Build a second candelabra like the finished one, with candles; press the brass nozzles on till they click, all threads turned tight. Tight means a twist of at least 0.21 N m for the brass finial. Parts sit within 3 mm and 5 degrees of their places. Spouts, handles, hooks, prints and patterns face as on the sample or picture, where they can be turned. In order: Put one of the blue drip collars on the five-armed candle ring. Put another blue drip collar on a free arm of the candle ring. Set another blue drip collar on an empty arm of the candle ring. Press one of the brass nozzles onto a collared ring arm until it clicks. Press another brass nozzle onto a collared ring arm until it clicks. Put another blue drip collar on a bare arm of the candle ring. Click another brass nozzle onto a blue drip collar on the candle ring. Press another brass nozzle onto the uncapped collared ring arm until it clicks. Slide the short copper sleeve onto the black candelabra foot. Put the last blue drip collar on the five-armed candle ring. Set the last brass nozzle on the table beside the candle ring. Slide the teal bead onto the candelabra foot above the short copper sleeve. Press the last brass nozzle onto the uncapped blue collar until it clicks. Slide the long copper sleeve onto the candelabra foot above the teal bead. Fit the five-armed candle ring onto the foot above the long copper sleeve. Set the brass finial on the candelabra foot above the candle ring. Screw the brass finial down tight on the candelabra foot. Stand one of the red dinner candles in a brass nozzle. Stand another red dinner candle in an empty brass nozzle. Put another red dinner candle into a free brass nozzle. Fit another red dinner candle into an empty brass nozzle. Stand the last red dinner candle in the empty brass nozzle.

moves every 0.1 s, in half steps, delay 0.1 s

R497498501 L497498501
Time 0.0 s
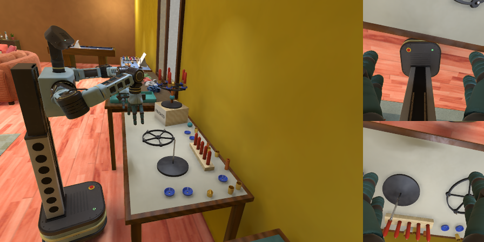C524 R447606489500600500454500589112t519434631i519566631m481566631r481434631e398574435 L409620574500600500546500411112t519566631i519434631m481434631r481566631e361579632

B501498502
B505491506
B510482512
B515473518
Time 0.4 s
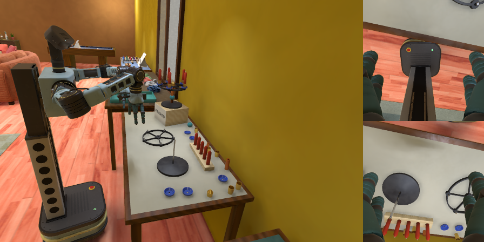C524 R449605490500600500453500588112t519434631i519566631m481566631r481434631e400574435 L410620574500600500547500412112t519566631i519434631m481434631r481566631e361579631

B519466524
B524458529
B527452533
B530447536
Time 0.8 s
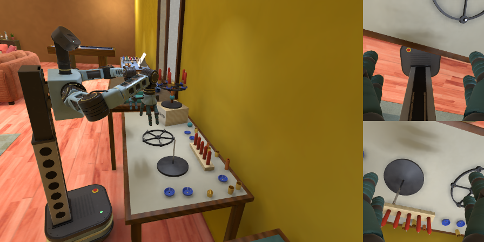C524 R468606490500600500447500585112t519434631i519566631m481566631r481434631e420573432 L423620572500600500553500415112t519566631i519434631m481434631r481566631e368579625

L498500499 B533444539
B535442541
B535441542
B534441542
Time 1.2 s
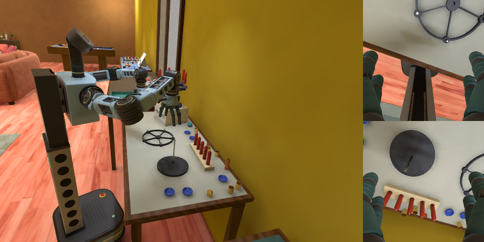C524 R496606493500600500437500578112t519434631i519566631m481566631r481434631e454573431 L442620569500600500563500422112t519566631i519434631m481434631r481566631e381579617

B533442540
B532445538
B530449535
B526454532
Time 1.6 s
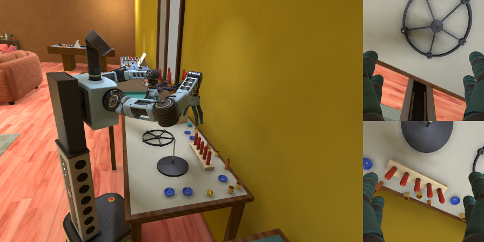C524 R527606501500600500428500569112t519434631i519566631m481566631r481434631e498573434 L463620569500600500572501431112t519566631i519434631m481434631r481566631e397579608

B522461527
B518469522
B513477516
B508485510
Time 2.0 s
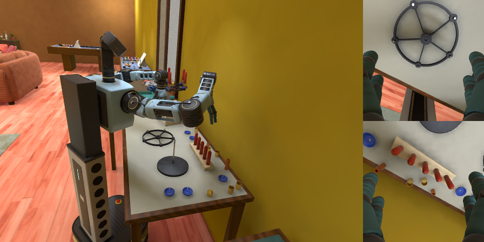C524 R541606507500600500423500564112t519434631i519566631m481566631r481434631e514573438 L473620571500600500577501436112t519566631i519434631m481434631r481566631e404579606

B503493505
hold
hold
hold
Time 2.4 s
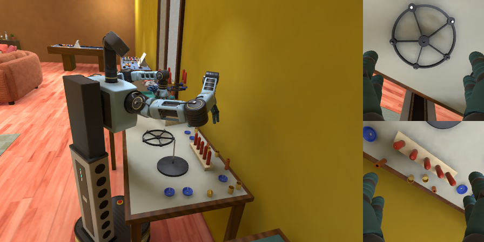C524 R543606508500600500422500563112t519434631i519566631m481566631r481434631e520574439 L474620571500600500577500437112t519566631i519434631m481434631r481566631e406579604

hold
hold
hold
hold
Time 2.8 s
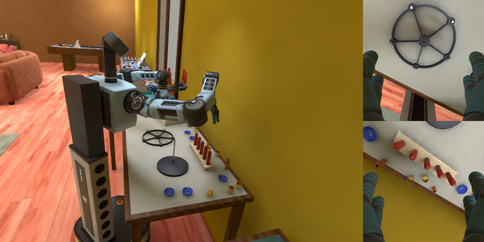C524 R543606508500600500422500563112t519434631i519566631m481566631r481434631e520574439 L475620571500600500577500437112t519566631i519434631m481434631r481566631e407579604

hold
R496510514t500512500i500488500m500488500r500512500 L488500512500498500500t500488500i500512500m500512500r500488500
R497526530500498500500 L478500527500494500500
R496548556500494500500t500511500i500489500m500489500r500511500e514480535 L461500550500488500500t500489500i500511500m500511500r500489500
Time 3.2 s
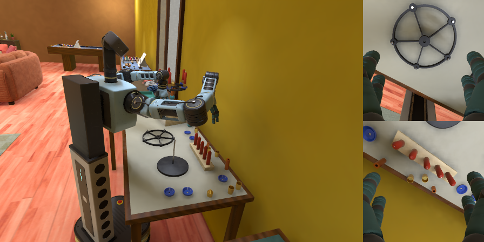C524 R543607509500600500422500563103t519441632i519560632m481560632r481440632e520573439 L474620572500600500578500437104t519560632i519439632m481439632r481561632e406579605

R496564575500492500500t500510499i500490499m500490499r500510499e522482552 L446500570500480500500t500489499i500510499m500510499r500489499
R493576591500490500500t500511500i500490500m500490500r500510500 L432500585500474500500t500489500i500511500m500511500r500489500
R494582599501488498500t500511500i500489500m500489500r500511500 L427500592500468500500t500489500i500511500m500511500r500489500
R494584603503486499500t500512500i500489500m500489500r500511500 L425502595500462500500t500488500i500512500m500512500r500488500
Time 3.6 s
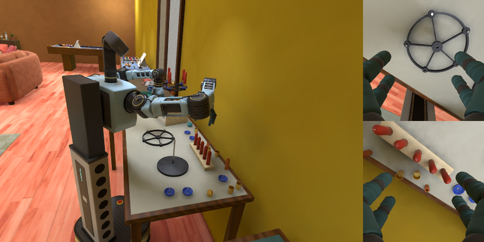C524 R543618522499600499420500559077t519454631i519548631m481548631r481452631e523570447 L464620584500600500585500447077t519545631i519453631m481453631r481547631e396580610

R492584602503484499500t500510500i500489500m500489500r500511500 L427504596500460500500t500489500i500511500m500511500r500489500
R490584603503484499500t500505500i500496500m500496500r500504500 L430508598500460500500t500495500i500510500m500510500r500490500
R484584601503484499500t500503500i500496500m500496500r500504500 L434512599499460502500t500496500i500505500m500505500r500495500
R480584601503484499500t500503499i500496499m500496499r500504499 L434516599499460502500t500497500i500503500m500503500r500497500
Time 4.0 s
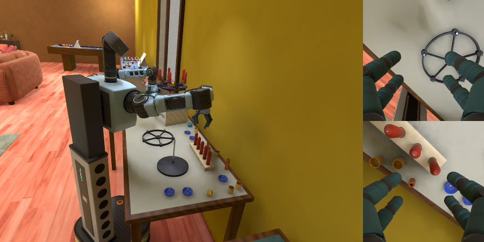C524 R542634541499600498414500552057t519465631i519538631m481538631r481462631e527567465 L452621602501600500595499469054t519535631i519465631m481465631r481535631e380581615

R476584599503486499500t500511498i500483497m500483497r500517497 L436518600502462501500t500490498i500512498m500512498r500488498
R474586598503486497500t500504499i500495499m500495499r500505499 L437518597502468501500t500499500i500501500m500501500r500499500
R474588594503486497500t500497500i500501500m500501500r500499500 L443516590502474501500t500502500i500499500m500499500
R476592586503488499500t500494501i500506501m500506501r500494501e479544603 L454512571502482501500
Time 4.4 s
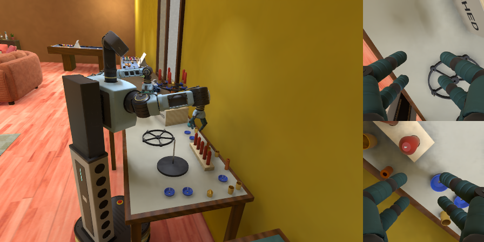C524 R538649558500600499410500544041t519471630i519529630m481529630r481471630e527570484 L441624619500600500600500491043t519530631i519470631m481470631r481530631e367583616

R476592575503490499500 L468508549502490501500
R482580553 L483504527
R488562530
R494536513
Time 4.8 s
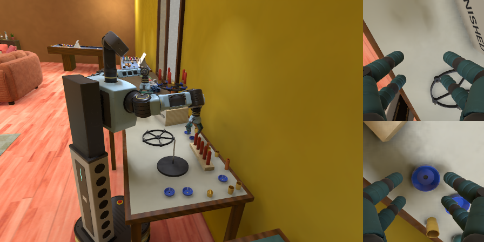C524 R535664571500600499408500539051t519466631i519533631m481533631r481467631e523578500 L436626628500600500600500497049t519533631i519467631m481467631r481533631e361584615

hold
hold
hold
hold
hold
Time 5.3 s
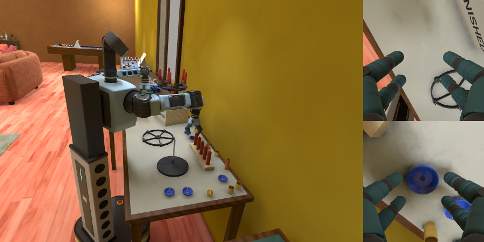C524 R534667572500600500408500539051t519466631i519534631m481534631r481466631e522581503 L436626628500600500600500497049t519533631i519467631m481467631r481533631e361584615

hold
R500498496 L498498495
hold
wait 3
R499510497
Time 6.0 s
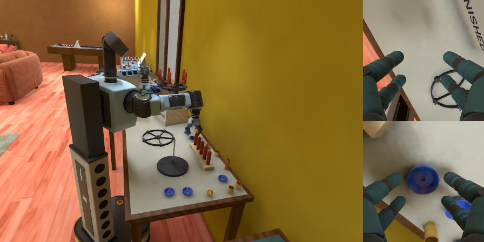C524 R535667572500600500408500539051t519466631i519534631m481534631r481466631e522581502 L436626628500600500600500497049t519533631i519467631m481467631r481533631e361584615

R499520497
R499530497
R499534497
R499528497
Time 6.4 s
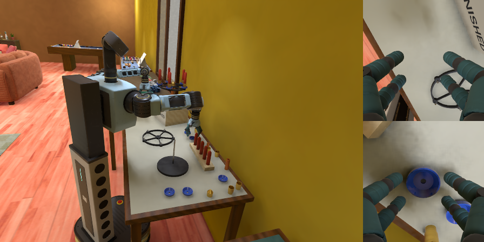C524 R535670571500600500408500539051t519466631i519534631m481534631r481466631e522582503 L436626628500600500600500497049t519533631i519467631m481467631r481533631e361584615

R499520497
R499510497
hold
hold
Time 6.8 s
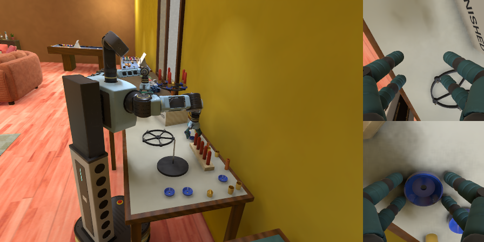C524 R535675571500600500408500539051t519466631i519534631m481534631r481466631e522585504 L436626628500600500600500497049t519533631i519467631m481467631r481533631e361584615

hold
Rt500506500i500494500m500494500r500506500
Rt500512500i500488500m500488500r500512500
Rt500512500i500488500m500488500r500512500
Rt500502500i500497500m500497500r500503500
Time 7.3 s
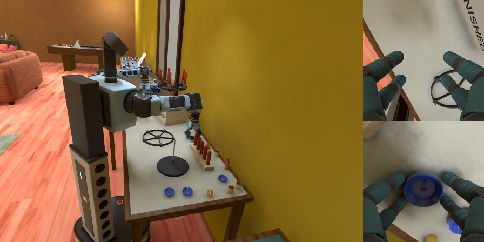C524 R535675571500600500408500539037t519474631i519527631m481527631r481473631e522585504 L436626628500600500600500497049t519533631i519467631m481467631r481533631e361584615

Rt500503499i500493498m500494498r500506498
Rt500506497i500487496m500488496r500512496
R499496497t500508498i500486496m500486496r500514496
R496482498500498500500t500508498r500514496
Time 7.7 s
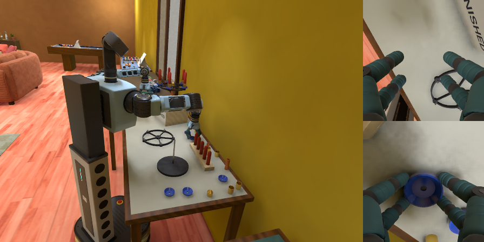C524 R535675571500600500408500539035t519475631i519526631m481525631r481474631e522585504 L436626628500600500600500497049t519533631i519467631m481467631r481533631e361584615

R493464497500496500500t500507498
R469442495500486500500
R445430490500476500500
R420428487500466500500
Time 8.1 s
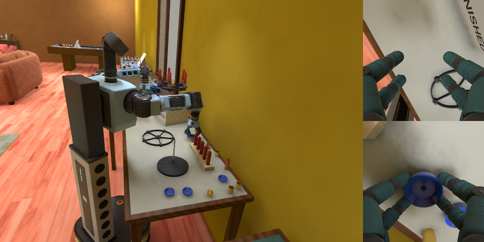C524 R533670571500600500407500536034t519475630i519525631m481525631r481474631e522582502 L436626628500600500600500497049t519533631i519467631m481467631r481533631e361584615

R407438486500460500500
R398458483499456502500
R392480481499456502500
R390504480499458502500e492486512
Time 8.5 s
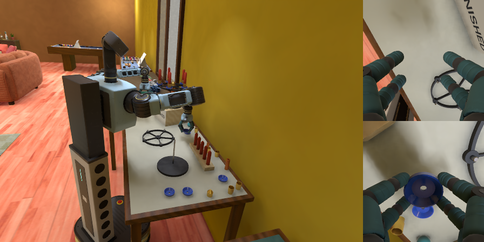C524 R518659569501600500401501514034t519476630i519525631m481525631r481474631e523574498 L436626628500600500600500497049t519533631i519467631m481467631r481533631e361584615

R397520481499462502500
R423534484499472502500
R452536489499482502500
R478528494
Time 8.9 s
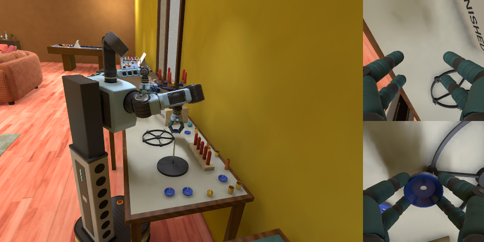C524 R501661566501600500400501491034t519476630i519525631m481525631r481474631e522572501 L436626628500600500600500497049t519533631i519467631m481467631r481533631e361584615

hold
R499502497
hold
hold
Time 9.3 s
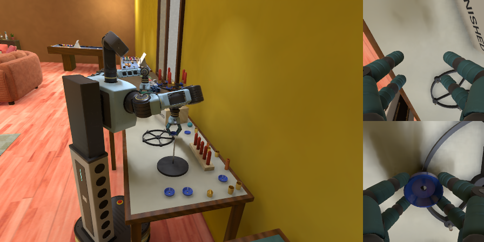C524 R498665566500600500401500488034t519476630i519525631m481525631r481474631e522574502 L436626628500600500600500497049t519533631i519467631m481467631r481533631e361584615

R499500497
R501504498
R501508498
R501512498
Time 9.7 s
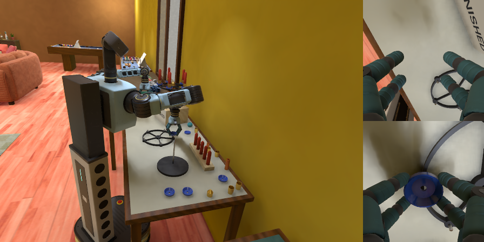C524 R498665566500600500401500488034t519476630i519525631m481525631r481474631e522574502 L436626628500600500600500497049t519533631i519467631m481467631r481533631e361584615

R499512497
R499512497
R501512498
R501512498
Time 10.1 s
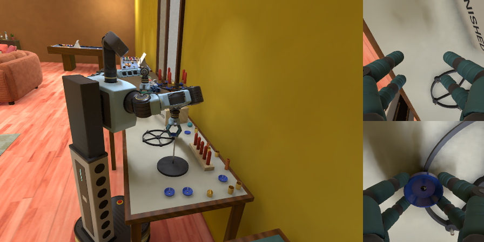C524 R498668566500600500401500488034t519476630i519525631m481525631r481474631e522575503 L436626628500600500600500497049t519533631i519467631m481467631r481533631e361584615

R499514497
R499514497
R499512497
R499512497
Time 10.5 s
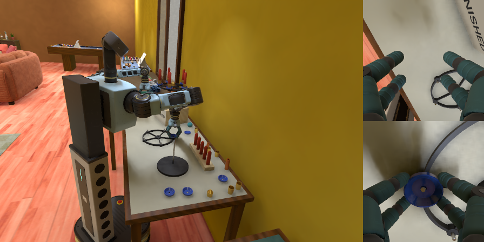C524 R498670566500600500401500488034t519476630i519525631m481525631r481474631e522577503 L436626628500600500600500497049t519533631i519467631m481467631r481533631e361584615

R499512497
hold
hold
R499498497
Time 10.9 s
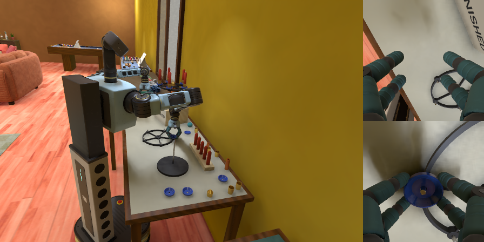C524 R498672566500600500401500488034t519476630i519525631m481525631r481475631e521577504 L435626628500600500600500497049t519533631i519467631m481467631r481533631e361584615

hold
hold
hold
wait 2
R501500498t500503499i500492498m500493498r500508498
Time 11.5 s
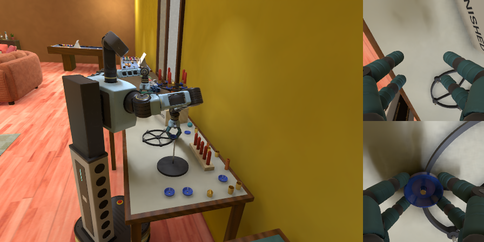C524 R498672565500600500401500488034t519475630i519526631m481525631r481474631e522577504 L436626628500600500600500497049t519533631i519467631m481467631r481533631e361584615

Rt500501500i500499500m500499500r500501500
Rt500498500i500502500m500502500r500498500
Rt500496500i500504500m500504500r500496500
Rt500493500i500507500m500507500r500493500
Rt500493500m500507500
Rt500496501
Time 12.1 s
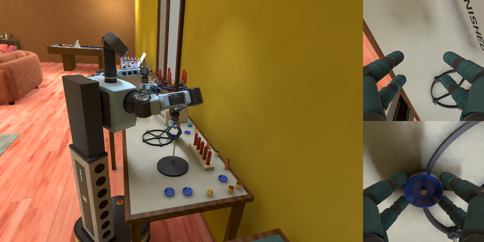C524 R499672565500600500401500488042t519471630i519529631m481529631r481470631e522577504 L436626628500600500600500497049t519533631i519467631m481467631r481533631e361584615

hold
R499490497m500501500
R499474497
R503450493500502500500
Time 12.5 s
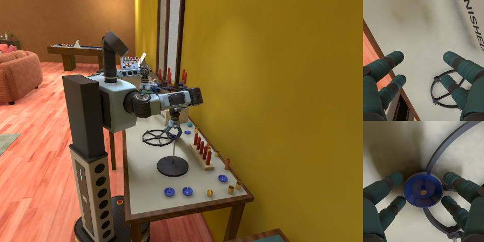C524 R498671565500600500401500488050t519467631i519533631m481534631r481467631e522577503 L436626628500600500600500497049t519533631i519467631m481467631r481533631e361584615

R512424479500510500500
R526408459500518500500t500499500
R539406434500524500500
R552414416500528500500
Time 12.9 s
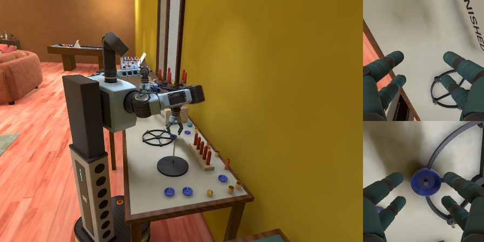C524 R500660563500600500400500493050t519467631i519533631m481534631r481467631e524571497 L436626628500600500600500497049t519533631i519467631m481467631r481533631e361584615

R562426405497534501500
R566436401497536501500
R571444399497540501500e506514373
R573452395497542501500
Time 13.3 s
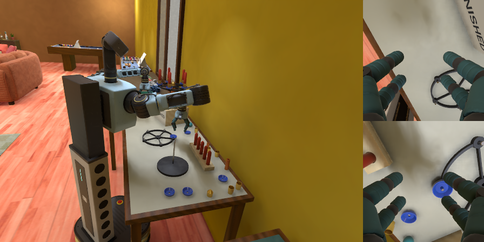C524 R511646548500600501401500511051t519466631i519533631m481534631r481467631e527567476 L436626628500600500600500497049t519533631i519467631m481467631r481533631e361584615

R576456394497544501500
R578460395498546499500
R579466396498546499500
R584470396496548498500
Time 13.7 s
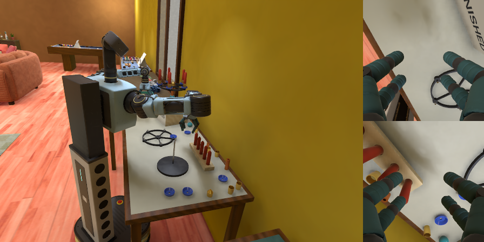C524 R524638530499600501407499536051t519466631i519533631m481534631r481467631e526572453 L436626628500600500600500497049t519533631i519467631m481467631r481533631e361584615

R586474396496548500500
R586480396496548500500
R587486399498548499500
R587494397498548499500
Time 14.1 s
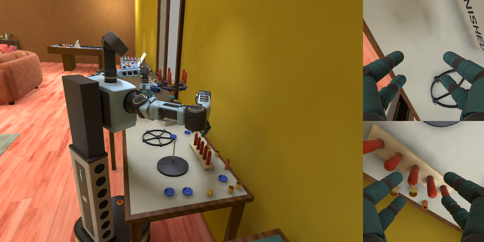C524 R539633512499600500421499561051t519466631i519533631m481534631r481466631e520581438 L436626628500600500600500497049t519533631i519467631m481467631r481533631e361584615

R586502395498548499500
R583512393498548499500
R579522391498546499500
R572536392496544498500
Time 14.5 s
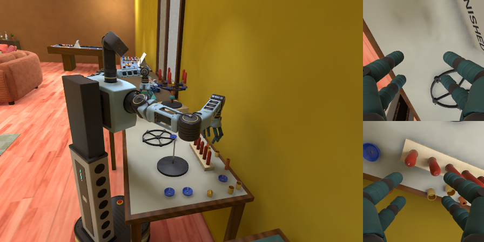C524 R556634492499600501445498583051t519466631i519533631m481534631r481466631e513588428 L436626628500600500600500497049t519533631i519467631m481467631r481533631e361584615

R563550393497542497500e477528478
R553568396497540497500
R541586407499538497500
R528602420499534497500
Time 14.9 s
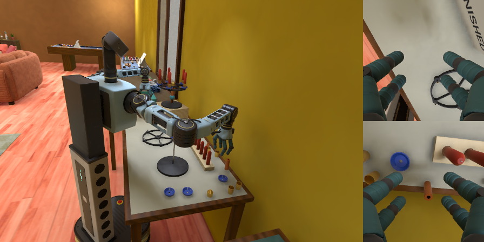C524 R567643474499600501467499594051t519466631i519533631m481534631r481466631e509593424 L436626628500600500600500497049t519533631i519467631m481467631r481533631e361584615

R517612440499530497500
R510606460499526497500
R504586478498518499500e510484507
R501560489498512499500e510480507
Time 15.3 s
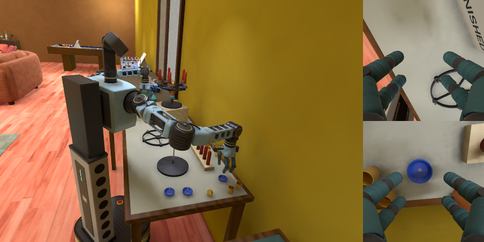C524 R571660465500600501482499598051t519466631i519533631m481534631r481466631e507593423 L436626628500600500600500497049t519533631i519467631m481467631r481533631e361584615

hold
hold
hold
hold
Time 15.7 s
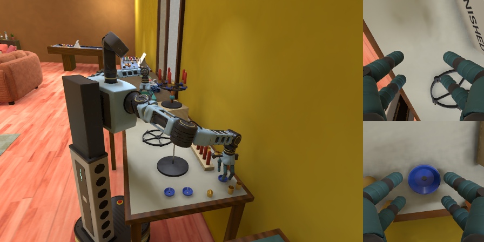C524 R571667464500600500487500599051t519466631i519533631m481534631r481466631e509591424 L436626628500600500600500497049t519533631i519467631m481467631r481533631e361584615

hold
hold
R497500503
hold
hold
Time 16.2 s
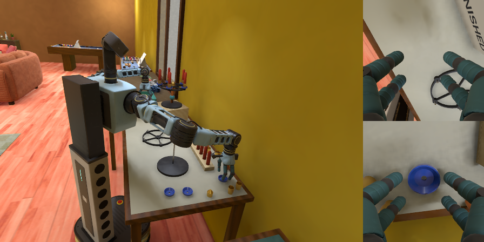C524 R571668464500600500487500599051t519466631i519533631m481534631r481466631e509591424 L436626628500600500600500497049t519533631i519467631m481467631r481533631e361584615

hold
R498508499
R496518498
R496528498
R496532498e514490513
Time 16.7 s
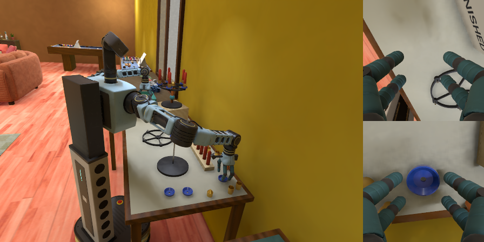C524 R571669464500600500487500599051t519466631i519533631m481534631r481466631e509591425 L436626628500600500600500497049t519533631i519467631m481467631r481533631e361584615

R498526499e514488513
R498518499e511488510
R498508499501500498500e505494504
hold
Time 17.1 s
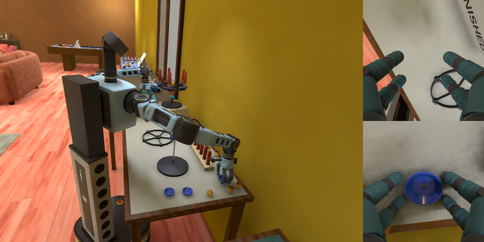C524 R571674464500600500487500599051t519466631i519533631m481534631r481466631e511589426 L436626628500600500600500497049t519533631i519467631m481467631r481533631e361584615

hold
hold
Rt500506500i500494500m500494500r500506500
Rt500512500i500488500m500488500r500512500
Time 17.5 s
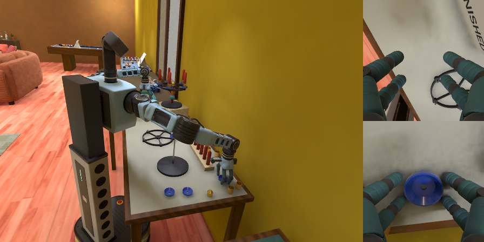C524 R571675464500600500487500599049t519467631i519533631m481533631r481467631e511589426 L436626628500600500600500497049t519533631i519467631m481467631r481533631e361584615

Rt500512500i500488500m500488500r500512500
Rt500502500i500498500m500498500r500502500
Rt500503498i500495498m500495498r500504498
Rt499507497i500488496m500488496r500510497
R498496499t499509497i500486496m500486496r500513496
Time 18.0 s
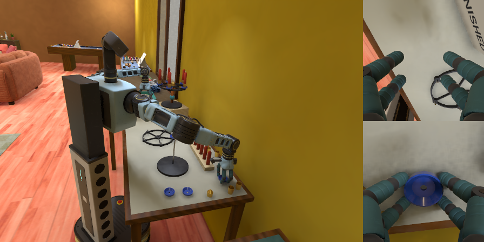C524 R571675464500600500487500599036t519474631i519526631m481526631r481475631e511589426 L436626628500600500600500497049t519533631i519467631m481467631r481533631e361584615

R498482499
R496462500500498500500t500508498i500488497r500511497
R491430505500492500500
R485404508500486500500
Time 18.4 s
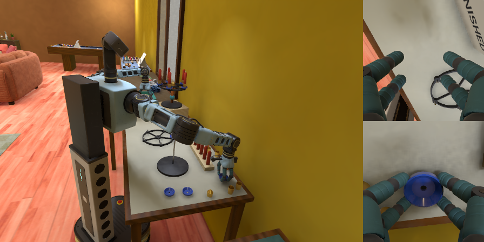C524 R571671464500600500487500599034t519474630i519525630m481526630r481476630e510589425 L436626628500600500600500497049t519533631i519467631m481467631r481533631e361584615

R476388518500482500500
R466384526500478500500
R450390541500474500500e483506485
R439400551500472500500
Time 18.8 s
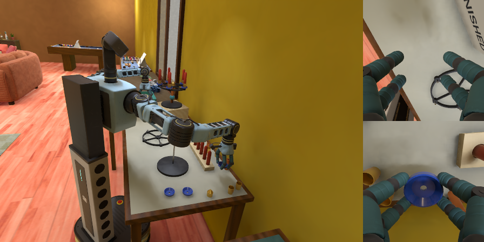C524 R567652467501600501476500597034t519474630i519525630m481526630r481476630e506589421 L436626628500600500600500497049t519533631i519467631m481467631r481533631e361584615

R427414563500470500500
R417430569500468500500
R410448580500466500500
R406464584500466500500
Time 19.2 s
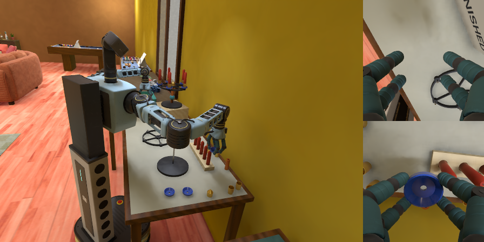C524 R554638478502600500458500591034t519474630i519525630m481526630r481476630e504589419 L436626628500600500600500497049t519533631i519467631m481467631r481533631e361584615

R404482588502464501500e523494522
R405496590502462501500e529496527
R407510591501460503500
R407520591501460503500
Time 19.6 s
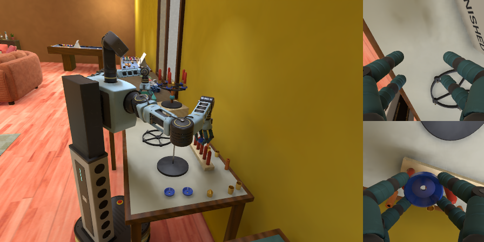C524 R538635493502600501440501580034t519474630i519525630m481526630r481476630e507588422 L436626628500600500600500497049t519533631i519467631m481467631r481533631e361584615

R407528591501460503500
R409532592502460501500
R410532590502460501500
R410532590504458502500
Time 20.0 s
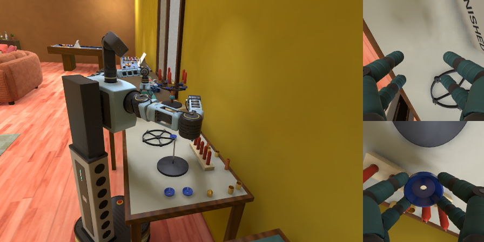C524 R523640510502600501422501563034t519474630i519525630m481526630r481476630e515585431 L436626628500600500600500497049t519533631i519467631m481467631r481533631e361584615

R407530591503458503500
R407528591501458503500e550474616
R407526591501458503500
R408524589502460501500
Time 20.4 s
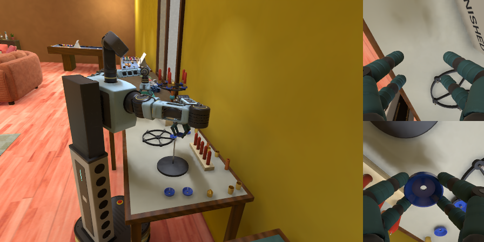C524 R507645525501600501409501541034t519474630i519525630m481526630r481476630e525581448 L436626628500600500600500497049t519533631i519467631m481467631r481533631e361584615

R408524589502460501500
R407524591502462501500
R405524590501462503500
R405522590501462503500
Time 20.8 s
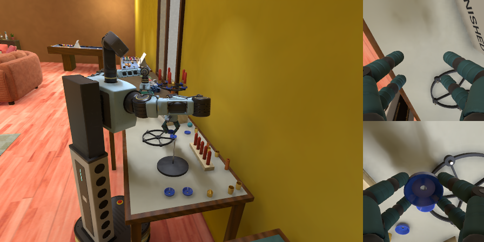C524 R492649542501600501402501519034t519474630i519525630m481526630r481476630e529579473 L436626628500600500600500497049t519533631i519467631m481467631r481533631e361584615

R405522590501464503500e470506636
R406522589500466500500e458508633
R408524589500468500500e445510629
R406526589502468501500
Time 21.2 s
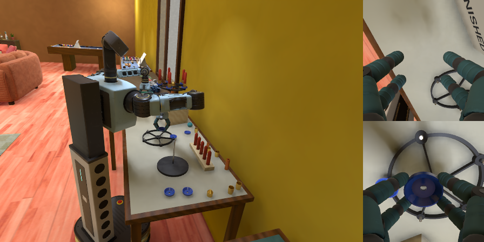C524 R476653557500600500400500497034t519474630i519525630m481526630r481476630e524580498 L436626628500600500600500497049t519533631i519467631m481467631r481533631e361584615

R406526589502470501500
R408526589502474501500
R410530584502476501500
R418534577502480501500
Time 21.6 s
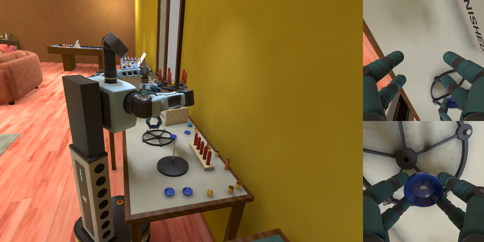C524 R460658573501600499402500480034t519474630i519525630m481526630r481476630e512583518 L436626628500600500600500497049t519533631i519467631m481467631r481533631e361584615

R435534558504484502500
R457532540504490502500
R477522520504494502500
hold
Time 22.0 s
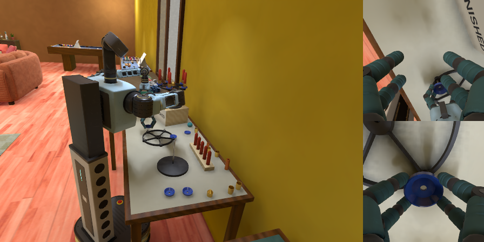C524 R449664583500600499404500471034t519474630i519525630m481526630r481476630e500588529 L435626628500600500600500497049t519533631i519467631m481467631r481533631e361584615

hold
hold
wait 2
R502498496
R503500495
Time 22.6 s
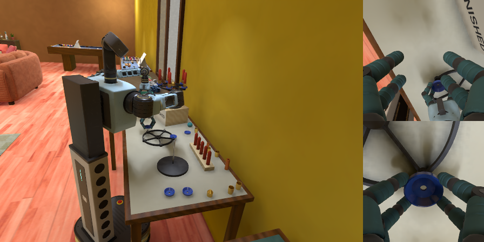C524 R449665584500600500404500470034t519474630i519525630m481526630r481476630e499589529 L436626628500600500600500497049t519533631i519467631m481467631r481533631e361584615

hold
hold
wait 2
R500502496
R501508494
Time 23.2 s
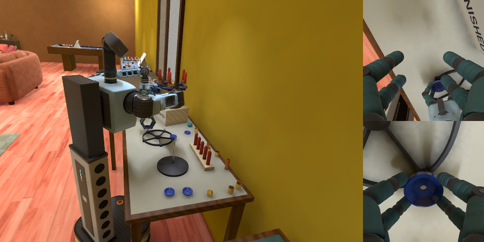C524 R449665584500600500404500471034t519474630i519525630m481526630r481476630e499589529 L436626628500600500600500497049t519533631i519467631m481467631r481533631e361584615

R501512494
R500512496
R499512497
R499512497
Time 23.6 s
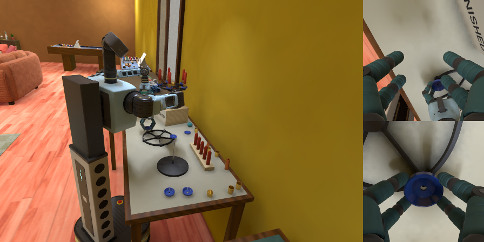C524 R449667583500600500404500471034t519474630i519525630m481526630r481476630e499590529 L436626628500600500600500497049t519533631i519467631m481467631r481533631e361584615

R502512496
R502512496
R502512496
R501512498
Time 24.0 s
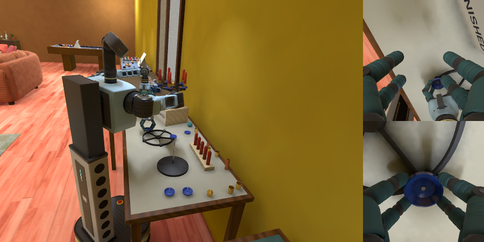C524 R449669583500600500404500471034t519474630i519525630m481526630r481476630e499592529 L436626628500600500600500497049t519533631i519467631m481467631r481533631e361584615

R499512497
R499512497
R499508497
hold
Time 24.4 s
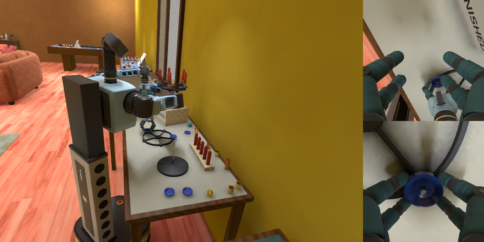C524 R449672583500600500404500471034t519474630i519525630m481525630r481476630e498593529 L436626628500600500600500497049t519533631i519467631m481467631r481533631e361584615

R501498498
hold
hold
hold
hold
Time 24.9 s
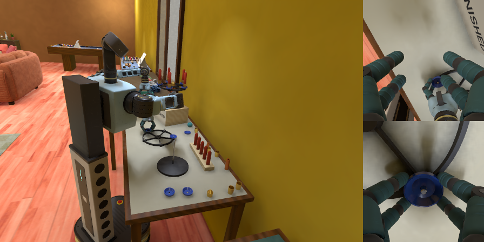C524 R449671583500600500404500471034t519474630i519525630m481525630r481476630e498593529 L436626628500600500600500497049t519533631i519467631m481467631r481533631e361585615

hold
Rt500504499i500493498m500493498r500506498
R499500497t500501500i500499500m500499500r500501500
Rt500498500i500502500m500502500r500498500
Rt500496500i500504500m500504500r500496500
Rt500494500i500507500m500506500r500493500
Rt500494500i500507500m500506500r500493500
Ri500505500
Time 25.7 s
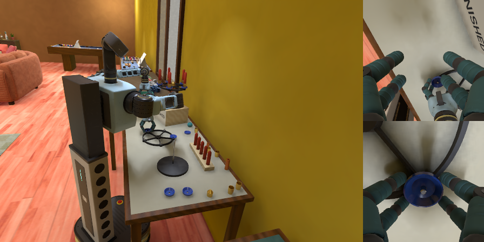C524 R449672583500600500404500471045t519469630i519530631m481530630r481470630e498593529 L436626628500600500600500497049t519533631i519467631m481467631r481533631e361584615

Rr500497501
R502490496m500501501
R502474496
R505456489500502500500
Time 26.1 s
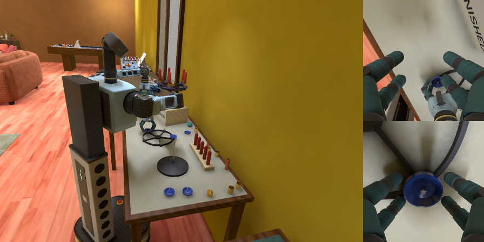C524 R449671583500600500404500471051t519466630i519534631m481533631r481466631e498593529 L436626628500600500600500497049t519533631i519467631m481467631r481533631e361584615

R516442470500508500500
R532436446498516499500t499500501
R550440422496522498500
R562448405494528499500
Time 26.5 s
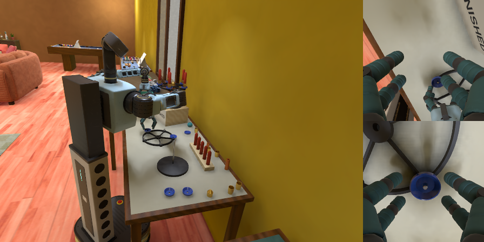C524 R451662579500600501403500474051t519466631i519534631m481534631r481466631e504588526 L435626628500600500600500497049t519533631i519467631m481467631r481533631e361584615

R570458398492532498500
R573466395489534499500
R576472394489538499500
R578476395488540501500
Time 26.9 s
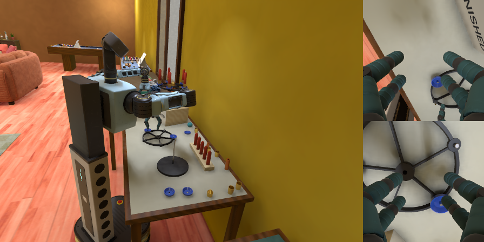C524 R463654563500600497400500492051t518466631i519534631m481534631r481466631e516582512 L436626628500600500600500497049t519533631i519467631m481467631r481533631e361584615

R579480396487542500500
R583484397487544500500e542488381
R584490400487544500500e534492375
R583492402488546501500e523496370
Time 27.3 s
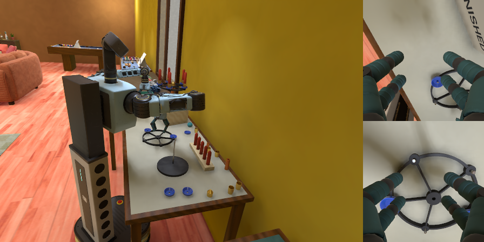C524 R477651545498600492401500517051t518466631i519534631m481534631r481466631e526580492 L436626628500600500600500497049t519533631i519467631m481467631r481533631e361584615

R581496406490546502500
R581498406492546503500
R581502407495546502500
R579504406496546500500
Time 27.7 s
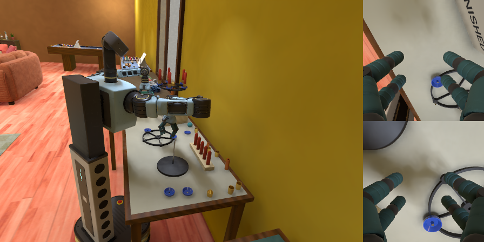C524 R491650528493599488410499544051t518466631i519534631m481534631r481466631e529580468 L436626628500600500600500497049t519533631i519467631m481467631r481533631e361584615

R577506406496546500500
R574506402498546499500
R571508400499546497500
R566510396500546496500e423528381
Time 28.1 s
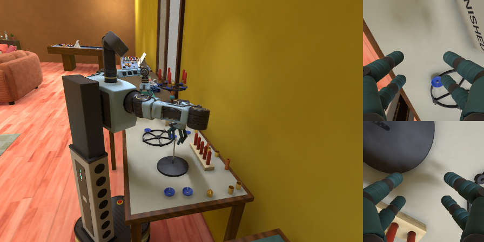C524 R505650512489599489425499567051t518466631i519534631m481534631r481466631e523584444 L436626628500600500600500497049t519533631i519467631m481467631r481533631e361584615

R561512392501546494500e413532389
R556514389503544493500
R548514383503544493500
R539514377502544490500
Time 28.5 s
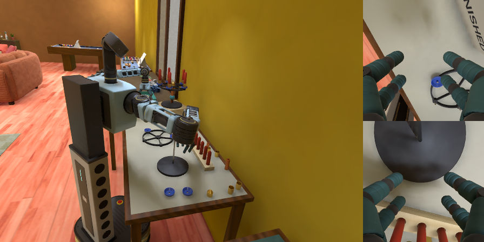C524 R517652494489599494446499584051t518466631i519534631m481534631r481466631e508589423 L436626628500600500600500497049t519533631i519467631m481467631r481533631e361585615

R529516372501544489500e374518428
R519518368501544489500
R511518368501542489500
R504520367500538491500
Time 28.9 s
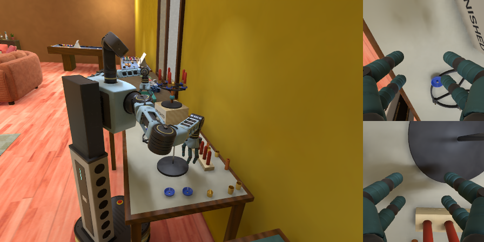C524 R523656470494600500474499596051t518466631i519534631m481534631r481466631e480592407 L436626628500600500600500497049t519533631i519467631m481467631r481533631e361584615

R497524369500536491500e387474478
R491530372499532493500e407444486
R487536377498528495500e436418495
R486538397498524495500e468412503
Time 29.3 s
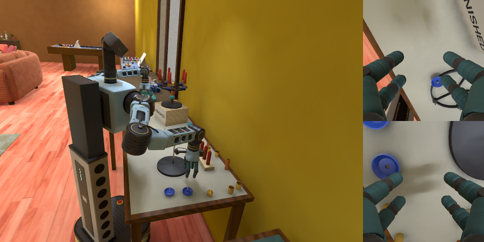C524 R523660450498600501492499600051t518466631i519534631m481534631r481466631e465588404 L436626628500600500600500497049t519533631i519467631m481467631r481533631e362584615

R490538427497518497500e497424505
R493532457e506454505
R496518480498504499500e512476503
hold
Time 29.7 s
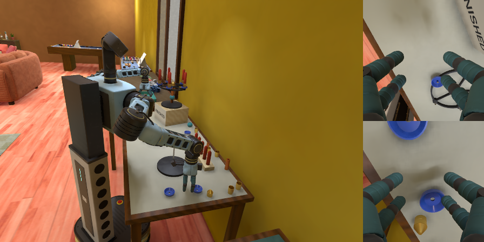C524 R522667435500600500504500600051t518466631i519534631m481534631r481466631e462574405 L436626628500600500600500497049t519533631i519467631m481467631r481533631e362585615

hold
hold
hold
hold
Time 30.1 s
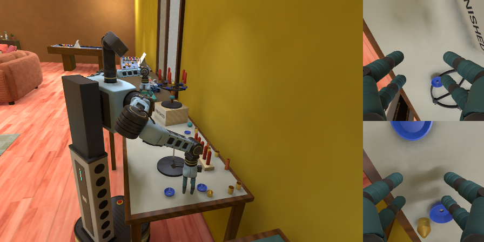C524 R521667435500600500505500600051t518466631i519534631m481534631r481466631e463574404 L436626628500600500600500497049t519533631i519467631m481467631r481533631e362584615

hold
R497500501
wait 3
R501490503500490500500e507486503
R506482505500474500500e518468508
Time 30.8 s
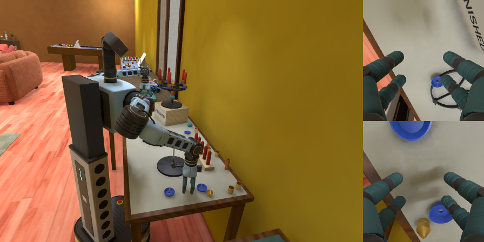C524 R521667435500600500504500600051t518466631i519534631m481534631r481466631e463574404 L436626628500600500600500497049t519533631i519467631m481467631r481533631e362584615

R514474509499452502500e533448513
R519470511501432503500e536460512
R521470512500420504500e532478508
R523472513498412504500e524492505
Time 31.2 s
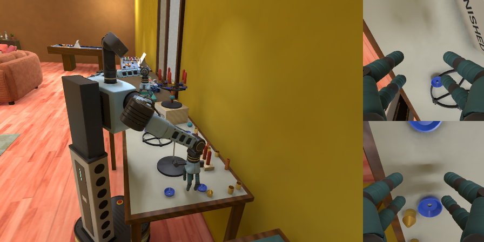C524 R524663437499600499474500597051t518466631i519534631m481534631r481466631e467567406 L436626628500600500600500497049t519533631i519467631m481467631r481533631e362585615

R521474512498410504500e522498504
R524478511499408502500e522500504
R523482513499408502500e522502504
R525486512498408499500e522504504
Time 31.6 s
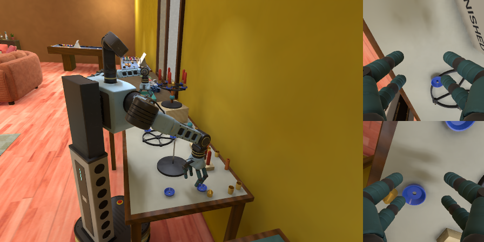C524 R529658440497600497422500563051t518466631i519534631m481534631r481466631e473566407 L436626628500600500600500497049t519533631i519467631m481467631r481533631e362584615

R525490512498410499500e522506504
R528494511500410500500e523508502
R528502511501412498500e522512501
R528506511503414499500
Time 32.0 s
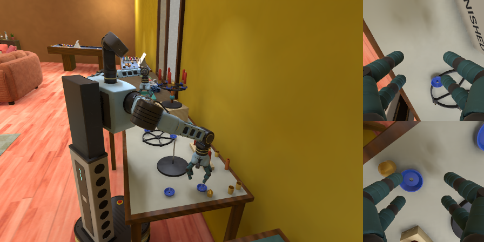C524 R533657441499600496402499520051t518466631i519534631m481534631r481466631e476567408 L436626628500600500600500497049t519533631i519467631m481467631r481533631e362585615

R525512507503418499500
R522518506504422500500
R518526504504422500500
R516534503504426500500e524516505
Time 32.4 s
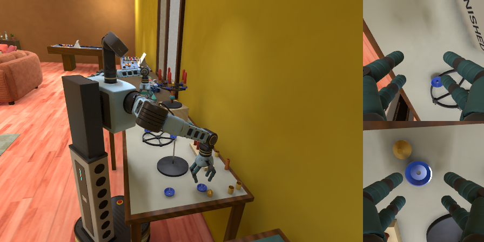C524 R538660443500600498405500470051t518466631i519534631m481534631r481466631e480569408 L436626628500600500600500497049t519533631i519467631m481467631r481533631e361584615

R510538502504442500500e522520504
R506536501502464501500
R502524501500482500500
hold
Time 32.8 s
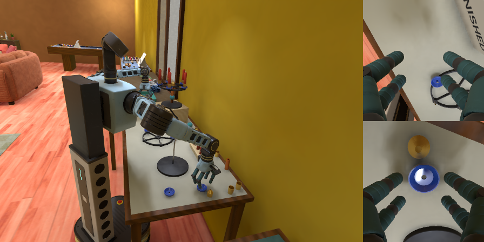C524 R540667443500600500420500440051t518466631i519534631m481534631r481466631e485572409 L436626628500600500600500497049t519533631i519467631m481467631r481533631e361584615

hold
hold
R496508498
R496520498
R496530500
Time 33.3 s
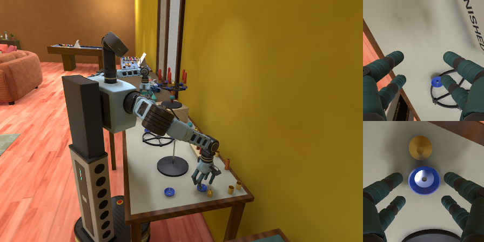C524 R540668444500600500420500440051t518466631i519534631m481534631r481466631e485572409 L436626628500600500600500497049t519533631i519467631m481467631r481533631e361584615

R496532500
R497528501501500498500
R498520499
hold
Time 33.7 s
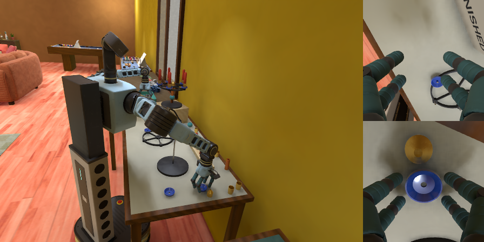C524 R540673444500600500420500440051t518466631i519534631m481534631r481466631e488573410 L436626628500600500600500497049t519533631i519467631m481467631r481533631e361584615

hold
hold
Rt500506500i500494501m500494500r500506500
Rt500512500i500488501m500488500r500512500
Rt500512500m500488500r500512500
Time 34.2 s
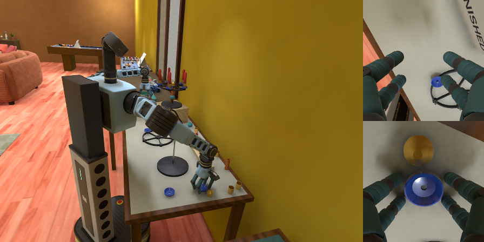C524 R540675444500600500420500440049t518467631i519533631m481533631r481467631e488573410 L436626628500600500600500497049t519533631i519467631m481467631r481533631e361584615

Rt500503499i500497499m500496499r500504499
Rt500504498i500494498m500492497r500506498
Rt500507497i500488496m500486495r500512496
R498496499t500509497i500486496m500485495r500514496
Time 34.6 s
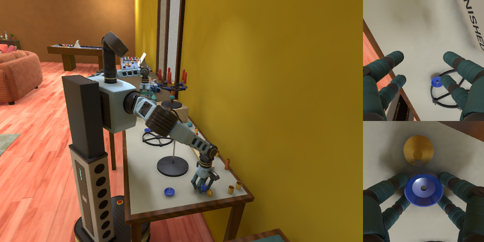C524 R540675444500600500420500440035t518475631i519526631m481526631r481474631e488573410 L436626628500600500600500497049t519533631i519467631m481467631r481533631e361584615

R497486501m500486496
R494472508
R487464532e487500494
R477460558e495500497
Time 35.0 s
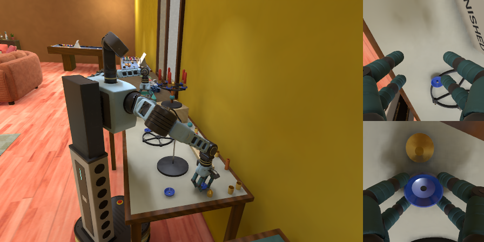C524 R540672444500600500420500440033t519475630i519525631m481525631r481475631e487573410 L436626628500600500600500497049t519533631i519467631m481467631r481533631e361584615

R471462586
R465464603
R461468612
R459470616
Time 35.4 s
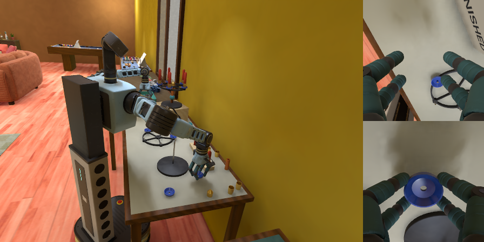C524 R535665460501600500420500440033t519475630i519525631m481525631r481475631e488573411 L436626628500600500600500497049t519533631i519467631m481467631r481533631e361584615

R459470616500500500500
R459472616e565532537
R461474617e569536541
R461476617e576540555
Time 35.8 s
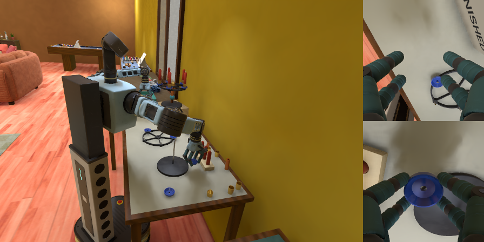C524 R527660483501600499420500440033t519475630i519525631m481525631r481475631e500577417 L436626628500600500600500497049t519533631i519467631m481467631r481533631e361584615

R459476618500500500500
R457478617
R448484612
R438490606
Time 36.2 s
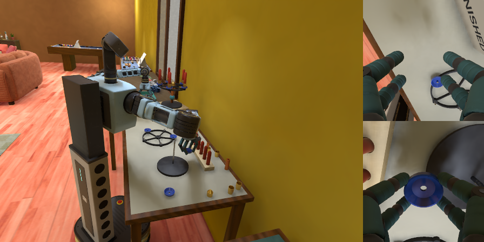C524 R521657501501600498420500440033t519475630i519525631m481525631r481475631e511583426 L436626628500600500600500497049t519533631i519467631m481467631r481533631e361584615

R424496597
R412502589
R405506581
R400508577504500502500e534536611
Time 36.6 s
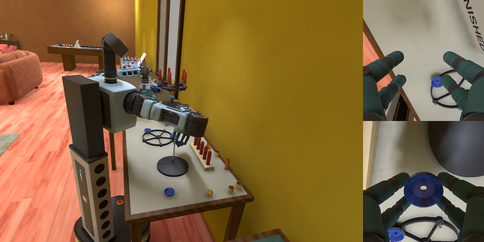C524 R506656520501600498420500440033t519475630i519525631m481525631r481475631e524591448 L436626628500600500600500497049t519533631i519467631m481467631r481533631e361584615

R399510574e527532618
R400512573e517532625
R404520570e507538622
R412526565
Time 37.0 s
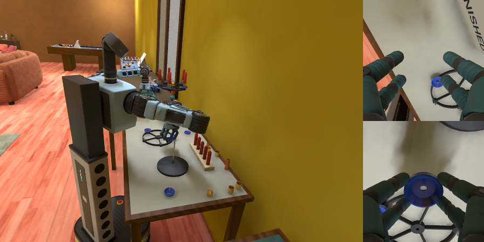C524 R490658532501600499420500440033t519475630i519525631m481525631r481475631e528596463 L436626628500600500600500497049t519533631i519467631m481467631r481533631e361585615

R432530548
R456530528
R479522512
hold
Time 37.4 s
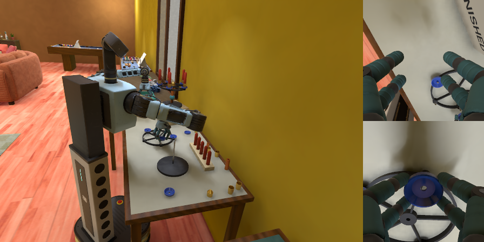C524 R479664540501600499420500440033t519475630i519525631m481525631r481475631e527602480 L436626628500600500600500497049t519533631i519467631m481467631r481533631e361585615

hold
R499500497502500501500
hold
hold
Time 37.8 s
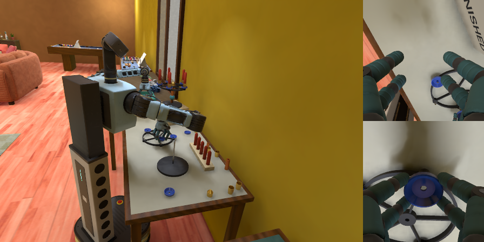C524 R479665540500600500420500440033t519475630i519525631m481525631r481475631e526603481 L436626628500600500600500497049t519533631i519467631m481467631r481533631e361585615

hold
hold
R501500498
R502500496
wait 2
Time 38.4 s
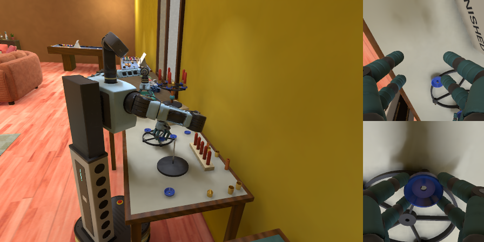C524 R479665540500600500420500440033t519475630i519525631m481525631r481475631e526603481 L436626628500600500600500497049t519533631i519467631m481467631r481533631e361585615

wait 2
R499504497
R497508497
R497512497
R497512497
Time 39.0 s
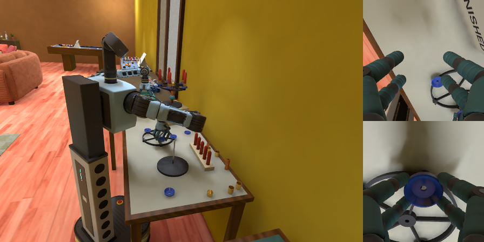C524 R479665540500600500420500440033t519475630i519525631m481525631r481475631e526603480 L436626628500600500600500497049t519533631i519467631m481467631r481533631e361585615

R498512499
R500512500
R500512500
R499512497
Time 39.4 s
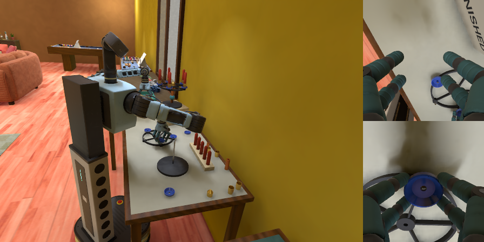C524 R479668540500600500420500440033t519475630i519525631m481525631r481475631e526604480 L436626628500600500600500497049t519533631i519467631m481467631r481533631e361585615

R499514497
R499514497
R499514497
R499512497
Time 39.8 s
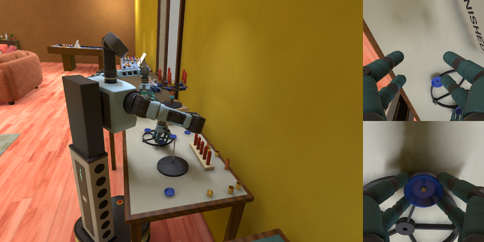C524 R479670540500600500420500440033t519475630i519525631m481525631r481475631e526605480 L436626628500600500600500497049t519533631i519467631m481467631r481533631e361585615

hold
R500504500
hold
R501500498
Rt500507499i501487497m501487497r501512497
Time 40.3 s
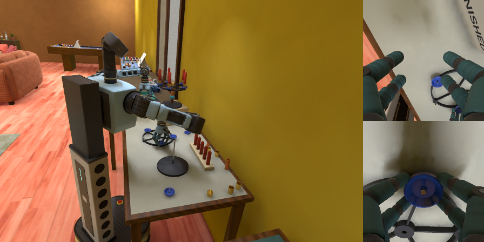C524 R479672540500600500420500440033t519475630i519525630m481525631r481475630e525606480 L436626628500600500600500497049t519533631i519467631m481467631r481533631e361585615

Ri501487497m501487497r501512497
R498500499i501487497m501487497r501512497
Ri501487496m501487496r501512496
Ri501488496m501487496r501512496
Rt499506499i501489497m501489497r501511497
Rt500503499i501496499m501496499r501505499
Rt500499500i500501500m500501500r500499500
Rt500497500i500503500m500503500r500497500
Rt500495500i500505500m500504500r500496500
Rt500493500i500507500m500507500r500493500
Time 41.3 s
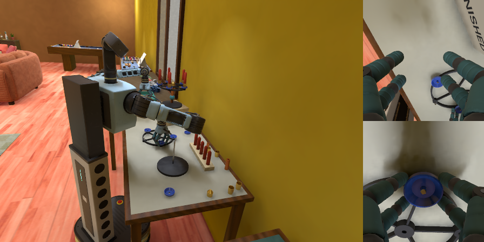C524 R479672540500600500420500440038t519473631i519527630m481527631r481473630e525606480 L436626628500600500600500497049t519533631i519467631m481467631r481533631e361585615

Rt500494500i500507500m500507500r500493500
Ri500504500m500504500r500496500
R501498498i500502501
R501486498r500500501
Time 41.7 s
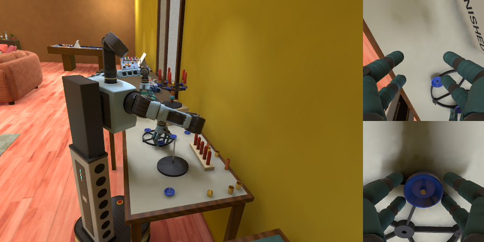C524 R479672540500600500420500440051t519466631i519533630m481533631r481467630e525606480 L436626628500600500600500497049t519533631i519467631m481467631r481533631e361585615

R501468498
R511442496500506500500
R527420495498514499500
R554410494498522499500
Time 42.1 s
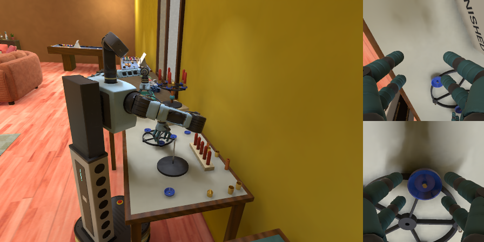C524 R480665540500600500419500441052t519466631i519534631m481533631r481466631e526604480 L436626628500600500600500497049t519533631i519467631m481467631r481533631e361585615

R577412496496530498500
R596420498496536498500
R606430501495540497500
R610440505495544497500
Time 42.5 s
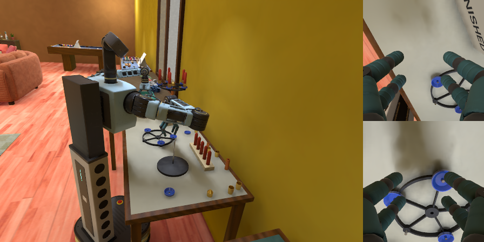C524 R494650540501600499410500457052t519466631i519534631m481533631r481467631e528597473 L436626628500600500600500497049t519533631i519467631m481467631r481533631e361585615

R611448508495544497500
R611454512496546498500
R612460515496546498500
R612468515498546499500
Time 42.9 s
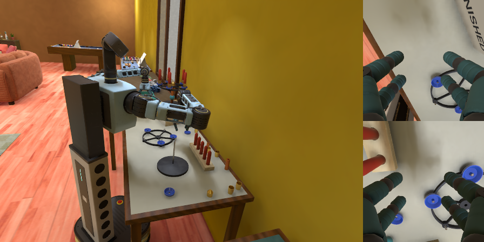C524 R513641541500600495401500483052t519466631i519534631m481533631r481467631e529592469 L436626628500600500600500497049t519533631i519467631m481467631r481533631e361585615

R615472514499544497500
R619480509501544498500
R624486505503544497500
R622500493503542497500e501490507
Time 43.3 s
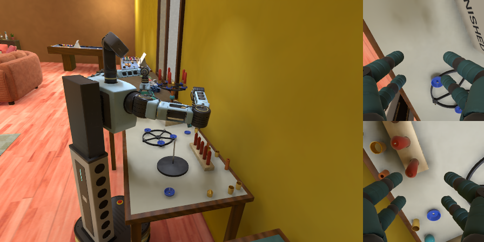C524 R534636544498600495401499511052t519466631i519534631m481533631r481467631e529590470 L436626628500600500600500497049t519533631i519467631m481467631r481533631e361585615

R620516479504540495500
R605544465504534495500
R584572453507528494500
R557594454504518495500
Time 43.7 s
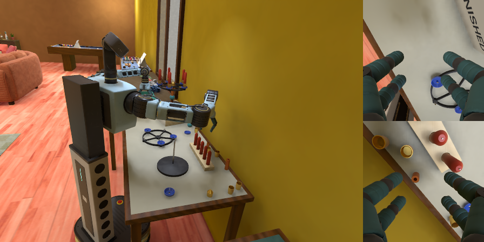C524 R554640540498600498406499533052t519466631i519534631m481533631r481467631e529589470 L436626628500600500600500497049t519533631i519467631m481467631r481533631e361585615

R533606462504510495500
R515596476
R506574487
R500542496
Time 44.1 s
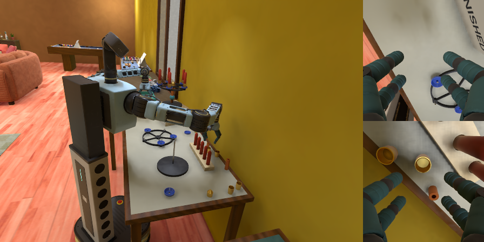C524 R561658534499600500408500539052t519466631i519534631m481533631r481467631e528594465 L436626628500600500600500497049t519533631i519467631m481467631r481533631e361585615

R496520498
hold
hold
hold
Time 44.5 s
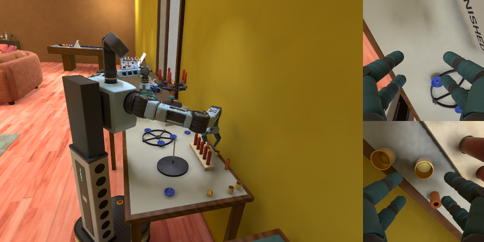C524 R561662534500600500408500539052t519466631i519534631m481533631r481467631e528596465 L436626628500600500600500497049t519533631i519467631m481467631r481533631e361585615

hold
hold
R498496499
R497496501
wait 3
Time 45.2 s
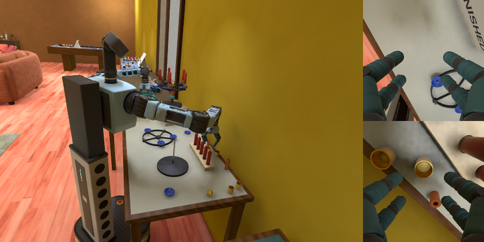C524 R561661534500600500408500539052t519466631i519534631m481533631r481467631e528596465 L436626628500600500600500497049t519533631i519467631m481467631r481533631e361585615

R498512499t500503501i500497500m500498501r500502500
R498526499t500505500i500491499m500492500r500509499
R499538497t500502500i500497499m500498500r500502499
R499540497
R499534497i500502500m500502500r500498500
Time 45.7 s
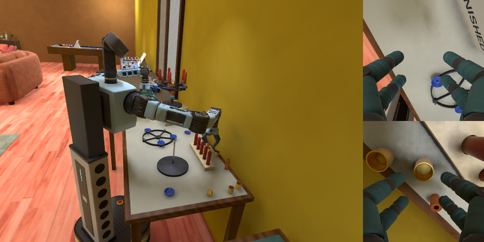C524 R561665535500600500408500539043t519470631i519529631m481529631r481471631e528597466 L436626628500600500600500497049t519533631i519467631m481467631r481533631e361585615

R496522498
R496512498
hold
hold
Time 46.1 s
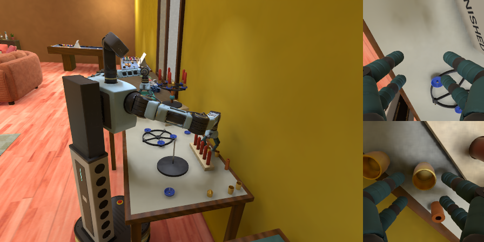C524 R561670534500600500408500539046t519469631i519530631m481531631r481469631e528599467 L436626628500600500600500497049t519533631i519467631m481467631r481533631e361585615

hold
Rt500506500i500494500m500494500r500506500
Rt500512500i500488500m500488500r500512500
Rt500512500m500488500r500512500
Rt500511500i500489500m500489500r500511500
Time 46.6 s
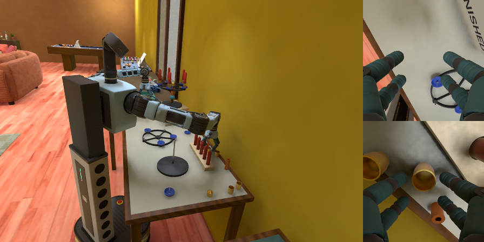C524 R561670534500600500408500539036t519474631i519526631m481526631r481474631e528599467 L436626628500600500600500497049t519533631i519467631m481467631r481533631e361585615

Rt500502499i500496499m500496499r500504499
Rt500505498i500490497m500493497r500507497
Rt500509496i500484494m500488495r500512495
hold
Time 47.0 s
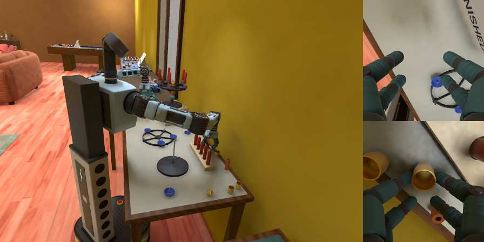C524 R561670534500600500408500539025t519480631i519521631m481516630r481484630e528599467 L436626628500600500600500497049t519533631i519467631m481467631r481533631e361585615

R498496499t500511497i500482494m500491497r500509497
R498480499
R497460503
R494432513500498500500
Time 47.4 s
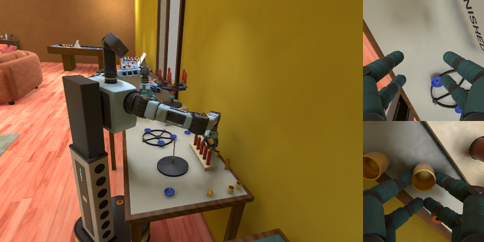C524 R561670534500600500408500539023t519480631i519520631m481507627r481493627e528599467 L436626628500600500600500497049t519533631i519467631m481467631r481533631e361585615

R491410529500496500500
R482402553500490500500
R472406575501482498500
R452424588502476501500
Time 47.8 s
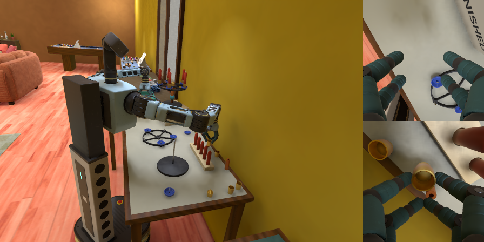C524 R559654541500600500407500536023t519480631i519520631m481507627r481493627e529594471 L436626628500600500600500497049t519533631i519467631m481467631r481533631e361585615

R438440590502472501500
R416462582502468501500e496488560
R397482569500464500500
R383500552500462500500
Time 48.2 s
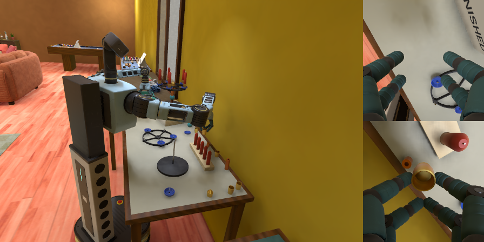C524 R550645554500600501402500522023t519480631i519520631m481507627r481493627e528593480 L436626628500600500600500497049t519533631i519467631m481467631r481533631e361585615

R378512540500462500500
R376520530501464503500
R375526528501464503500
R375530526499466502500
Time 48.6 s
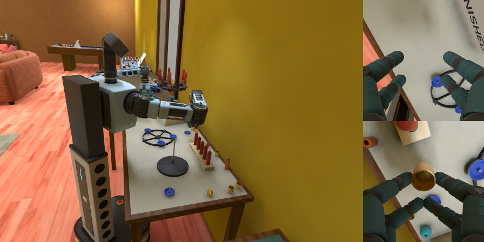C524 R526647564500600501400500496023t519480631i519520631m481507627r481493627e527594487 L436626628500600500600500497049t519533631i519467631m481467631r481533631e361585615

R378534525497468501500
R385540524497472501500
R397546523499476502500
R424548516499482502500
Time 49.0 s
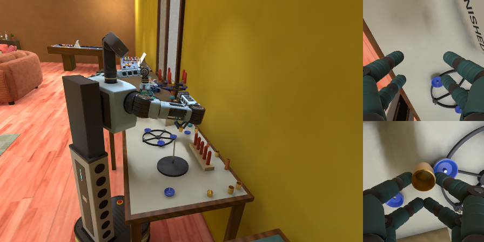C524 R508652568500600500402500479023t519480631i519520631m481507627r481493627e525597493 L436626628500600500600500497049t519533631i519467631m481467631r481533631e361585615

R454544509501488503500
R479528501
hold
R499502497
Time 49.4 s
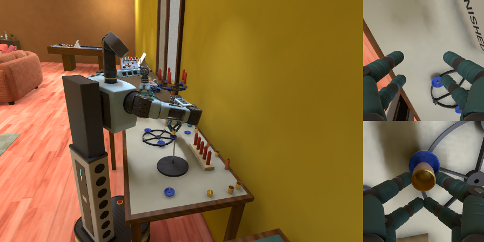C524 R497660570499600499404499470023t519480631i519520631m481507627r481493627e522601498 L436626628500600500600500497049t519533631i519467631m481467631r481533631e361585615

hold
hold
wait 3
R502498496
hold
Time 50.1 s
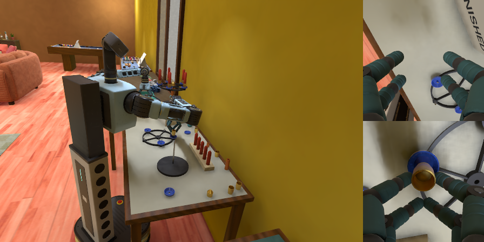C524 R497661570499600500404499470023t519480631i519520631m481507627r481493627e522601498 L436626628500600500600500497049t519533631i519467631m481467631r481533631e361585615

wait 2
Rt500514495i500478491m500493497r500507497
R498502499t500523489i500465481m500481488r500519488
R498506499499500502500t500530484i500457471m500473480r500527480
R498510499m500473480r500527480
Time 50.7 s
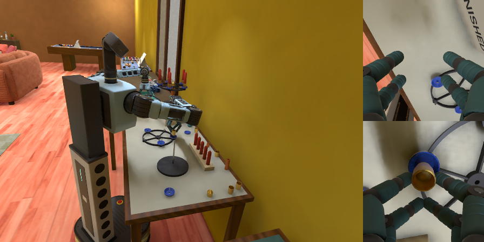C524 R497661570499600500404499470022t519482630i519520631m481505626r481495626e522602498 L436626628500600500600500497049t519533631i519467631m481467631r481533631e361585615

R498512499499500502500t499529485i500455470m500473480r500527480
R499512497
R499510497
R499510497
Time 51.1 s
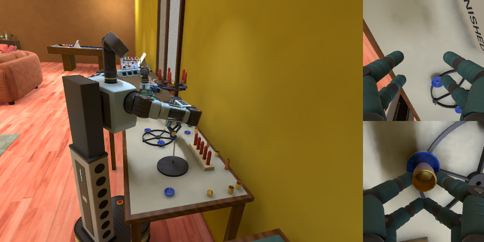C524 R497663570498600499405497470021t518482630i519520631m481505626r481495626e522602498 L436626628500600500600500497049t519533631i519467631m481467631r481533631e361585615

R499510497
R499510497
R499512497
R501514498
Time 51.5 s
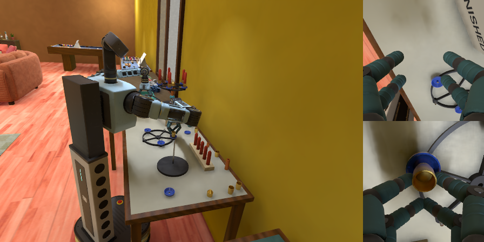C524 R497664570498600499404498471021t518482630i519520631m481505626r481495626e522603498 L436626628500600500600500497049t519533631i519467631m481467631r481533631e361585615

R501516498
hold
hold
hold
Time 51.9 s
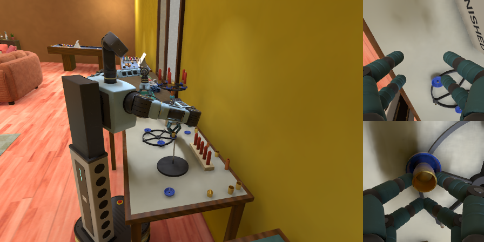C524 R497665570498600499404498471021t518482630i519520631m481505626r481495626e521603498 L435626628500600500600500497049t519533631i519467631m481467631r481533631e361585615

R499514497
R499518497
R500522496
R500524496
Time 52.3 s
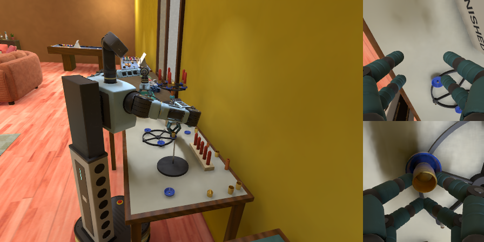C524 R497666570498600499404498471021t518482630i519520631m481505626r481495626e521604498 L435626628500600500600500497049t519533631i519467631m481467631r481533631e361585615

R500522496
Rt501528486i499455469
hold
hold
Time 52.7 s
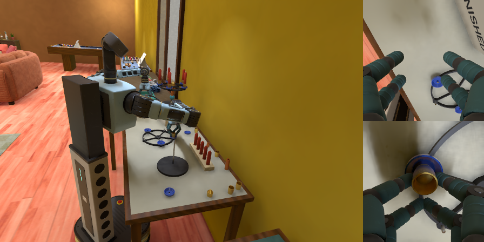C524 R497668570498600499404498471021t518482630i519520631m481505626r481495626e521604498 L436626628500600500600500497049t519533631i519467631m481467631r481533631e361585615

hold
R501500498500500500500
hold
hold
hold
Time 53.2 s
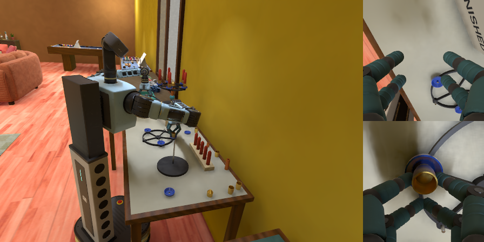C524 R497668570498600498405497470021t519482630i519520631m481505626r481495626e521604498 L436626628500600500600500497049t519533631i519467631m481467631r481533631e361585615

R499498497500500500500
hold
Rm500474480r500526480
hold
R499500497t500521491i500465481m500482487r500518487
Rt500506498i500489496m500497497r500503497
Rt500499500i500501500m500505500r500495500
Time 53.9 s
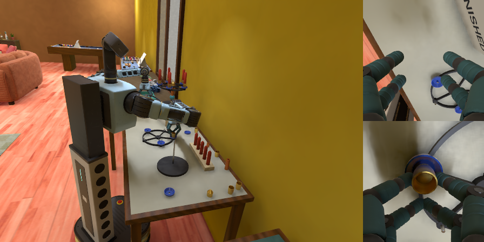C524 R497668570498600498405497470022t519482630i519520631m481505626r481495626e521604498 L436626628500600500600500497049t519533631i519467631m481467631r481533631e361585615

Rt500497500i500503500m500507501r500493501
Rt500495500i500505500m500510501r500490501
Rt500491501i500507500m500516504r500484504
Rt500493501i500505500m500515504r500485504
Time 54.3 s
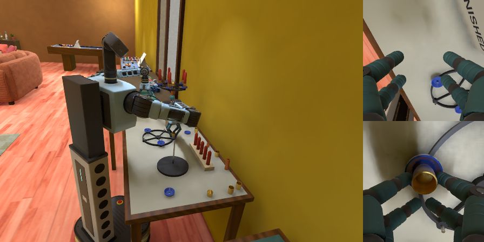C524 R497668570498600498405497470029t519478630i519523631m481511626r481488626e521604498 L436626628500600500600500497049t519533631i519467631m481467631r481533631e361585615

Rt500497501i500502500m500512504r500488504
R501496498
R501486498502500501500
R503474495
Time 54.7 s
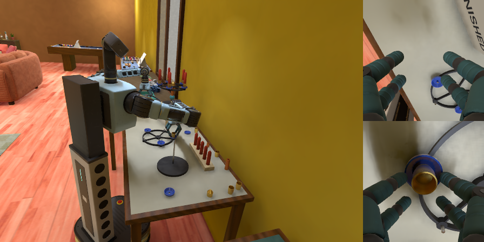C524 R497668570498600498405497470039t519472631i519528631m481526631r481474631e521604498 L436626628500600500600500497049t519533631i519467631m481467631r481533631e361585615

R508462482502496501500
R517454464502490501500
R530452439500482500500
R541452416500476500500
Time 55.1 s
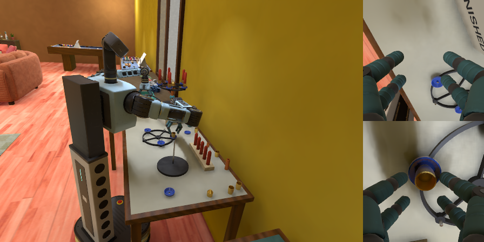C524 R499662568497600499405497468039t519473631i519528631m481527631r481473631e523602495 L436626628500600500600500497049t519533631i519467631m481467631r481533631e361585615

R550454397498468499500
R555454391500462500500
R557456387498458499500
R555458387498454499500
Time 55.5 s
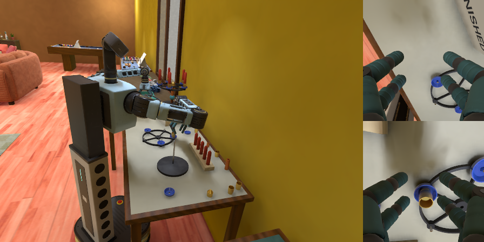C524 R507654552498600500412498452039t519473631i519528631m481527631r481473631e528597478 L436626628500600500600500497049t519533631i519467631m481467631r481533631e361585615

R553460390498452499500
R552462394498452499500
R552466398498452499500
R548468401498454499500
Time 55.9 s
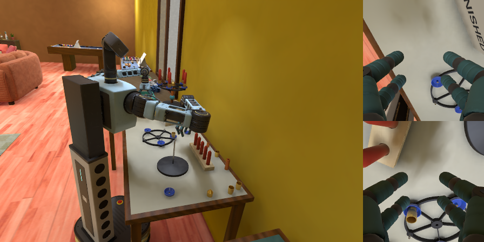C524 R517647533499600499429499429039t519473631i519528631m481527631r481473631e527591457 L436626628500600500600500497049t519533631i519467631m481467631r481533631e361585615

R547468403498454499500
R546470407498454499500
R547472409500452500500
R547474409500452500500
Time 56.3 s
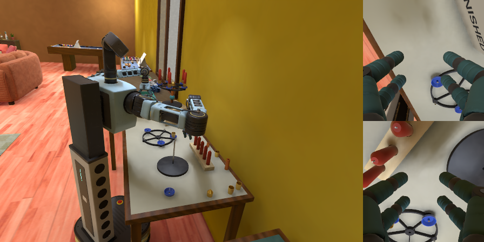C524 R526641516500600499452499412039t519473631i519528631m481527631r481473631e521586440 L436626628500600500600500497049t519533631i519467631m481467631r481533631e361585615

R545476408500452500500
R545478408498452499500
R547484409498452499500e452488447
R548488410498454499500e452492451
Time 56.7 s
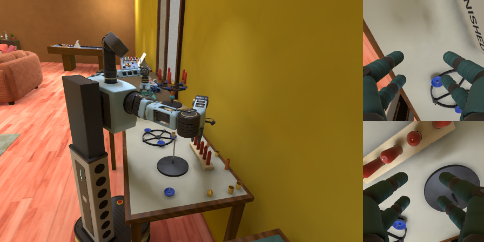C524 R535636498500600499483499401039t519473631i519528631m481527631r481473631e510581425 L436626628500600500600500497049t519533631i519467631m481467631r481533631e361585615

R549498408500454500500e453492458
R549506408500454500500e457490465
R552514407501452498500e461492471
R554520408499452497500e467496476
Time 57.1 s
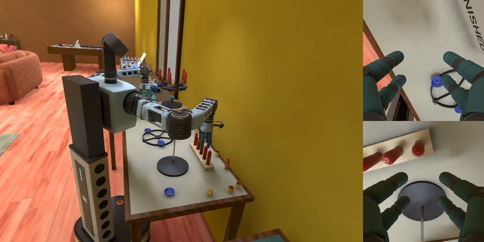C524 R544636482499600500511500401039t519473631i519528631m481527631r481473631e502580417 L436626628500600500600500497049t519533631i519467631m481467631r481533631e361585615

R555528404499452497500
R558532403498452499500
R559538402500452500500
R561544398501454498500
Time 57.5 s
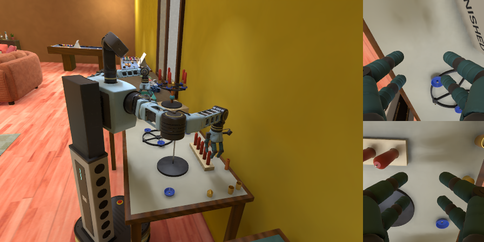C524 R553641467500600500536500407039t519473631i519528631m481527631r481473631e498579415 L436626628500600500600500497049t519533631i519467631m481467631r481533631e361585615

R561550396501456498500
R561554398499458497500e509514504
R560560404499462497500e521518512
R552564416499466497500
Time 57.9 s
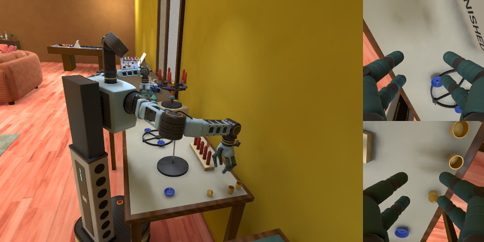C524 R565649449499600501560501420039t519473631i519528631m481527631r481473631e498579415 L436626628500600500600500497049t519533631i519467631m481467631r481533631e361585615

R538560438499476497500
R521548464499484497500
R509530485
R502512496498496499500
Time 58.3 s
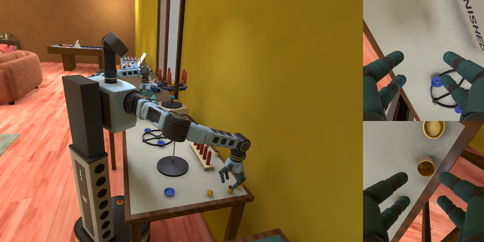C524 R572660437500600501572501431039t519473631i519528631m481527631r481473631e502582417 L436626628500600500600500497049t519533631i519467631m481467631r481533631e361584615

hold
hold
hold
hold
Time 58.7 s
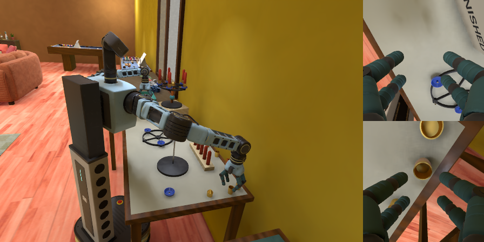C524 R573662437500600500573500432039t519473631i519528631m481527631r481473631e503582418 L436626628500600500600500497049t519533631i519467631m481467631r481533631e361584615

hold
R495498502
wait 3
R496510498
R496524498
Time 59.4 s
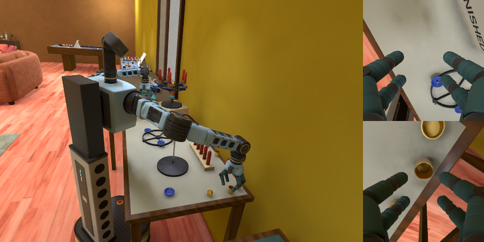C524 R573662437500600500573500432039t519473631i519528631m481527631r481473631e503582418 L436626628500600500600500497049t519533631i519467631m481467631r481533631e361584615

R496536500
R496538500
R496532500
R498522499
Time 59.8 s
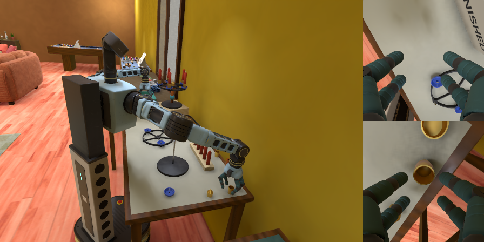C524 R572667437500600500573500432039t519473631i519528631m481527631r481473631e504583419 L436626628500600500600500497049t519533631i519467631m481467631r481533631e361584615

R498512499
hold
hold
hold
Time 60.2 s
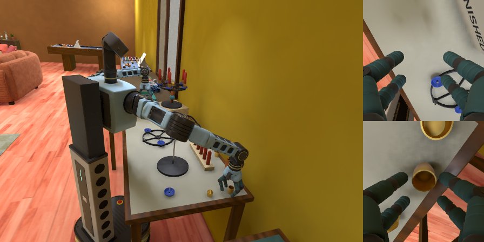C524 R572671437500600500573500432039t519473631i519528631m481527631r481473631e505583420 L436626628500600500600500497049t519533631i519467631m481467631r481533631e361584615

Rt500506500i500494500m500494500r500506500
Rt500512500i500488500m500488500r500512500
Rt500507500i500493500m500494500r500506500
Rt500504498i500493498m500494498r500506498
Rt500506497i500488495m500491496r500509496
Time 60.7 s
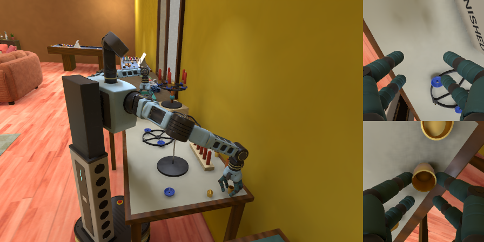C524 R572671437500600500573500432026t519480632i519522632m481519631r481480631e505583420 L436626628500600500600500497049t519533631i519467631m481467631r481533631e361584615

Rt500510496i500483494m500486495r500514495
R497494501i500485495r500511496
R495480502t500511496i500484494m500492497r500508497
R490464507500496500500t500511497m500496499r500504499
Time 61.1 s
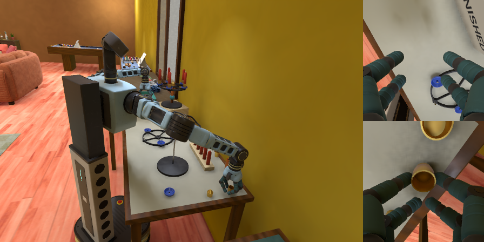C524 R572671437500600500573500432024t519480630i519520631m481508627r481492627e505583420 L436626628500600500600500497049t519533631i519467631m481467631r481533631e361584615

R472446522501488498500
R454434542501480498500
R436426563501470498500e456484471
R426424574500464500500e457490473
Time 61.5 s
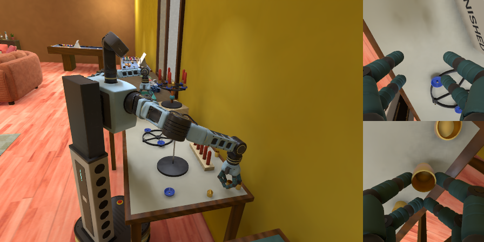C524 R568661442501600500578499438023t519481631i519520631m481507627r481493627e498580415 L436626628500600500600500497049t519533631i519467631m481467631r481533631e361584615

R422430583502458501500
R423436585502456501500
R426444587502454501500
R428452588502454501500
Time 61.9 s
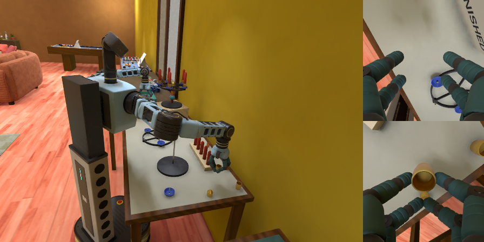C524 R556651454502600501590499456023t519481631i519520631m481507627r481493627e493578412 L436626628500600500600500497049t519533631i519467631m481467631r481533631e361585615

R431460587504452502500e504506502
R435466587504452502500
R440474587504452502500
R442480588502452501500
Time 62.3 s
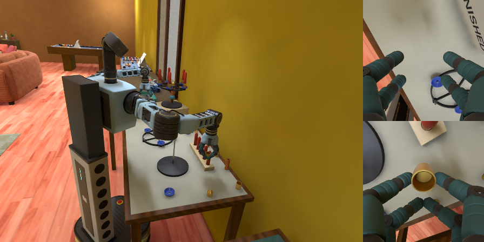C524 R544643470502600502599499483023t519481631i519520631m481507627r481493627e493578412 L436626628500600500600500497049t519533631i519467631m481467631r481533631e362585615

R443488588502452501500
R443492588502452501500
R446498587502454501500
R446502587502454501500
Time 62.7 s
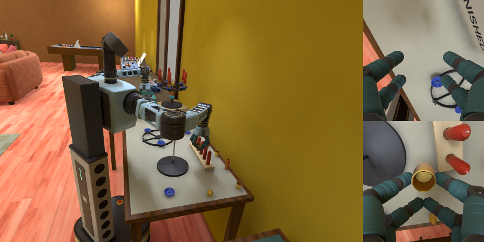C524 R535641485501600502599499512023t519481631i519520631m481507627r481493627e499579416 L436626628500600500600500497049t519533631i519467631m481467631r481533631e361585615

R444508587500454500500
R443512586500452500500
R439514584500452500500
R435516582500454500500
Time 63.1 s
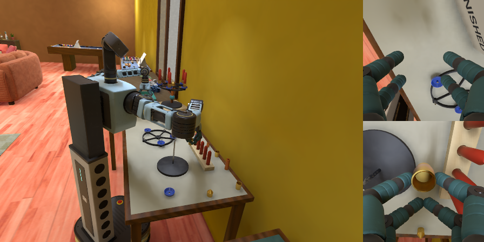C524 R525642500500600502592499540023t519481631i519520631m481507627r481493627e510581425 L436626628500600500600500497049t519533631i519467631m481467631r481533631e361585615

R432520581500454500500
R425522580500454500500
R417524578500454500500
R411526578501454498500e545530607
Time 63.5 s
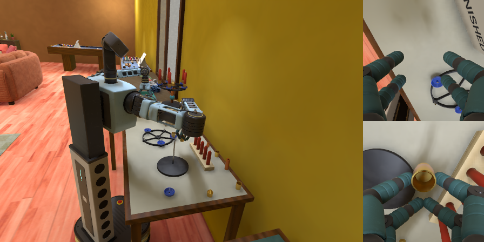C524 R514646515500600501576499564023t519481631i519520631m481507627r481493627e520586438 L436626628500600500600500497049t519533631i519467631m481467631r481533631e361585615

R403530576501454498500
R400534573501456498500
R398542567500460500500
R404546559502466501500
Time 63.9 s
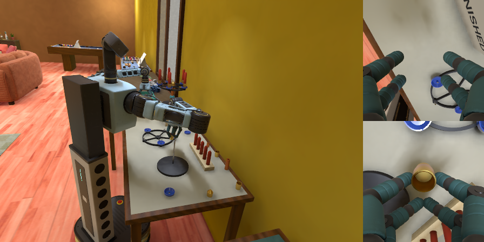C524 R498651529501600501556499583023t519481631i519520631m481507627r481493627e527592459 L436626628500600500600500497049t519533631i519467631m481467631r481533631e361584615

R425546542502474501500
R451542526502484501500
R475528511502492501500
hold
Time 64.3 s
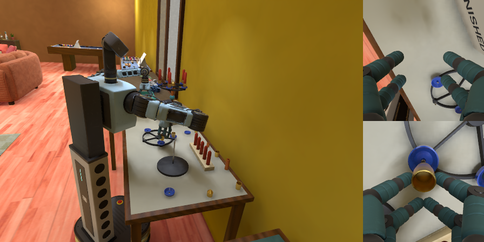C524 R484659538501600500540499592023t519481631i519520631m481507627r481493627e528599475 L436626628500600500600500497049t519533631i519467631m481467631r481533631e361584615

hold
hold
hold
hold
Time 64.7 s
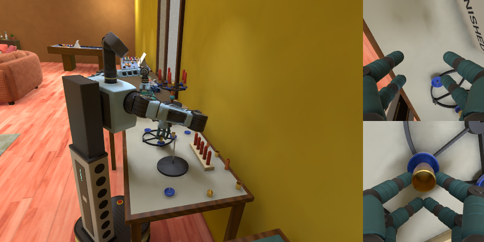C524 R483661538501600501539499592023t519481631i519520631m481507627r481493627e527600476 L436626628500600500600500497049t519533631i519467631m481467631r481533631e361584615

R501500498
R502500496
hold
hold
hold
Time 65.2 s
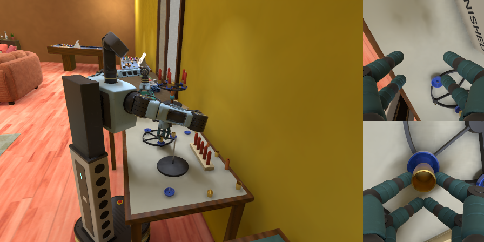C524 R483661538501600501539499592023t519481631i519520631m481507627r481493627e527600476 L436626628500600500600500497049t519533631i519467631m481467631r481533631e361584615

Rt500514495i500479492m500493497r500507497
R499502497t500523489i500466482m500481488r500519488
R499508497t500529484i500457472m500473480r500527480
R499510497
R499512497t500529485i500456471m500473480r500527480
R499512497
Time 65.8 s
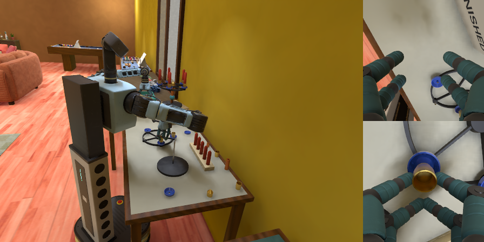C524 R483662538501600501539499592021t519482629i519520631m481505626r481495626e527601476 L436626628500600500600500497049t519533631i519467631m481467631r481533631e361584615

R500512500i500455470
R500512500
R499512497
R499512497
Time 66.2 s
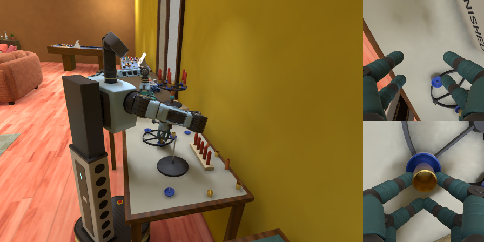C524 R483665538501600501539499592021t519482630i519520631m481505626r481495626e527602476 L436626628500600500600500497049t519533631i519467631m481467631r481533631e361584615

R499514497
R499516497
R499520497
R501522498
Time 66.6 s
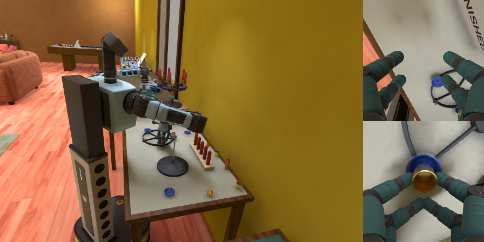C524 R483666538500600502539498592021t519482629i519520631m481505626r481495626e527602475 L436626628500600500600500497049t519533631i519467631m481467631r481533631e361584615

R501520498
hold
hold
hold
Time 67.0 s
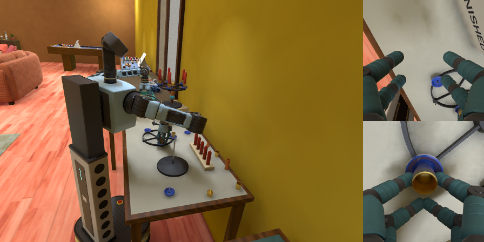C524 R483668538500600502539498592021t519482629i519520631m481505626r481495626e527603475 L436626628500600500600500497049t519533631i519467631m481467631r481533631e361585615

hold
R501500498500500500500
hold
hold
hold
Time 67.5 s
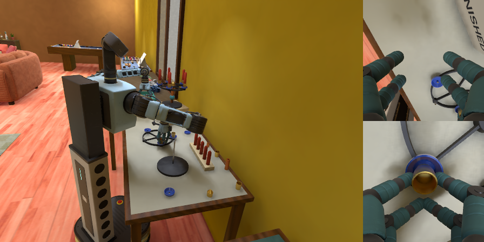C524 R483668538499600502539498592021t519482629i519520631m481505626r481495626e527603475 L436626628500600500600500497049t519533631i519467631m481467631r481533631e361585615

R499498497500500500500
hold
Rm500474480r500526480
Rm500475480r500525480
R499500497t500521491i500466482m500482487r500518487
Rt500506498i500489497m500497497r500503497
Rt500499500i500501500m500505500r500495500
Rt500497500i500503500m500507501r500493501
Rt500495500i500504499m500510501r500490501
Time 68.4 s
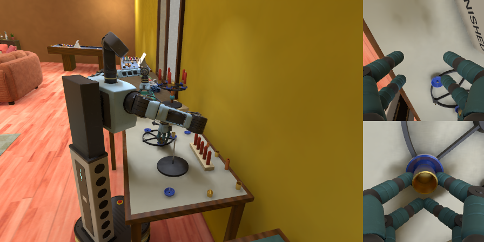C524 R483667538499600502539498592025t519481630i519523631m481508626r481492625e527603475 L436626628500600500600500497049t519533631i519467631m481467631r481533631e361584615

Rt500480500i500518499m500526504r500474504
Rt500481501i500519499m500526504r500474504
Rt500487501i500512500m500522504r500479504
Ri500504501r500488502
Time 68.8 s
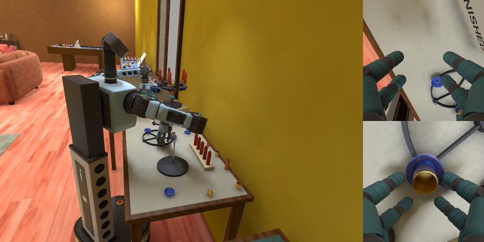C524 R483668538499600502539498592059t519463631i519538631m481531630r481469630e527603475 L436626628500600500600500497049t519533631i519467631m481467631r481533631e361584615

Ri500499501
R498496499i500499500
R498488499499500497500
R502476496497500497500
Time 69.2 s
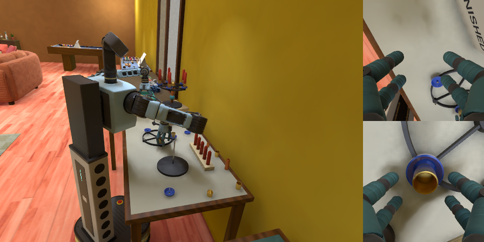C524 R483668538499600502539498592062t519461631i519539631m481539631r481461631e527603475 L436626628500600500600500497049t519533631i519467631m481467631r481533631e361584615

R511464490497506497500
R527456480499512497500m500500499r500501500
R554454459498524495500
R577454443496536494500
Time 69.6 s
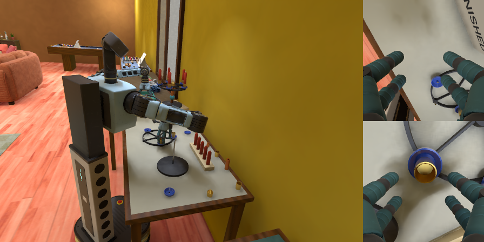C524 R485662537501600501542499591061t519461631i519539631m481539631r481461631e527600473 L436626628500600500600500497049t519533631i519467631m481467631r481533631e361584615

R592460430493546492500
R597464424491554491500
R597470419490560489500m500500501
R595474414487566490500
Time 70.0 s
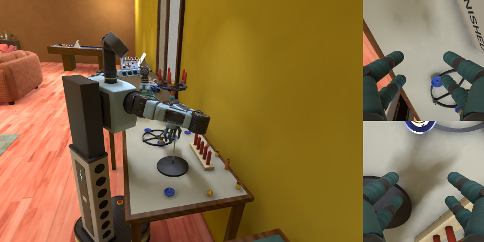C524 R500655526505600497563499578061t519461631i519539631m481539631r481462631e527594457 L436626628500600500600500497049t519533631i519467631m481467631r481533631e361584615

R590478407487570490500
R584484400485572491500
R572492392484574492500
R558498386483576494500
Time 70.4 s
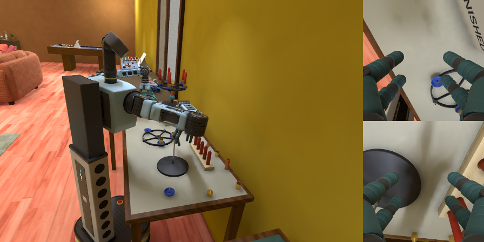C524 R516651510507599488589499546061t519461631i519539631m481539631r481462631e522588441 L436626628500600500600500497049t519533631i519467631m481467631r481533631e361585615

R541506378482578496500
R523510374483580499500
R503516371482580501500e438474429
R485516372484578501500e430474432
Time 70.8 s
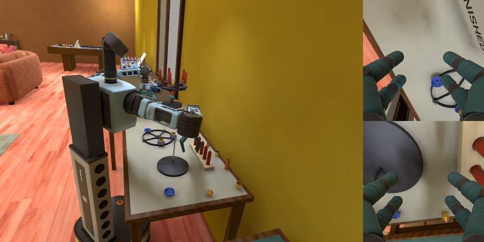C524 R525651489500597476600500501061t519461631i519539631m481539631r481462631e513583428 L436626628500600500600500497049t519533631i519467631m481467631r481533631e361585615

R469516373485576504500e425474439
R458516377487574505500e419468442
R447518381488570508500e415464450
R439518384490568507500e409464458
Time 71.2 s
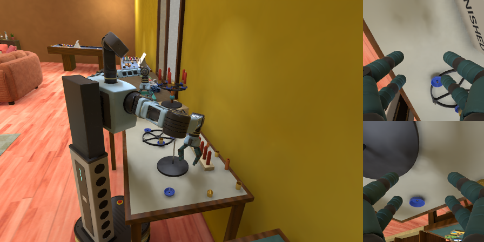C524 R520655464484594471587500450061t519461631i519539631m481539631r481462631e495576414 L436626628500600500600500497049t519533631i519467631m481467631r481533631e361584615

R434518386490564507500e403464462
R432520389492558507500e404468469
R431528397494550508500
R436534411495542506500
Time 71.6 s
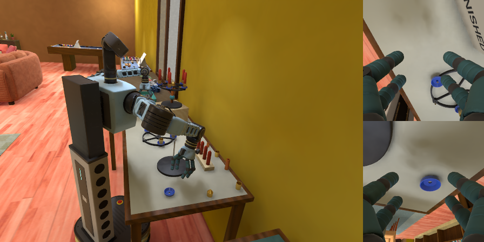C524 R508658444469592476562500421061t519461631i519539631m481539631r481462631e478570408 L436626628500600500600500497049t519533631i519467631m481467631r481533631e361584615

R449538434496532505500
R467534458497520503500
R483522479
R493510492
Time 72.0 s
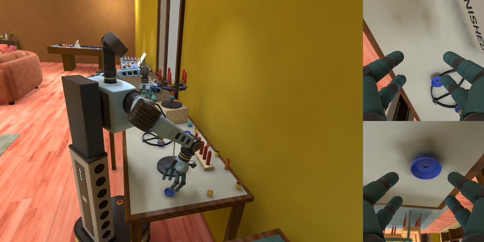C524 R500665433462590480546500411061t519461631i519539631m481539631r481462631e473568407 L436626628500600500600500497049t519533631i519467631m481467631r481533631e362584615

hold
R498500499500500500500
hold
hold
R495510497
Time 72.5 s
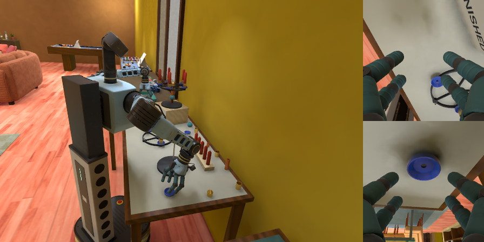C524 R499666433462590480546500411061t519461631i519539631m481539631r481462631e474568407 L436626628500600500600500497049t519533631i519467631m481467631r481533631e362584615

R489520495e503510499
R486530491e503512497
R485532491
R487528494
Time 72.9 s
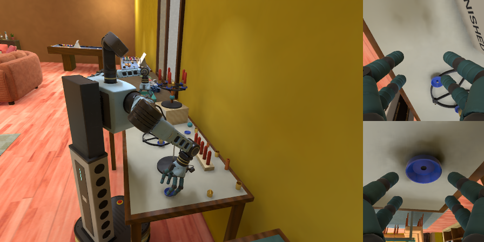C524 R498669432461590480546500411061t519461631i519539631m481539631r481462631e474569407 L436626628500600500600500497049t519533631i519467631m481467631r481533631e362584615

R489520495
hold
hold
hold
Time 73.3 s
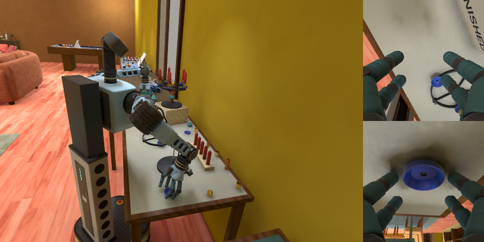C524 R496673431461590480546500411061t519461631i519539631m481539631r481462631e475570407 L436626628500600500600500497049t519533631i519467631m481467631r481533631e362584615

hold
R498500499
hold
R497500501
R497500501
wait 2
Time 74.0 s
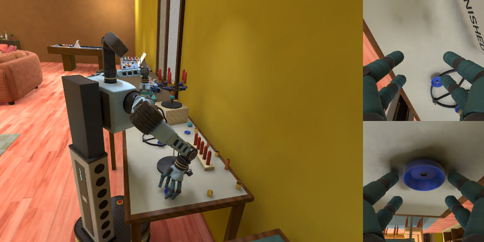C524 R496673431462590480546500411061t519461631i519539631m481539631r481462631e475570407 L436626628500600500600500497049t519533631i519467631m481467631r481533631e362584615

Rt499506500i500494500m500494500r500506500
Rt499512500i500488500m500488500r500512500
hold
Rt500503499i500494499m500495499r500506499
Rt500505499i500489498m500492498r500508498
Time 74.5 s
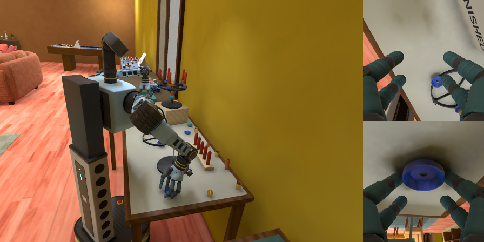C524 R496673431462590480546500411047t518469631i519532631m481530632r481470631e475570407 L436626628500600500600500497049t519533631i519467631m481467631r481533631e362584615

Rt500509498i500484497m500488497r500512497
R498498499
R499484502t500513498i500482497m500490498r500510498
R501466507i500482496
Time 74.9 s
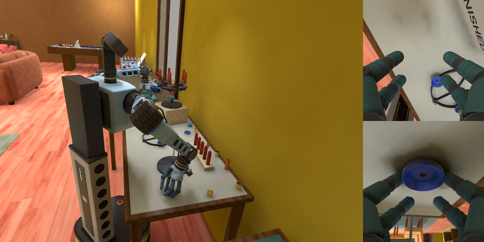C524 R496673431462590480546500411046t518469631i519531631m481520629r481481629e475570407 L436626628500600500600500497049t519533631i519467631m481467631r481533631e362584615

R511442525m500497499e486490502
R521426545t500508499i500486498m500504501r500497501e493494501
R530414564i500486497m500504501e506502501
R533410577499502502500e523508502
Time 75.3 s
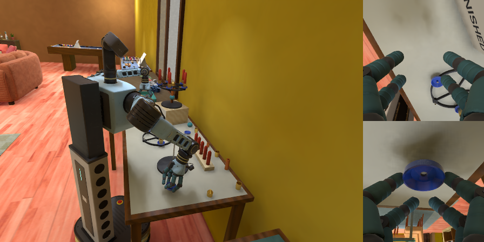C524 R498664435462590480546500411045t518470631i519531631m481515628r481486628e473568407 L436626628500600500600500497049t519533631i519467631m481467631r481533631e362585615

R536408583t500509498i500484497m500500499r500499500e540514505
R535410587t500511498i500482496m500497499r500502499e551520508
R533410590i500481496r500504499
R530414591
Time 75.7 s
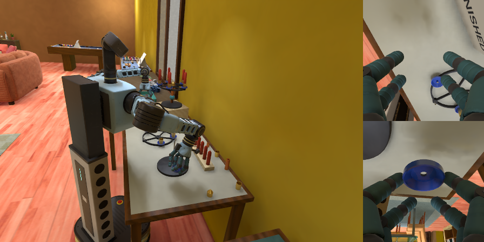C524 R505648449461590480545499411045t518470631i519531631m481517628r481483629e478570408 L436626628500600500600500497049t519533631i519467631m481467631r481533631e362584615

R528416597
R524418600501500503500i500482496r500500499e593516543
R516424607t500510498i500484496m500501500r500498500e597516552
R506432611i500485497m500502501r500497501e600524564
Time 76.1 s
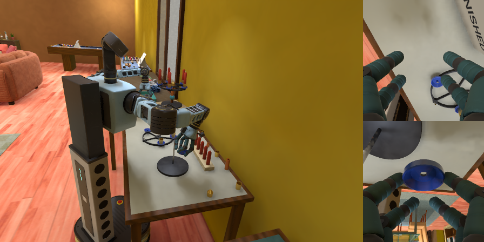C524 R510634466461590480545499411045t518470631i519531631m481515628r481486628e492573412 L436626628500600500600500497049t519533631i519467631m481467631r481533631e361584615

R488448616
R468466617499500502500i500483496m500501500r500499500
R447492614m500499499r500501499
R430512608
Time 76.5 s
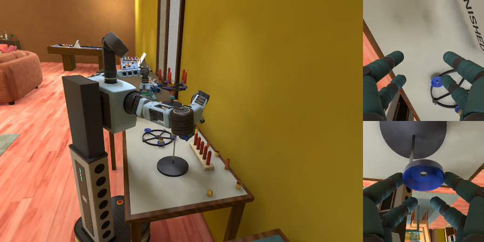C524 R509624485461590479546499411045t518470631i519531631m481517629r481484629e509578424 L436626628500600500600500497049t519533631i519467631m481467631r481533631e361585615

R418530601t500511498r500501500
R411538591i500482496m500499500r500501500
R409544588m500499500e548542595
R408548585r500501500
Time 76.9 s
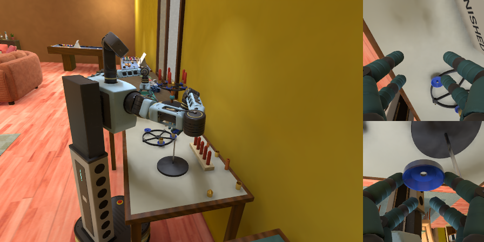C524 R497628504461589478546498411045t518470631i519531631m481516628r481485628e521586439 L436626628500600500600500497049t519533631i519467631m481467631r481533631e361585615

R407550582503502499500
R405550581
R406550580t500510498i500483496m500501500r500499500
R406552580
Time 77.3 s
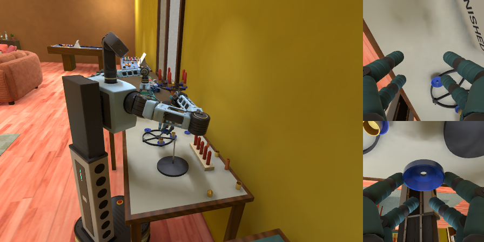C524 R481636518461590478546498411045t518470631i519531631m481515628r481486628e527594458 L436626628500600500600500497049t519533631i519467631m481467631r481533631e361585615

R407554580504502500500i500484497m500502501r500498501
R406556578
R407558576i500483496m500500501r500500501
R410560575r500501500
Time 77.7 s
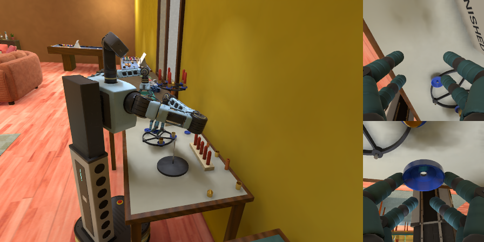C524 R465646532461590479546499411045t518470631i519531631m481517628r481484628e526604479 L436626628500600500600500497049t519533631i519467631m481467631r481533631e361585615

R413562572503500499500
R420564567i500484497m500501500r500499500
R440558549
R459548532t500508499i500486497m500503500r500497500
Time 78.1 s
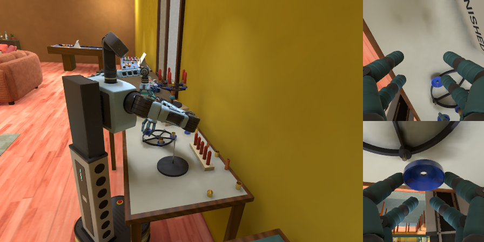C524 R450657545461590479546499411045t518470631i519531631m481516629r481485629e519611497 L436626628500600500600500497049t519533631i519467631m481467631r481533631e361585615

R478530514
Rt500509499i500484497m500501500r500499500
Rm500499500r500501500
Ri500485497m500499500r500501500
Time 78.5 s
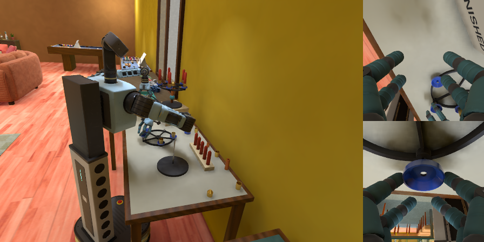C524 R445663550461590480546499411046t518469631i519531631m481519629r481482629e515615502 L436626628500600500600500497049t519533631i519467631m481467631r481533631e361585615

Rt500506499i500490498m500504501r500496501
Rm500505501r500495501
hold
R501498498i499489498m500502500r500498500
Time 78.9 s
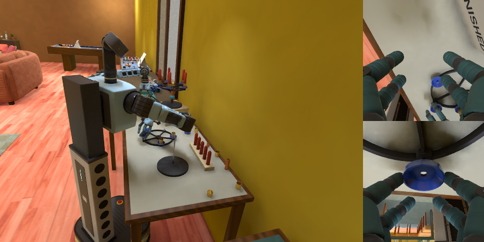C524 R445663550461590480545500411046t518469631i519532631m481521630r481480629e515615502 L436626628500600500600500497049t519533631i519467631m481467631r481533631e361585615

R502498496t500507499i499487498m500499500r500501500
Rt500509498i499486497m500496499r500503499
Rt500510498i499484497m500495499r500505499
Rt500511498i499482496m500494499r500506499
Ri499481495m500495498r500506498
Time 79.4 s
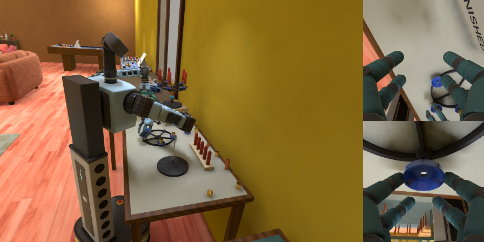C524 R445663549461590480545500411046t518470631i519532631m481520629r481481629e515615502 L436626628500600500600500497049t519533631i519467631m481467631r481533631e361585615

Rt500510498i499483496m500499499r500502499
R501500498t500505499i499491498m500507501r500493501
R499504497m500508502r500492502
R498508499i499490498
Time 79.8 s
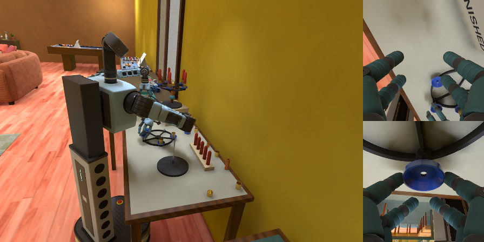C524 R445663549461590480545500411046t518470631i519532631m481517628r481484628e515615502 L436626628500600500600500497049t519533631i519467631m481467631r481533631e361585615

R498512499t500507499i499488498m500501501r500499501
R501512498t500508499i499486498m500497500r500502500
R501512498t500509498i499485497m500495499r500505499
R501512498t500510498i499483496m500495498r500505498
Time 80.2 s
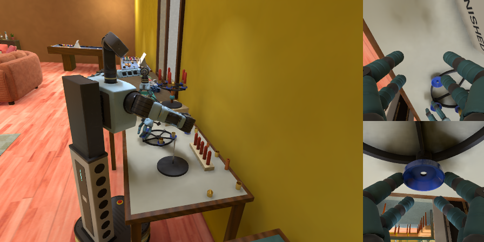C524 R445665550461590480545500411046t518469631i519531631m481522630r481479630e515615502 L436626628500600500600500497049t519533631i519467631m481467631r481533631e361585615

R499512497t500511498i499482496m500495498r500506498
R499514497i499481496m500495499
R499514497i499481496
R501514498t500508499i499486497m500503501r500497501
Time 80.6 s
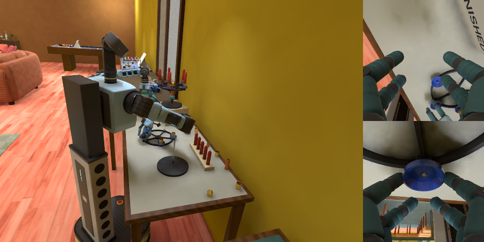C524 R445667550461590480545500411045t518470631i519531631m481516628r481485628e514616501 L436626628500600500600500497049t519533631i519467631m481467631r481533631e361585615

R501512498t500505499i499490498m500508502r500492502
R501510498i499491498
Ri499490498
Rt501507499i499488498m500501500r500499500
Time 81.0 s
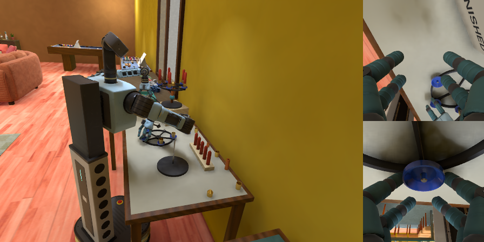C524 R445670549461590480546500411046t518469631i519532631m481521629r481480629e514617501 L436626628500600500600500497049t519533631i519467631m481467631r481533631e361585615

Rt501508499i499486497m500498499r500503499
R501500498t500509499i499484497m500495499r500505499
Ri499484497
Ri499484497
Ri499484497
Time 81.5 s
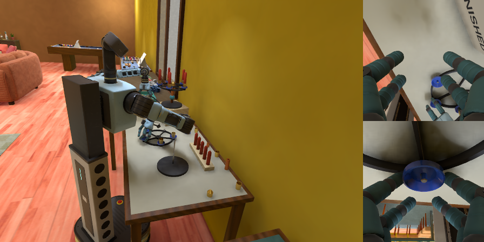C524 R445670549461590480546500411046t518470631i519531631m481519629r481482629e514617501 L436626628500600500600500497049t519533631i519467631m481467631r481533631e361585615

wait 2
Rt500506499i499490499
Rt500501500i500498500
Rt500498500i500502500m500502500r500498500
R499500497t500496500i500504500m500504500r500496500
Rt500492500i500508500m500513501r500487501
Rt500489500i500510500m500518502r500482502
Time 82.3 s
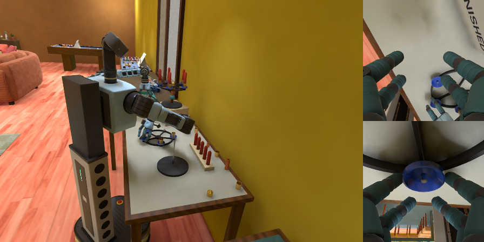C524 R445670550461590480545500411054t518465631i519536631m481522629r481479629e514617501 L436626628500600500600500497049t519533631i519467631m481467631r481533631e361585615

Rt501489500i500504500m500516502r500484502
Rt501497500i500500499r500489501
R503494499t500503500i500498500m500505500
R510478502t500505500
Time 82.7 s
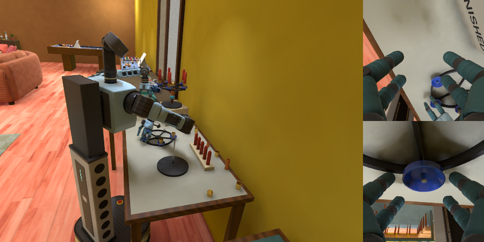C524 R445670549461590480545500411066t519457631i519540631m481536631r481464631e514617501 L436626628500600500600500497049t519533631i519467631m481467631r481533631e361585615

R522458506500502500500m500502500
R541438506500506500500
R564426499501514498500
R587424483501528498500
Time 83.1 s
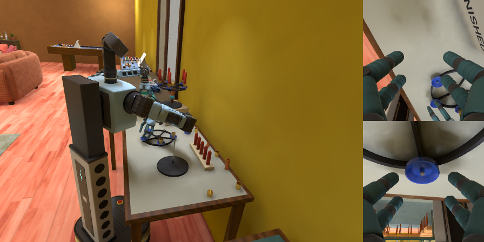C524 R450662551461590481543500410061t519461631i519539631m481538631r481462631e516614500 L436626628500600500600500497049t519533631i519467631m481467631r481533631e361585615

R604430467501540498500r500499501
R610440452499550497500
R613448442499556497500
R611454432500562496500
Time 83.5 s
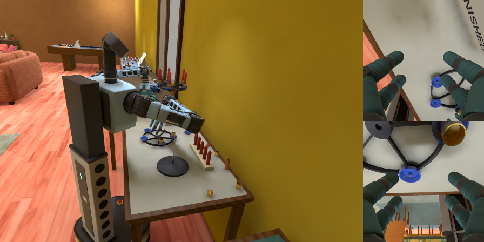C524 R468650546459591492520500402061t519461631i519539631m481538631r481461631e524607485 L436626628500600500600500497049t519533631i519467631m481467631r481533631e361585615

R609458427500568496500
R605462421498572495500
R604466418497576497500
R603470416495578496500
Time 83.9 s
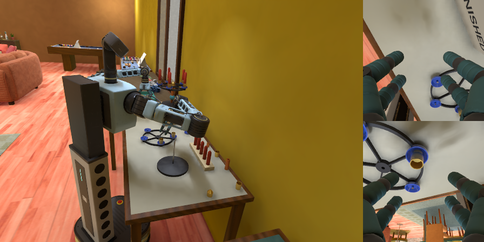C524 R487643534462592509479501402061t519461631i519539631m481538631r481461631e527597458 L436626628500600500600500497049t519533631i519467631m481467631r481533631e361585615

R604472414495582496500
R602474413495584496500
R600476412494586495500
R599480411494586495500e414442414
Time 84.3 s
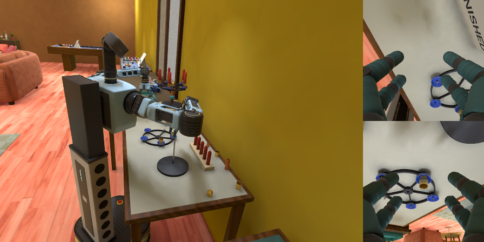C524 R506638519472593525434500425061t519461631i519539631m481538631r481461631e516583432 L436626628500600500600500497049t519533631i519467631m481467631r481533631e361585615

R598484413494588495500
R598486413493590497500
R597490410490590498500
R599494411490590498500
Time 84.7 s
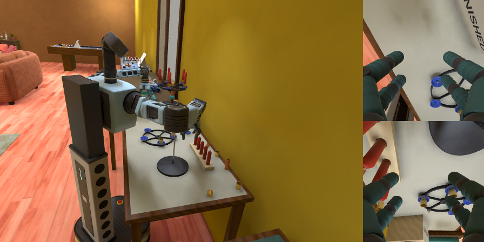C524 R524635504490594531405500470061t519461631i519539631m481538631r481461631e501573418 L436626628500600500600500497049t519533631i519467631m481467631r481533631e361584615

R599500411490588498500
R600504412489588499500e477482492
R600510412490586502500e492490498
R600516414490586502500e506496505
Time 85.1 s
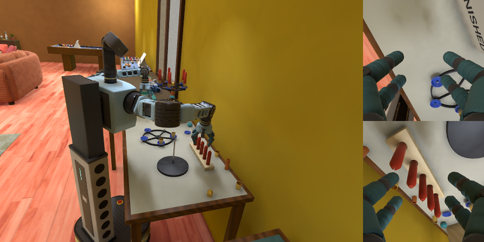C524 R542635488506596527403499524061t519461631i519539631m481539631r481461631e493568414 L436626628500600500600500497049t519533631i519467631m481467631r481533631e361585615

R600522414490582502500
R599528416492580503500
R598532418491576505500
R597538419493574506500
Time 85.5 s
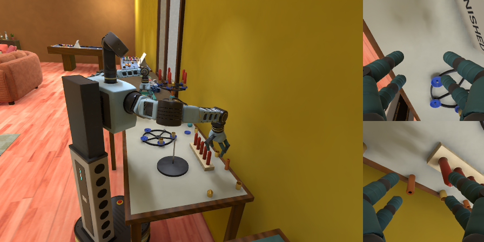C524 R560639473515597517427499568061t519461631i519539631m481539631r481461631e494567415 L436626628500600500600500497049t519533631i519467631m481467631r481533631e361585615

R596544421493570506500
R595552423496564505500
R592560426496558505500
R587568432497552503500
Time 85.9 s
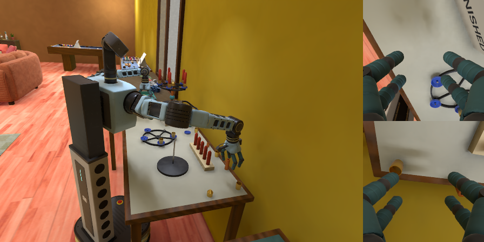C524 R578647459515598508461499592061t519461631i519539631m481539631r481461631e502570420 L436626628500600500600500497049t519533631i519467631m481467631r481533631e361585615

R573570443497544503500
R551564462497532501500
R527550480497520501500
R510528492498510499500
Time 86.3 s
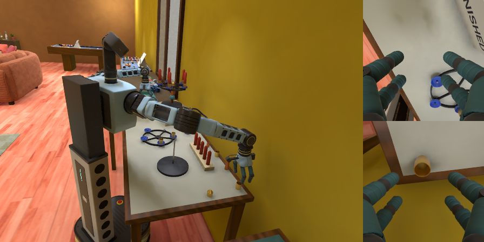C524 R590658449514599503485499599061t519461631i519539631m481539631r481461631e512579427 L436626628500600500600500497049t519533631i519467631m481467631r481533631e361585615

R501512498
hold
hold
hold
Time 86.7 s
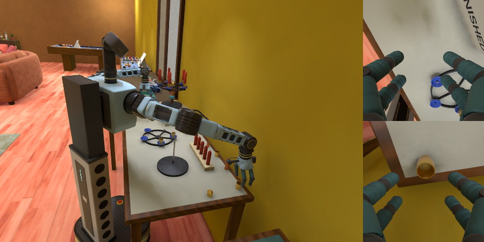C524 R591661448515599502488500599061t519461631i519539631m481539631r481461631e513581428 L436626628500600500600500497049t519533631i519467631m481467631r481533631e361585615

hold
R497498501
R497498503
hold
R497498503
hold
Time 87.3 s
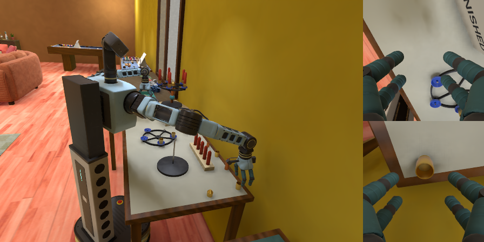C524 R591661449515599502488500599061t519461631i519539631m481539631r481461631e513581428 L436626628500600500600500497049t519533631i519467631m481467631r481533631e361585615

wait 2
R498510499t500505500i500495500m500495500r500505500
R500524500
R504536502t500505500i500495500m500495500
R504538502t500504500i500495500m500495500r500505500
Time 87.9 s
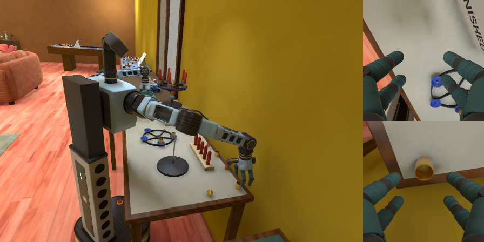C524 R591663449515599502488500599055t519465631i519536631m481536631r481464632e514581429 L436626628500600500600500497049t519533631i519467631m481467631r481533631e361585615

R504532502t500508499i500488498m500488498r500512498
R502522501t500502500i500497500m500498500r500503500
hold
hold
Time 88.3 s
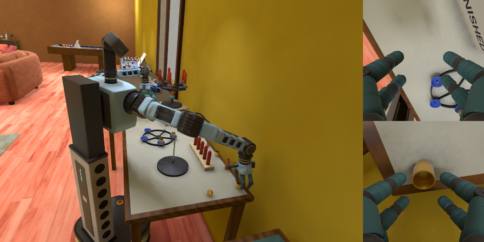C524 R592669449514599502488499599040t519471631i519528630m481528630r481472631e516584431 L436626628500600500600500497049t519533631i519467631m481467631r481533631e361585615

Ri500502500r500498500
hold
hold
R498498499t500512500i500488500m500488500r500512500
Ri500488500
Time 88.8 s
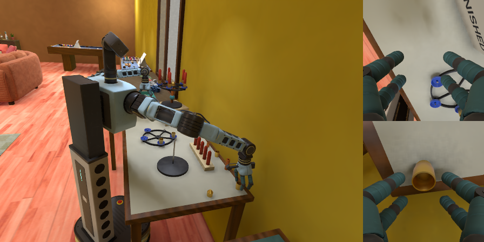C524 R592670449515599502488500599041t519472631i519529631m481529631r481471631e516585431 L436626628500600500600500497049t519533631i519467631m481467631r481533631e361585615

Rt500512500i500488500m500488500r500512500
Rt500502499i500497499m500496499r500504499
Rt500505498i500492497m500493497r500507497
Rt500509496i500485494m500489495r500512495
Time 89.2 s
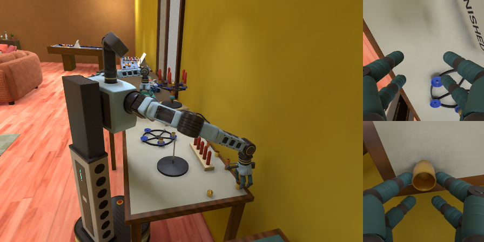C524 R592670449515599502488500599026t519479631i519522631m481519631r481481631e516585431 L436626628500600500600500497049t519533631i519467631m481467631r481533631e361585615

R496490500t500510496i500484494m500488495r500513495
R493474501t500511496i500483494m500490496r500510496
R481452513498496499500t500511497m500494499
R462434529500490500500m500497500r500502499
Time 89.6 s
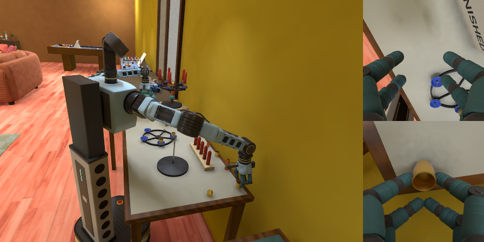C524 R592668449515599502488500599024t519481630i519521630m481507626r481493626e515584431 L436626628500600500600500497049t519533631i519467631m481467631r481533631e361585615

R443420546500484500500e466458464
R428416559501478503500e461460464
R419416566501476503500e461464466
R414420570500472504500
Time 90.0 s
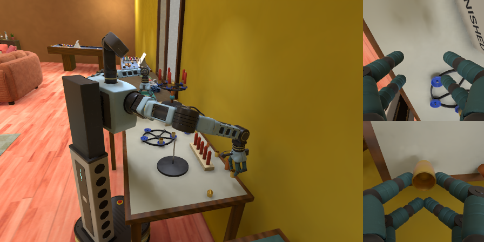C524 R582655458515599503478500598023t519481631i519521631m481507627r481493626e510577425 L436626628500600500600500497049t519533631i519467631m481467631r481533631e361585615

R413424574500470504500
R409430577500468504500
R408436579499468506500
R406442580499466506500
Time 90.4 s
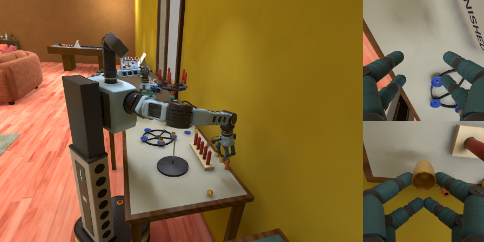C524 R567642471512599505461501592023t519481631i519521631m481507627r481493626e503571420 L436626628500600500600500497049t519533631i519467631m481467631r481533631e361585615

R404448583499464506500
R402454587499462506500e509512504
R401462589497460505500
R401472589498458504500
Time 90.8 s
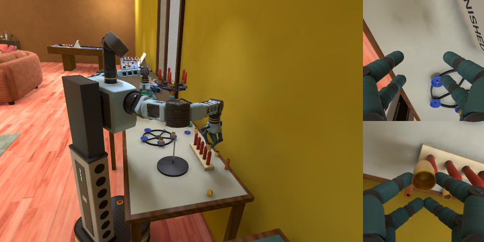C524 R549632487508599506440500580023t519481631i519521631m481507627r481493626e503570420 L436626628500600500600500497049t519533631i519467631m481467631r481533631e361585615

R401480591498458504500
R400488592500458504500
R399494594500458504500
R399502594500458504500
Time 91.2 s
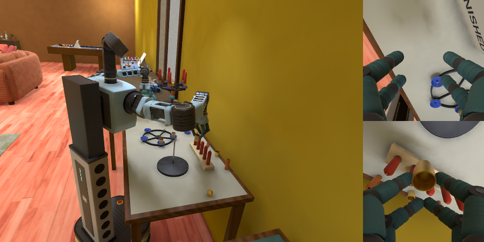C524 R534630501506600506424501564023t519481631i519521631m481507627r481493626e508574423 L436626628500600500600500497049t519533631i519467631m481467631r481533631e361585615

R402508593501458503500
R402512593501456503500
R402516593502456501500
R403520594502458501500e551582618
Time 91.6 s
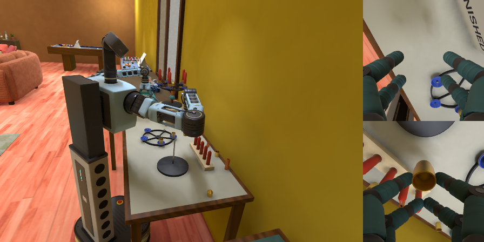C524 R517631518503600507410500543023t519481631i519521631m481507627r481493626e519585436 L436626628500600500600500497049t519533631i519467631m481467631r481533631e361585615

R404522592502458501500e539572626
R404524592502458501500
R405526590504458500500
R405528590504460500500
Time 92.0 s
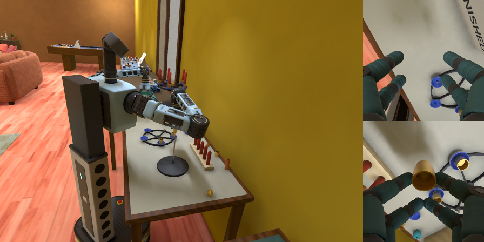C524 R498636536501600508401500515023t519481631i519521631m481507627r481493626e527601464 L436626628500600500600500497049t519533631i519467631m481467631r481533631e361585615

R407528591506462501500
R407530591505462503500
R407530591505464503500
R408530589505464503500
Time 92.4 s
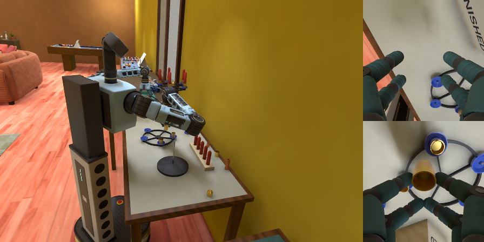C524 R484641551498600510400499494023t519481631i519521631m481507627r481493626e525607481 L436626628500600500600500497049t519533631i519467631m481467631r481533631e361584615

R408532589506466501500
R410534590506468501500
R410536590505470503500
R410538588505472503500
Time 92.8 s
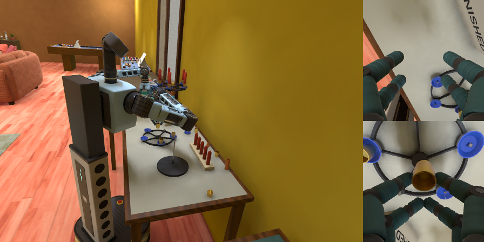C524 R465648569496599511404499472023t519481631i519521631m481507627r481493626e514612505 L436626628500600500600500497049t519533631i519467631m481467631r481533631e361584615

R413542587504474502500
R419546584504478502500
R432546570504482502500
R453544549504486502500
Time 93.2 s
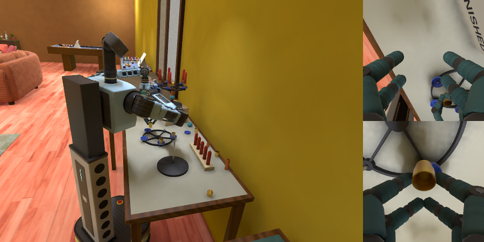C524 R452655583493599511409499459023t519481631i519521631m481507627r481493626e505613517 L436626628500600500600500497049t519533631i519467631m481467631r481533631e361584615

R474534528
hold
hold
hold
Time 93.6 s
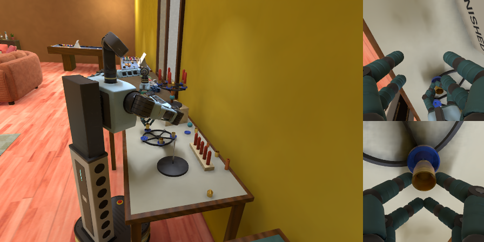C524 R447660588492599512411499455023t519481631i519521631m481507627r481493626e498614522 L436626628500600500600500497049t519533631i519467631m481467631r481533631e361584615

hold
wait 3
R503500495
hold
hold
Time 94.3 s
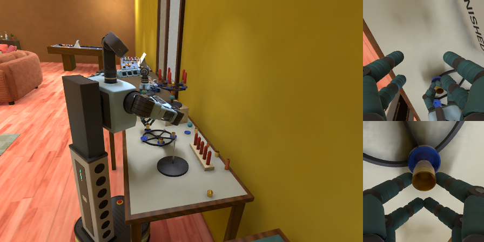C524 R447660588492599512411499455023t519481631i519521631m481507627r481493626e499614521 L436626628500600500600500497049t519533631i519467631m481467631r481533631e361584615

R502498496
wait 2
R499500497t500517493i500473488m500489494r500511494
R500504496t500526487i500461477m500477484r500524485
R500508496t500529485i500457473m500474481r500527481
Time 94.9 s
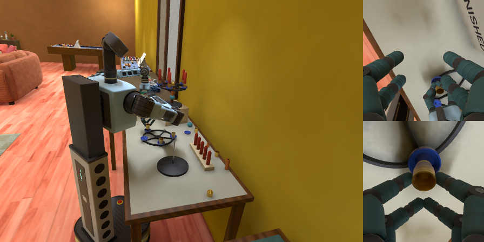C524 R447661588492599512411499455023t519481630i519520630m481506626r481494626e499614521 L436626628500600500600500497049t519533631i519467631m481467631r481533631e361584615

R500510496t500530484i500456471m500473480r500527480
R500510496t500529485r500526481
R499510497
R501510498
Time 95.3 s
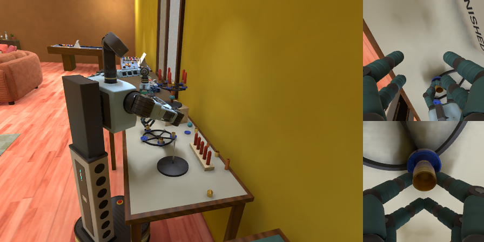C524 R447663588492599512411498455022t519482630i519520630m481505626r481496625e499615521 L436626628500600500600500497049t519533631i519467631m481467631r481533631e361584615

R501512498
R502512496
R501514498
R501516498
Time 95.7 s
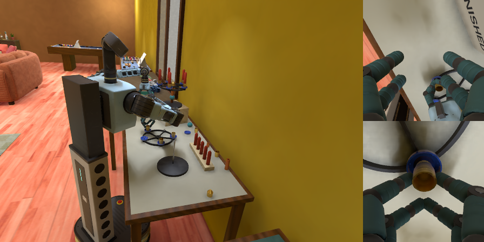C524 R447664587492599512411499455022t518482630i519520630m481505626r481496625e498616521 L435626628500600500600500497049t519533631i519467631m481467631r481533631e361584615

R501518498
R501520498
R501524498
R501522498
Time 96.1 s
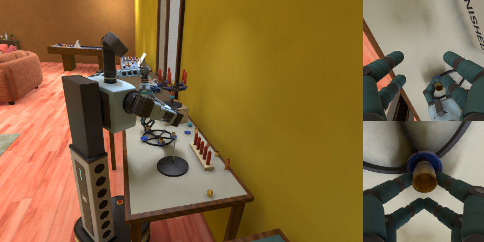C524 R447666588492599512411499455021t518483630i519520630m481505626r481496625e498616521 L435626628500600500600500497049t519533631i519467631m481467631r481533631e361584615

R501518498
hold
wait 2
R502508496 L496512489496500500500t500511500i500489500m500489500r500511500
R502504496 L488528479491502500500t500523500i500477500m500477500r500522500
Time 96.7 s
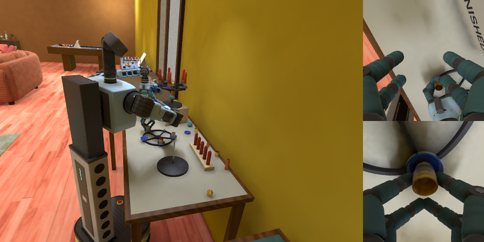C524 R447667588493599512411499455021t518483629i519520630m481505626r481496625e498616521 L435626628500600500600500497049t519533631i519467631m481467631r481533631e361585615

R502500496 L477550463479504501500t500529501i500470500m500470500r500531500
R501496498 L472566452469506501500i500476499m500476499
L468574445462506502500t500512499
R501496498 L469576444457506502500i500494499m500494499
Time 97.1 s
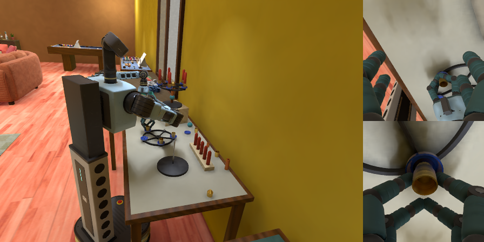C524 R447667588492599512411499455021t518483630i519520631m481505626r481496625e498617521 L432634623499599490600500495105t519561632i519440632m481440632r481561632e358588615

L472574443454506503500
L477574441454508505500
L486574436456508504500
L494572431460506506500
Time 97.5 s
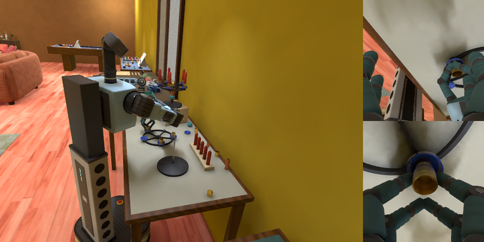C524 R447666588492599512411499455021t519483630i519520631m481505626r481496625e498617520 L427647612497593464600500491112t519566631i519434631m481434631r481566631e355594613

L504560438470504504500
L509542451479504501500
L509522471
L505508485496500500500
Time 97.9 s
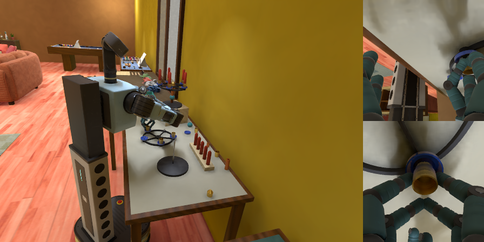C524 R447666588492599512411499455021t519483630i519520631m481505626r481496625e498617520 L427658602493584446599500487112t519566631i519434631m481434631r481566631e357601613

hold
hold
hold
Rt500526489i500456470m500514505r500486505
Rm500517506r500483506
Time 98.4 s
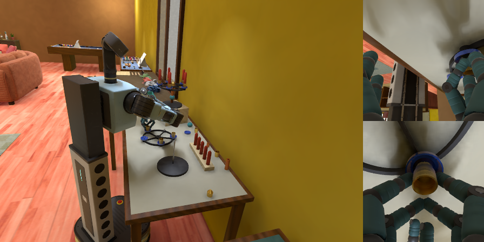C524 R447666588492599512411499455021t519483630i519520631m481505626r481496625e498617520 L428659600493582444599500487112t519566631i519434631m481434631r481566631e358602613

Rm500517505r500483505
Rt500527488m500518504r500482504
Ri500456471m500518503r500482503
Rm500518502r500482502
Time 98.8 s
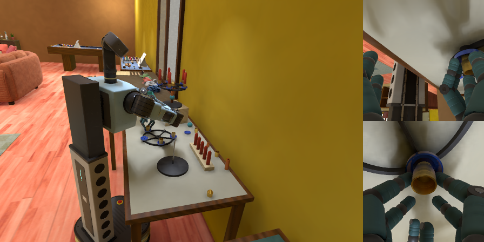C524 R447666588492599512411499455022t519482631i519520630m481522631r481479631e498616520 L428659600493582444599500487112t519566631i519434631m481434631r481566631e358602613

Rt500528487m500519500r500482500
Rm500519499r500482499
Ri500457471m500515499r500486499
hold
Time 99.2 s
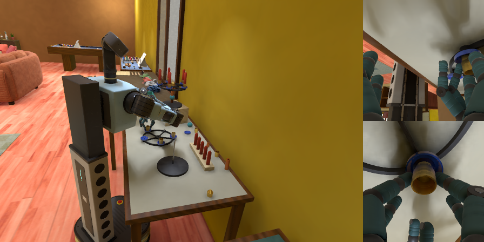C524 R447666588492599512411499455022t519482631i519520631m481544633r481458633e498616520 L428659600493582444599500487112t519566631i519434631m481434631r481566631e358602613

hold
hold
hold
L501500494
L505502489
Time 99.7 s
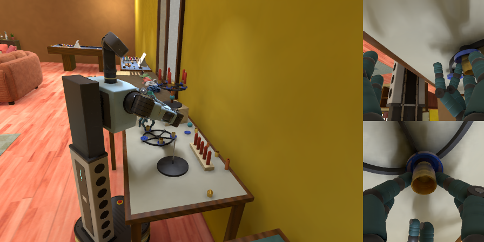C524 R447666588492599512411499455022t519482631i519520630m481553633r481449632e498616520 L428659600493582444599500487112t519566631i519434631m481434631r481566631e358602613

L506504487
L507504485
L507504485
L507502485
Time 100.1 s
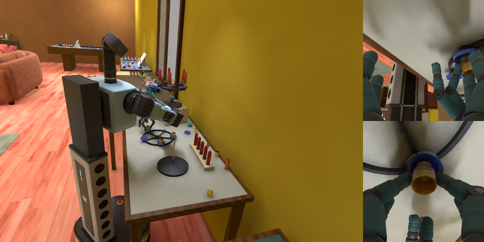C524 R447666588492599512411499455022t519482631i519520630m481553633r481449632e498616520 L429660598493582444599500487112t519566631i519434631m481434631r481566631e359602613

L506502487
L506504487
L506504487
L507504485
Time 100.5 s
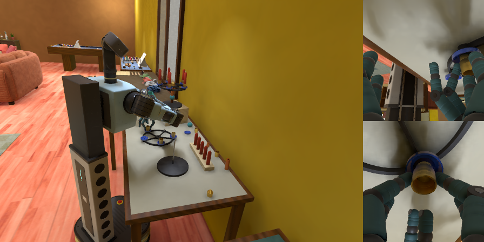C524 R447666588492599512411499455022t519482631i519520630m481553633r481449632e498616520 L430661596493582444599500487112t519566631i519434631m481434631r481566631e360603613

R500500496 L507504485
R500502496 L507504485
R500504496 L506502487
R502506496 L506502487
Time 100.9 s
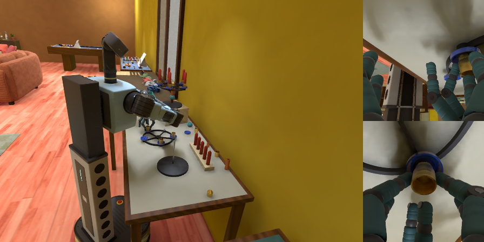C524 R447666588492599512411499455022t519482631i519520630m481553633r481449632e498617520 L431662594493582444599500487112t519566631i519434631m481434631r481566631e361604612

R502508496 L504506491
L503510495
R500508496 L501512498
L501514498
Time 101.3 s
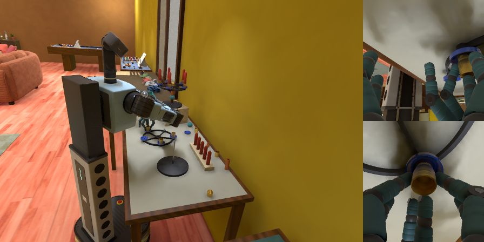C524 R447667588492599512411499455021t519482631i519520630m481553633r481449632e498617520 L432663593493582444599500487112t519566631i519434631m481434631r481566631e361604612

R500508496 L501514498
R502508496 L499512497
R502508496 L499512497
R502508496 L499514497
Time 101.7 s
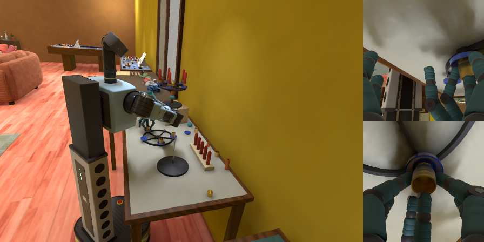C524 R447667588492599512411499455022t519482631i519520630m481553633r481449632e498617520 L432665593494582444599499487112t519566631i519434631m481434631r481567631e361605612

Lr500499500
L501512498
Lr500497501
hold
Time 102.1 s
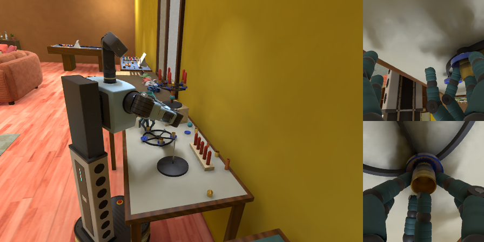C524 R447667588493599512411499455021t519482631i519519630m481553633r481449632e498617520 L431666593495582443599497487112t519566631i519434631m481434631r481568630e361605612

Lr500496502
L501506498
L499496502r500495502
L496482509
L490466522r500495502
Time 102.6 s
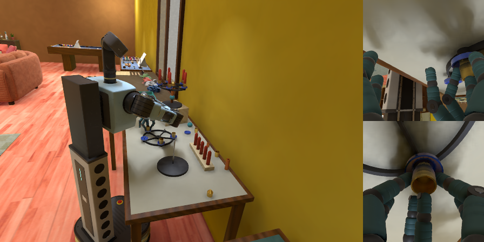C524 R448667588493599512411499455021t519482631i519520630m481553633r481449632e498617520 L431666594495582443599497487112t519566631i519434631m481434631r481568630e361605612

L481452535503500503500
L475442548508500502500r500501500
L472436560515498500500
L481432569525496498500
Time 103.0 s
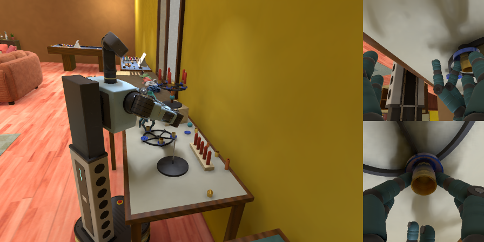C524 R448667588493599512411499455021t519482631i519519630m481553633r481449632e498617520 L428657601494584446599499487112t519566631i519434631m481434631r481564632e358602613

L491432575532494497500e484454506
L505434575538494498500
L514434570541494497500
L521430563541494497500
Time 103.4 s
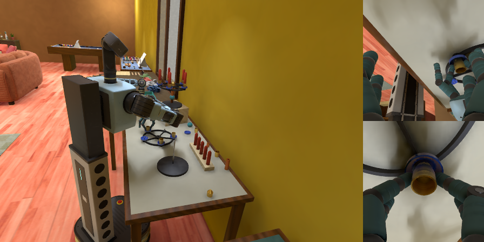C524 R447667588493599512411499455021t519482631i519520630m481553633r481449632e498617520 L427645616497594466600500491112t519566631i519434631m481434631r481566631e355593614

L525426556537494497500
L524434540528496497500
L519450524518498499500
L510470511
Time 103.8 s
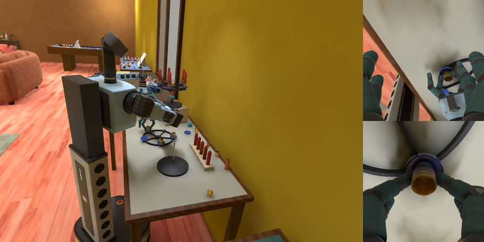C524 R447667588493599512411499455021t519482631i519520630m481553633r481449632e498617520 L431634624499598482600500494112t519566631i519434631m481434631r481566631e357589615

hold
hold
L501500498
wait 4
L502500496
hold
hold
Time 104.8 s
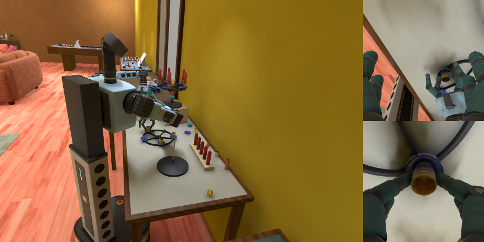C524 R447667588493599512411499455021t519482631i519520630m481553633r481449632e498617520 L432632625499599485600500494112t519566631i519434631m481434631r481566631e359587615

hold
Rt500511497i500474489m500499499r500503499
Rt500499501i500502501m500493499r500509499
Rt500499500m500492499r500509499
Rm500491499r500511500
R499506497m500490499r500512500
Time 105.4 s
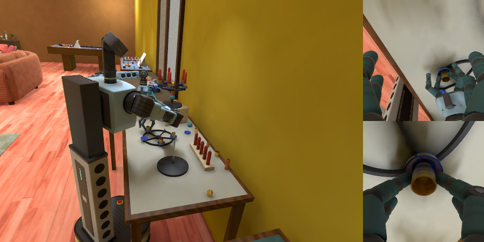C524 R447668588493599512411499455025t519481631i519521631m481547632r481457631e498617520 L432632625499599485600500494112t519566631i519434631m481434631r481566631e359587615

Rm500489500r500512500
Rm500488500r500511500
Rt500499501m500488500r500505500
Ri500499500m500499500r500501500
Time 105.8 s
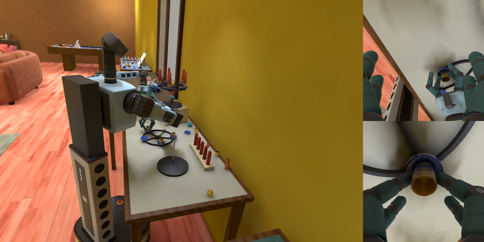C524 R447668588493599512411499455025t519480631i519521631m481536631r481468631e498617520 L432632625499599485600500494112t519566631i519434631m481434631r481566631e359587615

Rt500509497i500485495m500488497r500514496
R499502497t500516494i500475490m500478494r500525492
R502488496t500512495i500481493m500485496r500517495
R503468493t500508498i500486496m500498500r500503500 L501498498
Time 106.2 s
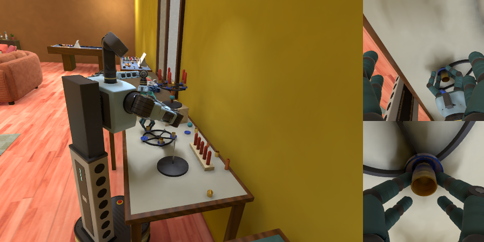C524 R447668588493599512411499455023t519481630i519520631m481523629r481481629e498617520 L432632625499599485600500494112t519566631i519434631m481434631r481566631e359587615

R510444489500498500500t500506498i500490497m500509502r500491503
R519428482t500504499i500492498m500512503r500488504
R546424466498496499500t500503499i500494498m500511502r500489502
R573436452498496499500t500490501i500509501m500503502r500492502
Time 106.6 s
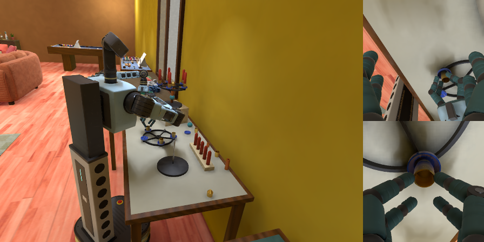C524 R449658586492599512411499454015t519485630i519515630m481525630r481480630e502613519 L432632626499599485600500494112t519566631i519434631m481434631r481566631e359587615

R596450441498494499500t500488502i500512502m500501501r500495501
R607462435496492498500r500497501
R611468432495492497500
R613472433495490497500t500499500
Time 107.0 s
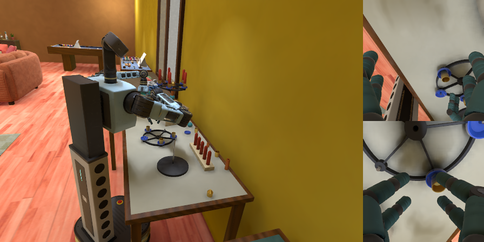C524 R463650578492599512413499452035t519474631i519525631m481527631r481474631e512611510 L432632625499599485600500494112t519566631i519434631m481434631r481566631e359587615

R613474433495490497500
R613476431495490496500
R612476431495490496500
R611474428495490496500
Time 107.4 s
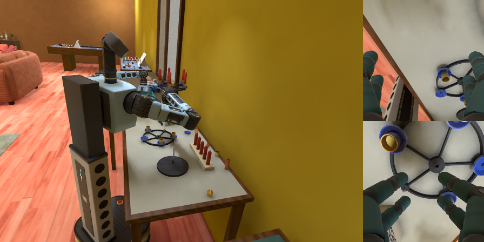C524 R483645566493599509416499446037t519473631i519526631m481527631r481473631e522607495 L432632625499599485600500494112t519566631i519434631m481434631r481566631e359587615

R611472428495488497500
R611470428495488497500
R608468429495488496500
R606466428495490496500
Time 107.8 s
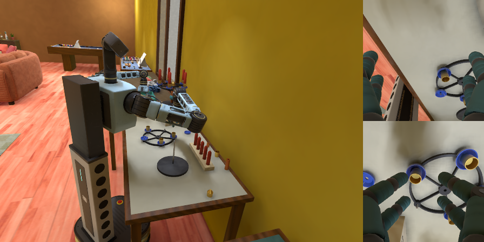C524 R503641554494600506419499441037t519473631i519526631m481527631r481473631e527602479 L432632625499599485600500494112t519566631i519434631m481434631r481566631e359587615

R604464427495490496500
R606468428495490496500
R609476432495490496500
R612486435495490496500
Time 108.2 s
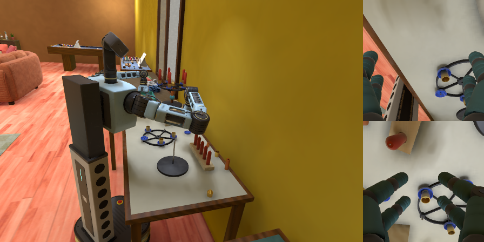C524 R522635542496600504423499436037t519473631i519526631m481527631r481473631e528596465 L432632625499599485600500494112t519566631i519434631m481434631r481566631e359587615

R615500443497490497500
R617514448497490497500
R616532455498490495500
R611548461496492494500
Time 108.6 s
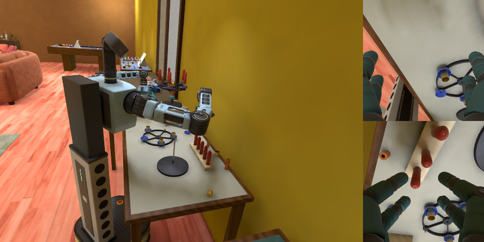C524 R542634531497600502428499431037t519473631i519526631m481527631r481473631e527593457 L432632625499599485600500494112t519566631i519434631m481434631r481566631e359587615

R604568467498494495500
R592584472498494495500
R571594480
R550596488
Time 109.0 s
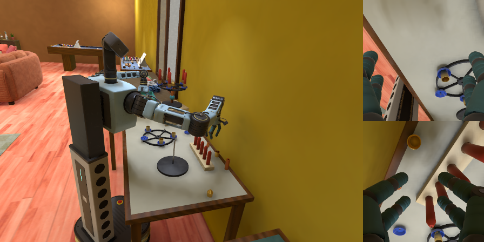C524 R561645525498600501431499428037t519473631i519526631m481527631r481473631e527595457 L432632625499599485600500494112t519566631i519434631m481434631r481566631e359587615

R528584493499498497500
R511566496
R503538499
hold
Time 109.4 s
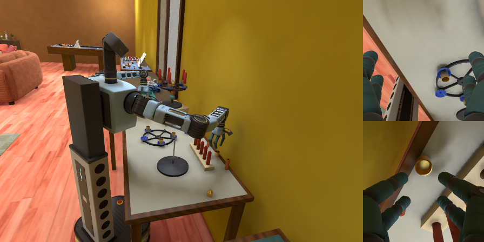C524 R568659524499600500432499427037t519473631i519526631m481527631r481473631e526599459 L432632625499599485600500494112t519566631i519434631m481434631r481566631e359587615

R497504501
hold
hold
hold
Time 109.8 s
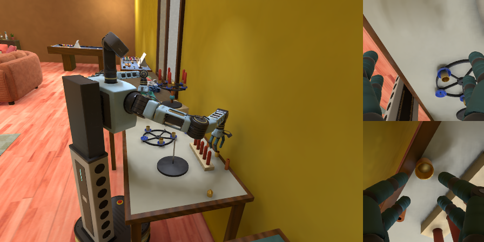C524 R568662524500600500432500427037t519473631i519526631m481527631r481473631e526600460 L432632625499599485600500494112t519566631i519434631m481434631r481566631e359587615

hold
R496498500
hold
R496498500
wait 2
R498510499
R498524499
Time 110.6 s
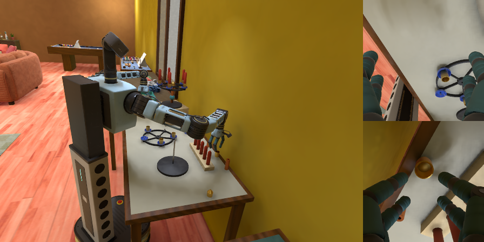C524 R568662524500600500432500427037t519473631i519526631m481527631r481473631e526600460 L432632625499599485600500494112t519566631i519434631m481434631r481566631e359587615

R498536499
R498540499
R498532499
R496524498
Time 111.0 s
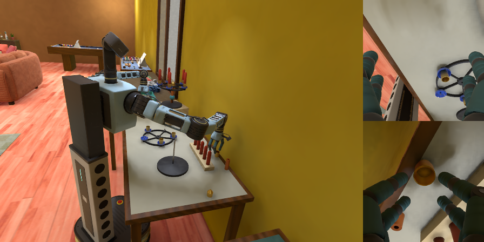C524 R568668524499600500432500427037t519473631i519526631m481527631r481473631e526602460 L432632625499599485600500494112t519566631i519434631m481434631r481566631e359587615

hold
hold
hold
hold
Rt500512500i500489500m500488500r500512500
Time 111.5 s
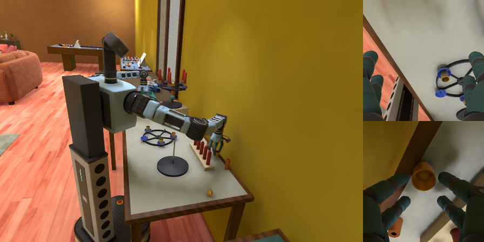C524 R568671524500600500432500427037t519473631i519526631m481527631r481473631e526603461 L432632625499599485600500494112t519566631i519434631m481434631r481566631e359587615

hold
Rt500502499i500497499m500497499r500502499
Rt500504498i500491497m500494498r500505498
Rt500508496i500485494m500490496r500510496
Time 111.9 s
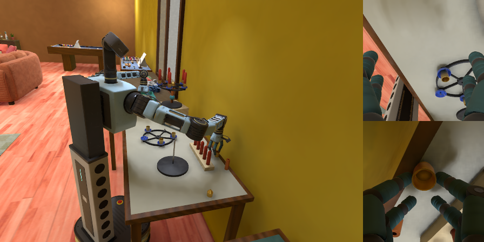C524 R568670524500600500432500427027t519479631i519522632m481519631r481481631e526603461 L432632625499599485600500494112t519566631i519434631m481434631r481566631e359587615

Rt500511496i500482494m500486495r500514495
R498488499i500484494
R498472499t500511497i500482494r500507498
R494446499r500503499
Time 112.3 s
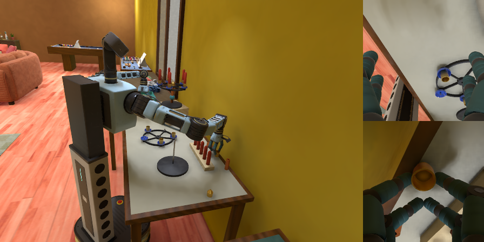C524 R568670524500600500432500427023t519480630i519520631m481507626r481493626e526603461 L432632625499599485600500494112t519566631i519434631m481434631r481566631e359587615

R488424501
R477404502499500497500
R460392506
R444388507
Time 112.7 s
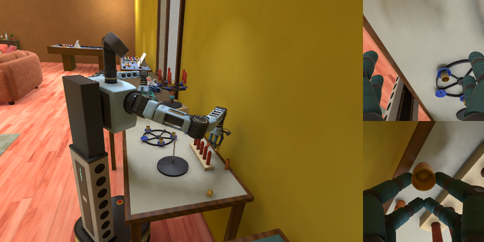C524 R566657524501600500432500427023t519480631i519520631m481507626r481494627e526599458 L432632625499599485600500494112t519566631i519434631m481434631r481566631e359587615

R427392510498500499500
R412402514496500498500
R399414519
R389434521496500500500e505486513
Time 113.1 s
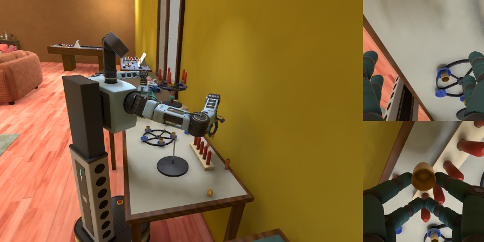C524 R553638526503600499432501427023t519480631i519520631m481507626r481494627e526594455 L432632625499599485600500494112t519566631i519434631m481434631r481566631e359587615

R380454526e506490520
R375480528496500500500
R371506531
R372526533
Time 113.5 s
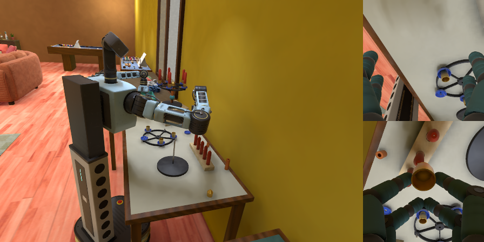C524 R533631531504600497432500427023t519480631i519520631m481507626r481494627e527592457 L432632625499599485600500494112t519566631i519434631m481434631r481566631e359587615

R374538534
R377544533
R377544533
R377544533
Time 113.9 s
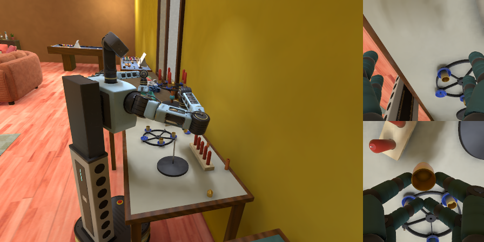C524 R511638537504600496432500427023t519480631i519520631m481507626r481494627e528597465 L432632625499599485600500494112t519566631i519434631m481434631r481566631e359587615

R376540535501500503500e494528579
R377538533502500505500e491518582
R375534532e486518586
R375532532502500505500e475530592
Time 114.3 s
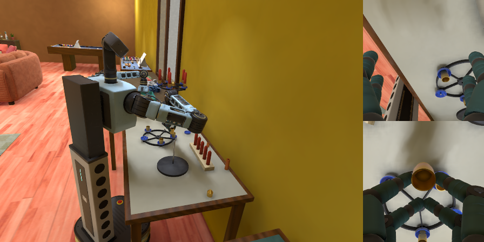C524 R487646544502600497432499427023t519480631i519520631m481507626r481494627e526603482 L432632625499599485600500494112t519566631i519434631m481434631r481566631e359587615

R373530531503500503500e471522597
R375532532503500503500e466514597
R376534530503500503500
R380536530503500503500
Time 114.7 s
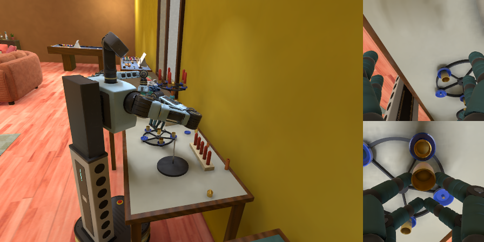C524 R467651549501600498432499427023t519480631i519520631m481507626r481494627e522606495 L432632625499599485600500494112t519566631i519434631m481434631r481566631e359587615

R383540529503500503500
R402540525
R429540515
R459530507
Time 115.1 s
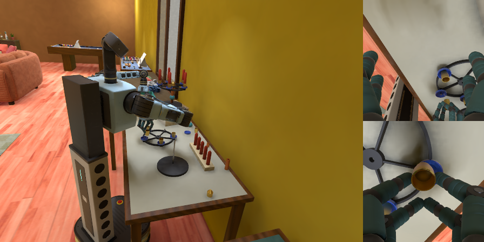C524 R448658554500600498432499427023t519480631i519520631m481507626r481494627e512611510 L432632626499599485600500494112t519566631i519434631m481434631r481566631e359587615

R483518503
hold
hold
hold
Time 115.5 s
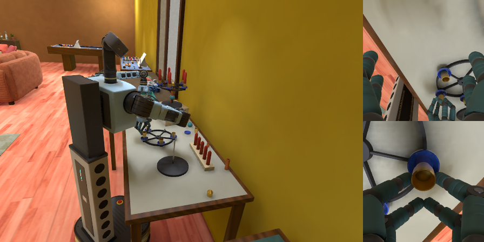C524 R445661555500600499432499427023t519480631i519520631m481507626r481494627e508613513 L432632625499599485600500494112t519566631i519434631m481434631r481566631e359587615

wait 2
R502498496
R503498495
hold
R502500496
hold
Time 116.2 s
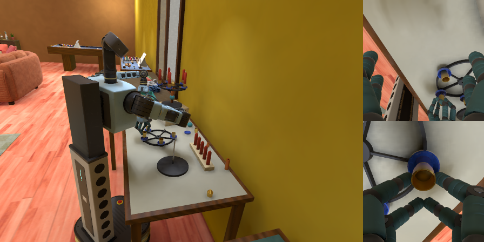C524 R445661555499600499432499427023t519480631i519520631m481507626r481494627e508613513 L432632625499599485600500494112t519566631i519434631m481434631r481566631e359587615

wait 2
R499500497497500501500t500518493i500471486m500487494r500513493
R499504497496500500500t500528486i500459474m500475483r500525483
R501508498496500500500t500530484i500456470m500473480r500527480
R501510498t500530484i500456470m500473480r500527480
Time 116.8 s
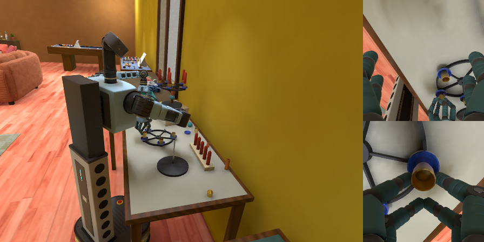C524 R445662555499600498432498427022t519481630i519519631m481505626r481495626e508613513 L432632625499599485600500494112t519566631i519434631m481434631r481566631e359587615

R501510498t500530485i500455469
R499510497
R499512497500500500500
R501512498
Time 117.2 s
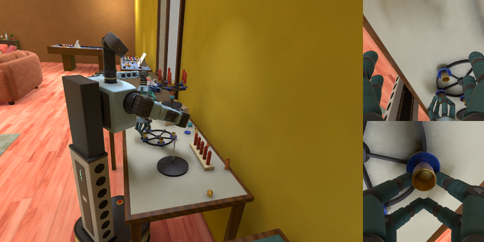C524 R445664555499600496432497427021t518482630i519519631m481505626r481495626e508614513 L432632625499599485600500494112t519566631i519434631m481434631r481566631e359587615

R501514498
R501516498
R502518496
R502518496
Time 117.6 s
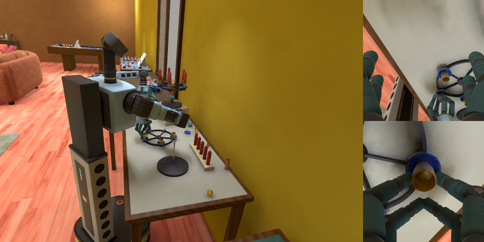C524 R445665555499600496432497427021t518482630i519519631m481505626r481495626e507614513 L432632625499599485600500494112t519566631i519434631m481434631r481566631e359587615

R502522496
R502524496
R502520496
R502516496
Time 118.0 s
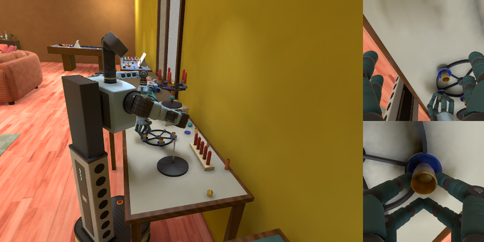C524 R445667555500600496432497427021t518482630i519519631m481505626r481495626e507615513 L432632625499599485600500494112t519566631i519434631m481434631r481566631e359588615

hold
hold
hold
R502506496 L498502481497494501500
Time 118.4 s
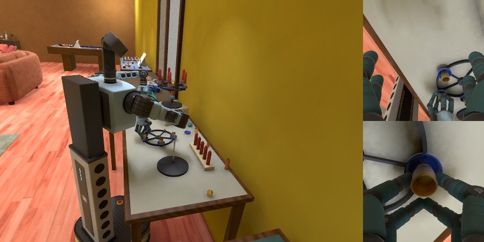C524 R445668555500600496432497427021t518482630i519519631m481505626r481495626e507615513 L432632625499599485600500494112t519566631i519434631m481434631r481566631e359588615

R502504496 L494506460494486504500
L488510431482472509500
R502504496 L485514405471460515500
L480520387458446518500
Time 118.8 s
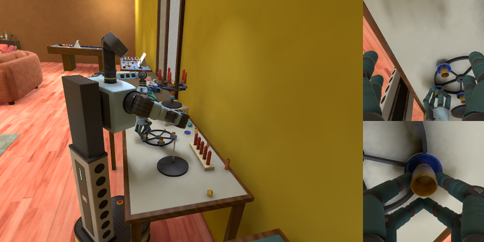C524 R445668555500600496432497427021t518482630i519519631m481505626r481495626e507615513 L430633618498598479600503505112t519566631i519434631m481434631r481566631e357588615

L479522380450436521500
L477522379443432524500
L477522379436432523500
L474522380433434522500
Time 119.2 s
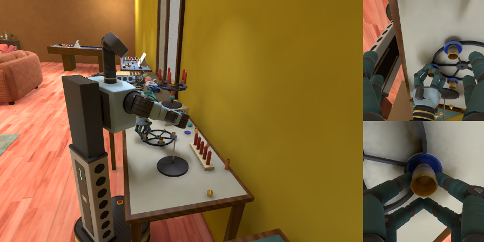C524 R445668555499600496432497427021t518482630i519519631m481505626r481495626e507615513 L426637594501584446588525541112t519566631i519434631m481434631r481566631e350593612

L475522378430436518500
L476524376430440514500
L481528374431444510500
L493534378439454507500
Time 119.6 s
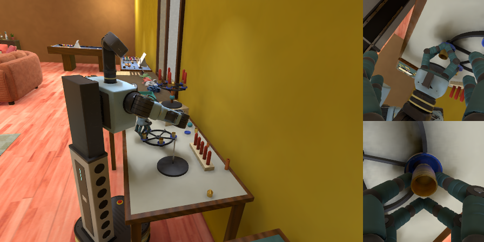C524 R445668555499600496432497427021t518482630i519519631m481505626r481495626e507615513 L423641575517561423569549554112t519566631i519434631m481434631r481566631e340596608

L504536387447462504500
L513534411462474502500e493522490
L518528438473482501500e507520499
L516518466
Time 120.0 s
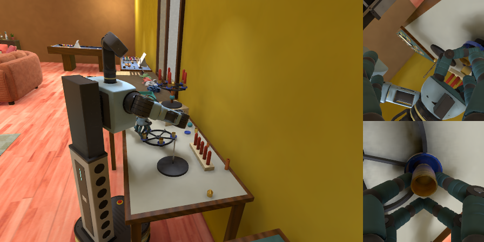C524 R445668555499600496432497427021t518482630i519519631m481505626r481495626e507615513 L424646556533537413556566550112t519566631i519434631m481434631r481566631e334600604

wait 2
Rt500529486i500455468
hold
Rt500527488m500493498r500507498
Rm500516505r500484505
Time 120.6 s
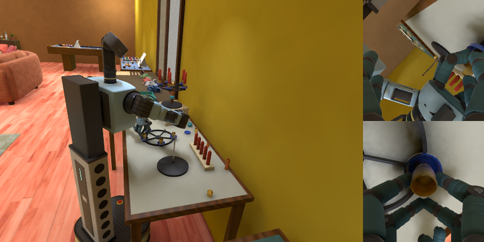C524 R445668555499600496432497427021t518482630i519519631m481505626r481495626e507615513 L425648554536534413555568549112t519566631i519434631m481434631r481566631e335601604

Rm500517505r500483505
Rt500528488m500517505r500483505
Rm500518504r500482504
Rm500518502r500482502
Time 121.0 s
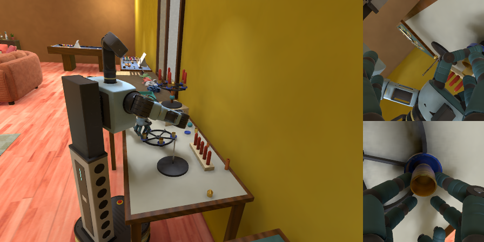C524 R445668555499600496432497427021t518481630i519519631m481519631r481481631e507615513 L425648554536534413555568549112t519566631i519434631m481434631r481566631e335601604

Rm500518501r500482501
Ri500456469m500519500r500481500
Rm500519499r500481499
Rm500517498r500482498
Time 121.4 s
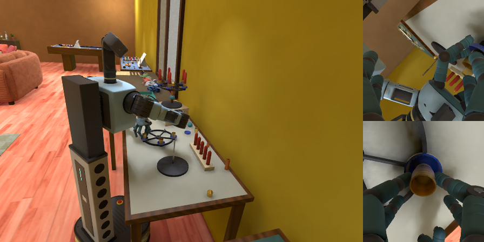C524 R445668555499600496432497427021t518481631i519519631m481540633r481461633e507615513 L425648554536534413555568549112t519566631i519434631m481434631r481566631e335601604

hold
hold
hold
L502500496
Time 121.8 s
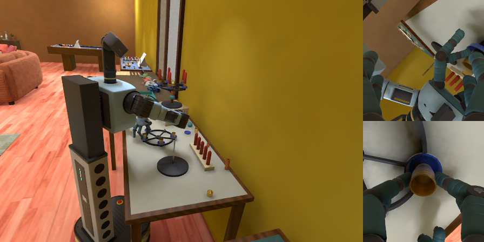C524 R445668555499600496432497427021t518481631i519519631m481556631r481444632e507615513 L425648554536534413555568549112t519566631i519434631m481434631r481566631e335601604

L505502494
L507504490
L510504489
L510504489
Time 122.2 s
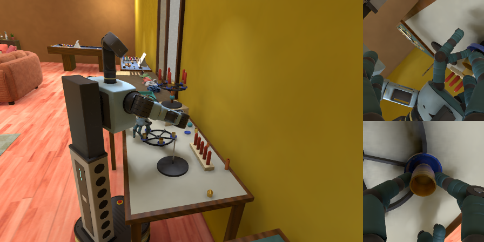C524 R445668555499600496432497427021t518481631i519519631m481556631r481443631e507615513 L426648553536534413555568549112t519566631i519434631m481434631r481566631e335602604

L510504489
L510506489
L509506491
L509504491
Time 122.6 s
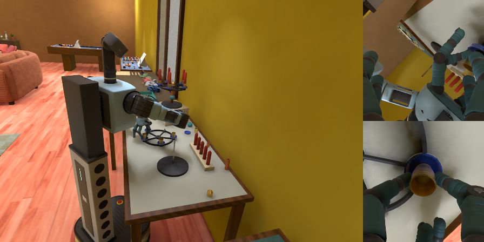C524 R445668555499600496432497427021t518481631i519519631m481556631r481443631e507615513 L428649551536534413555568549112t519566631i519434631m481434631r481566631e337603605

L508504488
L508504488
L510504489
L510504489
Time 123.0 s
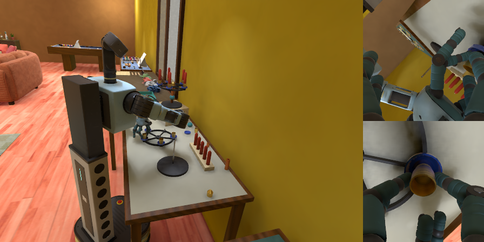C524 R445668555499600496432497427021t518481631i519519631m481556631r481443631e507615513 L429650550536534413555568549112t519566631i519434631m481434631r481566631e339604605

L510504489
L510506489
L509506491
L509506491
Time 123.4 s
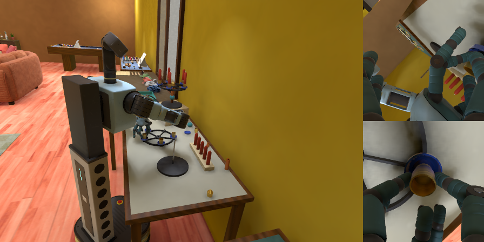C524 R445668555499600496432497427021t518481631i519519631m481556631r481443631e507615513 L431651548536534413555568549112t519566631i519434631m481434631r481566631e340606606

R503506497 L510504489
L509506491
R503508497 L505508494
L502512496
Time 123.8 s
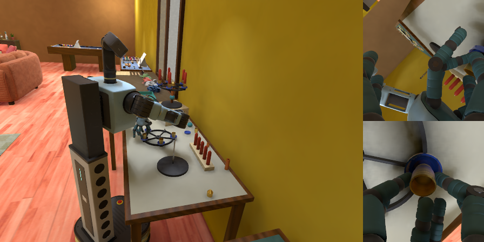C524 R445668555499600496432497427021t518481631i519519631m481556631r481443631e507615513 L432652547536534413555568549112t519566631i519434631m481434631r481566631e342607606

L501512498
L501514498
L501514498r500502499
R504510495 L502516496
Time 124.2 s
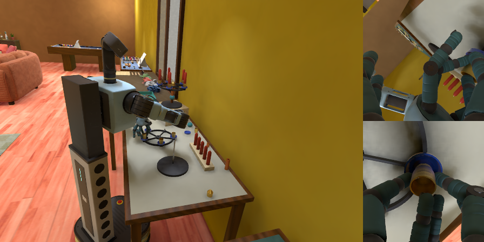C524 R445668555499600496432497427021t518481631i519519631m481556631r481443631e507615513 L432654547536534413555567549112t519566631i519434631m481434631r481563632e342608606

R504510495 L502516496499500502500r500505498
R504510495 L500514496
Lr500509497
L499508497r500511496
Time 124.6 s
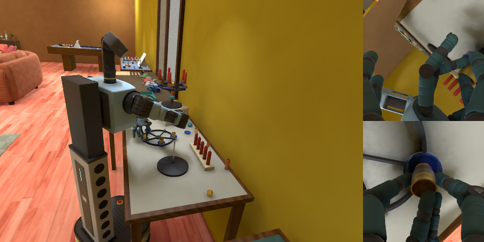C524 R445668555500600496432497427021t518481631i519519631m481556631r481443631e507615513 L432656547537533413556566549112t519566631i519434631m481434631r481559633e343609606

Lr500512495
Lr500514494
Lr500515494
L499502497r500517493
L499494497r500518493
R503506497 L498486499r500518492
R504504495 L498478499r500517492
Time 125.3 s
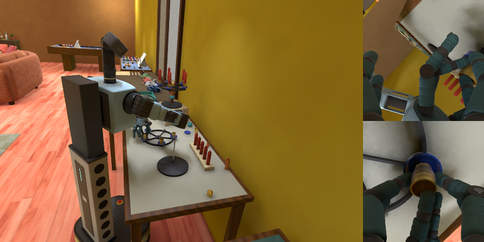C524 R445668555500600496432497427021t518481631i519519631m481556631r481443631e507615513 L432656547536533413557566549112t519566631i519434631m481434631r481562632e343609606

R505504494 L499480502r500515493
hold
R505506494 Lr500506497
R505506494 Lr500494503
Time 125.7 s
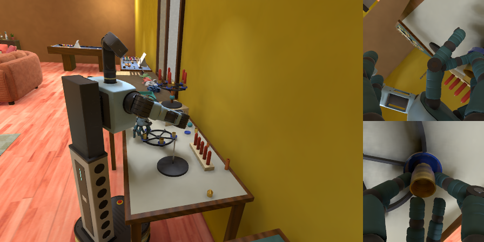C524 R445668555500600496432497427021t518481631i519519630m481556631r481443631e508615512 L432653547536533413555568549112t519566631i519434631m481434631r481577626e342608606

L501498498r500489505
Lr500489505
hold
hold
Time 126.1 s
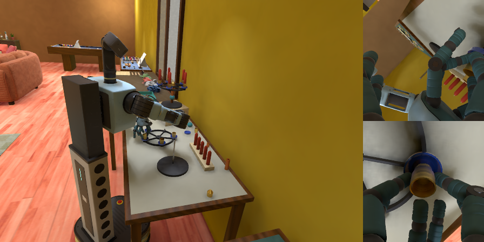C524 R445668554499600496432497427021t518481631i519519630m481556631r481443631e508615512 L432652547536533413555568549112t519566631i519434631m481434631r481570629e342607606

R503504495506500505500
R503502493512500508500
R504502491518500513500
R506500492520500514500
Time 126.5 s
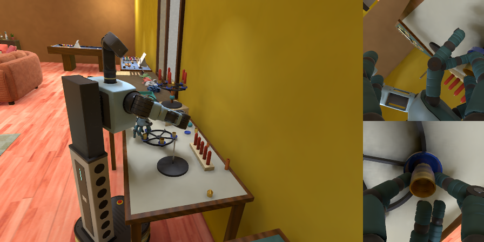C524 R446668554497600500432498427021t518481631i519518630m481556631r481443631e510616509 L432652547536533413555568549112t519566631i519434631m481434631r481567631e342607606

R506502492519500516500 L500500496
R506502492518500513500
hold
R502504496506500505500
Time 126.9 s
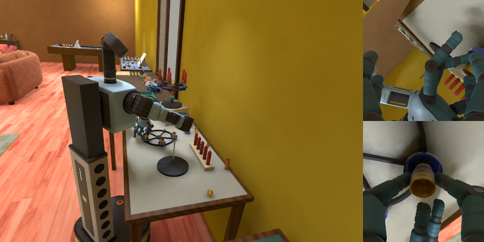C524 R446667553490599510432500427021t518481631i519518630m481556631r481443631e514616503 L432652547536533413555568549112t519566631i519434631m481434631r481567631e342607606

hold
hold
hold
L501500498
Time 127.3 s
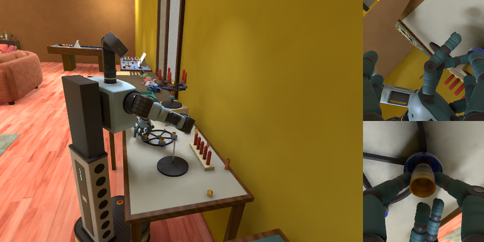C524 R446667553488598513432501427021t518481631i519518630m481556631r481443631e514616501 L432652547536533413555568549112t519566631i519434631m481434631r481567631e342607606

L503502497
L506502496
R502506496 L509504495
R502508496 L507506494
L506508496
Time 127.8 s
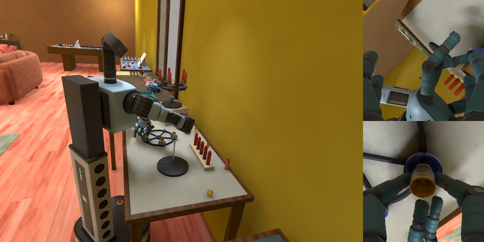C524 R446667553488598513432501427021t518481631i519518630m481556631r481443631e514616501 L433653547536533413555568549112t519566631i519434631m481434631r481567631e343608606

L503510499
R501510498 L504512500
L504514500
R502510496 L504514500
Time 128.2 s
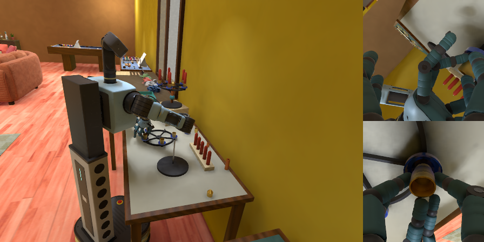C524 R446667553488598513432501427021t518481631i519518630m481556631r481443631e515616501 L434654547537534413555567549112t519566631i519434631m481434631r481562632e343609606

L503516499r500506498
R501510498 L503516499r500508497
L504510500r500506498
R501508498
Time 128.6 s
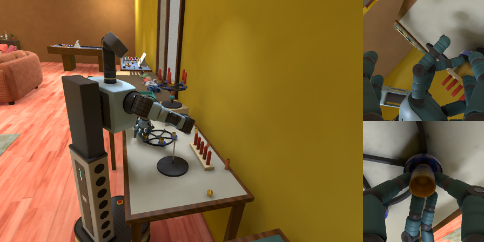C524 R446668553488598512432501427021t518481631i519518630m481556631r481443631e515616501 L434657548536534413555568549112t519566631i519434631m481434631r481566631e344610606

hold
hold
L500494500r500498501
L498488499r500497501
L499482497
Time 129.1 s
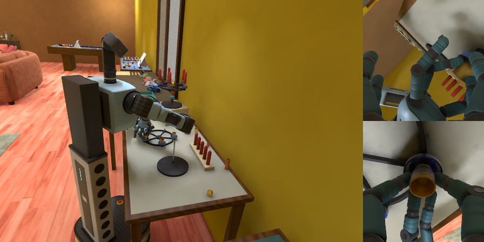C524 R446668553488598512432501427021t518481631i519518630m481556631r481443631e515617501 L434657548536533413555568549112t519566631i519434631m481434631r481569630e345610606

R501510498 L499480493
L499482488
R501512498 L499488484
hold
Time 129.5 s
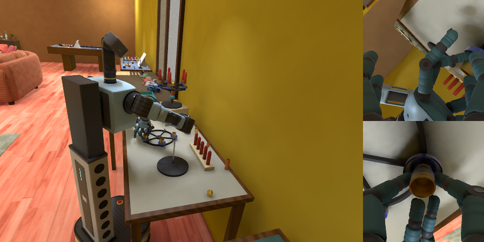C524 R446668553488598512432501427021t518481631i519518630m481556631r481443631e514617501 L434654547536534413555568549112t519566631i519434631m481434631r481566631e344609606

L499498493
hold
hold
hold
R501506498 L492490507t500488500i500513500m500513500r500488500
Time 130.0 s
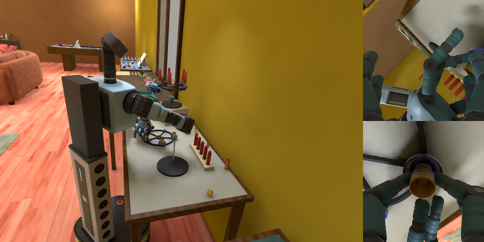C524 R446668553488598512432501427021t518481631i519518630m481556631r481443631e514617501 L434653546536533413555568549112t519566631i519434631m481434631r481566631e344609606

R501504498 L480482519
R501500498 L466470535t500489500i500512500m500512500r500488500
L455462550503502499500t500489500i500511500m500511500r500489500
R499500497 L450454569516514494500t500488500i500512500m500512500r500489500
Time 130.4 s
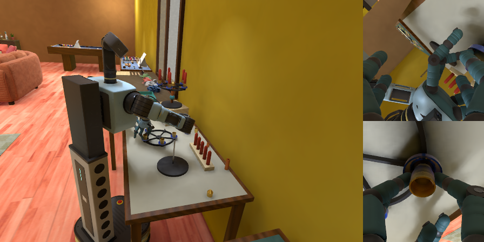C524 R446668553488598512432501427021t518480631i519518630m481556631r481443631e514617501 L430650550536534413555568549090t519553631i519447631m481447631r481554631e340606606

L451452586531528490500t500489500i500512500m500512500r500489500
L461452594546542486500t500489500i500511500m500511500r500489500
R501500498 L469454596554548483500t500490500i500511500m500511500r500489500
L478458591559552483500t500495500i500505500m500505500r500490500
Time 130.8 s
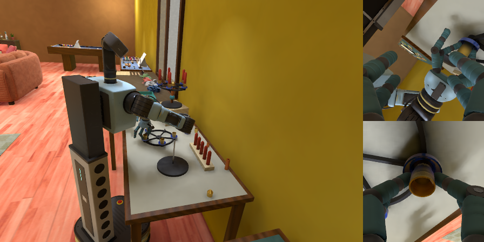C524 R446668553487598513432501427021t518480631i519518630m481556631r481443631e515617501 L421641567522552417570551550059t519537631i519462631m481462631r481540631e334596605

L483460589561554482500t500496500i500505500m500505500r500496500
L487462584561554482500t500499500i500502500m500502500
L490462584561554482500t500494499i500509499m500509499r500493499
L490462584561554482500t500499500i500501500m500501500r500499500
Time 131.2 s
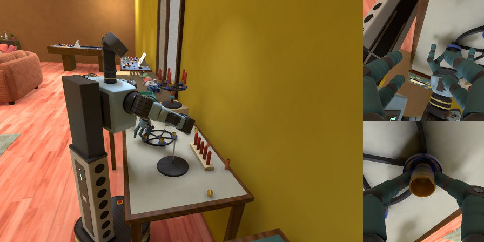C524 R446668553487598513432501427021t518480631i519518630m481556631r481443631e515617501 L418636581507575434587528541052t519534631i519466631m481466631r481535631e338593607

L492460589561554482500r500499500e516470512
L496460595561550482500t500502500i500498500m500498500
L497460596556546484500
L500466581543536487500
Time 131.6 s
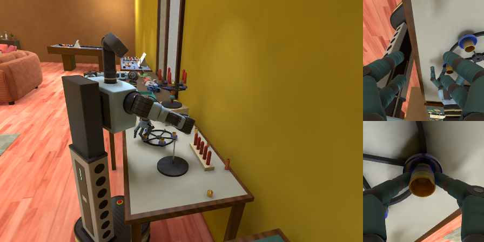C524 R446668553487598513432501427021t518480631i519518630m481556631r481443631e515617501 L416629598500593464598507519049t519533631i519467631m481467631r481533631e340589609

L503474561530524492500
L504484535517514497500
hold
L501498503503502499500
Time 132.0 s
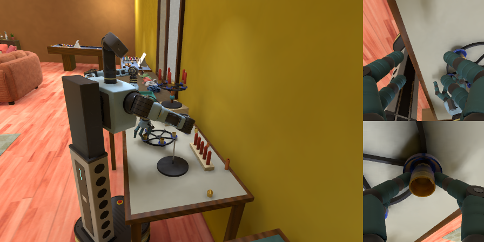C524 R446668553487598513432501427021t518480631i519518630m481556631r481443631e515617501 L416625609501598480600500505049t519533631i519467631m481467631r481533631e341587610

hold
hold
Rt500512497i500473487m500495500r500505500
Rt501500500i500502501m500489500r500511500
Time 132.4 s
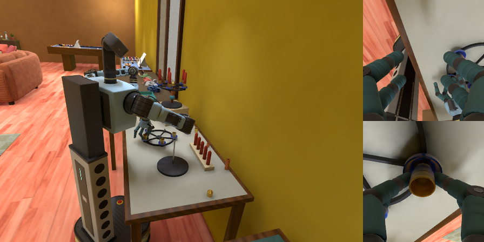C524 R446668553487598513432501427022t518480631i519518630m481556631r481444631e515617501 L416625609501598480600500505049t519533631i519467631m481467631r481533631e341586610

Rt500501500m500489500r500511500
Rm500489500r500511500
Rm500489500r500511500
Rm500489500r500511500
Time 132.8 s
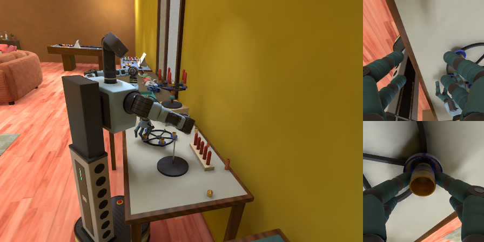C524 R446667553487598513432501427024t518480632i519520631m481544631r481455632e515617501 L416625609501598480600500505049t519533631i519467631m481467631r481533631e341586610

Rm500489499r500511499
Rm500488499r500511499
Rt500506498i500493498m500494499r500506499
Rt500515495i500480493m500483497r500517497
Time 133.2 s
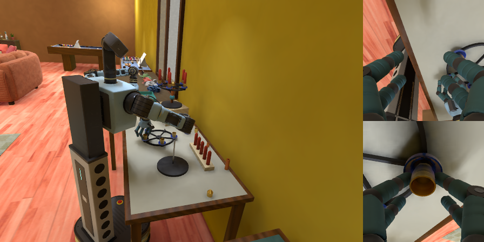C524 R446667553487598513432501427024t518480632i519520631m481531631r481468631e515617501 L416625609501598480600500505049t519533631i519467631m481467631r481533631e341586610

R499500497t500517494i500477491m500483496r500518496
R500484496t500512495i500483494m500492498r500508498
R503464493t500509497i500488496m500504501r500496501
R507440490t500505499i500494499m500514503r500486503
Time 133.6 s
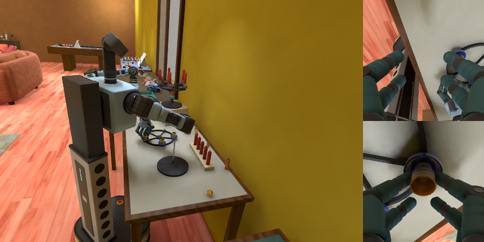C524 R447667553487598513432501427023t518480631i519520631m481518628r481482628e515617501 L416625609501598480600500505049t519533631i519467631m481467631r481533631e341587610

R517422488502504501500t500501500i500499500m500518503r500482503
R546418486503508503500
R579426486505514504500t500491500i500508500m500498500r500503500
R609442489506518507500t500491500i500509500r500507500
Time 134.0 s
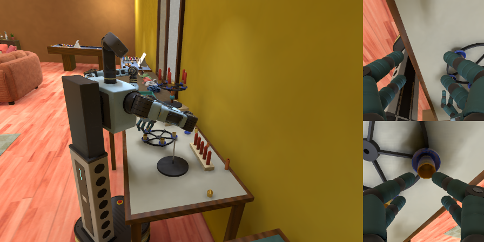C524 R451654552486598515430501429021t518482631i519519631m481534631r481465631e518612499 L416625609501598480600500505049t519533631i519467631m481467631r481533631e341586610

R624454494507522508500m500493500e545456389
R630466496509524509500e533458385
R632472502510526507500e524458392
R631476508512528508500e512468402
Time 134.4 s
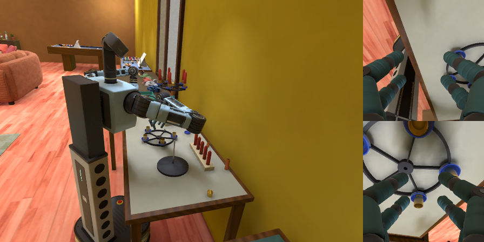C524 R473646551484596521421500439037t518473631i519527631m481527631r481473631e526605481 L416625609501598480600500505049t519533631i519467631m481467631r481533631e341586610

R631476512515530507500
R632478515515532507500
R632480515516532508500
R631482512517532506500
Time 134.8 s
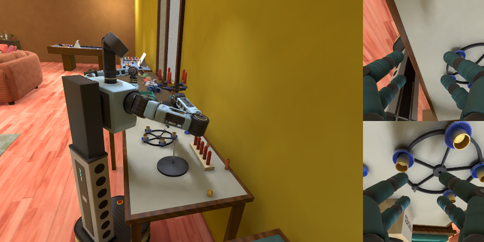C524 R496642554483593532411500454038t518473631i519527631m481527631r481473631e527599465 L416625609501598480600500505049t519533631i519467631m481467631r481533631e341586610

R631484512519532507500
R631488512520532505500
R632490511520532505500
R632494506521532503500
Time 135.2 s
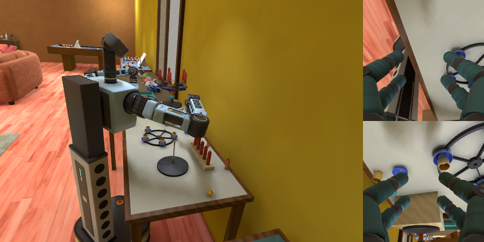C524 R520639557487588545404500472038t518473631i519527631m481527631r481473631e526596456 L416625609501598480600500505049t519533631i519467631m481467631r481533631e341586610

R630500501521532503500
R628508491520530500500
R623520478520528500500
R612540459518524499500
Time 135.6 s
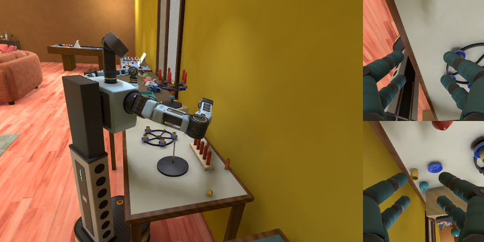C524 R543639557494582557401500490038t518473631i519527631m481527631r481473631e525596452 L416625609501598480600500505049t519533631i519467631m481467631r481533631e341586610

R593560442516522499500
R565580431512518499500
R540588433509514500500
R519582454507510499500
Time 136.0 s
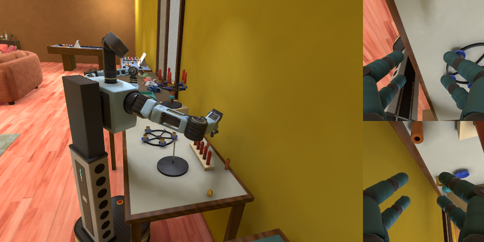C524 R560652546502576565400500503038t518473631i519527631m481527631r481473631e522595444 L416625609501598480600500505049t519533631i519467631m481467631r481533631e341586610

R506564477
R499538493 L498500499
R498516499
hold
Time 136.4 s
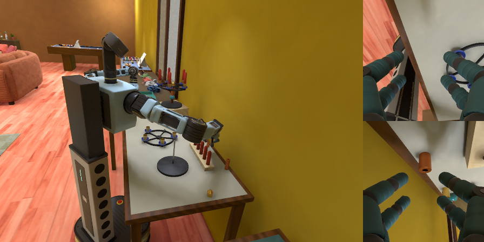C524 R561661543504575566400500505038t518473631i519527631m481527631r481473631e522597444 L417625609501598480600500505049t519533631i519467631m481467631r481533631e341586610

hold
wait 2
R497498501
R495498502
hold
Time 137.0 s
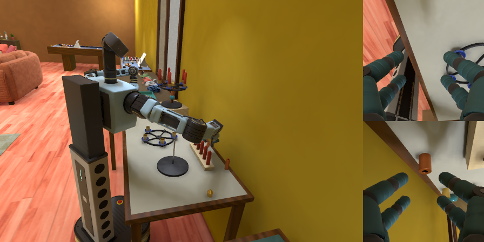C524 R561661544504575566400500505038t518473631i519527631m481527631r481473631e522597444 L416625609501598480600500505049t519533631i519467631m481467631r481533631e341586610

hold
hold
R498508508
R499518517
R500526524
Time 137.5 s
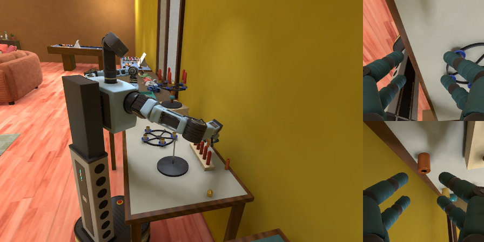C524 R561661544504575566400500505038t518473631i519527631m481527631r481473631e522597444 L416625609501598480600500505049t519533631i519467631m481467631r481533631e341586610

R501528527
R500528524
R499526522498500499500
R499520517
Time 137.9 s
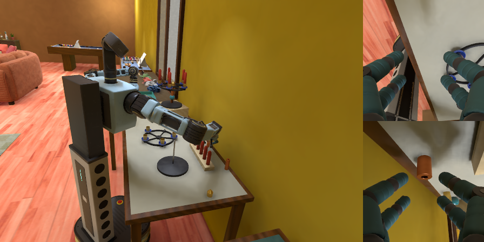C524 R561667549503575566400500505038t518473631i519527631m481527631r481473631e523602450 L417625609501598480600500505049t519533631i519467631m481467631r481533631e341586610

R498514514
R498508508500500500500
hold
hold
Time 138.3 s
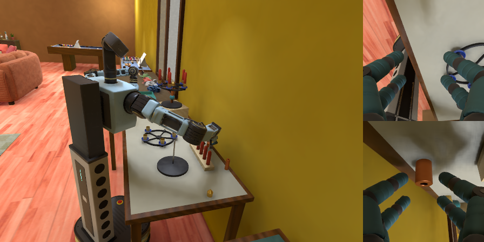C524 R561669552503575566400500505038t518473631i519527631m481527631r481473631e523604452 L416625609501598480600500505049t519533631i519467631m481467631r481533631e341586610

hold
Rt500506500i500494500m500494500r500506500
Rt500512500i500488500m500488500r500512500
Rt500512500i500488500m500488500r500513500
Rr500509500
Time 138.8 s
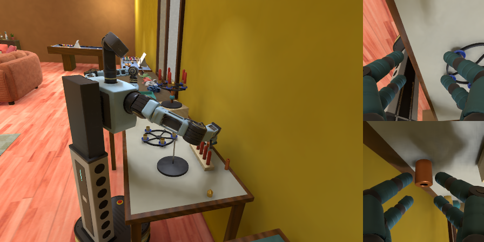C524 R561669552503575566400500505023t518481631i519520631m481520631r481480631e523604452 L416625609501598480600500505049t519533631i519467631m481467631r481533631e341586610

Rt500503499i500495498m500494498r500506498
Rt500507496i500488495m500490495r500509495
Rt500511495i500482492m500485493r500514493
Ri500483493
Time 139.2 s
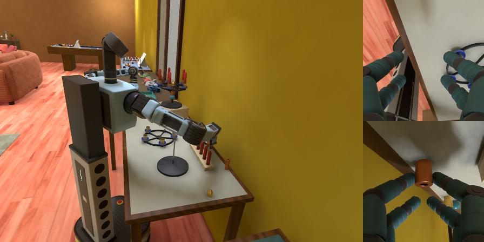C524 R561669552503575566400500505017t518484630i519517631m481510629r481490629e523604452 L416625609501598480600500505049t519533631i519467631m481467631r481533631e341586610

R498494499t500511496i500482493r500509497
R499480497r500507497
R497460497500498500500
R492430490500492500500
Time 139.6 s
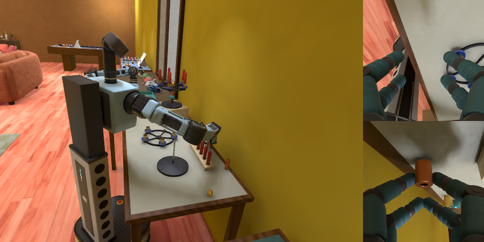C524 R561667551503575566400500505016t518485630i519517631m481506627r481494627e523603451 L417625609501598480600500505049t519533631i519467631m481467631r481533631e341586610

R482404483498484499500
R473386472496478500500
R467378467493472501500
R461378460493468501500
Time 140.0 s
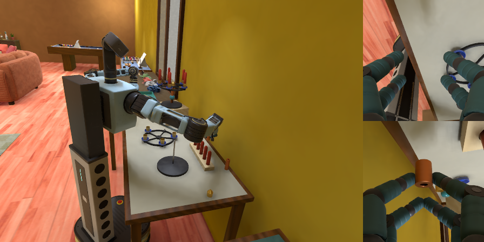C524 R558652548498576564400500496016t518485630i519517631m481506627r481494627e523598447 L416625609501598480600500505049t519533631i519467631m481467631r481533631e341586610

R457382456491466500500
R451386449492464498500
R445390443492460498500
R436400437494458499500
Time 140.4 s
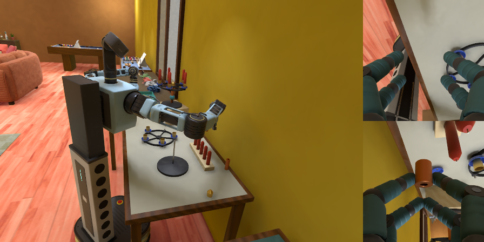C524 R550631540486580559403500476016t518485630i519517631m481506627r481494627e522590441 L417625609501598480600500505049t519533631i519467631m481467631r481533631e341586610

R428414431496458500500
R421436424497458501500
R413454416499458502500
R410474410502458505500e447456438
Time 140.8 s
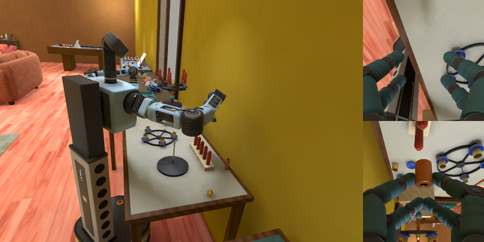C524 R538617528473581552412500453016t518485630i519517631m481506627r481494627e517583434 L417625609501598480600500505049t519533631i519467631m481467631r481533631e341586610

R407488406504458506500e440462439
R408498404506460507500e434464443
R408502404506460507500
R408504404505464509500
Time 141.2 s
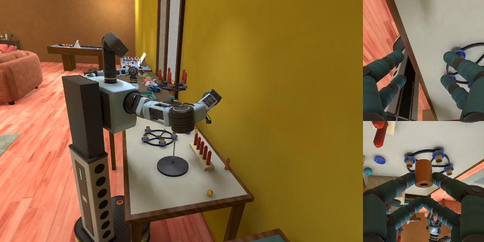C524 R522616512459579545425500434016t518485630i519517631m481506627r481494627e506575422 L416625609501598480600500505049t519533631i519467631m481467631r481533631e341586610

R408506404505466509500
R411512406503470508500
R419518414502474505500
R438526434500480504500
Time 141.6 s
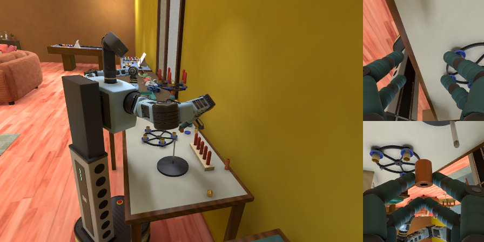C524 R504618493447576538440499420016t518485630i519517631m481506627r481494627e487568411 L416625609501598480600500505049t519533631i519467631m481467631r481533631e342586610

R460530457501486503500
R480524477
hold
hold
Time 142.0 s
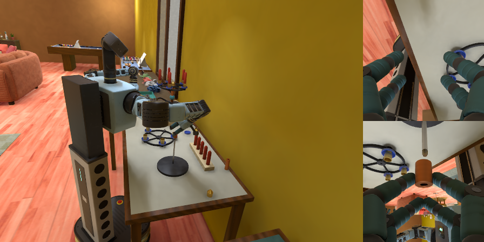C524 R499622488444575535445499416016t518485630i519517631m481506627r481494627e483567410 L416625609501598480600500505049t519533631i519467631m481467631r481533631e342586610

hold
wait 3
R498504499499500497500
R496508500497500497500
R496512500
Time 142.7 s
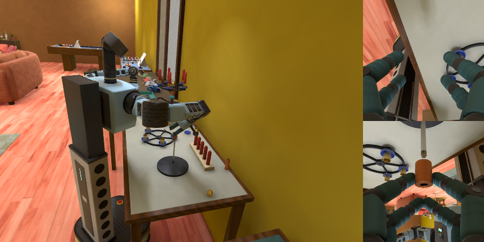C524 R499622488444575535446499416016t518485630i519517631m481506627r481494627e483567410 L416625609501598480600500505049t519533631i519467631m481467631r481533631e342586610

R496512498e503506499
R498512499
R498510499
R498510499
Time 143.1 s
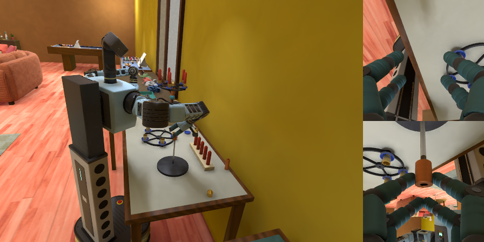C524 R499624488445576534445498416016t518485630i519517631m481506627r481494627e483567410 L416625609501598480600500505049t519533631i519467631m481467631r481533631e342586610

R499508497
R498508499
R498508499
hold
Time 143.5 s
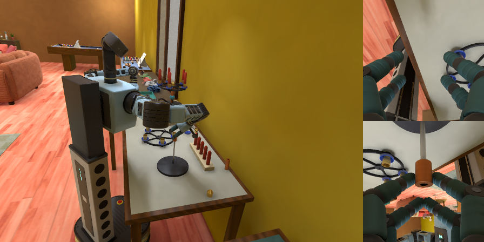C524 R499626488445576534446498416016t518485630i519517631m481506627r481494627e483567410 L416625609501598480600500505049t519533631i519467631m481467631r481533631e342586610

hold
hold
R498510499
R498524499
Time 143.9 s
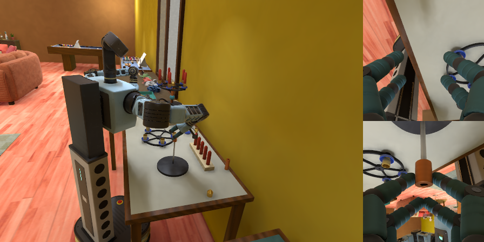C524 R499627488445576534446498416016t518485630i519517631m481506627r481494627e484567410 L416625609501598480600500505049t519533631i519467631m481467631r481533631e342586610

R499544497
R499556497
R497564497
R498568499
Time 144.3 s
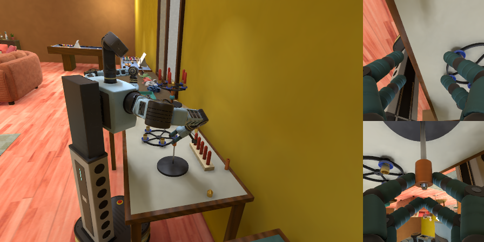C524 R499635488445576534446498416016t518485630i519517631m481506627r481494627e486567411 L416625609501598480600500505049t519533631i519467631m481467631r481533631e342586610

R499568497499500497500
R498568499
R498568499e530518512
R498568499
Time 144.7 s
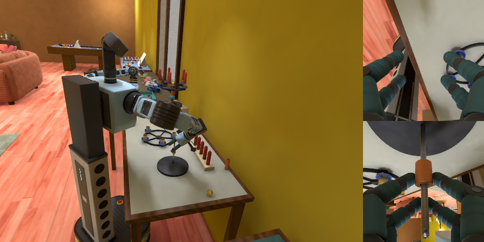C524 R499648488445576534446498416016t518485630i519517631m481506627r481494627e491569413 L416625609501598480600500505049t519533631i519467631m481467631r481533631e341586610

R499568497
R499564497
R498554499
R498540499
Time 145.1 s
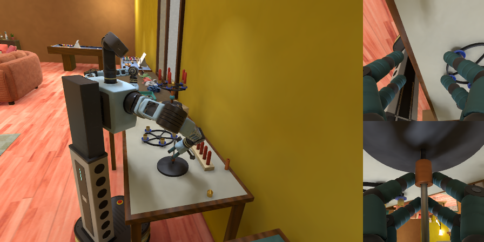C524 R499660488445576534446498416016t518485630i519517631m481506627r481494627e497572415 L416625609501598480600500505049t519533631i519467631m481467631r481533631e341586610

R496524498
Rt500510497i500481492
hold
hold
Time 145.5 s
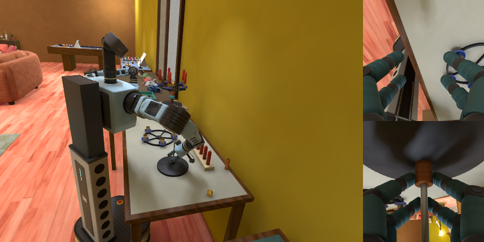C524 R499664487446577534446498416016t518484631i519516631m481506627r481494627e500574417 L416625609501598480600500505049t519533631i519467631m481467631r481533631e341586610

Rt500508498i500486495m500495498r500505498
Rt500503499i500495498m500498499r500502499
Rt500499500i500501500m500501500r500499500
Rt500497500i500503500m500503500r500497500
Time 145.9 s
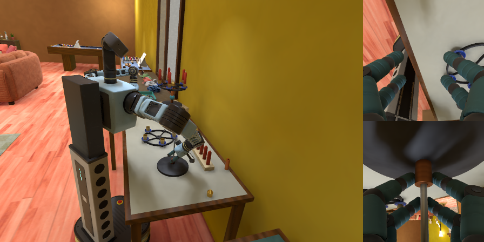C524 R499664488446577534446499416017t518484631i519517631m481507627r481494628e500574417 L416625609501598480600500505049t519533631i519467631m481467631r481533631e342586610

Rt500495500i500505500m500505500r500495500
Rt500493500i500507500m500511502r500489502
Rt500496500i500504500m500512503r500488503
Rm500510503r500489503
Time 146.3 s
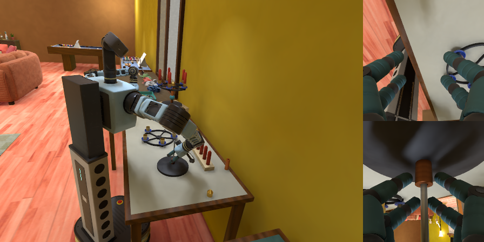C524 R499664488446577534446499416029t518478631i519523631m481514628r481486629e500574417 L416625609501598480600500505049t519533631i519467631m481467631r481533631e342586610

R501498498m500507502 L498502499
R510486493r500496501 L495512496
R519472487 L494526493
R529456480 L492546490
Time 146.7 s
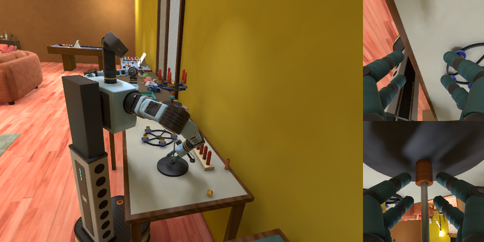C524 R500663487446577534446499416030t518477631i519524631m481522631r481478631e499574417 L416627609501598480600500505049t519533631i519467631m481467631r481533631e341586610

R535446477m500501500r500499500 L490560489
R539440472498502499500e470490484 L488558488
R542440467494508493500 L489546490
R545452455483526479500 L494526495
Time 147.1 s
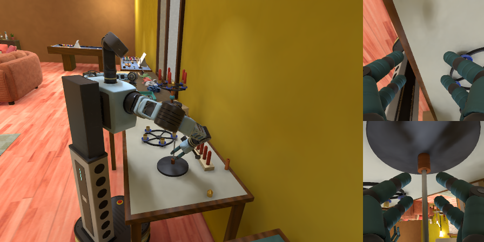C524 R507654483447578534445499417030t518477631i519524631m481523631r481477631e495571414 L415636607501598480600500505050t519533631i519467631m481467631r481533631e339589609

R547468442472546465500
R544488434460560457500
R537500434456560457500
R531508444462550467500e461448508
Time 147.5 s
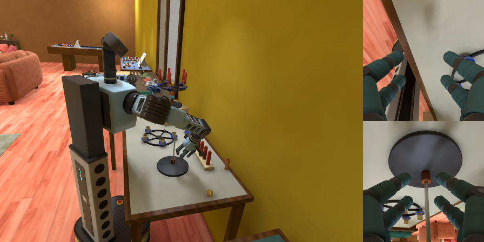C524 R516649471477593528421499439030t518477631i519524631m481523631r481477631e480560411 L414639606501598480600500505050t519533631i519467631m481467631r481533631e338589608

R525512456471536478500e482466509
R517508473484520488500
R507504485
R501500494 L499498497
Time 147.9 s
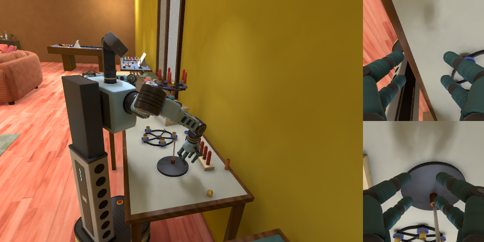C524 R520651466490598518412500452030t518477631i519524631m481523631r481477631e478556412 L415639607501598480600500505050t519533631i519467631m481467631r481533631e338589608

hold
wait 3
R498500499
R498502499 L496498500
hold
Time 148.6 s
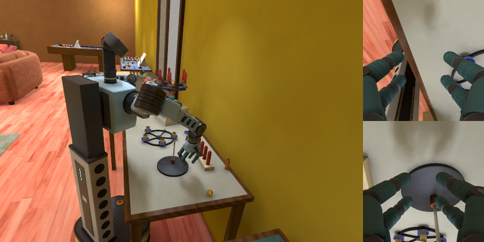C524 R520651465491598518412500452030t518477631i519524631m481523631r481477631e478556412 L415638606501598480600500505050t519533631i519467631m481467631r481533631e338589608

hold
hold
B500500499
B500499493
B499498482
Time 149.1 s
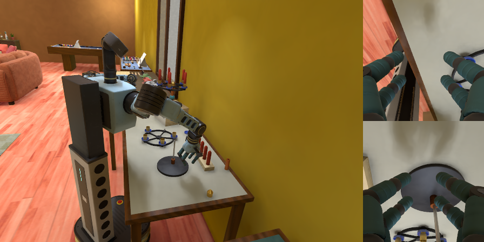C524 R520651465491598518412500453030t518477631i519524631m481523631r481477631e478556412 L414638607501598480600500504050t519533631i519467631m481467631r481533631e338589608

B498496468
B497495454
B497493443
B497493435
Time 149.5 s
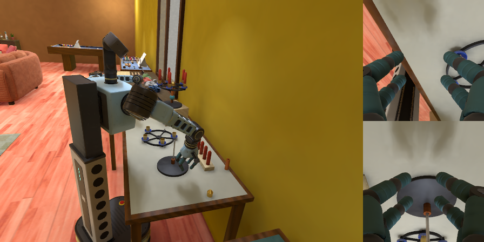C524 R517651451493598518407500462030t518477631i519524631m481523631r481477631e471556405 L427638603499598480600500494050t519533631i519467631m481467631r481533631e348589612

B496492429
B496491425
B496491423
B496492424
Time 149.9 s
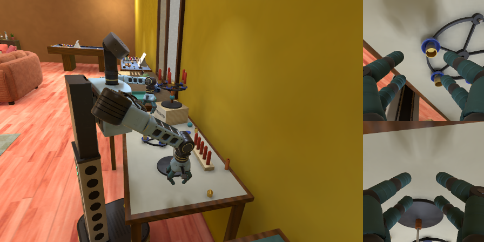C524 R507651425497598520402500483030t518477631i519524631m481523631r481477631e452556390 L451638592495598481596500473050t519533631i519467631m481467631r481533631e375589617

L498500499 B496492428
B496492435
B497493444
B497495454
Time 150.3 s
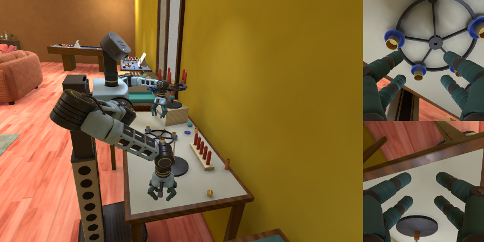C524 R491651401501598520400500503030t518477631i519524631m481523631r481477631e430556378 L471638577491598483589500454050t519533631i519467631m481467631r481533631e403589617

B498496466
B499498479
hold
hold
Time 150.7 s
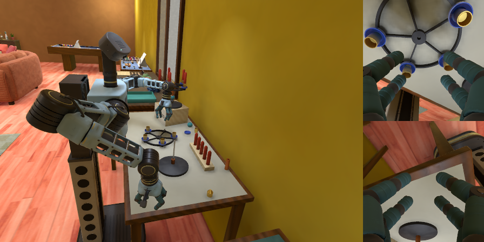C524 R483651393503598520401500512030t518477631i519524631m481523631r481477631e418556374 L478638569489598484584500446050t519533631i519467631m481467631r481533631e417589615

hold
hold
hold
L511504505501490498500t500501500i500499500m500499500r500501500
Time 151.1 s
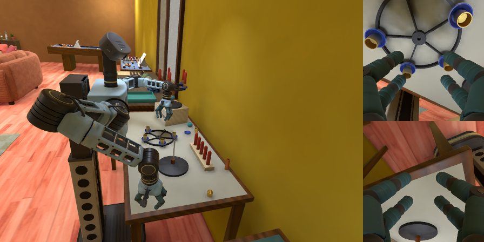C524 R483651393502598520401500512030t518477631i519524631m481523631r481477631e418556374 L478638570489598483584500446050t519533631i519467631m481467631r481533631e417589615

L528512515503478499500
L550522525503454497500
L566530533505434498500
L572534536508418497500
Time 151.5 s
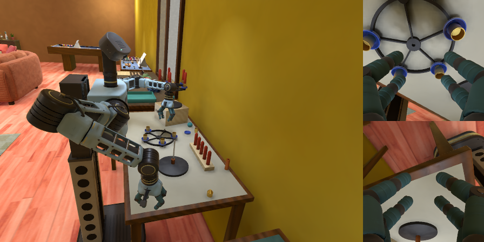C524 R483651393502598520401500512030t518477631i519524631m481523631r481477631e418556374 L484641572493598483592500462051t519534631i519467631m481467631r481533631e418590615

L570534535510412498500
L566532533510408498500
L565530530509408500500
L561528530509408500500
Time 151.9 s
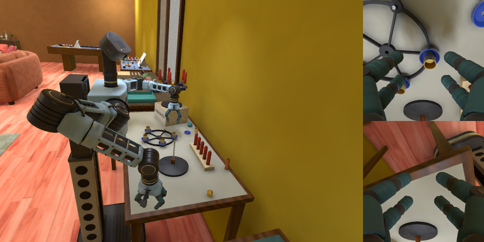C524 R483651393502598520401500512030t518477631i519524631m481523631r481477631e418556374 L498648579502599487598501520051t519534631i519467631m481467631r481534631e425593613

L562528529510408502500
L562528529510406502500
L562530529509406504500e552506478
L563534529506406505500
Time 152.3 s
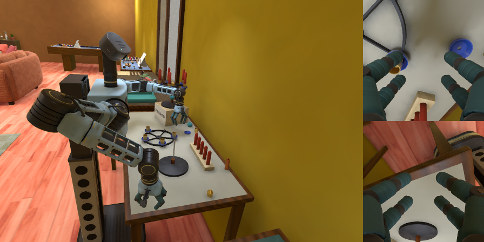C524 R483651393503598520401500512030t518477631i519524631m481523631r481477631e418556374 L508652584504600494577501564051t519534631i519467631m481467631r481534631e431595610

L565538530506408505500
L567546531504410506500
L565554530504416506500
L549554523503434503500
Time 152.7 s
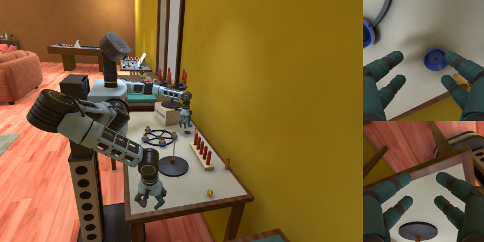C524 R483651393503598520401500512030t518477631i519524631m481523631r481477631e418556375 L520659590502600498531501595051t519534631i519467631m481467631r481534631e442597605

L531548514503454503500
L512530508502474501500
hold
L499502502
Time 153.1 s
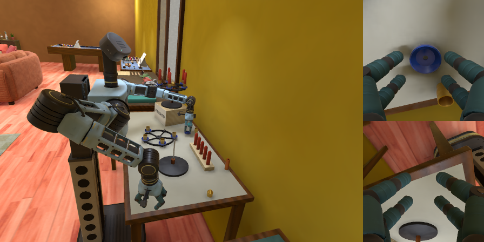C524 R483651393502598520401500512030t518477631i519524631m481523631r481477631e418556375 L525667592500600499505501600051t519534631i519467631m481467631r481534631e450601598

hold
hold
L499510502
L498522504
L498532504
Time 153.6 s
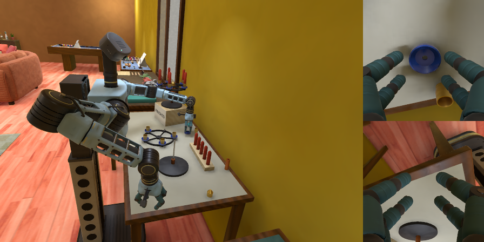C524 R483651393502598520401500512030t518477631i519524631m481523631r481477631e418556375 L526668592500600500504500600051t519534631i519467631m481467631r481534631e450601598

L498534504
L499528502
L499520502
hold
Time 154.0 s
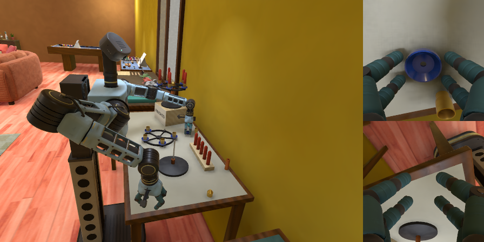C524 R483651393502598520401500512030t518477631i519524631m481523631r481477631e418556375 L526673593500600499504501600051t519534631i519467631m481467631r481534631e451603597

hold
hold
hold
Lt500488500i500512500m500512500r500488500
hold
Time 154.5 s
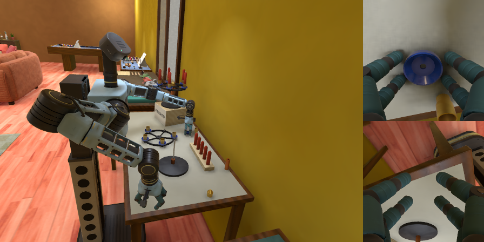C524 R483651393502598520401500512030t518477631i519524631m481523631r481477631e418556375 L526675593500600500504500600050t519533631i519467631m481467631r481533631e451604596

Lt500488500i500512500m500512500r500488500
Lt500499499i500504499m500503499r500496499
Lt500496498i500510497m500509497r500491497
Lt500492497i500515495m500515495r500485495
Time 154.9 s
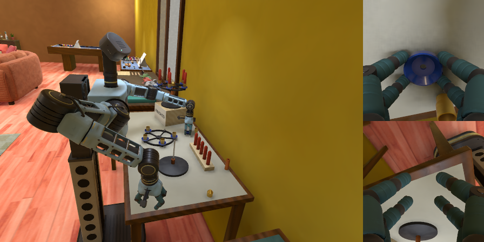C524 R483651393502598520401500512030t518477631i519524631m481523631r481477631e418556375 L526675593500600500504500600036t519525631i519473632m481474632r481526632e451604596

L496490500m500514496
L494472499
L476452500i500513496
L447434500m500512496
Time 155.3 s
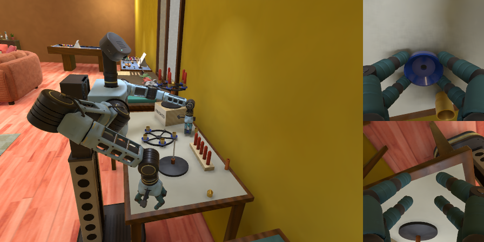C524 R483651393502598520401500512030t518477631i519524631m481523631r481477631e418556375 L525672593500600500504500600034t519525630i519475631m481475631r481526631e450603597

L416430501
L391438498500500500500
L376456497
L368474498
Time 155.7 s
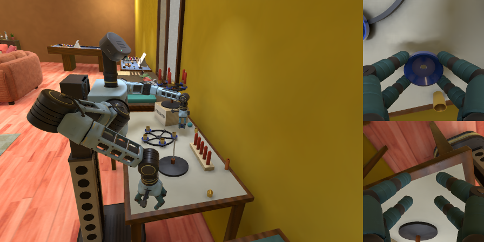C524 R483651393502598520401500512030t518477631i519524631m481523631r481477631e418556375 L511661593501600500504500600034t519525630i519475631m481475630r481526631e438598607

L368494500
L370510499
L390524500
L421534499
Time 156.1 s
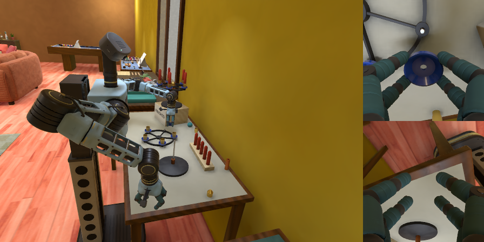C524 R483651393502598520401500512030t518477631i519524631m481523631r481477631e418556375 L488660593501600500504500600034t519525630i519475631m481475630r481526631e418595614

L456532499
hold
hold
hold
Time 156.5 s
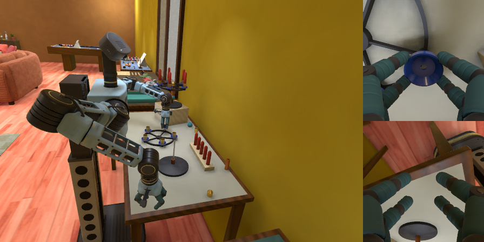C524 R483651393502598520401500512030t518477631i519524631m481523631r481477631e418556375 L481665592500600500504500600034t519525630i519475631m481475630r481526631e409593615

hold
L498500499
L496504500
L496508500
L496512500
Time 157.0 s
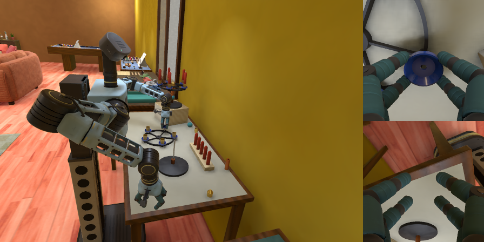C524 R483651393502598520401500512030t518477631i519524631m481523631r481477631e418556375 L481665592500600500504500600034t519525630i519475631m481475630r481526631e410594615

L498512499
L498512499
L498512499
L498512499
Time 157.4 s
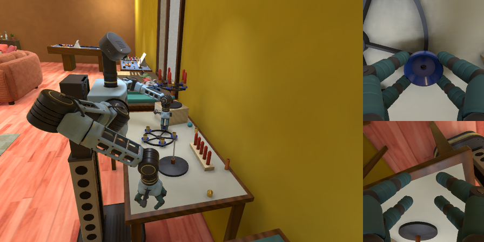C524 R483651393502598520401500512030t518477631i519524631m481523631r481477631e418556375 L481668593500600500504500600034t519525630i519475631m481475630r481526631e410594615

L498514499
L498514499
L498512499
L497512501
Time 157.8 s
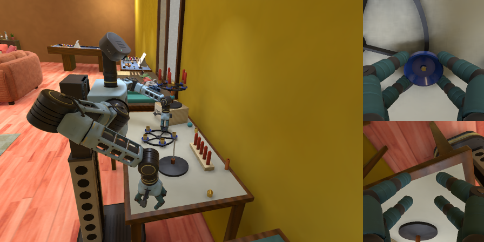C524 R483651393502598520401500512030t518477631i519524631m481523631r481477631e418556375 L480670592500600500504500600034t519525630i519475631m481475630r481526631e410595615

L497512501
hold
hold
L498498499
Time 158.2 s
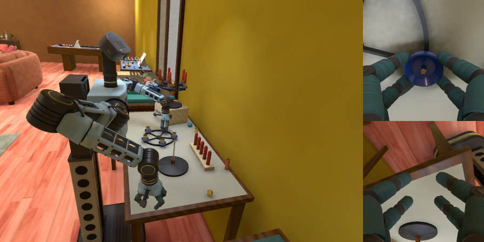C524 R483651393503598520401500512030t518477631i519524631m481523631r481477631e418556375 L480672593500600500504500600033t519524630i519475631m481475630r481526631e410595615

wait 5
Lt500497499i500507498m500506499r500493498
Lt499500500i500501500m500499500r500500499
Lt500502500i500498500m500498500r500502500
Lt500504500i500496500m500496500r500504500
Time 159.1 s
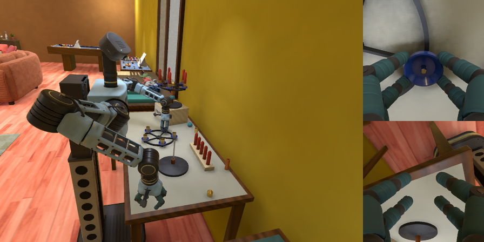C524 R483651393502598520401500512030t518477631i519524631m481523631r481477631e418556375 L480671592500600500504500600035t519525630i519474631m481475631r481526631e410595615

Lt500507500i500493500m500493500r500507500
Lt500507500i500493500m500493500
Li500496500m500495500
hold
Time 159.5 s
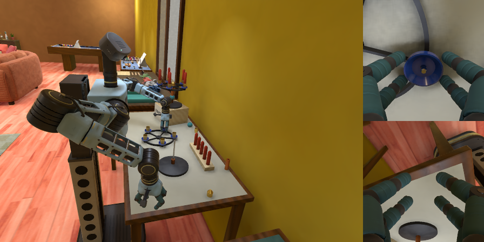C524 R483651393502598520401500512030t518477631i519524631m481523631r481477631e418556375 L480671592500600500504500600047t519532631i519468631m481469631r481532631e410595615

L498492499
L497474501
L511454501501498498500
L534438503500496496500
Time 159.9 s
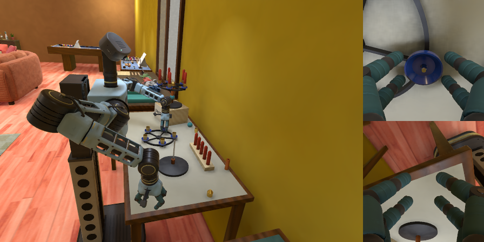C524 R483651393502598520401500512030t518477631i519524631m481523631r481477631e418556375 L480669593500600500504500600051t519534630i519467631m481466631r481534631e410594615

L565434504500490491500
L592438505500486487500
L610450509500482485500
L619466514501480483500
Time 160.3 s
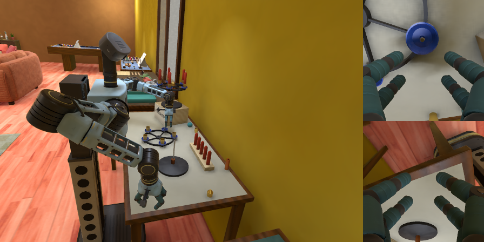C524 R483651393503598520401500512030t518477631i519524631m481523631r481477631e418556375 L493658593506600500498500600051t519534630i519467631m481466631r481534631e418595614

L624480518502478481500
L625488521504478478500
L627494521504476478500
L627498521506478478500e585506460
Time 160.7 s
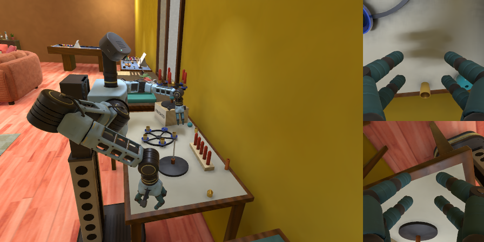C524 R483651393502598520401500512030t518477631i519524631m481523631r481477631e418556375 L515654597516599502485500599051t519534630i519467631m481466631r481534631e433598609

L625506521505480480500
L620516518506482483500
L601526516506486487500
L569534512505490489500
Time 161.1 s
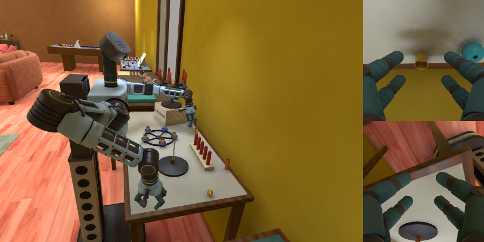C524 R483651393502598520401500512030t518477631i519524631m481523631r481477631e418556375 L535655600524597506474501597051t519534630i519467631m481466631r481534631e445598603

L538530509
L515518507
hold
L499502502
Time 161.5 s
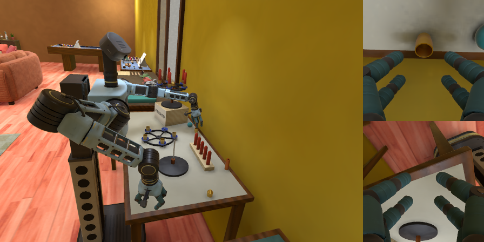C524 R483651393502598520401500512030t518477631i519524631m481523631r481477631e418556375 L544660602528596509470500595051t519534630i519467631m481466631r481534631e452600596

hold
hold
L502512501t500497500i500504500m500504500r500496500
L505526503t500490499i500516498m500516498r500484498
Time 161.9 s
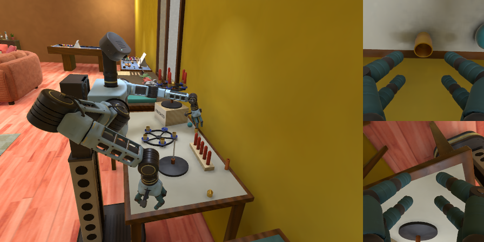C524 R483651393502598520401500512030t518477631i519524631m481523631r481477631e418556375 L545660602528595509470500595051t519534630i519467631m481466631r481534631e453601596

L509538504t500496500i500507500m500506500r500493500
L509540504t500501501i500498501m500498501r500502501
L507532503i500493501
L505522503
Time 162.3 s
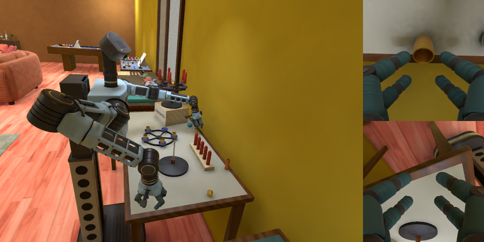C524 R483651393502598520401500512030t518477631i519524631m481523631r481477631e418556375 L546666602528596509470500595038t519529631i519475631m481474630r481526631e455603593

L501512503m500498500r500502500
hold
hold
hold
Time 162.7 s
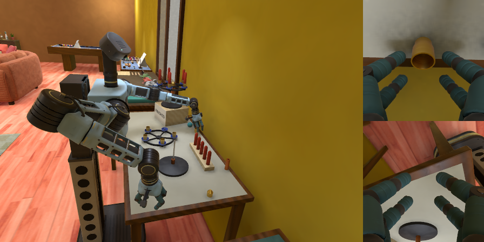C524 R483651393502598520401500512030t518477631i519524631m481523631r481477631e418556375 L547669603528595509470500595045t519531631i519470631m481469631r481531631e456604591

Lt500494500i500506500m500506500r500494500
Lt500488500i500512500m500512500r500488500
Lt500487500i500512500m500512500r500487500
Lr500491500
Lt500497498i500506498m500505498r500494498
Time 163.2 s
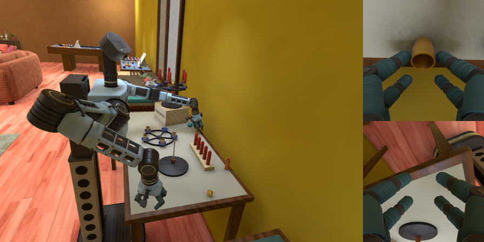C524 R483651393502598520401500512030t518477631i519524631m481523631r481477631e418556375 L547669603528595509470500595027t519521631i519478631m481478631r481522631e456604591

Lt500494497i500512496m500509497r500491496
Lt500490496i500517493m500513494r500487494
Li500516494
L498496499t500488496i500517494m500508497r500492497
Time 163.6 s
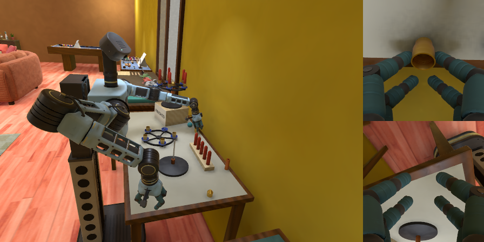C524 R483651393502598520401500512030t518477631i519524631m481523631r481477631e418556375 L547669603528595509470500595024t519520631i519480631m481488628r481512628e456604591

L496484500
L489468499
L467452496500504500500
L440442492500508500500
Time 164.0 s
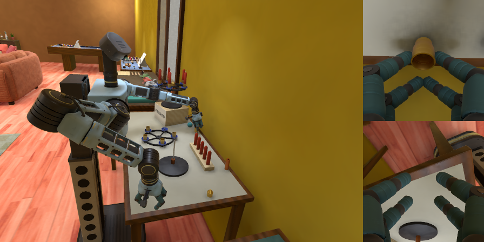C524 R483651393502598520401500512030t518477631i519524631m481523631r481477631e418556375 L546666602529595509470500595023t519519630i519480631m481493626r481506626e454602594

L411442487500514500500
L392446485497518501500
L381458480497520501500
L378470478497522501500
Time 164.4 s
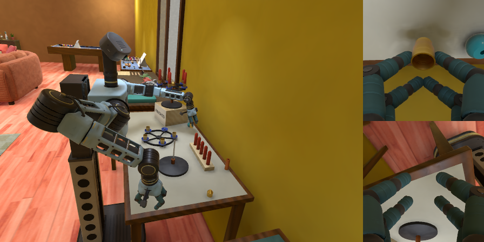C524 R483651393502598520401500512030t518477631i519524631m481523631r481477631e418556375 L534658600530595508477499597023t519519630i519480631m481493626r481506626e442600604

L375484479499522502500
L374494481498524504500
L374500481498522504500
L374504481497522501500
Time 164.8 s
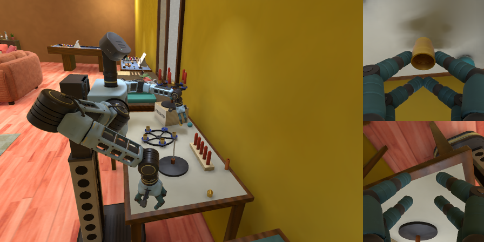C524 R483651393502598520401500512030t518477631i519524631m481523631r481477631e418556374 L513654597530595504489500599023t519519630i519480631m481493626r481506626e422596613

L378510483497518501500
L388516485497516501500
L416524487498512504500
L444528492
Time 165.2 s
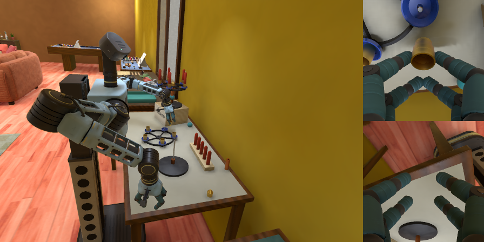C524 R483651393502598520401500512030t518477631i519524631m481523631r481477631e418556374 L492656594531595500501500600023t519519630i519480631m481493626r481506626e403590615

L473522496499504502500
hold
hold
hold
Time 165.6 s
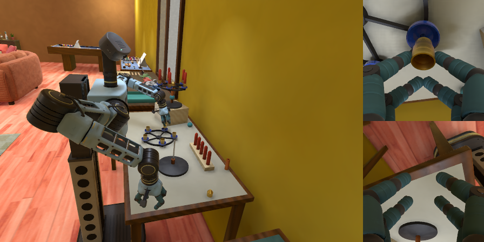C524 R483651393502598520401500512030t518477631i519524631m481523631r481477631e418556374 L485660593530595498504501600023t519519630i519480631m481493626r481506626e397588615

L498498499
L498500499499500502500t500486495i500522491m500507497r500493497
L498504499497500503500t500477490i500535482m500519489r500481489
L500508500494500504500t500470485i500543472m500527481r500473481
L500512500i500543471r500473480
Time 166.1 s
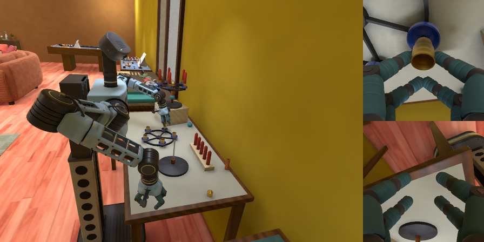C524 R483651393502598520401500512030t518477631i519524631m481523631r481477631e418556374 L485660592529596497504502600022t519519630i519480631m481494626r481505626e398588615

L500512500t500470484i500544470m500527480r500473480
L498512499
L498510499
L498510499
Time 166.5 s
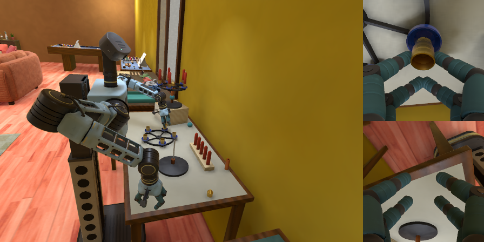C524 R483651393502598520401500512030t518477631i519524631m481523631r481477631e418556374 L485662592528596495504504600022t519518630i519480631m481495626r481504626e398589615

L497510501
L497512501
L497514501
L498516499
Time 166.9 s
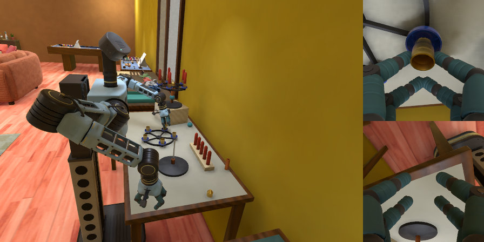C524 R483651393503598520401500512030t518477631i519524631m481523631r481477631e418556374 L485664593528596495504504600021t519518630i519480631m481495626r481504626e399589615

L498518499
L498518499
L498520499
L500520500
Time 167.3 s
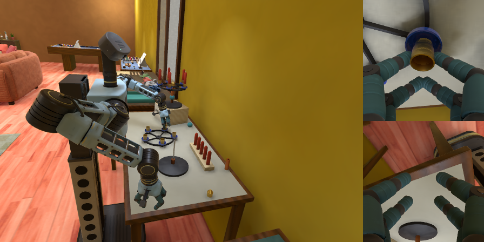C524 R483651393503598520401500512030t518477631i519524631m481523631r481477631e418556374 L485664593528596496504503600021t518518630i519480631m481495626r481504626e399590615

hold
hold
hold
hold
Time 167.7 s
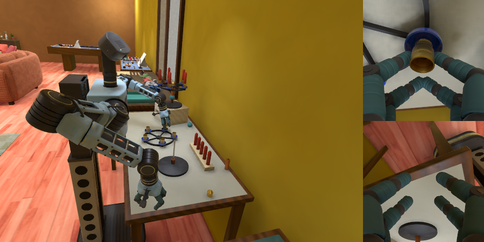C524 R483651393503598520401500512030t518477631i519524631m481523631r481477631e418556374 L485665593528596496504503600021t518518630i519480631m481495626r481504626e400590615

L497518501
L497520501
L497524501
L497524501
L498524499
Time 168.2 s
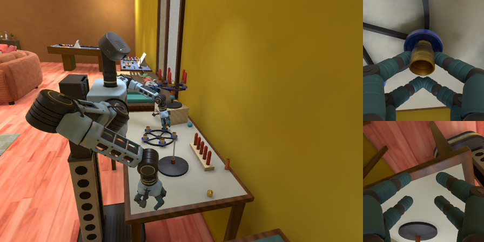C524 R483651393503598520401500512030t518477631i519524631m481523631r481477631e418556374 L485666593528596496504503600021t518518630i519480631m481495626r481504626e400591615

L498522499
L499518502
hold
hold
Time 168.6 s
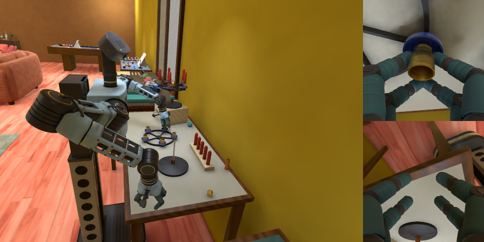C524 R483651393503598520401500512030t518477631i519524631m481523631r481477631e418556374 L485668593528596496504503600020t518517629i519481631m481495626r481504626e400591615

hold
L497510501t500474488i500541475m500524483r500476483
L497504501t500478490i500536480m500519488r500481488
L497500501t500481492i500532484m500516491r500485491
L497494501t500483494i500529486m500513493r500487493
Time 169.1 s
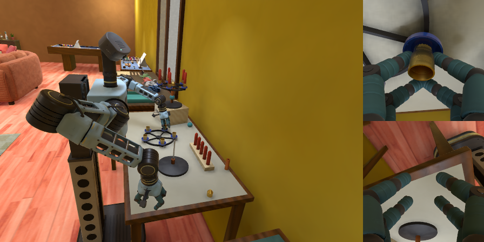C524 R483651393503598520401500512030t518477631i519524631m481523631r481477631e418556374 L485668593528596495504504600020t518517629i519481631m481495626r481505626e400591615

L497490501t500484495i500527488m500511495r500489495
L498488499t500485495i500526489m500509495r500491495
Lt500485495i500524490m500508496r500492496
L500492500t500486495
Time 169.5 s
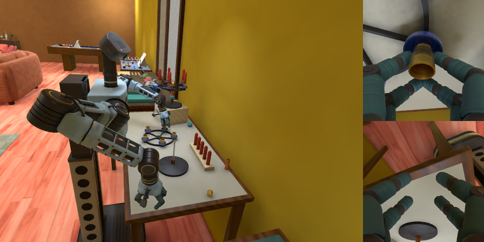C524 R483651393502598520401500512030t518477631i519524631m481523631r481477631e418556374 L485667593528596495504504600021t518517630i519480631m481494627r481505627e399590615

Li500523491m500507497r500493497
Li500522491
Lt500487495r500494497
L498498499m500506497
L498484499
L494468499
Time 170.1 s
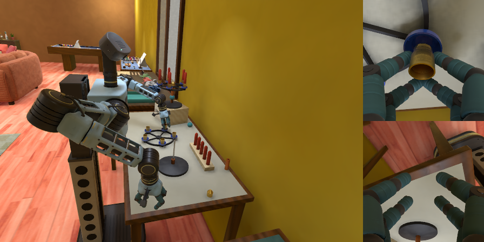C524 R483651393502598520401500512030t518477631i519524631m481523631r481477631e418556374 L485666593528596495504504600021t518518630i519480631m481494627r481506627e399590615

L472452503
L447444509501502498500i500521492
L421458523501506498500e411448483
L407480538499508497500e403448471
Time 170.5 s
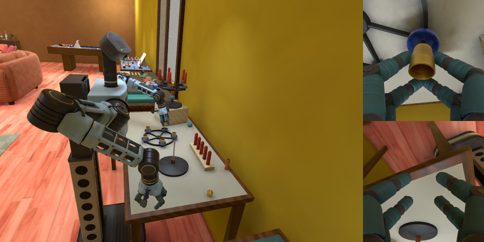C524 R483651393502598520401500512030t518477631i519524631m481523631r481477631e418556374 L481659593528596495504503600021t518518630i519480631m481494627r481506627e394586615

L406508555499508497500e412454466
L416530567500506500500e430462470
L430550569502506501500
L445560562502506501500
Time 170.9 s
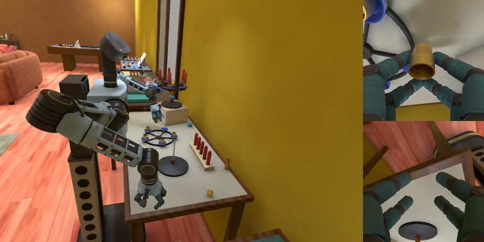C524 R483651393503598520401500512030t518477631i519524631m481523631r481477631e418556375 L465658602530595494509503600021t518517630i519480631m481494627r481506627e378578609

L464558545
L479548526
L491528509
hold
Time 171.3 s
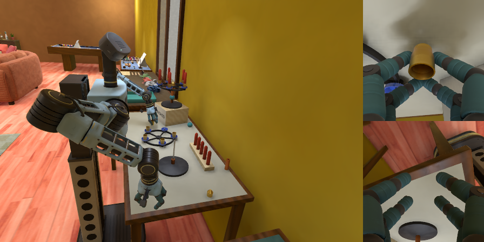C524 R483651393503598520401500512030t518477631i519524631m481523631r481477631e418556375 L458669610530595494512503599021t518517630i519480631m481494627r481506627e377576608

hold
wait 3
L501500498
hold
hold
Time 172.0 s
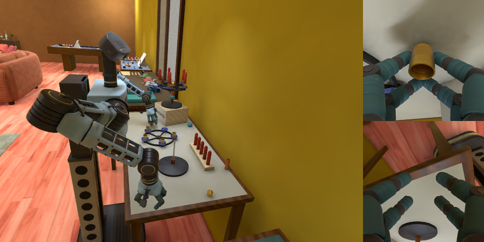C524 R483651393503598520401500512030t518477631i519524631m481523631r481477631e418556375 L458670611529595494512502599021t518517630i519480631m481494627r481506627e377577609

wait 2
L500502500
L500504500
L500506500
L500508500
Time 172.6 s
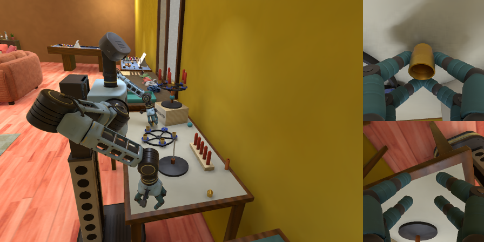C524 R483651393503598520401500512030t518477631i519524631m481523631r481477631e418556375 L458671611529595494512503599021t518517630i519480631m481494627r481506627e378577609

L500508500
L500510500
L500510500
L498510499
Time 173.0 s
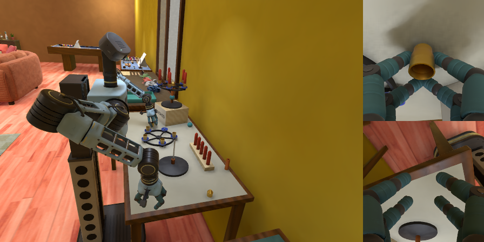C524 R483651393503598520401500512030t518477631i519524631m481523631r481477631e418556375 L458673611529595494512503599021t518517630i519480631m481494627r481506627e378577609

L498506499
L500498500
L500498500
hold
hold
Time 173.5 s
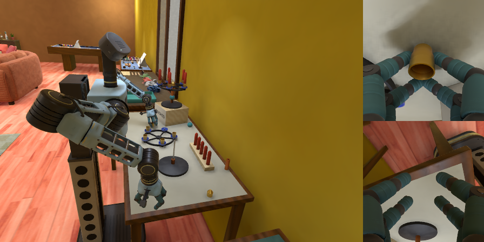C524 R483651393503598520401500512030t518477631i519524631m481523631r481477631e418556374 L458673611529595494512503599021t518517630i519480631m481494627r481506627e379578609

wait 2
Li499520493
L498500499t500494498i500510497m500503499r500497499
Lt500501500i500499500m500499500r500501500
Lt500503500i500498500m500498500r500502500
Lt500504500i500496500m500496500r500504500
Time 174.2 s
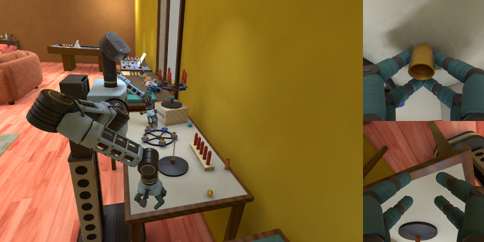C524 R483651393503598520401500512030t518477631i519524631m481523631r481477631e418556375 L458673611529595494512502599024t518519630i519478631m481492627r481507627e379578609

Lt500512500i500489499m500484502r500517502
Lt500516500i500485499m500477503r500524503
Lt500512501i500490500m500479503r500522503
Lm500485502r500515502
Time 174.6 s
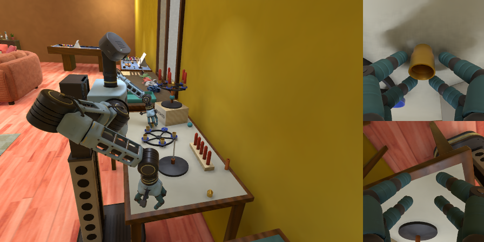C524 R483651393503598520401500512030t518477631i519524631m481523631r481477631e418556375 L458673611529595494512502599044t518530630i519470631m481480629r481520629e379578609

Lr500508501
hold
L497490501m500498500r500502500
L495472502
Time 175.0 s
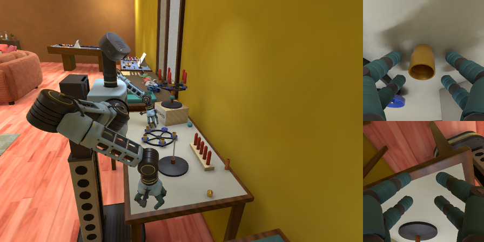C524 R483651393503598520401500512030t518477631i519524631m481523631r481477631e418556375 L458673611529595494512502599055t518536631i519465631m481466631r481534631e379578609

L491454500m500499500r500501500
L489440499
L501436487499496497500
L522434471500490496500
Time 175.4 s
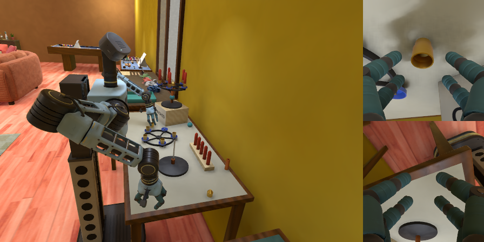C524 R483651393503598520401500512030t518477631i519524631m481523631r481477631e418556374 L457667611529595494512502599055t518536631i519465631m481465631r481535631e375575607

L548438449500482491500
L570440435499476488500
L587446430500472485500
L600452432501468483500
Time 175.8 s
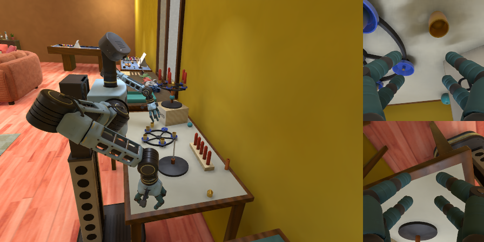C524 R483651393503598520401500512030t518477631i519524631m481523631r481477631e418556375 L465654602535594498500502600055t518536631i519465631m481465631r481535631e377575608

L611464446503464479500
L620476465504460478500
L624490489504458478500
L625500512506458477500
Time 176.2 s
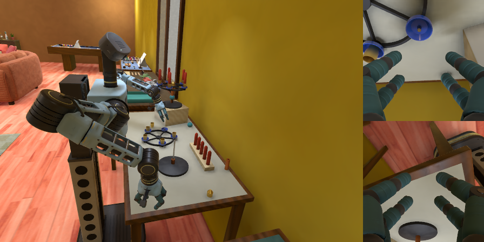C524 R483651393503598520401500512030t518477631i519524631m481523631r481477631e418556375 L482648594543590507482501598055t518536631i519465631m481465631r481535631e388582613

L618510535508460477500
L612516554510460478500e595544500
L602520570511462481500e582540494
L594522581510466483500e573536490
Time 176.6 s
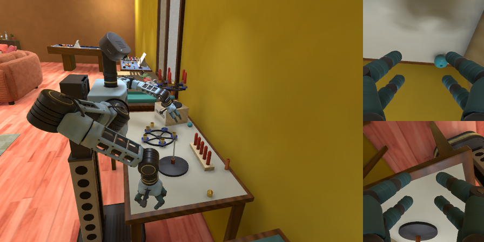C524 R483651393502598520401500512030t518477631i519524631m481523631r481477631e418556375 L504649599550583522458501591055t518536631i519465631m481465631r481535631e406593615

L585528588511470485500e566534486
L575536590510476487500
L559542576509484491500
L538542555504492495500
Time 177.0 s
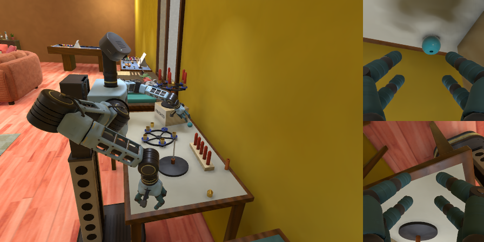C524 R483651393502598520401500512030t518477631i519524631m481523631r481477631e418556375 L522654615552576538441500581055t518536631i519465631m481465631r481535631e421600612

L518534533
hold
L499508506
hold
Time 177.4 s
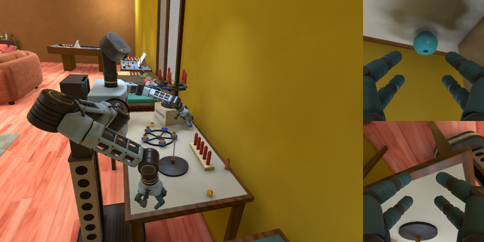C524 R483651393502598520401500512030t518477631i519524631m481523631r481477631e418556375 L526659621552575540439500579055t518536631i519465631m481465631r481535631e424602611

hold
hold
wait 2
L495498502
hold
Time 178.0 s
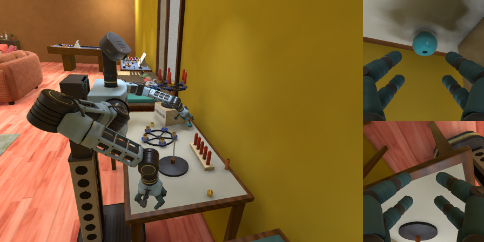C524 R483651393502598520401500512030t518477631i519524631m481523631r481477631e418556375 L526660621552575540439500579055t518536631i519465631m481465631r481535631e424602611

hold
hold
L506512507
L514524513
L522534519
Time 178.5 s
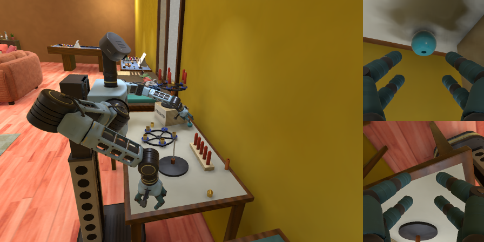C524 R483651393502598520401500512030t518477631i519524631m481523631r481477631e418556375 L526660622552575540439500579055t518536631i519465631m481465631r481535631e424602611

L524536520
L521534521
L520532518
L516524514
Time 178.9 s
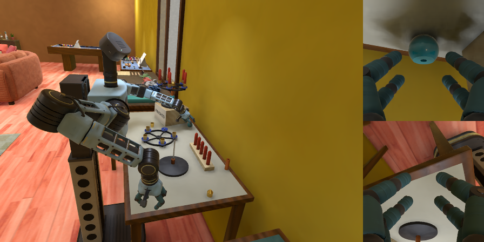C524 R483651393502598520401500512030t518477631i519524631m481523631r481477631e418556375 L531666625552575540439500579055t518536631i519465631m481465631r481535631e428605609

L510518511
L506510505
hold
hold
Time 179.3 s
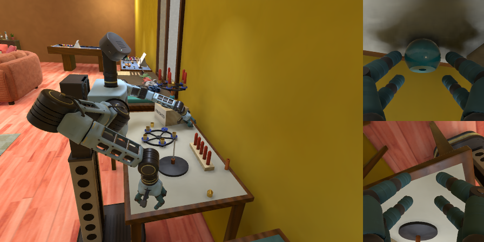C524 R483651393502598520401500512030t518477631i519524631m481523631r481477631e418556375 L533670627552575540439500579055t518536631i519465631m481465631r481535631e431607607

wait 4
L498498499
hold
hold
Lt500488500i500512500m500511500r500489500
Lt500496499i500506499m500505499r500495499
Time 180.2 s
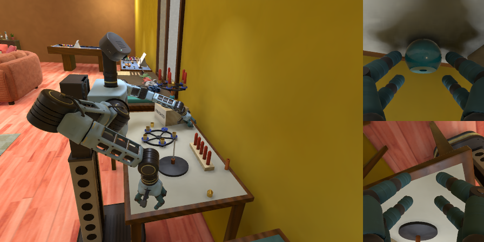C524 R483651393502598520401500512030t518477631i519524631m481523631r481477631e418556375 L533670627552575540439500579050t518533631i519466631m481467631r481533631e431607607

Lt500497500i500504500m500504500r500496500
Lt500499500m500505500r500495500
Lt501500500
hold
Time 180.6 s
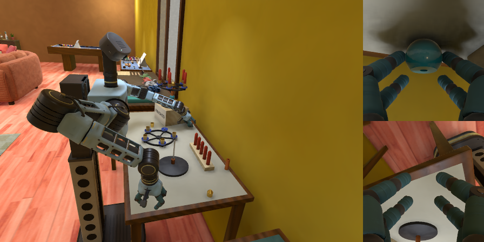C524 R483651393502598520401500512030t518477631i519524631m481523631r481477631e418556375 L533670627552575540439500579044t518530631i519470631m481473631r481527631e431607607

Lt500496499i500506499m500504499r500496499
Lt500490498i500514497m500510497r500490497
Lt500486496i500521494m500517494r500483494
Lt500487497i500521494m500515495r500485495
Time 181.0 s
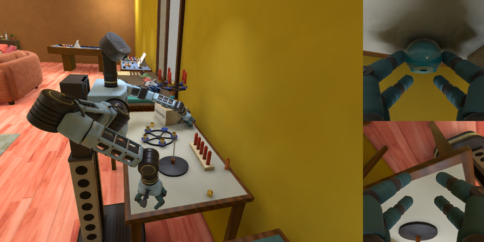C524 R483651393502598520401500512030t518477631i519524631m481523631r481477631e418556375 L533670627552575540439500579041t519528631i519471631m481480629r481520629e431607607

L499490497t500485496i500523493m500512496r500488496
L498476495t500486497m500506499r500494499
L493460477500504500500t500488498i500520495m500500501r500500501
L486452449500510500500t500493499i500514497m500492503r500508503
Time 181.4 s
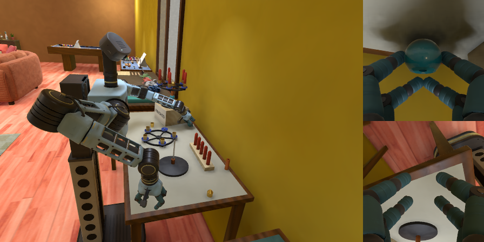C524 R483651393502598520401500512030t518477631i519524631m481523631r481477631e418556375 L533668627552575540439500580039t519527630i519471631m481493626r481507626e431607608

L480448420500518500500i500512497m500491503r500509503e475476517
L477446399500524500500i500514497m500494502r500506502e473476516
L473446386500530500500t500490498i500517496m500501500r500499500e474478514
L472448379498534499500t500489497i500519495m500505498r500495498e477482511
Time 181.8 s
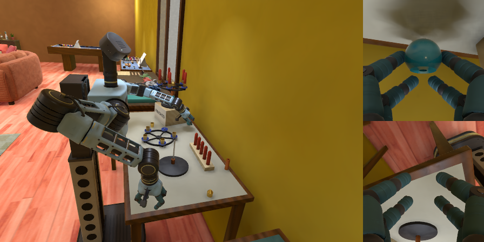C524 R483651393502598520401500512030t518477631i519524631m481523631r481477631e418556375 L530659613556575534448500586040t519528631i519471631m481485628r481515628e427603610

L472448379498538499500t500487497i500521494m500507497r500493497e480482510
L472450379497540501500t500486496i500523493m500507497r500493497
L472450379499542502500
L472452379500544500500m500502500r500498500
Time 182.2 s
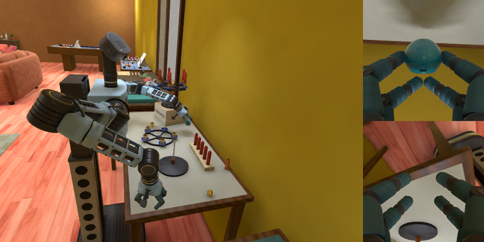C524 R483651393502598520401500512030t518477631i519524631m481523631r481477631e418556375 L526651591563575521469500595039t519527630i519471631m481492626r481508626e423600612

L471452378500546500500t499488497i500522494m500500501r500500501
L472452379498548499500
L472452379497548501500i500520494m500499500r500501500
L473452382497548501500t500489498i500519495m500498500r500502500e521486497
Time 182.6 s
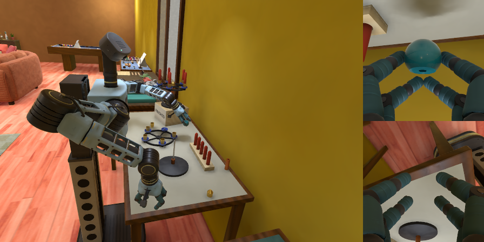C524 R483651393502598520401500512030t518477631i519524631m481523631r481477631e418556375 L521641567566575501499500600039t518527630i519471631m481492627r481508627e423598612

L472456381500548500500t500490499i500518496m500497501r500503501
L472460379500550500500m500497501r500503501
L471462376498550499500t500489497i500519495m500499500r500501500
L471464376497548501500t500490497i500518495m500499500r500501500
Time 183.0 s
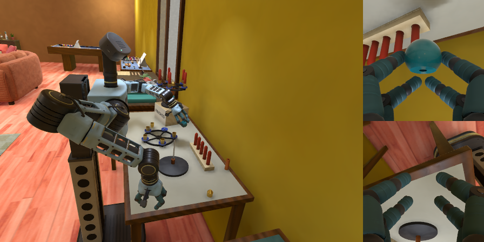C524 R483651393502598520401500512030t518477631i519524631m481523631r481477631e418556375 L517635548564575484524500597040t518527631i519471631m481490627r481510627e427597612

L471464376497546501500i500516496m500498501r500502501
L472464375499546502500i500517496m500499501r500501501e567496469
L472464375500544500500t500488497i500521494m500502499r500498499e569496466
L472466375498542499500i499522494m500504498r500496498e573494457
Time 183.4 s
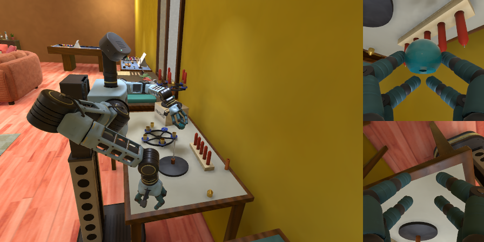C524 R483651393502598520401500512030t518477631i519524631m481523631r481477631e418556375 L513629526556576467550501587040t518527631i519471631m481489628r481511628e437597607

L470468374498540499500e575496449
L470470374497538501500i499520494m500501499r500499499e575496442
L471472376500534500500e577492434
L472478379498530499500i499519495m500499501r500501501
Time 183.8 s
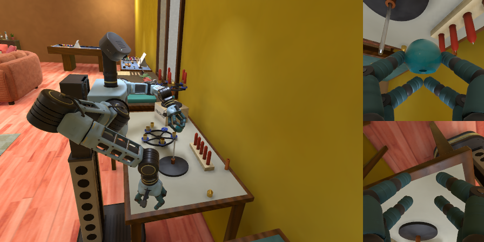C524 R483651393502598520401500512030t518477631i519524631m481523631r481477631e418556375 L508624503547576454569501572040t518527631i519471631m481492626r481508626e450596599

L476488394498524499500
L480500420498516499500i499520494
L486508454500510500500
L491506481t500489498i499519495
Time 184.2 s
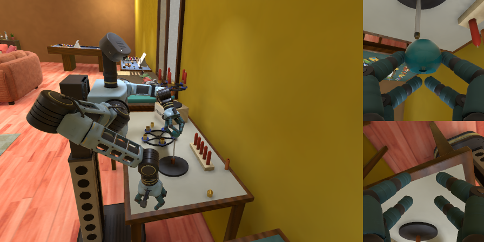C524 R483651393502598520401500512030t518477631i519524631m481523631r481477631e418556375 L504622485540576448578501562040t518527631i519471631m481491627r481509627e462596587

L495502496
L497500501498500499500
Li499518495m500499500r500501500
Lt500490498i499517496m500498501r500502501
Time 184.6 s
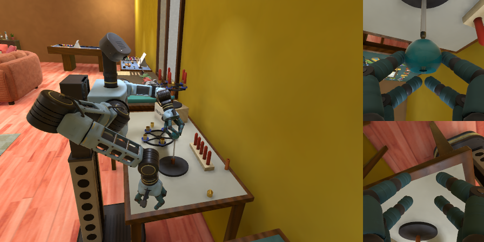C524 R483651393502598520401500512030t518477631i519524631m481523631r481477631e418556375 L504623484540575448579501561040t518527631i519471631m481491627r481509627e463596585

L497500501500500500500i499517496
L497504501504500502500i499516496m500498501r500502501
L497508501t500491498i499516496
L497510501i498516496
L497512501i498516496m500499500r500501500
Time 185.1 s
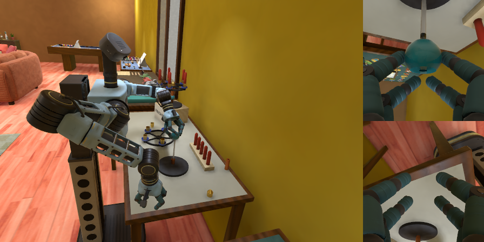C524 R483651393502598520401500512030t518477631i519524631m481523631r481477631e418556375 L504624483539576448579501561040t518527631i519471631m481489628r481511628e463597585

L497510501i498516496
L497510503t500490498i498517496
L497508503501500498500i498518495m500501499r500499499
L497508501t500489498i498519495m500503499r500497499
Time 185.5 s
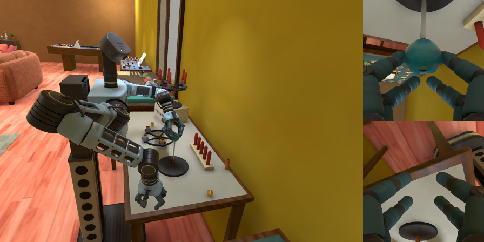C524 R483651393502598520401500512030t518477631i519524631m481523631r481477631e418556375 L504626483539576449579501561040t518527631i519471631m481488628r481512628e463598585

L497508501t500488497i498520494
L497508501i498520494
Li498519495
Lt500489497i498518495m500499500r500501500
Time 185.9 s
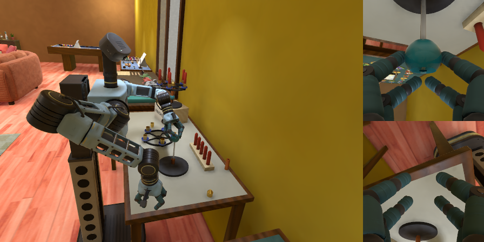C524 R483651393502598520401500512030t518477631i519524631m481523631r481477631e418556375 L504628483539576449579500561040t518527631i519471631m481490627r481510627e463598585

Lt500490498i498517496
Li498517496m500498501r500502501
Lt500491498i498516496
Lt500490498i498517496
Li498517496
L497498503i498517496
Lt500491498i498516496m500499500r500501500
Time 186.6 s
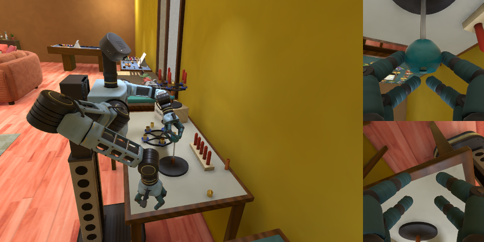C524 R483651393502598520401500512030t518477631i519524631m481523631r481477631e418556375 L504628483539576449579500561040t518527631i519471631m481489628r481511628e463599585

Li498516496
Li497516496
Lt500490498i497517496
Lt500489498i497519495m500502499r500498499
Re509490495 L497500501i497520495m500503499r500497499
L497510501t500489497i497520494
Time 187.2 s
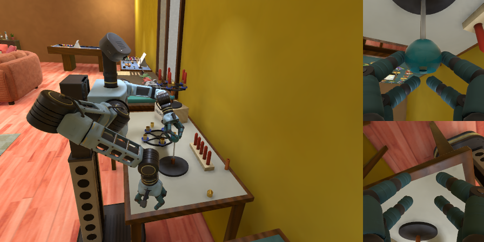C524 R483651393502598520401500512030t518477631i519524631m481523631r481477631e418556375 L504628484539576449579500561040t519527631i519471631m481489627r481511627e463599585

L497522501i497519495m500501500r500499500
L497540503t500490497i497517495m500499500r500501500
L497552503t500491498i497516496m500498501r500502501
L497560503i497516496
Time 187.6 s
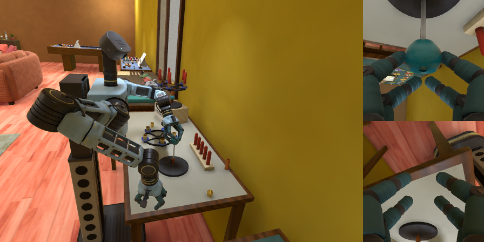C524 R483651393502598520401500512030t518477631i519524631m481523631r481477631e419555374 L504633483539576449579500561040t519527631i519471631m481490627r481510627e462600585

L497566503t500490498i497518495m500500499r500500499
L497566501t500489497i497519494m500501499r500499499
L497566501t500489498i497519495
L497564501t500488497i497521494m500502499r500498499e492522498
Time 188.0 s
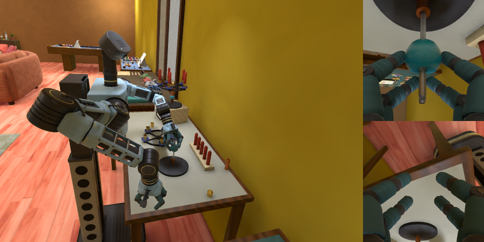C524 R483651393502598520401500512030t518477631i519524631m481523631r481477631e419555374 L504645484539576449579500561040t519527631i519472631m481490627r481510627e460606585

L497562503t500487497i497522493m500504499r500496499e493522497
L497552503i497522493
L497540503i497522494
L497522501i497520494m500499500r500501500
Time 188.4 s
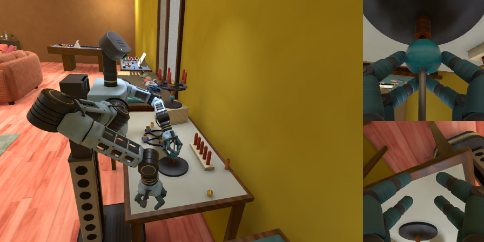C524 R483651393502598520401500512030t518477631i519524631m481523631r481477631e418555374 L503656484539576449579500561039t519527631i519472631m481493626r481507626e458611584

Lt500488498i497519495m500498501r500502501
Lt500489498i497518495m500497501r500503501
Li497518495
Lt500490498i497517496m500497501r500503501
Lt500492498i497512497
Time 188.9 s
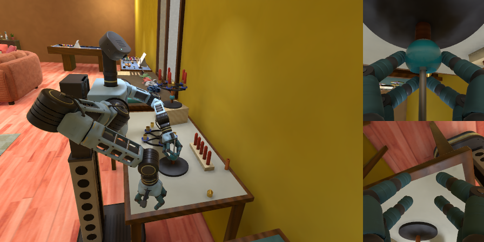C524 R483651393502598520401500512030t518477631i519524631m481523631r481477631e418555374 L503658484539576449579500561040t519528631i519472631m481490627r481510627e457612584

Lt500497499i499504499m500501500r500499500
Lt500501500i500499500m500501500r500499500
Lt500503500i500497500m500498500r500502500
Lt500505500i500496500m500495500r500505500
Lt500511500i500490500m500480503r500520503
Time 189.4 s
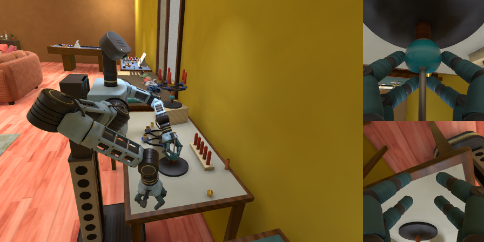C524 R483651393502598520401500512030t518477631i519524631m481523631r481477631e418555374 L503657484539576449579500561044t519529631i519469631m481489627r481510627e457612584

Lt500507500i500493500m500479503r500521503
Lt500502500i500498500m500482503r500518503
hold
Lm500495501r500505501
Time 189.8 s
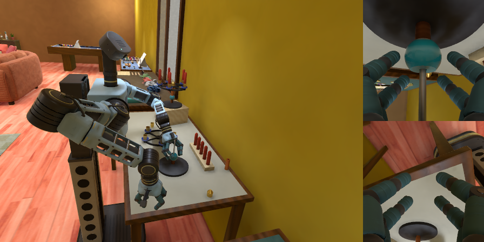C524 R483651393502598520401500512030t518477631i519524631m481523631r481477631e418555374 L503657484539576449579500561059t519537631i519462631m481470630r481530630e457612584

L497498503r500503500
L491488509m500498500r500502500
L485474517
L478458527
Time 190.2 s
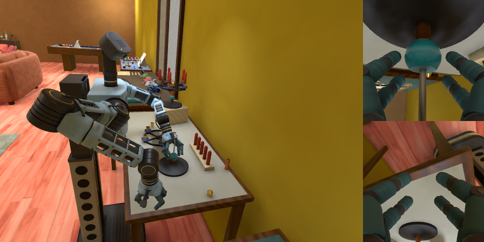C524 R483651393502598520401500512030t518477631i519524631m481523631r481477631e418555374 L503657484539576449579500561056t519536631i519464631m481466631r481535631e457612585

L473450534
L469444538
L471442544e478462543
L477444560500492500500
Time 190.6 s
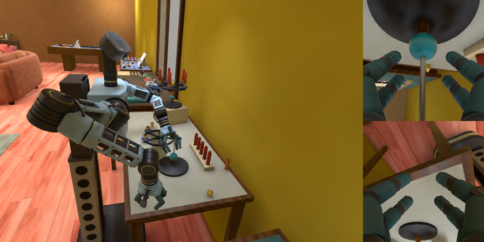C524 R483651393502598520401500512030t518477631i519524631m481523631r481477631e418555374 L499649489540576449579500561056t519536631i519464631m481465631r481535631e454608590

L489448581500482500500
L509462599501470503500
L529474608501464503500
L546488605500462500500
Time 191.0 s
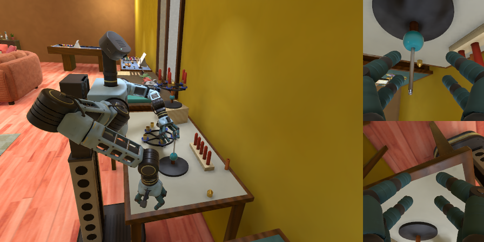C524 R483651393502598520401500512030t518477631i519524631m481523631r481477631e419555374 L497640502544576453573500568056t519536631i519464631m481465631r481535631e447602600

L555496596500464500500e460482530
L551500576501472498500
L536500554500482500500
L521500532
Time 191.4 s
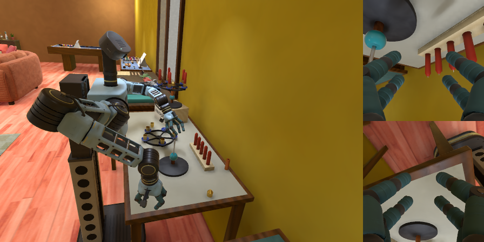C524 R483651393502598520401500512030t518477631i519524631m481523631r481477631e419555374 L507639520553577464556500583056t519536631i519464631m481465631r481535631e438599606

hold
hold
hold
B500501500
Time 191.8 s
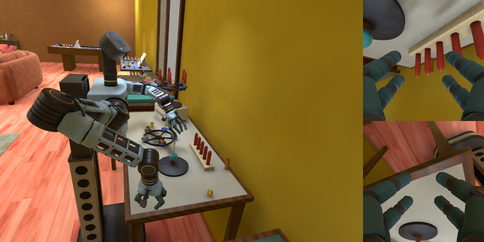C524 R483651393502598520401500512030t518477631i519524631m481523631r481477631e419555374 L509639523554577465554501584056t519536631i519464631m481465631r481535631e438598607

B499509504
B498523511
B497538519
B496549524
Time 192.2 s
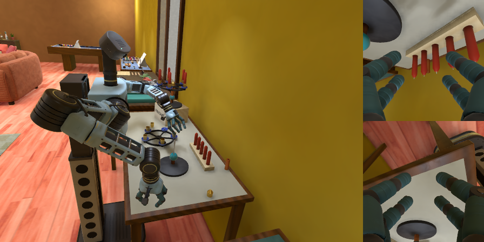C524 R483652402502598521400500509030t518477631i519524631m481523631r481477631e419555383 L505639533555577467552500586056t519536631i519464631m481465631r481535631e431598616

B495556527
B494556527
B495550524
L499498493 B496539519
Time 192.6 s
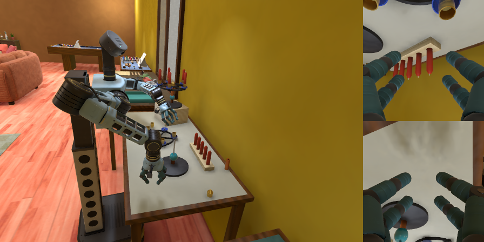C524 R481651429501598520400500502030t518477631i519524631m481523631r481477631e418555400 L493639561557577470546501589056t519536631i519464631m481465631r481535631e416598634

B498525512
hold
hold
hold
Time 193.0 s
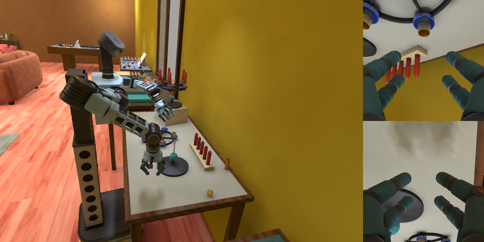C524 R479651439500598519400500499030t518477631i519524631m481523631r481477631e418555412 L488639572558576472543501590056t519536631i519464631m481465631r481535631e407598645

hold
hold
hold
hold
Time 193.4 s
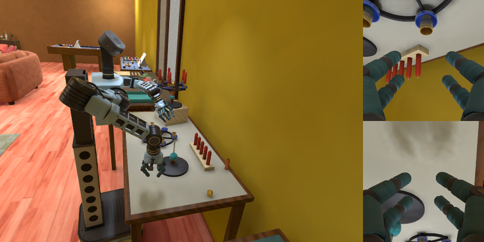C524 R479651438500598520400500499030t518477631i519524631m481523631r481477631e418555411 L488639570558577472543501590056t519536631i519464631m481465631r481535631e407598644

hold
hold
hold
hold
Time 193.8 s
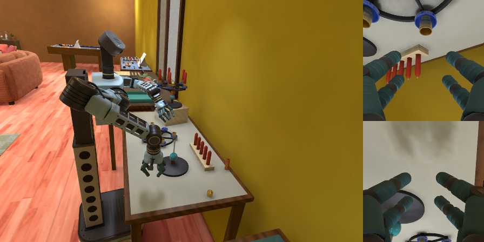C524 R479651438500598520400500499030t518477631i519524631m481523631r481477631e418555411 L488639571558577472543501590056t519536631i519464631m481465631r481535631e407598644

L491502515t500498500i500502500m500502500r500498500
L482504534499502497500t500495500i500505500m500505500r500495500
L470508561498502495500t500495500
L457510584496504494500t500495500i500505500m500505500r500495500
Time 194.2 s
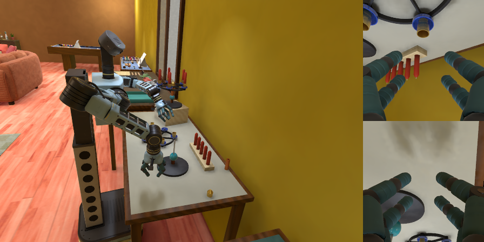C524 R479651438500598520400500499030t518477631i519524631m481523631r481477631e418555411 L487639574558576471544500590051t519533631i519466631m481467631r481533631e404598645

L445512600497506492500t500495500i500505500m500505500r500495500
L438510606495506491500t500498500m500503500r500497500
L428512603496506489500t500494499i500510498m500510498r500491498
L421514598494508489500t500497499i500505499m500505499r500496499
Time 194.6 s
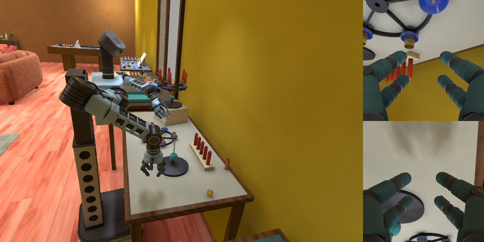C524 R479651438500598520400500499030t518477631i519524631m481523631r481477631e418555411 L476641593561572467547500588039t519528631i519473631m481473631r481527631e377591649

L411520587494508489500t500499500i500501500m500500501r500500501
L407524580494508489500t500502501i500497501m500497501r500503501
L402532573493508490500e396452458
L404538570495506491500t500501500e408466455
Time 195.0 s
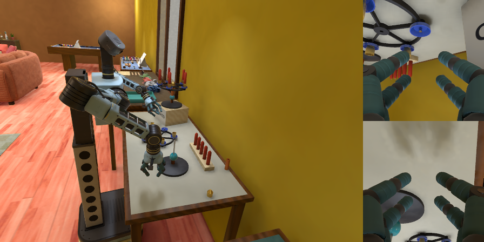C524 R479651438500598520400500499030t518477631i519524631m481523631r481477631e418555411 L462645606564567462551500586037t519527631i519474631m481474631r481526631e359584645

L409548559495506491500m500499500
L421556547497504492500
L447558528498504495500
L474550514
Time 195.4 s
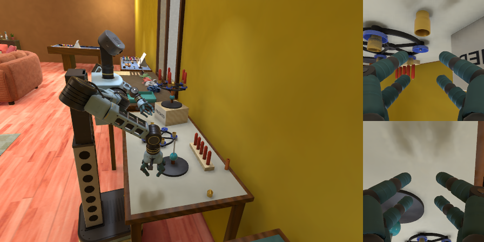C524 R479651438500598520400500499030t518477631i519524631m481523631r481477631e418555411 L446653616566562459553500585038t519527631i519473631m481473631r481527631e345579638

L492532503
hold
hold
hold
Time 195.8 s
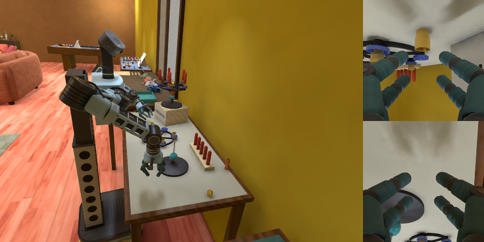C524 R479651438500598520400500499030t518477631i519524631m481523631r481477631e418555411 L445659617566562458554500584038t519527631i519473631m481473631r481527631e345581638

hold
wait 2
L501500498
hold
L501500498
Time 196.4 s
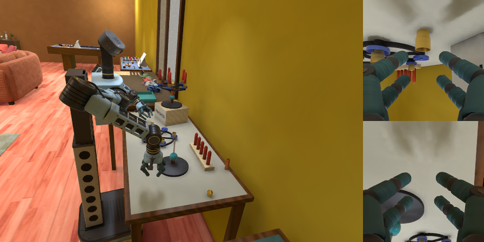C524 R479651438500598520400500499030t518477631i519524631m481523631r481477631e418555411 L445659617566562458554500584038t519527631i519473631m481473631r481527631e345581638

hold
hold
L512512492
L525522485
L535532477
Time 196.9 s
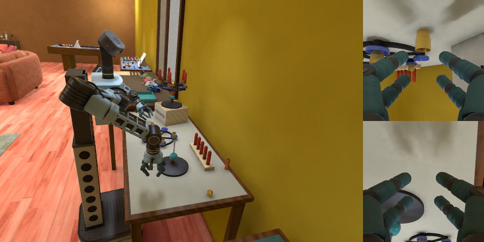C524 R479651438500598520400500499030t518477631i519524631m481523631r481477631e418555411 L446660616566562458554500584038t519527631i519473631m481473631r481527631e346581639

L538534476
L536534475
L532530478
L526524481
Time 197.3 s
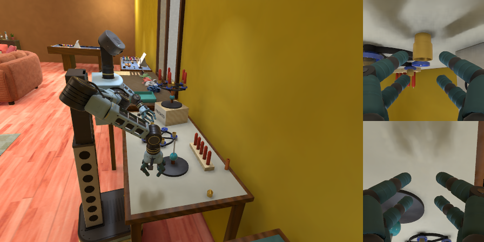C524 R479651438500598520400500499030t518477631i519524631m481523631r481477631e418555411 L453666612566562458554500584038t519527631i519473631m481473631r481527631e355585644

L519518487
hold
L503506497
hold
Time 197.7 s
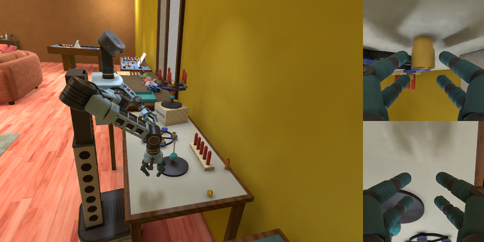C524 R479651438500598520400500499030t518477631i519524631m481523631r481477631e418555411 L456669610566562458554500584038t519527631i519473631m481473631r481527631e360588646

hold
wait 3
Lt500488500i500512500m500512500r500488500
hold
Lt500499500i500503499m500503500r500498500
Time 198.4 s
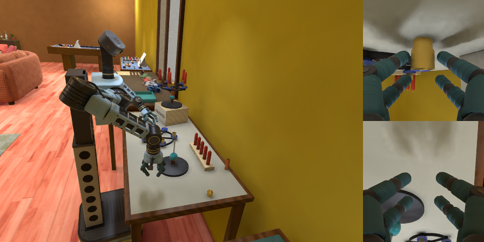C524 R479651438500598520400500499030t518477631i519524631m481523631r481477631e418555411 L456669610566562458554500584028t519521631i519477632m481478631r481522631e361588646

Lt500498499i500508497m500505498r500495498
Lt500493497i500514495m500510496r500490496
Lt500489496i500516494m500514494r500486494
L498490499m500510496r500490496
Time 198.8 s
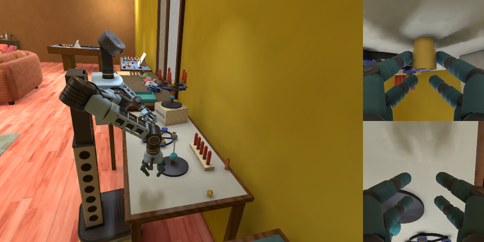C524 R479651438500598520400500499030t518477631i519524631m481523631r481477631e418555411 L456669610566562458554500584024t519521631i519480631m481487629r481513629e361588646

L498476499t500488496i500517494m500508497r500492497
L507456490500502500500m500504499r500496499
L519438474
L536430455499504502500
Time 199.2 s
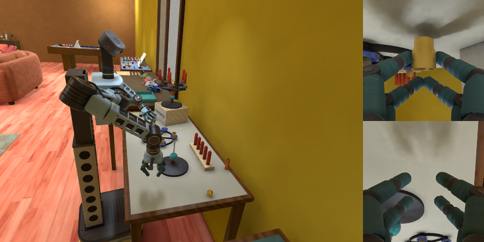C524 R479651438500598520400500499030t518477631i519524631m481523631r481477631e418555411 L457664609566562458554500584023t519520630i519480631m481494627r481507627e359587645

L551432438499506502500
L567446427500508500500
L580464427498508499500
L588488439498508499500
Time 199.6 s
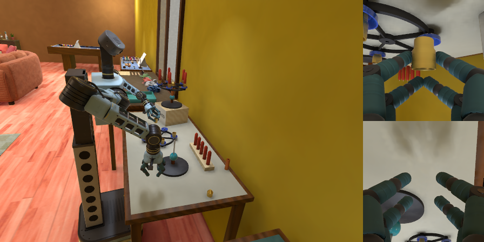C524 R479651438500598520400500499030t518477631i519524631m481523631r481477631e418555411 L466654598564563455558500582023t519520630i519480631m481494627r481507627e364588647

L591512461498506499500e609530511
L576530478498504499500e593526504
L548538491
L519534498500502500500
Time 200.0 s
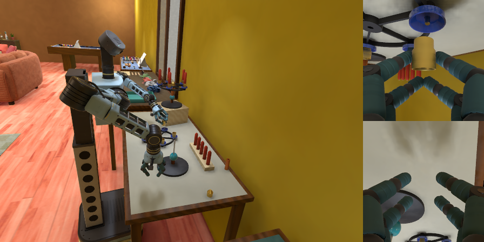C524 R479651438500598520400500499030t518477631i519524631m481523631r481477631e418555411 L481656591562562452561501579023t519520630i519480631m481494627r481507627e382593649

L504522502
hold
hold
hold
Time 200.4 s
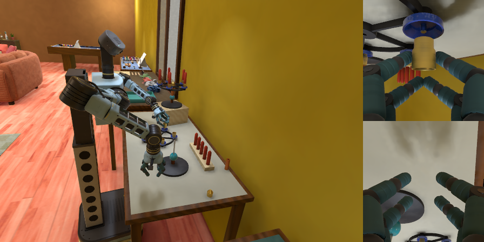C524 R479651438500598520400500499030t518477631i519524631m481523631r481477631e418555411 L483659591561562451561501579023t519520630i519480631m481494627r481507627e386595649

L497498501
hold
hold
L495498502
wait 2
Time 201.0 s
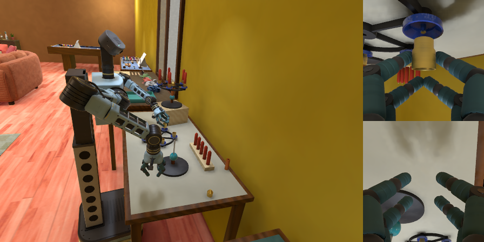C524 R479651438500598520400500499030t518477631i519524631m481523631r481477631e418555411 L483659591561562451561501579023t519520630i519480631m481494627r481507627e386595649

hold
Lt500490497m500494502r500506502
hold
Lm500494502r500506502
Lm500494502r500506502
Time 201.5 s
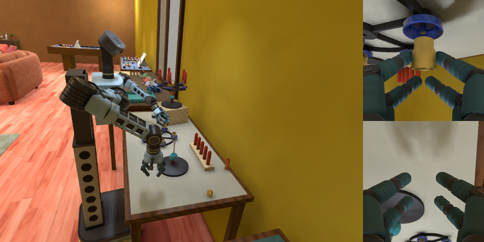C524 R479651438500598520400500499030t518477631i519524631m481523631r481477631e418555411 L482659591561562451561501579023t519520630i519480631m481489628r481511628e385595649

Lm500493502r500507502
Lm500493502r500507502
Lm500493502r500507502
Lm500493501r500507501
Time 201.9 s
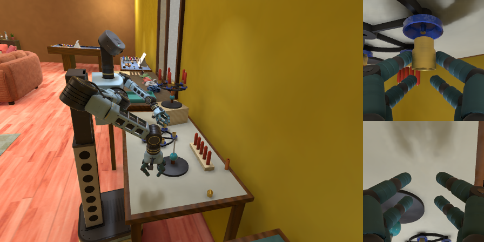C524 R479651438500598520400500499030t518477631i519524631m481523631r481477631e418555411 L482659591561562451561501579023t519520630i519480631m481482630r481518630e385595649

Lm500493501r500507501
Lm500493501r500507501
Lm500493501r500507501
hold
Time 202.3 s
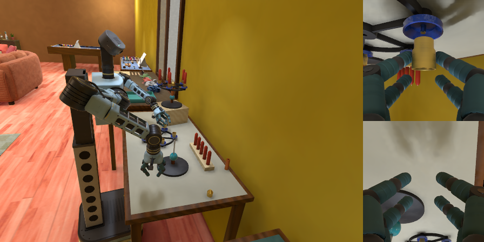C524 R479651438500598520400500499030t518477631i519524631m481523631r481477631e418555411 L482659591561562451561501579023t519520630i519480631m481474632r481526632e385595649

hold
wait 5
R504488511500498500500t500512500i500488500m500489500r500512500
R513476524502496501500
R527458546504494500500t500506500i500494500m500494500r500506500
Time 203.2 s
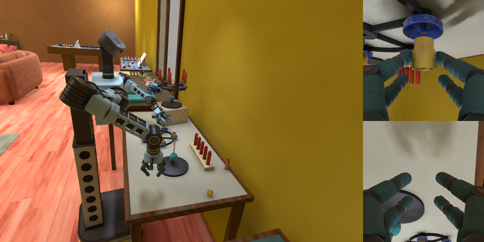C524 R479651439500598520400500499026t518479631i519522631m481521631r481479631e418555411 L482659591561562451561501579023t519520630i519480631m481471632r481530632e385595649

R539444564504490500500t500504498i500493498m500493498r500507498
R544432580507488499500t500502500i500497500m500497500r500503500
R545428587509484500500t500504499i500494498m500495498r500506498
R545430594511482501500t500507498i500490496m500490496r500510496
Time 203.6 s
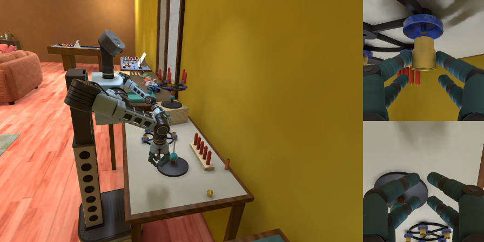C524 R486642449498598522400500494007t518488630i519512630m481512630r481489630e422556410 L482659591561562451561501579023t519520630i519480631m481471632r481530632e385595649

R543432597511480501500t500499501i500501501m500501501r500499501e577542485 L498498499
R541436601511480501500t500501499i500497499m500497499r500503499e588554486
R539440606513478501500t500497501i500504502m500503502r500496502e602558494
R532450612513478501500e613568504
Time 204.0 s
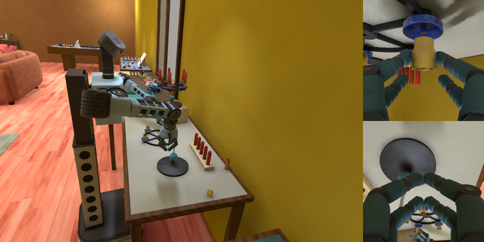C524 R494629468494596527402500481000t518491630i519508629m481508629r481493629e440565407 L482659591561562451561501579023t519520630i519480631m481471632r481530632e385595649

R525464617514476502500m500503502
R518480623514476504500r500498501
R510494626514476504500
R505508628514476504500
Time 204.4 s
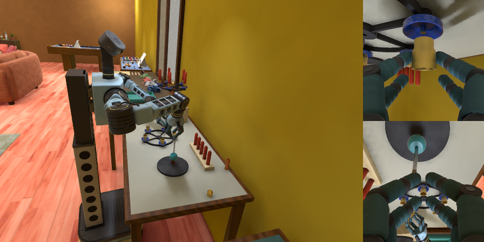C524 R499623486489594532405500468005t518489631i519510631m481511631r481490631e456576409 L482659591561562452561501579023t519520630i519480631m481471632r481530632e385595649

R499518625514476504500e603598577
R497526624514476504500e590586586
R495532624514474504500
R496538622513474506500
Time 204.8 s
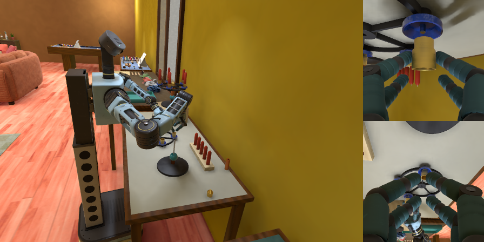C524 R499625508481591537411499454005t518489631i519511631m481511631r481489631e475594422 L483659591561562452561501579023t519520630i519480631m481471632r481530632e385595649

R497540620513476506500
R500542619513476506500
R500544619511478505500
R498544618511478505500 L497502497
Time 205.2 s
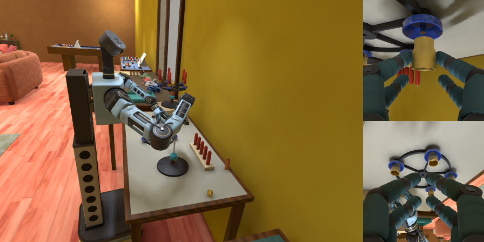C524 R499633532469587539421499439005t518489631i519511631m481511631r481489631e488608445 L482659591561562451561501579023t519520630i519480631m481471632r481530632e385595649

R498544618510480507500 L500506496502500501500
R498546618510480507500 L501510494504500502500
R496548617508482506500 L501508494505500503500
R494550616507482503500 L498506495
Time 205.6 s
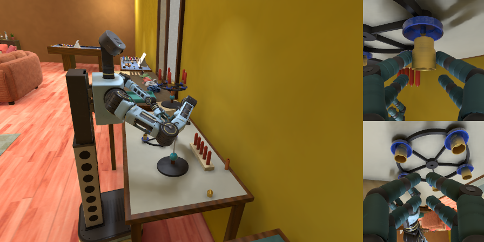C524 R499640551461583539428499430005t518489631i519511631m481511631r481489631e491612461 L483660591561563452561501579023t519520630i519480631m481471632r481530632e386595649

R491550615507484503500
R487550609507486503500
R480548599505490503500
R478540576504494500500
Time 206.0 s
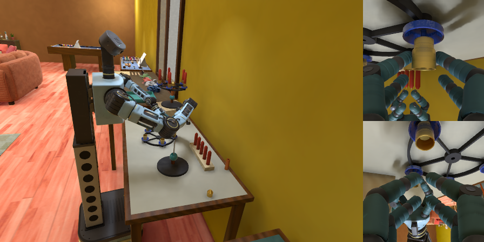C524 R497648572453580537437499423005t518489631i519511631m481511631r481489631e491613482 L483661591561564453561500579023t519520630i519480631m481471632r481530632e387596649

R478530552
R485518524
hold
hold
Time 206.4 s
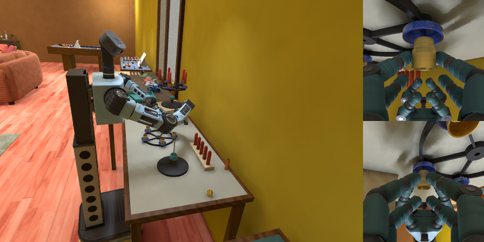C524 R493654583451579537439500421005t518489631i519511631m481511631r481489631e488614493 L483661591561564453561500579023t519520630i519480631m481471632r481530632e387596649

L499498497
hold
hold
hold
R500498496 L500498496
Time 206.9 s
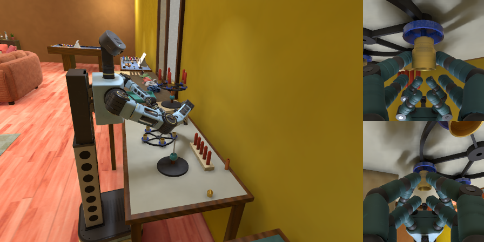C524 R493655583452579537439500421005t518489631i519511631m481511631r481489631e488614493 L483661591561564453561500579023t519520630i519480631m481471632r481530632e387596649

hold
R500498496
hold
L497498497
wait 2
Lm500493500r500507500
hold
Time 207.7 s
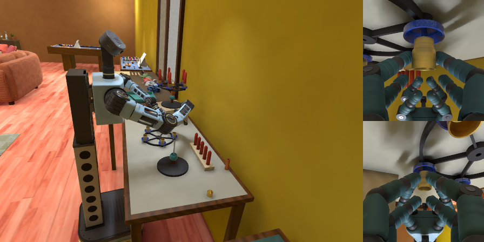C524 R493655583452579537439500421005t518489631i519511631m481511631r481489631e488614492 L483661590561564453561500579023t519520630i519480631m481471632r481530632e387596649

Lm500493500r500507500
Lm500493500r500507500
Lm500493500r500507500
Lm500493500r500507500
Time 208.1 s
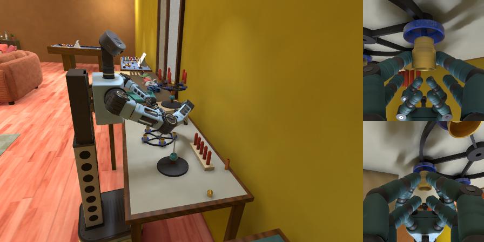C524 R493655583452579537439500421005t518489631i519511631m481511631r481489631e488614492 L483661590561564453561500579023t519520630i519480631m481463632r481537632e387596649

Lm500493500r500507500
Lm500493499r500507499
Lm500493499r500507499
hold
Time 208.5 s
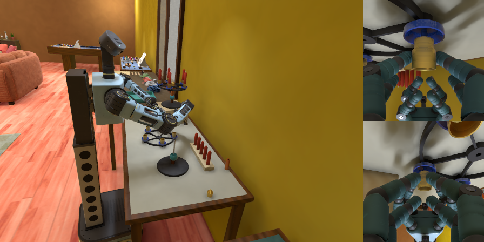C524 R493655583452579537439500421005t518489631i519511631m481511631r481489631e488614492 L483661590561564453561500579023t519520630i519480631m481455632r481545632e387596649

hold
Lm500499501r500500501
Lm500494499r500506499
Lm500493499r500507499
Lm500493499r500507499
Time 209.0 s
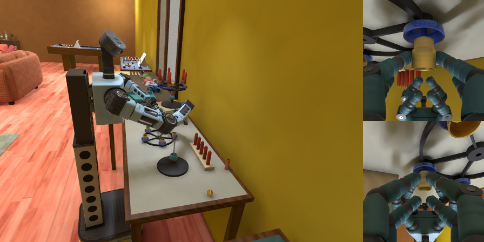C524 R493655583452579537439500421005t518489631i519511631m481511631r481489631e488614492 L483661590561564453561500579023t519520630i519480631m481448631r481552631e387596649

Lm500493498r500507498
Lm500493498r500507498
Lm500493498r500507498
hold
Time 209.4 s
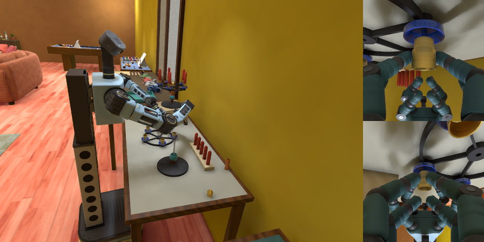C524 R493655583452579537439500421005t518489631i519511631m481511631r481489631e488614492 L483661590561564453561500579023t519520630i519480631m481440630r481560629e387596649

hold
R492504503 L499500497
R483512508501500503500 L499502497
R475520515 L499504497
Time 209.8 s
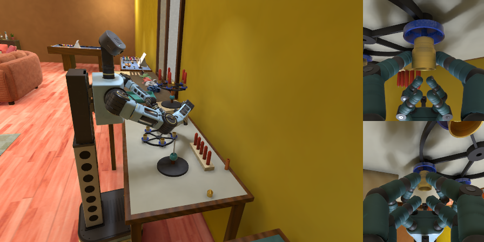C524 R493655584452579537439500421005t518489631i519511631m481511631r481489631e488614492 L483661590561564453561500579023t519520630i519480631m481437629r481563629e387596649

R470524517 L499506497
R468526521 L499506497
R467524520 L500506496
R472522518 L499506497
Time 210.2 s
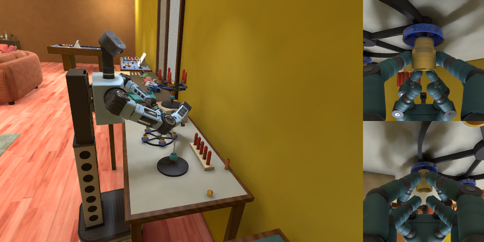C524 R487659587451579538439499421005t518489631i519511631m481511631r481489631e486616495 L483663591561564453561500579023t519520630i519480631m481437629r481563629e387596649

R479518512 L499506497
R486510507
hold
hold
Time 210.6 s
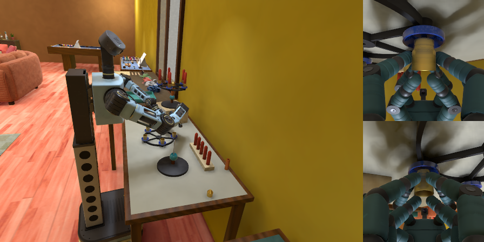C524 R484662590451579538439500421005t518489631i519511631m481511631r481489631e485617497 L483663590561564453561500579023t519520630i519480631m481437629r481563629e387597649

hold
hold
R499504497
R499508497
R498512499r500499500
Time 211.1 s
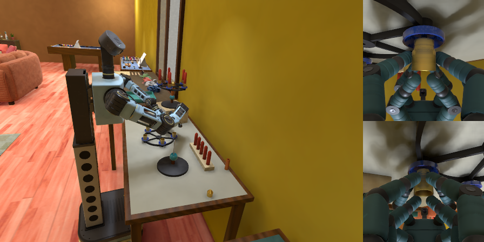C524 R484662590451579538439500421005t518489631i519511631m481511631r481489631e485618497 L483663590561564453561500579023t519520630i519480631m481437629r481563629e387597649

R498516499 L499502497
R500518500 L499502497
R500520500 L499502497
R501524498 L499504497
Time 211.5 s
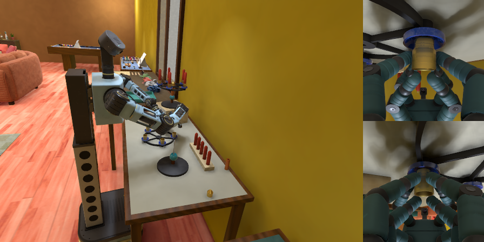C524 R483663590450578538439500421005t518489631i519511631m481512631r481490630e484618497 L483663590561564453561500579023t519520630i519481631m481437629r481563629e388597649

R501526498m500499500r500498501 L501504498
R501528498 L501504498
R501524498 L501500498
R499528497m500498501r500497502
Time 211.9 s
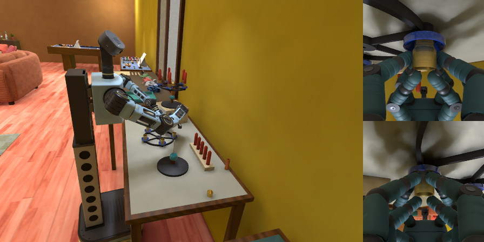C524 R483665590450577539439500421005t518489631i519511631m481512631r481490630e484618498 L482664590561564453561500579023t519520631i519481631m481437629r481563629e388597649

R499530497 L500502500
R501500498500500500500 L500500500
R503500497497500497500
Rr500497502
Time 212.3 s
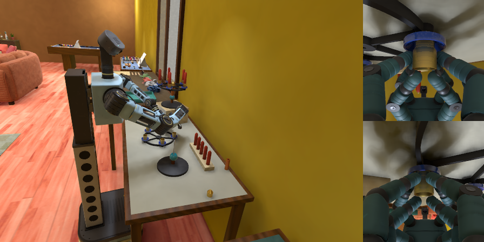C524 R483665590449577539439500421005t518489631i519511631m481511631r481489630e483618498 L482665590561564453561499579023t519521631i519481631m481437629r481563629e388597649

hold
Rr500500501 L499498497
Rr500502499
R502502496499500497500
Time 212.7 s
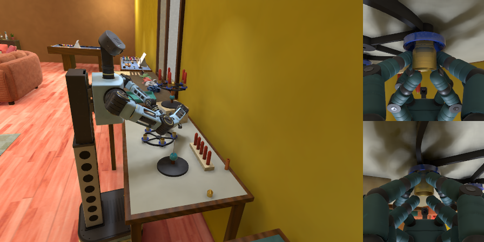C524 R484664590450578538439500421005t518489631i519511631m481511632r481487632e484618498 L483665590561564453561500579023t519520631i519481631m481437629r481563629e388597649

R506494492
R513484486499500497500
R526464477499500497500
R534448469m500500499
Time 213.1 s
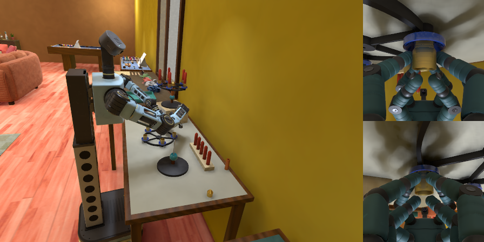C524 R486662589451579538439500421005t518489631i519511631m481510632r481489631e485617496 L483665590561564453561500579023t519520631i519481631m481437629r481563629e388597649

R541436464m500501500
R545432461m500501500
R545430461
R542434462
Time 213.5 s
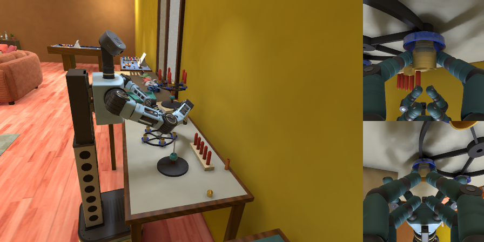C524 R493652583452579538439500421005t518489631i519511631m481511631r481489631e488614493 L483665590561564453561500579023t519520631i519481631m481437629r481563629e388597649

R535446468
R526460477
R516476485
hold
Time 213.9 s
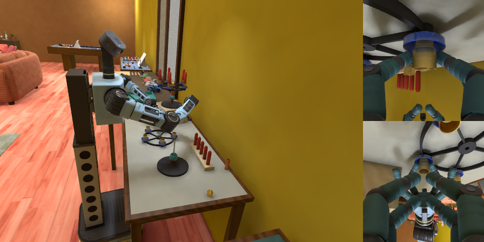C524 R499643578451579538439500421005t518489631i519511631m481511631r481489631e491609489 L483665590561564453561500579023t519520631i519481631m481437629r481563629e388597649

hold
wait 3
Rt500489501i500512501m500511500r500489500 Lt500501500i500499500m500517502r500483502
Rt500487501i500513501m500513500r500488500 Lm500518502r500482502
Ri500511500 Lm500517502r500483502
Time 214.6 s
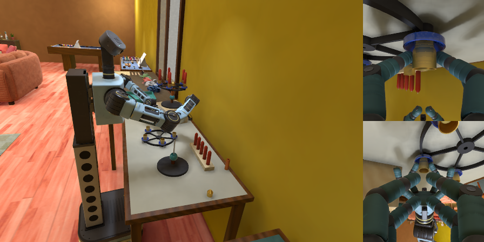C524 R500642578451579538439500421010t518487631i519513631m481513631r481487631e492608489 L483665590561564453561500579024t519521631i519481631m481439629r481561629e388597649

Lm500514501r500486501
Lt500501500m500513500r500487500
Lm500512500r500488500
Lm500512500r500488500
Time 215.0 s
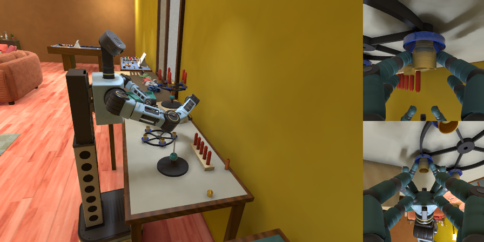C524 R500642578451579538439500421031t518476632i519523631m481523631r481477631e492608489 L483665591561564453561500579027t519522631i519479631m481459631r481541631e388597649

Lt500498500i500503499m500501500r500499500
R502498490500502500500 L496496500t500495499i500508498m500504500r500496500
R513494477500506500500 L486486507t500494498i500509497m500504499r500496499
R527490455502512501500 L475474515t500497499i500506498m500502499r500498499
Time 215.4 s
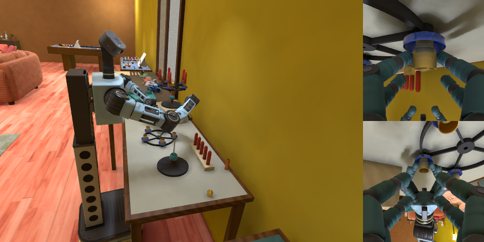C524 R500642577451579538438500421031t518476632i519524631m481524631r481477631e492609488 L482664591561564453561500579025t519522631i519480631m481468631r481532631e387597649

R545484431502520501500 L465462523t500496500i500507499
R560480409504528502500 L460454525t500497500i500505499m500498500r500502500
R570476396503534503500 L459450521500502500500t500508501i500490501m500503501r500497501
R572478392503540503500 L469444501499506502500
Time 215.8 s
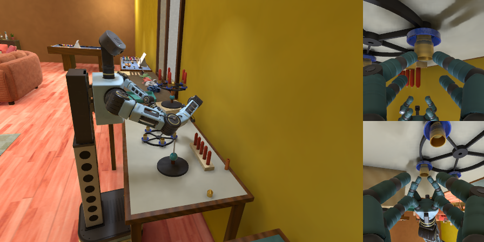C524 R507640568456578544430501428031t518476632i519524631m481524631r481477631e493609478 L477659595561564453561500579017t519518630i519485630m481469630r481531630e380593649

R571478394503542503500 L487438467499510502500
R569478400505544503500 L510444436500516500500m500502500
R569480404505546503500 L538468414500520500500
R564480409505546503500 L556492409500520500500
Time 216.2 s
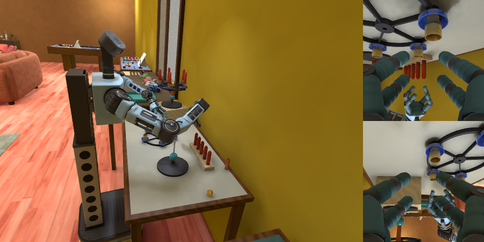C524 R520636550467576555415501448031t518476632i519524631m481524631r481477631e492609460 L474649591558564450565500576037t519527631i519474631m481472631r481528631e376590649

R563480412505546503500 L565512411500518500500i500499500e619524491
R559482415504546502500 L560518424500514500500
R558482417504546500500 L545518441501510498500
R558484417504546500500 L528512462
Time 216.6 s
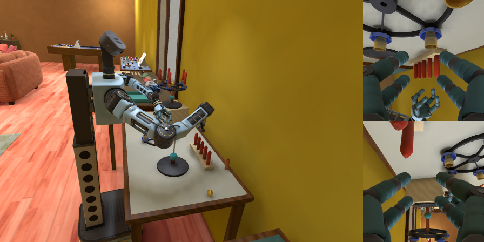C524 R532633534483574565403501474031t518476632i519524631m481524631r481477631e488607445 L485649576552565444573500568038t519527631i519473631m481473631r481527631e395594648

R556486418504544500500 L513506482
R556488418504546500500 L503502493498500499500
R556492418505546498500
R559494415505546498500
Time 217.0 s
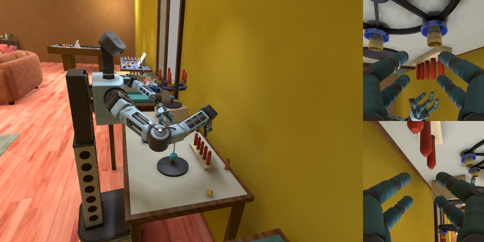C524 R543630520502572569400501502031t518476632i519524631m481524631r481477631e483605435 L489651571551565443575500566038t519527631i519473631m481473631r481527631e401596647

R560498413505546498500 L497500501
R560504409505546498500
R559512406505546498500
R561522403505546498500
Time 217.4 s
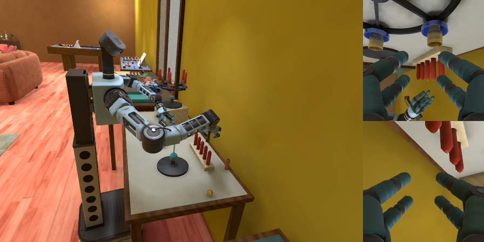C524 R555630505522570568405501530031t518476632i519524631m481524631r481477631e478601427 L489651571551564442575500566038t519527631i519473631m481473631r481527631e401596647

R562534401503544497500
R562550410503542497500
R561568427502538496500
R551576451502532496500
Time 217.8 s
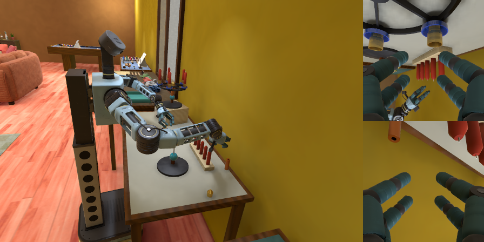C524 R567636487540567562416500554031t518476632i519524631m481524631r481477631e474600422 L489651571551564442575500566038t519527631i519473631m481473631r481527631e401596647

R537568477502522496500
R520550496501514498500
R507526503
hold
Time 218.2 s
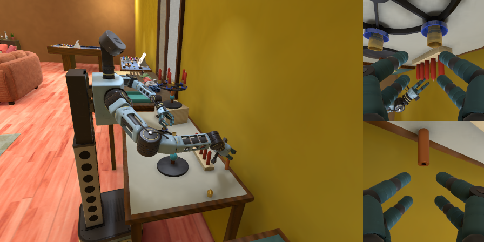C524 R575648481550566556425501566031t518476632i519524631m481524631r481477631e475604425 L489651571551564442575500566038t519527631i519473631m481473631r481527631e401596647

hold
hold
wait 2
R496498505 L497500503
hold
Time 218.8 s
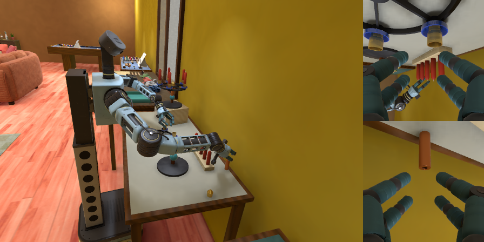C524 R575649481551566555426501567031t518476632i519524631m481524631r481477631e475605425 L489651571551564442575500566038t519527631i519473631m481473631r481527631e401596647

hold
hold
hold
R507510510
R515522520
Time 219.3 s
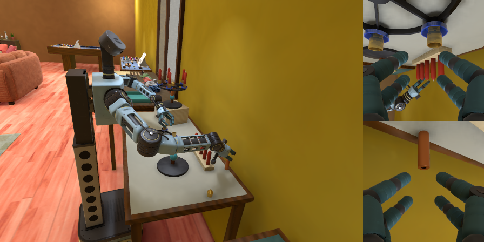C524 R575649482551566555426501567031t518476632i519524631m481524631r481477631e475605425 L489651571551564442575500566038t519527631i519473631m481473631r481527631e401596647

R520530527
R524534529
R523532526
R521530525 L497498501
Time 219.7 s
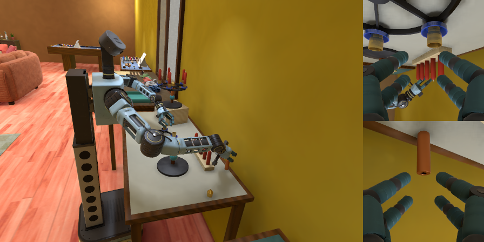C524 R579654485551566556426501567031t518476632i519524631m481524631r481477631e478609430 L489651571551564442575500566038t519527631i519473631m481473631r481527631e401596647

R515522520
R510516516
R505508509
hold
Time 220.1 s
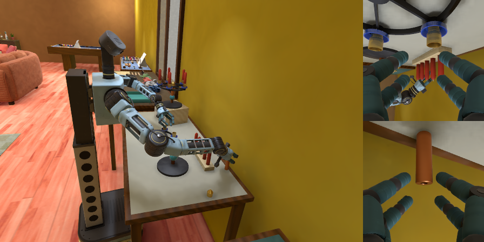C524 R582659490551566556426501567031t518476632i519524631m481524631r481477631e481612437 L489651572551564442575500566038t519527631i519473631m481473631r481527631e401596647

hold
hold
Rt500512500i500488500m500488500r500512500
Rt500504499i500496499m500495499r500505499
Rt500508497i500489497m500489497r500511497
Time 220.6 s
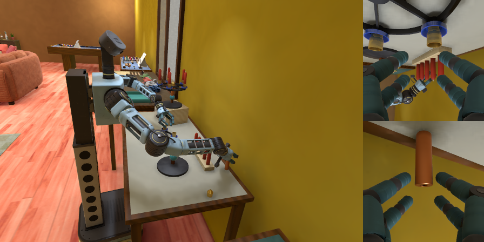C524 R582659490551566555426501567021t518482632i519519631m481519631r481481631e481612437 L489651572551564442575500566038t519527631i519473631m481473631r481527631e401596647

Rt500502500i500499500m500494500r500505500
Rt500499501i500501501m500497501
Rm500498501r500502501
Rt500504498i500493498m500496498r500503498
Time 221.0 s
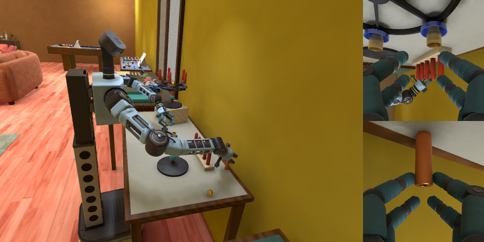C524 R583659490551566555426501567020t518483631i519519631m481513631r481487631e481612437 L489651572551564442575500566038t519527631i519473631m481473631r481527631e401596647

Rt500511496i500484495m500488495r500512495
Rt500514495i500480492m500484492r500516492
Rm500487494r500513494
R497488501m500490495
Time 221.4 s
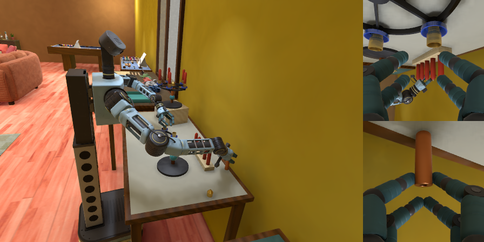C524 R583659490551566555426501567016t518485631i519516631m481506628r481494628e481612437 L489651572551564442575500566038t519527631i519473631m481473631r481527631e401596647

R496472500
R487446499500498500500i500481492
R473418496500494500500
R455396497500488500500
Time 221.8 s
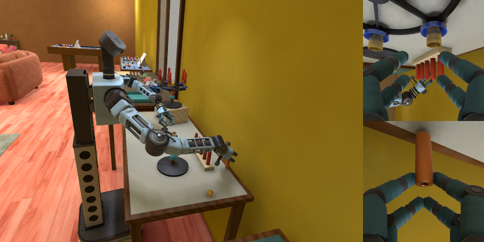C524 R582654490551566556426501567015t518486630i519516631m481506628r481494628e481609434 L489651571551564442575500566038t519527631i519473631m481473631r481527631e401596647

R442386497499484502500
R431386497499482502500
R427388497499480502500
R419394498499478502500
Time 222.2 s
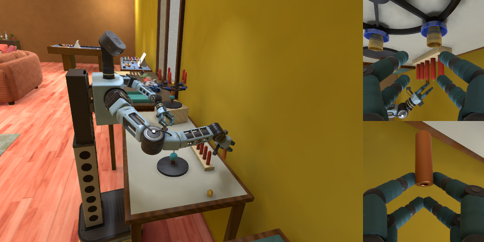C524 R574637489546566559421501562015t518486630i519516631m481506628r481494628e477602426 L489651571551564442575500566038t519527631i519473631m481473631r481527631e401596647

R410398498499478502500
R402408498499476502500
R395416498499476502500
R388428499502476501500
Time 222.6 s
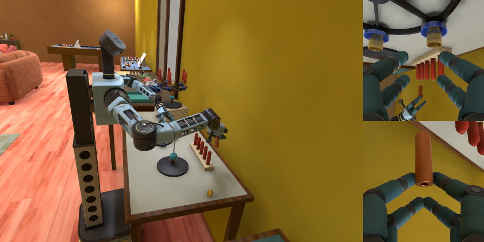C524 R557618488538567564413501550015t518486630i519516631m481506628r481494628e468589415 L489651571551564442575500566038t519527631i519473631m481473631r481527631e401596647

R383438501502476501500
R376450502502476501500
R373460503502476501500
R369472501502476501500
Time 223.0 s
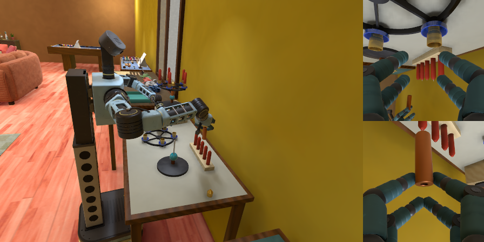C524 R539609488530567568408501540014t518486630i519516631m481506628r481494628e458576410 L489651571551564442575500566038t519527631i519473631m481473631r481527631e401596647

R370482499502478501500
R371496497502480501500
R377510500502484501500
R396524500502486501500
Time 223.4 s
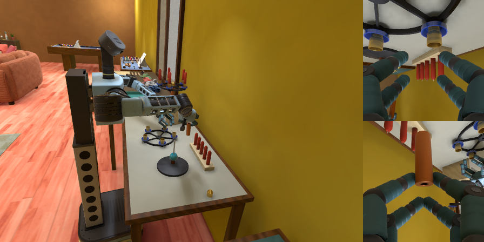C524 R517606488522566572404501528014t518486630i519516631m481506628r481494628e440563408 L489651571551564442575500566038t519527631i519473631m481473631r481527631e401596647

R429534500
R462530500
R485518500
R494506499499498502500
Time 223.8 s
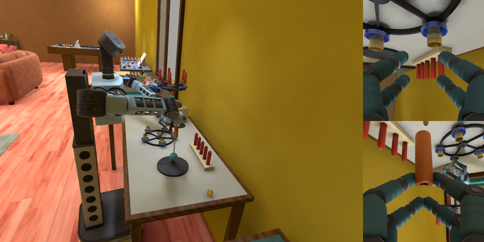C524 R502611489517566573403501522014t518486630i519516631m481506628r481494628e429561408 L488651571551564442575500566038t519527631i519473631m481473631r481527631e401596647

hold
hold
hold
hold
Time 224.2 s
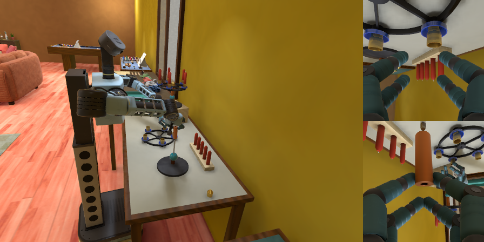C524 R502612488516566573402500522014t518486630i519516631m481506628r481494628e429561408 L489651571551564442575500566038t519527631i519473631m481473631r481527631e401596647

R498504504492500503500
R499510506486500507500
R499508506487500505500
R500504504492500503500
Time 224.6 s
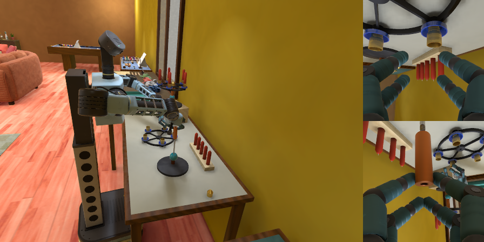C524 R502613489515569571402499522014t518486630i519516631m481506628r481494628e431560408 L489651571551564442575500566038t519527631i519473631m481473631r481527631e401596647

hold
hold
hold
hold
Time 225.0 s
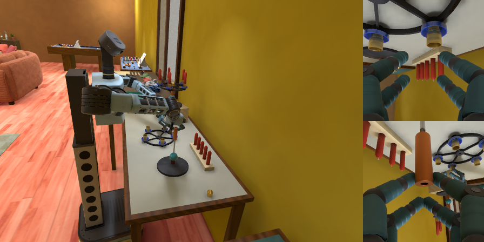C524 R503614489514572568402498522014t518486630i519516631m481506628r481494628e433559409 L489651571551564442575500566038t519527631i519473631m481473631r481527631e401596647

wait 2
R496502498
R496504498
R496506498
R496508500
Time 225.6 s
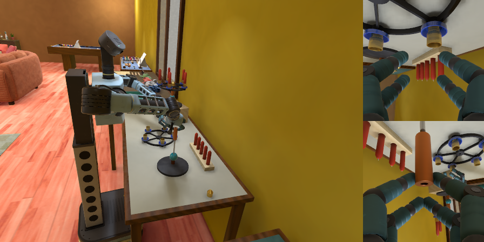C524 R502614489514571569402498522014t518486630i519516631m481506628r481494628e433559409 L489651571551564442575500566038t519527631i519473631m481473631r481527631e401596647

R496508500
R497508501
R498508499
hold
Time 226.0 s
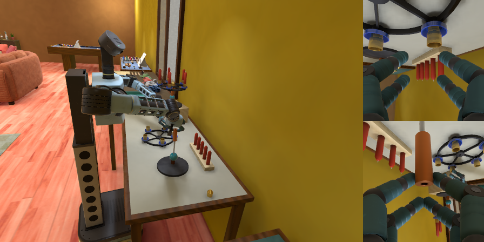C524 R502616489514571569402498522014t518486630i519516631m481506628r481494628e433559409 L489651571551564442575500566038t519527631i519473631m481473631r481527631e401596647

hold
Rt500510496
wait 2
R497508501
R497518501
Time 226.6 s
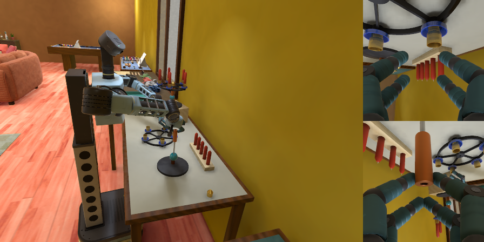C524 R502617489514571569402498522014t518485630i519516631m481506628r481494628e434559409 L489651571551564442575500566038t519527631i519473631m481473631r481527631e401596647

R497534501
R496546500
R496554500
R496558498
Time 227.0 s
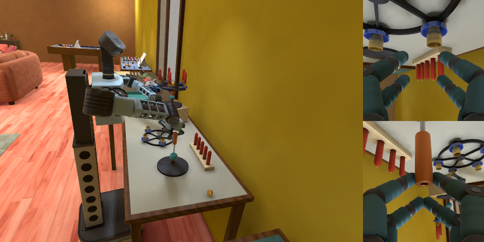C524 R502622489514571569402498522014t518485630i519516631m481506628r481494628e436560408 L489651571551564442575500566038t519527631i519473631m481473631r481527631e401596647

R498558499
R497556501
R497546501
R496534500
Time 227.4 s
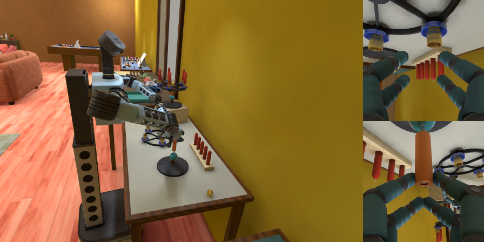C524 R503633489514571569402498522014t518485630i519516631m481506628r481494628e440562408 L489651571551564442575500566038t519527631i519473631m481473631r481527631e401596647

R496518498
hold
hold
hold
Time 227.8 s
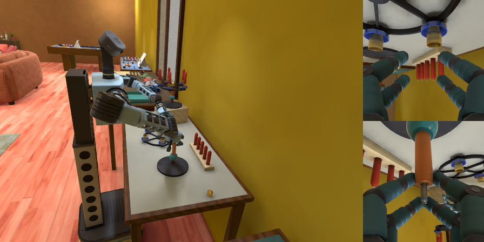C524 R502638489514571569402498522014t518485630i519516631m481506628r481494628e442563408 L489651571551564442575500566038t519527631i519473631m481473631r481527631e401596647

R497500501t500505498i500490496m500495498r500505498
Rt499500500i500499500m500499500r500499500
Rt500498500i500502500m500502500r500498500
Rt500496500i500504500m500504500r500496500
Rt501490500i500510500m500514501r500487501
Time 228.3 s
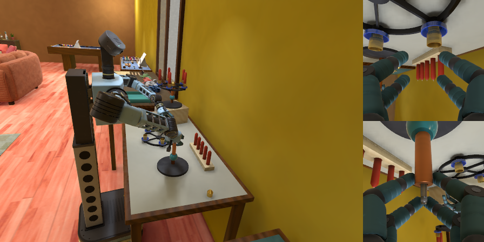C524 R502638489514571568402498522018t518484631i519517631m481507629r481492629e442563408 L489651571551564442575500566038t519527631i519473631m481473631r481527631e401596647

Rt501482500i500517500m500522502r500478502
Rt500487500i500512500m500520502r500480502
Rm500514501r500486501
Rt500499500
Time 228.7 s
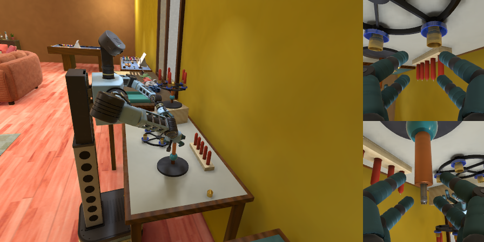C524 R502638489514572568402498522046t519468631i519531631m481525630r481475630e442563408 L489651571551564442575500566038t519527631i519473631m481473631r481527631e401596647

Rr500496501
R498498499m500502501e496514494
Re492528490
Rm500501500e490540489
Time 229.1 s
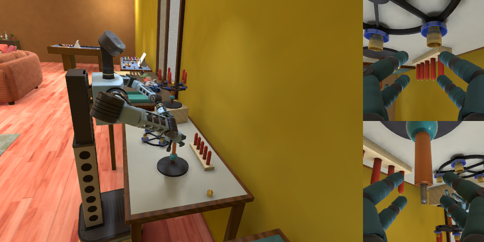C524 R502638489514572568402498522049t519467631i519532631m481532631r481468631e442564408 L489651572551564442575500566038t519527631i519473631m481473631r481527631e401596647

Re488544488
Re489546490
Re487546490
R498496499e488542492 L497498503
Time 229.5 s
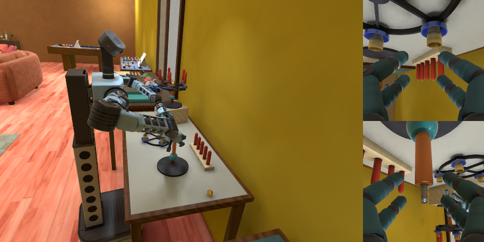C524 R502638489514571569402498522049t519467631i519532631m481532631r481467631e439571406 L489651571551564442575500566038t519527631i519473631m481473631r481527631e401596647

R494486489e480526495 L489496510504498502500
R491474476e469510496 L476492524506494505500
R488460464 L461484541512488512500
R488448455 L448480555518482517500
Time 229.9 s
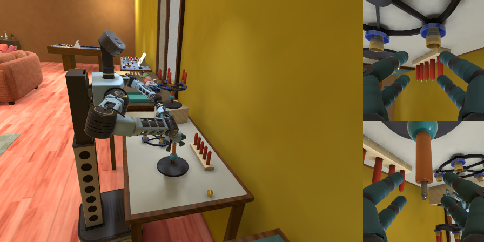C524 R502636487514572568402498522049t519467631i519533631m481532631r481467631e435576404 L487651573551566444574500567038t519527631i519473631m481473631r481527631e399595647

R487440452 L443476562523478522500
R490436460497500501500 L445478562524476524500
R500432496493500501500 L448478560522476528500
R509434537488500503500 L450478556521474530500
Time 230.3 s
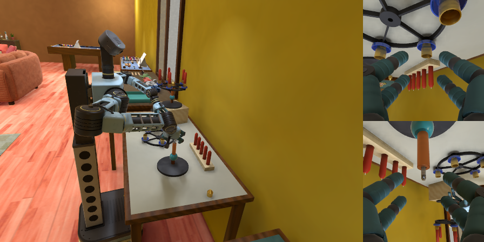C524 R500626479515572568403499522049t519467631i519533631m481533631r481467631e426575404 L478647583548577459565500576038t519527631i519473631m481473631r481527631e390590649

R517446583482500505500 L450480556521474530500
R516462613478502505500 L450480556520474529500
R506488629475502506500 L449478558519474531500
R497510631473504505500 L445478561516474532500
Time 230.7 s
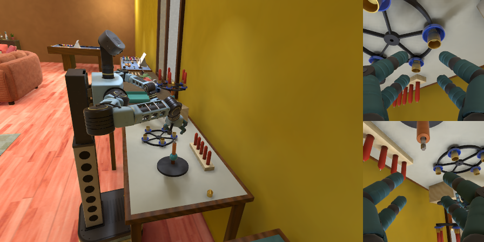C524 R503616493512580558403498523049t519467631i519533631m481533631r481467631e447576406 L468644595538590478551500586038t519527631i519473631m481473631r481527631e384586650

R484532625471504504500 L440476563516476532500
R473550620471504506500e662574593 L436476563513478528500
R461562612471504506500e642572612 L442480554510484522500
R455570607469504505500e624562626 L455484541506488516500
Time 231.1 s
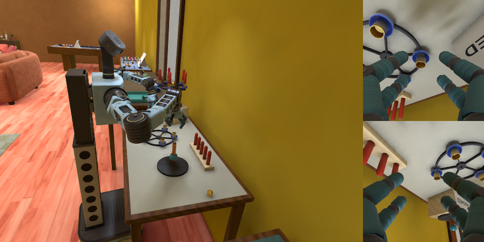C524 R501621512510589545403498524049t519467631i519533631m481533631r481467631e469585416 L459640605525596489539500592038t519527631i519473631m481473631r481527631e379584650

R450574603471504506500e603556638 L473492525
R449576600471504506500
R449574600473504505500e567538646
R447570601475502506500e550530649
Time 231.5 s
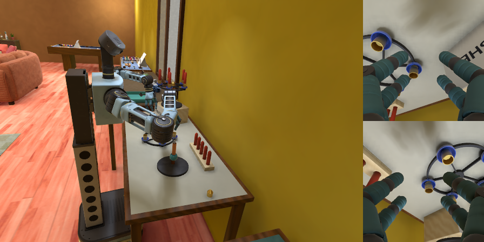C524 R493635530507596527404499527049t519467631i519533631m481533631r481467631e489595440 L453639611519598493534500594038t519527631i519473631m481473631r481527631e375584649

R446568603478502505500e534528646 L497498497
R445566604480502506500e518528647
R447568605482502505500
R450568603484502506500
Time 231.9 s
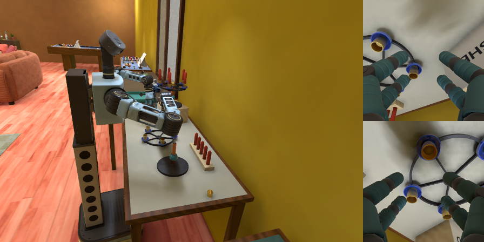C524 R484647548504599512404500529049t519467631i519533631m481533631r481467631e496601467 L453639611519598493534500594038t519527631i519473631m481473631r481527631e375584649

R453572597487502505500
R458572586489502504500
R468566564
R480554539499500502500
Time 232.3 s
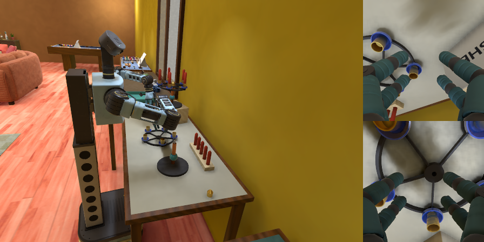C524 R476660565501600501405501530049t519467631i519533631m481533631r481467631e493606490 L453639611519598493534500594038t519527631i519473631m481473631r481527631e375584649

R491534515
hold
hold
R499500497500500500500
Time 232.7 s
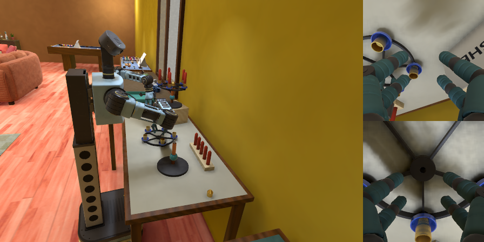C524 R473667571500600500405500530049t519467631i519533631m481533631r481467631e490609496 L453639611519598493534500594038t519527631i519473631m481473631r481527631e375584649

hold
hold
hold
hold
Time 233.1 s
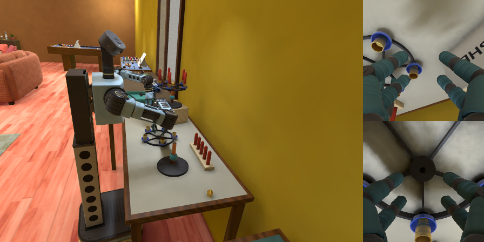C524 R473667571500600500405500530049t519467631i519533631m481533631r481467631e490609496 L453639611519598493534500594038t519527631i519473631m481473631r481527631e375584649

R500498496 L500498496
R501500494
L500498496
hold
hold
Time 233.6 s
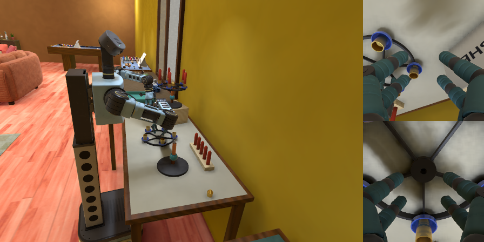C524 R474667570500600500405500530049t519467631i519533631m481533631r481467631e490609495 L453639610519598493534500594038t519527631i519473631m481473631r481527631e375584650

hold
R499510497
R501520498
R501532498
R501534498
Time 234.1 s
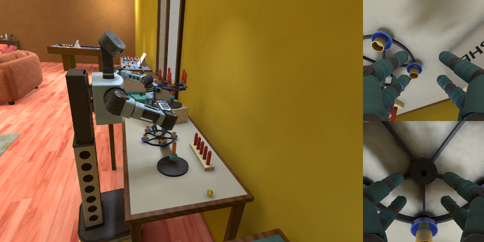C524 R474670570500600500405500530049t519467631i519533631m481533631r481467631e489610495 L453638610519598493534500594038t519527631i519473631m481473631r481527631e375584650

R499528497
R497520497
hold
R499504497
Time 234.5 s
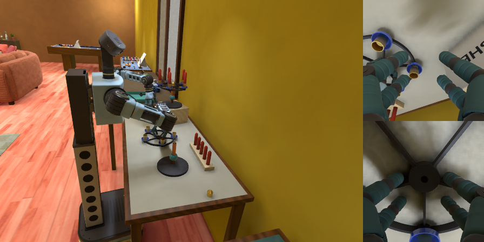C524 R474675570500600500405500530049t519467631i519533631m481533631r481467631e488612495 L453638610519598493534500594038t519527631i519473631m481473631r481527631e375584650

hold
hold
Rt500505500i500495500m500495500r500505500
hold
Rt500505500i500495500m500495500r500506500
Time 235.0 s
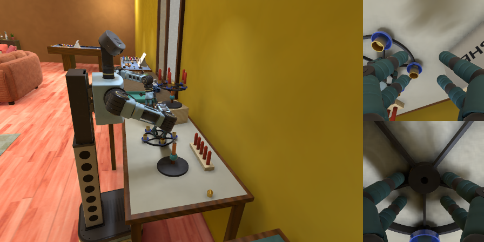C524 R474675570500600500405500530045t519470631i519531631m481531631r481469632e488612495 L453638610519598493534500594038t519527631i519473631m481473631r481527631e375584650

Rt500505500i500495500m500495500r500506500
Rt500505500i500495500m500495500r500506500
Rt500505500i500499500m500495500r500506500
Rt500499500m500495500r500506500
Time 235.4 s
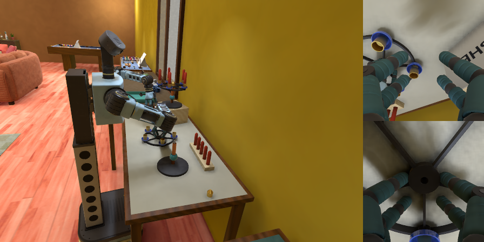C524 R474675570500600500405500530037t519474631i519527632m481525631r481476632e488612495 L453638610519598493534500594038t519527631i519473631m481473631r481527631e375584650

Rm500495500r500506500
Rm500495500r500506500
Rm500495500r500506500
Rm500495500r500506499
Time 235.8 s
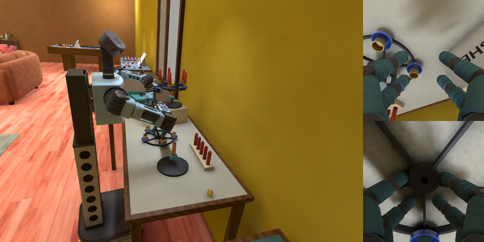C524 R474675570500600500405500530038t519473631i519528632m481519631r481483632e488612495 L453638610519598493534500594038t519527631i519473631m481473631r481527631e375584650

Rm500495500r500506499
Rm500495500r500506500
Rm500495500
Rm500495500r500505500
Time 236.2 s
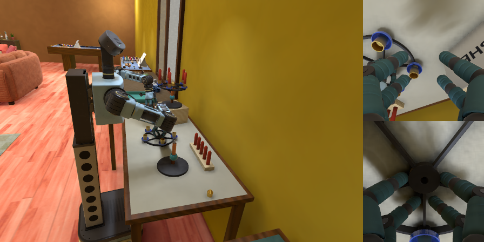C524 R474675570500600500405500530038t519473631i519528632m481514631r481489631e488612495 L453638610519598493534500594038t519527631i519473631m481473631r481527631e375584650

Rm500495500r500505500
Rm500495500r500505500
Rm500499500r500501500
Rt500512497i500481495m500484492r500517491
Rt500524491i500464484m500469479r500532477
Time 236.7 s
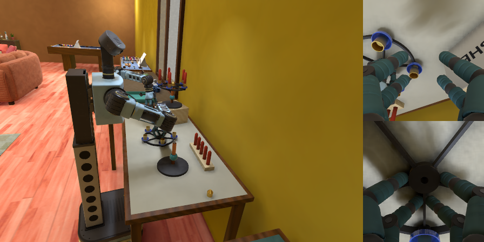C524 R474675570500600500405500530038t519474631i519528631m481510631r481492632e488612495 L453638610519598493534500594038t519527631i519473631m481473631r481527631e375584650

Rt500531486i500454473m500460467r500540465
Rt500527488i500458477m500463472r500537470
Ri500457476m500463471r500537469
Rt500528487i500455474m500462469r500538467
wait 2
R499488497
R500472496500502500500
R503450484500504500500
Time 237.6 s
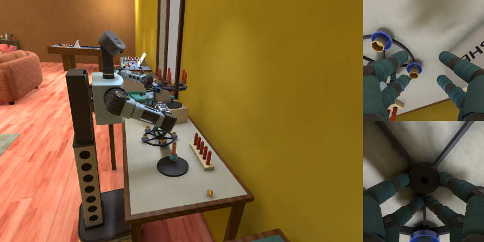C524 R474675570500600500405500530032t518477630i519525631m481508630r481495630e488612495 L453639610519598493534500594038t519527631i519473631m481473631r481527631e375584650

R509424467500510500500
R514410447500514500500
R520396434500516500500
R523420427499518502500t500513495i500477485m500462470r500539467
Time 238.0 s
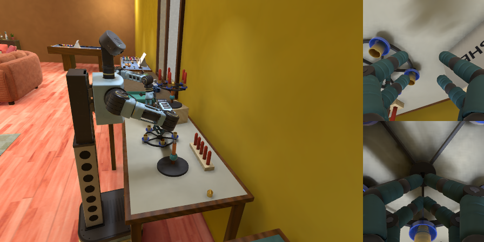C524 R475664566500600500406500535000t518494623i519504624m481504628r481496630e492608490 L453638610519598493534500594038t519527631i519473631m481473631r481527631e375584650

R525428428499520502500t500488508i500515508m500504503r500498502
R517456449497516501500t500492507i500509507m500500502r500500501
Rt500495505i500506505
R500494491t500501501i500501502
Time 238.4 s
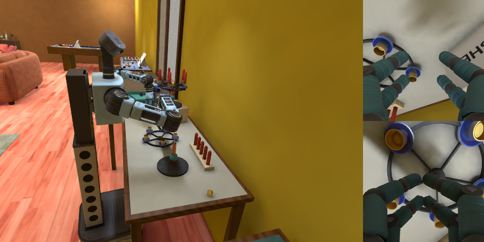C524 R479651554500600501410500545006t518487630i519509629m481507631r481494632e495603479 L453639610519598493534500594038t519527631i519473631m481473631r481527631e375584650

Rt500504500i500498501
R498500499500500500500t500500501i500502501m500502500r500498499
R497506505t500487500i500515500m500519499r500482499
R494512517500498500500t500479500i500522500m500526499r500474499
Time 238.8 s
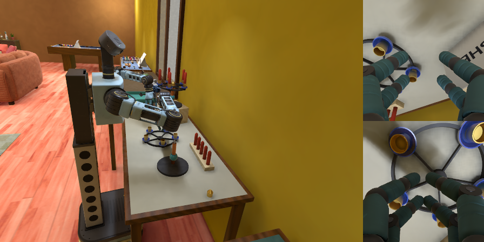C524 R480651554500600500411500546008t518488631i519511631m481508632r481492632e496603479 L453639610519598493534500594038t519527631i519473631m481473631r481527631e375584650

R491522529500494500500i500519500
R490528540500492500500
R491532544500492500500m500505500
R491534544501490498500r500498500
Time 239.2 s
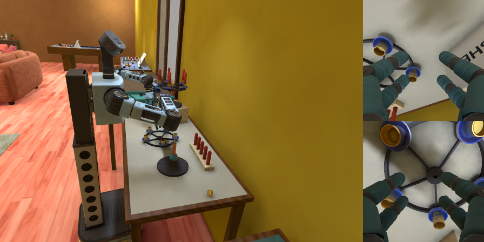C524 R478654558500600500410500543046t518468631i519531631m481531631r481469631e495604484 L453638610519598493534500594038t519527631i519473631m481473631r481527631e375584650

R489540537503490499500
R489544533502490501500
R492546523502492501500
R496542514
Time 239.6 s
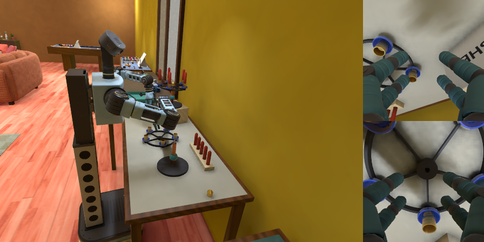C524 R477661566500600500407500538049t518468631i519532631m481533631r481467631e492607491 L453639610519598493534500594038t519527631i519473631m481473631r481527631e375584650

R497530505501496498500
hold
R498504499
R499500497
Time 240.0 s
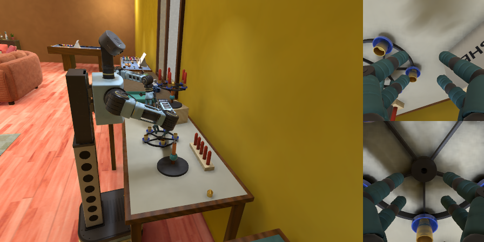C524 R476667568500600499406500535049t518468631i519532631m481533631r481467631e491609493 L453638610519598493534500594038t519527631i519473631m481473631r481527631e375584650

hold
hold
R499506497
R499518497
R499530497
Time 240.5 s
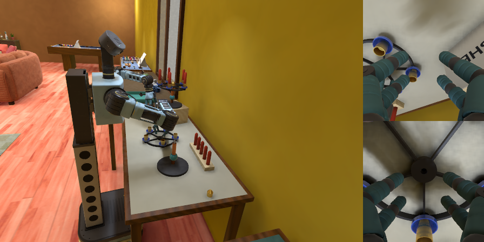C524 R476668568500600500406500535049t518468631i519532631m481533631r481467631e491609493 L453638610519598493534500594038t519527631i519473631m481473631r481527631e375584650

R499536497
R499534497
R499524497
R499514497
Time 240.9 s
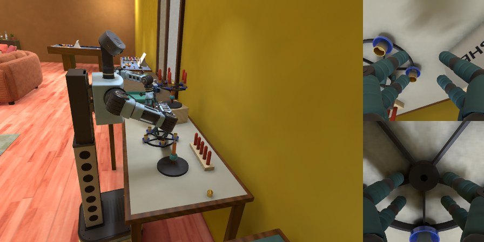C524 R476674568500600499406500535049t518468631i519532631m481533631r481467631e490611493 L453638610519598493534500594038t519527631i519473631m481473631r481527631e375584650

hold
hold
Rt500502500i500498500m500498500r500502500
Rt500506500i500495500m500495500r500505500
Rt500510498i500484497m500484497r500516497
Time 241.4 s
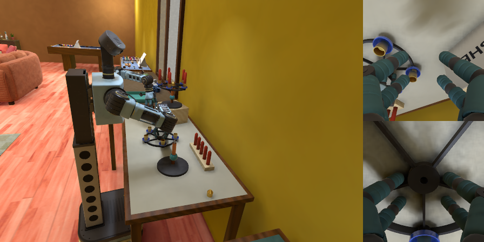C524 R476675568500600500406500535045t518470631i519531631m481532631r481468631e489612493 L453638610519598493534500594038t519527631i519473631m481473631r481527631e375584650

Rt500521494i500468489m500467489r500533489
Rt500530487i500456476m500456476r500545476
Rt500526490i500461481m500469484r500531484
Rt500524490i500462481m500486493r500514493
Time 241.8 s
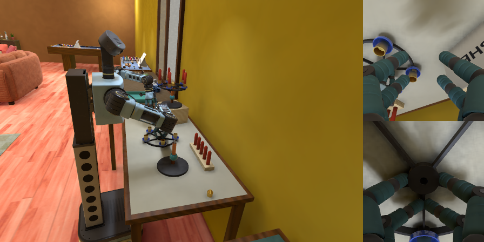C524 R476675568500600500406500535033t518476630i519524630m481504622r481497622e489612493 L453638610519598493534500594038t519527631i519473631m481473631r481527631e375584650

Rt500523491i500463482r500511495
Rt500521492i500466484m500491496r500508496
Rt500519494i500469487m500493498r500507498
Rt500517494i500471488m500494498r500506498
R501498498t500517495i500472489m500496500r500504499
R501496498t500516495i500473490m500497500r500503499
R501492498t500515495i500474490m500498500r500503499
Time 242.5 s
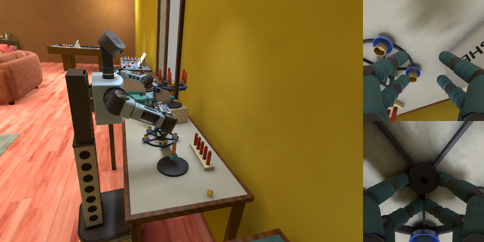C524 R476675568500600501406500535033t518476630i519525631m481505624r481494624e489612492 L453638610519598493534500594038t519527631i519473631m481473631r481527631e375584650

R499488497t501514496i500476491m500499500r500502499
R499486497t501513496i500477492m500500501r500501500
R498484499t500512497i500478492m500501501r500500501
Rm500501501
Rt500511497i500479493r500500499
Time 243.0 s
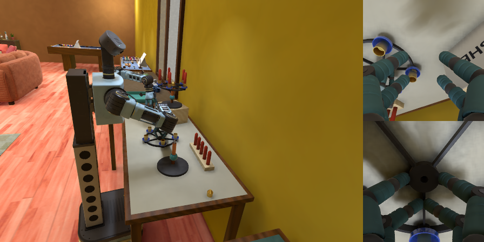C524 R476674568500600500406500535034t519476630i519525631m481506625r481493625e490612492 L453639610519598493534500594038t519527631i519473631m481473631r481527631e375584650

Rt500513497i500480494m500497500r500504499
R502500496t500508499i500487497m500500501r500501501
Rt500505500i500492499m500504503r500496503
Rt500503500i500494499m500506503r500494503
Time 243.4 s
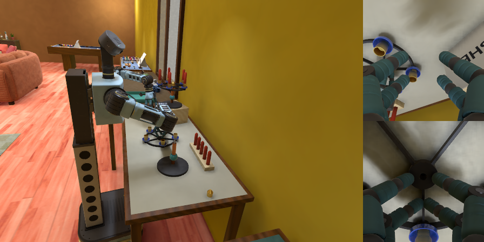C524 R476672568500600500406500535021t518481630i519519630m481507626r481493627e490611493 L453638610519598493534500594038t519527631i519473631m481473631r481527631e375584650

R499500497t500501500i500496499m500508503r500492502
R499498497t500494501i500504501m500514503r500486503
R500498496507502499500t500487501i500512501m500519503r500481503
R501496494515502496500t500486501i500514501m500518502r500483502
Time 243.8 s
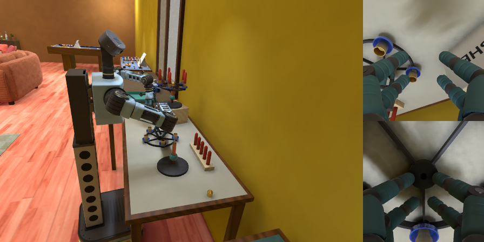C524 R476672568500600500406500535022t518481630i519519630m481515629r481485629e490611493 L453639610519598493534500594038t519527631i519473631m481473631r481527631e375584650

R500498491520500494500i500513500
R499498493519500493500i500506500m500506500r500494500
R498502495513500495500
hold
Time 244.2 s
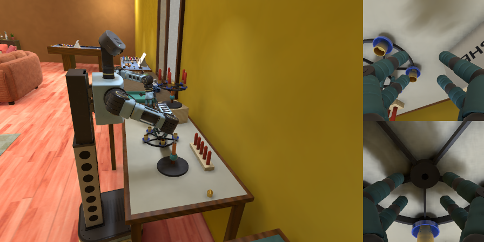C524 R477672567503600509407500536049t518467631i519533631m481532631r481469631e491612487 L453638610519598493534500594038t519527631i519473631m481473631r481527631e375584650

R498506499
R500508500
R499510497
R499510497
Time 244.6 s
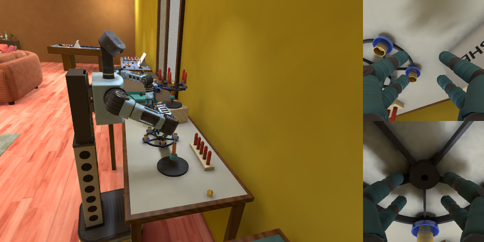C524 R477673567504599512407499536050t518467631i519533631m481533631r481467631e491612486 L453639610519598493534500594038t519527631i519473631m481473631r481527631e375584649

R499510497
hold
hold
R499502497t500502500i500498500m500497500r500502500
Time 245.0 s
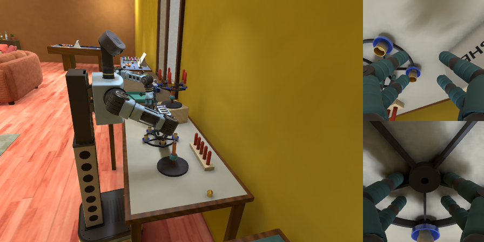C524 R477674567504599512407500536050t518467631i519533631m481533631r481467631e491613486 L453638610519598493534500594038t519527631i519473631m481473631r481527631e375584650

Rt500512500i500488500m500488500r500512500
Rm500488500
Rt500512500i500488500m500488500r500512500
Rt500502500i500501500m500494500r500506500
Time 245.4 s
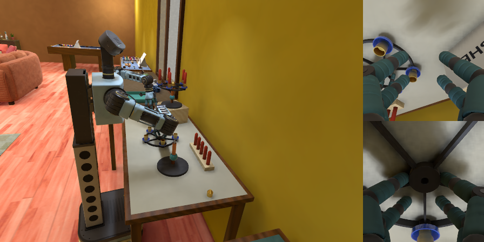C524 R476674567504599512407500536036t518475631i519528632m481523631r481477631e491613486 L453638610519598493534500594038t519527631i519473631m481473631r481527631e375584650

Rt500503499i500495499m500496499r500503499
Rt500516494i500476491m500480491r500520491
Rt500526488i500460480m500466480r500534480
Rt500531485i500453473m500463475r500537475
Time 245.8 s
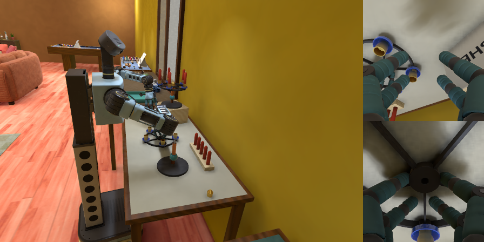C524 R477674567504599512407499536034t518477631i519527631m481510628r481490628e491613486 L453639610519598493534500594038t519527631i519473631m481473631r481527631e375584650

Rm500475482r500525482
Rt501531485m500474482r500525482
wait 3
R499500497
R499496497
R499492497
R499488497
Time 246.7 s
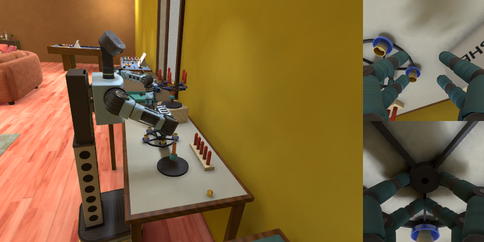C524 R477674567504599512406499535032t519478630i519526631m481505625r481495625e491613486 L453639610519598493534500594038t519527631i519473631m481473631r481527631e375584650

R499484497
R499480497
R499478497
R497480497
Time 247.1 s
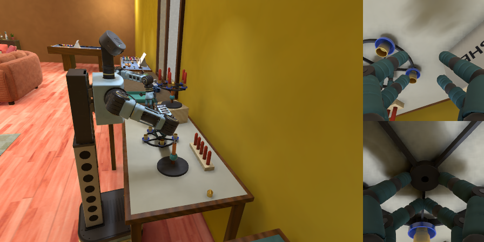C524 R477673567504599513406499535031t519478630i519526631m481505625r481495625e491613486 L453638610519598493534500594038t519527631i519473631m481473631r481527631e375584650

R499492497
Rt499523490i500463480m500477485r500522486
Rt499521491i500466482m500480487r500520488
Rt499519492i500468484m500482489r500518490
Rt499517493i500471486m500485492r500516492
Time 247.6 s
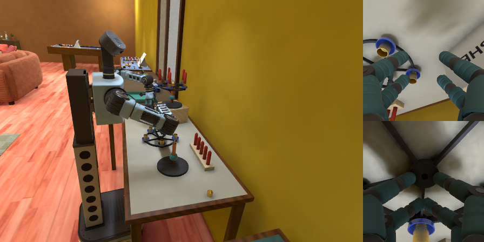C524 R477672567504599512407499536021t519483629i519520630m481505626r481495626e491612486 L453638610519598493534500594038t519527631i519473631m481473631r481527631e375584650

Rt499516494i500473488m500487493r500514493 L499500497
R499498497t500509497i500482493m500495498r500505498 L508508493499502497500
R499502497t500495500i500499498m500513503r500487503 L521518488498504495500
Rt500486502i500511501m500526505r500474505 L540536481497510492500
R502502496t500484502i500514501m500526504r500474504 L554550474496516489500
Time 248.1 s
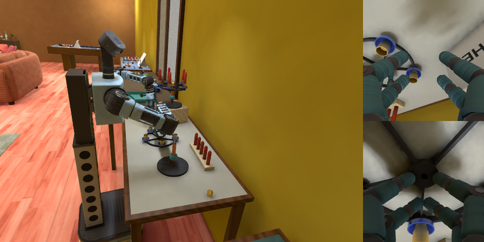C524 R477672567504599512407500536022t519481629i519520630m481510628r481490628e491612486 L455641609520598492536500593038t519527631i519473631m481473631r481527631e376584650

Rt500487501i500514501m500518502r500482502 L556558460495522487500
Rt500495500 L545556450492524483500
R498498495501502503500t500499500i500503500 L518540442490522480500
R496494494499502506500 L490520440487520476500
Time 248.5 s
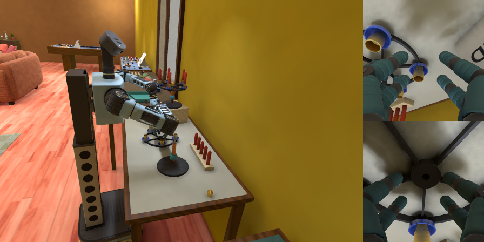C524 R477672567504599512407499536051t519466631i519534631m481532631r481468631e491612486 L465651601527595484549501587038t519527631i519473631m481473631r481527631e385588650

R497490492498504510500t500501500i500499500 L463504441484518473500
R498490490495506515500 L450496441483518470500
R501492489494508517500 L448496450483514475500
R501494489494508517500 L465498466
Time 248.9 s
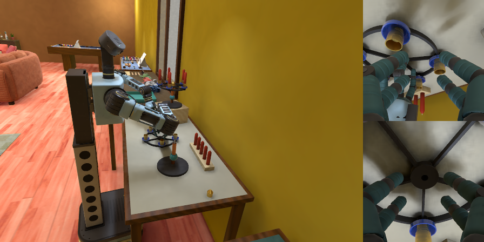C524 R477671566498599510408494539050t519467631i519533631m481533631r481467631e491612485 L459652592539588473557500582038t519527631i519473631m481473631r481527631e378589650

hold
hold
hold
hold
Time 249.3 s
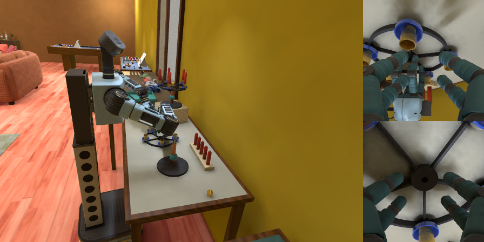C524 R477670565492599508410489541050t519467631i519533631m481533631r481467631e491612485 L456652589542586469559500581038t519527631i519473631m481473631r481527631e372588649

hold
L496506489494508493500
L496514480491514487500
L493522472484522482500
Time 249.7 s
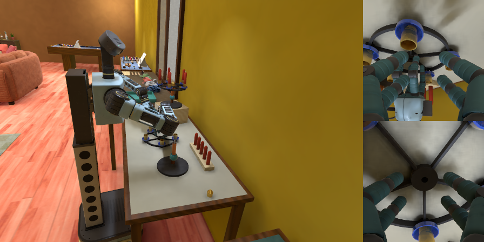C524 R477670565492599508410489541050t519467631i519533631m481533631r481467631e491612485 L456653588543583465562500579038t519527631i519473631m481473631r481527631e371589649

L491522472481526480500
L490522473481526480500
L491520476484522482500
L495514482490514489500
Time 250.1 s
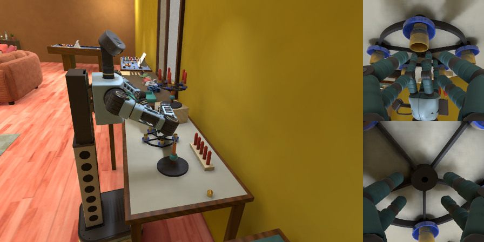C524 R477670565492599508410489541050t519467631i519533631m481533631r481467631e491612485 L455656584546574452572501569038t519527631i519473631m481473631r481527631e369589648

L498506490
hold
hold
hold
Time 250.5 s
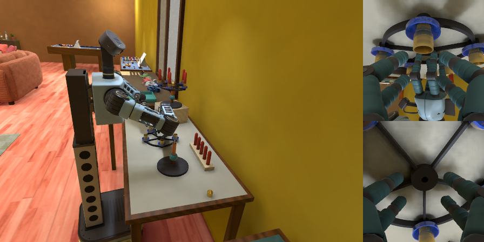C524 R477670565492599508410489541050t519467631i519533631m481533631r481467631e491612485 L455657582546571447575500566038t519527631i519473631m481473631r481527631e368590648

L501510494
L504522491
L508530488
L508530488
L507522490
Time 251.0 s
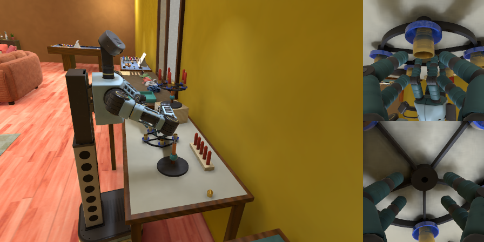C524 R477670565492599508410489541050t519467631i519533631m481533631r481467631e491612485 L455661581546571447575500566038t519527631i519473631m481473631r481527631e371591648

L503514493
L500506496501498498500
hold
hold
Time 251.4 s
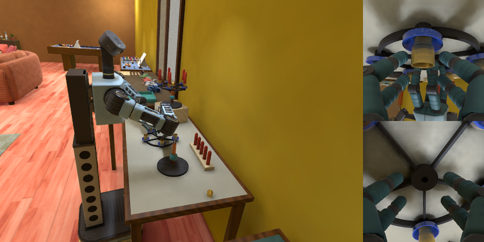C524 R477670565492599508410489541050t519467631i519533631m481533631r481467631e491612485 L456664580547571447575500566038t519527631i519473631m481473631r481527631e373593649

L499498497500500500500
hold
hold
Lt500494500i500506500m500506500r500494500
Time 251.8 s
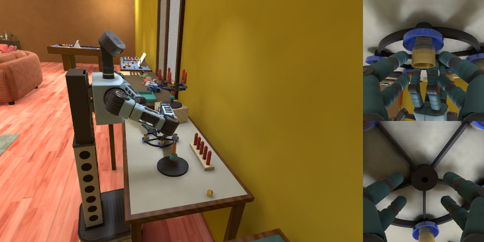C524 R477670565492599508410489541050t519467631i519533631m481533631r481467631e491612485 L456664580547571447575500567038t519527631i519473631m481473631r481527631e373593649

Lt500495500i500504500m500504500r500495500
Lt500492498i500512497m500512497r500487497
Lt500496500i500504500m500504500r500495500
Lt500501500i500501500m500504500r500496500
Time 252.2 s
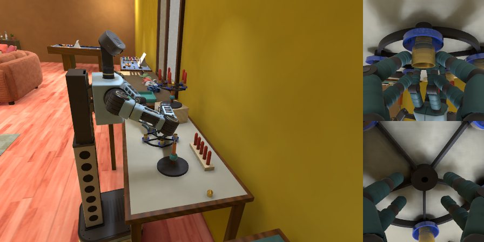C524 R477670565492599508410489541050t519467631i519533631m481533631r481467631e491612485 L456664580547571447575500567028t519522631i519478631m481478631r481521631e373593649

Li500498501m500502501r500497501
Lt500501500m500504500
Lt500493498i500510497m500508497r500492497
Lt500482494i500526490m500522490r500478489
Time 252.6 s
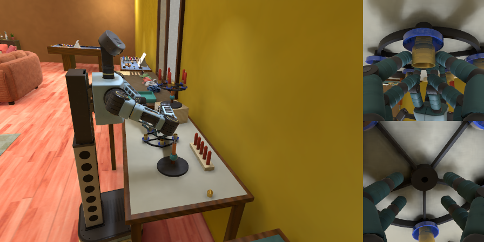C524 R477670565492599508410489541050t519467631i519533631m481533631r481467631e491612485 L456664580547571447575500567027t519522631i519479631m481485630r481515631e373593649

Lt500474488i500537479m500533480r500467479
Lt500474488i500538478m500528482r500472481
Lt500474488i500539477
Lm500524484r500476484
L499494497502500501500
L499490497
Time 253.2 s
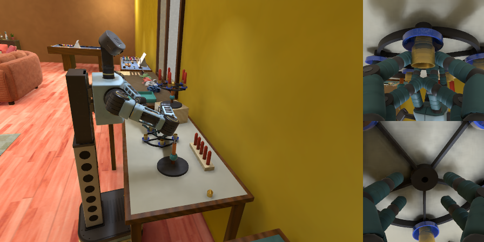C524 R477670565492599508410489541050t519467631i519533631m481533631r481467631e491612485 L457664580547571447575500567022t519519630i519480631m481495626r481505626e373593649

L502484496505500504500
L503480495506500505500
L503476493507500508500
L502476492507500508500
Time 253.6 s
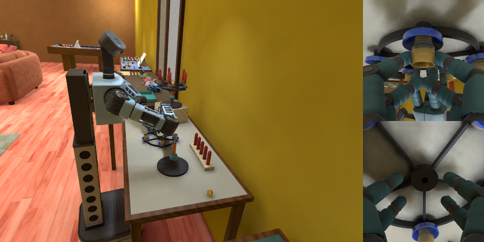C524 R477670565492599508410489541050t519467631i519533631m481533631r481467631e491612485 L457662580546573449574500567022t519519630i519480631m481495626r481504626e374593649

L502470492507500508500
L503472495508500506500
L503478495506500505500
L500484496
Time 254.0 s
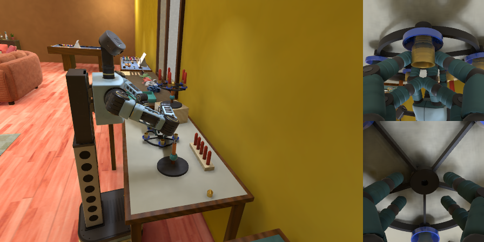C524 R477670565492599508410489541050t519467631i519533631m481533631r481467631e491612485 L458659579542577452574501567022t519519630i519480631m481495626r481504626e376592649

Le511494501
hold
hold
hold
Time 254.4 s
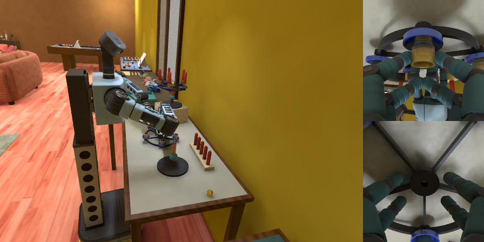C524 R477670565492599508410489541050t519467631i519533631m481533631r481467631e491612485 L458657579541578453574501567022t519519630i519480631m481495626r481504626e377592649

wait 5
R499500497510502498500 L499494497501500503500
R500502500520502496500 L499492497503500503500
R501504503527504495500 L500488496505500504500
R501504503529502496500 L501486494505500504500
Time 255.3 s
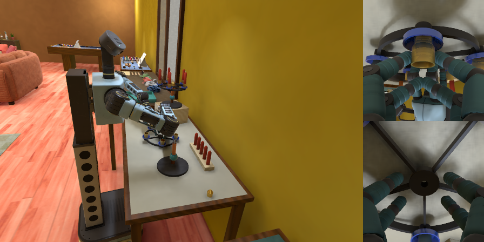C524 R477670565493599513410488542050t519467631i519533631m481533631r481467631e491613482 L458657579541578453574502567022t519519630i519480631m481495626r481504626e378592649

R499502502520502496500 L501486494505500504500
L502488496
hold
L499492497502500501500
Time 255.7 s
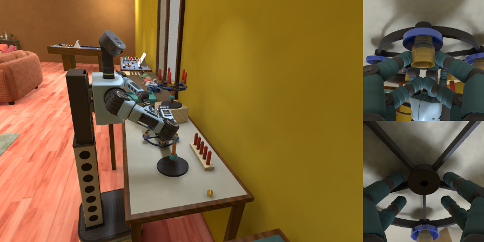C524 R477671566496597525410485541050t519467631i519533631m481533631r481467631e491614477 L458656578539580455574502567022t519519630i519480631m481495626r481504626e379592649

hold
hold
hold
R499502497
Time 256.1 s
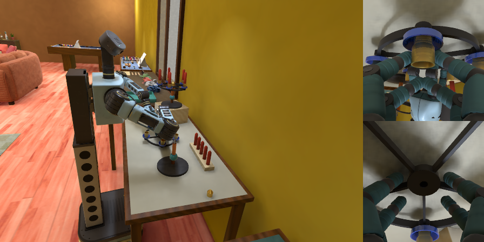C524 R477671566496597525410485541050t519467631i519533631m481533631r481467631e491614477 L459655578538581455574502567022t519519630i519480631m481495626r481504626e380592649

R498506499502498501500
R498508499
R498506499
R499504497500500500500
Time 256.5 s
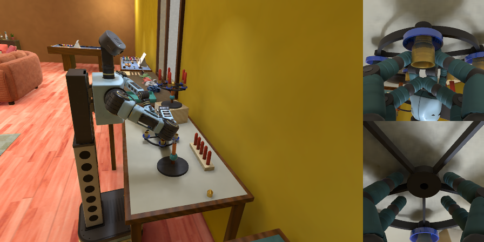C524 R477672567495596526410485540050t519467631i519533631m481533631r481467631e491615477 L459655578538581455574502567022t519519630i519480631m481495626r481504626e380592649

Li501539476
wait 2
Rt500512500i500488500m500488500r500512500
R499498497
Rt500511500i500489500m500489500r500511500
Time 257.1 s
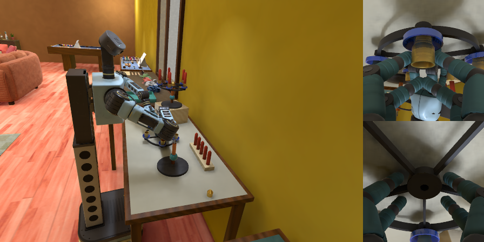C524 R477673567495597525410485540045t519470631i519531631m481531631r481469631e491615477 L459655578538581455574502567022t519519630i519480631m481495626r481504626e380592649

Rt500507498i500487497m500488497r500511497
Rt500518492i500470487m500474488r500526488
Rt500527486i500458476m500464478r500536478
Rt500524489i500461479m500475485r500526485
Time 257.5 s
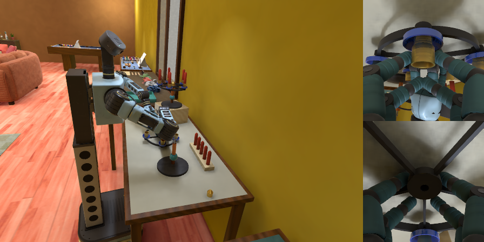C524 R477673567495597526410485540031t519477631i519525631m481513628r481487628e491615477 L459655578538581455574502567022t519519630i519480631m481495626r481504626e380592649

Rt500521491i500465482m500484491r500513493
Rt499519492i500468484m500486493r500512494 L496498498
R499492497i500469485m500487493r500511494
Rt500518493m500487494r500511495 Li501539476
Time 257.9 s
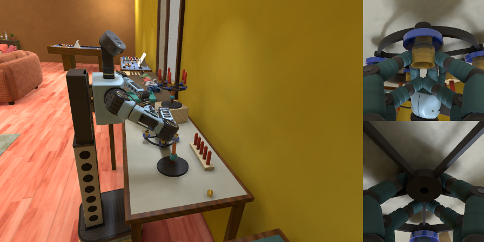C524 R477673567495596526410485540028t519478630i519522630m481508626r481493625e491615477 L459655578538581455574501567022t519519630i519481631m481495626r481504626e380592649

R499490497t500518493i500470486m500488494r500510495 Li501539476
R499488497 Li501539476
Li501539476
Li501539476
Li501539476
Li501539476
Li501539476
L496494498i501539476
Li501539476
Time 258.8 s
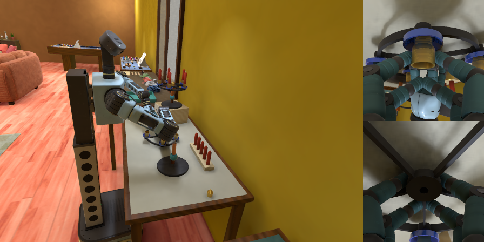C524 R477673567495596526410485540028t519478630i519522630m481508626r481493625e491615477 L459655579538581455574502567022t519519630i519481631m481495626r481504626e380592649

Li501539476
Li501539476
L497502497t500477490i501536479m500522485r500478485
Lt500489496i501518493m500511494r500489494
R500488496m500489495 Lt500501500i500499500m500499500r500501500
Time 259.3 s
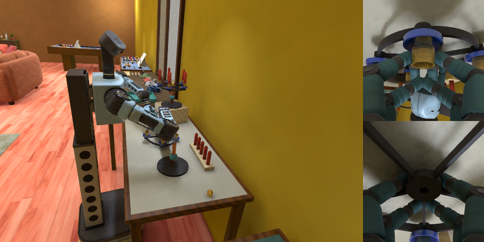C524 R477673567495596526410485540028t519478630i519522630m481508626r481493625e491615477 L459655579538581455574502567022t519519630i519480631m481494626r481504626e380592649

Lt500503500i500497500m500496500r500504500
Lt500504500i500496500m500495500r500506500
L496488500t500507500i500493500m500486502r500515502
L492474503t500508500i500495500m500485503r500516503
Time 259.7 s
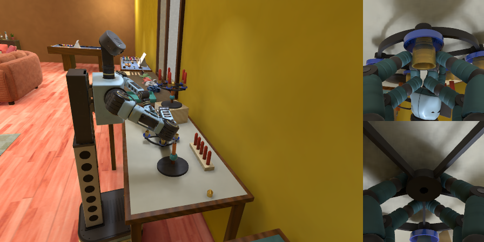C524 R477673567495596526410485540028t519478630i519522630m481508626r481493625e491615477 L459655579538581455574502567030t519523630i519477631m481490627r481509627e380592649

L492454507503500503500t500504501m500486504r500514504
L492440512508498506500t500500501m500491503r500509503
R497490497 L501436518516494514500
L510442520524492520500
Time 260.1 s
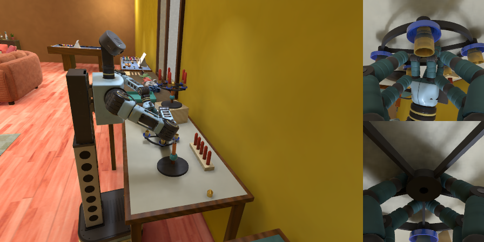C524 R477673567495596526410485540028t519478630i519522630m481508626r481493626e491615477 L458647581537583458574502567039t519528631i519473631m481475631r481525631e377589650

R497488497498500499500 L518450524529488527500r500502500
R499488497497500497500 L521452525530486530500m500499500
R499484497494500493500 L516444532529484529500
R497482497492500490500 L505430537526480525500
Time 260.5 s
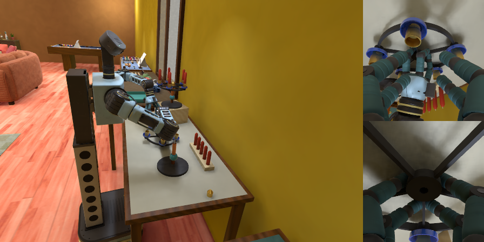C524 R477673567497597525409487540028t519478630i519522630m481508626r481493626e491615477 L461637587523594477568502574039t519527631i519473631m481473631r481527631e390585650

R495480496491500487500 L490430535520482518500
R495480497490500484500 L480440528512486512500
R495472497492500485500 L482462516506492507500
R496472498492500488500 L489480506503496503500
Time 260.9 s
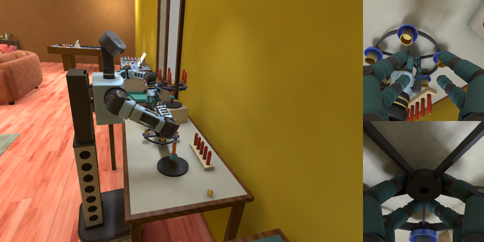C524 R477671567506598520409497541028t519478630i519522630m481508626r481493626e491613481 L459627593516598487561500580039t519527631i519473631m481473631r481527631e392581650

R497478497494500493500 L496494500
hold
hold
R497490497
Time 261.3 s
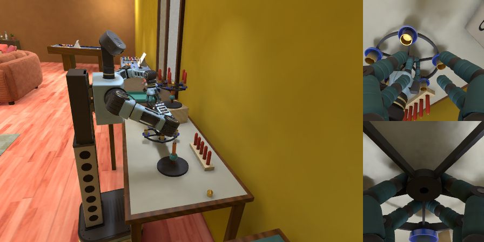C524 R477669567509598518409501541028t519478630i519522630m481508626r481493626e492612483 L458626593516598488560501580039t519527631i519473631m481473631r481527631e392581650

hold
R497490497497500501500t500517493i500471486m500490495r500510495
hold
R499486493
R505474485498502499500
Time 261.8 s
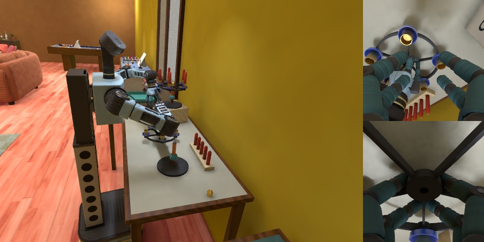C524 R477669567509598518409501541028t519478630i519522630m481508626r481493626e492612483 L458626593516598488560501580039t519527631i519473631m481473631r481527631e392581650

R512460470500506500500t500518493i500470485r500511494
R522444453500508500500
R528432440499512502500
R531424433497514501500
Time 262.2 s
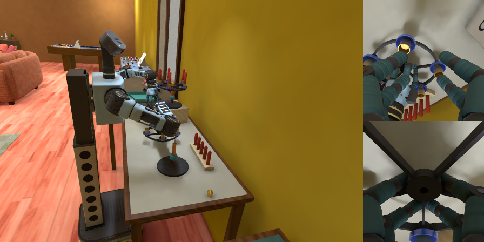C524 R480664562510598518410501544028t519478630i519522630m481508626r481493626e493610479 L458626593516598487560501580039t519527631i519473631m481473631r481527631e392581650

R532420431498516499500
R532420431498518499500
R532422431498518499500
R529424432497520501500
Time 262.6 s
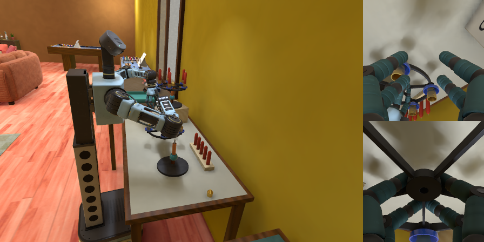C524 R486651550512598517415501553028t519478630i519522630m481508626r481493626e495605467 L458626593516598487560501580039t519527631i519473631m481473631r481527631e392581650

R530426430497520501500
R530426430498522499500
R531426428498522499500e493464439
R531428428498524499500e490464436
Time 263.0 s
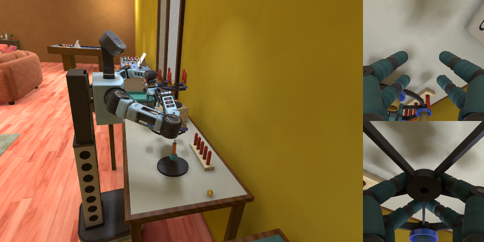C524 R492640538514598515422501563028t519478630i519522630m481508626r481493626e495600456 L458626593516598488560501580039t519527631i519473631m481473631r481527631e392581650

R529430428498524499500e487464439
R528432425497524501500e483466437
R527434422497522501500e477468436 Le502492496
R526440420497522501500e471464434
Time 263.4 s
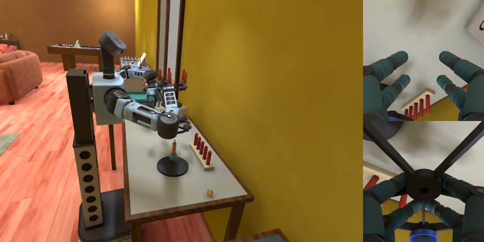C524 R498629525516598513432501573028t519478630i519522630m481508626r481493626e492594445 L458626593516598488560501580039t519527631i519473631m481473631r481527631e392581650

R524446414498522499500e463466432
R520456410498522499500
R515468406498520499500
R512482404497518501500
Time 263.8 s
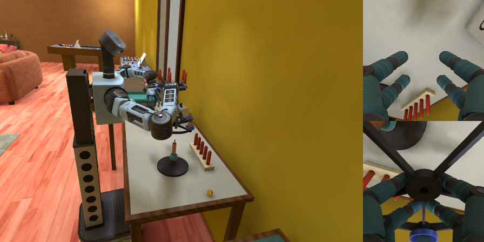C524 R502622510519598511442502581028t519478630i519522630m481508626r481493626e485588432 L458626593515598488560501580039t519527631i519473631m481473631r481527631e392579650

R509494405497518501500
R504512407499516502500
R501524417500514500500
R497534439498510499500
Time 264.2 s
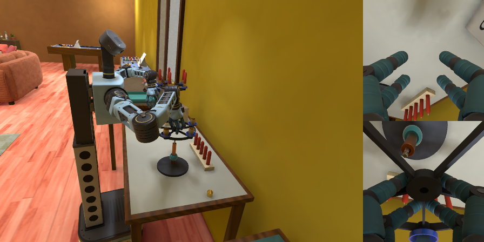C524 R505624494520598510450502587028t519478630i519522630m481508626r481493626e472584419 L459626593516598488560501580039t519527631i519473631m481473631r481527631e392579650

R495530464497508501500
R495516487t499518493i500471487m500487493
R495502497
R496492500
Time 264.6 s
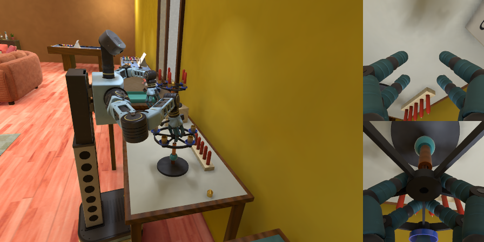C524 R505630487520598508454502589028t519478630i519522630m481508626r481493626e463582413 L459626593516598488560500580039t519527631i519473631m481473631r481527631e392579650

hold
hold
R496490500
R496494500
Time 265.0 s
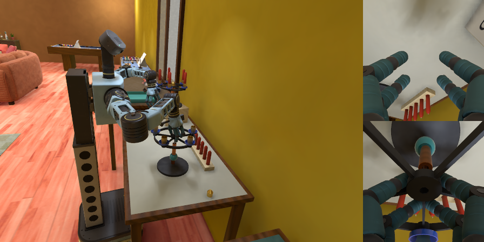C524 R505630487520598508454502589028t519478630i519522630m481508626r481493626e463582412 L458626593516598488560500580039t519527631i519473631m481473631r481527631e392579650

R497500503
R495502502
R495502502t500517493i500471487m500488493
R496500500
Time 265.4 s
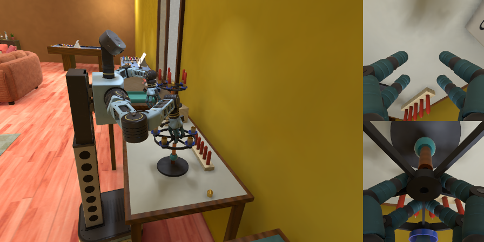C524 R505632487520598508454502589028t519478630i519522630m481508626r481493626e463582413 L459626593516598488560500580039t519527631i519473631m481473631r481527631e392579650

R496500500
R496502500
R496502500
R496500500
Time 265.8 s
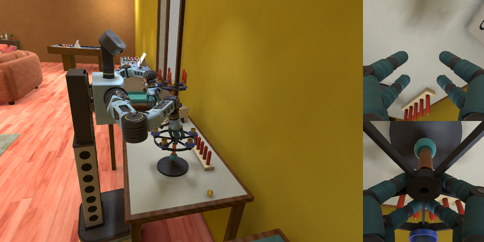C524 R505634487520598508454502589028t519478630i519522630m481508626r481493626e463582412 L459626593516598488560500580039t519527631i519473631m481473631r481527631e392579650

R496500500
R495500502
R493502501
R496502500
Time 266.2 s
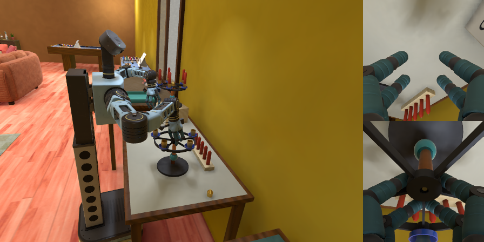C524 R505636487520598508454502589028t519478630i519522630m481508626r481493626e463583412 L459626593516598488560500580039t519527631i519473631m481473631r481527631e392579650

R496502500
R496502500t500518493i499470486r499512493
R495502502
R494502499
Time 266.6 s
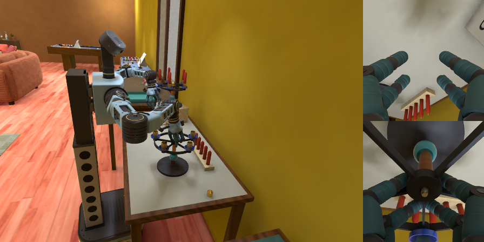C524 R505639487520598508454502589028t519478630i519522630m481508626r481493626e463583412 L459626593516598488560500580039t519527631i519473631m481473631r481527631e392579650

R496500500
R496500500
Ri499472487r499511495
hold
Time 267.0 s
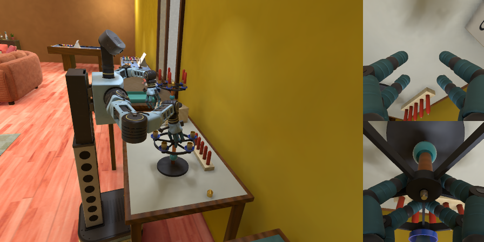C524 R505639487520598508454502589026t519479629i519521630m481508626r481493625e463583412 L458626593516598488560500580039t519527631i519473631m481473631r481527631e392579650

hold
Rt500515495i499475489m499489495r499511494
R496490500i499477490m499489495r499511494
Ri499477490r499511494
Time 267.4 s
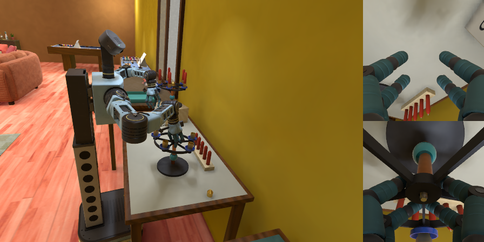C524 R505640487520598508454502589022t519481629i519519629m481508626r481493626e463583413 L458626593516598488560500580039t519527631i519473631m481473631r481527631e392579650

Ri499477490m499489494
Ri499477490m499489494
R496490500
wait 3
R496498500500500500500t499512496i499480492m499490495r499510495
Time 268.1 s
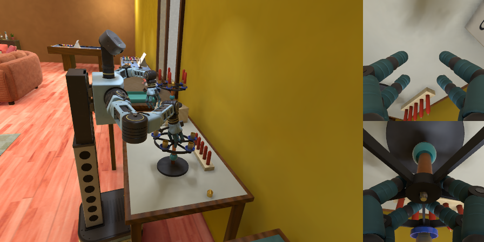C524 R505639487520598508454502589022t519481629i519519630m481508626r481493626e463583412 L459626593516598488560500580039t519527631i519473631m481473631r481527631e392579650

Rt500505498i500491497m500496498r500504498
Rt500499500i500501500m500501500r500499500
Rt500497500i500503500m500503500r500497500
Rt500496500i500504500m500504500r500496500
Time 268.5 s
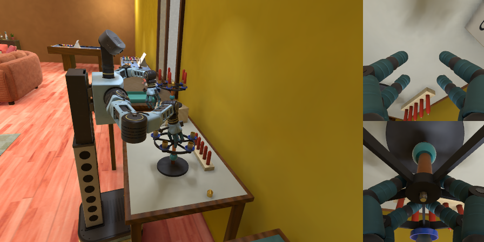C524 R504640487520598508454502589026t519479629i519521630m481509626r481491626e463583412 L458626593516598488560500580039t519527631i519473631m481473631r481527631e392579650

Rt500488501i500511500m500519503r500481503
Rt499486501i500513500m500519504r500480504
Rt499492501i500508501m500517504r500483504
Rt499499501m500510502r500490503
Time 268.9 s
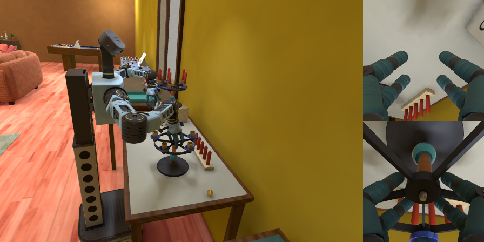C524 R504639487520598508454502589049t519466630i519531630m481525629r481475629e463583412 L458626593516598488560500580039t519527631i519473631m481473631r481527631e392579650

hold
hold
R498488499m500502500r500498500
R496474498
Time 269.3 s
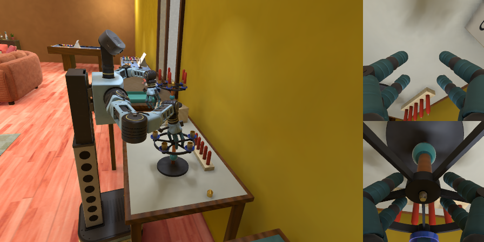C524 R504639487520598508454502589050t518467631i519533631m481532631r481468631e463583412 L458626593516598488560500580039t519527631i519473631m481473631r481527631e392579650

R495454497
R493438497
R500420485499500502500
R512408470498500504500
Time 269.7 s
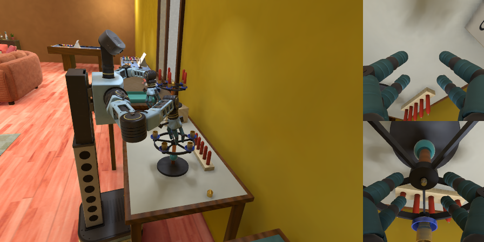C524 R504631487520598508454502589050t518467631i519533631m481532631r481467631e463582412 L458626593516598488560500580039t519527631i519473631m481473631r481527631e392579650

R534414445497500507500
R554428426495500511500
R570448411494500513500
R578464404494500513500
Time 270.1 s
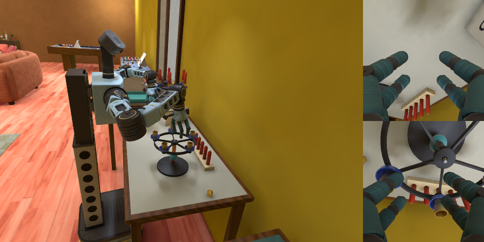C524 R512616475514599506454501589050t518467631i519533631m481533631r481467631e461580411 L458626593516598488560500580039t519527631i519473631m481473631r481527631e392579650

R579482400494500513500
R580494398492500512500
R580516403492500512500
R579540411493500510500
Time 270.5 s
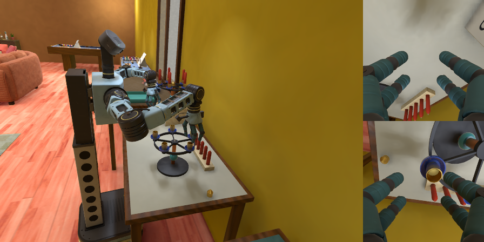C524 R526614458506600503453500588050t518467631i519533631m481533631r481467631e464581413 L458626593516598488560500580039t519527631i519473631m481473631r481527631e392579650

R578564422492502507500
R576580432494502504500
R570592440495500502500
R565598446496500500500
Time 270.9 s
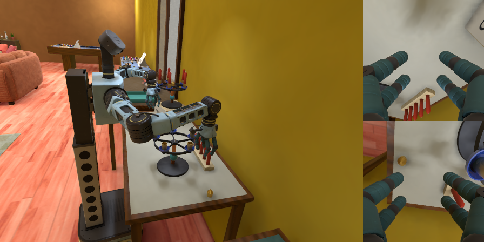C524 R540627445501600501454499589050t518467631i519533631m481533631r481467631e470585416 L458626593516598488560500580039t519527631i519473631m481473631r481527631e392579650

R557606454
R552612460498500499500
R544616467498500499500e530528530
R533616476
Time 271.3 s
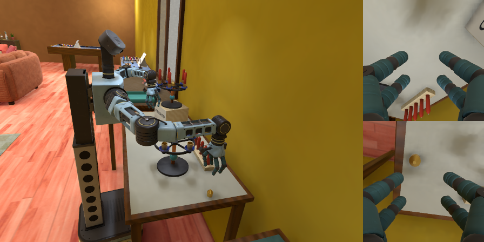C524 R549643438499600501454499589050t518467631i519533631m481533631r481467631e474589420 L458626593516598488560500580039t519527631i519473631m481473631r481527631e392579650

R521598483
R509574491
R500544496
hold
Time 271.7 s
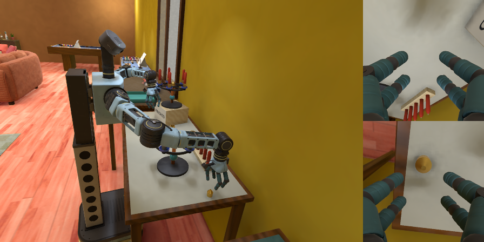C524 R553660436499600500454499589050t518467631i519533631m481533631r481467631e478593424 L458626593516598488560500580039t519527631i519473631m481473631r481527631e392579650

R498506499
hold
hold
R497512501t500501500i500498500m500499500r500501500
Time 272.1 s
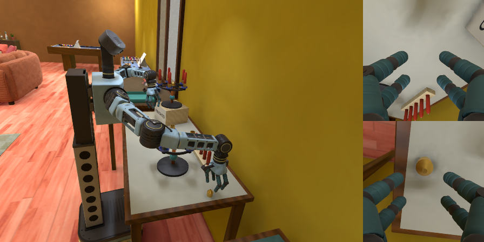C524 R553661435500600500454500589050t518467631i519533631m481533631r481467631e478594425 L458626593516598488560500580039t519527631i519473631m481473631r481527631e392579650

R497524501t500504499i500495499m500495499r500505499
R499536502t500501500i500499500m500500501r500501500
R499538502m500500501
R499538502
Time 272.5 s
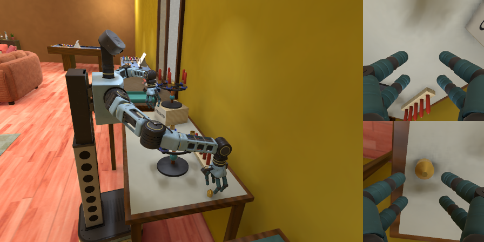C524 R553666435500600500454500589045t518469631i519530631m481531631r481469631e478595425 L458626593516598488560500580039t519527631i519473631m481473631r481527631e392579650

R497536503
R497528501
R497520501
R497510501
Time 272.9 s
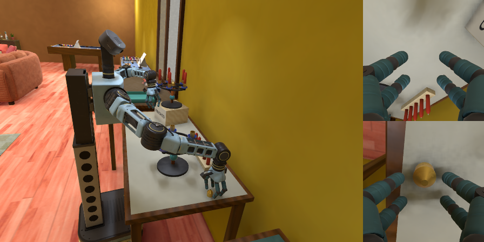C524 R553672436500600500454500589047t518468631i519531631m481532631r481469631e479598427 L458626593516598488560500580039t519527631i519473631m481473631r481527631e392579650

hold
hold
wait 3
R497498503
hold
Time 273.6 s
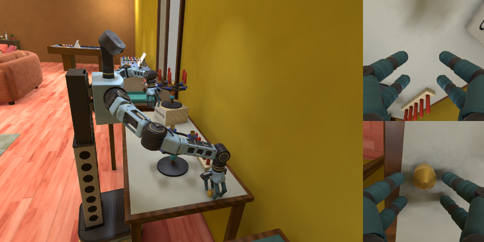C524 R553673436500600500454500589047t518468631i519531631m481532631r481469631e479598427 L458626593516598488560500580039t519527631i519473631m481473631r481527631e392579650

R497496503
hold
hold
hold
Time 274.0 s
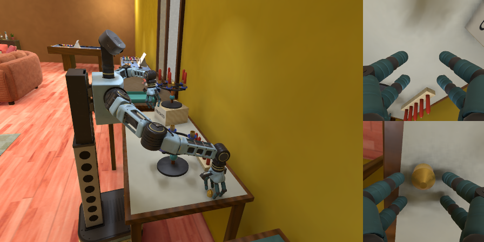C524 R553673436500600500454500589047t518468631i519531631m481532631r481469631e479598427 L458626593516598488560500580039t519527631i519473631m481473631r481527631e392579650

Rt500506500i500494500m500494500r500506500
Rt500512500i500488500m500487500r500512500
Rt500512500i500488500m500487500r500512500
Rt500508500i500489500m500489500r500511500
Rt500504499i500495499m500494498r500505499
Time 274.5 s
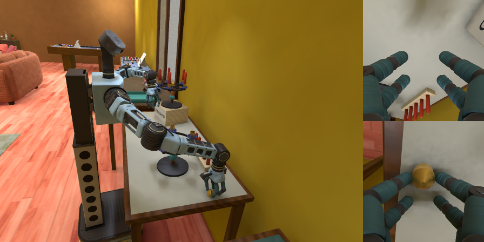C524 R553673436500600500454500589026t518479632i519522631m481520632r481479631e479598427 L458626593516598488560500580039t519527631i519473631m481473631r481527631e392579650

Rt500508497i500488496m500490496r500510497
Rt500513494i500482492m500484492r500515493
Ri500481492r500514494
R497496501t500514495i500479492m500489495r500511495
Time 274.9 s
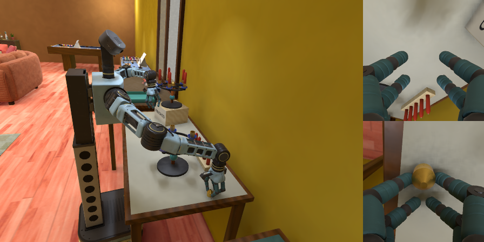C524 R553673436500600500454500589023t518481630i519520631m481507627r481491627e479598427 L458626593516598488560500580039t519527631i519473631m481473631r481527631e392579650

R495482502500496500500m500494498r500506498
R490462502500486500500
R475440502500464500500t500513496
R458424500500438500500
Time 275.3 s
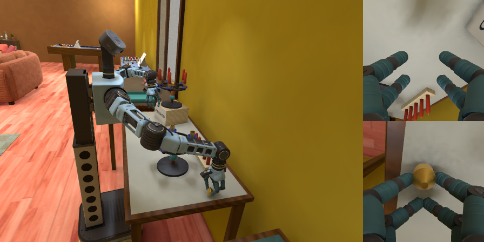C524 R552670436500600500449500586023t518481630i519520631m481505626r481493627e479597426 L458626593516598488560500580039t519527631i519473631m481473631r481527631e392579650

R447420504500420500500
R445422505499410502500
R446430506499406502500
R448436507501404503500
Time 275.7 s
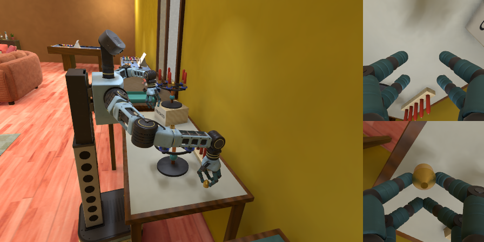C524 R544656437501600499415501553023t518481630i519520631m481505626r481493627e471590418 L458626593516598488560500580039t519527631i519473631m481473631r481527631e392579650

R450440508501404503500
R450442508501406503500
R452446509500406500500
R454448509500406500500
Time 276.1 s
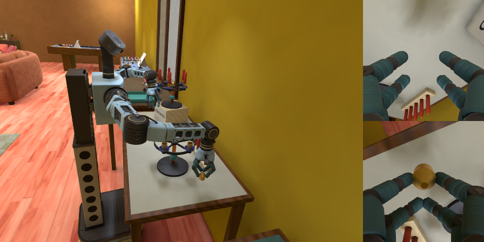C524 R536646438500600499400500499023t518481630i519520631m481505626r481493627e464584413 L458626593516598488560500580039t519527631i519473631m481473631r481527631e392579650

R457450511499404502500
R458450514501406503500
R458452514501406503500
R458452514501406503500
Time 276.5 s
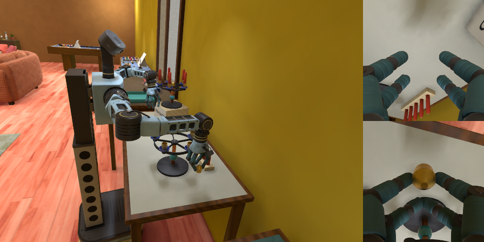C524 R528637440500600499421500438023t518481630i519520631m481505626r481493627e457579410 L458626593516598488560500580039t519527631i519473631m481473631r481527631e392579650

R460454515499406502500
R460454519500406500500e479492493
R461456522500406500500e479496493
R461458522500406500500
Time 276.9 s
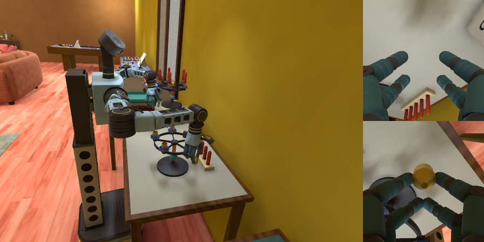C524 R521629443500600499468499405023t518481630i519520631m481505626r481493627e453577408 L458626593516598488560500580039t519527631i519473631m481473631r481527631e392579650

R460458524499406502500
R461460526499406502500
R462460531499406502500
R463462536500406500500
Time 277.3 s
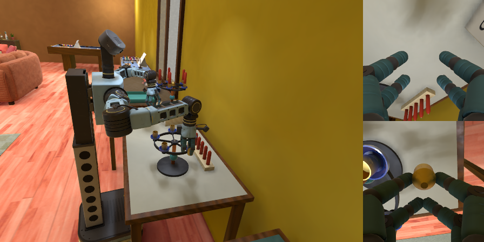C524 R515623446501600499518498402023t518481630i519520631m481505626r481493627e450575407 L458626593516598488560500580039t519527631i519473631m481473631r481527631e392579650

R464466540500406500500
R466470546500406500500
R467474551501406503500
R471478557501408503500
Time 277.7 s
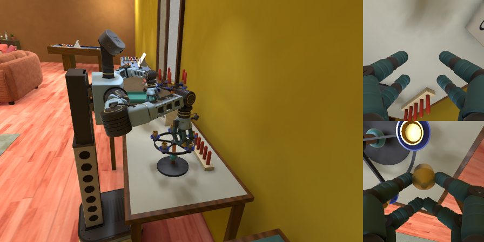C524 R509617454501600499569498427023t518481630i519520631m481505626r481493627e449575407 L458626593516598488560500580039t519527631i519473631m481473631r481527631e392579650

R475486563501408503500
R478494567500406500500
R482504573500406500500
R483514578500406500500
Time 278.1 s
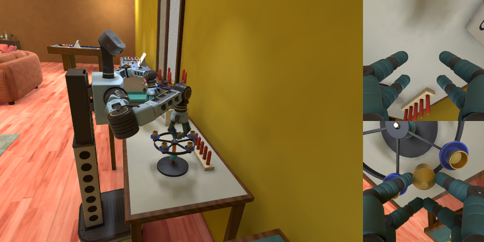C524 R505616465501600499597499477023t518481630i519520631m481505626r481493627e455577409 L458626593516598488560500580039t519527631i519473631m481473631r481527631e392579650

R487526580502410501500
R491536577502416501500i500478491
R493542558502432501500
R496540538502450501500
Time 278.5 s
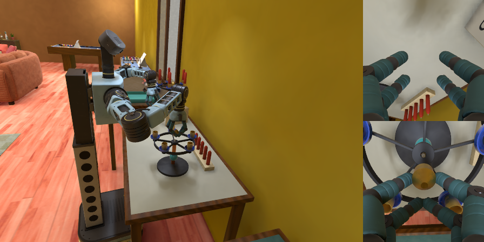C524 R503621479501600500595499530023t518481630i519520631m481505626r481493627e465582413 L458626593516598488560500580039t519527631i519473631m481473631r481527631e392579650

R496528518503472499500
R497512505501488498500
hold
hold
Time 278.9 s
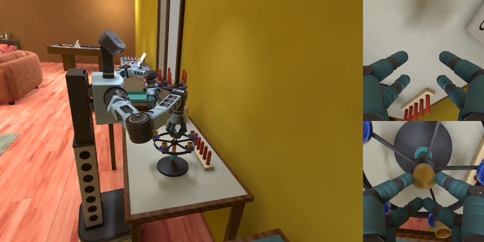C524 R503625482501600500589499546023t518481630i519520631m481505626r481493627e468584415 L458626593516598488560500580039t519527631i519473631m481473631r481527631e392579650

hold
R498500499502500501500
R499504497504500500500
R500508496
R499510497
R498512499503500499500
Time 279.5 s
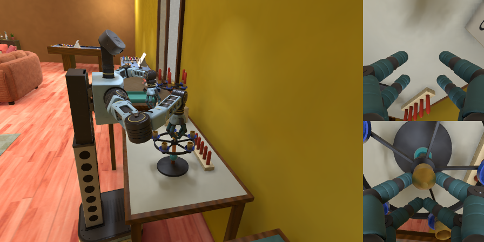C524 R503626482501600501589498546023t518481630i519520631m481505626r481493627e467584414 L458626593516598488560500580039t519527631i519473631m481473631r481527631e392579650

R497512501
R498510499
R498510499
R498498499
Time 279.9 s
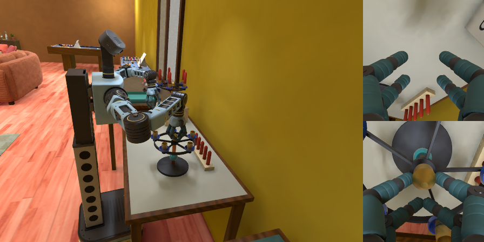C524 R503629482501600503589497546023t518481630i519520631m481505626r481493627e466583414 L458626593516598488560500580039t519527631i519473631m481473631r481527631e392579650

hold
hold
hold
hold
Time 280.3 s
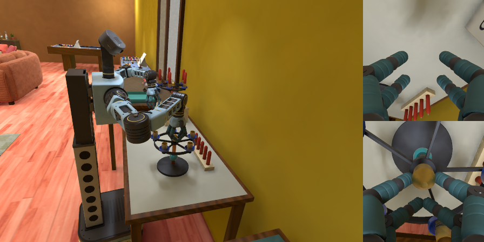C524 R504629481501600502589498546023t518481631i519520631m481505626r481493627e466583414 L458626593516598488560500580039t519527631i519473631m481473631r481527631e392579650

hold
hold
R498494499
R498490499
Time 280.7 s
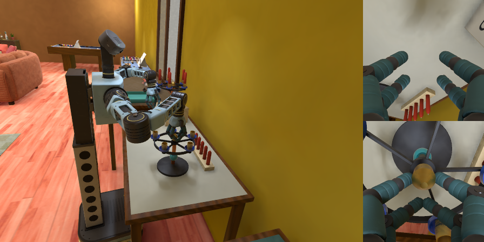C524 R504629482502600503589497546023t518481631i519520631m481505626r481493627e466583414 L458626593516598488560500580039t519527631i519473631m481473631r481527631e392579650

R498490499501500503500
R497494501503500503500
hold
hold
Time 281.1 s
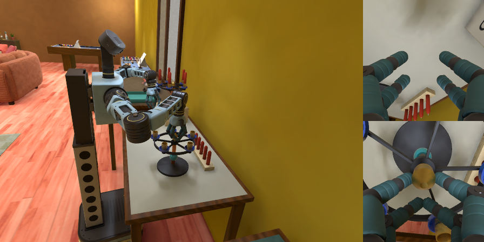C524 R504627482500600503589498546023t518481631i519520631m481505626r481493627e466583414 L458626593516598488560500580039t519527631i519473631m481473631r481527631e392579650

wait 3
R498500499
R499502497
R497506497
R496508498
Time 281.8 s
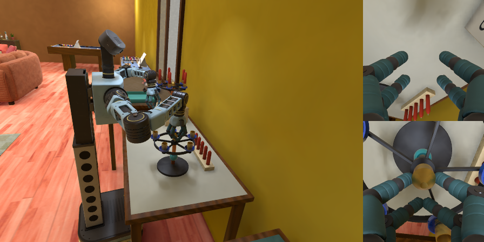C524 R504628481500600504589498546023t518481631i519520631m481505626r481493627e465583414 L458626593516598488560500580039t519527631i519473631m481473631r481527631e392579650

R496510498
R498510499
R498508499
R498498499t500512497
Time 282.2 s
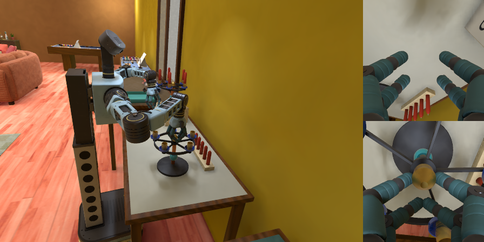C524 R504629481500600504589498546023t518481631i519520631m481505626r481493627e465583414 L458626593516598488560500580039t519527631i519473631m481473631r481527631e392579650

hold
hold
hold
hold
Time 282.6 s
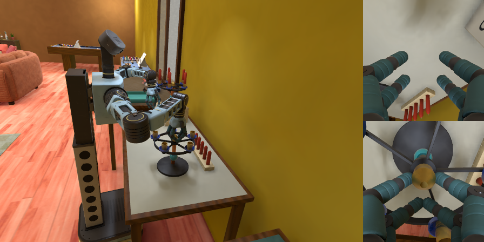C524 R504629481500600504589499546023t518481631i519520631m481505626r481493627e465583414 L458626593516598488560500580039t519527631i519473631m481473631r481527631e392579650

hold
Rt500515494i500473488m500491495r500510495
Rt500519492i500468484m500486492r500515492
Rt500520492i500467483m500485491r500516491
Ri500467482m500484491
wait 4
Re505508503
R496498498500512500500
R490498498500536500500e496502498
R486498496500570500500e491496496
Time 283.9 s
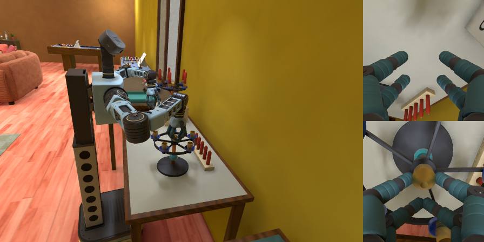C524 R504629481500600504589499545022t518481631i519520631m481505626r481494627e465583414 L458626593516598488560500580039t519527631i519473631m481473631r481527631e392579650

R479498497500602500500e488490492
R476498500500624500500e487488494
R474498503500636500500e493492497
R474498508500640500500e502502501
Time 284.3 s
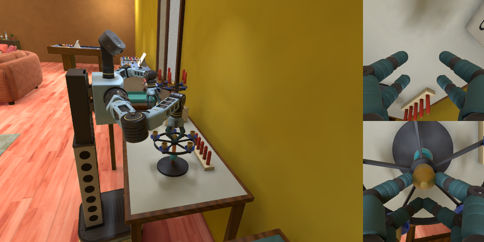C524 R501629481502600503600499493022t518481631i519520631m481505626r481494627e463582413 L458626593516598488560500580039t519527631i519473631m481473631r481527631e392579650

R476500513500640500500e512512508
R481500518500638500500
R484498519500638500500
R488498521500640500500
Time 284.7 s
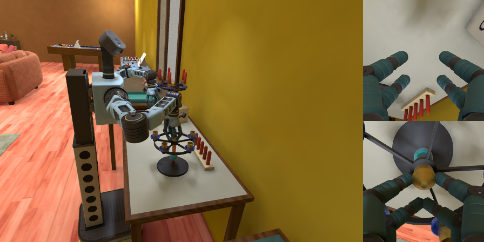C524 R498629483503600501561499420022t518482631i519520631m481505626r481494627e464583413 L458626593516598488560500580039t519527631i519473631m481473631r481527631e392580650

R494500523500640500500
R498500523500640500500
R502500523500640500500
R508500521500640500500
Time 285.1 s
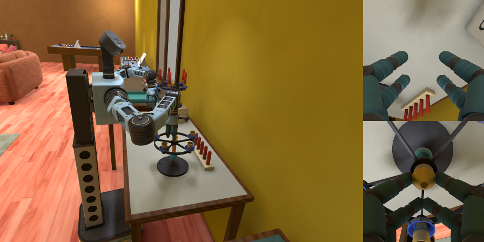C524 R497630487503600498470499405022t518481631i519520631m481505626r481494627e471588418 L458626593516598488560500580039t519527631i519473631m481473631r481527631e392580650

R511500518499640502500
R516500514499640502500
R517500510499640502500
R520500505498640499500
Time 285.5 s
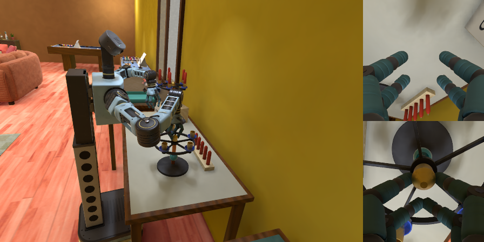C524 R499630490500600497413498450022t518481631i519520630m481505626r481494627e475591421 L458626593516598488560500580039t519527631i519473631m481473631r481527631e392580650

R520500500498640499500
R520500496500640500500
R518500491500640500500
R515500487500640500500
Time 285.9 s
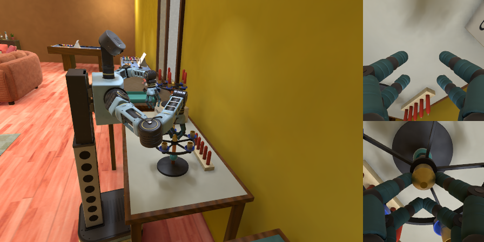C524 R503630490497600497405498533022t518481631i519520630m481505626r481494627e476592423 L458626593516598488560500580039t519527631i519473631m481473631r481527631e392580650

R512500484500640500500
R507500479500640500500
R504500478500640500500t500521491i500467482r500517490
R499500478502630501500
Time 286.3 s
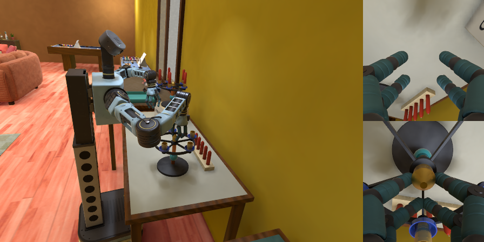C524 R506630487497600500462499592022t518481631i519520630m481505626r481494627e474591421 L458626593516598488560500580039t519527631i519473631m481473631r481527631e392580650

R498500481502610501500
R495500487500580500500
R496500494500544500500i500466481m500483489 Le502498501
hold
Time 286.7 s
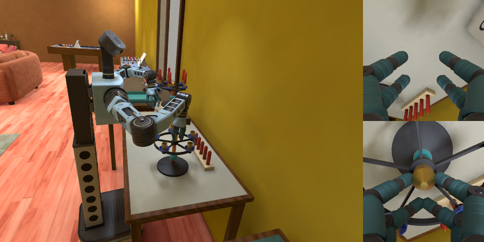C524 R506630484497600503529498596022t518482631i519520630m481505626r481494627e470587417 L458626593516598488560500580039t519527631i519473631m481473631r481527631e392579650

hold
Rt501521491i500464480r500518488
Rm500482489
hold
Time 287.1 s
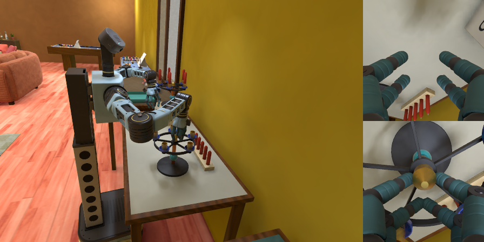C524 R506630484496600505534497594022t519482630i519520631m481505626r481494626e469584416 L458626593516598488560500580039t519527631i519473631m481473631r481527631e392579650

hold
hold
Rt500512496i500478491m500490494r500511494
Rt500501500i500498500m500499500r500501500
Rt500498500i500502500m500502500r500498500
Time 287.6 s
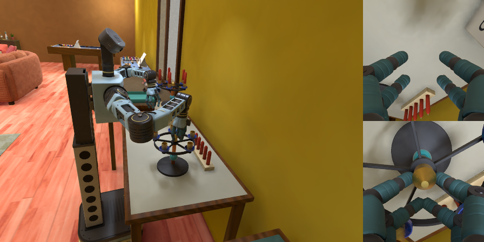C524 R506630484496600505534497594023t519482630i519521631m481505626r481494627e469584416 L458626593516598488560500580039t519527631i519473631m481473631r481527631e392579650

Rt500496500i500503500m500504500r500496500
R497500503495510497500t500493500i500505499m500511501r500489501
Ri500506499m500514503r500487502
Ri500504500m500514504r500487503
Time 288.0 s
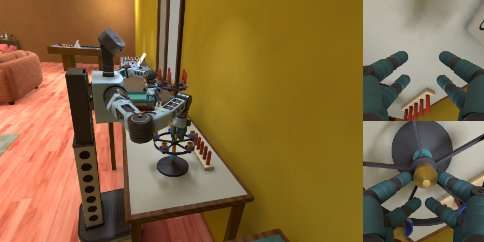C524 R506630483496600505533497594035t519475631i519527631m481514627r481485628e469584416 L458626593516598488560500580039t519527631i519473631m481473631r481527631e392579650

Rt499499500i500499500m500510503r500491503
R495498506495500497500m500507502r500494502
R497498512495476497500r500496501 Le500500500
R497498516495442496500
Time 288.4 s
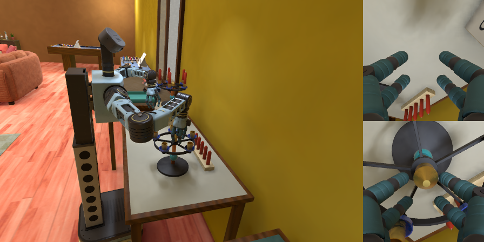C524 R506630483496600504532498595036t518474631i519527631m481524630r481476631e469584416 L458626593516598488560500580039t519527631i519473631m481473631r481527631e392579650

R498500519497406497500
R497498521499382497500
R493498521501370498500
R488498521501368498500
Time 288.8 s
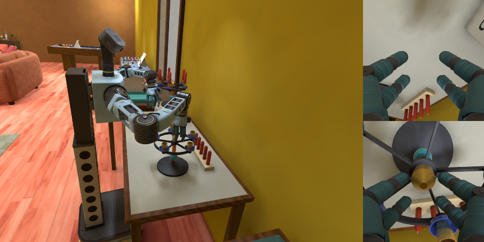C524 R506630487497600500476499597036t518474631i519526631m481525631r481475631e473586419 L458626593516598488560500580039t519527631i519473631m481473631r481527631e392579650

R483498517501366498500
R481498513501366498500m500501500
R480498510501366498500
R477500507503368499500
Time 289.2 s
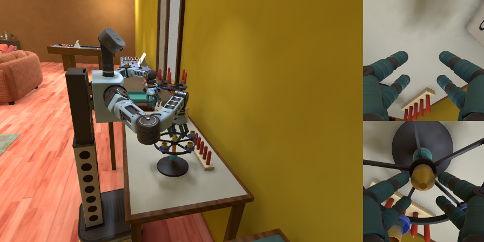C524 R503630490499600499408499540036t518474631i519526631m481526631r481475631e475588421 L458626593516598488560500580039t519527631i519473631m481473631r481527631e392579650

R477500502503368499500
R477498498503368499500
R478498494503366499500
R478498490503366499500
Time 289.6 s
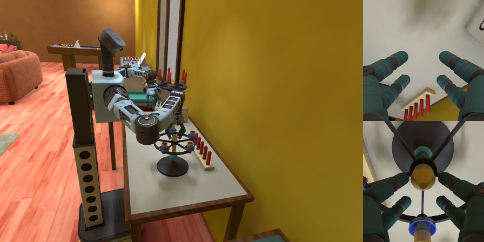C524 R500630490500600500404499470036t518474631i519526631m481526631r481474631e474588420 L458626593516598488560500580039t519527631i519473631m481473631r481527631e392579650

R482498487500366500500
R483498483500368500500
R487500481500368500500
R492500479500368500500e481522489
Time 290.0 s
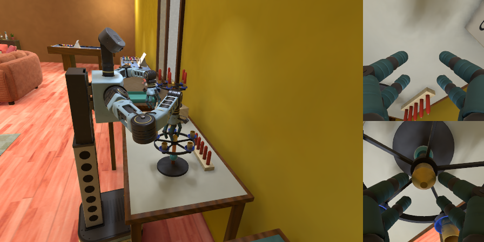C524 R497630488500600500465500406036t518474631i519526631m481526631r481474631e470585417 L458626593516598488560500580039t519527631i519473631m481473631r481527631e392579650

R495500478500366500500e462354491 Le500500500
R499500478500366500500e476438485
R506498474500356500500
R509500462501330503500
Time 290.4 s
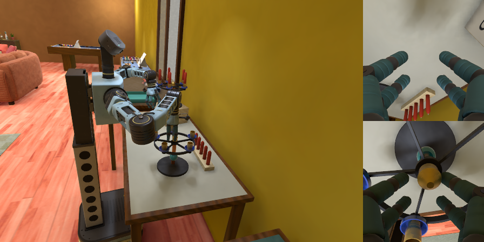C524 R497630487501600499514499401039t518474631i519529631m481526631r481474631e470586417 L458626593516598488560500580039t519527631i519473631m481473631r481527631e392580650

R513500458503306503500i500496500e462468473
R518500462506290507500i500496500
R520502472506288507500i500498500
R522502486503314503500i500499500
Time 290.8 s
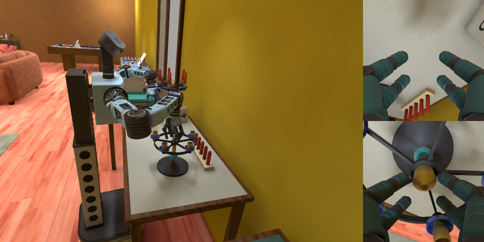C524 R499629482500600499586500449035t518474631i519526631m481526631r481474631e466580414 L458626593516598488560500580039t519527631i519473631m481473631r481527631e392580650

R521500497500350500500i500501500
R521498503500364500500
R516498508500366500500
R514498509501380498500
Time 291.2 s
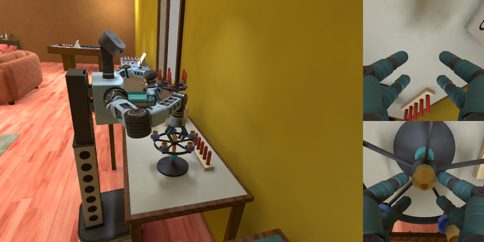C524 R504630482499600500587501550036t518474631i519526631m481526631r481474631e467578415 L458626593516598488560500580039t519527631i519473631m481473631r481527631e392580650

R507500508501410498500e515502507
R506500507501438498500
R501500507500460500500
R501498503500476500500
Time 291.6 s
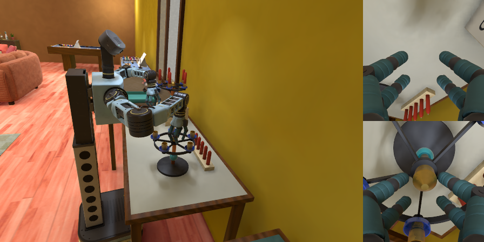C524 R505630483500600500558500582036t518474631i519526631m481526631r481474631e468578416 L458626593516598488560500580039t519527631i519473631m481473631r481527631e392579650

Re496450505
hold
hold
hold
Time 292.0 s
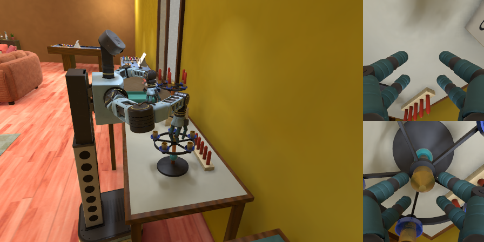C524 R505630484500600500551500586036t518474631i519526631m481526631r481474631e469575417 L458626593516598488560500580039t519527631i519473631m481473631r481527631e392579650

hold
hold
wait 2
Rt500509500i500491500m500491500r500509500
Rt500505499i500492498m500492498r500508498
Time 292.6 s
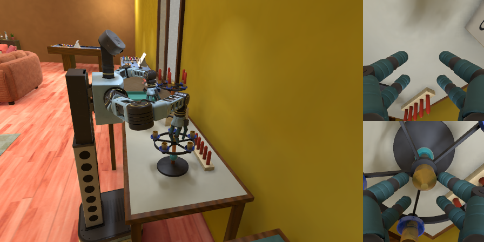C524 R505630483500600500552500586036t518474631i519526631m481526631r481474631e468572416 L458626593516598488560500580039t519527631i519473631m481473631r481527631e392579650

Rt500501500i500498500m500499500r500501500
Rt500502501m500496501r500503501
Rt500499501
Rt500499500
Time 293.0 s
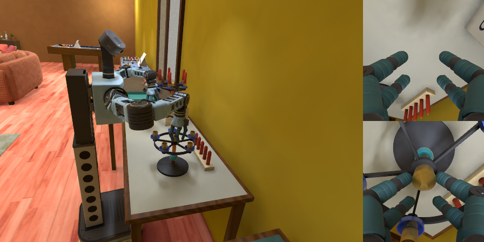C524 R505630483500600500552500586028t518479631i519523631m481521631r481480630e468572416 L458626593516598488560500580039t519527631i519473631m481473631r481527631e392579650

Rt500506498i500492498m500493498r500507498
Rt500518493i500474490m500477489r500523489
Rt500528487i500460478m500464477r500536477
Rt500529485i500457473m500467476r500533476
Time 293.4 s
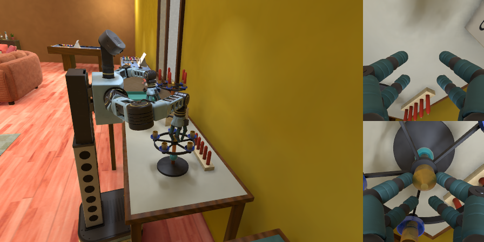C524 R505630483500600500552500586024t518481630i519521631m481511629r481489629e468572416 L458626593516598488560500580039t519527631i519473631m481473631r481527631e392579650

R496498498500510500500i500458474m500474481r500526481
R495498496500534500500t500526487i500460476m500475483r500525483e498516495
R490498493500564500500i500461477m500476484r500523484
R485498491500596500500t500525488i500462478m500477485r500523485e493534490
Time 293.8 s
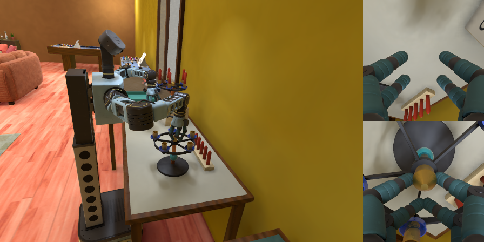C524 R505630483500600500557500582022t518483630i519520631m481505626r481495626e468573416 L458626593516598488560500580039t519527631i519473631m481473631r481527631e392579650

R480498491500620500500i500463479m500478485r500522486e490534489
R477498492500632500500t501524489m500478486e490528489
R478498496500636500500i500463480m500479486r500521487e490516493
R476498500500636500500
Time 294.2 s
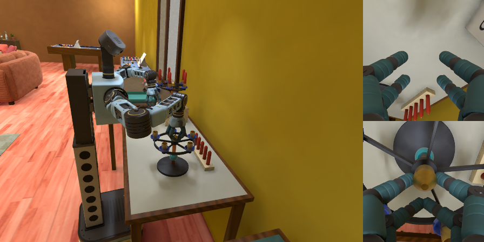C524 R502630481500600500596500530022t518483630i519521631m481505626r481495626e466579414 L458626593516598488560500580039t519527631i519473631m481473631r481527631e392580650

R478498505500636500500t500523490i500464481m500479487
R478498510499636502500
R481498513499636502500
R483498517500638500500t500522490i500465481m500480487r500520488
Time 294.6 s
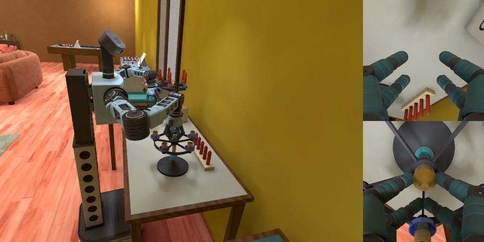C524 R499630482500600500586500450022t519483630i519521631m481505626r481495626e465580413 L458626593516598488560500580039t519527631i519473631m481473631r481527631e392580650

R487498518500638500500
R491498520501638498500
R495498520500636500500i500466482m500481488r500519488
R500498520500636500500
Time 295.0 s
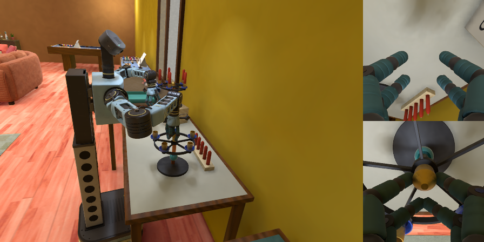C524 R497630485500600500520500402022t519482630i519521631m481505627r481495626e467579415 L458626593516598488560500580039t519527631i519473631m481473631r481527631e392580650

R504498520500636500500
R508498517501638498500e518480517
R511498514501638498500e516480514
R515498511500638500500e516484514
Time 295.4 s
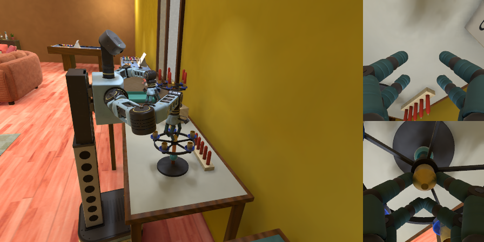C524 R498630489500600500442500419022t519482630i519521631m481505627r481495626e470576417 L458626593516598488560500580039t519527631i519473631m481473631r481527631e392579650

R516498508500636500500e514486513
R516498503500636500500e509488509
R516498499500636500500
R516498494500638500500
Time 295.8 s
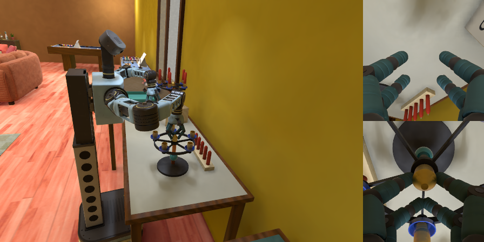C524 R501630490500600500401500488022t519482630i519520631m481505627r481495626e472574419 L458626593516598488560500580039t519527631i519473631m481473631r481527631e392580650

R515498492500638500500
R513498486498638499500
R509498485498638499500
R507498481500636500500e492504494
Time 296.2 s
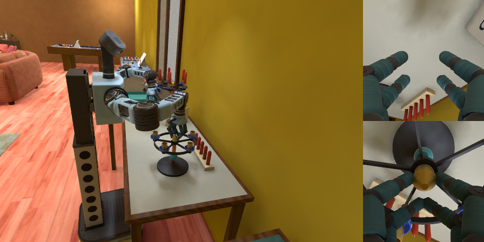C524 R505630489500600500425500566022t519482630i519521631m481505627r481495626e473574419 L458626593516598488560500580039t519527631i519473631m481473631r481527631e392580650

R502498481500628500500e489504490
R499498484500610500500e489504490
R497498488500582500500
R497498492500548500500
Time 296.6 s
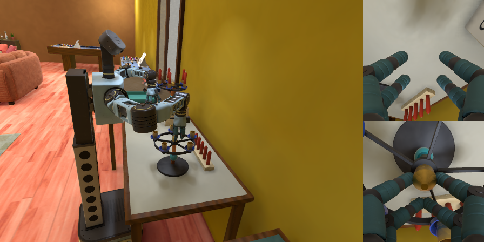C524 R506630486500600500492500600022t519482630i519521631m481505627r481495626e471575418 L458626593516598488560500580039t519527631i519473631m481473631r481527631e392579650

hold
hold
R497498501
hold
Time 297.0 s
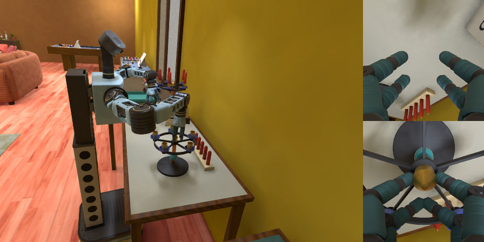C524 R506630485500600500513500599022t519482630i519521631m481505627r481495626e470576417 L458626593516598488560500580039t519527631i519473631m481473631r481527631e392580650

Rt500513496i501478492m500488494r500512494
Rt500502499i500496499m500498499r500502499
Rt500498500i500502500m500502500r500498500
Rt500497500i500504500m500503500r500496500
Rt500494500i500507500m500511501r500489501
Rt500493501i500507500m500514503r500486503
Rt500495500i500502500m500514503r500487503
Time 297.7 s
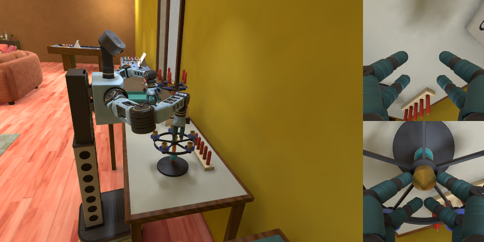C524 R506630485500600500513500599031t519478630i519525631m481510627r481490627e470576417 L458626593516598488560500580039t519527631i519473631m481473631r481527631e392580650

Rt500499501i500499500m500510503r500490503
R497498501500490500500t500501500m500506502
R498498504500468500500t500501500m500504501r500496501
R498498510500438500500
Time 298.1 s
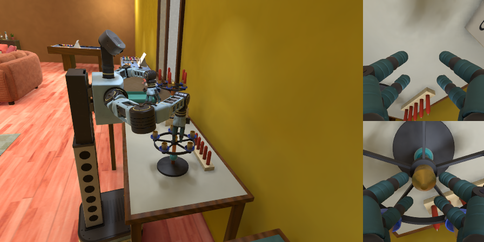C524 R506630485500600500512500599037t519474631i519527631m481523631r481477631e470576417 L458626593516598488560500580039t519527631i519473631m481473631r481527631e392580650

R497500516500406500500
R493500519500384500500
R490500517500372500500e512486512
R485498517501368498500
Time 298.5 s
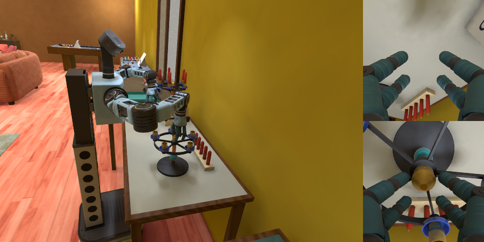C524 R506630488499600500455500589036t519474631i519526631m481525631r481475631e472574419 L458626593516598488560500580039t519527631i519473631m481473631r481527631e392580650

R483498514501366498500
R480498510500366500500
R478500505500366500500
R477500502500368500500
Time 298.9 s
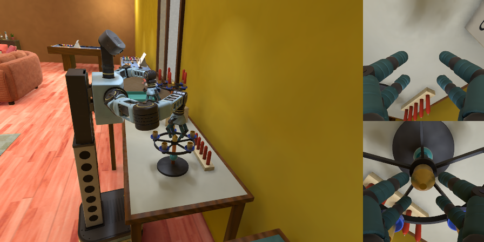C524 R503630490500600500404500528036t519474631i519526631m481525631r481475631e473574420 L458626593516598488560500580039t519527631i519473631m481473631r481527631e392579650

R477500498502368501500e492502494
R478498494500368500500
R480498491500366500500
R482498487500366500500
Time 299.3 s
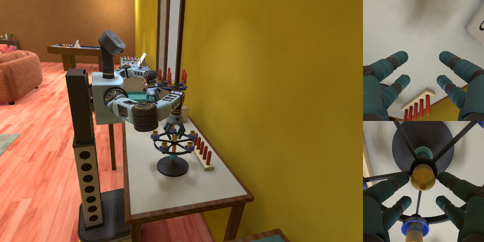C524 R500630490500600500409500459036t519474631i519526631m481525631r481475631e472574419 L458626593516598488560500580039t519527631i519473631m481473631r481527631e392580650

R483500483500366500500
R487500481500368500500
R491500481500368500500
R497498479500366500500
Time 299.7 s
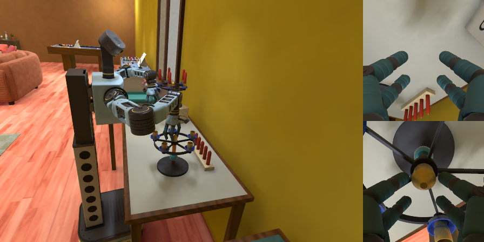C524 R497630487500600500468500405036t519474631i519526631m481525631r481475631e469577416 L458626593516598488560500580039t519527631i519473631m481473631r481527631e392580650

R501498478500366500500
R505500480500366500500
R508500482500368500500
R512500484500366500500
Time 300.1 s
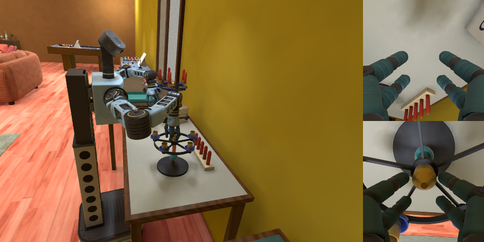C524 R497630484500600500547500412036t519474631i519526631m481525631r481475631e466580414 L458626593516598488560500580039t519527631i519473631m481473631r481527631e392580650

R515498487500366500500
R518498491500366500500
R518498495500368500500
R518500499500366500500e507490508
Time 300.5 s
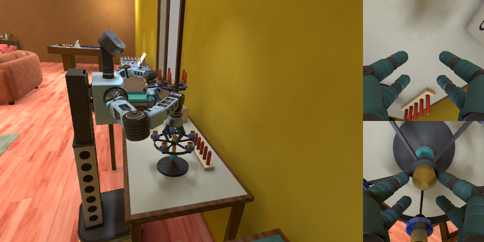C524 R500630481500600500596500473036t519474631i519526631m481525631r481475631e465581414 L458626593516598488560500580039t519527631i519473631m481473631r481527631e392580650

R518500504500366500500e511486510
R516500508501374498500e513486510
R512498508501394498500e513488510
R507498508500422500500
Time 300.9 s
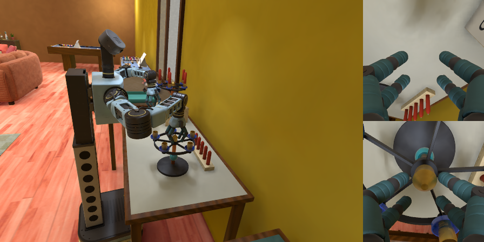C524 R503630482500600500586500551036t519474631i519526631m481525631r481475631e467579415 L458626593516598488560500580039t519527631i519473631m481473631r481527631e392579650

R503498503500454500500
hold
hold
hold
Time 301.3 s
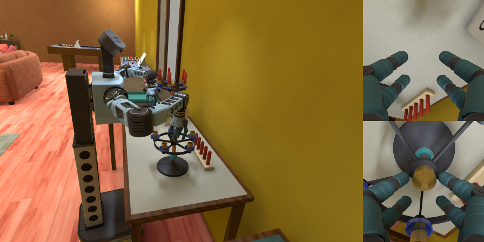C524 R505630483500600500563500578036t519474631i519526631m481525631r481475631e468578416 L458626593516598488560500580039t519527631i519473631m481473631r481527631e392579650

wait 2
Rt500509500i500490500m500495500r500509500
Rt500510500i500489500r500510500
Rt500505500i500495500m500495500r500505500
Rt500499500i500500499m500495500r500504500
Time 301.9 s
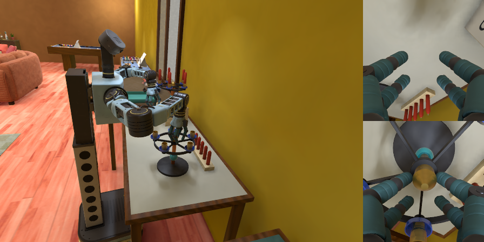C524 R505630483500600500563500578025t519481631i519522632m481522631r481482631e468578416 L458626593516598488560500580039t519527631i519473631m481473631r481527631e392579650

Rm500495500
Rt500505499i500492498m500495499r500505499
Rt500517494i500473490m500479491r500521490
Rt500527487i500460478m500466479r500535478
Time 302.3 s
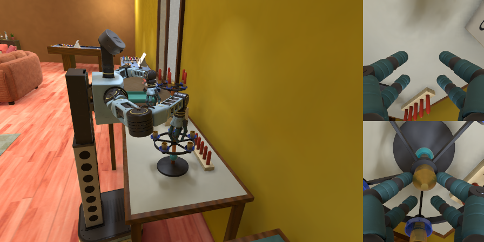C524 R505630483500600500563500578026t519480631i519523631m481517631r481484631e468578415 L458626593516598488560500580039t519527631i519473631m481473631r481527631e392579650

R496498498500510500500t500528485i500458474m500468478r500532477
R493498497500532500500t500525487i500462478m500479486r500521486
R490498493500562500500t500522490i500464481m500482489r500518489
R485498493500594500500t500521490i500465482m500483490r500517490
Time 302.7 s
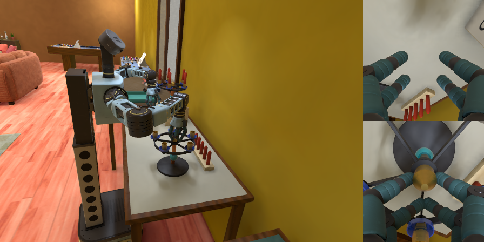C524 R504630482500600500571500570022t519483630i519521631m481506626r481496626e467579415 L458626593516598488560500580039t519527631i519473631m481473631r481527631e392579650

R481498493500616500500t500520491i500466483m500484491r500516491
R478498496500628500500i500467484
R477498498500632500500i500468484m500485491r500515491
R477498502500634500500
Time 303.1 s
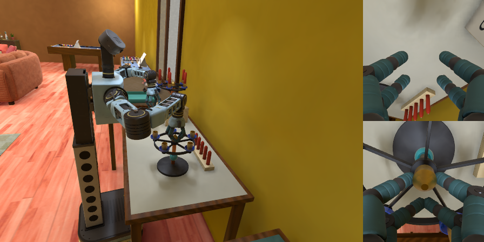C524 R502630481500600500598500519022t519482630i519521631m481506627r481496626e466580414 L458626593516598488560500580039t519527631i519473631m481473631r481527631e392579650

R477498507500634500500t500519492i500468485m500485492
R479498512500634500500
R483498514502634501500
R485498517502632501500i500469485m500486492r500514492
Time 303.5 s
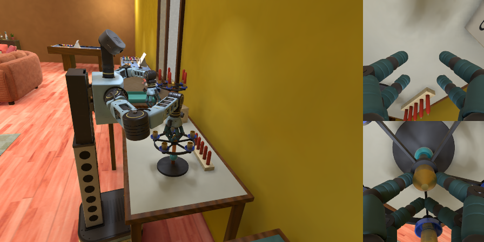C524 R499630482501600500581499441022t519482630i519521631m481506627r481496626e465580414 L458626593516598488560500580039t519527631i519473631m481473631r481527631e392579650

R489498519502632501500
R493498521500632500500
R497498521500634500500
R500498520500634500500
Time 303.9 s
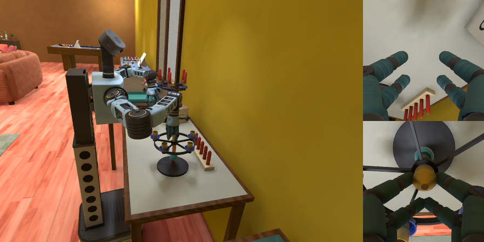C524 R497630486500600500504500400022t519482630i519521631m481506627r481496626e468579416 L458626593516598488560500580039t519527631i519473631m481473631r481527631e392579650

R504498520500634500500e517480515
R508498517500634500500e517468517
R511498514500634500500e515468516
R515498511501634498500
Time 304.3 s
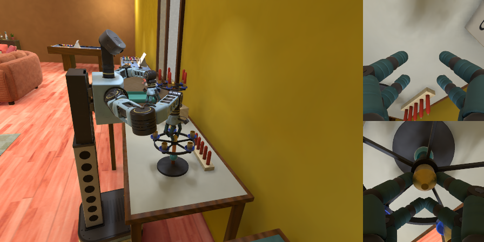C524 R498630489500600500430499429022t519482630i519521631m481506627r481496626e471575418 L458626593516598488560500580039t519527631i519473631m481473631r481527631e392580650

R516498508501634498500
R516498503501634498500
R518498499500632500500
R517498497500632500500
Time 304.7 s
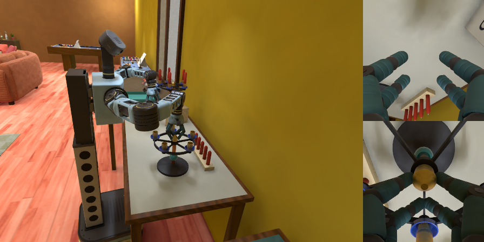C524 R501630490500600500400500492022t519482631i519520631m481506627r481496626e473574419 L458626593516598488560500580039t519527631i519473631m481473631r481527631e392580650

R515498492500634500500e501494503
R512498488500634500500
R511498485500634500500
R506498483498634499500
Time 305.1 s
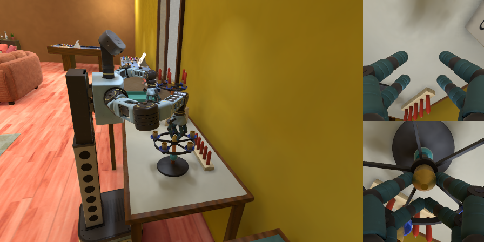C524 R505630489499600500426499567022t519482631i519520631m481506627r481496626e473574419 L458626593516598488560500580039t519527631i519473631m481473631r481527631e392579650

R504498482498626499500i500468485
R500498485498608499500
R499498488500580500500
R497498492500546500500
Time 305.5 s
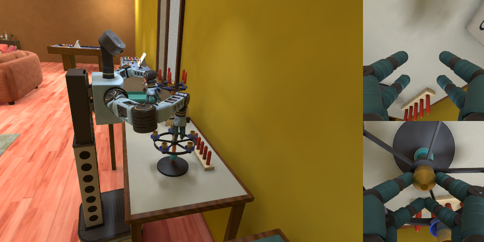C524 R506630486500600500499500600022t519482631i519520631m481506627r481496626e471576418 L458626593516598488560500580039t519527631i519473631m481473631r481527631e392580650

hold
hold
hold
Rt500516494i500473488m500488493r500512493
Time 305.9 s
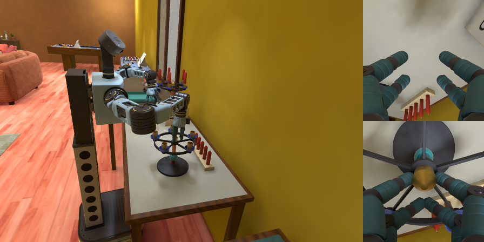C524 R506630485500600500512500599024t519481631i519521631m481507627r481495626e470576417 L458626593516598488560500580039t519527631i519473631m481473631r481527631e392580650

Rt500507498i500488496m500495497r500505497
Rt500499500i500501500m500501500r500499500
Rt500497500i500503500m500503500r500497500
Rt500496500i500504500m500504500r500496500
Rt500493500i500507500m500512502r500486503
Rt500495500i500505500m500513503r500485504
Ri500501500m500512503r500486504
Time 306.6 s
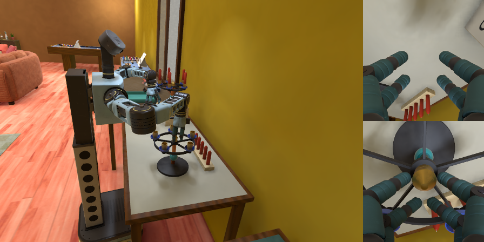C524 R506630485499600500512500599035t519475631i519527631m481515628r481487628e470576417 L458626593516598488560500580039t519527631i519473631m481473631r481527631e392579650

R497498501500498500500m500508502r500491502
R498498504500480500500m500505501r500494501
R498500508500454500500m500503501
R498500514501420498500e509488509
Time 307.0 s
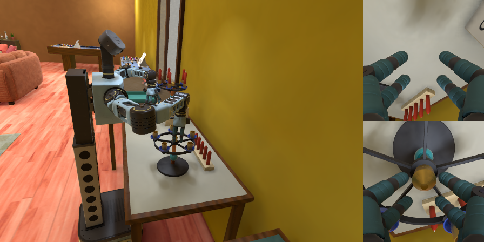C524 R506630485499600500506500600037t519474631i519527631m481524630r481476631e470576417 L458626593516598488560500580039t519527631i519473631m481473631r481527631e392580650

R494500517501394498500e510482511
R492498518500376500500
R487498518500370500500
R483498517500368500500
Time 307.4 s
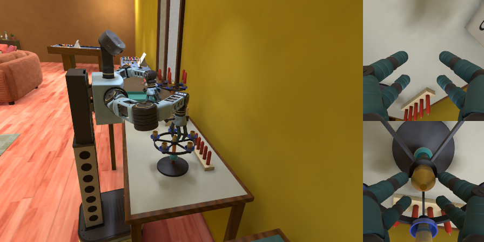C524 R505630488500600500445500583037t519474631i519527631m481526631r481475631e472574419 L458626593516598488560500580039t519527631i519473631m481473631r481527631e392580650

R481498513500368500500
R479498508500366500500
R477498502500366500500
R476500500502366501500e494502495
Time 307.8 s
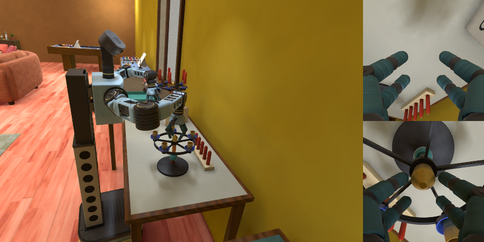C524 R502630490500600500401500517037t519474631i519527631m481526631r481475631e473574420 L458626593516598488560500580039t519527631i519473631m481473631r481527631e392580650

R478500496502368501500e491504491
R479500493500368500500e491508491
R481498489501368498500e484510486
R483498485500368500500
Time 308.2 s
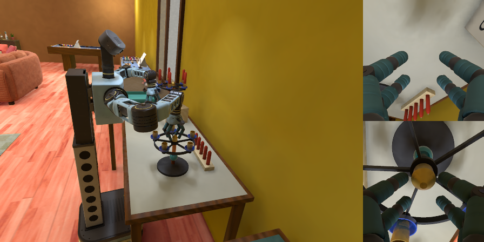C524 R499630490500600500420500440037t519474631i519527631m481526631r481475631e472575419 L458626593516598488560500580039t519527631i519473631m481473631r481527631e392579650

R486498483500366500500
R490500480500366500500
R494500480500366500500
R498500477500368500500
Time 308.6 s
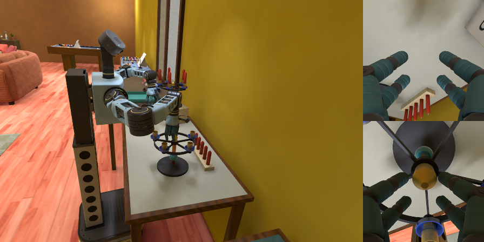C524 R497630487500600500488500401037t519474631i519527631m481526631r481475631e469577416 L458626593516598488560500580039t519527631i519473631m481473631r481527631e392580650

R503500479500368500500
R507500481500368500500
R510498483500366500500
R513498486500366500500
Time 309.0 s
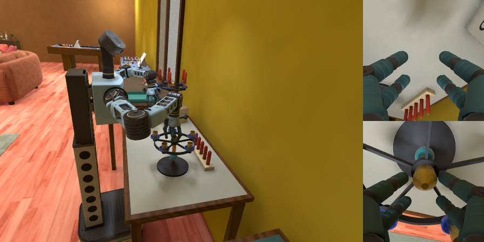C524 R498630483500600500564500423037t519474631i519527631m481526631r481475631e466580414 L458626593516598488560500580039t519527631i519473631m481473631r481527631e392580650

R517498488500366500500
R519500493500368500500
R519500498501368498500
R519500502501368498500
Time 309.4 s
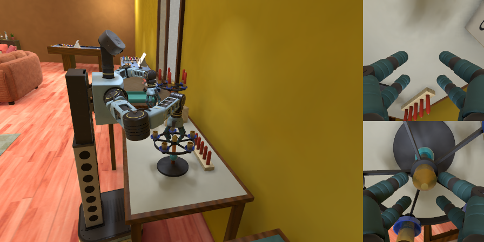C524 R501630481499600500600501493037t519474631i519527631m481526631r481475631e465581414 L458626593516598488560500580039t519527631i519473631m481473631r481527631e392580650

R517498506500368500500e511486510
R515498507500382500500e514482513
R510498507500404500500
R505498504501438498500
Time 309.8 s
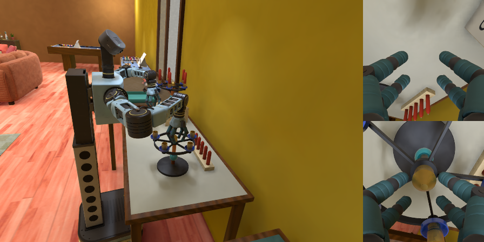C524 R504630482499600500577500564037t519474631i519527631m481526631r481475631e467579415 L458626593516598488560500580039t519527631i519473631m481473631r481527631e392579650

R501498503
hold
hold
hold
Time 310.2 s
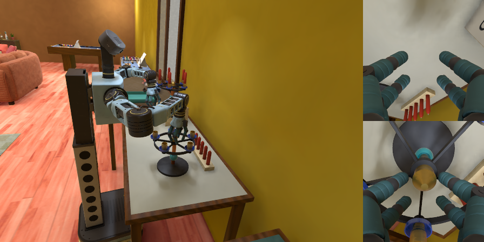C524 R505630483500600500563500578037t519474631i519527631m481526631r481475631e468578415 L458626593516598488560500580039t519527631i519473631m481473631r481527631e392579650

Rt500509500i500490500m500490500r500509500
Rt500505499i500491498m500491498r500508498
Rt500502500i500497500m500498500r500502500
Rt500499500m500496500r500504500
hold
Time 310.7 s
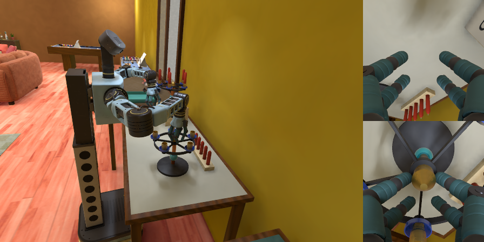C524 R505630483500600500563500578028t519478631i519522631m481519631r481480630e468578415 L458626593516598488560500580039t519527631i519473631m481473631r481527631e392579650

hold
Rt500507498i500488496m500491497r500509497
Rt500518493i500470487m500475487r500524488
Rt500527486i500458474m500463475r500536476
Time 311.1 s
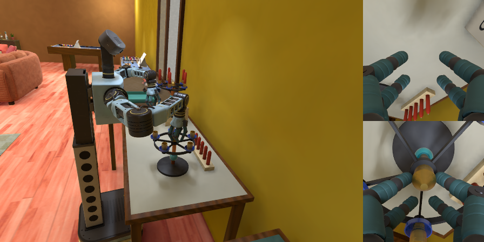C524 R505630483500600500563500578023t519481630i519520631m481508628r481491628e468578415 L458626593516598488560500580039t519527631i519473631m481473631r481527631e392579650

Rt500528486i500457472m500469477r500531478
R496498498500508500500t500529485i500456471m500472479
R494498495500532500500t500528486
R490498493500562500500
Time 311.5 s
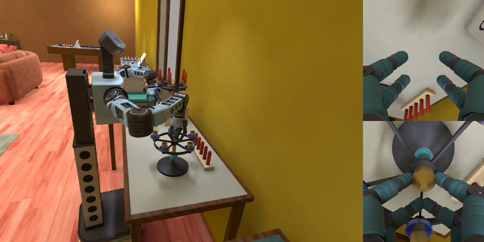C524 R505630483500600500565500576022t519482629i519519631m481504626r481495626e468578415 L458626593516598488560500580039t519527631i519473631m481473631r481527631e392579650

R485498491499594502500
R479498493499616502500
R476498495500628500500
R474498499500632500500
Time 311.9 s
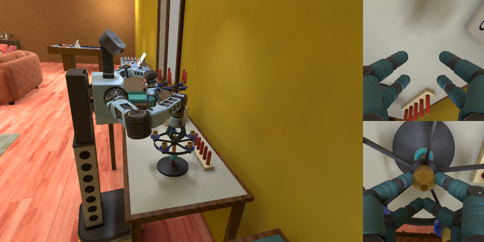C524 R503630481500600500596500528021t519482629i519519631m481504626r481495626e466580414 L458626593516598488560500580039t519527631i519473631m481473631r481527631e392579650

R474498503500632500500
R475498506500632500500
R477498511500632500500
R480498515502634501500
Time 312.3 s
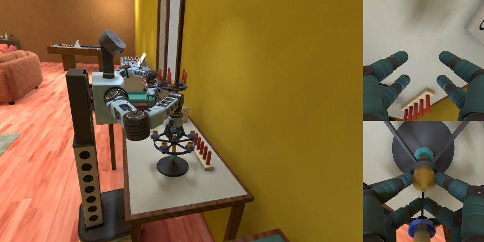C524 R499630482501600500587499450021t519482629i519520631m481504626r481495626e465581413 L458626593516598488560500580039t519527631i519473631m481473631r481527631e392579650

R483498518502634501500
R486498520502632501500
R490498522500632500500
R494498522500632500500
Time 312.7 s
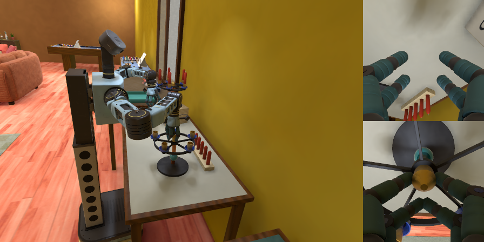C524 R497631485500600500523500403021t519482629i519520631m481504626r481495626e466580414 L458626593516598488560500580039t519527631i519473631m481473631r481527631e392579650

R498498523500634500500e520474518
R503498521502634501500e517470515
R507498519502632501500
R509498518500632500500
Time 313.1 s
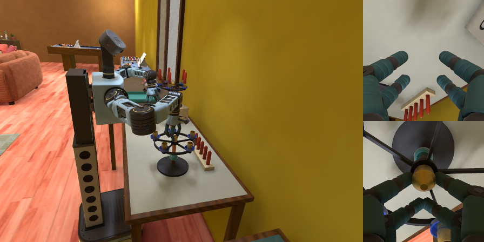C524 R498631488500600500445500416021t519482629i519519631m481504626r481495626e470577417 L458626593516598488560500580039t519527631i519473631m481473631r481527631e392579650

R513498515500632500500
R515498509501634498500
R517498506501634498500
R517498501501634498500e507488510
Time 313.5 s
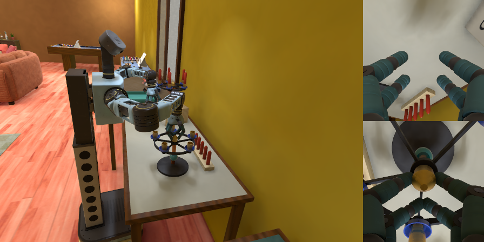C524 R501631490499600500402499482021t519482629i519519631m481504626r481495626e472574419 L458626593516598488560500580039t519527631i519473631m481473631r481527631e392580650

R519498498500634500500
R516498494500634500500
R514498489498632499500
R511498485498632499500
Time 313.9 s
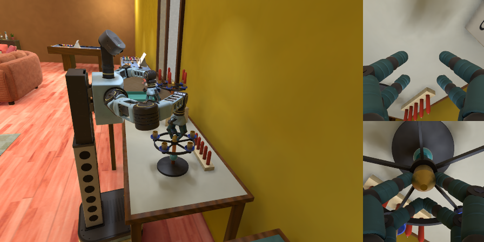C524 R504631489499600500419499559021t519482629i519519631m481504626r481495626e473573420 L458626593516598488560500580039t519527631i519473631m481473631r481527631e392580650

R508498484498634499500
R504498482501626498500
R500498485500608500500
R499498488500580500500
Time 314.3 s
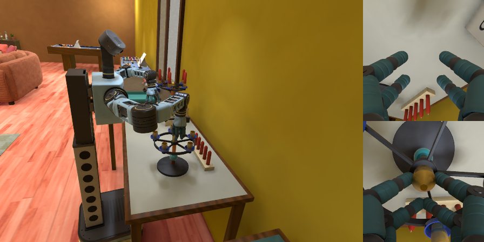C524 R506631486500600501492499600021t519482629i519519631m481504626r481495626e471576418 L458626593516598488560500580039t519527631i519473631m481473631r481527631e392580650

R499498493498546499500
hold
hold
hold
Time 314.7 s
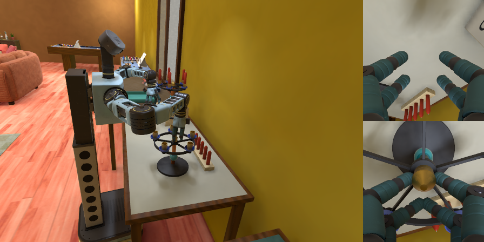C524 R506631485500600500512500599021t519482629i519519631m481504626r481495626e470577417 L458626593516598488560500580039t519527631i519473631m481473631r481527631e392580650

Rt499524489i501462477m500476483r500524484
Rt500510496i501482493m500489494r500511494
Rt500499500i500501500m500501500r500499500
Rt500497500i500503500m500503500r500497500
Rt500496500i500504500m500504500r500496500
Rt500494500i500505500m500513502r500488502
Rt500494501m500515504r500486504
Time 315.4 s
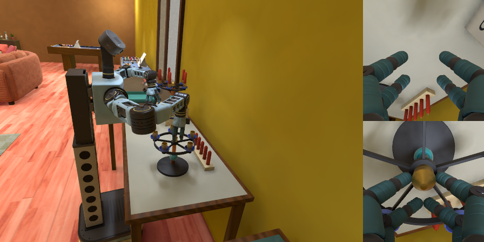C524 R506631485500600500512500599030t519477630i519523631m481508626r481491626e470576417 L458626593516598488560500580039t519527631i519473631m481473631r481527631e392580650

Rt500498501i500502500m500514504r500487504
R497500501500498500500m500509503r500491503
R498500504500480500500m500506501e503488503
R498500508500454500500
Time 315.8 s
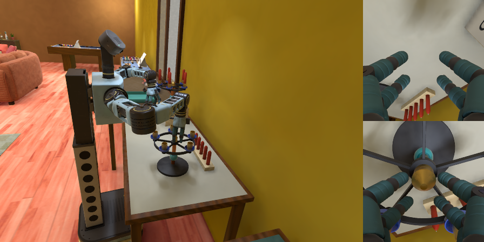C524 R506631485500600500509500600036t519474631i519526631m481524631r481476631e470576418 L458626593516598488560500580039t519527631i519473631m481473631r481527631e392580650

R497498512500420500500m500502500r500498500
R494498517500394500500
R492498518500376500500
R487500518500368500500
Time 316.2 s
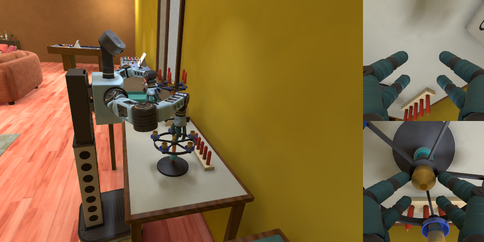C524 R506631487500600500462500593036t519474631i519526631m481525631r481474631e472574419 L458626593516598488560500580039t519527631i519473631m481473631r481527631e392580650

R482500516500366500500
R479500512500368500500e503490503
R479498508500368500500
R478498505500368500500
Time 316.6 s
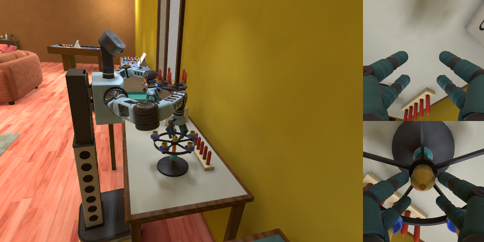C524 R503631490500600500407500536036t519474631i519526631m481526631r481474631e473574420 L458626593516598488560500580039t519527631i519473631m481473631r481527631e392580650

R478498501500366500500
R478500496500366500500
R478500490500366500500
R479500488500368500500
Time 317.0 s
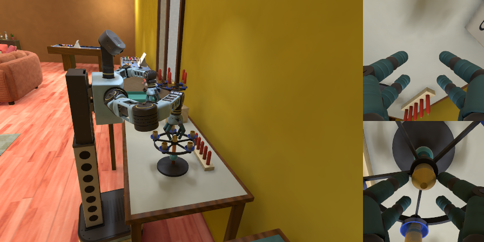C524 R500631490500600500410500457036t519474631i519526631m481526631r481474631e472574419 L458626593516598488560500580039t519527631i519473631m481473631r481527631e392580650

R483498485500368500500
R486498483500368500500
R491498481500366500500
R494500480500366500500
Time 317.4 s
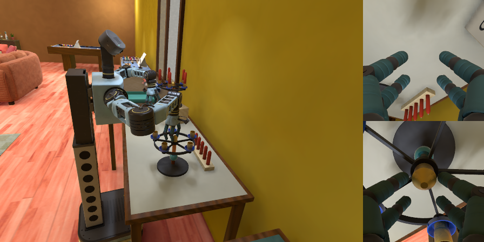C524 R497631488500600500469500405036t519474631i519526631m481526631r481474631e469577417 L458626593516598488560500580039t519527631i519473631m481473631r481527631e392580650

R499500478500366500500
R503500479500368500500
R507498481500368500500
R510498483498368499500
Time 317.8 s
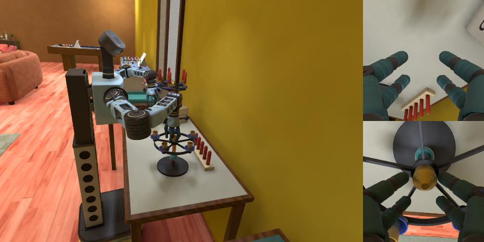C524 R497631484500600500547500412036t519474631i519526631m481526631r481474631e466580414 L458626593516598488560500580039t519527631i519473631m481473631r481527631e392580650

R513498486498366499500
R516500490500366500500
R519500493500366500500
R520500496500366500500
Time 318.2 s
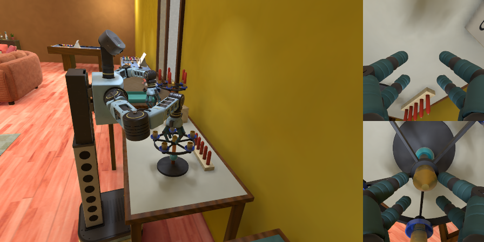C524 R500631482500600500597500474036t519474631i519526631m481526631r481474631e465581414 L458626593516598488560500580039t519527631i519473631m481473631r481527631e392580650

R519498502500366500500e509488509
R517498506500368500500e514482509 Le498496499
R514498509500384500500e512482512
R510500507500406500500e513486510
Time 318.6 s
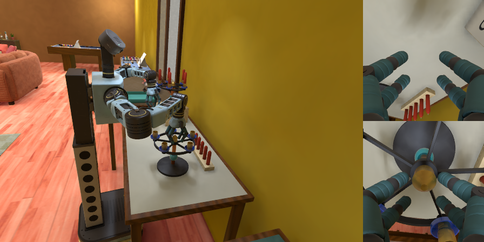C524 R504631482500600500585500552036t519474631i519526631m481526631r481474631e467580415 L458626593516598488560500580039t519527631i519473631m481473631r481527631e392579650

R506498505500440500500
R501498503500470500500
hold
hold
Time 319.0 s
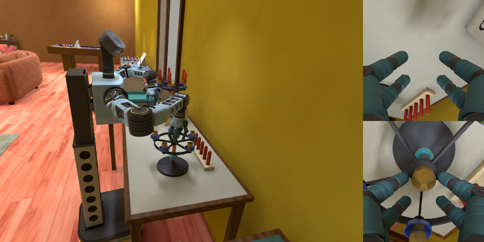C524 R505631483499600500562501578036t519474631i519526631m481526631r481474631e468578416 L458626593516598488560500580039t519527631i519473631m481473631r481527631e392580650

hold
Rt500509500i500491500m500491500r500509500
Rt500505499i500492498m500492498r500508498
Rt499501500i500498500m500499500r500502500
Rt499499500m500496500r500504500
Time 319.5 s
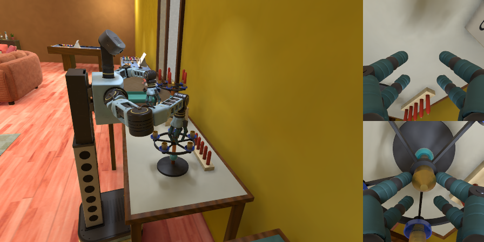C524 R505631483499600500562500578026t519479630i519522631m481519630r481480630e468578416 L458626593516598488560500580039t519527631i519473631m481473631r481527631e392580650

Rt500499501m500498501
hold
Rt500504499i500492498m500494498r500506498
Rt500517494i500474490m500477490r500523490
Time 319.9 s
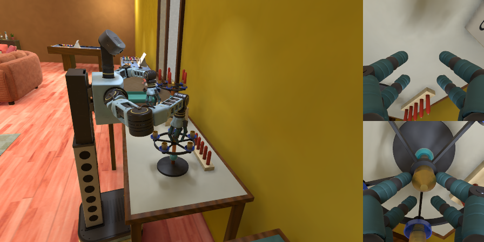C524 R505631483499600500562500578029t519478631i519523631m481518631r481483631e468578416 L458626593516598488560500580039t519527631i519473631m481473631r481527631e392580650

Rt500527487i500460478m500464478r500536478
Rt500528485i500458472m500466475r500534475
R496498498501508498500t500529485i500457472m500471479r500528479
R494498495500532500500t500528486i500458473m500472480r500527480
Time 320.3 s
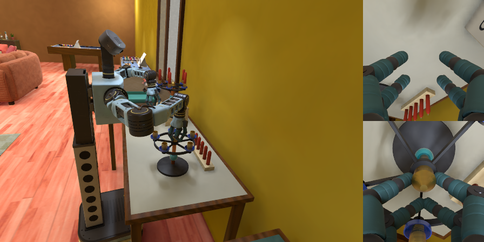C524 R505631483500600500562500578021t519482630i519519630m481505626r481496626e468578416 L458626593516598488560500580039t519527631i519473631m481473631r481527631e392580650

R490498493500562500500
R485498491500594500500m500473480
R482498492500616500500
R478498494500628500500t500527487i500459474m500474481r500526481
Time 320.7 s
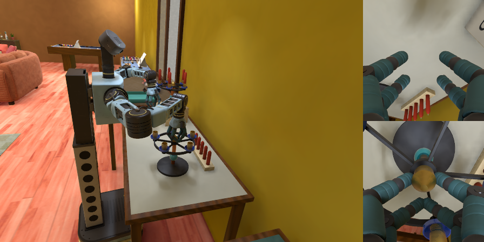C524 R503631482500600500588500547021t519482630i519519631m481505626r481495626e467579415 L458626593516598488560500580039t519527631i519473631m481473631r481527631e392580650

R477498498500632500500
R477498502500634500500
R477498507500634500500
R478498510500632500500
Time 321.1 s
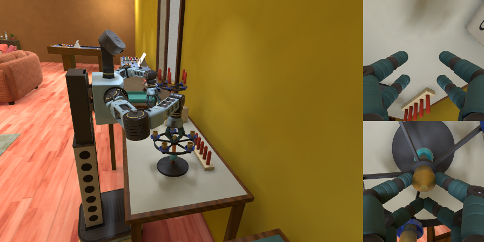C524 R500631482500600500595500469021t519482630i519519631m481505626r481495626e465581414 L458626593516598488560500580039t519527631i519473631m481473631r481527631e392580650

R481498513502632501500t500526488i500460475m500474482r500525482
R483498517502632501500
R487498518502634501500
R491498520500634500500
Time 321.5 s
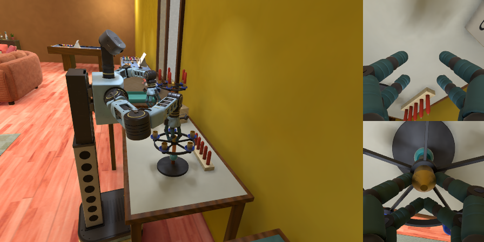C524 R497631484500600500543500410021t519482630i519519631m481505626r481495626e466580414 L458626593516598488560500580039t519527631i519473631m481473631r481527631e392580650

R494498522500634500500t500526488i500460476r500525483e517478515
R499498522500632500500e519472516
R504498520500632500500t500525488m500475483
R507498519500634500500
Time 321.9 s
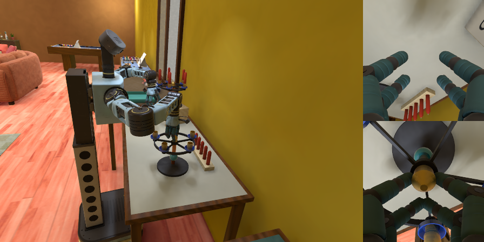C524 R497631487500600500464500407021t519482630i519519631m481505626r481495626e469577416 L458626593516598488560500580039t519527631i519473631m481473631r481527631e392579650

R510498516501634498500
R514498513501634498500
R515498509501634498500
R517498506500634500500i500461477m500476484r500524484e511486510
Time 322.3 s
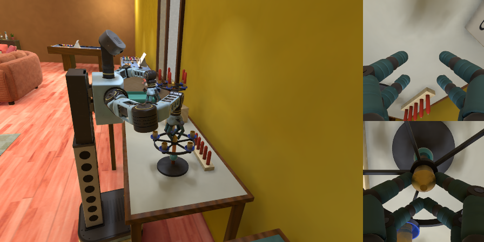C524 R500631490500600499408500462021t519481630i519519631m481505626r481495626e472575419 L458626593516598488560500580039t519527631i519473631m481473631r481527631e392580650

R517498501501634498500
R517498497501632498500
R515498492501632498500
R514498489500634500500
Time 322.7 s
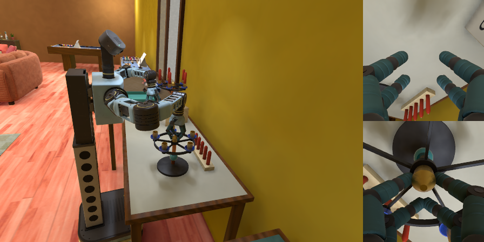C524 R503631490500600500409500541022t519481630i519519631m481505627r481495626e473574420 L458626593516598488560500580039t519527631i519473631m481473631r481527631e392580650

R511498485500634500500
R508498484500634500500e492498494
R506498483501626498500
R502498486500608500500t500523490i500463479m500477485r500523485
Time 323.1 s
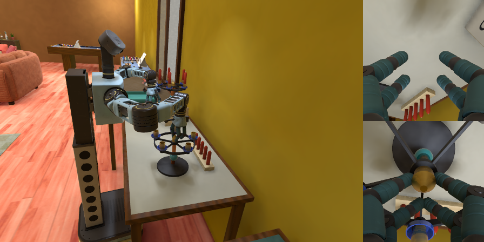C524 R505631487500600500466500594021t518482630i519519631m481505627r481495626e472575419 L458626593516598488560500580039t519527631i519473631m481473631r481527631e392580650

R501498489500580500500t500518493i500469485m500484491r500516491
R499498493500546500500t500521492i500466482m500480488r500519488
Rt501523490i500463479m500477485r500523485
R500500500500496500500t501525489i500462477m500476484r500524484
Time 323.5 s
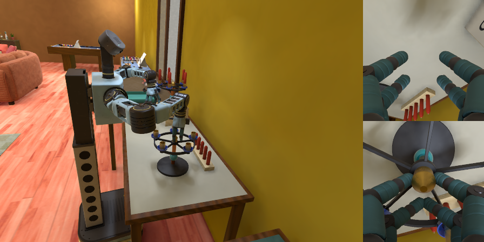C524 R505631485500600500510500599022t518481630i519519631m481505627r481495627e470576417 L458626593516598488560500580039t519527631i519473631m481473631r481527631e392580650

hold
hold
hold
hold
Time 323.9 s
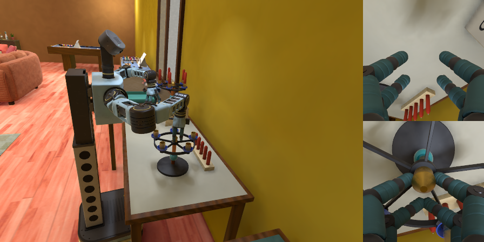C524 R505631485499600500507500600021t518482630i519519630m481505627r481495627e470576417 L458626593516598488560500580039t519527631i519473631m481473631r481527631e392580650

R498498499500506500500
R499498497500514500500t500523490i500463479m500478485r500522485
R499500497500518500500
R499500497500520500500
Rt501522490i499464480m500479486r500521486
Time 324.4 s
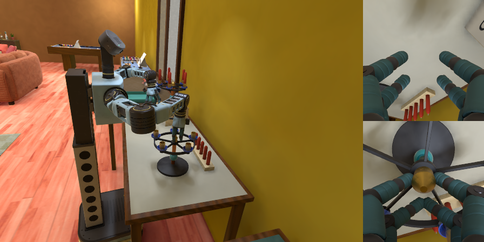C524 R505631485499600500513500599021t518481630i519519631m481505627r481495627e470576417 L458626593516598488560500580039t519527631i519473631m481473631r481527631e392580650

hold
hold
hold
Rt501512496i500480492m500489494r500511494
Rt499500500i500501500m500499500r500501500
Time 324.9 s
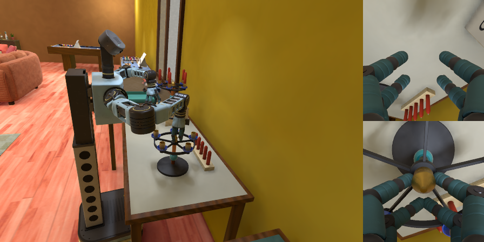C524 R505631485499600500518500598021t518481630i519519631m481505627r481495627e470576417 L458626593516598488560500580039t519527631i519473631m481473631r481527631e392580650

Rt500498500i500502500m500502500r500498500
Rt500496500i500504500m500504500r500496500
Rt501493500i500506500m500512501r500488501
Rt501493500i500506500m500514503r500485503
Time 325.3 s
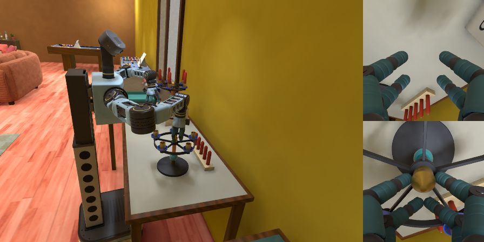C524 R506631485499600500519500598029t517478630i519522631m481509627r481492627e470576417 L458626593516598488560500580039t519527631i519473631m481473631r481527631e392580650

Rt501497500i500503500m500513503r500486503
Rt500501500m500509502r500490502
R497498501500486500500m500506501
R500498504500462500500m500504501r500497501
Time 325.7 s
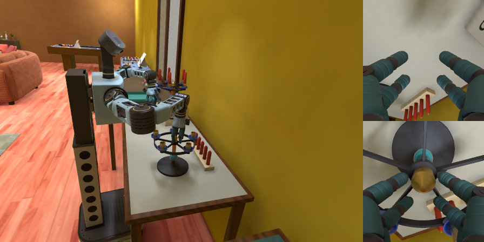C524 R506631485499600500519500598037t518474630i519527631m481523630r481477630e470576417 L458626593516598488560500580039t519527631i519473631m481473631r481527631e392580650

R501498512499430497500t500500501r500498501
R501496518499398497500
R495496520501376498500
R491498520500366500500
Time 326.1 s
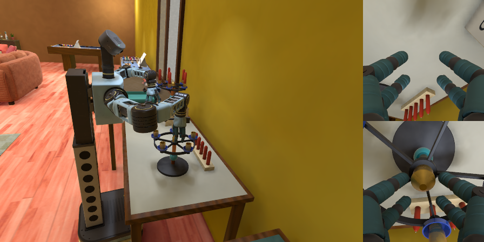C524 R506631487500600500473500596036t518474631i519527631m481525631r481474631e471575418 L458626593516598488560500580039t519527631i519473631m481473631r481527631e392580650

R488498516500374500500
R486500511500394500500
R489498506500426500500e503494503
R492500503500460500500e501492503
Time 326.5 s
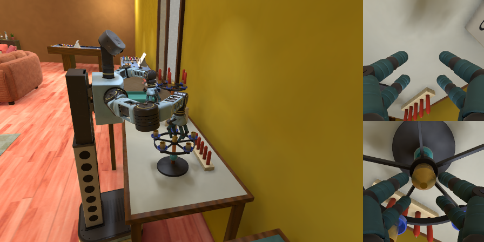C524 R504631490500600500416500555036t518474631i519527631m481525631r481474631e473575420 L458626593516598488560500580039t519527631i519473631m481473631r481527631e392580650

hold
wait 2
R498498499
Rt500506500i500489500m500490500r500511500
hold
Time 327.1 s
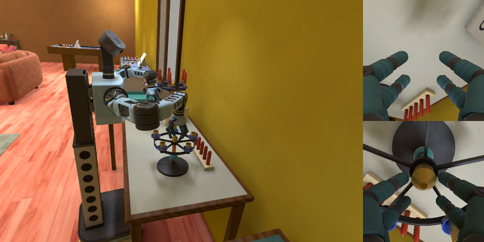C524 R504631490500600500411500545036t518474631i519526631m481525631r481474631e473574420 L458626593516598488560500580039t519527631i519473631m481473631r481527631e392580650

Rt500506500i500494500m500495500r500506500
Rt500506500i500501500m500496500r500504500
Rt500507498i500489497m500491497r500509497
Rt500517492i500472487m500475488r500525487
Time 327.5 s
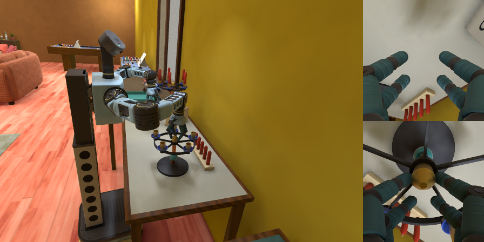C524 R504631490500600500411500545026t518479632i519521632m481518631r481483631e473574420 L458626593516598488560500580039t519527631i519473631m481473631r481527631e392580650

Rt501525486i500459476m500465477r500535477
Rt501522489i500464480m500476485r500524485
R499498497500512500500t500520491i500466482m500481489r500519489
R502496496500536500500t500521491i500465481m500480488r500520488
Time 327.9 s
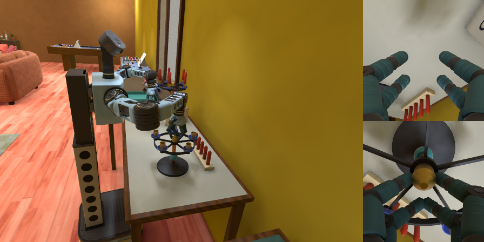C524 R504631490500600500411500545022t519482630i519520631m481505626r481495626e473574420 L458626593516598488560500580039t519527631i519473631m481473631r481527631e392580650

R506498492500568500500t500522490i500464480m500480487r500520487
R509498486500600500500
R498498499500500500500t501521490i500465481m500480487
hold
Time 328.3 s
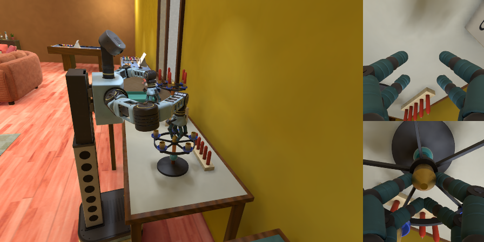C524 R505631489500600500431499572022t518482630i519520631m481505627r481495626e473575419 L458626593516598488560500580039t519527631i519473631m481473631r481527631e392580650

hold
R494498499
hold
Rt499521491i500464480
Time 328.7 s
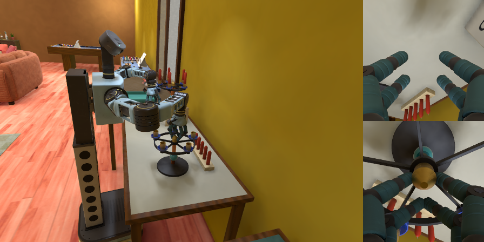C524 R505631490500600500421499561022t519482630i519520631m481505627r481495626e473575420 L458626593516598488560500580039t519527631i519473631m481473631r481527631e392580650

R496498498500502500500
R497498497500510500500
R498498495500520500500
R499498493500530500500
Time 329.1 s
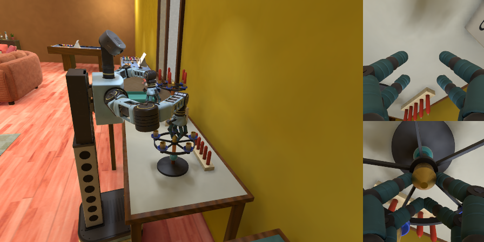C524 R505631490500600501424499565022t518482630i519520631m481505627r481495626e473575420 L458626593516598488560500580039t519527631i519473631m481473631r481527631e392580650

R499498493500534500500
R499498493500530500500
R498498495500520500500
hold
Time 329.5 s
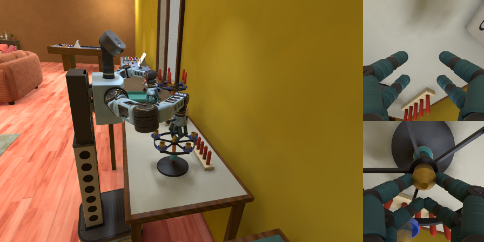C524 R506631489500600501437499578021t517482630i519520631m481505627r481495626e472576419 L458626593516598488560500580039t519527631i519473631m481473631r481527631e392580650

hold
hold
R497498497498506499500
R497498497498510499500
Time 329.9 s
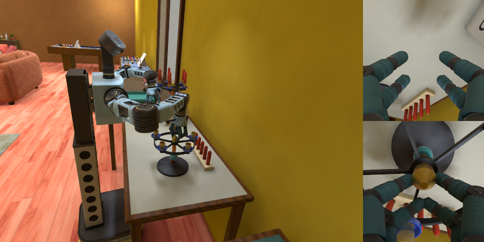C524 R506631489500600501439499579021t517482630i519520631m481505627r481495626e472576419 L458626593516598488560501580039t519527631i519473631m481473631r481527631e392580650

R497498497500514500500
R497498497500512500500
R495498496500510500500
hold
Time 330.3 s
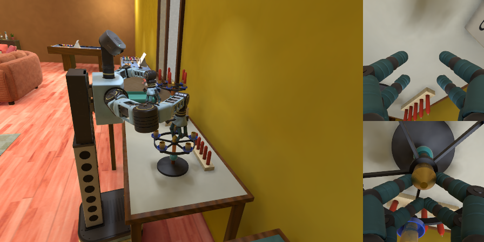C524 R506631488500600500445500584021t517482630i519519631m481505627r481495626e472576419 L458626593516598488560501580039t519527631i519473631m481473631r481527631e392580650

hold
hold
R496498498500500500500t502520492i499465480m500480488r500519488
hold
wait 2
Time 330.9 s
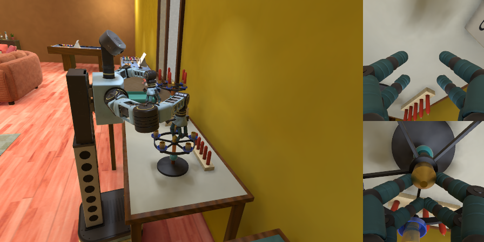C524 R506631489500600500446500584021t517482630i519519631m481505627r481495627e472576419 L458626593516598488560501580039t519527631i519473631m481473631r481527631e392580650

Rt501518493i499468483m500482489r500518489
Rt501508498i499484495m500492496r500508496
Rt500499500i500501500m500501500r500499500
Rt500498500i500503500m500504500r500496500
Rt500496500i500504500m500505500r500495500
Rt500491500i500508499m500515502r500485502
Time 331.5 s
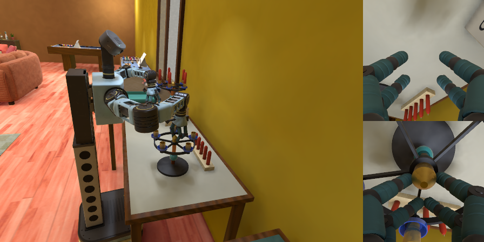C524 R506631488500600500446500584028t517479630i519523631m481509627r481492627e472576419 L458626593516598488560500580039t519527631i519473631m481473631r481527631e392580650

Rt501491500m500516503r500484503
Rt501496500i500503500m500514503r500485503
Rm500509502
hold
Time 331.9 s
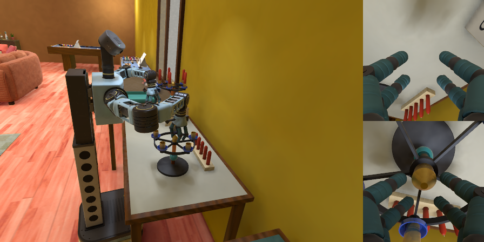C524 R506631488500600500446500584040t518472630i519528631m481524630r481477630e472576419 L458626593516598488560500580039t519527631i519473631m481473631r481527631e392580650

Rt500501501r500497501
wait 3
R495500497t500503499i500498500m500498500r500502500
R493498497t500506499i500495500m500496500r500505500
R493498497t500505500
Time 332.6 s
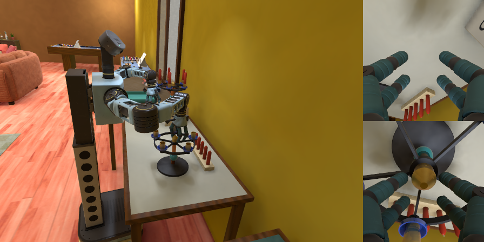C524 R506631488500600500446500584038t518473631i519527631m481527631r481473631e472576419 L458626593516598488560500580039t519527631i519473631m481473631r481527631e392580650

Rt500504500i500495500m500496500r500505500
R496500498500506500500t500504500i500495500m500496500r500505500
R498500499500512500500t500505500i500495500m500496500r500505500
R499500497500520500500t500499500i500500499m500496500r500505500
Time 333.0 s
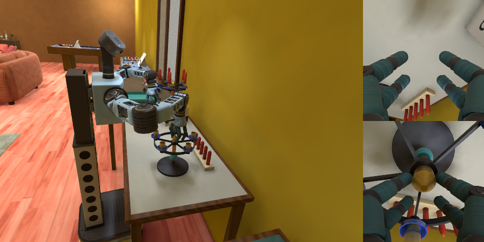C524 R505631488500600500447500585027t518479631i519522631m481522631r481479631e472576419 L458626593516598488560500580039t519527631i519473631m481473631r481527631e392580650

R500498496500526500500t500499500i500501500m500496500r500505500
R500498496500526500500m500496501r500505501
R500498496500520500500m500496500r500505500
R499500497500512500500m500496500r500505500
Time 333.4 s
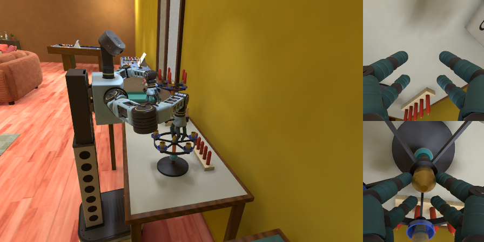C524 R505631487500600500459500591028t518479631i519523631m481517631r481485631e472576418 L458626593516598488560500580039t519527631i519473631m481473631r481527631e392580650

Rm500495500r500506500
Rm500495500r500505500
Rm500495500r500505500
Rm500495500r500505500
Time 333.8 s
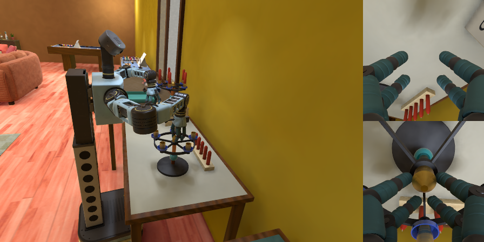C524 R506631487500600500464500593028t518479631i519523631m481512631r481491631e471577418 L458626593516598488560500580039t519527631i519473631m481473631r481527631e392580650

Rm500495500r500504500
Rm500495500
Rt500506498i500491497m500492496r500508496
Rt500518493i500473489m500476485r500525484
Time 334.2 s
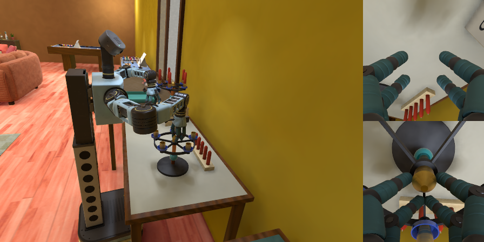C524 R506631487500600500464500593028t518479631i519523631m481508632r481494632e471577418 L458626593516598488560500580039t519527631i519473631m481473631r481527631e392580650

Rt500527487i500460477m500464472r500537470
Rt500529484i500457472m500462467r500540465
R498498499t500528485m500462468r500539466
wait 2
R498498499500506500500
R499498497500512500500
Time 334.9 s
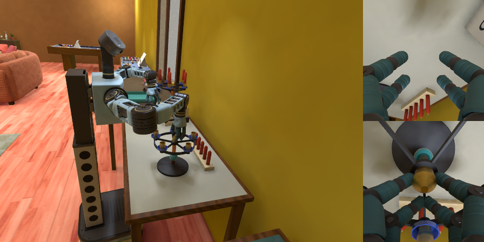C524 R505631487500600501464499593021t518483630i519520631m481505630r481496630e471577418 L458626593516598488560500580039t519527631i519473631m481473631r481527631e392580650

R500498496500520500500
R500498496500526500500
R498498495498526499500
R500498496498522499500
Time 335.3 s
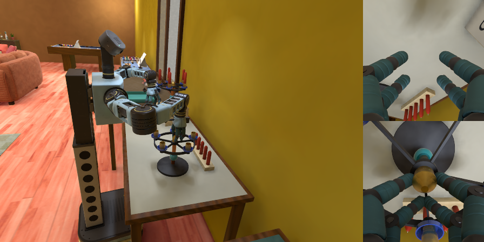C524 R506631486500600501473499596021t518483629i519520631m481505630r481496630e471577418 L458626593516598488560500580039t519527631i519473631m481473631r481527631e392580650

R499498497
R499498497500508500500
hold
hold
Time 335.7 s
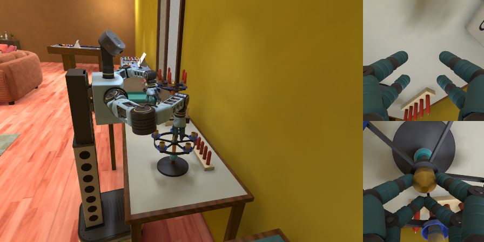C524 R506631486500600500482500598021t517483629i519520631m481505630r481496630e471577418 L458626593516598488560500580039t519527631i519473631m481473631r481527631e392580650

Rt501521490i500466481m500470478r500532476
Rt501507498i500487496m500489495r500512494
Rt500499500i500501500m500501500r500499500
R498498499t500497500i500503500m500503500r500497500
Rt500495500i500504500m500504500r500495500
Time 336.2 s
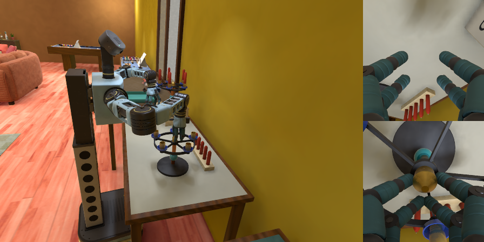C524 R506631486500600501483499599025t517481630i519522631m481507631r481494631e471577417 L458626593516598488560500580039t519527631i519473631m481473631r481527631e392580650

Rt501488501i500510500m500518500r500480500
Rt501490501i500510500m500518500r500480500
Rt501496501i500504500m500515500
Rt501501500i500498500
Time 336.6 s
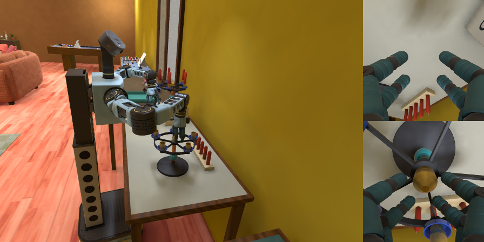C524 R506631486500600500483500599044t518470631i519531631m481522631r481478631e471577418 L458626593516598488560500580039t519527631i519473631m481473631r481527631e392580650

Ri500496500
R498496499 L501500498
R498482499 L512498492500502500500
R498466499 L528498482500504500500
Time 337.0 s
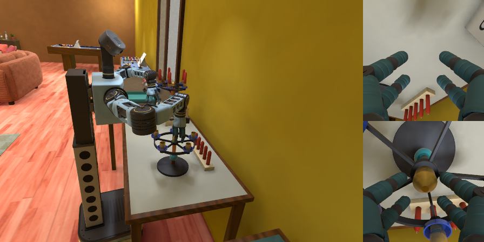C524 R506631486500600500483500599040t519472631i519528631m481527631r481473631e471577418 L459626593516598488560500580039t519527631i519473631m481473631r481527631e392580650

R500450500500496500500 L556498469500508500500
R498442499500490500500 L580500456500512500500
R498446499500478500500 L598500446501516498500
R496456500500466500500 L605498441501520498500
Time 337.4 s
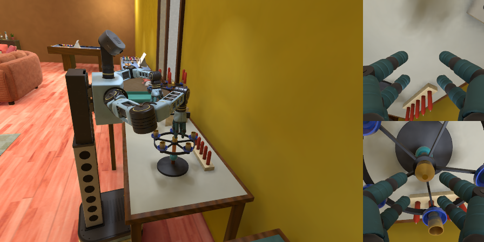C524 R506622486500600501480500598039t519472631i519528631m481527631r481473631e471576418 L469626587514598487564501577039t519527631i519473631m481473631r481527631e403579647

R494464499499458502500 L607498440499522497500
R491468500499456502500 L607498440499522497500
R489468499500456500500 L604498442499520497500
R487468499500460500500 L598498446500516496500
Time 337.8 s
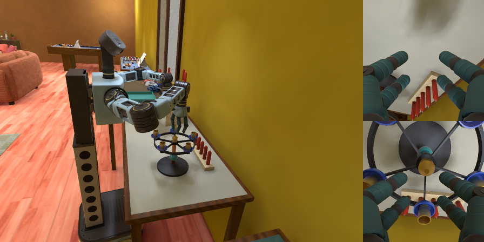C524 R505615486500600500453500589039t519472631i519528631m481527631r481473631e471574418 L491626576512598485575501566039t519527631i519473631m481473631r481527631e427579635

R487472499500468500500 L579498457500512496500
R489476499500476500500 L556498469
L530498483
R495492502500494500500
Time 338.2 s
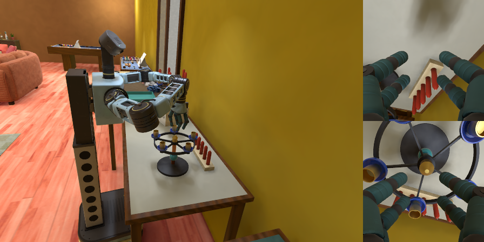C524 R504612485500600500440500580039t519472631i519528631m481527631r481473631e471574418 L502626569512598484578501562039t519527631i519473631m481473631r481527631e435579627

hold
hold
L497498501500500500500
hold
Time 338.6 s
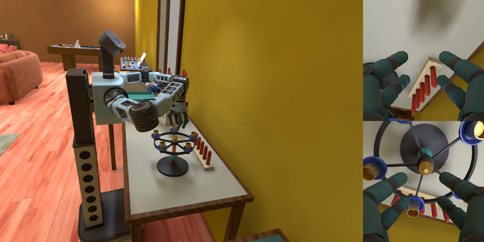C524 R503611485500600500439500579039t519472631i519528631m481527631r481473631e471573418 L503626569513598484578500562039t519527631i519473631m481473631r481527631e437579625

hold
R497498501e499490502 L497498501
R497490501e499484502 L497492501e500486500
R497478501e501474503 L497478501e500474500
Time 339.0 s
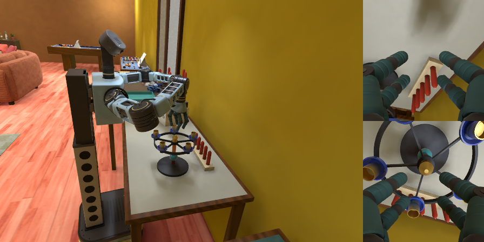C524 R504611485500600500439499579039t519472631i519528631m481527631r481473631e471573418 L503626569512598485578500562039t519527631i519473631m481473631r481527631e437579625

R497462501e502462501 L497462501e500460500
R496450500e504448502 L497450501e501450498
R496438500e503440503 L497438503e501442498
R497430501e503438503 L497432503e501440498
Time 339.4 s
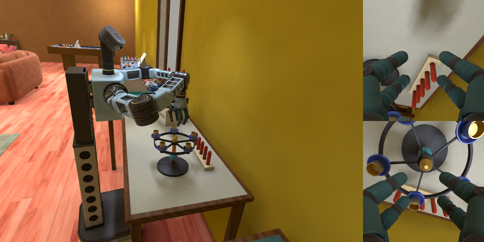C524 R504604485500600500439500579039t519472631i519528631m481527631r481473631e471567418 L503619569512598484578500562039t519527631i519473631m481473631r481527631e437573625

R497434501e505442504 L497436501e501444498
R497440503e503442503 L497440501e501446498
R497446501e503446503 L497446501e501448498
R497450501e503448503 L497450501e501452498
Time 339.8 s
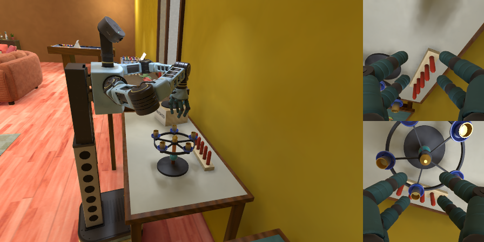C524 R503593485500600500439500579039t519472631i519528631m481527631r481473631e471557418 L503608569512598484578500562039t519527631i519473631m481473631r481527631e437563625

R497450501e504450502 L497450501e501452498
R496450500e504448502 L497450501e501450498
R496446500e502444501 L497446501e501446498
R496444500e501442503 L497446501e500446500
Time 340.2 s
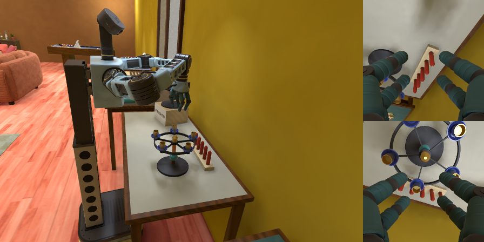C524 R504583485500600500439500579039t519472631i519528631m481527631r481473631e471546418 L503598569512598485578500562039t519527631i519473631m481473631r481527631e437551625

R497450503e503446503 L495450502e500450500
R497462503e502452501 L495462502e500456500
R497478501 L497478503
R497490501
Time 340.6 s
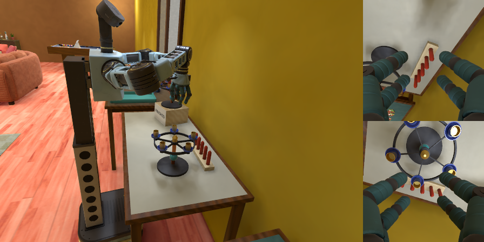C524 R503576485500600500439500579039t519472631i519528631m481527631r481473631e471539418 L503591569512598485578500562039t519527631i519473631m481473631r481527631e437545625

L497498501
hold
hold
hold
B500500498
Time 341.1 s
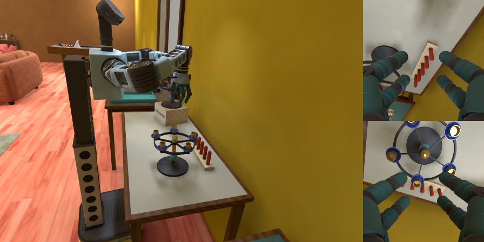C524 R504576485500600500439499579039t519472631i519528631m481527631r481473631e471537418 L503591569512598485578500562039t519527631i519473631m481473631r481527631e437543625

B501498491
B502495480
B504492467
R500500496500500500500 B505489455
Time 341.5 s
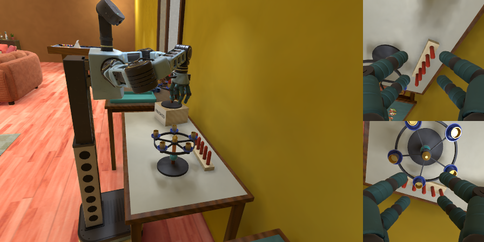C524 R503576481500600500442500582039t519472631i519528631m481527631r481473631e466537413 L506591564512598484581500559039t519527631i519473631m481473631r481527631e444543621

B506487445
B506485437
B507483430
B507482425
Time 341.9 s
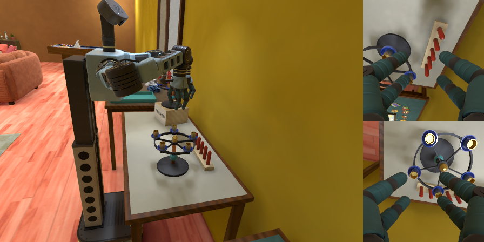C524 R500576461500600500454500589039t519472631i519528631m481527631r481473631e456537401 L515591543509598482588500547039t519527631i519473631m481473631r481527631e460543611

B507481422
B507481421
B508481422
B508482425
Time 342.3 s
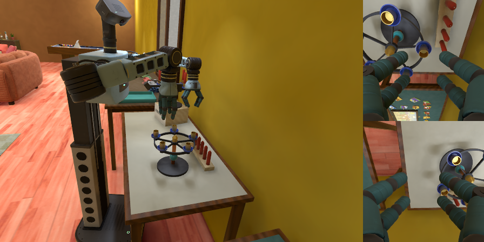C524 R489576431500600500476500597039t519472631i519528631m481527631r481473631e432537383 L522591508505598481597500526039t519527631i519473631m481473631r481527631e484543586

B507483430
B506485437
B505487446
B504490456
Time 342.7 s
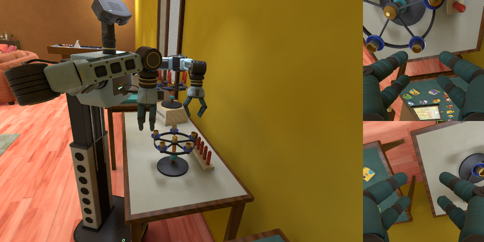C524 R474576407500600500496500600039t519472631i519528631m481527631r481473631e408537371 L523591475501598480600500505039t519527631i519473631m481473631r481527631e501543560

B503493467
B502495479
hold
hold
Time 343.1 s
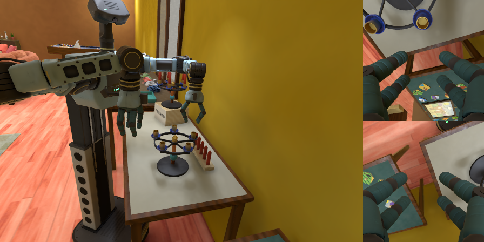C524 R464576396500600500507500600039t519472631i519528631m481527631r481473631e396537368 L520590459499598480600500495039t519527631i519473631m481473631r481527631e507543546

hold
hold
hold
hold
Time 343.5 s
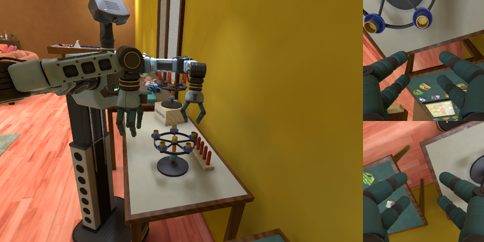C524 R465576397500600500507500600039t519472631i519528631m481527631r481473631e395537368 L520591459499598480600500495039t519527631i519473631m481473631r481527631e507543545

L501506516500506500500t500497499i500504499m500505499r500496499
L505514533500514500500t500488497i500517496m500518495r500483496
L511528562500528500500t500496499i500506499m500506499r500494499
L514538584500540500500t500487497i500519494m500519494r500481494
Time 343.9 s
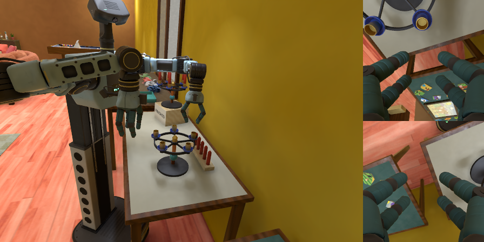C524 R464576396500600500507500600039t519472631i519528631m481527631r481473631e395537368 L520592462498598480599500490024t519521629i519481629m481482629r481519629e507545550

L517548601502556501500t500504502i500494502m500493502r500506502
L518552608503568499500
L519552610503578499500
L520552609503584499500
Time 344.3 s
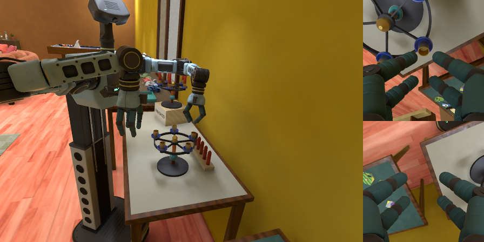C524 R464576396500600500507500600039t519472631i519528631m481527631r481473631e395537368 L523599477493598482592500462023t519521631i519482630m481482630r481518630e506548560

L519550606503588499500
L518550603501590498500
L517548601501590498500
L516548598501590498500
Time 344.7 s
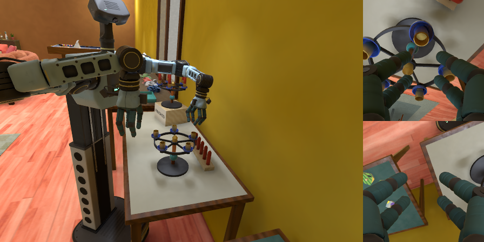C524 R464576396500600500507500600039t519472631i519528631m481527631r481473631e395537368 L526609495486598489561500421031t519524631i519477631m481477631r481523631e503552572

L516548598502590496500
L515550600502590496500
L517552601502588496500
L518556603501588498500e479504536
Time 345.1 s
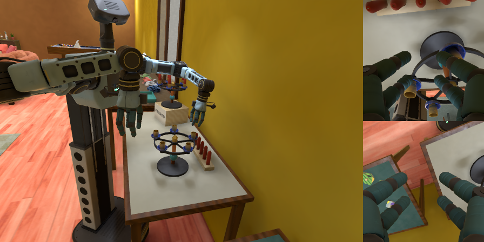C524 R464576396500600500507500600039t519472631i519528631m481527631r481473631e395537368 L530617513483599498511500401031t519524631i519477631m481477631r481523631e499555579

L518560603501584498500
L519562601499580497500
L515568595499570497500
L510570582499560497500
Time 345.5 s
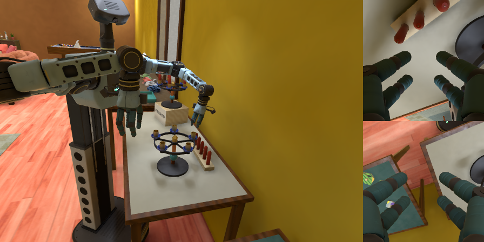C524 R464576396500600500507500600039t519472631i519528631m481527631r481473631e395537368 L533628531486599506460500408031t519524631i519477631m481477631r481523631e495556586

L506562558501542498500
L502550534501528498500
L500530515
L497514505500506500500
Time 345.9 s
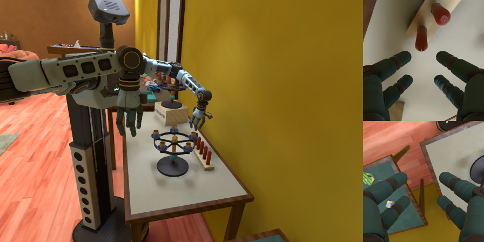C524 R464576397500600500507500600039t519472631i519528631m481527631r481473631e395537368 L535640543489599510434500425031t519524631i519477631m481477631r481523631e492559590

L497502501
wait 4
L500498500
hold
L499498502
hold
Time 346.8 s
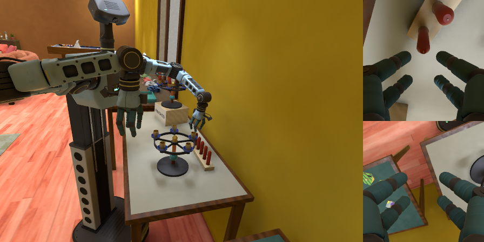C524 R465576396500600500507500600039t519472631i519528631m481527631r481473631e395537368 L535641543489599510433500426031t519524631i519477631m481477631r481523631e492559589

hold
L497512503
L496524505
L494536504
L493538506
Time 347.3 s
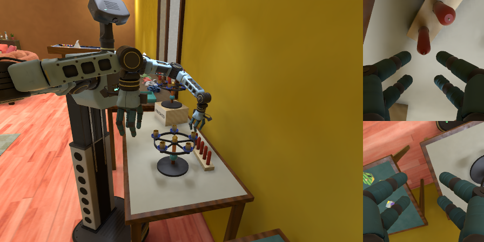C524 R464576396500600500507500600039t519472631i519528631m481527631r481473631e395537368 L535643544489599510433500426031t519524631i519477631m481477631r481523631e492560589

L494538504
L493534506
L494528504
L495520502
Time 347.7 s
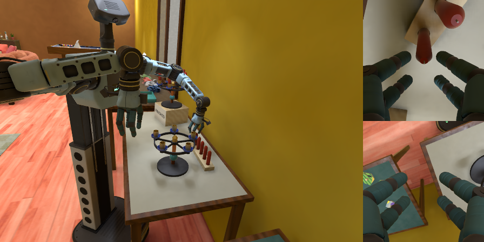C524 R465576396500600500507500600039t519472631i519528631m481527631r481473631e395537368 L534650545489599510433500426031t519524631i519477631m481477631r481523631e492562588

L497512501
hold
hold
hold
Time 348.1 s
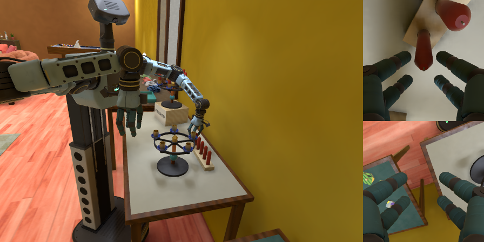C524 R464576396500600500507500600039t519472631i519528631m481527631r481473631e395537368 L534653545489599510433500426031t519524631i519477631m481477631r481523631e492563588

Lt500494500i500505500m500505500r500494500
Lt500488500i500511500m500511500r500488500
Li500511500m500511500
Lt500496499i500506499m500505499r500495499
Lt500494496i500512495m500508496r500492496
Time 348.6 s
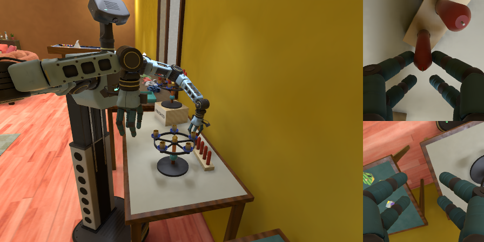C524 R464576396500600500507500600039t519472631i519528631m481527631r481473631e395537368 L534653545489599510433500426018t519516632i519482632m481485631r481514631e492563588

Lt500490494i500518491m500513493r500487493
L497496501t500489495i500517492
L497482501t500487496i500518493m500509497r500491496
L497464501
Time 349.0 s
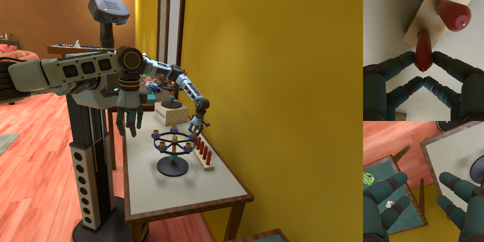C524 R465576396500600500507500600039t519472631i519528631m481527631r481473631e395537368 L534653545489599510433500426016t519516630i519484630m481494627r481506627e492563588

L493438497498506499500
L485418491500512500500
L474400481500520500500
L462390473502528501500
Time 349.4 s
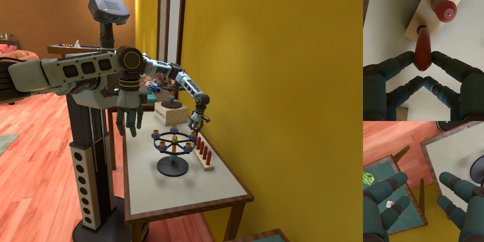C524 R465576396500600500507500600039t519472631i519528631m481527631r481473631e395537368 L533643544490599510431500428016t519515631i519483631m481494627r481506627e490560591

L453386467504536502500e498460510
L449386463504540502500
L448390460505544504500
L447396458503544503500
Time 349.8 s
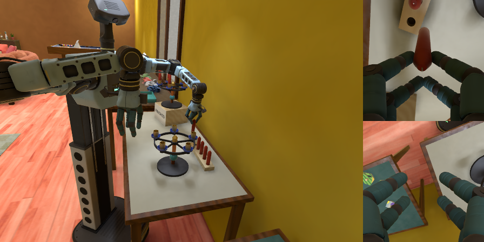C524 R464576396500600500507500600039t519472631i519528631m481527631r481473631e395537368 L526624539492599513418501443016t519515631i519483631m481494628r481506627e489553594

L446404455503546503500
L442410453504546502500
L438418449504546502500
L435426445502546501500
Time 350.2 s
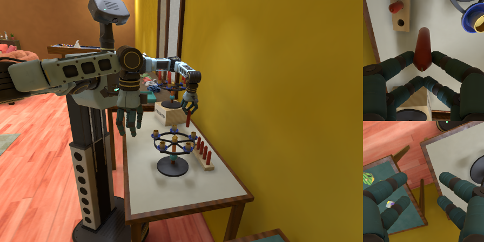C524 R465576396500600500507500600039t519472631i519528631m481527631r481473631e395537368 L516605530496598517405502470016t519515631i519483631m481494628r481506627e491548592

L429438438499546502500
L423446433499546502500
L417458428499544502500
L409468425497544501500
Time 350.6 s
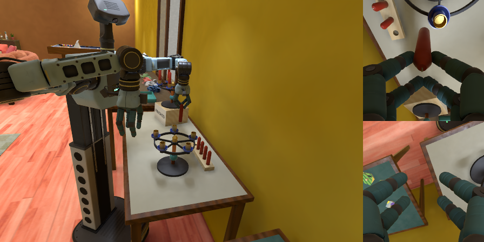C524 R464576396500600500507500600039t519472631i519528631m481527631r481473631e395537368 L505595520501598518400502494016t519515631i519483631m481494628r481506627e495545586

L402482421497544501500e541480416
L398494422497542501500
L399514427497538503500
L407530435497532503500
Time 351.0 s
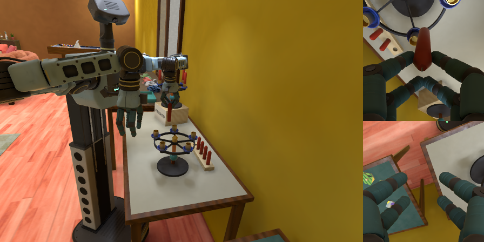C524 R464576396500600500507500600039t519472631i519528631m481527631r481473631e395537368 L490591507506598516402503521016t519515631i519483631m481494628r481506627e502542572

L431540455497524503500
L457540473499516502500
L480530491499508502500
Lt500489496i500520492
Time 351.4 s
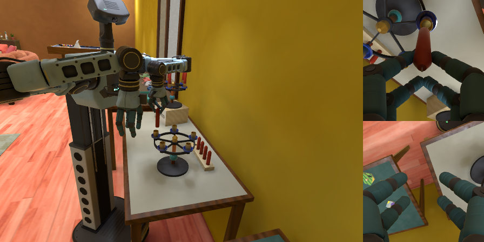C524 R464576396500600500507500600039t519472631i519528631m481527631r481473631e395537368 L477598497508599515407502537016t519515631i519483631m481494628r481506627e506544557

L497504503
hold
hold
hold
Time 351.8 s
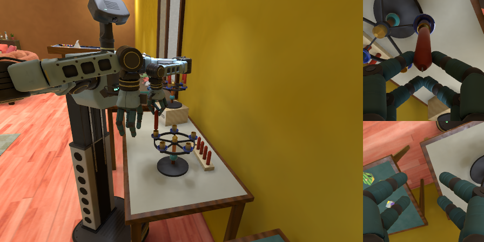C524 R464576396500600500507500600039t519472631i519528631m481527631r481473631e395537368 L476599497508599514407502538016t519515631i519483631m481494628r481506627e507545557

hold
L498500504
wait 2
L497506505497500497500t500482492i500529485m500516491r500483491
L497512505t500474485i500540473m500527480r500472480
L496512505497500497500t500473485i500541472m500527479
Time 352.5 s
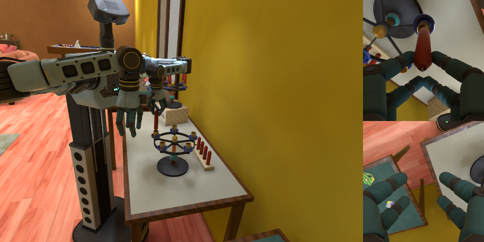C524 R464576396500600500507500600039t519472631i519528631m481527631r481473631e395537368 L476599497508599514407502537016t519515631i519483631m481494627r481506627e506545557

Lt500473485i500542471m500528479r500472479
hold
L499498502
hold
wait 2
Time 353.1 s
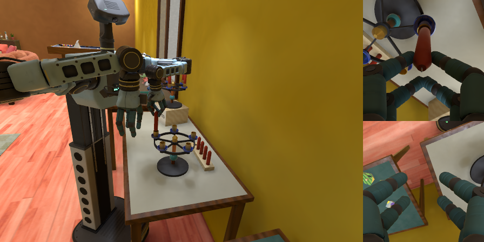C524 R464576396500600500507500600039t519472631i519528631m481527631r481473631e395537368 L476600497509599513407504537015t519514630i519483631m481495627r481505627e506546558

L499502502
L501504503
L501508503
L499510502
L499512502
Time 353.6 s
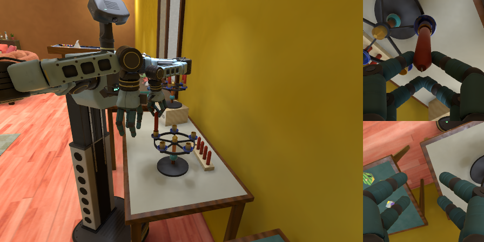C524 R464576396500600500507500600039t519472631i519528631m481527631r481473631e395537368 L476602497509599513407504537015t519514630i519483631m481495627r481505627e506546558

L499512502
L499512502
L498514504
L500516504
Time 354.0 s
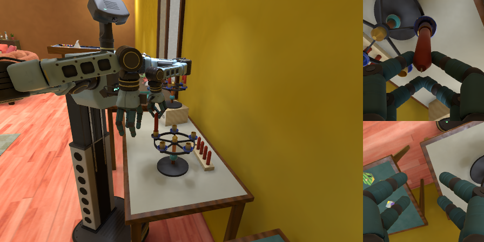C524 R464576396500600500507500600039t519472631i519528631m481527631r481473631e395537368 L476603497509599512407504537015t519514630i519483631m481495627r481505627e506547558

L500518504501500498500
L500522504
L500524504
L500526504t500473485i500541472
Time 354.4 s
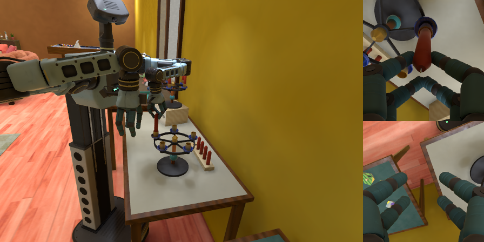C524 R464576396500600500507500600039t519472631i519528631m481527631r481473631e395537368 L476604497510599512407505537014t519514630i519483631m481495627r481505627e506547558

L501526507
L501528507
L501530507
L500530504
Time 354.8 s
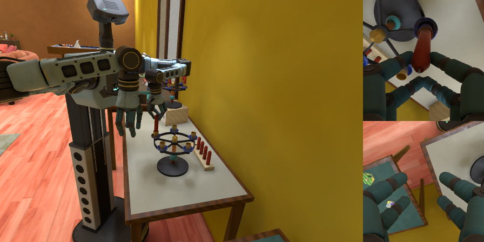C524 R464576396500600500507500600039t519472631i519528631m481527631r481473631e396537368 L476606497510599511407505537014t519512628i519482631m481495627r481505627e506548559

L500530504
L499526506
L499522506
hold
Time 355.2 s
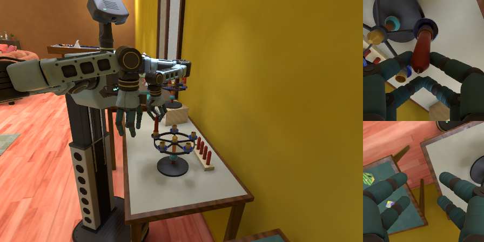C524 R464576396500600500507500600039t519472631i519528631m481527631r481473631e396537368 L476608497510599511407505537014t519512628i519482631m481495627r481505627e506549559

hold
L501500503500500500500
hold
hold
hold
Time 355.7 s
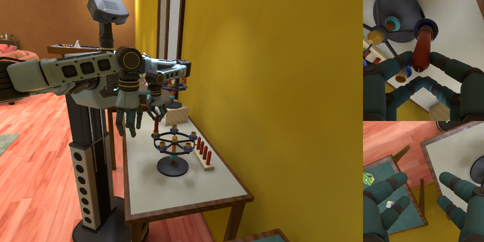C524 R464576396500600500507500600039t519472631i519528631m481527631r481473631e396537368 L477608497510599510407505537014t519512628i519482631m481495627r481505627e506549559

hold
L499500502500500500500
Lm500527479r500473479
Lm500526479r500474479
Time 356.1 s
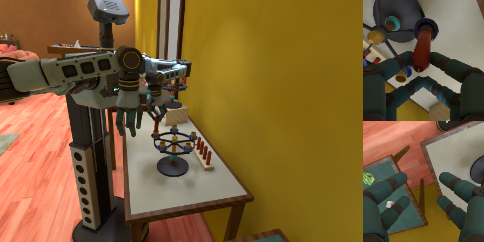C524 R464576396500600500507500600039t519472631i519528631m481527631r481473631e395537368 L477608497510599511407505537014t519512628i519482631m481495627r481505627e506549559

L498500504t500475487
Lm500525479r500475479
L499500502m500524480r500476480
L499500502i500543472
Lm500523481r500477481
Lt500478489i500538478m500518485r500482485
Lt500490496i500518493m500504495r500496495
Lt500501500i500499500m500493501r500508501
Lt500503500i500497500m500490502r500510502
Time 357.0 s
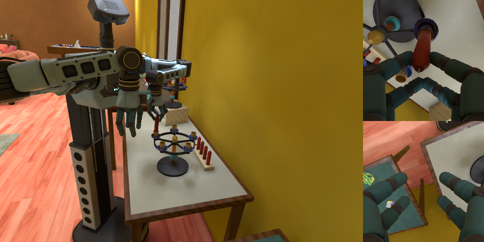C524 R464576396500600500507500600039t519472631i519528631m481527631r481473631e395537368 L477608497510599511407505537016t519513629i519481631m481494624r481506624e506549559

Lt500504500i500496499m500489502r500511502
Lt500507501i500496500m500488504r500513504
Lt500508502i500497500m500489504r500511504
Lt500505502i500499500m500492504r500509504
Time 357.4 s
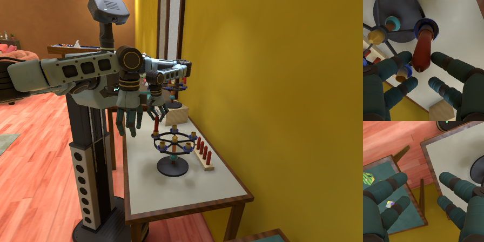C524 R464576396500600500507500600039t519472631i519528631m481527631r481473631e395537368 L477608497510599511407505537024t519518629i519477631m481483627r481516627e506549559

hold
L497494503503500499500
L495486502504500500500m500499501r500501501
L494466499t500501500
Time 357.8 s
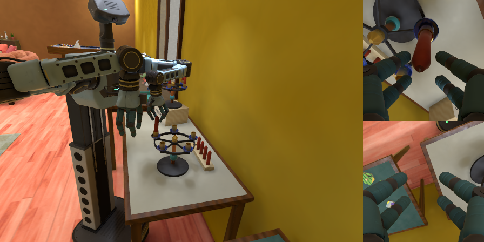C524 R464576396500600500507500600039t519472631i519528631m481527631r481473631e395537368 L477608497510599511407505537030t519523631i519476631m481475630r481525630e506549559

L495446496
L514436504500496500500m500501500r500499500
L539438516500492500500
L573458534500486500500
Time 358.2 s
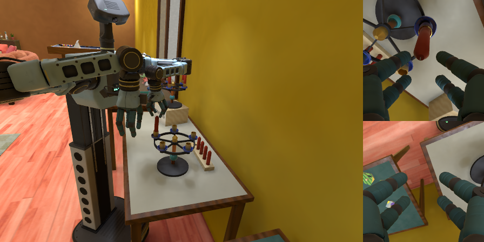C524 R464576396500600500507500600039t519472631i519528631m481527631r481473631e395537368 L476600497510599513407504537031t519524631i519476631m481475631r481525631e506545557

L596482545499484502500
L607512554500480500500m500501500r500499500
L608536557502478501500
L602558556502476501500
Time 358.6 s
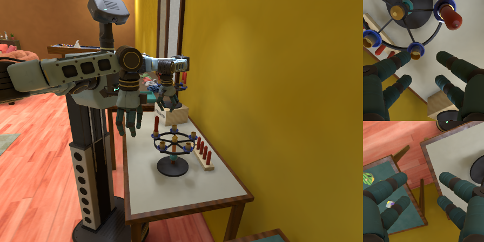C524 R464576396500600500507500600039t519472631i519528631m481527631r481473631e395537368 L491595503507599513404504528031t519524631i519476631m481476631r481525631e503545571

L596574555502476501500
L590582553500474500500
L589584555500474500500
L589584555500474500500
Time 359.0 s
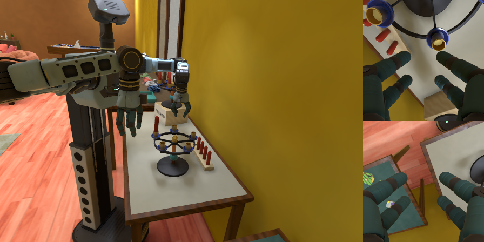C524 R464576396500600500507500600039t519472631i519528631m481527631r481473631e395537368 L509606512504599514401502514031t519524631i519476631m481476631r481524631e499550580

L591584556501476498500
L591584556501478498500
L589584555501478498500
L584586552498480499500
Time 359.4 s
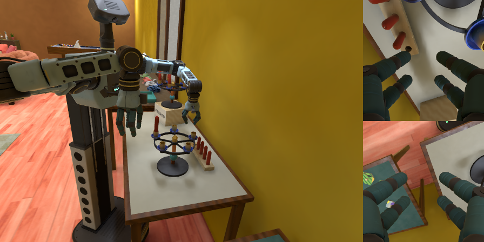C524 R464576396500600500507500600039t519472631i519528631m481527631r481473631e395537368 L525621522500599515400501498031t519524631i519476631m481476631r481524631e497554584

L575586548498484499500e504524486
L556578537499488497500e509520480
L535564525
L516542512
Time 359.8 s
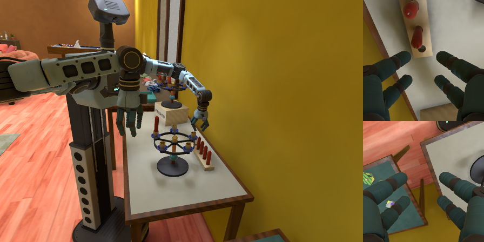C524 R465576396500600500507500600039t519472631i519528631m481527631r481473631e395537368 L539636530498599514401499487031t519524631i519476631m481476631r481524631e497558582

hold
hold
L497500501500500500500
hold
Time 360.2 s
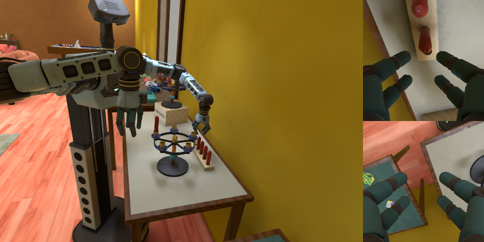C524 R464576396500600500507500600039t519472631i519528631m481527631r481473631e395537368 L541641532499599515401501486031t519524631i519476631m481476631r481524631e497560581

hold
hold
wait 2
L496498498
hold
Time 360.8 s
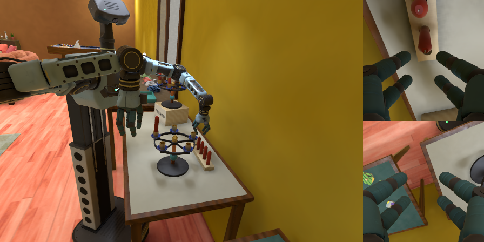C524 R464576396500600500507500600039t519472631i519528631m481527631r481473631e395537368 L541641532498599515401500486031t519524631i519476631m481476631r481524631e498560580

hold
hold
L498512504
L497526505
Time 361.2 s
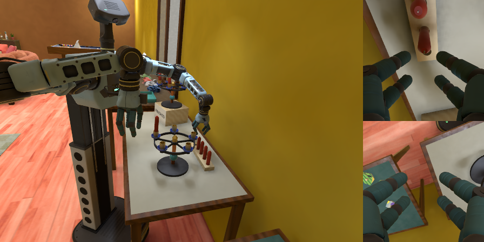C524 R464576396500600500507500600039t519472631i519528631m481527631r481473631e395537368 L541641531498599515401500486031t519524631i519476631m481476631r481524631e498560580

L497538507
L497540507
L497538505
L497536505
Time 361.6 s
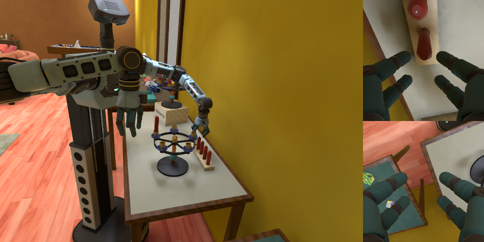C524 R464576396500600500507500600039t519472631i519528631m481527631r481473631e395537368 L541647532498599515401500486031t519524631i519476631m481476631r481524631e498562579

L497528505
L497520505
L497510503
L497504501
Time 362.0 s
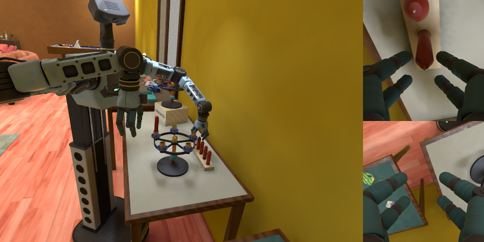C524 R464576396500600500507500600039t519472631i519528631m481527631r481473631e395537368 L541652533498599515401500486031t519524631i519476631m481476631r481524631e498564578

hold
hold
Lt500494500i500506500m500506500r500495500
Lt500488500i500512500m500512500r500489500
Lr500489500
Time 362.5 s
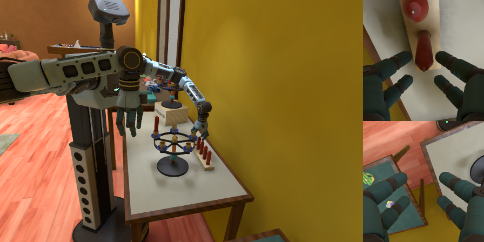C524 R464576396500600500507500600039t519472631i519528631m481527631r481473631e395537368 L540653533498599515401500486026t519521631i519479631m481479631r481522631e498565578

Lt500497499i500505499m500505499r500495499
Lt500494496i500511495m500508496r500492496
Lt500490495i500518492m500512494r500487494
L499496502m500512494r500488494
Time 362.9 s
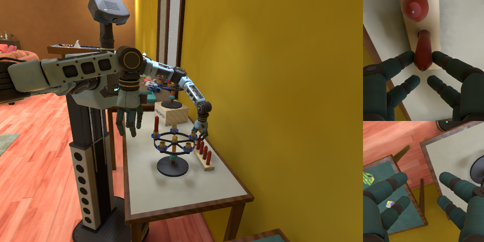C524 R464576396500600500507500600039t519472631i519528631m481527631r481473631e395537368 L541653533498599515401500486017t519516631i519483631m481489629r481511629e498565578

L497482501t500488496i500518492m500509496r500491496
L496462500
L491438496500504500500
L483418490500508500500
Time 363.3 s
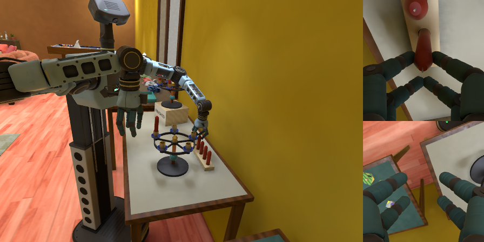C524 R465576396500600500507500600039t519472631i519528631m481527631r481473631e395537368 L540647533499599515401501487016t519516631i519484631m481494627r481506627e497562580

L473400478502514501500
L462388469503518499500
L454384461504524500500
L451384458504526500500
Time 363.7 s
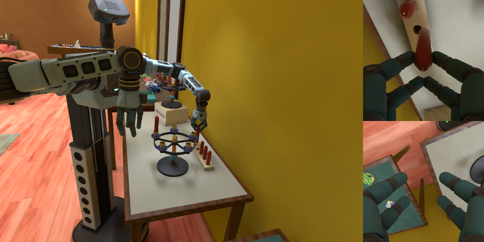C524 R464576396500600500507500600039t519472631i519528631m481527631r481473631e395537368 L536631529501599515400501495016t519516631i519484631m481494627r481506627e496558583

L448388451506530501500
L446390446504532500500
L442396440504534502500
L440402435504534502500e524462458
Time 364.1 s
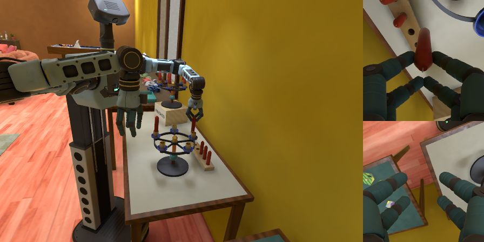C524 R464576396500600500507500600039t519472631i519528631m481527631r481473631e395537368 L527612520505598517401502513016t519516631i519484631m481494627r481506627e498552582

Re500494500 L436412424504536502500e527462446
L433424416502536501500
L430440408499536502500
L429452401497534501500
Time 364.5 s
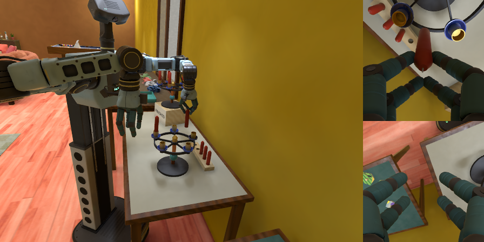C524 R464576396500600500507500600039t519472631i519528631m481527631r481473631e395537368 L516597506508598518406502534016t519516631i519484631m481494627r481506627e502545574

L427466396497534503500
L426480393497532503500e518474396
L425492390497530503500e509464394
L426502393495528502500
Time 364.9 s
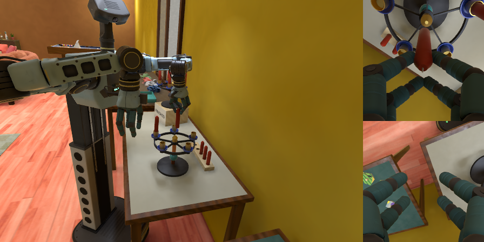C524 R464576396500600500507500600039t519472631i519528631m481527631r481473631e395537368 L504591487511598515415501553016t519516631i519484631m481494627r481506627e506542558

L428516398495524502500
L432528409495522502500
L451538435497516503500
L469540462497510501500
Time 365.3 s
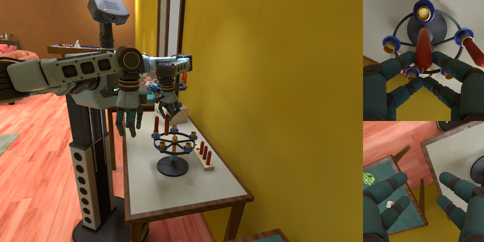C524 R464576396500600500507500600039t519472631i519528631m481527631r481473631e395537368 L492594470512599511424502565016t519516631i519484631m481494627r481506627e506539539

L487530485
hold
hold
hold
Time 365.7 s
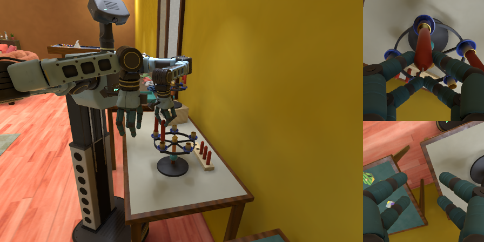C524 R464576396500600500507500600039t519472631i519528631m481527631r481473631e395537368 L490599466512599511426502567016t519516631i519484631m481494627r481506627e506541533

hold
L499506502496500498500t500486494i500523489m500510495r500490495
L498512504495500497500t500477489i500534480m500522486r500478487
L498512504494500499500t500473485i500540473m500527480r500473481
Lt500473485m500527480r500473480
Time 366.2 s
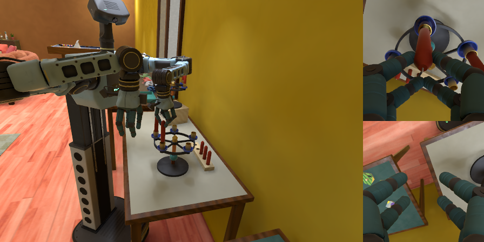C524 R464576396500600500507500600039t519472631i519528631m481527631r481473631e395537368 L490600466513599509426503567015t519515630i519484631m481495627r481506627e506542534

Li500541472m500527480
hold
hold
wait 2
L499500506
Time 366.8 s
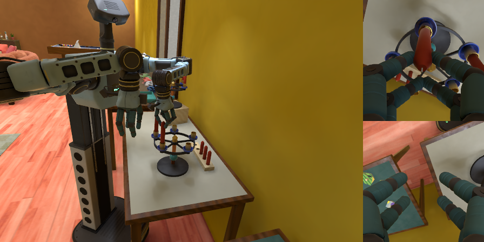C524 R464576396500600500507500600039t519472631i519528631m481527631r481473631e395537368 L489601466512599507426504567015t519515630i519484631m481495627r481505626e506542535

hold
L500500504
hold
hold
hold
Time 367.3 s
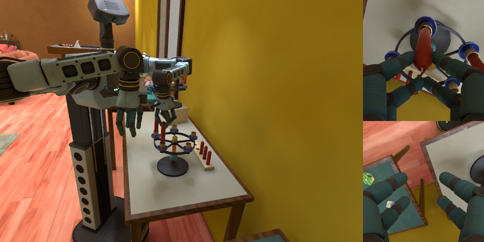C524 R464576396500600500507500600039t519472631i519528631m481527631r481473631e395537368 L490601466512599507426504567015t519515630i519484631m481495627r481505626e506543535

L498500504
L498502504
L498506504
L498508504
L498510504
L498512504
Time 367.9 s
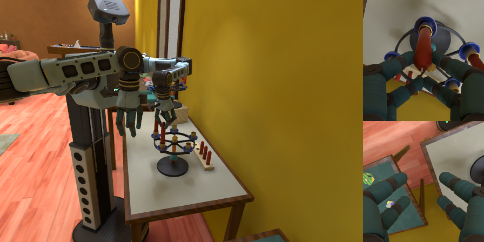C524 R464576396500600500507500600039t519472631i519528631m481527631r481473631e395537368 L490602466512599507426504567015t519515630i519484631m481495627r481505626e506543535

L498512504
L498514504
L500518504501500498500
L501520503
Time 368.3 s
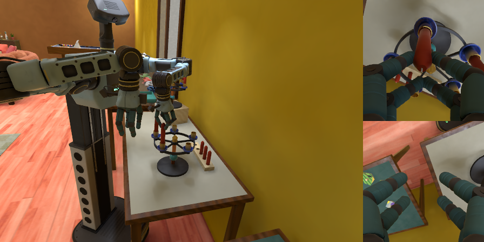C524 R464576396500600500507500600039t519472631i519528631m481527631r481473631e395537368 L490603466512599507426505567015t519515630i519484631m481495627r481505626e506544535

L501522503t500474487i500541471
L500522504
L500524504t500474486i500540473
L502526505
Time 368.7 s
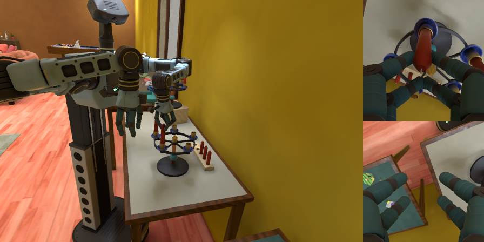C524 R464576396500600500507500600039t519472631i519528631m481527631r481473631e395537368 L490605466513599507426505567014t519514629i519484631m481495627r481505626e506544535

L502528505
L502528505
L500526504
L500526504
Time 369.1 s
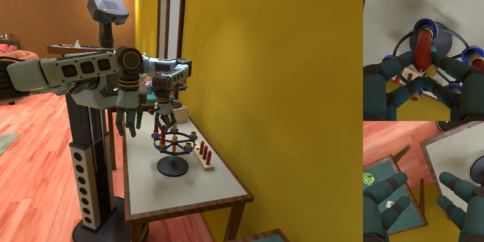C524 R464576396500600500507500600039t519472631i519528631m481527631r481473631e395537368 L490607466513599506426505567014t519514629i519484631m481495627r481505626e506545535

L500524504
L500522504
hold
hold
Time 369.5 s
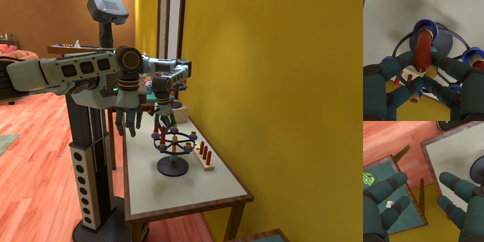C524 R464576396500600500507500600039t519472631i519528631m481527631r481473631e395537368 L490608466513599506426506567014t519513629i519483631m481495627r481505626e506546535

hold
L502500501500500500500
hold
hold
hold
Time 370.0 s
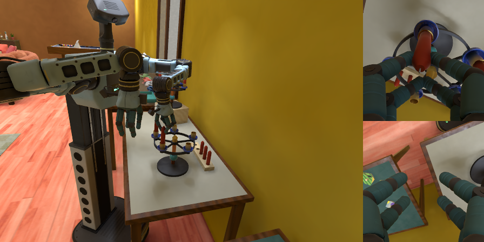C524 R465576396500600500507500600039t519472631i519528631m481527631r481473631e395537368 L490608466512599505426505567014t519513629i519483631m481495627r481505626e506546536

hold
hold
L498498504500500500500m500526480r500474480
Lm500525480r500475480
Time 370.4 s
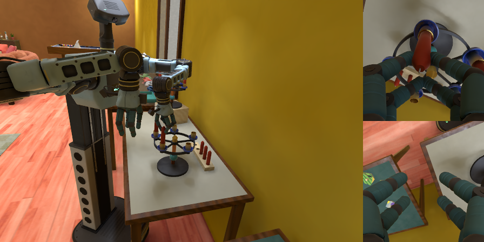C524 R464576396500600500507500600039t519472631i519528631m481527631r481473631e395537368 L490608466512599506426505567015t519513629i519483631m481495627r481505626e506546535

Lr500475481
Li500542472m500524480r500476481
Lt500484493i500528487m500514490r500486490
Lt500497499i500505499m500499499r500501499
L499500502t500502500i500498500m500494501r500506501
Lt500504500i500497500m500492501r500508501
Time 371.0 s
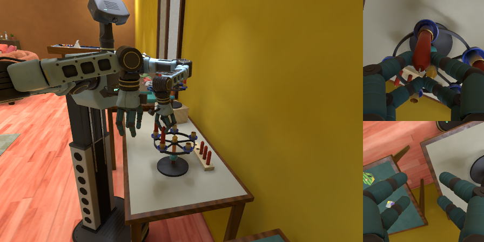C524 R464576396500600500507500600039t519472631i519528631m481527631r481473631e395537368 L490608466512599506426505567016t519514629i519482631m481494626r481506626e506546536

Lt500506500i500495499m500487502r500513502
Lt500508501i500495499m500487503r500513503
Lt500505501i500498499m500489503r500511503
Lt500503501i500499500m500493503r500507503
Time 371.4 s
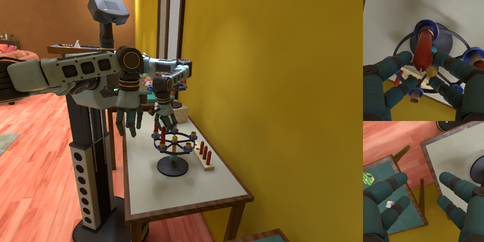C524 R464576396500600500507500600039t519472631i519528631m481527631r481473631e395537368 L490608466512599506426505567027t519520629i519477631m481483628r481517628e506546535

L497496503t500501501m500496502
L496492505503500499500
L496478505
L496458505503498499500i500501500
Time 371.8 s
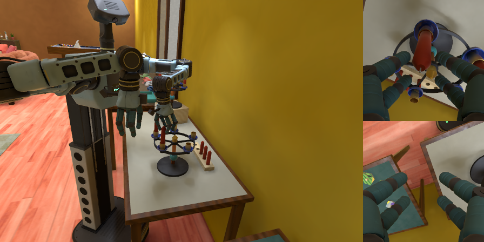C524 R464576396500600500507500600039t519472631i519528631m481527631r481473631e395537368 L490607466512599506426505567031t519523631i519476631m481476631r481524631e506546535

L505440513501496498500
L526438534500492500500
L550450559502486501500m500501500
L570474581502480501500r500499500
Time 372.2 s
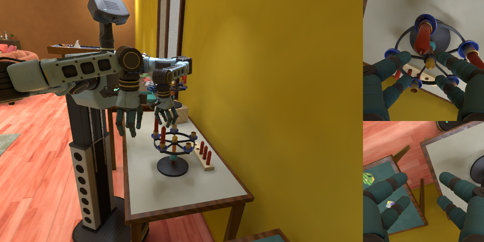C524 R464576396500600500507500600039t519472631i519528631m481527631r481473631e395537368 L491599468513599507424505565031t519524631i519477631m481475631r481525631e506541537

L581498595502476501500
L583520601502474501500
L582536600502470501500
L579548596502468501500
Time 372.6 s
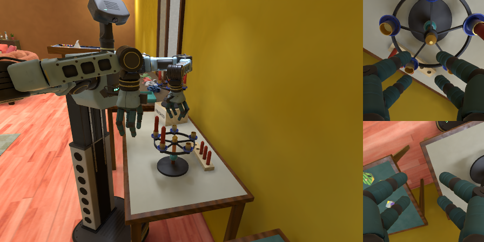C524 R465576396500600500507500600039t519472631i519528631m481527631r481473631e395537368 L504597483511599509416504555031t519524631i519477631m481476631r481524631e507541554

L578558594502466501500
L579566587502466501500
L579572581504468500500
L581578573503468499500
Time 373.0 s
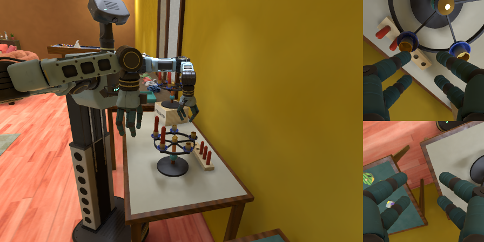C524 R464576396500600500507500600039t519472631i519528631m481527631r481473631e395537368 L518606499507599512407502537031t519523631i519477631m481476631r481524631e504546569

L582582567502468501500
L583588558500470500500
L579594552502474501500
L573598543501478498500
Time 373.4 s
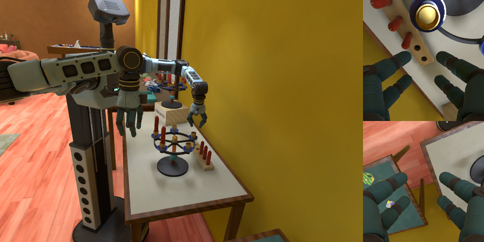C524 R464576396500600500507500600039t519472631i519528631m481527631r481473631e395537368 L533620511503599514402500518031t519523631i519477631m481476631r481524631e502552573

L560594532501480498500
L539580520501486498500
L519556511499492497500
L505530503
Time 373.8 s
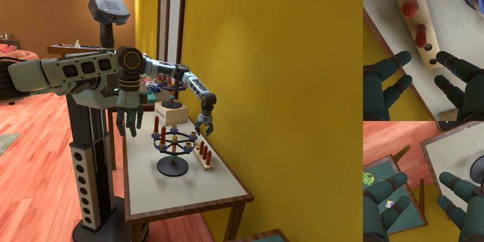C524 R465576396500600500507500600039t519472631i519528631m481527631r481473631e395537368 L544637518500599516400500505031t519523631i519477631m481476631r481524631e503559570

hold
hold
L499500502500500500500
hold
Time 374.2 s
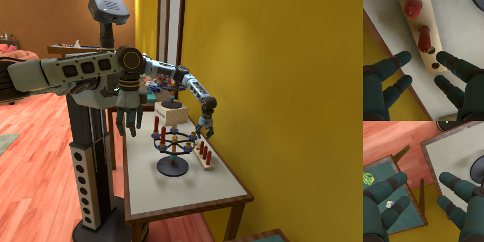C524 R464576396500600500507500600039t519472631i519528631m481527631r481473631e395537368 L545641518501599515400501504031t519523631i519477631m481476631r481524631e503560569

hold
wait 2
L497498501
L496498498
hold
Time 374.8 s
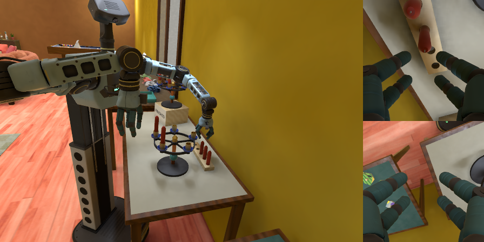C524 R464576396500600500507500600039t519472631i519528631m481527631r481473631e395537368 L545641518501599515400500504031t519523631i519477631m481476631r481524631e503560569

hold
hold
L498512504
L497526505
L497536507
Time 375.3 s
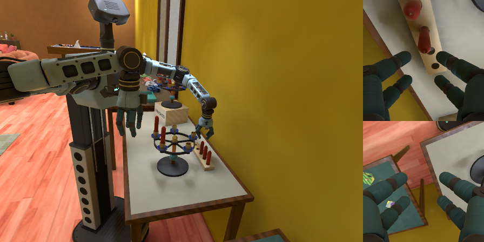C524 R464576396500600500507500600039t519472631i519528631m481527631r481473631e395537368 L545641518501599515400500504031t519523631i519477631m481476631r481524631e503561569

L497540507
L498538508
L497536507e500512491
L497528505e502504490
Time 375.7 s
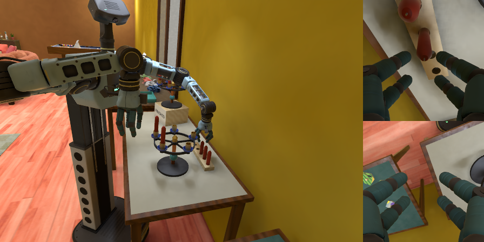C524 R464576396500600500507500600039t519472631i519528631m481527631r481473631e395537368 L545648519501599515400500504031t519523631i519477631m481476631r481524631e502563567

L498520504e502504492
L498512504
hold
hold
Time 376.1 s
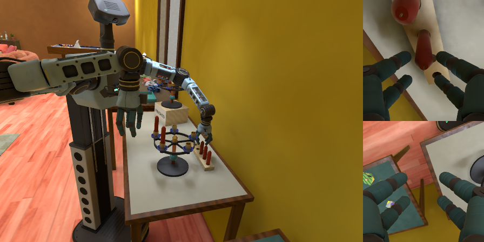C524 R464576396500600500507500600039t519472631i519528631m481527631r481473631e395537368 L545652520501599515400500504031t519523631i519477631m481476631r481524631e503564566

hold
Lt500495500i500505500m500505500r500495500
Lt500489500i500511500m500511500r500489500
Lt500489500i500511500m500511500r500489500
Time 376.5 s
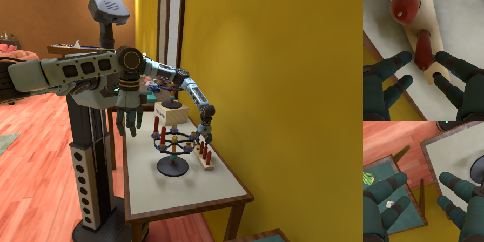C524 R464576396500600500507500600039t519472631i519528631m481527631r481473631e395537368 L545653520501599515400500504026t519521631i519479631m481478631r481521631e502565566

Lt500497499i500505499m500505499r500495499
Lt500495497i500510495m500507496r500493496
Lt500491495i500517492m500512494r500488494
L499496502t500490496
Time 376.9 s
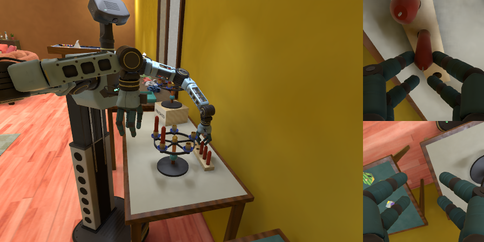C524 R464576396500600500507500600039t519472631i519528631m481527631r481473631e395537368 L545653520501599515400500504017t519517631i519483631m481488629r481512629e502565566

L497482501t500488496i500517493m500510496r500491496
L497464501m500506498r500494498
L491440500500502500500t500489496
L482422501500506500500
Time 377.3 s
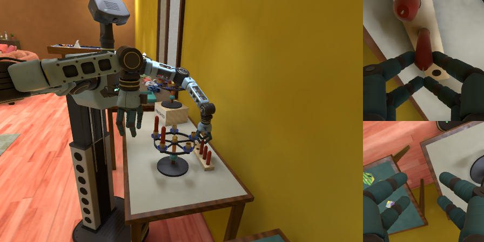C524 R465576396500600500507500600039t519472631i519528631m481527631r481473631e395537368 L545649520501599515400501504016t519516630i519484630m481494627r481506627e503563567

L467404500500512500500
L455392501500518500500
L447386500500524500500
L443384500502526501500
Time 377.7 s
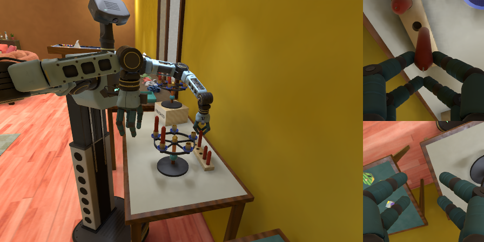C524 R464576396500600500507500600039t519472631i519528631m481527631r481473631e395537368 L540632519503599515401501512016t519516630i519484630m481494627r481506627e501557574

L441384499502528501500
L441386499502530501500
L439388498502532501500
L432392499502530501500
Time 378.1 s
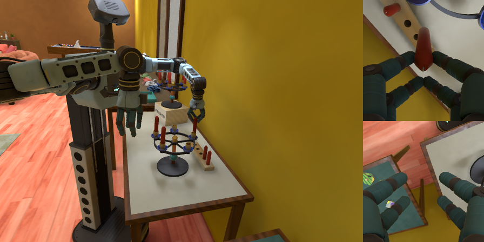C524 R464576396500600500507500600039t519472631i519528631m481527631r481473631e395537368 L530612519506599514404502529016t519516630i519484630m481494627r481506627e498549581

L418404497502528501500
L404422497500528500500e485468517
L394452495499524502500
L393482497501520503500
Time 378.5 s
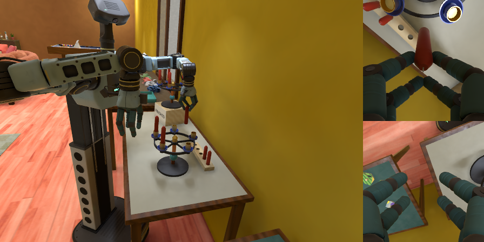C524 R464576396500600500507500600039t519472631i519528631m481527631r481473631e395537368 L515596518510599513411503545016t519516630i519484630m481494627r481506627e495543586

L418512497501514503500
L448528498501510503500
L476526500
hold
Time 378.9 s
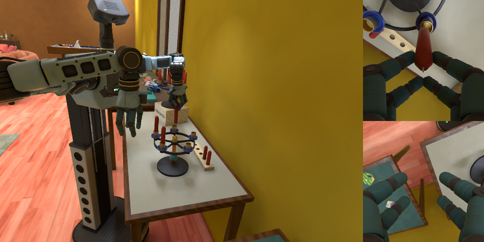C524 R464576396500600500507500600039t519472631i519528631m481527631r481473631e395537368 L502598517510599512415502553016t519516630i519484630m481494627r481506627e494543587

hold
hold
hold
L498506499t500482492i500528486m500516491r500484491
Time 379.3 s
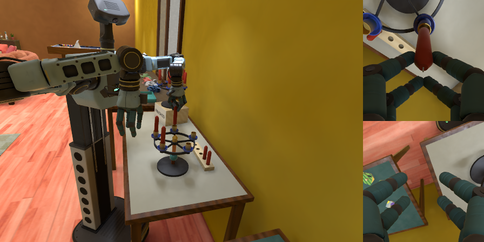C524 R464576396500600500507500600039t519472631i519528631m481527631r481473631e395537368 L502599517510599512415502553016t519516630i519484630m481494627r481506627e494543587

L500512500t500474486i500539475m500527481r500474481
L500512500i500539474m500527480r500473480
Lt500473486i500540474m500527480r500473480
Li500540473
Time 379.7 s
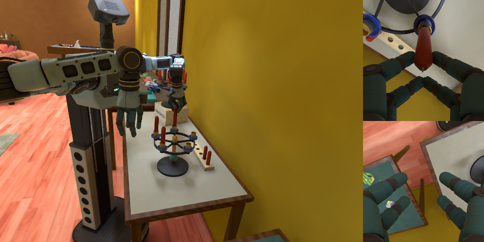C524 R465576396500600500507500600039t519472631i519528631m481527631r481473631e395537368 L502600517510599512415502553015t519515630i519484630m481495627r481505627e495544587

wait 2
L497500501
L499504502
L498508504
L498510504
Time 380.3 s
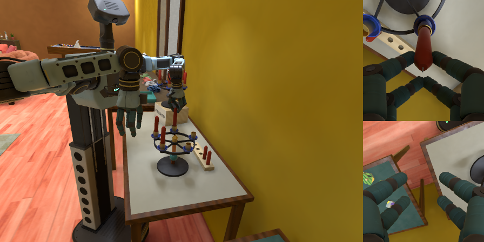C524 R464576396500600500507500600039t519472631i519528631m481527631r481473631e395537368 L502601517510599512415502553015t519515630i519484630m481495627r481505627e495544587

L498510504
L499512502
L497512501
L497514501
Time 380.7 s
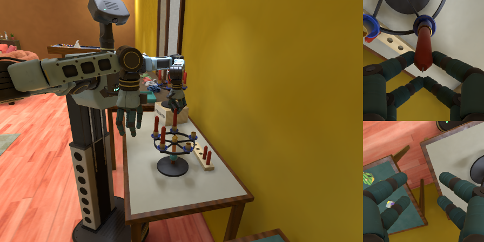C524 R464576396500600500507500600039t519472631i519528631m481527631r481473631e395537368 L502603517510599512415502553015t519515630i519484630m481495627r481505627e495545587

L498516504
L500518504
L500520504
L500520504
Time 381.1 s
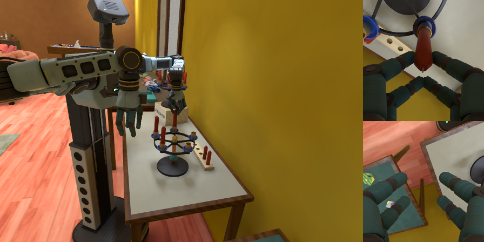C524 R464576396500600500507500600039t519472631i519528631m481527631r481473631e395537368 L502604517510599512415502553015t519515630i519484630m481495627r481505627e494545587

L498522504
L500524504
L500524504
L500524504
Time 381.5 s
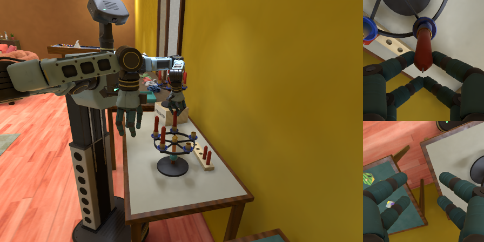C524 R464576396500600500507500600039t519472631i519528631m481527631r481473631e395537368 L502606517510599511415502553015t519515630i519484630m481495627r481505627e494546587

L500522504
L500522504
L500522504
hold
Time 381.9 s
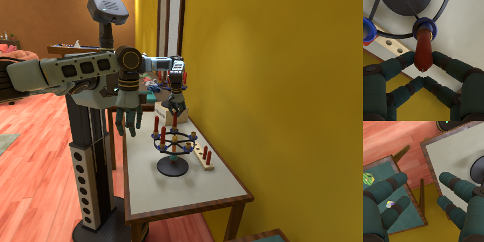C524 R464576396500600500507500600039t519472631i519528631m481527631r481473631e395537368 L502608517510599511415502553014t519515629i519484630m481495627r481505627e494547587

hold
hold
L501500503500500500500
hold
hold
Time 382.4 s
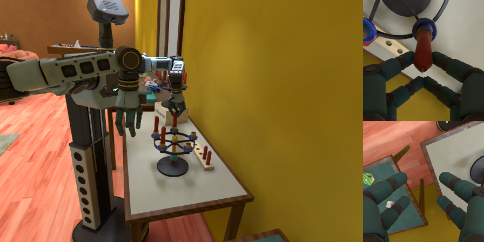C524 R464576396500600500507500600039t519472631i519528631m481527631r481473631e396537368 L502608517509599510415502553014t519515629i519484630m481495627r481505627e494547588

L499502502
hold
hold
L499500502500500500500m500526480r500474480
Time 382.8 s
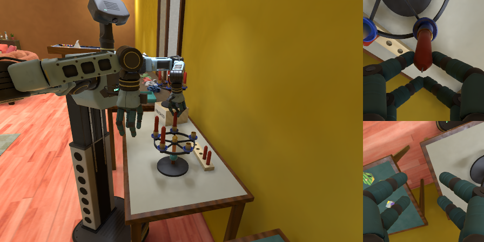C524 R464576396500600500507500600039t519472631i519528631m481527631r481473631e395537368 L502608517509599511415502553015t519515629i519484630m481495627r481505627e494547588

Lm500525480r500475480
hold
Lm500524481r500476481
Lm500523481r500477481
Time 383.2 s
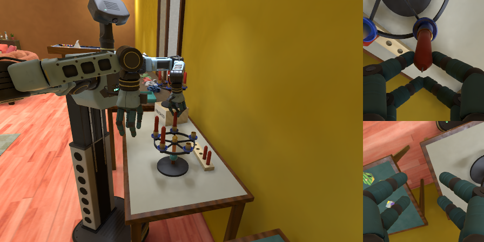C524 R464576396500600500507500600039t519472631i519528631m481527631r481473631e395537368 L502607517509599511415502553015t519515629i519484630m481495625r481505625e494547588

hold
Lm500522481r500478481
Lm500521482r500479482
Lt500481491i500530484m500513489r500487489
Lt500494498i500510497m500499498r500501498
Lt500501500i500499500m500491502r500509502
Lt500503500i500497500m500490502r500510502
Lt500504500i500496499m500491502r500509502
Lm500496501r500504501
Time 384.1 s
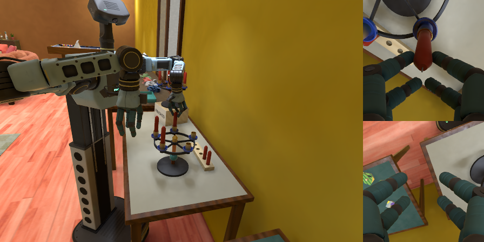C524 R464576396500600500507500600039t519472631i519528631m481527631r481473631e395537368 L502607517509599511415502553020t519517630i519482631m481489625r481511625e494547588

L497498501t500502500i500498500m500500501r500500501
L496492500503500499500t500502501i500498501m500496503r500504503
L494484499503498497500t500502501m500493504r500507504
L493462497503492499500t500502501i500498501m500492504r500508504
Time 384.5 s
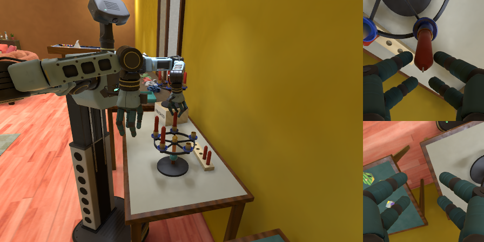C524 R464576396500600500507500600039t519472631i519528631m481527631r481473631e395537368 L502607517509599511415502553026t519520630i519479630m481485627r481515626e494547587

L494444493502482501500t500502501i500499500m500494503r500506503
L502436486500464500500
L515440478500446500500r500502501
L531456470500430500500
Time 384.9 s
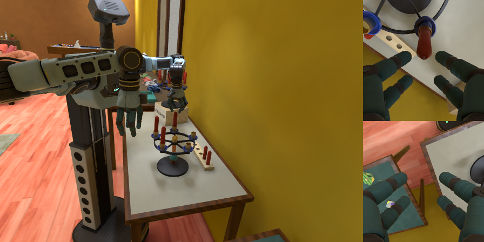C524 R464576396500600500507500600039t519472631i519528631m481527631r481473631e395537368 L502598516508599513409502540030t519523631i519477631m481477631r481523631e497543584

L545472466500420500500
L553490463500414500500
L556502464500410500500e521494455
L553512467498408499500
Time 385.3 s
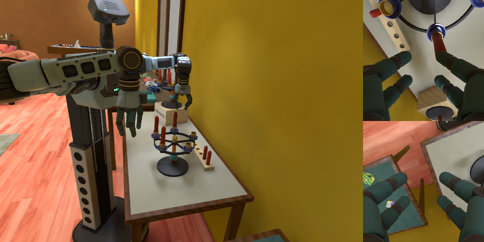C524 R464576396500600500507500600039t519472631i519528631m481527631r481473631e395537368 L509593510501599516400501500030t519523631i519477631m481476631r481524631e500542578

L551516471498406499500
L548522474498406499500
L546524477499406497500
L545526479499406497500
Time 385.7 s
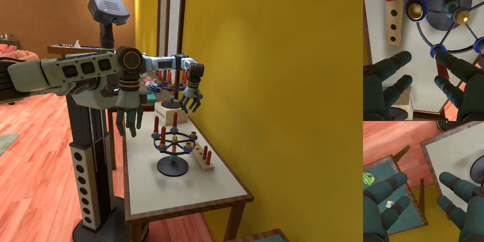C524 R464576396500600500507500600039t519472631i519528631m481527631r481473631e395537368 L519596503491599513420501440030t519523631i519477631m481476631r481524631e503543570

L542528480499406497500
L540530481498406499500
L538532485498408499500
L535534486498408499500e504508486
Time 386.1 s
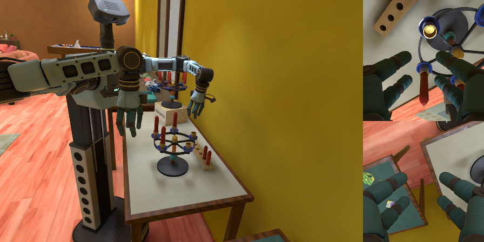C524 R464576396500600500507500600039t519472631i519528631m481527631r481473631e395537368 L526600500486599507460501409030t519523631i519477631m481476631r481524631e504545567

L535536487499406497500e503510493
L532538488501406498500e503514493
L532538488499406497500e503516495
L532540488498406499500
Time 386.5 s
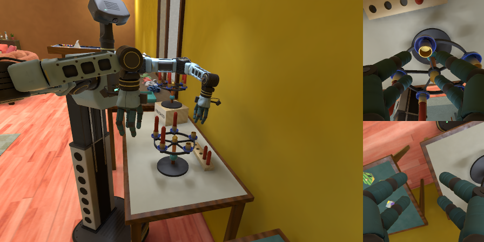C524 R465576396500600500507500600039t519472631i519528631m481527631r481473631e395537368 L533606497485599499516501401030t519523631i519477631m481476631r481524631e505547565

L532538488498406499500
L532538488498406499500
L535538487501406498500
L535540487501406498500
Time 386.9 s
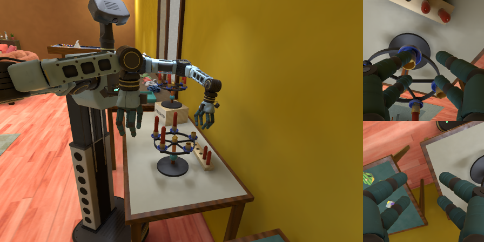C524 R464576396500600500507500600039t519472631i519528631m481527631r481473631e395537368 L539615494489599489572501431030t519523631i519477631m481476631r481524631e505551564

L535542486501406498500
L534544485499406497500
L534548485498406499500
L534552485498406499500
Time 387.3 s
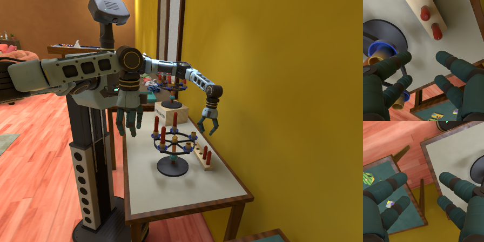C524 R464576396500600500507500600039t519472631i519528631m481527631r481473631e395537368 L545621491496599486597501474030t519523631i519477631m481476631r481524631e506553562

L534558485498406499500
L531564486501408498500
L526568488501416498500e503524455
L518562491501432498500
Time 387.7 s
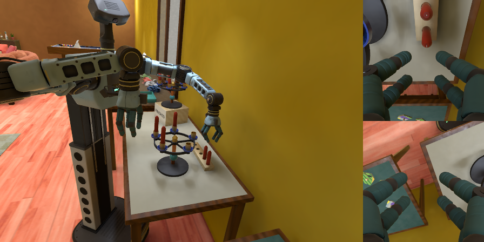C524 R464576396500600500507500600039t519472631i519528631m481527631r481473631e395537368 L552631488504599486595501531030t519523631i519477631m481476631r481524631e506558557

L510550493499452497500
L503528499499472497500
L499510502
hold
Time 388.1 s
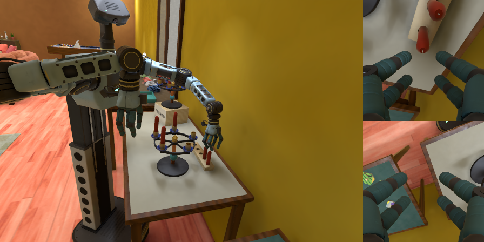C524 R464576396500600500507500600039t519472631i519528631m481527631r481473631e395537368 L555641487509599488579500561030t519523631i519477631m481476631r481524631e506561551

hold
hold
L500512500
L501526498
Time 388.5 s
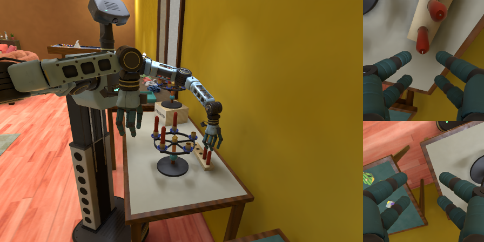C524 R464576396500600500507500600039t519472631i519528631m481527631r481473631e395537368 L555641487510599488579500562030t519523631i519477631m481476631r481524631e506561552

L500536496
L500538496
L502536496500500500500
L501536498
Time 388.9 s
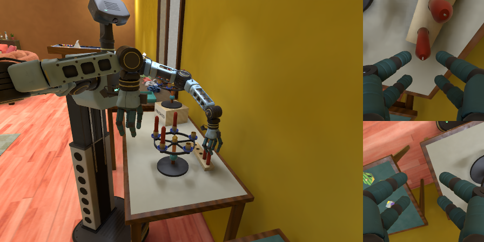C524 R464576396500600500507500600039t519472631i519528631m481527631r481473631e395537368 L555647486510599488579500562030t519523631i519477631m481476631r481524631e505564549

L500528500
L500520500
L500510500
hold
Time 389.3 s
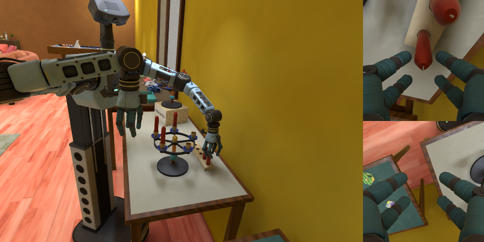C524 R464576396500600500507500600039t519472631i519528631m481527631r481473631e395537368 L556652485509599488579500562030t519523631i519477631m481476631r481524631e505567546

hold
hold
Lt500493500i500506500m500506500r500494500
Lt500488500i500512500m500512500r500488500
Lt500494499
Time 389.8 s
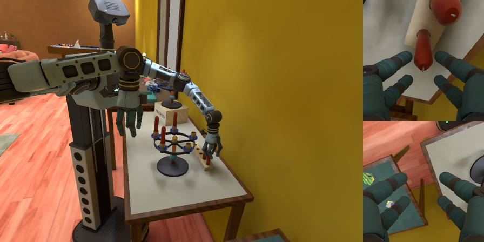C524 R464576396500600500507500600039t519472631i519528631m481527631r481473631e395537368 L556653485509599488579500562024t519520632i519479631m481479631r481521631e505568545

Li500499500m500505500r500495500
Lt500496499i500503499
Lt500491497i500510496m500506497r500494497
Lt500488496i500518493m500513494r500487494
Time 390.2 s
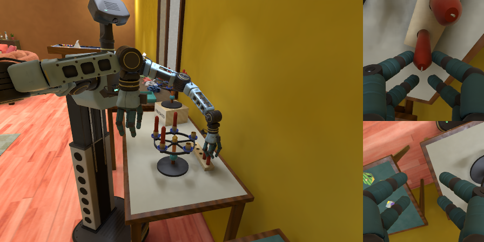C524 R464576396500600500507500600039t519472631i519528631m481527631r481473631e395537368 L556653485509599488579500562019t519516631i519481632m481487631r481514631e505568545

Lt500486495i500522491m500515493r500485493
L498496504
L498482504
L497464501t500488495
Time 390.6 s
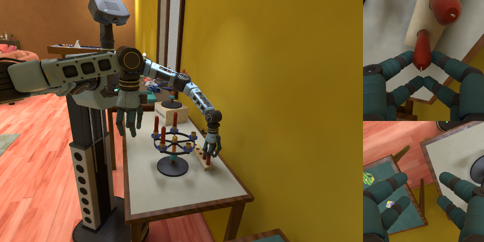C524 R464576396500600500507500600039t519472631i519528631m481527631r481473631e395537368 L556653485509599488579500562016t519514631i519482631m481494628r481506628e505568545

L492440498500504500500
L485420493500508500500
L472402485499514502500
L463390476499518502500
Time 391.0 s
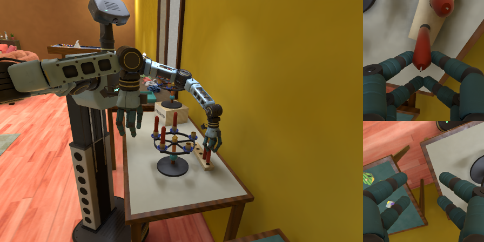C524 R464576396500600500507500600039t519472631i519528631m481527631r481473631e395537368 L554642484509599488580499559016t519514631i519482631m481494628r481506628e506563549

L456384471499522502500
L454384470499526502500
L452384471501530503500
L451384468501530503500
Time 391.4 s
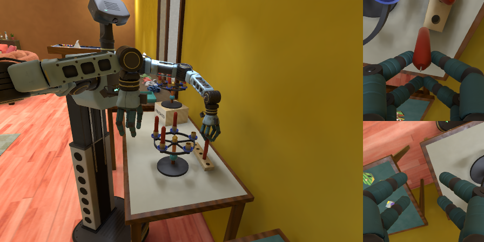C524 R464576396500600500507500600039t519472631i519528631m481527631r481473631e395537368 L547622479507599486588500548016t519514631i519482631m481494628r481506628e507554553

L448388465501532503500
L443392462499532502500
L431404455499530502500e499458478
L421422448499528502500e498462471
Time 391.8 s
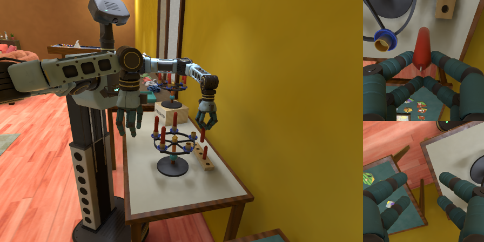C524 R464576396500600500507500600039t519472631i519528631m481527631r481473631e395537368 L538603473504599486595501531016t519514631i519482631m481494628r481506628e507546552

L412452442499524502500e499472460
L412484442501520503500
L432512457502516501500
L458526476500510500500
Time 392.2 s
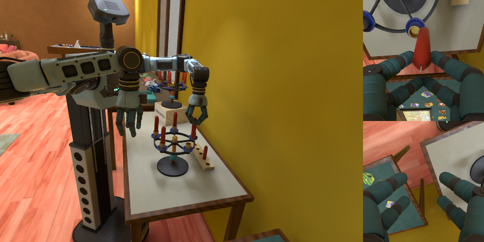C524 R464576396500600500507500600039t519472631i519528631m481527631r481473631e395537368 L523595462501599486599501517016t519514631i519482631m481494628r481506628e507540546

L482524492
hold
hold
hold
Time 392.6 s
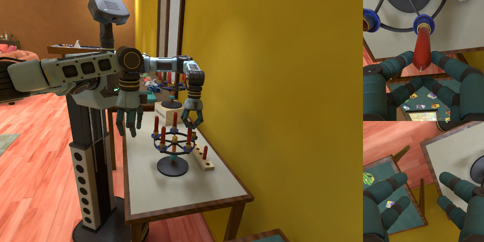C524 R465576396500600500507500600039t519472631i519528631m481527631r481473631e395537368 L520599460501599485599501514016t519514631i519482631m481494628r481506628e507542544

hold
L499504502500500504500t499485494i500526488m500512494r500488494
L503510503498500508500t499477489i500537478m500523485r500477485
L503510503498500508500t500473485i500543471m500528479r500471479
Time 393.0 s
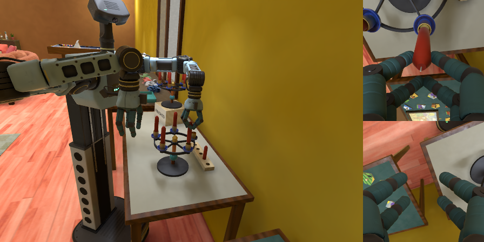C524 R464576396500600500507500600039t519472631i519528631m481527631r481473631e395537368 L520600459500599485599502514016t519514631i519483631m481495627r481506627e507542543

Lt500472484i500543470m500529478
hold
Lr500472479
hold
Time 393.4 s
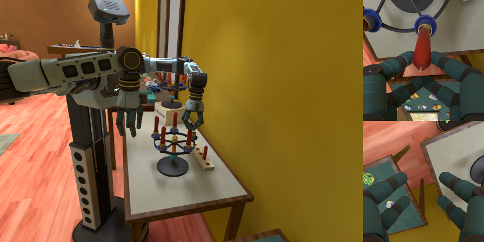C524 R465576396500600500507500600039t519472631i519528631m481527631r481473631e395537368 L520601460497599485599505514014t518514631i519483631m481495627r481505627e507543543

L498500504
L498502504501500498500
L498506504502500496500
L497508501
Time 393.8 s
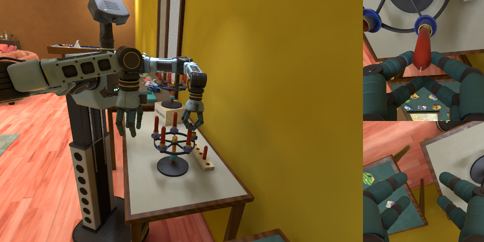C524 R464576396500600500507500600039t519472631i519528631m481527631r481473631e395537368 L520601460497599485599505514014t518514631i519483631m481495627r481505627e507543543

L497510501
L499512502
L498512504
L498514504
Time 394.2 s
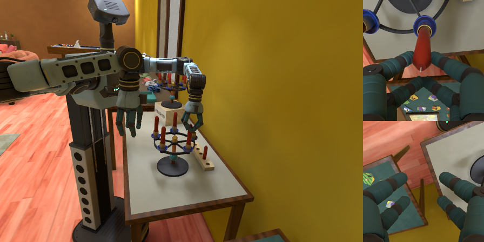C524 R464576396500600500507500600039t519472631i519528631m481527631r481473631e395537368 L520603459499599486599503514014t518514630i519483631m481495627r481505627e507544543

L498516504
L499518502
L501520503
L501522503
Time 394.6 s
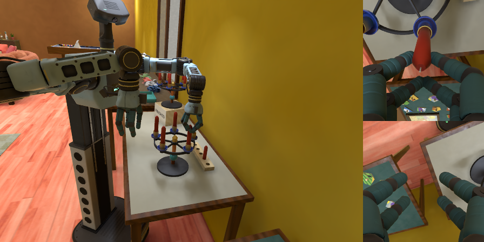C524 R464576396500600500507500600039t519472631i519528631m481527631r481473631e395537368 L520604459499599486599503514014t518513630i519483631m481495627r481505627e507544543

L501524503
L499526502t501473486i499543470
L499526502
L499526502
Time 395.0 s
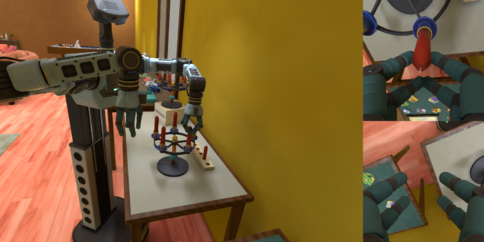C524 R464576396500600500507500600039t519472631i519528631m481527631r481473631e395537368 L520606459498599486599504514014t519513630i519483631m481495627r481505627e507545542

L499524502
L499524502
L499524502
Lt499472484i500542472
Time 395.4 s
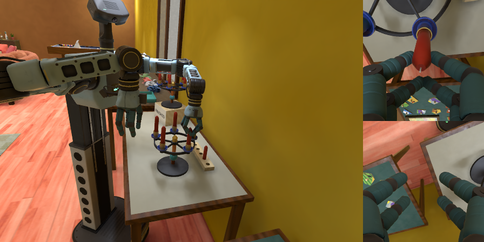C524 R464576396500600500507500600039t519472631i519528631m481527631r481473631e395537368 L520608459499599486599503514014t519513630i519483631m481495627r481505627e507546542

L501524503
hold
hold
hold
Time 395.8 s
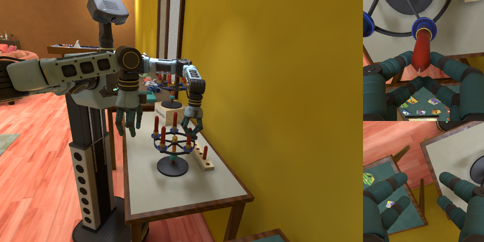C524 R464576396500600500507500600039t519472631i519528631m481527631r481473631e396537368 L520608459499599487599503514014t518512629i519482631m481495627r481505627e507546541

L501500503500500500500
hold
hold
hold
hold
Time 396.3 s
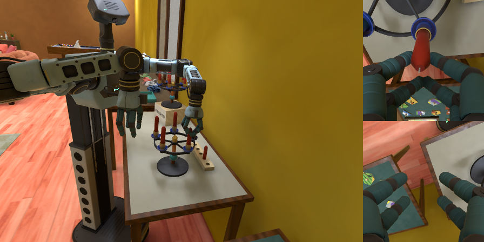C524 R465576396500600500507500600039t519472631i519528631m481527631r481473631e395537368 L521608459498599487599504514014t518512629i519482631m481495627r481505627e507546541

L498498504500500500500
Lm500528478r500473479
Li500543471m500527479
Lm500526479r500474479
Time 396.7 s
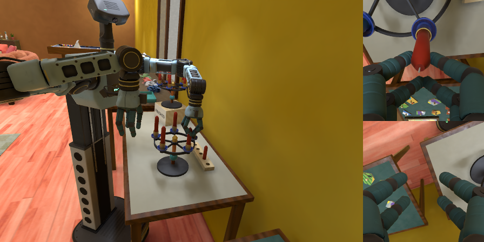C524 R464576396500600500507500600039t519472631i519528631m481527631r481473631e395537368 L521608459498599487599504514014t518512629i519482631m481495627r481505627e507546541

hold
Lt500484493i500527488m500514490r500486490
Lt500498499i500503499m500497499r500503499
Lt500502500i500498500m500493501r500507501
Lt500504500i500496500m500492501r500508501
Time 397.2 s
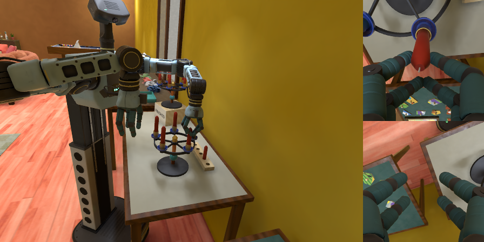C524 R464576396500600500507500600039t519472631i519528631m481527631r481473631e395537368 L521608459498599487599504514017t518513630i519480632m481493626r481507626e507546541

Lt500508500i500494499m500487502r500513502
Lt500509501i500494499m500487503r500513503
Lt500506501i500498499m500489503r500511503
Li500501500
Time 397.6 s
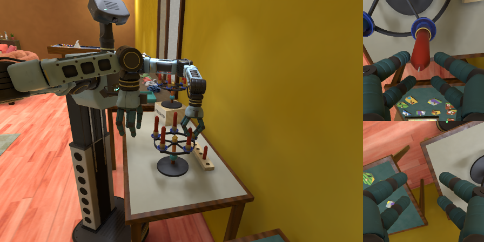C524 R464576396500600500507500600039t519472631i519528631m481527631r481473631e395537368 L521608459498599487599504514031t518522630i519475631m481480629r481520629e507546541

L497498505498500499500
L497492507496500498500
L496480509m500499501
L497458512
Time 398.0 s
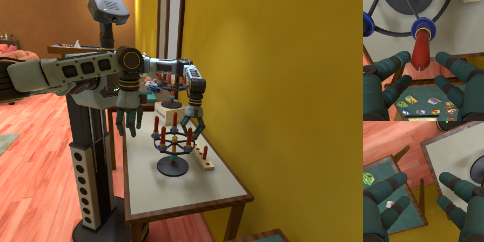C524 R464576396500600500507500600039t519472631i519528631m481527631r481473631e395537368 L521607459499599486599503514031t518523631i519476631m481476630r481524630e507546542

L505442518500496500500
L515436529502492501500m500501500r500500501
L532448546502486501500r500499501
L555470567504478500500
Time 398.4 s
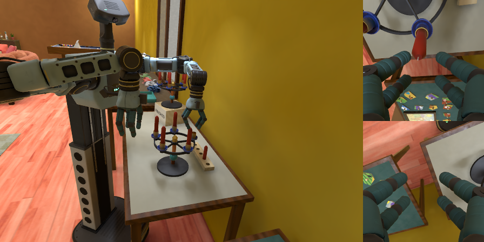C524 R464576396500600500507500600039t519472631i519528631m481527631r481473631e395537368 L522598463499599486598503517031t518523631i519476631m481476631r481524631e507542545

L570500581504472500500r500499500
L578530585506466501500
L574558578508462502500
L566578572509460500500
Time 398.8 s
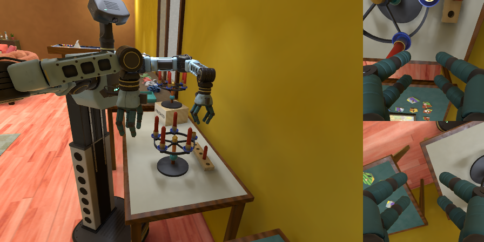C524 R464576396500600500507500600039t519472631i519528631m481527631r481473631e395537368 L534599476501599489594503534031t518523631i519476631m481476631r481523631e507542553

L557590566509460500500
L551596566509460500500
L546598563508462502500
L542602561508464502500
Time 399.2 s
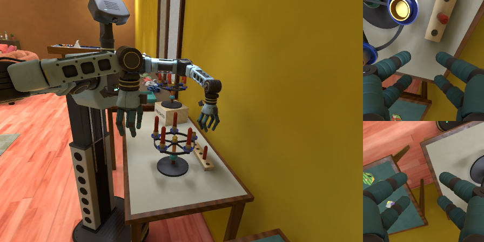C524 R464576396500600500507500600039t519472631i519528631m481527631r481473631e395537368 L545614488502600495583502556031t518523631i519476631m481476631r481523631e507548557

L536606556507468503500
L529608547505472503500
L520600533504478502500
L510580520503486499500
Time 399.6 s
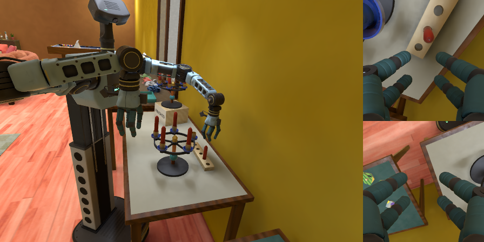C524 R464576396500600500507500600039t519472631i519528631m481527631r481473631e395537368 L552633497500600499570501571031t518523631i519476631m481476631r481523631e506556556

L504552511
L498526504501498498500
hold
hold
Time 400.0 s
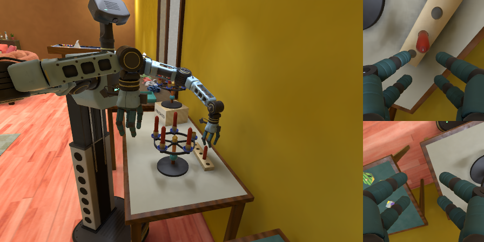C524 R464576396500600500507500600039t519472631i519528631m481527631r481473631e395537368 L553642499500600500567500574031t518523631i519476631m481476631r481523631e506561554

hold
L499514502
L499530502
L497546503
L497550503
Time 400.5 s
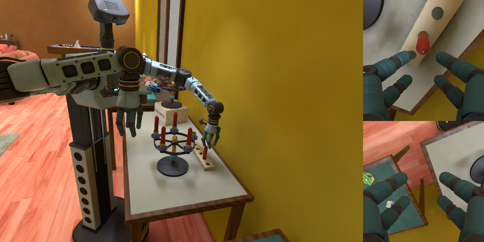C524 R464576396500600500507500600039t519472631i519528631m481527631r481473631e395537368 L553645499500600500567500574031t518523631i519476631m481476631r481523631e505562553

L497542503
L499530502
hold
L499506502
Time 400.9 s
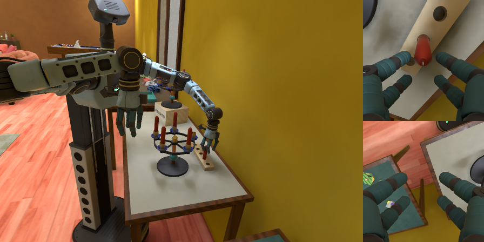C524 R464576396500600500507500600039t519472631i519528631m481527631r481473631e395537368 L553653499500600500567500574031t518523631i519476631m481476631r481523631e505566550

hold
hold
hold
Lt500489500i500512500m500512500r500488500
L497498503
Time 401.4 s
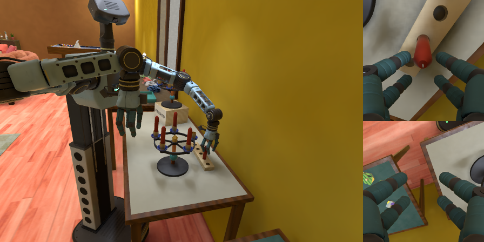C524 R464576396500600500507500600039t519472631i519528631m481527631r481473631e395537368 L553653499500600500567500574031t518523631i519476631m481476631r481523631e505567550

Lt500499499i500503499m500502499r500497499
Lt500497498i500508496m500506497r500494497
Lt500492496i500515493m500511494r500489494
Lt500488496i500517493m500516494r500485494
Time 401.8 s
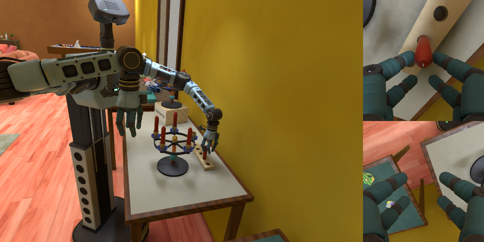C524 R464576396500600500507500600039t519472631i519528631m481527631r481473631e395537368 L553653499500600500567500574018t518517630i519483630m481486630r481513630e505567550

L499490502m500511495
L499474502t500489496i500516494
L500448500m500506498
L503422499500502500500
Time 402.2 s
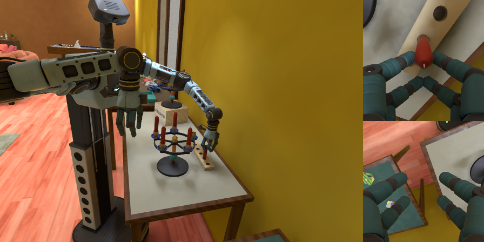C524 R464576396500600500507500600039t519472631i519528631m481527631r481473631e395537368 L553651499500600500567500574016t518516630i519484630m481494627r481506627e505565552

L503400497500506500500e512448512
L502382496499512502500
L495374496499518502500
L489368495501522503500
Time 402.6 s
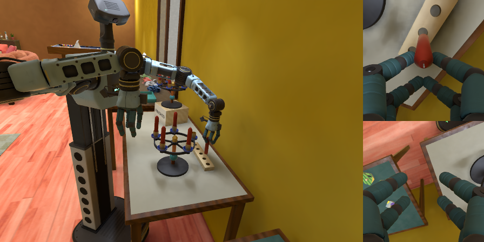C524 R464576396500600500507500600039t519472631i519528631m481527631r481473631e395537368 L553636498501600500569500572016t518516630i519484630m481494627r481506627e506558555

L479368493501524503500
L471370491501524503500
L456376491499524502500
L440384487499524502500
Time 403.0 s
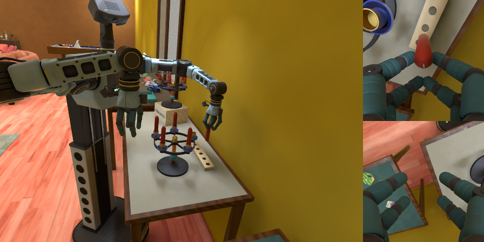C524 R464576396500600500507500600039t519472631i519528631m481527631r481473631e395537368 L551613497500600500579500562016t518516630i519484630m481494627r481506627e506548559

L422408483499522502500
L404442479499520502500
L409482482499516502500
L433514487
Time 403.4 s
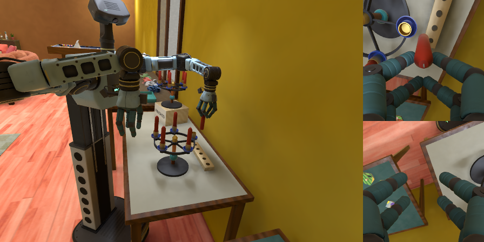C524 R464576396500600500507500600039t519472631i519528631m481527631r481473631e395537368 L539597494500600499586501551016t518516630i519484630m481494627r481506627e505541563

L463524494
L483520499
hold
hold
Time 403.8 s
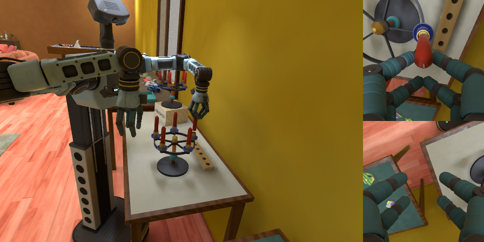C524 R464576396500600500507500600039t519472631i519528631m481527631r481473631e395537368 L530599492499600499588501547016t518516630i519484630m481494627r481506627e505541564

hold
hold
L497506501t501482493i500527487m500516491r500484491
L497512501t501474487i500538476m500527481r500473481
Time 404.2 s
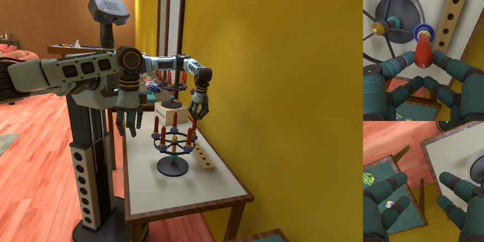C524 R464576396500600500507500600039t519472631i519528631m481527631r481473631e395537368 L530600492499600499588501547016t518516630i519484630m481494627r481506627e505542565

L497512501t500474486i500539475m500527480r500473480
Lt500473486i500540474m500528480r500472480
hold
hold
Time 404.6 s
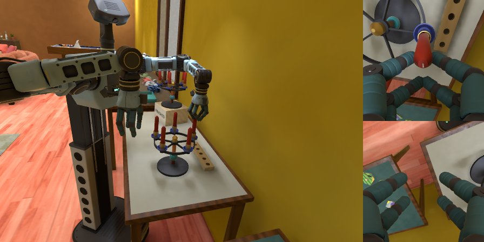C524 R464576396500600500507500600039t519472631i519528631m481527631r481473631e395537368 L530602491499600499588501547014t519515630i519484630m481495627r481504627e505542564

L498500504
L498502504
L501506503
L501510503
L499512502
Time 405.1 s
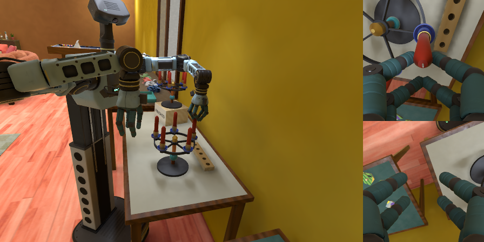C524 R464576396500600500507500600039t519472631i519528631m481527631r481473631e395537368 L530602492499600499588501547014t519515630i519484630m481495627r481504627e505543564

L499512502
L499512502
L498514504
L498516504
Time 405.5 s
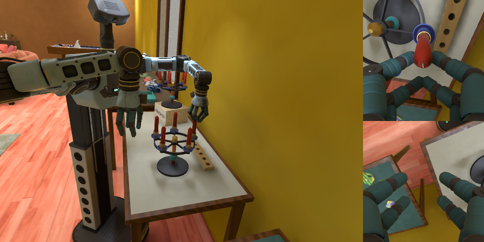C524 R464576396500600500507500600039t519472631i519528631m481527631r481473631e395537368 L530604491499600499588501547014t519515630i519484630m481495627r481504627e505543564

L498518504
L499520502
L501522503
L500524504
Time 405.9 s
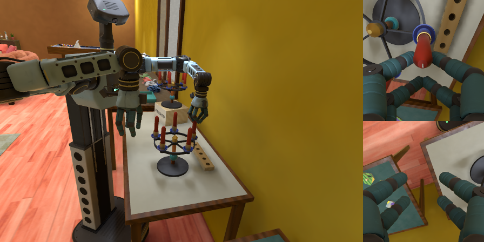C524 R464576396500600500507500600039t519472631i519528631m481527631r481473631e395537368 L530605491499600499588501547014t519514630i519484630m481495627r481504627e505544564

L500524504
L498524504e501504498
L498524504e501504498
L498524504e501504498
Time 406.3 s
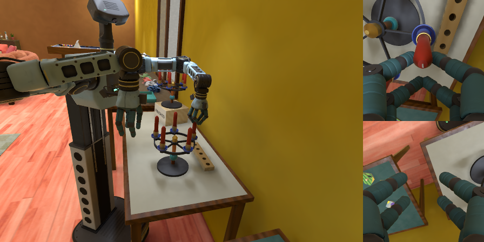C524 R464576396500600500507500600039t519472631i519528631m481527631r481473631e395537368 L530607491499600500588501547014t519514630i519484630m481495627r481504627e505545564

L498524504
L498524504
hold
L500524504
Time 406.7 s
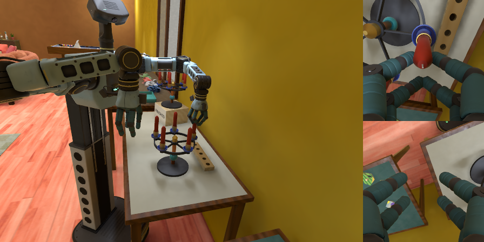C524 R464576396500600500507500600039t519472631i519528631m481527631r481473631e395537368 L530609491499600500588501547014t519514629i519484630m481495627r481504627e505544563

hold
hold
hold
L501500503500500500500
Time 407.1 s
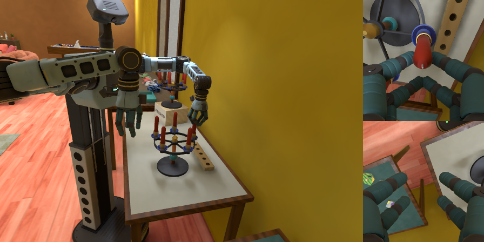C524 R464576396500600500507500600039t519472631i519528631m481527631r481473631e396537368 L530609491499600500588501547014t519514629i519484630m481495627r481504627e505545563

hold
hold
hold
hold
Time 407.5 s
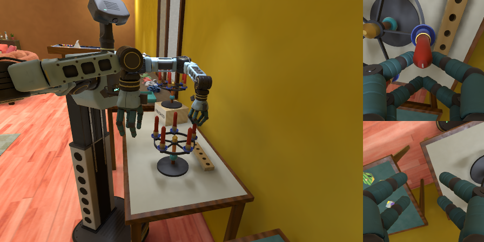C524 R465576396500600500507500600039t519472631i519528631m481527631r481473631e395537368 L530609491498600501588501547014t519514629i519484630m481495627r481504627e505544563

L497498503500500500500
Lm500527480r500473480
Lm500526480r500474480
Lt500474486i500540473m500525480r500475480
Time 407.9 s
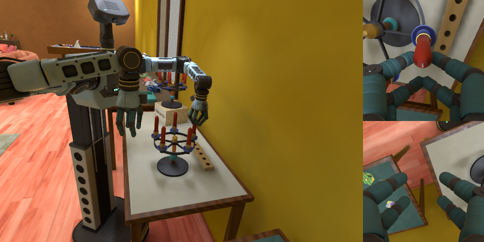C524 R464576396500600500507500600039t519472631i519528631m481527631r481473631e395537368 L530609491498600501588501547014t519514629i519484630m481495627r481504627e505544563

hold
Lt500485493i500525488m500513490r500487490
Lt500499500i500502500m500497500r500503500
Lt500502500i500498500m500493501r500507501
L499500502t500504500i500496500m500492501r500508501
Lt500506500i500494499m500488502r500513502
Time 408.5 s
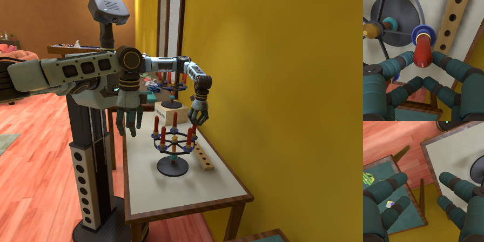C524 R464576396500600500507500600039t519472631i519528631m481527631r481473631e395537368 L530608491498600501588501547018t519516630i519482631m481492626r481507626e505544563

Lt500508501i500494500m500488503r500513503
Lt500504501i500497500m500490503r500511503
hold
L498498504498500499500
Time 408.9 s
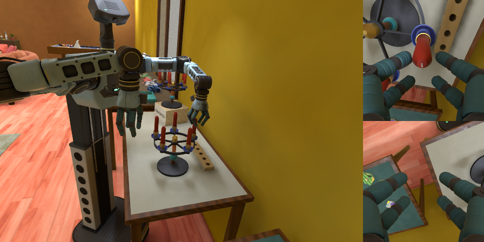C524 R464576396500600500507500600039t519472631i519528631m481527631r481473631e395537368 L530609491498600501588501547031t519523631i519477631m481479629r481521629e505544563

L497492505m500498501r500502501
L497480507
L493460510498500499500
L489446519498496499500t500501500
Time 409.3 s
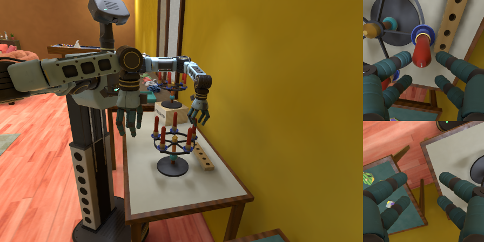C524 R464576396500600500507500600039t519472631i519528631m481527631r481473631e395537368 L530607492498600500588501547030t519523631i519477631m481476631r481524631e505544564

L482440538500490500500r500499500
L472440560500484500500m500501500
L462442582500478500500
L457442597501472498500
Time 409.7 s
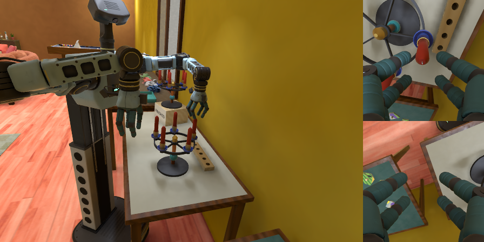C524 R464576396500600500507500600039t519472631i519528631m481527631r481473631e395537368 L528598497499600499586501551031t519524631i519477631m481476631r481524631e503540570

L453442606502466501500
L455448611502464501500
L458454615502464501500
L463464617502466501500
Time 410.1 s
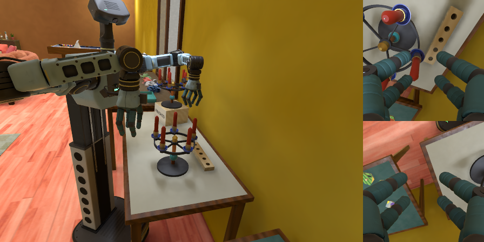C524 R464576396500600500507500600039t519472631i519528631m481527631r481473631e395537368 L520588514500600499575501567031t519524631i519477631m481476631r481524631e494538587

L469472618504470502500
L474480607504476502500
L481486584504484502500
L485490555
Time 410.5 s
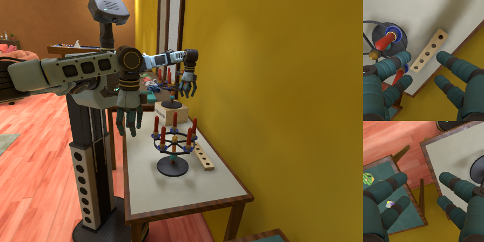C524 R464576396500600500507500600039t519472631i519528631m481527631r481473631e395537368 L514582534501600499561500579031t519524631i519477631m481476631r481524631e480541602

L492494527
hold
hold
L499500502
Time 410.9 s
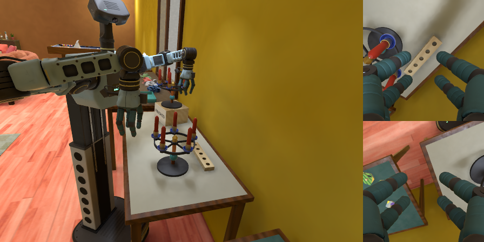C524 R464576397500600500507500600039t519472631i519528631m481527631r481473631e395537368 L513581541500600500558500581031t519524631i519477631m481476631r481524631e475543605

hold
hold
hold
hold
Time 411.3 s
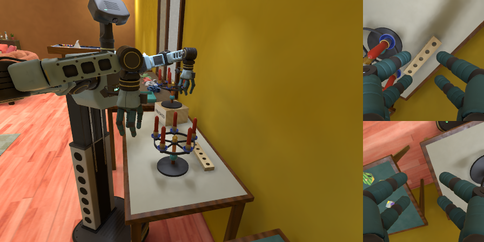C524 R464576396500600500507500600039t519472631i519528631m481527631r481473631e395537368 L513581541500600500558500581031t519524631i519477631m481476631r481524631e475543605

hold
hold
hold
hold
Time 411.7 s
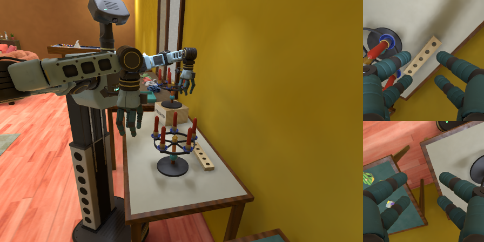C524 R465576396500600500507500600039t519472631i519528631m481527631r481473631e395537368 L513581541500600500558500581031t519524631i519477631m481476631r481524631e475543605

hold
hold
hold
hold
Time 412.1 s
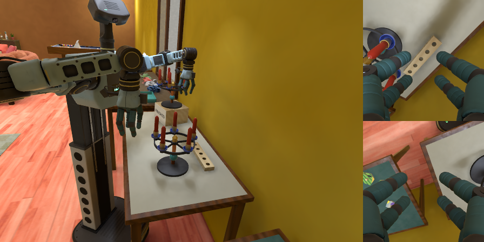C524 R464576396500600500507500600039t519472631i519528631m481527631r481473631e395537368 L513581541500600500558500581031t519524631i519477631m481476631r481524631e475543605

done
